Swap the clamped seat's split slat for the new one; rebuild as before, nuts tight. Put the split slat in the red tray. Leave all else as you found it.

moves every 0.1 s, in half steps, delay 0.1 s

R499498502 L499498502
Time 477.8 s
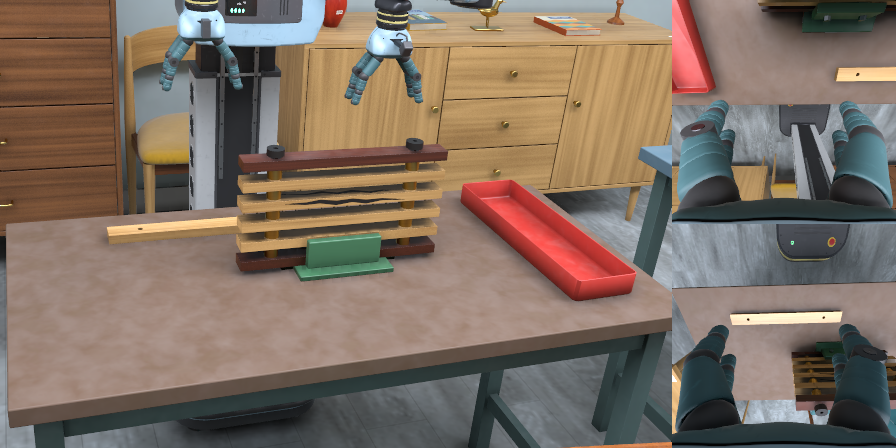C526 R443617637500600500595500531112t519434631i519566631m481566631r481434631e371550659 L531623655500600500405500469112t519566631i519434631m481434631r481566631e577578715

R499504502 L499504502
R499518502e501518498 L499518502e499518497
R499534502e503534499 L499534502e498536499
R499542502e503546499 L499542502e498546499
R499534502e502540501 L499534502e498540499
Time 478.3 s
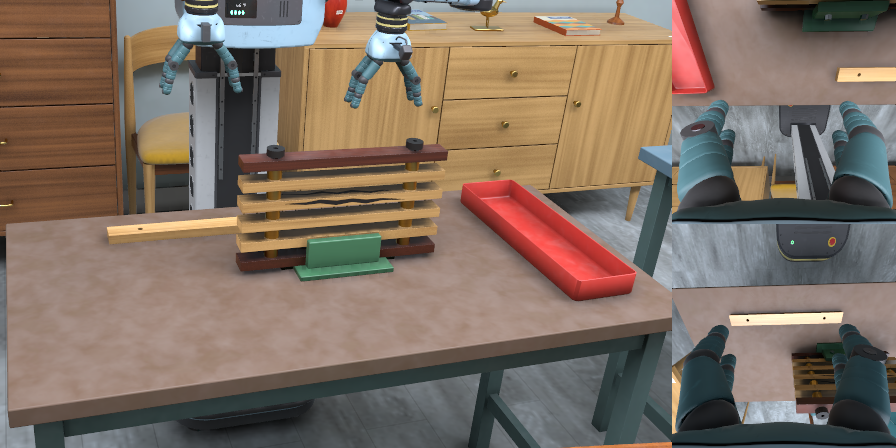C526 R443621637500600500595500531112t519434631i519566631m481566631r481434631e371555659 L531627655500600500405500469112t519566631i519434631m481434631r481566631e577583715

R499520502
L501506503
hold
hold
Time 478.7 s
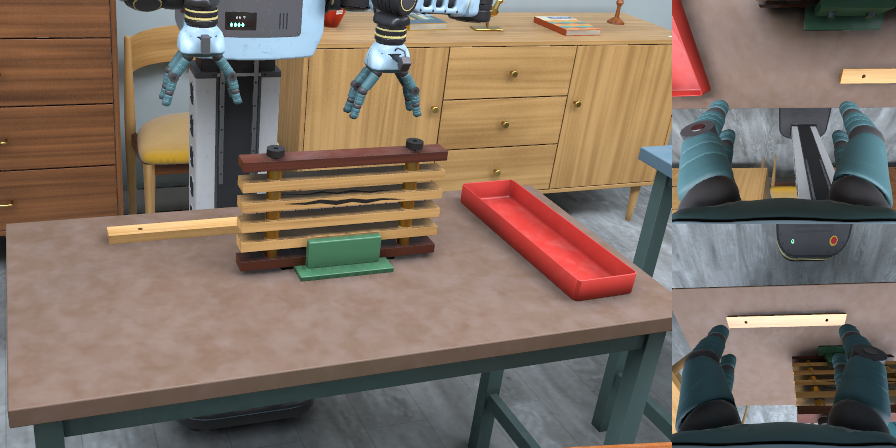C526 R443624636500600500595500531112t519434631i519566631m481566631r481434631e371558659 L531630655500600500405500469112t519566631i519434631m481434631r481566631e577585715

R501500503
L499500502
hold
R499492502 L499488502
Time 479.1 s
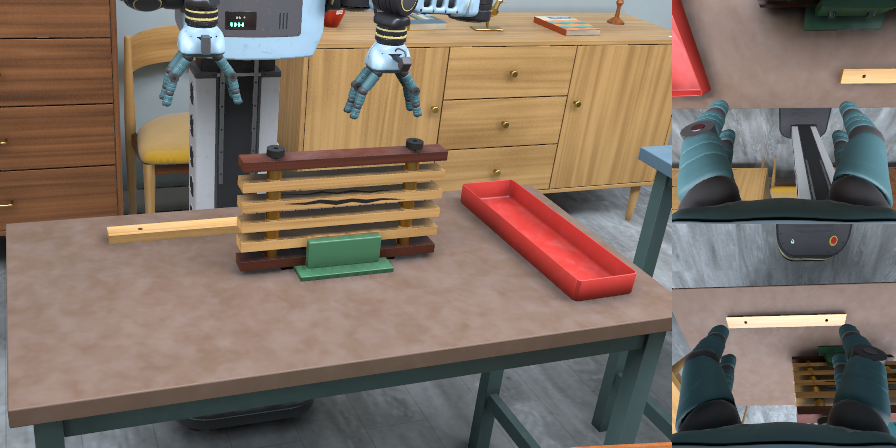C526 R443624637500600500595500531112t519434631i519566631m481566631r481434631e371558659 L531630655500600500405500469112t519566631i519434631m481434631r481566631e577585715

R498482503 L499472502
R498464503 L499446502
R498450503 L498424503
R499448502 L498420503
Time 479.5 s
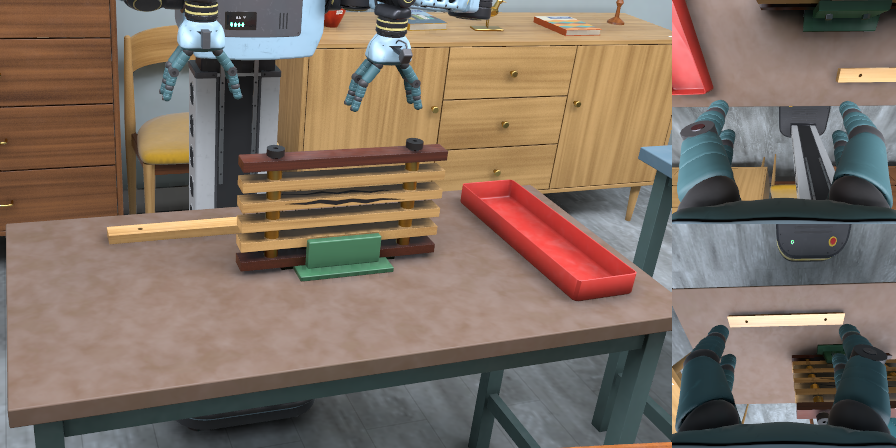C526 R443620637500600500595500531112t519434631i519566631m481566631r481434631e371557660 L531623655500600500405500469112t519566631i519434631m481434631r481566631e576583714

R499454502 L498430503
R499470502 L499452502
hold
hold
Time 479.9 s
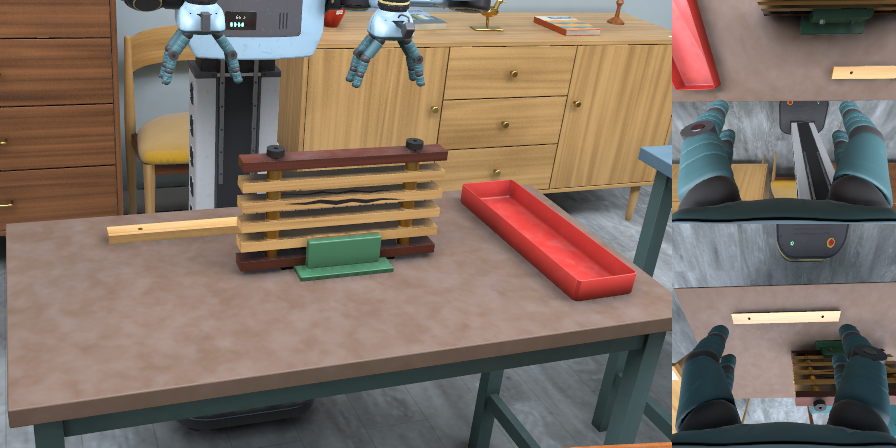C526 R443614637500600500595500531112t519434631i519566631m481566631r481434631e370555661 L531614655500600500405500469112t519566631i519434631m481434631r481566631e575580713

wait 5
R501498503 L500500504
hold
hold
L499498502
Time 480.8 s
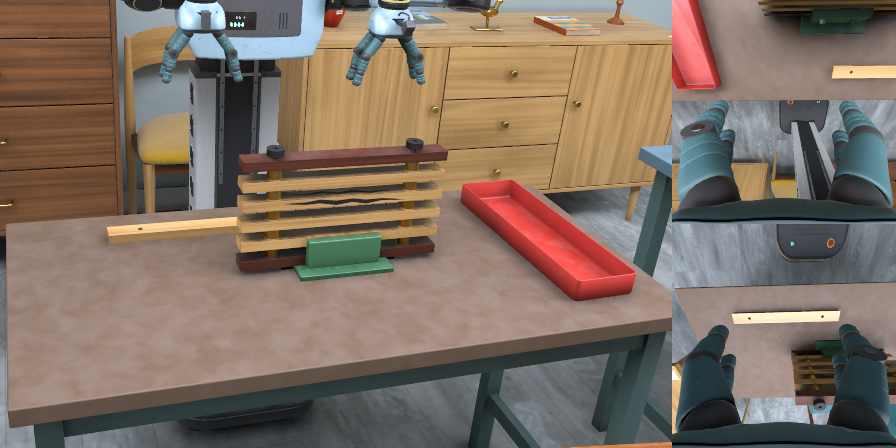C526 R443613637500600500595500531112t519434631i519566631m481566631r481434631e371555661 L531614655500600500405500469112t519566631i519434631m481434631r481566631e576579714

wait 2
B501500500
B508502500
R499500502 B519504501
B531507502
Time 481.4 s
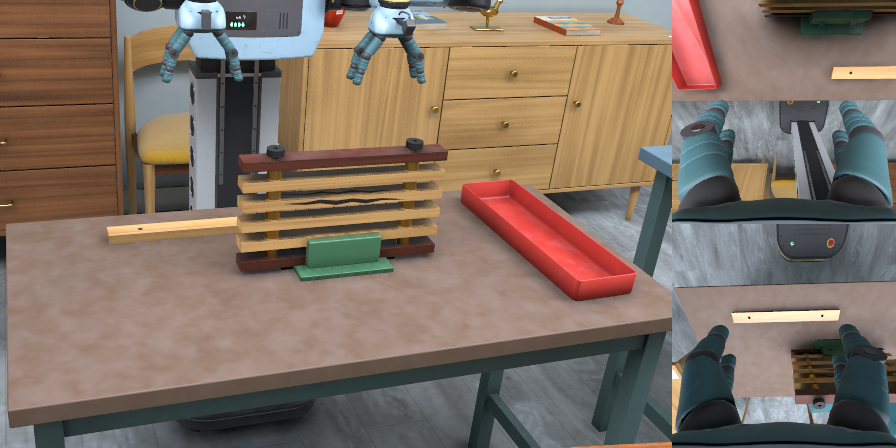C526 R445613635500600500595500531112t519434631i519566631m481566631r481434631e373555657 L532613653500600500405500469112t519566631i519434631m481434631r481566631e577579710

B541508502
B547510502
B550511502
B550511502
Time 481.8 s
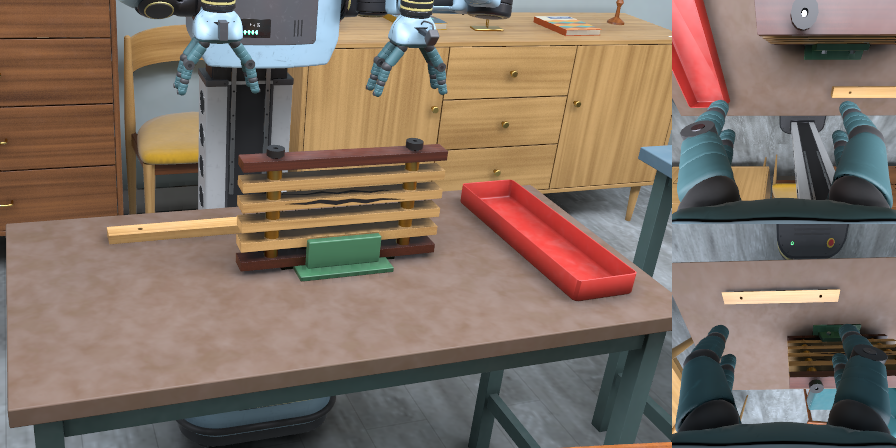C526 R456614616500600500595500531112t519434631i519566631m481566631r481434631e383555640 L543614635500600500405500469112t519566631i519434631m481434631r481566631e587580694

R498496508 B547510502
B541508502
B532506502
B521504501
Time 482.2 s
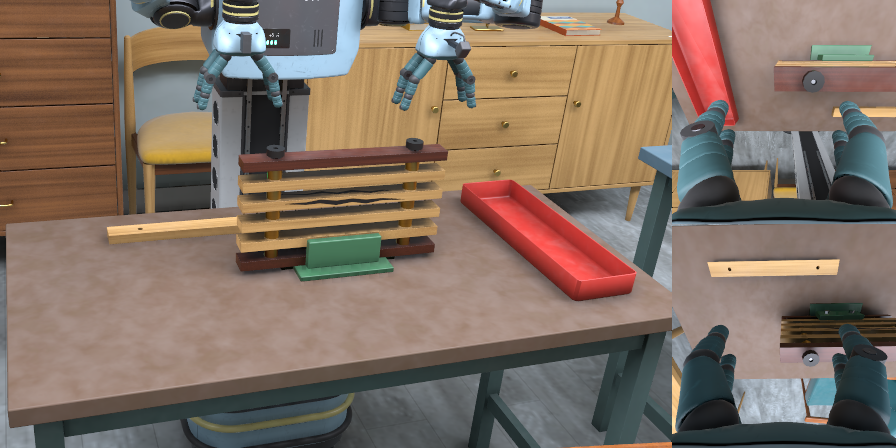C526 R465614601500600500595500532112t519434631i519566631m481566631r481434631e392555624 L553614620500600500405500468112t519566631i519434631m481434631r481566631e596579680

hold
hold
hold
hold
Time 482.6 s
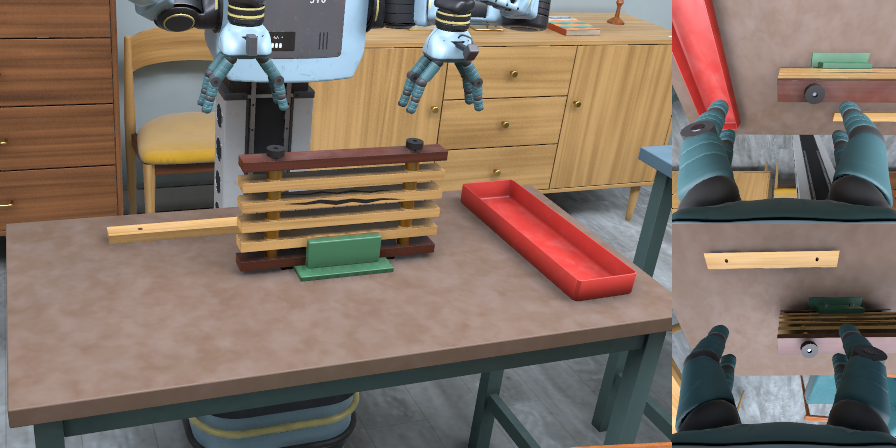C526 R466613600500600500595500532112t519434631i519566631m481566631r481434631e393555623 L553613620500600500405500468112t519566631i519434631m481434631r481566631e597579678

hold
hold
hold
hold
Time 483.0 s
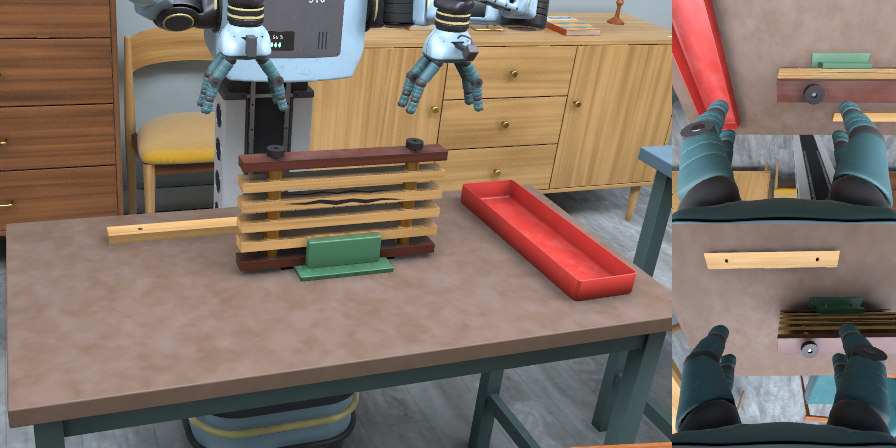C526 R466614599500600500595500532112t519434631i519566631m481566631r481434631e393555622 L553614619500600500405500468112t519566631i519434631m481434631r481566631e597579678

hold
hold
hold
E498501
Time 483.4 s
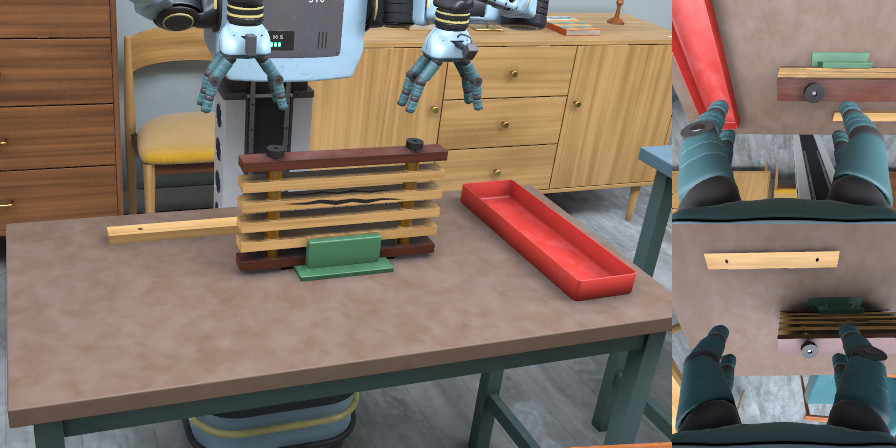C526 R466613600500600500595500532112t519434631i519566631m481566631r481434631e393555622 L553614619500600500405500468112t519566631i519434631m481434631r481566631e597579678

E485508
E464519
E450527
E455525
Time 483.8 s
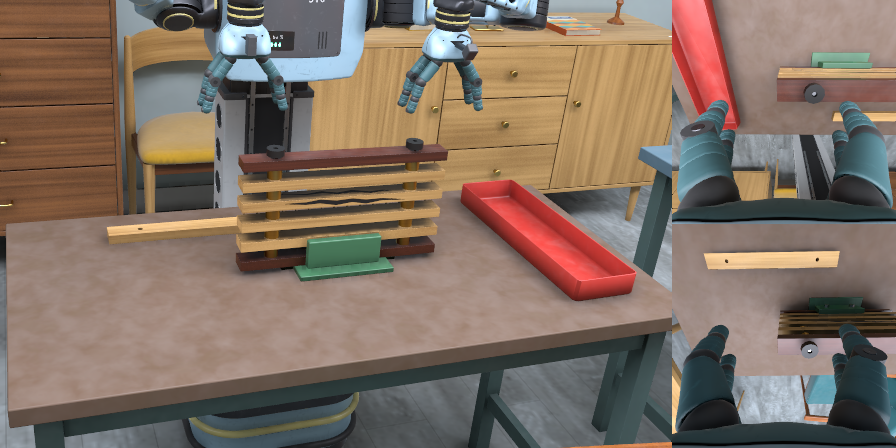C526 R466613600500600500595500532112t519434631i519566631m481566631r481434631e393555622 L553614619500600500405500468112t519566631i519434631m481434631r481566631e597579678

hold
hold
hold
hold
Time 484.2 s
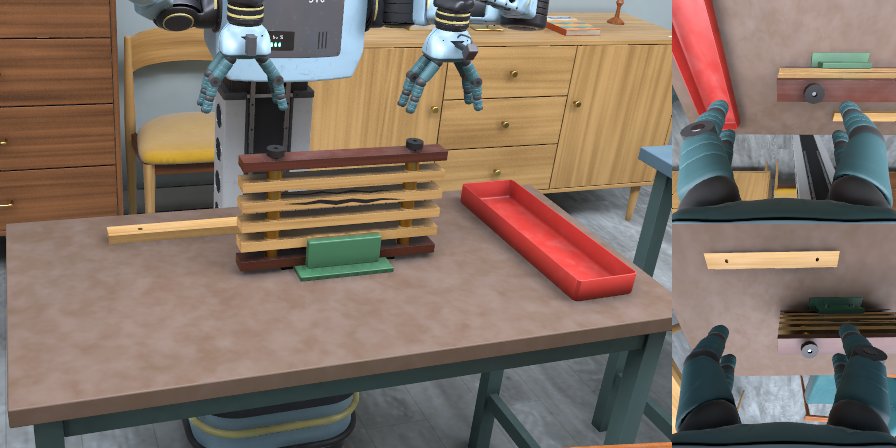C526 R466613600500600500595500532112t519434631i519566631m481566631r481434631e393555622 L553614619500600500405500468112t519566631i519434631m481434631r481566631e597579678

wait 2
R502498501t500501500i500499500m500499500r500501500 L499498502500504500500t500499500i500501500m500501500r500499500
R513500492500504500500t500512500i500488500m500488500r500512500 L496498499500522500500t500488500i500512500m500512500r500488500
R530500480500510500500 L491498495500546500500t500488500r500488500
R553500463500520500500t500511499i500489499m500489499r500511499 L488500492500574500500t500489500i500511500m500511500r500489500
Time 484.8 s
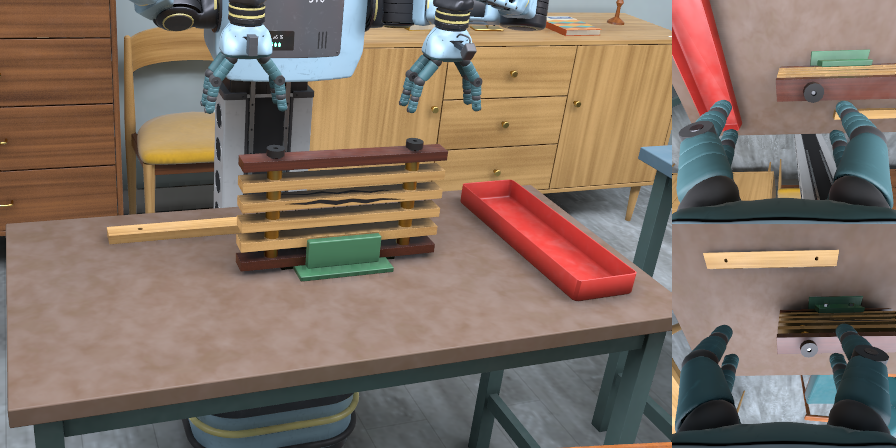C526 R468613598500600500595500530097t519444632i519557632m481557632r481443632e395554621 L553613619500600500402500478097t519556631i519443632m481443632r481557632e597580677

R572500450500526500500t500511499i500490499m500490499r500510499 L485500489500592500500t500489500i500511500m500511500r500489500e490488486
R571500452498524499500t500512500i500489500m500489500r500511500 L483500488500602500500t500489500i500511500m500511500r500489500e488482485
R559500463498520499500t500513500i500488500m500488500r500512500 L483498488500606500500t500489500i500511500m500511500r500489500
R535498478t500513500i500488500m500488500r500512500 L483498488500606500500t500489500i500511500m500511500r500489500
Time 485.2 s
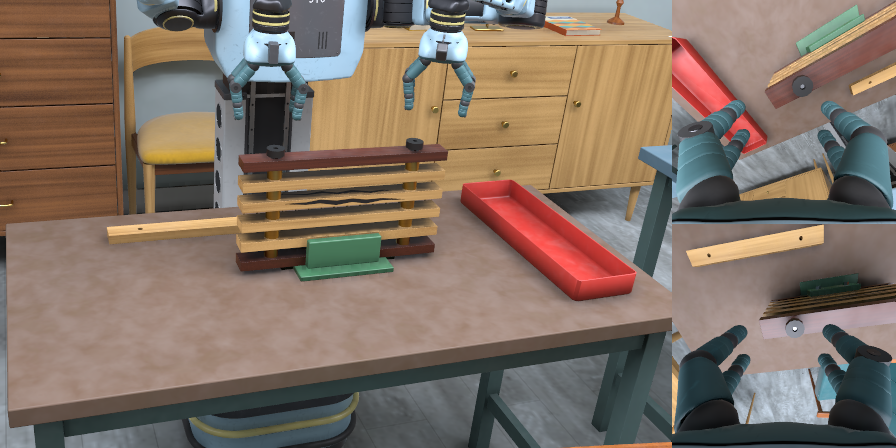C526 R479614590499600501599501517071t519458631i519545631m481545631r481455631e408553617 L550614616500600501406500533072t519543631i519455631m481455631r481545631e595578675

Rt500512500i500488500m500488500r500512500 L481498487499608502500t500489500i500511500m500511500r500489500
Rt500512500i500488500m500488500r500512500 L481498487499608502500t500489500i500511500m500511500r500489500
Rt500511500i500488500m500488500r500512500 L481498487497608501500t500488500i500511500m500511500r500488500
Rt500505500i500489500m500489500r500511500 L481500487498608499500t500495500i500512500m500512500r500488500e488490485
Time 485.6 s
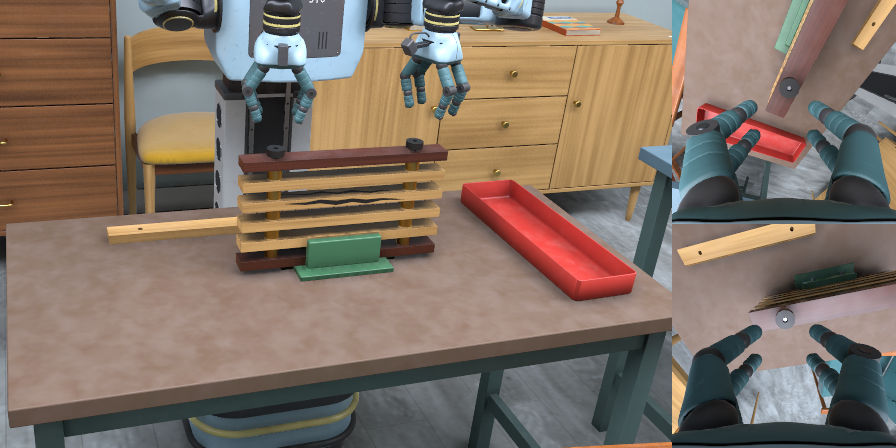C526 R481613589500600500599500514042t519473631i519531631m481531631r481469631e410552617 L547613614500600500443500582046t519529632i519467632m481467632r481532632e593579671

Rt500504500i500495500m500495500r500505500 L481500487500608500500t500494499i500506499m500506499r500494499e486484485
Rt500501500 L482498485500608500500i500506499m500506499r500494499e486488485
Rt500508498i500490497m500490497r500510497 L484498486500604500500t500491498i500512497m500512497r500488497e485496482
Rt500501500i500498500m500498500r500502500 L483500488500594500500t500499500i500503500m500503500r500498500
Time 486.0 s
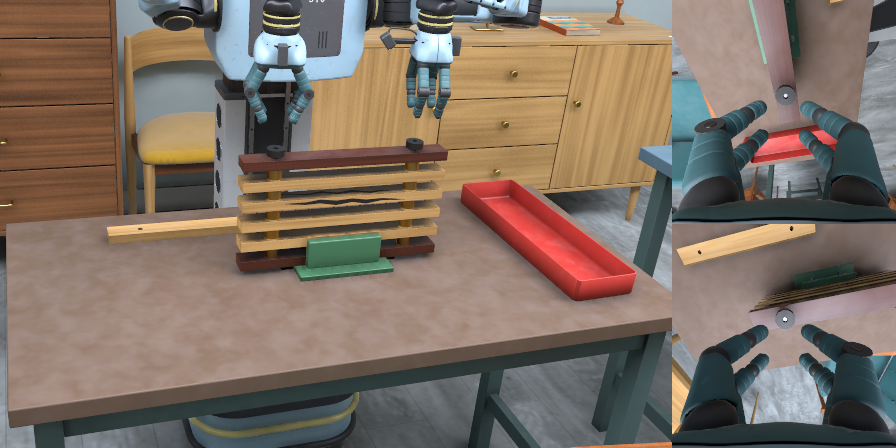C526 R481614589500600500599500515030t519478631i519524631m481524631r481476631e410552617 L544613611500600500502500600029t519522630i519477631m481477631r481523631e591577669

Rt500506498i500489497m500489497r500511497 L486500491500580500500t500492498i500513497m500513497r500487497
Rt500497501i500502501m500502501r500498501 L491500495500552500500t500503501i500497501m500497501r500503501
Lt500503501r500504501
L499498502
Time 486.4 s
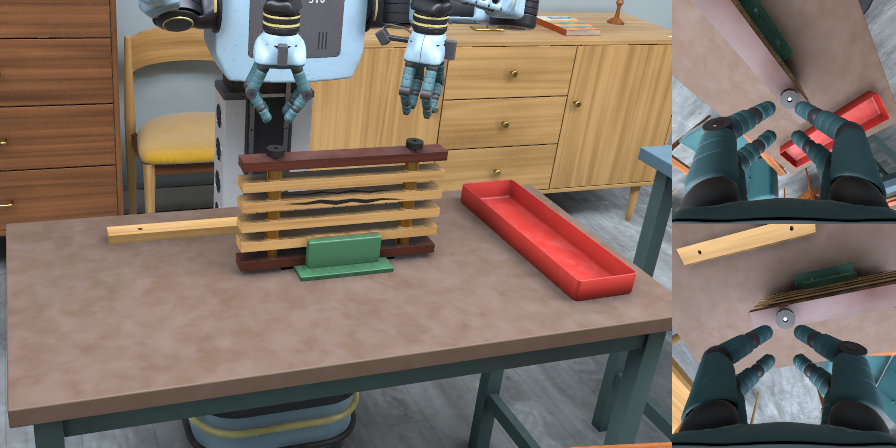C526 R481613589500600500599500515026t519478631i519520630m481520630r481480630e410553617 L543614609500600500537500593025t519521631i519480630m481480630r481520630e589577667

L499498502500502500500
hold
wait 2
R499512504500504500500t500503499i500495499m500495499r500505499 L498512506498502499500t500497499i500505499m500505499r500495499
R500528506500506500500t500511496i500483494m500483494r500517494 L499528508497504501500t500488496i500518494m500518494r500482494
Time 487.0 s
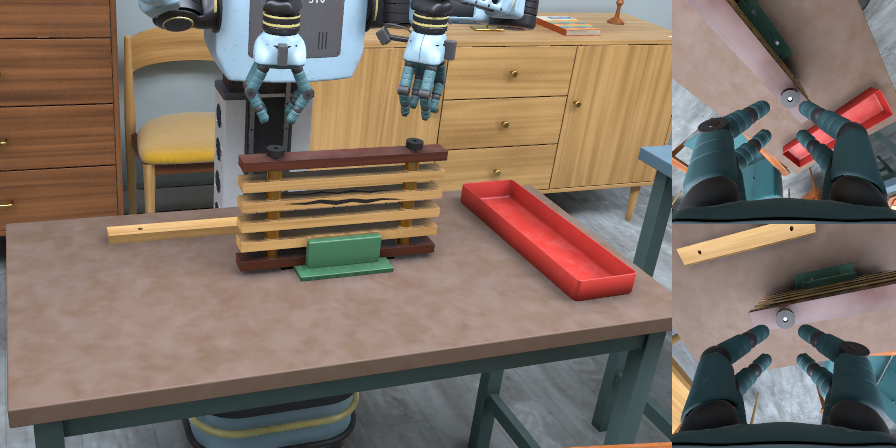C526 R481613589500600500599500514029t519477631i519522631m481522631r481478631e410553617 L543614609500600501538499592029t519523631i519478631m481478631r481523631e589577667

R501552511500510500500t500506499i500492498m500492498r500508498 L500550513499506502500t500495499i500507498m500507498r500492498
R500566513500512500500t500512496i500482493m500482493r500518493 L501566515500508500500t500487496i500518493m500518493r500482493
R500566513500512500500t500495502i500508503m500508503r500492503 L499566515500508500500t500505502i500492503m500492503r500509503
R499556510500510500500 L500558513
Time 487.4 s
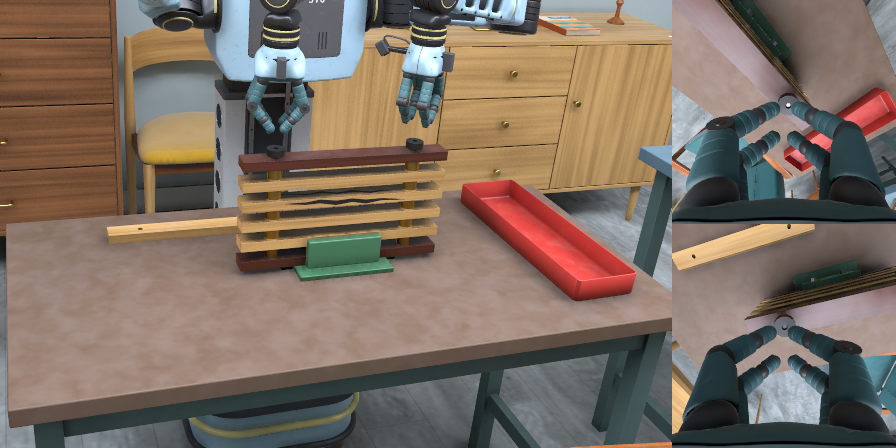C526 R481622590500600500600500509003t519488628i519507627m481508627r481493627e410555615 L543622611500600500541500591003t519511628i519492626m481492626r481507626e592582669

R499544508t500492503 L499542508r500512504
R498532506 L500532506500502500500i500494502m500494502
R499520504 L499520504
L499510502
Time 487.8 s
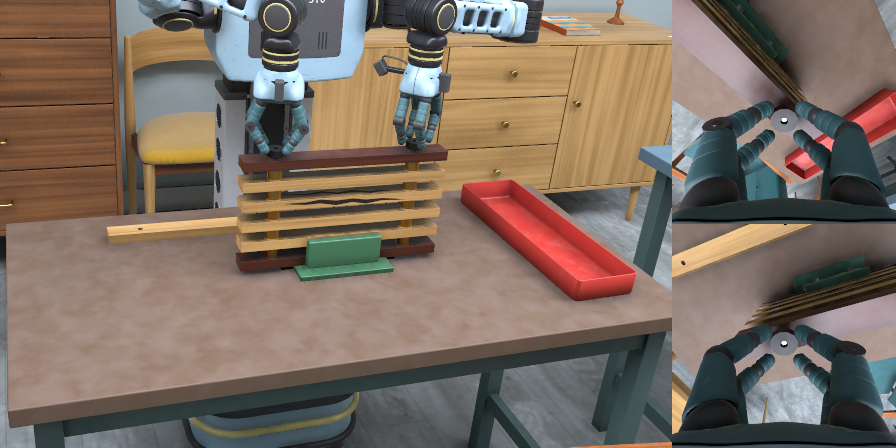C526 R481630591499600500600501505023t519480631i519519631m481519631r481481631e411557614 L543629612500600500543500590023t519520631i519481631m481481631r481519631e593585670

hold
hold
hold
R499498502498498499500t500505500i500495500m500495500r500505500 L499498502500498500500t500496500i500505500m500505500r500496500
R499498502498496499500 L499498502500494500500
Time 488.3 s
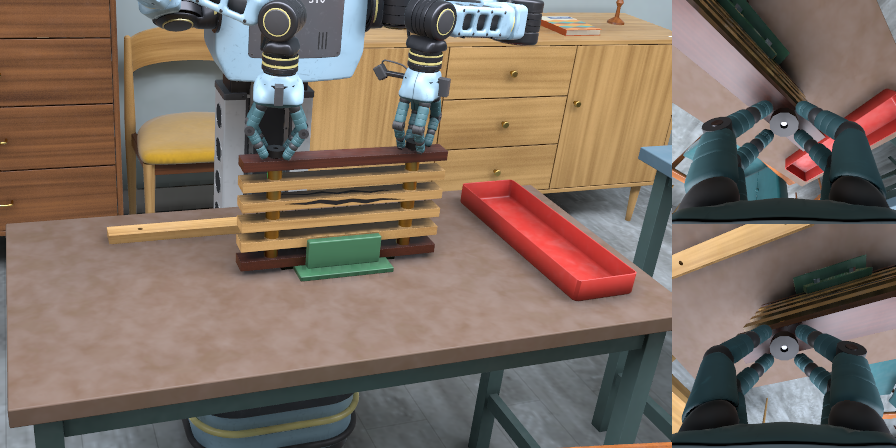C526 R481630591500600500600500506022t519481631i519519631m481519631r481481631e410557614 L543630612500600500543500590022t519519631i519481631m481481631r481519631e593585670

R499498502500492500500t500505500 L499498502500492500500t500496500i500505500m500505500r500496500
R499498502500488500500t500505500i500495500m500495500r500505500 L499498502500488500500t500496500i500505500m500505500r500496500
R499500502500482500500t500505500i500495500m500495500r500505500 L499498502500482500500t500496500i500505500m500505500r500496500
R499500502500472500500t500505500i500495500 L499500502500472500500t500496500i500505500m500505500r500496500
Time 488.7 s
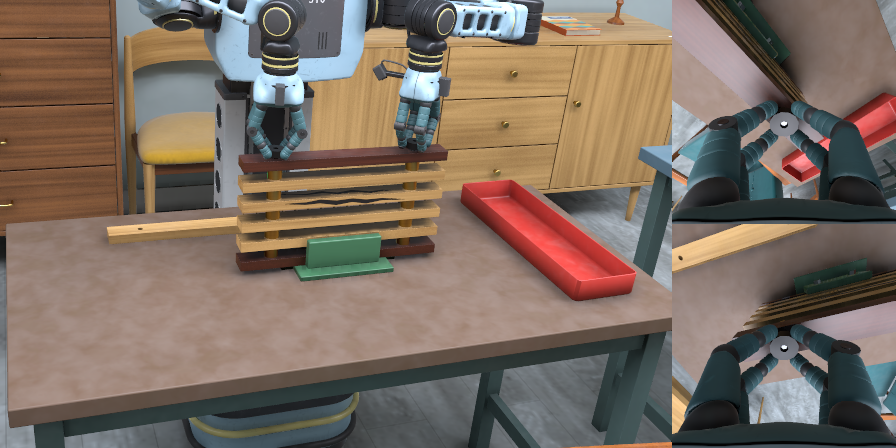C526 R481630591500600500599500512010t519488631i519514631m481513631r481487631e410557614 L543630612500600500537500593011t519514631i519487631m481487631r481514631e593585670

R499500502500448500500t500500499i500501500m500495500r500499500 L499500502500448500500t500496501i500506500m500505500r500496501
R499500502500420500500t500499500m500498500r500499500e497510495 L499500502500420500500t500496500i500506499m500506499r500495500
R499500502500388500500t500504499i500493498m500496499r500506498 L499500502500390500500t500501500i500507499m500501499r500501500
R499498502500366500500t500507498i500488496m500493496r500511496 L499500502500368500500t500497499i500505498m500505498r500496498e501490503
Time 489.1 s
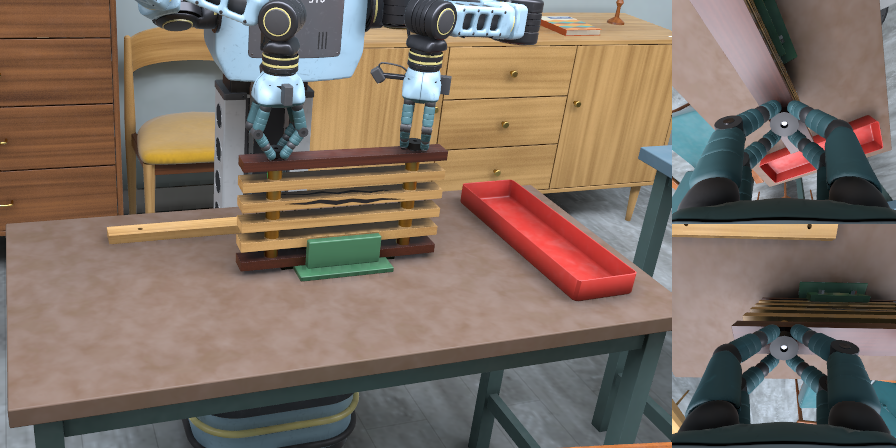C526 R481630591500600500587500550009t519489631i519514631m481509631r481487631e410559613 L543630612500600500498500600006t519512632i519490632m481489632r481513632e593585670

R499498502500354500500t500505498i500491497m500495497r500508497 L499500502500356500500t500494497i500509496m500510496r500491496
R499498502500350500500t499505498i500491496m500494497r500507497 L499498504500350500500t500490496i500513494m500514494r500485494
R499498502498348499500t499506498i500490496m500493497r500507497e496520492 L499498504500350500500i500514493m500514493r500485493
R499498502498346499500i500489496m500492497r500508497 L499498504500350500500m500513494r500486494
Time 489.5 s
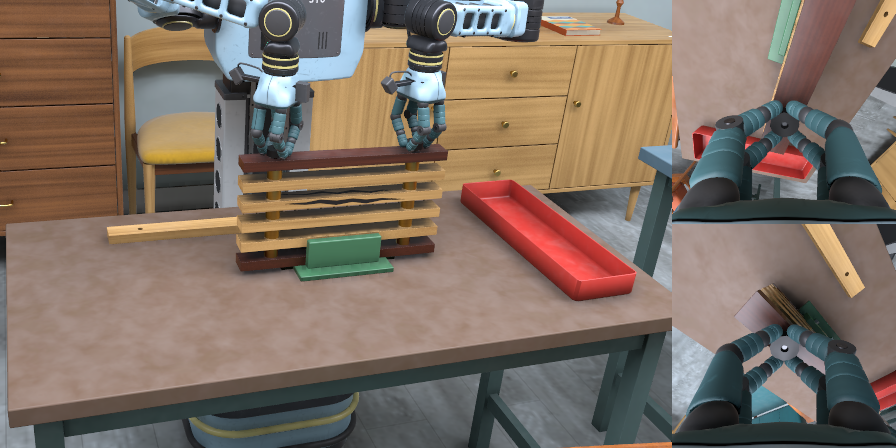C526 R482630591500600500519500598004t519491630i519511631m481508630r481492630e409563611 L543630612500600500424500565001t519509630i519491631m481491631r481512631e593583670

R499498502498346499500t499507497i500488495m500491496r500509496 L499498502500350500500
R499498502500346500500t499507497i500487495m500490496r500510496 L499498502500350500500
R499498502500348500500m500490495e498518493 L499498502500350500500e498490499
R499496502500348500500 L499498502500350500500
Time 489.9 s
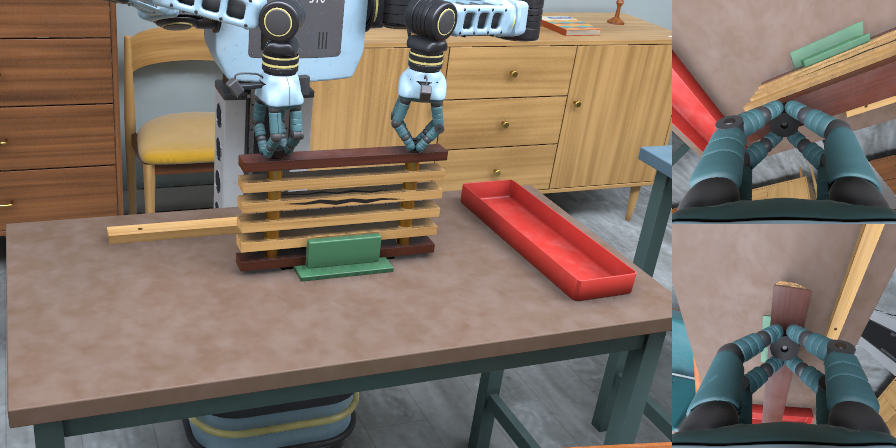C526 R482630591500600500436500577002t519492630i519510631m481508630r481493630e408566610 L543630612500600500401500484001t519508630i519492631m481491631r481511631e593583670

R497498501500348500500 L499496502500350500500
R497498501500346500500 L497496501500348500500
R497498501498346499500e497514497 L497496501500348500500
R498498499501346498500 L497498501501350498500
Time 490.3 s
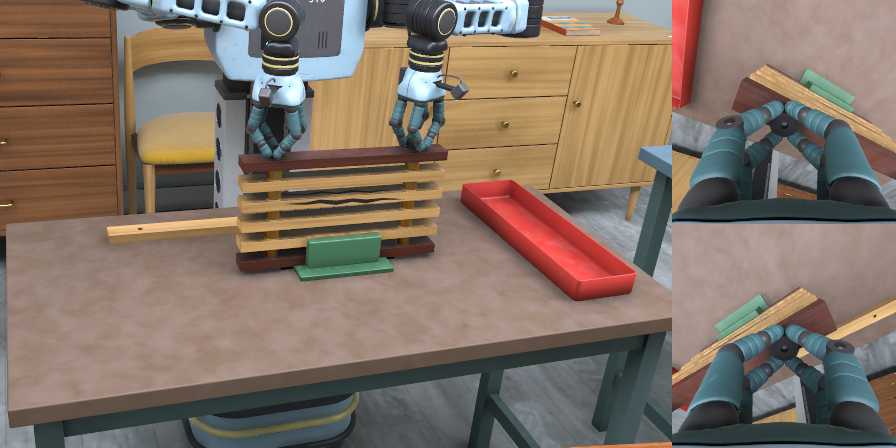C526 R482630591500600500400500499001t519492630i519510631m481508630r481493630e407569609 L543630612499600500449500414000t519508630i519492631m481491631r481511631e593582670

R500498500501348498500 L497498501501350498500
R500498500500348500500 L499496502500350500500e498490499
R500498500498348499500 L499496502500350500500
R500498500498346499500e499510497 L500496500500350500500
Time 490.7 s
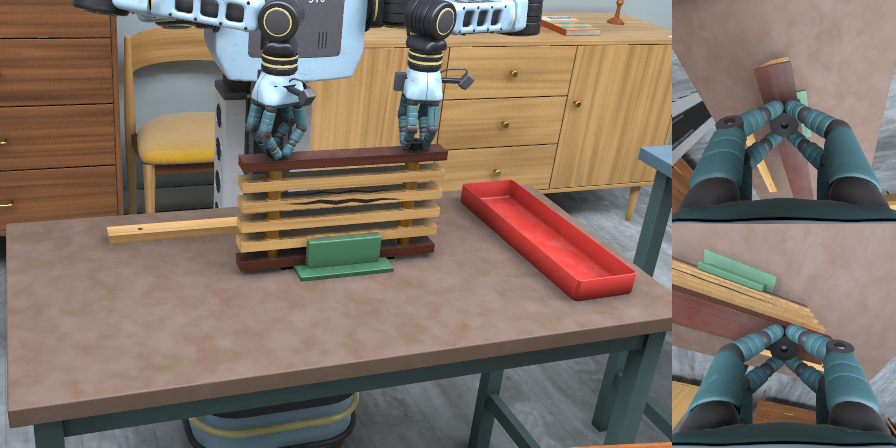C526 R481630591500600500437500422001t519492630i519509631m481508630r481493630e407572609 L543630612500600500533500405000t519508630i519492631m481492631r481511631e593580670

R500498500500346500500 L500496500500350500500
R500498500500346500500 L500496500500350500500
R500498500500346500500 L500496500500350500500e496486499
R500496500500348500500 L500496500500348500500
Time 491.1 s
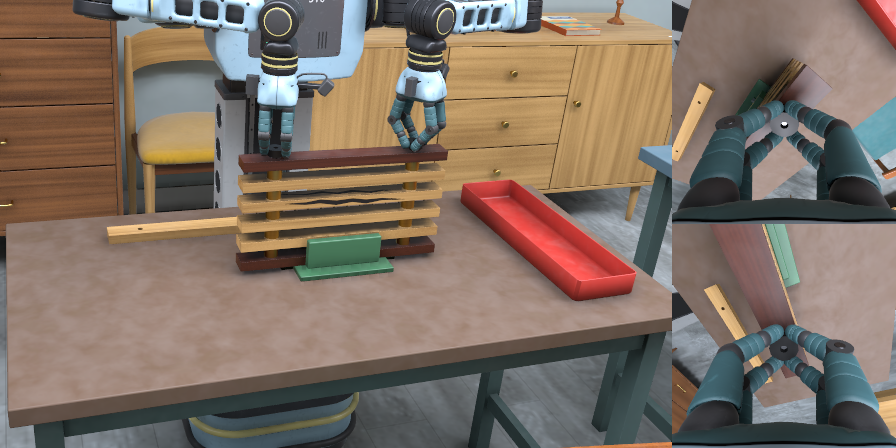C526 R481630591500600500521500402001t519492630i519509631m481507630r481492630e407574608 L543630612500600500593500464000t519508630i519492631m481492631r481511631e592579670

R499498502500348500500e503510497 L500496500500348500500
R501496503500356500500 L499496502500356500500
R499498502498396499500 L501496503500398500500
R499498502500442500500
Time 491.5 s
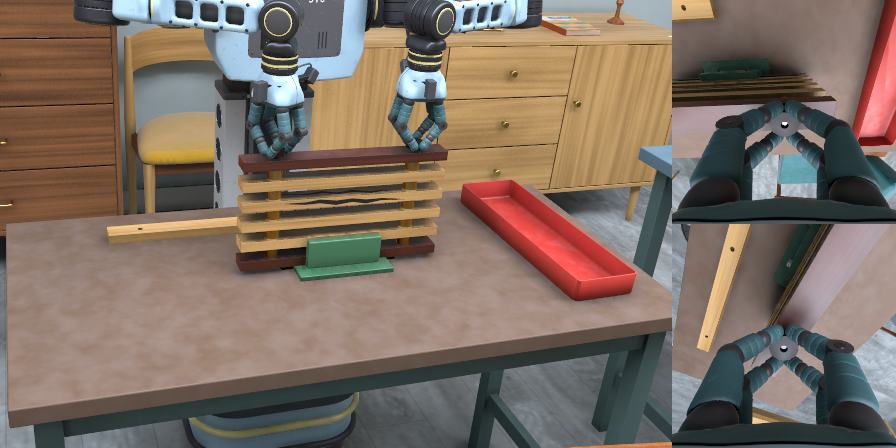C526 R481630591500600500585500448001t519492630i519509631m481507630r481492630e407576608 L543630612500600500591500542000t519508630i519492631m481492631r481510631e592577671

hold
hold
L501496503500498500500
hold
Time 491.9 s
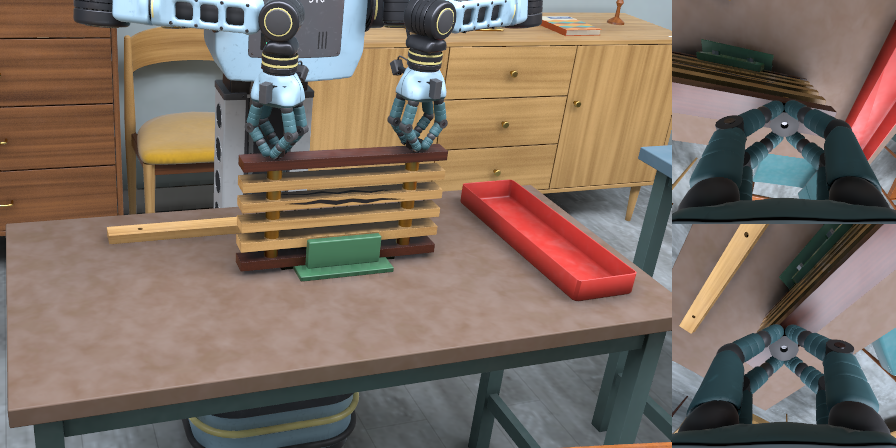C526 R481630591500600501590500456001t519492630i519509631m481507630r481492630e407576608 L543630612500600500587500550000t519508630i519492631m481492631r481510631e592577671

hold
hold
R499498502498504499500t499506497i500490495m500492496r500508496 L501496503500506500500t499497499i500506498m500506498r500493498
R499498502498512499500t499499499i500498498m500499499r500501499 L501496503500514500500t500501500i500501500m500499500r500501500
R499498502500536500500t499492501i500506500m500508501r500492501 L501498503498538499500t500502500i500498500m500498500r500502500
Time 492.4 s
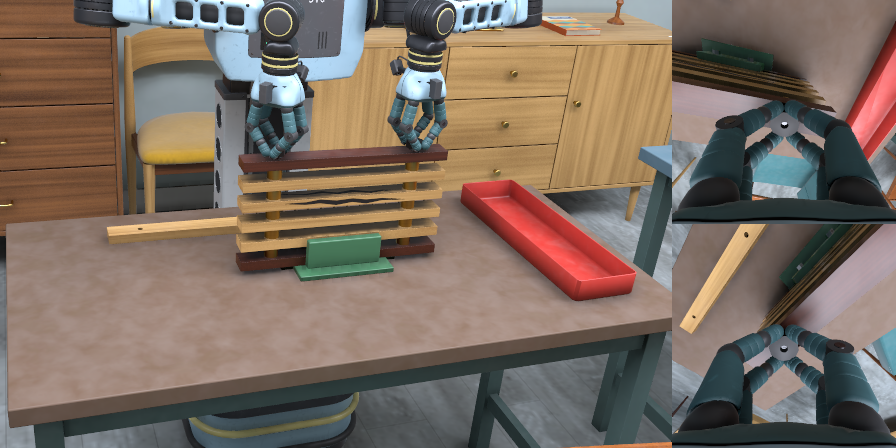C526 R481630591500600500589500455001t519492630i519509631m481508630r481492630e407576608 L543630612500600500587500549001t519509630i519491631m481492631r481511631e592577671

R499496502500564500500t499490501i500509500m500510501r500490501e504490501 L499498502498564499500t500504500i500497499m500496499r500504499
R499496502500598500500t500491501i500509501m500510501r500489501 L499498502500598500500t500508500i500493499m500491500r500507500
R499498502500622500500i500508501m500507501r500491501 L499498502500622500500t499510501i500493499m500490500r500507500
R499500502500636500500t500499500i500503500m500503500r500496500 L499500502500638500500t499509500m500491500r500503500
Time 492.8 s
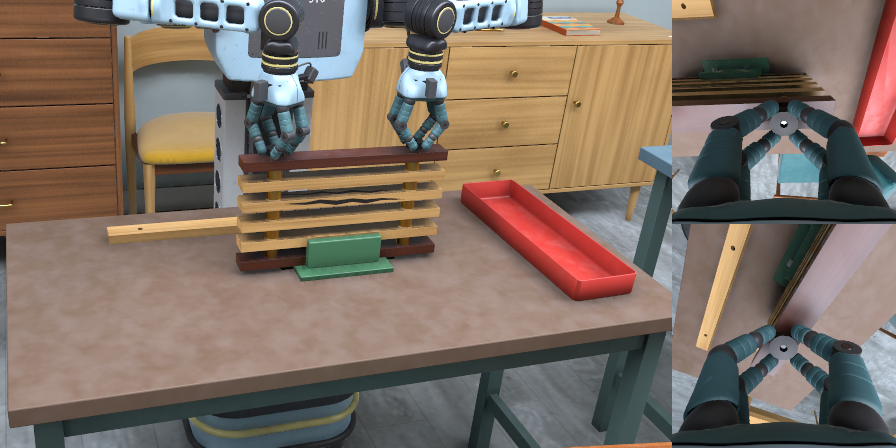C526 R481630591500600500565500424020t519482631i519517631m481517631r481483631e407574608 L543630612500600500599500511013t519515630i519485631m481486631r481516631e592578671

R499500502500642500500i500501500m500501500r500500501e504490501 L499500502500644500500t499503500i500498500m500496500r500501500
R501498503500642500500i500499500m500499500r500501500 L499500502500646500500t500499500m500500501
R499498502500644500500 L499498502500646500500m500502500e499502497
R499498502500644500500i500499500r500501500 L499498504498646499500
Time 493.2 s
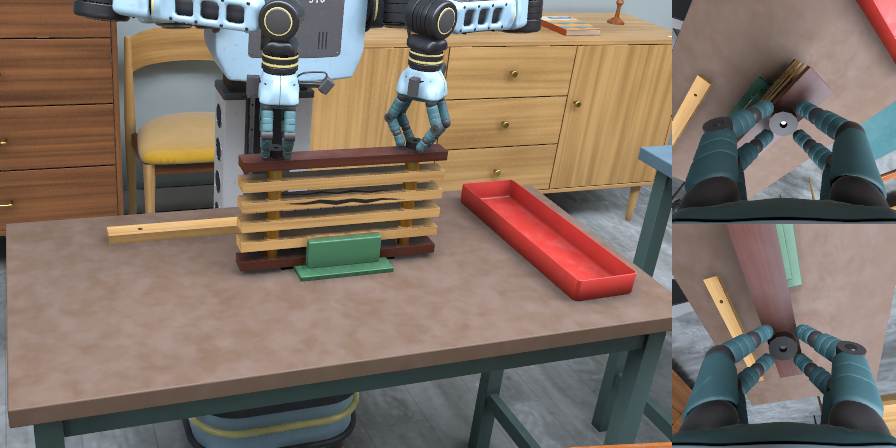C526 R482630591500600500490500401022t519481631i519519631m481519631r481481631e407573609 L543630612500600500576500435021t519519631i519481631m481480631r481518631e593580670

R499500502500644500500e501482504 L499498504498646499500
R499500504500644500500 L499500502498646499500
R499498504500644500500 L499500502501646498500
R499498502500644500500 L499500502501646498500
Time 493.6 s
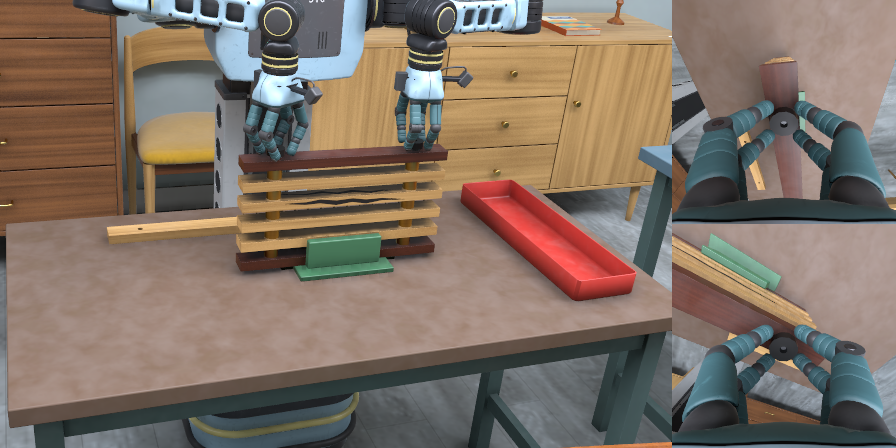C526 R481630591500600500419500441021t519481631i519519631m481518631r481482631e407570609 L543630612500600500501500400021t519518631i519482631m481482631r481518631e593581670

R499498502498642499500 L499498502500646500500
R499500502500644500500e505484504 L499498502500646500500e500504500
R499500502500644500500 L499498502500646500500
R499498502500644500500 L499498502498646499500
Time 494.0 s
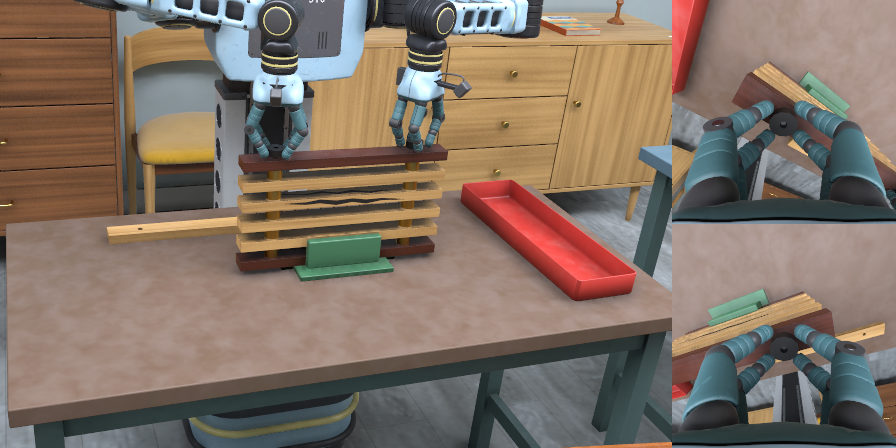C526 R481630591501600500402501520021t519481631i519519631m481518631r481482631e407568610 L543630612500600500426500433021t519518631i519482631m481482631r481518631e593582670

R499498502500644500500 L499500502500646500500
R499498502500644500500 L499500502500646500500
R499498502500644500500e509480505 L499498502500646500500
R499498502500644500500 L499498502500646500500
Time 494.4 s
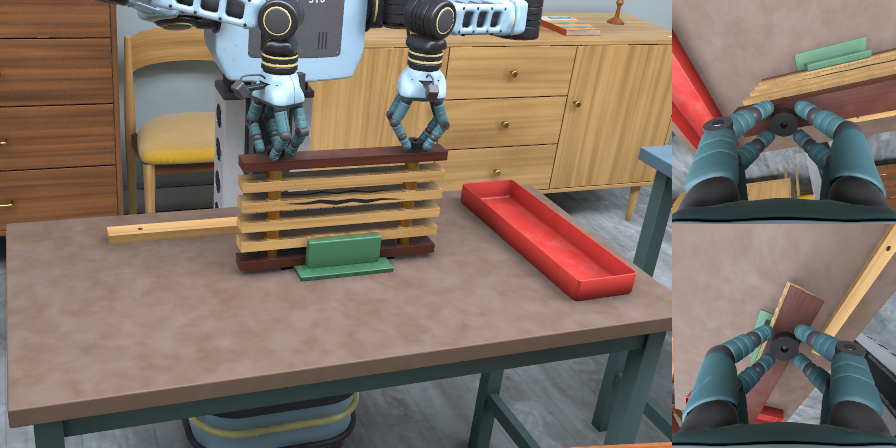C526 R481630591500600500449501586021t519481631i519519631m481518631r481482631e408565611 L543630612500600500401500511021t519518631i519482631m481482631r481518631e593583670

R499498502500644500500 L499498502500646500500e500500500
R499500502500644500500 L499500502500646500500
R499500502500642500500 L499500502500646500500
R499500502500642500500e508478507 L499500502500646500500
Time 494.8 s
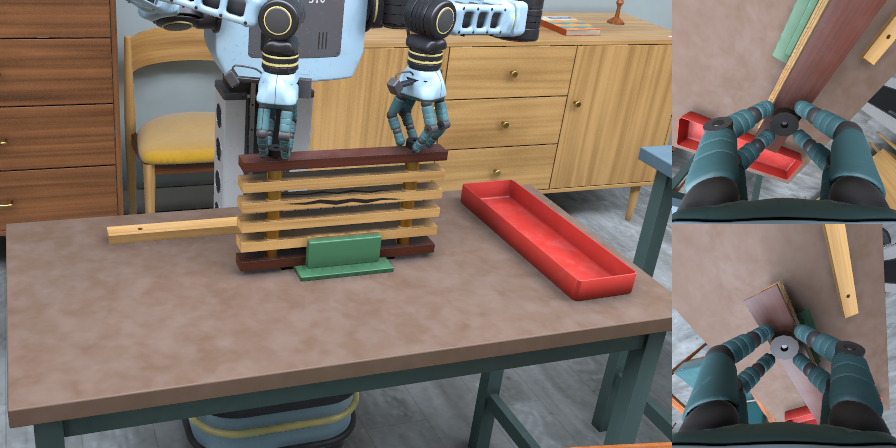C526 R482630591500600499530501596021t519481631i519519631m481518631r481482631e409562612 L543630612500600500443500582021t519518631i519482631m481482631r481518631e593584670

R499498502501644498500 L499498502500646500500
R499498502501644498500 L499498502500646500500
R499498502501636498500 L499498504500640500500
R499498502500598500500 L499500502500600500500
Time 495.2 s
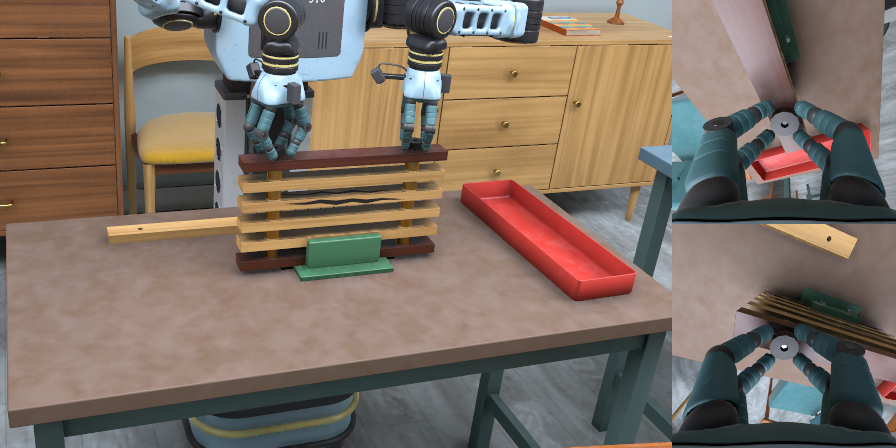C526 R482630591500600500590500543021t519481631i519519631m481518631r481482631e410558613 L543630612500600500523500597021t519518631i519482631m481482631r481518631e593585670

L499500502500554500500
hold
hold
hold
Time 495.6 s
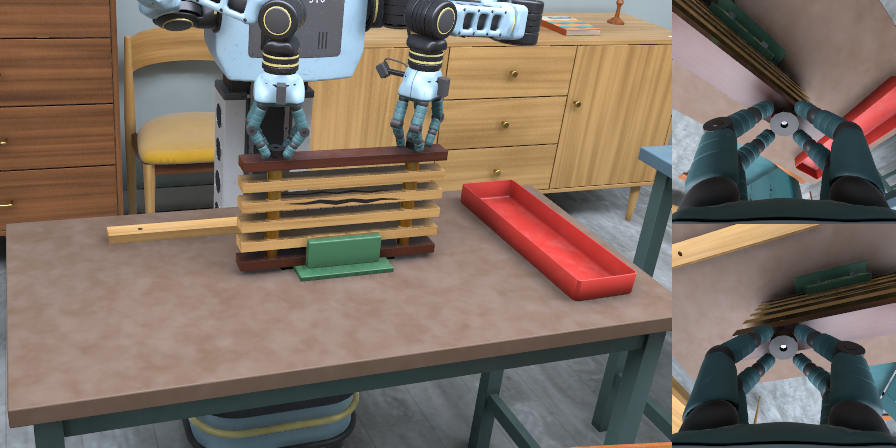C526 R482630591500600500599500511021t519481631i519519631m481518631r481482631e410557614 L543630612500600500554500584021t519518631i519482631m481482631r481518631e593585670

hold
R499500502500496500500t500505500i500495500m500495500r500505500 L499498502500496500500t500496500i500505500m500505500r500496500
R499500502500492500500 L499498502500490500500
R499500502500482500500t500505500i500495500m500495500r500505500 L499498502500482500500t500496500i500505500r500496500
R499498502500470500500t500505500i500495500m500495500r500506500 L499498502500470500500t500496500i500505500m500505500r500496500
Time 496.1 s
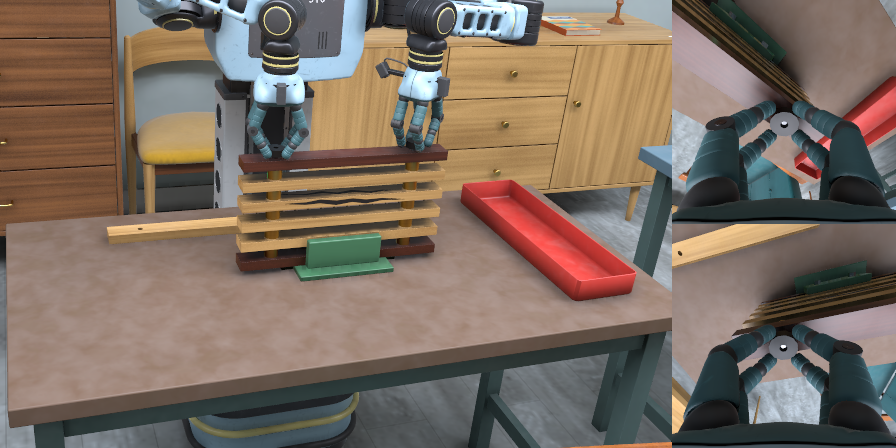C526 R482630591500600500599500514014t519485631i519515631m481514631r481485631e410558613 L543630612500600500552500586013t519515631i519485631m481486631r481515631e593585670

R499498502500444500500t500505500i500500501m500495500r500505500e499506497 L499498502500444500500t500496500i500505500m500505500r500496500
R499498502500416500500t500506500i500501500m500495500r500506500 L499498502500416500500t500495500i500505500m500505500r500496500e501492503
R499500502500388500500t500506500m500495500r500506500 L499500502500386500500t500495500i500505500m500505500r500495500
R499500502500368500500t500507499m500494499r500506499 L499500502500366500500t500495500i500506500m500506500r500495500
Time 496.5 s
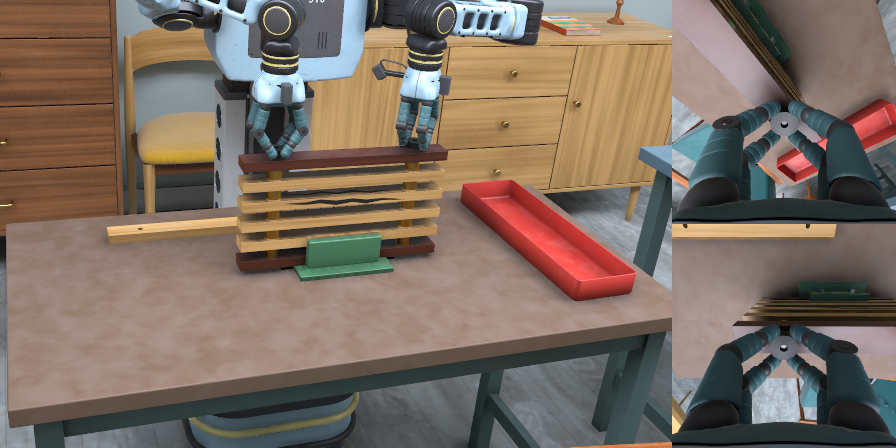C526 R481630591500600500588500547009t519490632i519514632m481510631r481490632e410559613 L543630612500600500519500598005t519511631i519489632m481489632r481512631e593584670

R499500502500354500500t499503499i500496499m500497499r500504498 L499500502500354500500t500494500m500506500r500494500
R499500502500350500500t499505497i500491497m500492496r500509496e497520491 L499500502500348500500i500506499m500506499r500493499
R499500504500348500500t499508496i500486495m500487494r500513494 L499500502500346500500t500497499i500505498m500505498r500495498
R499500504500348500500t499509495i500487494m500486493r500514493 L499502502500346500500t499493496i500512495m500511495r500489495
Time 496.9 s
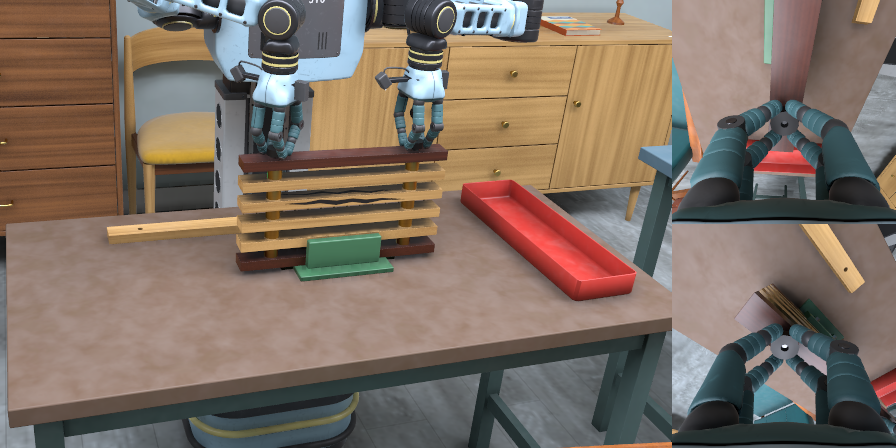C526 R481630591500600500525500597004t520492631i519512631m481509631r481492632e408563611 L543629612500600500440500580002t519509633i519490633m481490633r481511633e593583670

R499500502498348499500i500488495 L499502502500346500500t499489495i500517493m500516493r500485493
R499498502498348499500 L499500502500346500500t499488495i500518492m500518492r500483493e501492503
R499498502498348499500t499507497 L499500502498346499500r500484493
R499498502500348500500e499514496 L499500502498346499500
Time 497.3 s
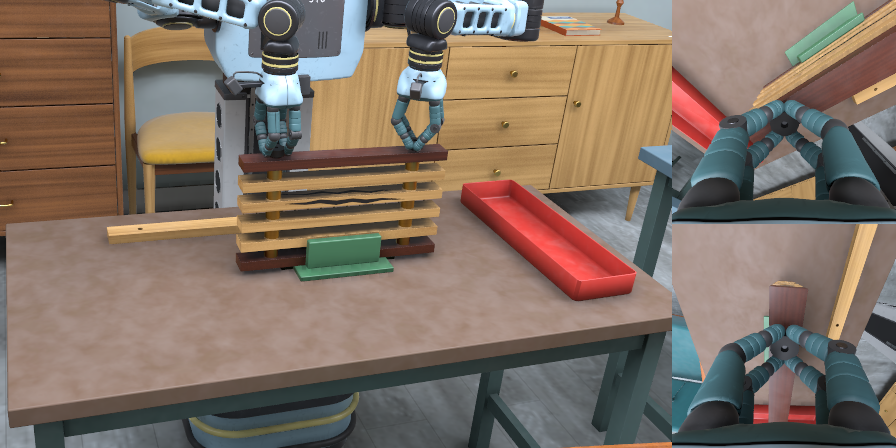C526 R482630591500600500441500581000t520494630i519510630m481508631r481493631e407567610 L543630612500600500400500504000t519507631i519493632m481492632r481509632e593582670

R497498501500348500500 L499500502500346500500
R497498501498348499500 L499500502500346500500
R497498501498348499500 L497500501500346500500
R498498499498348499500e499512496 L497500501500346500500e497488501
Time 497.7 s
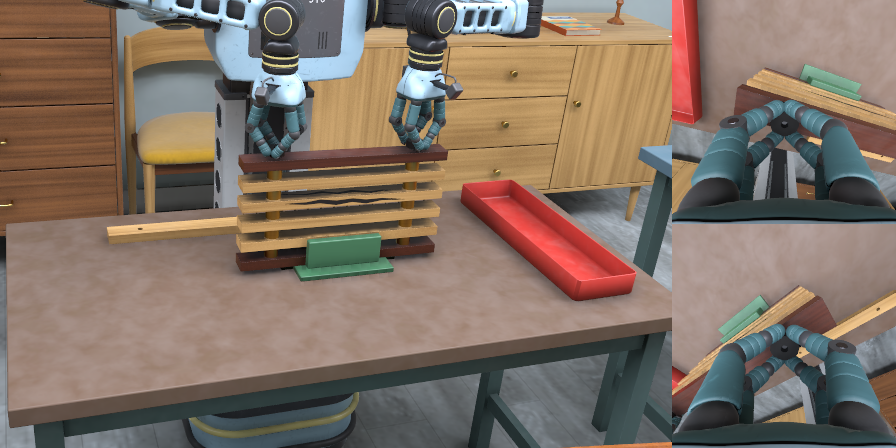C526 R482630591500600500400500506000t520494630i519510630m481508631r481493631e407570609 L543630612500600500434500425000t519507631i519493632m481493632r481509632e593582670

R500498500500348500500 L497500501500346500500
R500498500500348500500 L499500502500346500500
R500498500500348500500 L500500500500346500500
R500498500498348499500e501512496 L500500500500346500500
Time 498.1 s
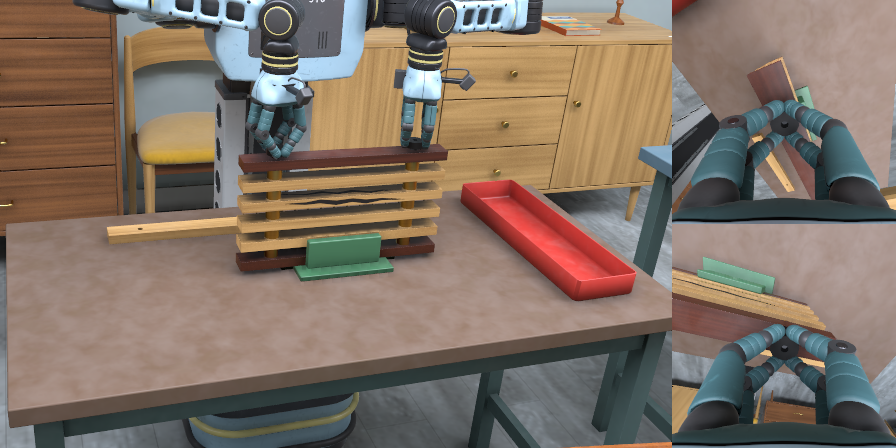C526 R481630591500600500431500427000t520494630i519510630m481507631r481493631e407572609 L543630612500600500517500402000t519507631i519493632m481493632r481509632e593580670

R500498500498348499500 L500500500500346500500
R500498500500348500500 L500500500500346500500
R500498500500348500500 L500500500500346500500
R500498500500348500500e501510498 L500500500500344500500e498490499
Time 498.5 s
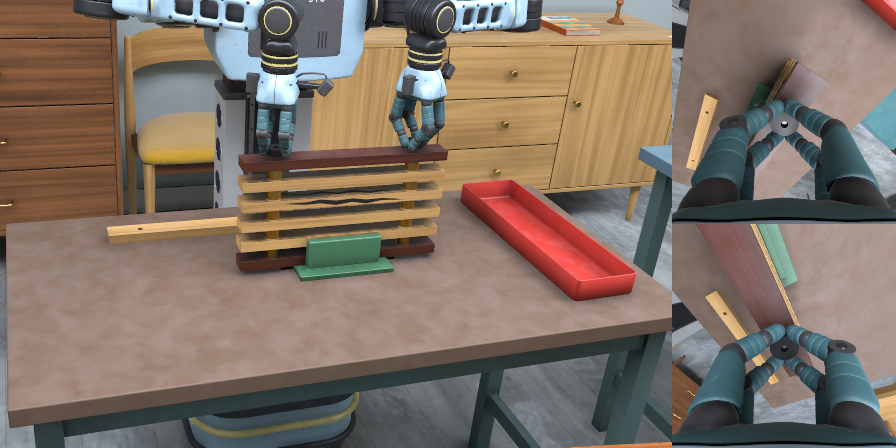C526 R481630591500600500512500401000t520494630i519510630m481507630r481493631e407574608 L543630612500600500587500452000t519507631i519493632m481493632r481509631e592579670

R502498501500348500500 L500500500500344500500
R502498501500356500500 L499500502500354500500
R502498501500398500500 L501500503499396502500
R501498503500444500500 L501500503500444500500
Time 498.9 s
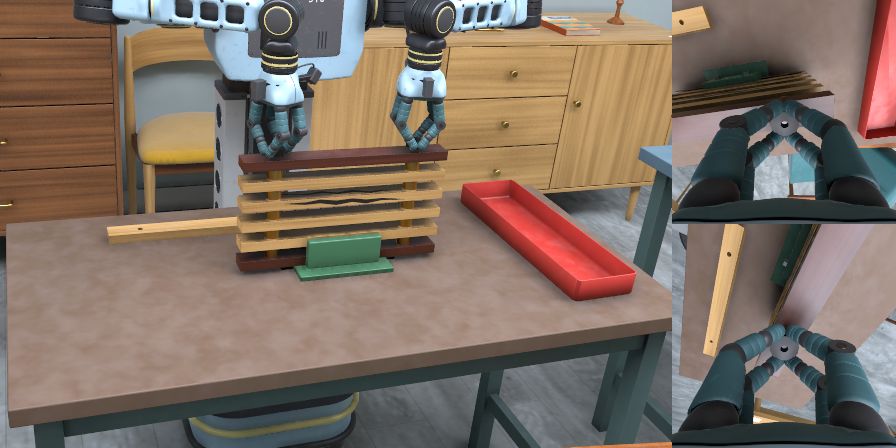C526 R481630591500600500583500444000t520494630i519510630m481507630r481493631e407576608 L543630612500600500593500536000t519507631i519493632m481493632r481509632e592577671

hold
L499500502500494500500
hold
hold
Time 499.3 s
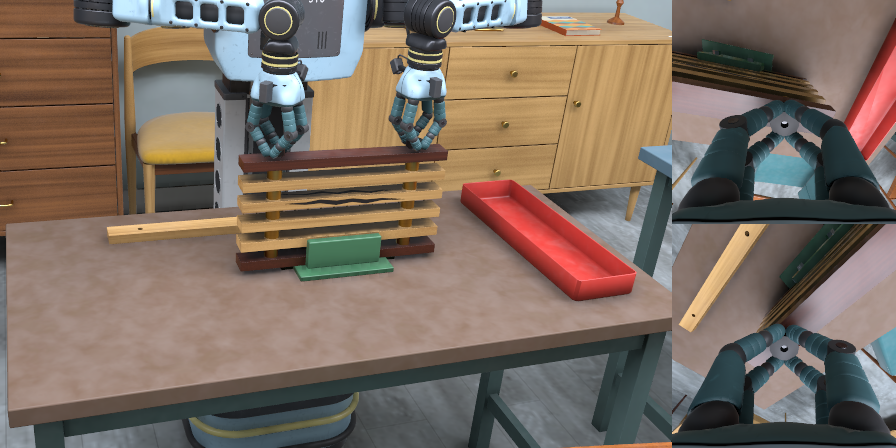C526 R481630591500600500590500457000t520494630i519510630m481507630r481493631e407576608 L543630612500600500587500550000t519507631i519493632m481493632r481509631e592577671

hold
R501498503500504500500t499505497i500491496m500490495r500511494 L501500503500504500500t499492496i500514493m500513493r500487494
R501498503500512500500t499498499i500498498m500499498r500502497 L501500503500512500500t499500498i500504496m500504496r500496497
R501498503500536500500t499491500i500506500m500508500r500493499 L501500503500536500500t499508499i500493498m500493498r500506499
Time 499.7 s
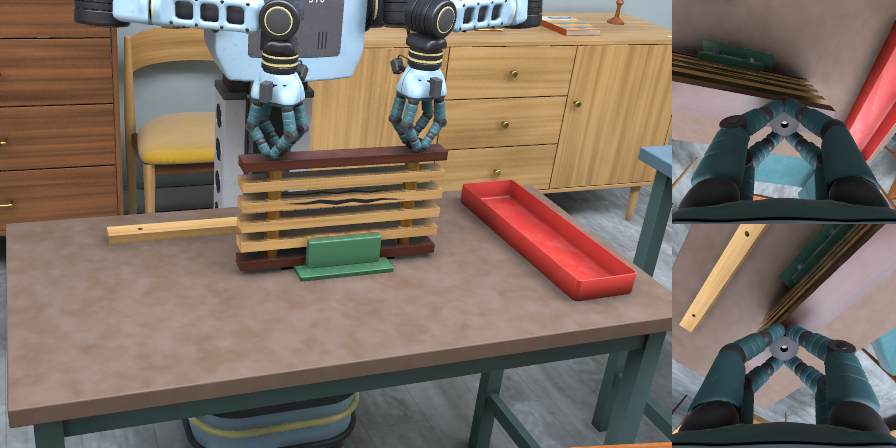C526 R481630591500600500590500456002t520492630i519510630m481508630r481492631e407576608 L543630612500600500588500548000t519507631i519492632m481493631r481509631e592577671

R499498502500564500500t499489501i500508501m500510501r500490500e499492502 L501500503500564500500t499511500i500490499m500489500r500509500
R499498502500598500500t499490501i500509502m500511501r500489501 L501498503498598499500t499511501i500489500m500489500r500509500
R499498502500622500500i500507502r500491501 L499498502498624499500t499508500i500491500m500490500r500507500e499502497
R499498502500636500500t500499500i500503500m500503500r500495500 L497498501500638500500t500502500i500496500m500496500r500503500
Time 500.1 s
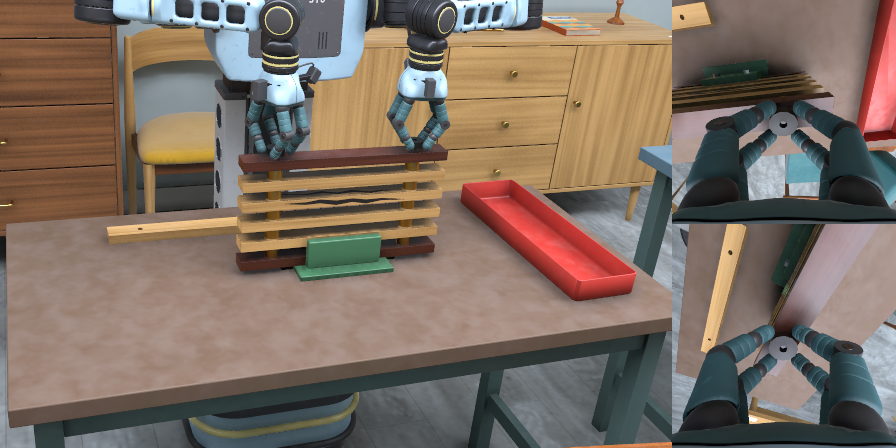C526 R482630591500600500559500419021t519481631i519518631m481518631r481482631e407575608 L543630612500600500600500502021t518519631i519481631m481482631r481518631e593578671

R499498502500642500500i500501500r500499500 L497498501500644500500i500500501m500500501r500501500
R499500502500644500500i500499500m500499500r500502500e499486504 L499500502500646500500t500498500i500502500m500502500r500499500
R499500502500644500500 L499500502500646500500t500499500
R499500504500644500500 L499500502498646499500i500501500m500501500
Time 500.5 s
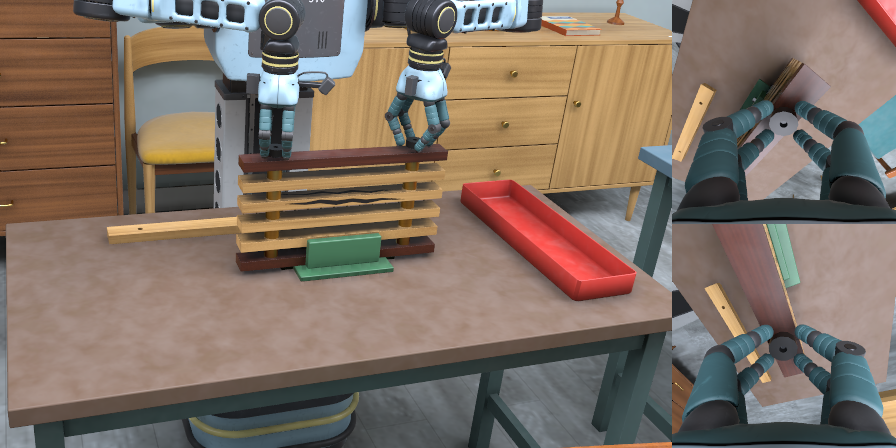C526 R482630591500600501480501402021t519481631i519519631m481519631r481481631e407573609 L543630612500600500568500427021t518518631i519481631m481481631r481518631e593580670

R499498502498644499500 L499498502498646499500
R499498502498644499500e501486503 L499498504498646499500e498502499
R499498502500644500500 L499498504501646498500
R499498502500644500500 L499498502501646498500
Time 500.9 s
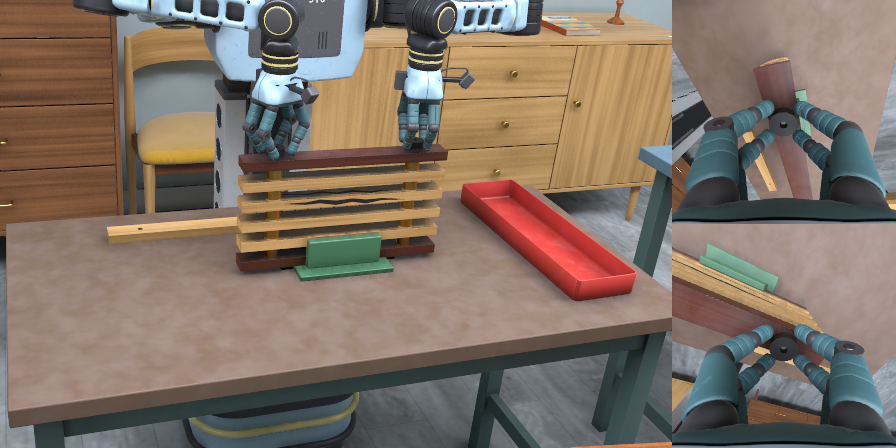C526 R482630591500600500414500449021t519481631i519518631m481518631r481482631e407570609 L543630612500600500490500400020t518518631i519482631m481482631r481518631e593580670

R499500502500644500500 L499500502500646500500
R499498502500644500500e505484504 L499500502500646500500
R499500502500644500500 L499500502500646500500
R499498504500644500500 L499498502498646499500
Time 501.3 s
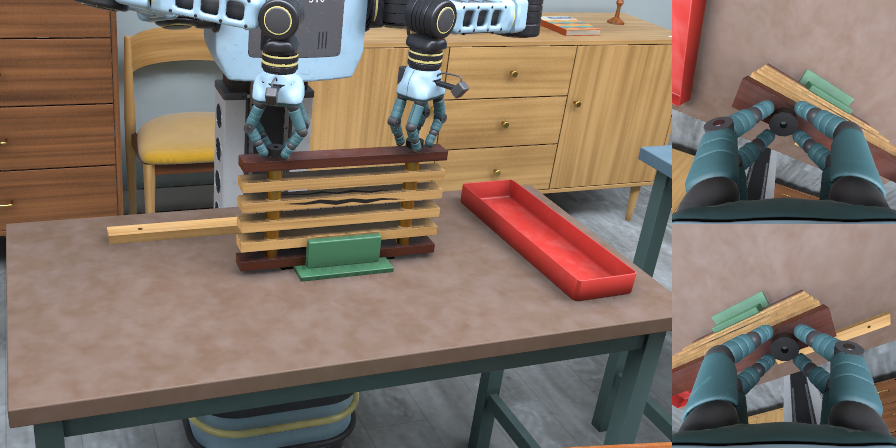C526 R482630591500600500404500529021t519481631i519518631m481518631r481482631e407568610 L543630612500600500419500441020t518518631i519482631m481482631r481518631e592582670

R499498502500644500500e507482504 L499498502500646500500
R499498502500644500500 L499498502500646500500
R499500502500644500500 L499500502500646500500e500500500
R499500502500644500500 L499500502500646500500
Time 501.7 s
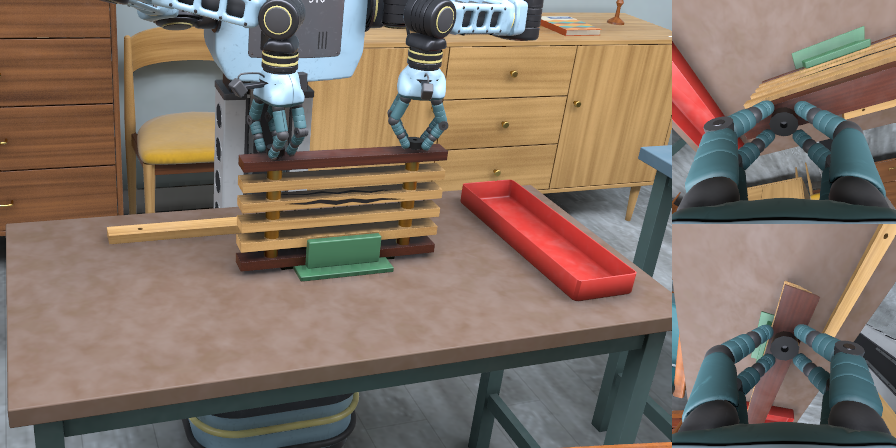C526 R482630591500600500458500591021t519481631i519518631m481518631r481482631e408565611 L543630612500600500402500522020t518518631i519482631m481482631r481518631e592583670

R499498502500644500500e506480506 L499500502500646500500
R499498502500644500500 L499500502500646500500
R499498502500644500500 L499498502500646500500
R499500502500644500500 L499498502500646500500
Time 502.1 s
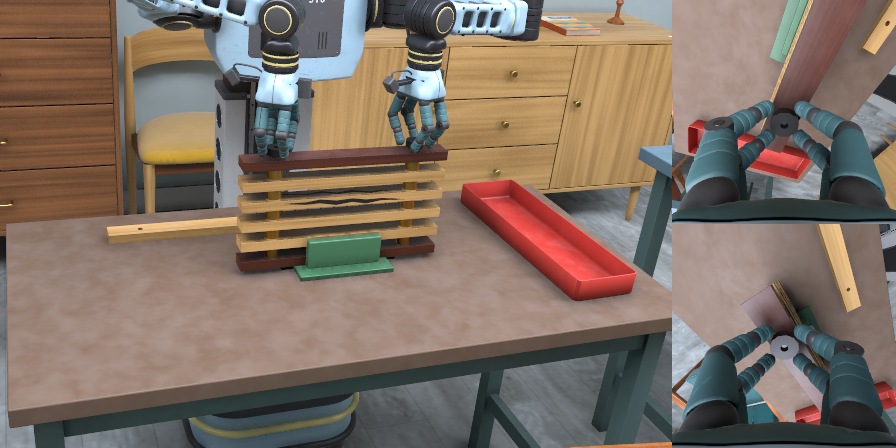C526 R482630591500600499539501592021t519481631i519518631m481518631r481482631e409562612 L543630612500600500452500588020t518518631i519482631m481482631r481518631e593583670

R499498502501644498500e508478507 L499498502500646500500
R499500502501644498500 L499500502500646500500
R499498502500636500500 L499500502500638500500
R499500502500598500500 L499500502500600500500
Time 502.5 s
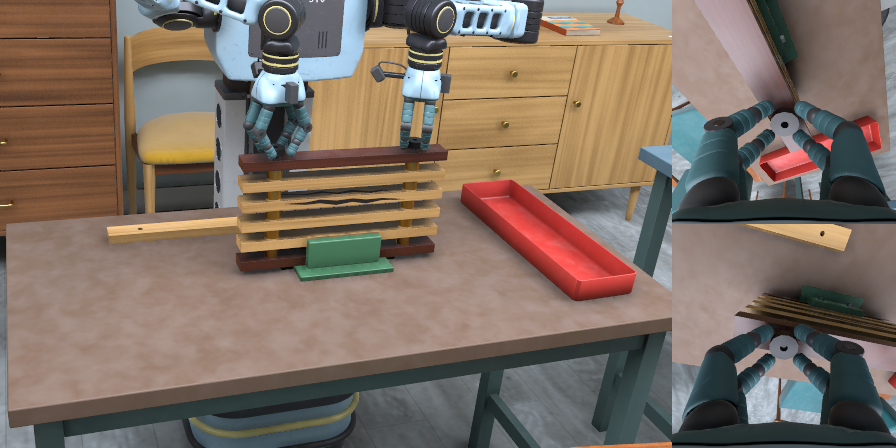C526 R482630591500600500594500534021t519481631i519518631m481518631r481482631e410558613 L543630612500600500533500594020t518518631i519482631m481482631r481518631e593585670

R497498501 L499498502
hold
hold
hold
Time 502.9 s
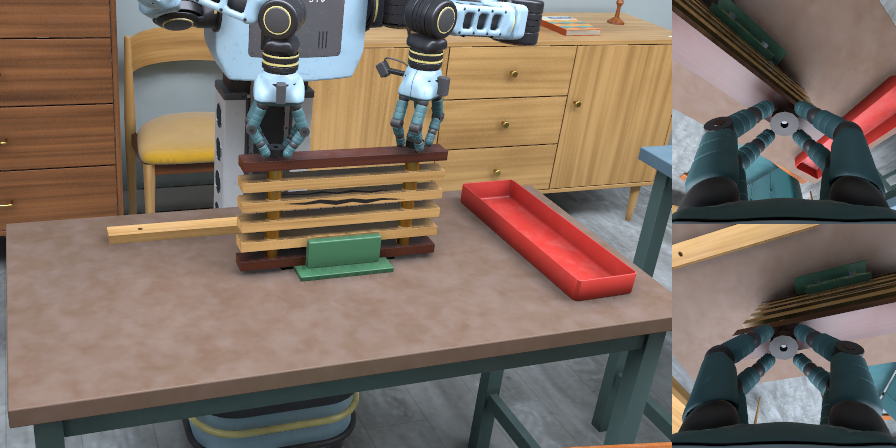C526 R481630591500600500599500512021t519481631i519518631m481518631r481482631e410557614 L543630612500600500554500584020t518518631i519482631m481482631r481518631e593585670

R499500502500500500500
R499500502500498500500t500504500i500494500m500495500r500504500 L501500503500498500500t500496500i500505500m500505500r500495500
R499500502500494500500 L499500502500494500500
R499498502500488500500t500504500i500494500m500495500r500505500 L499500502500486500500t500495500i500505500m500505500
R499498502500478500500t500504500i500499499m500495500r500505500 L499498502500478500500t500495500i500505500m500505500r500495500
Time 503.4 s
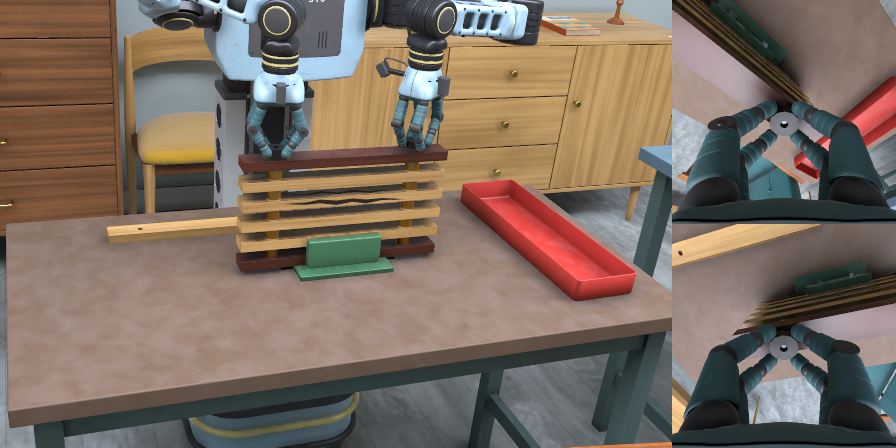C526 R482630591500600500599500514013t519485631i519514632m481514631r481486631e410558613 L543630612500600500551500586012t518515631i519486631m481486631r481514631e593585670

R499498502500458500500t500504500i500500499m500495500 L499498502500458500500t500501500i500505500m500505500r500495500
R499500502500430500500t500505500m500495500r500505500 L499498502500432500500t500501500i500506500m500501500
R499500502500402500500t500505500m500495500r500505500 L499498502500400500500i500500499r500495500e501492503
R499498502500376500500t500505500m500495500r500505500e496516494 L499498502500374500500r500495500
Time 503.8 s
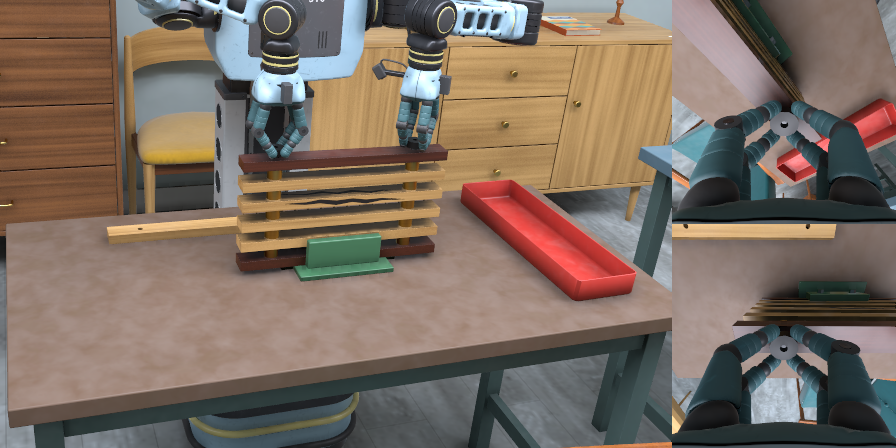C526 R481630591500600500588500547009t519489631i519514631m481510631r481490631e409559613 L543630612500600500519500598009t518515631i519490632m481488632r481510631e593585670

R499500502500360500500t499506500m500494500r500501500 L499498502500358500500r500494500
R499500502500352500500t499502499i500499500m500497499r500503499 L499500502500350500500t500497499i500505499m500505498r500496498
R499500502500348500500t499505497i500494498m500492496r500508496 L499500502500348500500t500494498i500510497m500510496r500492496
R499500502500348500500t499508495i500489496m500487493r500513494 L499500502500346500500t500491497i500515495m500514494r500487493
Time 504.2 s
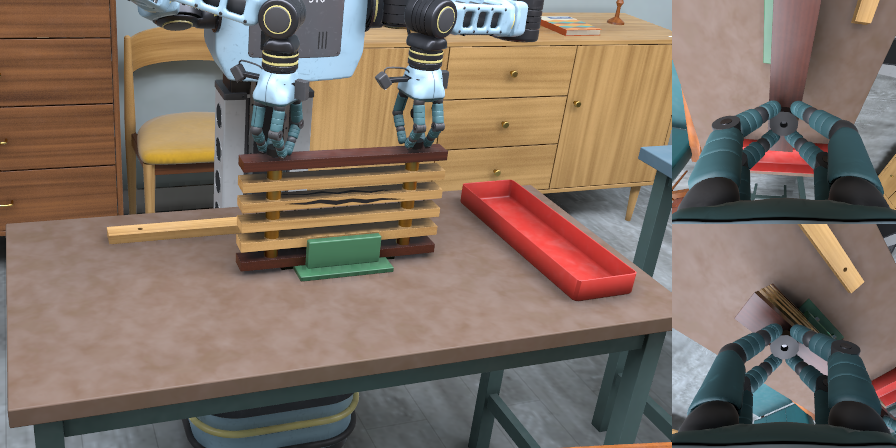C526 R482629591500600500525500597007t519491631i519513631m481509632r481491631e408563611 L543630612500600500440500580006t518513630i519490631m481490631r481508631e593584670

R499500502498348499500t499509495i500488495m500485492r500514493e498518493 L499498502500346500500i500514494m500513494
R499498504498348499500t499508496m500486493r500513494 L497498501498346499500
R499498504498348499500 L497498501498346499500i500513494m500511495r500487493e498488499
R497498501498348499500t499507497 L497498501498346499500t500494498r500487494
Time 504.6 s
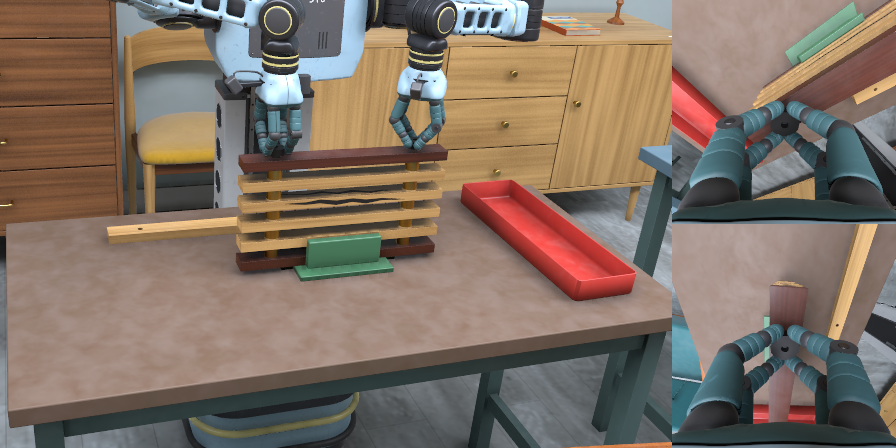C526 R482630591500600500441500581002t520493630i519511630m481507631r481493630e408566610 L543630612500600500400500504002t519510630i519492631m481492630r481508631e593583670

R497498501500348500500 L497498501500346500500
R497498501500348500500e499514496 L497498501500346500500
R497498501500350500500 L499498502500346500500
R498498499498350499500 L500498500500346500500
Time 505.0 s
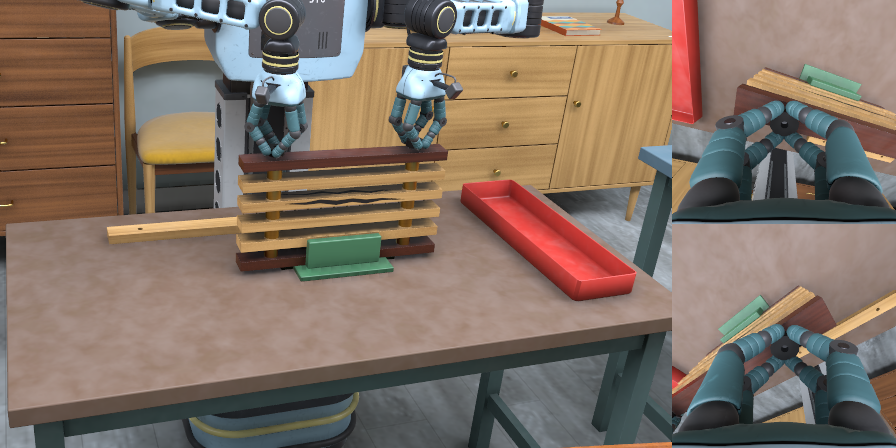C526 R482630591500600500400500506002t520493630i519511630m481507631r481493630e407569610 L543630612500600500434500424001t519509630i519492631m481492630r481508631e593581670

R498498499498348499500 L500498500500346500500
R498498499498348499500e499514496 L500498500500346500500e498488499
R500498500500348500500 L500498500500346500500
R500498500500348500500 L500498500500346500500
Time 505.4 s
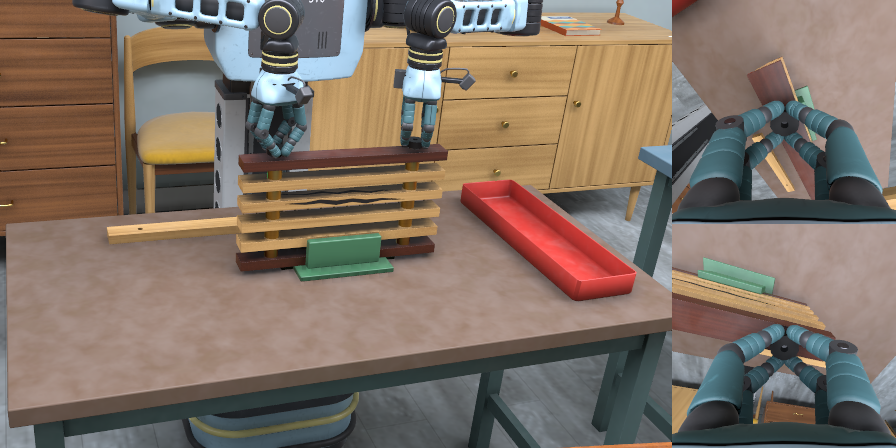C526 R481630591500600500431500427002t520493630i519511630m481507631r481493630e407571609 L543630612500600500517500402001t519509630i519492631m481492630r481508631e593580670

R500498500500348500500 L500498500500346500500
R500498500498348499500e501510498 L500498500500346500500
R500498500498348499500 L500498500500346500500e499488502
R500498500500348500500 L500498500500346500500
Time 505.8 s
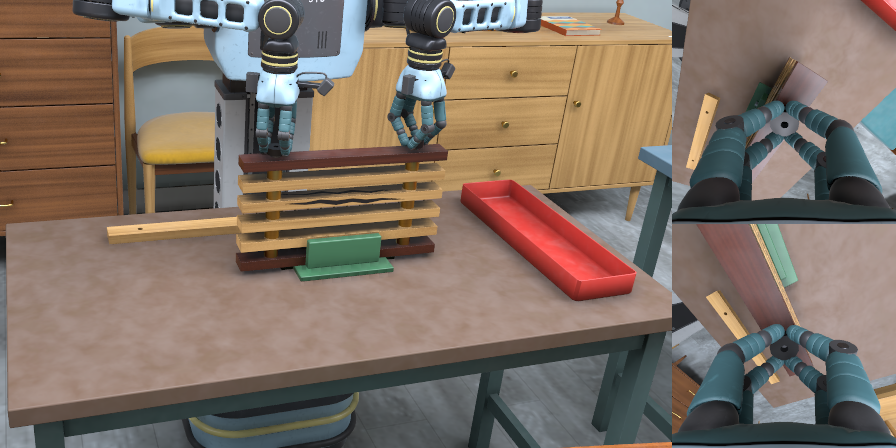C526 R481630591500600500512500401002t520493630i519510630m481507631r481493630e407574608 L543629612500600500587500452001t519509630i519492631m481492630r481508631e592579670

R500498500500348500500 L499498502500346500500
R502498501500348500500 L501498503499346502500
R502498501500376500500 L501498503499372502500
R501498503500422500500 L501498503500420500500
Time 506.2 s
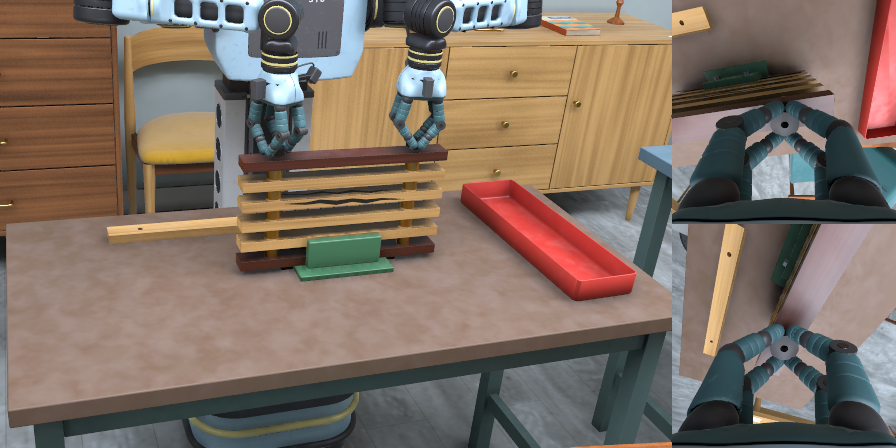C526 R481630591500600500583500444002t520493630i519510630m481507631r481493631e407576608 L543629612500600500594500535001t519509630i519492631m481492630r481508631e592577671

L501498503500464500500
Lt500496498i500511495m500510496r500488495
Lt500497499i500509496m500508497r500490496
hold
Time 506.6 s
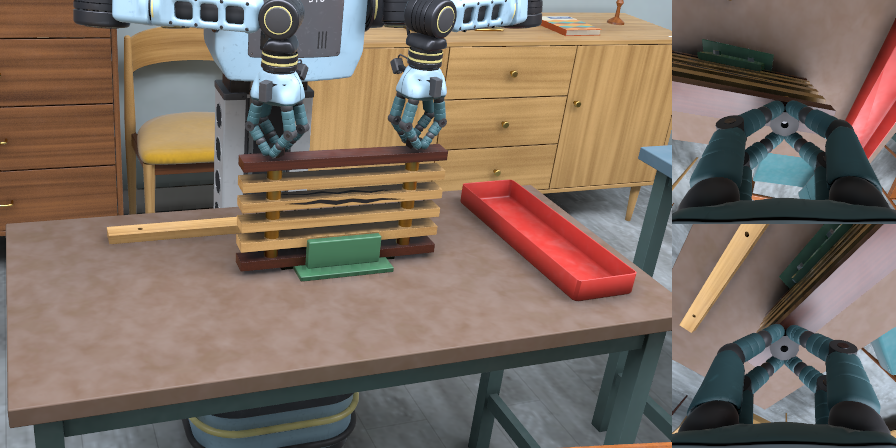C526 R481630591500600500590500457002t520493630i519510630m481507631r481493630e407576608 L543629612500600500587500549001t519510630i519492631m481492630r481508631e592577671

Rm500488494 Lr500490496
R501498503500504500500t499502499i500495498m500493497r500506497 L501498503500504500500t499500499i500505497m500503498r500495497
R501498503500512500500t499495500i500502500m500503499r500497499 L501498503500512500500t499505501i500496500m500496500r500503499
R501498503500536500500t499490501i500507501m500510500r500490500e502494501 L501498503500536500500t499508501i500491500m500490501r500509500
R501498503500564500500t499490501i500508502m500511501r500489501 L499498502500564500500t500508501i500490500m500490501r500510500
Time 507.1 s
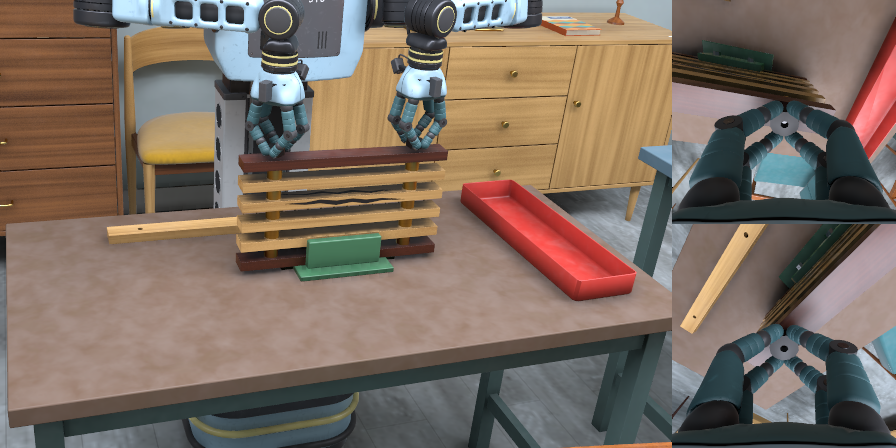C526 R481630591500600500588500453005t519490630i519511630m481509630r481491630e407576608 L543629612500600500589500546006t519512630i519490631m481490630r481510631e592577671

R499498502500596500500t499491501i500508502m500511501r500490501 L499498502500598500500t500506501i500491501m500491501r500510501
R499500502500620500500t500496501i500504501m500506501r500493501e501488503 L499500502500622500500t500502500m500496500r500504500
R497500501500636500500t500499500i500501500m500502500r500498500 L499500502500638500500i500499500m500499500e499504497
R499500502500642500500t500501500m500499500r500501500 L499500502500644500500t500499500i500501500r500499500
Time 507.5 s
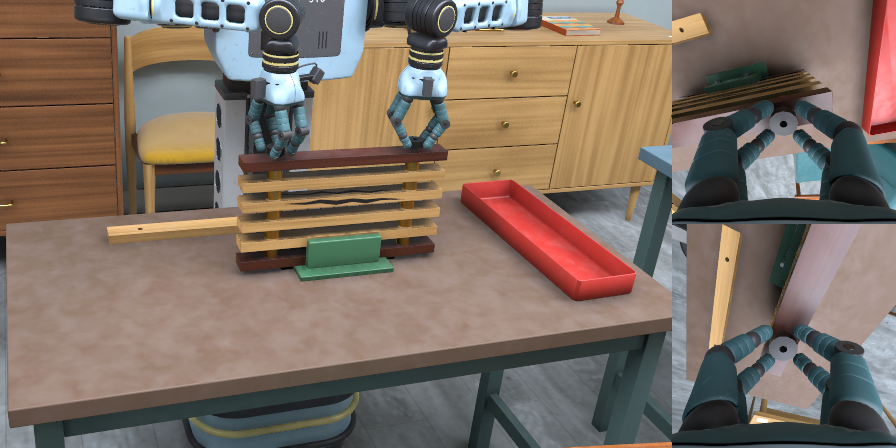C526 R482630591500600500550500414023t519480631i519519631m481519631r481480631e407574608 L543629612500600500600500491022t519519631i519480631m481481631r481519631e593579671

R499498502500644500500 L499500504498646499500m500501500
R499498502500644500500t500501500 L499500504498646499500
R499498502500644500500 L499498502498644499500
R499498502500644500500e503486503 L499498502500644500500
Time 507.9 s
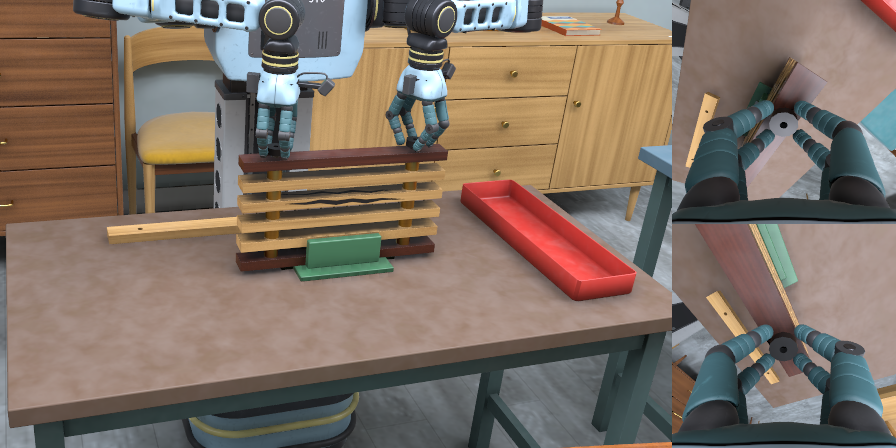C526 R482629591500600500470500405021t519481631i519519631m481518631r481481631e407573609 L543629612500600500560500420020t519518631i519482631m481482631r481518631e593580671

R499500502500642500500 L499498502501646498500
R499500504500642500500 L499500502501646498500e499502497
R499498504500644500500 L497498501498646499500
R499498504500644500500 L499500502500646500500
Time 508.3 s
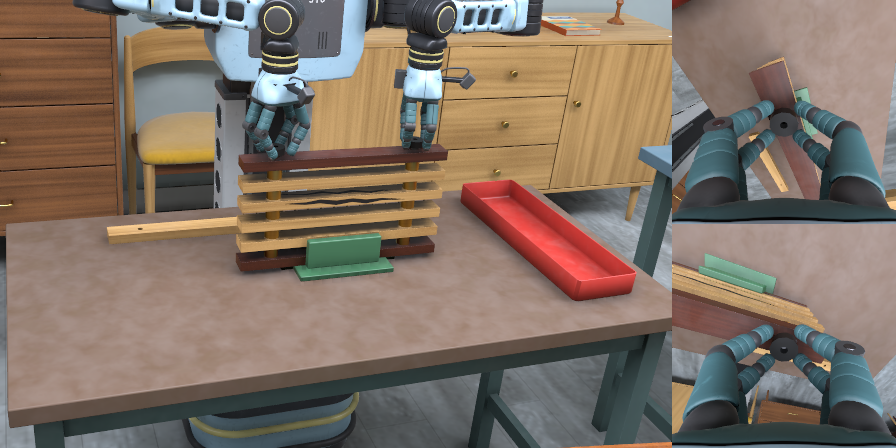C526 R482630591500600500409501458021t519482631i519519631m481518631r481482631e407570609 L543629612500600500480500402020t519518631i519482631m481482631r481518631e593581670

R499498502500644500500e505484504 L499498502500646500500
R499498502500644500500 L499500502500646500500
R499500502500644500500 L499500502500646500500
R499498502500644500500 L499498502500646500500
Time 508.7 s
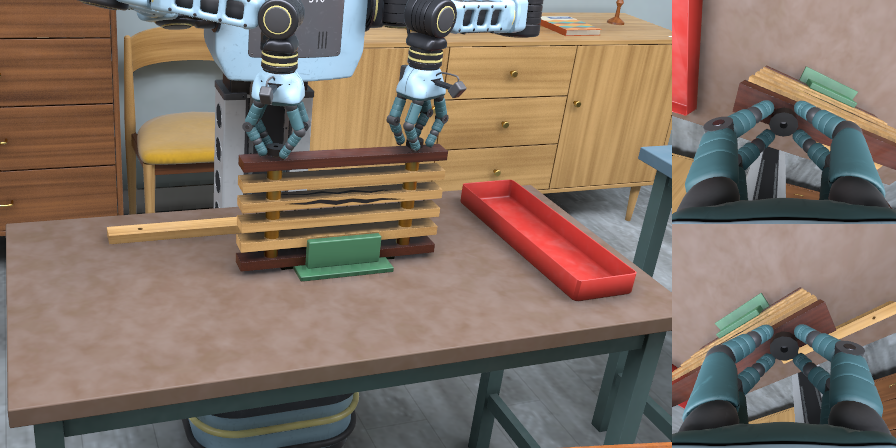C526 R481629591501600500408501539021t519482631i519519631m481518631r481482631e407568610 L543629612500600500413500450020t519518631i519482631m481482631r481518631e593582670

R499498502500644500500e507482504 L499498502500646500500
R499498502500644500500 L499498502500646500500
R499500502500644500500 L499500502500646500500e500500500
R499500502500644500500 L499500502500646500500
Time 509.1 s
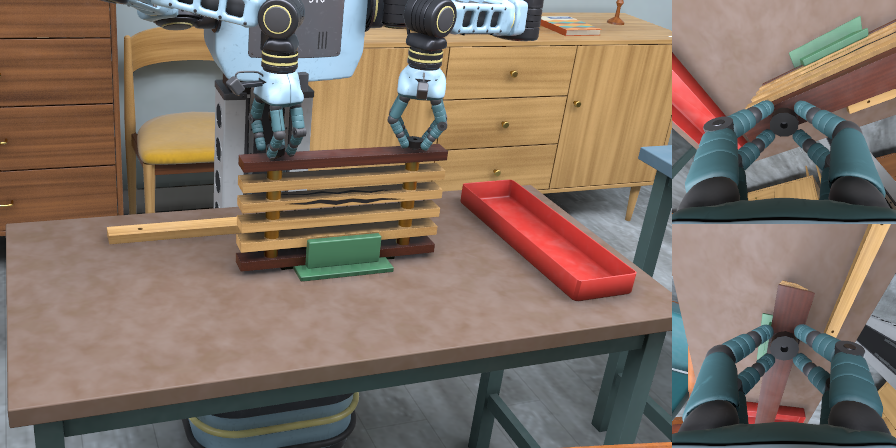C526 R482629591501600499467501594021t519482631i519519631m481518631r481482631e408565611 L543629612500600500405500532020t519518631i519482631m481482631r481518631e592583670

R499498502502644501500e509480505 L499498502500646500500
R499498502502644501500 L499498504500646500500
R499498502500644500500 L499498502500646500500
R499500502500644500500 L499500502500646500500
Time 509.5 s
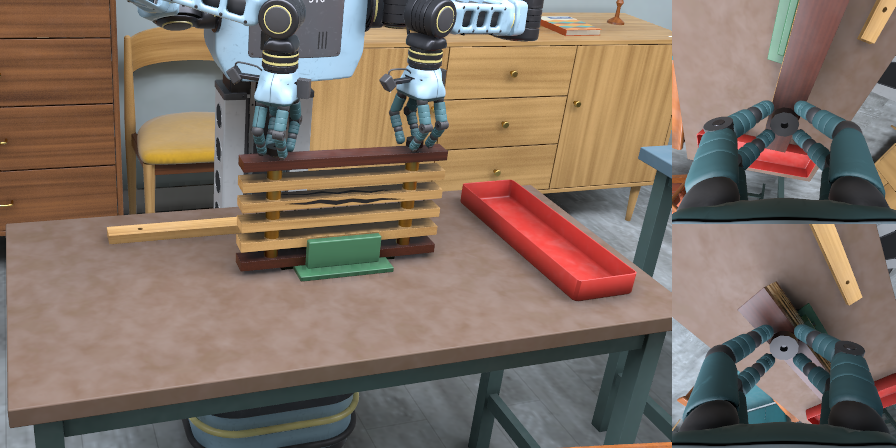C526 R482629591500600500548500588021t519482631i519519631m481518631r481482631e409561612 L543629612500600500461500592020t519518631i519482631m481482631r481518631e593583670

R499500502500644500500e509478510 L499500502500646500500
R499498502500636500500 L499500502500638500500
R497498501500596500500 L499498502500598500500
R499498502500552500500 L499498502500554500500
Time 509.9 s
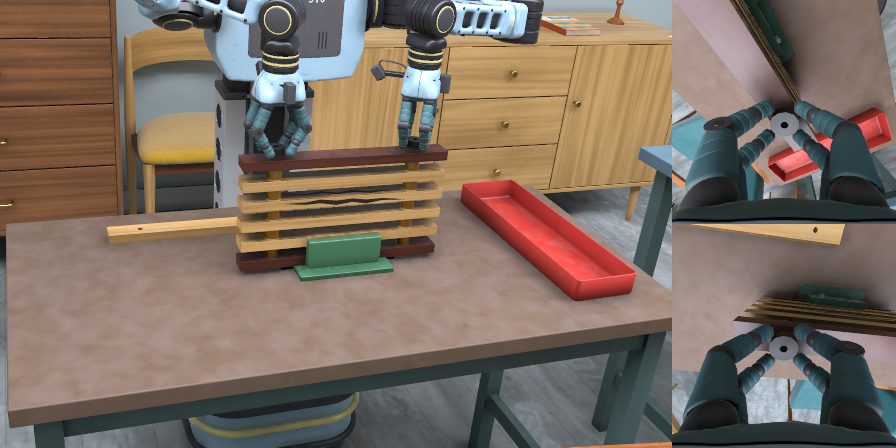C526 R482630591500600500597500526021t519482631i519519631m481518631r481482631e410558614 L543629612500600500541500591020t519518631i519482631m481482631r481518631e593585670

hold
hold
hold
hold
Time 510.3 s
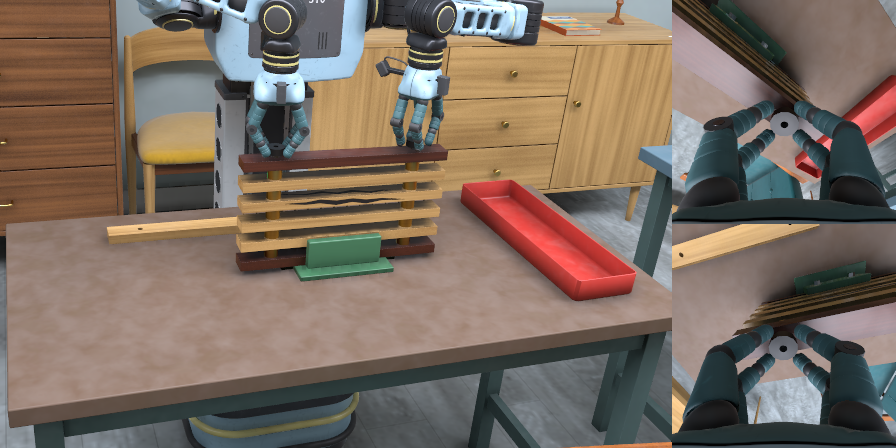C526 R482630591500600500599500512021t519482631i519519631m481518631r481482631e410557614 L543629612500600500554500584020t519518631i519482631m481482631r481518631e593585669

R499498502500496500500t500505500i500495500m500494500r500505500 L499498502500494500500t500495500i500505500m500505500r500494500
R497498501500492500500 L499498502500490500500
R497498501500482500500t500506500i500495500m500494500r500505500 L499500502500482500500t500495500i500505500m500505500r500494500
R499500502500468500500t500506500i500495500m500494500r500505500 L499500502500470500500t500497500i500505500m500505500r500494500
R499500502500444500500t500506500i500499500m500494500r500505500 L499500502500444500500t500500499i500505500m500505500r500494500e501492503
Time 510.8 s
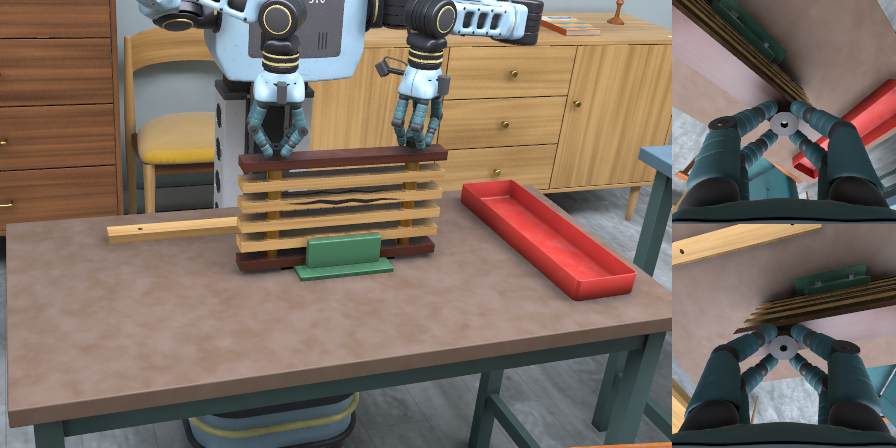C526 R481629591500600500598500518012t519487631i519514631m481512631r481486631e410558613 L543629612500600500548500588011t519514631i519487631m481486631r481512631e593585669

R499500502500416500500t500506500m500494500r500505500 L499498502500416500500i500505500m500500499r500499500
R499500502501388498500t500507499m500494499r500506499 L499498502500386500500i500506500m500499500
R499500502500368500500t499503498i500497499m500496498r500503499e494518492 L499498502500366500500i500506499
R499500502498356499500t499506497i500491497m500492496r500507497 L499500504500354500500t500499500i500504498m500504499r500495498
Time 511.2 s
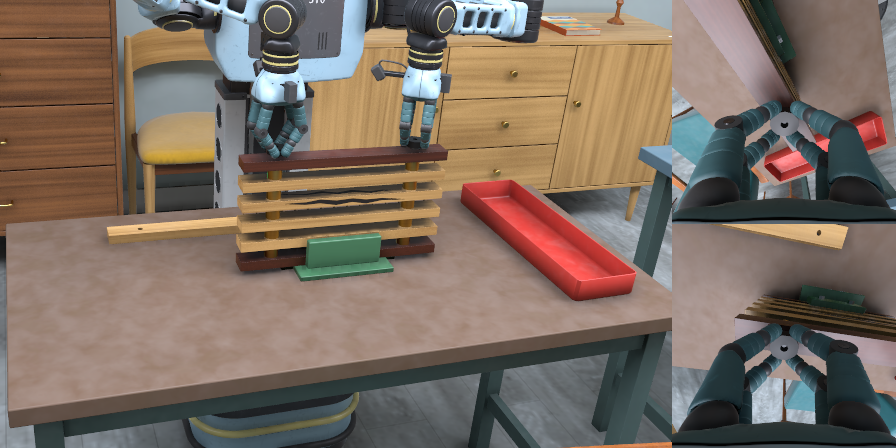C526 R481629591500600500578500563007t520491632i519514632m481509632r481491631e409561612 L543629612500600500500500600007t519514631i519491632m481487631r481511632e593584670

R501500504498350499500t499508496i500487495m500487494r500511495 L499500504500348500500t500495499i500508496m500510497r500489496
R499500502498348499500t499509496i500486494m500485493r500512494 L499498504500346500500t500492497i500513493m500514494r500485493
R499498502500348500500e498518493 L499498502500346500500t500493497m500513494r500486493
R499498502500348500500 L499498502498346499500t500494498i500513494m500511495r500486494
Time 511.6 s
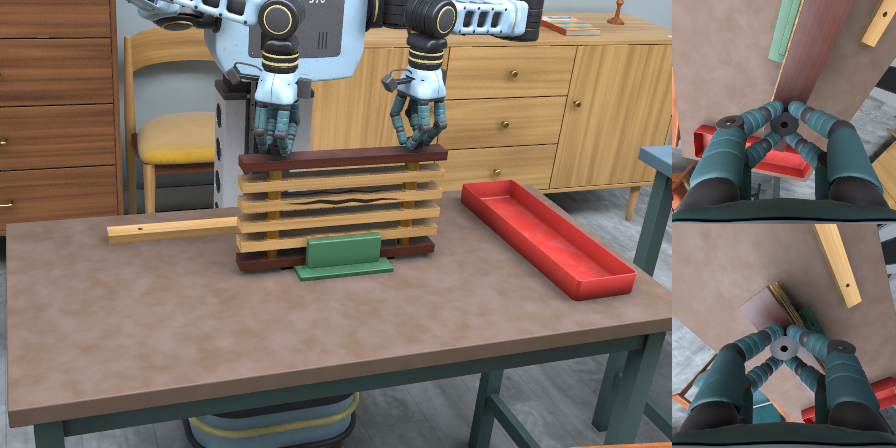C526 R482630591500600500503500600002t520493631i519510630m481507631r481492630e408564611 L543629612500600500424500564002t519511630i519492631m481492630r481508631e593583670

R499498502500348500500 L497498501498346499500
R499498502498348499500 L497498501500346500500e498488499
R497498501498348499500 L497498501500346500500
R497498501498350499500 L499498502500346500500i500513494m500511495
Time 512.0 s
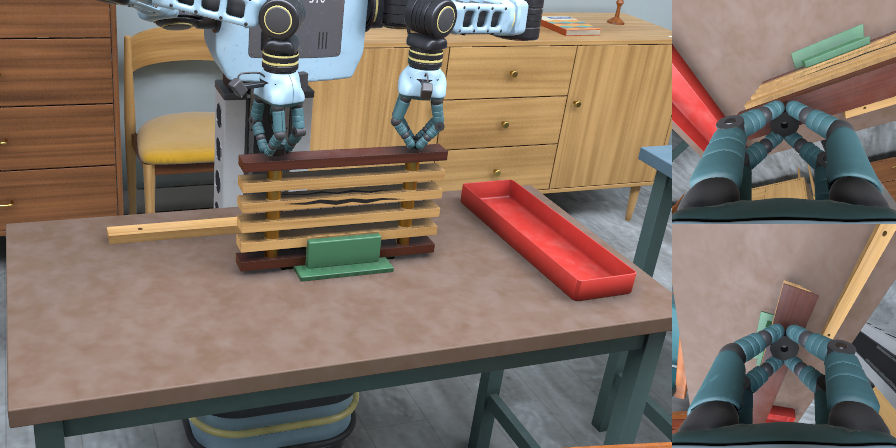C526 R482629591500600500425500566001t520493631i519510630m481507631r481492630e407568610 L543629612500600500402500481001t519509629i519492631m481492630r481507631e593582670

R498498499500350500500e499514496 L499498502500346500500
R500498500500348500500 L499498502500346500500
R500498500500348500500 L498498499500346500500
R500498500498348499500 L498498499500346500500
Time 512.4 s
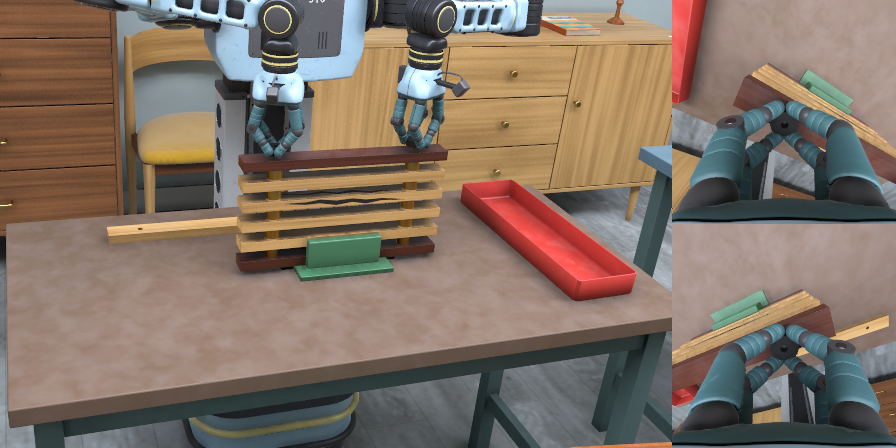C526 R481629591500600500401500484000t520493630i519510630m481507631r481492630e407570609 L543629612500600500453500412001t519510630i519493631m481492630r481508631e593581670

R500498500498348499500e501512496 L500498500500346500500
R500498500498348499500 L500498500500346500500
R500498500500348500500 L500498500500346500500e496484499
R500498500500350500500 L500498500500346500500
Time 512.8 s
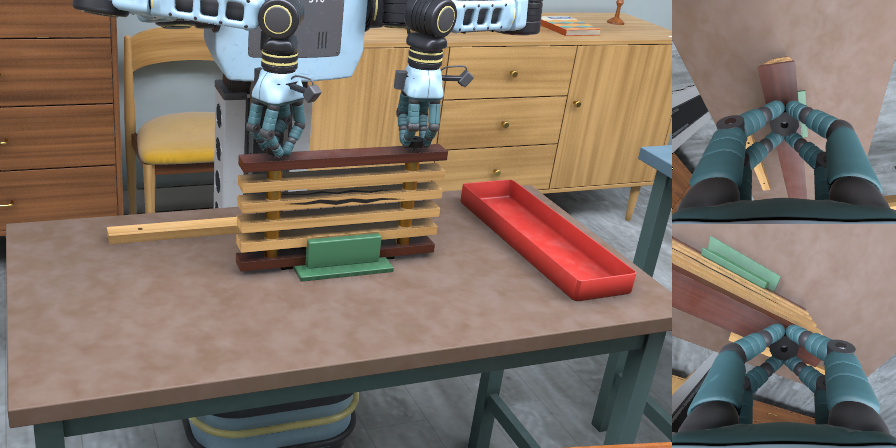C526 R481629591500600500449500414000t520493630i519510630m481507631r481492630e407572609 L543629612500600500539500408001t519509630i519493631m481492630r481507631e593580670

R500498500500350500500 L500498500500346500500
R500498500500348500500e501506498 L500498500500346500500
R502498501500348500500 L499498502500346500500
R501498503500348500500 L499498502500346500500
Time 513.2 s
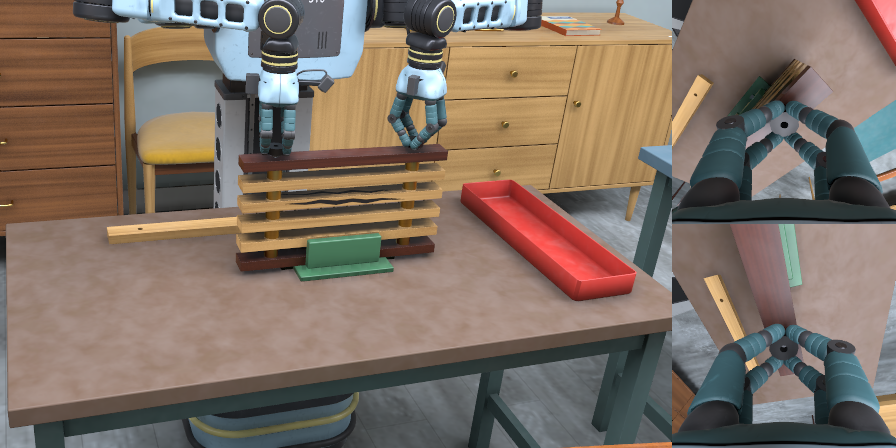C526 R481629591500600500533500406000t520493631i519510630m481506631r481492630e407574608 L543629612500600500596500472001t519509630i519493631m481492630r481507631e592578671

R501498503500356500500 L501498503500354500500
R499498502500396500500 L501498503500394500500
hold
R499498502500480500500
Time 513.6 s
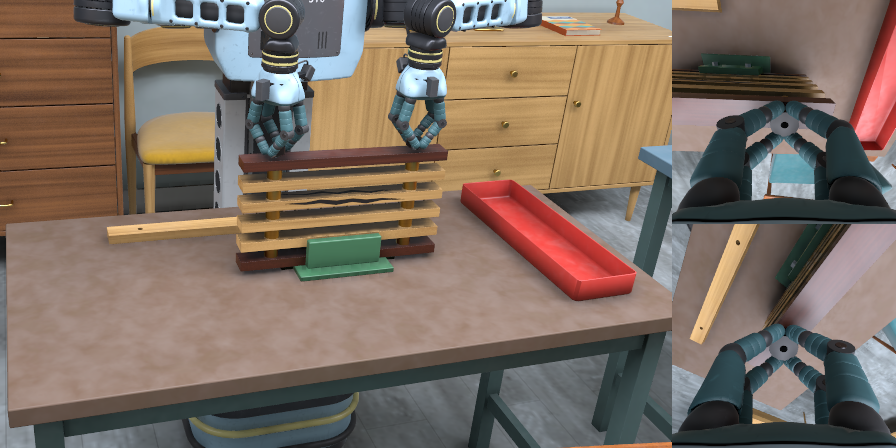C526 R481629591500600500588500453000t520493630i519510630m481506631r481492630e407576608 L543629612500600500589500546001t519509630i519493631m481492630r481507631e592577671

hold
hold
hold
R499498502500504500500t499506497i500491496m500490495r500509495 L499498502499504502500t500496499i500511495m500509496r500488495
R499498502500512500500t499499499i500498498m500499498r500502498 L499498502500512500500t500501500i500503498m500501499r500497498
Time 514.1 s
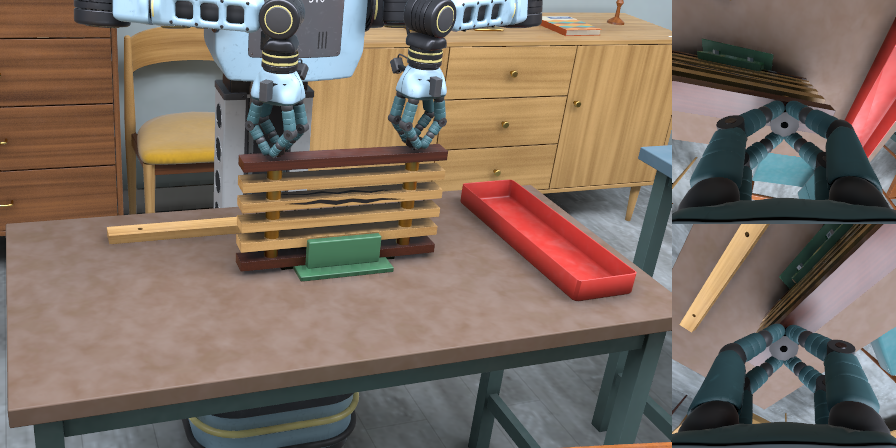C526 R481629591500600500590500457000t520493630i519510630m481506631r481492630e407576608 L543629612500600500587500550001t519509630i519493631m481492630r481507631e592577671

R499498502500536500500t499491500i500506500m500508500r500493500 L501498503500536500500t499507501i500493500m500493501r500507500
R499498502500564500500t499489501i500508501m500511500r500490501 L499498502500564500500t499509501i500490500m500490501r500510500
R499498502500598500500t499490501i500509502m500511501r500490502e501488503 L499498502500596500500t499508501i500490500m500489501r500510500
R499498502500622500500t499493500i500507501m500508500r500493501 L499498502500622500500t500505501i500492500m500491501r500508500
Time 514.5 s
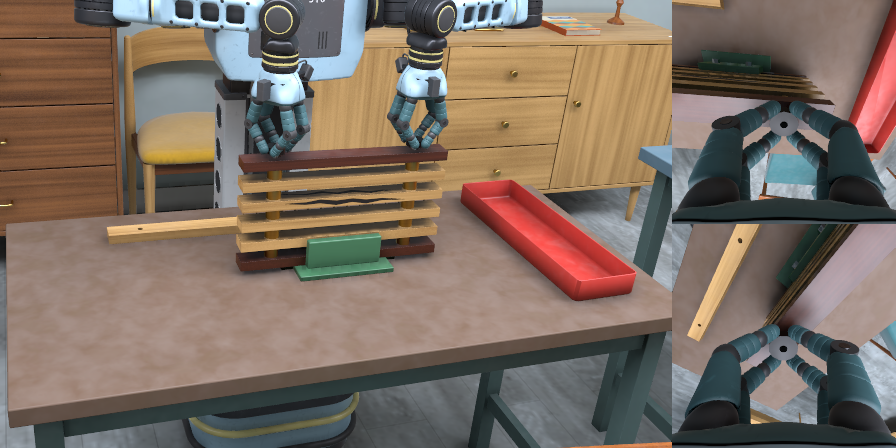C526 R481629591500600500578500437015t519484631i519515631m481514631r481485631e407575608 L543629612500600500596500528015t518517631i519485631m481486631r481514631e592578671

R499498502500636500500t500498500i500503500m500503500r500497500 L499500502500638500500t500501500i500497500m500497500r500503500e499504497
R499498502500642500500t500501500i500501500r500499500 L499500502500644500500
R499500504500642500500i500499500m500499500r500501500 L499500502500646500500t500499500i500501500m500502500r500499500
R499500504500644500500 L499498504500646500500
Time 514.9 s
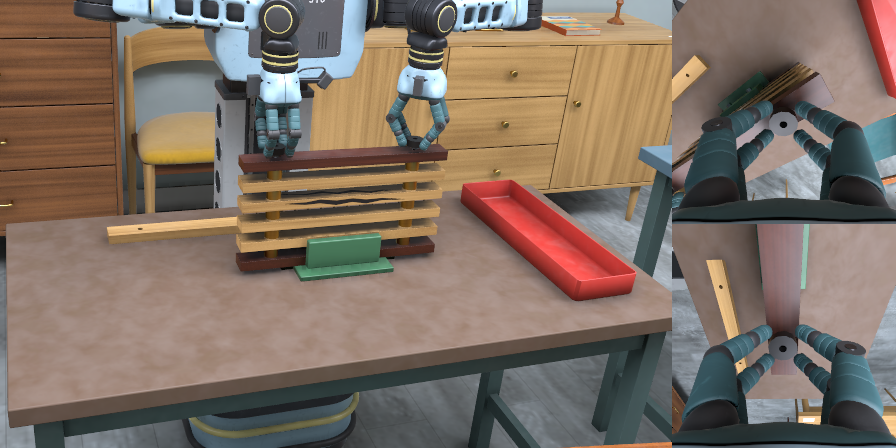C526 R481629591500600500511500401022t519481631i519519631m481519631r481481631e407573608 L543629612500600500588500452022t518519631i519481631m481480631r481519631e592579670

R499500502500644500500e499486504 L499498504498646499500m500501500
R499498502500644500500 L499498502498646499500
R499498502500644500500 L499500502500646500500
R499498502500644500500 L499500502500646500500
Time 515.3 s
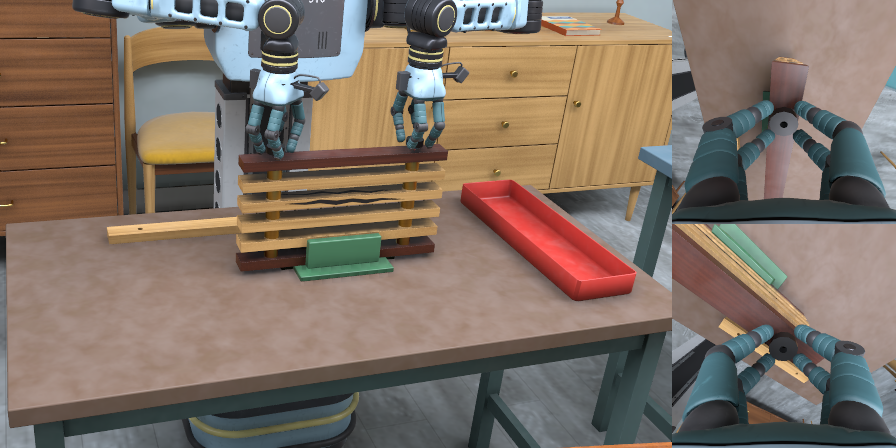C526 R481629591500600500434501425021t519482631i519519631m481518631r481482631e407571609 L543629612500600500522500402021t518518631i519481631m481482631r481518631e593580670

R499498502500644500500e503484503 L499498502500646500500e498502499
R499500502500644500500 L499498502498646499500
R499500504500644500500 L499498502498646499500
R499498504500644500500 L499500502500646500500
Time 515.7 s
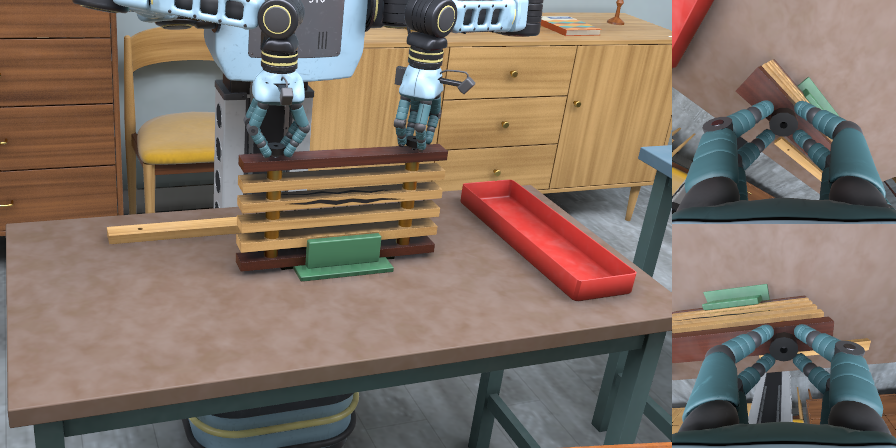C526 R482629591501600500400501499021t519482631i519518631m481518631r481482631e407569610 L543629612500600500442500419021t518518631i519481631m481482631r481518631e593581670

R499498502500644500500e507482504 L499500502500646500500
R500498500500644500500 L499500502500646500500
R499500502500644500500 L499498502498646499500
R499498502502644501500 L499498502500646500500
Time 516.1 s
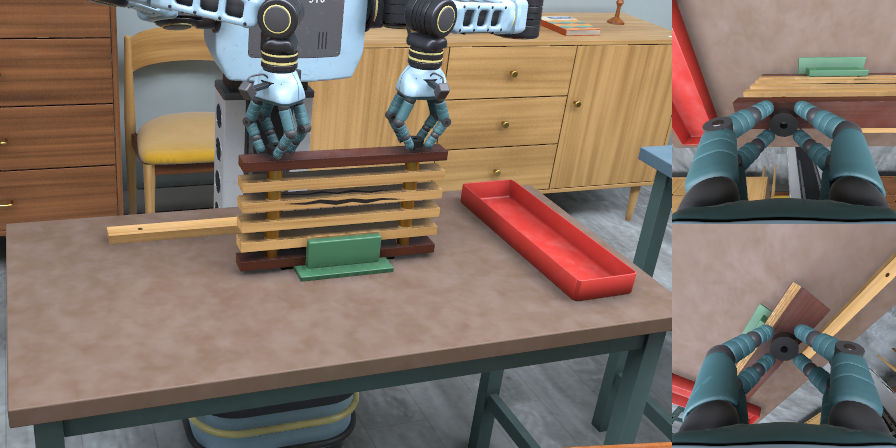C526 R482629591501600499432501573021t519482631i519518631m481518631r481482631e407566611 L543629612500600500401500490021t518518631i519481631m481482631r481518631e593583670

R499498502502644501500 L499498502500646500500e499504497
R499498502500644500500 L499500502500646500500
R499500502500644500500e508478507 L499500502500646500500
R499500504500644500500 L499500504500646500500
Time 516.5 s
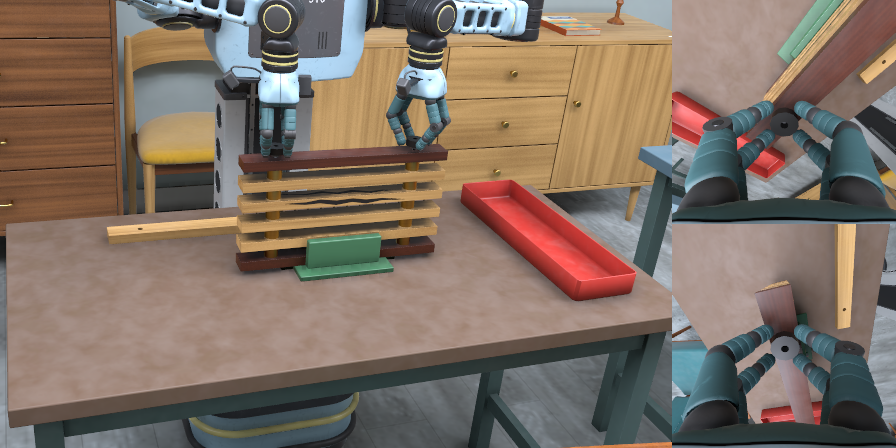C526 R481629591500600500509500600021t519482631i519518631m481518631r481482631e408563611 L543629612500600500427500568021t518518631i519481631m481482631r481518631e593584670

R499498502500644500500 L499498504500646500500
R499498502500644500500 L499498502500646500500e500498500
R499498502500644500500 L499498502500646500500
R499498502500636500500 L499500502500638500500
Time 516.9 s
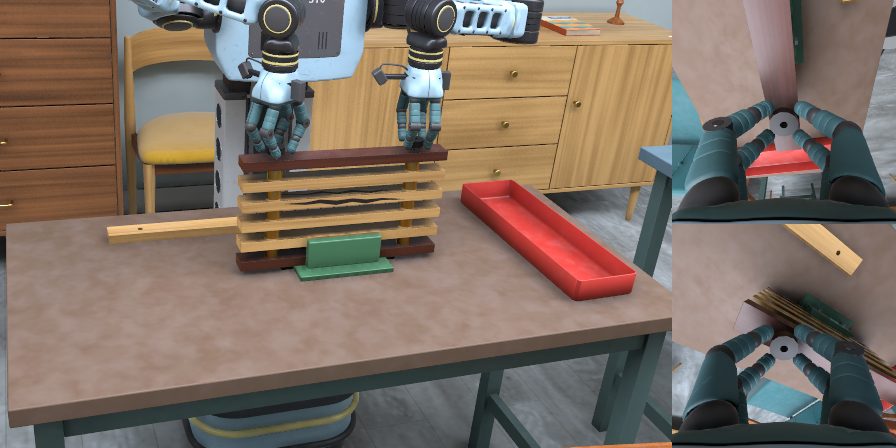C526 R482629591500600500580500560021t519482631i519518631m481518631r481482631e409560613 L543629612500600500502500600021t518518631i519481631m481482631r481518631e593584670

R499500502500598500500 L499500502500598500500
L499500502500554500500
R499500502501518498500
hold
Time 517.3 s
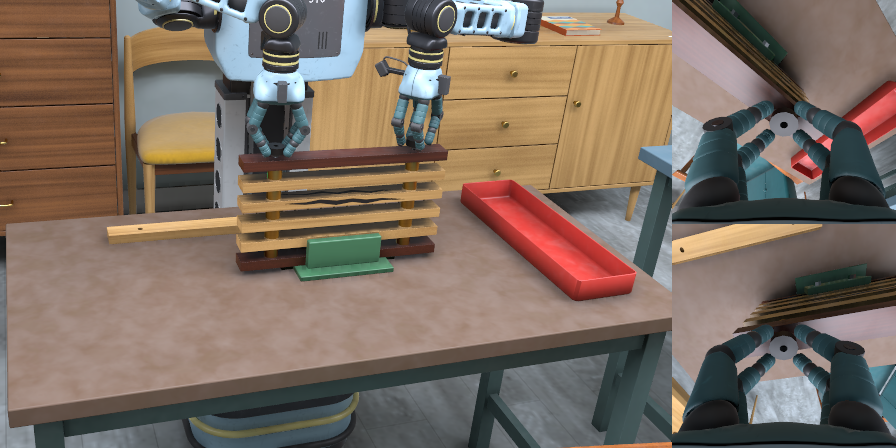C526 R482629591500600500599500512021t519482631i519518631m481518631r481482631e410558613 L543629612500600500553500585021t518518631i519481631m481482631r481518631e593584670

hold
L499498502
R499498502500498500500t500505500i500495500m500496500r500505500 L499498502500498500500t500495500i500505500m500505500r500495500
R499498502500494500500 L499498502500494500500
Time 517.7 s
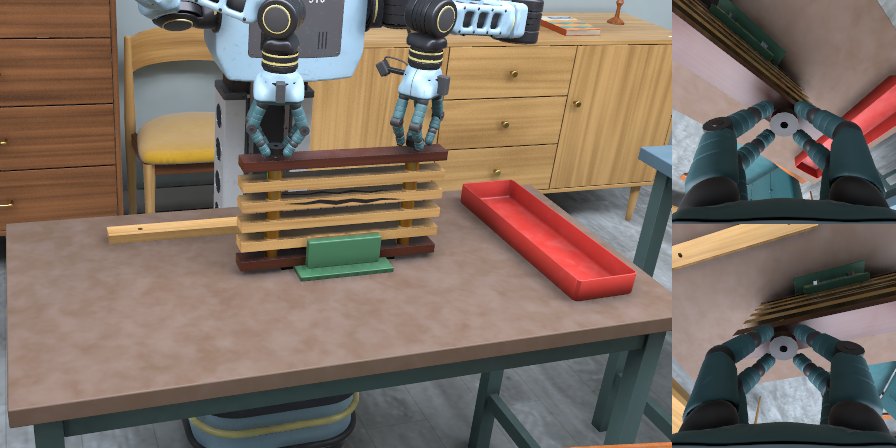C526 R482629591500600500599500512019t519483631i519518631m481517631r481483631e410558613 L543629612500600500554500584019t518517631i519482631m481483631r481517631e593584670

R499498502500486500500t500505500i500495500m500496500r500505500 L499498502500486500500t500495500m500505500r500495500
R499498502500478500500t500505500i500495500m500496500r500505500e504498499 L499498502498476499500t500495500i500505500m500505500r500495500
R499500502500458500500t500505500i500495500m500496500r500505500 L499498502498456499500t500500499m500505500r500495500
R499498502500432500500t500506500i500494500m500496500r500506500 L499500502500430500500t500501500i500505500m500500499r500495500
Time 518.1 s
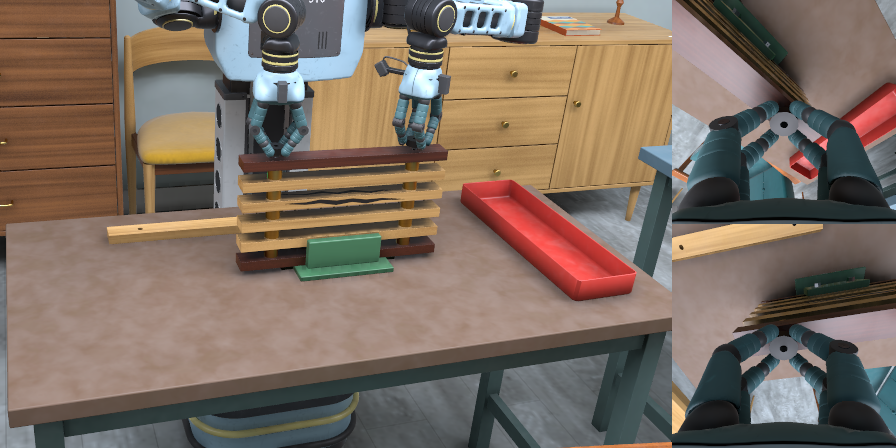C526 R481629591500600500597500523008t519488632i519512632m481513631r481488632e410558613 L543629612500600500543500590009t518513631i519488631m481487632r481512631e593584670

R499498502500400500500t500506499i500494499m500495500r500506499 L499500502500402500500i500505500r500494500
R499498502498376499500t500507499i500493499m500495500r500507499 L499498502500376500500i500505500m500499500r500494500
R499498502498360499500i500498499m500494500r500502499 L499498502500358500500i500505500
R499498502498352499500m500493499e498520493 L499498502500350500500t500497499i500503499m500502500r500495498e503492499
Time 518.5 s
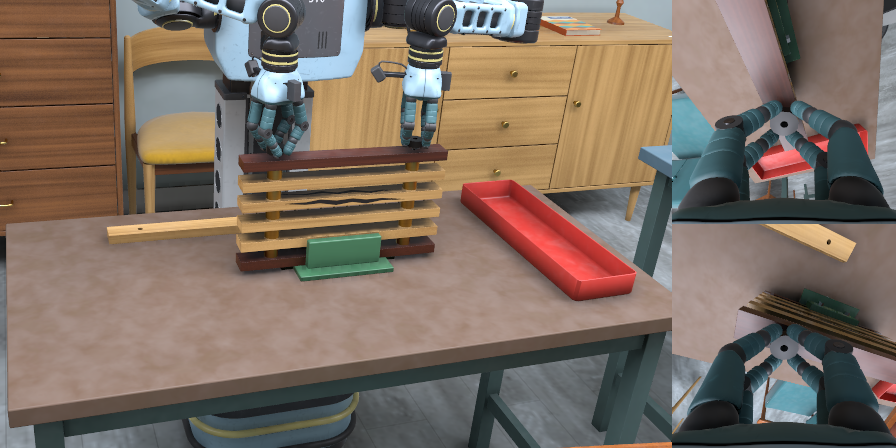C526 R481629591501600500564500577003t520492632i519511632m481511632r481490632e408561612 L543629612500600500480500598008t518515632i519490632m481487631r481509633e593584670

R499500502499348502500t499504498i500493497m500495497r500507497 L499500502499346502500t500493498i500509496m500508497r500490495
R499498502499348502500t499507496i500488495m500490495r500512495 L499500502500346500500t500490497i500514494m500513495r500485493
R499498502500348500500t499510495i500483493m500486493r500516493 L499498502500346500500t500491497i500515493m500513495r500484493
R499498502498348499500r500516493e496518494 L499498502500346500500t500493497r500485493
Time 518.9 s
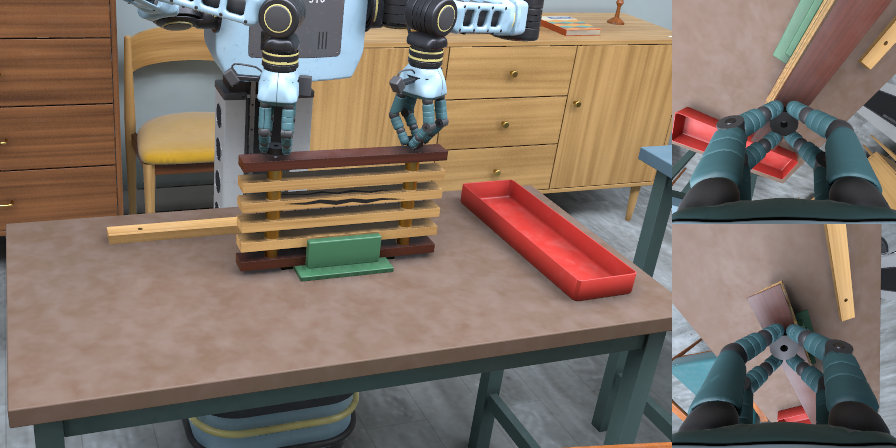C526 R481629591500600500481500598000t520494631i519510632m481509631r481492631e408565611 L543629612500600500411500546001t519509630i519492631m481491630r481507632e593583670

R499498502498348499500 L499496502498346499500t500493497
R499496502498348499500i500485493m500487494 L499496502498346499500r500484492e498488499
R499496502500348500500 L499496502500346500500
R499496502500348500500 L499496502500346500500
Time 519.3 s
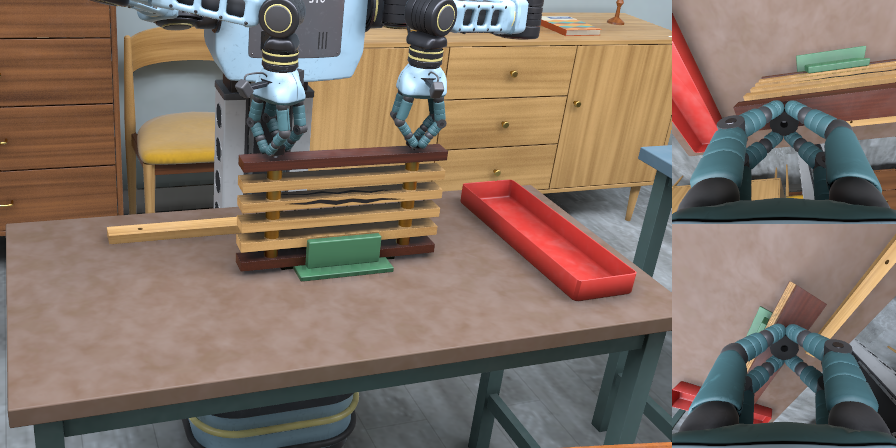C526 R482629591500600500412500548000t520495631i519509632m481508631r481493631e407568610 L543629612500600500408500460000t519508630i519492631m481491630r481507632e593582670

R499496502498348499500e499514496 L499496502500346500500
R499496502498348499500 L499496502500346500500
R500496500500348500500 L499496502500346500500
R500494500500348500500 L499496502500346500500e498490499
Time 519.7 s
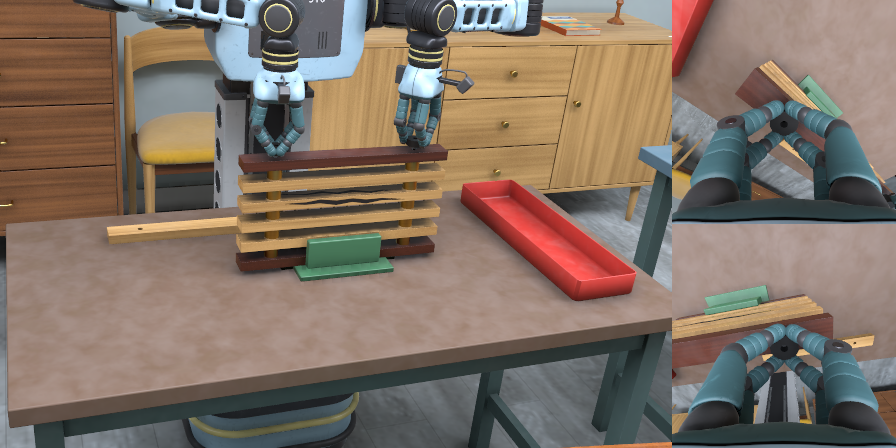C526 R482629591500600500407500463000t520495631i519509632m481508631r481493631e407570609 L543629612500600500474500404000t519508630i519492631m481491630r481507632e593581670

R500494500500348500500 L499494502500346500500
R499496502500348500500e499510497 L499498502500346500500
R499500502500348500500 L500498500500346500500
R499500502500348500500 L499500502500346500500
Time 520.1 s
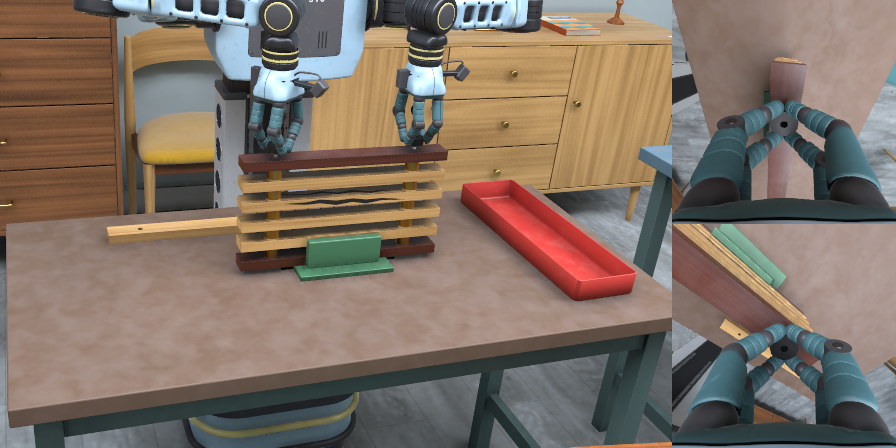C526 R482628591500600500469500405000t520495631i519509632m481508631r481493631e407572609 L543628612500600500559500419000t519508630i519492631m481491630r481507632e592579670

R499498502500348500500 L499498502500346500500e499490502
R499498502500348500500 L499498502500346500500
R499498502500348500500e501508498 L499496502500346500500
R499498502500348500500 L499498502499346502500
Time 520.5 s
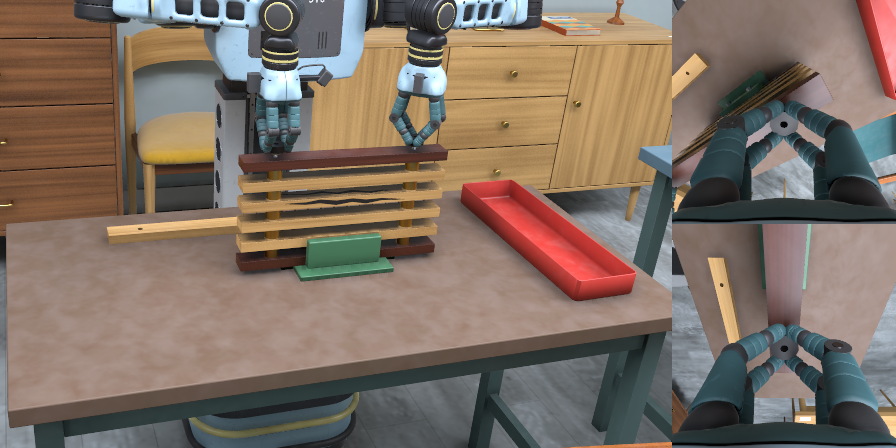C526 R481628591500600500554500416000t520495631i519509632m481508631r481493631e407575608 L543628612500600500600500495000t519508630i519492631m481491630r481507632e592577671

R499498502500376500500 L499498502499372502500
R499498502500422500500 L499498502500420500500
hold
L499498502500490500500
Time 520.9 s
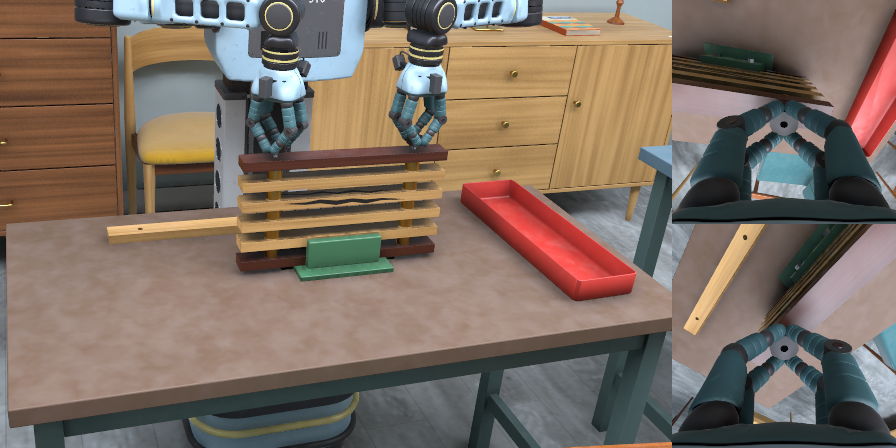C526 R481628591500600500590500457000t520495631i519509632m481508631r481493631e407576608 L543628612500600500587500549000t519508630i519492631m481491630r481507632e592577671

hold
hold
R499482502 L499482504
R498466499500502500500 L499466504
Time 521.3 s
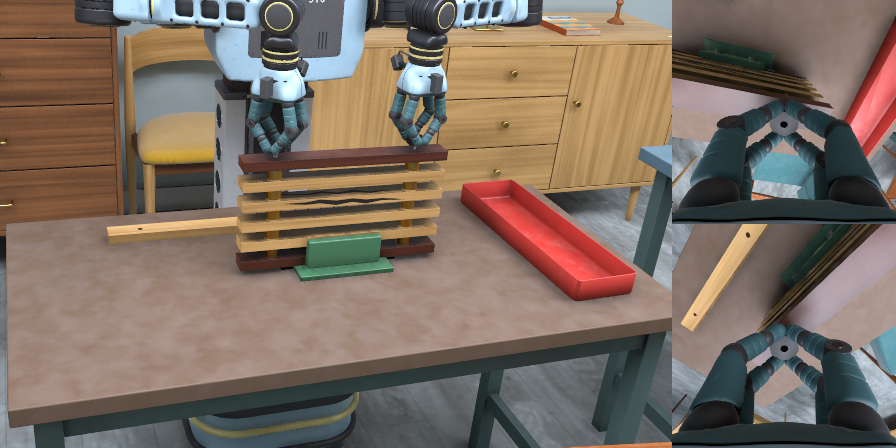C526 R481628591500600500590500457000t520495631i519509632m481508631r481493631e407576608 L543627612500600500587500550000t519508630i519492631m481491630r481507632e592576671

R491454489500516500500 L495454515500504500500
R484456471500536500500 L490456528500510500500e502478511
R469468441500570500500 L482468553500520500500
R457482416500600500500 L476484572500526500500
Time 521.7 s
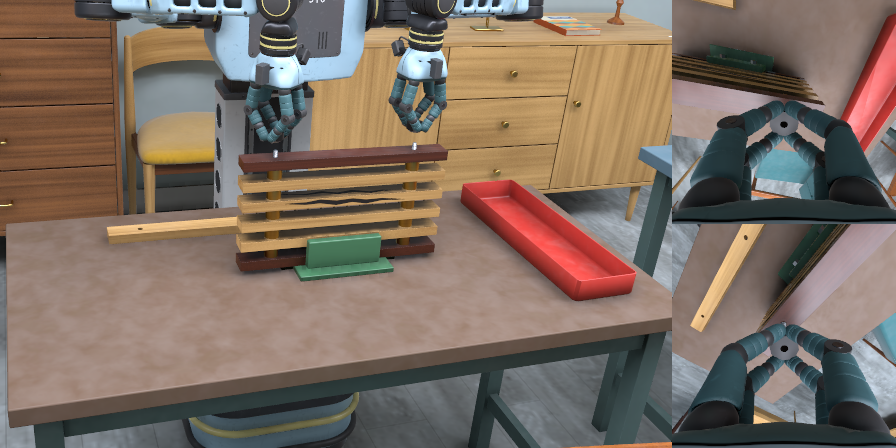C526 R479621586500600500581500442000t520495631i519509632m481508631r481493631e406573609 L542620616500600499589500546000t519508630i519492631m481491630r481507632e593573673

R449496401500620500500e492496504 L472498583500532500500
R448506398498628499500e497498501 L471508585502534501500
R452522410497630501500e503502499 L475524576502536501500
R462542426497632501500e506510496 L478540564502538501500
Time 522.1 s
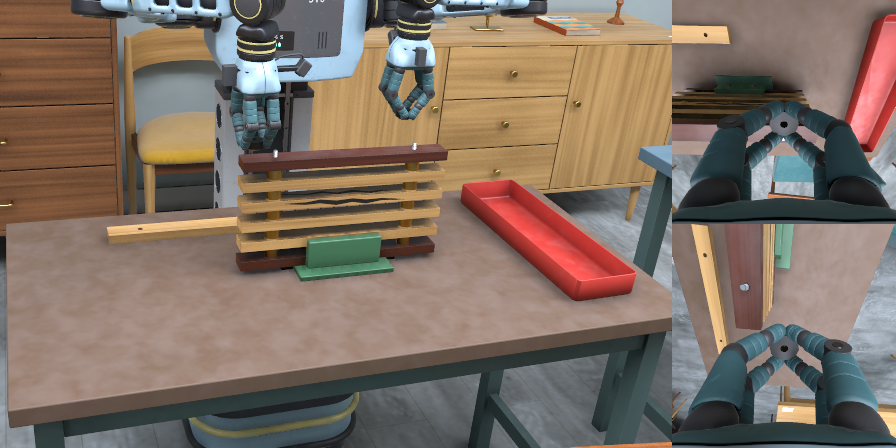C526 R471621570501600501524501403000t520495631i519509632m481508631r481493631e405573609 L537621629500600499596500528000t519508630i519492631m481491630r481507632e596574678

R473568449497632501500 L483566549502540501500
R483588469497632501500 L489588532502542501500
R492608485498632499500 L494606519500542500500
R496618494498630499500 L497616509500544500500
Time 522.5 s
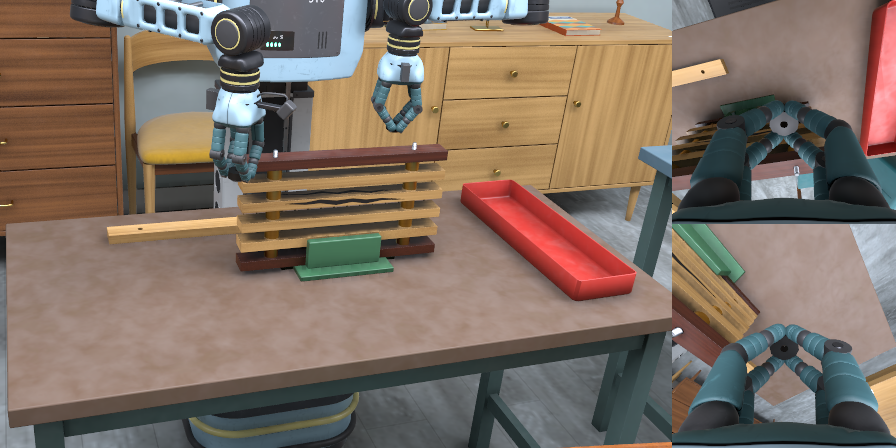C526 R468634563500600500450500414000t520495631i519509632m481508631r481493631e406577608 L535635635500600500600500505000t519508630i519492631m481491630r481507632e598579679

R499624502500624500500 L499622504500542500500
R499626504500612500500 L499624504500538500500e498548489
R501624504500578500500e515544492 L499624502498526499500e494546487
R499624502498542499500e516544495 L499622502e492544487
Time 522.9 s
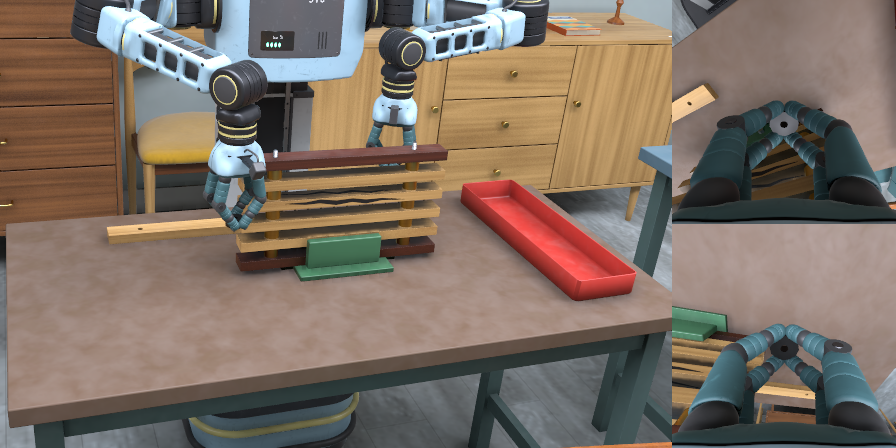C526 R468656562500600501408500462000t520495631i519509632m481508631r481493631e407585607 L535656636500600500599500483000t519508630i519492631m481491630r481507632e598588677

R499622502 L499622502
R499618502 L499618502
R499600504 L499602502
R499578504 L499578502
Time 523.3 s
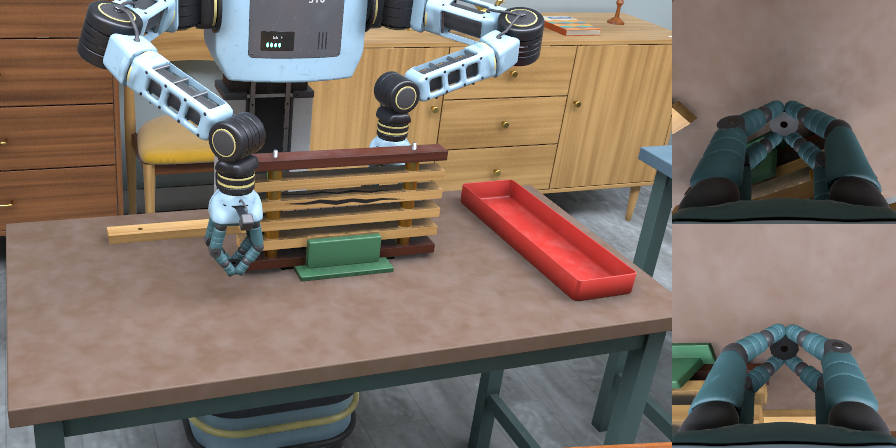C526 R468676562500600500405500468000t520495631i519509632m481508631r481493631e410593606 L535676636500600500598500481000t519508630i519492631m481491630r481507632e596596675

R501546504 L499546502
L501520503500500500500
hold
L499500502
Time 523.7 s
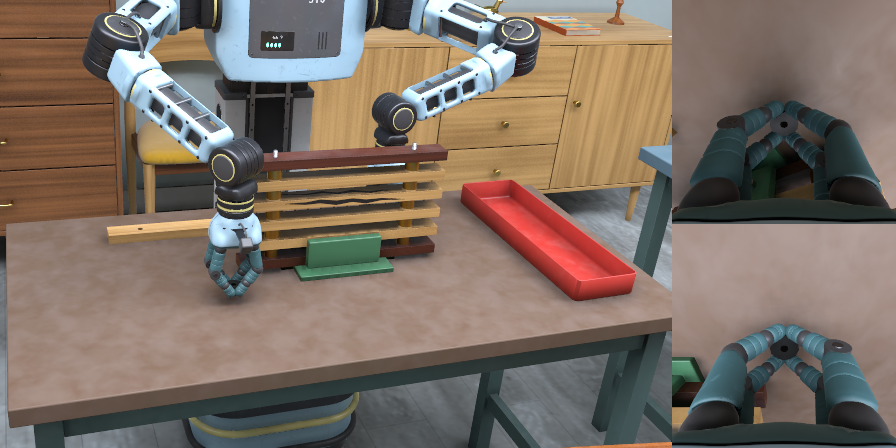C526 R468682563500600500405500468000t520495631i519509632m481508631r481493631e412596606 L535681636500600500598500481000t519508630i519492631m481491630r481507632e595599674

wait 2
R500504500 L500506500
R500510500 L500512500
R499516502 L499518502
R499516502 L499518502
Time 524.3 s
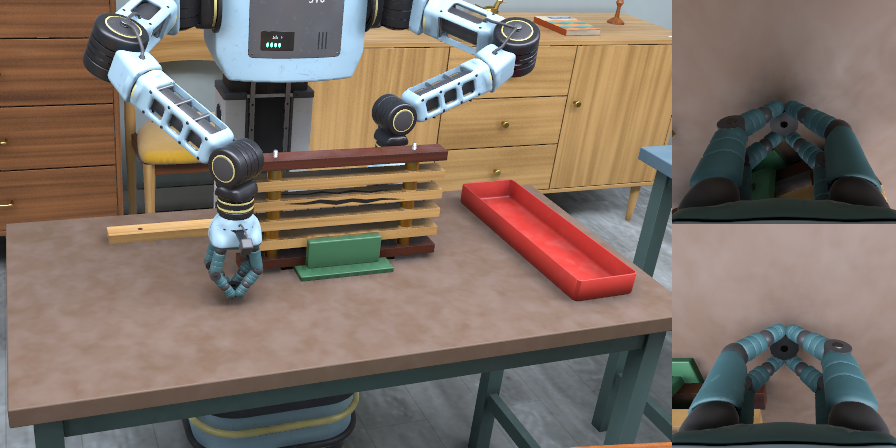C526 R468683562500600500405500468000t520495631i519509632m481508631r481493631e412597606 L535683636500600500598500481000t519508630i519492631m481491630r481507632e595600674

R497512501
hold
hold
hold
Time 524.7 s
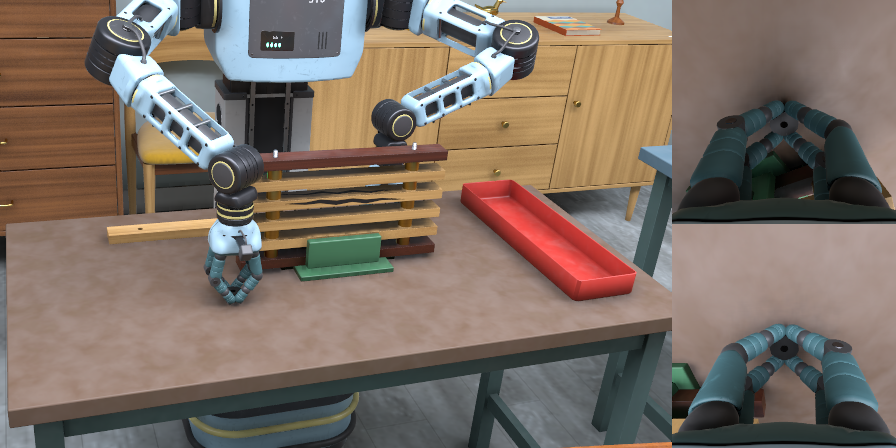C526 R468685562500600500405500468000t520495631i519509632m481508631r481493631e412598606 L535685636500600500598500481000t519508630i519492631m481491630r481507632e594601674

Lt499495498i500498500r500502500
hold
Li500498499r500502499
Li500498499m500508496r500502499
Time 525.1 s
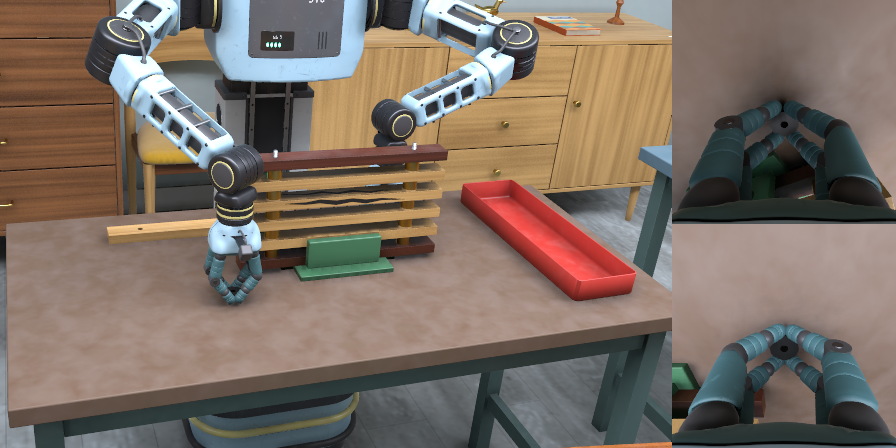C526 R468685562500600500405500468000t520495631i519509631m481508631r481493631e412598606 L535685636500600500598500481002t519507629i519489631m481493630r481511632e594601674

Lt499497499i500498500m500505498r500502500
Lt499498499i500498499r500502499
Lm501504498r500502499
hold
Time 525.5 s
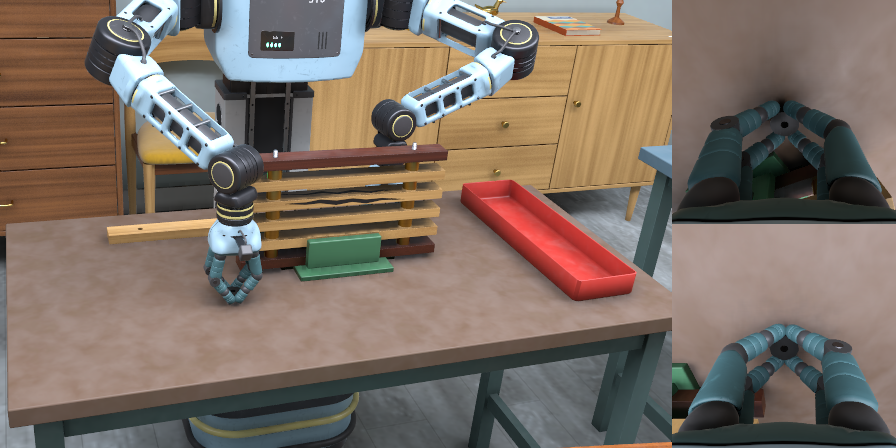C526 R468685562500600500405500468000t520495631i519509631m481508631r481493631e412598606 L535685636500600500598500481003t519507629i519487630m481494629r481513631e594601674

Li500497500r500503500
Li500496501r500504501
Li500496501r500504501
Li500496501r500504501
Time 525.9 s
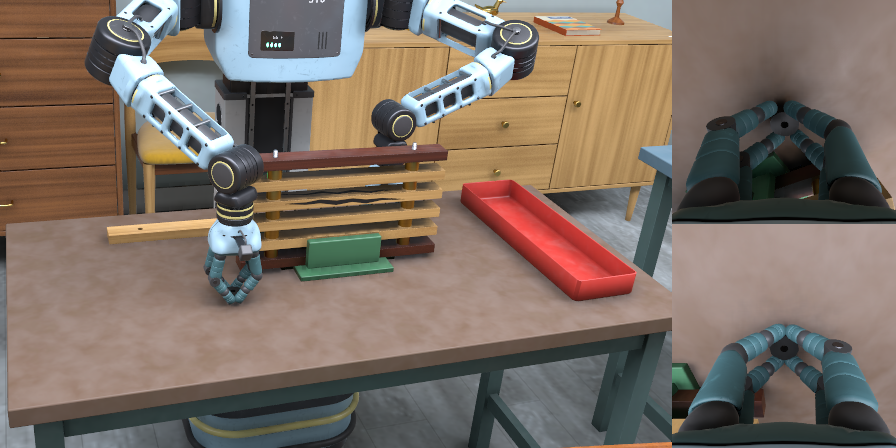C526 R468685562500600500405500468000t520495631i519509631m481508631r481493631e412598606 L535685636500600500598500481007t519507629i519484631m481493629r481517631e594601674

Li500496500r500504500
hold
Rt499507497i500502500r500498500
hold
Ri500502500r500498500
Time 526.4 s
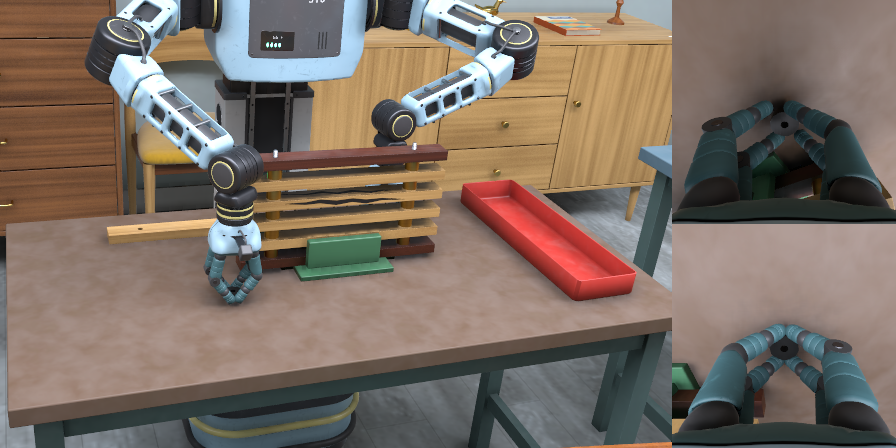C526 R467685562500600500405500468000t520495630i519511632m481507631r481491632e412598606 L535685636500600500598500481011t519507629i519480631m481493629r481520631e594601674

Rt499504498i500502500m500493497r500498500
Ri500502500m500495498r500498500
Ri500502500r500498500
Rt498503499i500502500m500496498r500498500
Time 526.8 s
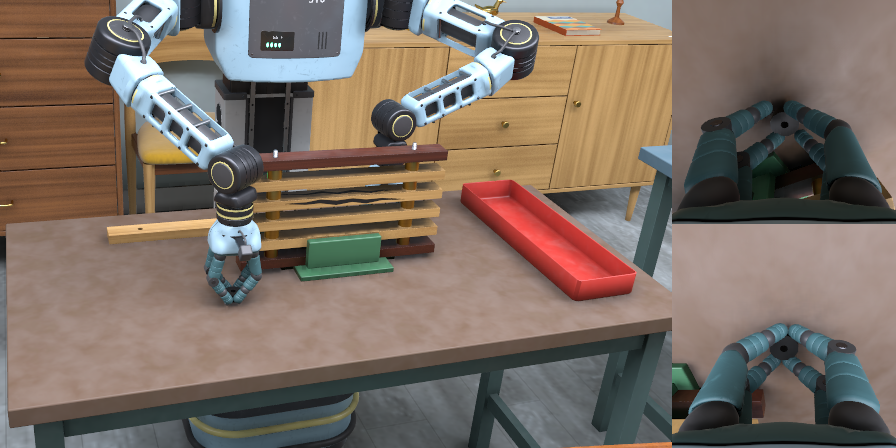C526 R467685562500600500405500468001t520496630i519513632m481506630r481488632e412598606 L535685636500600500598500481011t519507629i519480631m481493629r481520631e594601674

hold
Ri500502499m500497498r500498499
Ri500502500m500496498r500498500
Rm500495498r500498500
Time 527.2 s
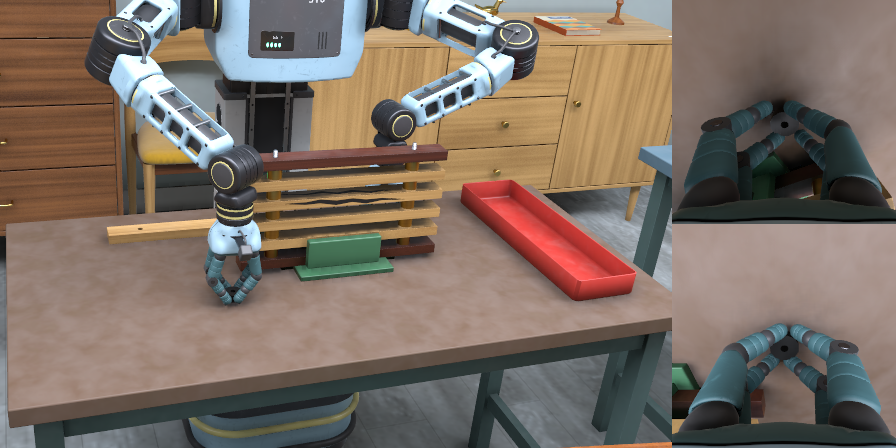C526 R467685562500600500405500468003t520496630i519515631m481507630r481486631e412598606 L535685636500600500598500481011t519507629i519480631m481493629r481520631e594601674

Ri500503500m500494498r500498500
hold
Rm500493497r500498499
Rt499503499i500502500m500495498r500498500 Lt499498499i500497500m500503498r500503500
Rt500501499i500499500m500499499r500500501 Lt500499500i500499500m500501500r500501500
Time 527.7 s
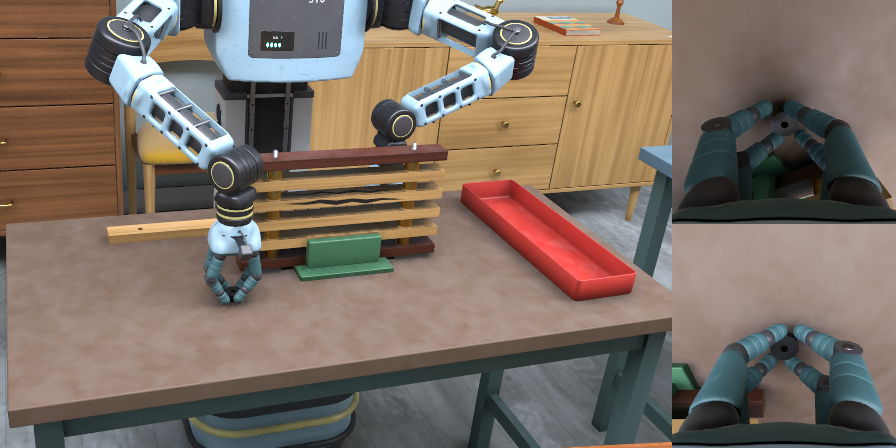C526 R467685562500600500405500468006t520496630i519518631m481507630r481484631e412598606 L535685636500600500598500481011t519507629i519480631m481493629r481520631e594601674

R499496502t500499500i500499500m500501500r500500501 L499498502t500501500m500499500
Rt500497500i500502500m500504500r500498500 L499496502t500503500i500498500m500497500r500502500
R499490502t499495500i500505500m500505500r500495500 L499492502t500505500i500495500m500495500r500505500
R501474503t498478500i500515500m500518500r500485500 L501476503t499522500i500485500m500478500r500515499
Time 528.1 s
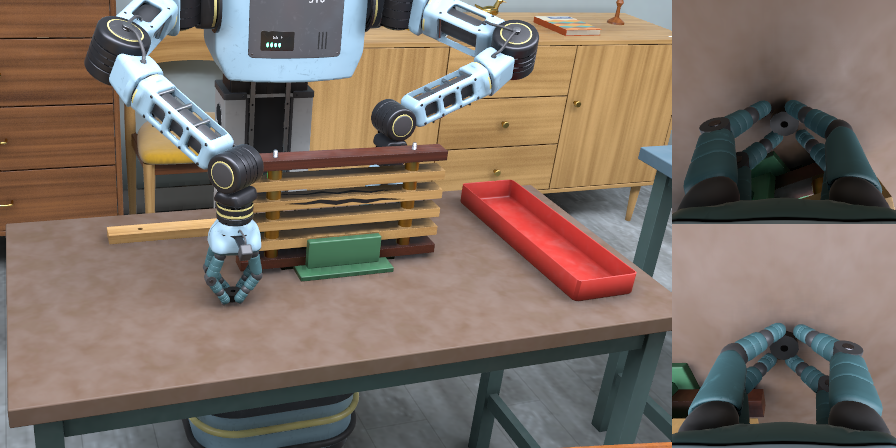C526 R467684562500600500405500468010t521493631i519519632m481511631r481482632e412597606 L535684636500600500598500481016t520510630i519478631m481490630r481522631e594601674

R501450503t498465499i500523500m500531499r500477500 L501454503t499527500i500487500m500473500r500512500
R499416502t499473499i500516499m500525499r500484499 L501420503t499519501i500494500m500481501r500505500e510460508
R499386502t500489500i500506499m500512500r500493499 L503394503500502500500t499505501m500493501
R497366501t500500501m500502500 L521382507500516500500
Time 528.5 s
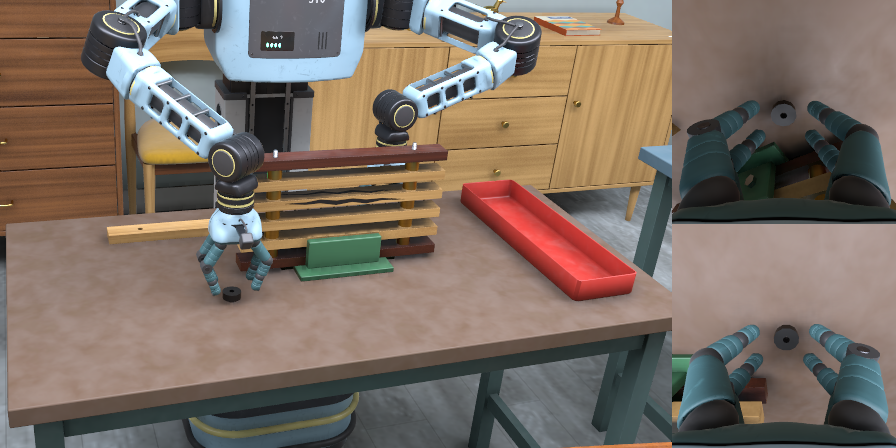C526 R468675562501600500405500468060t519461630i519538631m481537631r481463632e409592606 L535676636500600500598500481052t519535631i519466631m481467631r481533631e596595675

R499358504 L546388513500532500500t500498500m500501500
R501356504e490440505 L581416523500556500500
R503356505502502501500t500501500e496438507 L608446530500574500500
R511358512502510501500 L625474531501586498500
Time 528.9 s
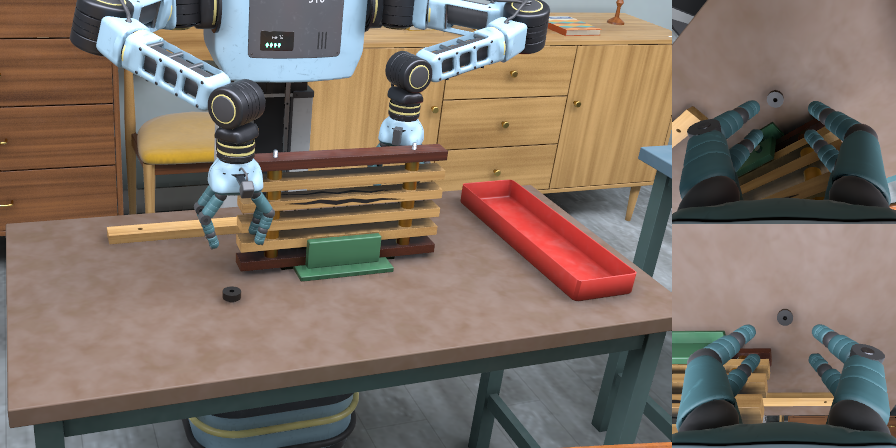C526 R467652562501600499405501468058t519463631i519537631m481537631r481464631e406582607 L543659638500600499592500461049t519533631i519467631m481468631r481532631e603588689

R521362520502522501500 L630490527501592498500
R542376539502542501500 L630498516501592498500
R561392556502562501500 L625498504501588498500
R581422574502580501500 L607500496501574498500
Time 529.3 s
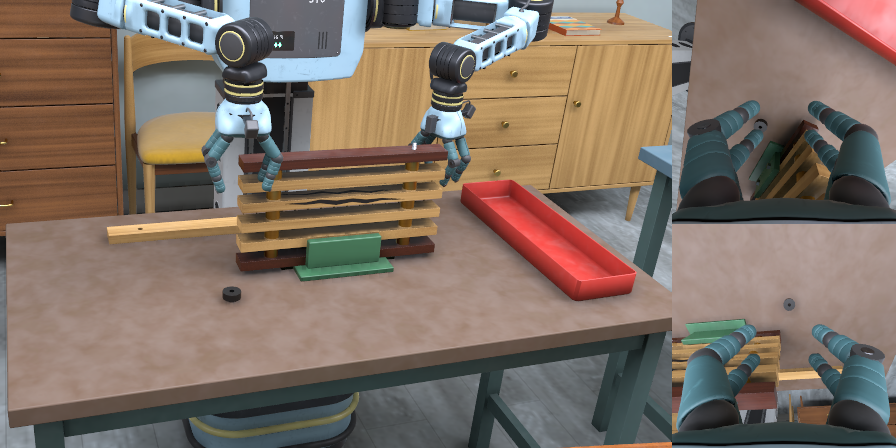C526 R472630566501600500401501483058t519463631i519537631m481537631r481464631e408573608 L565656641499600499561500421049t519533631i519467631m481468631r481532631e606589707

R594448584500594500500 L583500492501556498500
R600474591502602501500 L551500494501534498500
R603488594502608501500e574468500
R605496595502610501500e581468504
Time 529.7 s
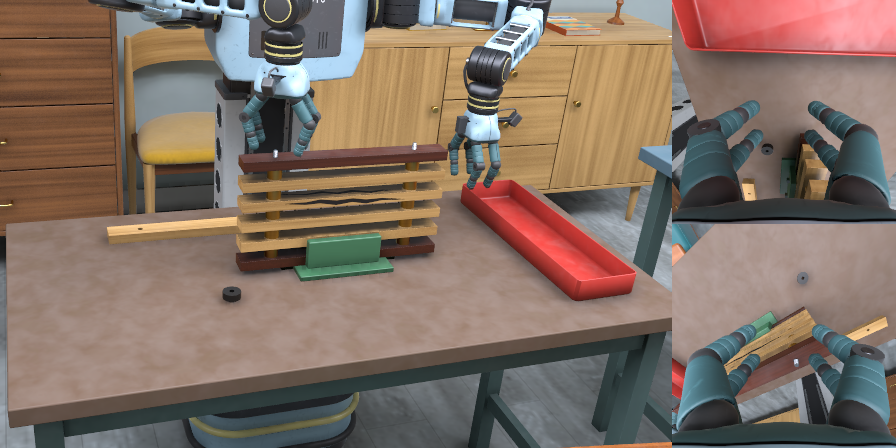C526 R488621580500600499407500536058t519463631i519537631m481537631r481464631e418567608 L578657640499600500534501406049t519533631i519467631m481468631r481532631e606589710

R605500596501610498500
R602508593501608498500
R593518586501600498500
R566534562501572498500
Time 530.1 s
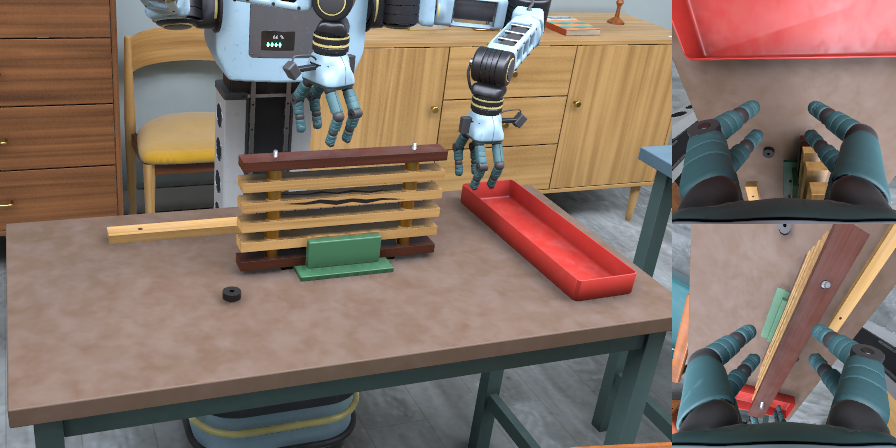C526 R506622596500600499446500584058t519463631i519537631m481537631r481464631e432562610 L578657640500600500533500405049t519533631i519467631m481468631r481532631e606589710

R537546536501540498500
R510538514
R499522504
hold
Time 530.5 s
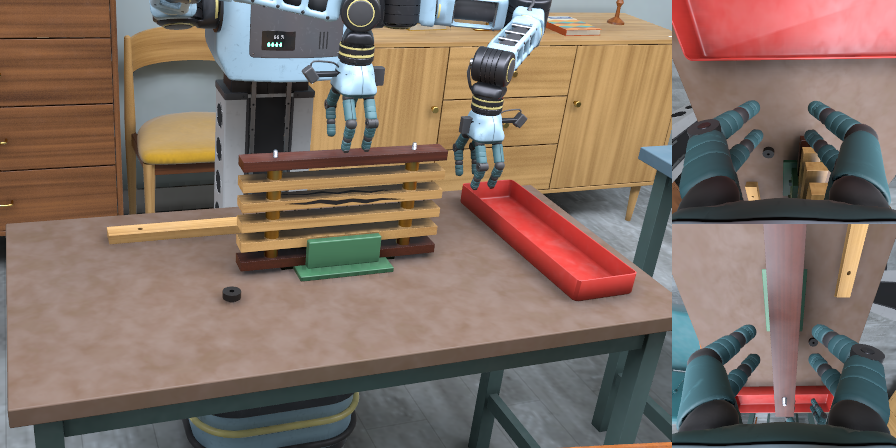C526 R512628602500600500468500595058t519463631i519537631m481537631r481464631e436564610 L578657640500600500533500405049t519533631i519467631m481468631r481532631e606589710

hold
hold
R497518501t500505500i500495500m500495500r500505500
R497536501
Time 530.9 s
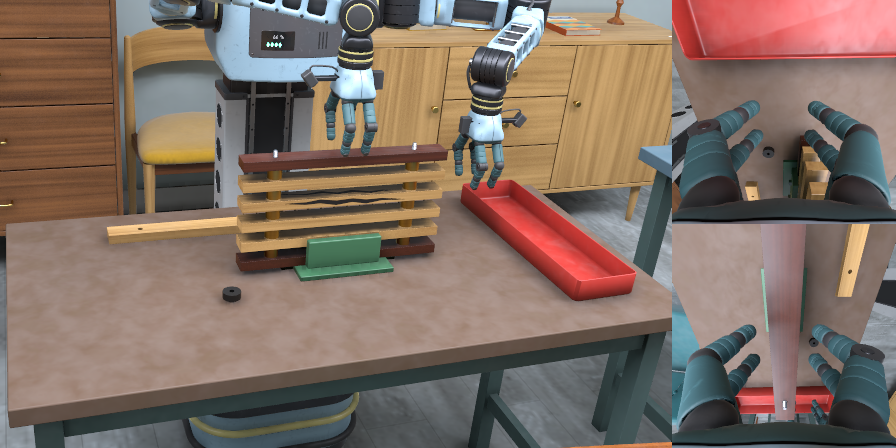C526 R512629602500600500468500595057t519464631i519537631m481537631r481464631e436564609 L578657640500600500533500405049t519533631i519467631m481468631r481532631e606589710

R497542501t500505500i500495500m500495500r500505500
R497534501t500505500i500495500m500495500r500505500
Rt500505500i500495500m500495500r500505500
Rt500506500i500495500m500495500r500505500
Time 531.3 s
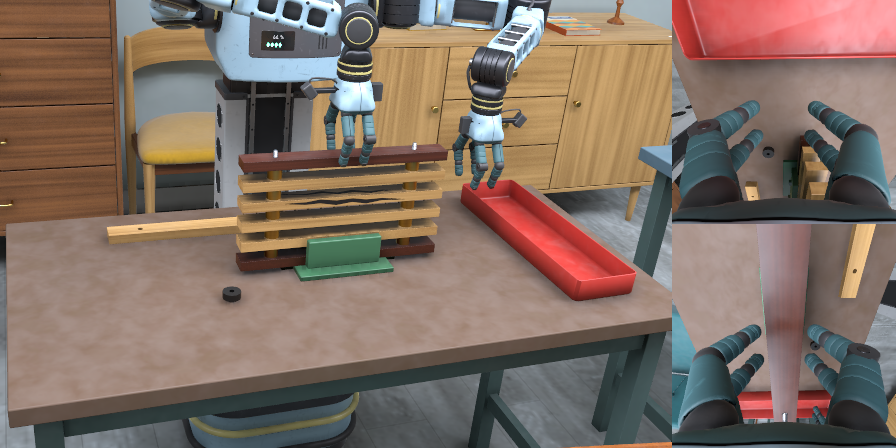C526 R512635602500600500467500595044t519470631i519531631m481531631r481470631e437567609 L578657640500600500533500405049t519533631i519467631m481468631r481532631e606589710

Rt500506500i500495500m500495500r500505500
Rt500506500i500495500m500495500r500506500
Rt500501500i500495500m500495500r500506500
Rt500502500i500499500m500499500r500502500
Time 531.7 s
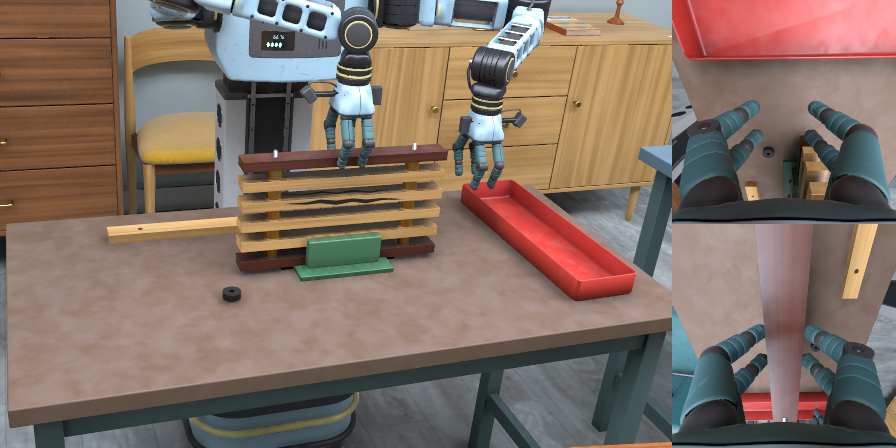C526 R512635602500600500467500595034t519476632i519526631m481526631r481476632e437567609 L578657640500600500533500405049t519533631i519467631m481468631r481532631e606589710

Rt500512496i500484495m500484495r500516495
R497496501t500522492i500470488m500470488r500530487
R497480501t500528487i500460480m500460480r500539479
R497458503
R497434503m500461480
R493418502500498500500t500525489r500536481
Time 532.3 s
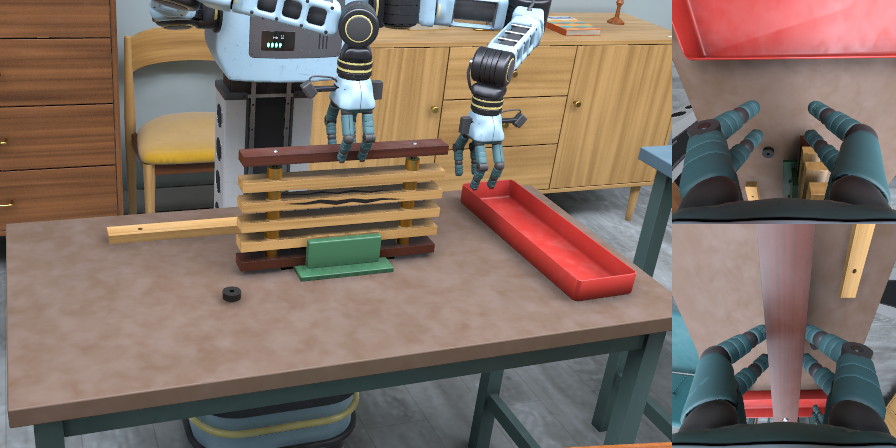C526 R512630602500600500467500595031t519478630i519525631m481525631r481478631e436565609 L578657640500600500533500405049t519533631i519467631m481468631r481532631e606589710

R480420491500490500500
R461434478500478500500
R434458459500460500500
R409480444500446500500e424504493
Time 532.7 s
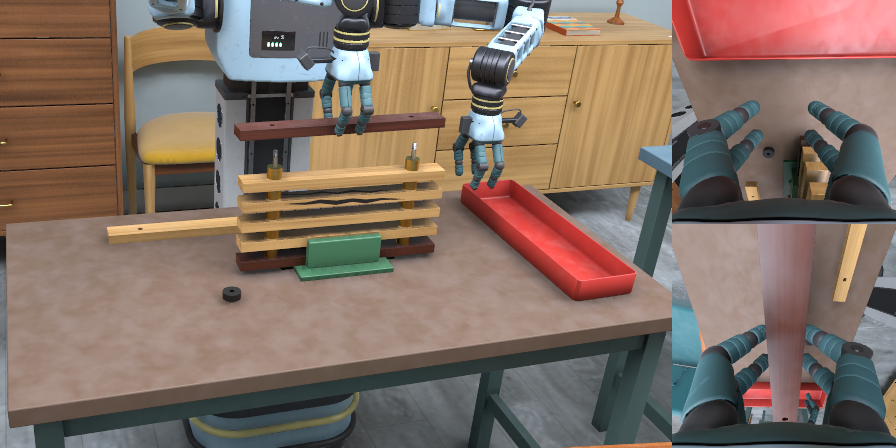C526 R507619598500600500457500590031t519478630i519525631m481525631r481478631e431562610 L579657640500600500533500405049t519533631i519467631m481468631r481532631e606589710

R393494435500436500500
R388498433500434500500
R387498435499432502500
R387498435499432502500
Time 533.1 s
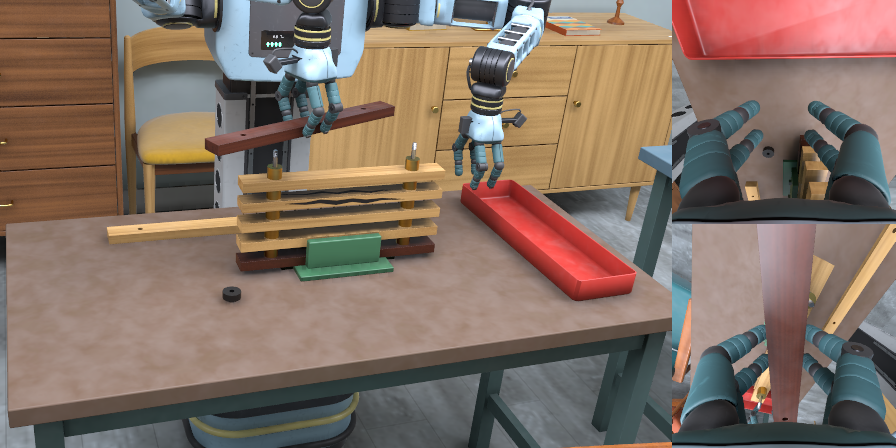C526 R490618587501600500427501568031t519478630i519525631m481525631r481478631e416564609 L578656640500600500533500405049t519533631i519467631m481468631r481532631e606589710

R389498433499432502500
R388498433499432502500
R388498431499432502500
R388500433499432502500
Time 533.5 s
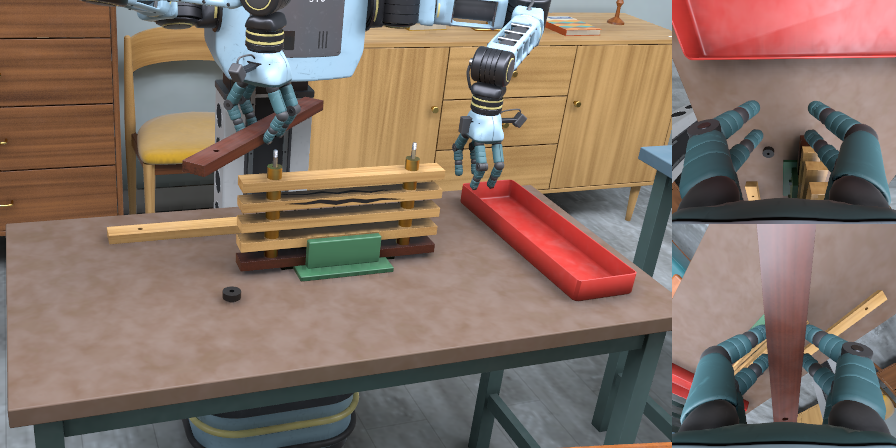C526 R471618576500600500406500535031t519478630i519525631m481525631r481478631e403569611 L578657640500600500533500405049t519533631i519467631m481468631r481532631e606589710

R389504433498432499500e450514517
R389510433498432499500e454516516
R393526435498434499500
R400546439499440502500
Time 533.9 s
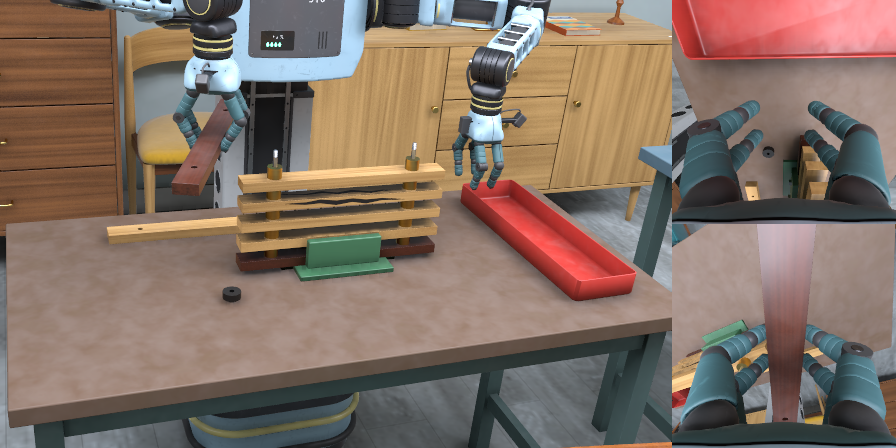C526 R453620564501600500400501496031t519478630i519525631m481525631r481478631e394572614 L578656640500600500533500405049t519533631i519467631m481468631r481532631e606589710

R418572449499450502500
R435592461497460501500
R458606475497474501500
R475614487497484501500
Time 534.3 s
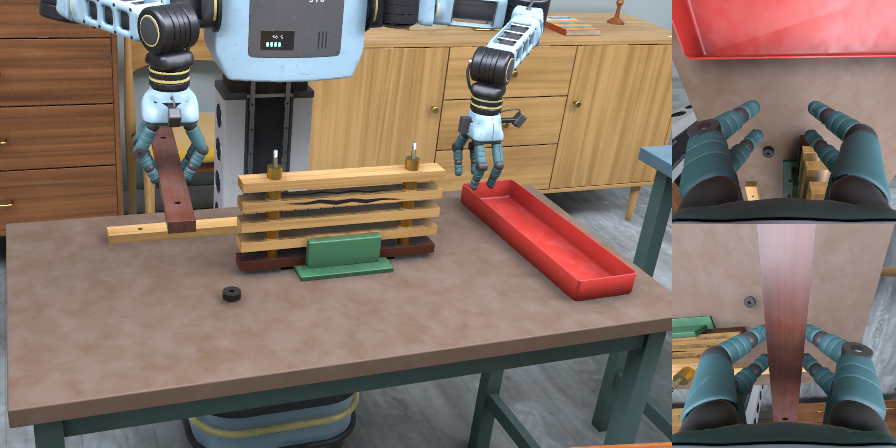C526 R441634556501600500404501471031t519478630i519525631m481525631r481478631e390578615 L578656640500600500533500405049t519533631i519467631m481468631r481532631e606589710

R489620496
R496622501
R501622503e515538488
R501624503e519536487
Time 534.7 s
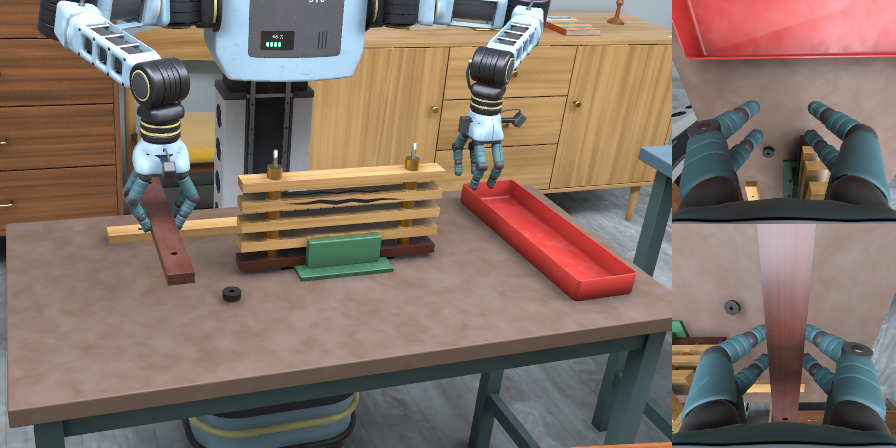C526 R439654555500600500405500467031t519478630i519525631m481525631r481478631e391585613 L578656640500600500533500405049t519533631i519467631m481468631r481532631e606589710

R503622503
R501618503
R501600503i500460479m500460479
R503578503
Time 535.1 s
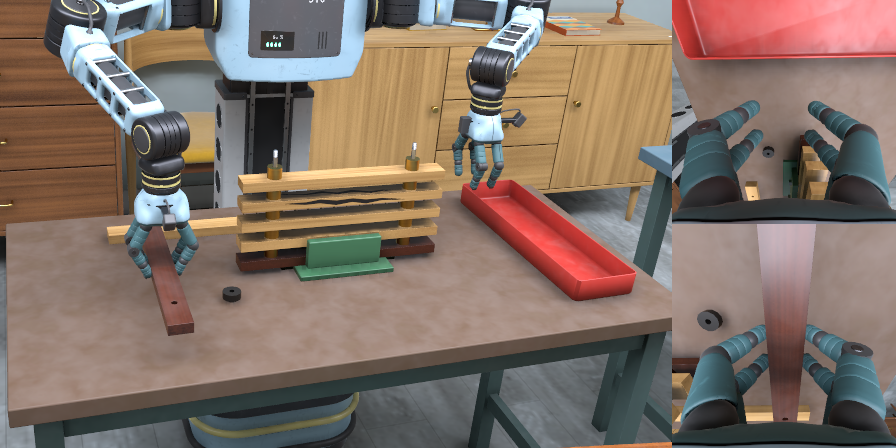C526 R439674555500600500405500468031t519478630i519525631m481525631r481478631e394592611 L578656640500600500533500405049t519533631i519467631m481468631r481532631e606589710

R503546503
hold
R501504503
hold
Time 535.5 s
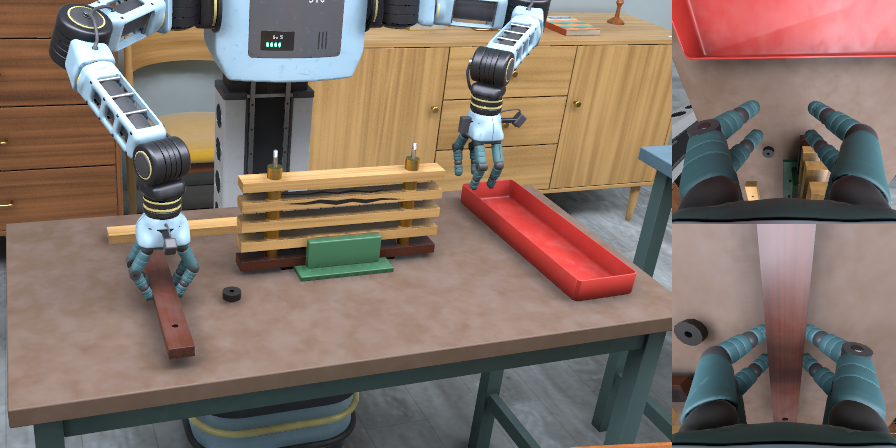C526 R439680555500600500405500468031t519478630i519525631m481525631r481478631e396594611 L578656640500600500533500405049t519533631i519467631m481468631r481532631e606589710

hold
R501510503
R503520505500498500500
R503526505
R501524503
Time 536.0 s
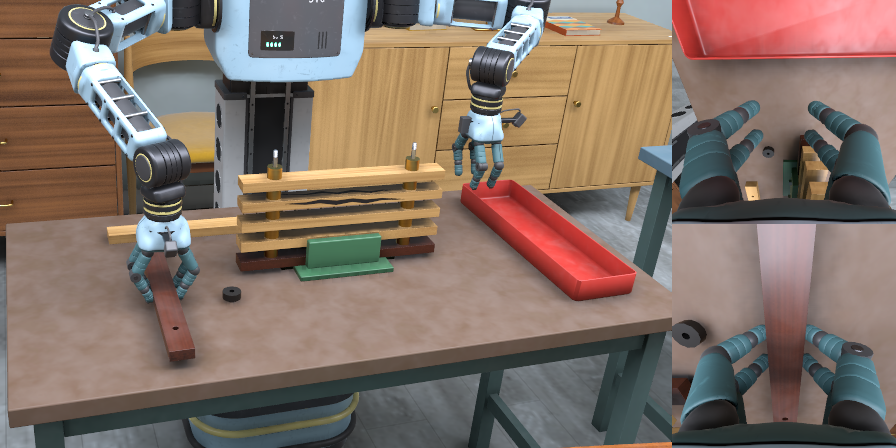C526 R440683556500600500406500467031t519478630i519525631m481525631r481478631e397596611 L578656640500600500533500405049t519533631i519467631m481468631r481532631e606589710

R499516502
hold
hold
hold
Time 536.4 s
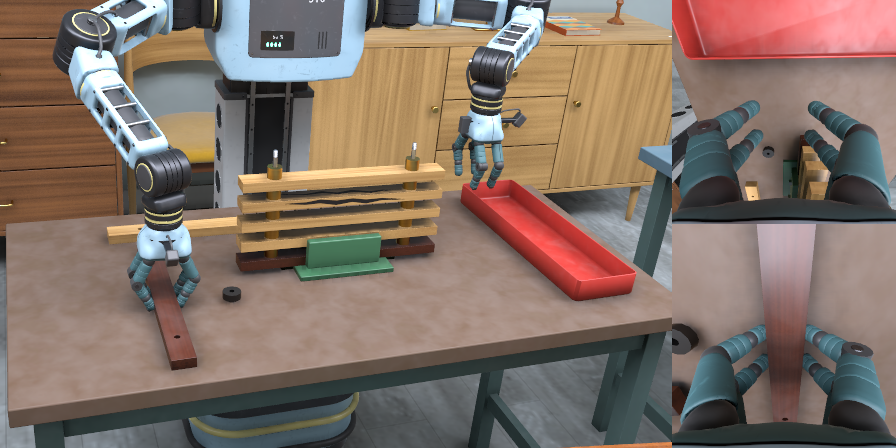C526 R440685556500600500406500467031t519478630i519525631m481525631r481478631e398597610 L578656640500600500533500405049t519533631i519467631m481468631r481532631e606589710

Rt500519493i500468486m500469486r500529487 L499482502
R499498502t500507498i500489497m500489497r500510497 L499462502
R499496502t500499500i500501500m500501500r500499500 L497430501
R499492502t500497500i500503500m500503500r500497500 L494406498
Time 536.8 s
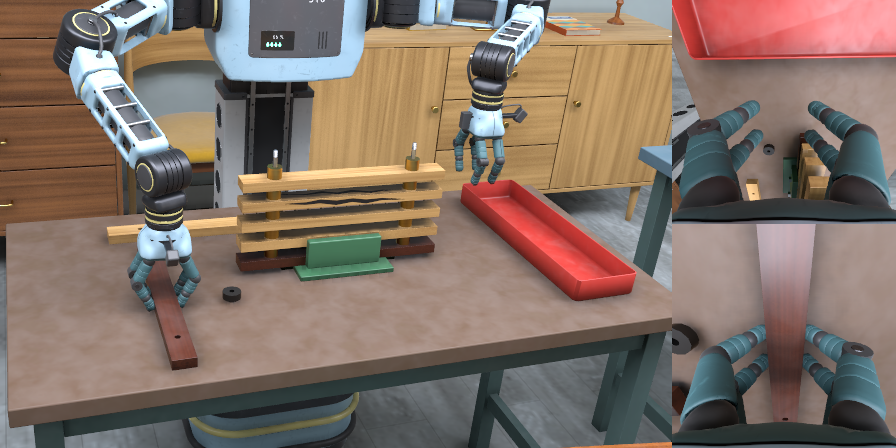C526 R440685556500600500406500467034t519477631i519527631m481527631r481476631e398597610 L578651640500600500533500405049t519533631i519467631m481468631r481532631e606588711

R499474502t500495500i500505500m500505500r500495500 L478398484500494500500e499468478
R499450502t500491500i500507500m500507500r500491500 L458406469500488500500e496464448
R499416502t500493500i500505500m500505500r500493500 L436430451500482500500
R497390501i500502500m500502500 L423456440500478500500
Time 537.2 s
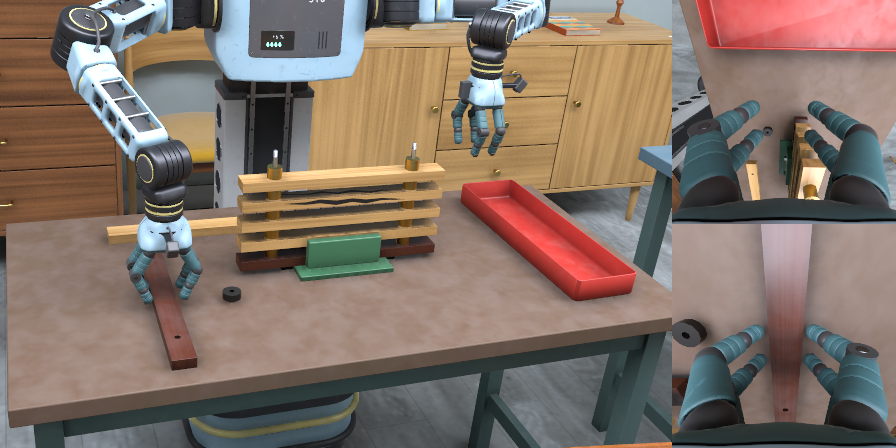C526 R440678556500600499406500467048t519469631i519533631m481533631r481469631e395594611 L573636636500600500538500407049t519533631i519467631m481468631r481532631e606583705

R497370501 L413476433500476500500
R497360501i500499500 L409490431500474500500
R499356502e489450507 L409496431500474500500
R501356503502502501500e493450508 L409500431497474501500
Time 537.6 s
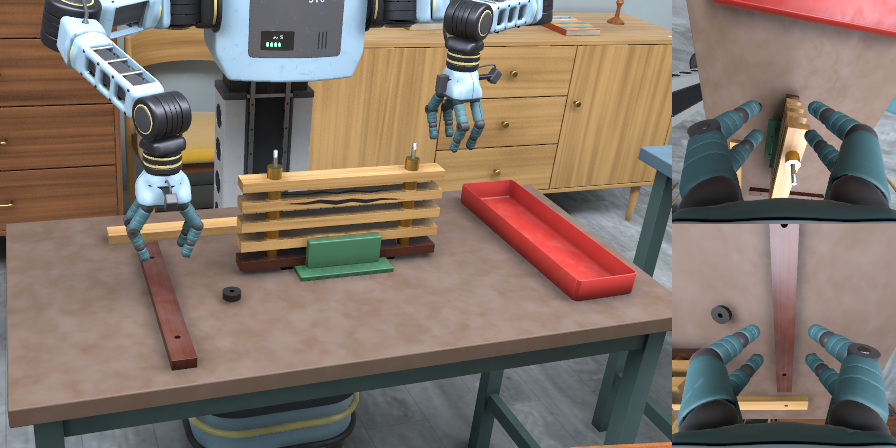C526 R440656555500600499406500467049t519467631i519533631m481533631r481468631e391586613 L558633624501600501551500414049t519533631i519467631m481468631r481532631e601579687

R508358509502510501500e501452504 L409500431497474501500
R518360516502522501500e505452504 L413500433497474501500
R538372532502546501500e512452502 L426498444497478501500
R558386547502572501500 L444500458497484501500
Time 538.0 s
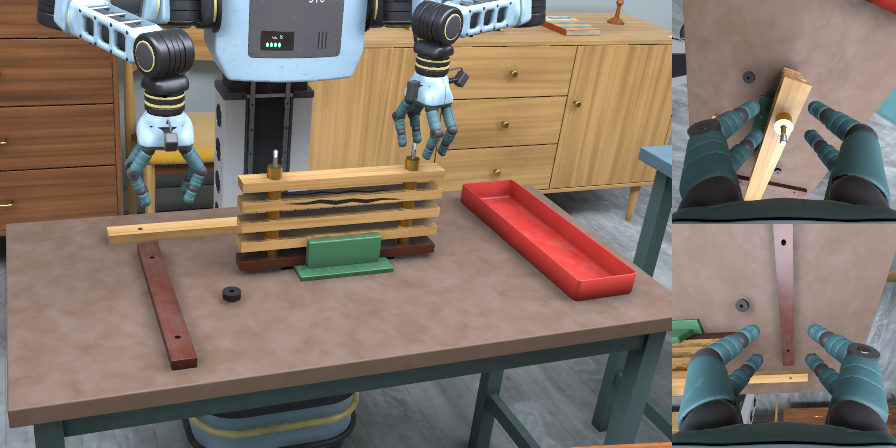C526 R442633557500600499402500478049t519467631i519533631m481533631r481468631e390578615 L544633612501600501563500422049t519533631i519467631m481468631r481532631e593577671

R578414562502594501500 L468500477
R592440573502608501500 L486500491
R597466577502616501500
R598484577501618498500
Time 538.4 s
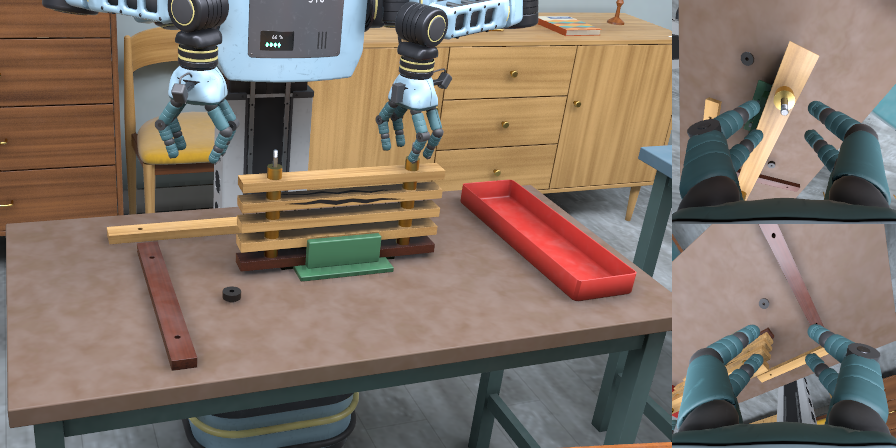C526 R456622568500600500406500535049t519467631i519533631m481533631r481467631e394572614 L539633609500600500566500425049t519533631i519467631m481468631r481532631e590577667

R597494575501620498500e547472486
R597498577501620498500
R597498577503620499500
R595504576503618499500
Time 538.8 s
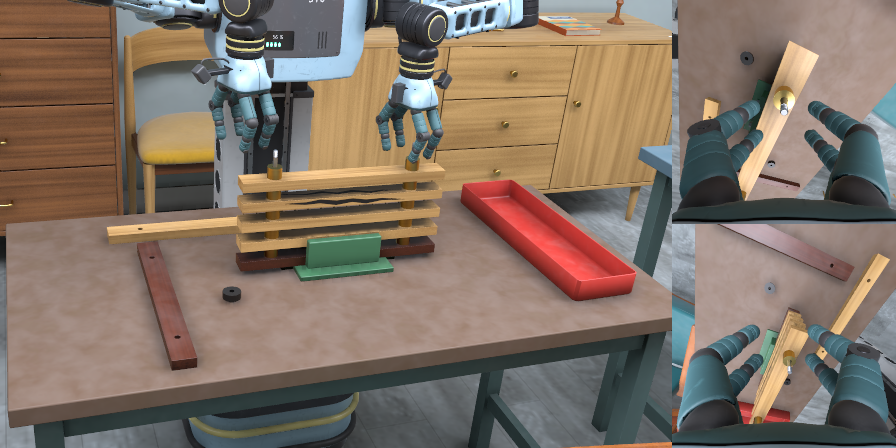C526 R472621580500600499450501587049t519467631i519533631m481533631r481467631e402567612 L539633609500600500566500425049t519533631i519467631m481468631r481532631e590577667

R585524567503606499500
R571550558501588498500
R546564539501558498500
R523564520
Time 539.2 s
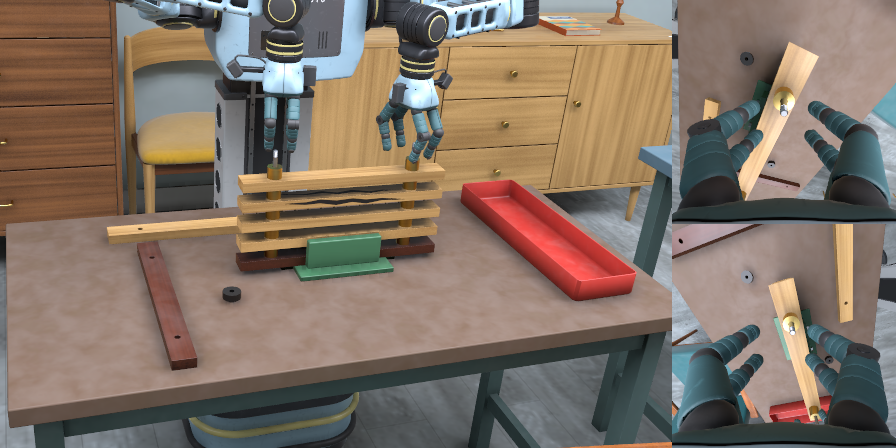C526 R485627590500600500502500600049t519467631i519533631m481533631r481467631e411566609 L540633609500600500566500425049t519533631i519467631m481468631r481532631e590577667

R506544506
hold
R497506501500500500500
L499498502500498500500
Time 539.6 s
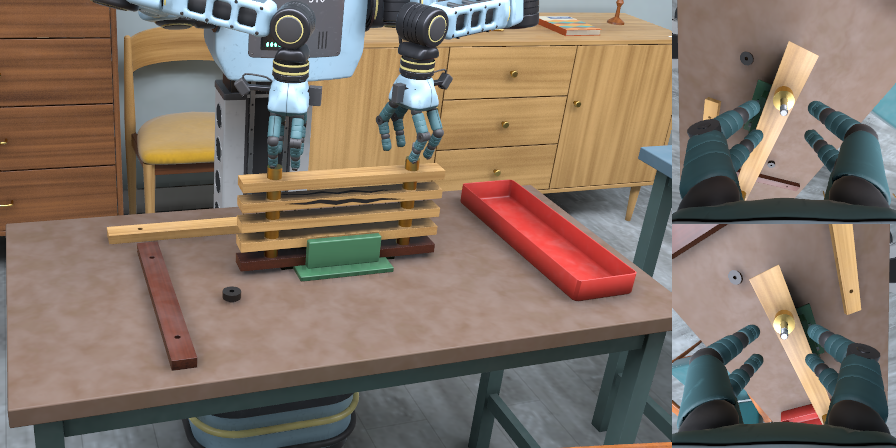C526 R486633591500600500506500600049t519467631i519533631m481533631r481467631e412568609 L539633609500600500566500425049t519533631i519467631m481468631r481532631e590577667

hold
hold
L499500502
R499510502t500512500i500488500m500488500r500512500e504498499 L499510502t500488500i500512500m500512500r500488500
R499530502 L499530502
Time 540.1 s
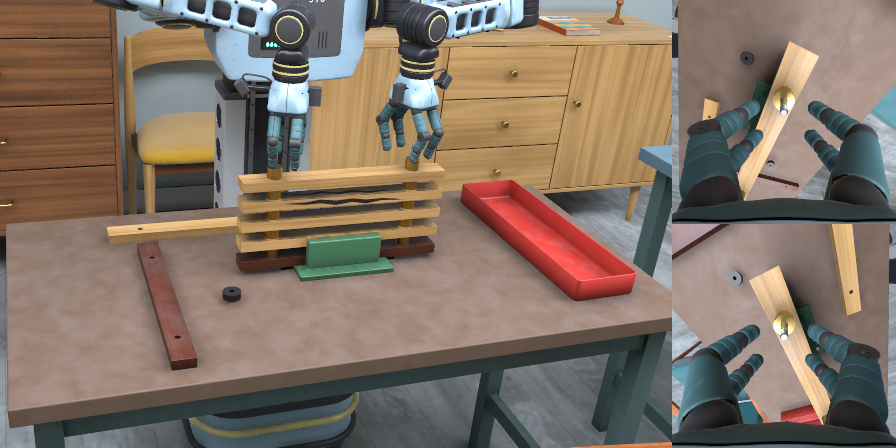C526 R486633591500600500506500600048t519468631i519532631m481533631r481468631e412568609 L540633609500600500566500425048t519532631i519467631m481468631r481532631e590577667

R499540502t500512500i500488500m500488500r500512500 L499540502t500488500i500512500m500512500r500487500
R499536502t500502500i500498500m500497500r500502500 L499538502t500498500i500503500m500502500r500497500
R499524504t500504499i500493498m500493498r500506498 L499524502t500496499i500507498m500507498r500493498
Rt500504500i500495500m500495500r500504500 Lt500495500i500505500m500505500r500495500
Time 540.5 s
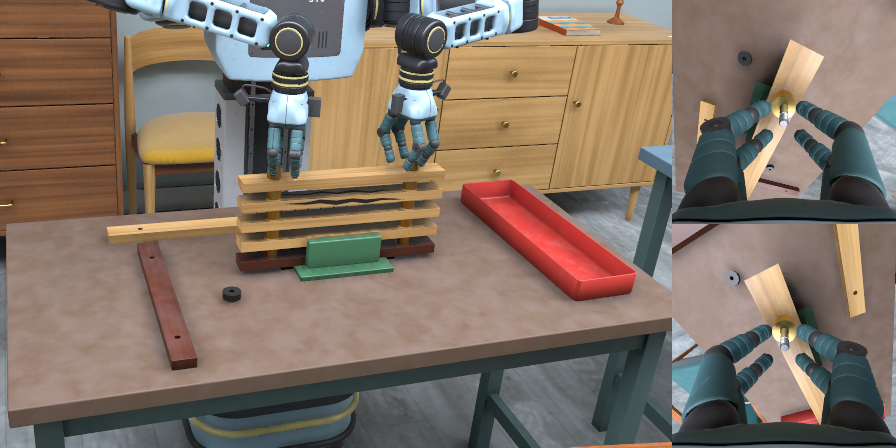C526 R486639591500600500506500600025t519480631i519521631m481521631r481479631e413570608 L540639609500600500566500425025t519520631i519479631m481479631r481520631e590579667

R499504502 Lt500496500
R499500502t500498501i500501501m500497501r500503501 Lt500501500i500501500m500499500r500499500
Rt500502499i500496498m500498499r500502499 Lt500497499i500506498m500504499r500496498
Rt500505498i500490496m500493497r500506497 Lt500493497i500512495m500509496r500491496
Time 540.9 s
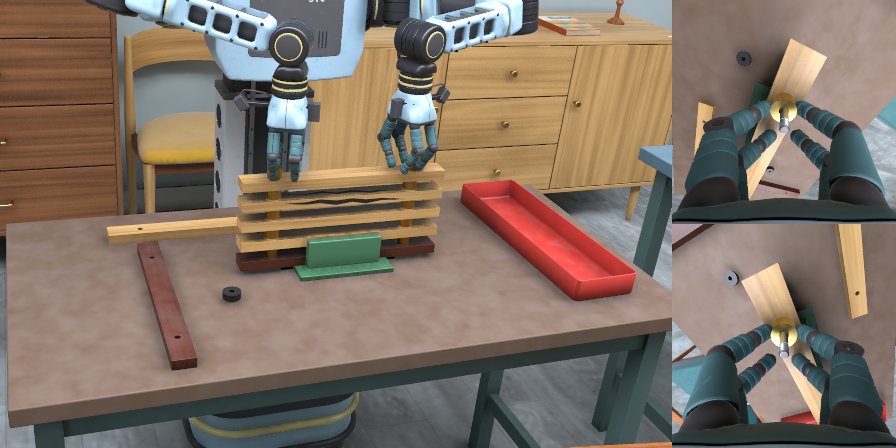C526 R486640591500600500506500600023t519481631i519519632m481516631r481484631e413570608 L540640609500600500566500425022t519519631i519481631m481483631r481515631e590579667

Rt500509497i500486495m500489495r500510496 Lt500492497i500513495m500510496r500490496
Rm500491496 Lt500491497i500513495m500509497r500491497
Rt500509497m500494498r500506498
Lm500503499r500497499
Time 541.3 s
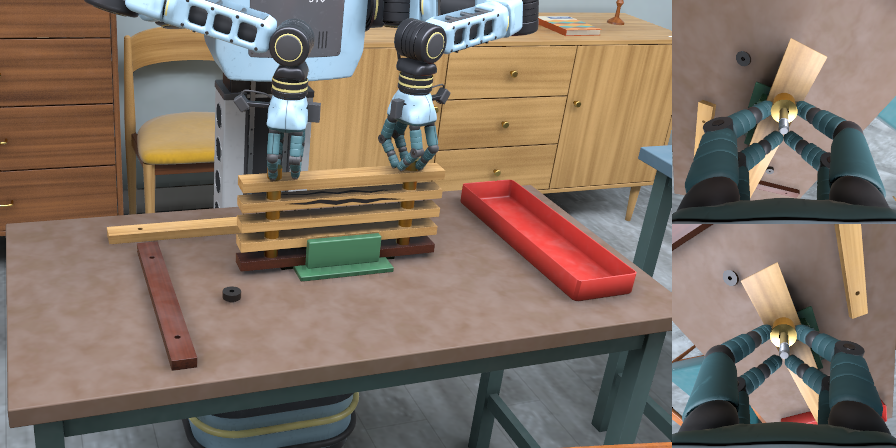C526 R486640591500600500506500600019t519482631i519517631m481507627r481492627e413570608 L540640609500600500566500425019t519518630i519482631m481493627r481506627e590579667

hold
hold
R499488502 L499488502
R499470502 L499470502
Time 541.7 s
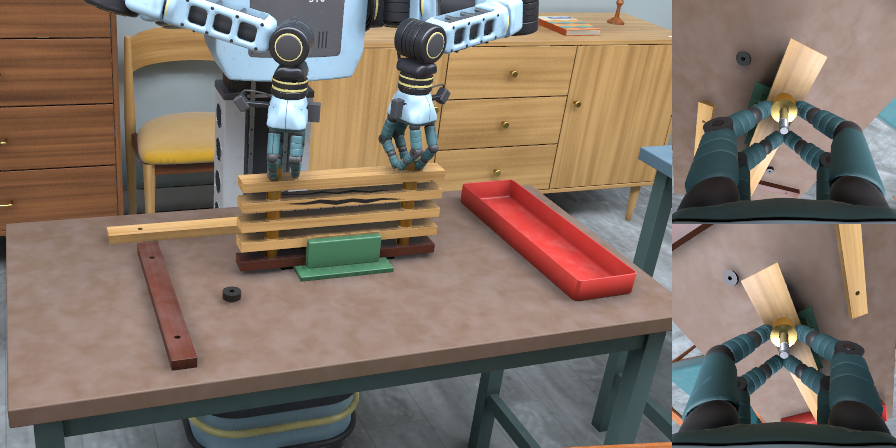C526 R486640591500600500506500600019t519482630i519518631m481506627r481492627e413570608 L540639609500600500566500425019t519517630i519482631m481493628r481506628e590579667

R499444502 L499444502
R499420502 L499420504e493464502
R499410497 L503410499
R503410486500502500500 L510410491
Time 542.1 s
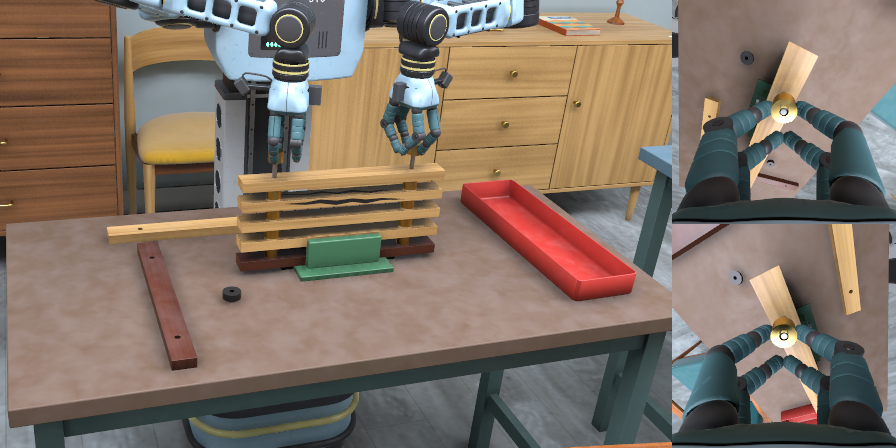C526 R486628591500600500506500600019t519482630i519518631m481506627r481492627e412566609 L540628609500600499566500425019t519517630i519482631m481493628r481506628e589574668

R509430461500504500500 L527430471500498500500
R519458424500506500500 L549458443500496500500
R525488394500508500500 L569488420500492500500
R530512379500510500500 L579512408500490500500
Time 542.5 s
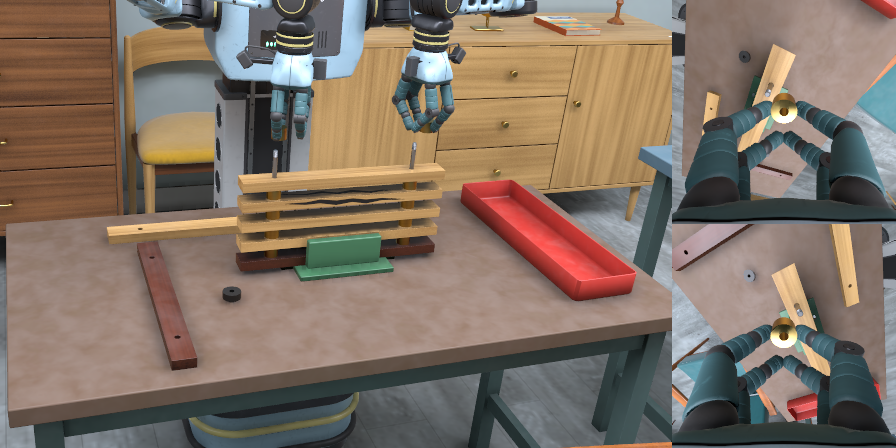C526 R488619580500600501509499600019t519482630i519518631m481506627r481492627e417564609 L546619601500600500568500427019t519517630i519482631m481493628r481506628e587572666

R526542391498510499500 L572542417501490498500
R519576418498510499500 L556576439499490497500
R510606451496510501500 L535606465499490497500
R503626478497510501500e525552489 L516624484498490499500
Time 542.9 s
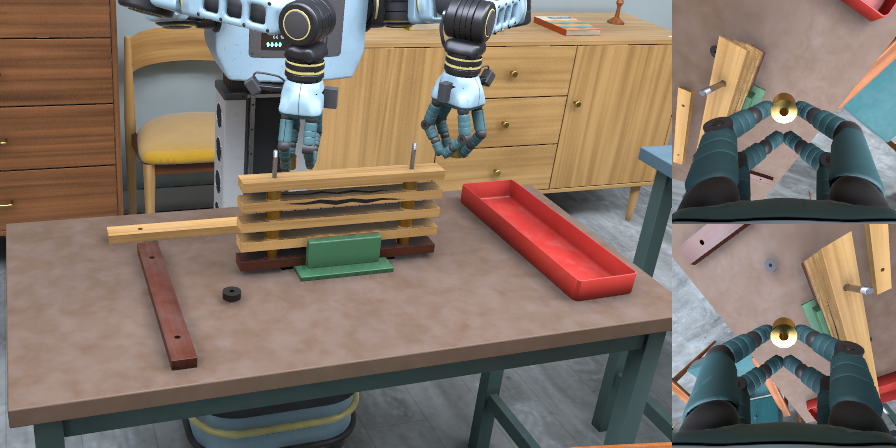C526 R492630564500600501515499599019t519482630i519518631m481506627r481492627e428571606 L557630589500600501572501431019t519517630i519482631m481493628r481506628e584577661

R500634494496508499500 L506632496498490499500
R498636499498506499500 L500636500
R497636501498504499500 L499636502e495556490
R497636503 L499636504498498499500
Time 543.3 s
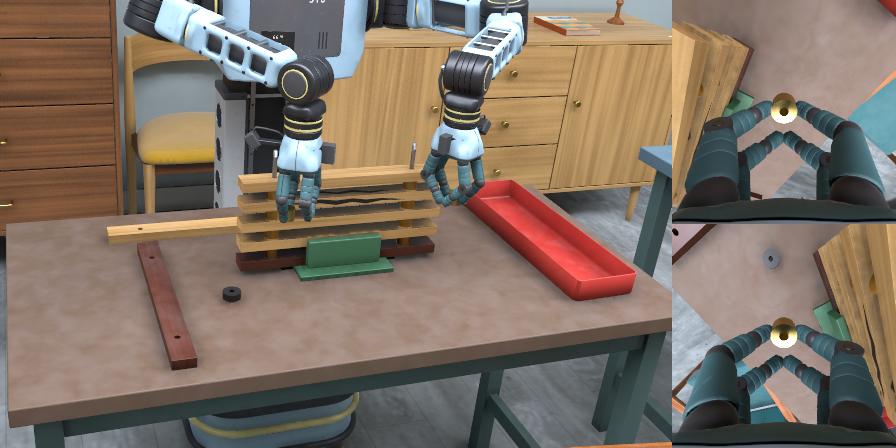C526 R493652563500600501519499598019t519482630i519518631m481506627r481492627e430580605 L558652588500600501575501434019t519517630i519482631m481493628r481506628e584587660

R499634504 L499634504
R499632504 L499632504
R499616504 L499616504
R499592504 L499592504
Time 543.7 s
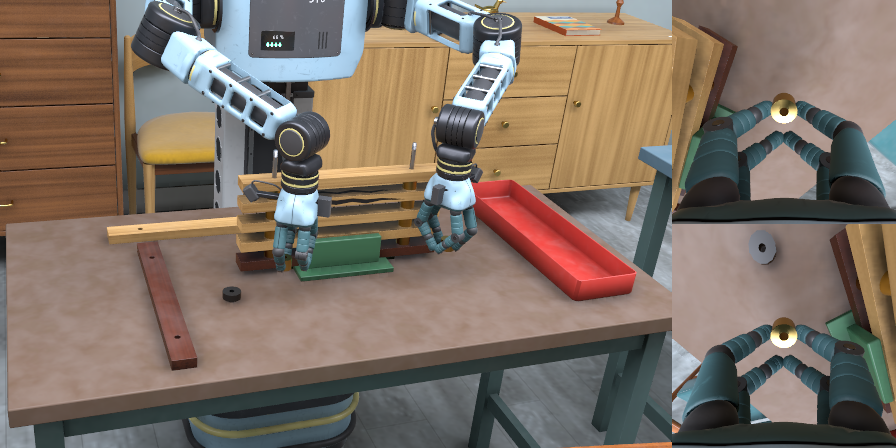C526 R493674563500600501519499598019t519482630i519518631m481506627r481492627e434592604 L558674588500600500575501434019t519517630i519482631m481493628r481506628e581596658

R499566504 L499566504
R499546504 L499546504
R497530503 L499530502
R497516501
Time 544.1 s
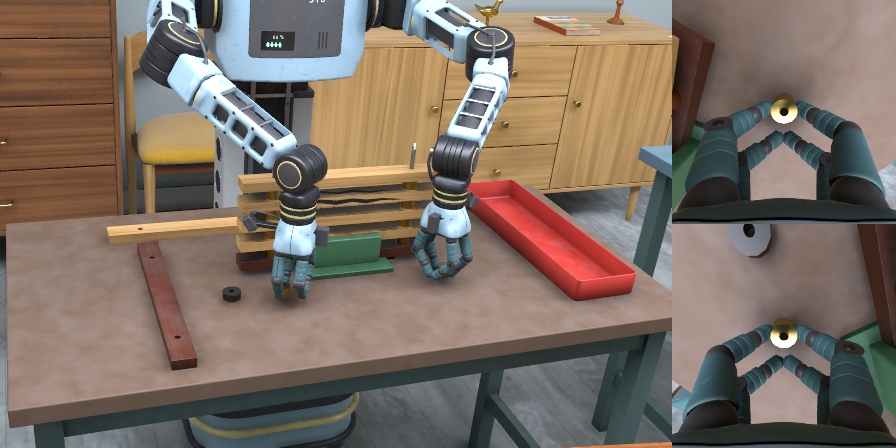C526 R493684563500600500519500598019t519482630i519518631m481506627r481492627e436597605 L558684588500600500575500434019t519517630i519482631m481493628r481506628e579601657

L499504502
hold
hold
hold
Rt500506498i500490496 Lt500494498i500510497m500502499r500498499
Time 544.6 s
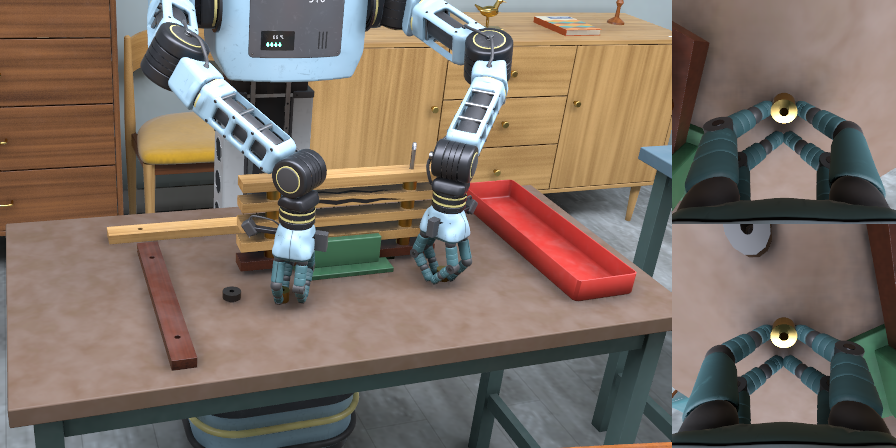C526 R492685563500600500519500598020t519482630i519518631m481506627r481492627e436598605 L558685588500600500575500434019t519518630i519482631m481493628r481506628e579602657

R499496502t500502500i500496499m500499500r500501500 L499496502t500498500i500503499m500501500r500499500
Rt500499500i500501500m500501500r500499500 Lt500501500i500499500m500499500r500501500
R499490504t500497500i500503500m500503500r500497500 L499492502t500503500i500497500m500497500r500503500
R499476504t500495500i500505500m500505500r500495500 L499476502t500505500i500495500m500495500r500505500
R499454504t500483500i500517500m500523503r500479503 L497456501t500515500i500485500m500480502r500521502
R499422502m500525503r500476503 L497426501t500512500i500489500m500480503r500521503
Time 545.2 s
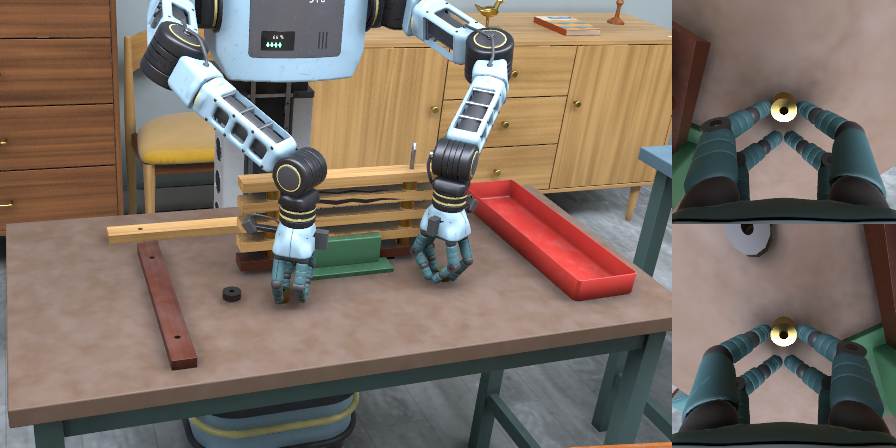C526 R493683563500600500519500598029t519477631i519522631m481510628r481488628e435596605 L558683588500600500575500434028t519522631i519478631m481489628r481510628e580600657

R499396502m500521503r500480503 L501402504500502500500t500507500m500483502r500518502
R497376501m500512501r500488501 L515388513500508500500m500491501
R499368504m500506500 L531390527500516500500i500499500m500495501e539442530
R501366509500498500500 L553410543500526500500
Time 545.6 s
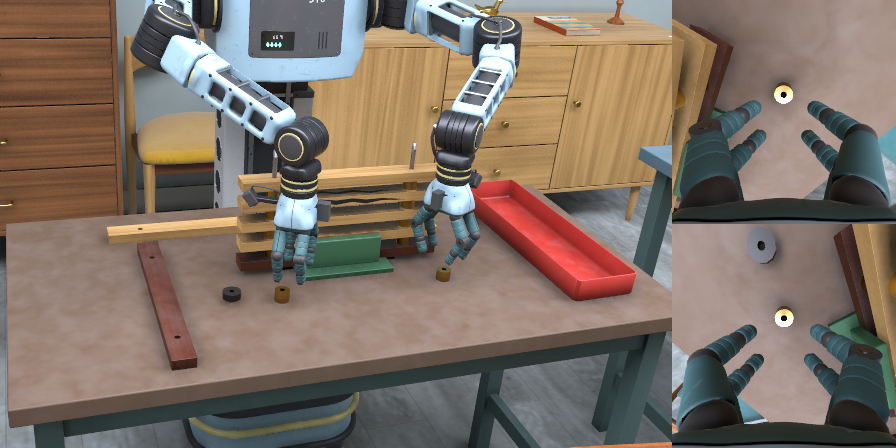C526 R493666563500600500519500598056t519464631i519536631m481534631r481466631e431586604 L559667589500600499574500433048t519532631i519468631m481470631r481530631e585592661

R506368519502494501500m500502500 L571436558502534501500r500502500
R516376535502486501500r500499500 L585464569503542499500
R528388556502480501500 L592482573503546499500
R539412579500470500500 L593492574500546500500r500501501
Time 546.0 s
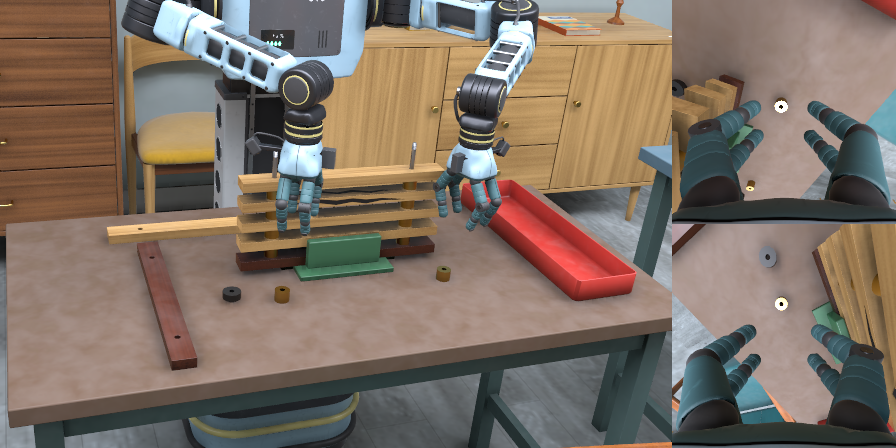C526 R494644567500600500515500599057t519464631i519536631m481536631r481464631e428575605 L570657598500600499559500419048t519532631i519468631m481468631r481532630e595587672

R549436599500462500500 L590496572500544500500
R553464611502456501500e520470511 L574498561500538500500
R557482618502454501500 L556500546503530499500
R557498618502454501500 L533500528
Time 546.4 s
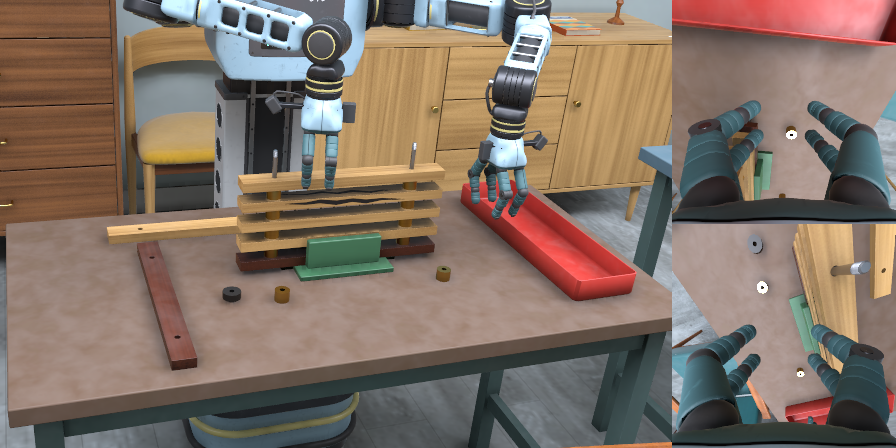C526 R502634582500600499493501600057t519464631i519536631m481536631r481464631e430569607 L585656609500600499537499407048t519532631i519468631m481468631r481533631e601587685

R555506613502456501500
R541518585500466500500 L503498505500502500500
R525526557501478498500
R511524529
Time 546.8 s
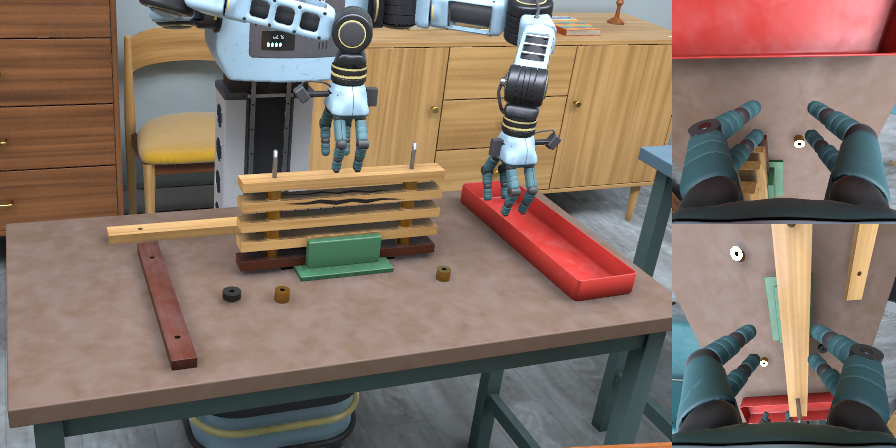C526 R511635599499600499470501596057t519464631i519536631m481536631r481464631e436569608 L588656612500600500532500405048t519532631i519468631m481468631r481533631e602588686

hold
hold
hold
hold
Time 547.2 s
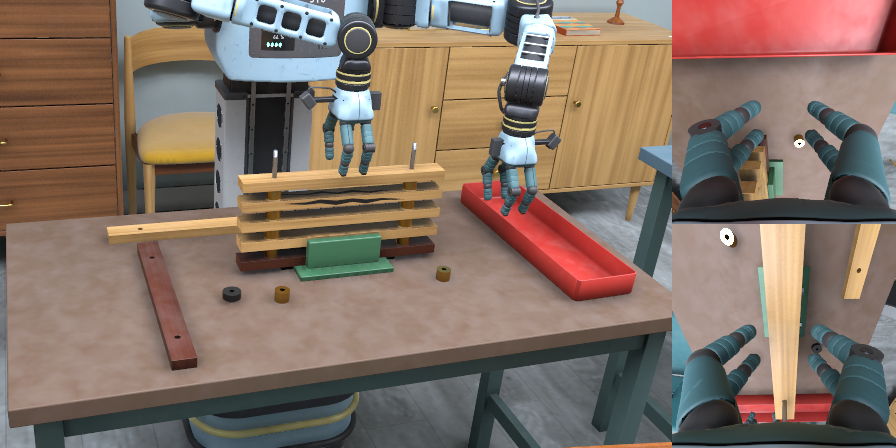C526 R512638602500600500468500595057t519464631i519536631m481536631r481464631e437570608 L588656612500600500532500405048t519532631i519468631m481468631r481533631e602588686

hold
hold
hold
R496498499 L496498501
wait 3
R497520503t500505500i500495500m500495500r500505500
R497538503
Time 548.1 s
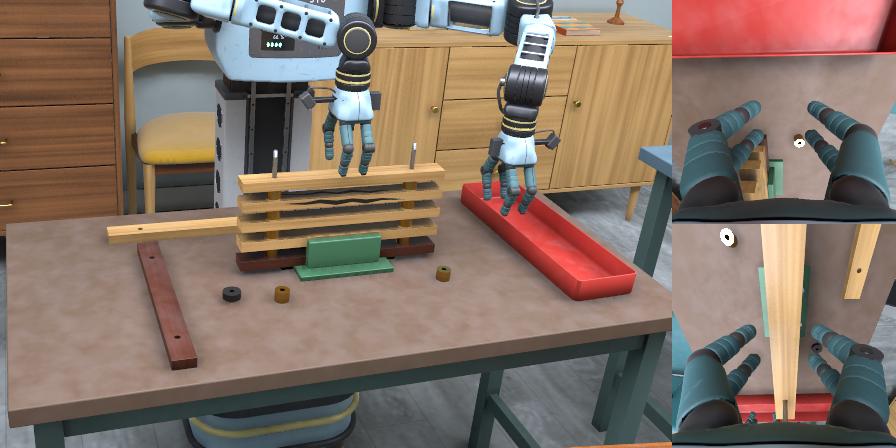C526 R512638601501600500468500595056t519464631i519536631m481536631r481464631e436570607 L588656612500600500532500405048t519532631i519468631m481468631r481533631e602588686

R497542503t500505500i500495500m500495500r500505500
R497532501t500505500i500495500m500495500r500505500
R497518501500500500500t500505500i500495500m500495500r500505500
Rt500505500i500495500m500495500r500505500
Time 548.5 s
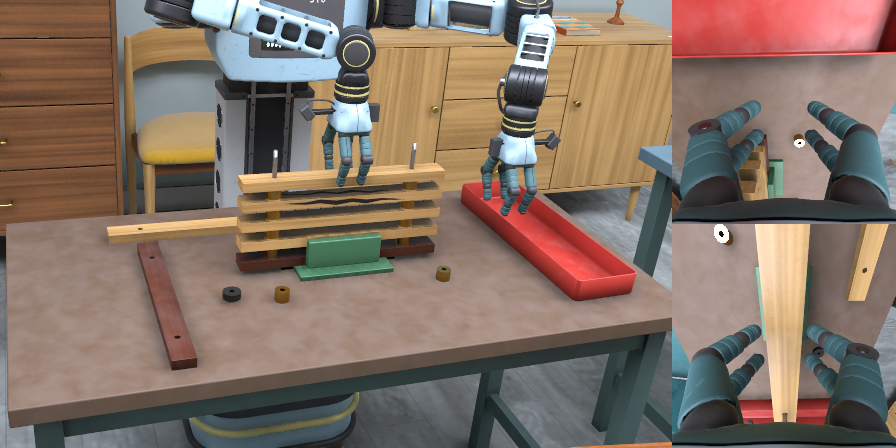C526 R512644602500600500468500595044t519471631i519530631m481530631r481470631e437573607 L588656612500600500532500405048t519532631i519468631m481468631r481533631e602588686

Rt500505500i500495500m500495500r500505500
Rt500505500i500495500m500495500r500505500
Rt499500500i500495500m500499500r500505500
Rt500505499i500492498m500492498r500508498
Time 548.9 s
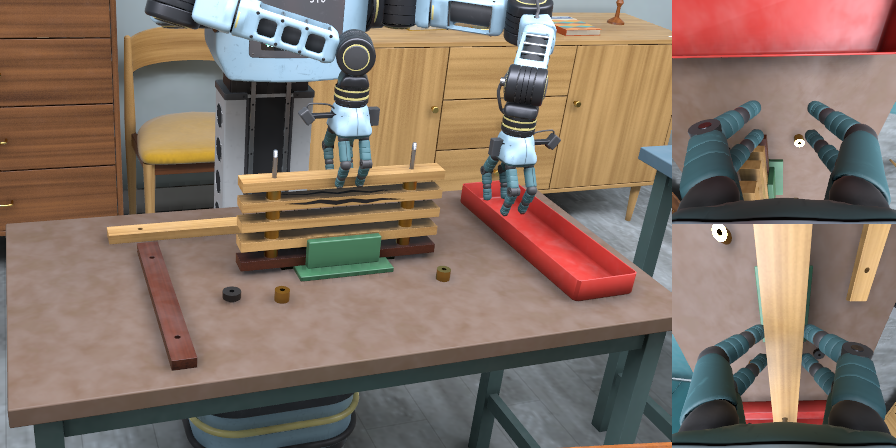C526 R512645602500600500468500595034t519475631i519525631m481525631r481475631e437573607 L588656612500600500532500405048t519532631i519468631m481468631r481533631e602588686

Rt500515495i500477492m500476492r500523492
R497496501t500525490i500464483m500464483r500536483
R497478501t500526489i500461480m500461480r500538480
R497454501
R497424501t500524490
R497402503
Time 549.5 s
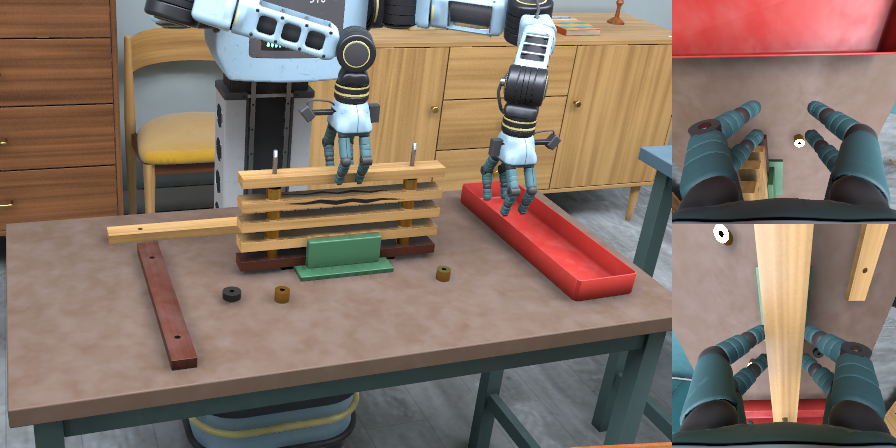C526 R512641601500600500468500595031t519477630i519524631m481524631r481477631e436570607 L588656612500600500532500405048t519532631i519468631m481468631r481533631e602588686

R497394501
R494400500500498500500
R475418487500486500500
R450438473500472500500
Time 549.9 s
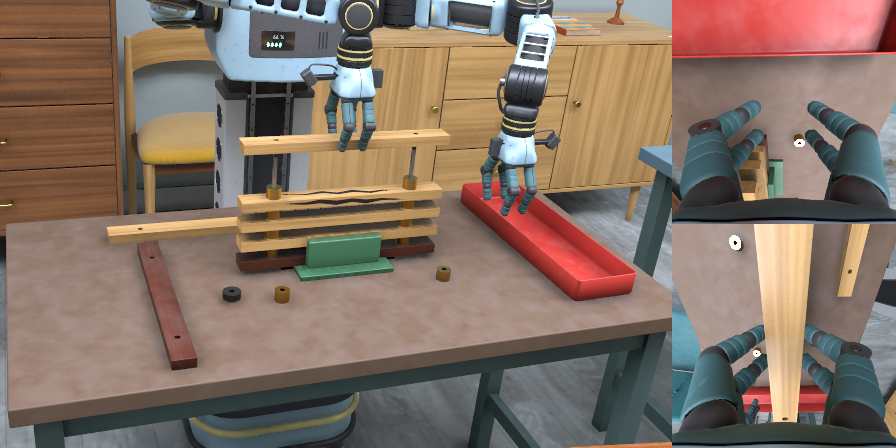C526 R512624601501600500467500594031t519477630i519524631m481524631r481477631e434564609 L588656612500600500532500405048t519532631i519468631m481468631r481533631e602588686

R423462453500454500500
R402482440500440500500
R389494433499432502500
R384500431499430502500e411518502
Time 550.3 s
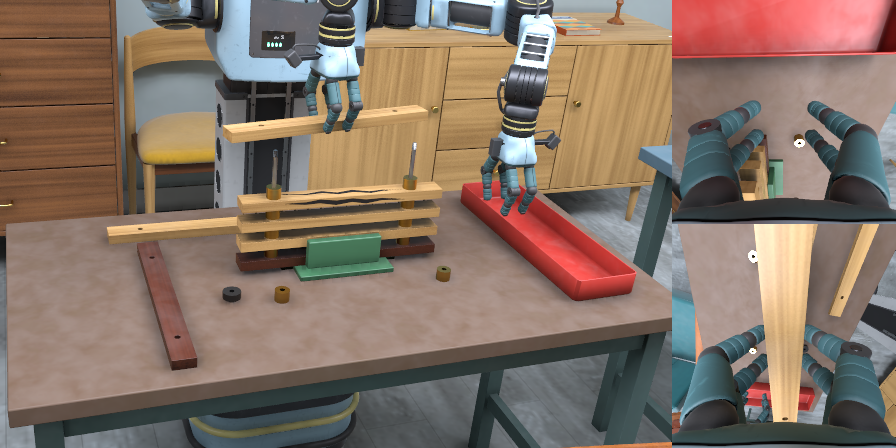C526 R499618593501600500443500582031t519477630i519524631m481524631r481477631e422565608 L588656612500600500532500405048t519532631i519468631m481468631r481533631e602588686

R384500431499430502500e413518507
R384500430499430502500e418520511
R384498430499430502500e427522511
R384498429499430502500e434520514
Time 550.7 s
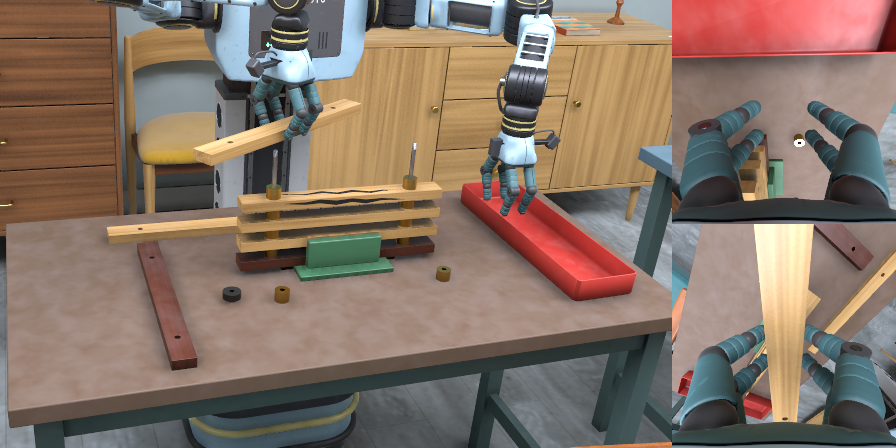C526 R480618581500600500415500553031t519477630i519524631m481524631r481477631e407569610 L588656612500600500532500405048t519532631i519468631m481468631r481533631e602588686

R384500429500430500500
R384502429500430500500
R384508429500430500500
R386520432497430501500
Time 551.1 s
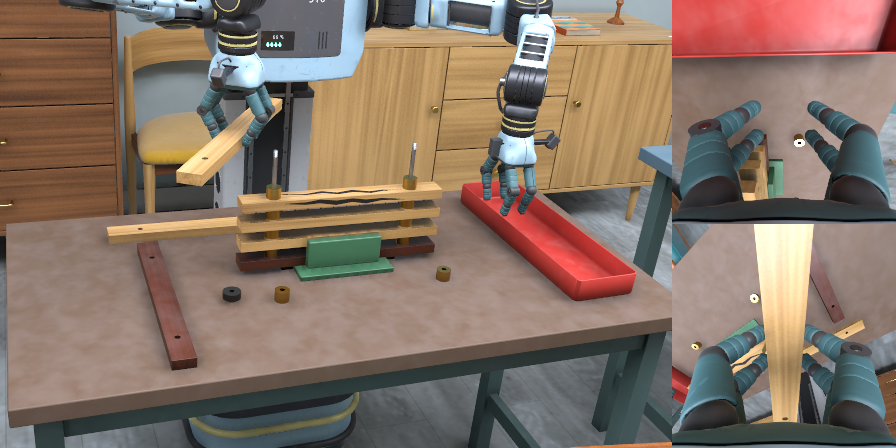C526 R461618569501600501401501515031t519477630i519524631m481524631r481477631e397572613 L588656612500600500532500405048t519532631i519468631m481468631r481533631e602588686

R395544437497436501500
R408568446497442501500
R430592457499456502500
R449608470499468502500
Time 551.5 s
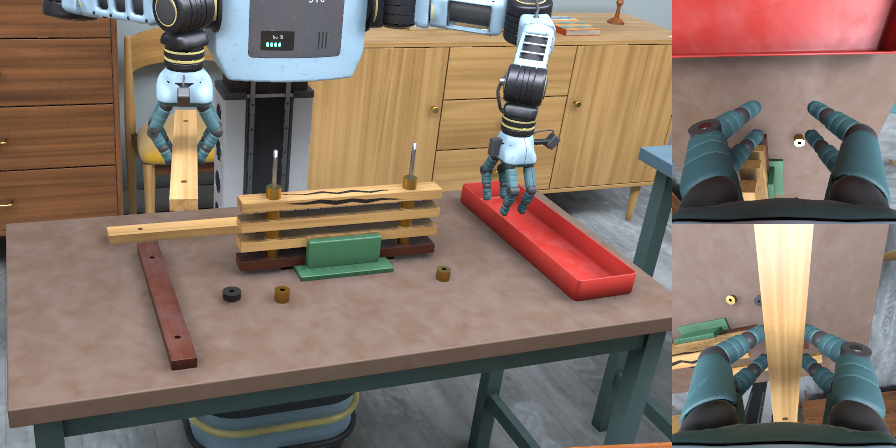C526 R444626559501600500402501478031t519477630i519524631m481524631r481477631e391578614 L588656612500600500532500405048t519532631i519468631m481468631r481533631e602588686

R472618484e497536497
R485624493497492501500e502536494
R496626499e506536494
R499628502
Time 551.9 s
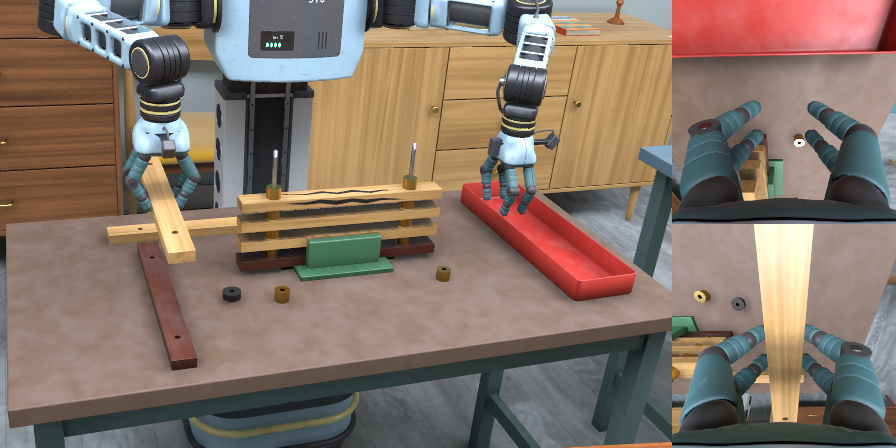C526 R439646555500600501405500468031t519477630i519524631m481524631r481477631e390584614 L588656611500600500532500405048t519532631i519468631m481468631r481533631e602588686

R501628503
R501624504
R501606504
R503582505
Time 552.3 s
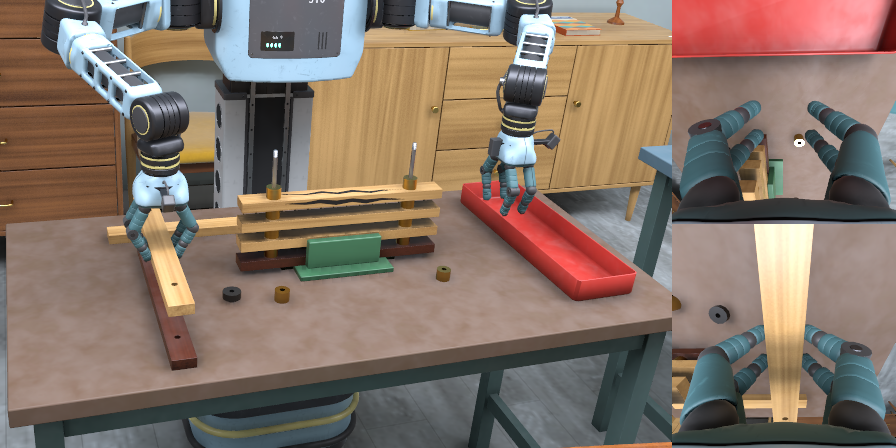C526 R439667555500600501405500467031t519477630i519524631m481524631r481477631e393592612 L588656611500600500532500405048t519532631i519468631m481468631r481533631e602588686

R503550503
hold
hold
hold
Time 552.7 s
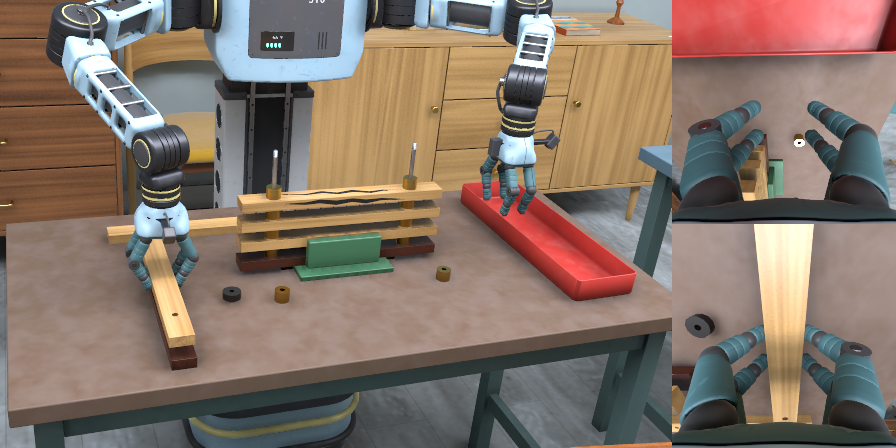C526 R439676555500600500405500468031t519477630i519524631m481524631r481477631e394594612 L588656611500600500532500405048t519532631i519468631m481468631r481533631e602588686

hold
hold
hold
R501498503
R503498503
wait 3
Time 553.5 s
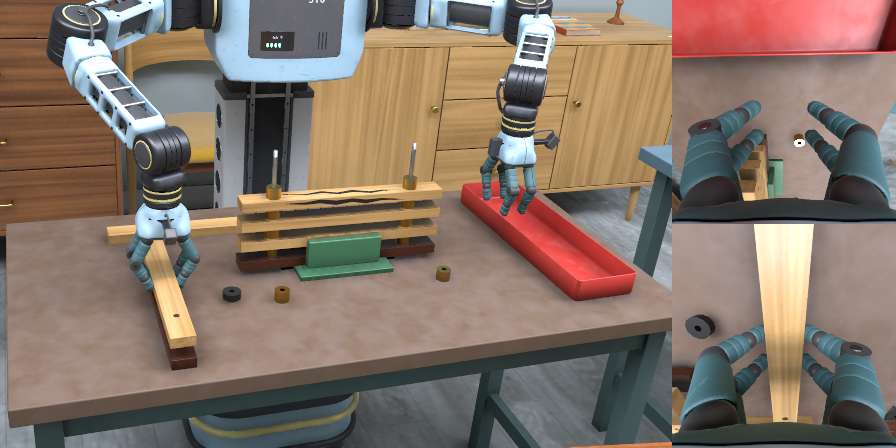C526 R440676555500600500405500468031t519477630i519524631m481524631r481477631e394594612 L588656612500600500532500405048t519532631i519468631m481468631r481533631e602588686

R499508504
R499518504
R499526504
R501524503
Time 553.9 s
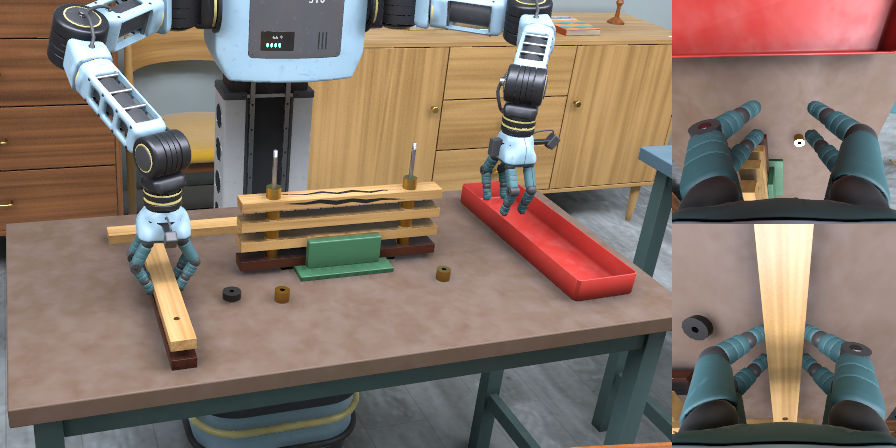C526 R440679556500600500405500468031t519477630i519524631m481524631r481477631e395595612 L588656612500600500532500405048t519532631i519468631m481468631r481533631e602588686

R501516503
hold
hold
hold
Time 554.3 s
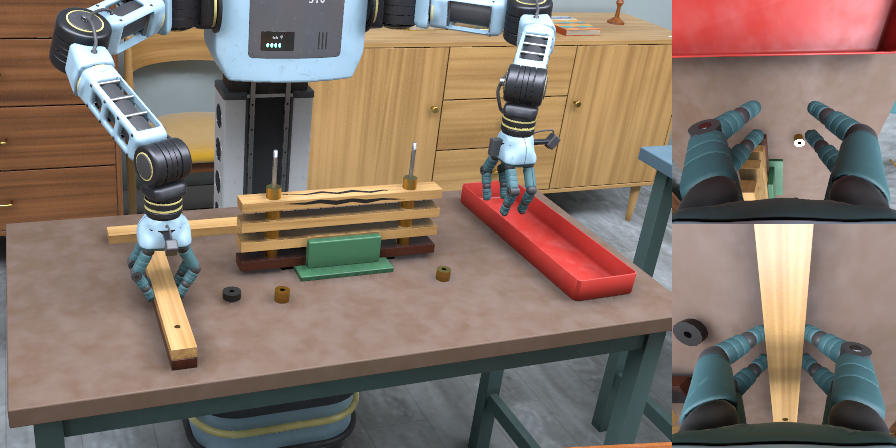C526 R440681556500600500405500468031t519477630i519524631m481524631r481477631e396596611 L588656612500600500532500405048t519532631i519468631m481468631r481533631e602588686

hold
Rt500512496i500479492m500479492r500520492 L499480502
R497498501t500501500i500501500m500501500r500501500 L499458502
R497496501t500498500i500502500m500502500r500498500 L499424502e499470502
R497490501t500496500i500504500m500504500r500496500 L497400501
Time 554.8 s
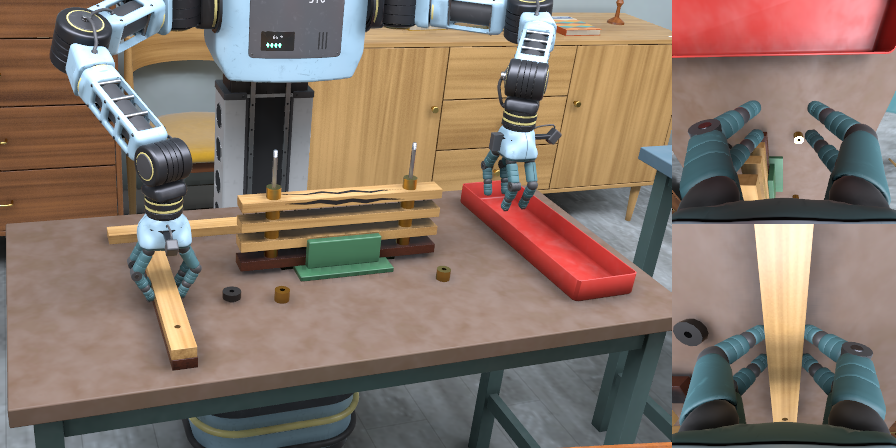C526 R440681556500600500405500468036t519475630i519527631m481527631r481475631e395596611 L588651612500600500532500405048t519532631i519468631m481468631r481533631e602586687

R499474502t500493500i500506500m500506500r500492500 L493382502
R499454502t500493501 L482378502500496500500
R499422502t500496501 L458386501500490500500
R499394502r500498500 L430402500501484498500
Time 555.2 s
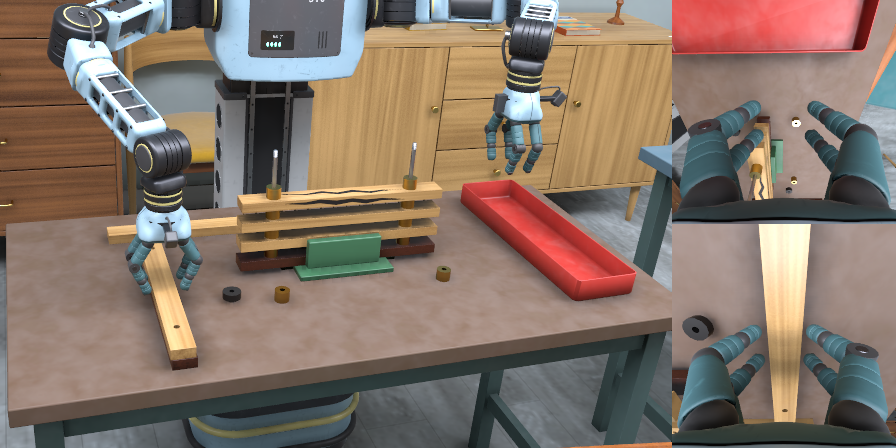C526 R440674556500600500405500468048t519468631i519532631m481532631r481468631e394593612 L585631611500600499534499406048t519532631i519468631m481468631r481533631e601579687

R499374502 L402428497502478501500
R499368504 L385450497502474501500
R499364502e492450506 L375474496502470501500e470472452
R501364504502502501500 L371488495500470500500
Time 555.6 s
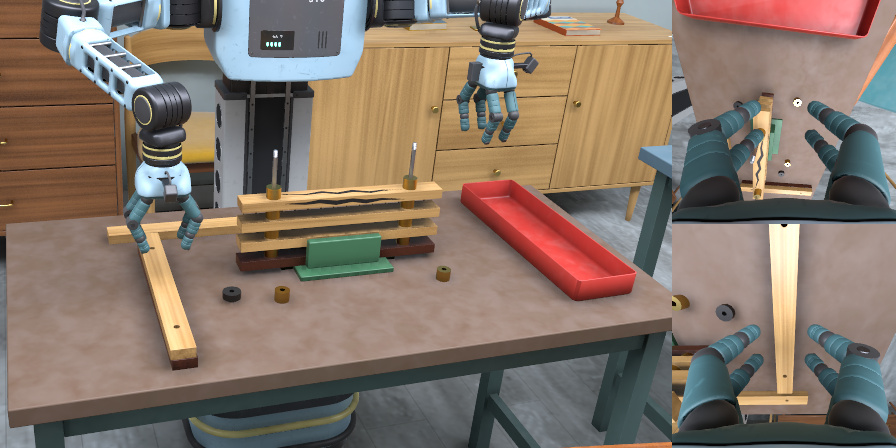C526 R440653556500600499405500468049t519468631i519532631m481532631r481468631e390586614 L568621611500600500547500412048t519532631i519468631m481468631r481533631e598574681

R511364510502514501500 L371496495500470500500
R523368520502528501500 L373504495499470502500
R545382536500552500500 L387526498499474502500
R563400551502576501500 L410554499499480502500
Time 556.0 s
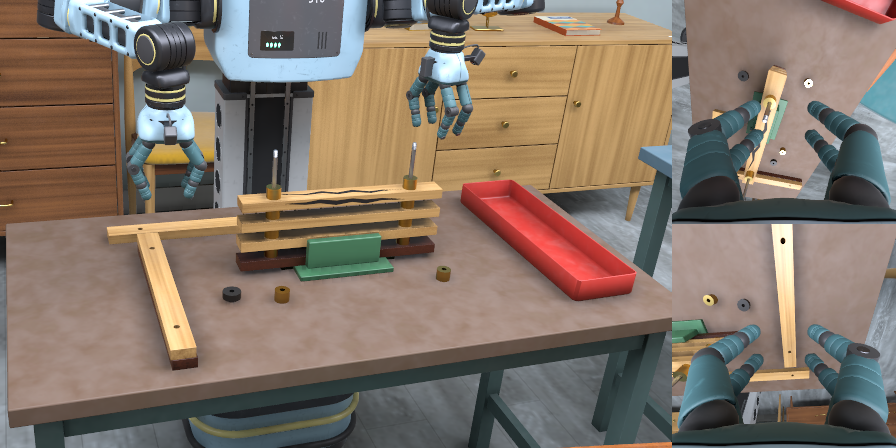C526 R443631558500600500402500481049t519468631i519532631m481532631r481468631e390579615 L546622609501600500562499421048t519532631i519468631m481468631r481533631e591571671

R578426562502596501500 L445584500499488502500
R589450568502606501500e533466490 L474600502
R594472572500612500500 L493594502
R595486574500614500500 L499574504
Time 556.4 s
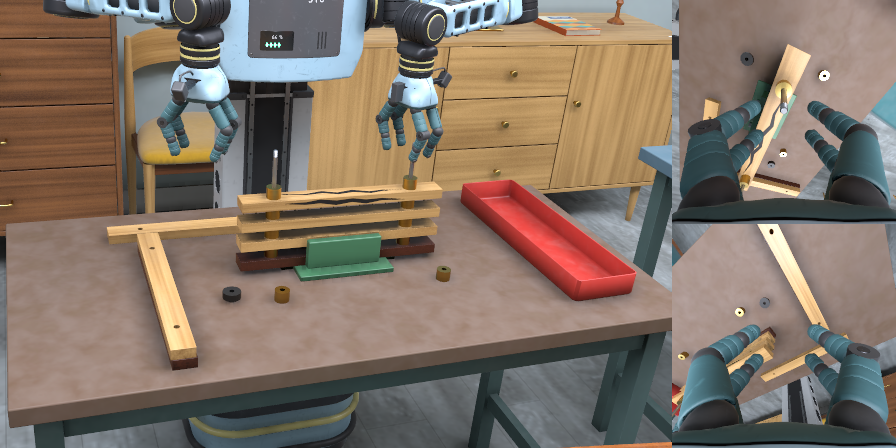C526 R457621568500600499408500538049t519468631i519532631m481532631r481468631e395573613 L539637609501600500566500425048t519532631i519468631m481468631r481533631e589576667

R593496576501614498500 L501544503
R593498574501614498500
R593500574503614499500
R592504571503614499500e561474487
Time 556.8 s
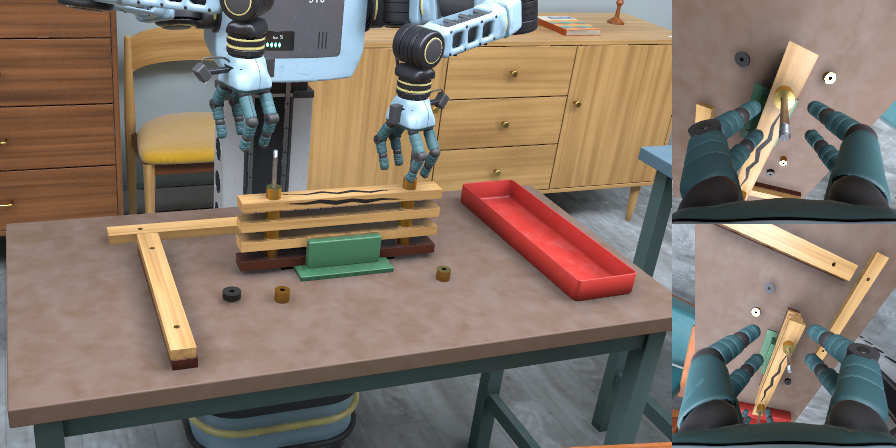C526 R472621581500600499450500587049t519468631i519532631m481532631r481468631e402570611 L539642609500600500566500425048t519532631i519468631m481468631r481533631e589579667

R583524566501604498500
R571548558501590498500
R546580539501560498500
R523600520
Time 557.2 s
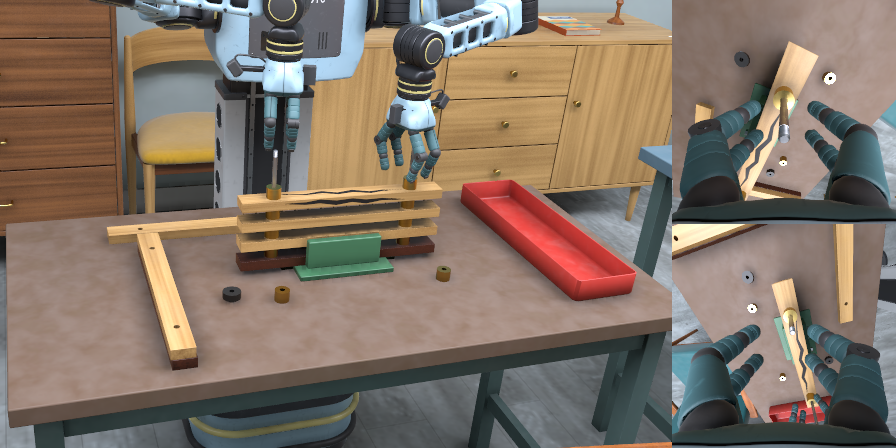C526 R485627590500600500502500600049t519468631i519532631m481532631r481468631e411568609 L540642609500600500566500425048t519532631i519468631m481468631r481533631e589579667

R506596506
R499578504
R499546504
R499522504 L499498504
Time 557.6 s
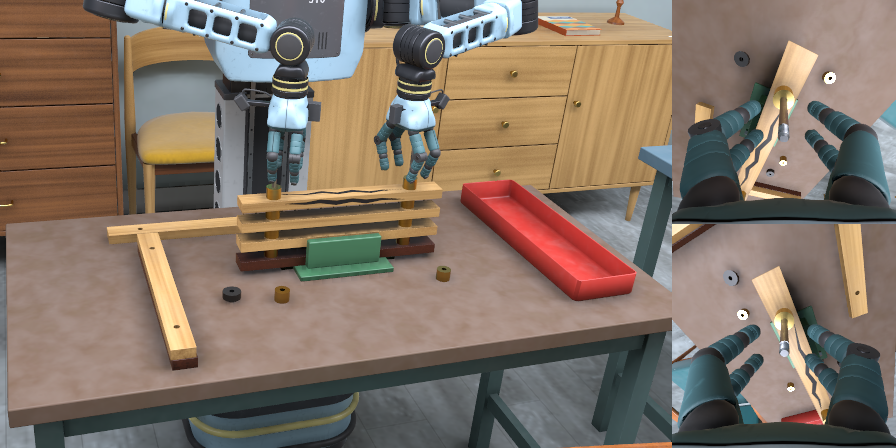C526 R486642591500600500506500600049t519468631i519532631m481532631r481468631e412573607 L539642609500600500566500425048t519532631i519468631m481468631r481533631e589579667

hold
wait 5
L501500503
hold
hold
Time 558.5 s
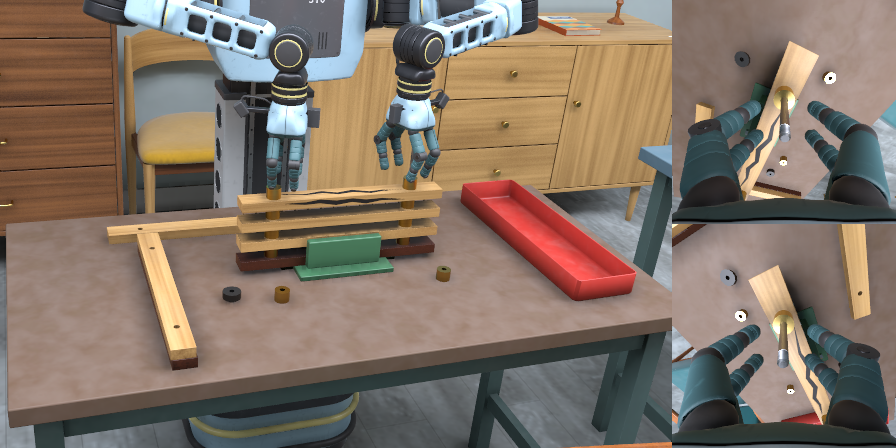C526 R486642591500600500506500600049t519468631i519532631m481532631r481468631e412574607 L539642609500600500566500425048t519532631i519468631m481468631r481533631e590579667

hold
R499518502t500506500i500494500m500494500r500506500 L499520502t500494500i500506500m500506500r500494500
R499536502t500512500i500488500m500488500r500512500 L499538502t500488500i500512500m500512500r500488500
R499542502t500512500i500488500m500488500r500512500 L499542502t500488500i500512500m500512500r500487500
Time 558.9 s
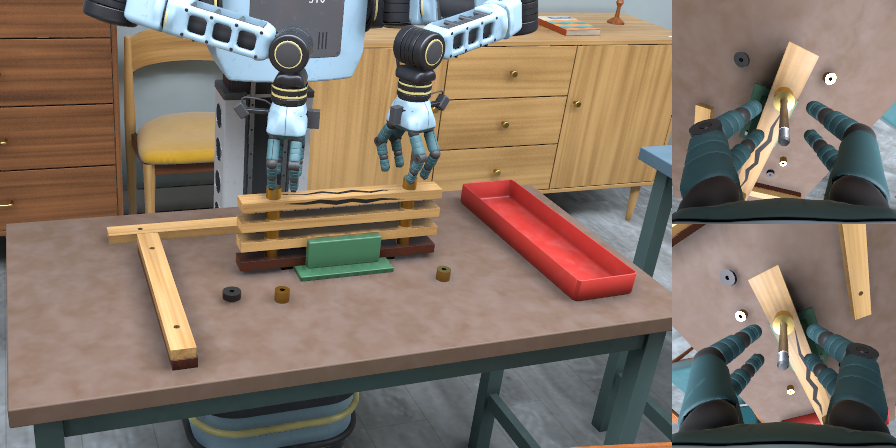C526 R486645591500600500506500600038t519474631i519528631m481528631r481472631e412575607 L539645609500600500566500425037t519526631i519473631m481473631r481528632e590580666

R499534502t500511500i500488500m500488500r500512500 L500532500t500489500i500512500m500512500r500487500
R499518502t500503499i500495499m500496499r500504499 L499518502t500497500i500505499m500506499r500494499
Rt500507498i500490497m500491497r500509497 Li500501500m500505500r500495500
Rt500509497i500486495m500488496r500512496 Lt500497499i500504499m500504499r500496499
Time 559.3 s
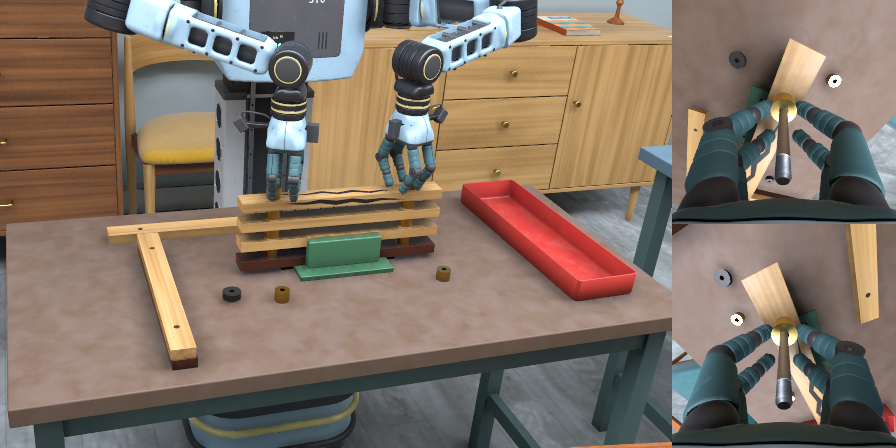C526 R486649591500600500506500600021t519482631i519519631m481517630r481483630e413577606 L540649609500600500566500425022t519519631i519481631m481483631r481517631e589582666

Rm500489496 Lt500493498i500509497m500508497r500492497
Rt500509497r500507498 Lt500490497i500514495m500511495r500488495
Rm500497499
Lt500491497i500514495
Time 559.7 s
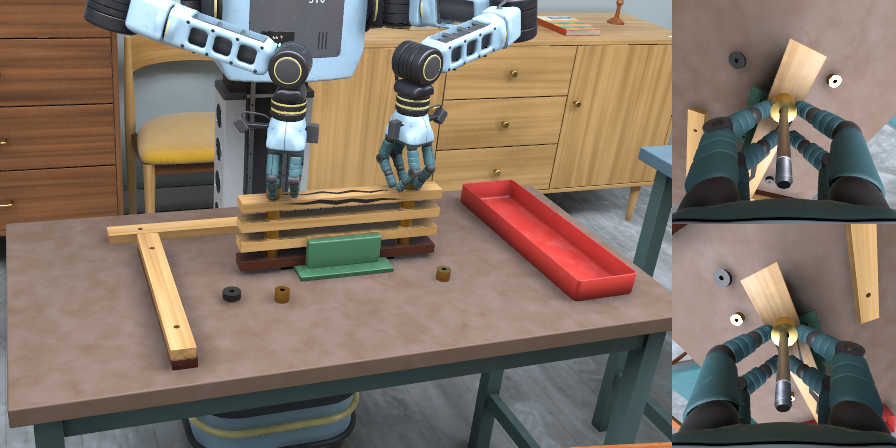C526 R486649591500600500506500600019t519483631i519518631m481507627r481493627e413577606 L540649609500600500566500425019t519517631i519482631m481493627r481507627e589582666

Lm500503499
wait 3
R499496502 L499496502
R499480502 L499480502e498488499
R499460502 L499458502e497478501
R499430502 L499430502e497468503
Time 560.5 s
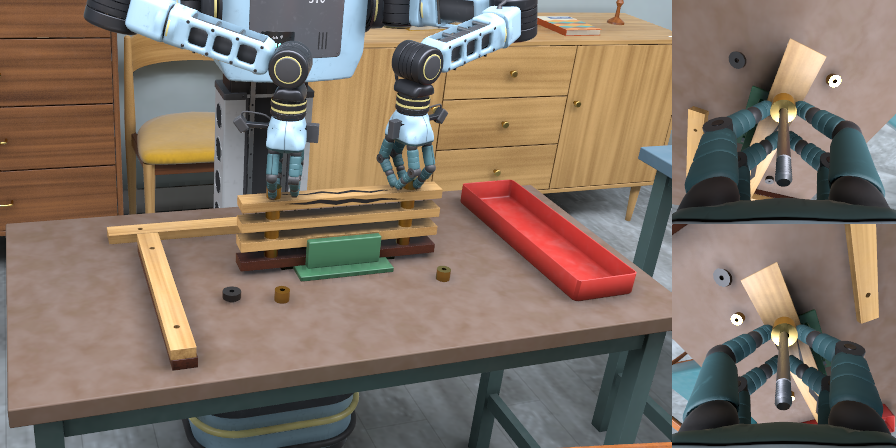C526 R486648591500600500506500600019t519483631i519518631m481507627r481493627e412576607 L540648609500600500566500425019t519517631i519482631m481493627r481507627e589580666

R499408502 L499410504e496464505
R499396502 L499396504e496458507
R499396504 L499394504
R495404509 L501402509
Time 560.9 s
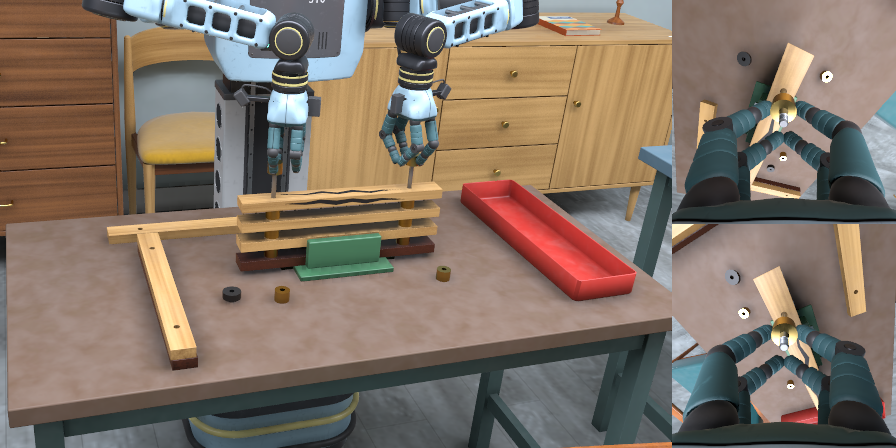C526 R486633591501600500506500600019t519483631i519518631m481507627r481493627e411570608 L540633609500600499566499425019t519517631i519482631m481493627r481507627e589574668

R490416516500496500500 L503416522
R480442535500492500500 L513442555502502501500
R471468554501486503500e470482515 L521468589502504501500
R462488569501484503500 L529488615500506500500
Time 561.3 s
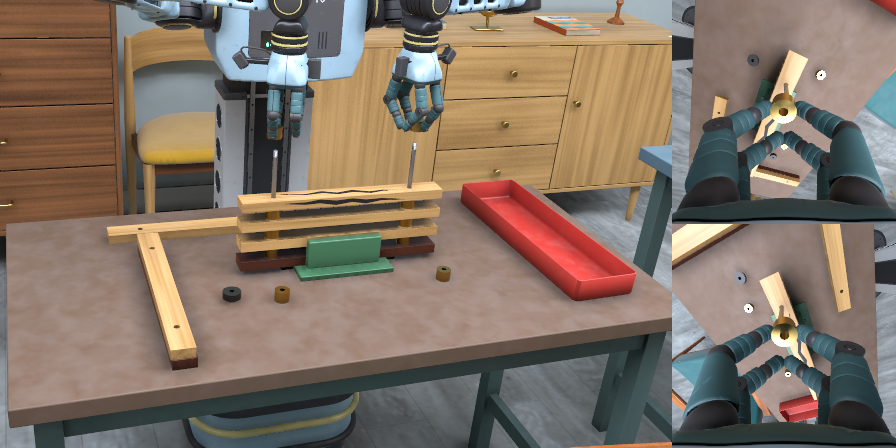C526 R484620594501600500503500600019t519483631i519518631m481507627r481493627e408565611 L541620614500600500565500424019t519517631i519482631m481493627r481507627e592570674

R460500575501482503500 L531500628500508500500
R458514575500480500500 L531516628503510499500
R461534567500476500500 L528534619503510499500
R467566554502472501500 L521568589503510499500
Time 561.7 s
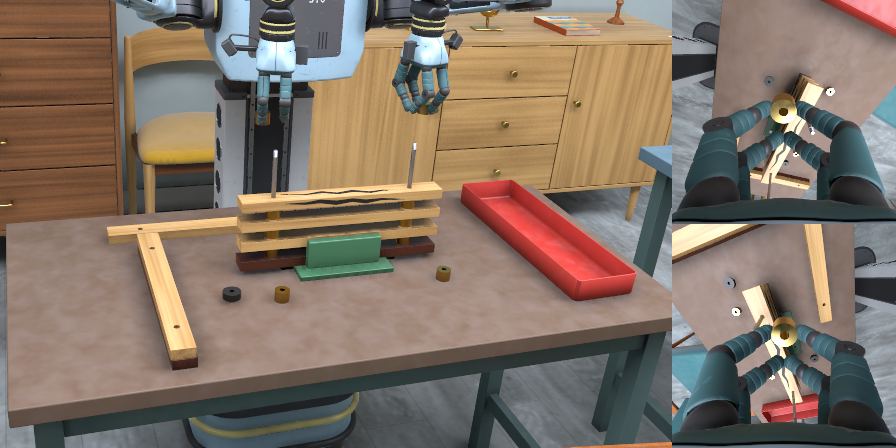C526 R478621606500600499493501600019t519483631i519518631m481507627r481493627e400566613 L546620635500600499562499421019t519517631i519482631m481493627r481507627e601573690

R476598539502470501500 L514598559502508501500
R486618523502470501500 L506620532502508501500e514542526
R494628511502472501500 L503628516502508501500e505542504
R498630506500478500500 L500630506e501538490
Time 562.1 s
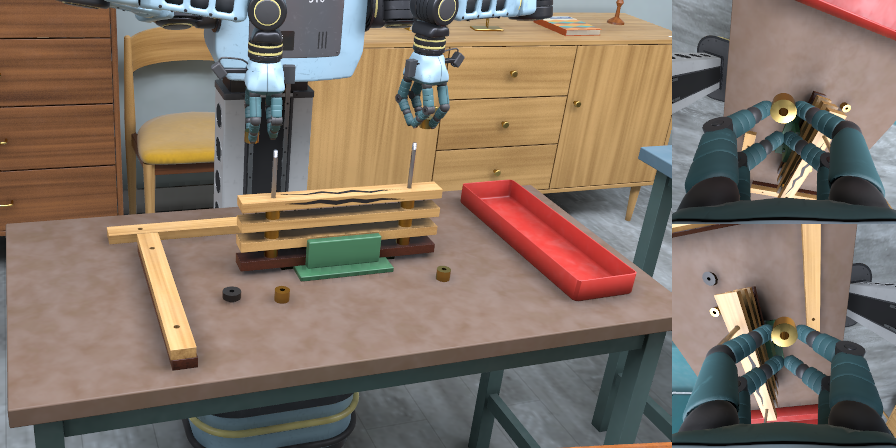C526 R474637612500600500476500597019t519483631i519518631m481507627r481493627e398573612 L548637644500600499558500418019t519517631i519482631m481493627r481507627e604581696

R499630504500486500500 L499632504500504500500
R499632504498492499500 L499632504
R497632501e522552484 L499632504
R499628502e526554486 L499628504
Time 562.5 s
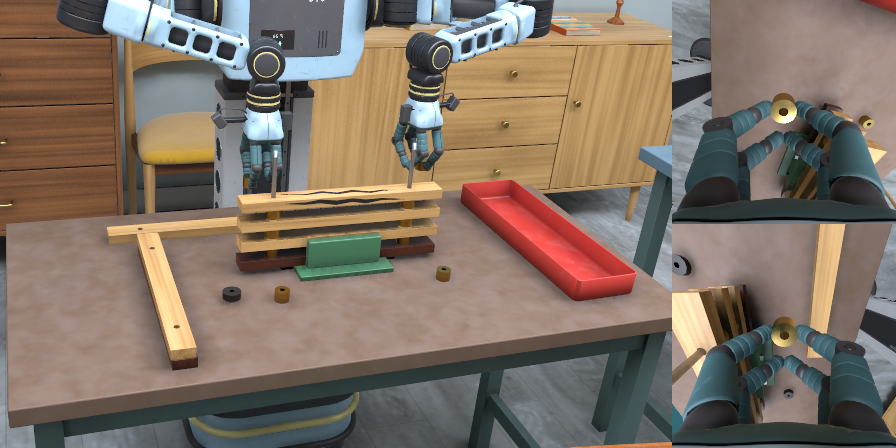C526 R474659612500600500468499595019t519483631i519518631m481507627r481493627e402582608 L549659644500600500556500417019t519517631i519482631m481493627r481507627e604588694

R497622501e530550487 L497622501
R499600502 L497600501
R497576501 L497576501
R499552502 L499552502
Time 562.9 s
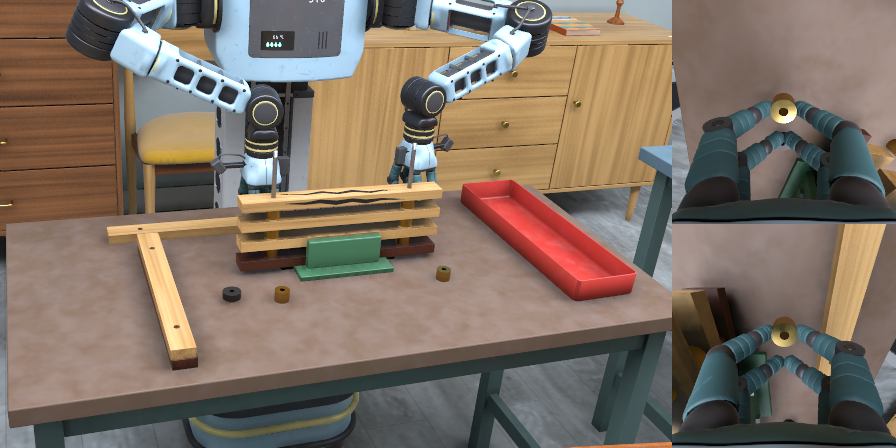C526 R474679612500600500467500595019t519483631i519518631m481507627r481493627e406590607 L548678644500600500556500417019t519517631i519482631m481493627r481507627e603595689

R497536501 L499536502e494512487
R499520502 L499522502e495506490
Le496502492
L499502502
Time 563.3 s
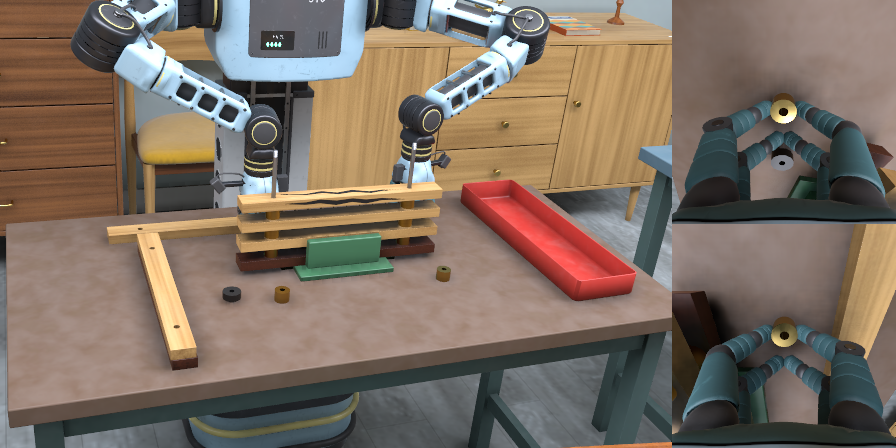C526 R474685612500600500467500595019t519483631i519518631m481507627r481493627e408592606 L548685644500600500556500417019t519517631i519482631m481493627r481507627e602597688

R499500502
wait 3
Rt500506498i500490497 Lt500494498i500511497r500498499
R499498502t500502499i500497499m500499500r500501500 L499496502t500498499i500504499m500501500r500499500
R499496502t500499500i500501500m500501500r500499500 Lt500501500i500499500m500499500r500501500
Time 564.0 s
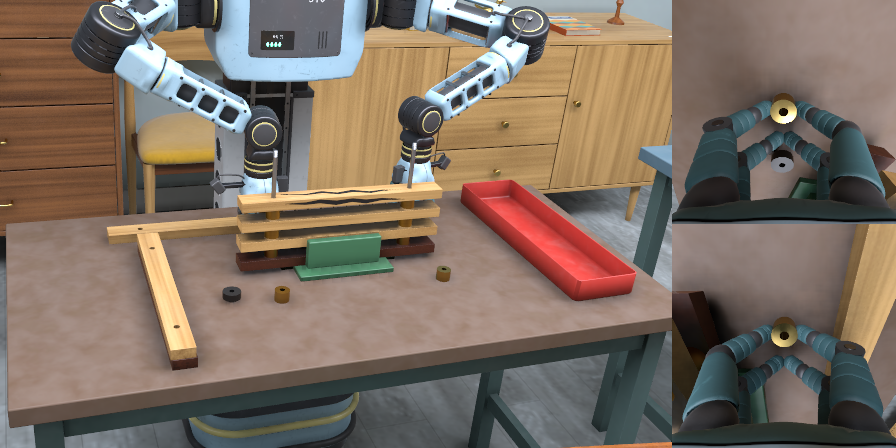C526 R474685612500600500468500595019t519483631i519518631m481507627r481493627e408592606 L548685645500600500556500417019t519517631i519482631m481493627r481507627e602596688

R499492502t500497500i500503500m500503500r500497500 L500492500t500503500i500497500m500497500r500503500
R497476501t500495500i500505500m500506500r500494500 L500476500t500505500i500495500m500495500r500505500
R497454501t500485500i500515500m500519503r500480503 L499452502t500517500i500483500m500479503r500522503
R498422499t500488500i500511500m500520503r500480503 L497418501t500516500m500476503r500525503
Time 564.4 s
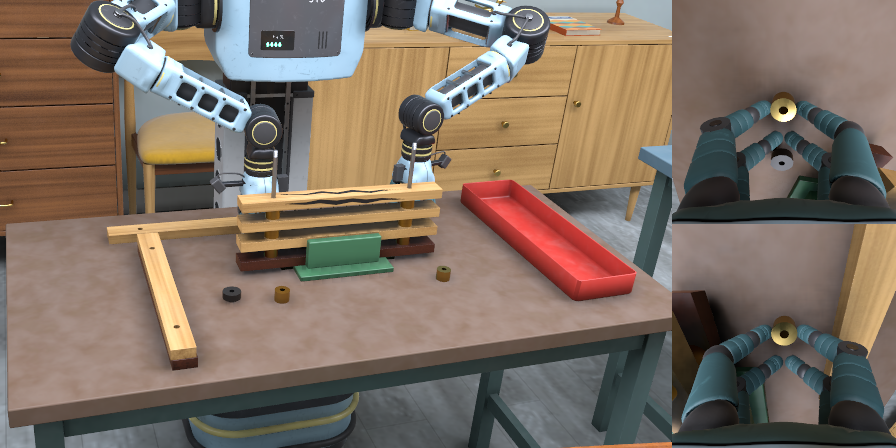C526 R474683612500600500468500595029t519478631i519523631m481512627r481488628e406591607 L549683644500600500556500417028t519522631i519477631m481489628r481511628e603595689

R496394501m500517503r500484502 L497390501i500489500m500479502r500521502
R479382495r500491501 L500372500r500512501
R456386487m500505501r500495501 L508366496m500493501
R424414476e410464548 L526370486503504499500e507450523
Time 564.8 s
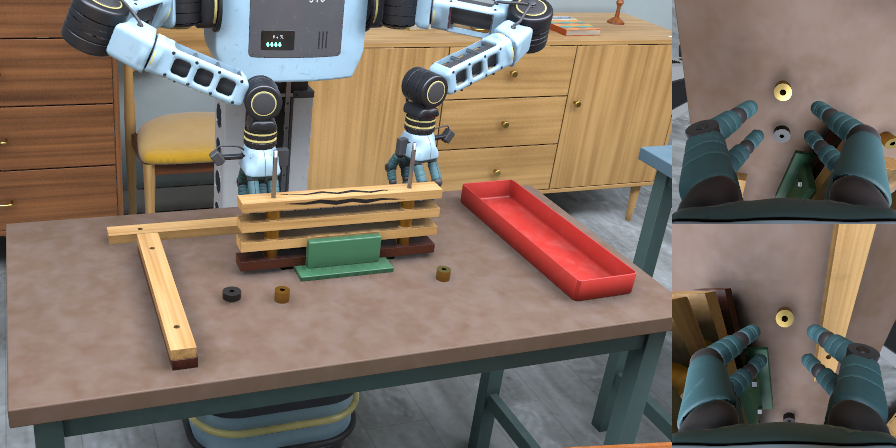C526 R472666612500600499468501595048t519468631i519532631m481530631r481470631e399583610 L549665644500600499556499417055t519536631i519464631m481466630r481534631e604589694

R398444466 L546382471503506499500r500502500
R381472458m500501500r500499500 L571410452503508499500
R377488450 L587440436500508500500
R383498440 L587468417500510500500
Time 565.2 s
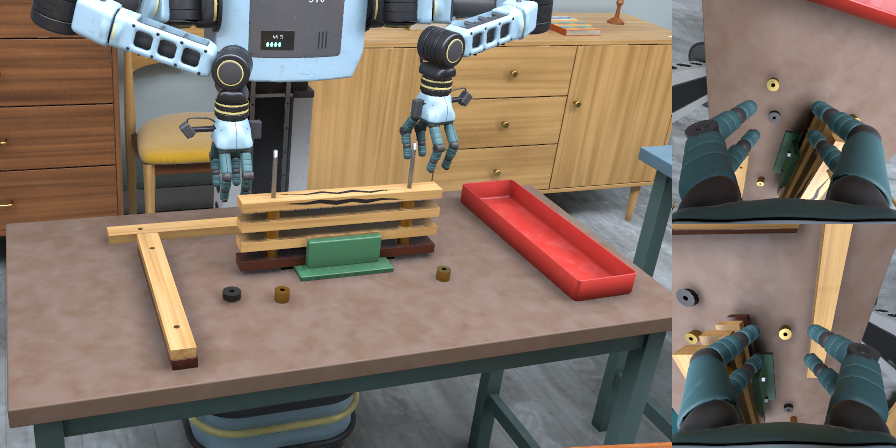C526 R456656606501600500468501595049t519468631i519532631m481532631r481468631e381582621 L557646639500600500553500415056t519536631i519464631m481464631r481536631e605583698

R396502433 L566486404500514500500
R419502435 L510496402501516498500
R438500445 L448500411499516497500e465486397
R462500464 L400500426498514499500e454482392
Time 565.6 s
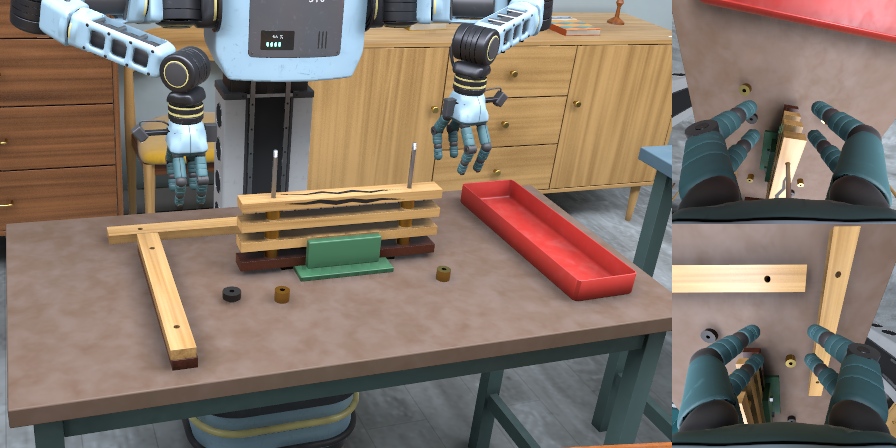C526 R440656595501600500468500595049t519468631i519532631m481532631r481468631e372585629 L565644623500600501547501412056t519536631i519464631m481464631r481536631e602582687

L376500441498512499500
L369500452498510499500
L365500455498510499500
L365500457497510501500
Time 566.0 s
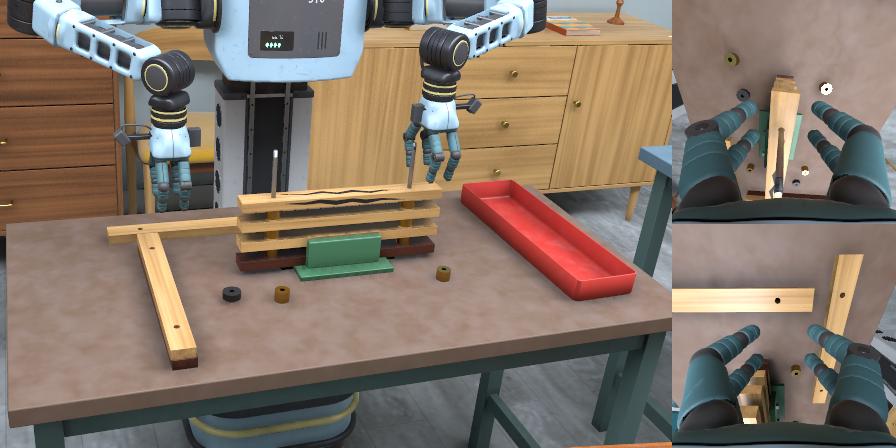C526 R436656592500600500468500595049t519468631i519532631m481532631r481468631e372585630 L546644613501600501540500409056t519536631i519464631m481464631r481536631e592580670

L365500457497510501500
L366502459497510501500
L372504461499510502500
L398514470
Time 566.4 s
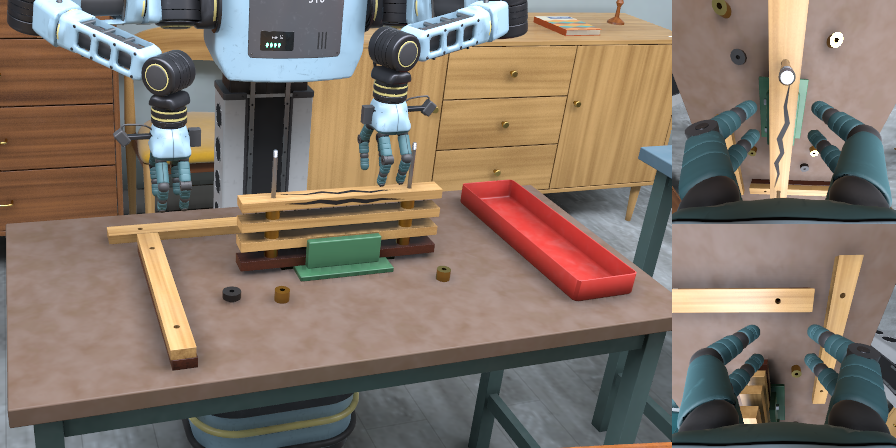C526 R436656592500600500468500595049t519468631i519532631m481532631r481468631e372585630 L524644605501600500535500406056t519536631i519464631m481464631r481536631e577580655

L430524481
L465522490497502501500
L486514497
hold
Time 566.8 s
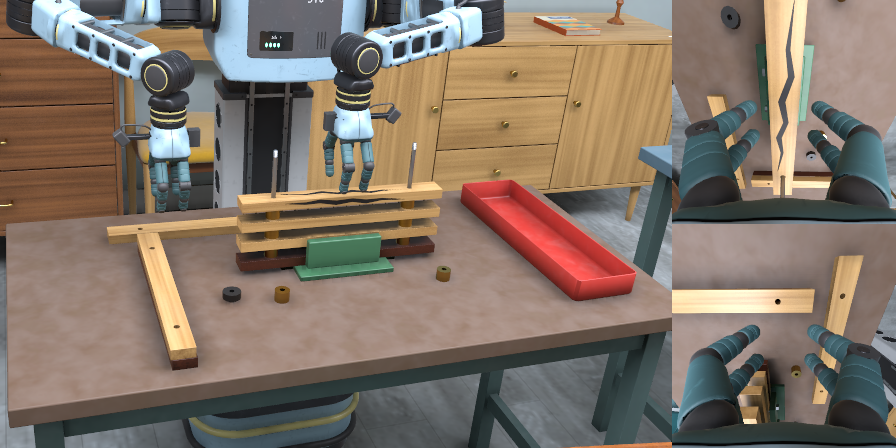C526 R436656591500600500468500595049t519468631i519532631m481532631r481468631e372585630 L512647602500600501533500405056t519536631i519464631m481464631r481536631e570582650

hold
hold
L499520502t500495500i500505500m500505500r500495500
L501538503
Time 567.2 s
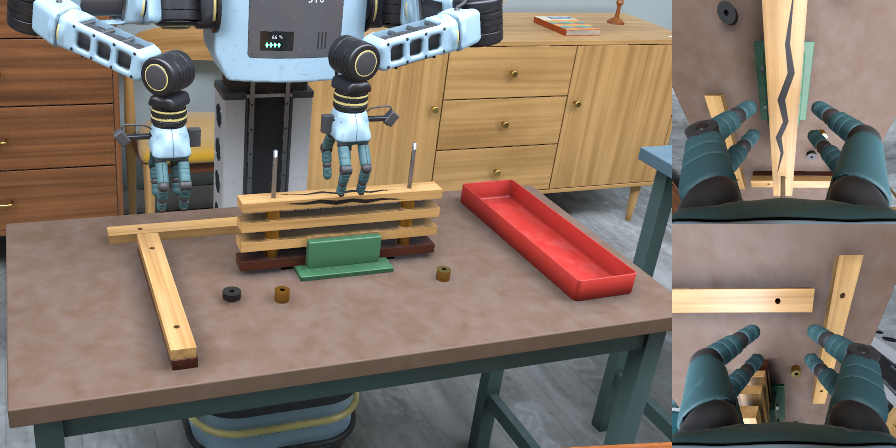C526 R436656592500600500468500595049t519468631i519532631m481532631r481468631e372585630 L512648601500600500532500405054t519535631i519465631m481464631r481535631e570582650

L501542503t500495500i500505500m500505500r500495500
L503532505t500495500i500505500m500505500r500495500
L501518503t500495500i500505500m500505500r500495500
Lt500495500i500505500m500506500r500495500
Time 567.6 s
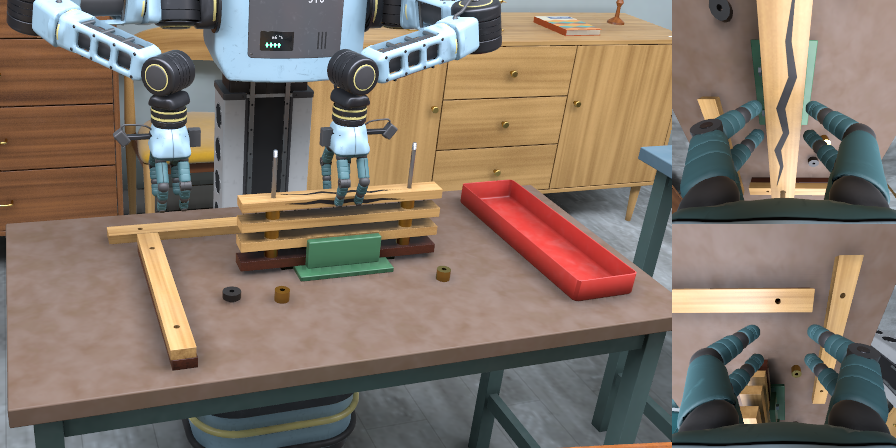C526 R436656591500600500468500595049t519468631i519532631m481532631r481468631e372585630 L512654602500600500532500405041t519528631i519471631m481470631r481529631e570585650

Lt500495500i500505500m500506500r500495500
Lt500496500i500506500m500506500r500495500
Lt500501500i500501500m500501500r500495500
Lt500496499i500507498m500508498r500494499
Lt500485496i500523492m500523492r500479493
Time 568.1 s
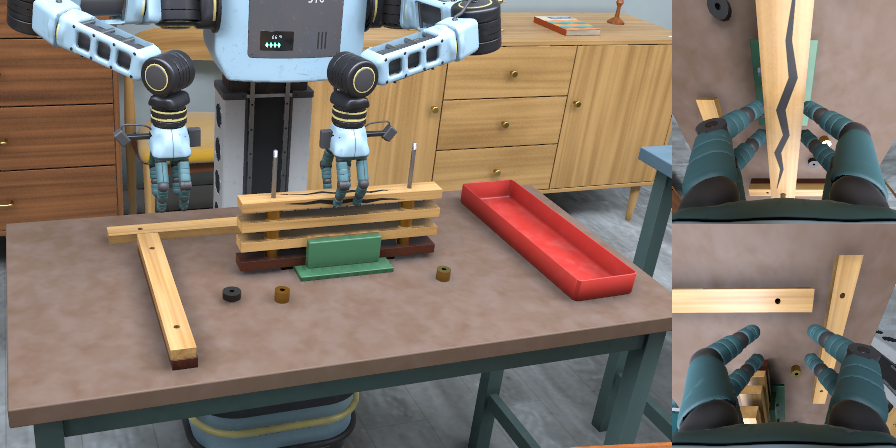C526 R436656592500600500468500595049t519468631i519532631m481532631r481468631e372585630 L512654601500600500532500405033t519524631i519475631m481475631r481525631e570585650

L501496503t500476491i500536484m500536483r500466484
L501478504t500474489i500539480m500539479r500461480
L501454504r500462480
L501424503e501460504
L501402503
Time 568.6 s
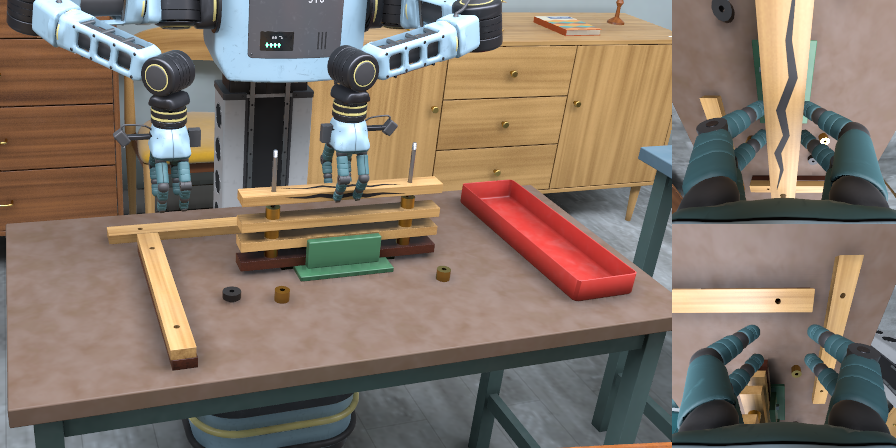C526 R436656591500600500468500595049t519468631i519532631m481532631r481468631e372585630 L512648602500600500532500405031t519523630i519476631m481476631r481523631e570582650

L501388503
L501386503
L501390503
L505400504500502500500
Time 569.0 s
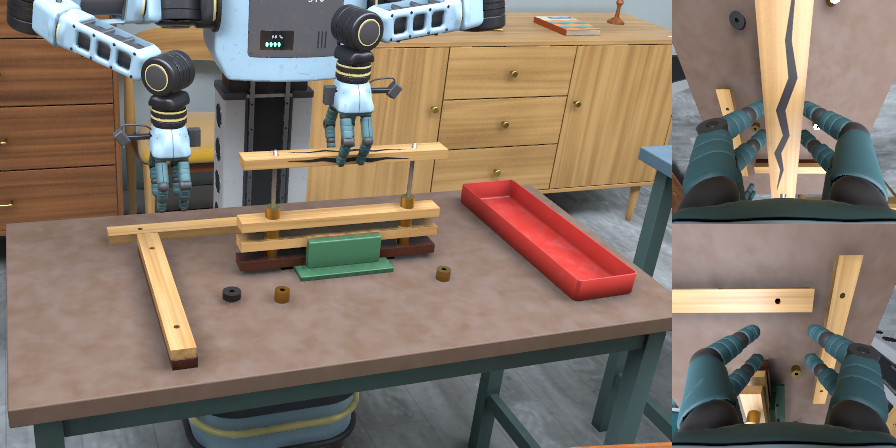C526 R436656592500600500468500595049t519468631i519532631m481532631r481468631e372585630 L512630601500600500533500405031t519523630i519476631m481476631r481523631e570574652

L524418510500510500500
L551438519500522500500
L585464529500536500500
L612482538500546500500
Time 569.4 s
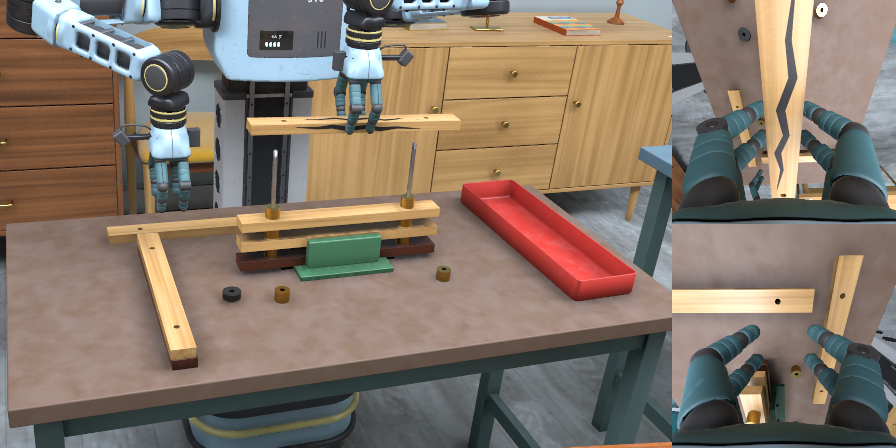C526 R436657591500600500468500595049t519468631i519532631m481532631r481468631e372585630 L519618604500600499522499403031t519523630i519476631m481476631r481523631e575570656

L628494541500554500500
L633498543503556499500
L633500543503558499500
L635500545501558498500
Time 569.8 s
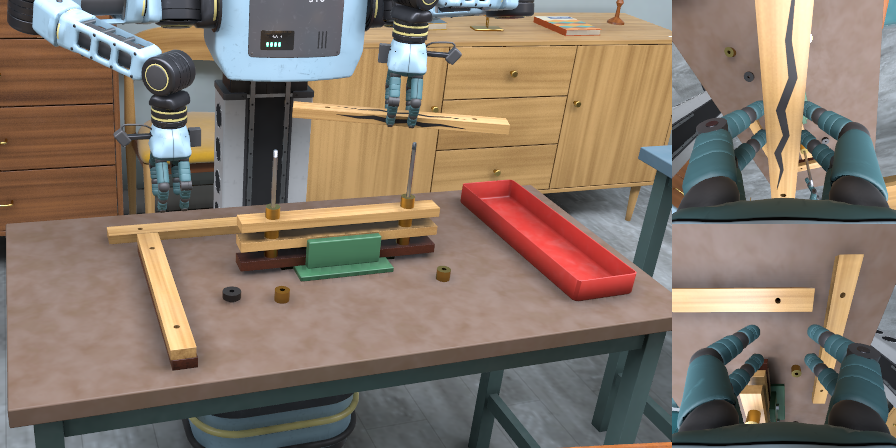C526 R436656592500600500468500595049t519468631i519532631m481532631r481468631e372585630 L540618610500600500491500400031t519523630i519476631m481476631r481523631e589573668

L635500545501558498500
L635500545501556498500e553516587
L635500543501556498500
L633500543501556498500
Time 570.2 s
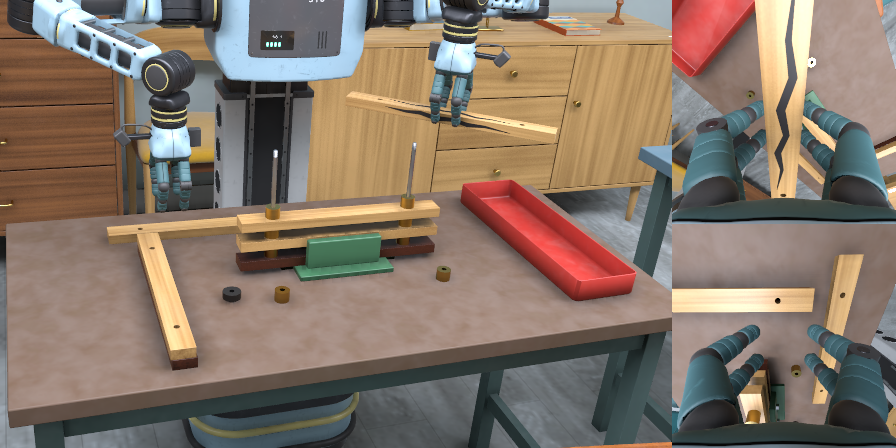C526 R436656592500600500468500595049t519468631i519532631m481532631r481468631e372585630 L562618617500600499459499409031t519523630i519476631m481476631r481523631e599576683

L633500543501558498500
L633500543501558498500
L635502545501558498500
L635504545501556498500
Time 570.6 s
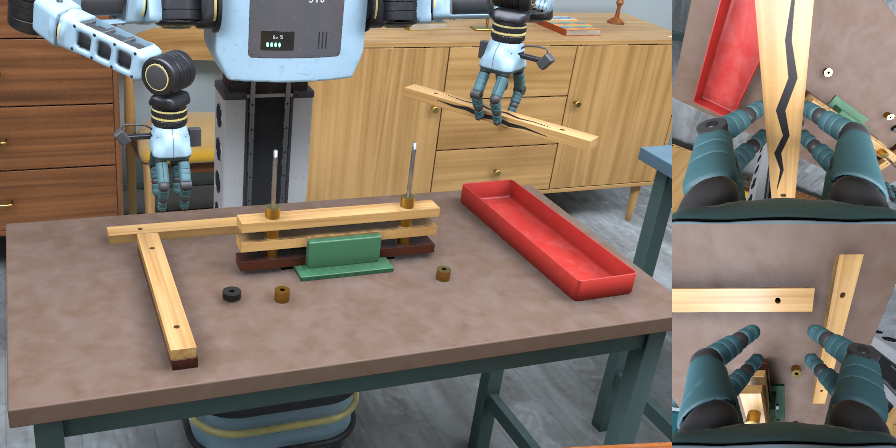C526 R436656592500600500468500595049t519468631i519532631m481532631r481468631e372585630 L585618624500600500432499427031t519523630i519476631m481476631r481523631e604580696

L631516544501556498500
L626532540501554498500
L611558535501548498500
L593580531501538498500
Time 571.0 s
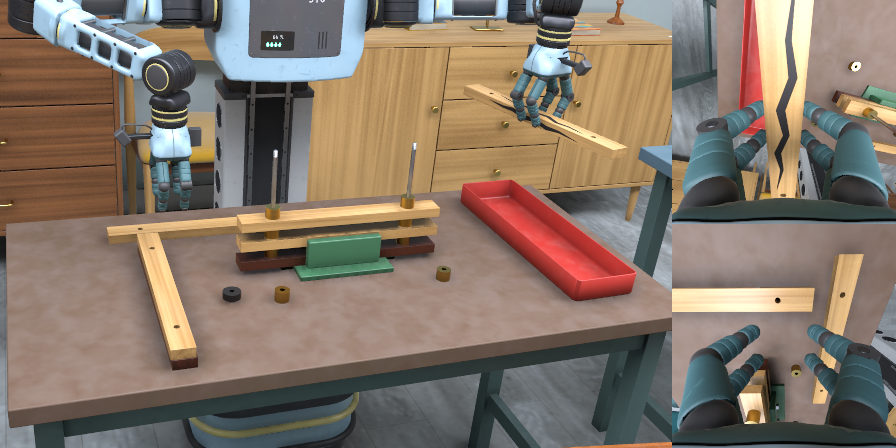C526 R436656592500600500468500595049t519468631i519532631m481532631r481468631e372585630 L606622630499600500412499452031t519523630i519476631m481476631r481523631e606583705

L566600522501528498500
L543612517501518498500
L522622510e499520508
L509626505e502520501
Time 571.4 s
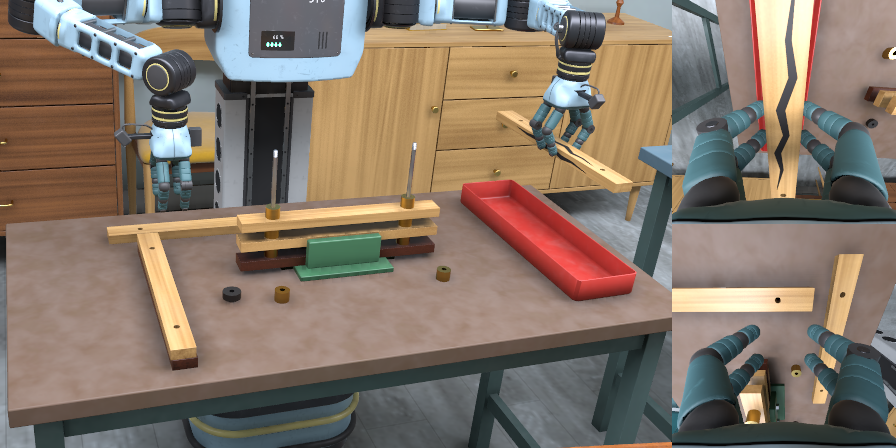C526 R436656592500600500468500595049t519468631i519532631m481532631r481468631e372585630 L615640633500600500407500463031t519523630i519476631m481476631r481523631e606587709

L503626503498502499500e501518496
L499624502
L499606504
L497582503
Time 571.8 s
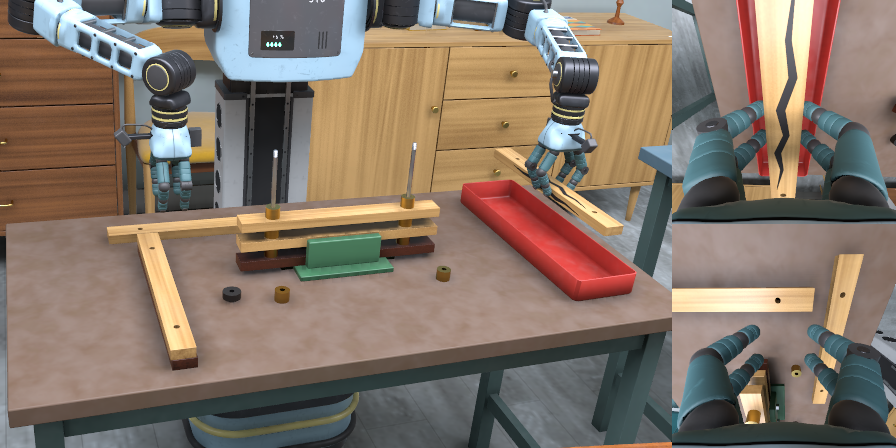C526 R436656592500600500468500595049t519468631i519532631m481532631r481468631e372585630 L615661633499600500407499464031t519523630i519476631m481476631r481523631e606591708

L499550504
hold
hold
hold
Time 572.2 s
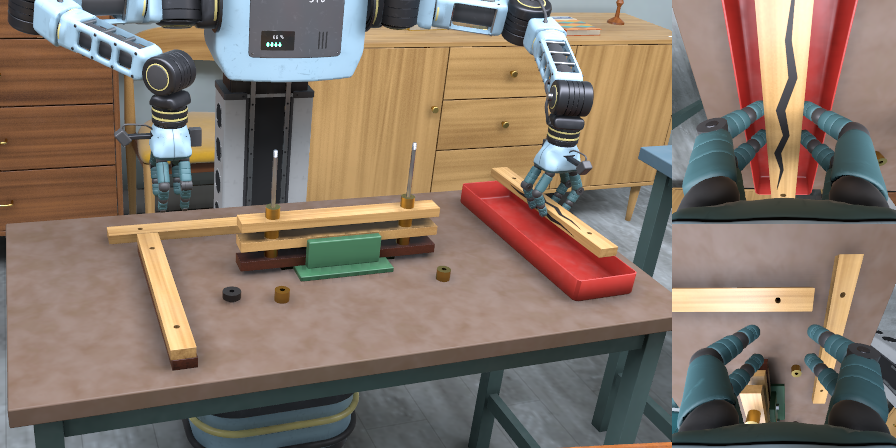C526 R436656592500600500468500595049t519468631i519532631m481532631r481468631e372585630 L615667633500600500407500464031t519523630i519476631m481476631r481523631e606592707

hold
L494512504500502500500
L491530508500504500500
L491552508
L494564506
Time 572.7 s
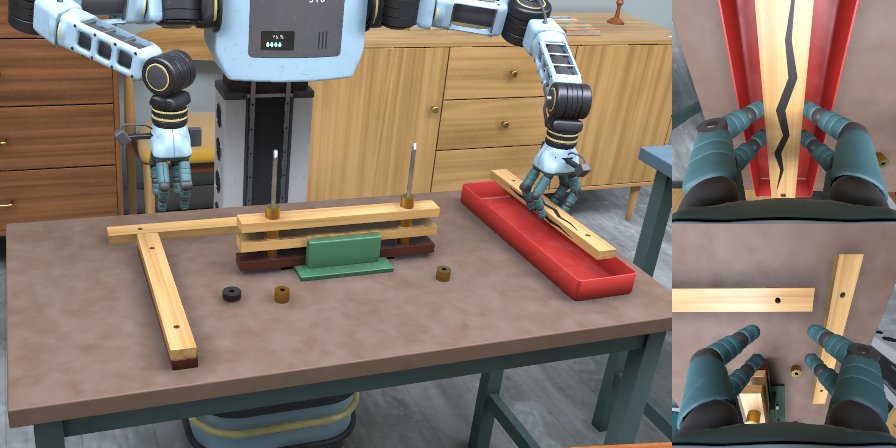C526 R436656592500600500468500595049t519468631i519532631m481532631r481468631e372585630 L615670634500600500406500465031t519523630i519476631m481476631r481523631e606593707

L497564503
L499556502
L499544502
L499532502
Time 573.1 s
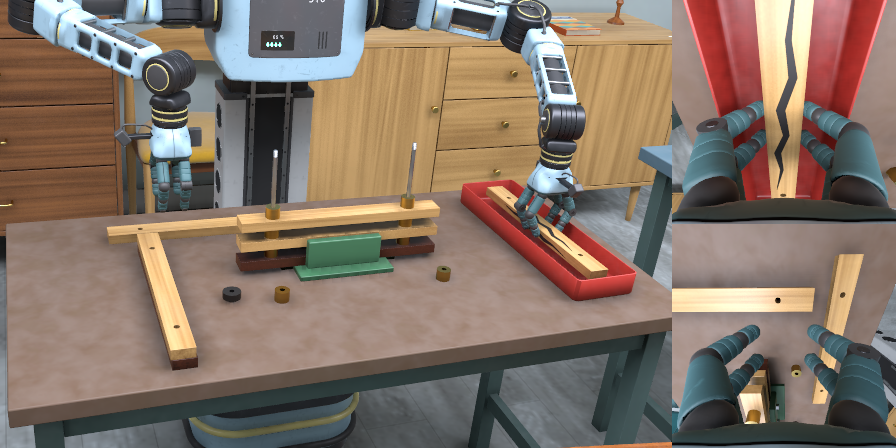C526 R436656592500600500468500595049t519468631i519532631m481532631r481468631e372585630 L614681634499600500406499466031t519523630i519476631m481476631r481523631e606596704

hold
L497506501
hold
hold
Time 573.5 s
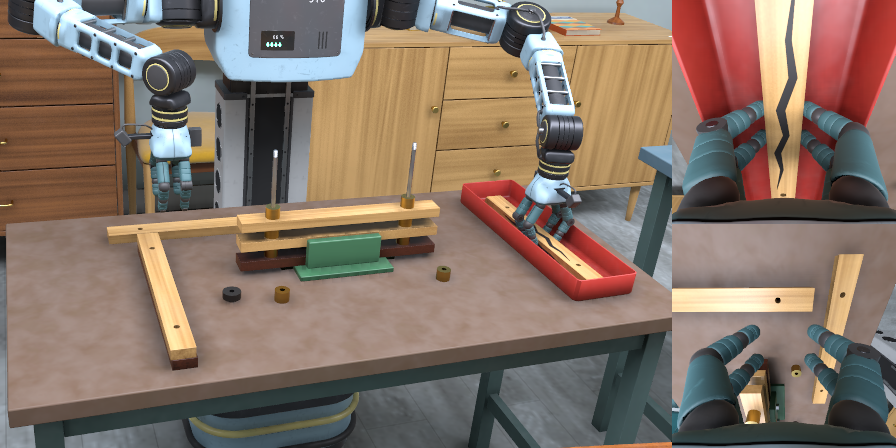C526 R436656592500600500468500595049t519468631i519532631m481532631r481468631e372585630 L614684634500600500406500466031t519523630i519476631m481476631r481523631e605597703

hold
R506506519t500496500i500504500m500504500r500496500 Lt500481494i500531487m500531487r500470487
R516514541 Lt500493498i500511497m500511497r500489497
R528526575m500504500r500496500 L499496502t500501500i500499500m500499500r500501500
R536536599e506502494 L499492502t500503500i500497500m500497500r500503500
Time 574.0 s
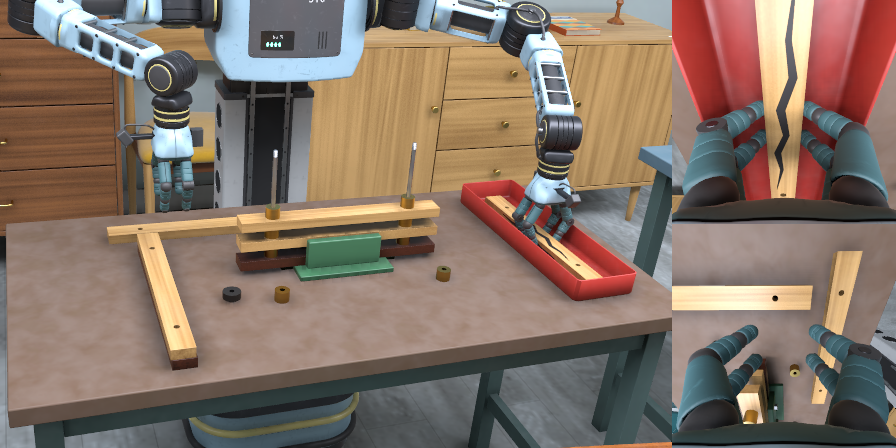C526 R438658595500600500468500595055t519464631i519535631m481535631r481465631e372586630 L614684634500600500406500466033t519524630i519475631m481475631r481524631e605597703

R543544616 L499474502t500505500i500495500m500495500r500505500
R546548621 L499452502t500507500i500493500m500493500r500507500
R542560613 L499418502i500495500m500495500
R536570599e536532463 L499390502e504484514
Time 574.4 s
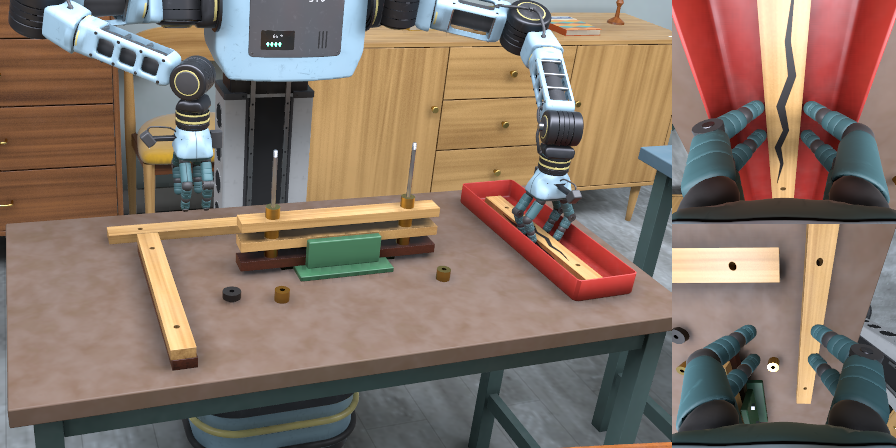C526 R445665614499600499468501595056t519464631i519536631m481536631r481464631e375587627 L614680634500600500406500466045t519531630i519469631m481469631r481530631e606595706

R524572567 L498370499e504468525
R511564535 L497364501t500500501
R502542513 L499360502
R499522504 L497360501
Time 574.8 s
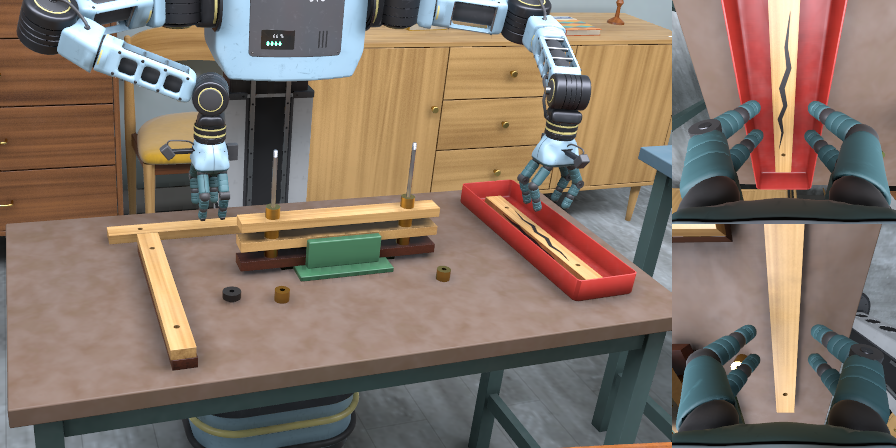C526 R449677624500600500468500595056t519464631i519536631m481536631r481464631e380592622 L614659634500600499406500466048t519532631i519468631m481468631r481532631e606590710

L499358502
L496358501
L485360499502492501500
L470366494502482501500
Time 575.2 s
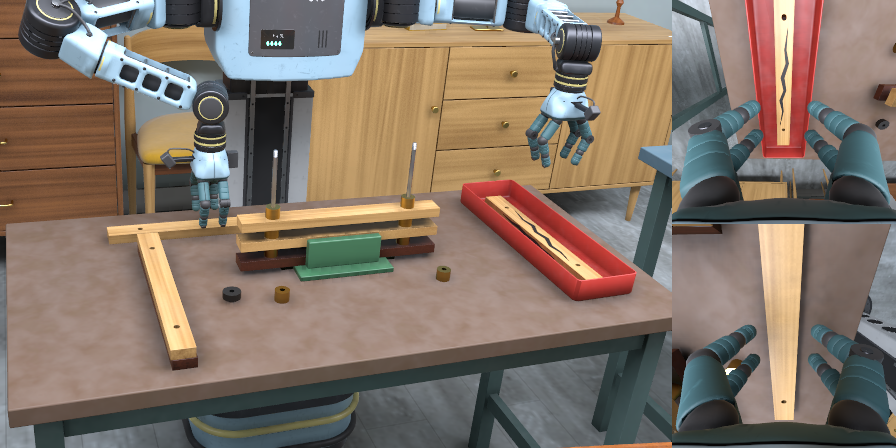C526 R449679624500600500468500595056t519464631i519536631m481536631r481464631e380592622 L614635634500600499406500466048t519532631i519468631m481468631r481532631e606586710

L448380487502466501500e496466469
L427398480502452501500
L404422472502438501500
L390448469502428501500
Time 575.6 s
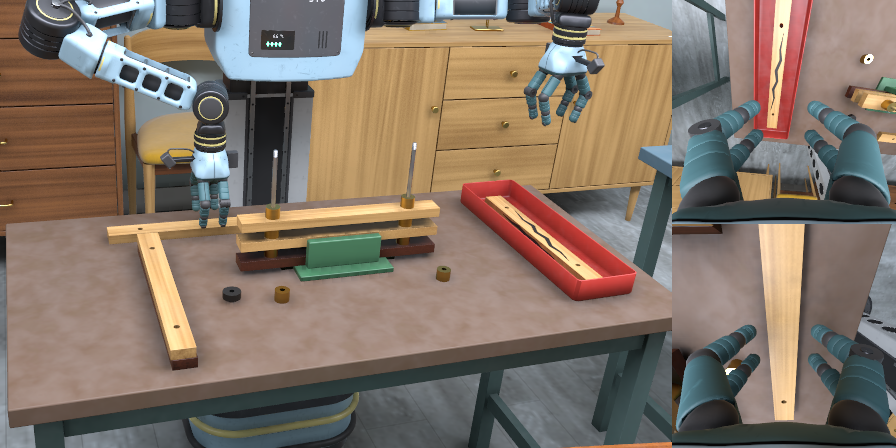C526 R449679624500600500468500595056t519464631i519536631m481536631r481464631e379593622 L606616631500600499415499447048t519532631i519468631m481468631r481532631e605581705

L381472466500422500500
L379486466500420500500
L377494465500418500500
L377498465499418502500
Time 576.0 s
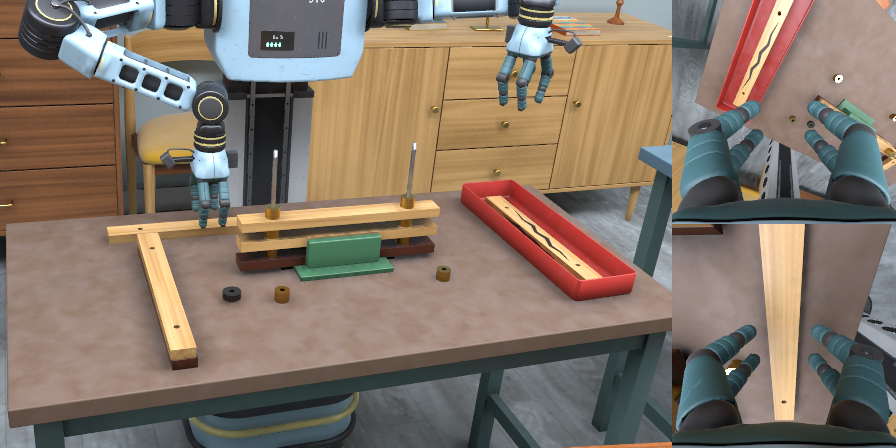C526 R449679624500600500468500595056t519464631i519536631m481536631r481464631e379593622 L586611626501600500446500416048t519532631i519468631m481468631r481533631e604577695

L377500465499418502500e475478430
L377500465499418502500e469474428
L377500465499418502500e464472427
L381500466499420502500e459474427
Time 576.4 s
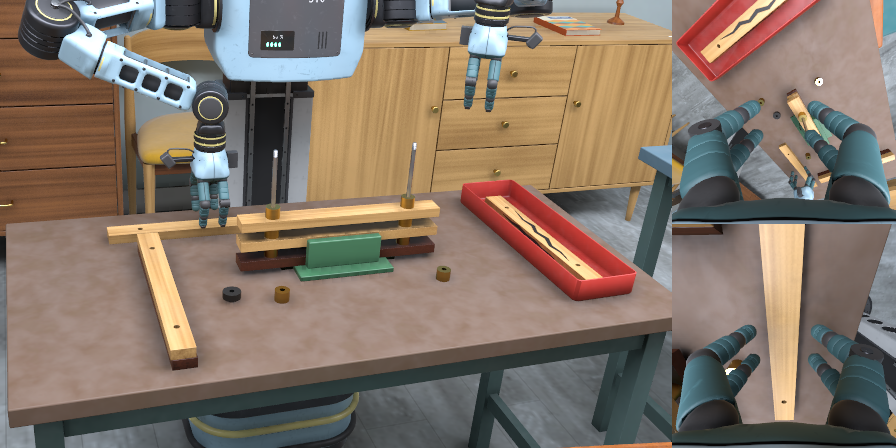C526 R449679624500600500468500595056t519464631i519536631m481536631r481464631e379593622 L566611619501600500490500400048t519532631i519468631m481468631r481533631e599573684

L398500472499430502500
L421500478499446502500
L451500488499466502500
hold
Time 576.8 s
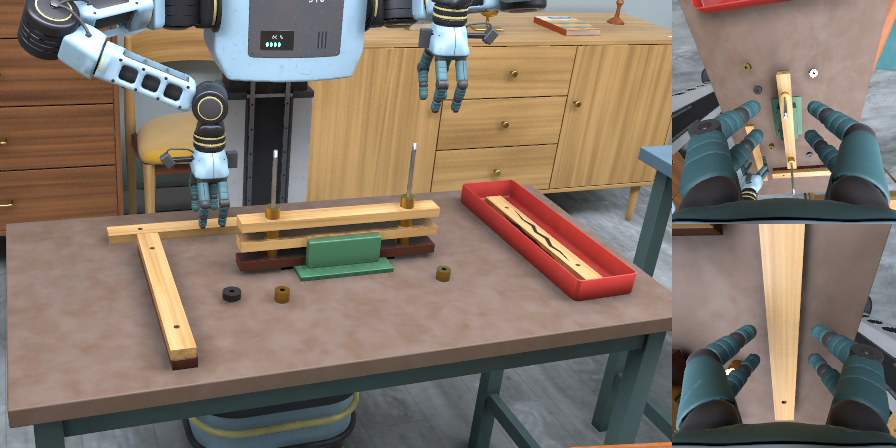C526 R449679624500600500468500595056t519464631i519536631m481536631r481464631e379593622 L549611614501600500528500404048t519532631i519468631m481468631r481533631e593570674

hold
hold
hold
R499520502t500505500i500495500m500495500r500505500
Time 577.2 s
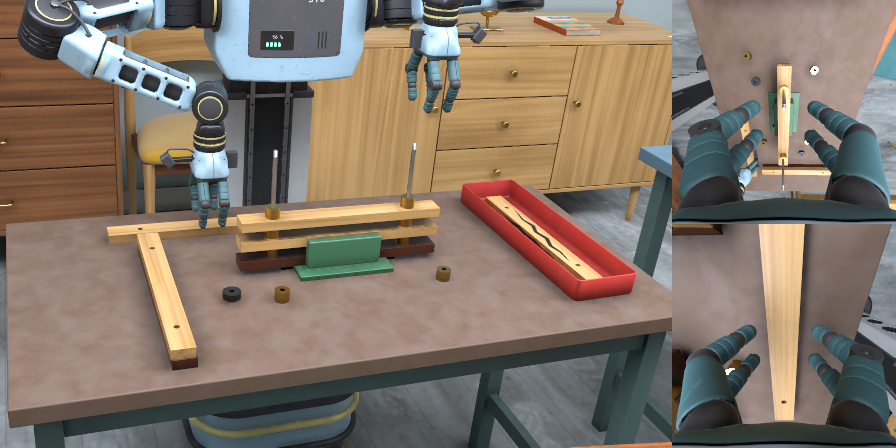C526 R449679624500600500468500595056t519464631i519536631m481536631r481464631e379593622 L547611614500600500533500405048t519532631i519468631m481468631r481533631e593570674

R502538501
R502542501t500505500i500495500m500495500r500505500e516524491
R504532501t500505500i500495500m500495500r500505500e506522496
Rt500505500i500495500m500495500r500505500
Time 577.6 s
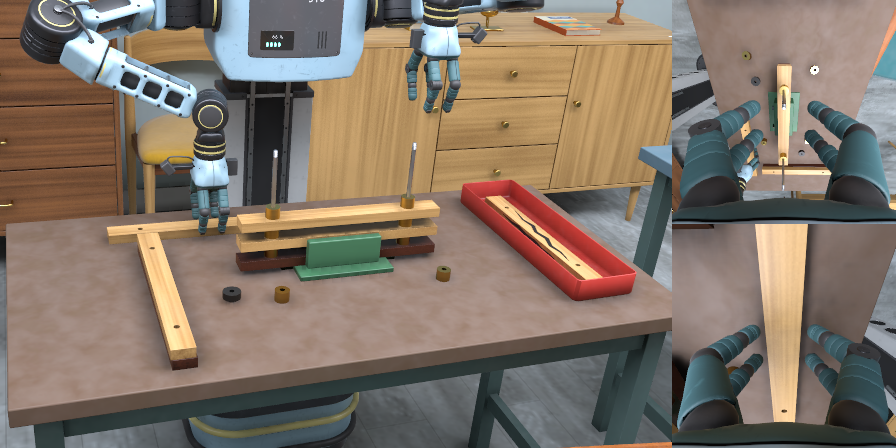C526 R450684624500600500468500595046t519469631i519531631m481532631r481468631e381596621 L547611614500600500533500405048t519532631i519468631m481468631r481533631e593570674

Rt500505500i500495500m500495500r500505500
Rt500504500i500495500m500495500r500505500
Rt500504500i500495500m500495500r500505500
Rt500499500i500498500m500495500r500505500
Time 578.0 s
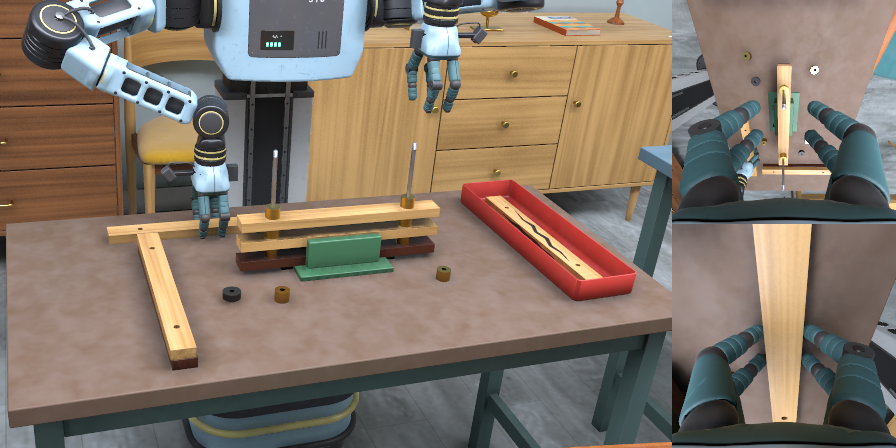C526 R450685624500600500468500595036t519474631i519526631m481527631r481474631e381596621 L547611614500600500532500405048t519532631i519468631m481468631r481533631e593570674

Rt500501500m500498500r500502500
Rt500511497i500483495m500484495r500516495
Rt500521493i500469487m500469487r500531487 L499498502
Rt500526489i500461480m500461480r500539480
R499500502r500538480
hold
hold
R499502502
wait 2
R497482501
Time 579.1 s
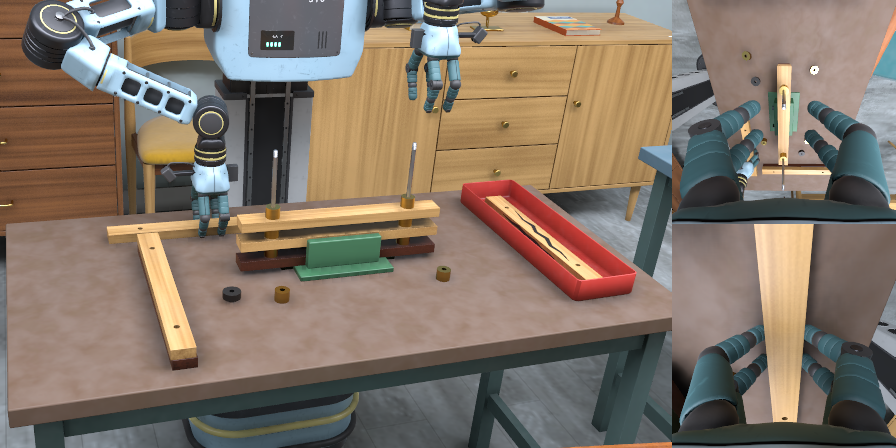C526 R450685624500600500468500595031t519477630i519524631m481524631r481477631e381597621 L548611614500600500532500405048t519532631i519468631m481468631r481533631e593570674

R499460502
R500428500
R506404502
R521392501
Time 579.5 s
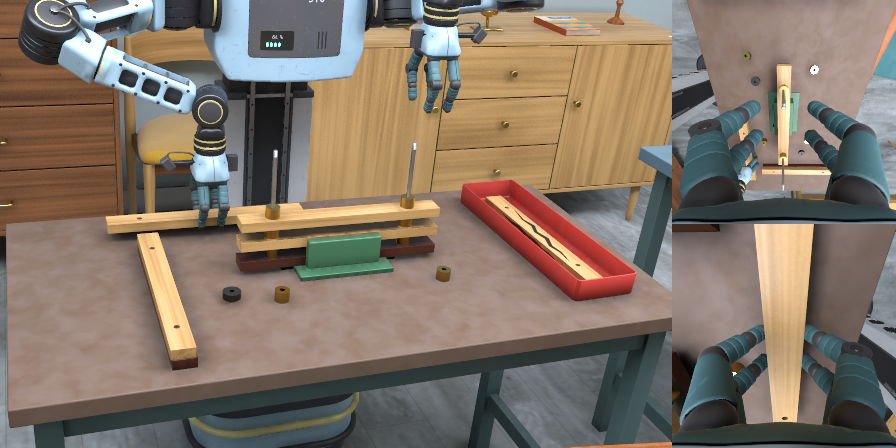C526 R450676624500600500468500595031t519477630i519524631m481524631r481477631e378593623 L547611614500600500532500405048t519532631i519468631m481468631r481533631e593570674

R540390499
R565394496e553454456
R585398493
R596402492
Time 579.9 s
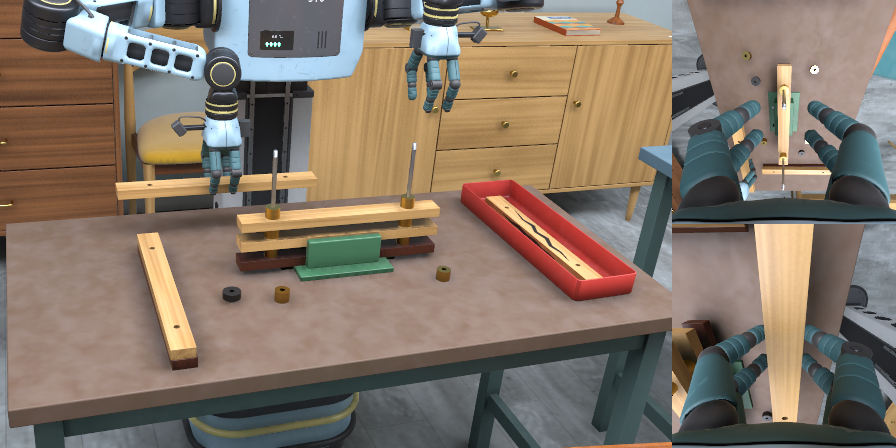C526 R458658623500600499468501595031t519477630i519524631m481524631r481477631e384587618 L547611614500600500533500405048t519532631i519468631m481468631r481533631e593570674

R599404493
R599404495
R597404495
R597404493
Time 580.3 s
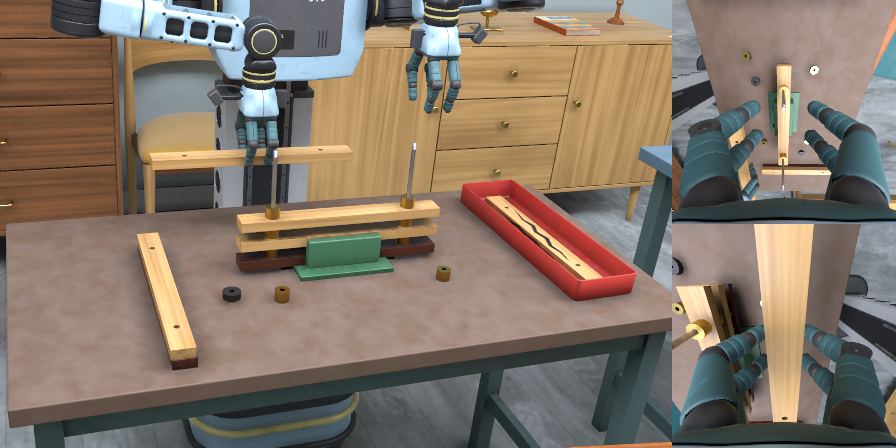C526 R475642621499600500468500595031t519477630i519524631m481524631r481477631e400579609 L548611614500600500532500405048t519532631i519468631m481468631r481533631e593570674

R598406491501500498500e592450483
R599410487
R600416479
R599432462
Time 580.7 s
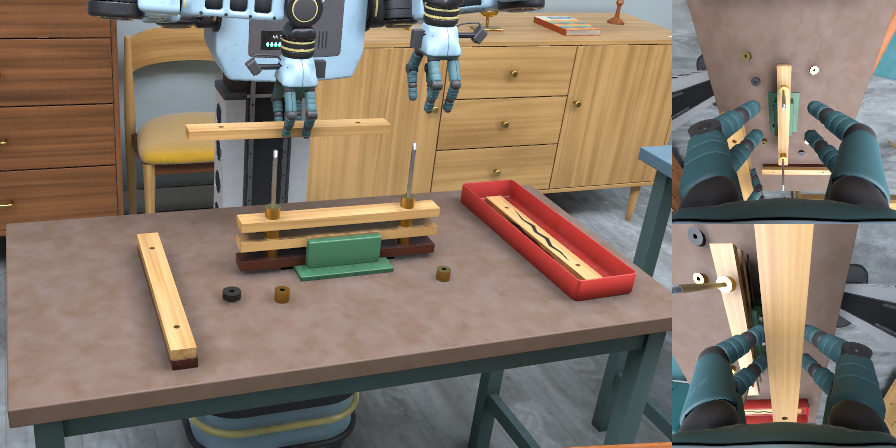C526 R492627619499600500468500595031t519477630i519524631m481524631r481477631e417571607 L548611614500600500533500405048t519532631i519468631m481468631r481533631e593570674

R594452445
R586474427
R575492420
R555508430
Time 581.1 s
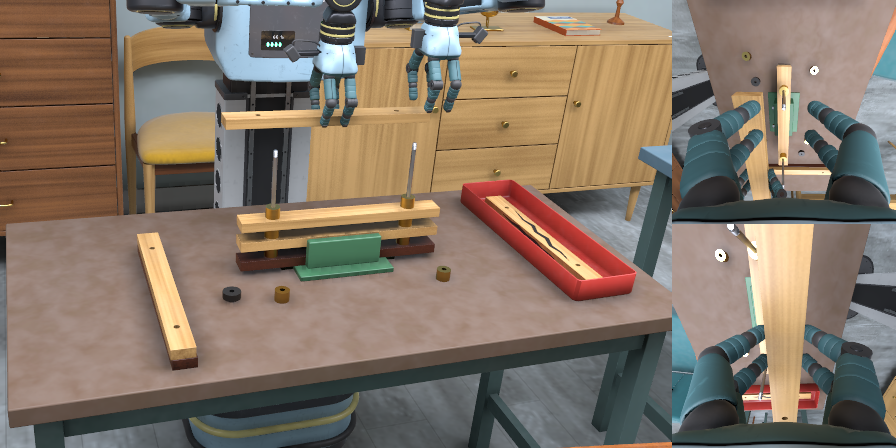C526 R507621608499600501468499595031t519477630i519524631m481524631r481477631e431569607 L548611614500600500533500405048t519532631i519468631m481468631r481533631e593570674

R536518451
R517516474
hold
hold
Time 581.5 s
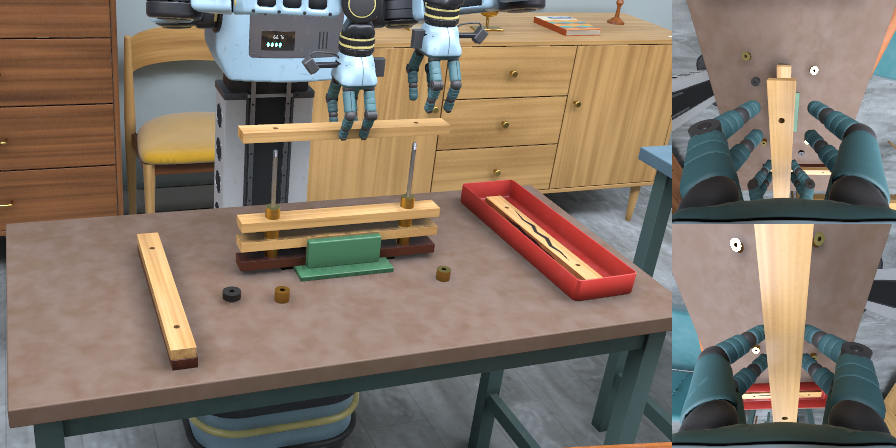C526 R512623602500600501468499595031t519477630i519524631m481524631r481477631e436571607 L548611614500600500532500405048t519532631i519468631m481468631r481533631e593570674

hold
R496500501
hold
R496504501
R496514501
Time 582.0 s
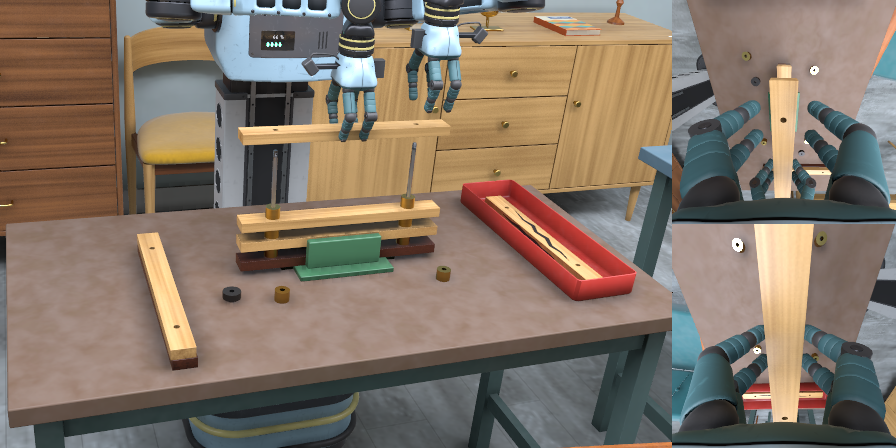C526 R512624602500600500468500595031t519477630i519524631m481524631r481477631e436571607 L548611614500600500533500405048t519532631i519468631m481468631r481533631e593570674

R496520499
R498522499
R497520501
R497520501
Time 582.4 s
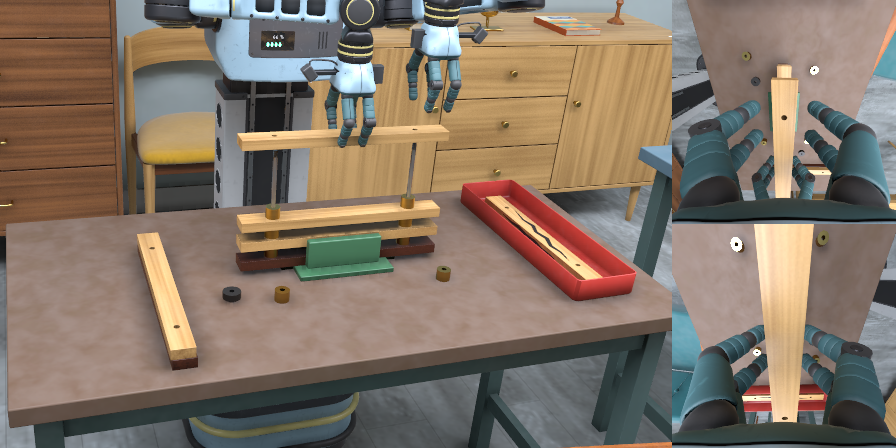C526 R512627601500600500468500595031t519477630i519524631m481524631r481477631e435573607 L548611614500600500533500405048t519532631i519468631m481468631r481533631e593570674

R497514503
hold
hold
hold
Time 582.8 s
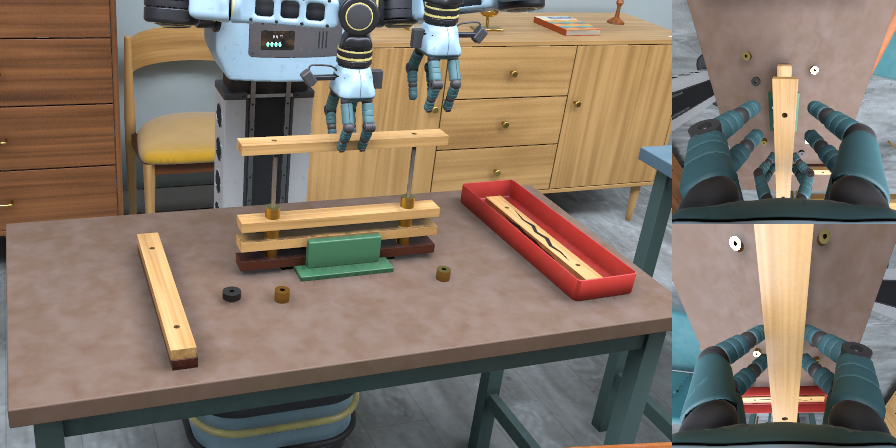C526 R512628601500600500468500595031t519477630i519524631m481524631r481477631e435573606 L548611614500600500533500405048t519532631i519468631m481468631r481533631e593570674

R499502502
R499494502
R497484501
R497478501
R497478503
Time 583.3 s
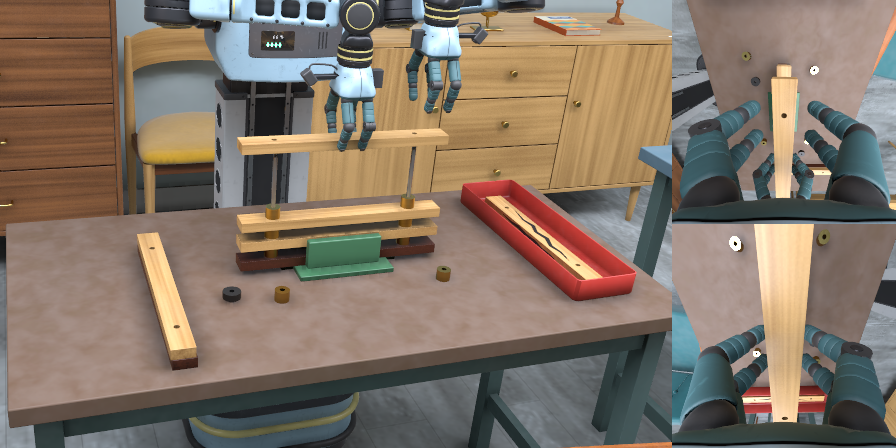C526 R512627601500600500468500595031t519477630i519524631m481524631r481477631e435573607 L548611614500600500532500405048t519532631i519468631m481468631r481533631e593570674

hold
hold
hold
hold
R499502502
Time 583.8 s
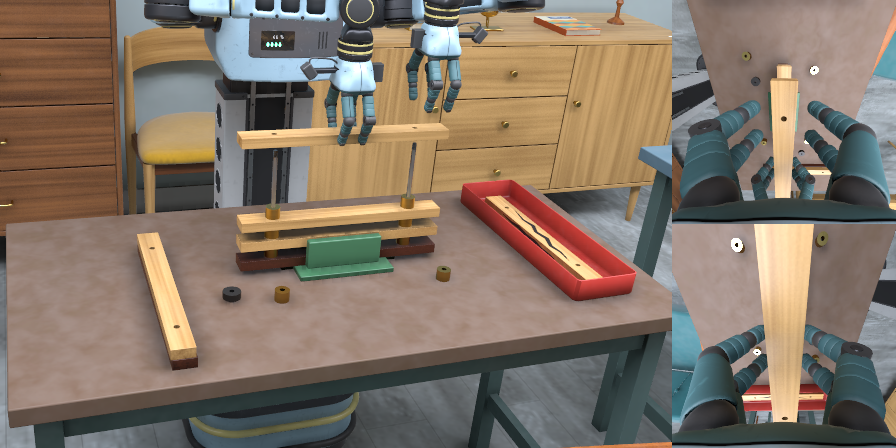C526 R512625601500600500468500595031t519477630i519524631m481524631r481477631e435572607 L548611614500600500533500405048t519532631i519468631m481468631r481533631e593570674

R499506502
R499510502
R499514502
R497516501
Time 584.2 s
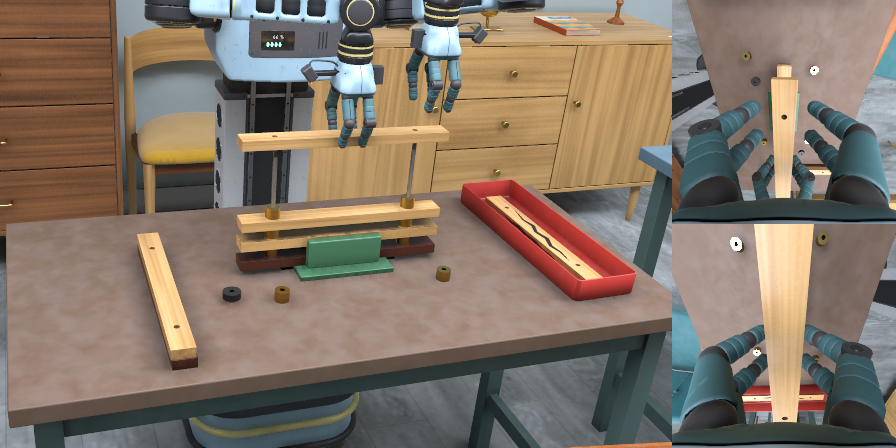C526 R512627601500600500468500595031t519477630i519524631m481524631r481477631e436573607 L548611614500600500532500405048t519532631i519468631m481468631r481533631e593570674

R497516501t499523491i500461480
R497510501
hold
hold
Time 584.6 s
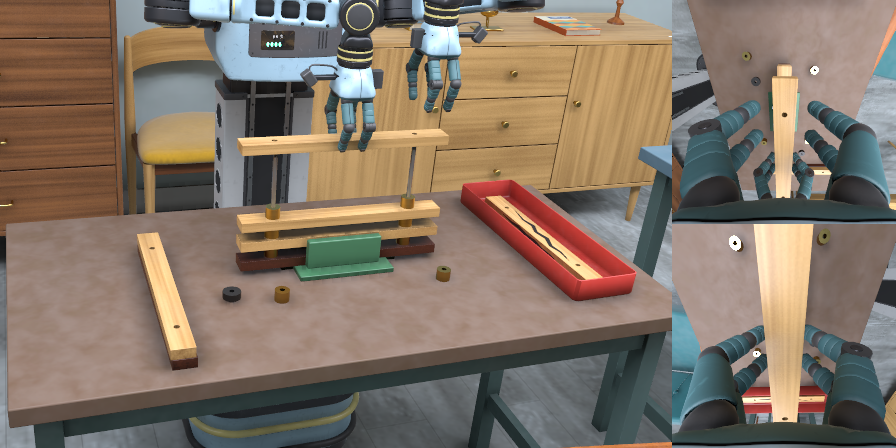C526 R512628601500600500468500595031t518477630i519524631m481524631r481477631e436573606 L548611614500600500533500405048t519532631i519468631m481468631r481533631e593570674

hold
R497502501
R497494501
R497484501
R497476501
R499478502
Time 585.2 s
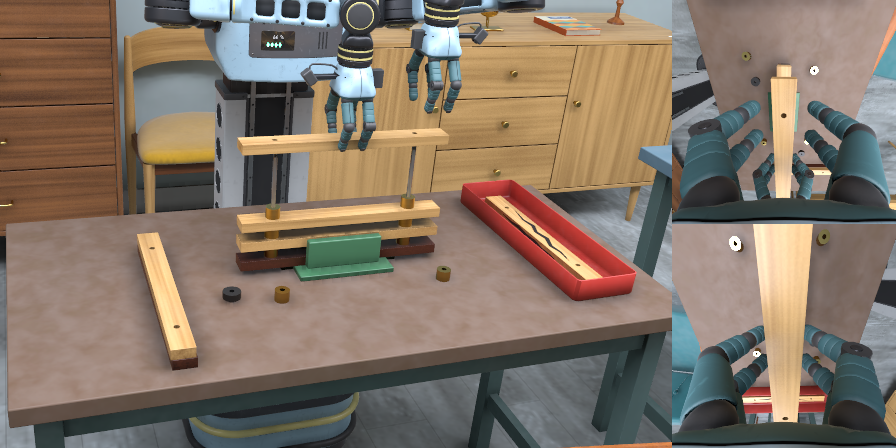C526 R512627601500600500468500595031t518477630i519524631m481524631r481477631e435573607 L548611614500600500532500405048t519532631i519468631m481468631r481533631e593570674

R499486504
hold
hold
hold
R496502501
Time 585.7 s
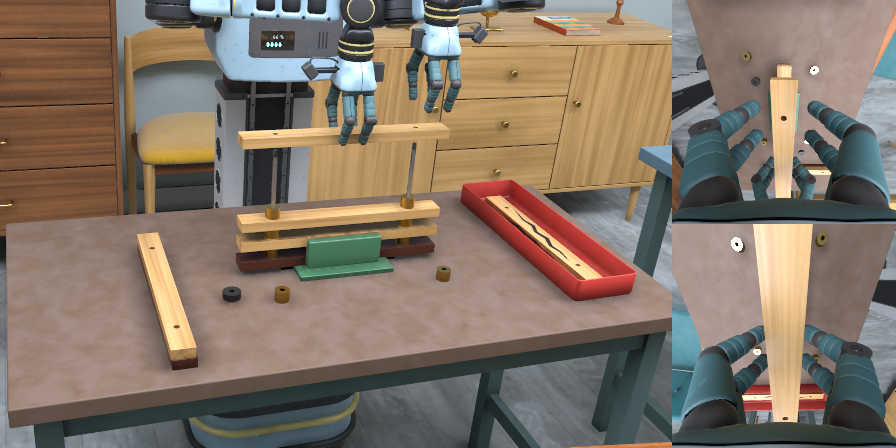C526 R512625601500600500468500595031t518477630i519524631m481524631r481477631e436572607 L548611614500600500533500405048t519532631i519468631m481468631r481533631e593570674

R494506500
R494512500
R496516501
R497518501
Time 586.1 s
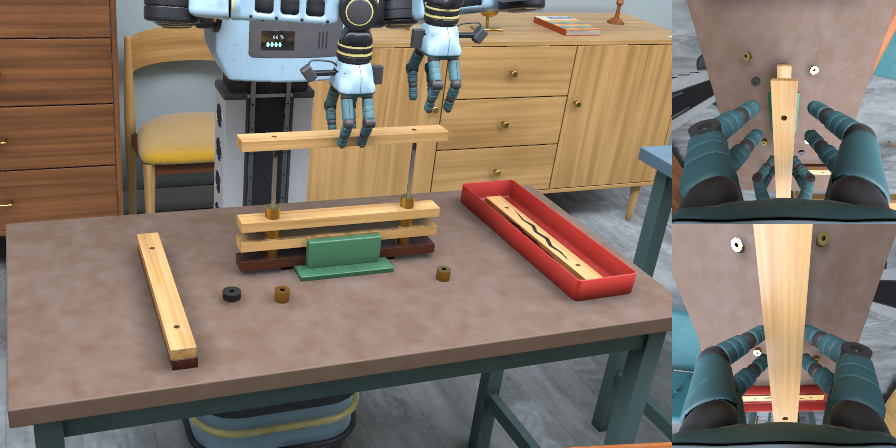C526 R512627601500600500468500595031t518477630i519524631m481524631r481477631e435573606 L548611614500600500532500405048t519532631i519468631m481468631r481533631e593570674

R499516502
R499510504
hold
hold
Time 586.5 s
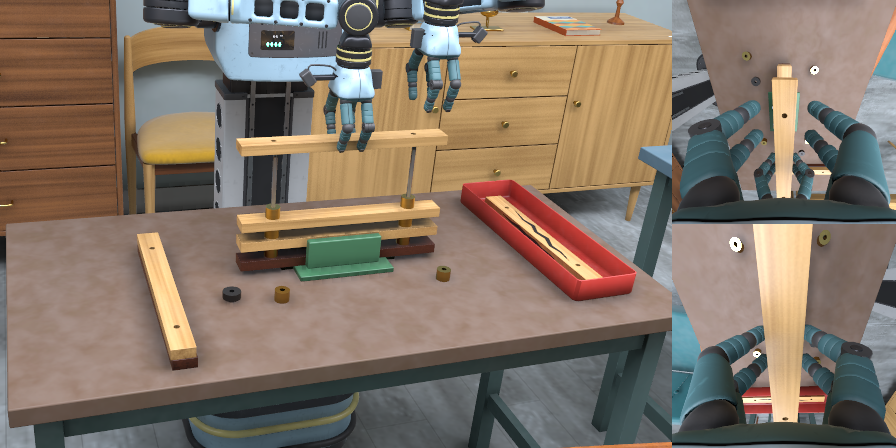C526 R512628601500600500468500595031t518477630i519524631m481524631r481477631e435573606 L548611614500600500532500405048t519532631i519468631m481468631r481533631e593570674

R499502502
R499494502
R499484502
R497476503
R497478503
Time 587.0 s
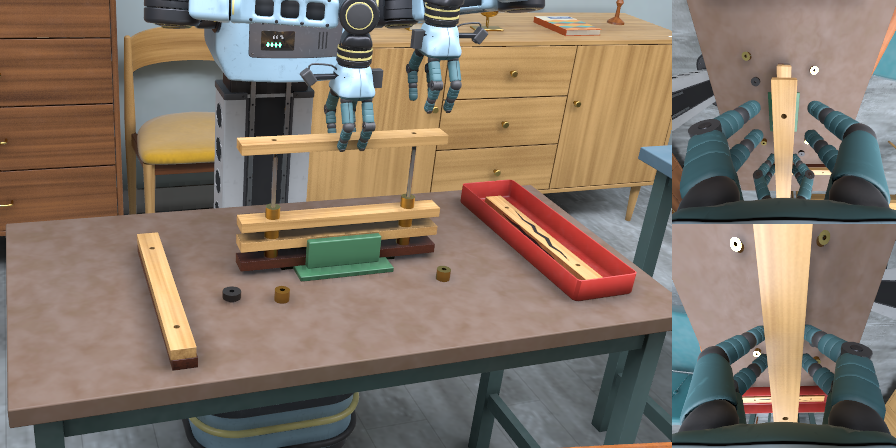C526 R512627601500600500468500595031t518477630i519524631m481524631r481477631e435573607 L548611614500600500533500405048t519532631i519468631m481468631r481533631e593570674

hold
hold
hold
hold
R501502503
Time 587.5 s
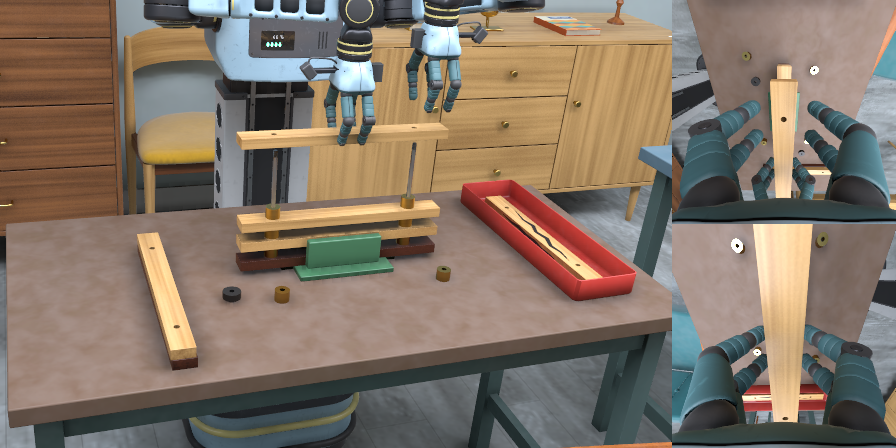C526 R512625601500600500468500595031t518477630i519524631m481524631r481477631e435572607 L548611614500600500533500405048t519532631i519468631m481468631r481533631e593570674

R503506503
R503512503
R501514503500502500500
R497516501
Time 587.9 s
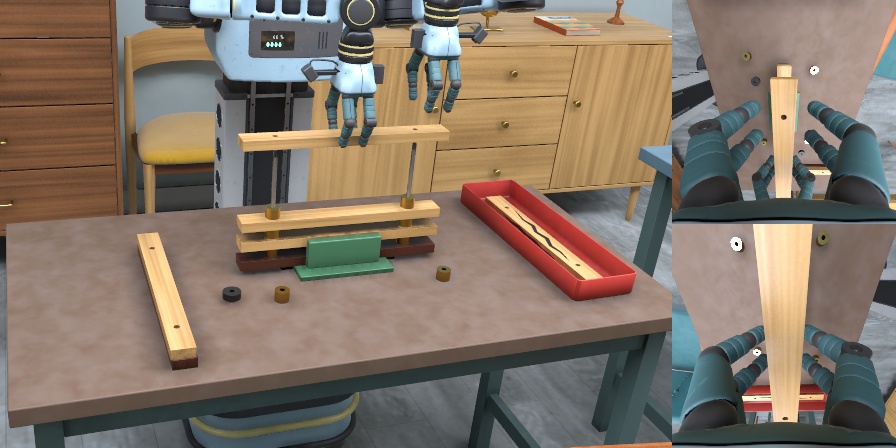C526 R512627601500600500468500595031t518477630i519524631m481524631r481477631e436573607 L548611614500600500532500405048t519532631i519468631m481468631r481533631e593570674

R497516501
hold
R497508503
hold
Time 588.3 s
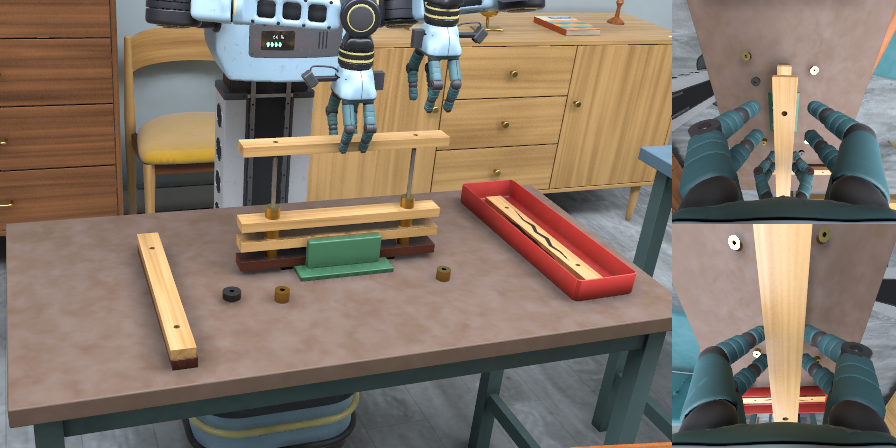C526 R513629601500600500468500595031t518477630i519524631m481524631r481477631e436574606 L548611614500600500533500405048t519532631i519468631m481468631r481533631e593570674

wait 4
R496496501t501523491i499461479m499462480r499537481
hold
hold
hold
R494502498504500501500
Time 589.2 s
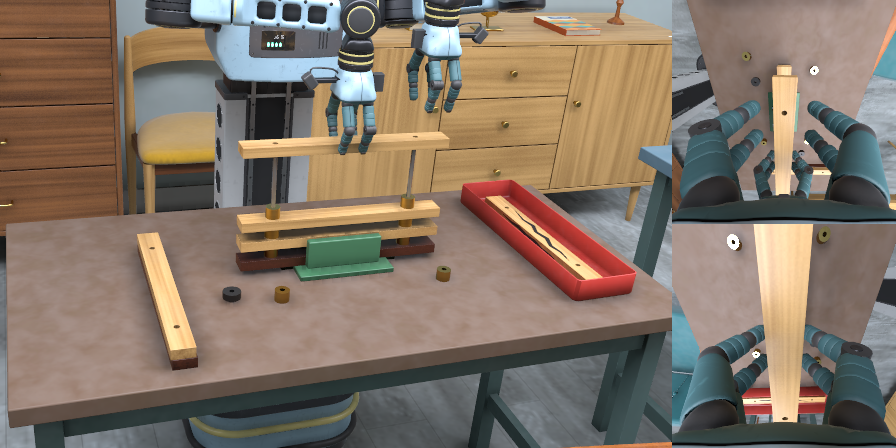C526 R513629602500600500468500595031t519477630i519524631m481524631r481477631e436574606 L548611614500600500533500405048t519532631i519468631m481468631r481533631e593570674

R492506497508500503500
R492512497
R492514497
R492512497
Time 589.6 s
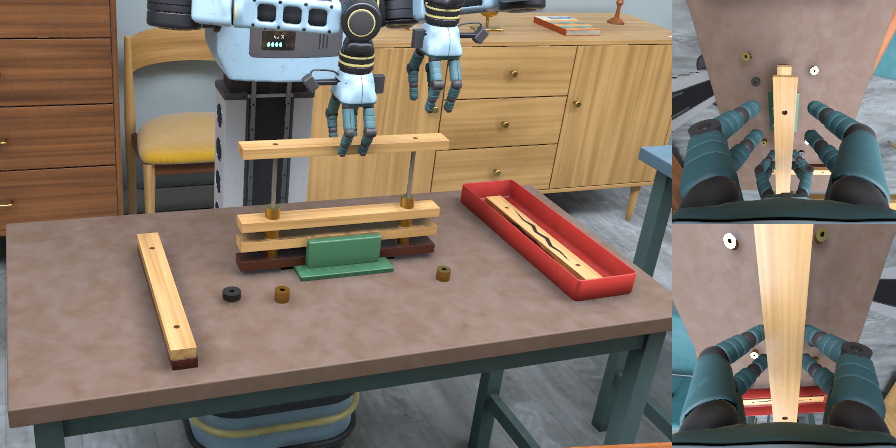C526 R513631602499600503468496595031t519477630i519524631m481524631r481477631e436575606 L548611614500600500533500405048t519532631i519468631m481468631r481533631e593570674

hold
hold
hold
R492498497
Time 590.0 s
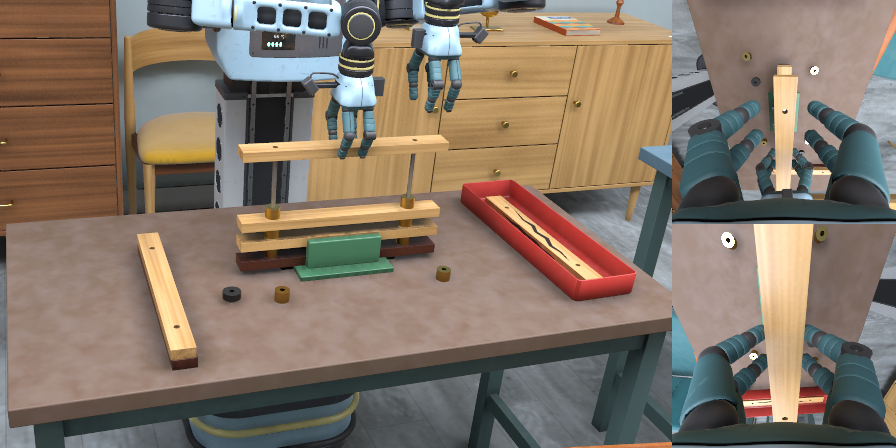C526 R513631601499600504468496595031t519477630i519524631m481524631r481477631e436575606 L548611614500600500533500405048t519532631i519468631m481468631r481533631e593570674

R494492498
R496490499
R498492499
R498500499
R497508501
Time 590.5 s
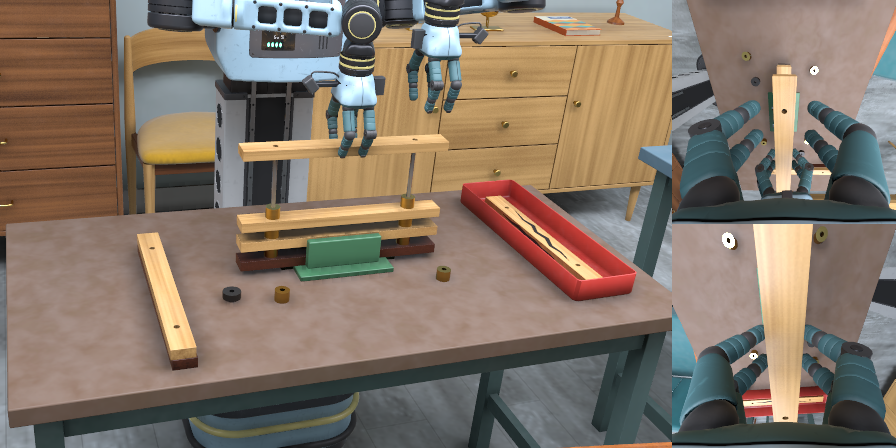C526 R513631601499600504468496595031t519477630i519524631m481524631r481477631e437575606 L548611614500600500532500405048t519532631i519468631m481468631r481533631e593570674

R497510501
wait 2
R498498499
R498490499
R496490499
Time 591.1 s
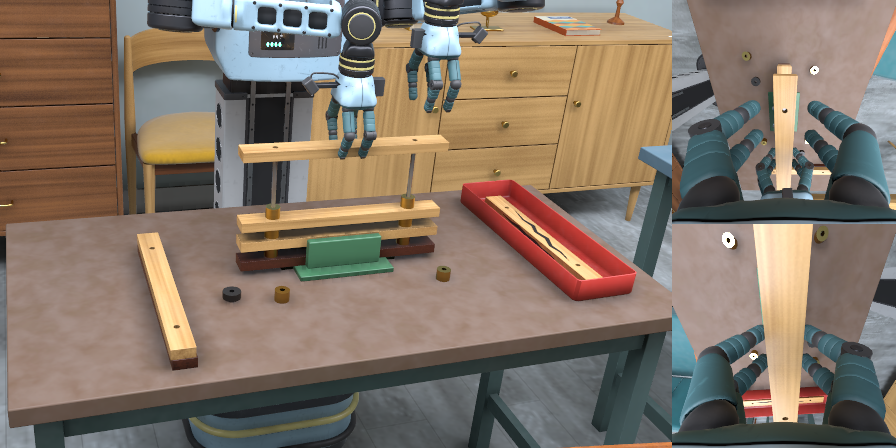C526 R513631601499600504468496595031t519477630i519524631m481524631r481477631e437575606 L548611614500600500532500405048t519532631i519468631m481468631r481533631e593570674

R494494498
R494502498
R494510498
hold
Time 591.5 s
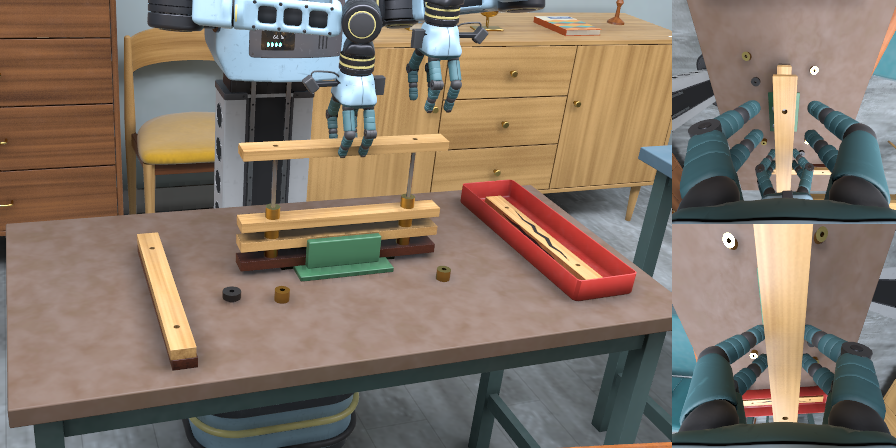C526 R513631601499600504468496595031t519477630i519524631m481524631r481477631e437576606 L548611614500600500533500405048t519532631i519468631m481468631r481533631e593570674

hold
hold
R496498499
R496492499
R496490499
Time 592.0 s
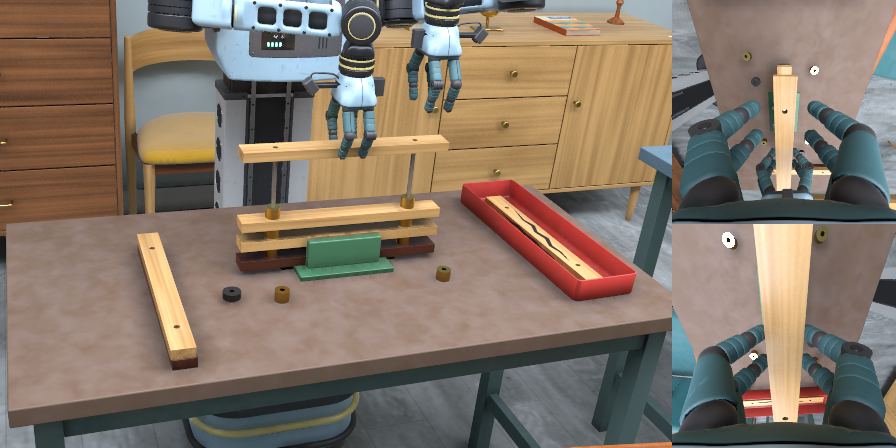C526 R513631601499600504468496595031t519477630i519524631m481524631r481477631e437576606 L548611614500600500533500405048t519532631i519468631m481468631r481533631e593570674

R496492499
R496500499
R496508499
R496510499
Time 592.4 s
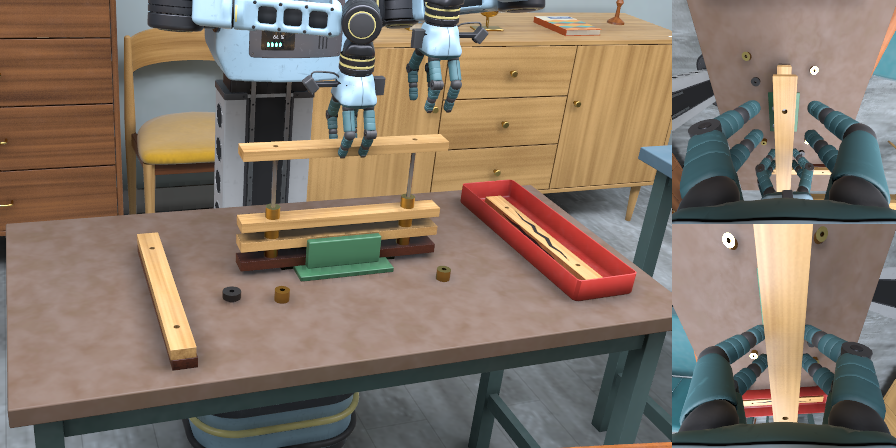C526 R513631601499600504468496595031t519477630i519524631m481524631r481477631e437576606 L548611614500600500532500405048t519532631i519468631m481468631r481533631e593570674

hold
hold
R496498499
R496492499
R498490499
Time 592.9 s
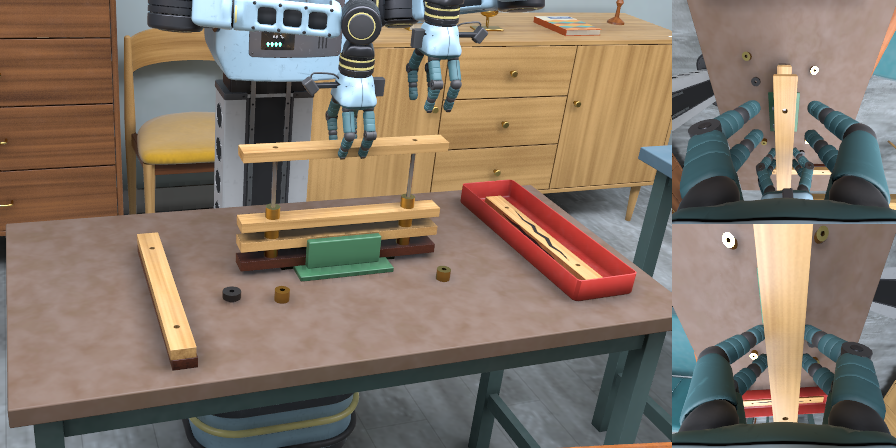C526 R513631601499600504468496595031t519477630i519524631m481524631r481477631e437576606 L548611614500600500533500405048t519532631i519468631m481468631r481533631e593570674

R500492500
R500500500
R500508500500500500500
R500510500
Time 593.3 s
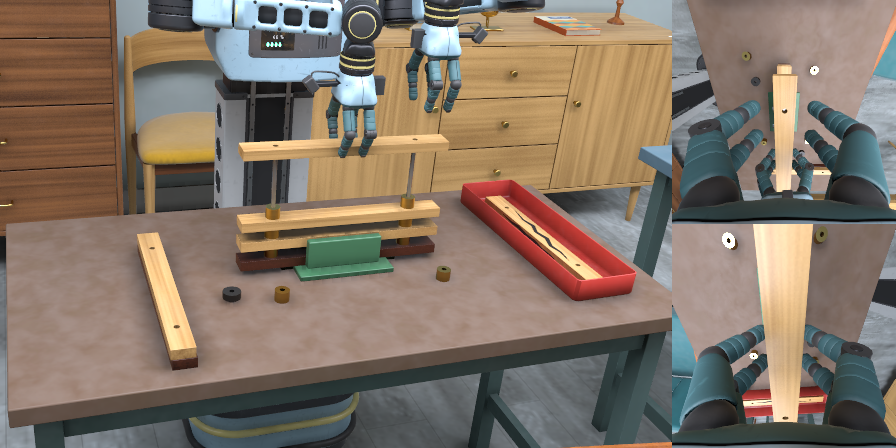C526 R513631601499600504468496595031t519477630i519524631m481524631r481477631e437576606 L548611614500600500532500405048t519532631i519468631m481468631r481533631e593570674

hold
hold
hold
R498514499
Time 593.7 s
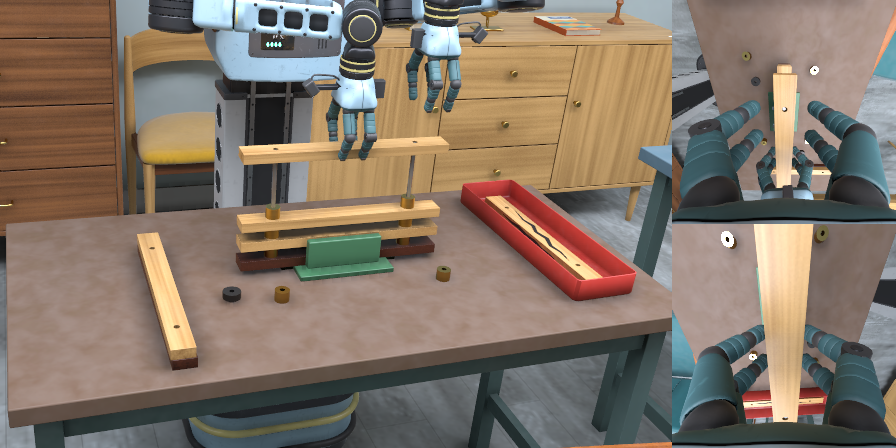C526 R513632601499600504468496595031t519477630i519524631m481524631r481477631e437576606 L548611614500600500532500405048t519532631i519468631m481468631r481533631e593570674

R498530499498500499500
R497550501496500499500
R497564501e503520497
R497572501496500499500
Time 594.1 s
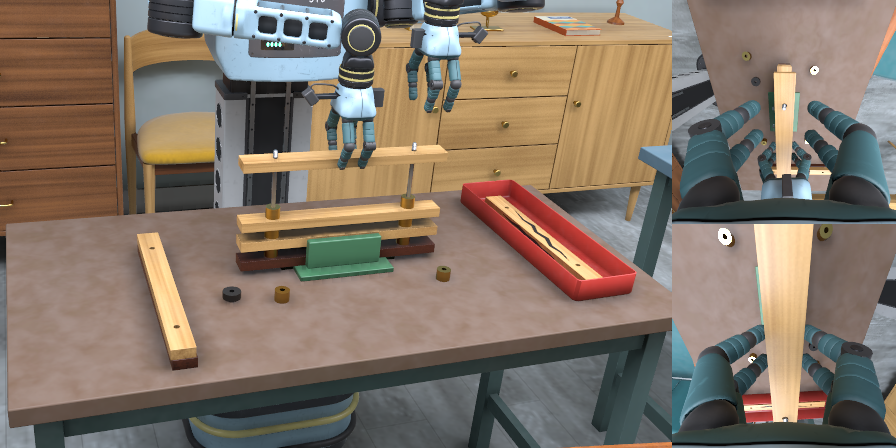C526 R513639601499600503468497595031t519477630i519524631m481524631r481477631e437579606 L548611614500600500533500405048t519532631i519468631m481468631r481533631e593570674

R497574501496500499500
R497566501
R497554501496502499500
R499542502
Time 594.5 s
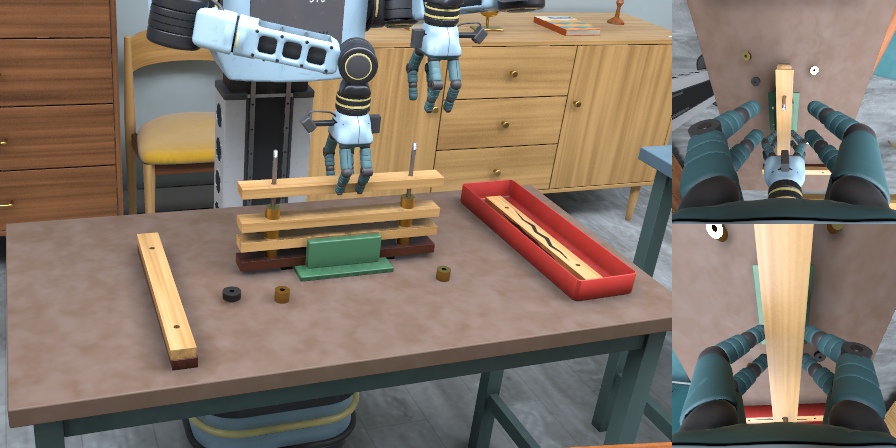C526 R513650601499600501468499595031t519477630i519524631m481524631r481477631e437583605 L548611614500600500532500405048t519532631i519468631m481468631r481533631e593570674

R499530502
R499516502
R497506501
hold
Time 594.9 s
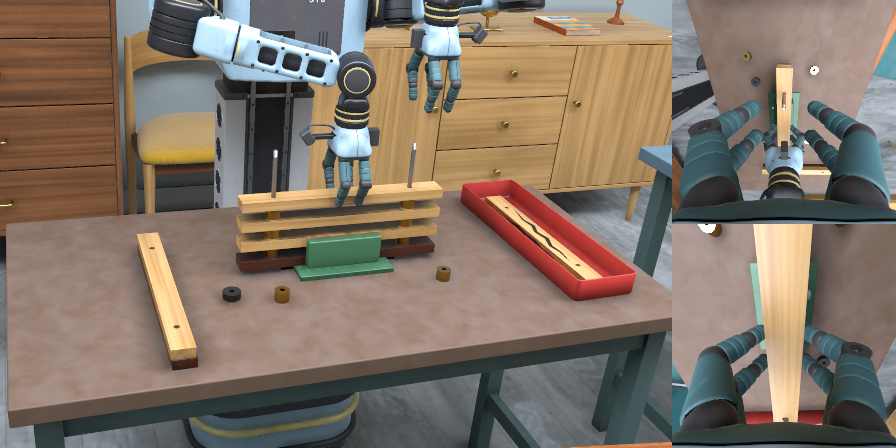C526 R513655602500600500468500595031t519477630i519524631m481524631r481477631e438585605 L548611614500600500532500405048t519532631i519468631m481468631r481533631e593570674

hold
hold
Rt500517494i500469486m500470487r500529487 L499514515500498500500
Rt500506499i500489497m500489497r500510497 L499532529500494500500
R499496502t500499500i500501500m500501500r500499500 L499560552500488500500
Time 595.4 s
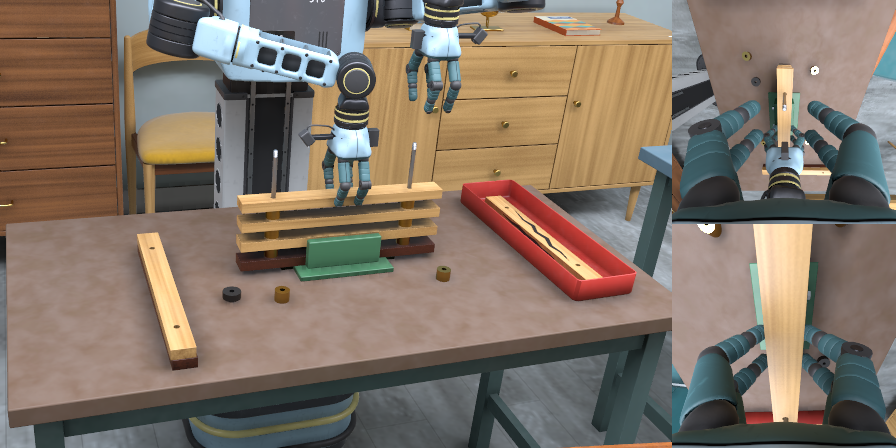C526 R513655601500600500468500595032t519476630i519525631m481525631r481476631e438585605 L548613615500600500534500406048t519532631i519468631m481468631r481533631e594571675

R499490502t500497500i500503500m500503500r500497500 L499580571500482500500
R499476502t500496500i500505500m500505500r500495500 L499596584500480500500
R497456501t500493500i500506500m500506500r500492500 L500602589500480500500
R497426503r500494500 L499606586500480500500
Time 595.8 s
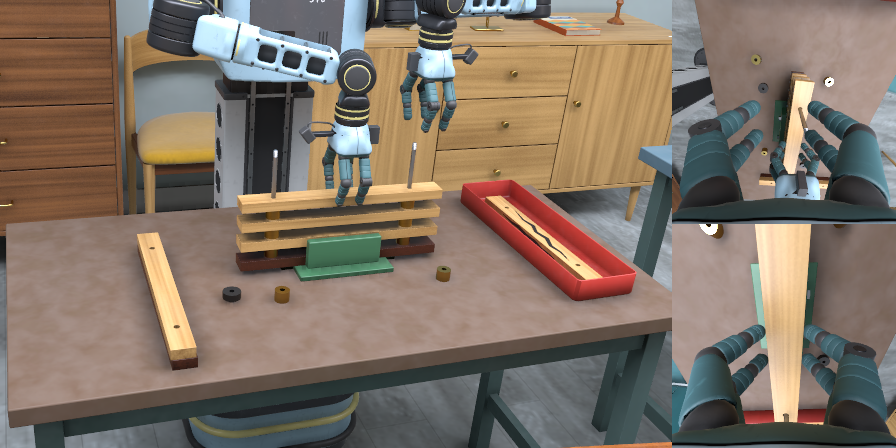C526 R513651601500600500468500595042t519471630i519530631m481530631r481471631e437583605 L548628628500600499543499410048t519532631i519468631m481468631r481533631e600577684

R491404503 L499608580502480501500
R463404511t499499501i500501500m500501500 L499612571502482501500e519538544
R428424518 L498614563502486501500
R397454529 L498616550500490500500
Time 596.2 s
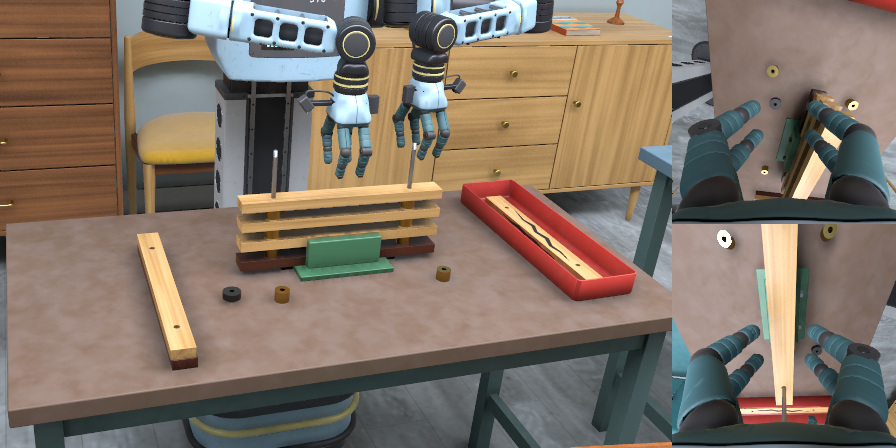C526 R508636603500600500468500595049t518468631i519532631m481532631r481468631e432576605 L549647640500600500553500415048t519532631i519468631m481468631r481533631e604584692

R379480533 L496618537500492500500
R374502536 L497620520
R374518536502498501500 L497618509
R385542533 L499602504
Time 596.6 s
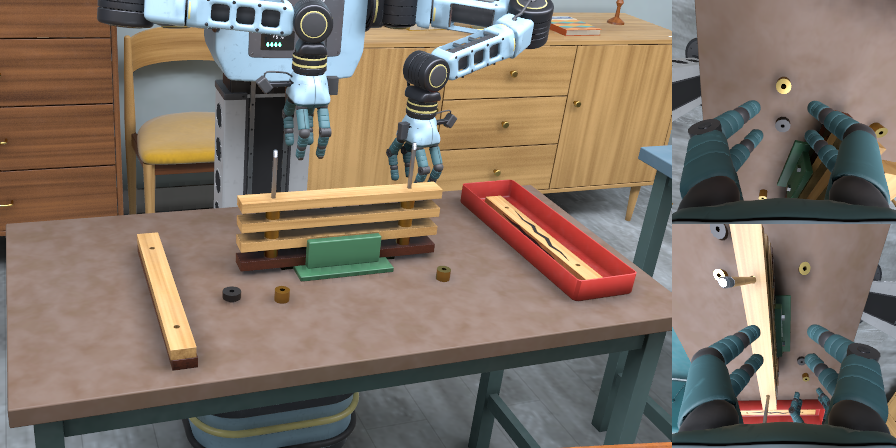C526 R488635608501600499468501595048t518468631i519532631m481532631r481468631e412576607 L548667645500600500556500417048t519532631i519468631m481468631r481533631e604592693

R402566528e410526523 L499578502e492524480
R427592522 L499546502
R452606518
R473614510
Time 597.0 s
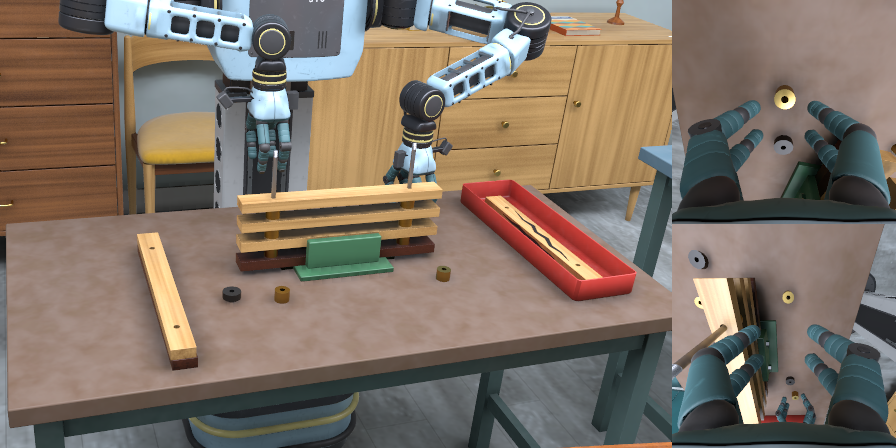C526 R475648612501600500468500595048t518468631i519532631m481532631r481468631e399581610 L548678645500600500556500417048t519532631i519468631m481468631r481533631e603595691

R487618506
R494618504
R497614503
R499596504e519540494
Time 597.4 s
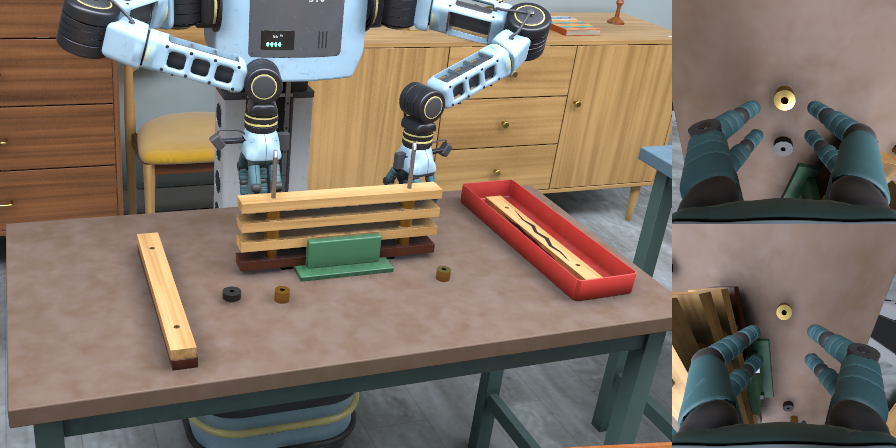C526 R473668612500600501468499595048t518468631i519532631m481532631r481468631e401590609 L548678645500600500556500417048t519532631i519468631m481468631r481533631e603595690

R499574504e516528495
R499544502
L499500502
hold
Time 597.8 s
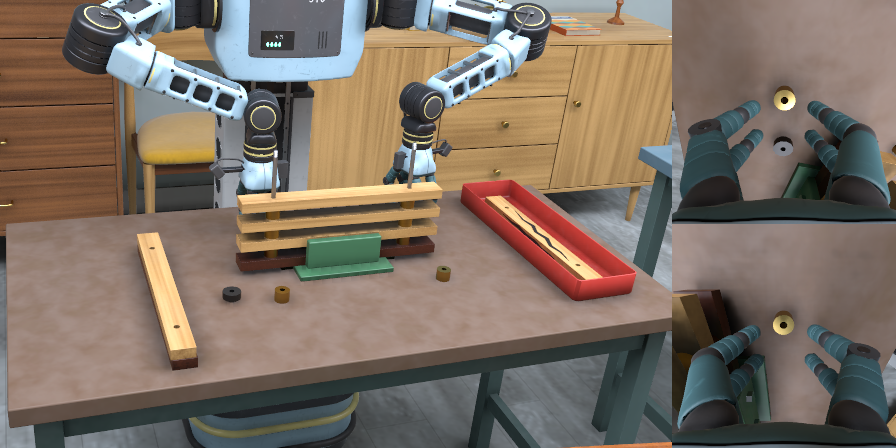C526 R473678612500600500468500595048t518468631i519532631m481532631r481468631e403594608 L548678645500600500556500417048t519532631i519468631m481468631r481533631e603595691

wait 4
R502500501
hold
hold
hold
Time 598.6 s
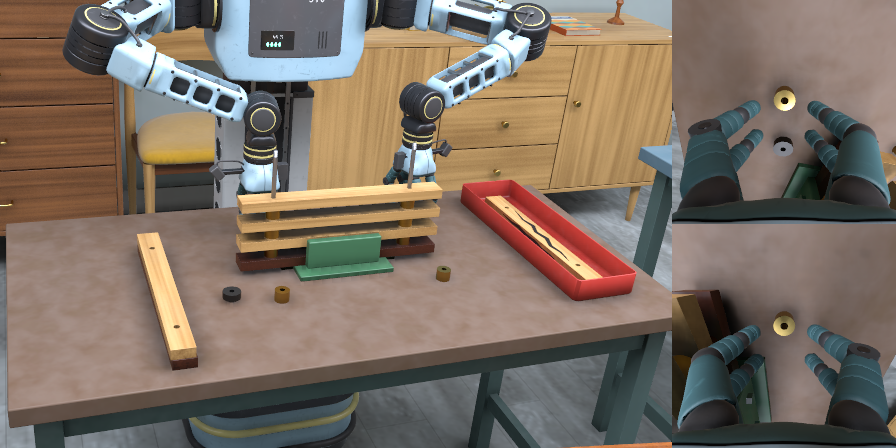C526 R474678612500600500468500595048t518468631i519532631m481532631r481468631e403594608 L548678645500600500556500417048t519532631i519468631m481468631r481533631e603595691

hold
R499518502t500512500i500488500m500488500r500512500 L500520500t500488500i500512500m500512500r500488500
R499536502 L500538500
R499542502t500513500i500488500m500488500r500512500 L499542502t500487500i500512500m500513500r500488500
R499534502t500506500 L500532500t500494500i500506500m500506500r500493500
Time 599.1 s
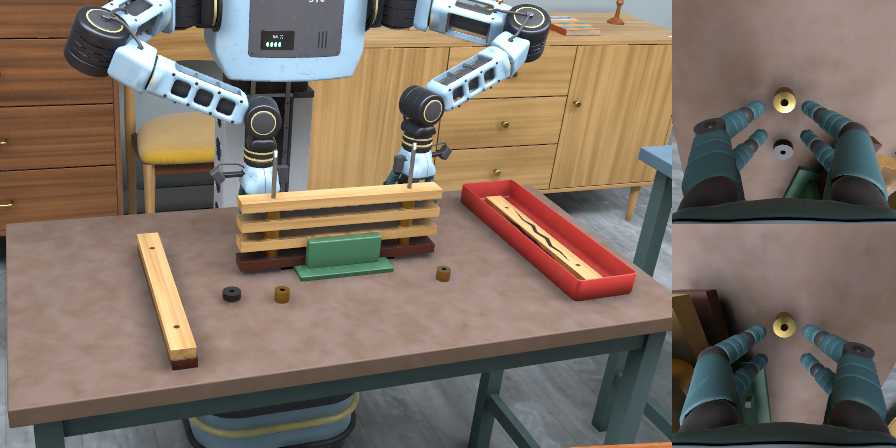C526 R474682612500600500468500595029t518478631i519523631m481523631r481477631e404596608 L548682645500600500556500417029t519522632i519477631m481477631r481523631e602597689

Rt500505500i500495500m500495500r500505500 Lt500495500i500506500m500506500r500495500
Rt500501500i500501500m500495500r500505500 Lt500498499i500502499m500502499r500499499
Rt500504499i500496499m500496499r500503499 L499502502t500495498i500507498m500506498r500495498
Rt500507497i500490496m500493497r500507497 Lt500492497i500512496m500510496r500491497
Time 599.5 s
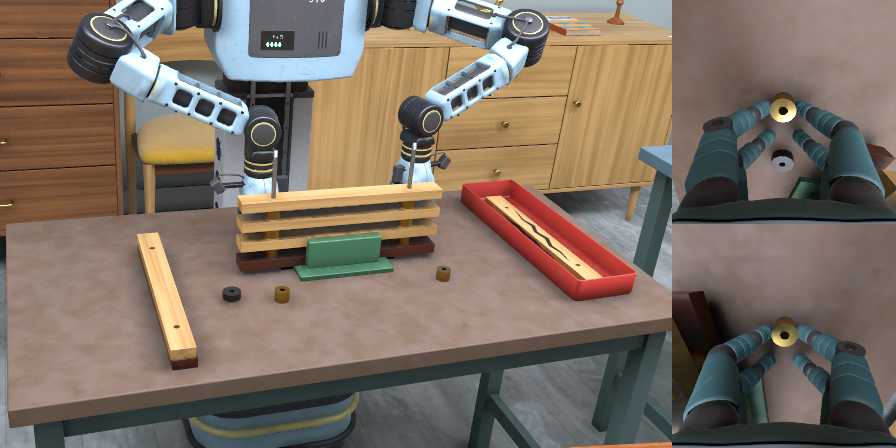C526 R474685612500600500468500595022t518482632i519520631m481516631r481484631e405597608 L548685645500600500556500417021t519518631i519480631m481483631r481518631e602598689

Rt500509497i500485495m500490496r500510496 Lt500491497i500514495m500511496r500489496
R497500501t500508497
Rt500509497i500485495m500494498r500506498 Lt500491497i500514495m500505498r500495498
hold
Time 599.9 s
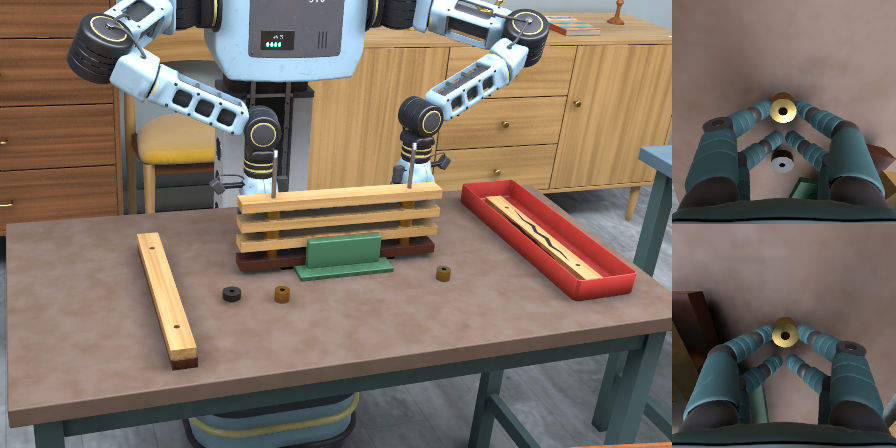C526 R474685612500600500468500595019t518484631i519519631m481507627r481492627e404597608 L548685645500600500556500417019t519517631i519481631m481493627r481508627e602598689

hold
R499480502 L499478502
R499454502 L499454502
R499418502 L499418502
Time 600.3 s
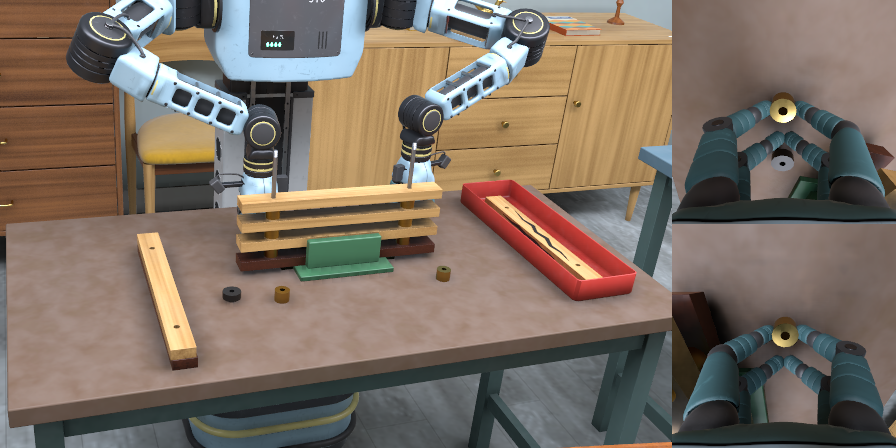C526 R474682612500600500468500595019t518484631i519519631m481507627r481493627e404596608 L548682645500600500556500417019t519516631i519481631m481494627r481508627e603597690

R499390502 L499390502
R499372502e481438506 L499372502e509450522
R499362502 L499364502
R499360502500502500500 L499360502
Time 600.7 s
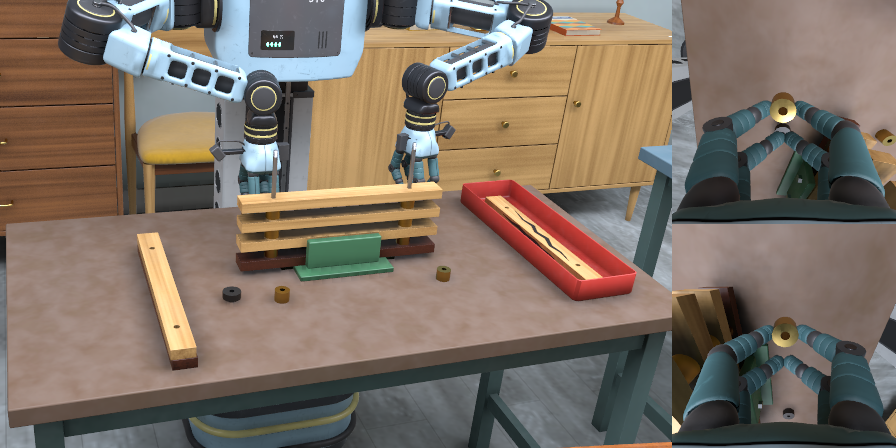C526 R474663612501600500468500595019t518484631i519519631m481507627r481493627e400587609 L548662645500600499556499417019t519516631i519481631m481494627r481508627e604590694

R499360502500506500500 L499360502
R499360502501514503500 L499360502502496501500
R500360500501522503500 L498360499502494501500
R506366487502528501500 L494366485502492501500e489448484
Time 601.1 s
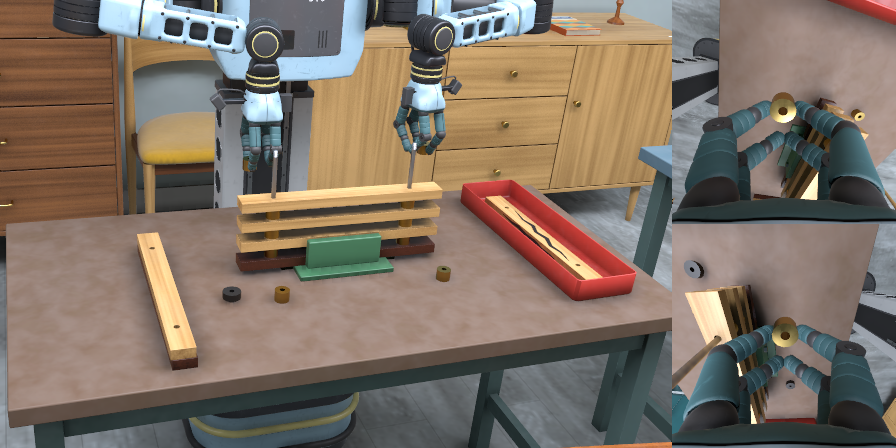C526 R474639612500600500474500597019t518484631i519519631m481507627r481493627e397578611 L549639645500600499557500418019t519516631i519481631m481494627r481508627e605583697

R515378473500532500500e515450505 L489376465501490498500
R525410458500530500500e528458499 L480406434501490498500
R530440447500528500500 L474438407500490500500
R536470436500524500500 L470470389500492500500
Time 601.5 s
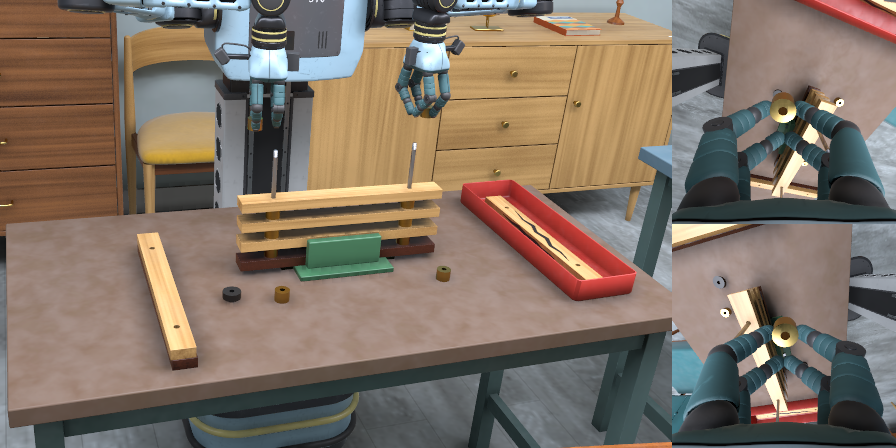C526 R477622606500600500491500600019t518484631i519519631m481507627r481493627e401571611 L546622635500600500562500421019t519516631i519481631m481494627r481508627e601574688

R537486432500520500500 L468488382500492500500
R537496432500518500500 L467498384500492500500
R533502439500516500500 L471502393
R525512456498512499500 L478512421497494501500
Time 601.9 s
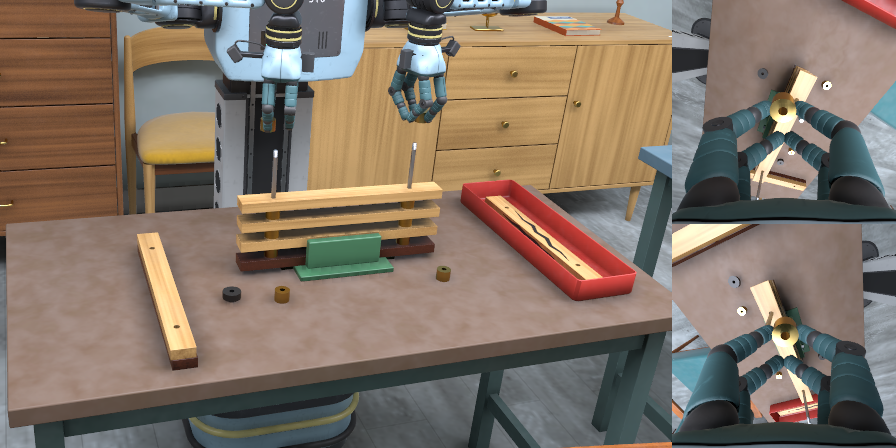C526 R483621595500600501502499600019t518484631i519519631m481507627r481493627e409570609 L541621616500600501565501424019t519516631i519481631m481494627r481508627e592572672

R518520470498508499500 L486520449
R511518487 L493518477
hold
hold
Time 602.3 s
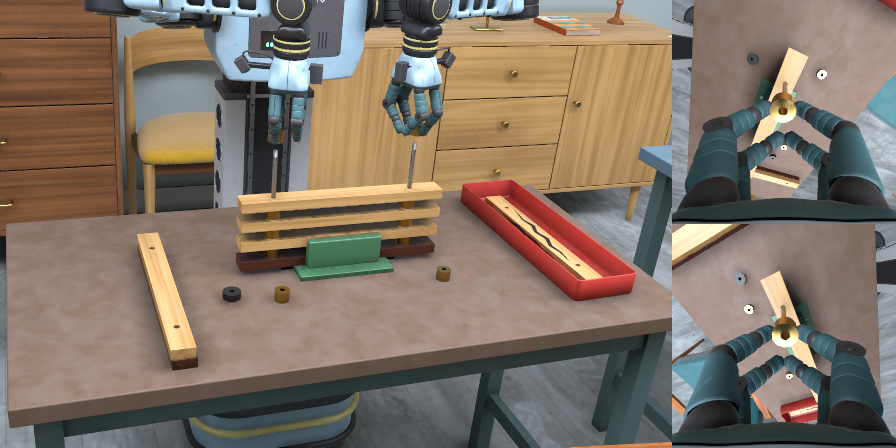C526 R486624591500600500506500600019t518484631i519519631m481507627r481493627e411571608 L540624609500600501566501425019t519516631i519481631m481494627r481508627e589573668

L499500502498500499500
hold
hold
R499508502 L500508500
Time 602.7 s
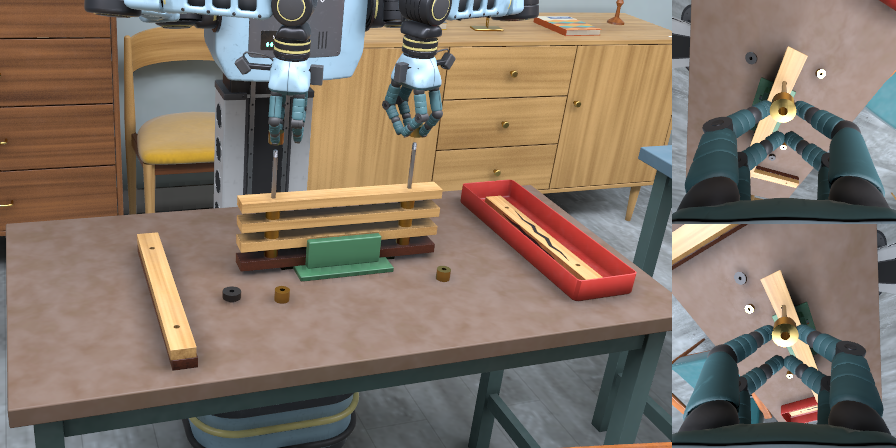C526 R486624591500600500506500600019t518484631i519519631m481507627r481493627e411571608 L540624609500600500566500425019t519516631i519481631m481494627r481508627e589573668

R500516500 L500516500
R500524500 L500524500
R500526500 L499526502
R499532502 L499532502
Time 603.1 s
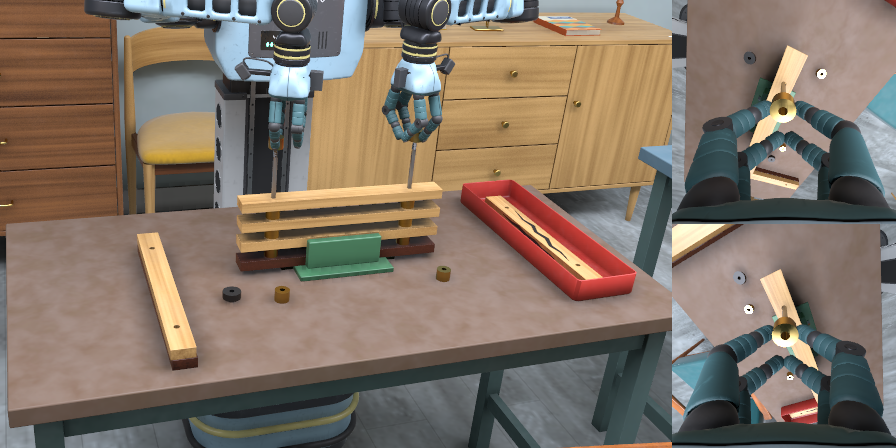C526 R486627590500600500506500600019t518484631i519519631m481507627r481493627e411573607 L540627609500600500566500425019t519516631i519481631m481494627r481508627e589575667

R497542503 L499542502
R499562504 L499562502
R499580502 L499580502
R499586502 L499584502
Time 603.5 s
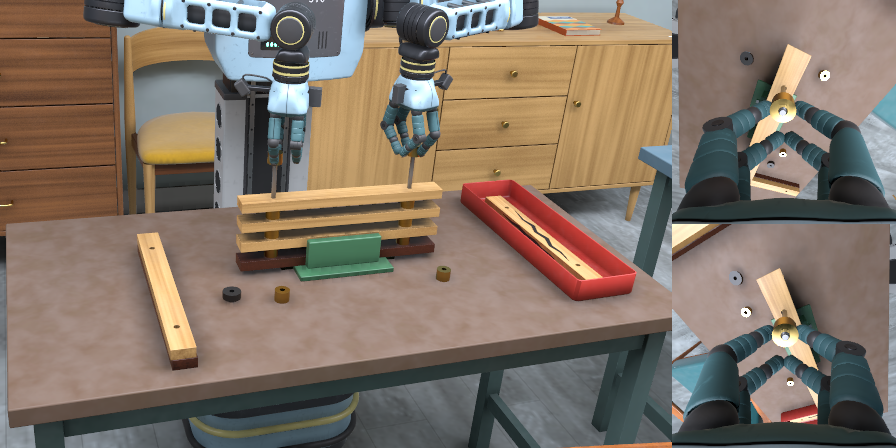C526 R486637591500600500506500600019t518484631i519519631m481507627r481493627e411577606 L540637609500600500566500425019t519516631i519481631m481494627r481508627e590579667

R499578502 L499578502
R499558502e503518497 L499560504e497516495
R499540504 L499542504e499510497
R499522502 L499522504
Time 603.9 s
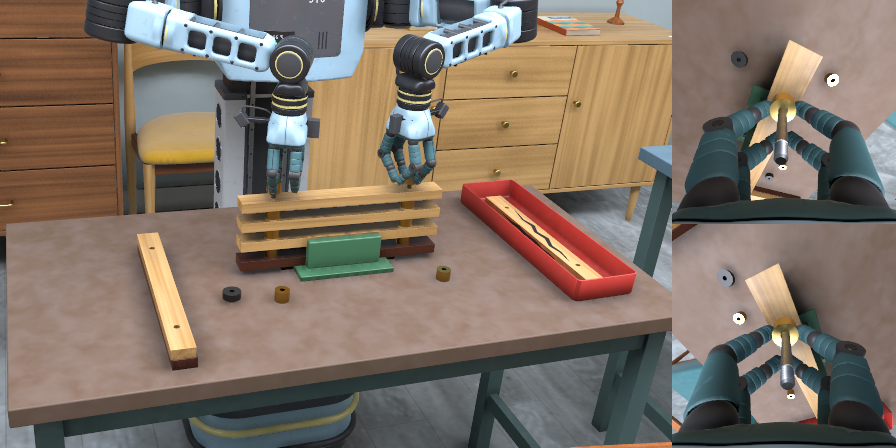C526 R486648590500600500506500600019t518484631i519519631m481507627r481493627e412581606 L540648609500600500566500425019t519516631i519481631m481494627r481508627e590582666

L499508502
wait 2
Rt500504499i500493498m500499500r500501500 Lt500496499i500507498m500501500r500499500
R499498502t500501500i500501500m500499500r500499500 L499498502t500501500i500500501m500499500r500499500
R499496502t500498500i500502500m500502500r500498500 L499496502t500502500i500498500m500498500r500502500
R499492502t500496500i500504500m500504500r500496500 L499492502t500504500i500496500m500496500r500504500
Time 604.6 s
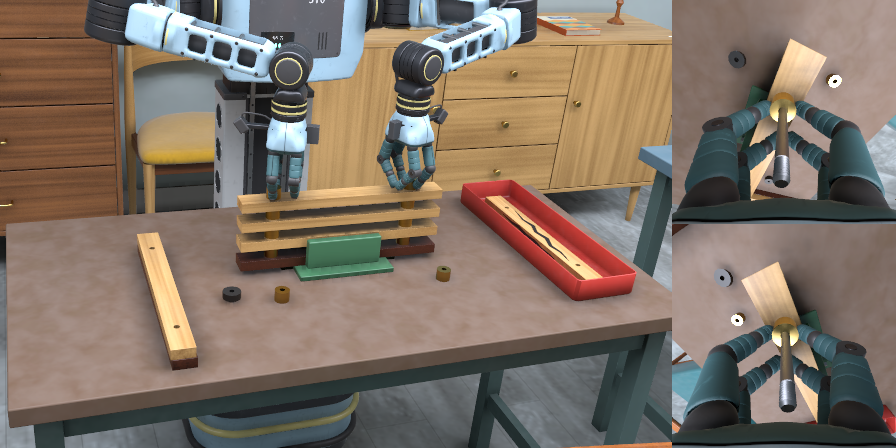C526 R486649590500600500506500600021t518483631i519521631m481507628r481492628e412581606 L540649609500600500566500425021t519518631i519480632m481493627r481508627e590583666

R499476502t500489500i500510500m500514502r500487502 L499474502t500510500i500490499m500486502r500513502
R499452502t500481500i500518500m500525503r500476503 L499450502t500514500i500486500m500480503r500520503
R499418502t500485500i500512500m500523503r500478503 L499416502i500491500m500481503r500518503
R497392501r500484502 L499388502t500505500m500487502r500513502
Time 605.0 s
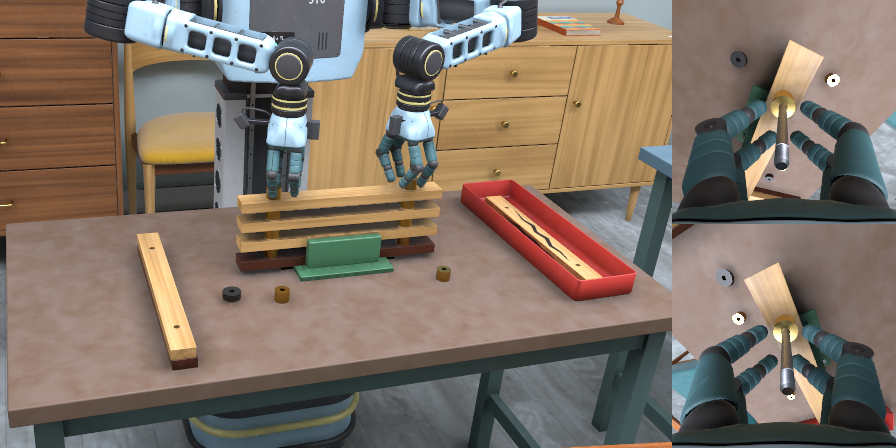C526 R486645590500600500506500600048t518468631i519533631m481524630r481476630e412579606 L540644609500600500566500425044t519530631i519470631m481478630r481522630e590580667

R489378496500490500500m500508501r500491501 L499368502m500493501
R475380485500474500500m500504500 L501364504500504500500
R450410466500442500500 L513370511500520500500m500498500r500502500
R429448449500414500500m500502500 L525388519500538500500
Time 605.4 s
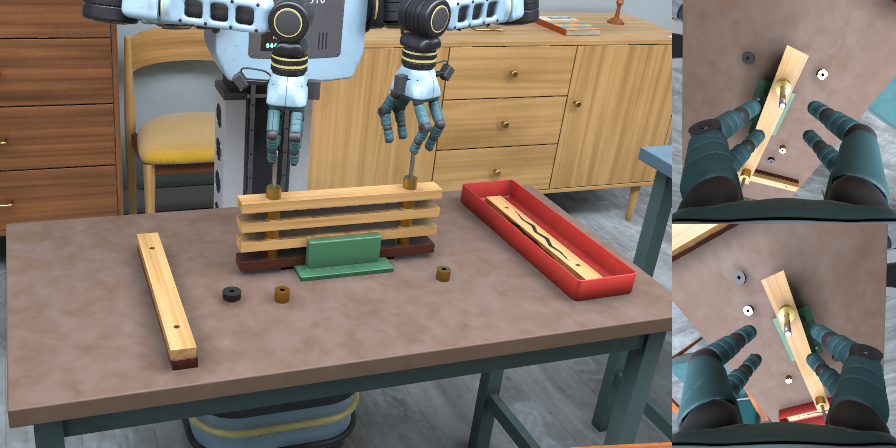C526 R484625589500600500498500600056t518464631i519536631m481535631r481465631e409572608 L540623609500600499565500424048t519532631i519468631m481469631r481531631e589572668

R412478437500394500500e447508514 L540424526501556498500
R405494432499388502500e449512514 L545460530503564499500m500499500
R405498430499384502500e453512516 L535486522503550499500
R405500430499384502500
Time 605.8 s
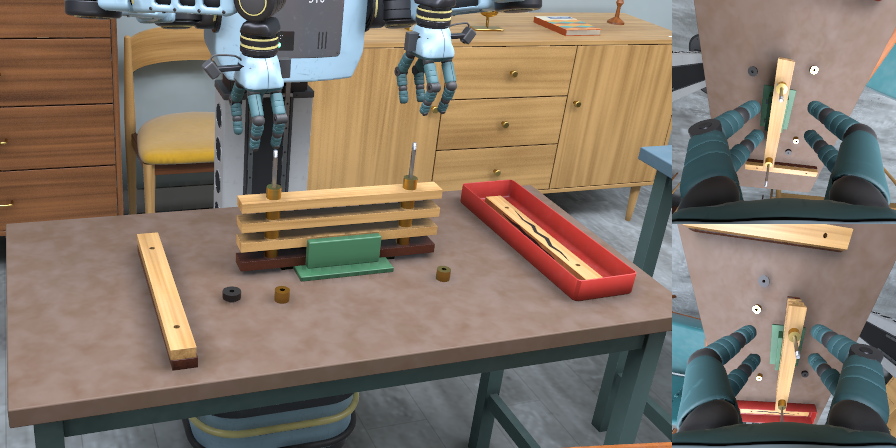C526 R470621578501600500442500582056t518464631i519536631m481536631r481464631e399574611 L546611613500600500539500408048t519532631i519468631m481468631r481532631e592570673

R405504430500384500500
R403512431498384499500
R405530432498386499500
R410550436497390501500
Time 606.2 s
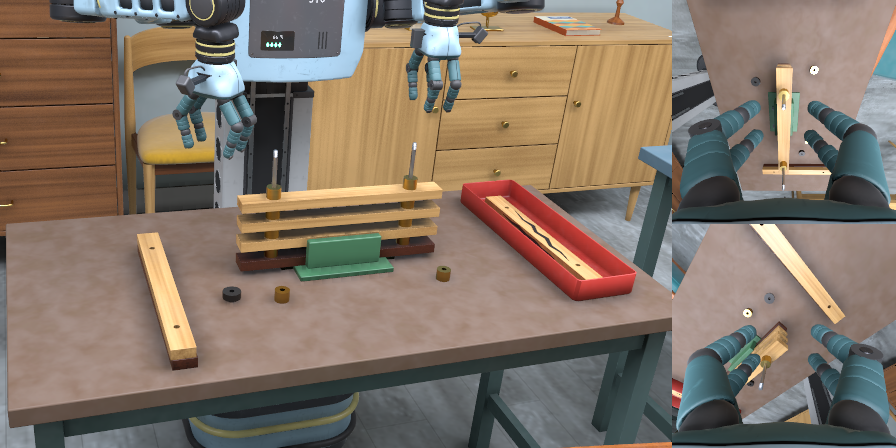C526 R454622566501600501404501528056t518464631i519536631m481536631r481464631e393578613 L548611614500600500532500405048t519532631i519468631m481468631r481532631e593570674

R425574447497406501500
R440594459497426501500
R463610473497452501500
R478618484497472501500
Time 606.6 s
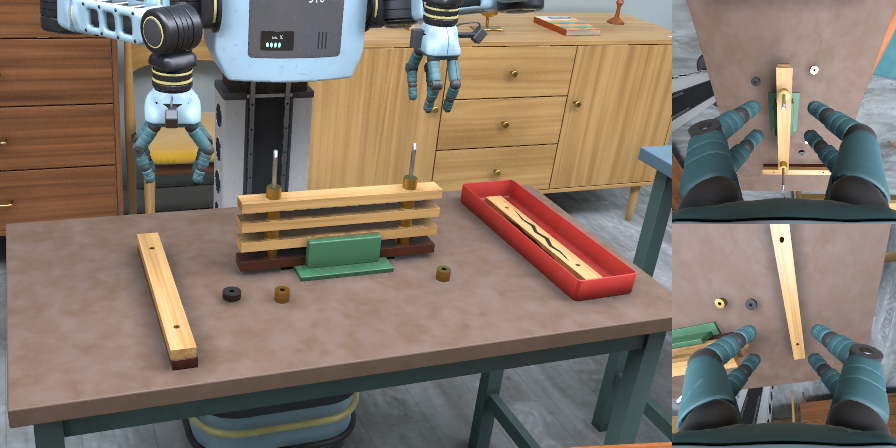C526 R441635557500600501403501476056t518464631i519536631m481536631r481464631e390584614 L547611614500600500532500405048t519532631i519468631m481468631r481532631e593570674

R491624495e506536496
R497626501498494499500e508534494
R501624503
R501620503
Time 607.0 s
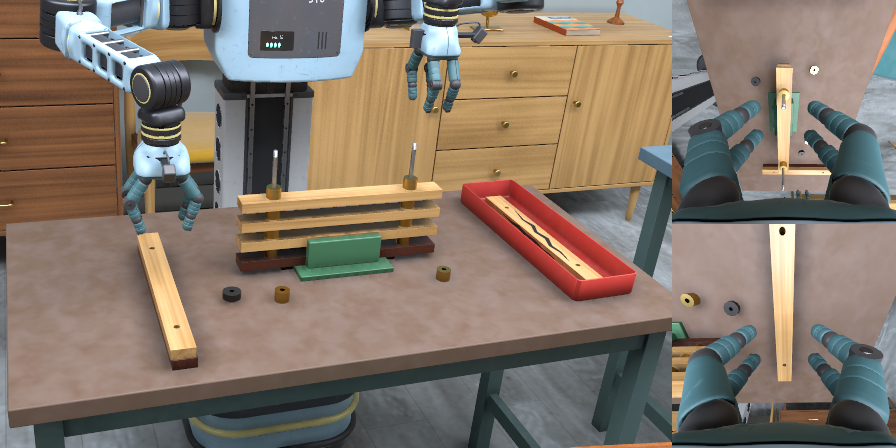C526 R439655555500600501405500468056t518464631i519536631m481536631r481464631e391590613 L547611614500600500532500405048t519532631i519468631m481468631r481532631e593570674

R501602504
R503580505
R503548505
R501522503
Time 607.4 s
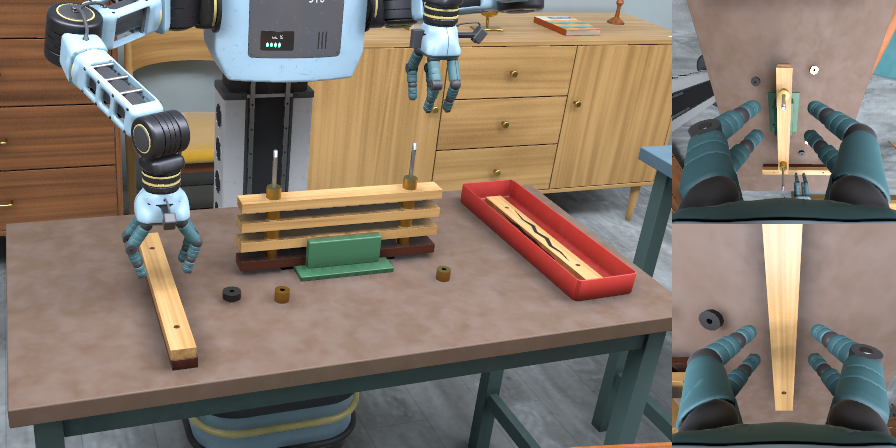C526 R439672555500600500405500468056t518464631i519536631m481536631r481464631e393595612 L547611613500600500532500405048t519532631i519468631m481468631r481532631e593570674

hold
hold
hold
R501518503t500505500i500495500m500495500r500505500
R499536504
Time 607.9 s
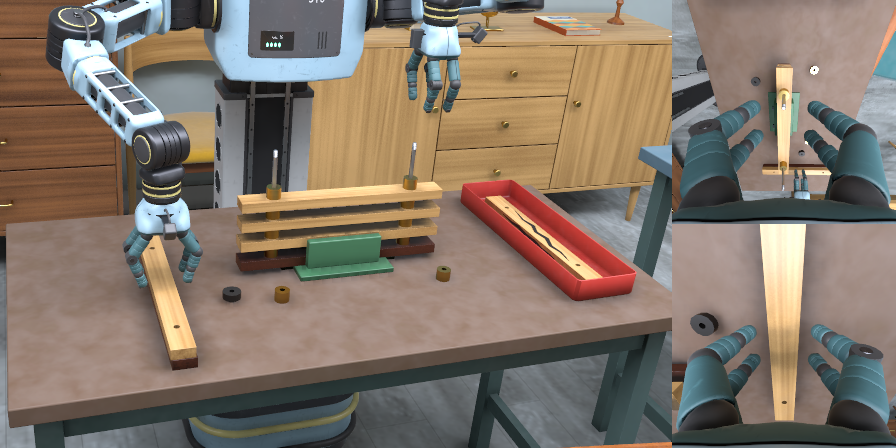C526 R439674555500600500405500468056t518464631i519536631m481536631r481464631e393596612 L547611614500600500532500405048t519532631i519468631m481468631r481532631e593570674

R499542504t500505500i500495500m500495500r500505500
R499532504t500505500i500495500m500495500r500505500
R499518502t500505500i500495500m500495500r500506500
Rt500506500i500495500m500495500r500506500
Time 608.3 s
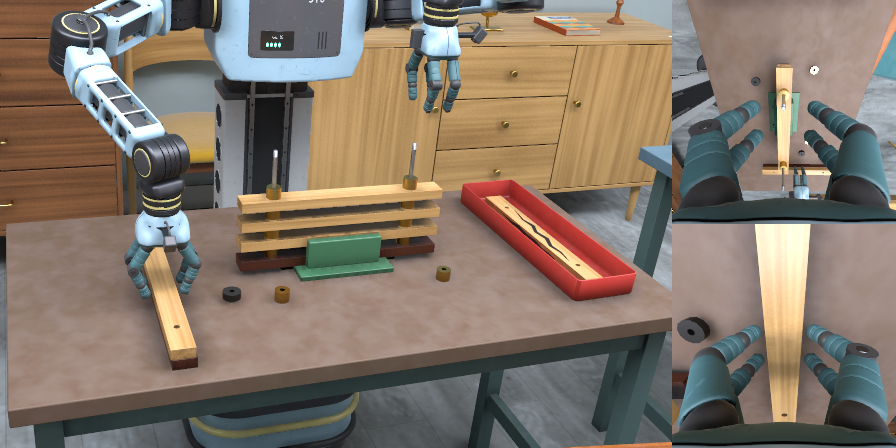C526 R439680556500600500405500468043t518470631i519530631m481530631r481470631e395598612 L547611614500600500532500405048t519532631i519468631m481468631r481532631e593570674

Rt500506500i500495500m500494500r500506500
Rt500503500i500495500m500494500r500506500
Rt500499500i500499500m500499500r500503500
Rt500511496i500484495m500485495r500515495
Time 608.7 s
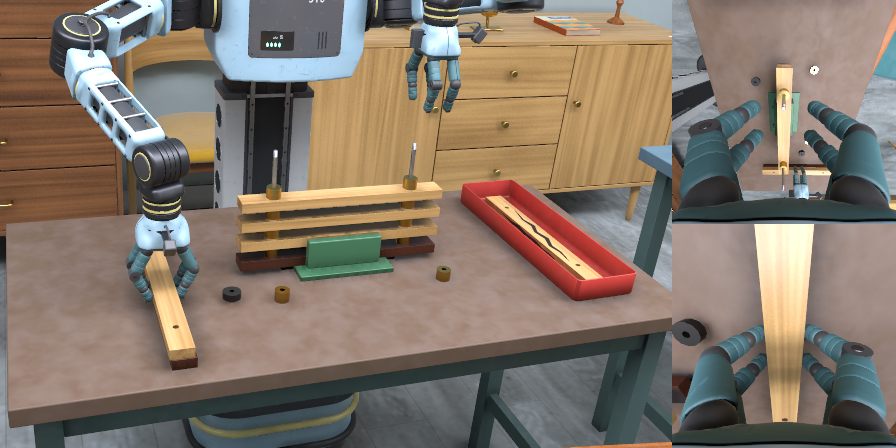C526 R439681556500600500405500468036t518475632i519526632m481526632r481475632e395598612 L547611614500600500532500405048t519532631i519468631m481468631r481532631e593570674

Rt500521492i500470488m500470488r500530487
Rt500528488i500461480m500460480r500540479
Rt500526489m500461480
Ri500461480r500538480
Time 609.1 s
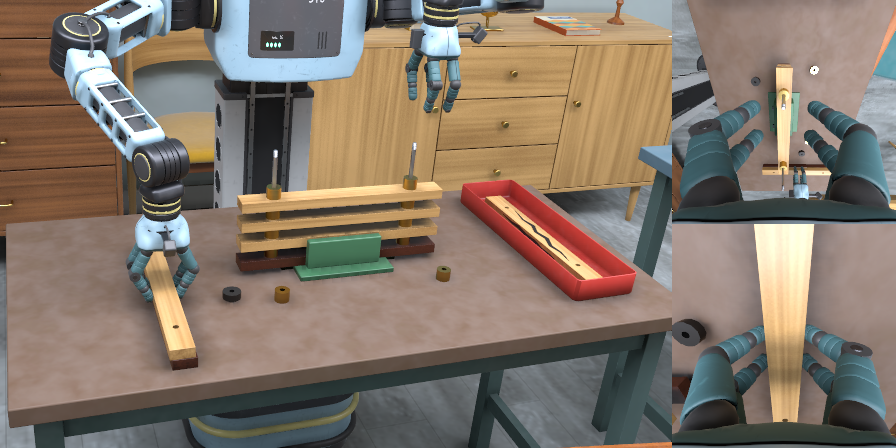C526 R439681556500600500405500468031t518477630i519525631m481525631r481477631e395598612 L547611614500600500532500405048t519532631i519468631m481468631r481532631e593570674

Rr500537480
hold
R501496503
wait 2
R501476504
R501452504
R499416502
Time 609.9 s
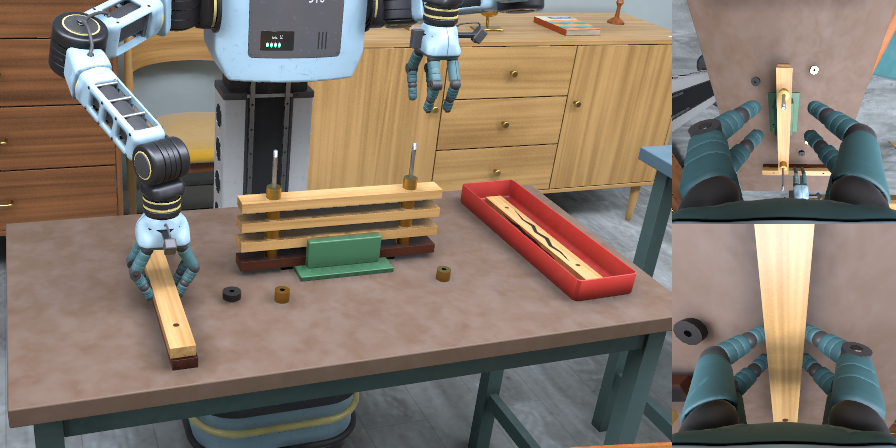C526 R439678556500600500405500468031t518477630i519525631m481525631r481477631e394597612 L547611613500600500532500405048t519532631i519468631m481468631r481532631e593570674

R499390502
R499370502
R501362503
R501360503
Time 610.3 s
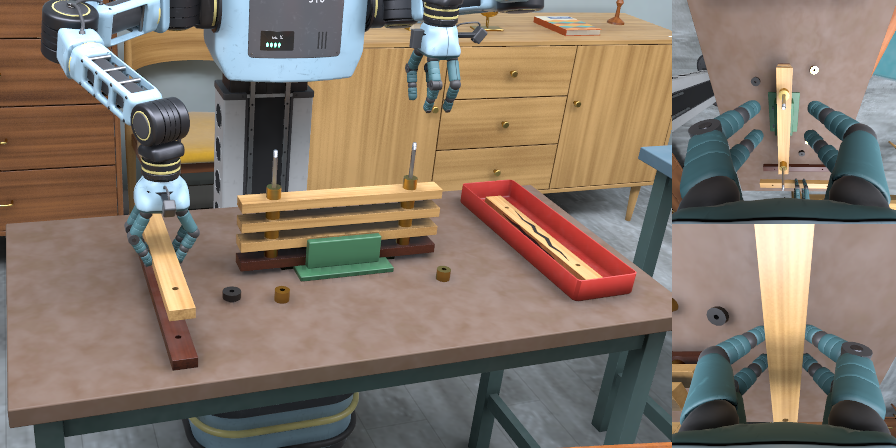C526 R439659556500600499405500468031t518477630i519525631m481525631r481477631e390591614 L547611614500600500532500405048t519532631i519468631m481468631r481532631e593570674

R503360505502502501500e499450502
R509360510502508501500
R524364517502514501500
R545378530502526501500
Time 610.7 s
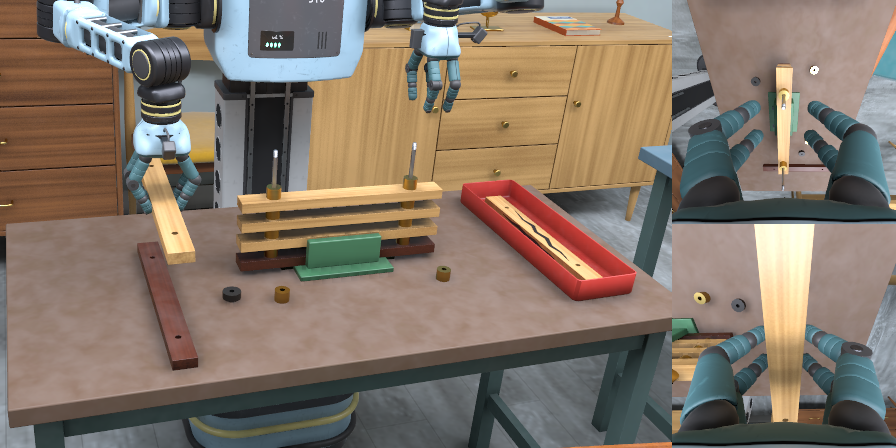C526 R441636557500600500404500471031t518477630i519525631m481525631r481477631e390583614 L547611614500600500532500405048t519532631i519468631m481468631r481532631e593570674

R564396543500538500500
R581422555500550500500
R593446561500558500500
R602470566502562501500
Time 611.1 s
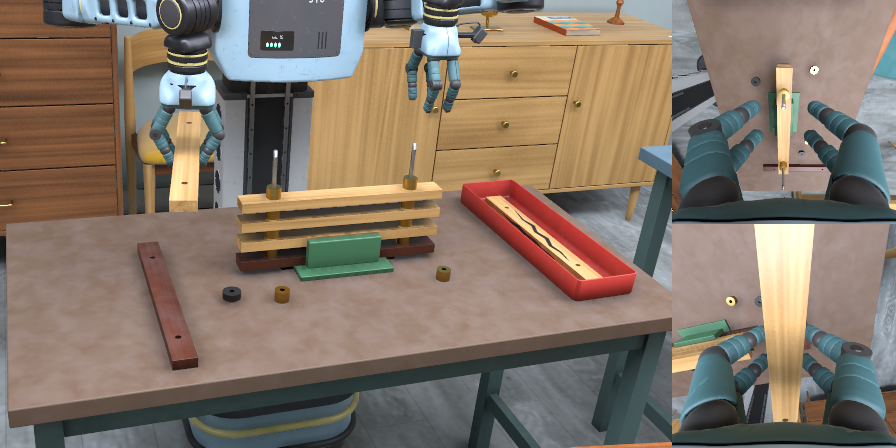C526 R453622564500600499400500496031t518477630i519525631m481525631r481477631e394578613 L547611614500600500532500405048t519532631i519468631m481468631r481532631e593570674

R605486569502564501500e554482478
R607494570502564501500e558482479
R607498570500566500500e561482481
R607500572501566498500e565482482
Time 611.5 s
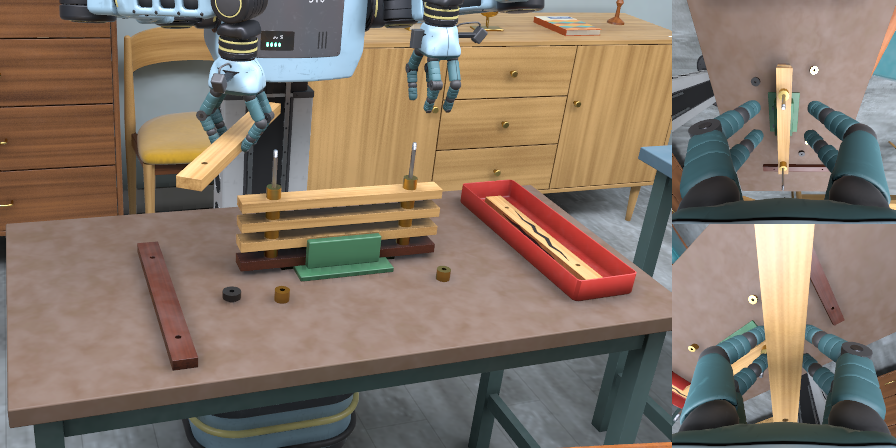C526 R470620575499600500406500533031t518477630i519525631m481525631r481477631e403575609 L548611614500600500532500405048t519532631i519468631m481468631r481532631e593570674

R607500572501566498500
R605500571501566498500
R605500569501566498500
R605500569500566500500t500524490i500461479m500461479
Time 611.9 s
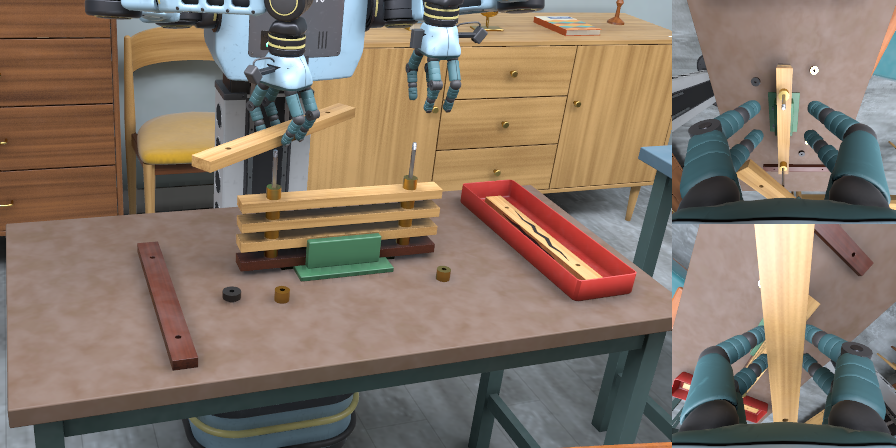C526 R488621587500600500425500566031t518477630i519525631m481525631r481477631e415572607 L548611614500600500532500405048t519532631i519468631m481468631r481532631e593570674

R605500569500566500500
R602500568501564498500
R595502563501560498500
R573508548501546498500
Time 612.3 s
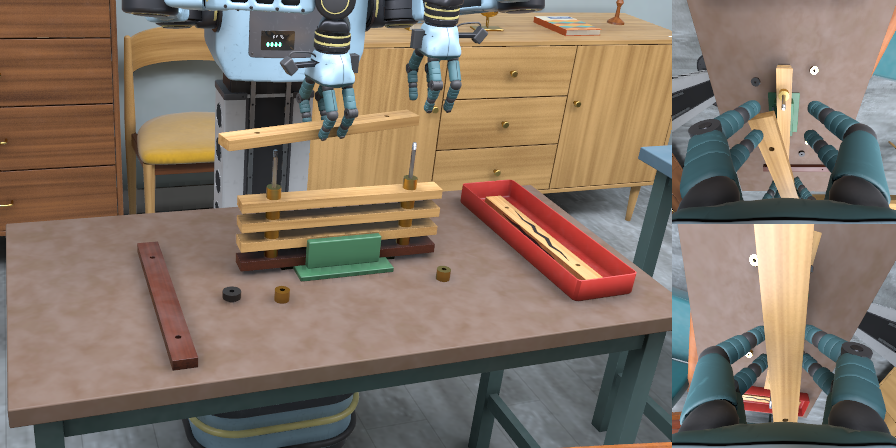C526 R506621598500600500454500589031t518477630i519525631m481525631r481477631e430569607 L548611614500600500532500405048t519532631i519468631m481468631r481532631e593570674

R548514533501532498500
R523512518
hold
hold
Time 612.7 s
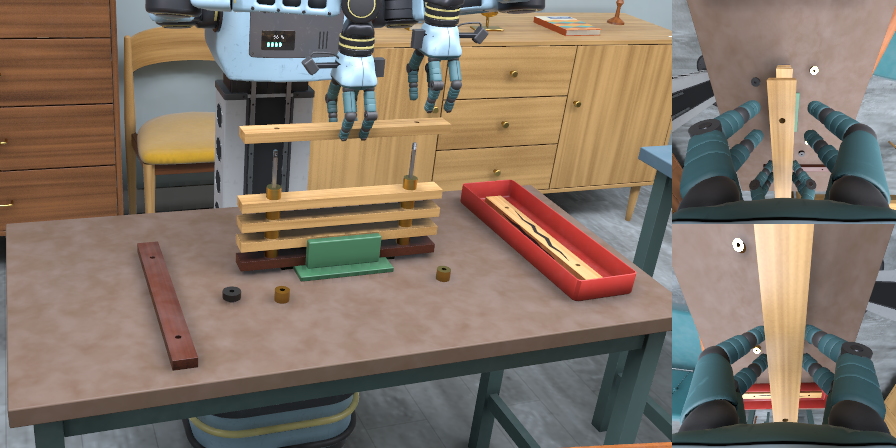C526 R512623602500600500467500595031t518477630i519525631m481525631r481477631e436570607 L548611614500600500532500405048t519532631i519468631m481468631r481532631e593570674

hold
hold
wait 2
R496500501
hold
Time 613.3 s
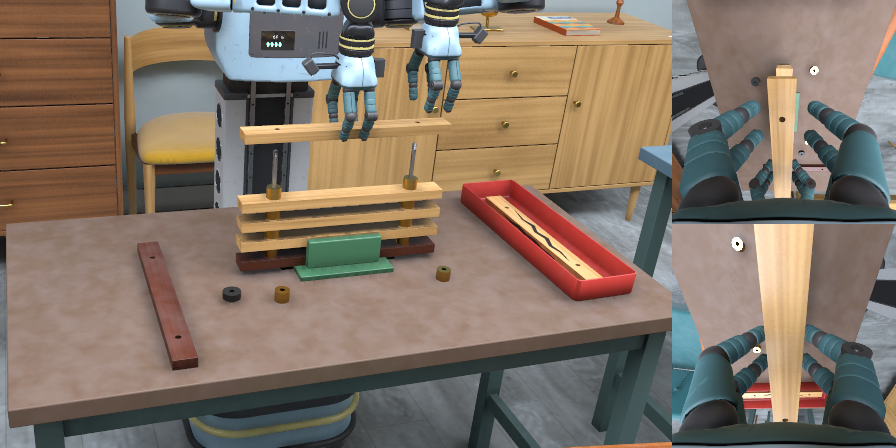C526 R512623602500600500467500594031t518477630i519525631m481525631r481477631e436570607 L548611614500600500532500405048t519532631i519468631m481468631r481532631e593570674

hold
hold
hold
R498506499499502502500
R500516500
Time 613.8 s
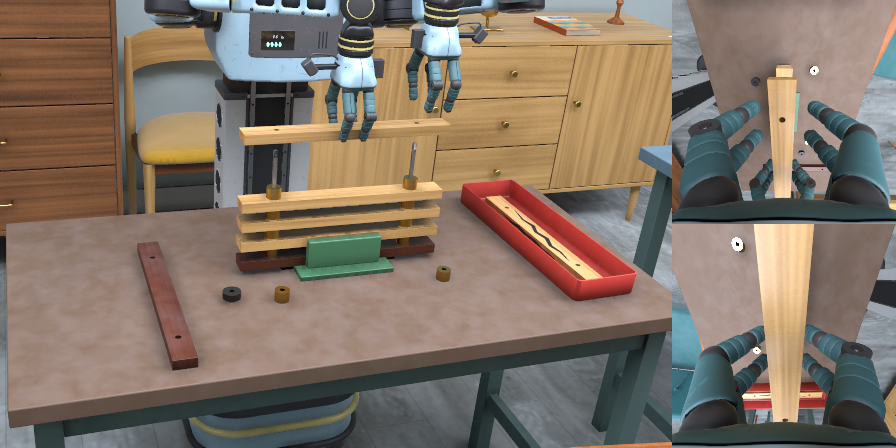C526 R512624602500600500467500595031t518477630i519525631m481525631r481477631e436570607 L548611614500600500532500405048t519532631i519468631m481468631r481532631e593570674

R500522500
R499522502
R497520501
R497516501
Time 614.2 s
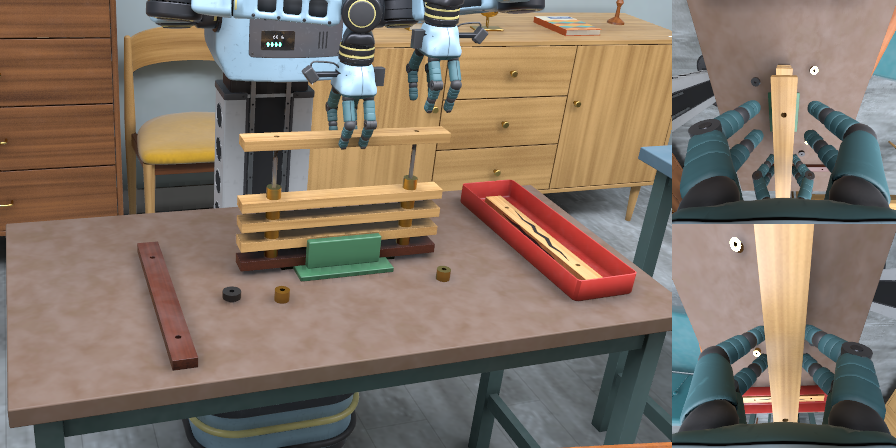C526 R512628601499600500468500595031t518477630i519525631m481525631r481477631e436572607 L548611614500600500532500405048t519532631i519468631m481468631r481532631e593570674

R497510501
hold
hold
hold
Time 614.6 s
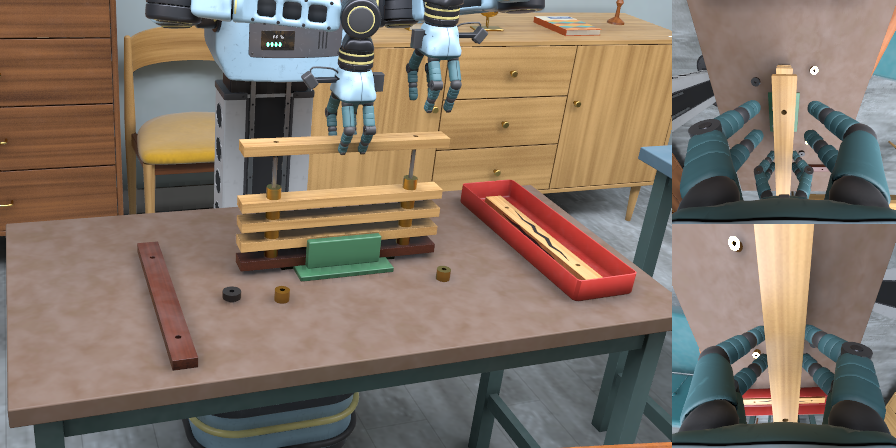C526 R512629601499600500468500595031t518477630i519525631m481525631r481477631e436572607 L548611614500600500532500405048t519532631i519468631m481468631r481532631e593570674

R499502502504500501500
R500506500506500502500
R500512500506500502500
R500514500
R497510501
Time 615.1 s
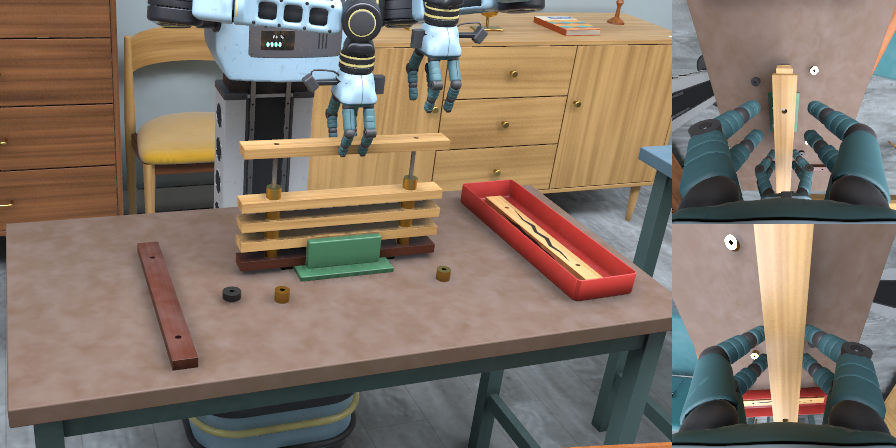C526 R513631601498600503468497595031t518477630i519525631m481525631r481477631e437574607 L548611614500600500532500405048t519532631i519468631m481468631r481532631e593570674

hold
hold
hold
R497496501
R497488501t501524491
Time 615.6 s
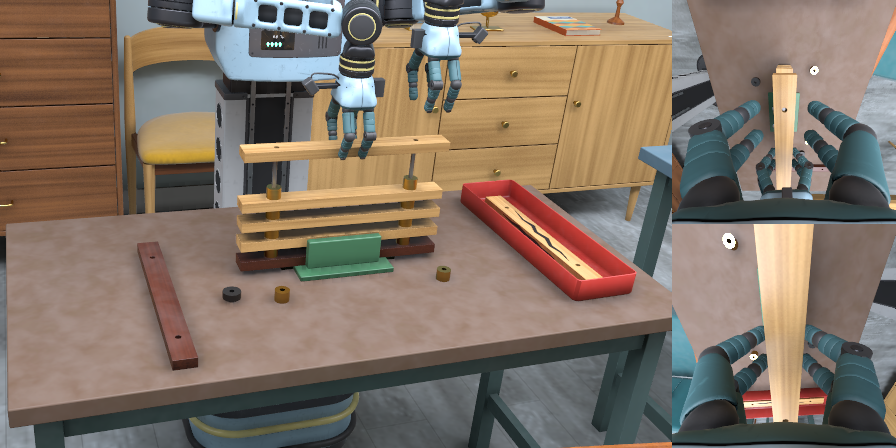C526 R513631601499600503468497595031t518477630i519525631m481525631r481477631e437574607 L548611614500600500532500405048t519532631i519468631m481468631r481532631e593570674

hold
R496492499
R498502499500500500500 L499498504
R498510499
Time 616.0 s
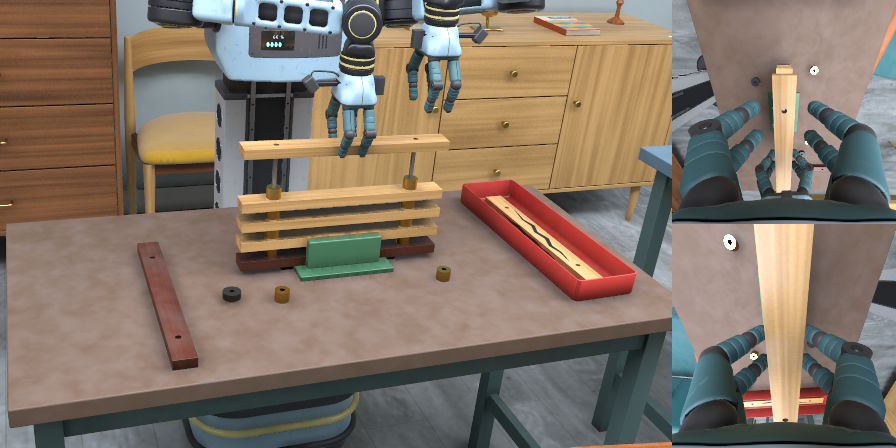C526 R512630601498600503468496595031t519477630i519525631m481525631r481477631e437573607 L548611614500600500532500405048t519532631i519468631m481468631r481532631e593570674

R498510499
hold
hold
hold
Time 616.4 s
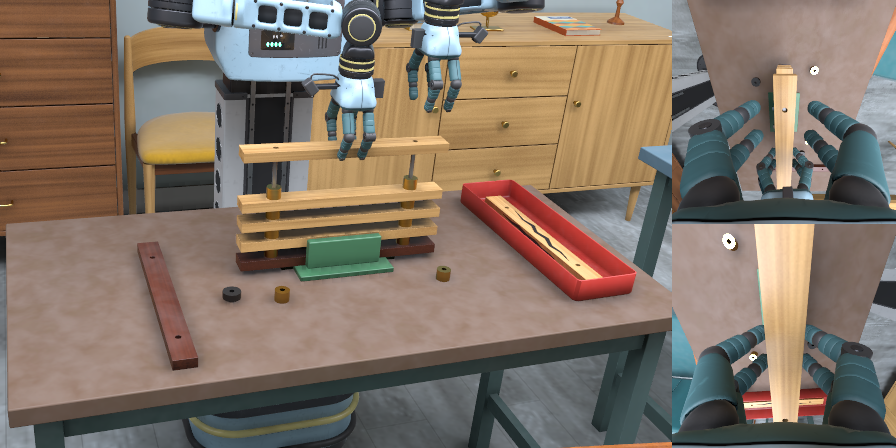C526 R512632601498600503468496595031t519477630i519525631m481525631r481477631e437574607 L548611614500600500532500405048t519532631i519468631m481468631r481532631e593570674

R497518501498500499500
R497538501496500499500
R497556503494500498500
R497562503494500498500e503518497
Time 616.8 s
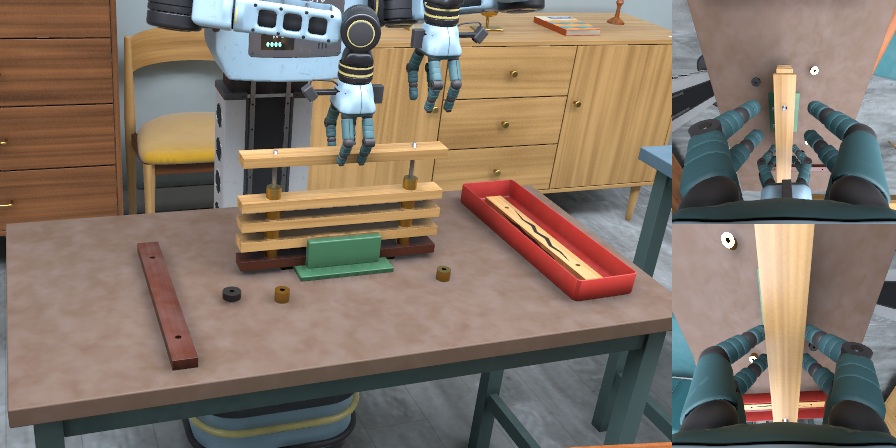C526 R512637601499600502468498595031t519477630i519525631m481525631r481477631e437576606 L548611614500600500532500405048t519532631i519468631m481468631r481532631e593570674

R497552503
R497540501
R497522501
hold
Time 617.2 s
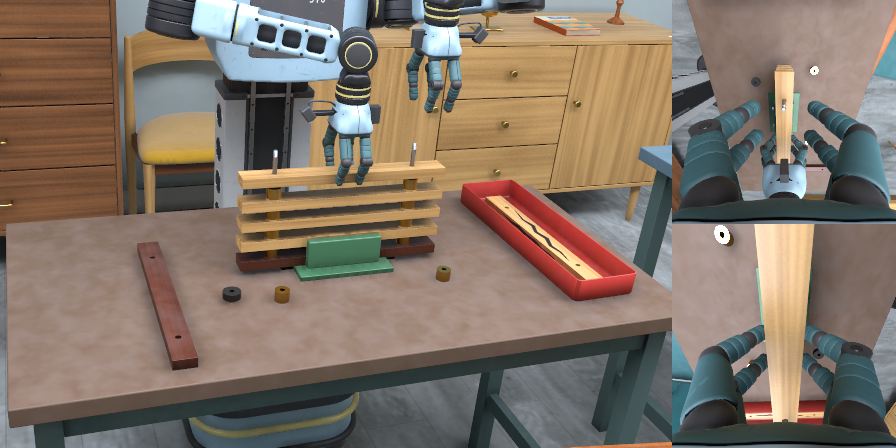C526 R512645601499600500467500595031t519477630i519525631m481525631r481477631e437578606 L548611614500600500532500405048t519532631i519468631m481468631r481532631e593570674

hold
hold
Rt500518494i500469486m500469486r500530487 L504514489498492499500
R497496501t500506499i500489497m500489497r500511497 L510530472498482499500
R499494502t500499500i500501500m500501500r500499500 L517556449500470500500
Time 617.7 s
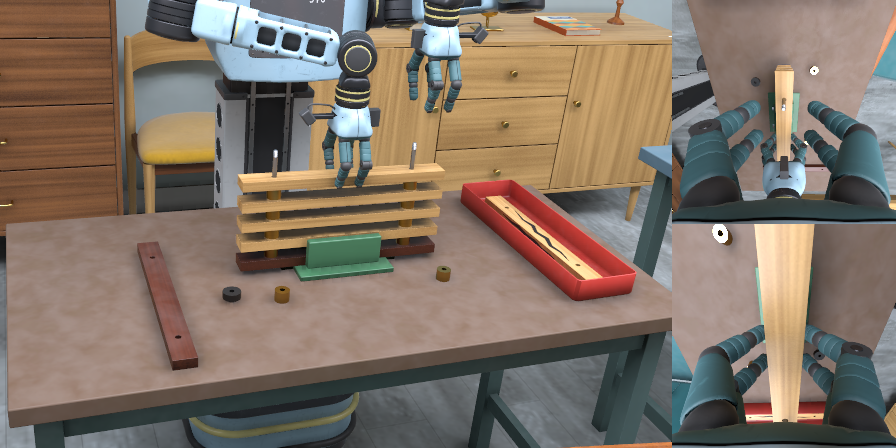C526 R512645601499600500467500595032t519477630i519525631m481525631r481477631e437578606 L548612613500600500534500406048t519532631i519468631m481468631r481532631e592571673

R499490502t500497500i500503500m500503500r500497500 L525574430500458500500
R497474501t500495500i500505500m500505500r500496500 L529590419500452500500
R495458496500502500500t500493500i500507500m500507500r500492500 L532598418498450499500
R482446473500512500500i500505500m500505500 L529606427498454499500
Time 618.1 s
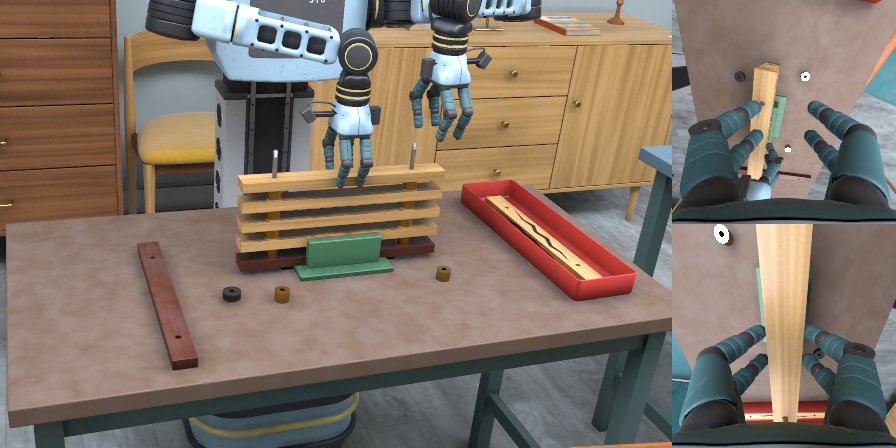C526 R512643601499600500468500595041t519472631i519529631m481529631r481473631e437577606 L553624601500600501555501417048t519532631i519468631m481468631r481532631e589576667

R468446445500524500500i500502500m500502500r500496500 L524614436498460499500
R453460414500534500500 L518620451498470499500e475548466
R442480396500542500500 L512622464496478499500e478548471
R437498386500546500500 L507624479496486499500
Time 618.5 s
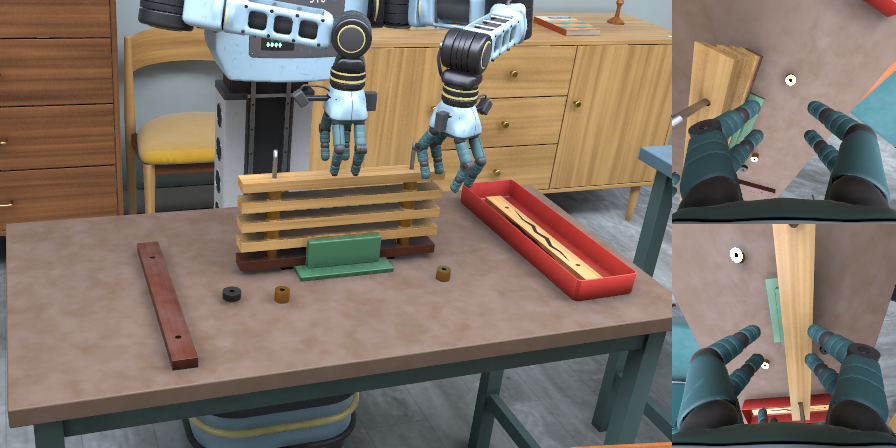C526 R507635591499600500481500598048t519468631i519532631m481532631r481468631e431574606 L557643591499600501572501431048t519532631i519468631m481468631r481532631e585584661

R436512383498546499500 L504624489
R441532392498544499500 L501624498498496499500
R448556404498538499500 L499622502
R459582427498530499500 L497604501
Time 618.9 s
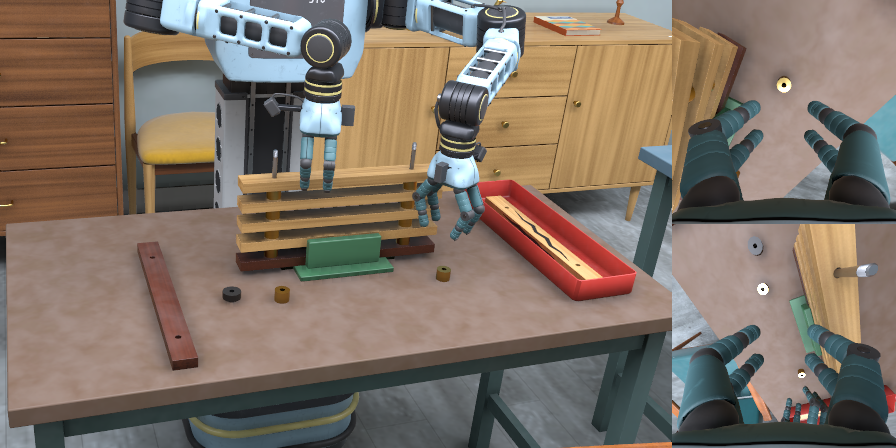C526 R497638572500600501507499600049t519468631i519532631m481532631r481468631e428578605 L558664588500600500575500434048t519532631i519468631m481468631r481532631e582593659

R470602450498520499500 L499580502
R482616473498512499500 L499548502
R491622489
R496624499 L499506504
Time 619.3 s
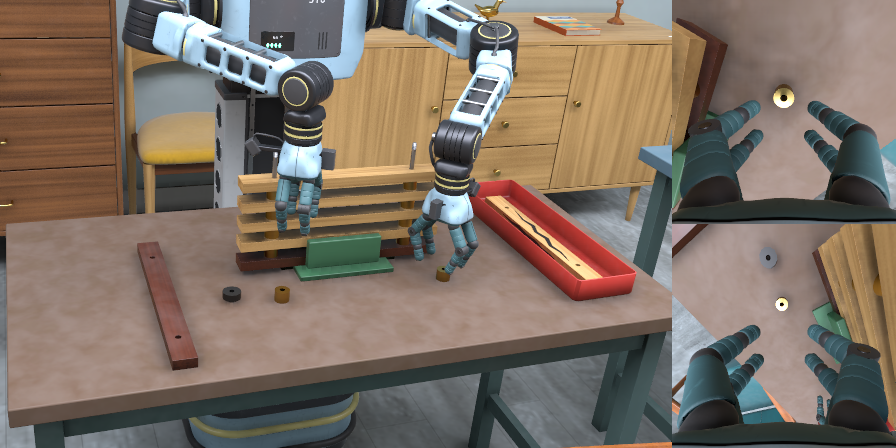C526 R492654563500600501519499598049t519468631i519532631m481532631r481468631e429587604 L558677588500600500575500434048t519532631i519468631m481468631r481532631e581598658

R499620504
R501602504
R501580504
R501548504
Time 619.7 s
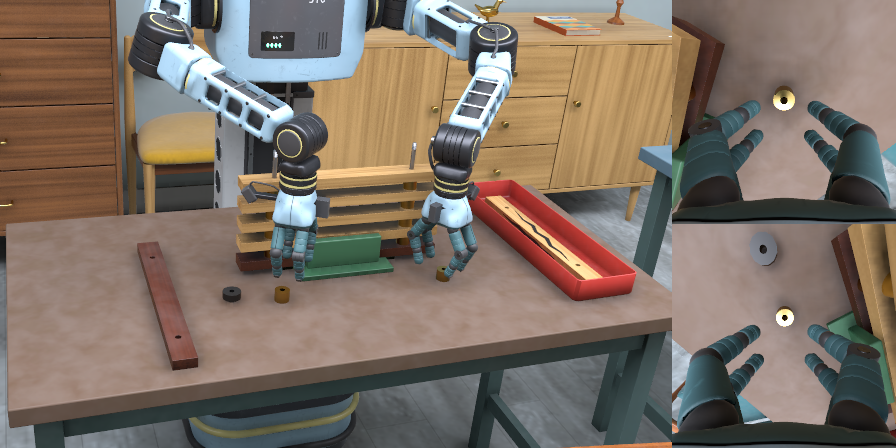C526 R492673563500600501520499598049t519468631i519532631m481532631r481468631e432596605 L558678588500600500575500434048t519532631i519468631m481468631r481532631e581599658

hold
hold
hold
hold
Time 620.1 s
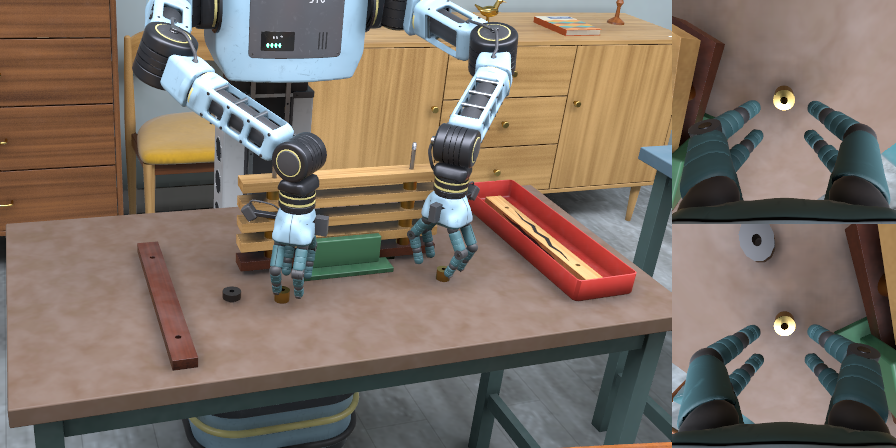C526 R492678563500600500519500598049t519468631i519532631m481532631r481468631e432598605 L558678588500600500575500434048t519532631i519468631m481468631r481532631e581599658

R499520502t500511500i500488500m500488500r500512500 L499518502t500488500i500512500m500512500r500488500
R499538502 L499536502
R499542502t500512500i500488500m500488500r500512500 L499542502t500487500i500513500m500512500r500488500
R501532503t500501500i500498499m500498499r500503499 L499532502t500498499i500503499m500502499r500498499
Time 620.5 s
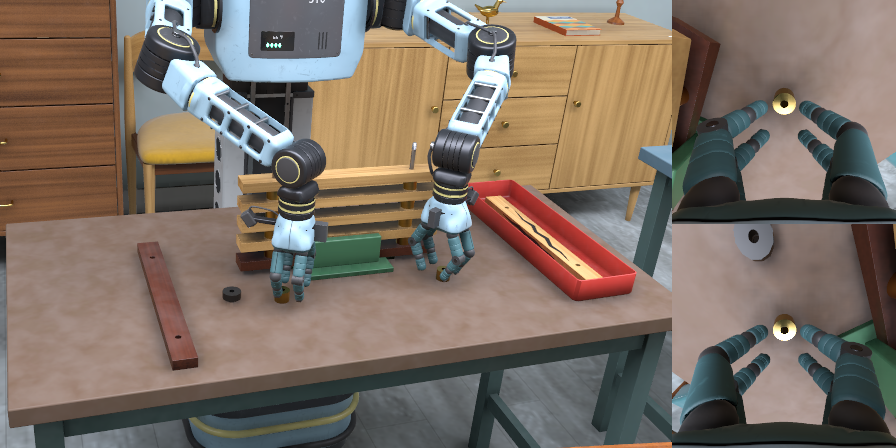C526 R492683563500600500519500598027t519479631i519522631m481522631r481479631e434600605 L558682588500600500576500434026t519520631i519478631m481478631r481521631e579601657

Rt500504499i500493498m500493498r500508498 L501518503t500495498i500508497m500507498r500493498
R499506504t500504500i500495500m500495500r500505500 Lt500496500i500505500m500504500r500496500
Rt500504501i500497501m500496501 Lt500499501i500499501m500503501r500497501
Rt500499501i500501501m500501501r500499501 Lt500502500m500502501r500498501
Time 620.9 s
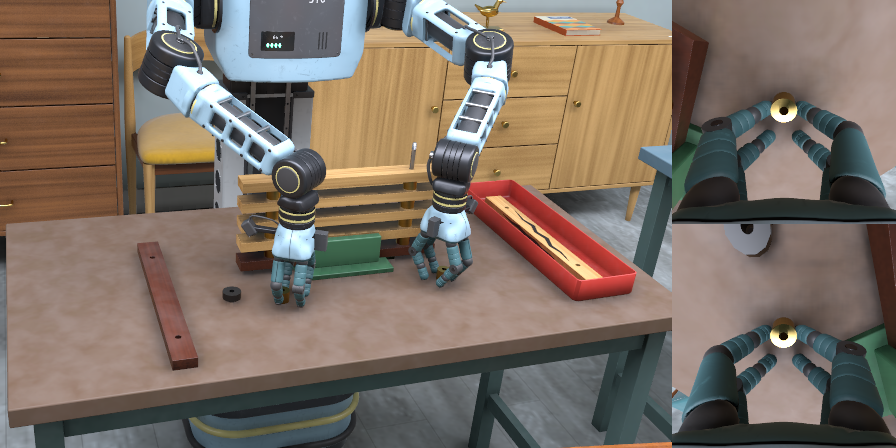C526 R492685563500600500519500598021t519481631i519519631m481516631r481484631e435601606 L558685588500600500575500434021t519518631i519480631m481483631r481517630e579602657

Rt500502499i500495498m500497499r500503499 Lt500498499i500505498m500502499r500498499
Rt500505498i500489496m500492497r500508497 Lt500494497i500510496m500507497r500493497
Rt500508497i500487495m500489495r500511495 Lt500490497i500515495m500511496r500489496
hold
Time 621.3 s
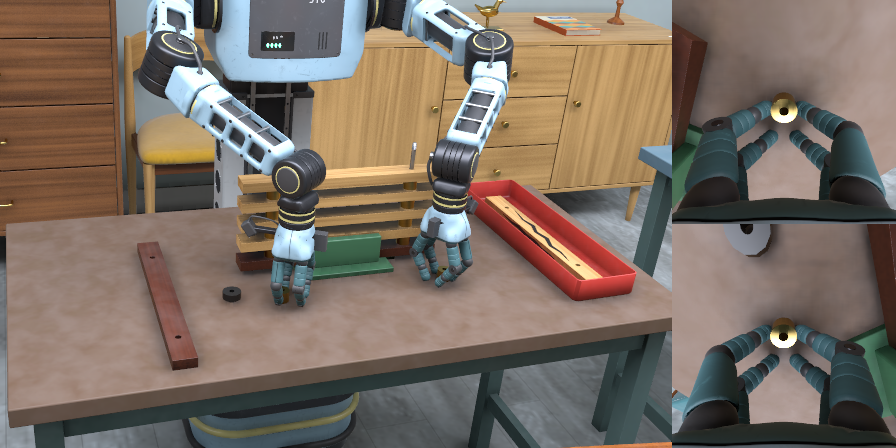C526 R492685563500600500519500598020t519482631i519517630m481510629r481490629e434602606 L558685588500600500575500434019t519517630i519482630m481489629r481511629e579602657

Rt500509497i500487496m500494498r500507498
Rr500504499
hold
hold
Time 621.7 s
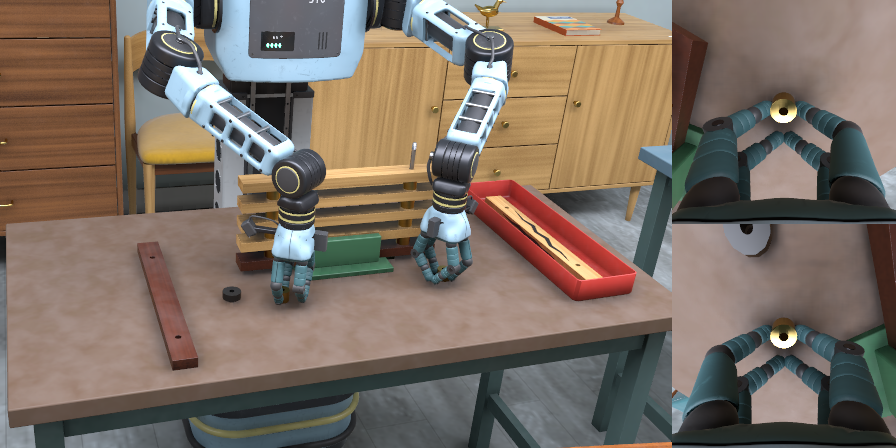C526 R492685563500600500519500598019t519482631i519517631m481507628r481494627e434601606 L558685588500600500575500434019t519517630i519482631m481493627r481507627e579602657

R499478502 L497478503
R499452502 L497452503
R497414501 L499414502
R497384501e480438491 L499384502
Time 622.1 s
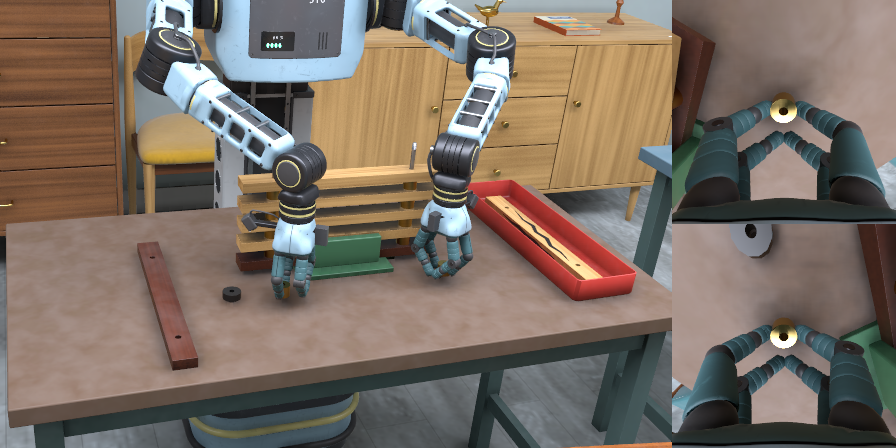C526 R492679563501600500519500598019t519482631i519517631m481507628r481494627e432598605 L558679588500600500575500434019t519517630i519482631m481493627r481507627e581599658

R499364504e482428492 L499364502
R499356504 L497358503
R499354504 L499356504502502501500
R499356502502498501500 L499356504
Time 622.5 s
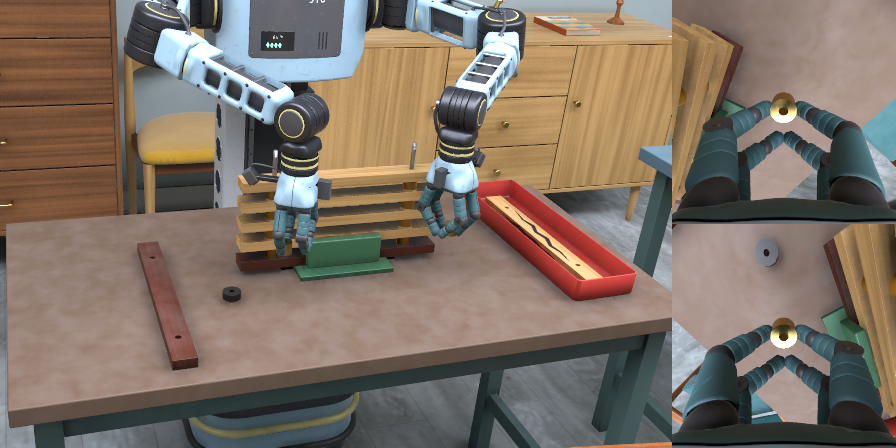C526 R492656563501600499519500598019t519482631i519517631m481507628r481494627e428586604 L558656588500600499575500434019t519517630i519482631m481493627r481507627e584589660

R499356502501494503500 L499356502502506501500
R498358506501492503500 L496356505500508500500
R494366525500490500500 L483364520500510500500e496438507
R487380551500490500500 L468380538501512498500
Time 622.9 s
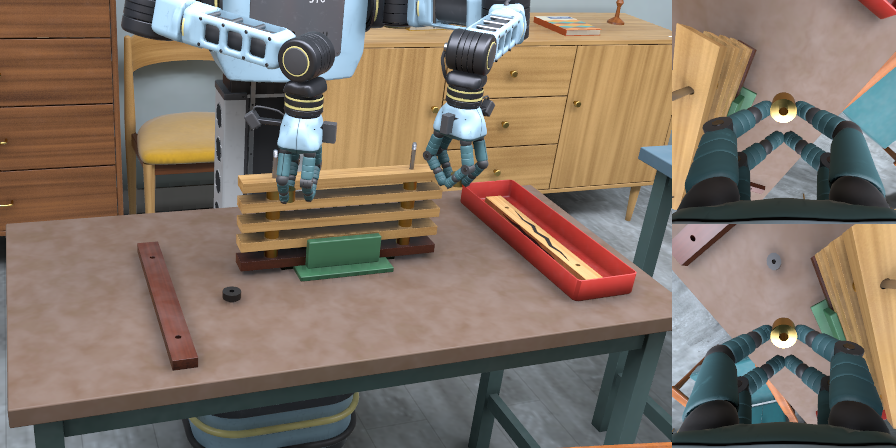C526 R492632564500600500516500599019t519482631i519517631m481507628r481494627e427576605 L557632589500600499573500431019t519517630i519482631m481493627r481507627e585579661

R479414582500488500500 L447414562501512498500
R473448605502490501500 L431450580503510499500
R471478617502490501500 L424478588502510501500
R473496613502492501500 L427496585502508501500
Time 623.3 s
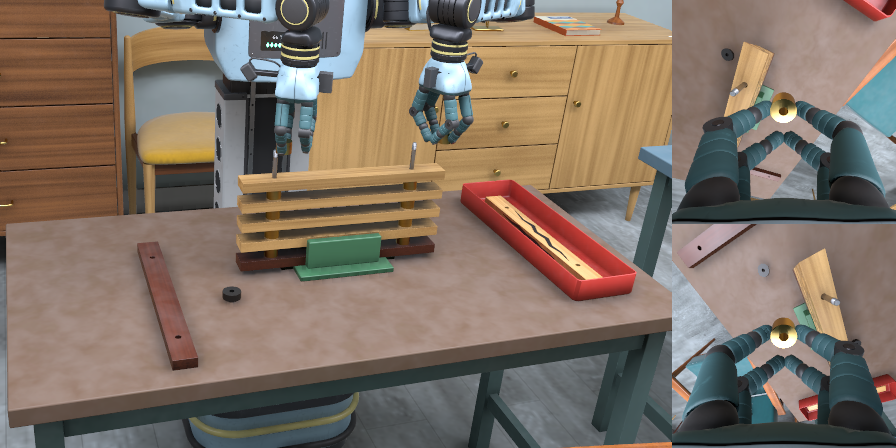C526 R489621579500600499510501600019t519482631i519517631m481507628r481494627e417570607 L547621600501600499568499427019t519517630i519482631m481493627r481507627e587573666

R477512587502494501500 L444510566
R485522558502496501500 L464522545502504501500
R492520529 L482522523
hold
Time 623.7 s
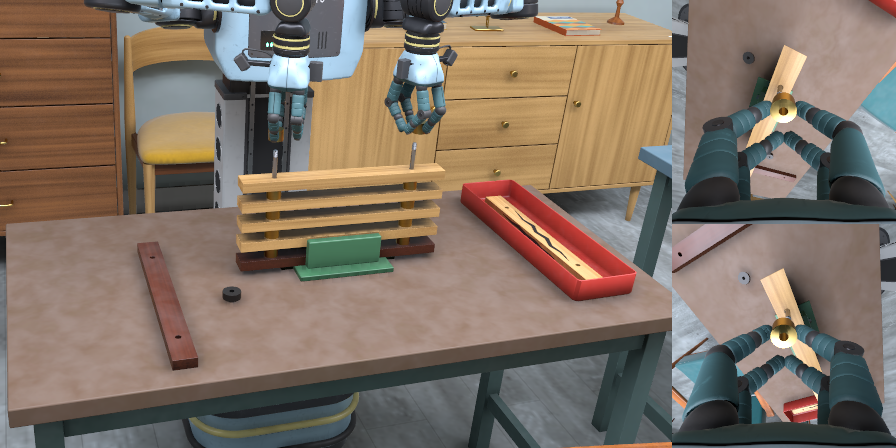C526 R486623590500600499507501600019t519482631i519517631m481507628r481494627e411570608 L540623609501600499566499425019t519517630i519482631m481493627r481507627e589573668

hold
hold
hold
hold
hold
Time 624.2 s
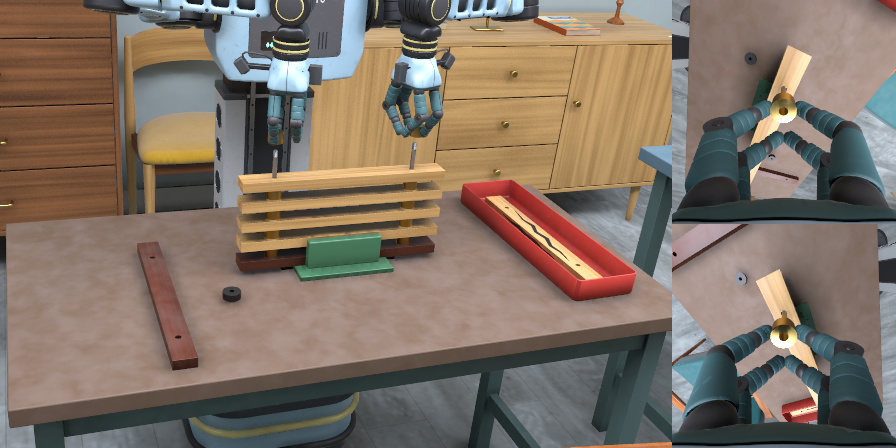C526 R486624591500600500507500600019t519482631i519517631m481507628r481494627e411570608 L540624609500600500566500425019t519517630i519482631m481493627r481507627e589573668

R501500503
hold
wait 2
R499508502e502496501 L499508502
R499516502 L499516502
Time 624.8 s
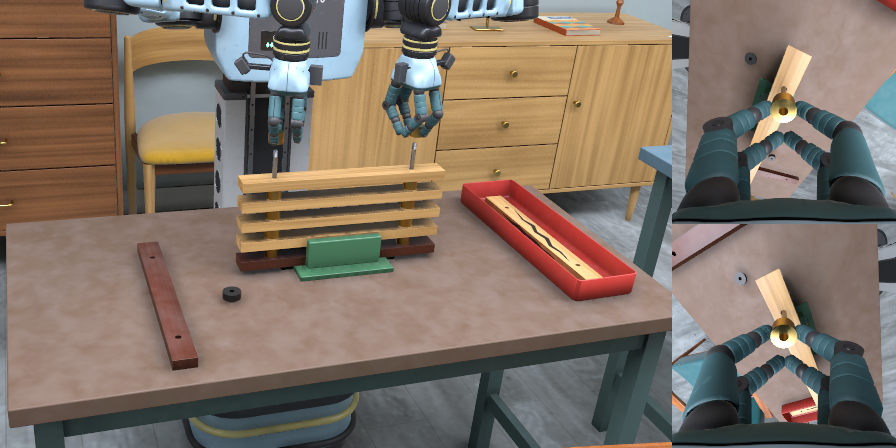C526 R486624591500600500507500600019t519482631i519517631m481507628r481494627e411570608 L540624609500600500566500425019t519517630i519482631m481493627r481507627e589574668

R499522504i500486495 L499522502
R499526504 L499524502
R499530502 L499530502
R499536502 L499536502
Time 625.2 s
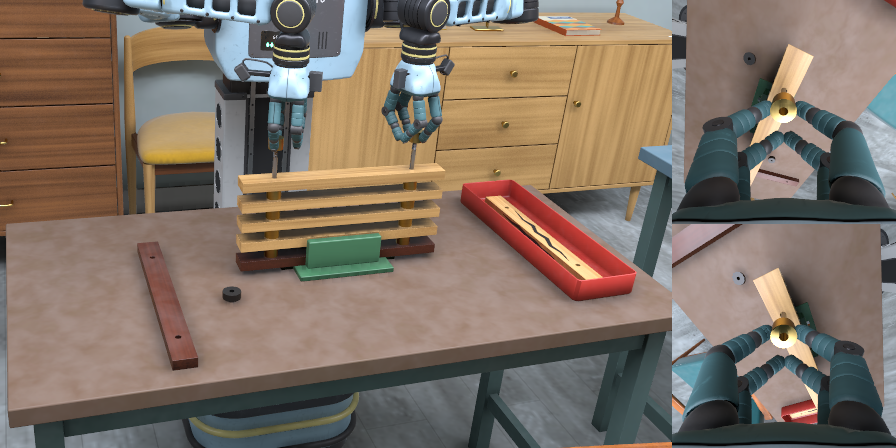C526 R486628591500600500507500600019t519482631i519517631m481507628r481494627e411571608 L540628609500600500566500425019t519517630i519482631m481493627r481507627e589575667

R499548502 L499548502
R499558502 L499556502
R499552502 L499552502
R499538502 L499538502
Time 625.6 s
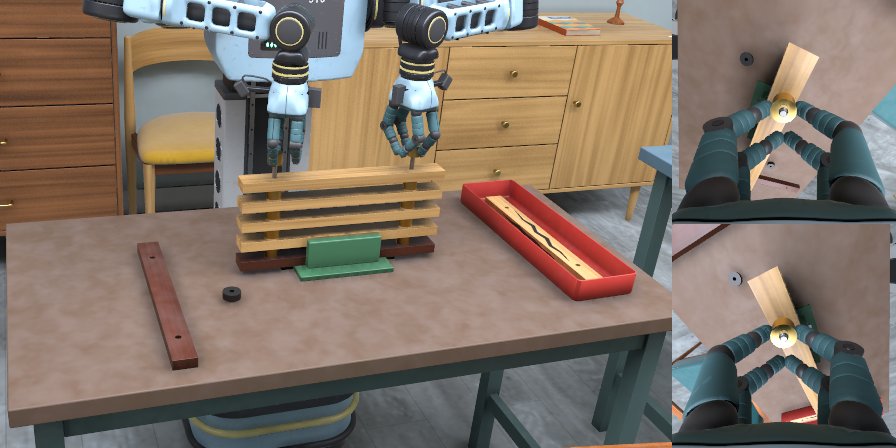C526 R486636591500600500507500600019t519482631i519517631m481507628r481494627e411575607 L540636609500600500566500425019t519517630i519482631m481493627r481507627e590579667

R499520504 L499522504
hold
hold
hold
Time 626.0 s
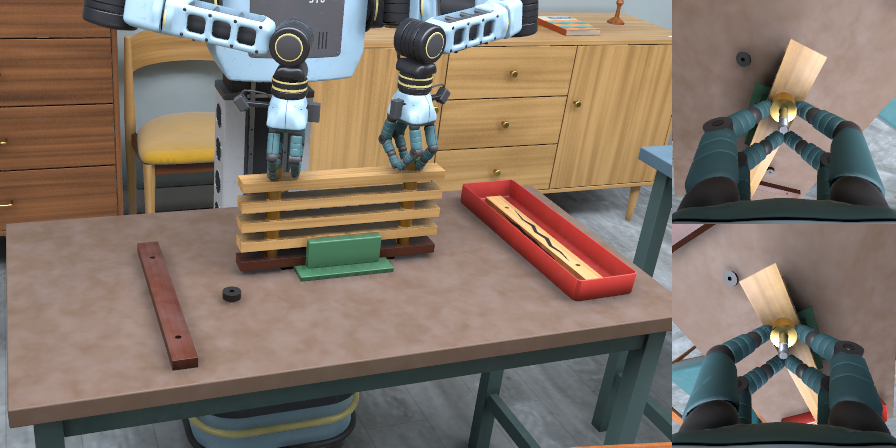C526 R486640591500600500506500600019t519482631i519517631m481507628r481494627e411576607 L539640609500600500566500425019t519517630i519482631m481493627r481507627e590580667

hold
Rt500504499i500493498m500499500r500501500 Lt500496499i500507498m500501500r500499500
R499498502t500499500i500499500m500501500r500501500 L499496502t500501500i500501500m500499500r500499500
R499496502t500498500i500502500m500502500r500498500 Lt500502500i500498500m500498500r500502500
R499492502t500496500i500504500m500504500r500496500 L500492500t500504500i500496500m500496500r500504500
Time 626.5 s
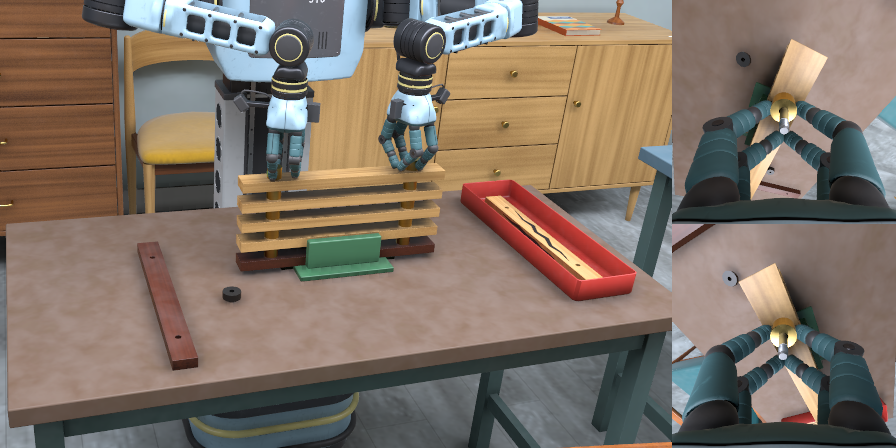C526 R486640591500600500507500600021t519481631i519518631m481508628r481494628e411576607 L540640609500600500566500425021t519519631i519481631m481492628r481507628e590580667

R499476502t500490500i500511500m500514502r500484502 L499480502t500510500i500489500m500486502r500515502
R497456501t500483500i500518500m500524503r500475503 L499462502t500513500i500487500m500480503r500521503
R496424499500496500500t500487500i500514500m500522502r500477502 L499436502i500491500m500482502r500519502
R489402494500486500500m500515501r500484501 L499412502m500488501r500513501
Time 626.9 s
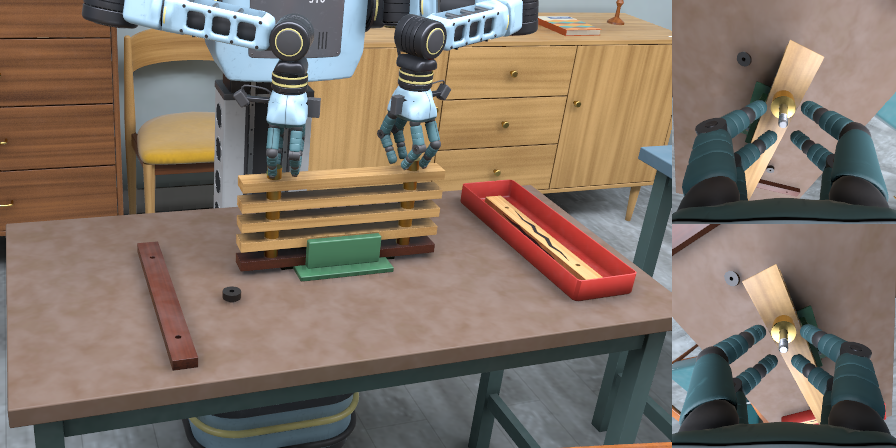C526 R486636591500600500506500600047t519467631i519531631m481525630r481476630e411574607 L540636609500600500566500425043t519530631i519470631m481478630r481522630e590578667

R466410476500458500500m500508500 L499394502t500501500m500493501r500507501
R439436456500426500500r500496500 L503388505500504500500e490452505
R419466441500404500500 L516400514500526500500
R408486433500392500500r500498500 L533420522500548500500
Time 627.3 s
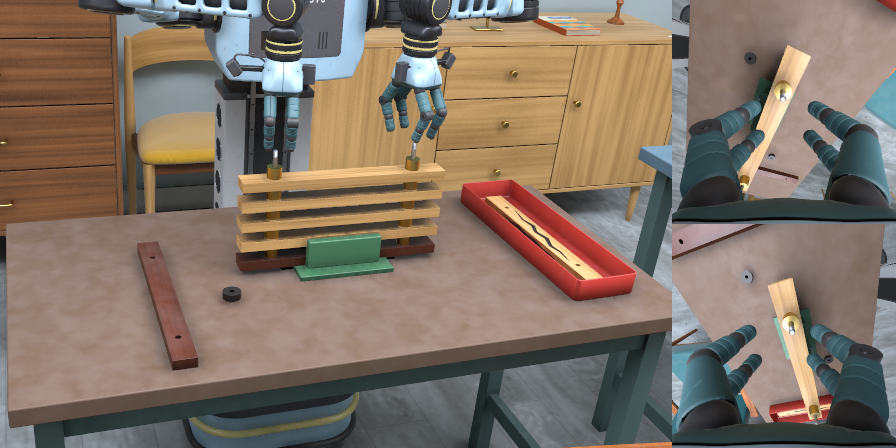C526 R480622586500600500480500598056t519464631i519536631m481535631r481465631e405571609 L540619609500600499565499424048t519532631i519468631m481469631r481532631e589571668

R407496431499388502500 L544452527500560500500m500499500
R408500433499386502500e457512515 L544476527502558501500
R409500431497388501500 L529492520502540501500
R407504433498388499500 L515498511501522498500
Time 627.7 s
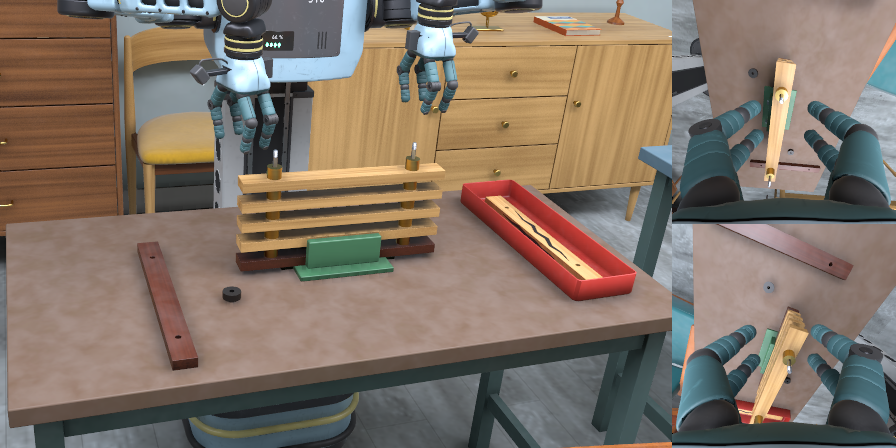C526 R464621574500600501425500566056t519464631i519536631m481536631r481464631e397574612 L547611613500600500538500407048t519532631i519468631m481468631r481532631e593571674

R407516433498388499500
R408532433499388502500
R417554438497398501500 L499500502500500500500
R429576449497412501500
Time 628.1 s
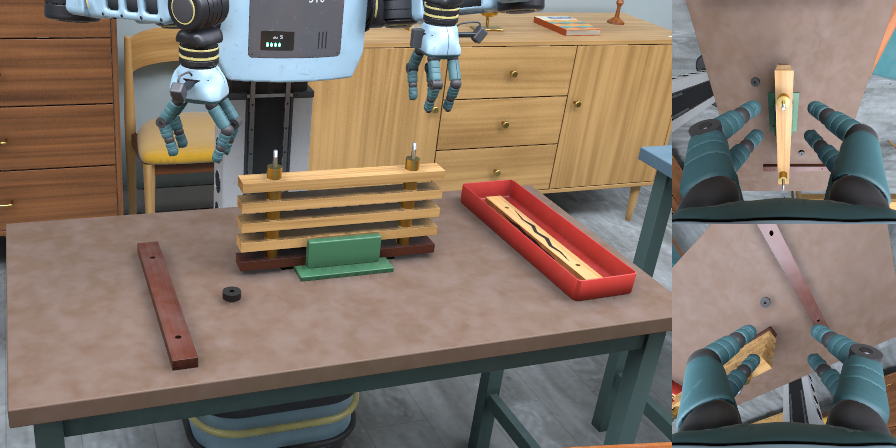C526 R449624563501600501400500508056t519464631i519536631m481536631r481464631e392578614 L548611614500600500532500405048t519532631i519468631m481468631r481532631e593571674

R447596463497434501500
R464608475497454501500
R481616487498474499500
R493620496
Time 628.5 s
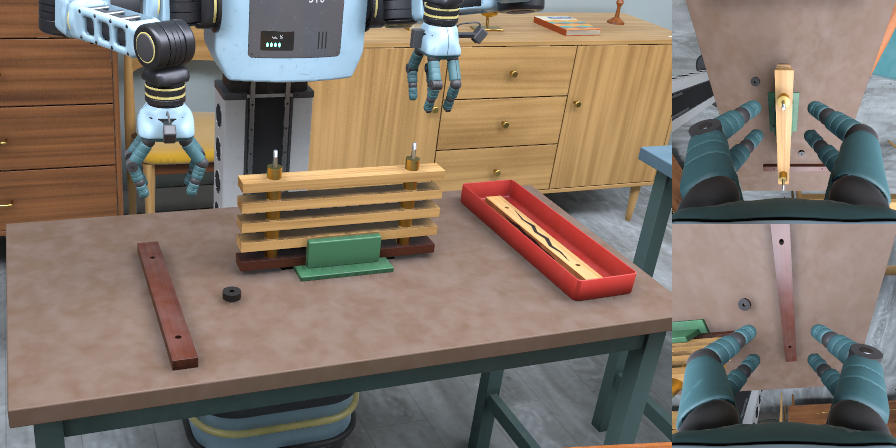C526 R440640556500600501404500471056t519464631i519536631m481536631r481464631e390585614 L548611614500600500532500405048t519532631i519468631m481468631r481532631e593571674

R497620501e510534491
R501622503
R501620503
R501618504
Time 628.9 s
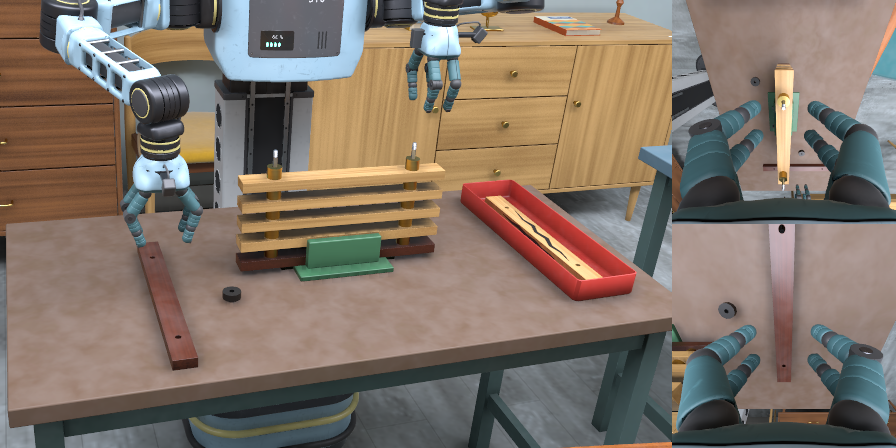C526 R439661555500600501405500468056t519464631i519536631m481536631r481464631e392591613 L548611614500600500532500405048t519532631i519468631m481468631r481532631e593571674

R501600504
R501576504
R501544503
hold
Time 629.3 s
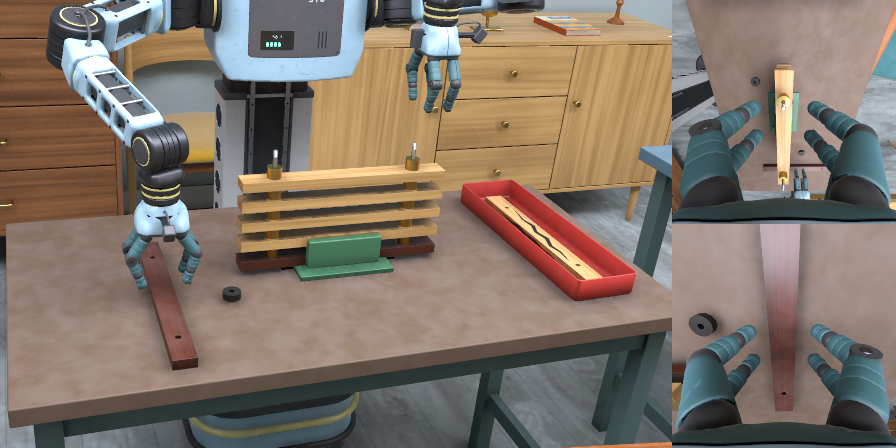C526 R439677555500600501405501468056t519464631i519536631m481536631r481464631e394596612 L548611614500600500532500405048t519532631i519468631m481468631r481532631e593571674

hold
hold
hold
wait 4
R501516503t500505500i500495500m500495500r500505500
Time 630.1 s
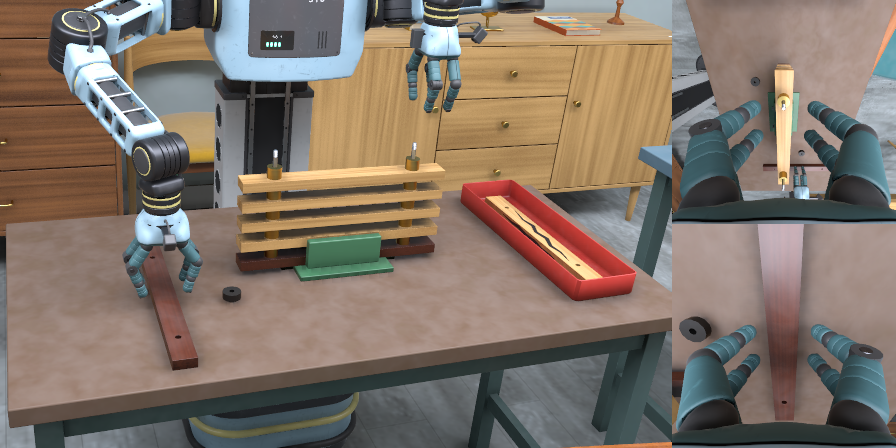C526 R439679555501600500405501468056t519464631i519536631m481536631r481464631e394597612 L548611614500600500532500405048t519532631i519468631m481468631r481532631e593571674

R501536503
R503542503t500505500i500495500m500495500r500505500
R503532503t500505500i500495500m500495500r500505500
R501516503t500505500i500495500m500496500r500505500
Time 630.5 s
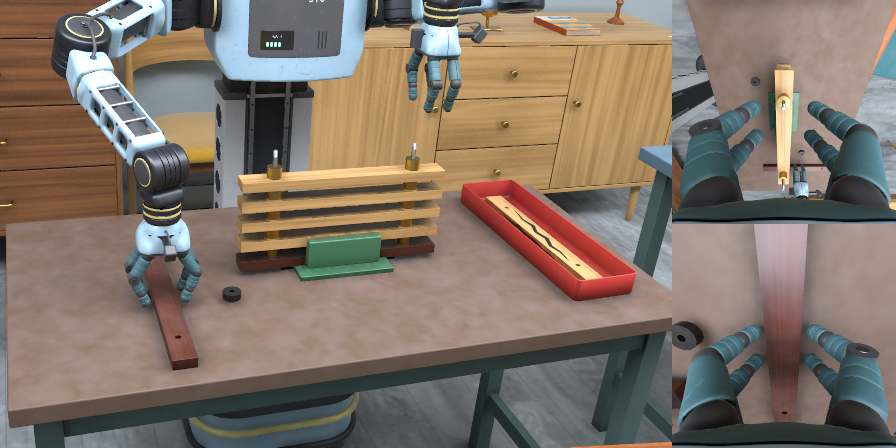C526 R440685555501600500405501468045t519470631i519531631m481530631r481469631e396599611 L548611614500600500532500405048t519532631i519468631m481468631r481532631e593571674

Rt500505500i500495500m500495500r500505500
Rt500505500i500495500m500496500r500504500
Rt500505500i500495500m500496500r500504500
Rt500499500i500495500m500496500r500504500
Rt500499500i500499500m500501500r500504500
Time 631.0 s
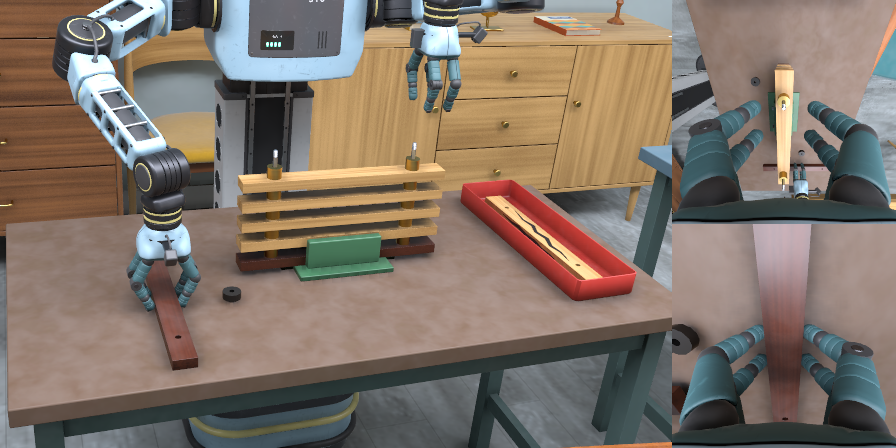C526 R440685556500600500405500468036t519474631i519526632m481526631r481474631e396600611 L548611614500600500532500405048t519532631i519468631m481468631r481532631e593571674

Rt500507498i500491497m500492498r500508498
Rt500518495i500475491m500477492r500523492
Rt500526490i500463482m500463483r500536483
Rt500526489i500461480m500461481r500538481
R501488503r500537481
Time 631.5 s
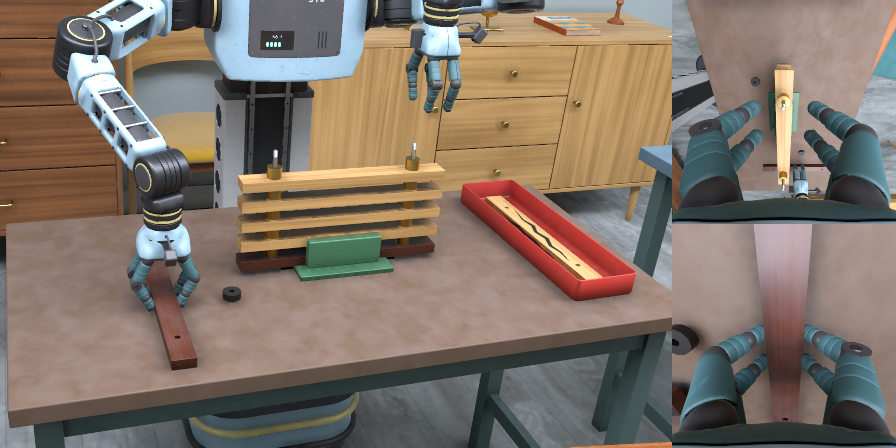C526 R440685556500600500405500468032t519477630i519524631m481524631r481477631e396600611 L548611614500600500532500405048t519532631i519468631m481468631r481532631e593571674

R501468503i500461479
R501434503m500462480
R499400502
R499372502
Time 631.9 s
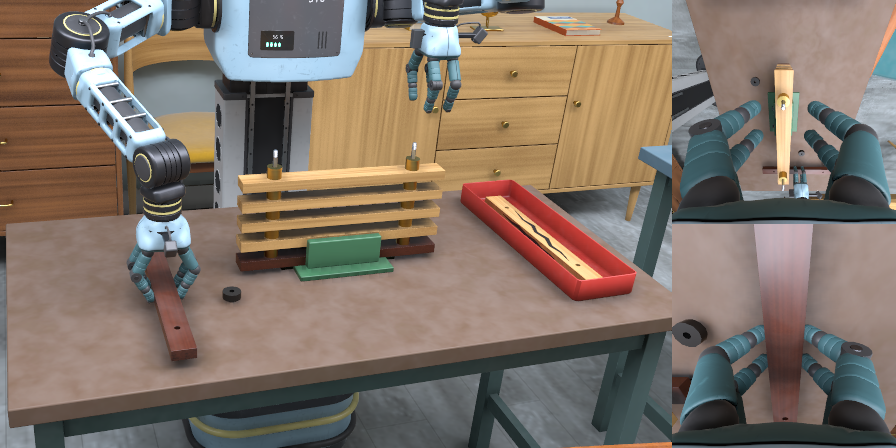C526 R440677556501600500405501468031t519477630i519524631m481524631r481477631e394596612 L548611614500600500532500405048t519532631i519468631m481468631r481532631e593571674

R499360502
R501356503e488446504 Le499502497
R501356503
R505356504
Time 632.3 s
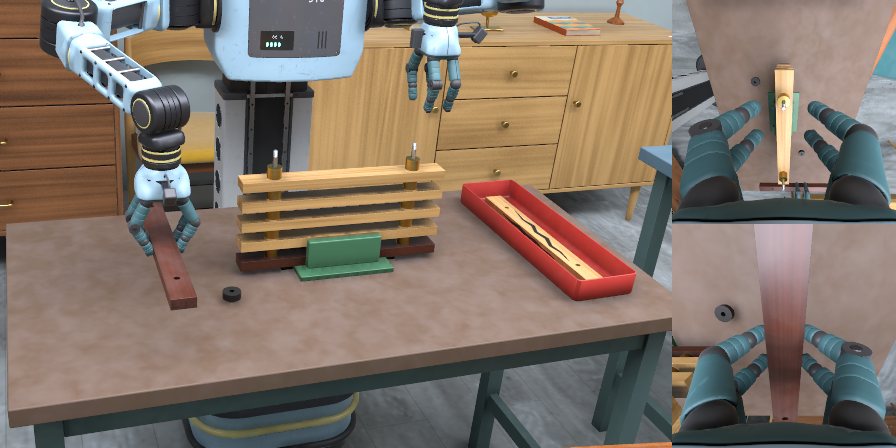C526 R440654556501600500405501468031t519477630i519524631m481524631r481477631e390588614 L548611614500600500532500405048t519532631i519468631m481468631r481532631e593571674

R510356508501504503500
R524362517502514501500
R543372529502526501500
R566392543500540500500
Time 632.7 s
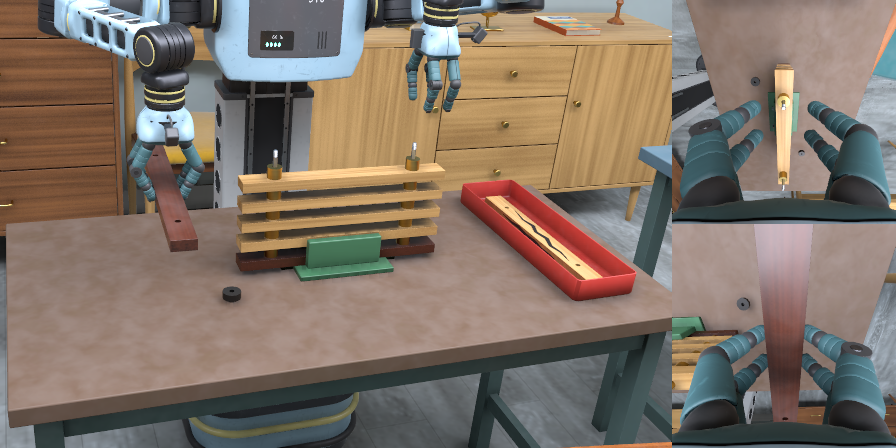C526 R443631557501600500403501474031t519477630i519524631m481524631r481477631e391581614 L548611614500600500532500405048t519532631i519468631m481468631r481532631e593571674

R585418556499550502500
R597446564500560500500e541468484
R604470569502564501500
R609486572502568501500
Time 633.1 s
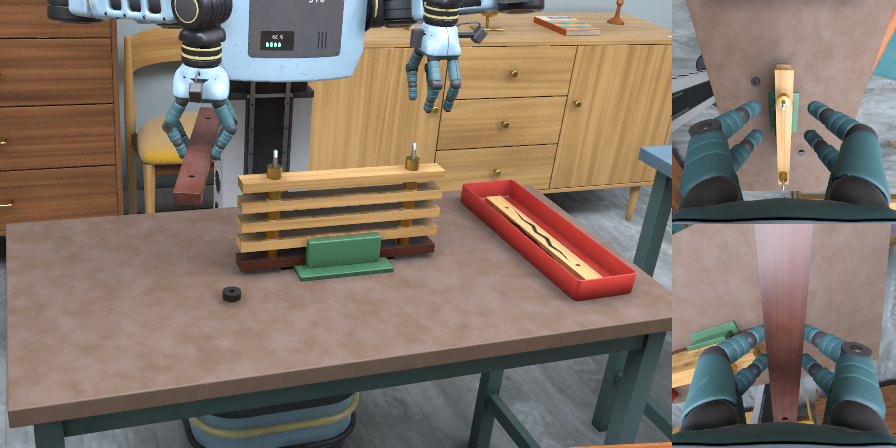C526 R458621567500600500400500506031t519477630i519524631m481524631r481477631e396575612 L548611614500600500532500405048t519532631i519468631m481468631r481532631e593571674

R610496573500568500500
R610498573501568498500
R609500572501568498500
R609500572501568498500
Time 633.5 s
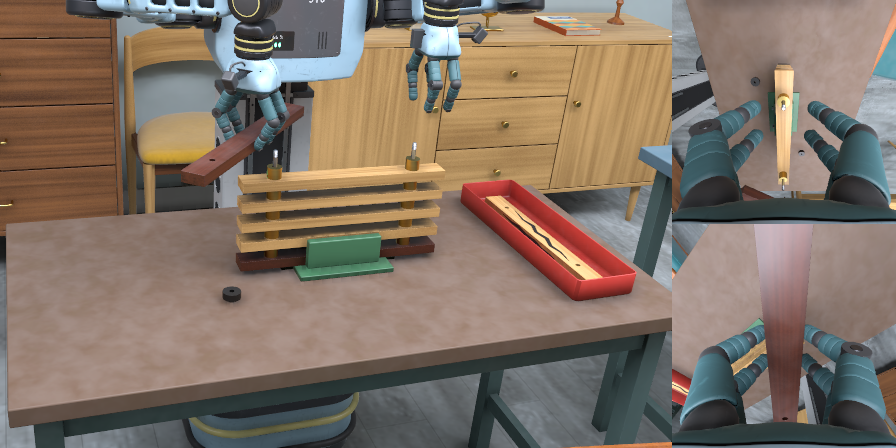C526 R476621579500600500410500544031t519477630i519524631m481524631r481477631e406573609 L548611614500600500532500405048t519532631i519468631m481468631r481532631e593571674

R609500572500568500500e582478488
R609500570500568500500
R609500572501568498500
R607500570501568498500
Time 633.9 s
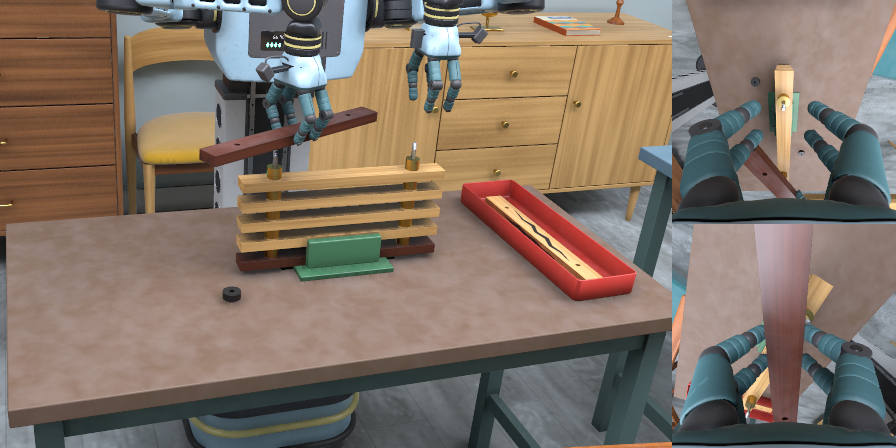C526 R494621590499600500434500575031t519477630i519524631m481524631r481477631e420569607 L548611614500600500532500405048t519532631i519468631m481468631r481532631e593571674

R604500569501566498500
R588502559501556498500
R563510544501542498500
R537512527501524498500
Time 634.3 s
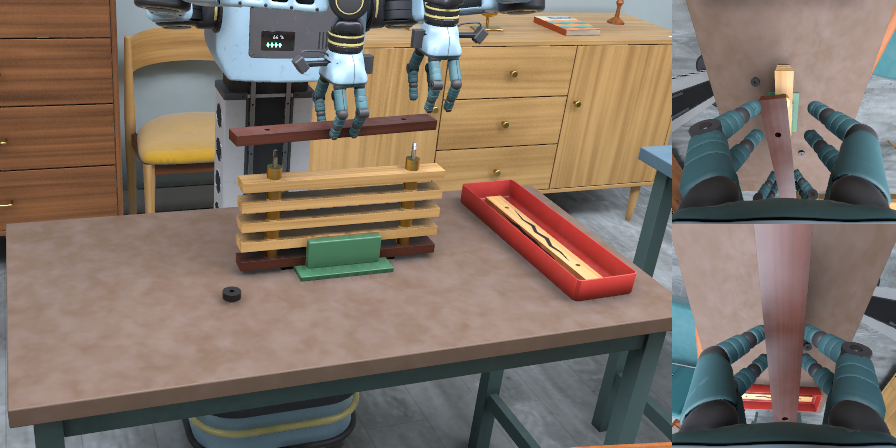C526 R510622600499600500463500593031t519477630i519524631m481524631r481477631e434568608 L548611614500600500532500405048t519532631i519468631m481468631r481532631e593571674

R515510513501512498500
hold
hold
R497498501
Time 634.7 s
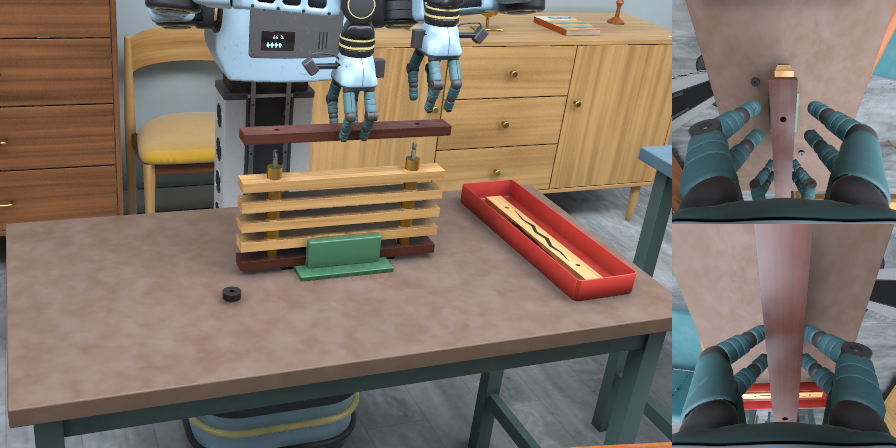C526 R512623602500600500468500595031t519477630i519524631m481524631r481477631e436568608 L548611614500600500532500405048t519532631i519468631m481468631r481532631e593571674

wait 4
R496498501
hold
hold
hold
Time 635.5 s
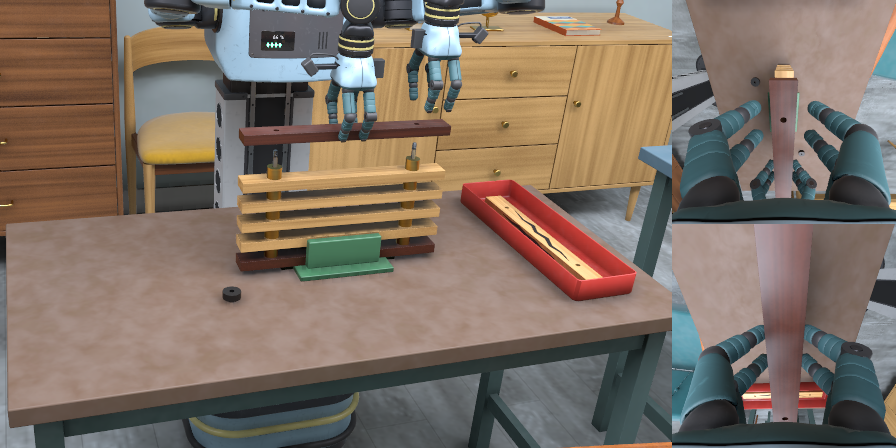C526 R512623602500600501468500595031t519477630i519524631m481524631r481477631e436568608 L548611614500600500532500405048t519532631i519468631m481468631r481532631e593571674

R499506502
R499516502497500501500
R499522502
R499522504
R499518502
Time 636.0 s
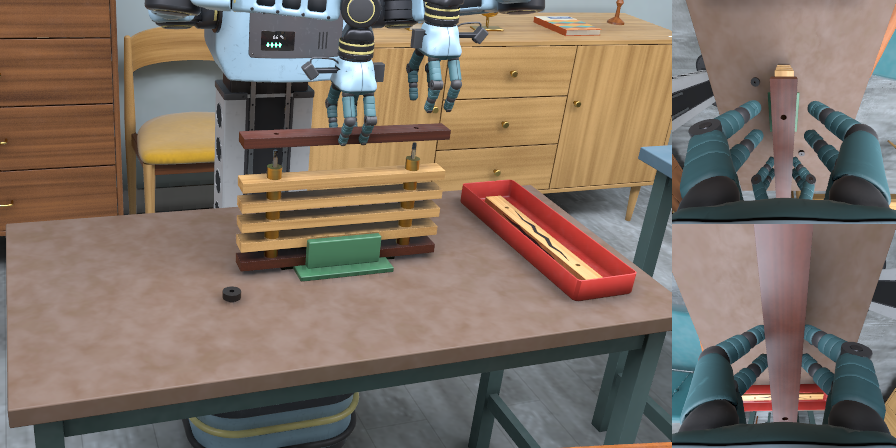C526 R512626602500600500468500595031t519477630i519524631m481524631r481477631e436569608 L548611614500600500532500405048t519532631i519468631m481468631r481532631e593571674

R497516501
R497510501
hold
hold
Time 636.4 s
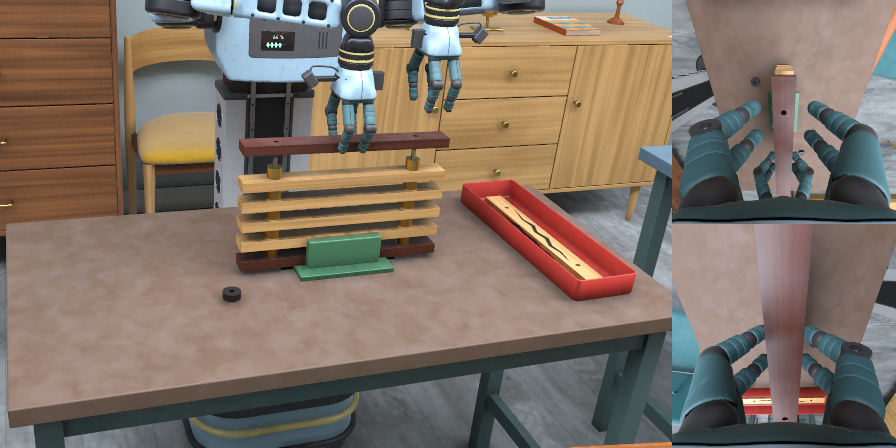C526 R512629601500600499468500595031t519477630i519524631m481524631r481477631e436570607 L548611614500600500532500405048t519532631i519468631m481468631r481532631e593571674

hold
R497500501504500499500
R500504500508500501500
R500510500508500503500
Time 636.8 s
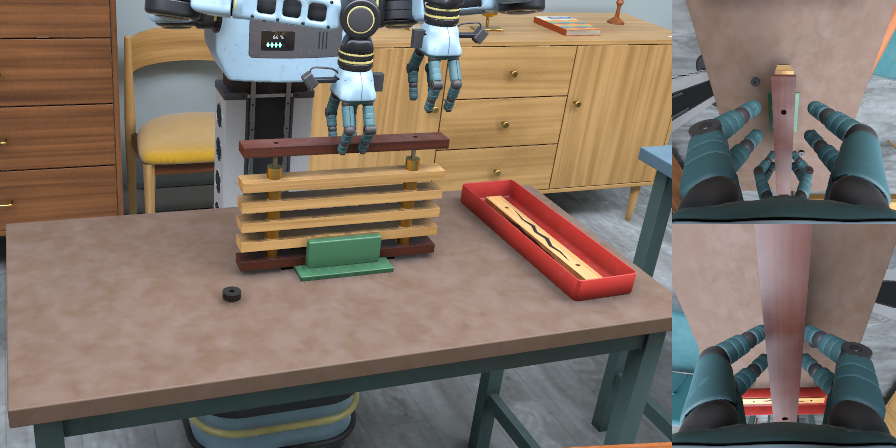C526 R512630601500600501468498595031t519477630i519524631m481524631r481477631e436571607 L548611614500600500532500405048t519532631i519468631m481468631r481532631e593571674

R500514500
R497512501
hold
hold
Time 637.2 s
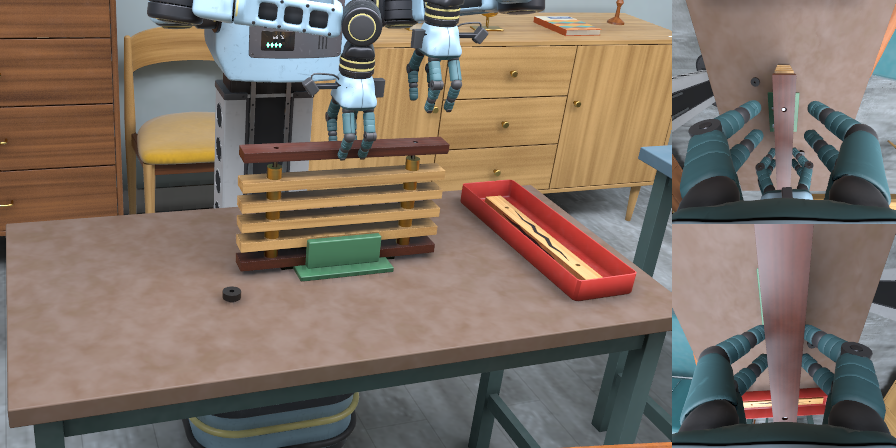C526 R512632601498600503468496595031t519477630i519524631m481524631r481477631e437572607 L548611614500600500532500405048t519532631i519468631m481468631r481532631e593571674

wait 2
R499504504498500499500
R499510504496500499500
R497516503494500498500
R497518503495500496500
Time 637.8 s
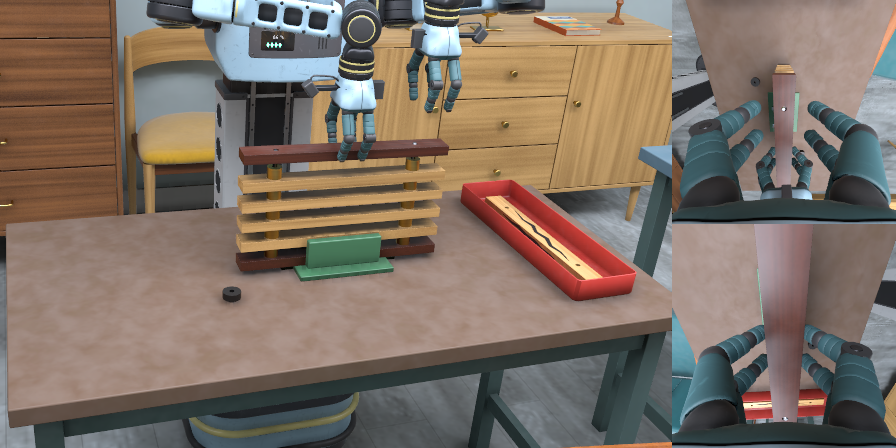C526 R512633601499600502468498595031t519477630i519524631m481524631r481477631e437573607 L548611614500600500532500405048t519532631i519468631m481468631r481532631e593571674

R497512503
hold
hold
hold
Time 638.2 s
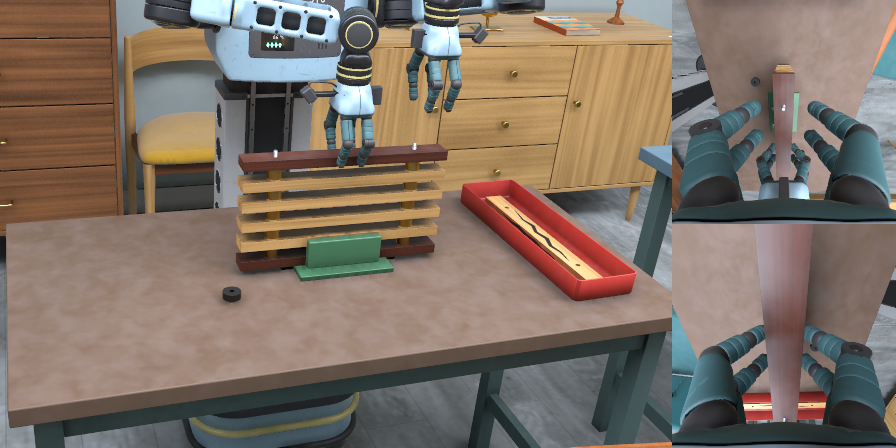C526 R512635602500600500468500595031t519477630i519524631m481524631r481477631e436573607 L548611614500600500532500405048t519532631i519468631m481468631r481532631e593571674

Rt500519493i500469487m500470487r500529487 L491508514500482500500
Rt500507498i500489497m500489497r500510497 L482520528500462500500
R497494501t500499500i500501500m500501500r500499500 L471534549500434500500
R499490502t500497500i500503500m500503500r500497500 L461548565500416500500
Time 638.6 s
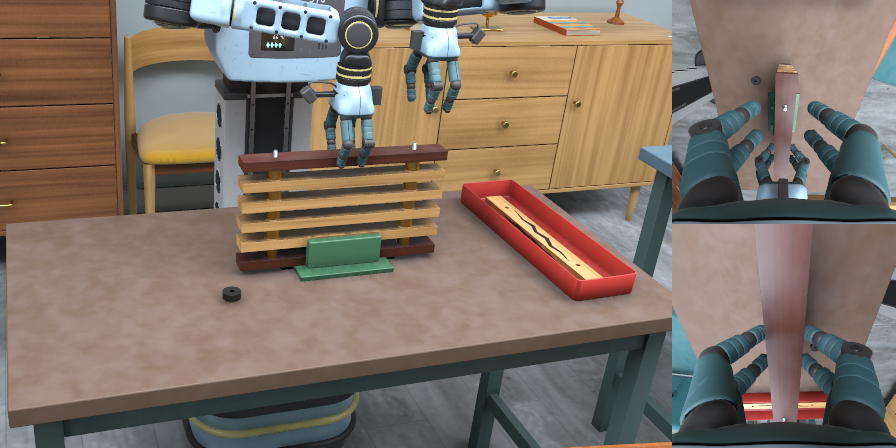C526 R512635602500600500468500595033t519476630i519525631m481525631r481476631e436573607 L546613616500600500544500410048t519532631i519468631m481468631r481532631e594571676

R499474502t500495500i500505500m500505500r500495500 L456560576500402500500
R494456498498496499500t500493500i500506500m500507500r500492500 L455572578502400501500e514510520
R471446480497474501500m500505500r500494500 L460586569502408501500e514514515
R445446456499448502500m500502500 L466598558501424503500
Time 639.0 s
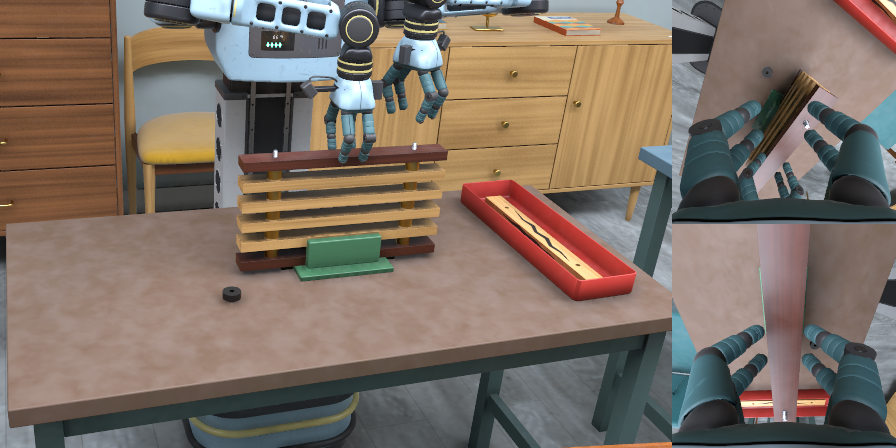C526 R512631601500600500466500594045t519470630i519531631m481531631r481470631e435571607 L540623628501600499584499446048t519532631i519468631m481468631r481532631e597573679

R419462433500422500500i500501500 L473606542501444503500
R403478419500406500500 L480610529501460503500
R395492412500398500500 L487612519500474500500
R393498411500396500500 L491614514500486500500
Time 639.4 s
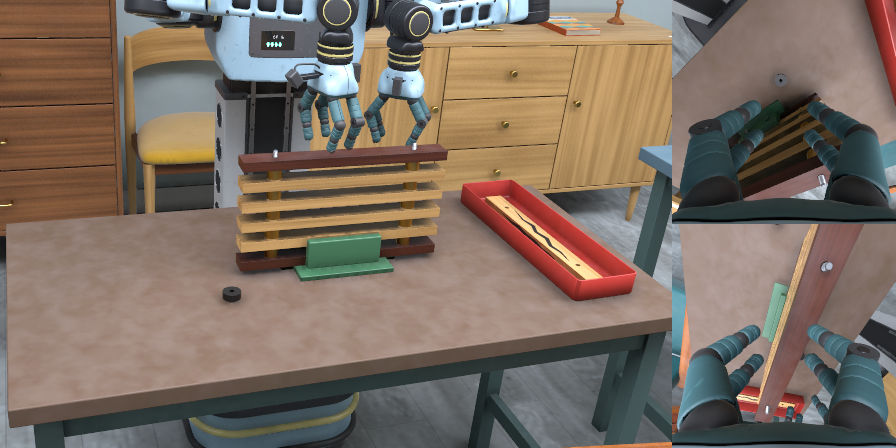C526 R499625590501600500429500571048t519468630i519532631m481532631r481468631e422572606 L536641635500600500597500476048t519532631i519468631m481468631r481532631e598579678

R395504412499394502500e431516504 L495614509500494500500
R397510412497396501500 L498614506
R399528418497400501500 L499614502e491542478
R406548422499406502500 L499610502
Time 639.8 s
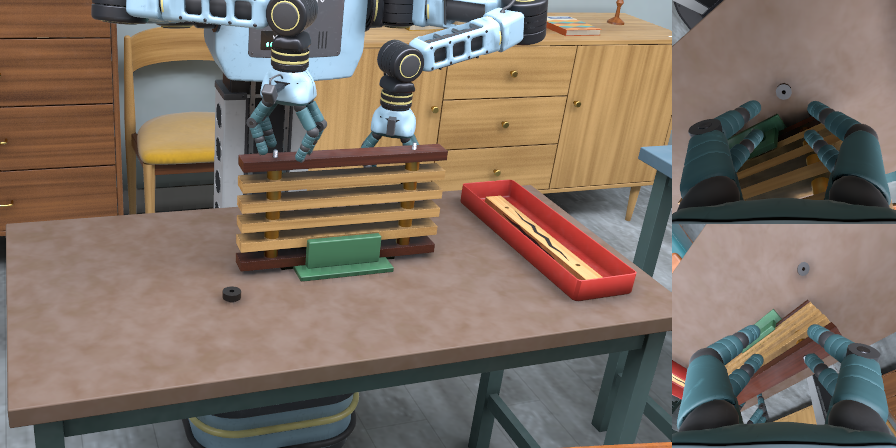C526 R482626575501600500402501518048t519468630i519532631m481532631r481468631e411575607 L535661636500600500598500481048t519532631i519468631m481468631r481532631e597588675

R422574436499422502500 L499592502
R441594451499440502500 L499570502
R461610470498460499500 L501542503
R478618484498476499500
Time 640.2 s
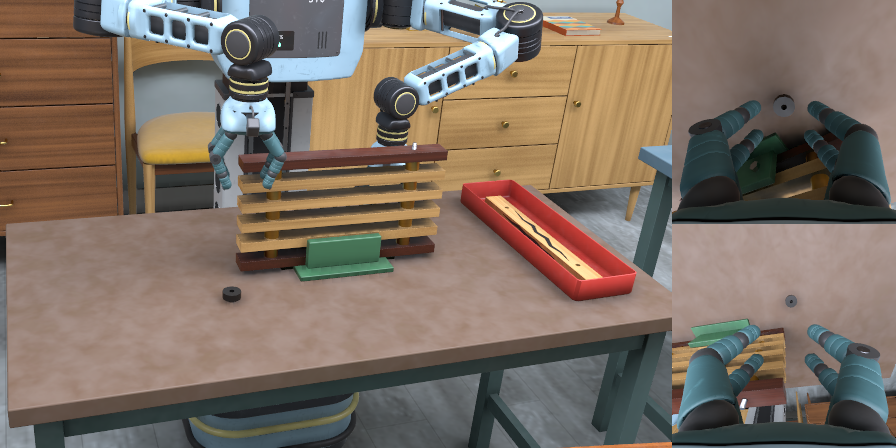C526 R469638564500600501403500475048t519468630i519532631m481532631r481468631e406582607 L535676636500600501598500481048t519532631i519468631m481468631r481532631e595593673

R489622494
R496624499
R499626502
R501622503e523546495
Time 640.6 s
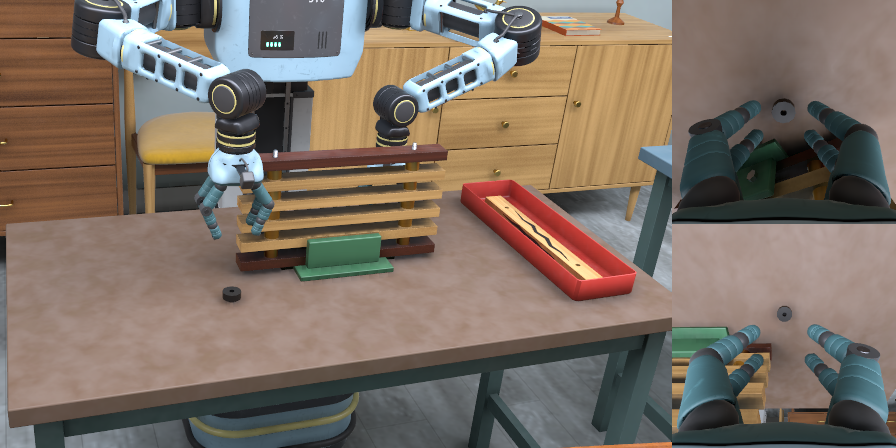C526 R467659562500600501405500468048t519468630i519532631m481532631r481468631e407591607 L535678636500600500598500480048t519532631i519468631m481468631r481532631e595594673

R501604504
R501578504
R499546504
hold
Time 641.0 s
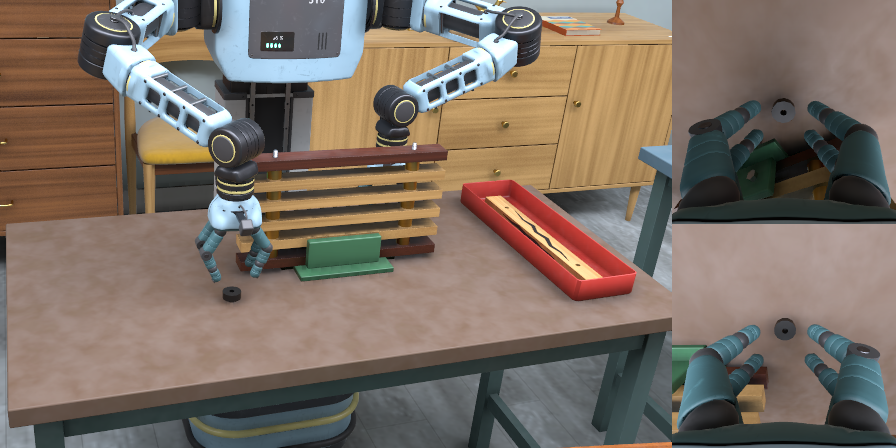C526 R467676562500600500405500468048t519468630i519532631m481532631r481468631e409597606 L535678636500600500598500480048t519532631i519468631m481468631r481532631e595594673

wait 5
R501498503
hold
hold
R500518500t500504500i500495500m500495500r500505500 L499520502t500495500i500505500m500505500r500495500
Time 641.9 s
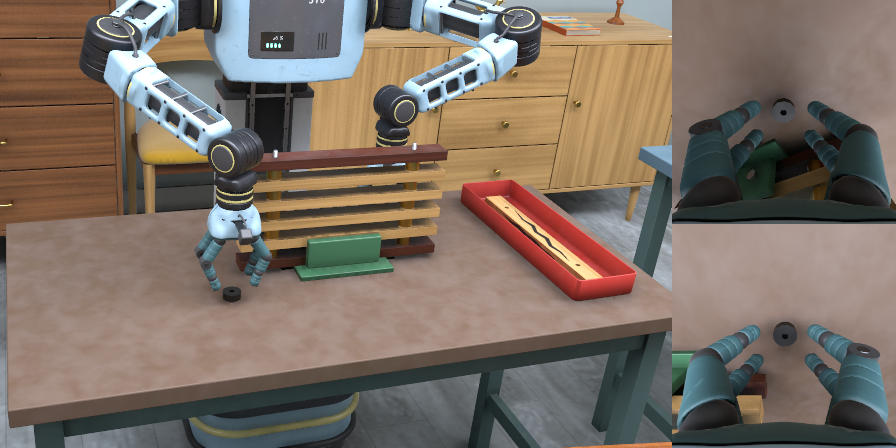C526 R467678562500600500405500468048t519468630i519532631m481532631r481468631e409597606 L535678636500600500598500480048t519532631i519468631m481468631r481532631e595594673

R498536499 L497538501
R498542499t500504500i500495500m500495500 L497542501t500495500i500505500m500505500r500495500
R497532501t500504501i500495500m500495500r500504500 L499532502t500496500i500505500m500505500r500495500
R497518501t500504500i500495500m500495500r500504500 L501518503t500496500i500505500m500505500r500495500
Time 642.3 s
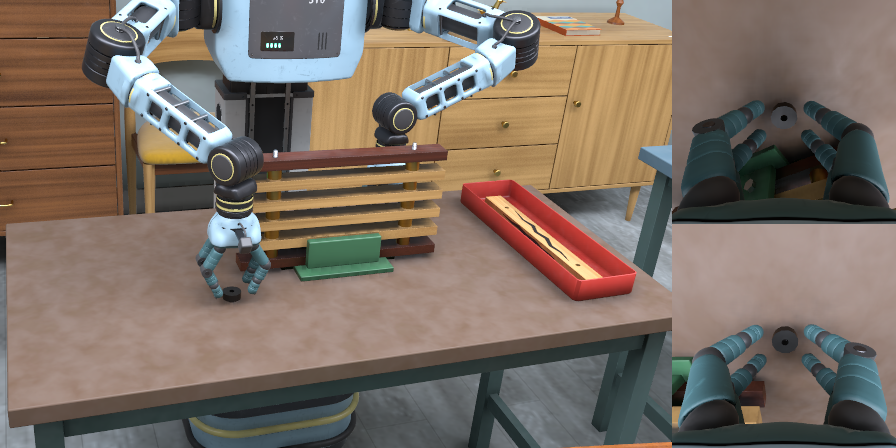C526 R467683562500600500405500468040t519472631i519528631m481528631r481472631e411600606 L535683636500600500598500480038t519527631i519473631m481472631r481527631e594597672

Rt500504500i500495500m500495500r500504500 Lt500496500i500505500m500505500r500495500
Rt500505500i500495500m500495500r500504500 L499502502t500496500i500505500m500505500r500495500
Ri500495500m500495500r500504500 Lt500496500i500505500m500505500r500495500
Rt500504500i500495500m500495500r500504500 Lt500496500i500505500m500505500r500495500
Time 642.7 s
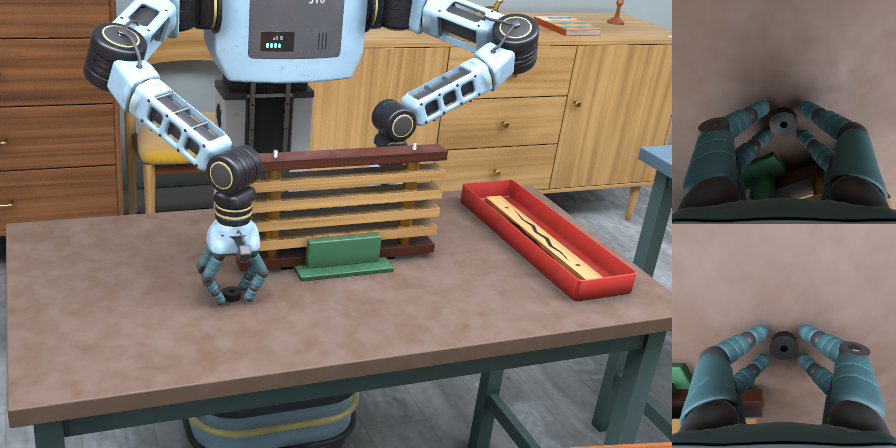C526 R467685562500600500405500468028t519478631i519522631m481522631r481477631e411600606 L535685636500600500598500480027t519522631i519479631m481478631r481522631e594597672

Rt500505500i500495500m500495500r500504500 Lt500496500i500505500m500505500r500495500
Rt500505500i500495500m500495500r500504500 Lt500496500i500505500m500505500r500495500
Rt500504500i500495500m500495500r500504500 Lt500496500i500505500m500505500r500495500
Rt500505500i500495500m500495500r500504500 Lt500496500i500505500m500505500r500495500
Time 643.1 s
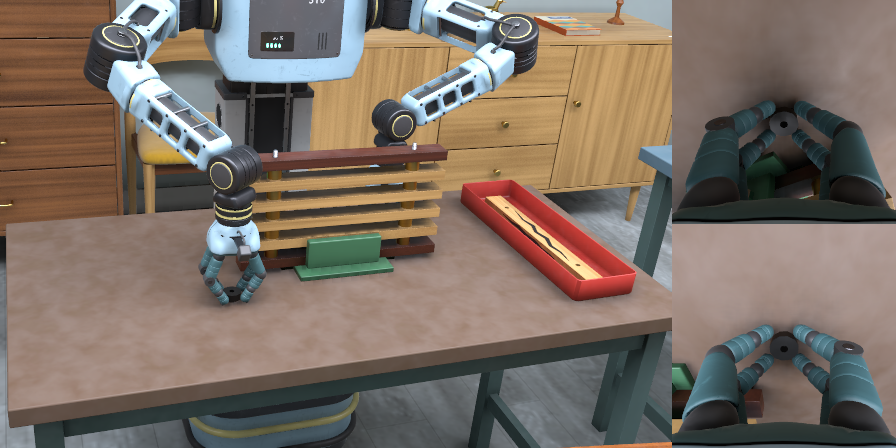C526 R467685562500600500405500468017t519483631i519516631m481516631r481481631e411600606 L535685636500600500598500480016t519517631i519484631m481484631r481516631e594597672

Rt500505500i500495500m500495500r500504500 Lt500496500i500505500m500505500r500495500
Rt500505500i500495500m500495500r500504500 Lt500496500i500505500m500505500r500495500
Rt500505500i500495500m500495500r500504500 Lt500496500i500501500m500505500r500499500
Rt500499500i500499500m500501500r500501500 Lt500499499i500504498m500504498r500496498
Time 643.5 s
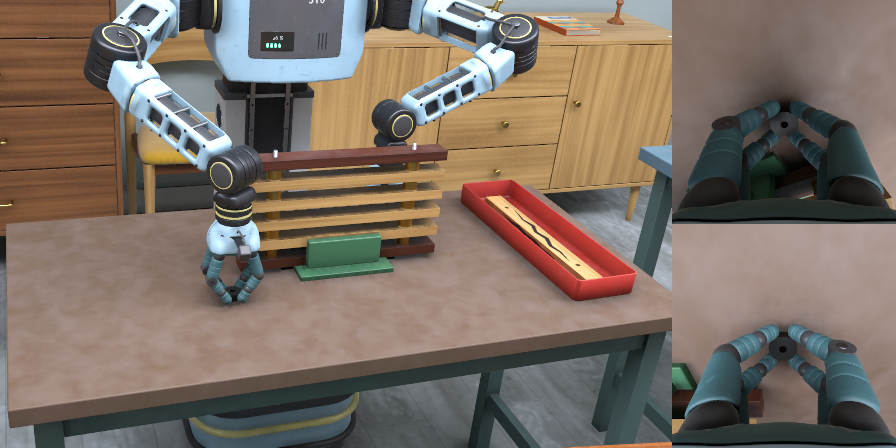C526 R467685562500600500405500468007t519488631i519511631m481511631r481485631e411600606 L535685636500600500598500480008t519513631i519488632m481488632r481512632e594597672

Rt500503499i500495498m500495498r500504499 Lt500496498i500510496m500508496r500491496
Rt500506497i500490495m500490495r500509496 Lt500493497i500515494m500512494r500486494
Rt500509496i500487494m500487494r500513495 Li500513494r500486494
L499498502t500493497
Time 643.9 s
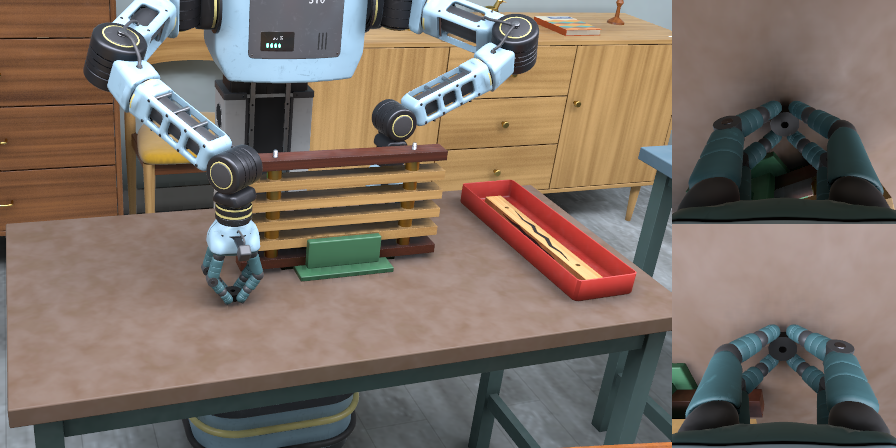C526 R467685562500600500405500468004t519489631i519509631m481509630r481486631e411600606 L535685636500600500598500480005t519512631i519490631m481490630r481511631e594597672

Rr500512495
Rt499503499i500495498m500493497r500508497 Li500511495
hold
R499488502 L499488502
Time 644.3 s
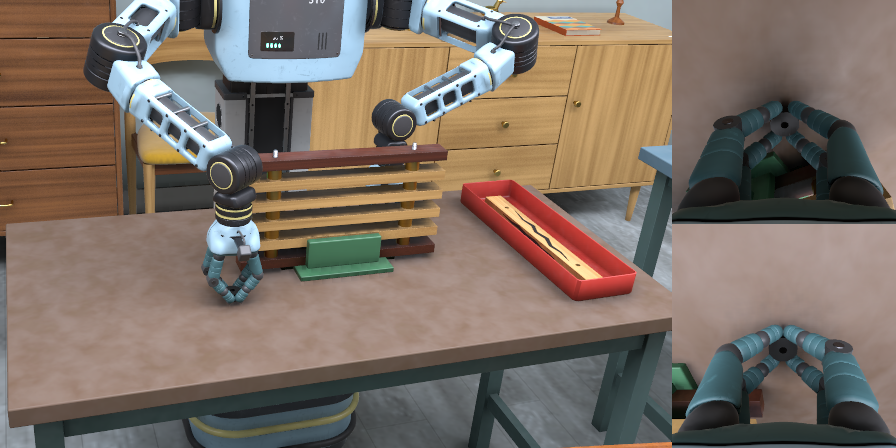C526 R467685562500600500405500468000t519491630i519507630m481510630r481487631e411600606 L535685636500600500598500480005t519512630i519490631m481490630r481510631e594597672

R499468502m500492497 L499468502
R499436502 L499436502e508464507
R499402502 L499404502
R499376502 L499380502
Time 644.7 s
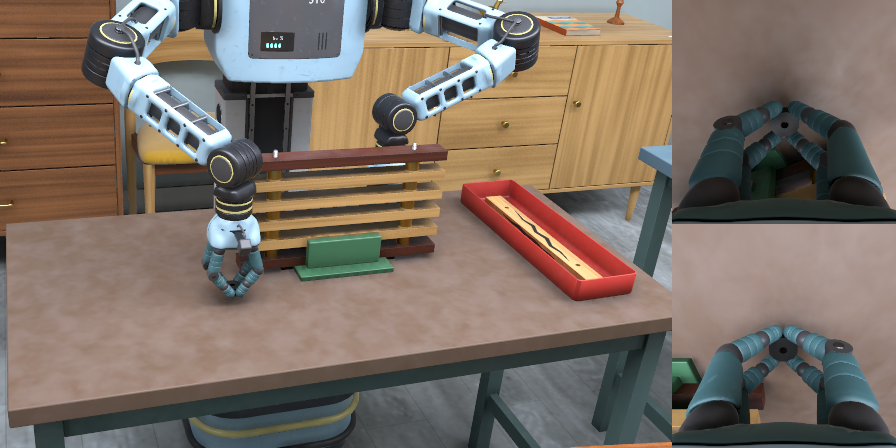C526 R467679562500600500405500468001t519491630i519508630m481510631r481487630e409596606 L535678636500600500598500481005t519512630i519490631m481490630r481510631e595593673

R499364502m500490495r500510496 L499366502
R499364502500482500500t500505498i500493497m500488495r500511495 L499366502500494500500
R499372502502450501500i500492497r500512495 L501372503500484500500
R501380503502418501500i500492496 L499380502500476500500e500450513
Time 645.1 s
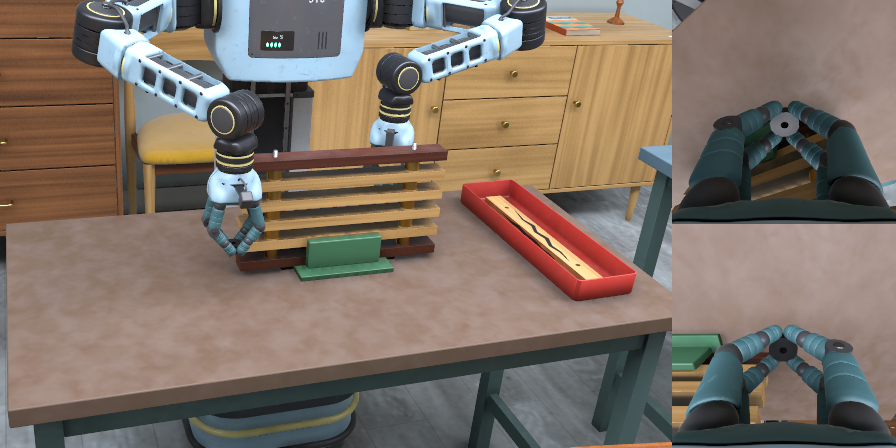C526 R467657562501600499407500463000t519491630i519508630m481509630r481487630e405588607 L535657636500600499598500482005t519512630i519490631m481490630r481510631e598584677

R499384502501398503500 L499384502502468501500e500450513
R501388504499388502500 L500388500503466499500e499450510
R501390504500384500500 L501390498502464501500e495454509
R506400515500382500500 L503400491500464500500
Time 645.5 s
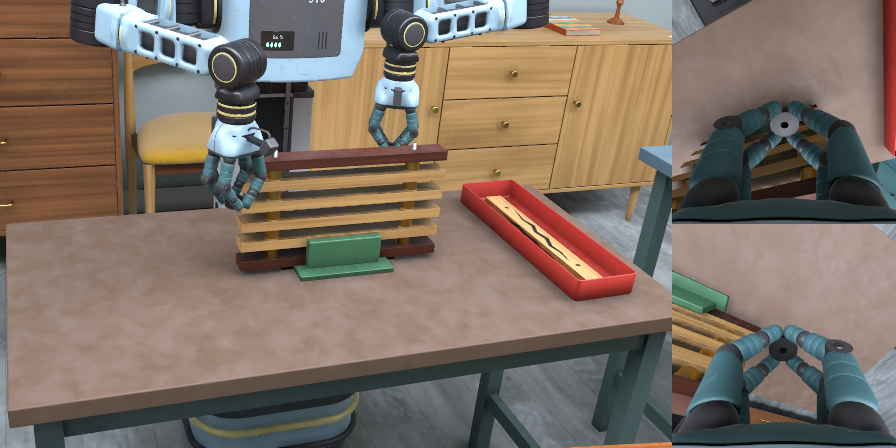C526 R467637562500600500442500418000t519491630i519507630m481509630r481487630e405581608 L535637636500600500600500500005t519512630i519490631m481490630r481510631e597576680

R512414527500382500500 L507416479500464500500
R521434545500382500500 L512436464500466500500
R528454560501384503500e506480502 L516454453500468500500
R538472576501384503500 L519470443500470500500
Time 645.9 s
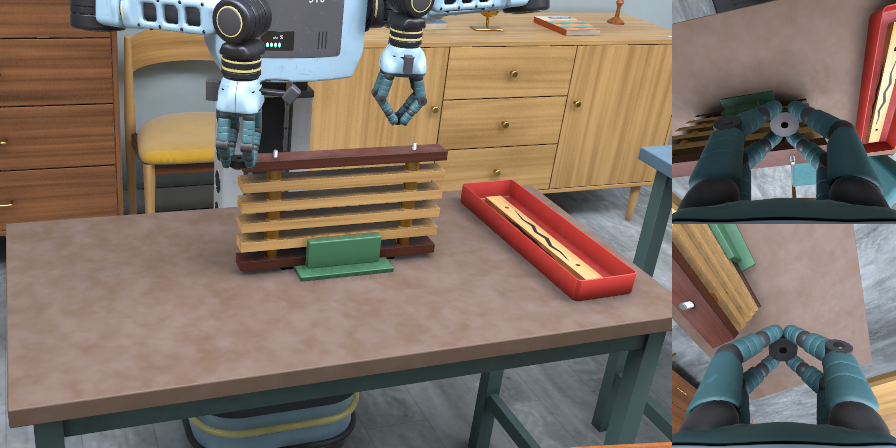C526 R469624567501600499507499400000t519491630i519507630m481509630r481487630e405577608 L536624631500600500598500520005t519512630i519490631m481490630r481510631e596571679

R543486591502382501500 L522484434500472500500
R547494598500384500500 L526494429500474500500
R547500598500388500500 L527500427500474500500
R540508583502406501500 L523506438498478499500
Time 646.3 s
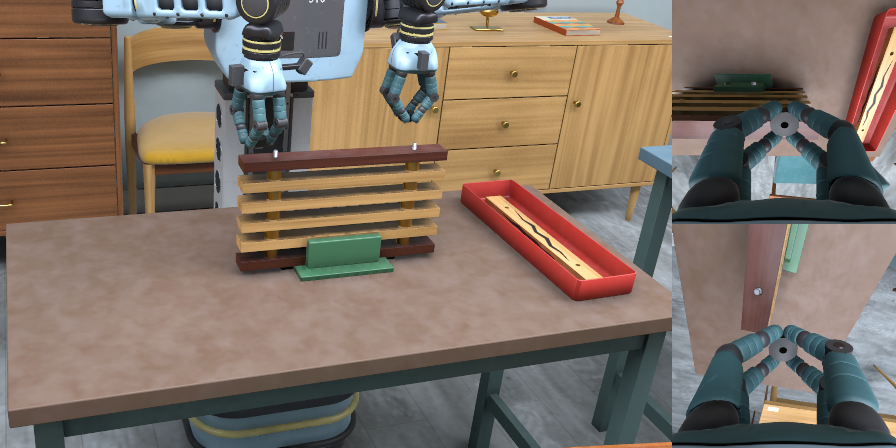C526 R477621581500600499568499427000t519491630i519507630m481509630r481487630e406576608 L540621620499600501593500536005t519512630i519490631m481490630r481510631e593570674

R528518560502432501500 L515516455498484499500
R517522537503460499500 L509520473498490499500
Rt499504498i500495498m500490495r500511495
Rt499502499i500497499m500492496r500509496
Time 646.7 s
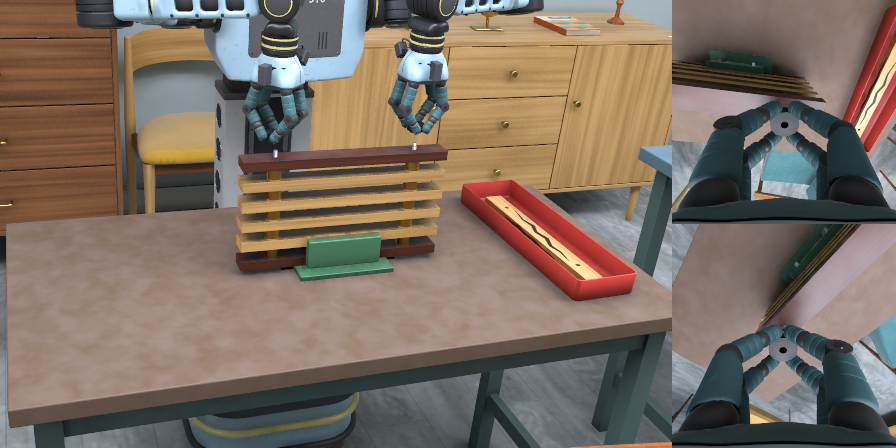C526 R481624591500600500590500457000t519491630i519507630m481509630r481487630e407578607 L543623612499600501590500544005t519512630i519490631m481490630r481510631e591571672

L499502502
Rm500492497
hold
hold
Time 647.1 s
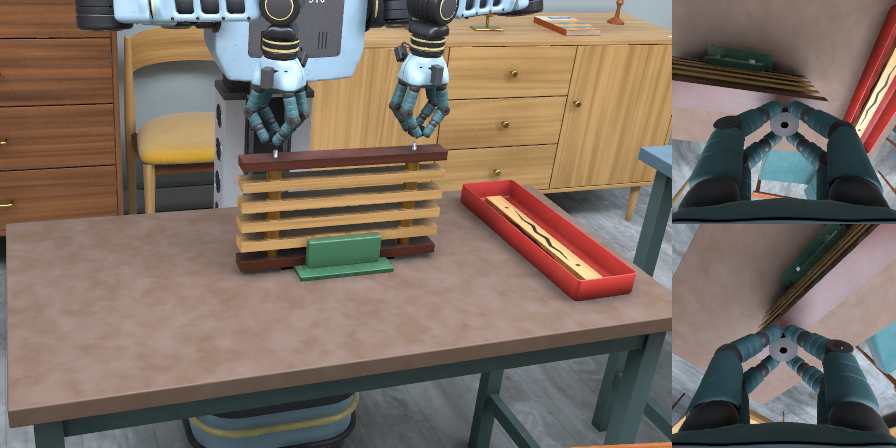C526 R482624591500600500591500459001t519491630i519508630m481510630r481487630e407578607 L543624612500600500589500545005t519512630i519490631m481490630r481510631e592572672

Rm500490496
hold
R497500503
hold
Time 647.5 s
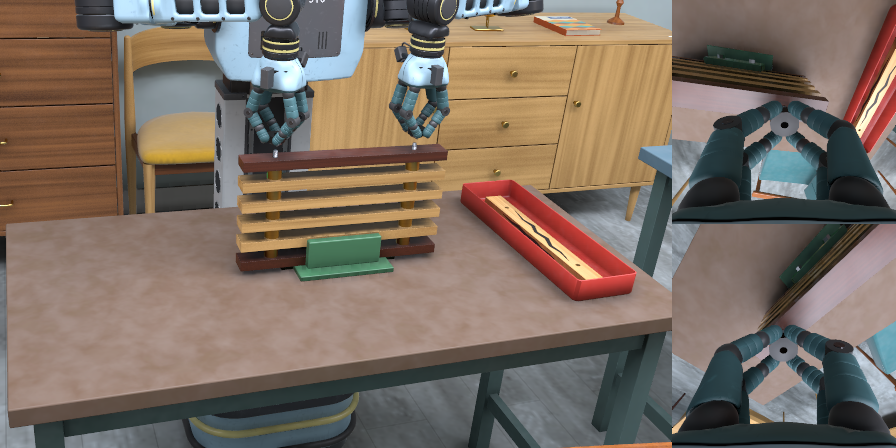C526 R481624591500600500591500458001t519491630i519508630m481510630r481487630e407578607 L543624612500600500589500545005t519512630i519490631m481490630r481510631e592572672

hold
R499500502
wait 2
R501506503 L497506501
R501514503499498502500 L497516501
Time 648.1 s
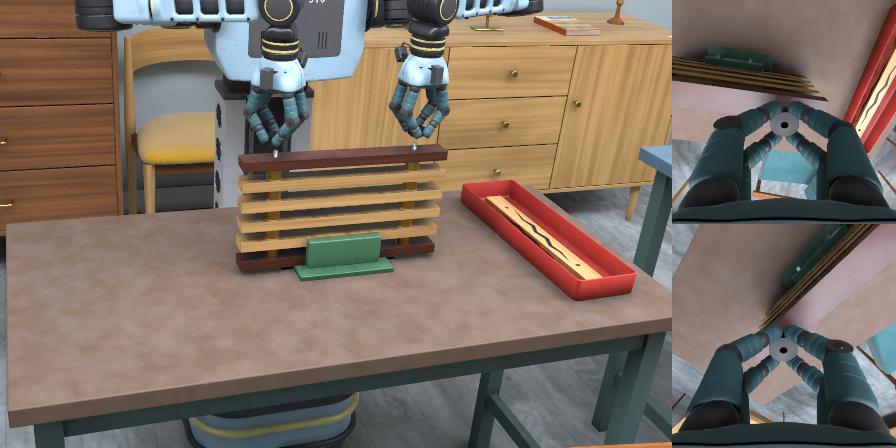C526 R481624591500600500591500458001t519491630i519508630m481510630r481487630e407578607 L543624612500600500589500545005t519512630i519490631m481490630r481510631e592572672

R501520503 L497522501
R499522502e503502499 L499522502
R499520502 L499520502
R499518502 L499516502
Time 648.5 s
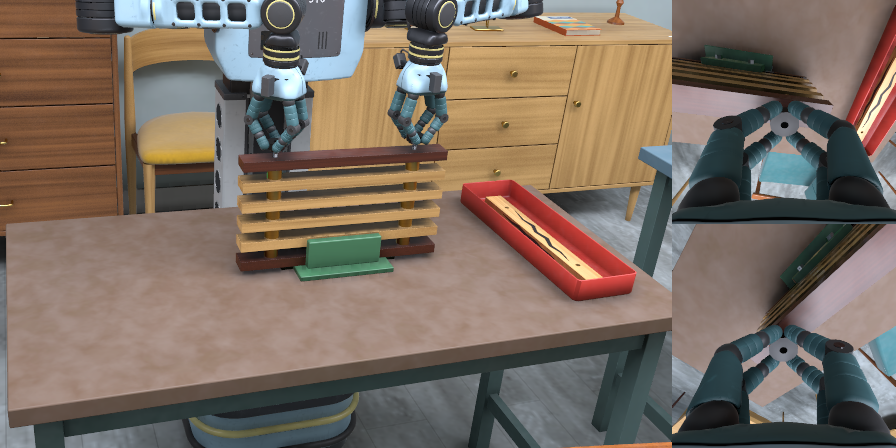C526 R482628591499600500591501459001t519491630i519508630m481510630r481487630e407579607 L543628612500600500589500545005t519512630i519490631m481490630r481510631e592573671

L499512502
hold
Rt500503499i500495498r500510495
Rt500504499i500494498m500489495r500512495 L499502502501500498500
Rt500505498i500493497m500487494r500513494
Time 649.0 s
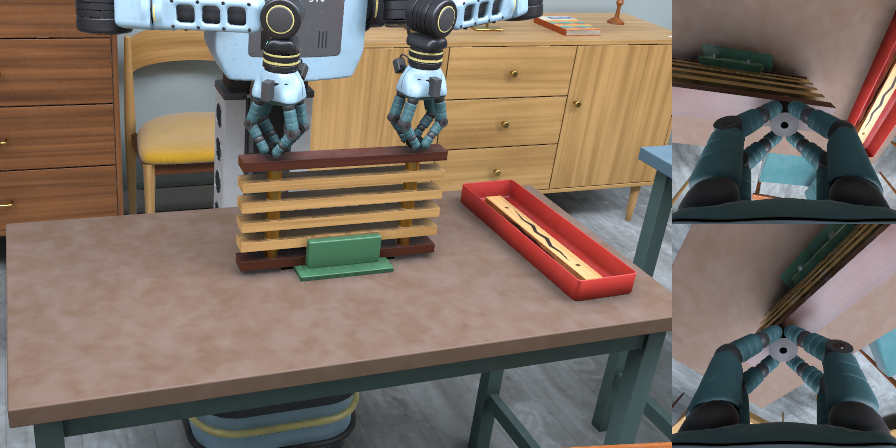C526 R482629591500600500591500459001t519491630i519508630m481509630r481487630e407579607 L543629612500600500589500545005t519512630i519490631m481490630r481510631e592574671

Rr500513495
R497502501500510500500 L499502502500508500500
R499502502500524500500 L499502502500524500500
R499502502500548500500 L499502502500548500500
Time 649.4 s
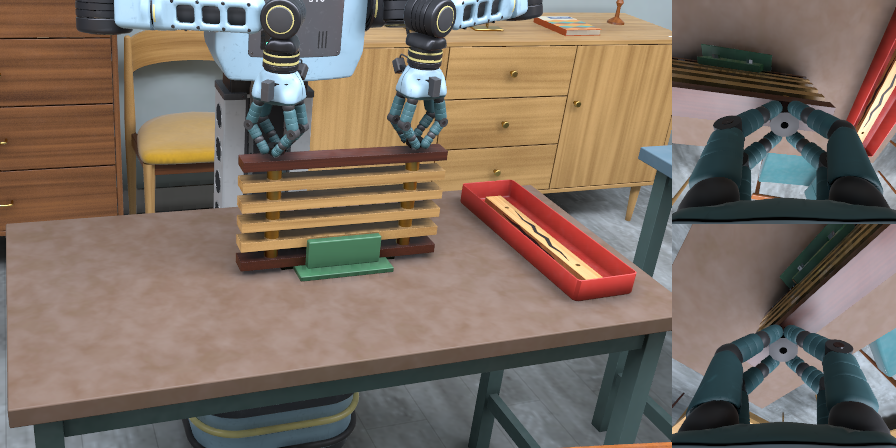C526 R482629591500600500590500457000t519491630i519507630m481509630r481487630e407579607 L543629612500600500590500543005t519511630i519490631m481490630r481510631e592574671

R497502501500574500500 L499502502500574500500
R497502501500602500500 L499502502500602500500
R497502501500626500500 L499500502500626500500e499504497
R497500501500642500500e499490502 L499500502500642500500
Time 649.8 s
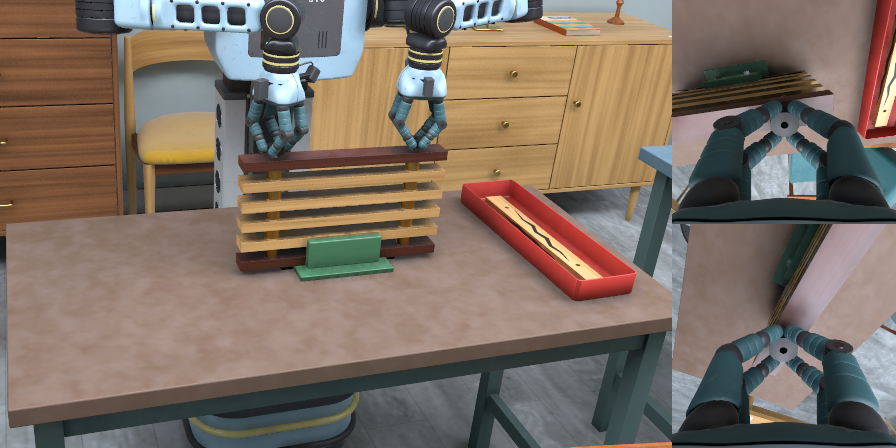C526 R482629591500600500563500423000t519491630i519507630m481509630r481488630e407579607 L543629612500600500600500500005t519511630i519490631m481491630r481510631e592575671

R497500501500650500500 L501500503500650500500
R497500503500652500500 L501500503498652499500
R497500503500654500500 L501500503498652499500
R497500503500654500500e497488503 L501500503498652499500
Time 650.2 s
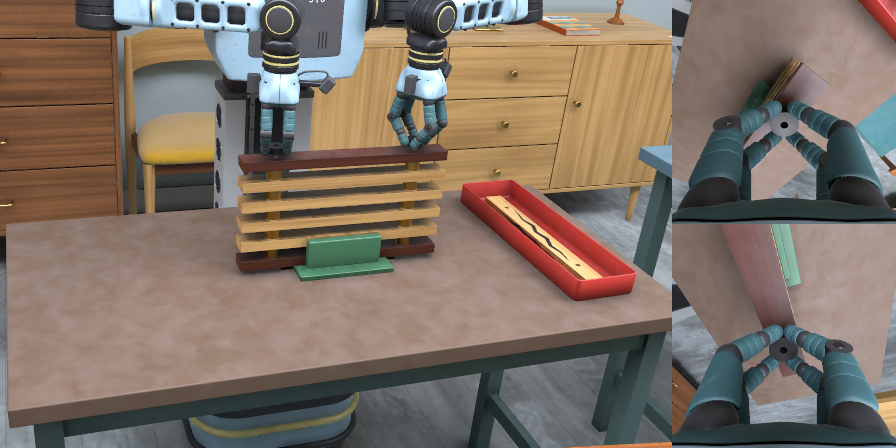C526 R482629591500600500484500401000t519491630i519508630m481509630r481488630e407577608 L543629612500600500566500424005t519511630i519490631m481490630r481510631e592576671

R499500504500654500500 L499500502501652498500
R499500504500654500500 L500500500501652498500
R499500504500654500500 L500500500500652500500t499494498i501512494m501511495r501487494e497506495
R499500504500652500500 L500500500500652500500
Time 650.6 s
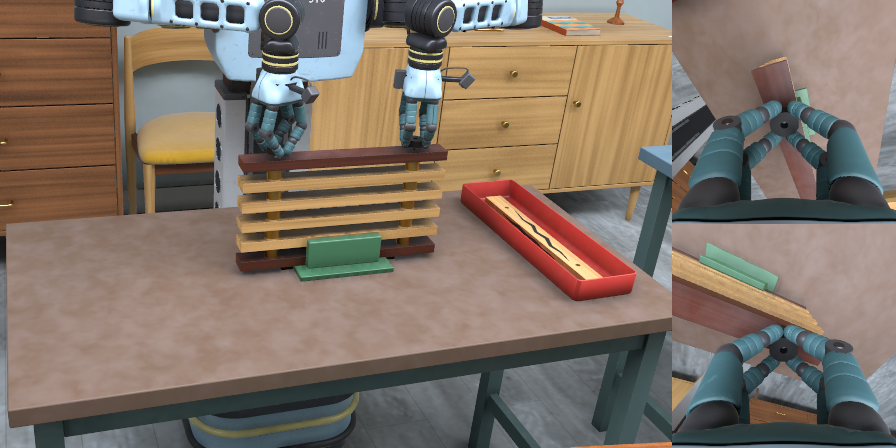C526 R481629591500600500413500450000t519491630i519508630m481509630r481488630e407575608 L543629612500600500484500401005t519511630i519490631m481490630r481510631e592578670

R499500504500652500500e501486503 L500500500497652501500
R499500504500652500500 L499498502497652501500
R501500503500654500500 L499498502500652500500
R501500503500654500500 L500498500500652500500
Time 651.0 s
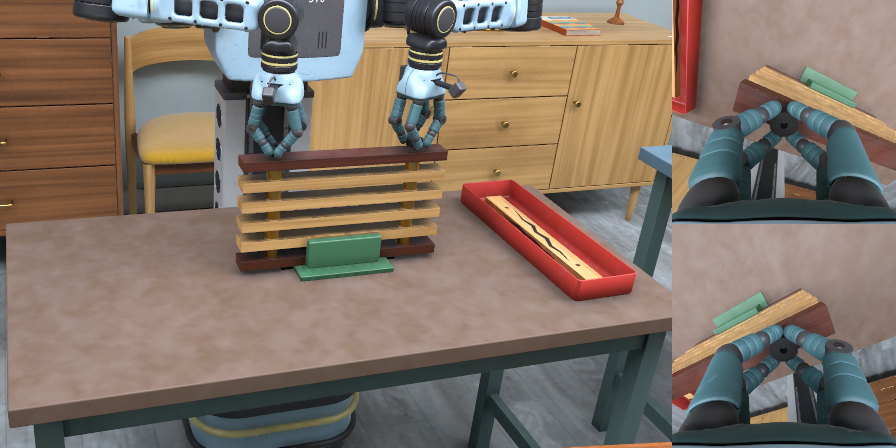C526 R481630591500600500406500535000t519491630i519507630m481509630r481488630e406573609 L543629612500600500414500450005t518511630i519490630m481490630r481510631e593579670

R501498503500654500500e505482504 L500498500500652500500
R501498503500654500500 L499498502500652500500
R501498503500652500500 L499498502500652500500e499504497
R501498503500652500500 L499498502500652500500
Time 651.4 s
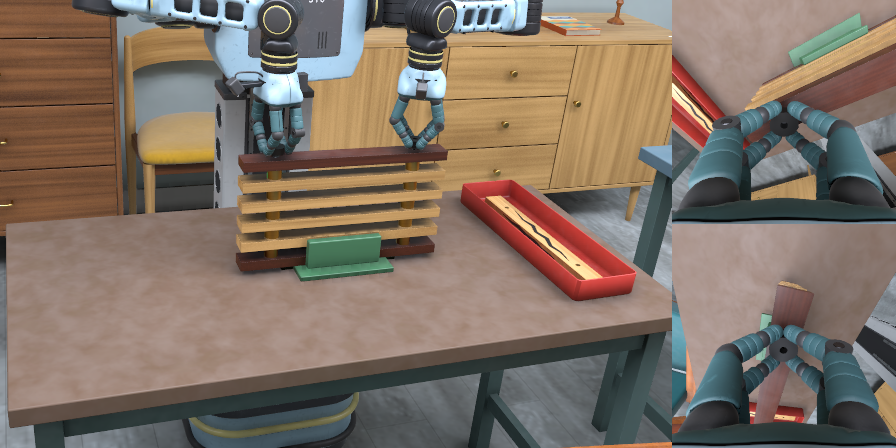C526 R481630591500600500467500595000t519491630i519508630m481509630r481488630e407571609 L543629612500600500406500535005t518511630i519490630m481490630r481510631e592581670

R499498502500652500500 L499498502500652500500
R500498500500654500500 L499498502500652500500
R500498500500654500500 L499498502500652500500
R500498500500652500500e507482504 L499498502500652500500e499502497
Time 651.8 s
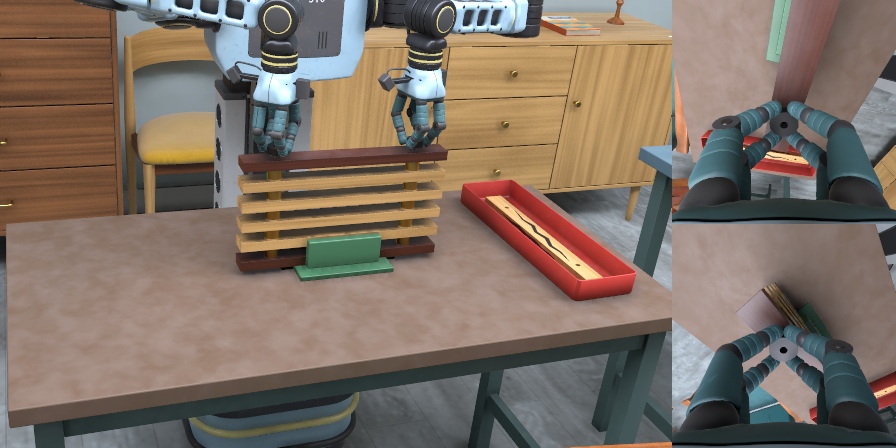C526 R481630591500600500552500585000t519491630i519508630m481509630r481488630e407568610 L543629612500600500467500594005t518511630i519490630m481490630r481510631e593582670

R500498500500652500500 L499498502500652500500
R500498500500626500500 L499496502500626500500
R498498499500580500500 L499496502500578500500
hold
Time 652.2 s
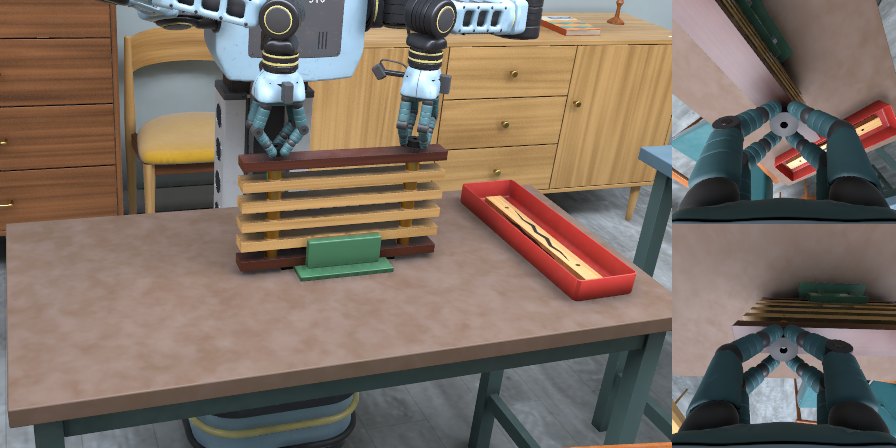C526 R481630591500600500598500521000t519491630i519508630m481509630r481488630e408566610 L543629612500600500545500589005t518511630i519490630m481490630r481510631e593583670

L499498502500510500500
hold
hold
R497498501500498500500t499502500i500495499m500490496r500510496 L499498502500498500500t500496498i501509496m501509496r501491496
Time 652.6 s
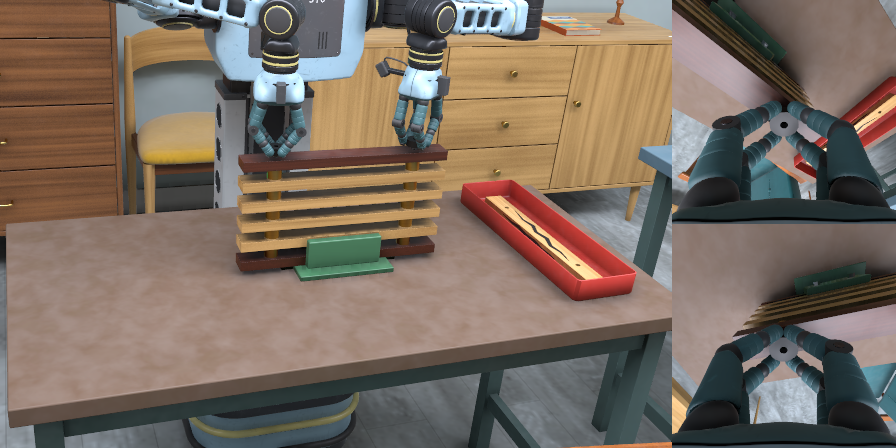C526 R481630591500600500599500512000t519492630i519508630m481509630r481488630e408566610 L543629612500600500553500585005t518511630i519490630m481490630r481510631e593583670

R497498501500494500500t500501500i500498500m500497499r500503499 L499498502500494500500t500499500i500503499m500503499r500497499
R497498501500482500500t500499500i500501500m500501500r500499500 L499498502500482500500t500501500i500499500m500499500r500501500
R500498500500466500500t500497500i500503500m500503500r500497500 L499498502500468500500t500503500i500497500m500497500r500503500
R500500500500440500500t500494500i500505499m500505500r500495500 L499498502500440500500t500505500i500495500m500496500r500505500
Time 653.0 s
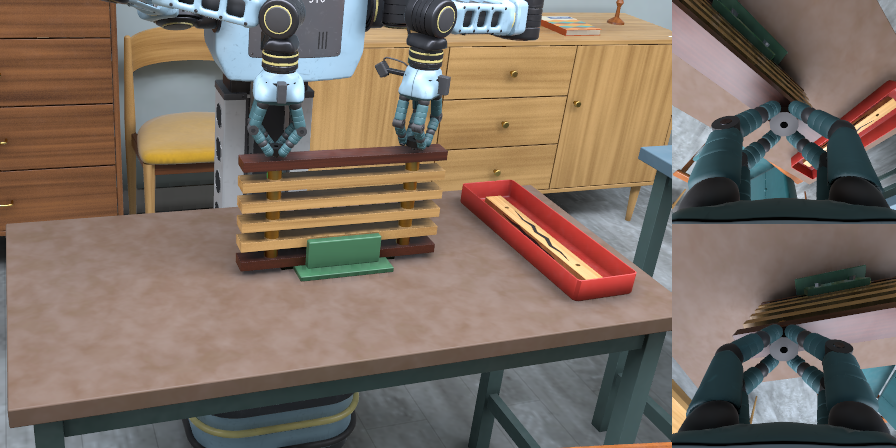C526 R481629591500600500598500521004t519490630i519510631m481511631r481485630e408566610 L543629612500600500546500589009t519513630i519488631m481488631r481511631e593583670

R499500502500414500500t500492500i500508499m500507500r500494500 L499498502500414500500
R499500502498386499500t499493501i500509500m500507500 L499498502500386500500t500502500
R499498502498366499500t499496501r500500501e499510497 L499498502500366500500i500498500m500497500r500503500e498490499
R499498502500354500500i500502501m500502501 L499498502500354500500i500498500
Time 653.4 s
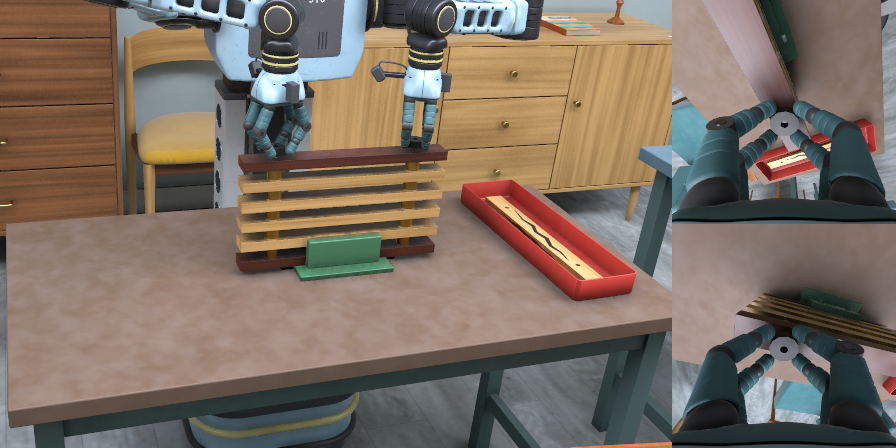C526 R481630591500600500570500571021t519482631i519519630m481518631r481480631e407568610 L543629612500600500489500599017t519517630i519484631m481484631r481516631e593582670

R499498502500350500500 L499498504500348500500t500501500r500502500
R499500502500348500500 L499500504500348500500
R499500502500348500500m500499500 L499500502500348500500i500499500m500499500r500501500
R499500502500348500500e499512496 L499500502500346500500e499490502
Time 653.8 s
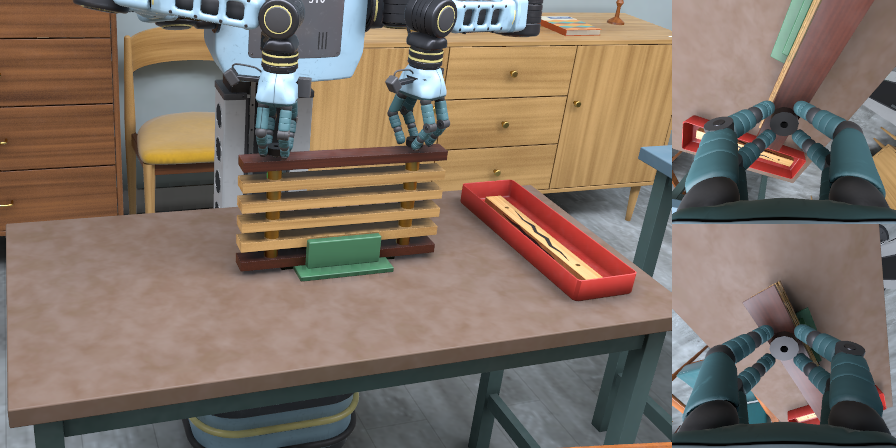C526 R482630591500600500490500600021t518482631i519519631m481519631r481482631e407571609 L543629612500600500416500555019t519518630i519482631m481482631r481517631e593581670

R499498504500348500500 L499498502500346500500
R499498504498348499500 L499498502500346500500
R499498504498346499500 L499498502500346500500t500500501
R499500502500346500500 L499500502500346500500
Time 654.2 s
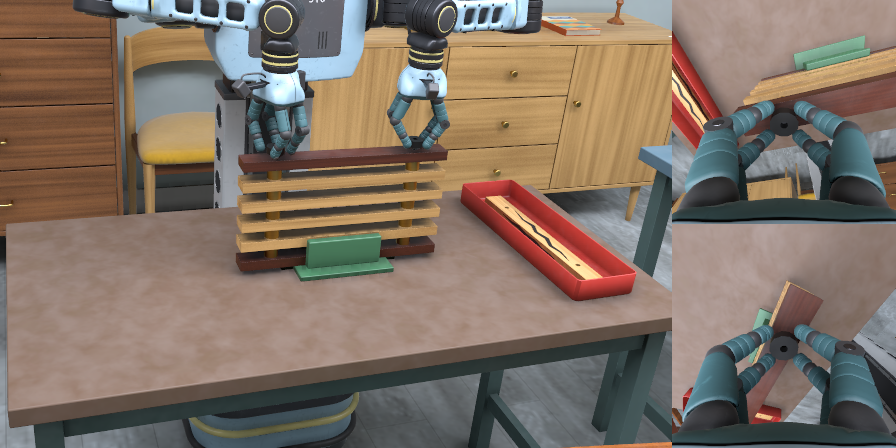C526 R481629591500600500417500556021t518482631i519519631m481518631r481482631e407573609 L543629612499600500405500469020t519518631i519482631m481482631r481518631e593580670

R500500500500346500500e501510496 L499500502500348500500e497490501
R499500502500348500500 L499500502500348500500
R499498502500348500500 L499498502500348500500
R499498502500348500500 L499498504500346500500
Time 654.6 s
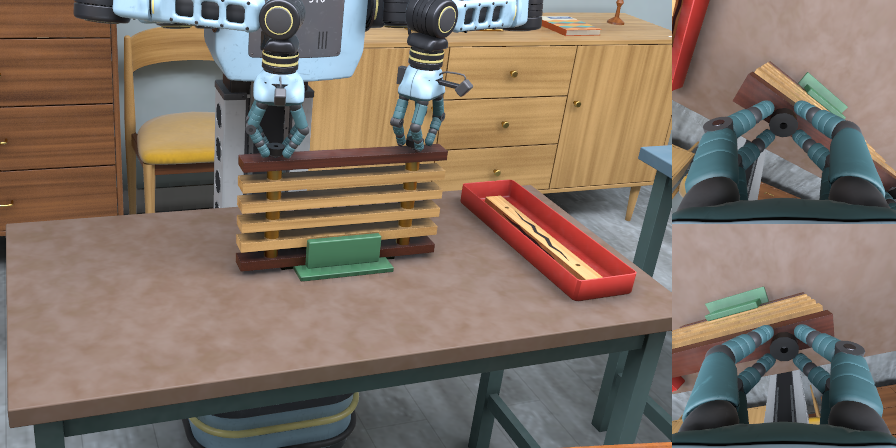C526 R481629591500600500404500471021t518482631i519519631m481518631r481482631e407575608 L543629612499600500463500407020t519518631i519482631m481482631r481518631e593578671

R497498501500348500500 L499498504501346498500
R499500502501348498500e501508498 L499498502501346498500e496488499
R499500502501346498500 L499498502500346500500
R499500502500346500500 L499498502500346500500
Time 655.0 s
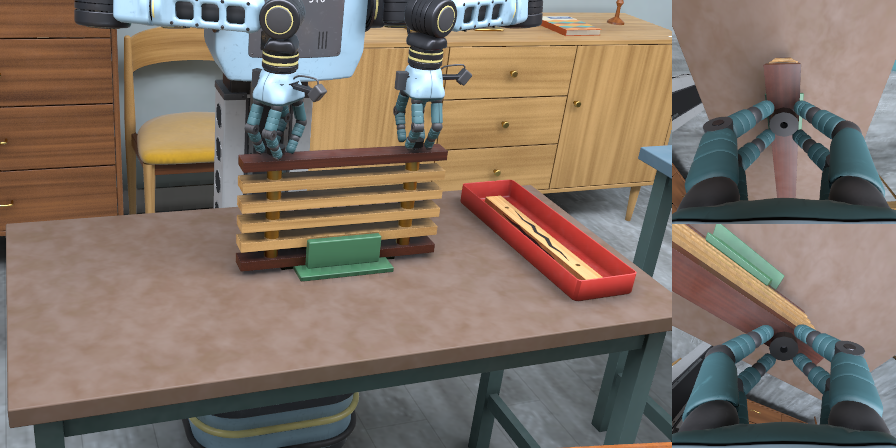C526 R481630591500600500462500407021t518482631i519519631m481518631r481482631e407577608 L543629612500600500550500413020t519518631i519482631m481482631r481518631e592576671

R499498502500346500500 L499500502500348500500
R499498502500348500500 L499500502500348500500e496488499
R499498502500348500500 L499500502500348500500
R499500502500348500500e498506499 L499498502500346500500
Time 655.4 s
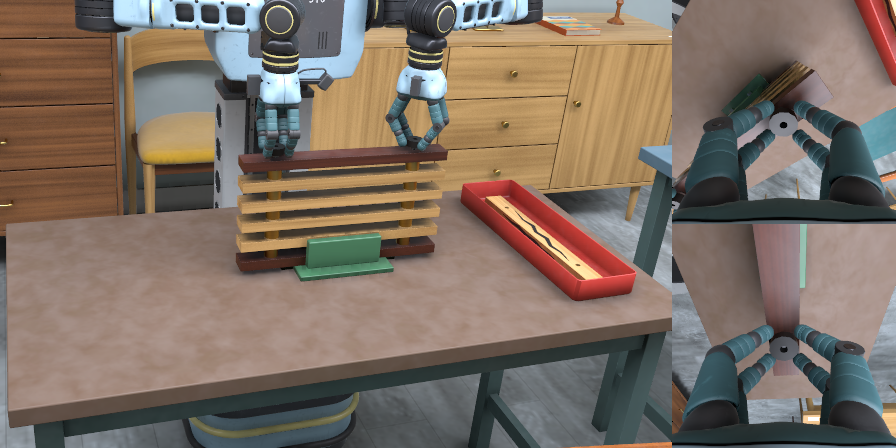C526 R482629591500600500548500412021t518482631i519519631m481518631r481482631e407579607 L543629612500600500599500483020t519518631i519482631m481482631r481518631e592575671

R499500504500356500500 L499498502500354500500
R499500502500396500500 L499498502500396500500
R499498502500444500500 L499500502500444500500
hold
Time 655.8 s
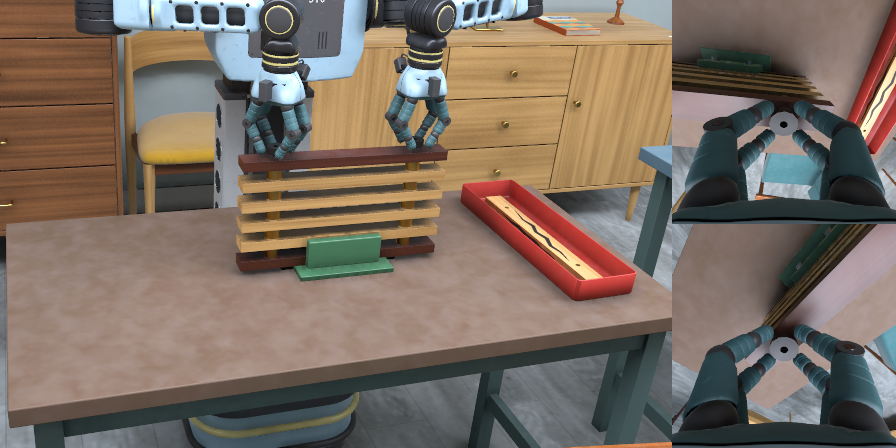C526 R481630591500600500592500460021t518482631i519519631m481518631r481482631e407579607 L543629612500600500588499548020t519518631i519482631m481482631r481518631e592573671

hold
hold
hold
R499500502500504500500t500505500i500495500m500494500r500505500 L499498502500504500500t500494500i500504500m500505500r500495500
R499500502500508500500 L499498502500508500500
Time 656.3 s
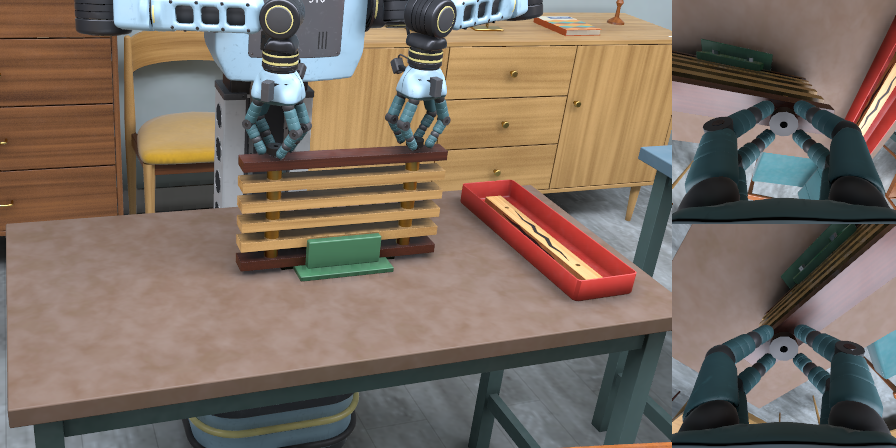C526 R481629591500600500592500461019t518483631i519518631m481517631r481483631e407579607 L543629612500600500587499549018t519517631i519483631m481483631r481517631e592573671

R499500502500518500500t500505500i500495500m500494500r500506500 L499498502500518500500t500494499i500504500m500505500
R499498502500530500500t500505500i500495500m500494500r500506500 L499500502500530500500t500499499i500504500m500505500r500495500
R499498502500556500500t500505500i500495500m500494500r500506500 L497500501500556500500i500504500m500501500r500495500
R499500502500584500500t500505500i500494500m500494500r500506500 L499500502500584500500i500505500r500495500
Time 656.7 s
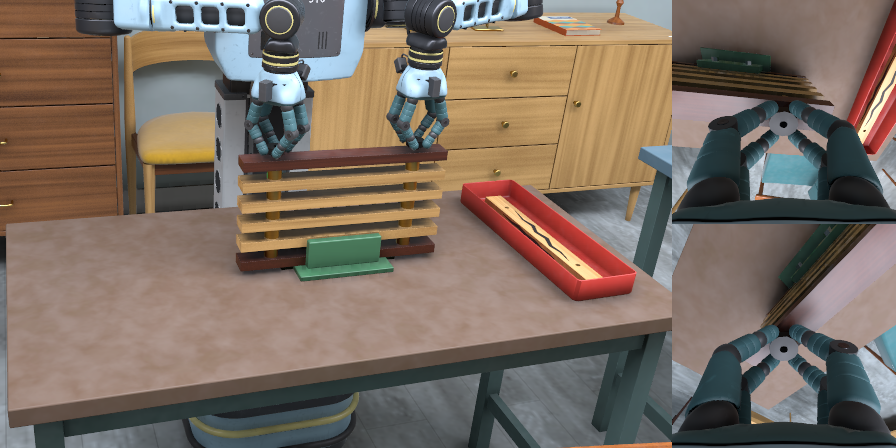C526 R481629591500600500585500447008t518488632i519513632m481511632r481489632e407579607 L543629612500600500594499534010t519513631i519487631m481488631r481511631e592574671

R499500502500614500500t500506499i500494499m500493499r500507499e502492501 L499498502500614500500i500501500m500501500r500499500e502504501
R499500502500634500500t500507499i500493499 L499498502500634500500t500497499i500505498m500506498r500495498
R499500502500646500500t500503499i500495498r500506498 L499500502500646500500t500494498i500510496m500511496r500490496
R499500502500650500500t500507497i500489496m500489495r500511495 L499500502500652500500t500492497i500513494m500514494r500486494
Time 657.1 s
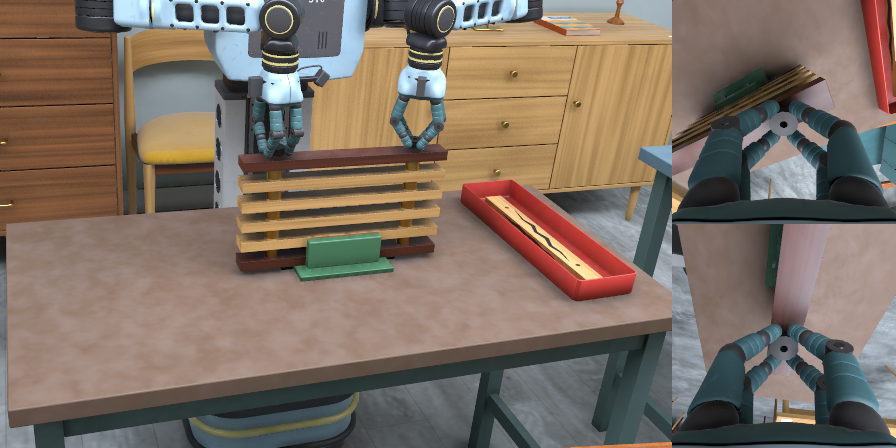C526 R481629591500600501529501404005t519491632i519511632m481510633r481490633e407578607 L543629612500600500593500465007t519512630i519488631m481489631r481511631e592575671

R499500502500652500500t500510495i500484493m500484492r500517492e504488501 L499498502500654500500
R499500502500652500500t500511495i500483492m500482492r500518492 L499498502500654500500m500511495
R499498502498654499500 L501498503500654500500r500488494e502506501
R499498502500654500500 L501498503500654500500
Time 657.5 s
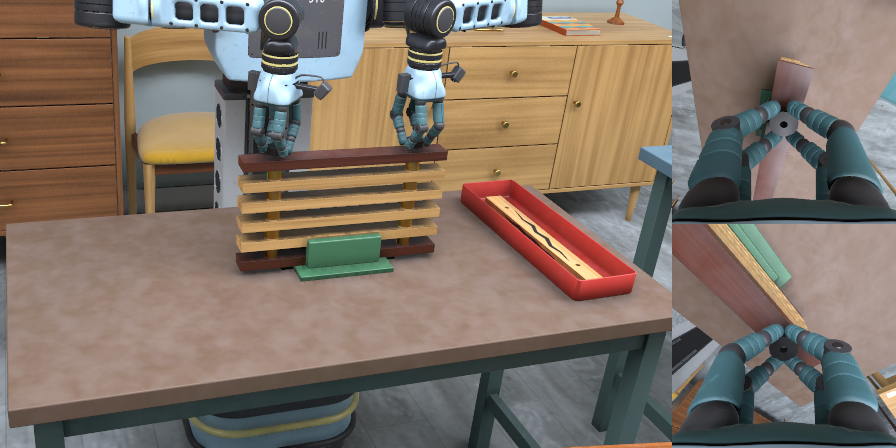C526 R481630591500600501445501416000t519493631i519508631m481507632r481492632e407576608 L543629612500600500531500405006t519510630i519488631m481491630r481510631e592577671

R499498502500654500500 L501498503500654500500i500513494
R499498502500652500500 L501498503500652500500
R499498502499652502500e501486503 L501498503499652502500
R499498502499652502500 L502498501499654502500
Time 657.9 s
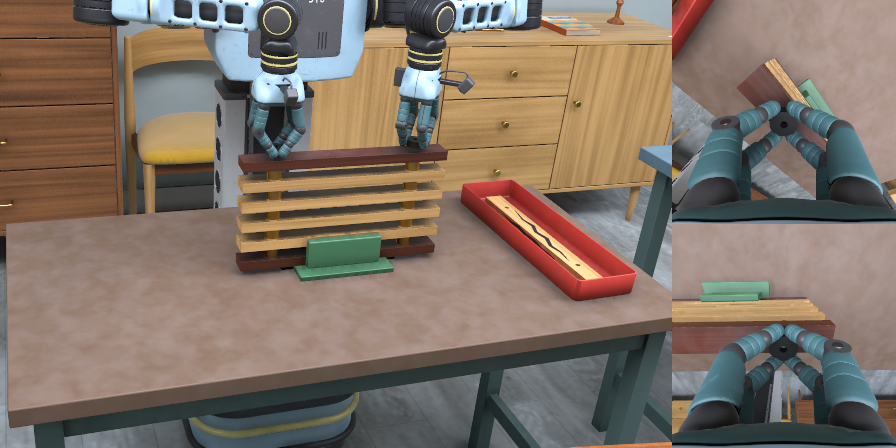C526 R481630591500600501401501490000t520493631i519508631m481507632r481492632e406575608 L543629612500600500446500416005t519510630i519489631m481491630r481510631e592579670

R499498502500654500500 L500498500499654502500
R499498502500654500500 L500498500498654499500e499504497
R499498502500654500500 L500498500498654499500
R499498502499652502500e508482503 L500498500498654499500
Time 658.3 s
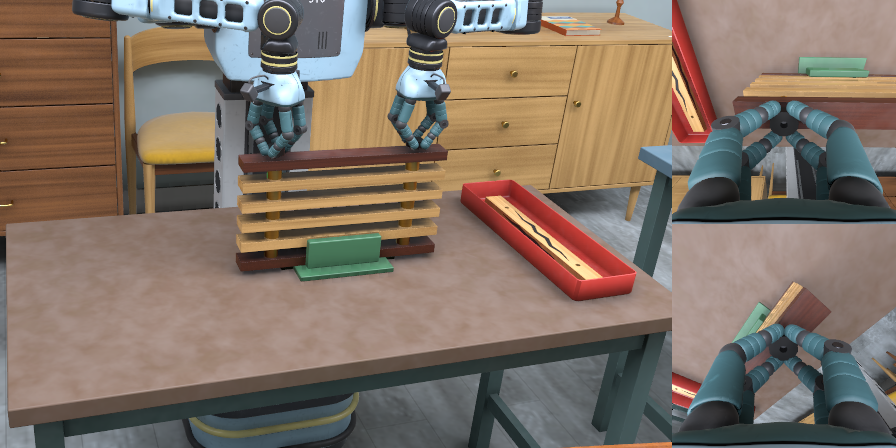C526 R481630591501600500429500571000t520493631i519508631m481507632r481492632e406573609 L543630612500600500401500489005t519510630i519489631m481491630r481510631e593580670

R500498500500652500500 L500498500500654500500
R500498500500652500500 L500498500500652500500
R499498502500654500500 L498498499500652500500
R499498502500654500500e505482504 L497498501500654500500e499504497
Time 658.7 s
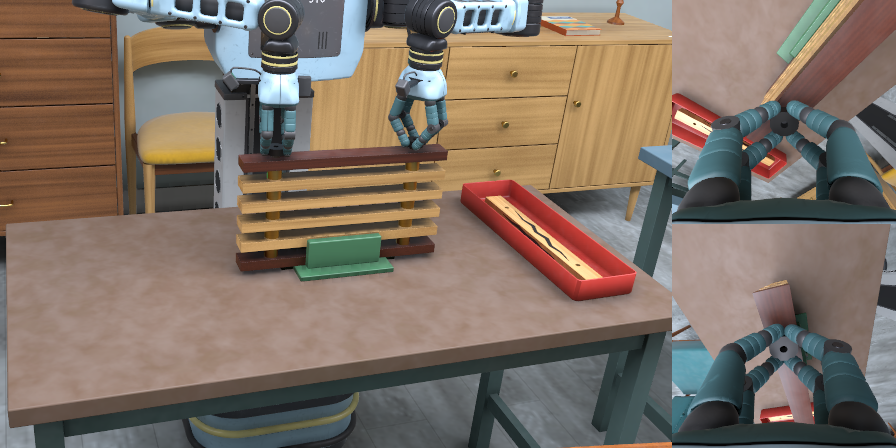C526 R481630591501600500510500600000t520493631i519508631m481507632r481492632e407571609 L543630612500600500428500570005t519510630i519489631m481491630r481510631e593582670

R499498502500652500500 L497498501500654500500
R497498501500652500500 L497498501500654500500
R497498501500652500500 L497498501500654500500
R497498501500646500500 L497498501500646500500
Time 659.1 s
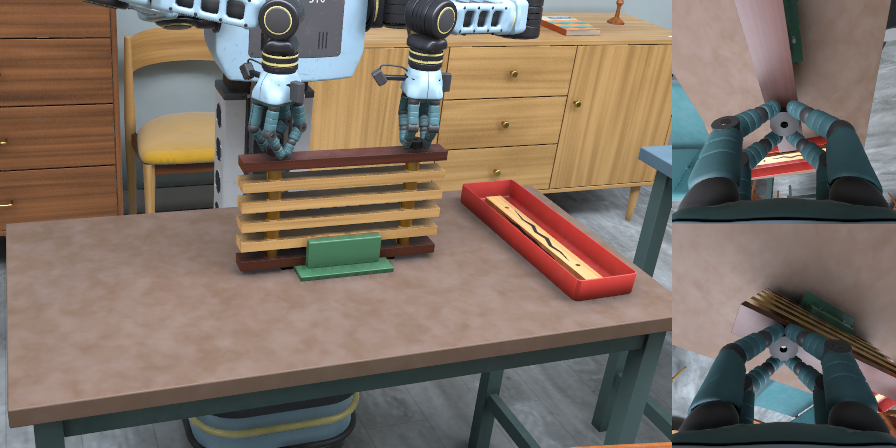C526 R482630591500600499583500556000t520493631i519508631m481507632r481493632e407568610 L543630612500600500509500600005t519510630i519489631m481491630r481510631e593583670

R497498501500604500500 L497498501500604500500
R497498501502558501500 L499498504500556500500
hold
Li500512495m500509496
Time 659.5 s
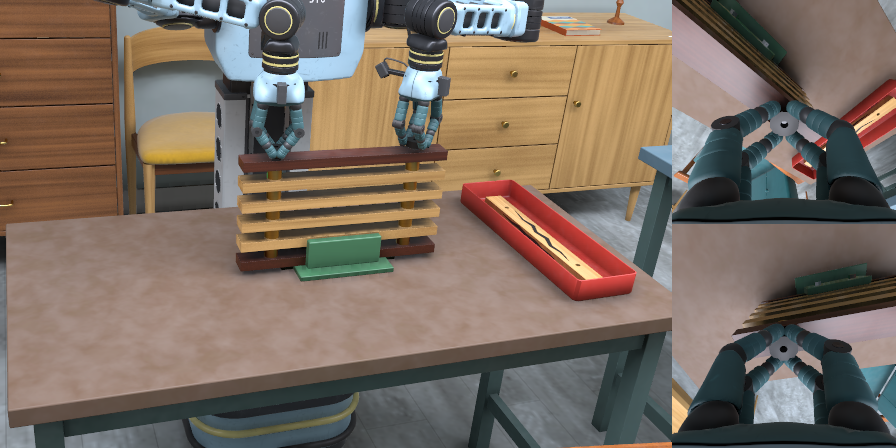C526 R482630591500600500599500513000t520493631i519508631m481507632r481493632e408567610 L543630612500600500552500585005t519510630i519489631m481491630r481510631e593584670

R499498504500500500500
Re504494501
hold
hold
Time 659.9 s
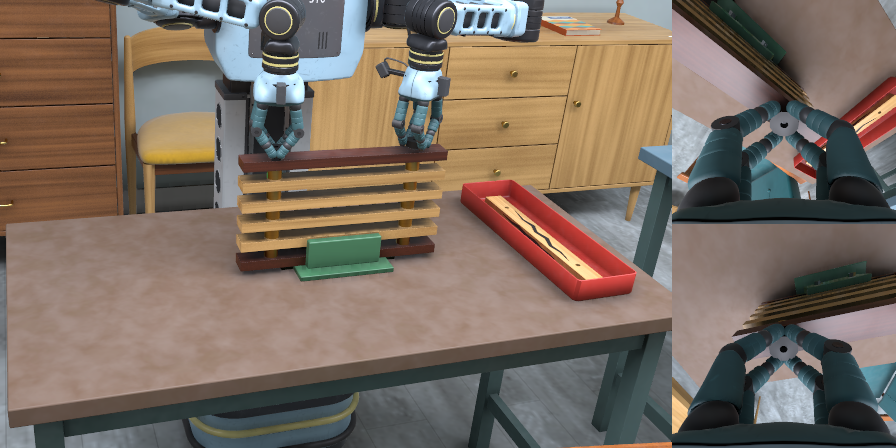C526 R482630591500600500599500512000t520493631i519508631m481507632r481493632e408566610 L543630612500600500553500585005t519510630i519489631m481491630r481509631e593584670

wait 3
R497498501500498500500i500486494m500485493r500515493 L499498504500498500500t499496498i500509496m500507497r500491496
R497498501500494500500t499504498i500492496m500491495r500509495 L499498504500494500500t500499500i500503499m500502499r500497499
R499498502500482500500t499495500i500502499m500502498r500498498 L499498502500482500500t500501500i500499500m500499500r500501500
R499498502500468500500t499490500i500509499m500510499r500490499 L497498501500468500500t500503500i500497500m500497500r500503500e497492497
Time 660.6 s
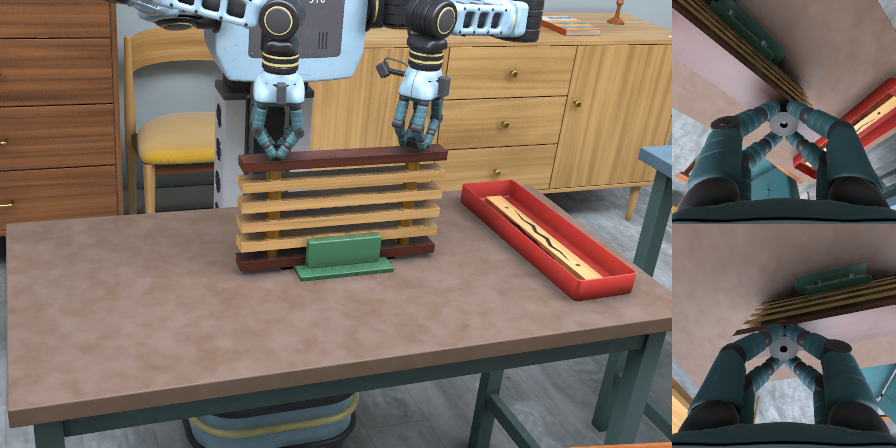C526 R481630591500600500599500515000t520493631i519509631m481507632r481492632e408566610 L543630612500600500551500586007t519511630i519487631m481490630r481510631e593584670

R499498504500440500500t499489501i500509500m500511500r500490500 L497498501500442500500t500505500i500495500m500496500r500505500
R497498503500414500500t499490500i500509500m500511500r500490500 L497498501498416499500i500496500
R499500504500386500500t499495500i500504500m500507500r500495500 L499498502500386500500r500503500
R499500502500366500500t500499500i500501500m500502500r500499500 L499498502500366500500t500500499
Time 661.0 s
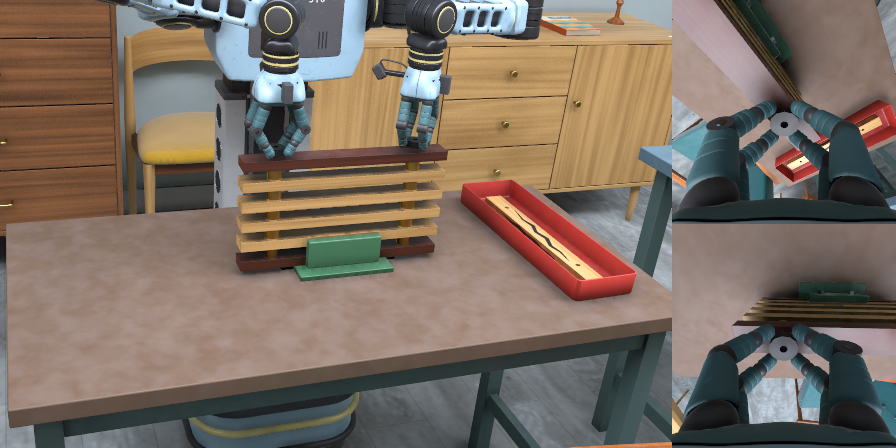C526 R481630591500600500587500549022t519481631i519519631m481518631r481481631e407568610 L543629612500600500518500598016t519516630i519483631m481486631r481514631e593582670

R500500500500354500500t500502500m500499500 L501498503500354500500t500499500
R499498502500350500500e499512496 L499500502500348500500e497490501
R499498502500348500500 L499500502500346500500t500501501m500498500r500502500
R499498502498348499500 L499498502500346500500t500502501m500497500
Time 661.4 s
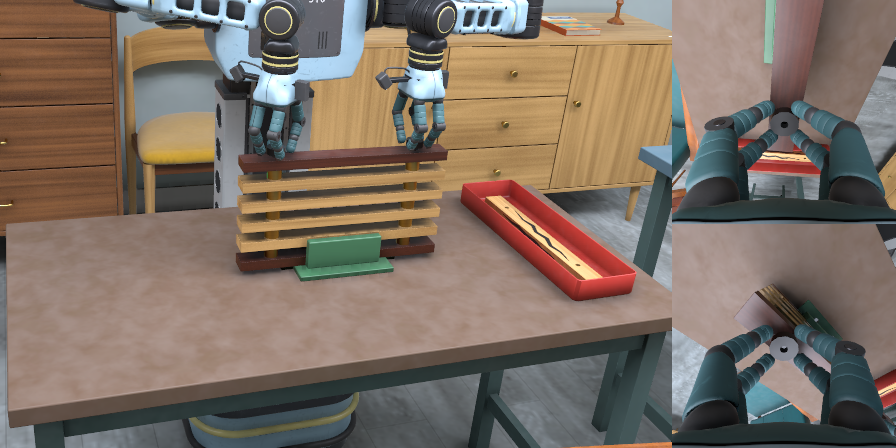C526 R481630591500600500523500597021t518482631i519519631m481519631r481481631e407570609 L543630612500600500439500579016t519515630i519483631m481485631r481516631e593581670

R499500502498348499500 L499498504500348500500r500502500
R499500502500348500500 L499498502500348500500t499502500i500499500
R499498502500348500500e501514496 L499500502500346500500t499501500
R499500502500346500500 L499500502500346500500m500499500e499488502
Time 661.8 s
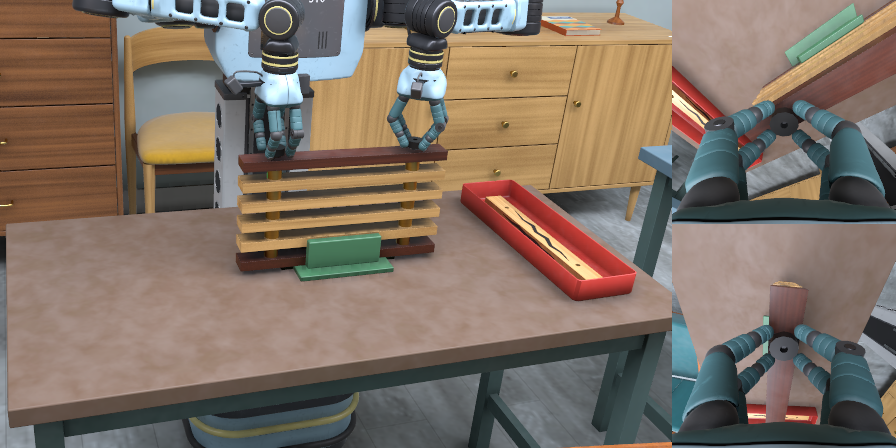C526 R481630591500600500439500579021t518482631i519519631m481518631r481481631e407573608 L543629612500600500400500502019t519517631i519482631m481483631r481518631e593580670

R499498502500346500500 L499498502500346500500t500501500
R499500504500346500500 L499498504500348500500
R499498502500348500500e501508498 L499498502500348500500
R499498502500348500500 L499500502500346500500
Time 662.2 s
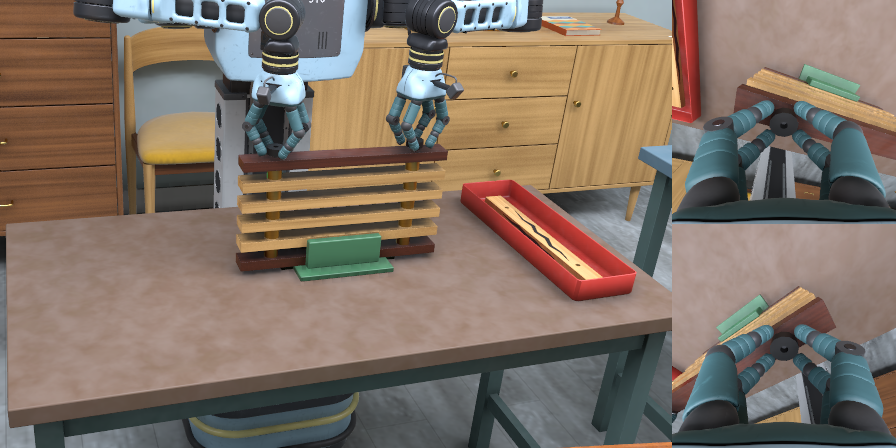C526 R482630591500600500400500503021t518482631i519519631m481518631r481481631e407575608 L543629612499600500435499424020t519518631i519482631m481482631r481518631e593579671

R497498501500348500500 L499500502500346500500
R499500502500348500500 L499498502500346500500
R499500502501348498500 L499498502500348500500e496486499
R499500502501348498500 L499498502500348500500
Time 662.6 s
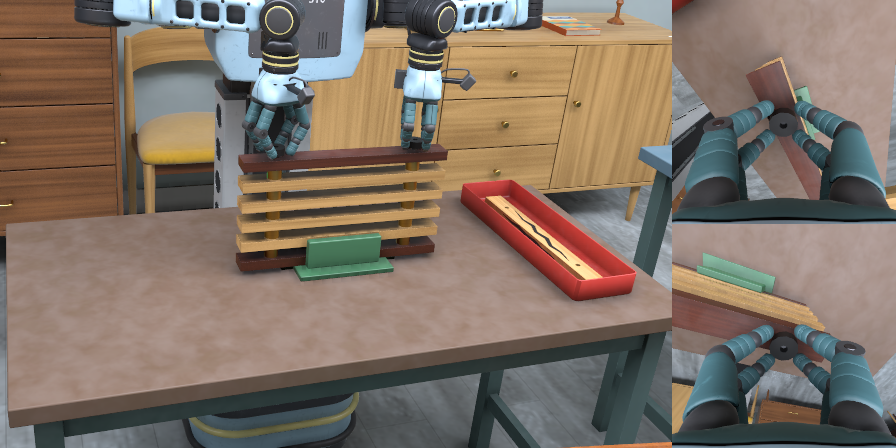C526 R481630591500600500434500425021t518482631i519519631m481518631r481481631e407577608 L543629612500600499518499402020t519518631i519482631m481482631r481518631e593577671

R499498502500346500500e501508498 L499500502500348500500
R497500501500346500500 L499500504500346500500
R499498502500346500500 L499498502502346501500
R499500502500348500500e503504499 L499498502500346500500
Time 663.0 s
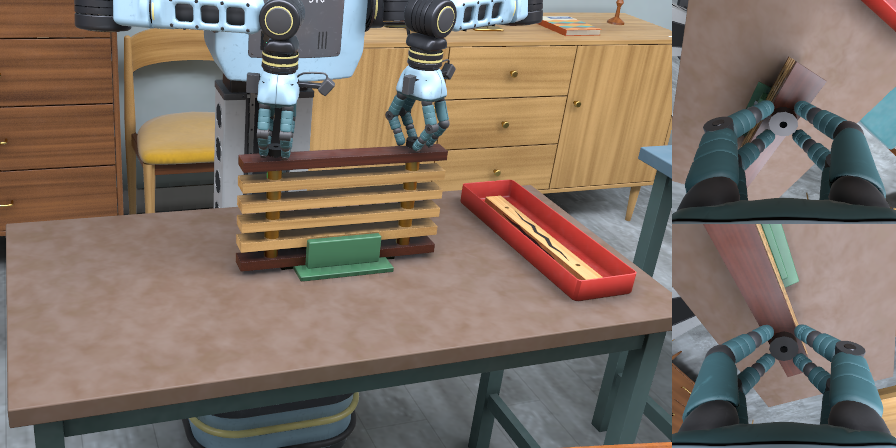C526 R481630591500600500517500401021t518482631i519519631m481518631r481481631e407578607 L543630612500600499588499452020t519518631i519482631m481482631r481518631e592575671

R499500502500348500500 L499498502500346500500
R499500502500356500500 L499500502500356500500e497486501
R499498504500396500500 L499498502500396500500
R499498502500444500500 L499498502
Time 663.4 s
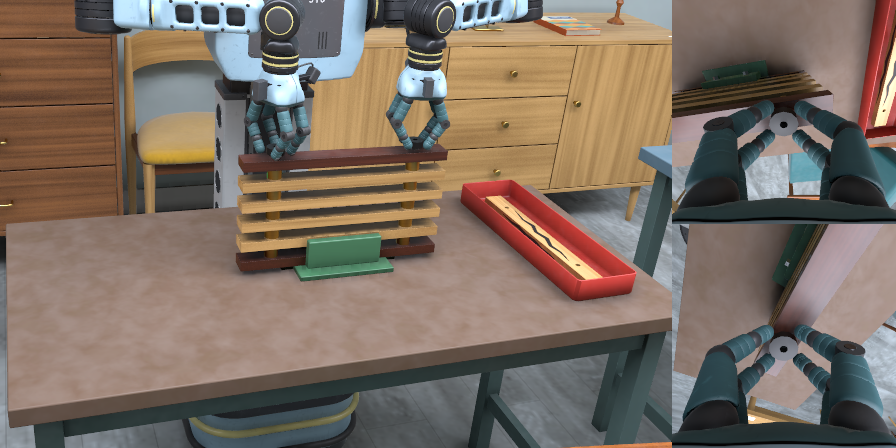C526 R481630591500600500586500448021t518482631i519519631m481518631r481481631e407579607 L543629612501600500594500535020t519518631i519482631m481482631r481518631e592573671

L499500502500480500500
hold
hold
hold
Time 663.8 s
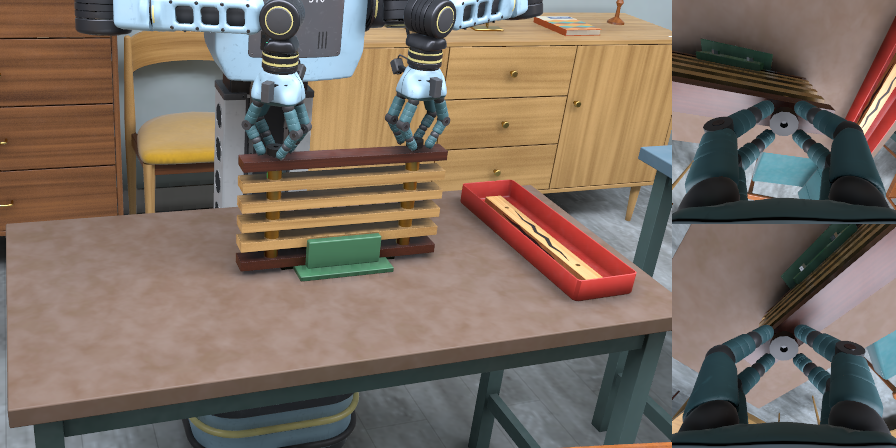C526 R481630591500600500593500462021t518482631i519519631m481518631r481481631e407579607 L543630612501600500587500549020t519518631i519482631m481482631r481518631e592573671

R499498504500504500500t500505500i500495500m500495500r500505500 L499498504500504500500t500496500i500505500m500504500r500495500
R499498504500508500500 L499498504500510500500
R499500502500518500500t500505500i500495500m500495500r500505500 L499498502500518500500t500496500i500505500m500504500
R499500502500532500500t500505500i500495500m500495500r500505500 L499498502500530500500t500496500i500505500m500504500r500495500
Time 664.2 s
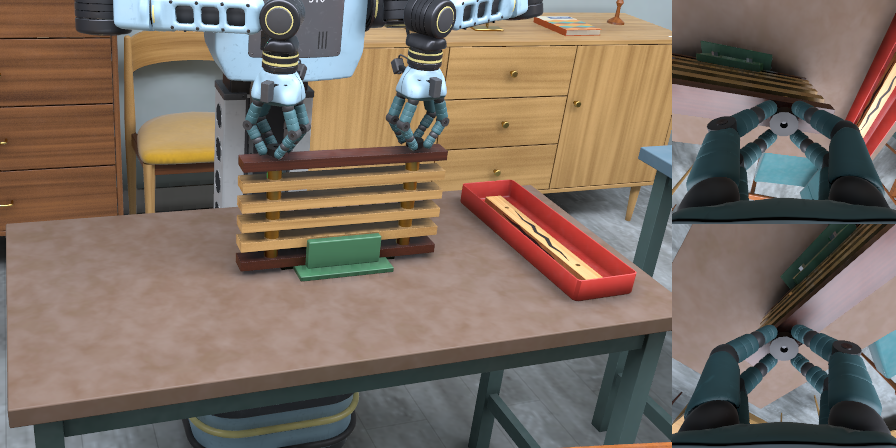C526 R481630591500600500591500458012t518486631i519514631m481515631r481486631e407579607 L543629612500600500589500545012t519515631i519486631m481485631r481514631e592573671

R499500502500556500500t501500500i500495500m500500499r500505500 L499500502500556500500t500496500i500505500m500504500r500495500
R499500502500584500500t500499500i500495500m500501500r500505500 L499500502500584500500t500501500i500505500m500504500r500495500
R499500502500612500500i500495500r500505500 L499500502500614500500t499500500i500502499m500501500r500498499
R499498502500634500500i500495500r500506500 L499500502500634500500t500497499i500507497m500505498r500493497
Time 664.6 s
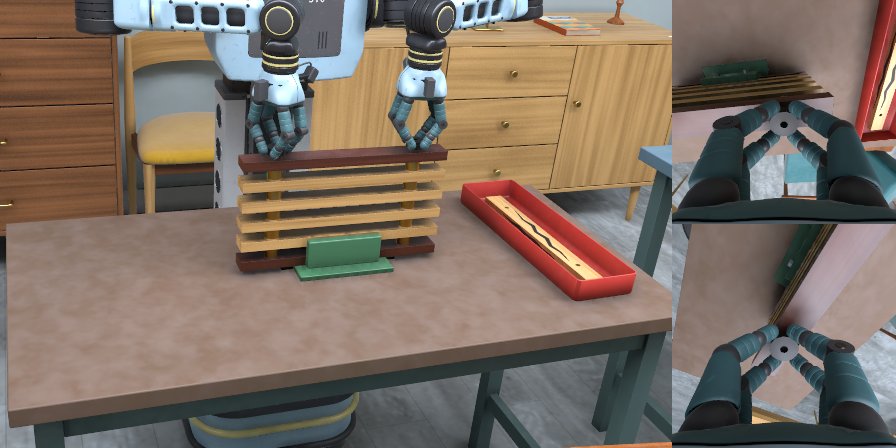C526 R481630591500600500566501425008t519486631i519510632m481514631r481490632e407579607 L543629612500600500600500505009t518513631i519488632m481488631r481512632e592574671

R499500502500646500500i500494500e499490502 L499500502500646500500t500493498i500512495m500510496r500489495
R499500502500652500500t500504498i500494497m500494498r500506497 L499500502500652500500t500492497i500514494m500512495r500486494
R499500502500652500500t500508497i500489494m500489496r500511494 L499500502500652500500r500487494e502506501
R499500502500652500500t500510496i500485492m500486494r500515492 L499498502500654500500
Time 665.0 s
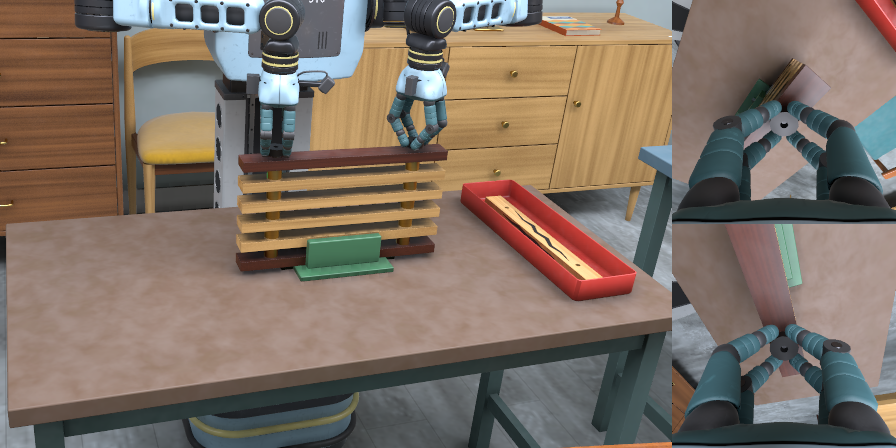C526 R481630591500600501486501401003t519489630i519509631m481511630r481492632e407577608 L543630612500600500569500428005t519511630i519490631m481490630r481510631e592577671

R499500502500652500500i500486493 L499498502500654500500
R499498502500654500500t500506498m500491496e501486503 L499498502500654500500
R499498502499654502500i500487494 L499498502498654499500
R499498502499654502500r500513494 L499498502498652499500
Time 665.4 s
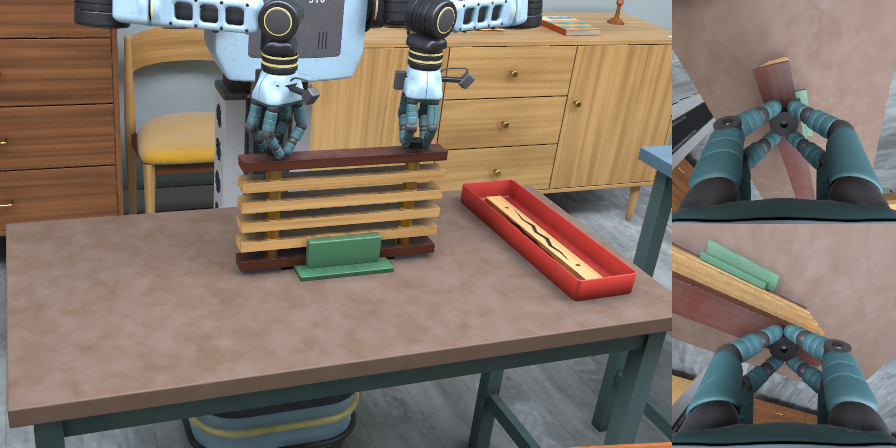C526 R481630591500600501415501448000t519491629i519508631m481509629r481492631e407576608 L543630612500600500487500401005t519511630i519490631m481490630r481510631e592578671

R499498502499654502500 L499498502500654500500
R499498502500654500500 L499498502500654500500e499502497
R499498502498652499500 L499498502500654500500
R499498502500652500500e501486503 L499498502500652500500
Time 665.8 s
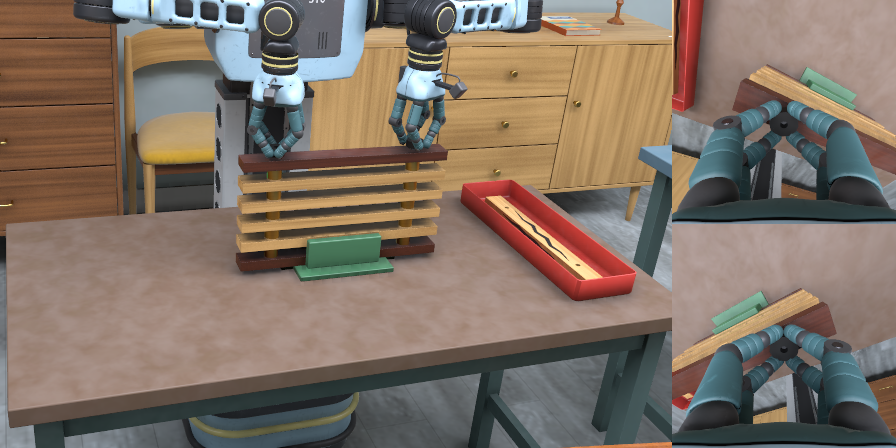C526 R481630591500600500406500534000t519492629i519508631m481509629r481492631e406574608 L543630612500600500415500447005t519511630i519490631m481490630r481510631e592579670

R499498502500652500500 L499498502500652500500
R499498502500654500500 L499498502500654500500
R499498502500654500500 L499498502500654500500
R499498502500654500500e505482504 L499498502500654500500
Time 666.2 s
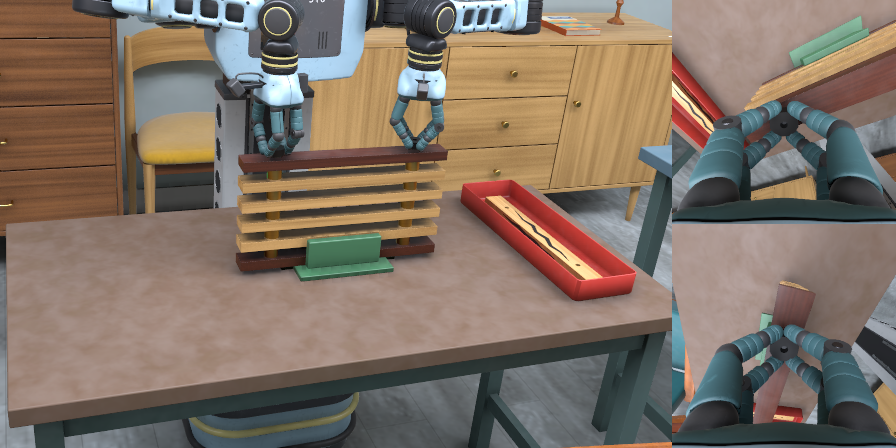C526 R481630591501600500466500594000t519492629i519508631m481509629r481492631e406572609 L543630612500600500405500533005t519511630i519490631m481490630r481510631e593581670

R499498502500652500500 L499498502500654500500
R499498502500652500500 L499498502500654500500
R499498502500652500500 L499498502500654500500e499504497
R499498502500654500500 L499498502500654500500
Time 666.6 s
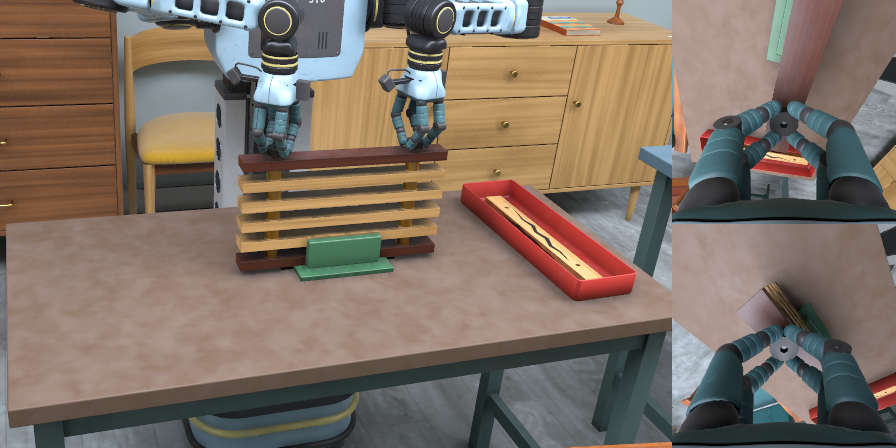C526 R481630591500600499551500586000t519492629i519508631m481509629r481492631e407569610 L543630612500600500466500594005t519511630i519490631m481490630r481510631e593582670

R499498502500654500500 L499498502500654500500
R499498502500646500500 L499498502500644500500
R499498502501604498500e505486504 L499498502500604500500
R499498502501556498500
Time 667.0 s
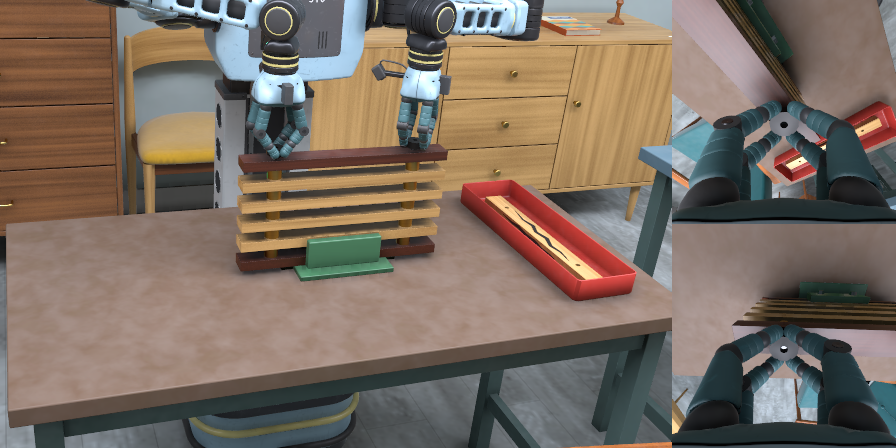C526 R481630591500600500598500521000t519492630i519508631m481509629r481492631e408567610 L543630612500600500545500589005t519511630i519490631m481490630r481510631e593583670

R499498502500520500500 L499498502500520500500
hold
hold
hold
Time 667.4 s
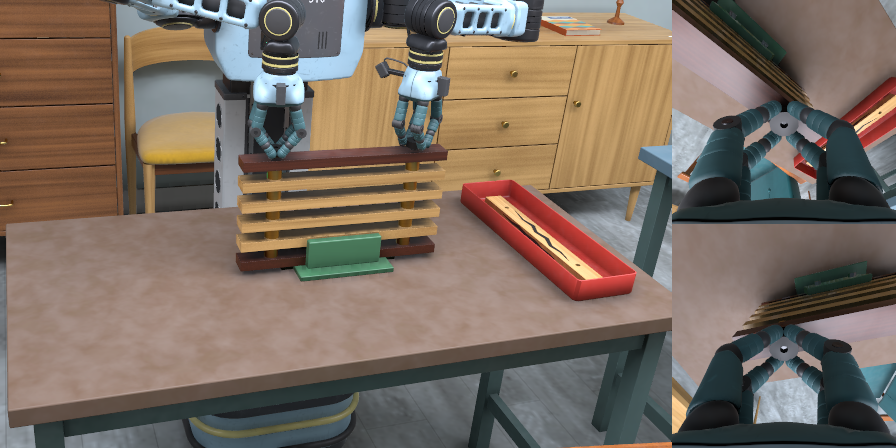C526 R481630591500600500599500512000t519492630i519508631m481509629r481492631e408566610 L543630612500600500553500585005t519511630i519490631m481490630r481510631e593584670

R499498502500498500500t500504499i500489495m500492497r500511495 L499498502500498500500t500497499i500507497m500505498r500494498
R499498502500494500500t500498500i500497497m500499499r500503497 L499498502500494500500t501500500i500499500m500501500r500501500
R499498502500482500500t499492501i500507500m500506501r500493500 L499498502500482500500t500502500i500498500m500498500r500502500
R499498502500468500500t499491501i500510500m500509501r500490500 L499498502500468500500t500504500i500496500m500496500r500504500
R499498502500440500500t499491501i500510500m500509501r500490500 L499500502500442500500t499506500i500493500m500494500r500506500e498490499
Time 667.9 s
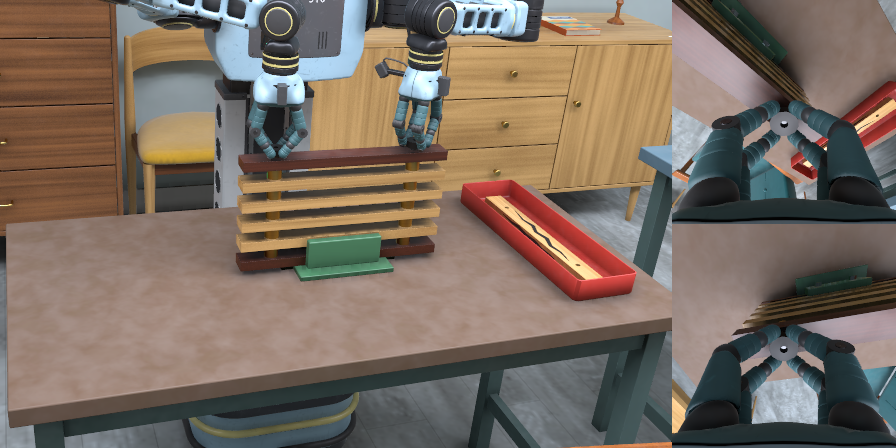C526 R481630591500600500598500521012t519485630i519513631m481513630r481487631e408566610 L543630612500600500545500589010t519514631i519487631m481487631r481513631e593583670

R499498502500416500500t500495501i500508500m500507501r500492500 L499500502500414500500t500506500i500493500m500494500r500506500
R499500502500386500500t500499500i500503500m500502501r500498500 L499500502500386500500t500503500i500496500m500496500
R497500501500366500500 L499498502500366500500r500502500
R499500502500354500500i500499500m500499500e497514495 L499498502500354500500
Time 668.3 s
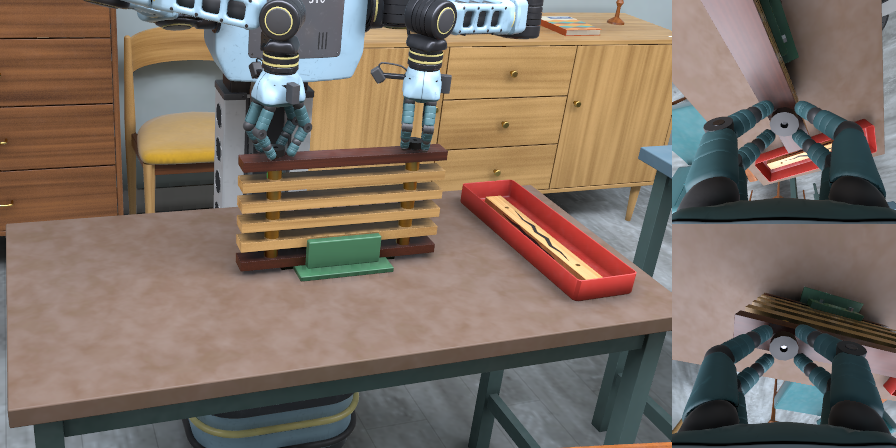C526 R482630591500600500570500571022t518481631i519519631m481519631r481481631e407569610 L543630612500600500489500599021t519519631i519481631m481482631r481518631e593582670

R499498504500350500500 L499498502500348500500
R499498504500348500500 L499500502500348500500
R499500502500348500500 L499500504500346500500
R499500502500346500500 L499500504500346500500
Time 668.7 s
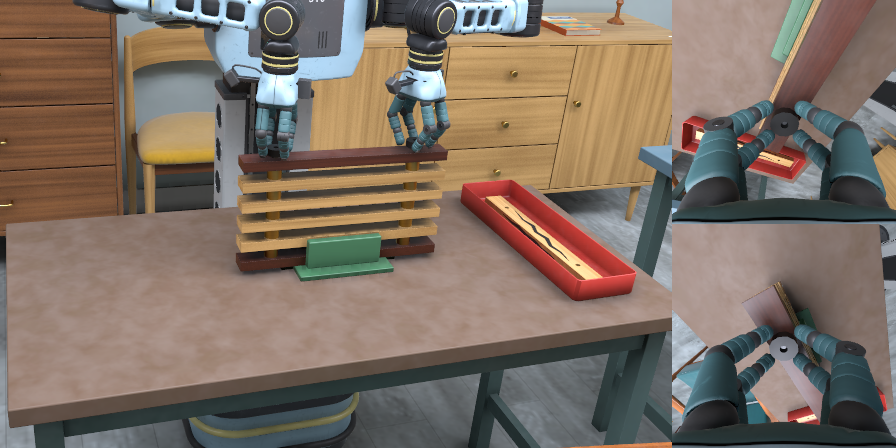C526 R481630591500600500490500600021t518481631i519519631m481518631r481481631e407571609 L543630612500600500416500555021t519519631i519481631m481482631r481518631e593581670

R499500502500346500500e499512497 L499498502500346500500e499490502
R499498502501346498500 L499498502500348500500
R499498502501348498500 L499498502500348500500
R499498502500348500500 L499498502500348500500
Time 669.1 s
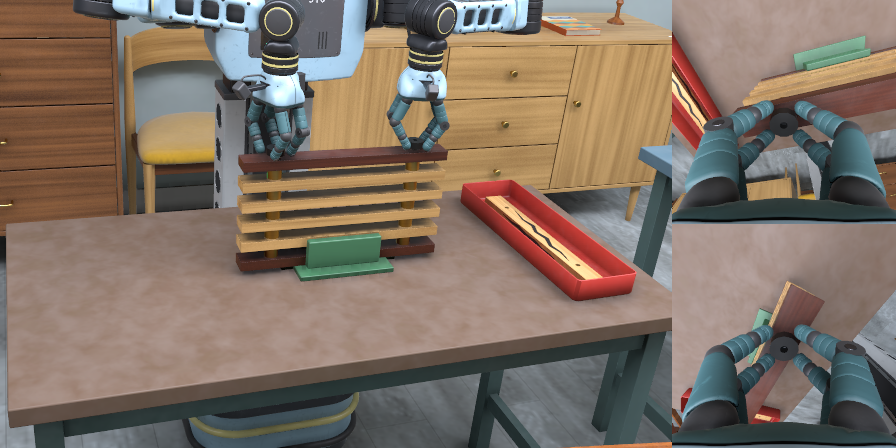C526 R481630591500600501416500555021t518481631i519519631m481518631r481481631e407574608 L543630612500600500405500470021t519519631i519481631m481482631r481518631e593580670

R499500502498348499500e499512497 L499500502500346500500
R499500502498348499500 L499500502500346500500
R499498502500348500500 L499498502500346500500e499488502
R497498501500348500500 L499498502500348500500
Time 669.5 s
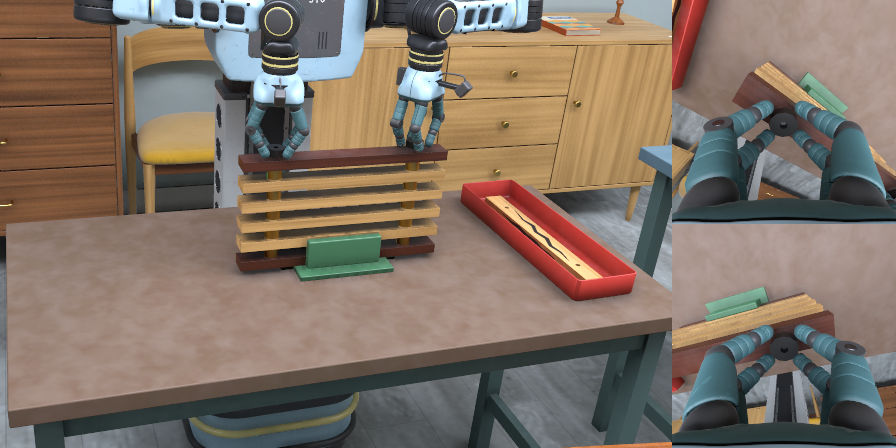C526 R481630591500600500404500471021t518481631i519519631m481518631r481481631e407575608 L543630612499600500464500407021t519519631i519481631m481482631r481518631e593579671

R499498502500346500500 L499498502500348500500
R499500502500346500500e501508498 L499500502500346500500
R499500502500346500500 L499498502500346500500
R499500502500348500500 L499498502500346500500
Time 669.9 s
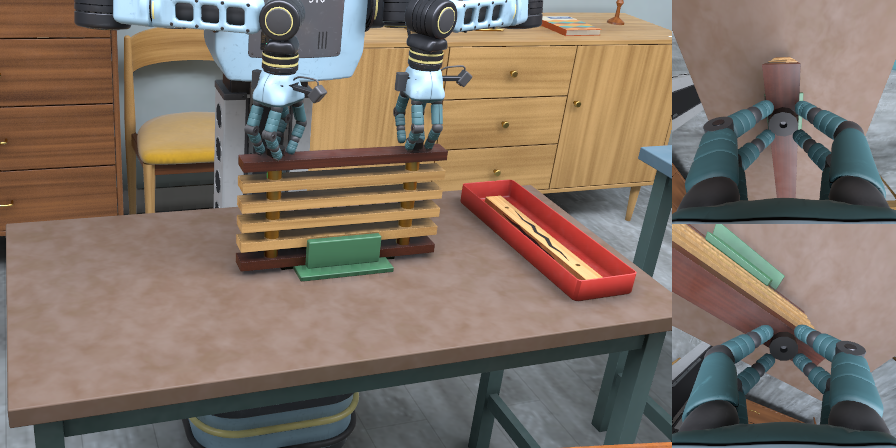C526 R481630591500600500463500407021t518481631i519519631m481518631r481481631e407577608 L543630612500600499550500413021t519519631i519481631m481482631r481518631e593577671

R499498502500348500500 L499498504500348500500e496488499
R499498502500348500500 L499500502500348500500
R499498502500346500500e503504499 L499500502500346500500
R499500504500346500500 L499498502500346500500
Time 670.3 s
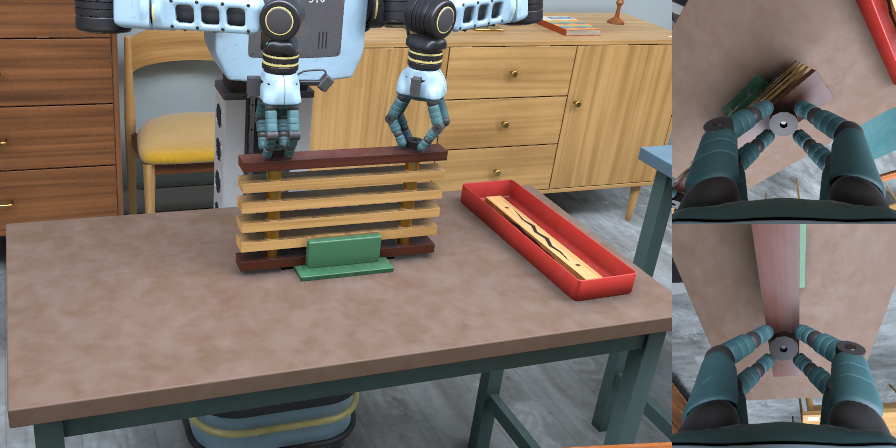C526 R481630591500600500548500412021t518481631i519519631m481518631r481481631e407579607 L543630612500600499599499483021t519519631i519481631m481482631r481518631e592575671

R499500502500356500500 L499498502500354500500
R499500502500396500500 L499498502500396500500
L499498502499444502500
hold
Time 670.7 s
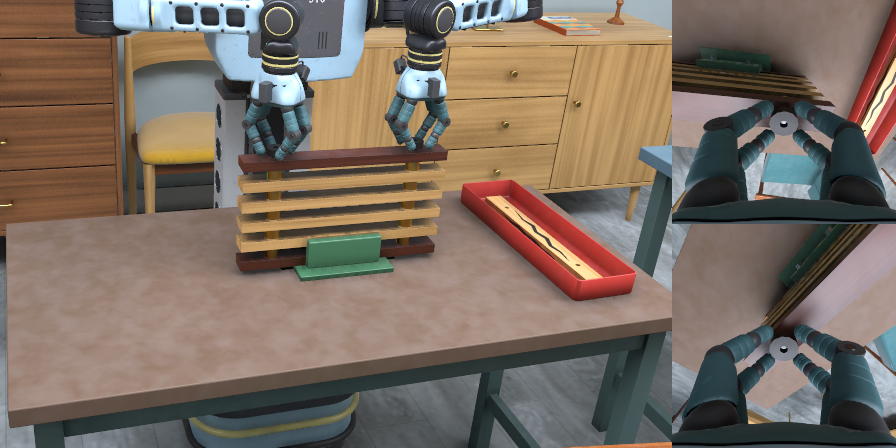C526 R481630591500600500592500460021t518481631i519519631m481518631r481481631e407580607 L543630612501600500588499548021t519519631i519481631m481482631r481518631e592574671

hold
hold
L499500502
R499498502500502500500t500504500i500496500m500495500r500505500 L499500502500502500500t500496501i500506500m500505500r500495500
R499498502500506500500 L499500502500506500500
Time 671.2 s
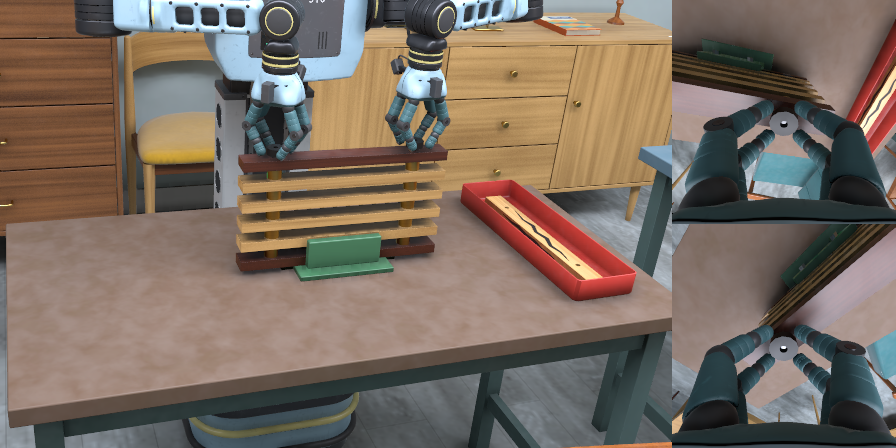C526 R481630591500600500592500462020t518482631i519518631m481517631r481482631e407580607 L543630612500600500587500549019t519518631i519482631m481482631r481517631e592574671

R499498502500514500500t500504500i500496500m500495500r500505500 L499498502500514500500t500496500i500506500r500495500e498494499
R499500502500522500500t500504500i500496500m500495500r500505500 L499498502500524500500t500494500i500506500m500505500r500495500
R499500502500542500500t501500500i500496500m500495500r500505500 L499498502500542500500t500494500i500506500m500505500r500495500
R499500502500568500500t500499500i500496500m500500499r500505500 L499500502501568498500t500500499i500501500m500505500r500495500
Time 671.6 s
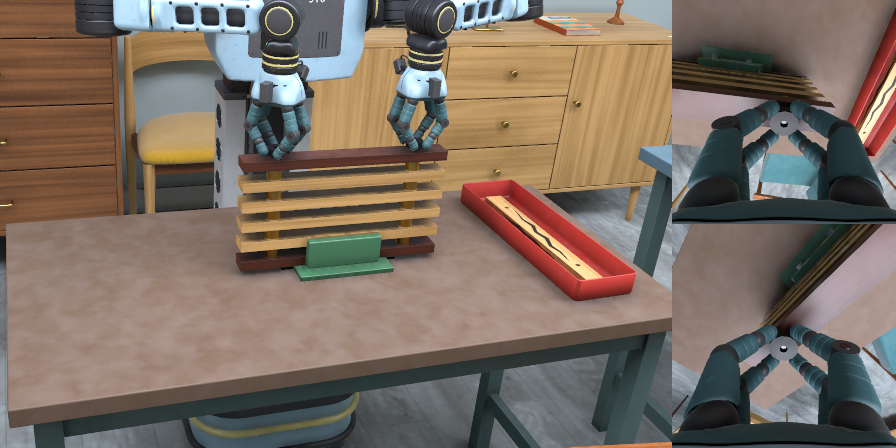C526 R481630591500600500587500451011t519486631i519513631m481512631r481488631e407580607 L543630612500600500593500538008t519513632i519488632m481488631r481512631e592574671

R499498502500598500500i500496500m500501500r500505500 L499500502501598498500t500497498i500503498m500502499r500498499
R499498504500624500500i500496500r500505500e499488502 L499500502500624500500t500494498i500509496m500506497r500493497
R499498504500642500500i500495500r500506500 L499500502500642500500t500491498i500515494m500510496r500489495
R499500502500650500500i500495500 L499500502500650500500t499491497i500516493m500511495r500487494
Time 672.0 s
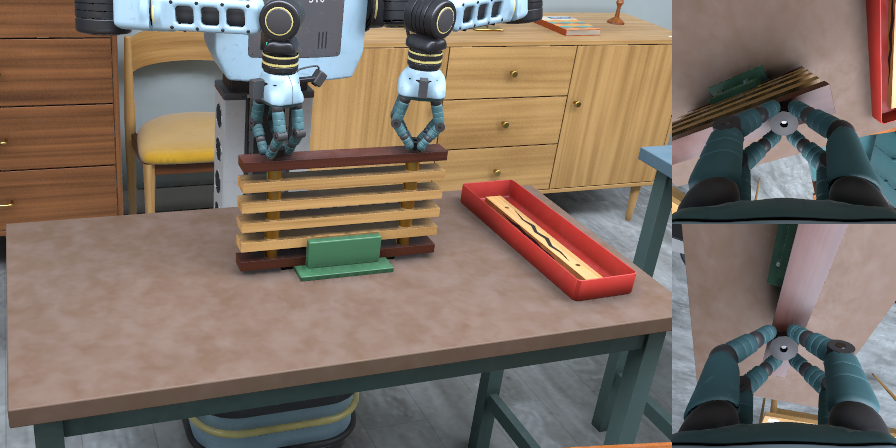C526 R481630591500600500540500408010t518485631i519511632m481513631r481491632e407578607 L543630612500600500597500475006t519511631i519489631m481490631r481510631e592575671

R499500502500652500500i500494500 L499498504500654500500i500516493m500511495
R499500502500652500500t500503499i500495497m500496498r500506497 L499498502500654500500e502506501
R499500502500654500500t500506498i500490495m500490496r500512494 L501498503500654500500
R499500502500654500500t500509497i500485493m500486495r500516492e501486503 L501498503498654499500
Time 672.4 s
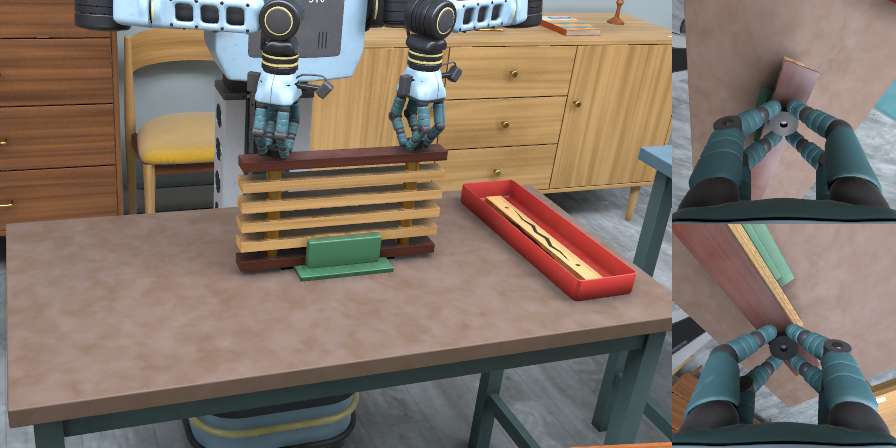C526 R481630591500600501455501411006t518487630i519510632m481511630r481492632e407577608 L543630612500600500541500409005t519510631i519489631m481490630r481509631e592577671

R499500502500654500500i500485493m500488495r500516492 L501498503498654499500
R499500502500652500500m500490496 L501498503500654500500
R499500502500652500500 L501498503500652500500
R499500502499654502500 L501498503500652500500
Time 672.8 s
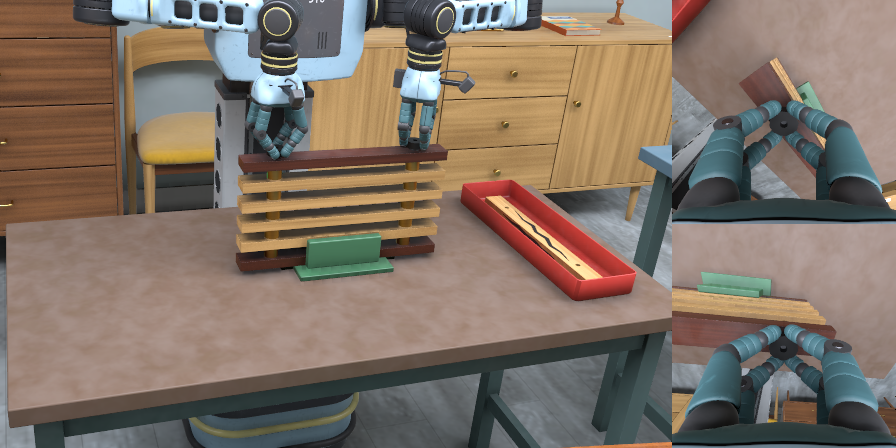C526 R481630591501600501402501478003t519490630i519508631m481508630r481493632e406575608 L543630612500600500455500411005t519510631i519489631m481490630r481509631e592579670

R499498502499654502500e504486501 L502498501500654500500e500504500
R499498502499654502500r500516492 L500498500500654500500
R499498502500652500500 L500498500500654500500
R499500502500652500500 L500498500500654500500
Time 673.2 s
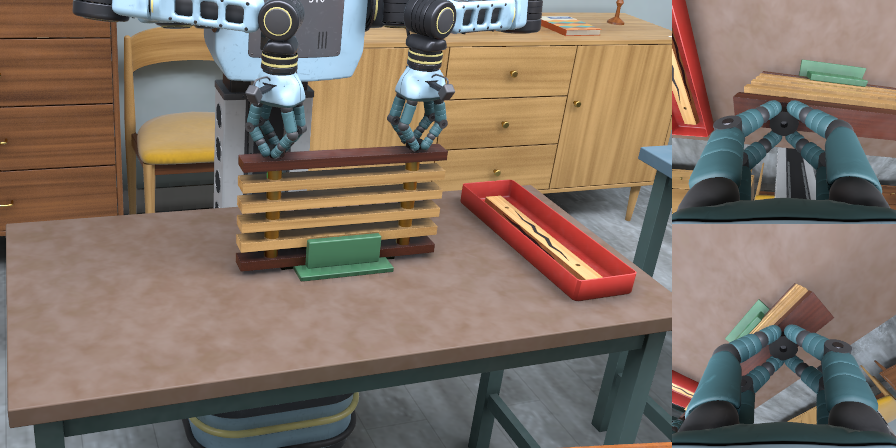C526 R481630591500600500422500562002t519490630i519508631m481508630r481493632e407573609 L543630612500600500402500478005t519511631i519489631m481490630r481509631e592580670

R500498500500652500500e503484503 L500498500500654500500
R500498500500654500500 L500498500500654500500
R499498502500654500500 L500498500500654500500
R499498502500654500500 L500498500500654500500e499504497
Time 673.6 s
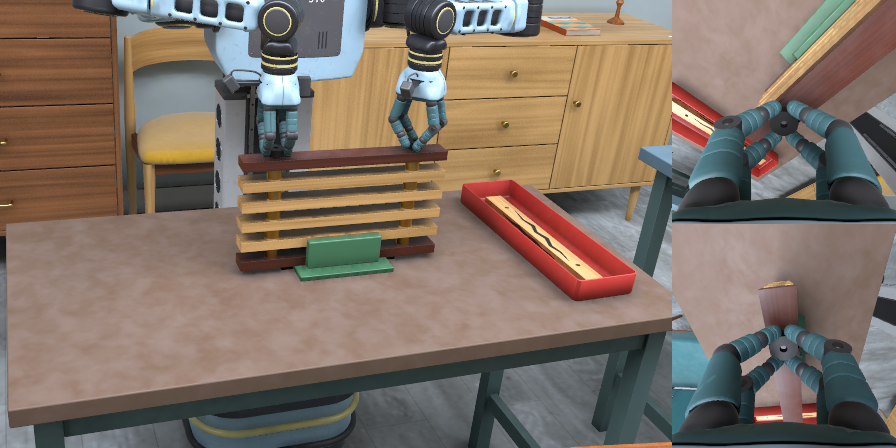C526 R481630591501600500499500600002t519490630i519508631m481508630r481493632e407571609 L543630612500600500422500562005t519511631i519490631m481490630r481509631e593582670

R499498502500654500500 L499498502500654500500
R499498502500652500500 L497498501500652500500
R497498501500652500500e507482504 L497498501500652500500
R497498501502652501500 L497498501500654500500
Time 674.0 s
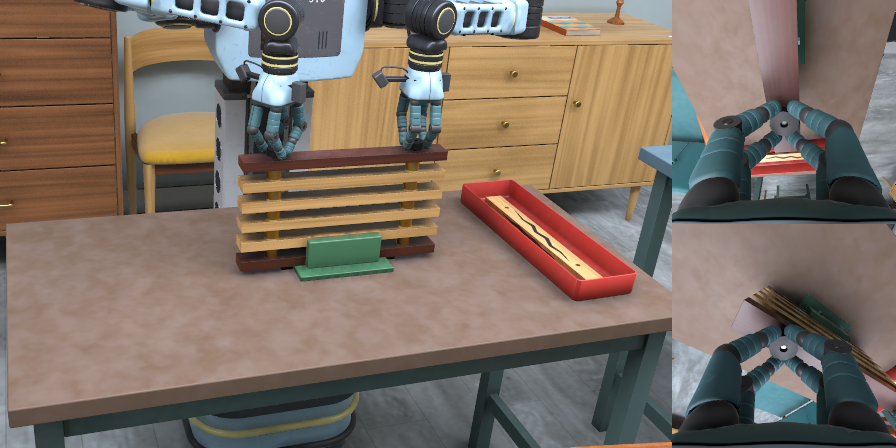C526 R482630591500600499576500565002t519490630i519508631m481508630r481493632e407569610 L543630612500600500499500600005t519511631i519490631m481490630r481509631e593583670

R497498501502628501500 L497498501500628500500
R497498501500580500500 L497498501501580498500
R497498501500536500500
Lt500493497i500513495m500508497r500490496
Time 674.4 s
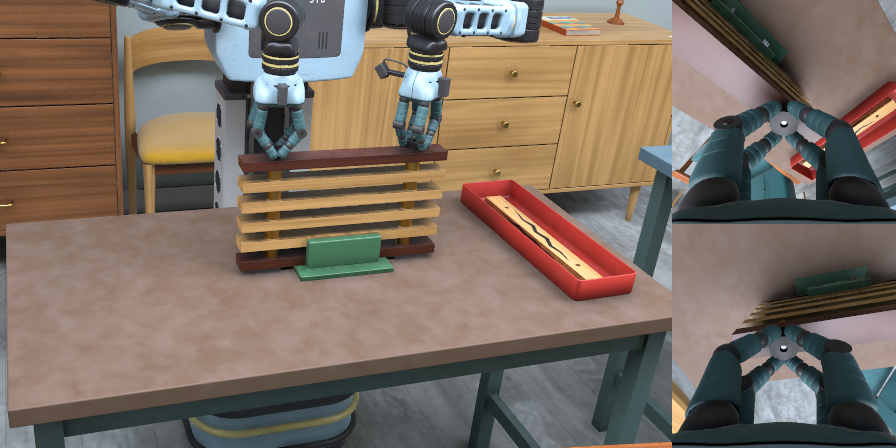C526 R482630591500600500599500514002t519490630i519508631m481508630r481493632e408567610 L543630612500600500552500585005t519511631i519490631m481490630r481509631e593584670

L499498502500502500500t500494498i500511496m500506498r500492497
hold
Li500512495r500492496
Rt500503499i500490496m500492497r500512495 Lt499496498i500509496m500505498r500494497
R499498502500498500500t500501500i500496499m500497499r500504499 L499498502500498500500t500499499i500503499m500502499r500498499
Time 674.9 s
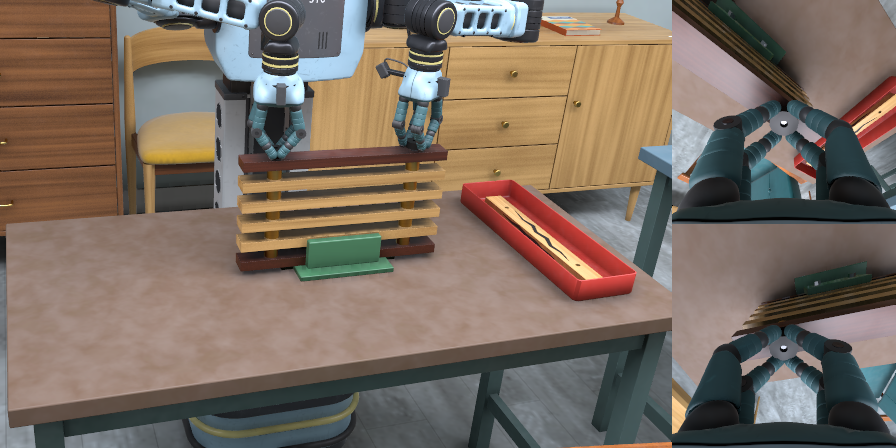C526 R481630591500600500599500513003t519490630i519508631m481508630r481493632e408567610 L543630612500600500553500585006t519511631i519489632m481490631r481510631e593584670

R499498502500494500500t500499500i500501500m500501500r500499500 L497498501500494500500t500501500i500499500m500499500r500501500
R499498502500482500500t500497500i500503500m500503500r500497500 L499498502500482500500t500503500i500497500m500497500r500503500e497492497
R499500504500468500500t500495500i500504499m500505500r500496499 L499498504500468500500t500505500i500495500m500495500r500505500
R497500503500442500500t500491501i500509499m500509501r500489499 L499498504498442499500t500507500i500492499m500492500r500508500
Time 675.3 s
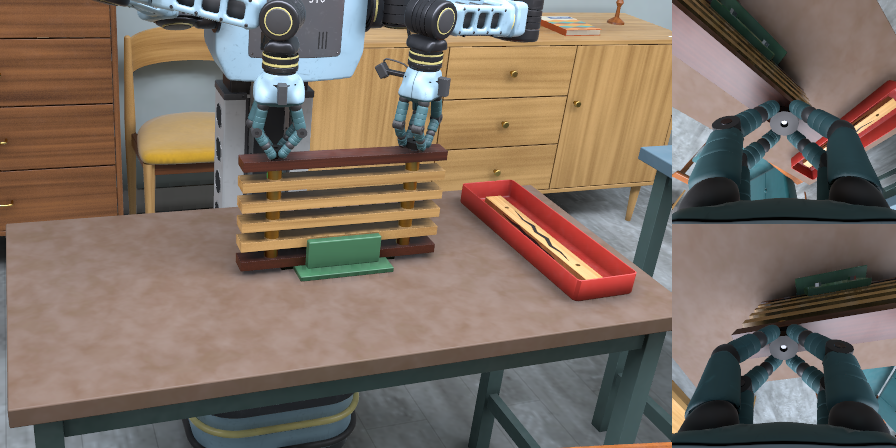C526 R482630591500600500598500521009t519487630i519512632m481511630r481490632e408567610 L543630612500600500546500589012t519515631i519486632m481487631r481513631e593583670

R497500503500416500500t500491501i500509499m500509501r500488499 L499500504500416500500t499505500i500494499r500506500
R499498502500386500500t500496501m500508501r500490499 L499500502500386500500t499502500i500497499m500497500r500503500
R499498502500366500500t500501500i500502500m500503500r500498499 L499500502500366500500
R499498502500354500500i500499500m500499500r500502500e501512496 L499498502500352500500t500499500i500501500e498492499
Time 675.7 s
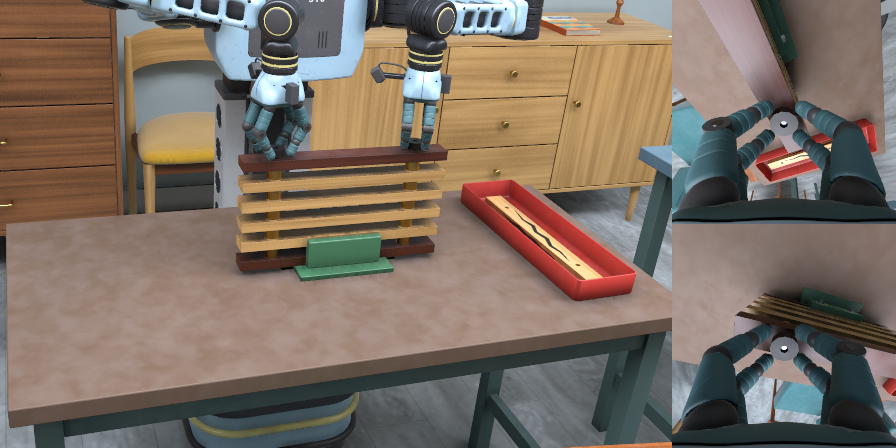C526 R481630591500600500570500572024t519480631i519520631m481520631r481479631e407569609 L543630612500600500489500599022t518519631i519481631m481481631r481518631e593583670

R499500502500350500500 L499498502500348500500
R499500502498348499500m500499500 L499498502500346500500
R499500502498348499500 L499498502500346500500
R499498502500348500500 L499500502500346500500
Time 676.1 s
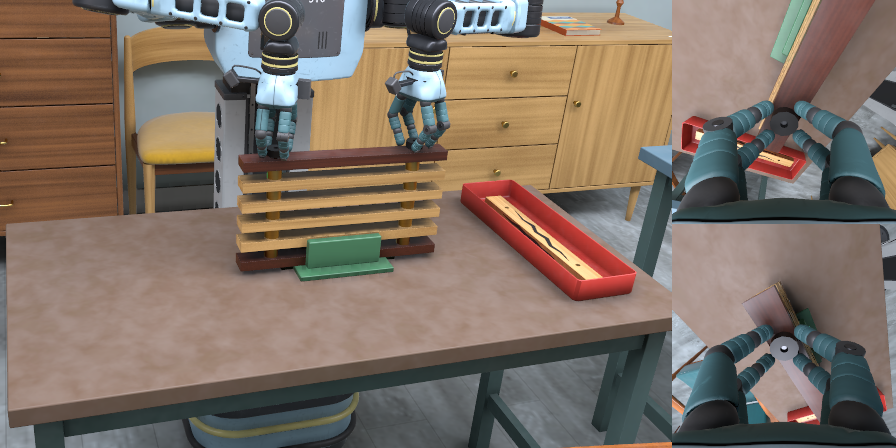C526 R481630591500600500490500599021t519481631i519518631m481518631r481482631e407572609 L543630612500600500416500555020t519518631i519482631m481481631r481518631e593581670

R499498502500348500500e501510496 L499500502500348500500e497490501
R499498502500346500500 L499500502500348500500
R499500502500346500500 L499498502500348500500
R499500502500346500500 L499498502500346500500
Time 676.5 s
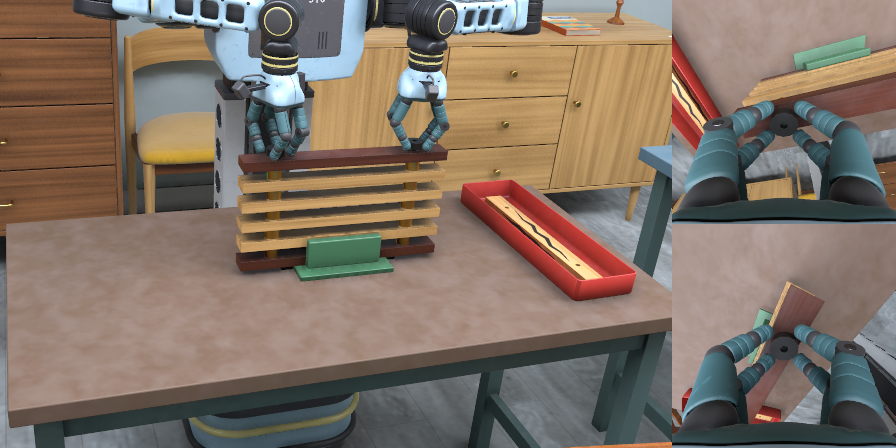C526 R481630591500600500416500555021t519482631i519518631m481518631r481482631e407574608 L543630612499600500405499470020t519518631i519482631m481481631r481518631e593580670

R499500502500348500500 L499498502500346500500
R499500502501348498500e501508498 L499498502501346498500e498488499
R499498502501348498500 L499498502501346498500
R499498504500348500500 L499498504500346500500
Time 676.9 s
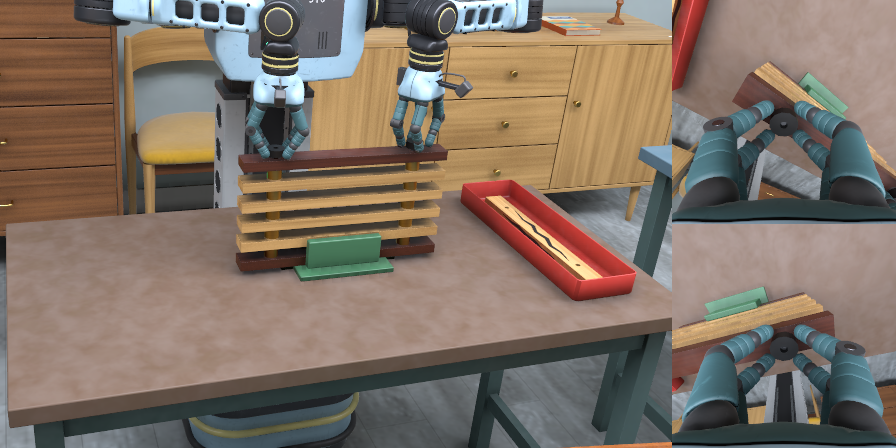C526 R481630591500600501405500470021t519482631i519518631m481518631r481482631e407575608 L543630612500600500464500407020t519518631i519482631m481481631r481518631e593578671

R499498502498348499500 L499500504500346500500
R499500502498348499500 L499500502500348500500
R499500502500346500500 L499500502500348500500e496488499
R499500502500346500500e503506499 L499498502500346500500
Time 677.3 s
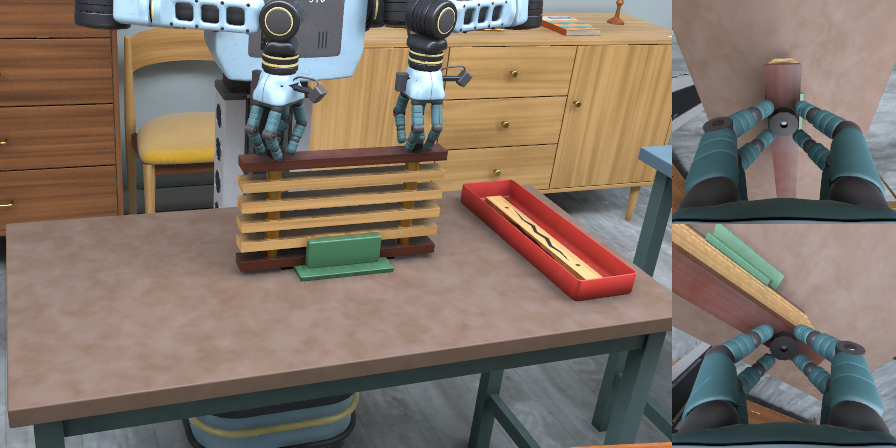C526 R481630591500600500462500407021t519482631i519518631m481518631r481482631e407578608 L543630612500600500549500413020t519518631i519482631m481481631r481518631e592577671

R499498502500348500500 L499498502500346500500
R499498502500348500500 L499498502500346500500
R499498502500348500500 L499498502500346500500
R499500502500348500500 L499500502500346500500
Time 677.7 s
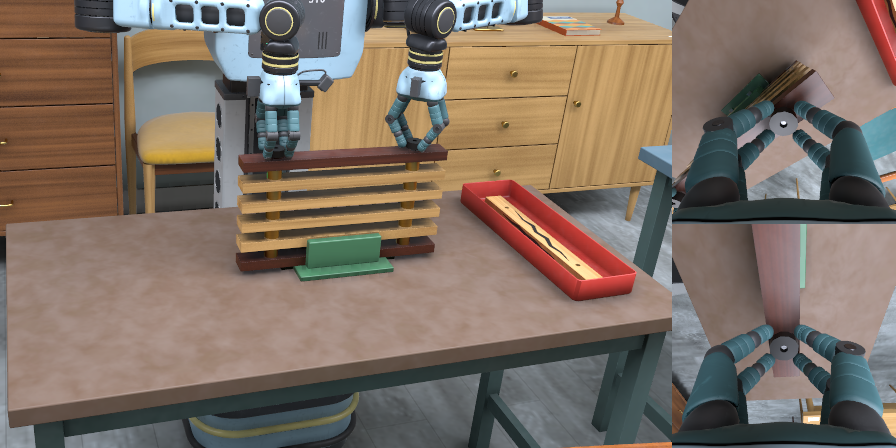C526 R481630591500600500548500412021t519482631i519518631m481518631r481482631e407579607 L543630612500600500599500484020t519518631i519482631m481481631r481518631e592575671

R499500502500356500500e503506499 L499500502500356500500e496488499
R499500502500396500500 L499500502500396500500
R499498502500442500500
hold
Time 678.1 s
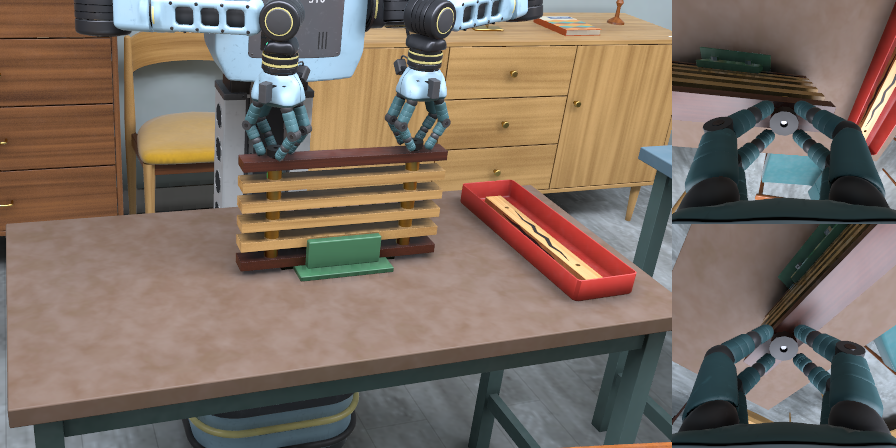C526 R481630591500600500592500460021t519482631i519518631m481518631r481482631e407580607 L543630612501600500588500548020t519518631i519482631m481481631r481518631e592574671

hold
L499498502
hold
R499500502500504500500t500504500i500496500m500495500r500505500 Lt500495500i500505500m500505500r500495500
R499500502500506500500 L499498502500506500500
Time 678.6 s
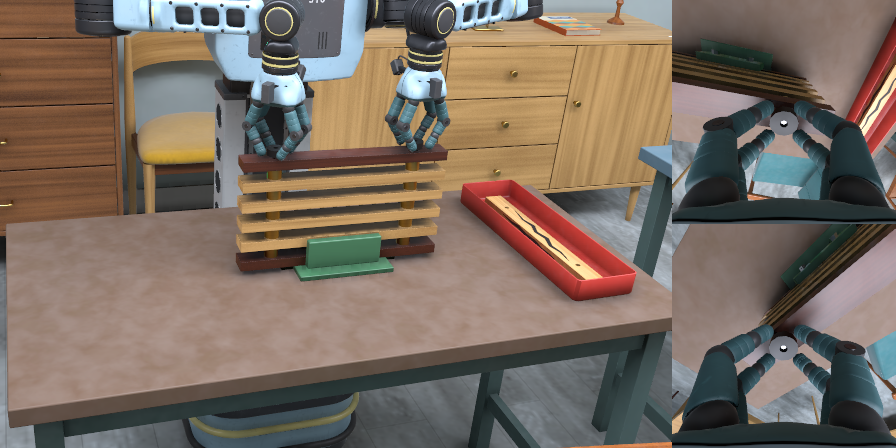C526 R482630591500600500593500462019t519482631i519518631m481517631r481483631e407580607 L543630612500600500587500549018t519517631i519483631m481482631r481517631e592574671

R499500502500514500500t500504500i500496500m500495500r500505500 L499500502500514500500t500495500i500505500r500495500
R499498502500522500500t500504500i500496500m500495500r500505500 L499500502500524500500t500497500i500505500m500505500r500495500
R497498501500544500500t500504500i500496500m500495500r500505500 L499500502500542500500t500500499i500505500m500505500r500495500
R497498501500570500500t500504500i500496500m500500499r500505500 L499500502500568500500t500501500i500501500m500499500r500495500
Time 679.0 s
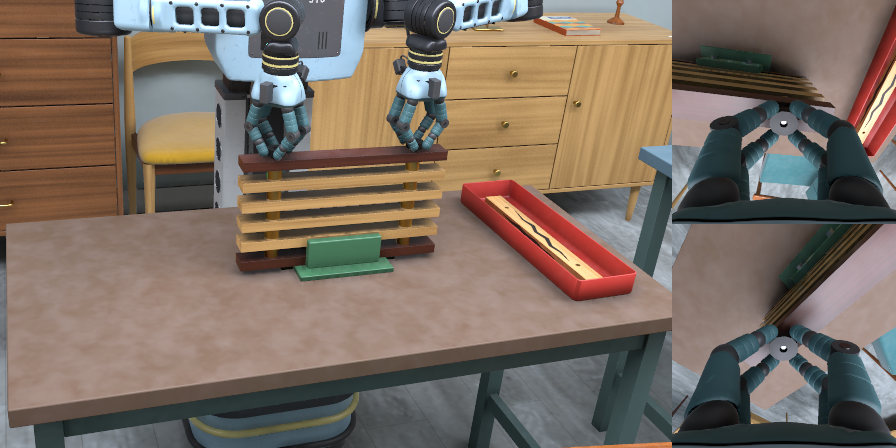C526 R481630591500600500587500451009t519487631i519513631m481512631r481488631e407580607 L543630612500600500592500538009t519513631i519488631m481488631r481511631e592574671

R499500502500600500500t500504500i500496500r500506499 L499500502500598500500t500498499i500502499m500501499r500499499
R499500502500624500500t500505500i500495500m500502500r500506500 L499498502500624500500t500494498i500506497m500506497r500495497
R499500502500640500500t500505500i500495500e499488502 L499498502500642500500t500491497i500512495m500512496r500489495
R499500502500648500500t500506500i500494500 L499498502500650500500t500492497i500514494m500513495r500486494
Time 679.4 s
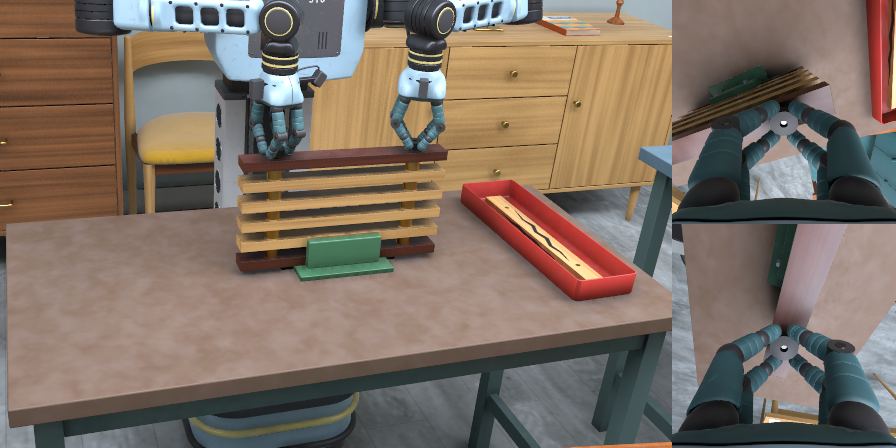C526 R481630591500600500540500408004t519491632i519511632m481514631r481491632e407579607 L543630612500600500597500475006t519511630i519488631m481490630r481511631e592576671

R499500502500652500500i500493499 L499498502500652500500e501506498
R499500502500654500500t499505497i500492496m500494498r500509496 L499498502500654500500m500510495
R499500502500654500500t499509496i500486494m500488496r500515494 L499498502500654500500
R499500502500654500500t499511494i500483492m500485494r500518491 L499498502498654499500
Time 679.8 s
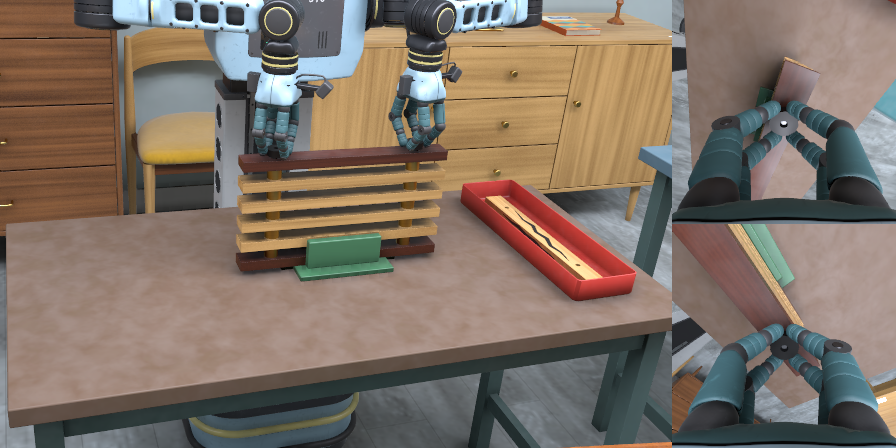C526 R481630591500600500454501411001t519493632i519510632m481511630r481492632e407577608 L543630612500600500542500409005t519510630i519489631m481490630r481510631e592577670

R497500501500654500500r500517492 L499498502498654499500
R497500501500654500500e501488503 L501498503500654500500e502506501
R497498501500654500500 L501498503500654500500
R497498501499652502500 L499496502500652500500
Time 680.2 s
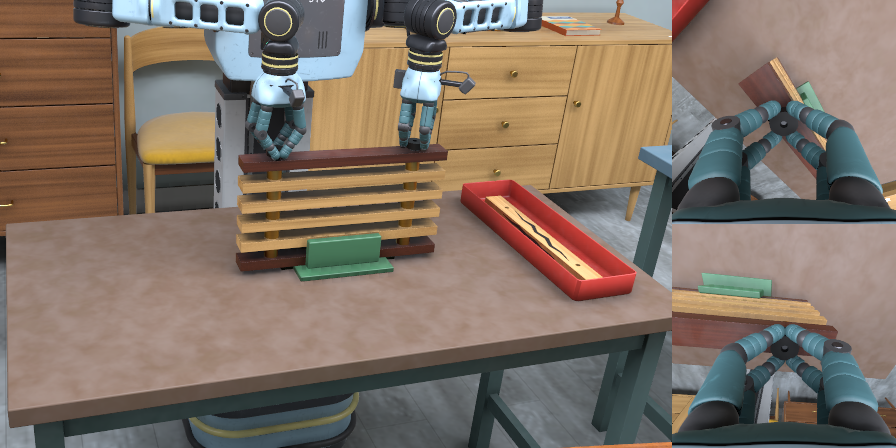C526 R482630591501600500402501479000t519493631i519509632m481509630r481493632e406575608 L543630612500600500455500410005t519510630i519489631m481490630r481510631e592579670

R497498501499652502500 L499496502500652500500
R497498501500652500500e501488503 L499496502500654500500
R497498501500654500500 L500496500498654499500
R497498503500654500500 L500496500498654499500e499504497
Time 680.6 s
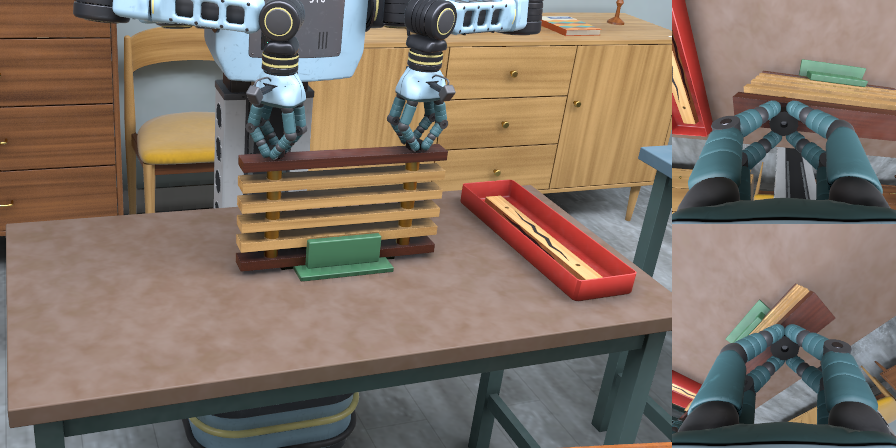C526 R482630591501600500422501562000t519494631i519509632m481509630r481494632e406574608 L543630612500600500402500478005t519510630i519489631m481490630r481510631e593581670

R499498504500654500500 L500496500500654500500
R499498504500654500500e505482504 L500496500500654500500
R499498504500654500500 L499496502500654500500
R499498504500654500500 L497496501500654500500
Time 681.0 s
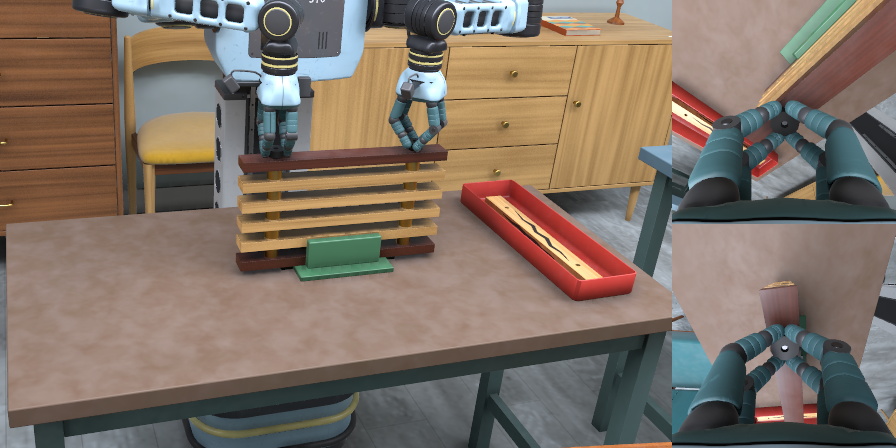C526 R481630591500600500499500600000t519493631i519508632m481510630r481494632e407571609 L543630612500600500421500562001t520508629i519491630m481494629r481509630e593582670

R499498504500654500500 L497496501500654500500e499502497
R499498504500654500500 L497496501500654500500t499497499i500510496m500505498r500491496
R499498504500654500500 L497496501500654500500t499497499i500511496m500506498r500490496
R501498504500656500500i500487494r500513494 L497494503500654500500t498497499i500512495r500489495
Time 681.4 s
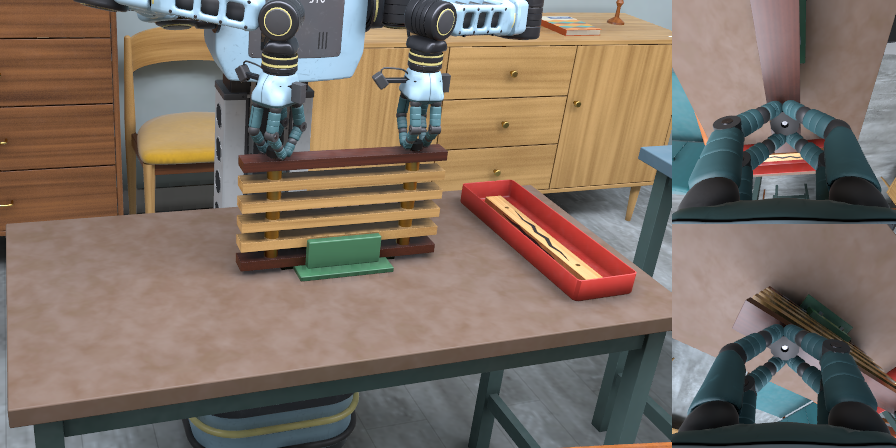C526 R481630591500600499576501565000t519492631i519507631m481510630r481496631e407569610 L543630612500600500498500600000t520505629i519491630m481497628r481508630e593583670

R501498503500630500500e505484504 L497494503500628500500t498497499
R501496503501584498500 L499496504500582500500m500504498
hold
L499496504
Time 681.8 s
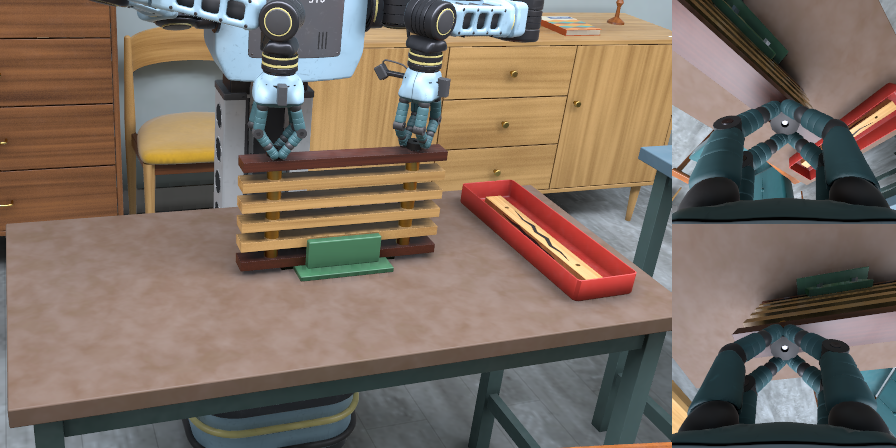C526 R481630591500600500599500515000t519492631i519506631m481510630r481496631e407567610 L543630612500600500551500586000t521503628i519490631m481499627r481509630e593584670

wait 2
Rt500509497i500491496m500490496r500509496 L499494504t498500500i500512495m500502499
R501494503t500503499i500497499m500497499r500503499 Lt498509503i500502499m500492502r500499499
R501492503t500499500i500501500m500501500r500499500 L499492504t498526504i500482501m500473504r500519501
R501490503t500497500i500504500m500503500r500497500 L499488504t498538504i500469501m500460504r500532501
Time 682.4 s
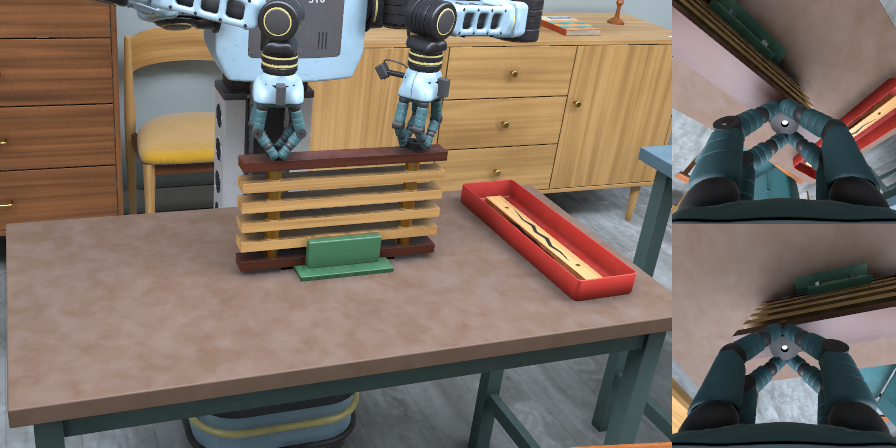C526 R481630591500600500599500514000t519491632i519507631m481511631r481496632e407567610 L543630612500600500552500586001t521505628i519487631m481498627r481513631e593583670

R499476502t500495500i500506500m500505500r500494500 L500476506t499539503i500469500m500455504r500532500
R499458502t499484499i500520500m500518500r500477499 L501464504t498524499i500480499m500469500r500520499
R496428505t499471498i500536498m500529500r500461497 L502440507t499508499i500491499m500488499
R489408509t499472499i500544495m500529500r500452494 L506422515m500498500r500503500
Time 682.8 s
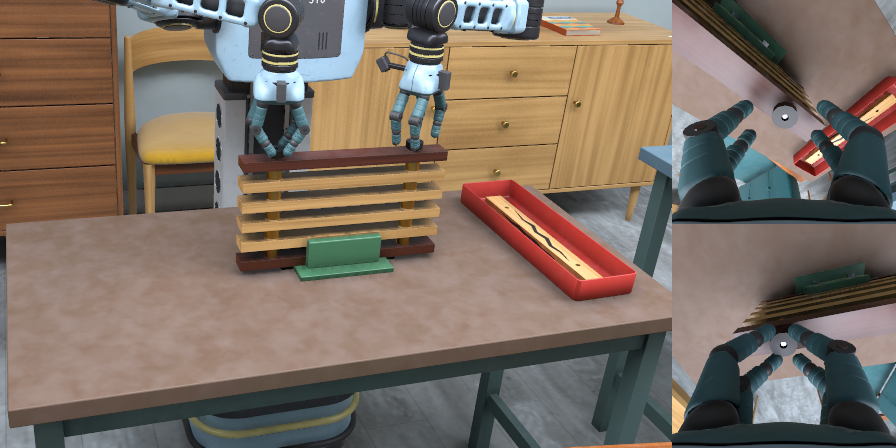C526 R481625591500600500599500513034t519474631i519524632m481527631r481477632e407565611 L543624612500600500552500585070t519544631i519458631m481456631r481542631e592581670

R468412514t500483500i500523498m500516500r500476498 L514414532t500499500m500501500e508466520
R445420519i500507500r500494500 L528418549e519466538
R425428528i500497502r500504502 L540428568
R417438533 L546438577
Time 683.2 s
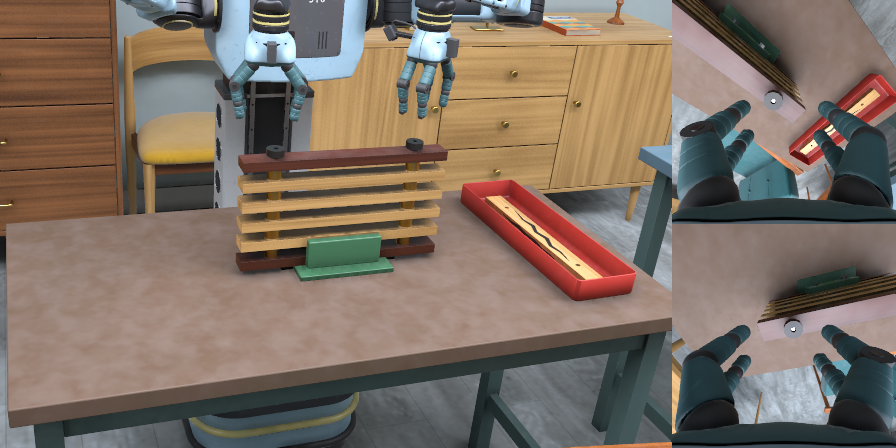C526 R474611594501600499599499512072t519457631i519545630m481543631r481455630e400561615 L547611619500600499553501585070t519543631i519457631m481457631r481543631e595576675

R426452532 L540452570
R443466525 L531466553
R466482514i500499500 L519482532
hold
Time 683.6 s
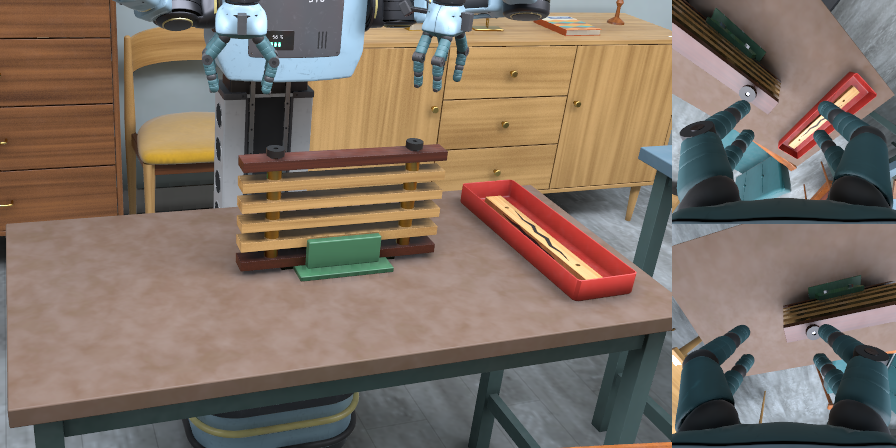C526 R464604598501600499599499512071t519457631i519544631m481543631r481457631e391562620 L553604628500600499553501585070t519543631i519457631m481457631r481543631e599575684

hold
R499498502
hold
hold
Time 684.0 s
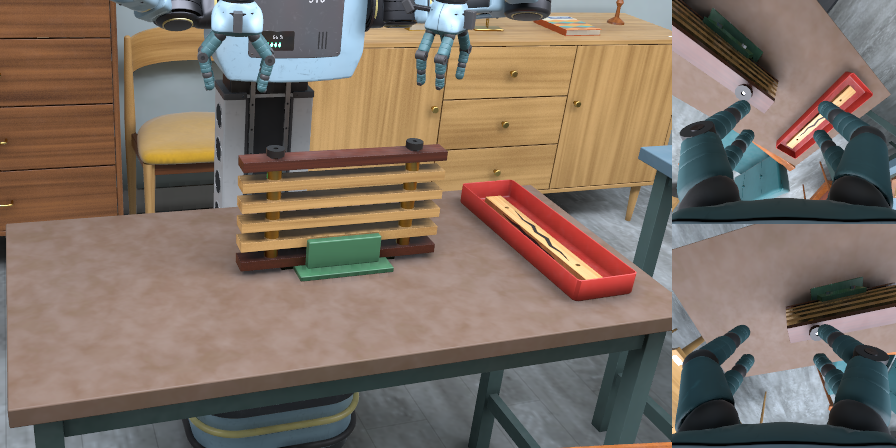C526 R463604598500600500599500512070t519457631i519543631m481543631r481457631e391562620 L553604629500600500553500585070t519543631i519457631m481457631r481543631e599575684

hold
L499498502
hold
hold
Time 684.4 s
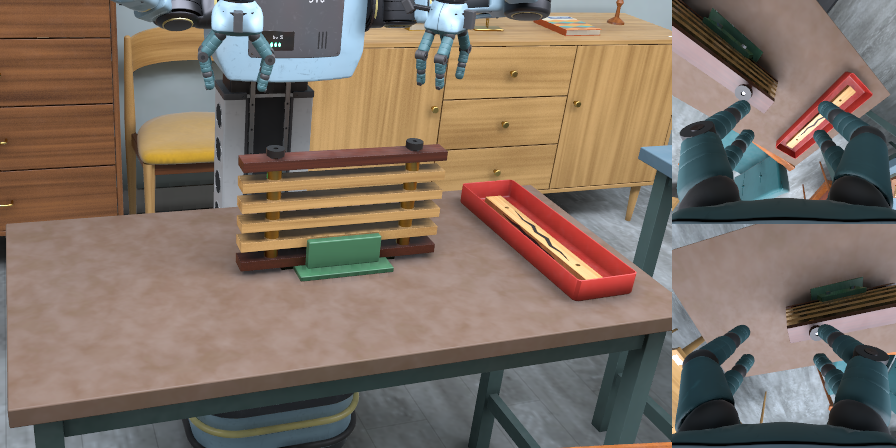C526 R463604598500600500599500512070t519457631i519543631m481543631r481457631e391562620 L553604629500600500553500585070t519543631i519457631m481457631r481543631e599575684

hold
hold
hold
hold
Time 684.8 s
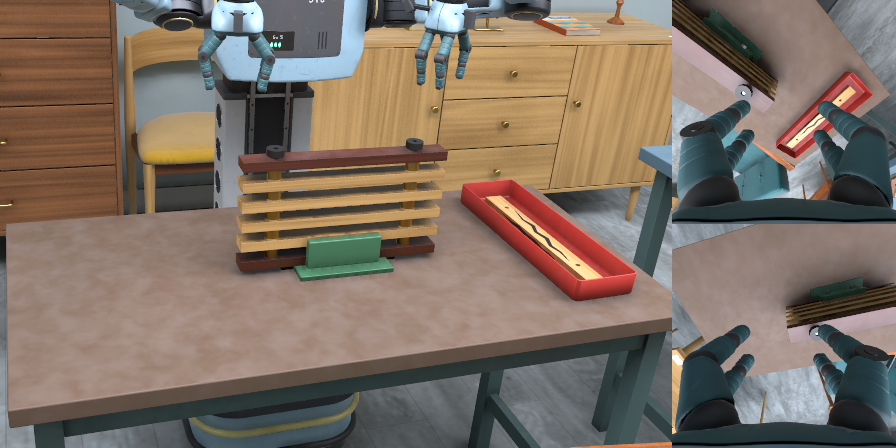C526 R463604598500600500599500512070t519457631i519543631m481543631r481457631e391562620 L553604629500600500553500585070t519543631i519457631m481457631r481543631e599575684

done
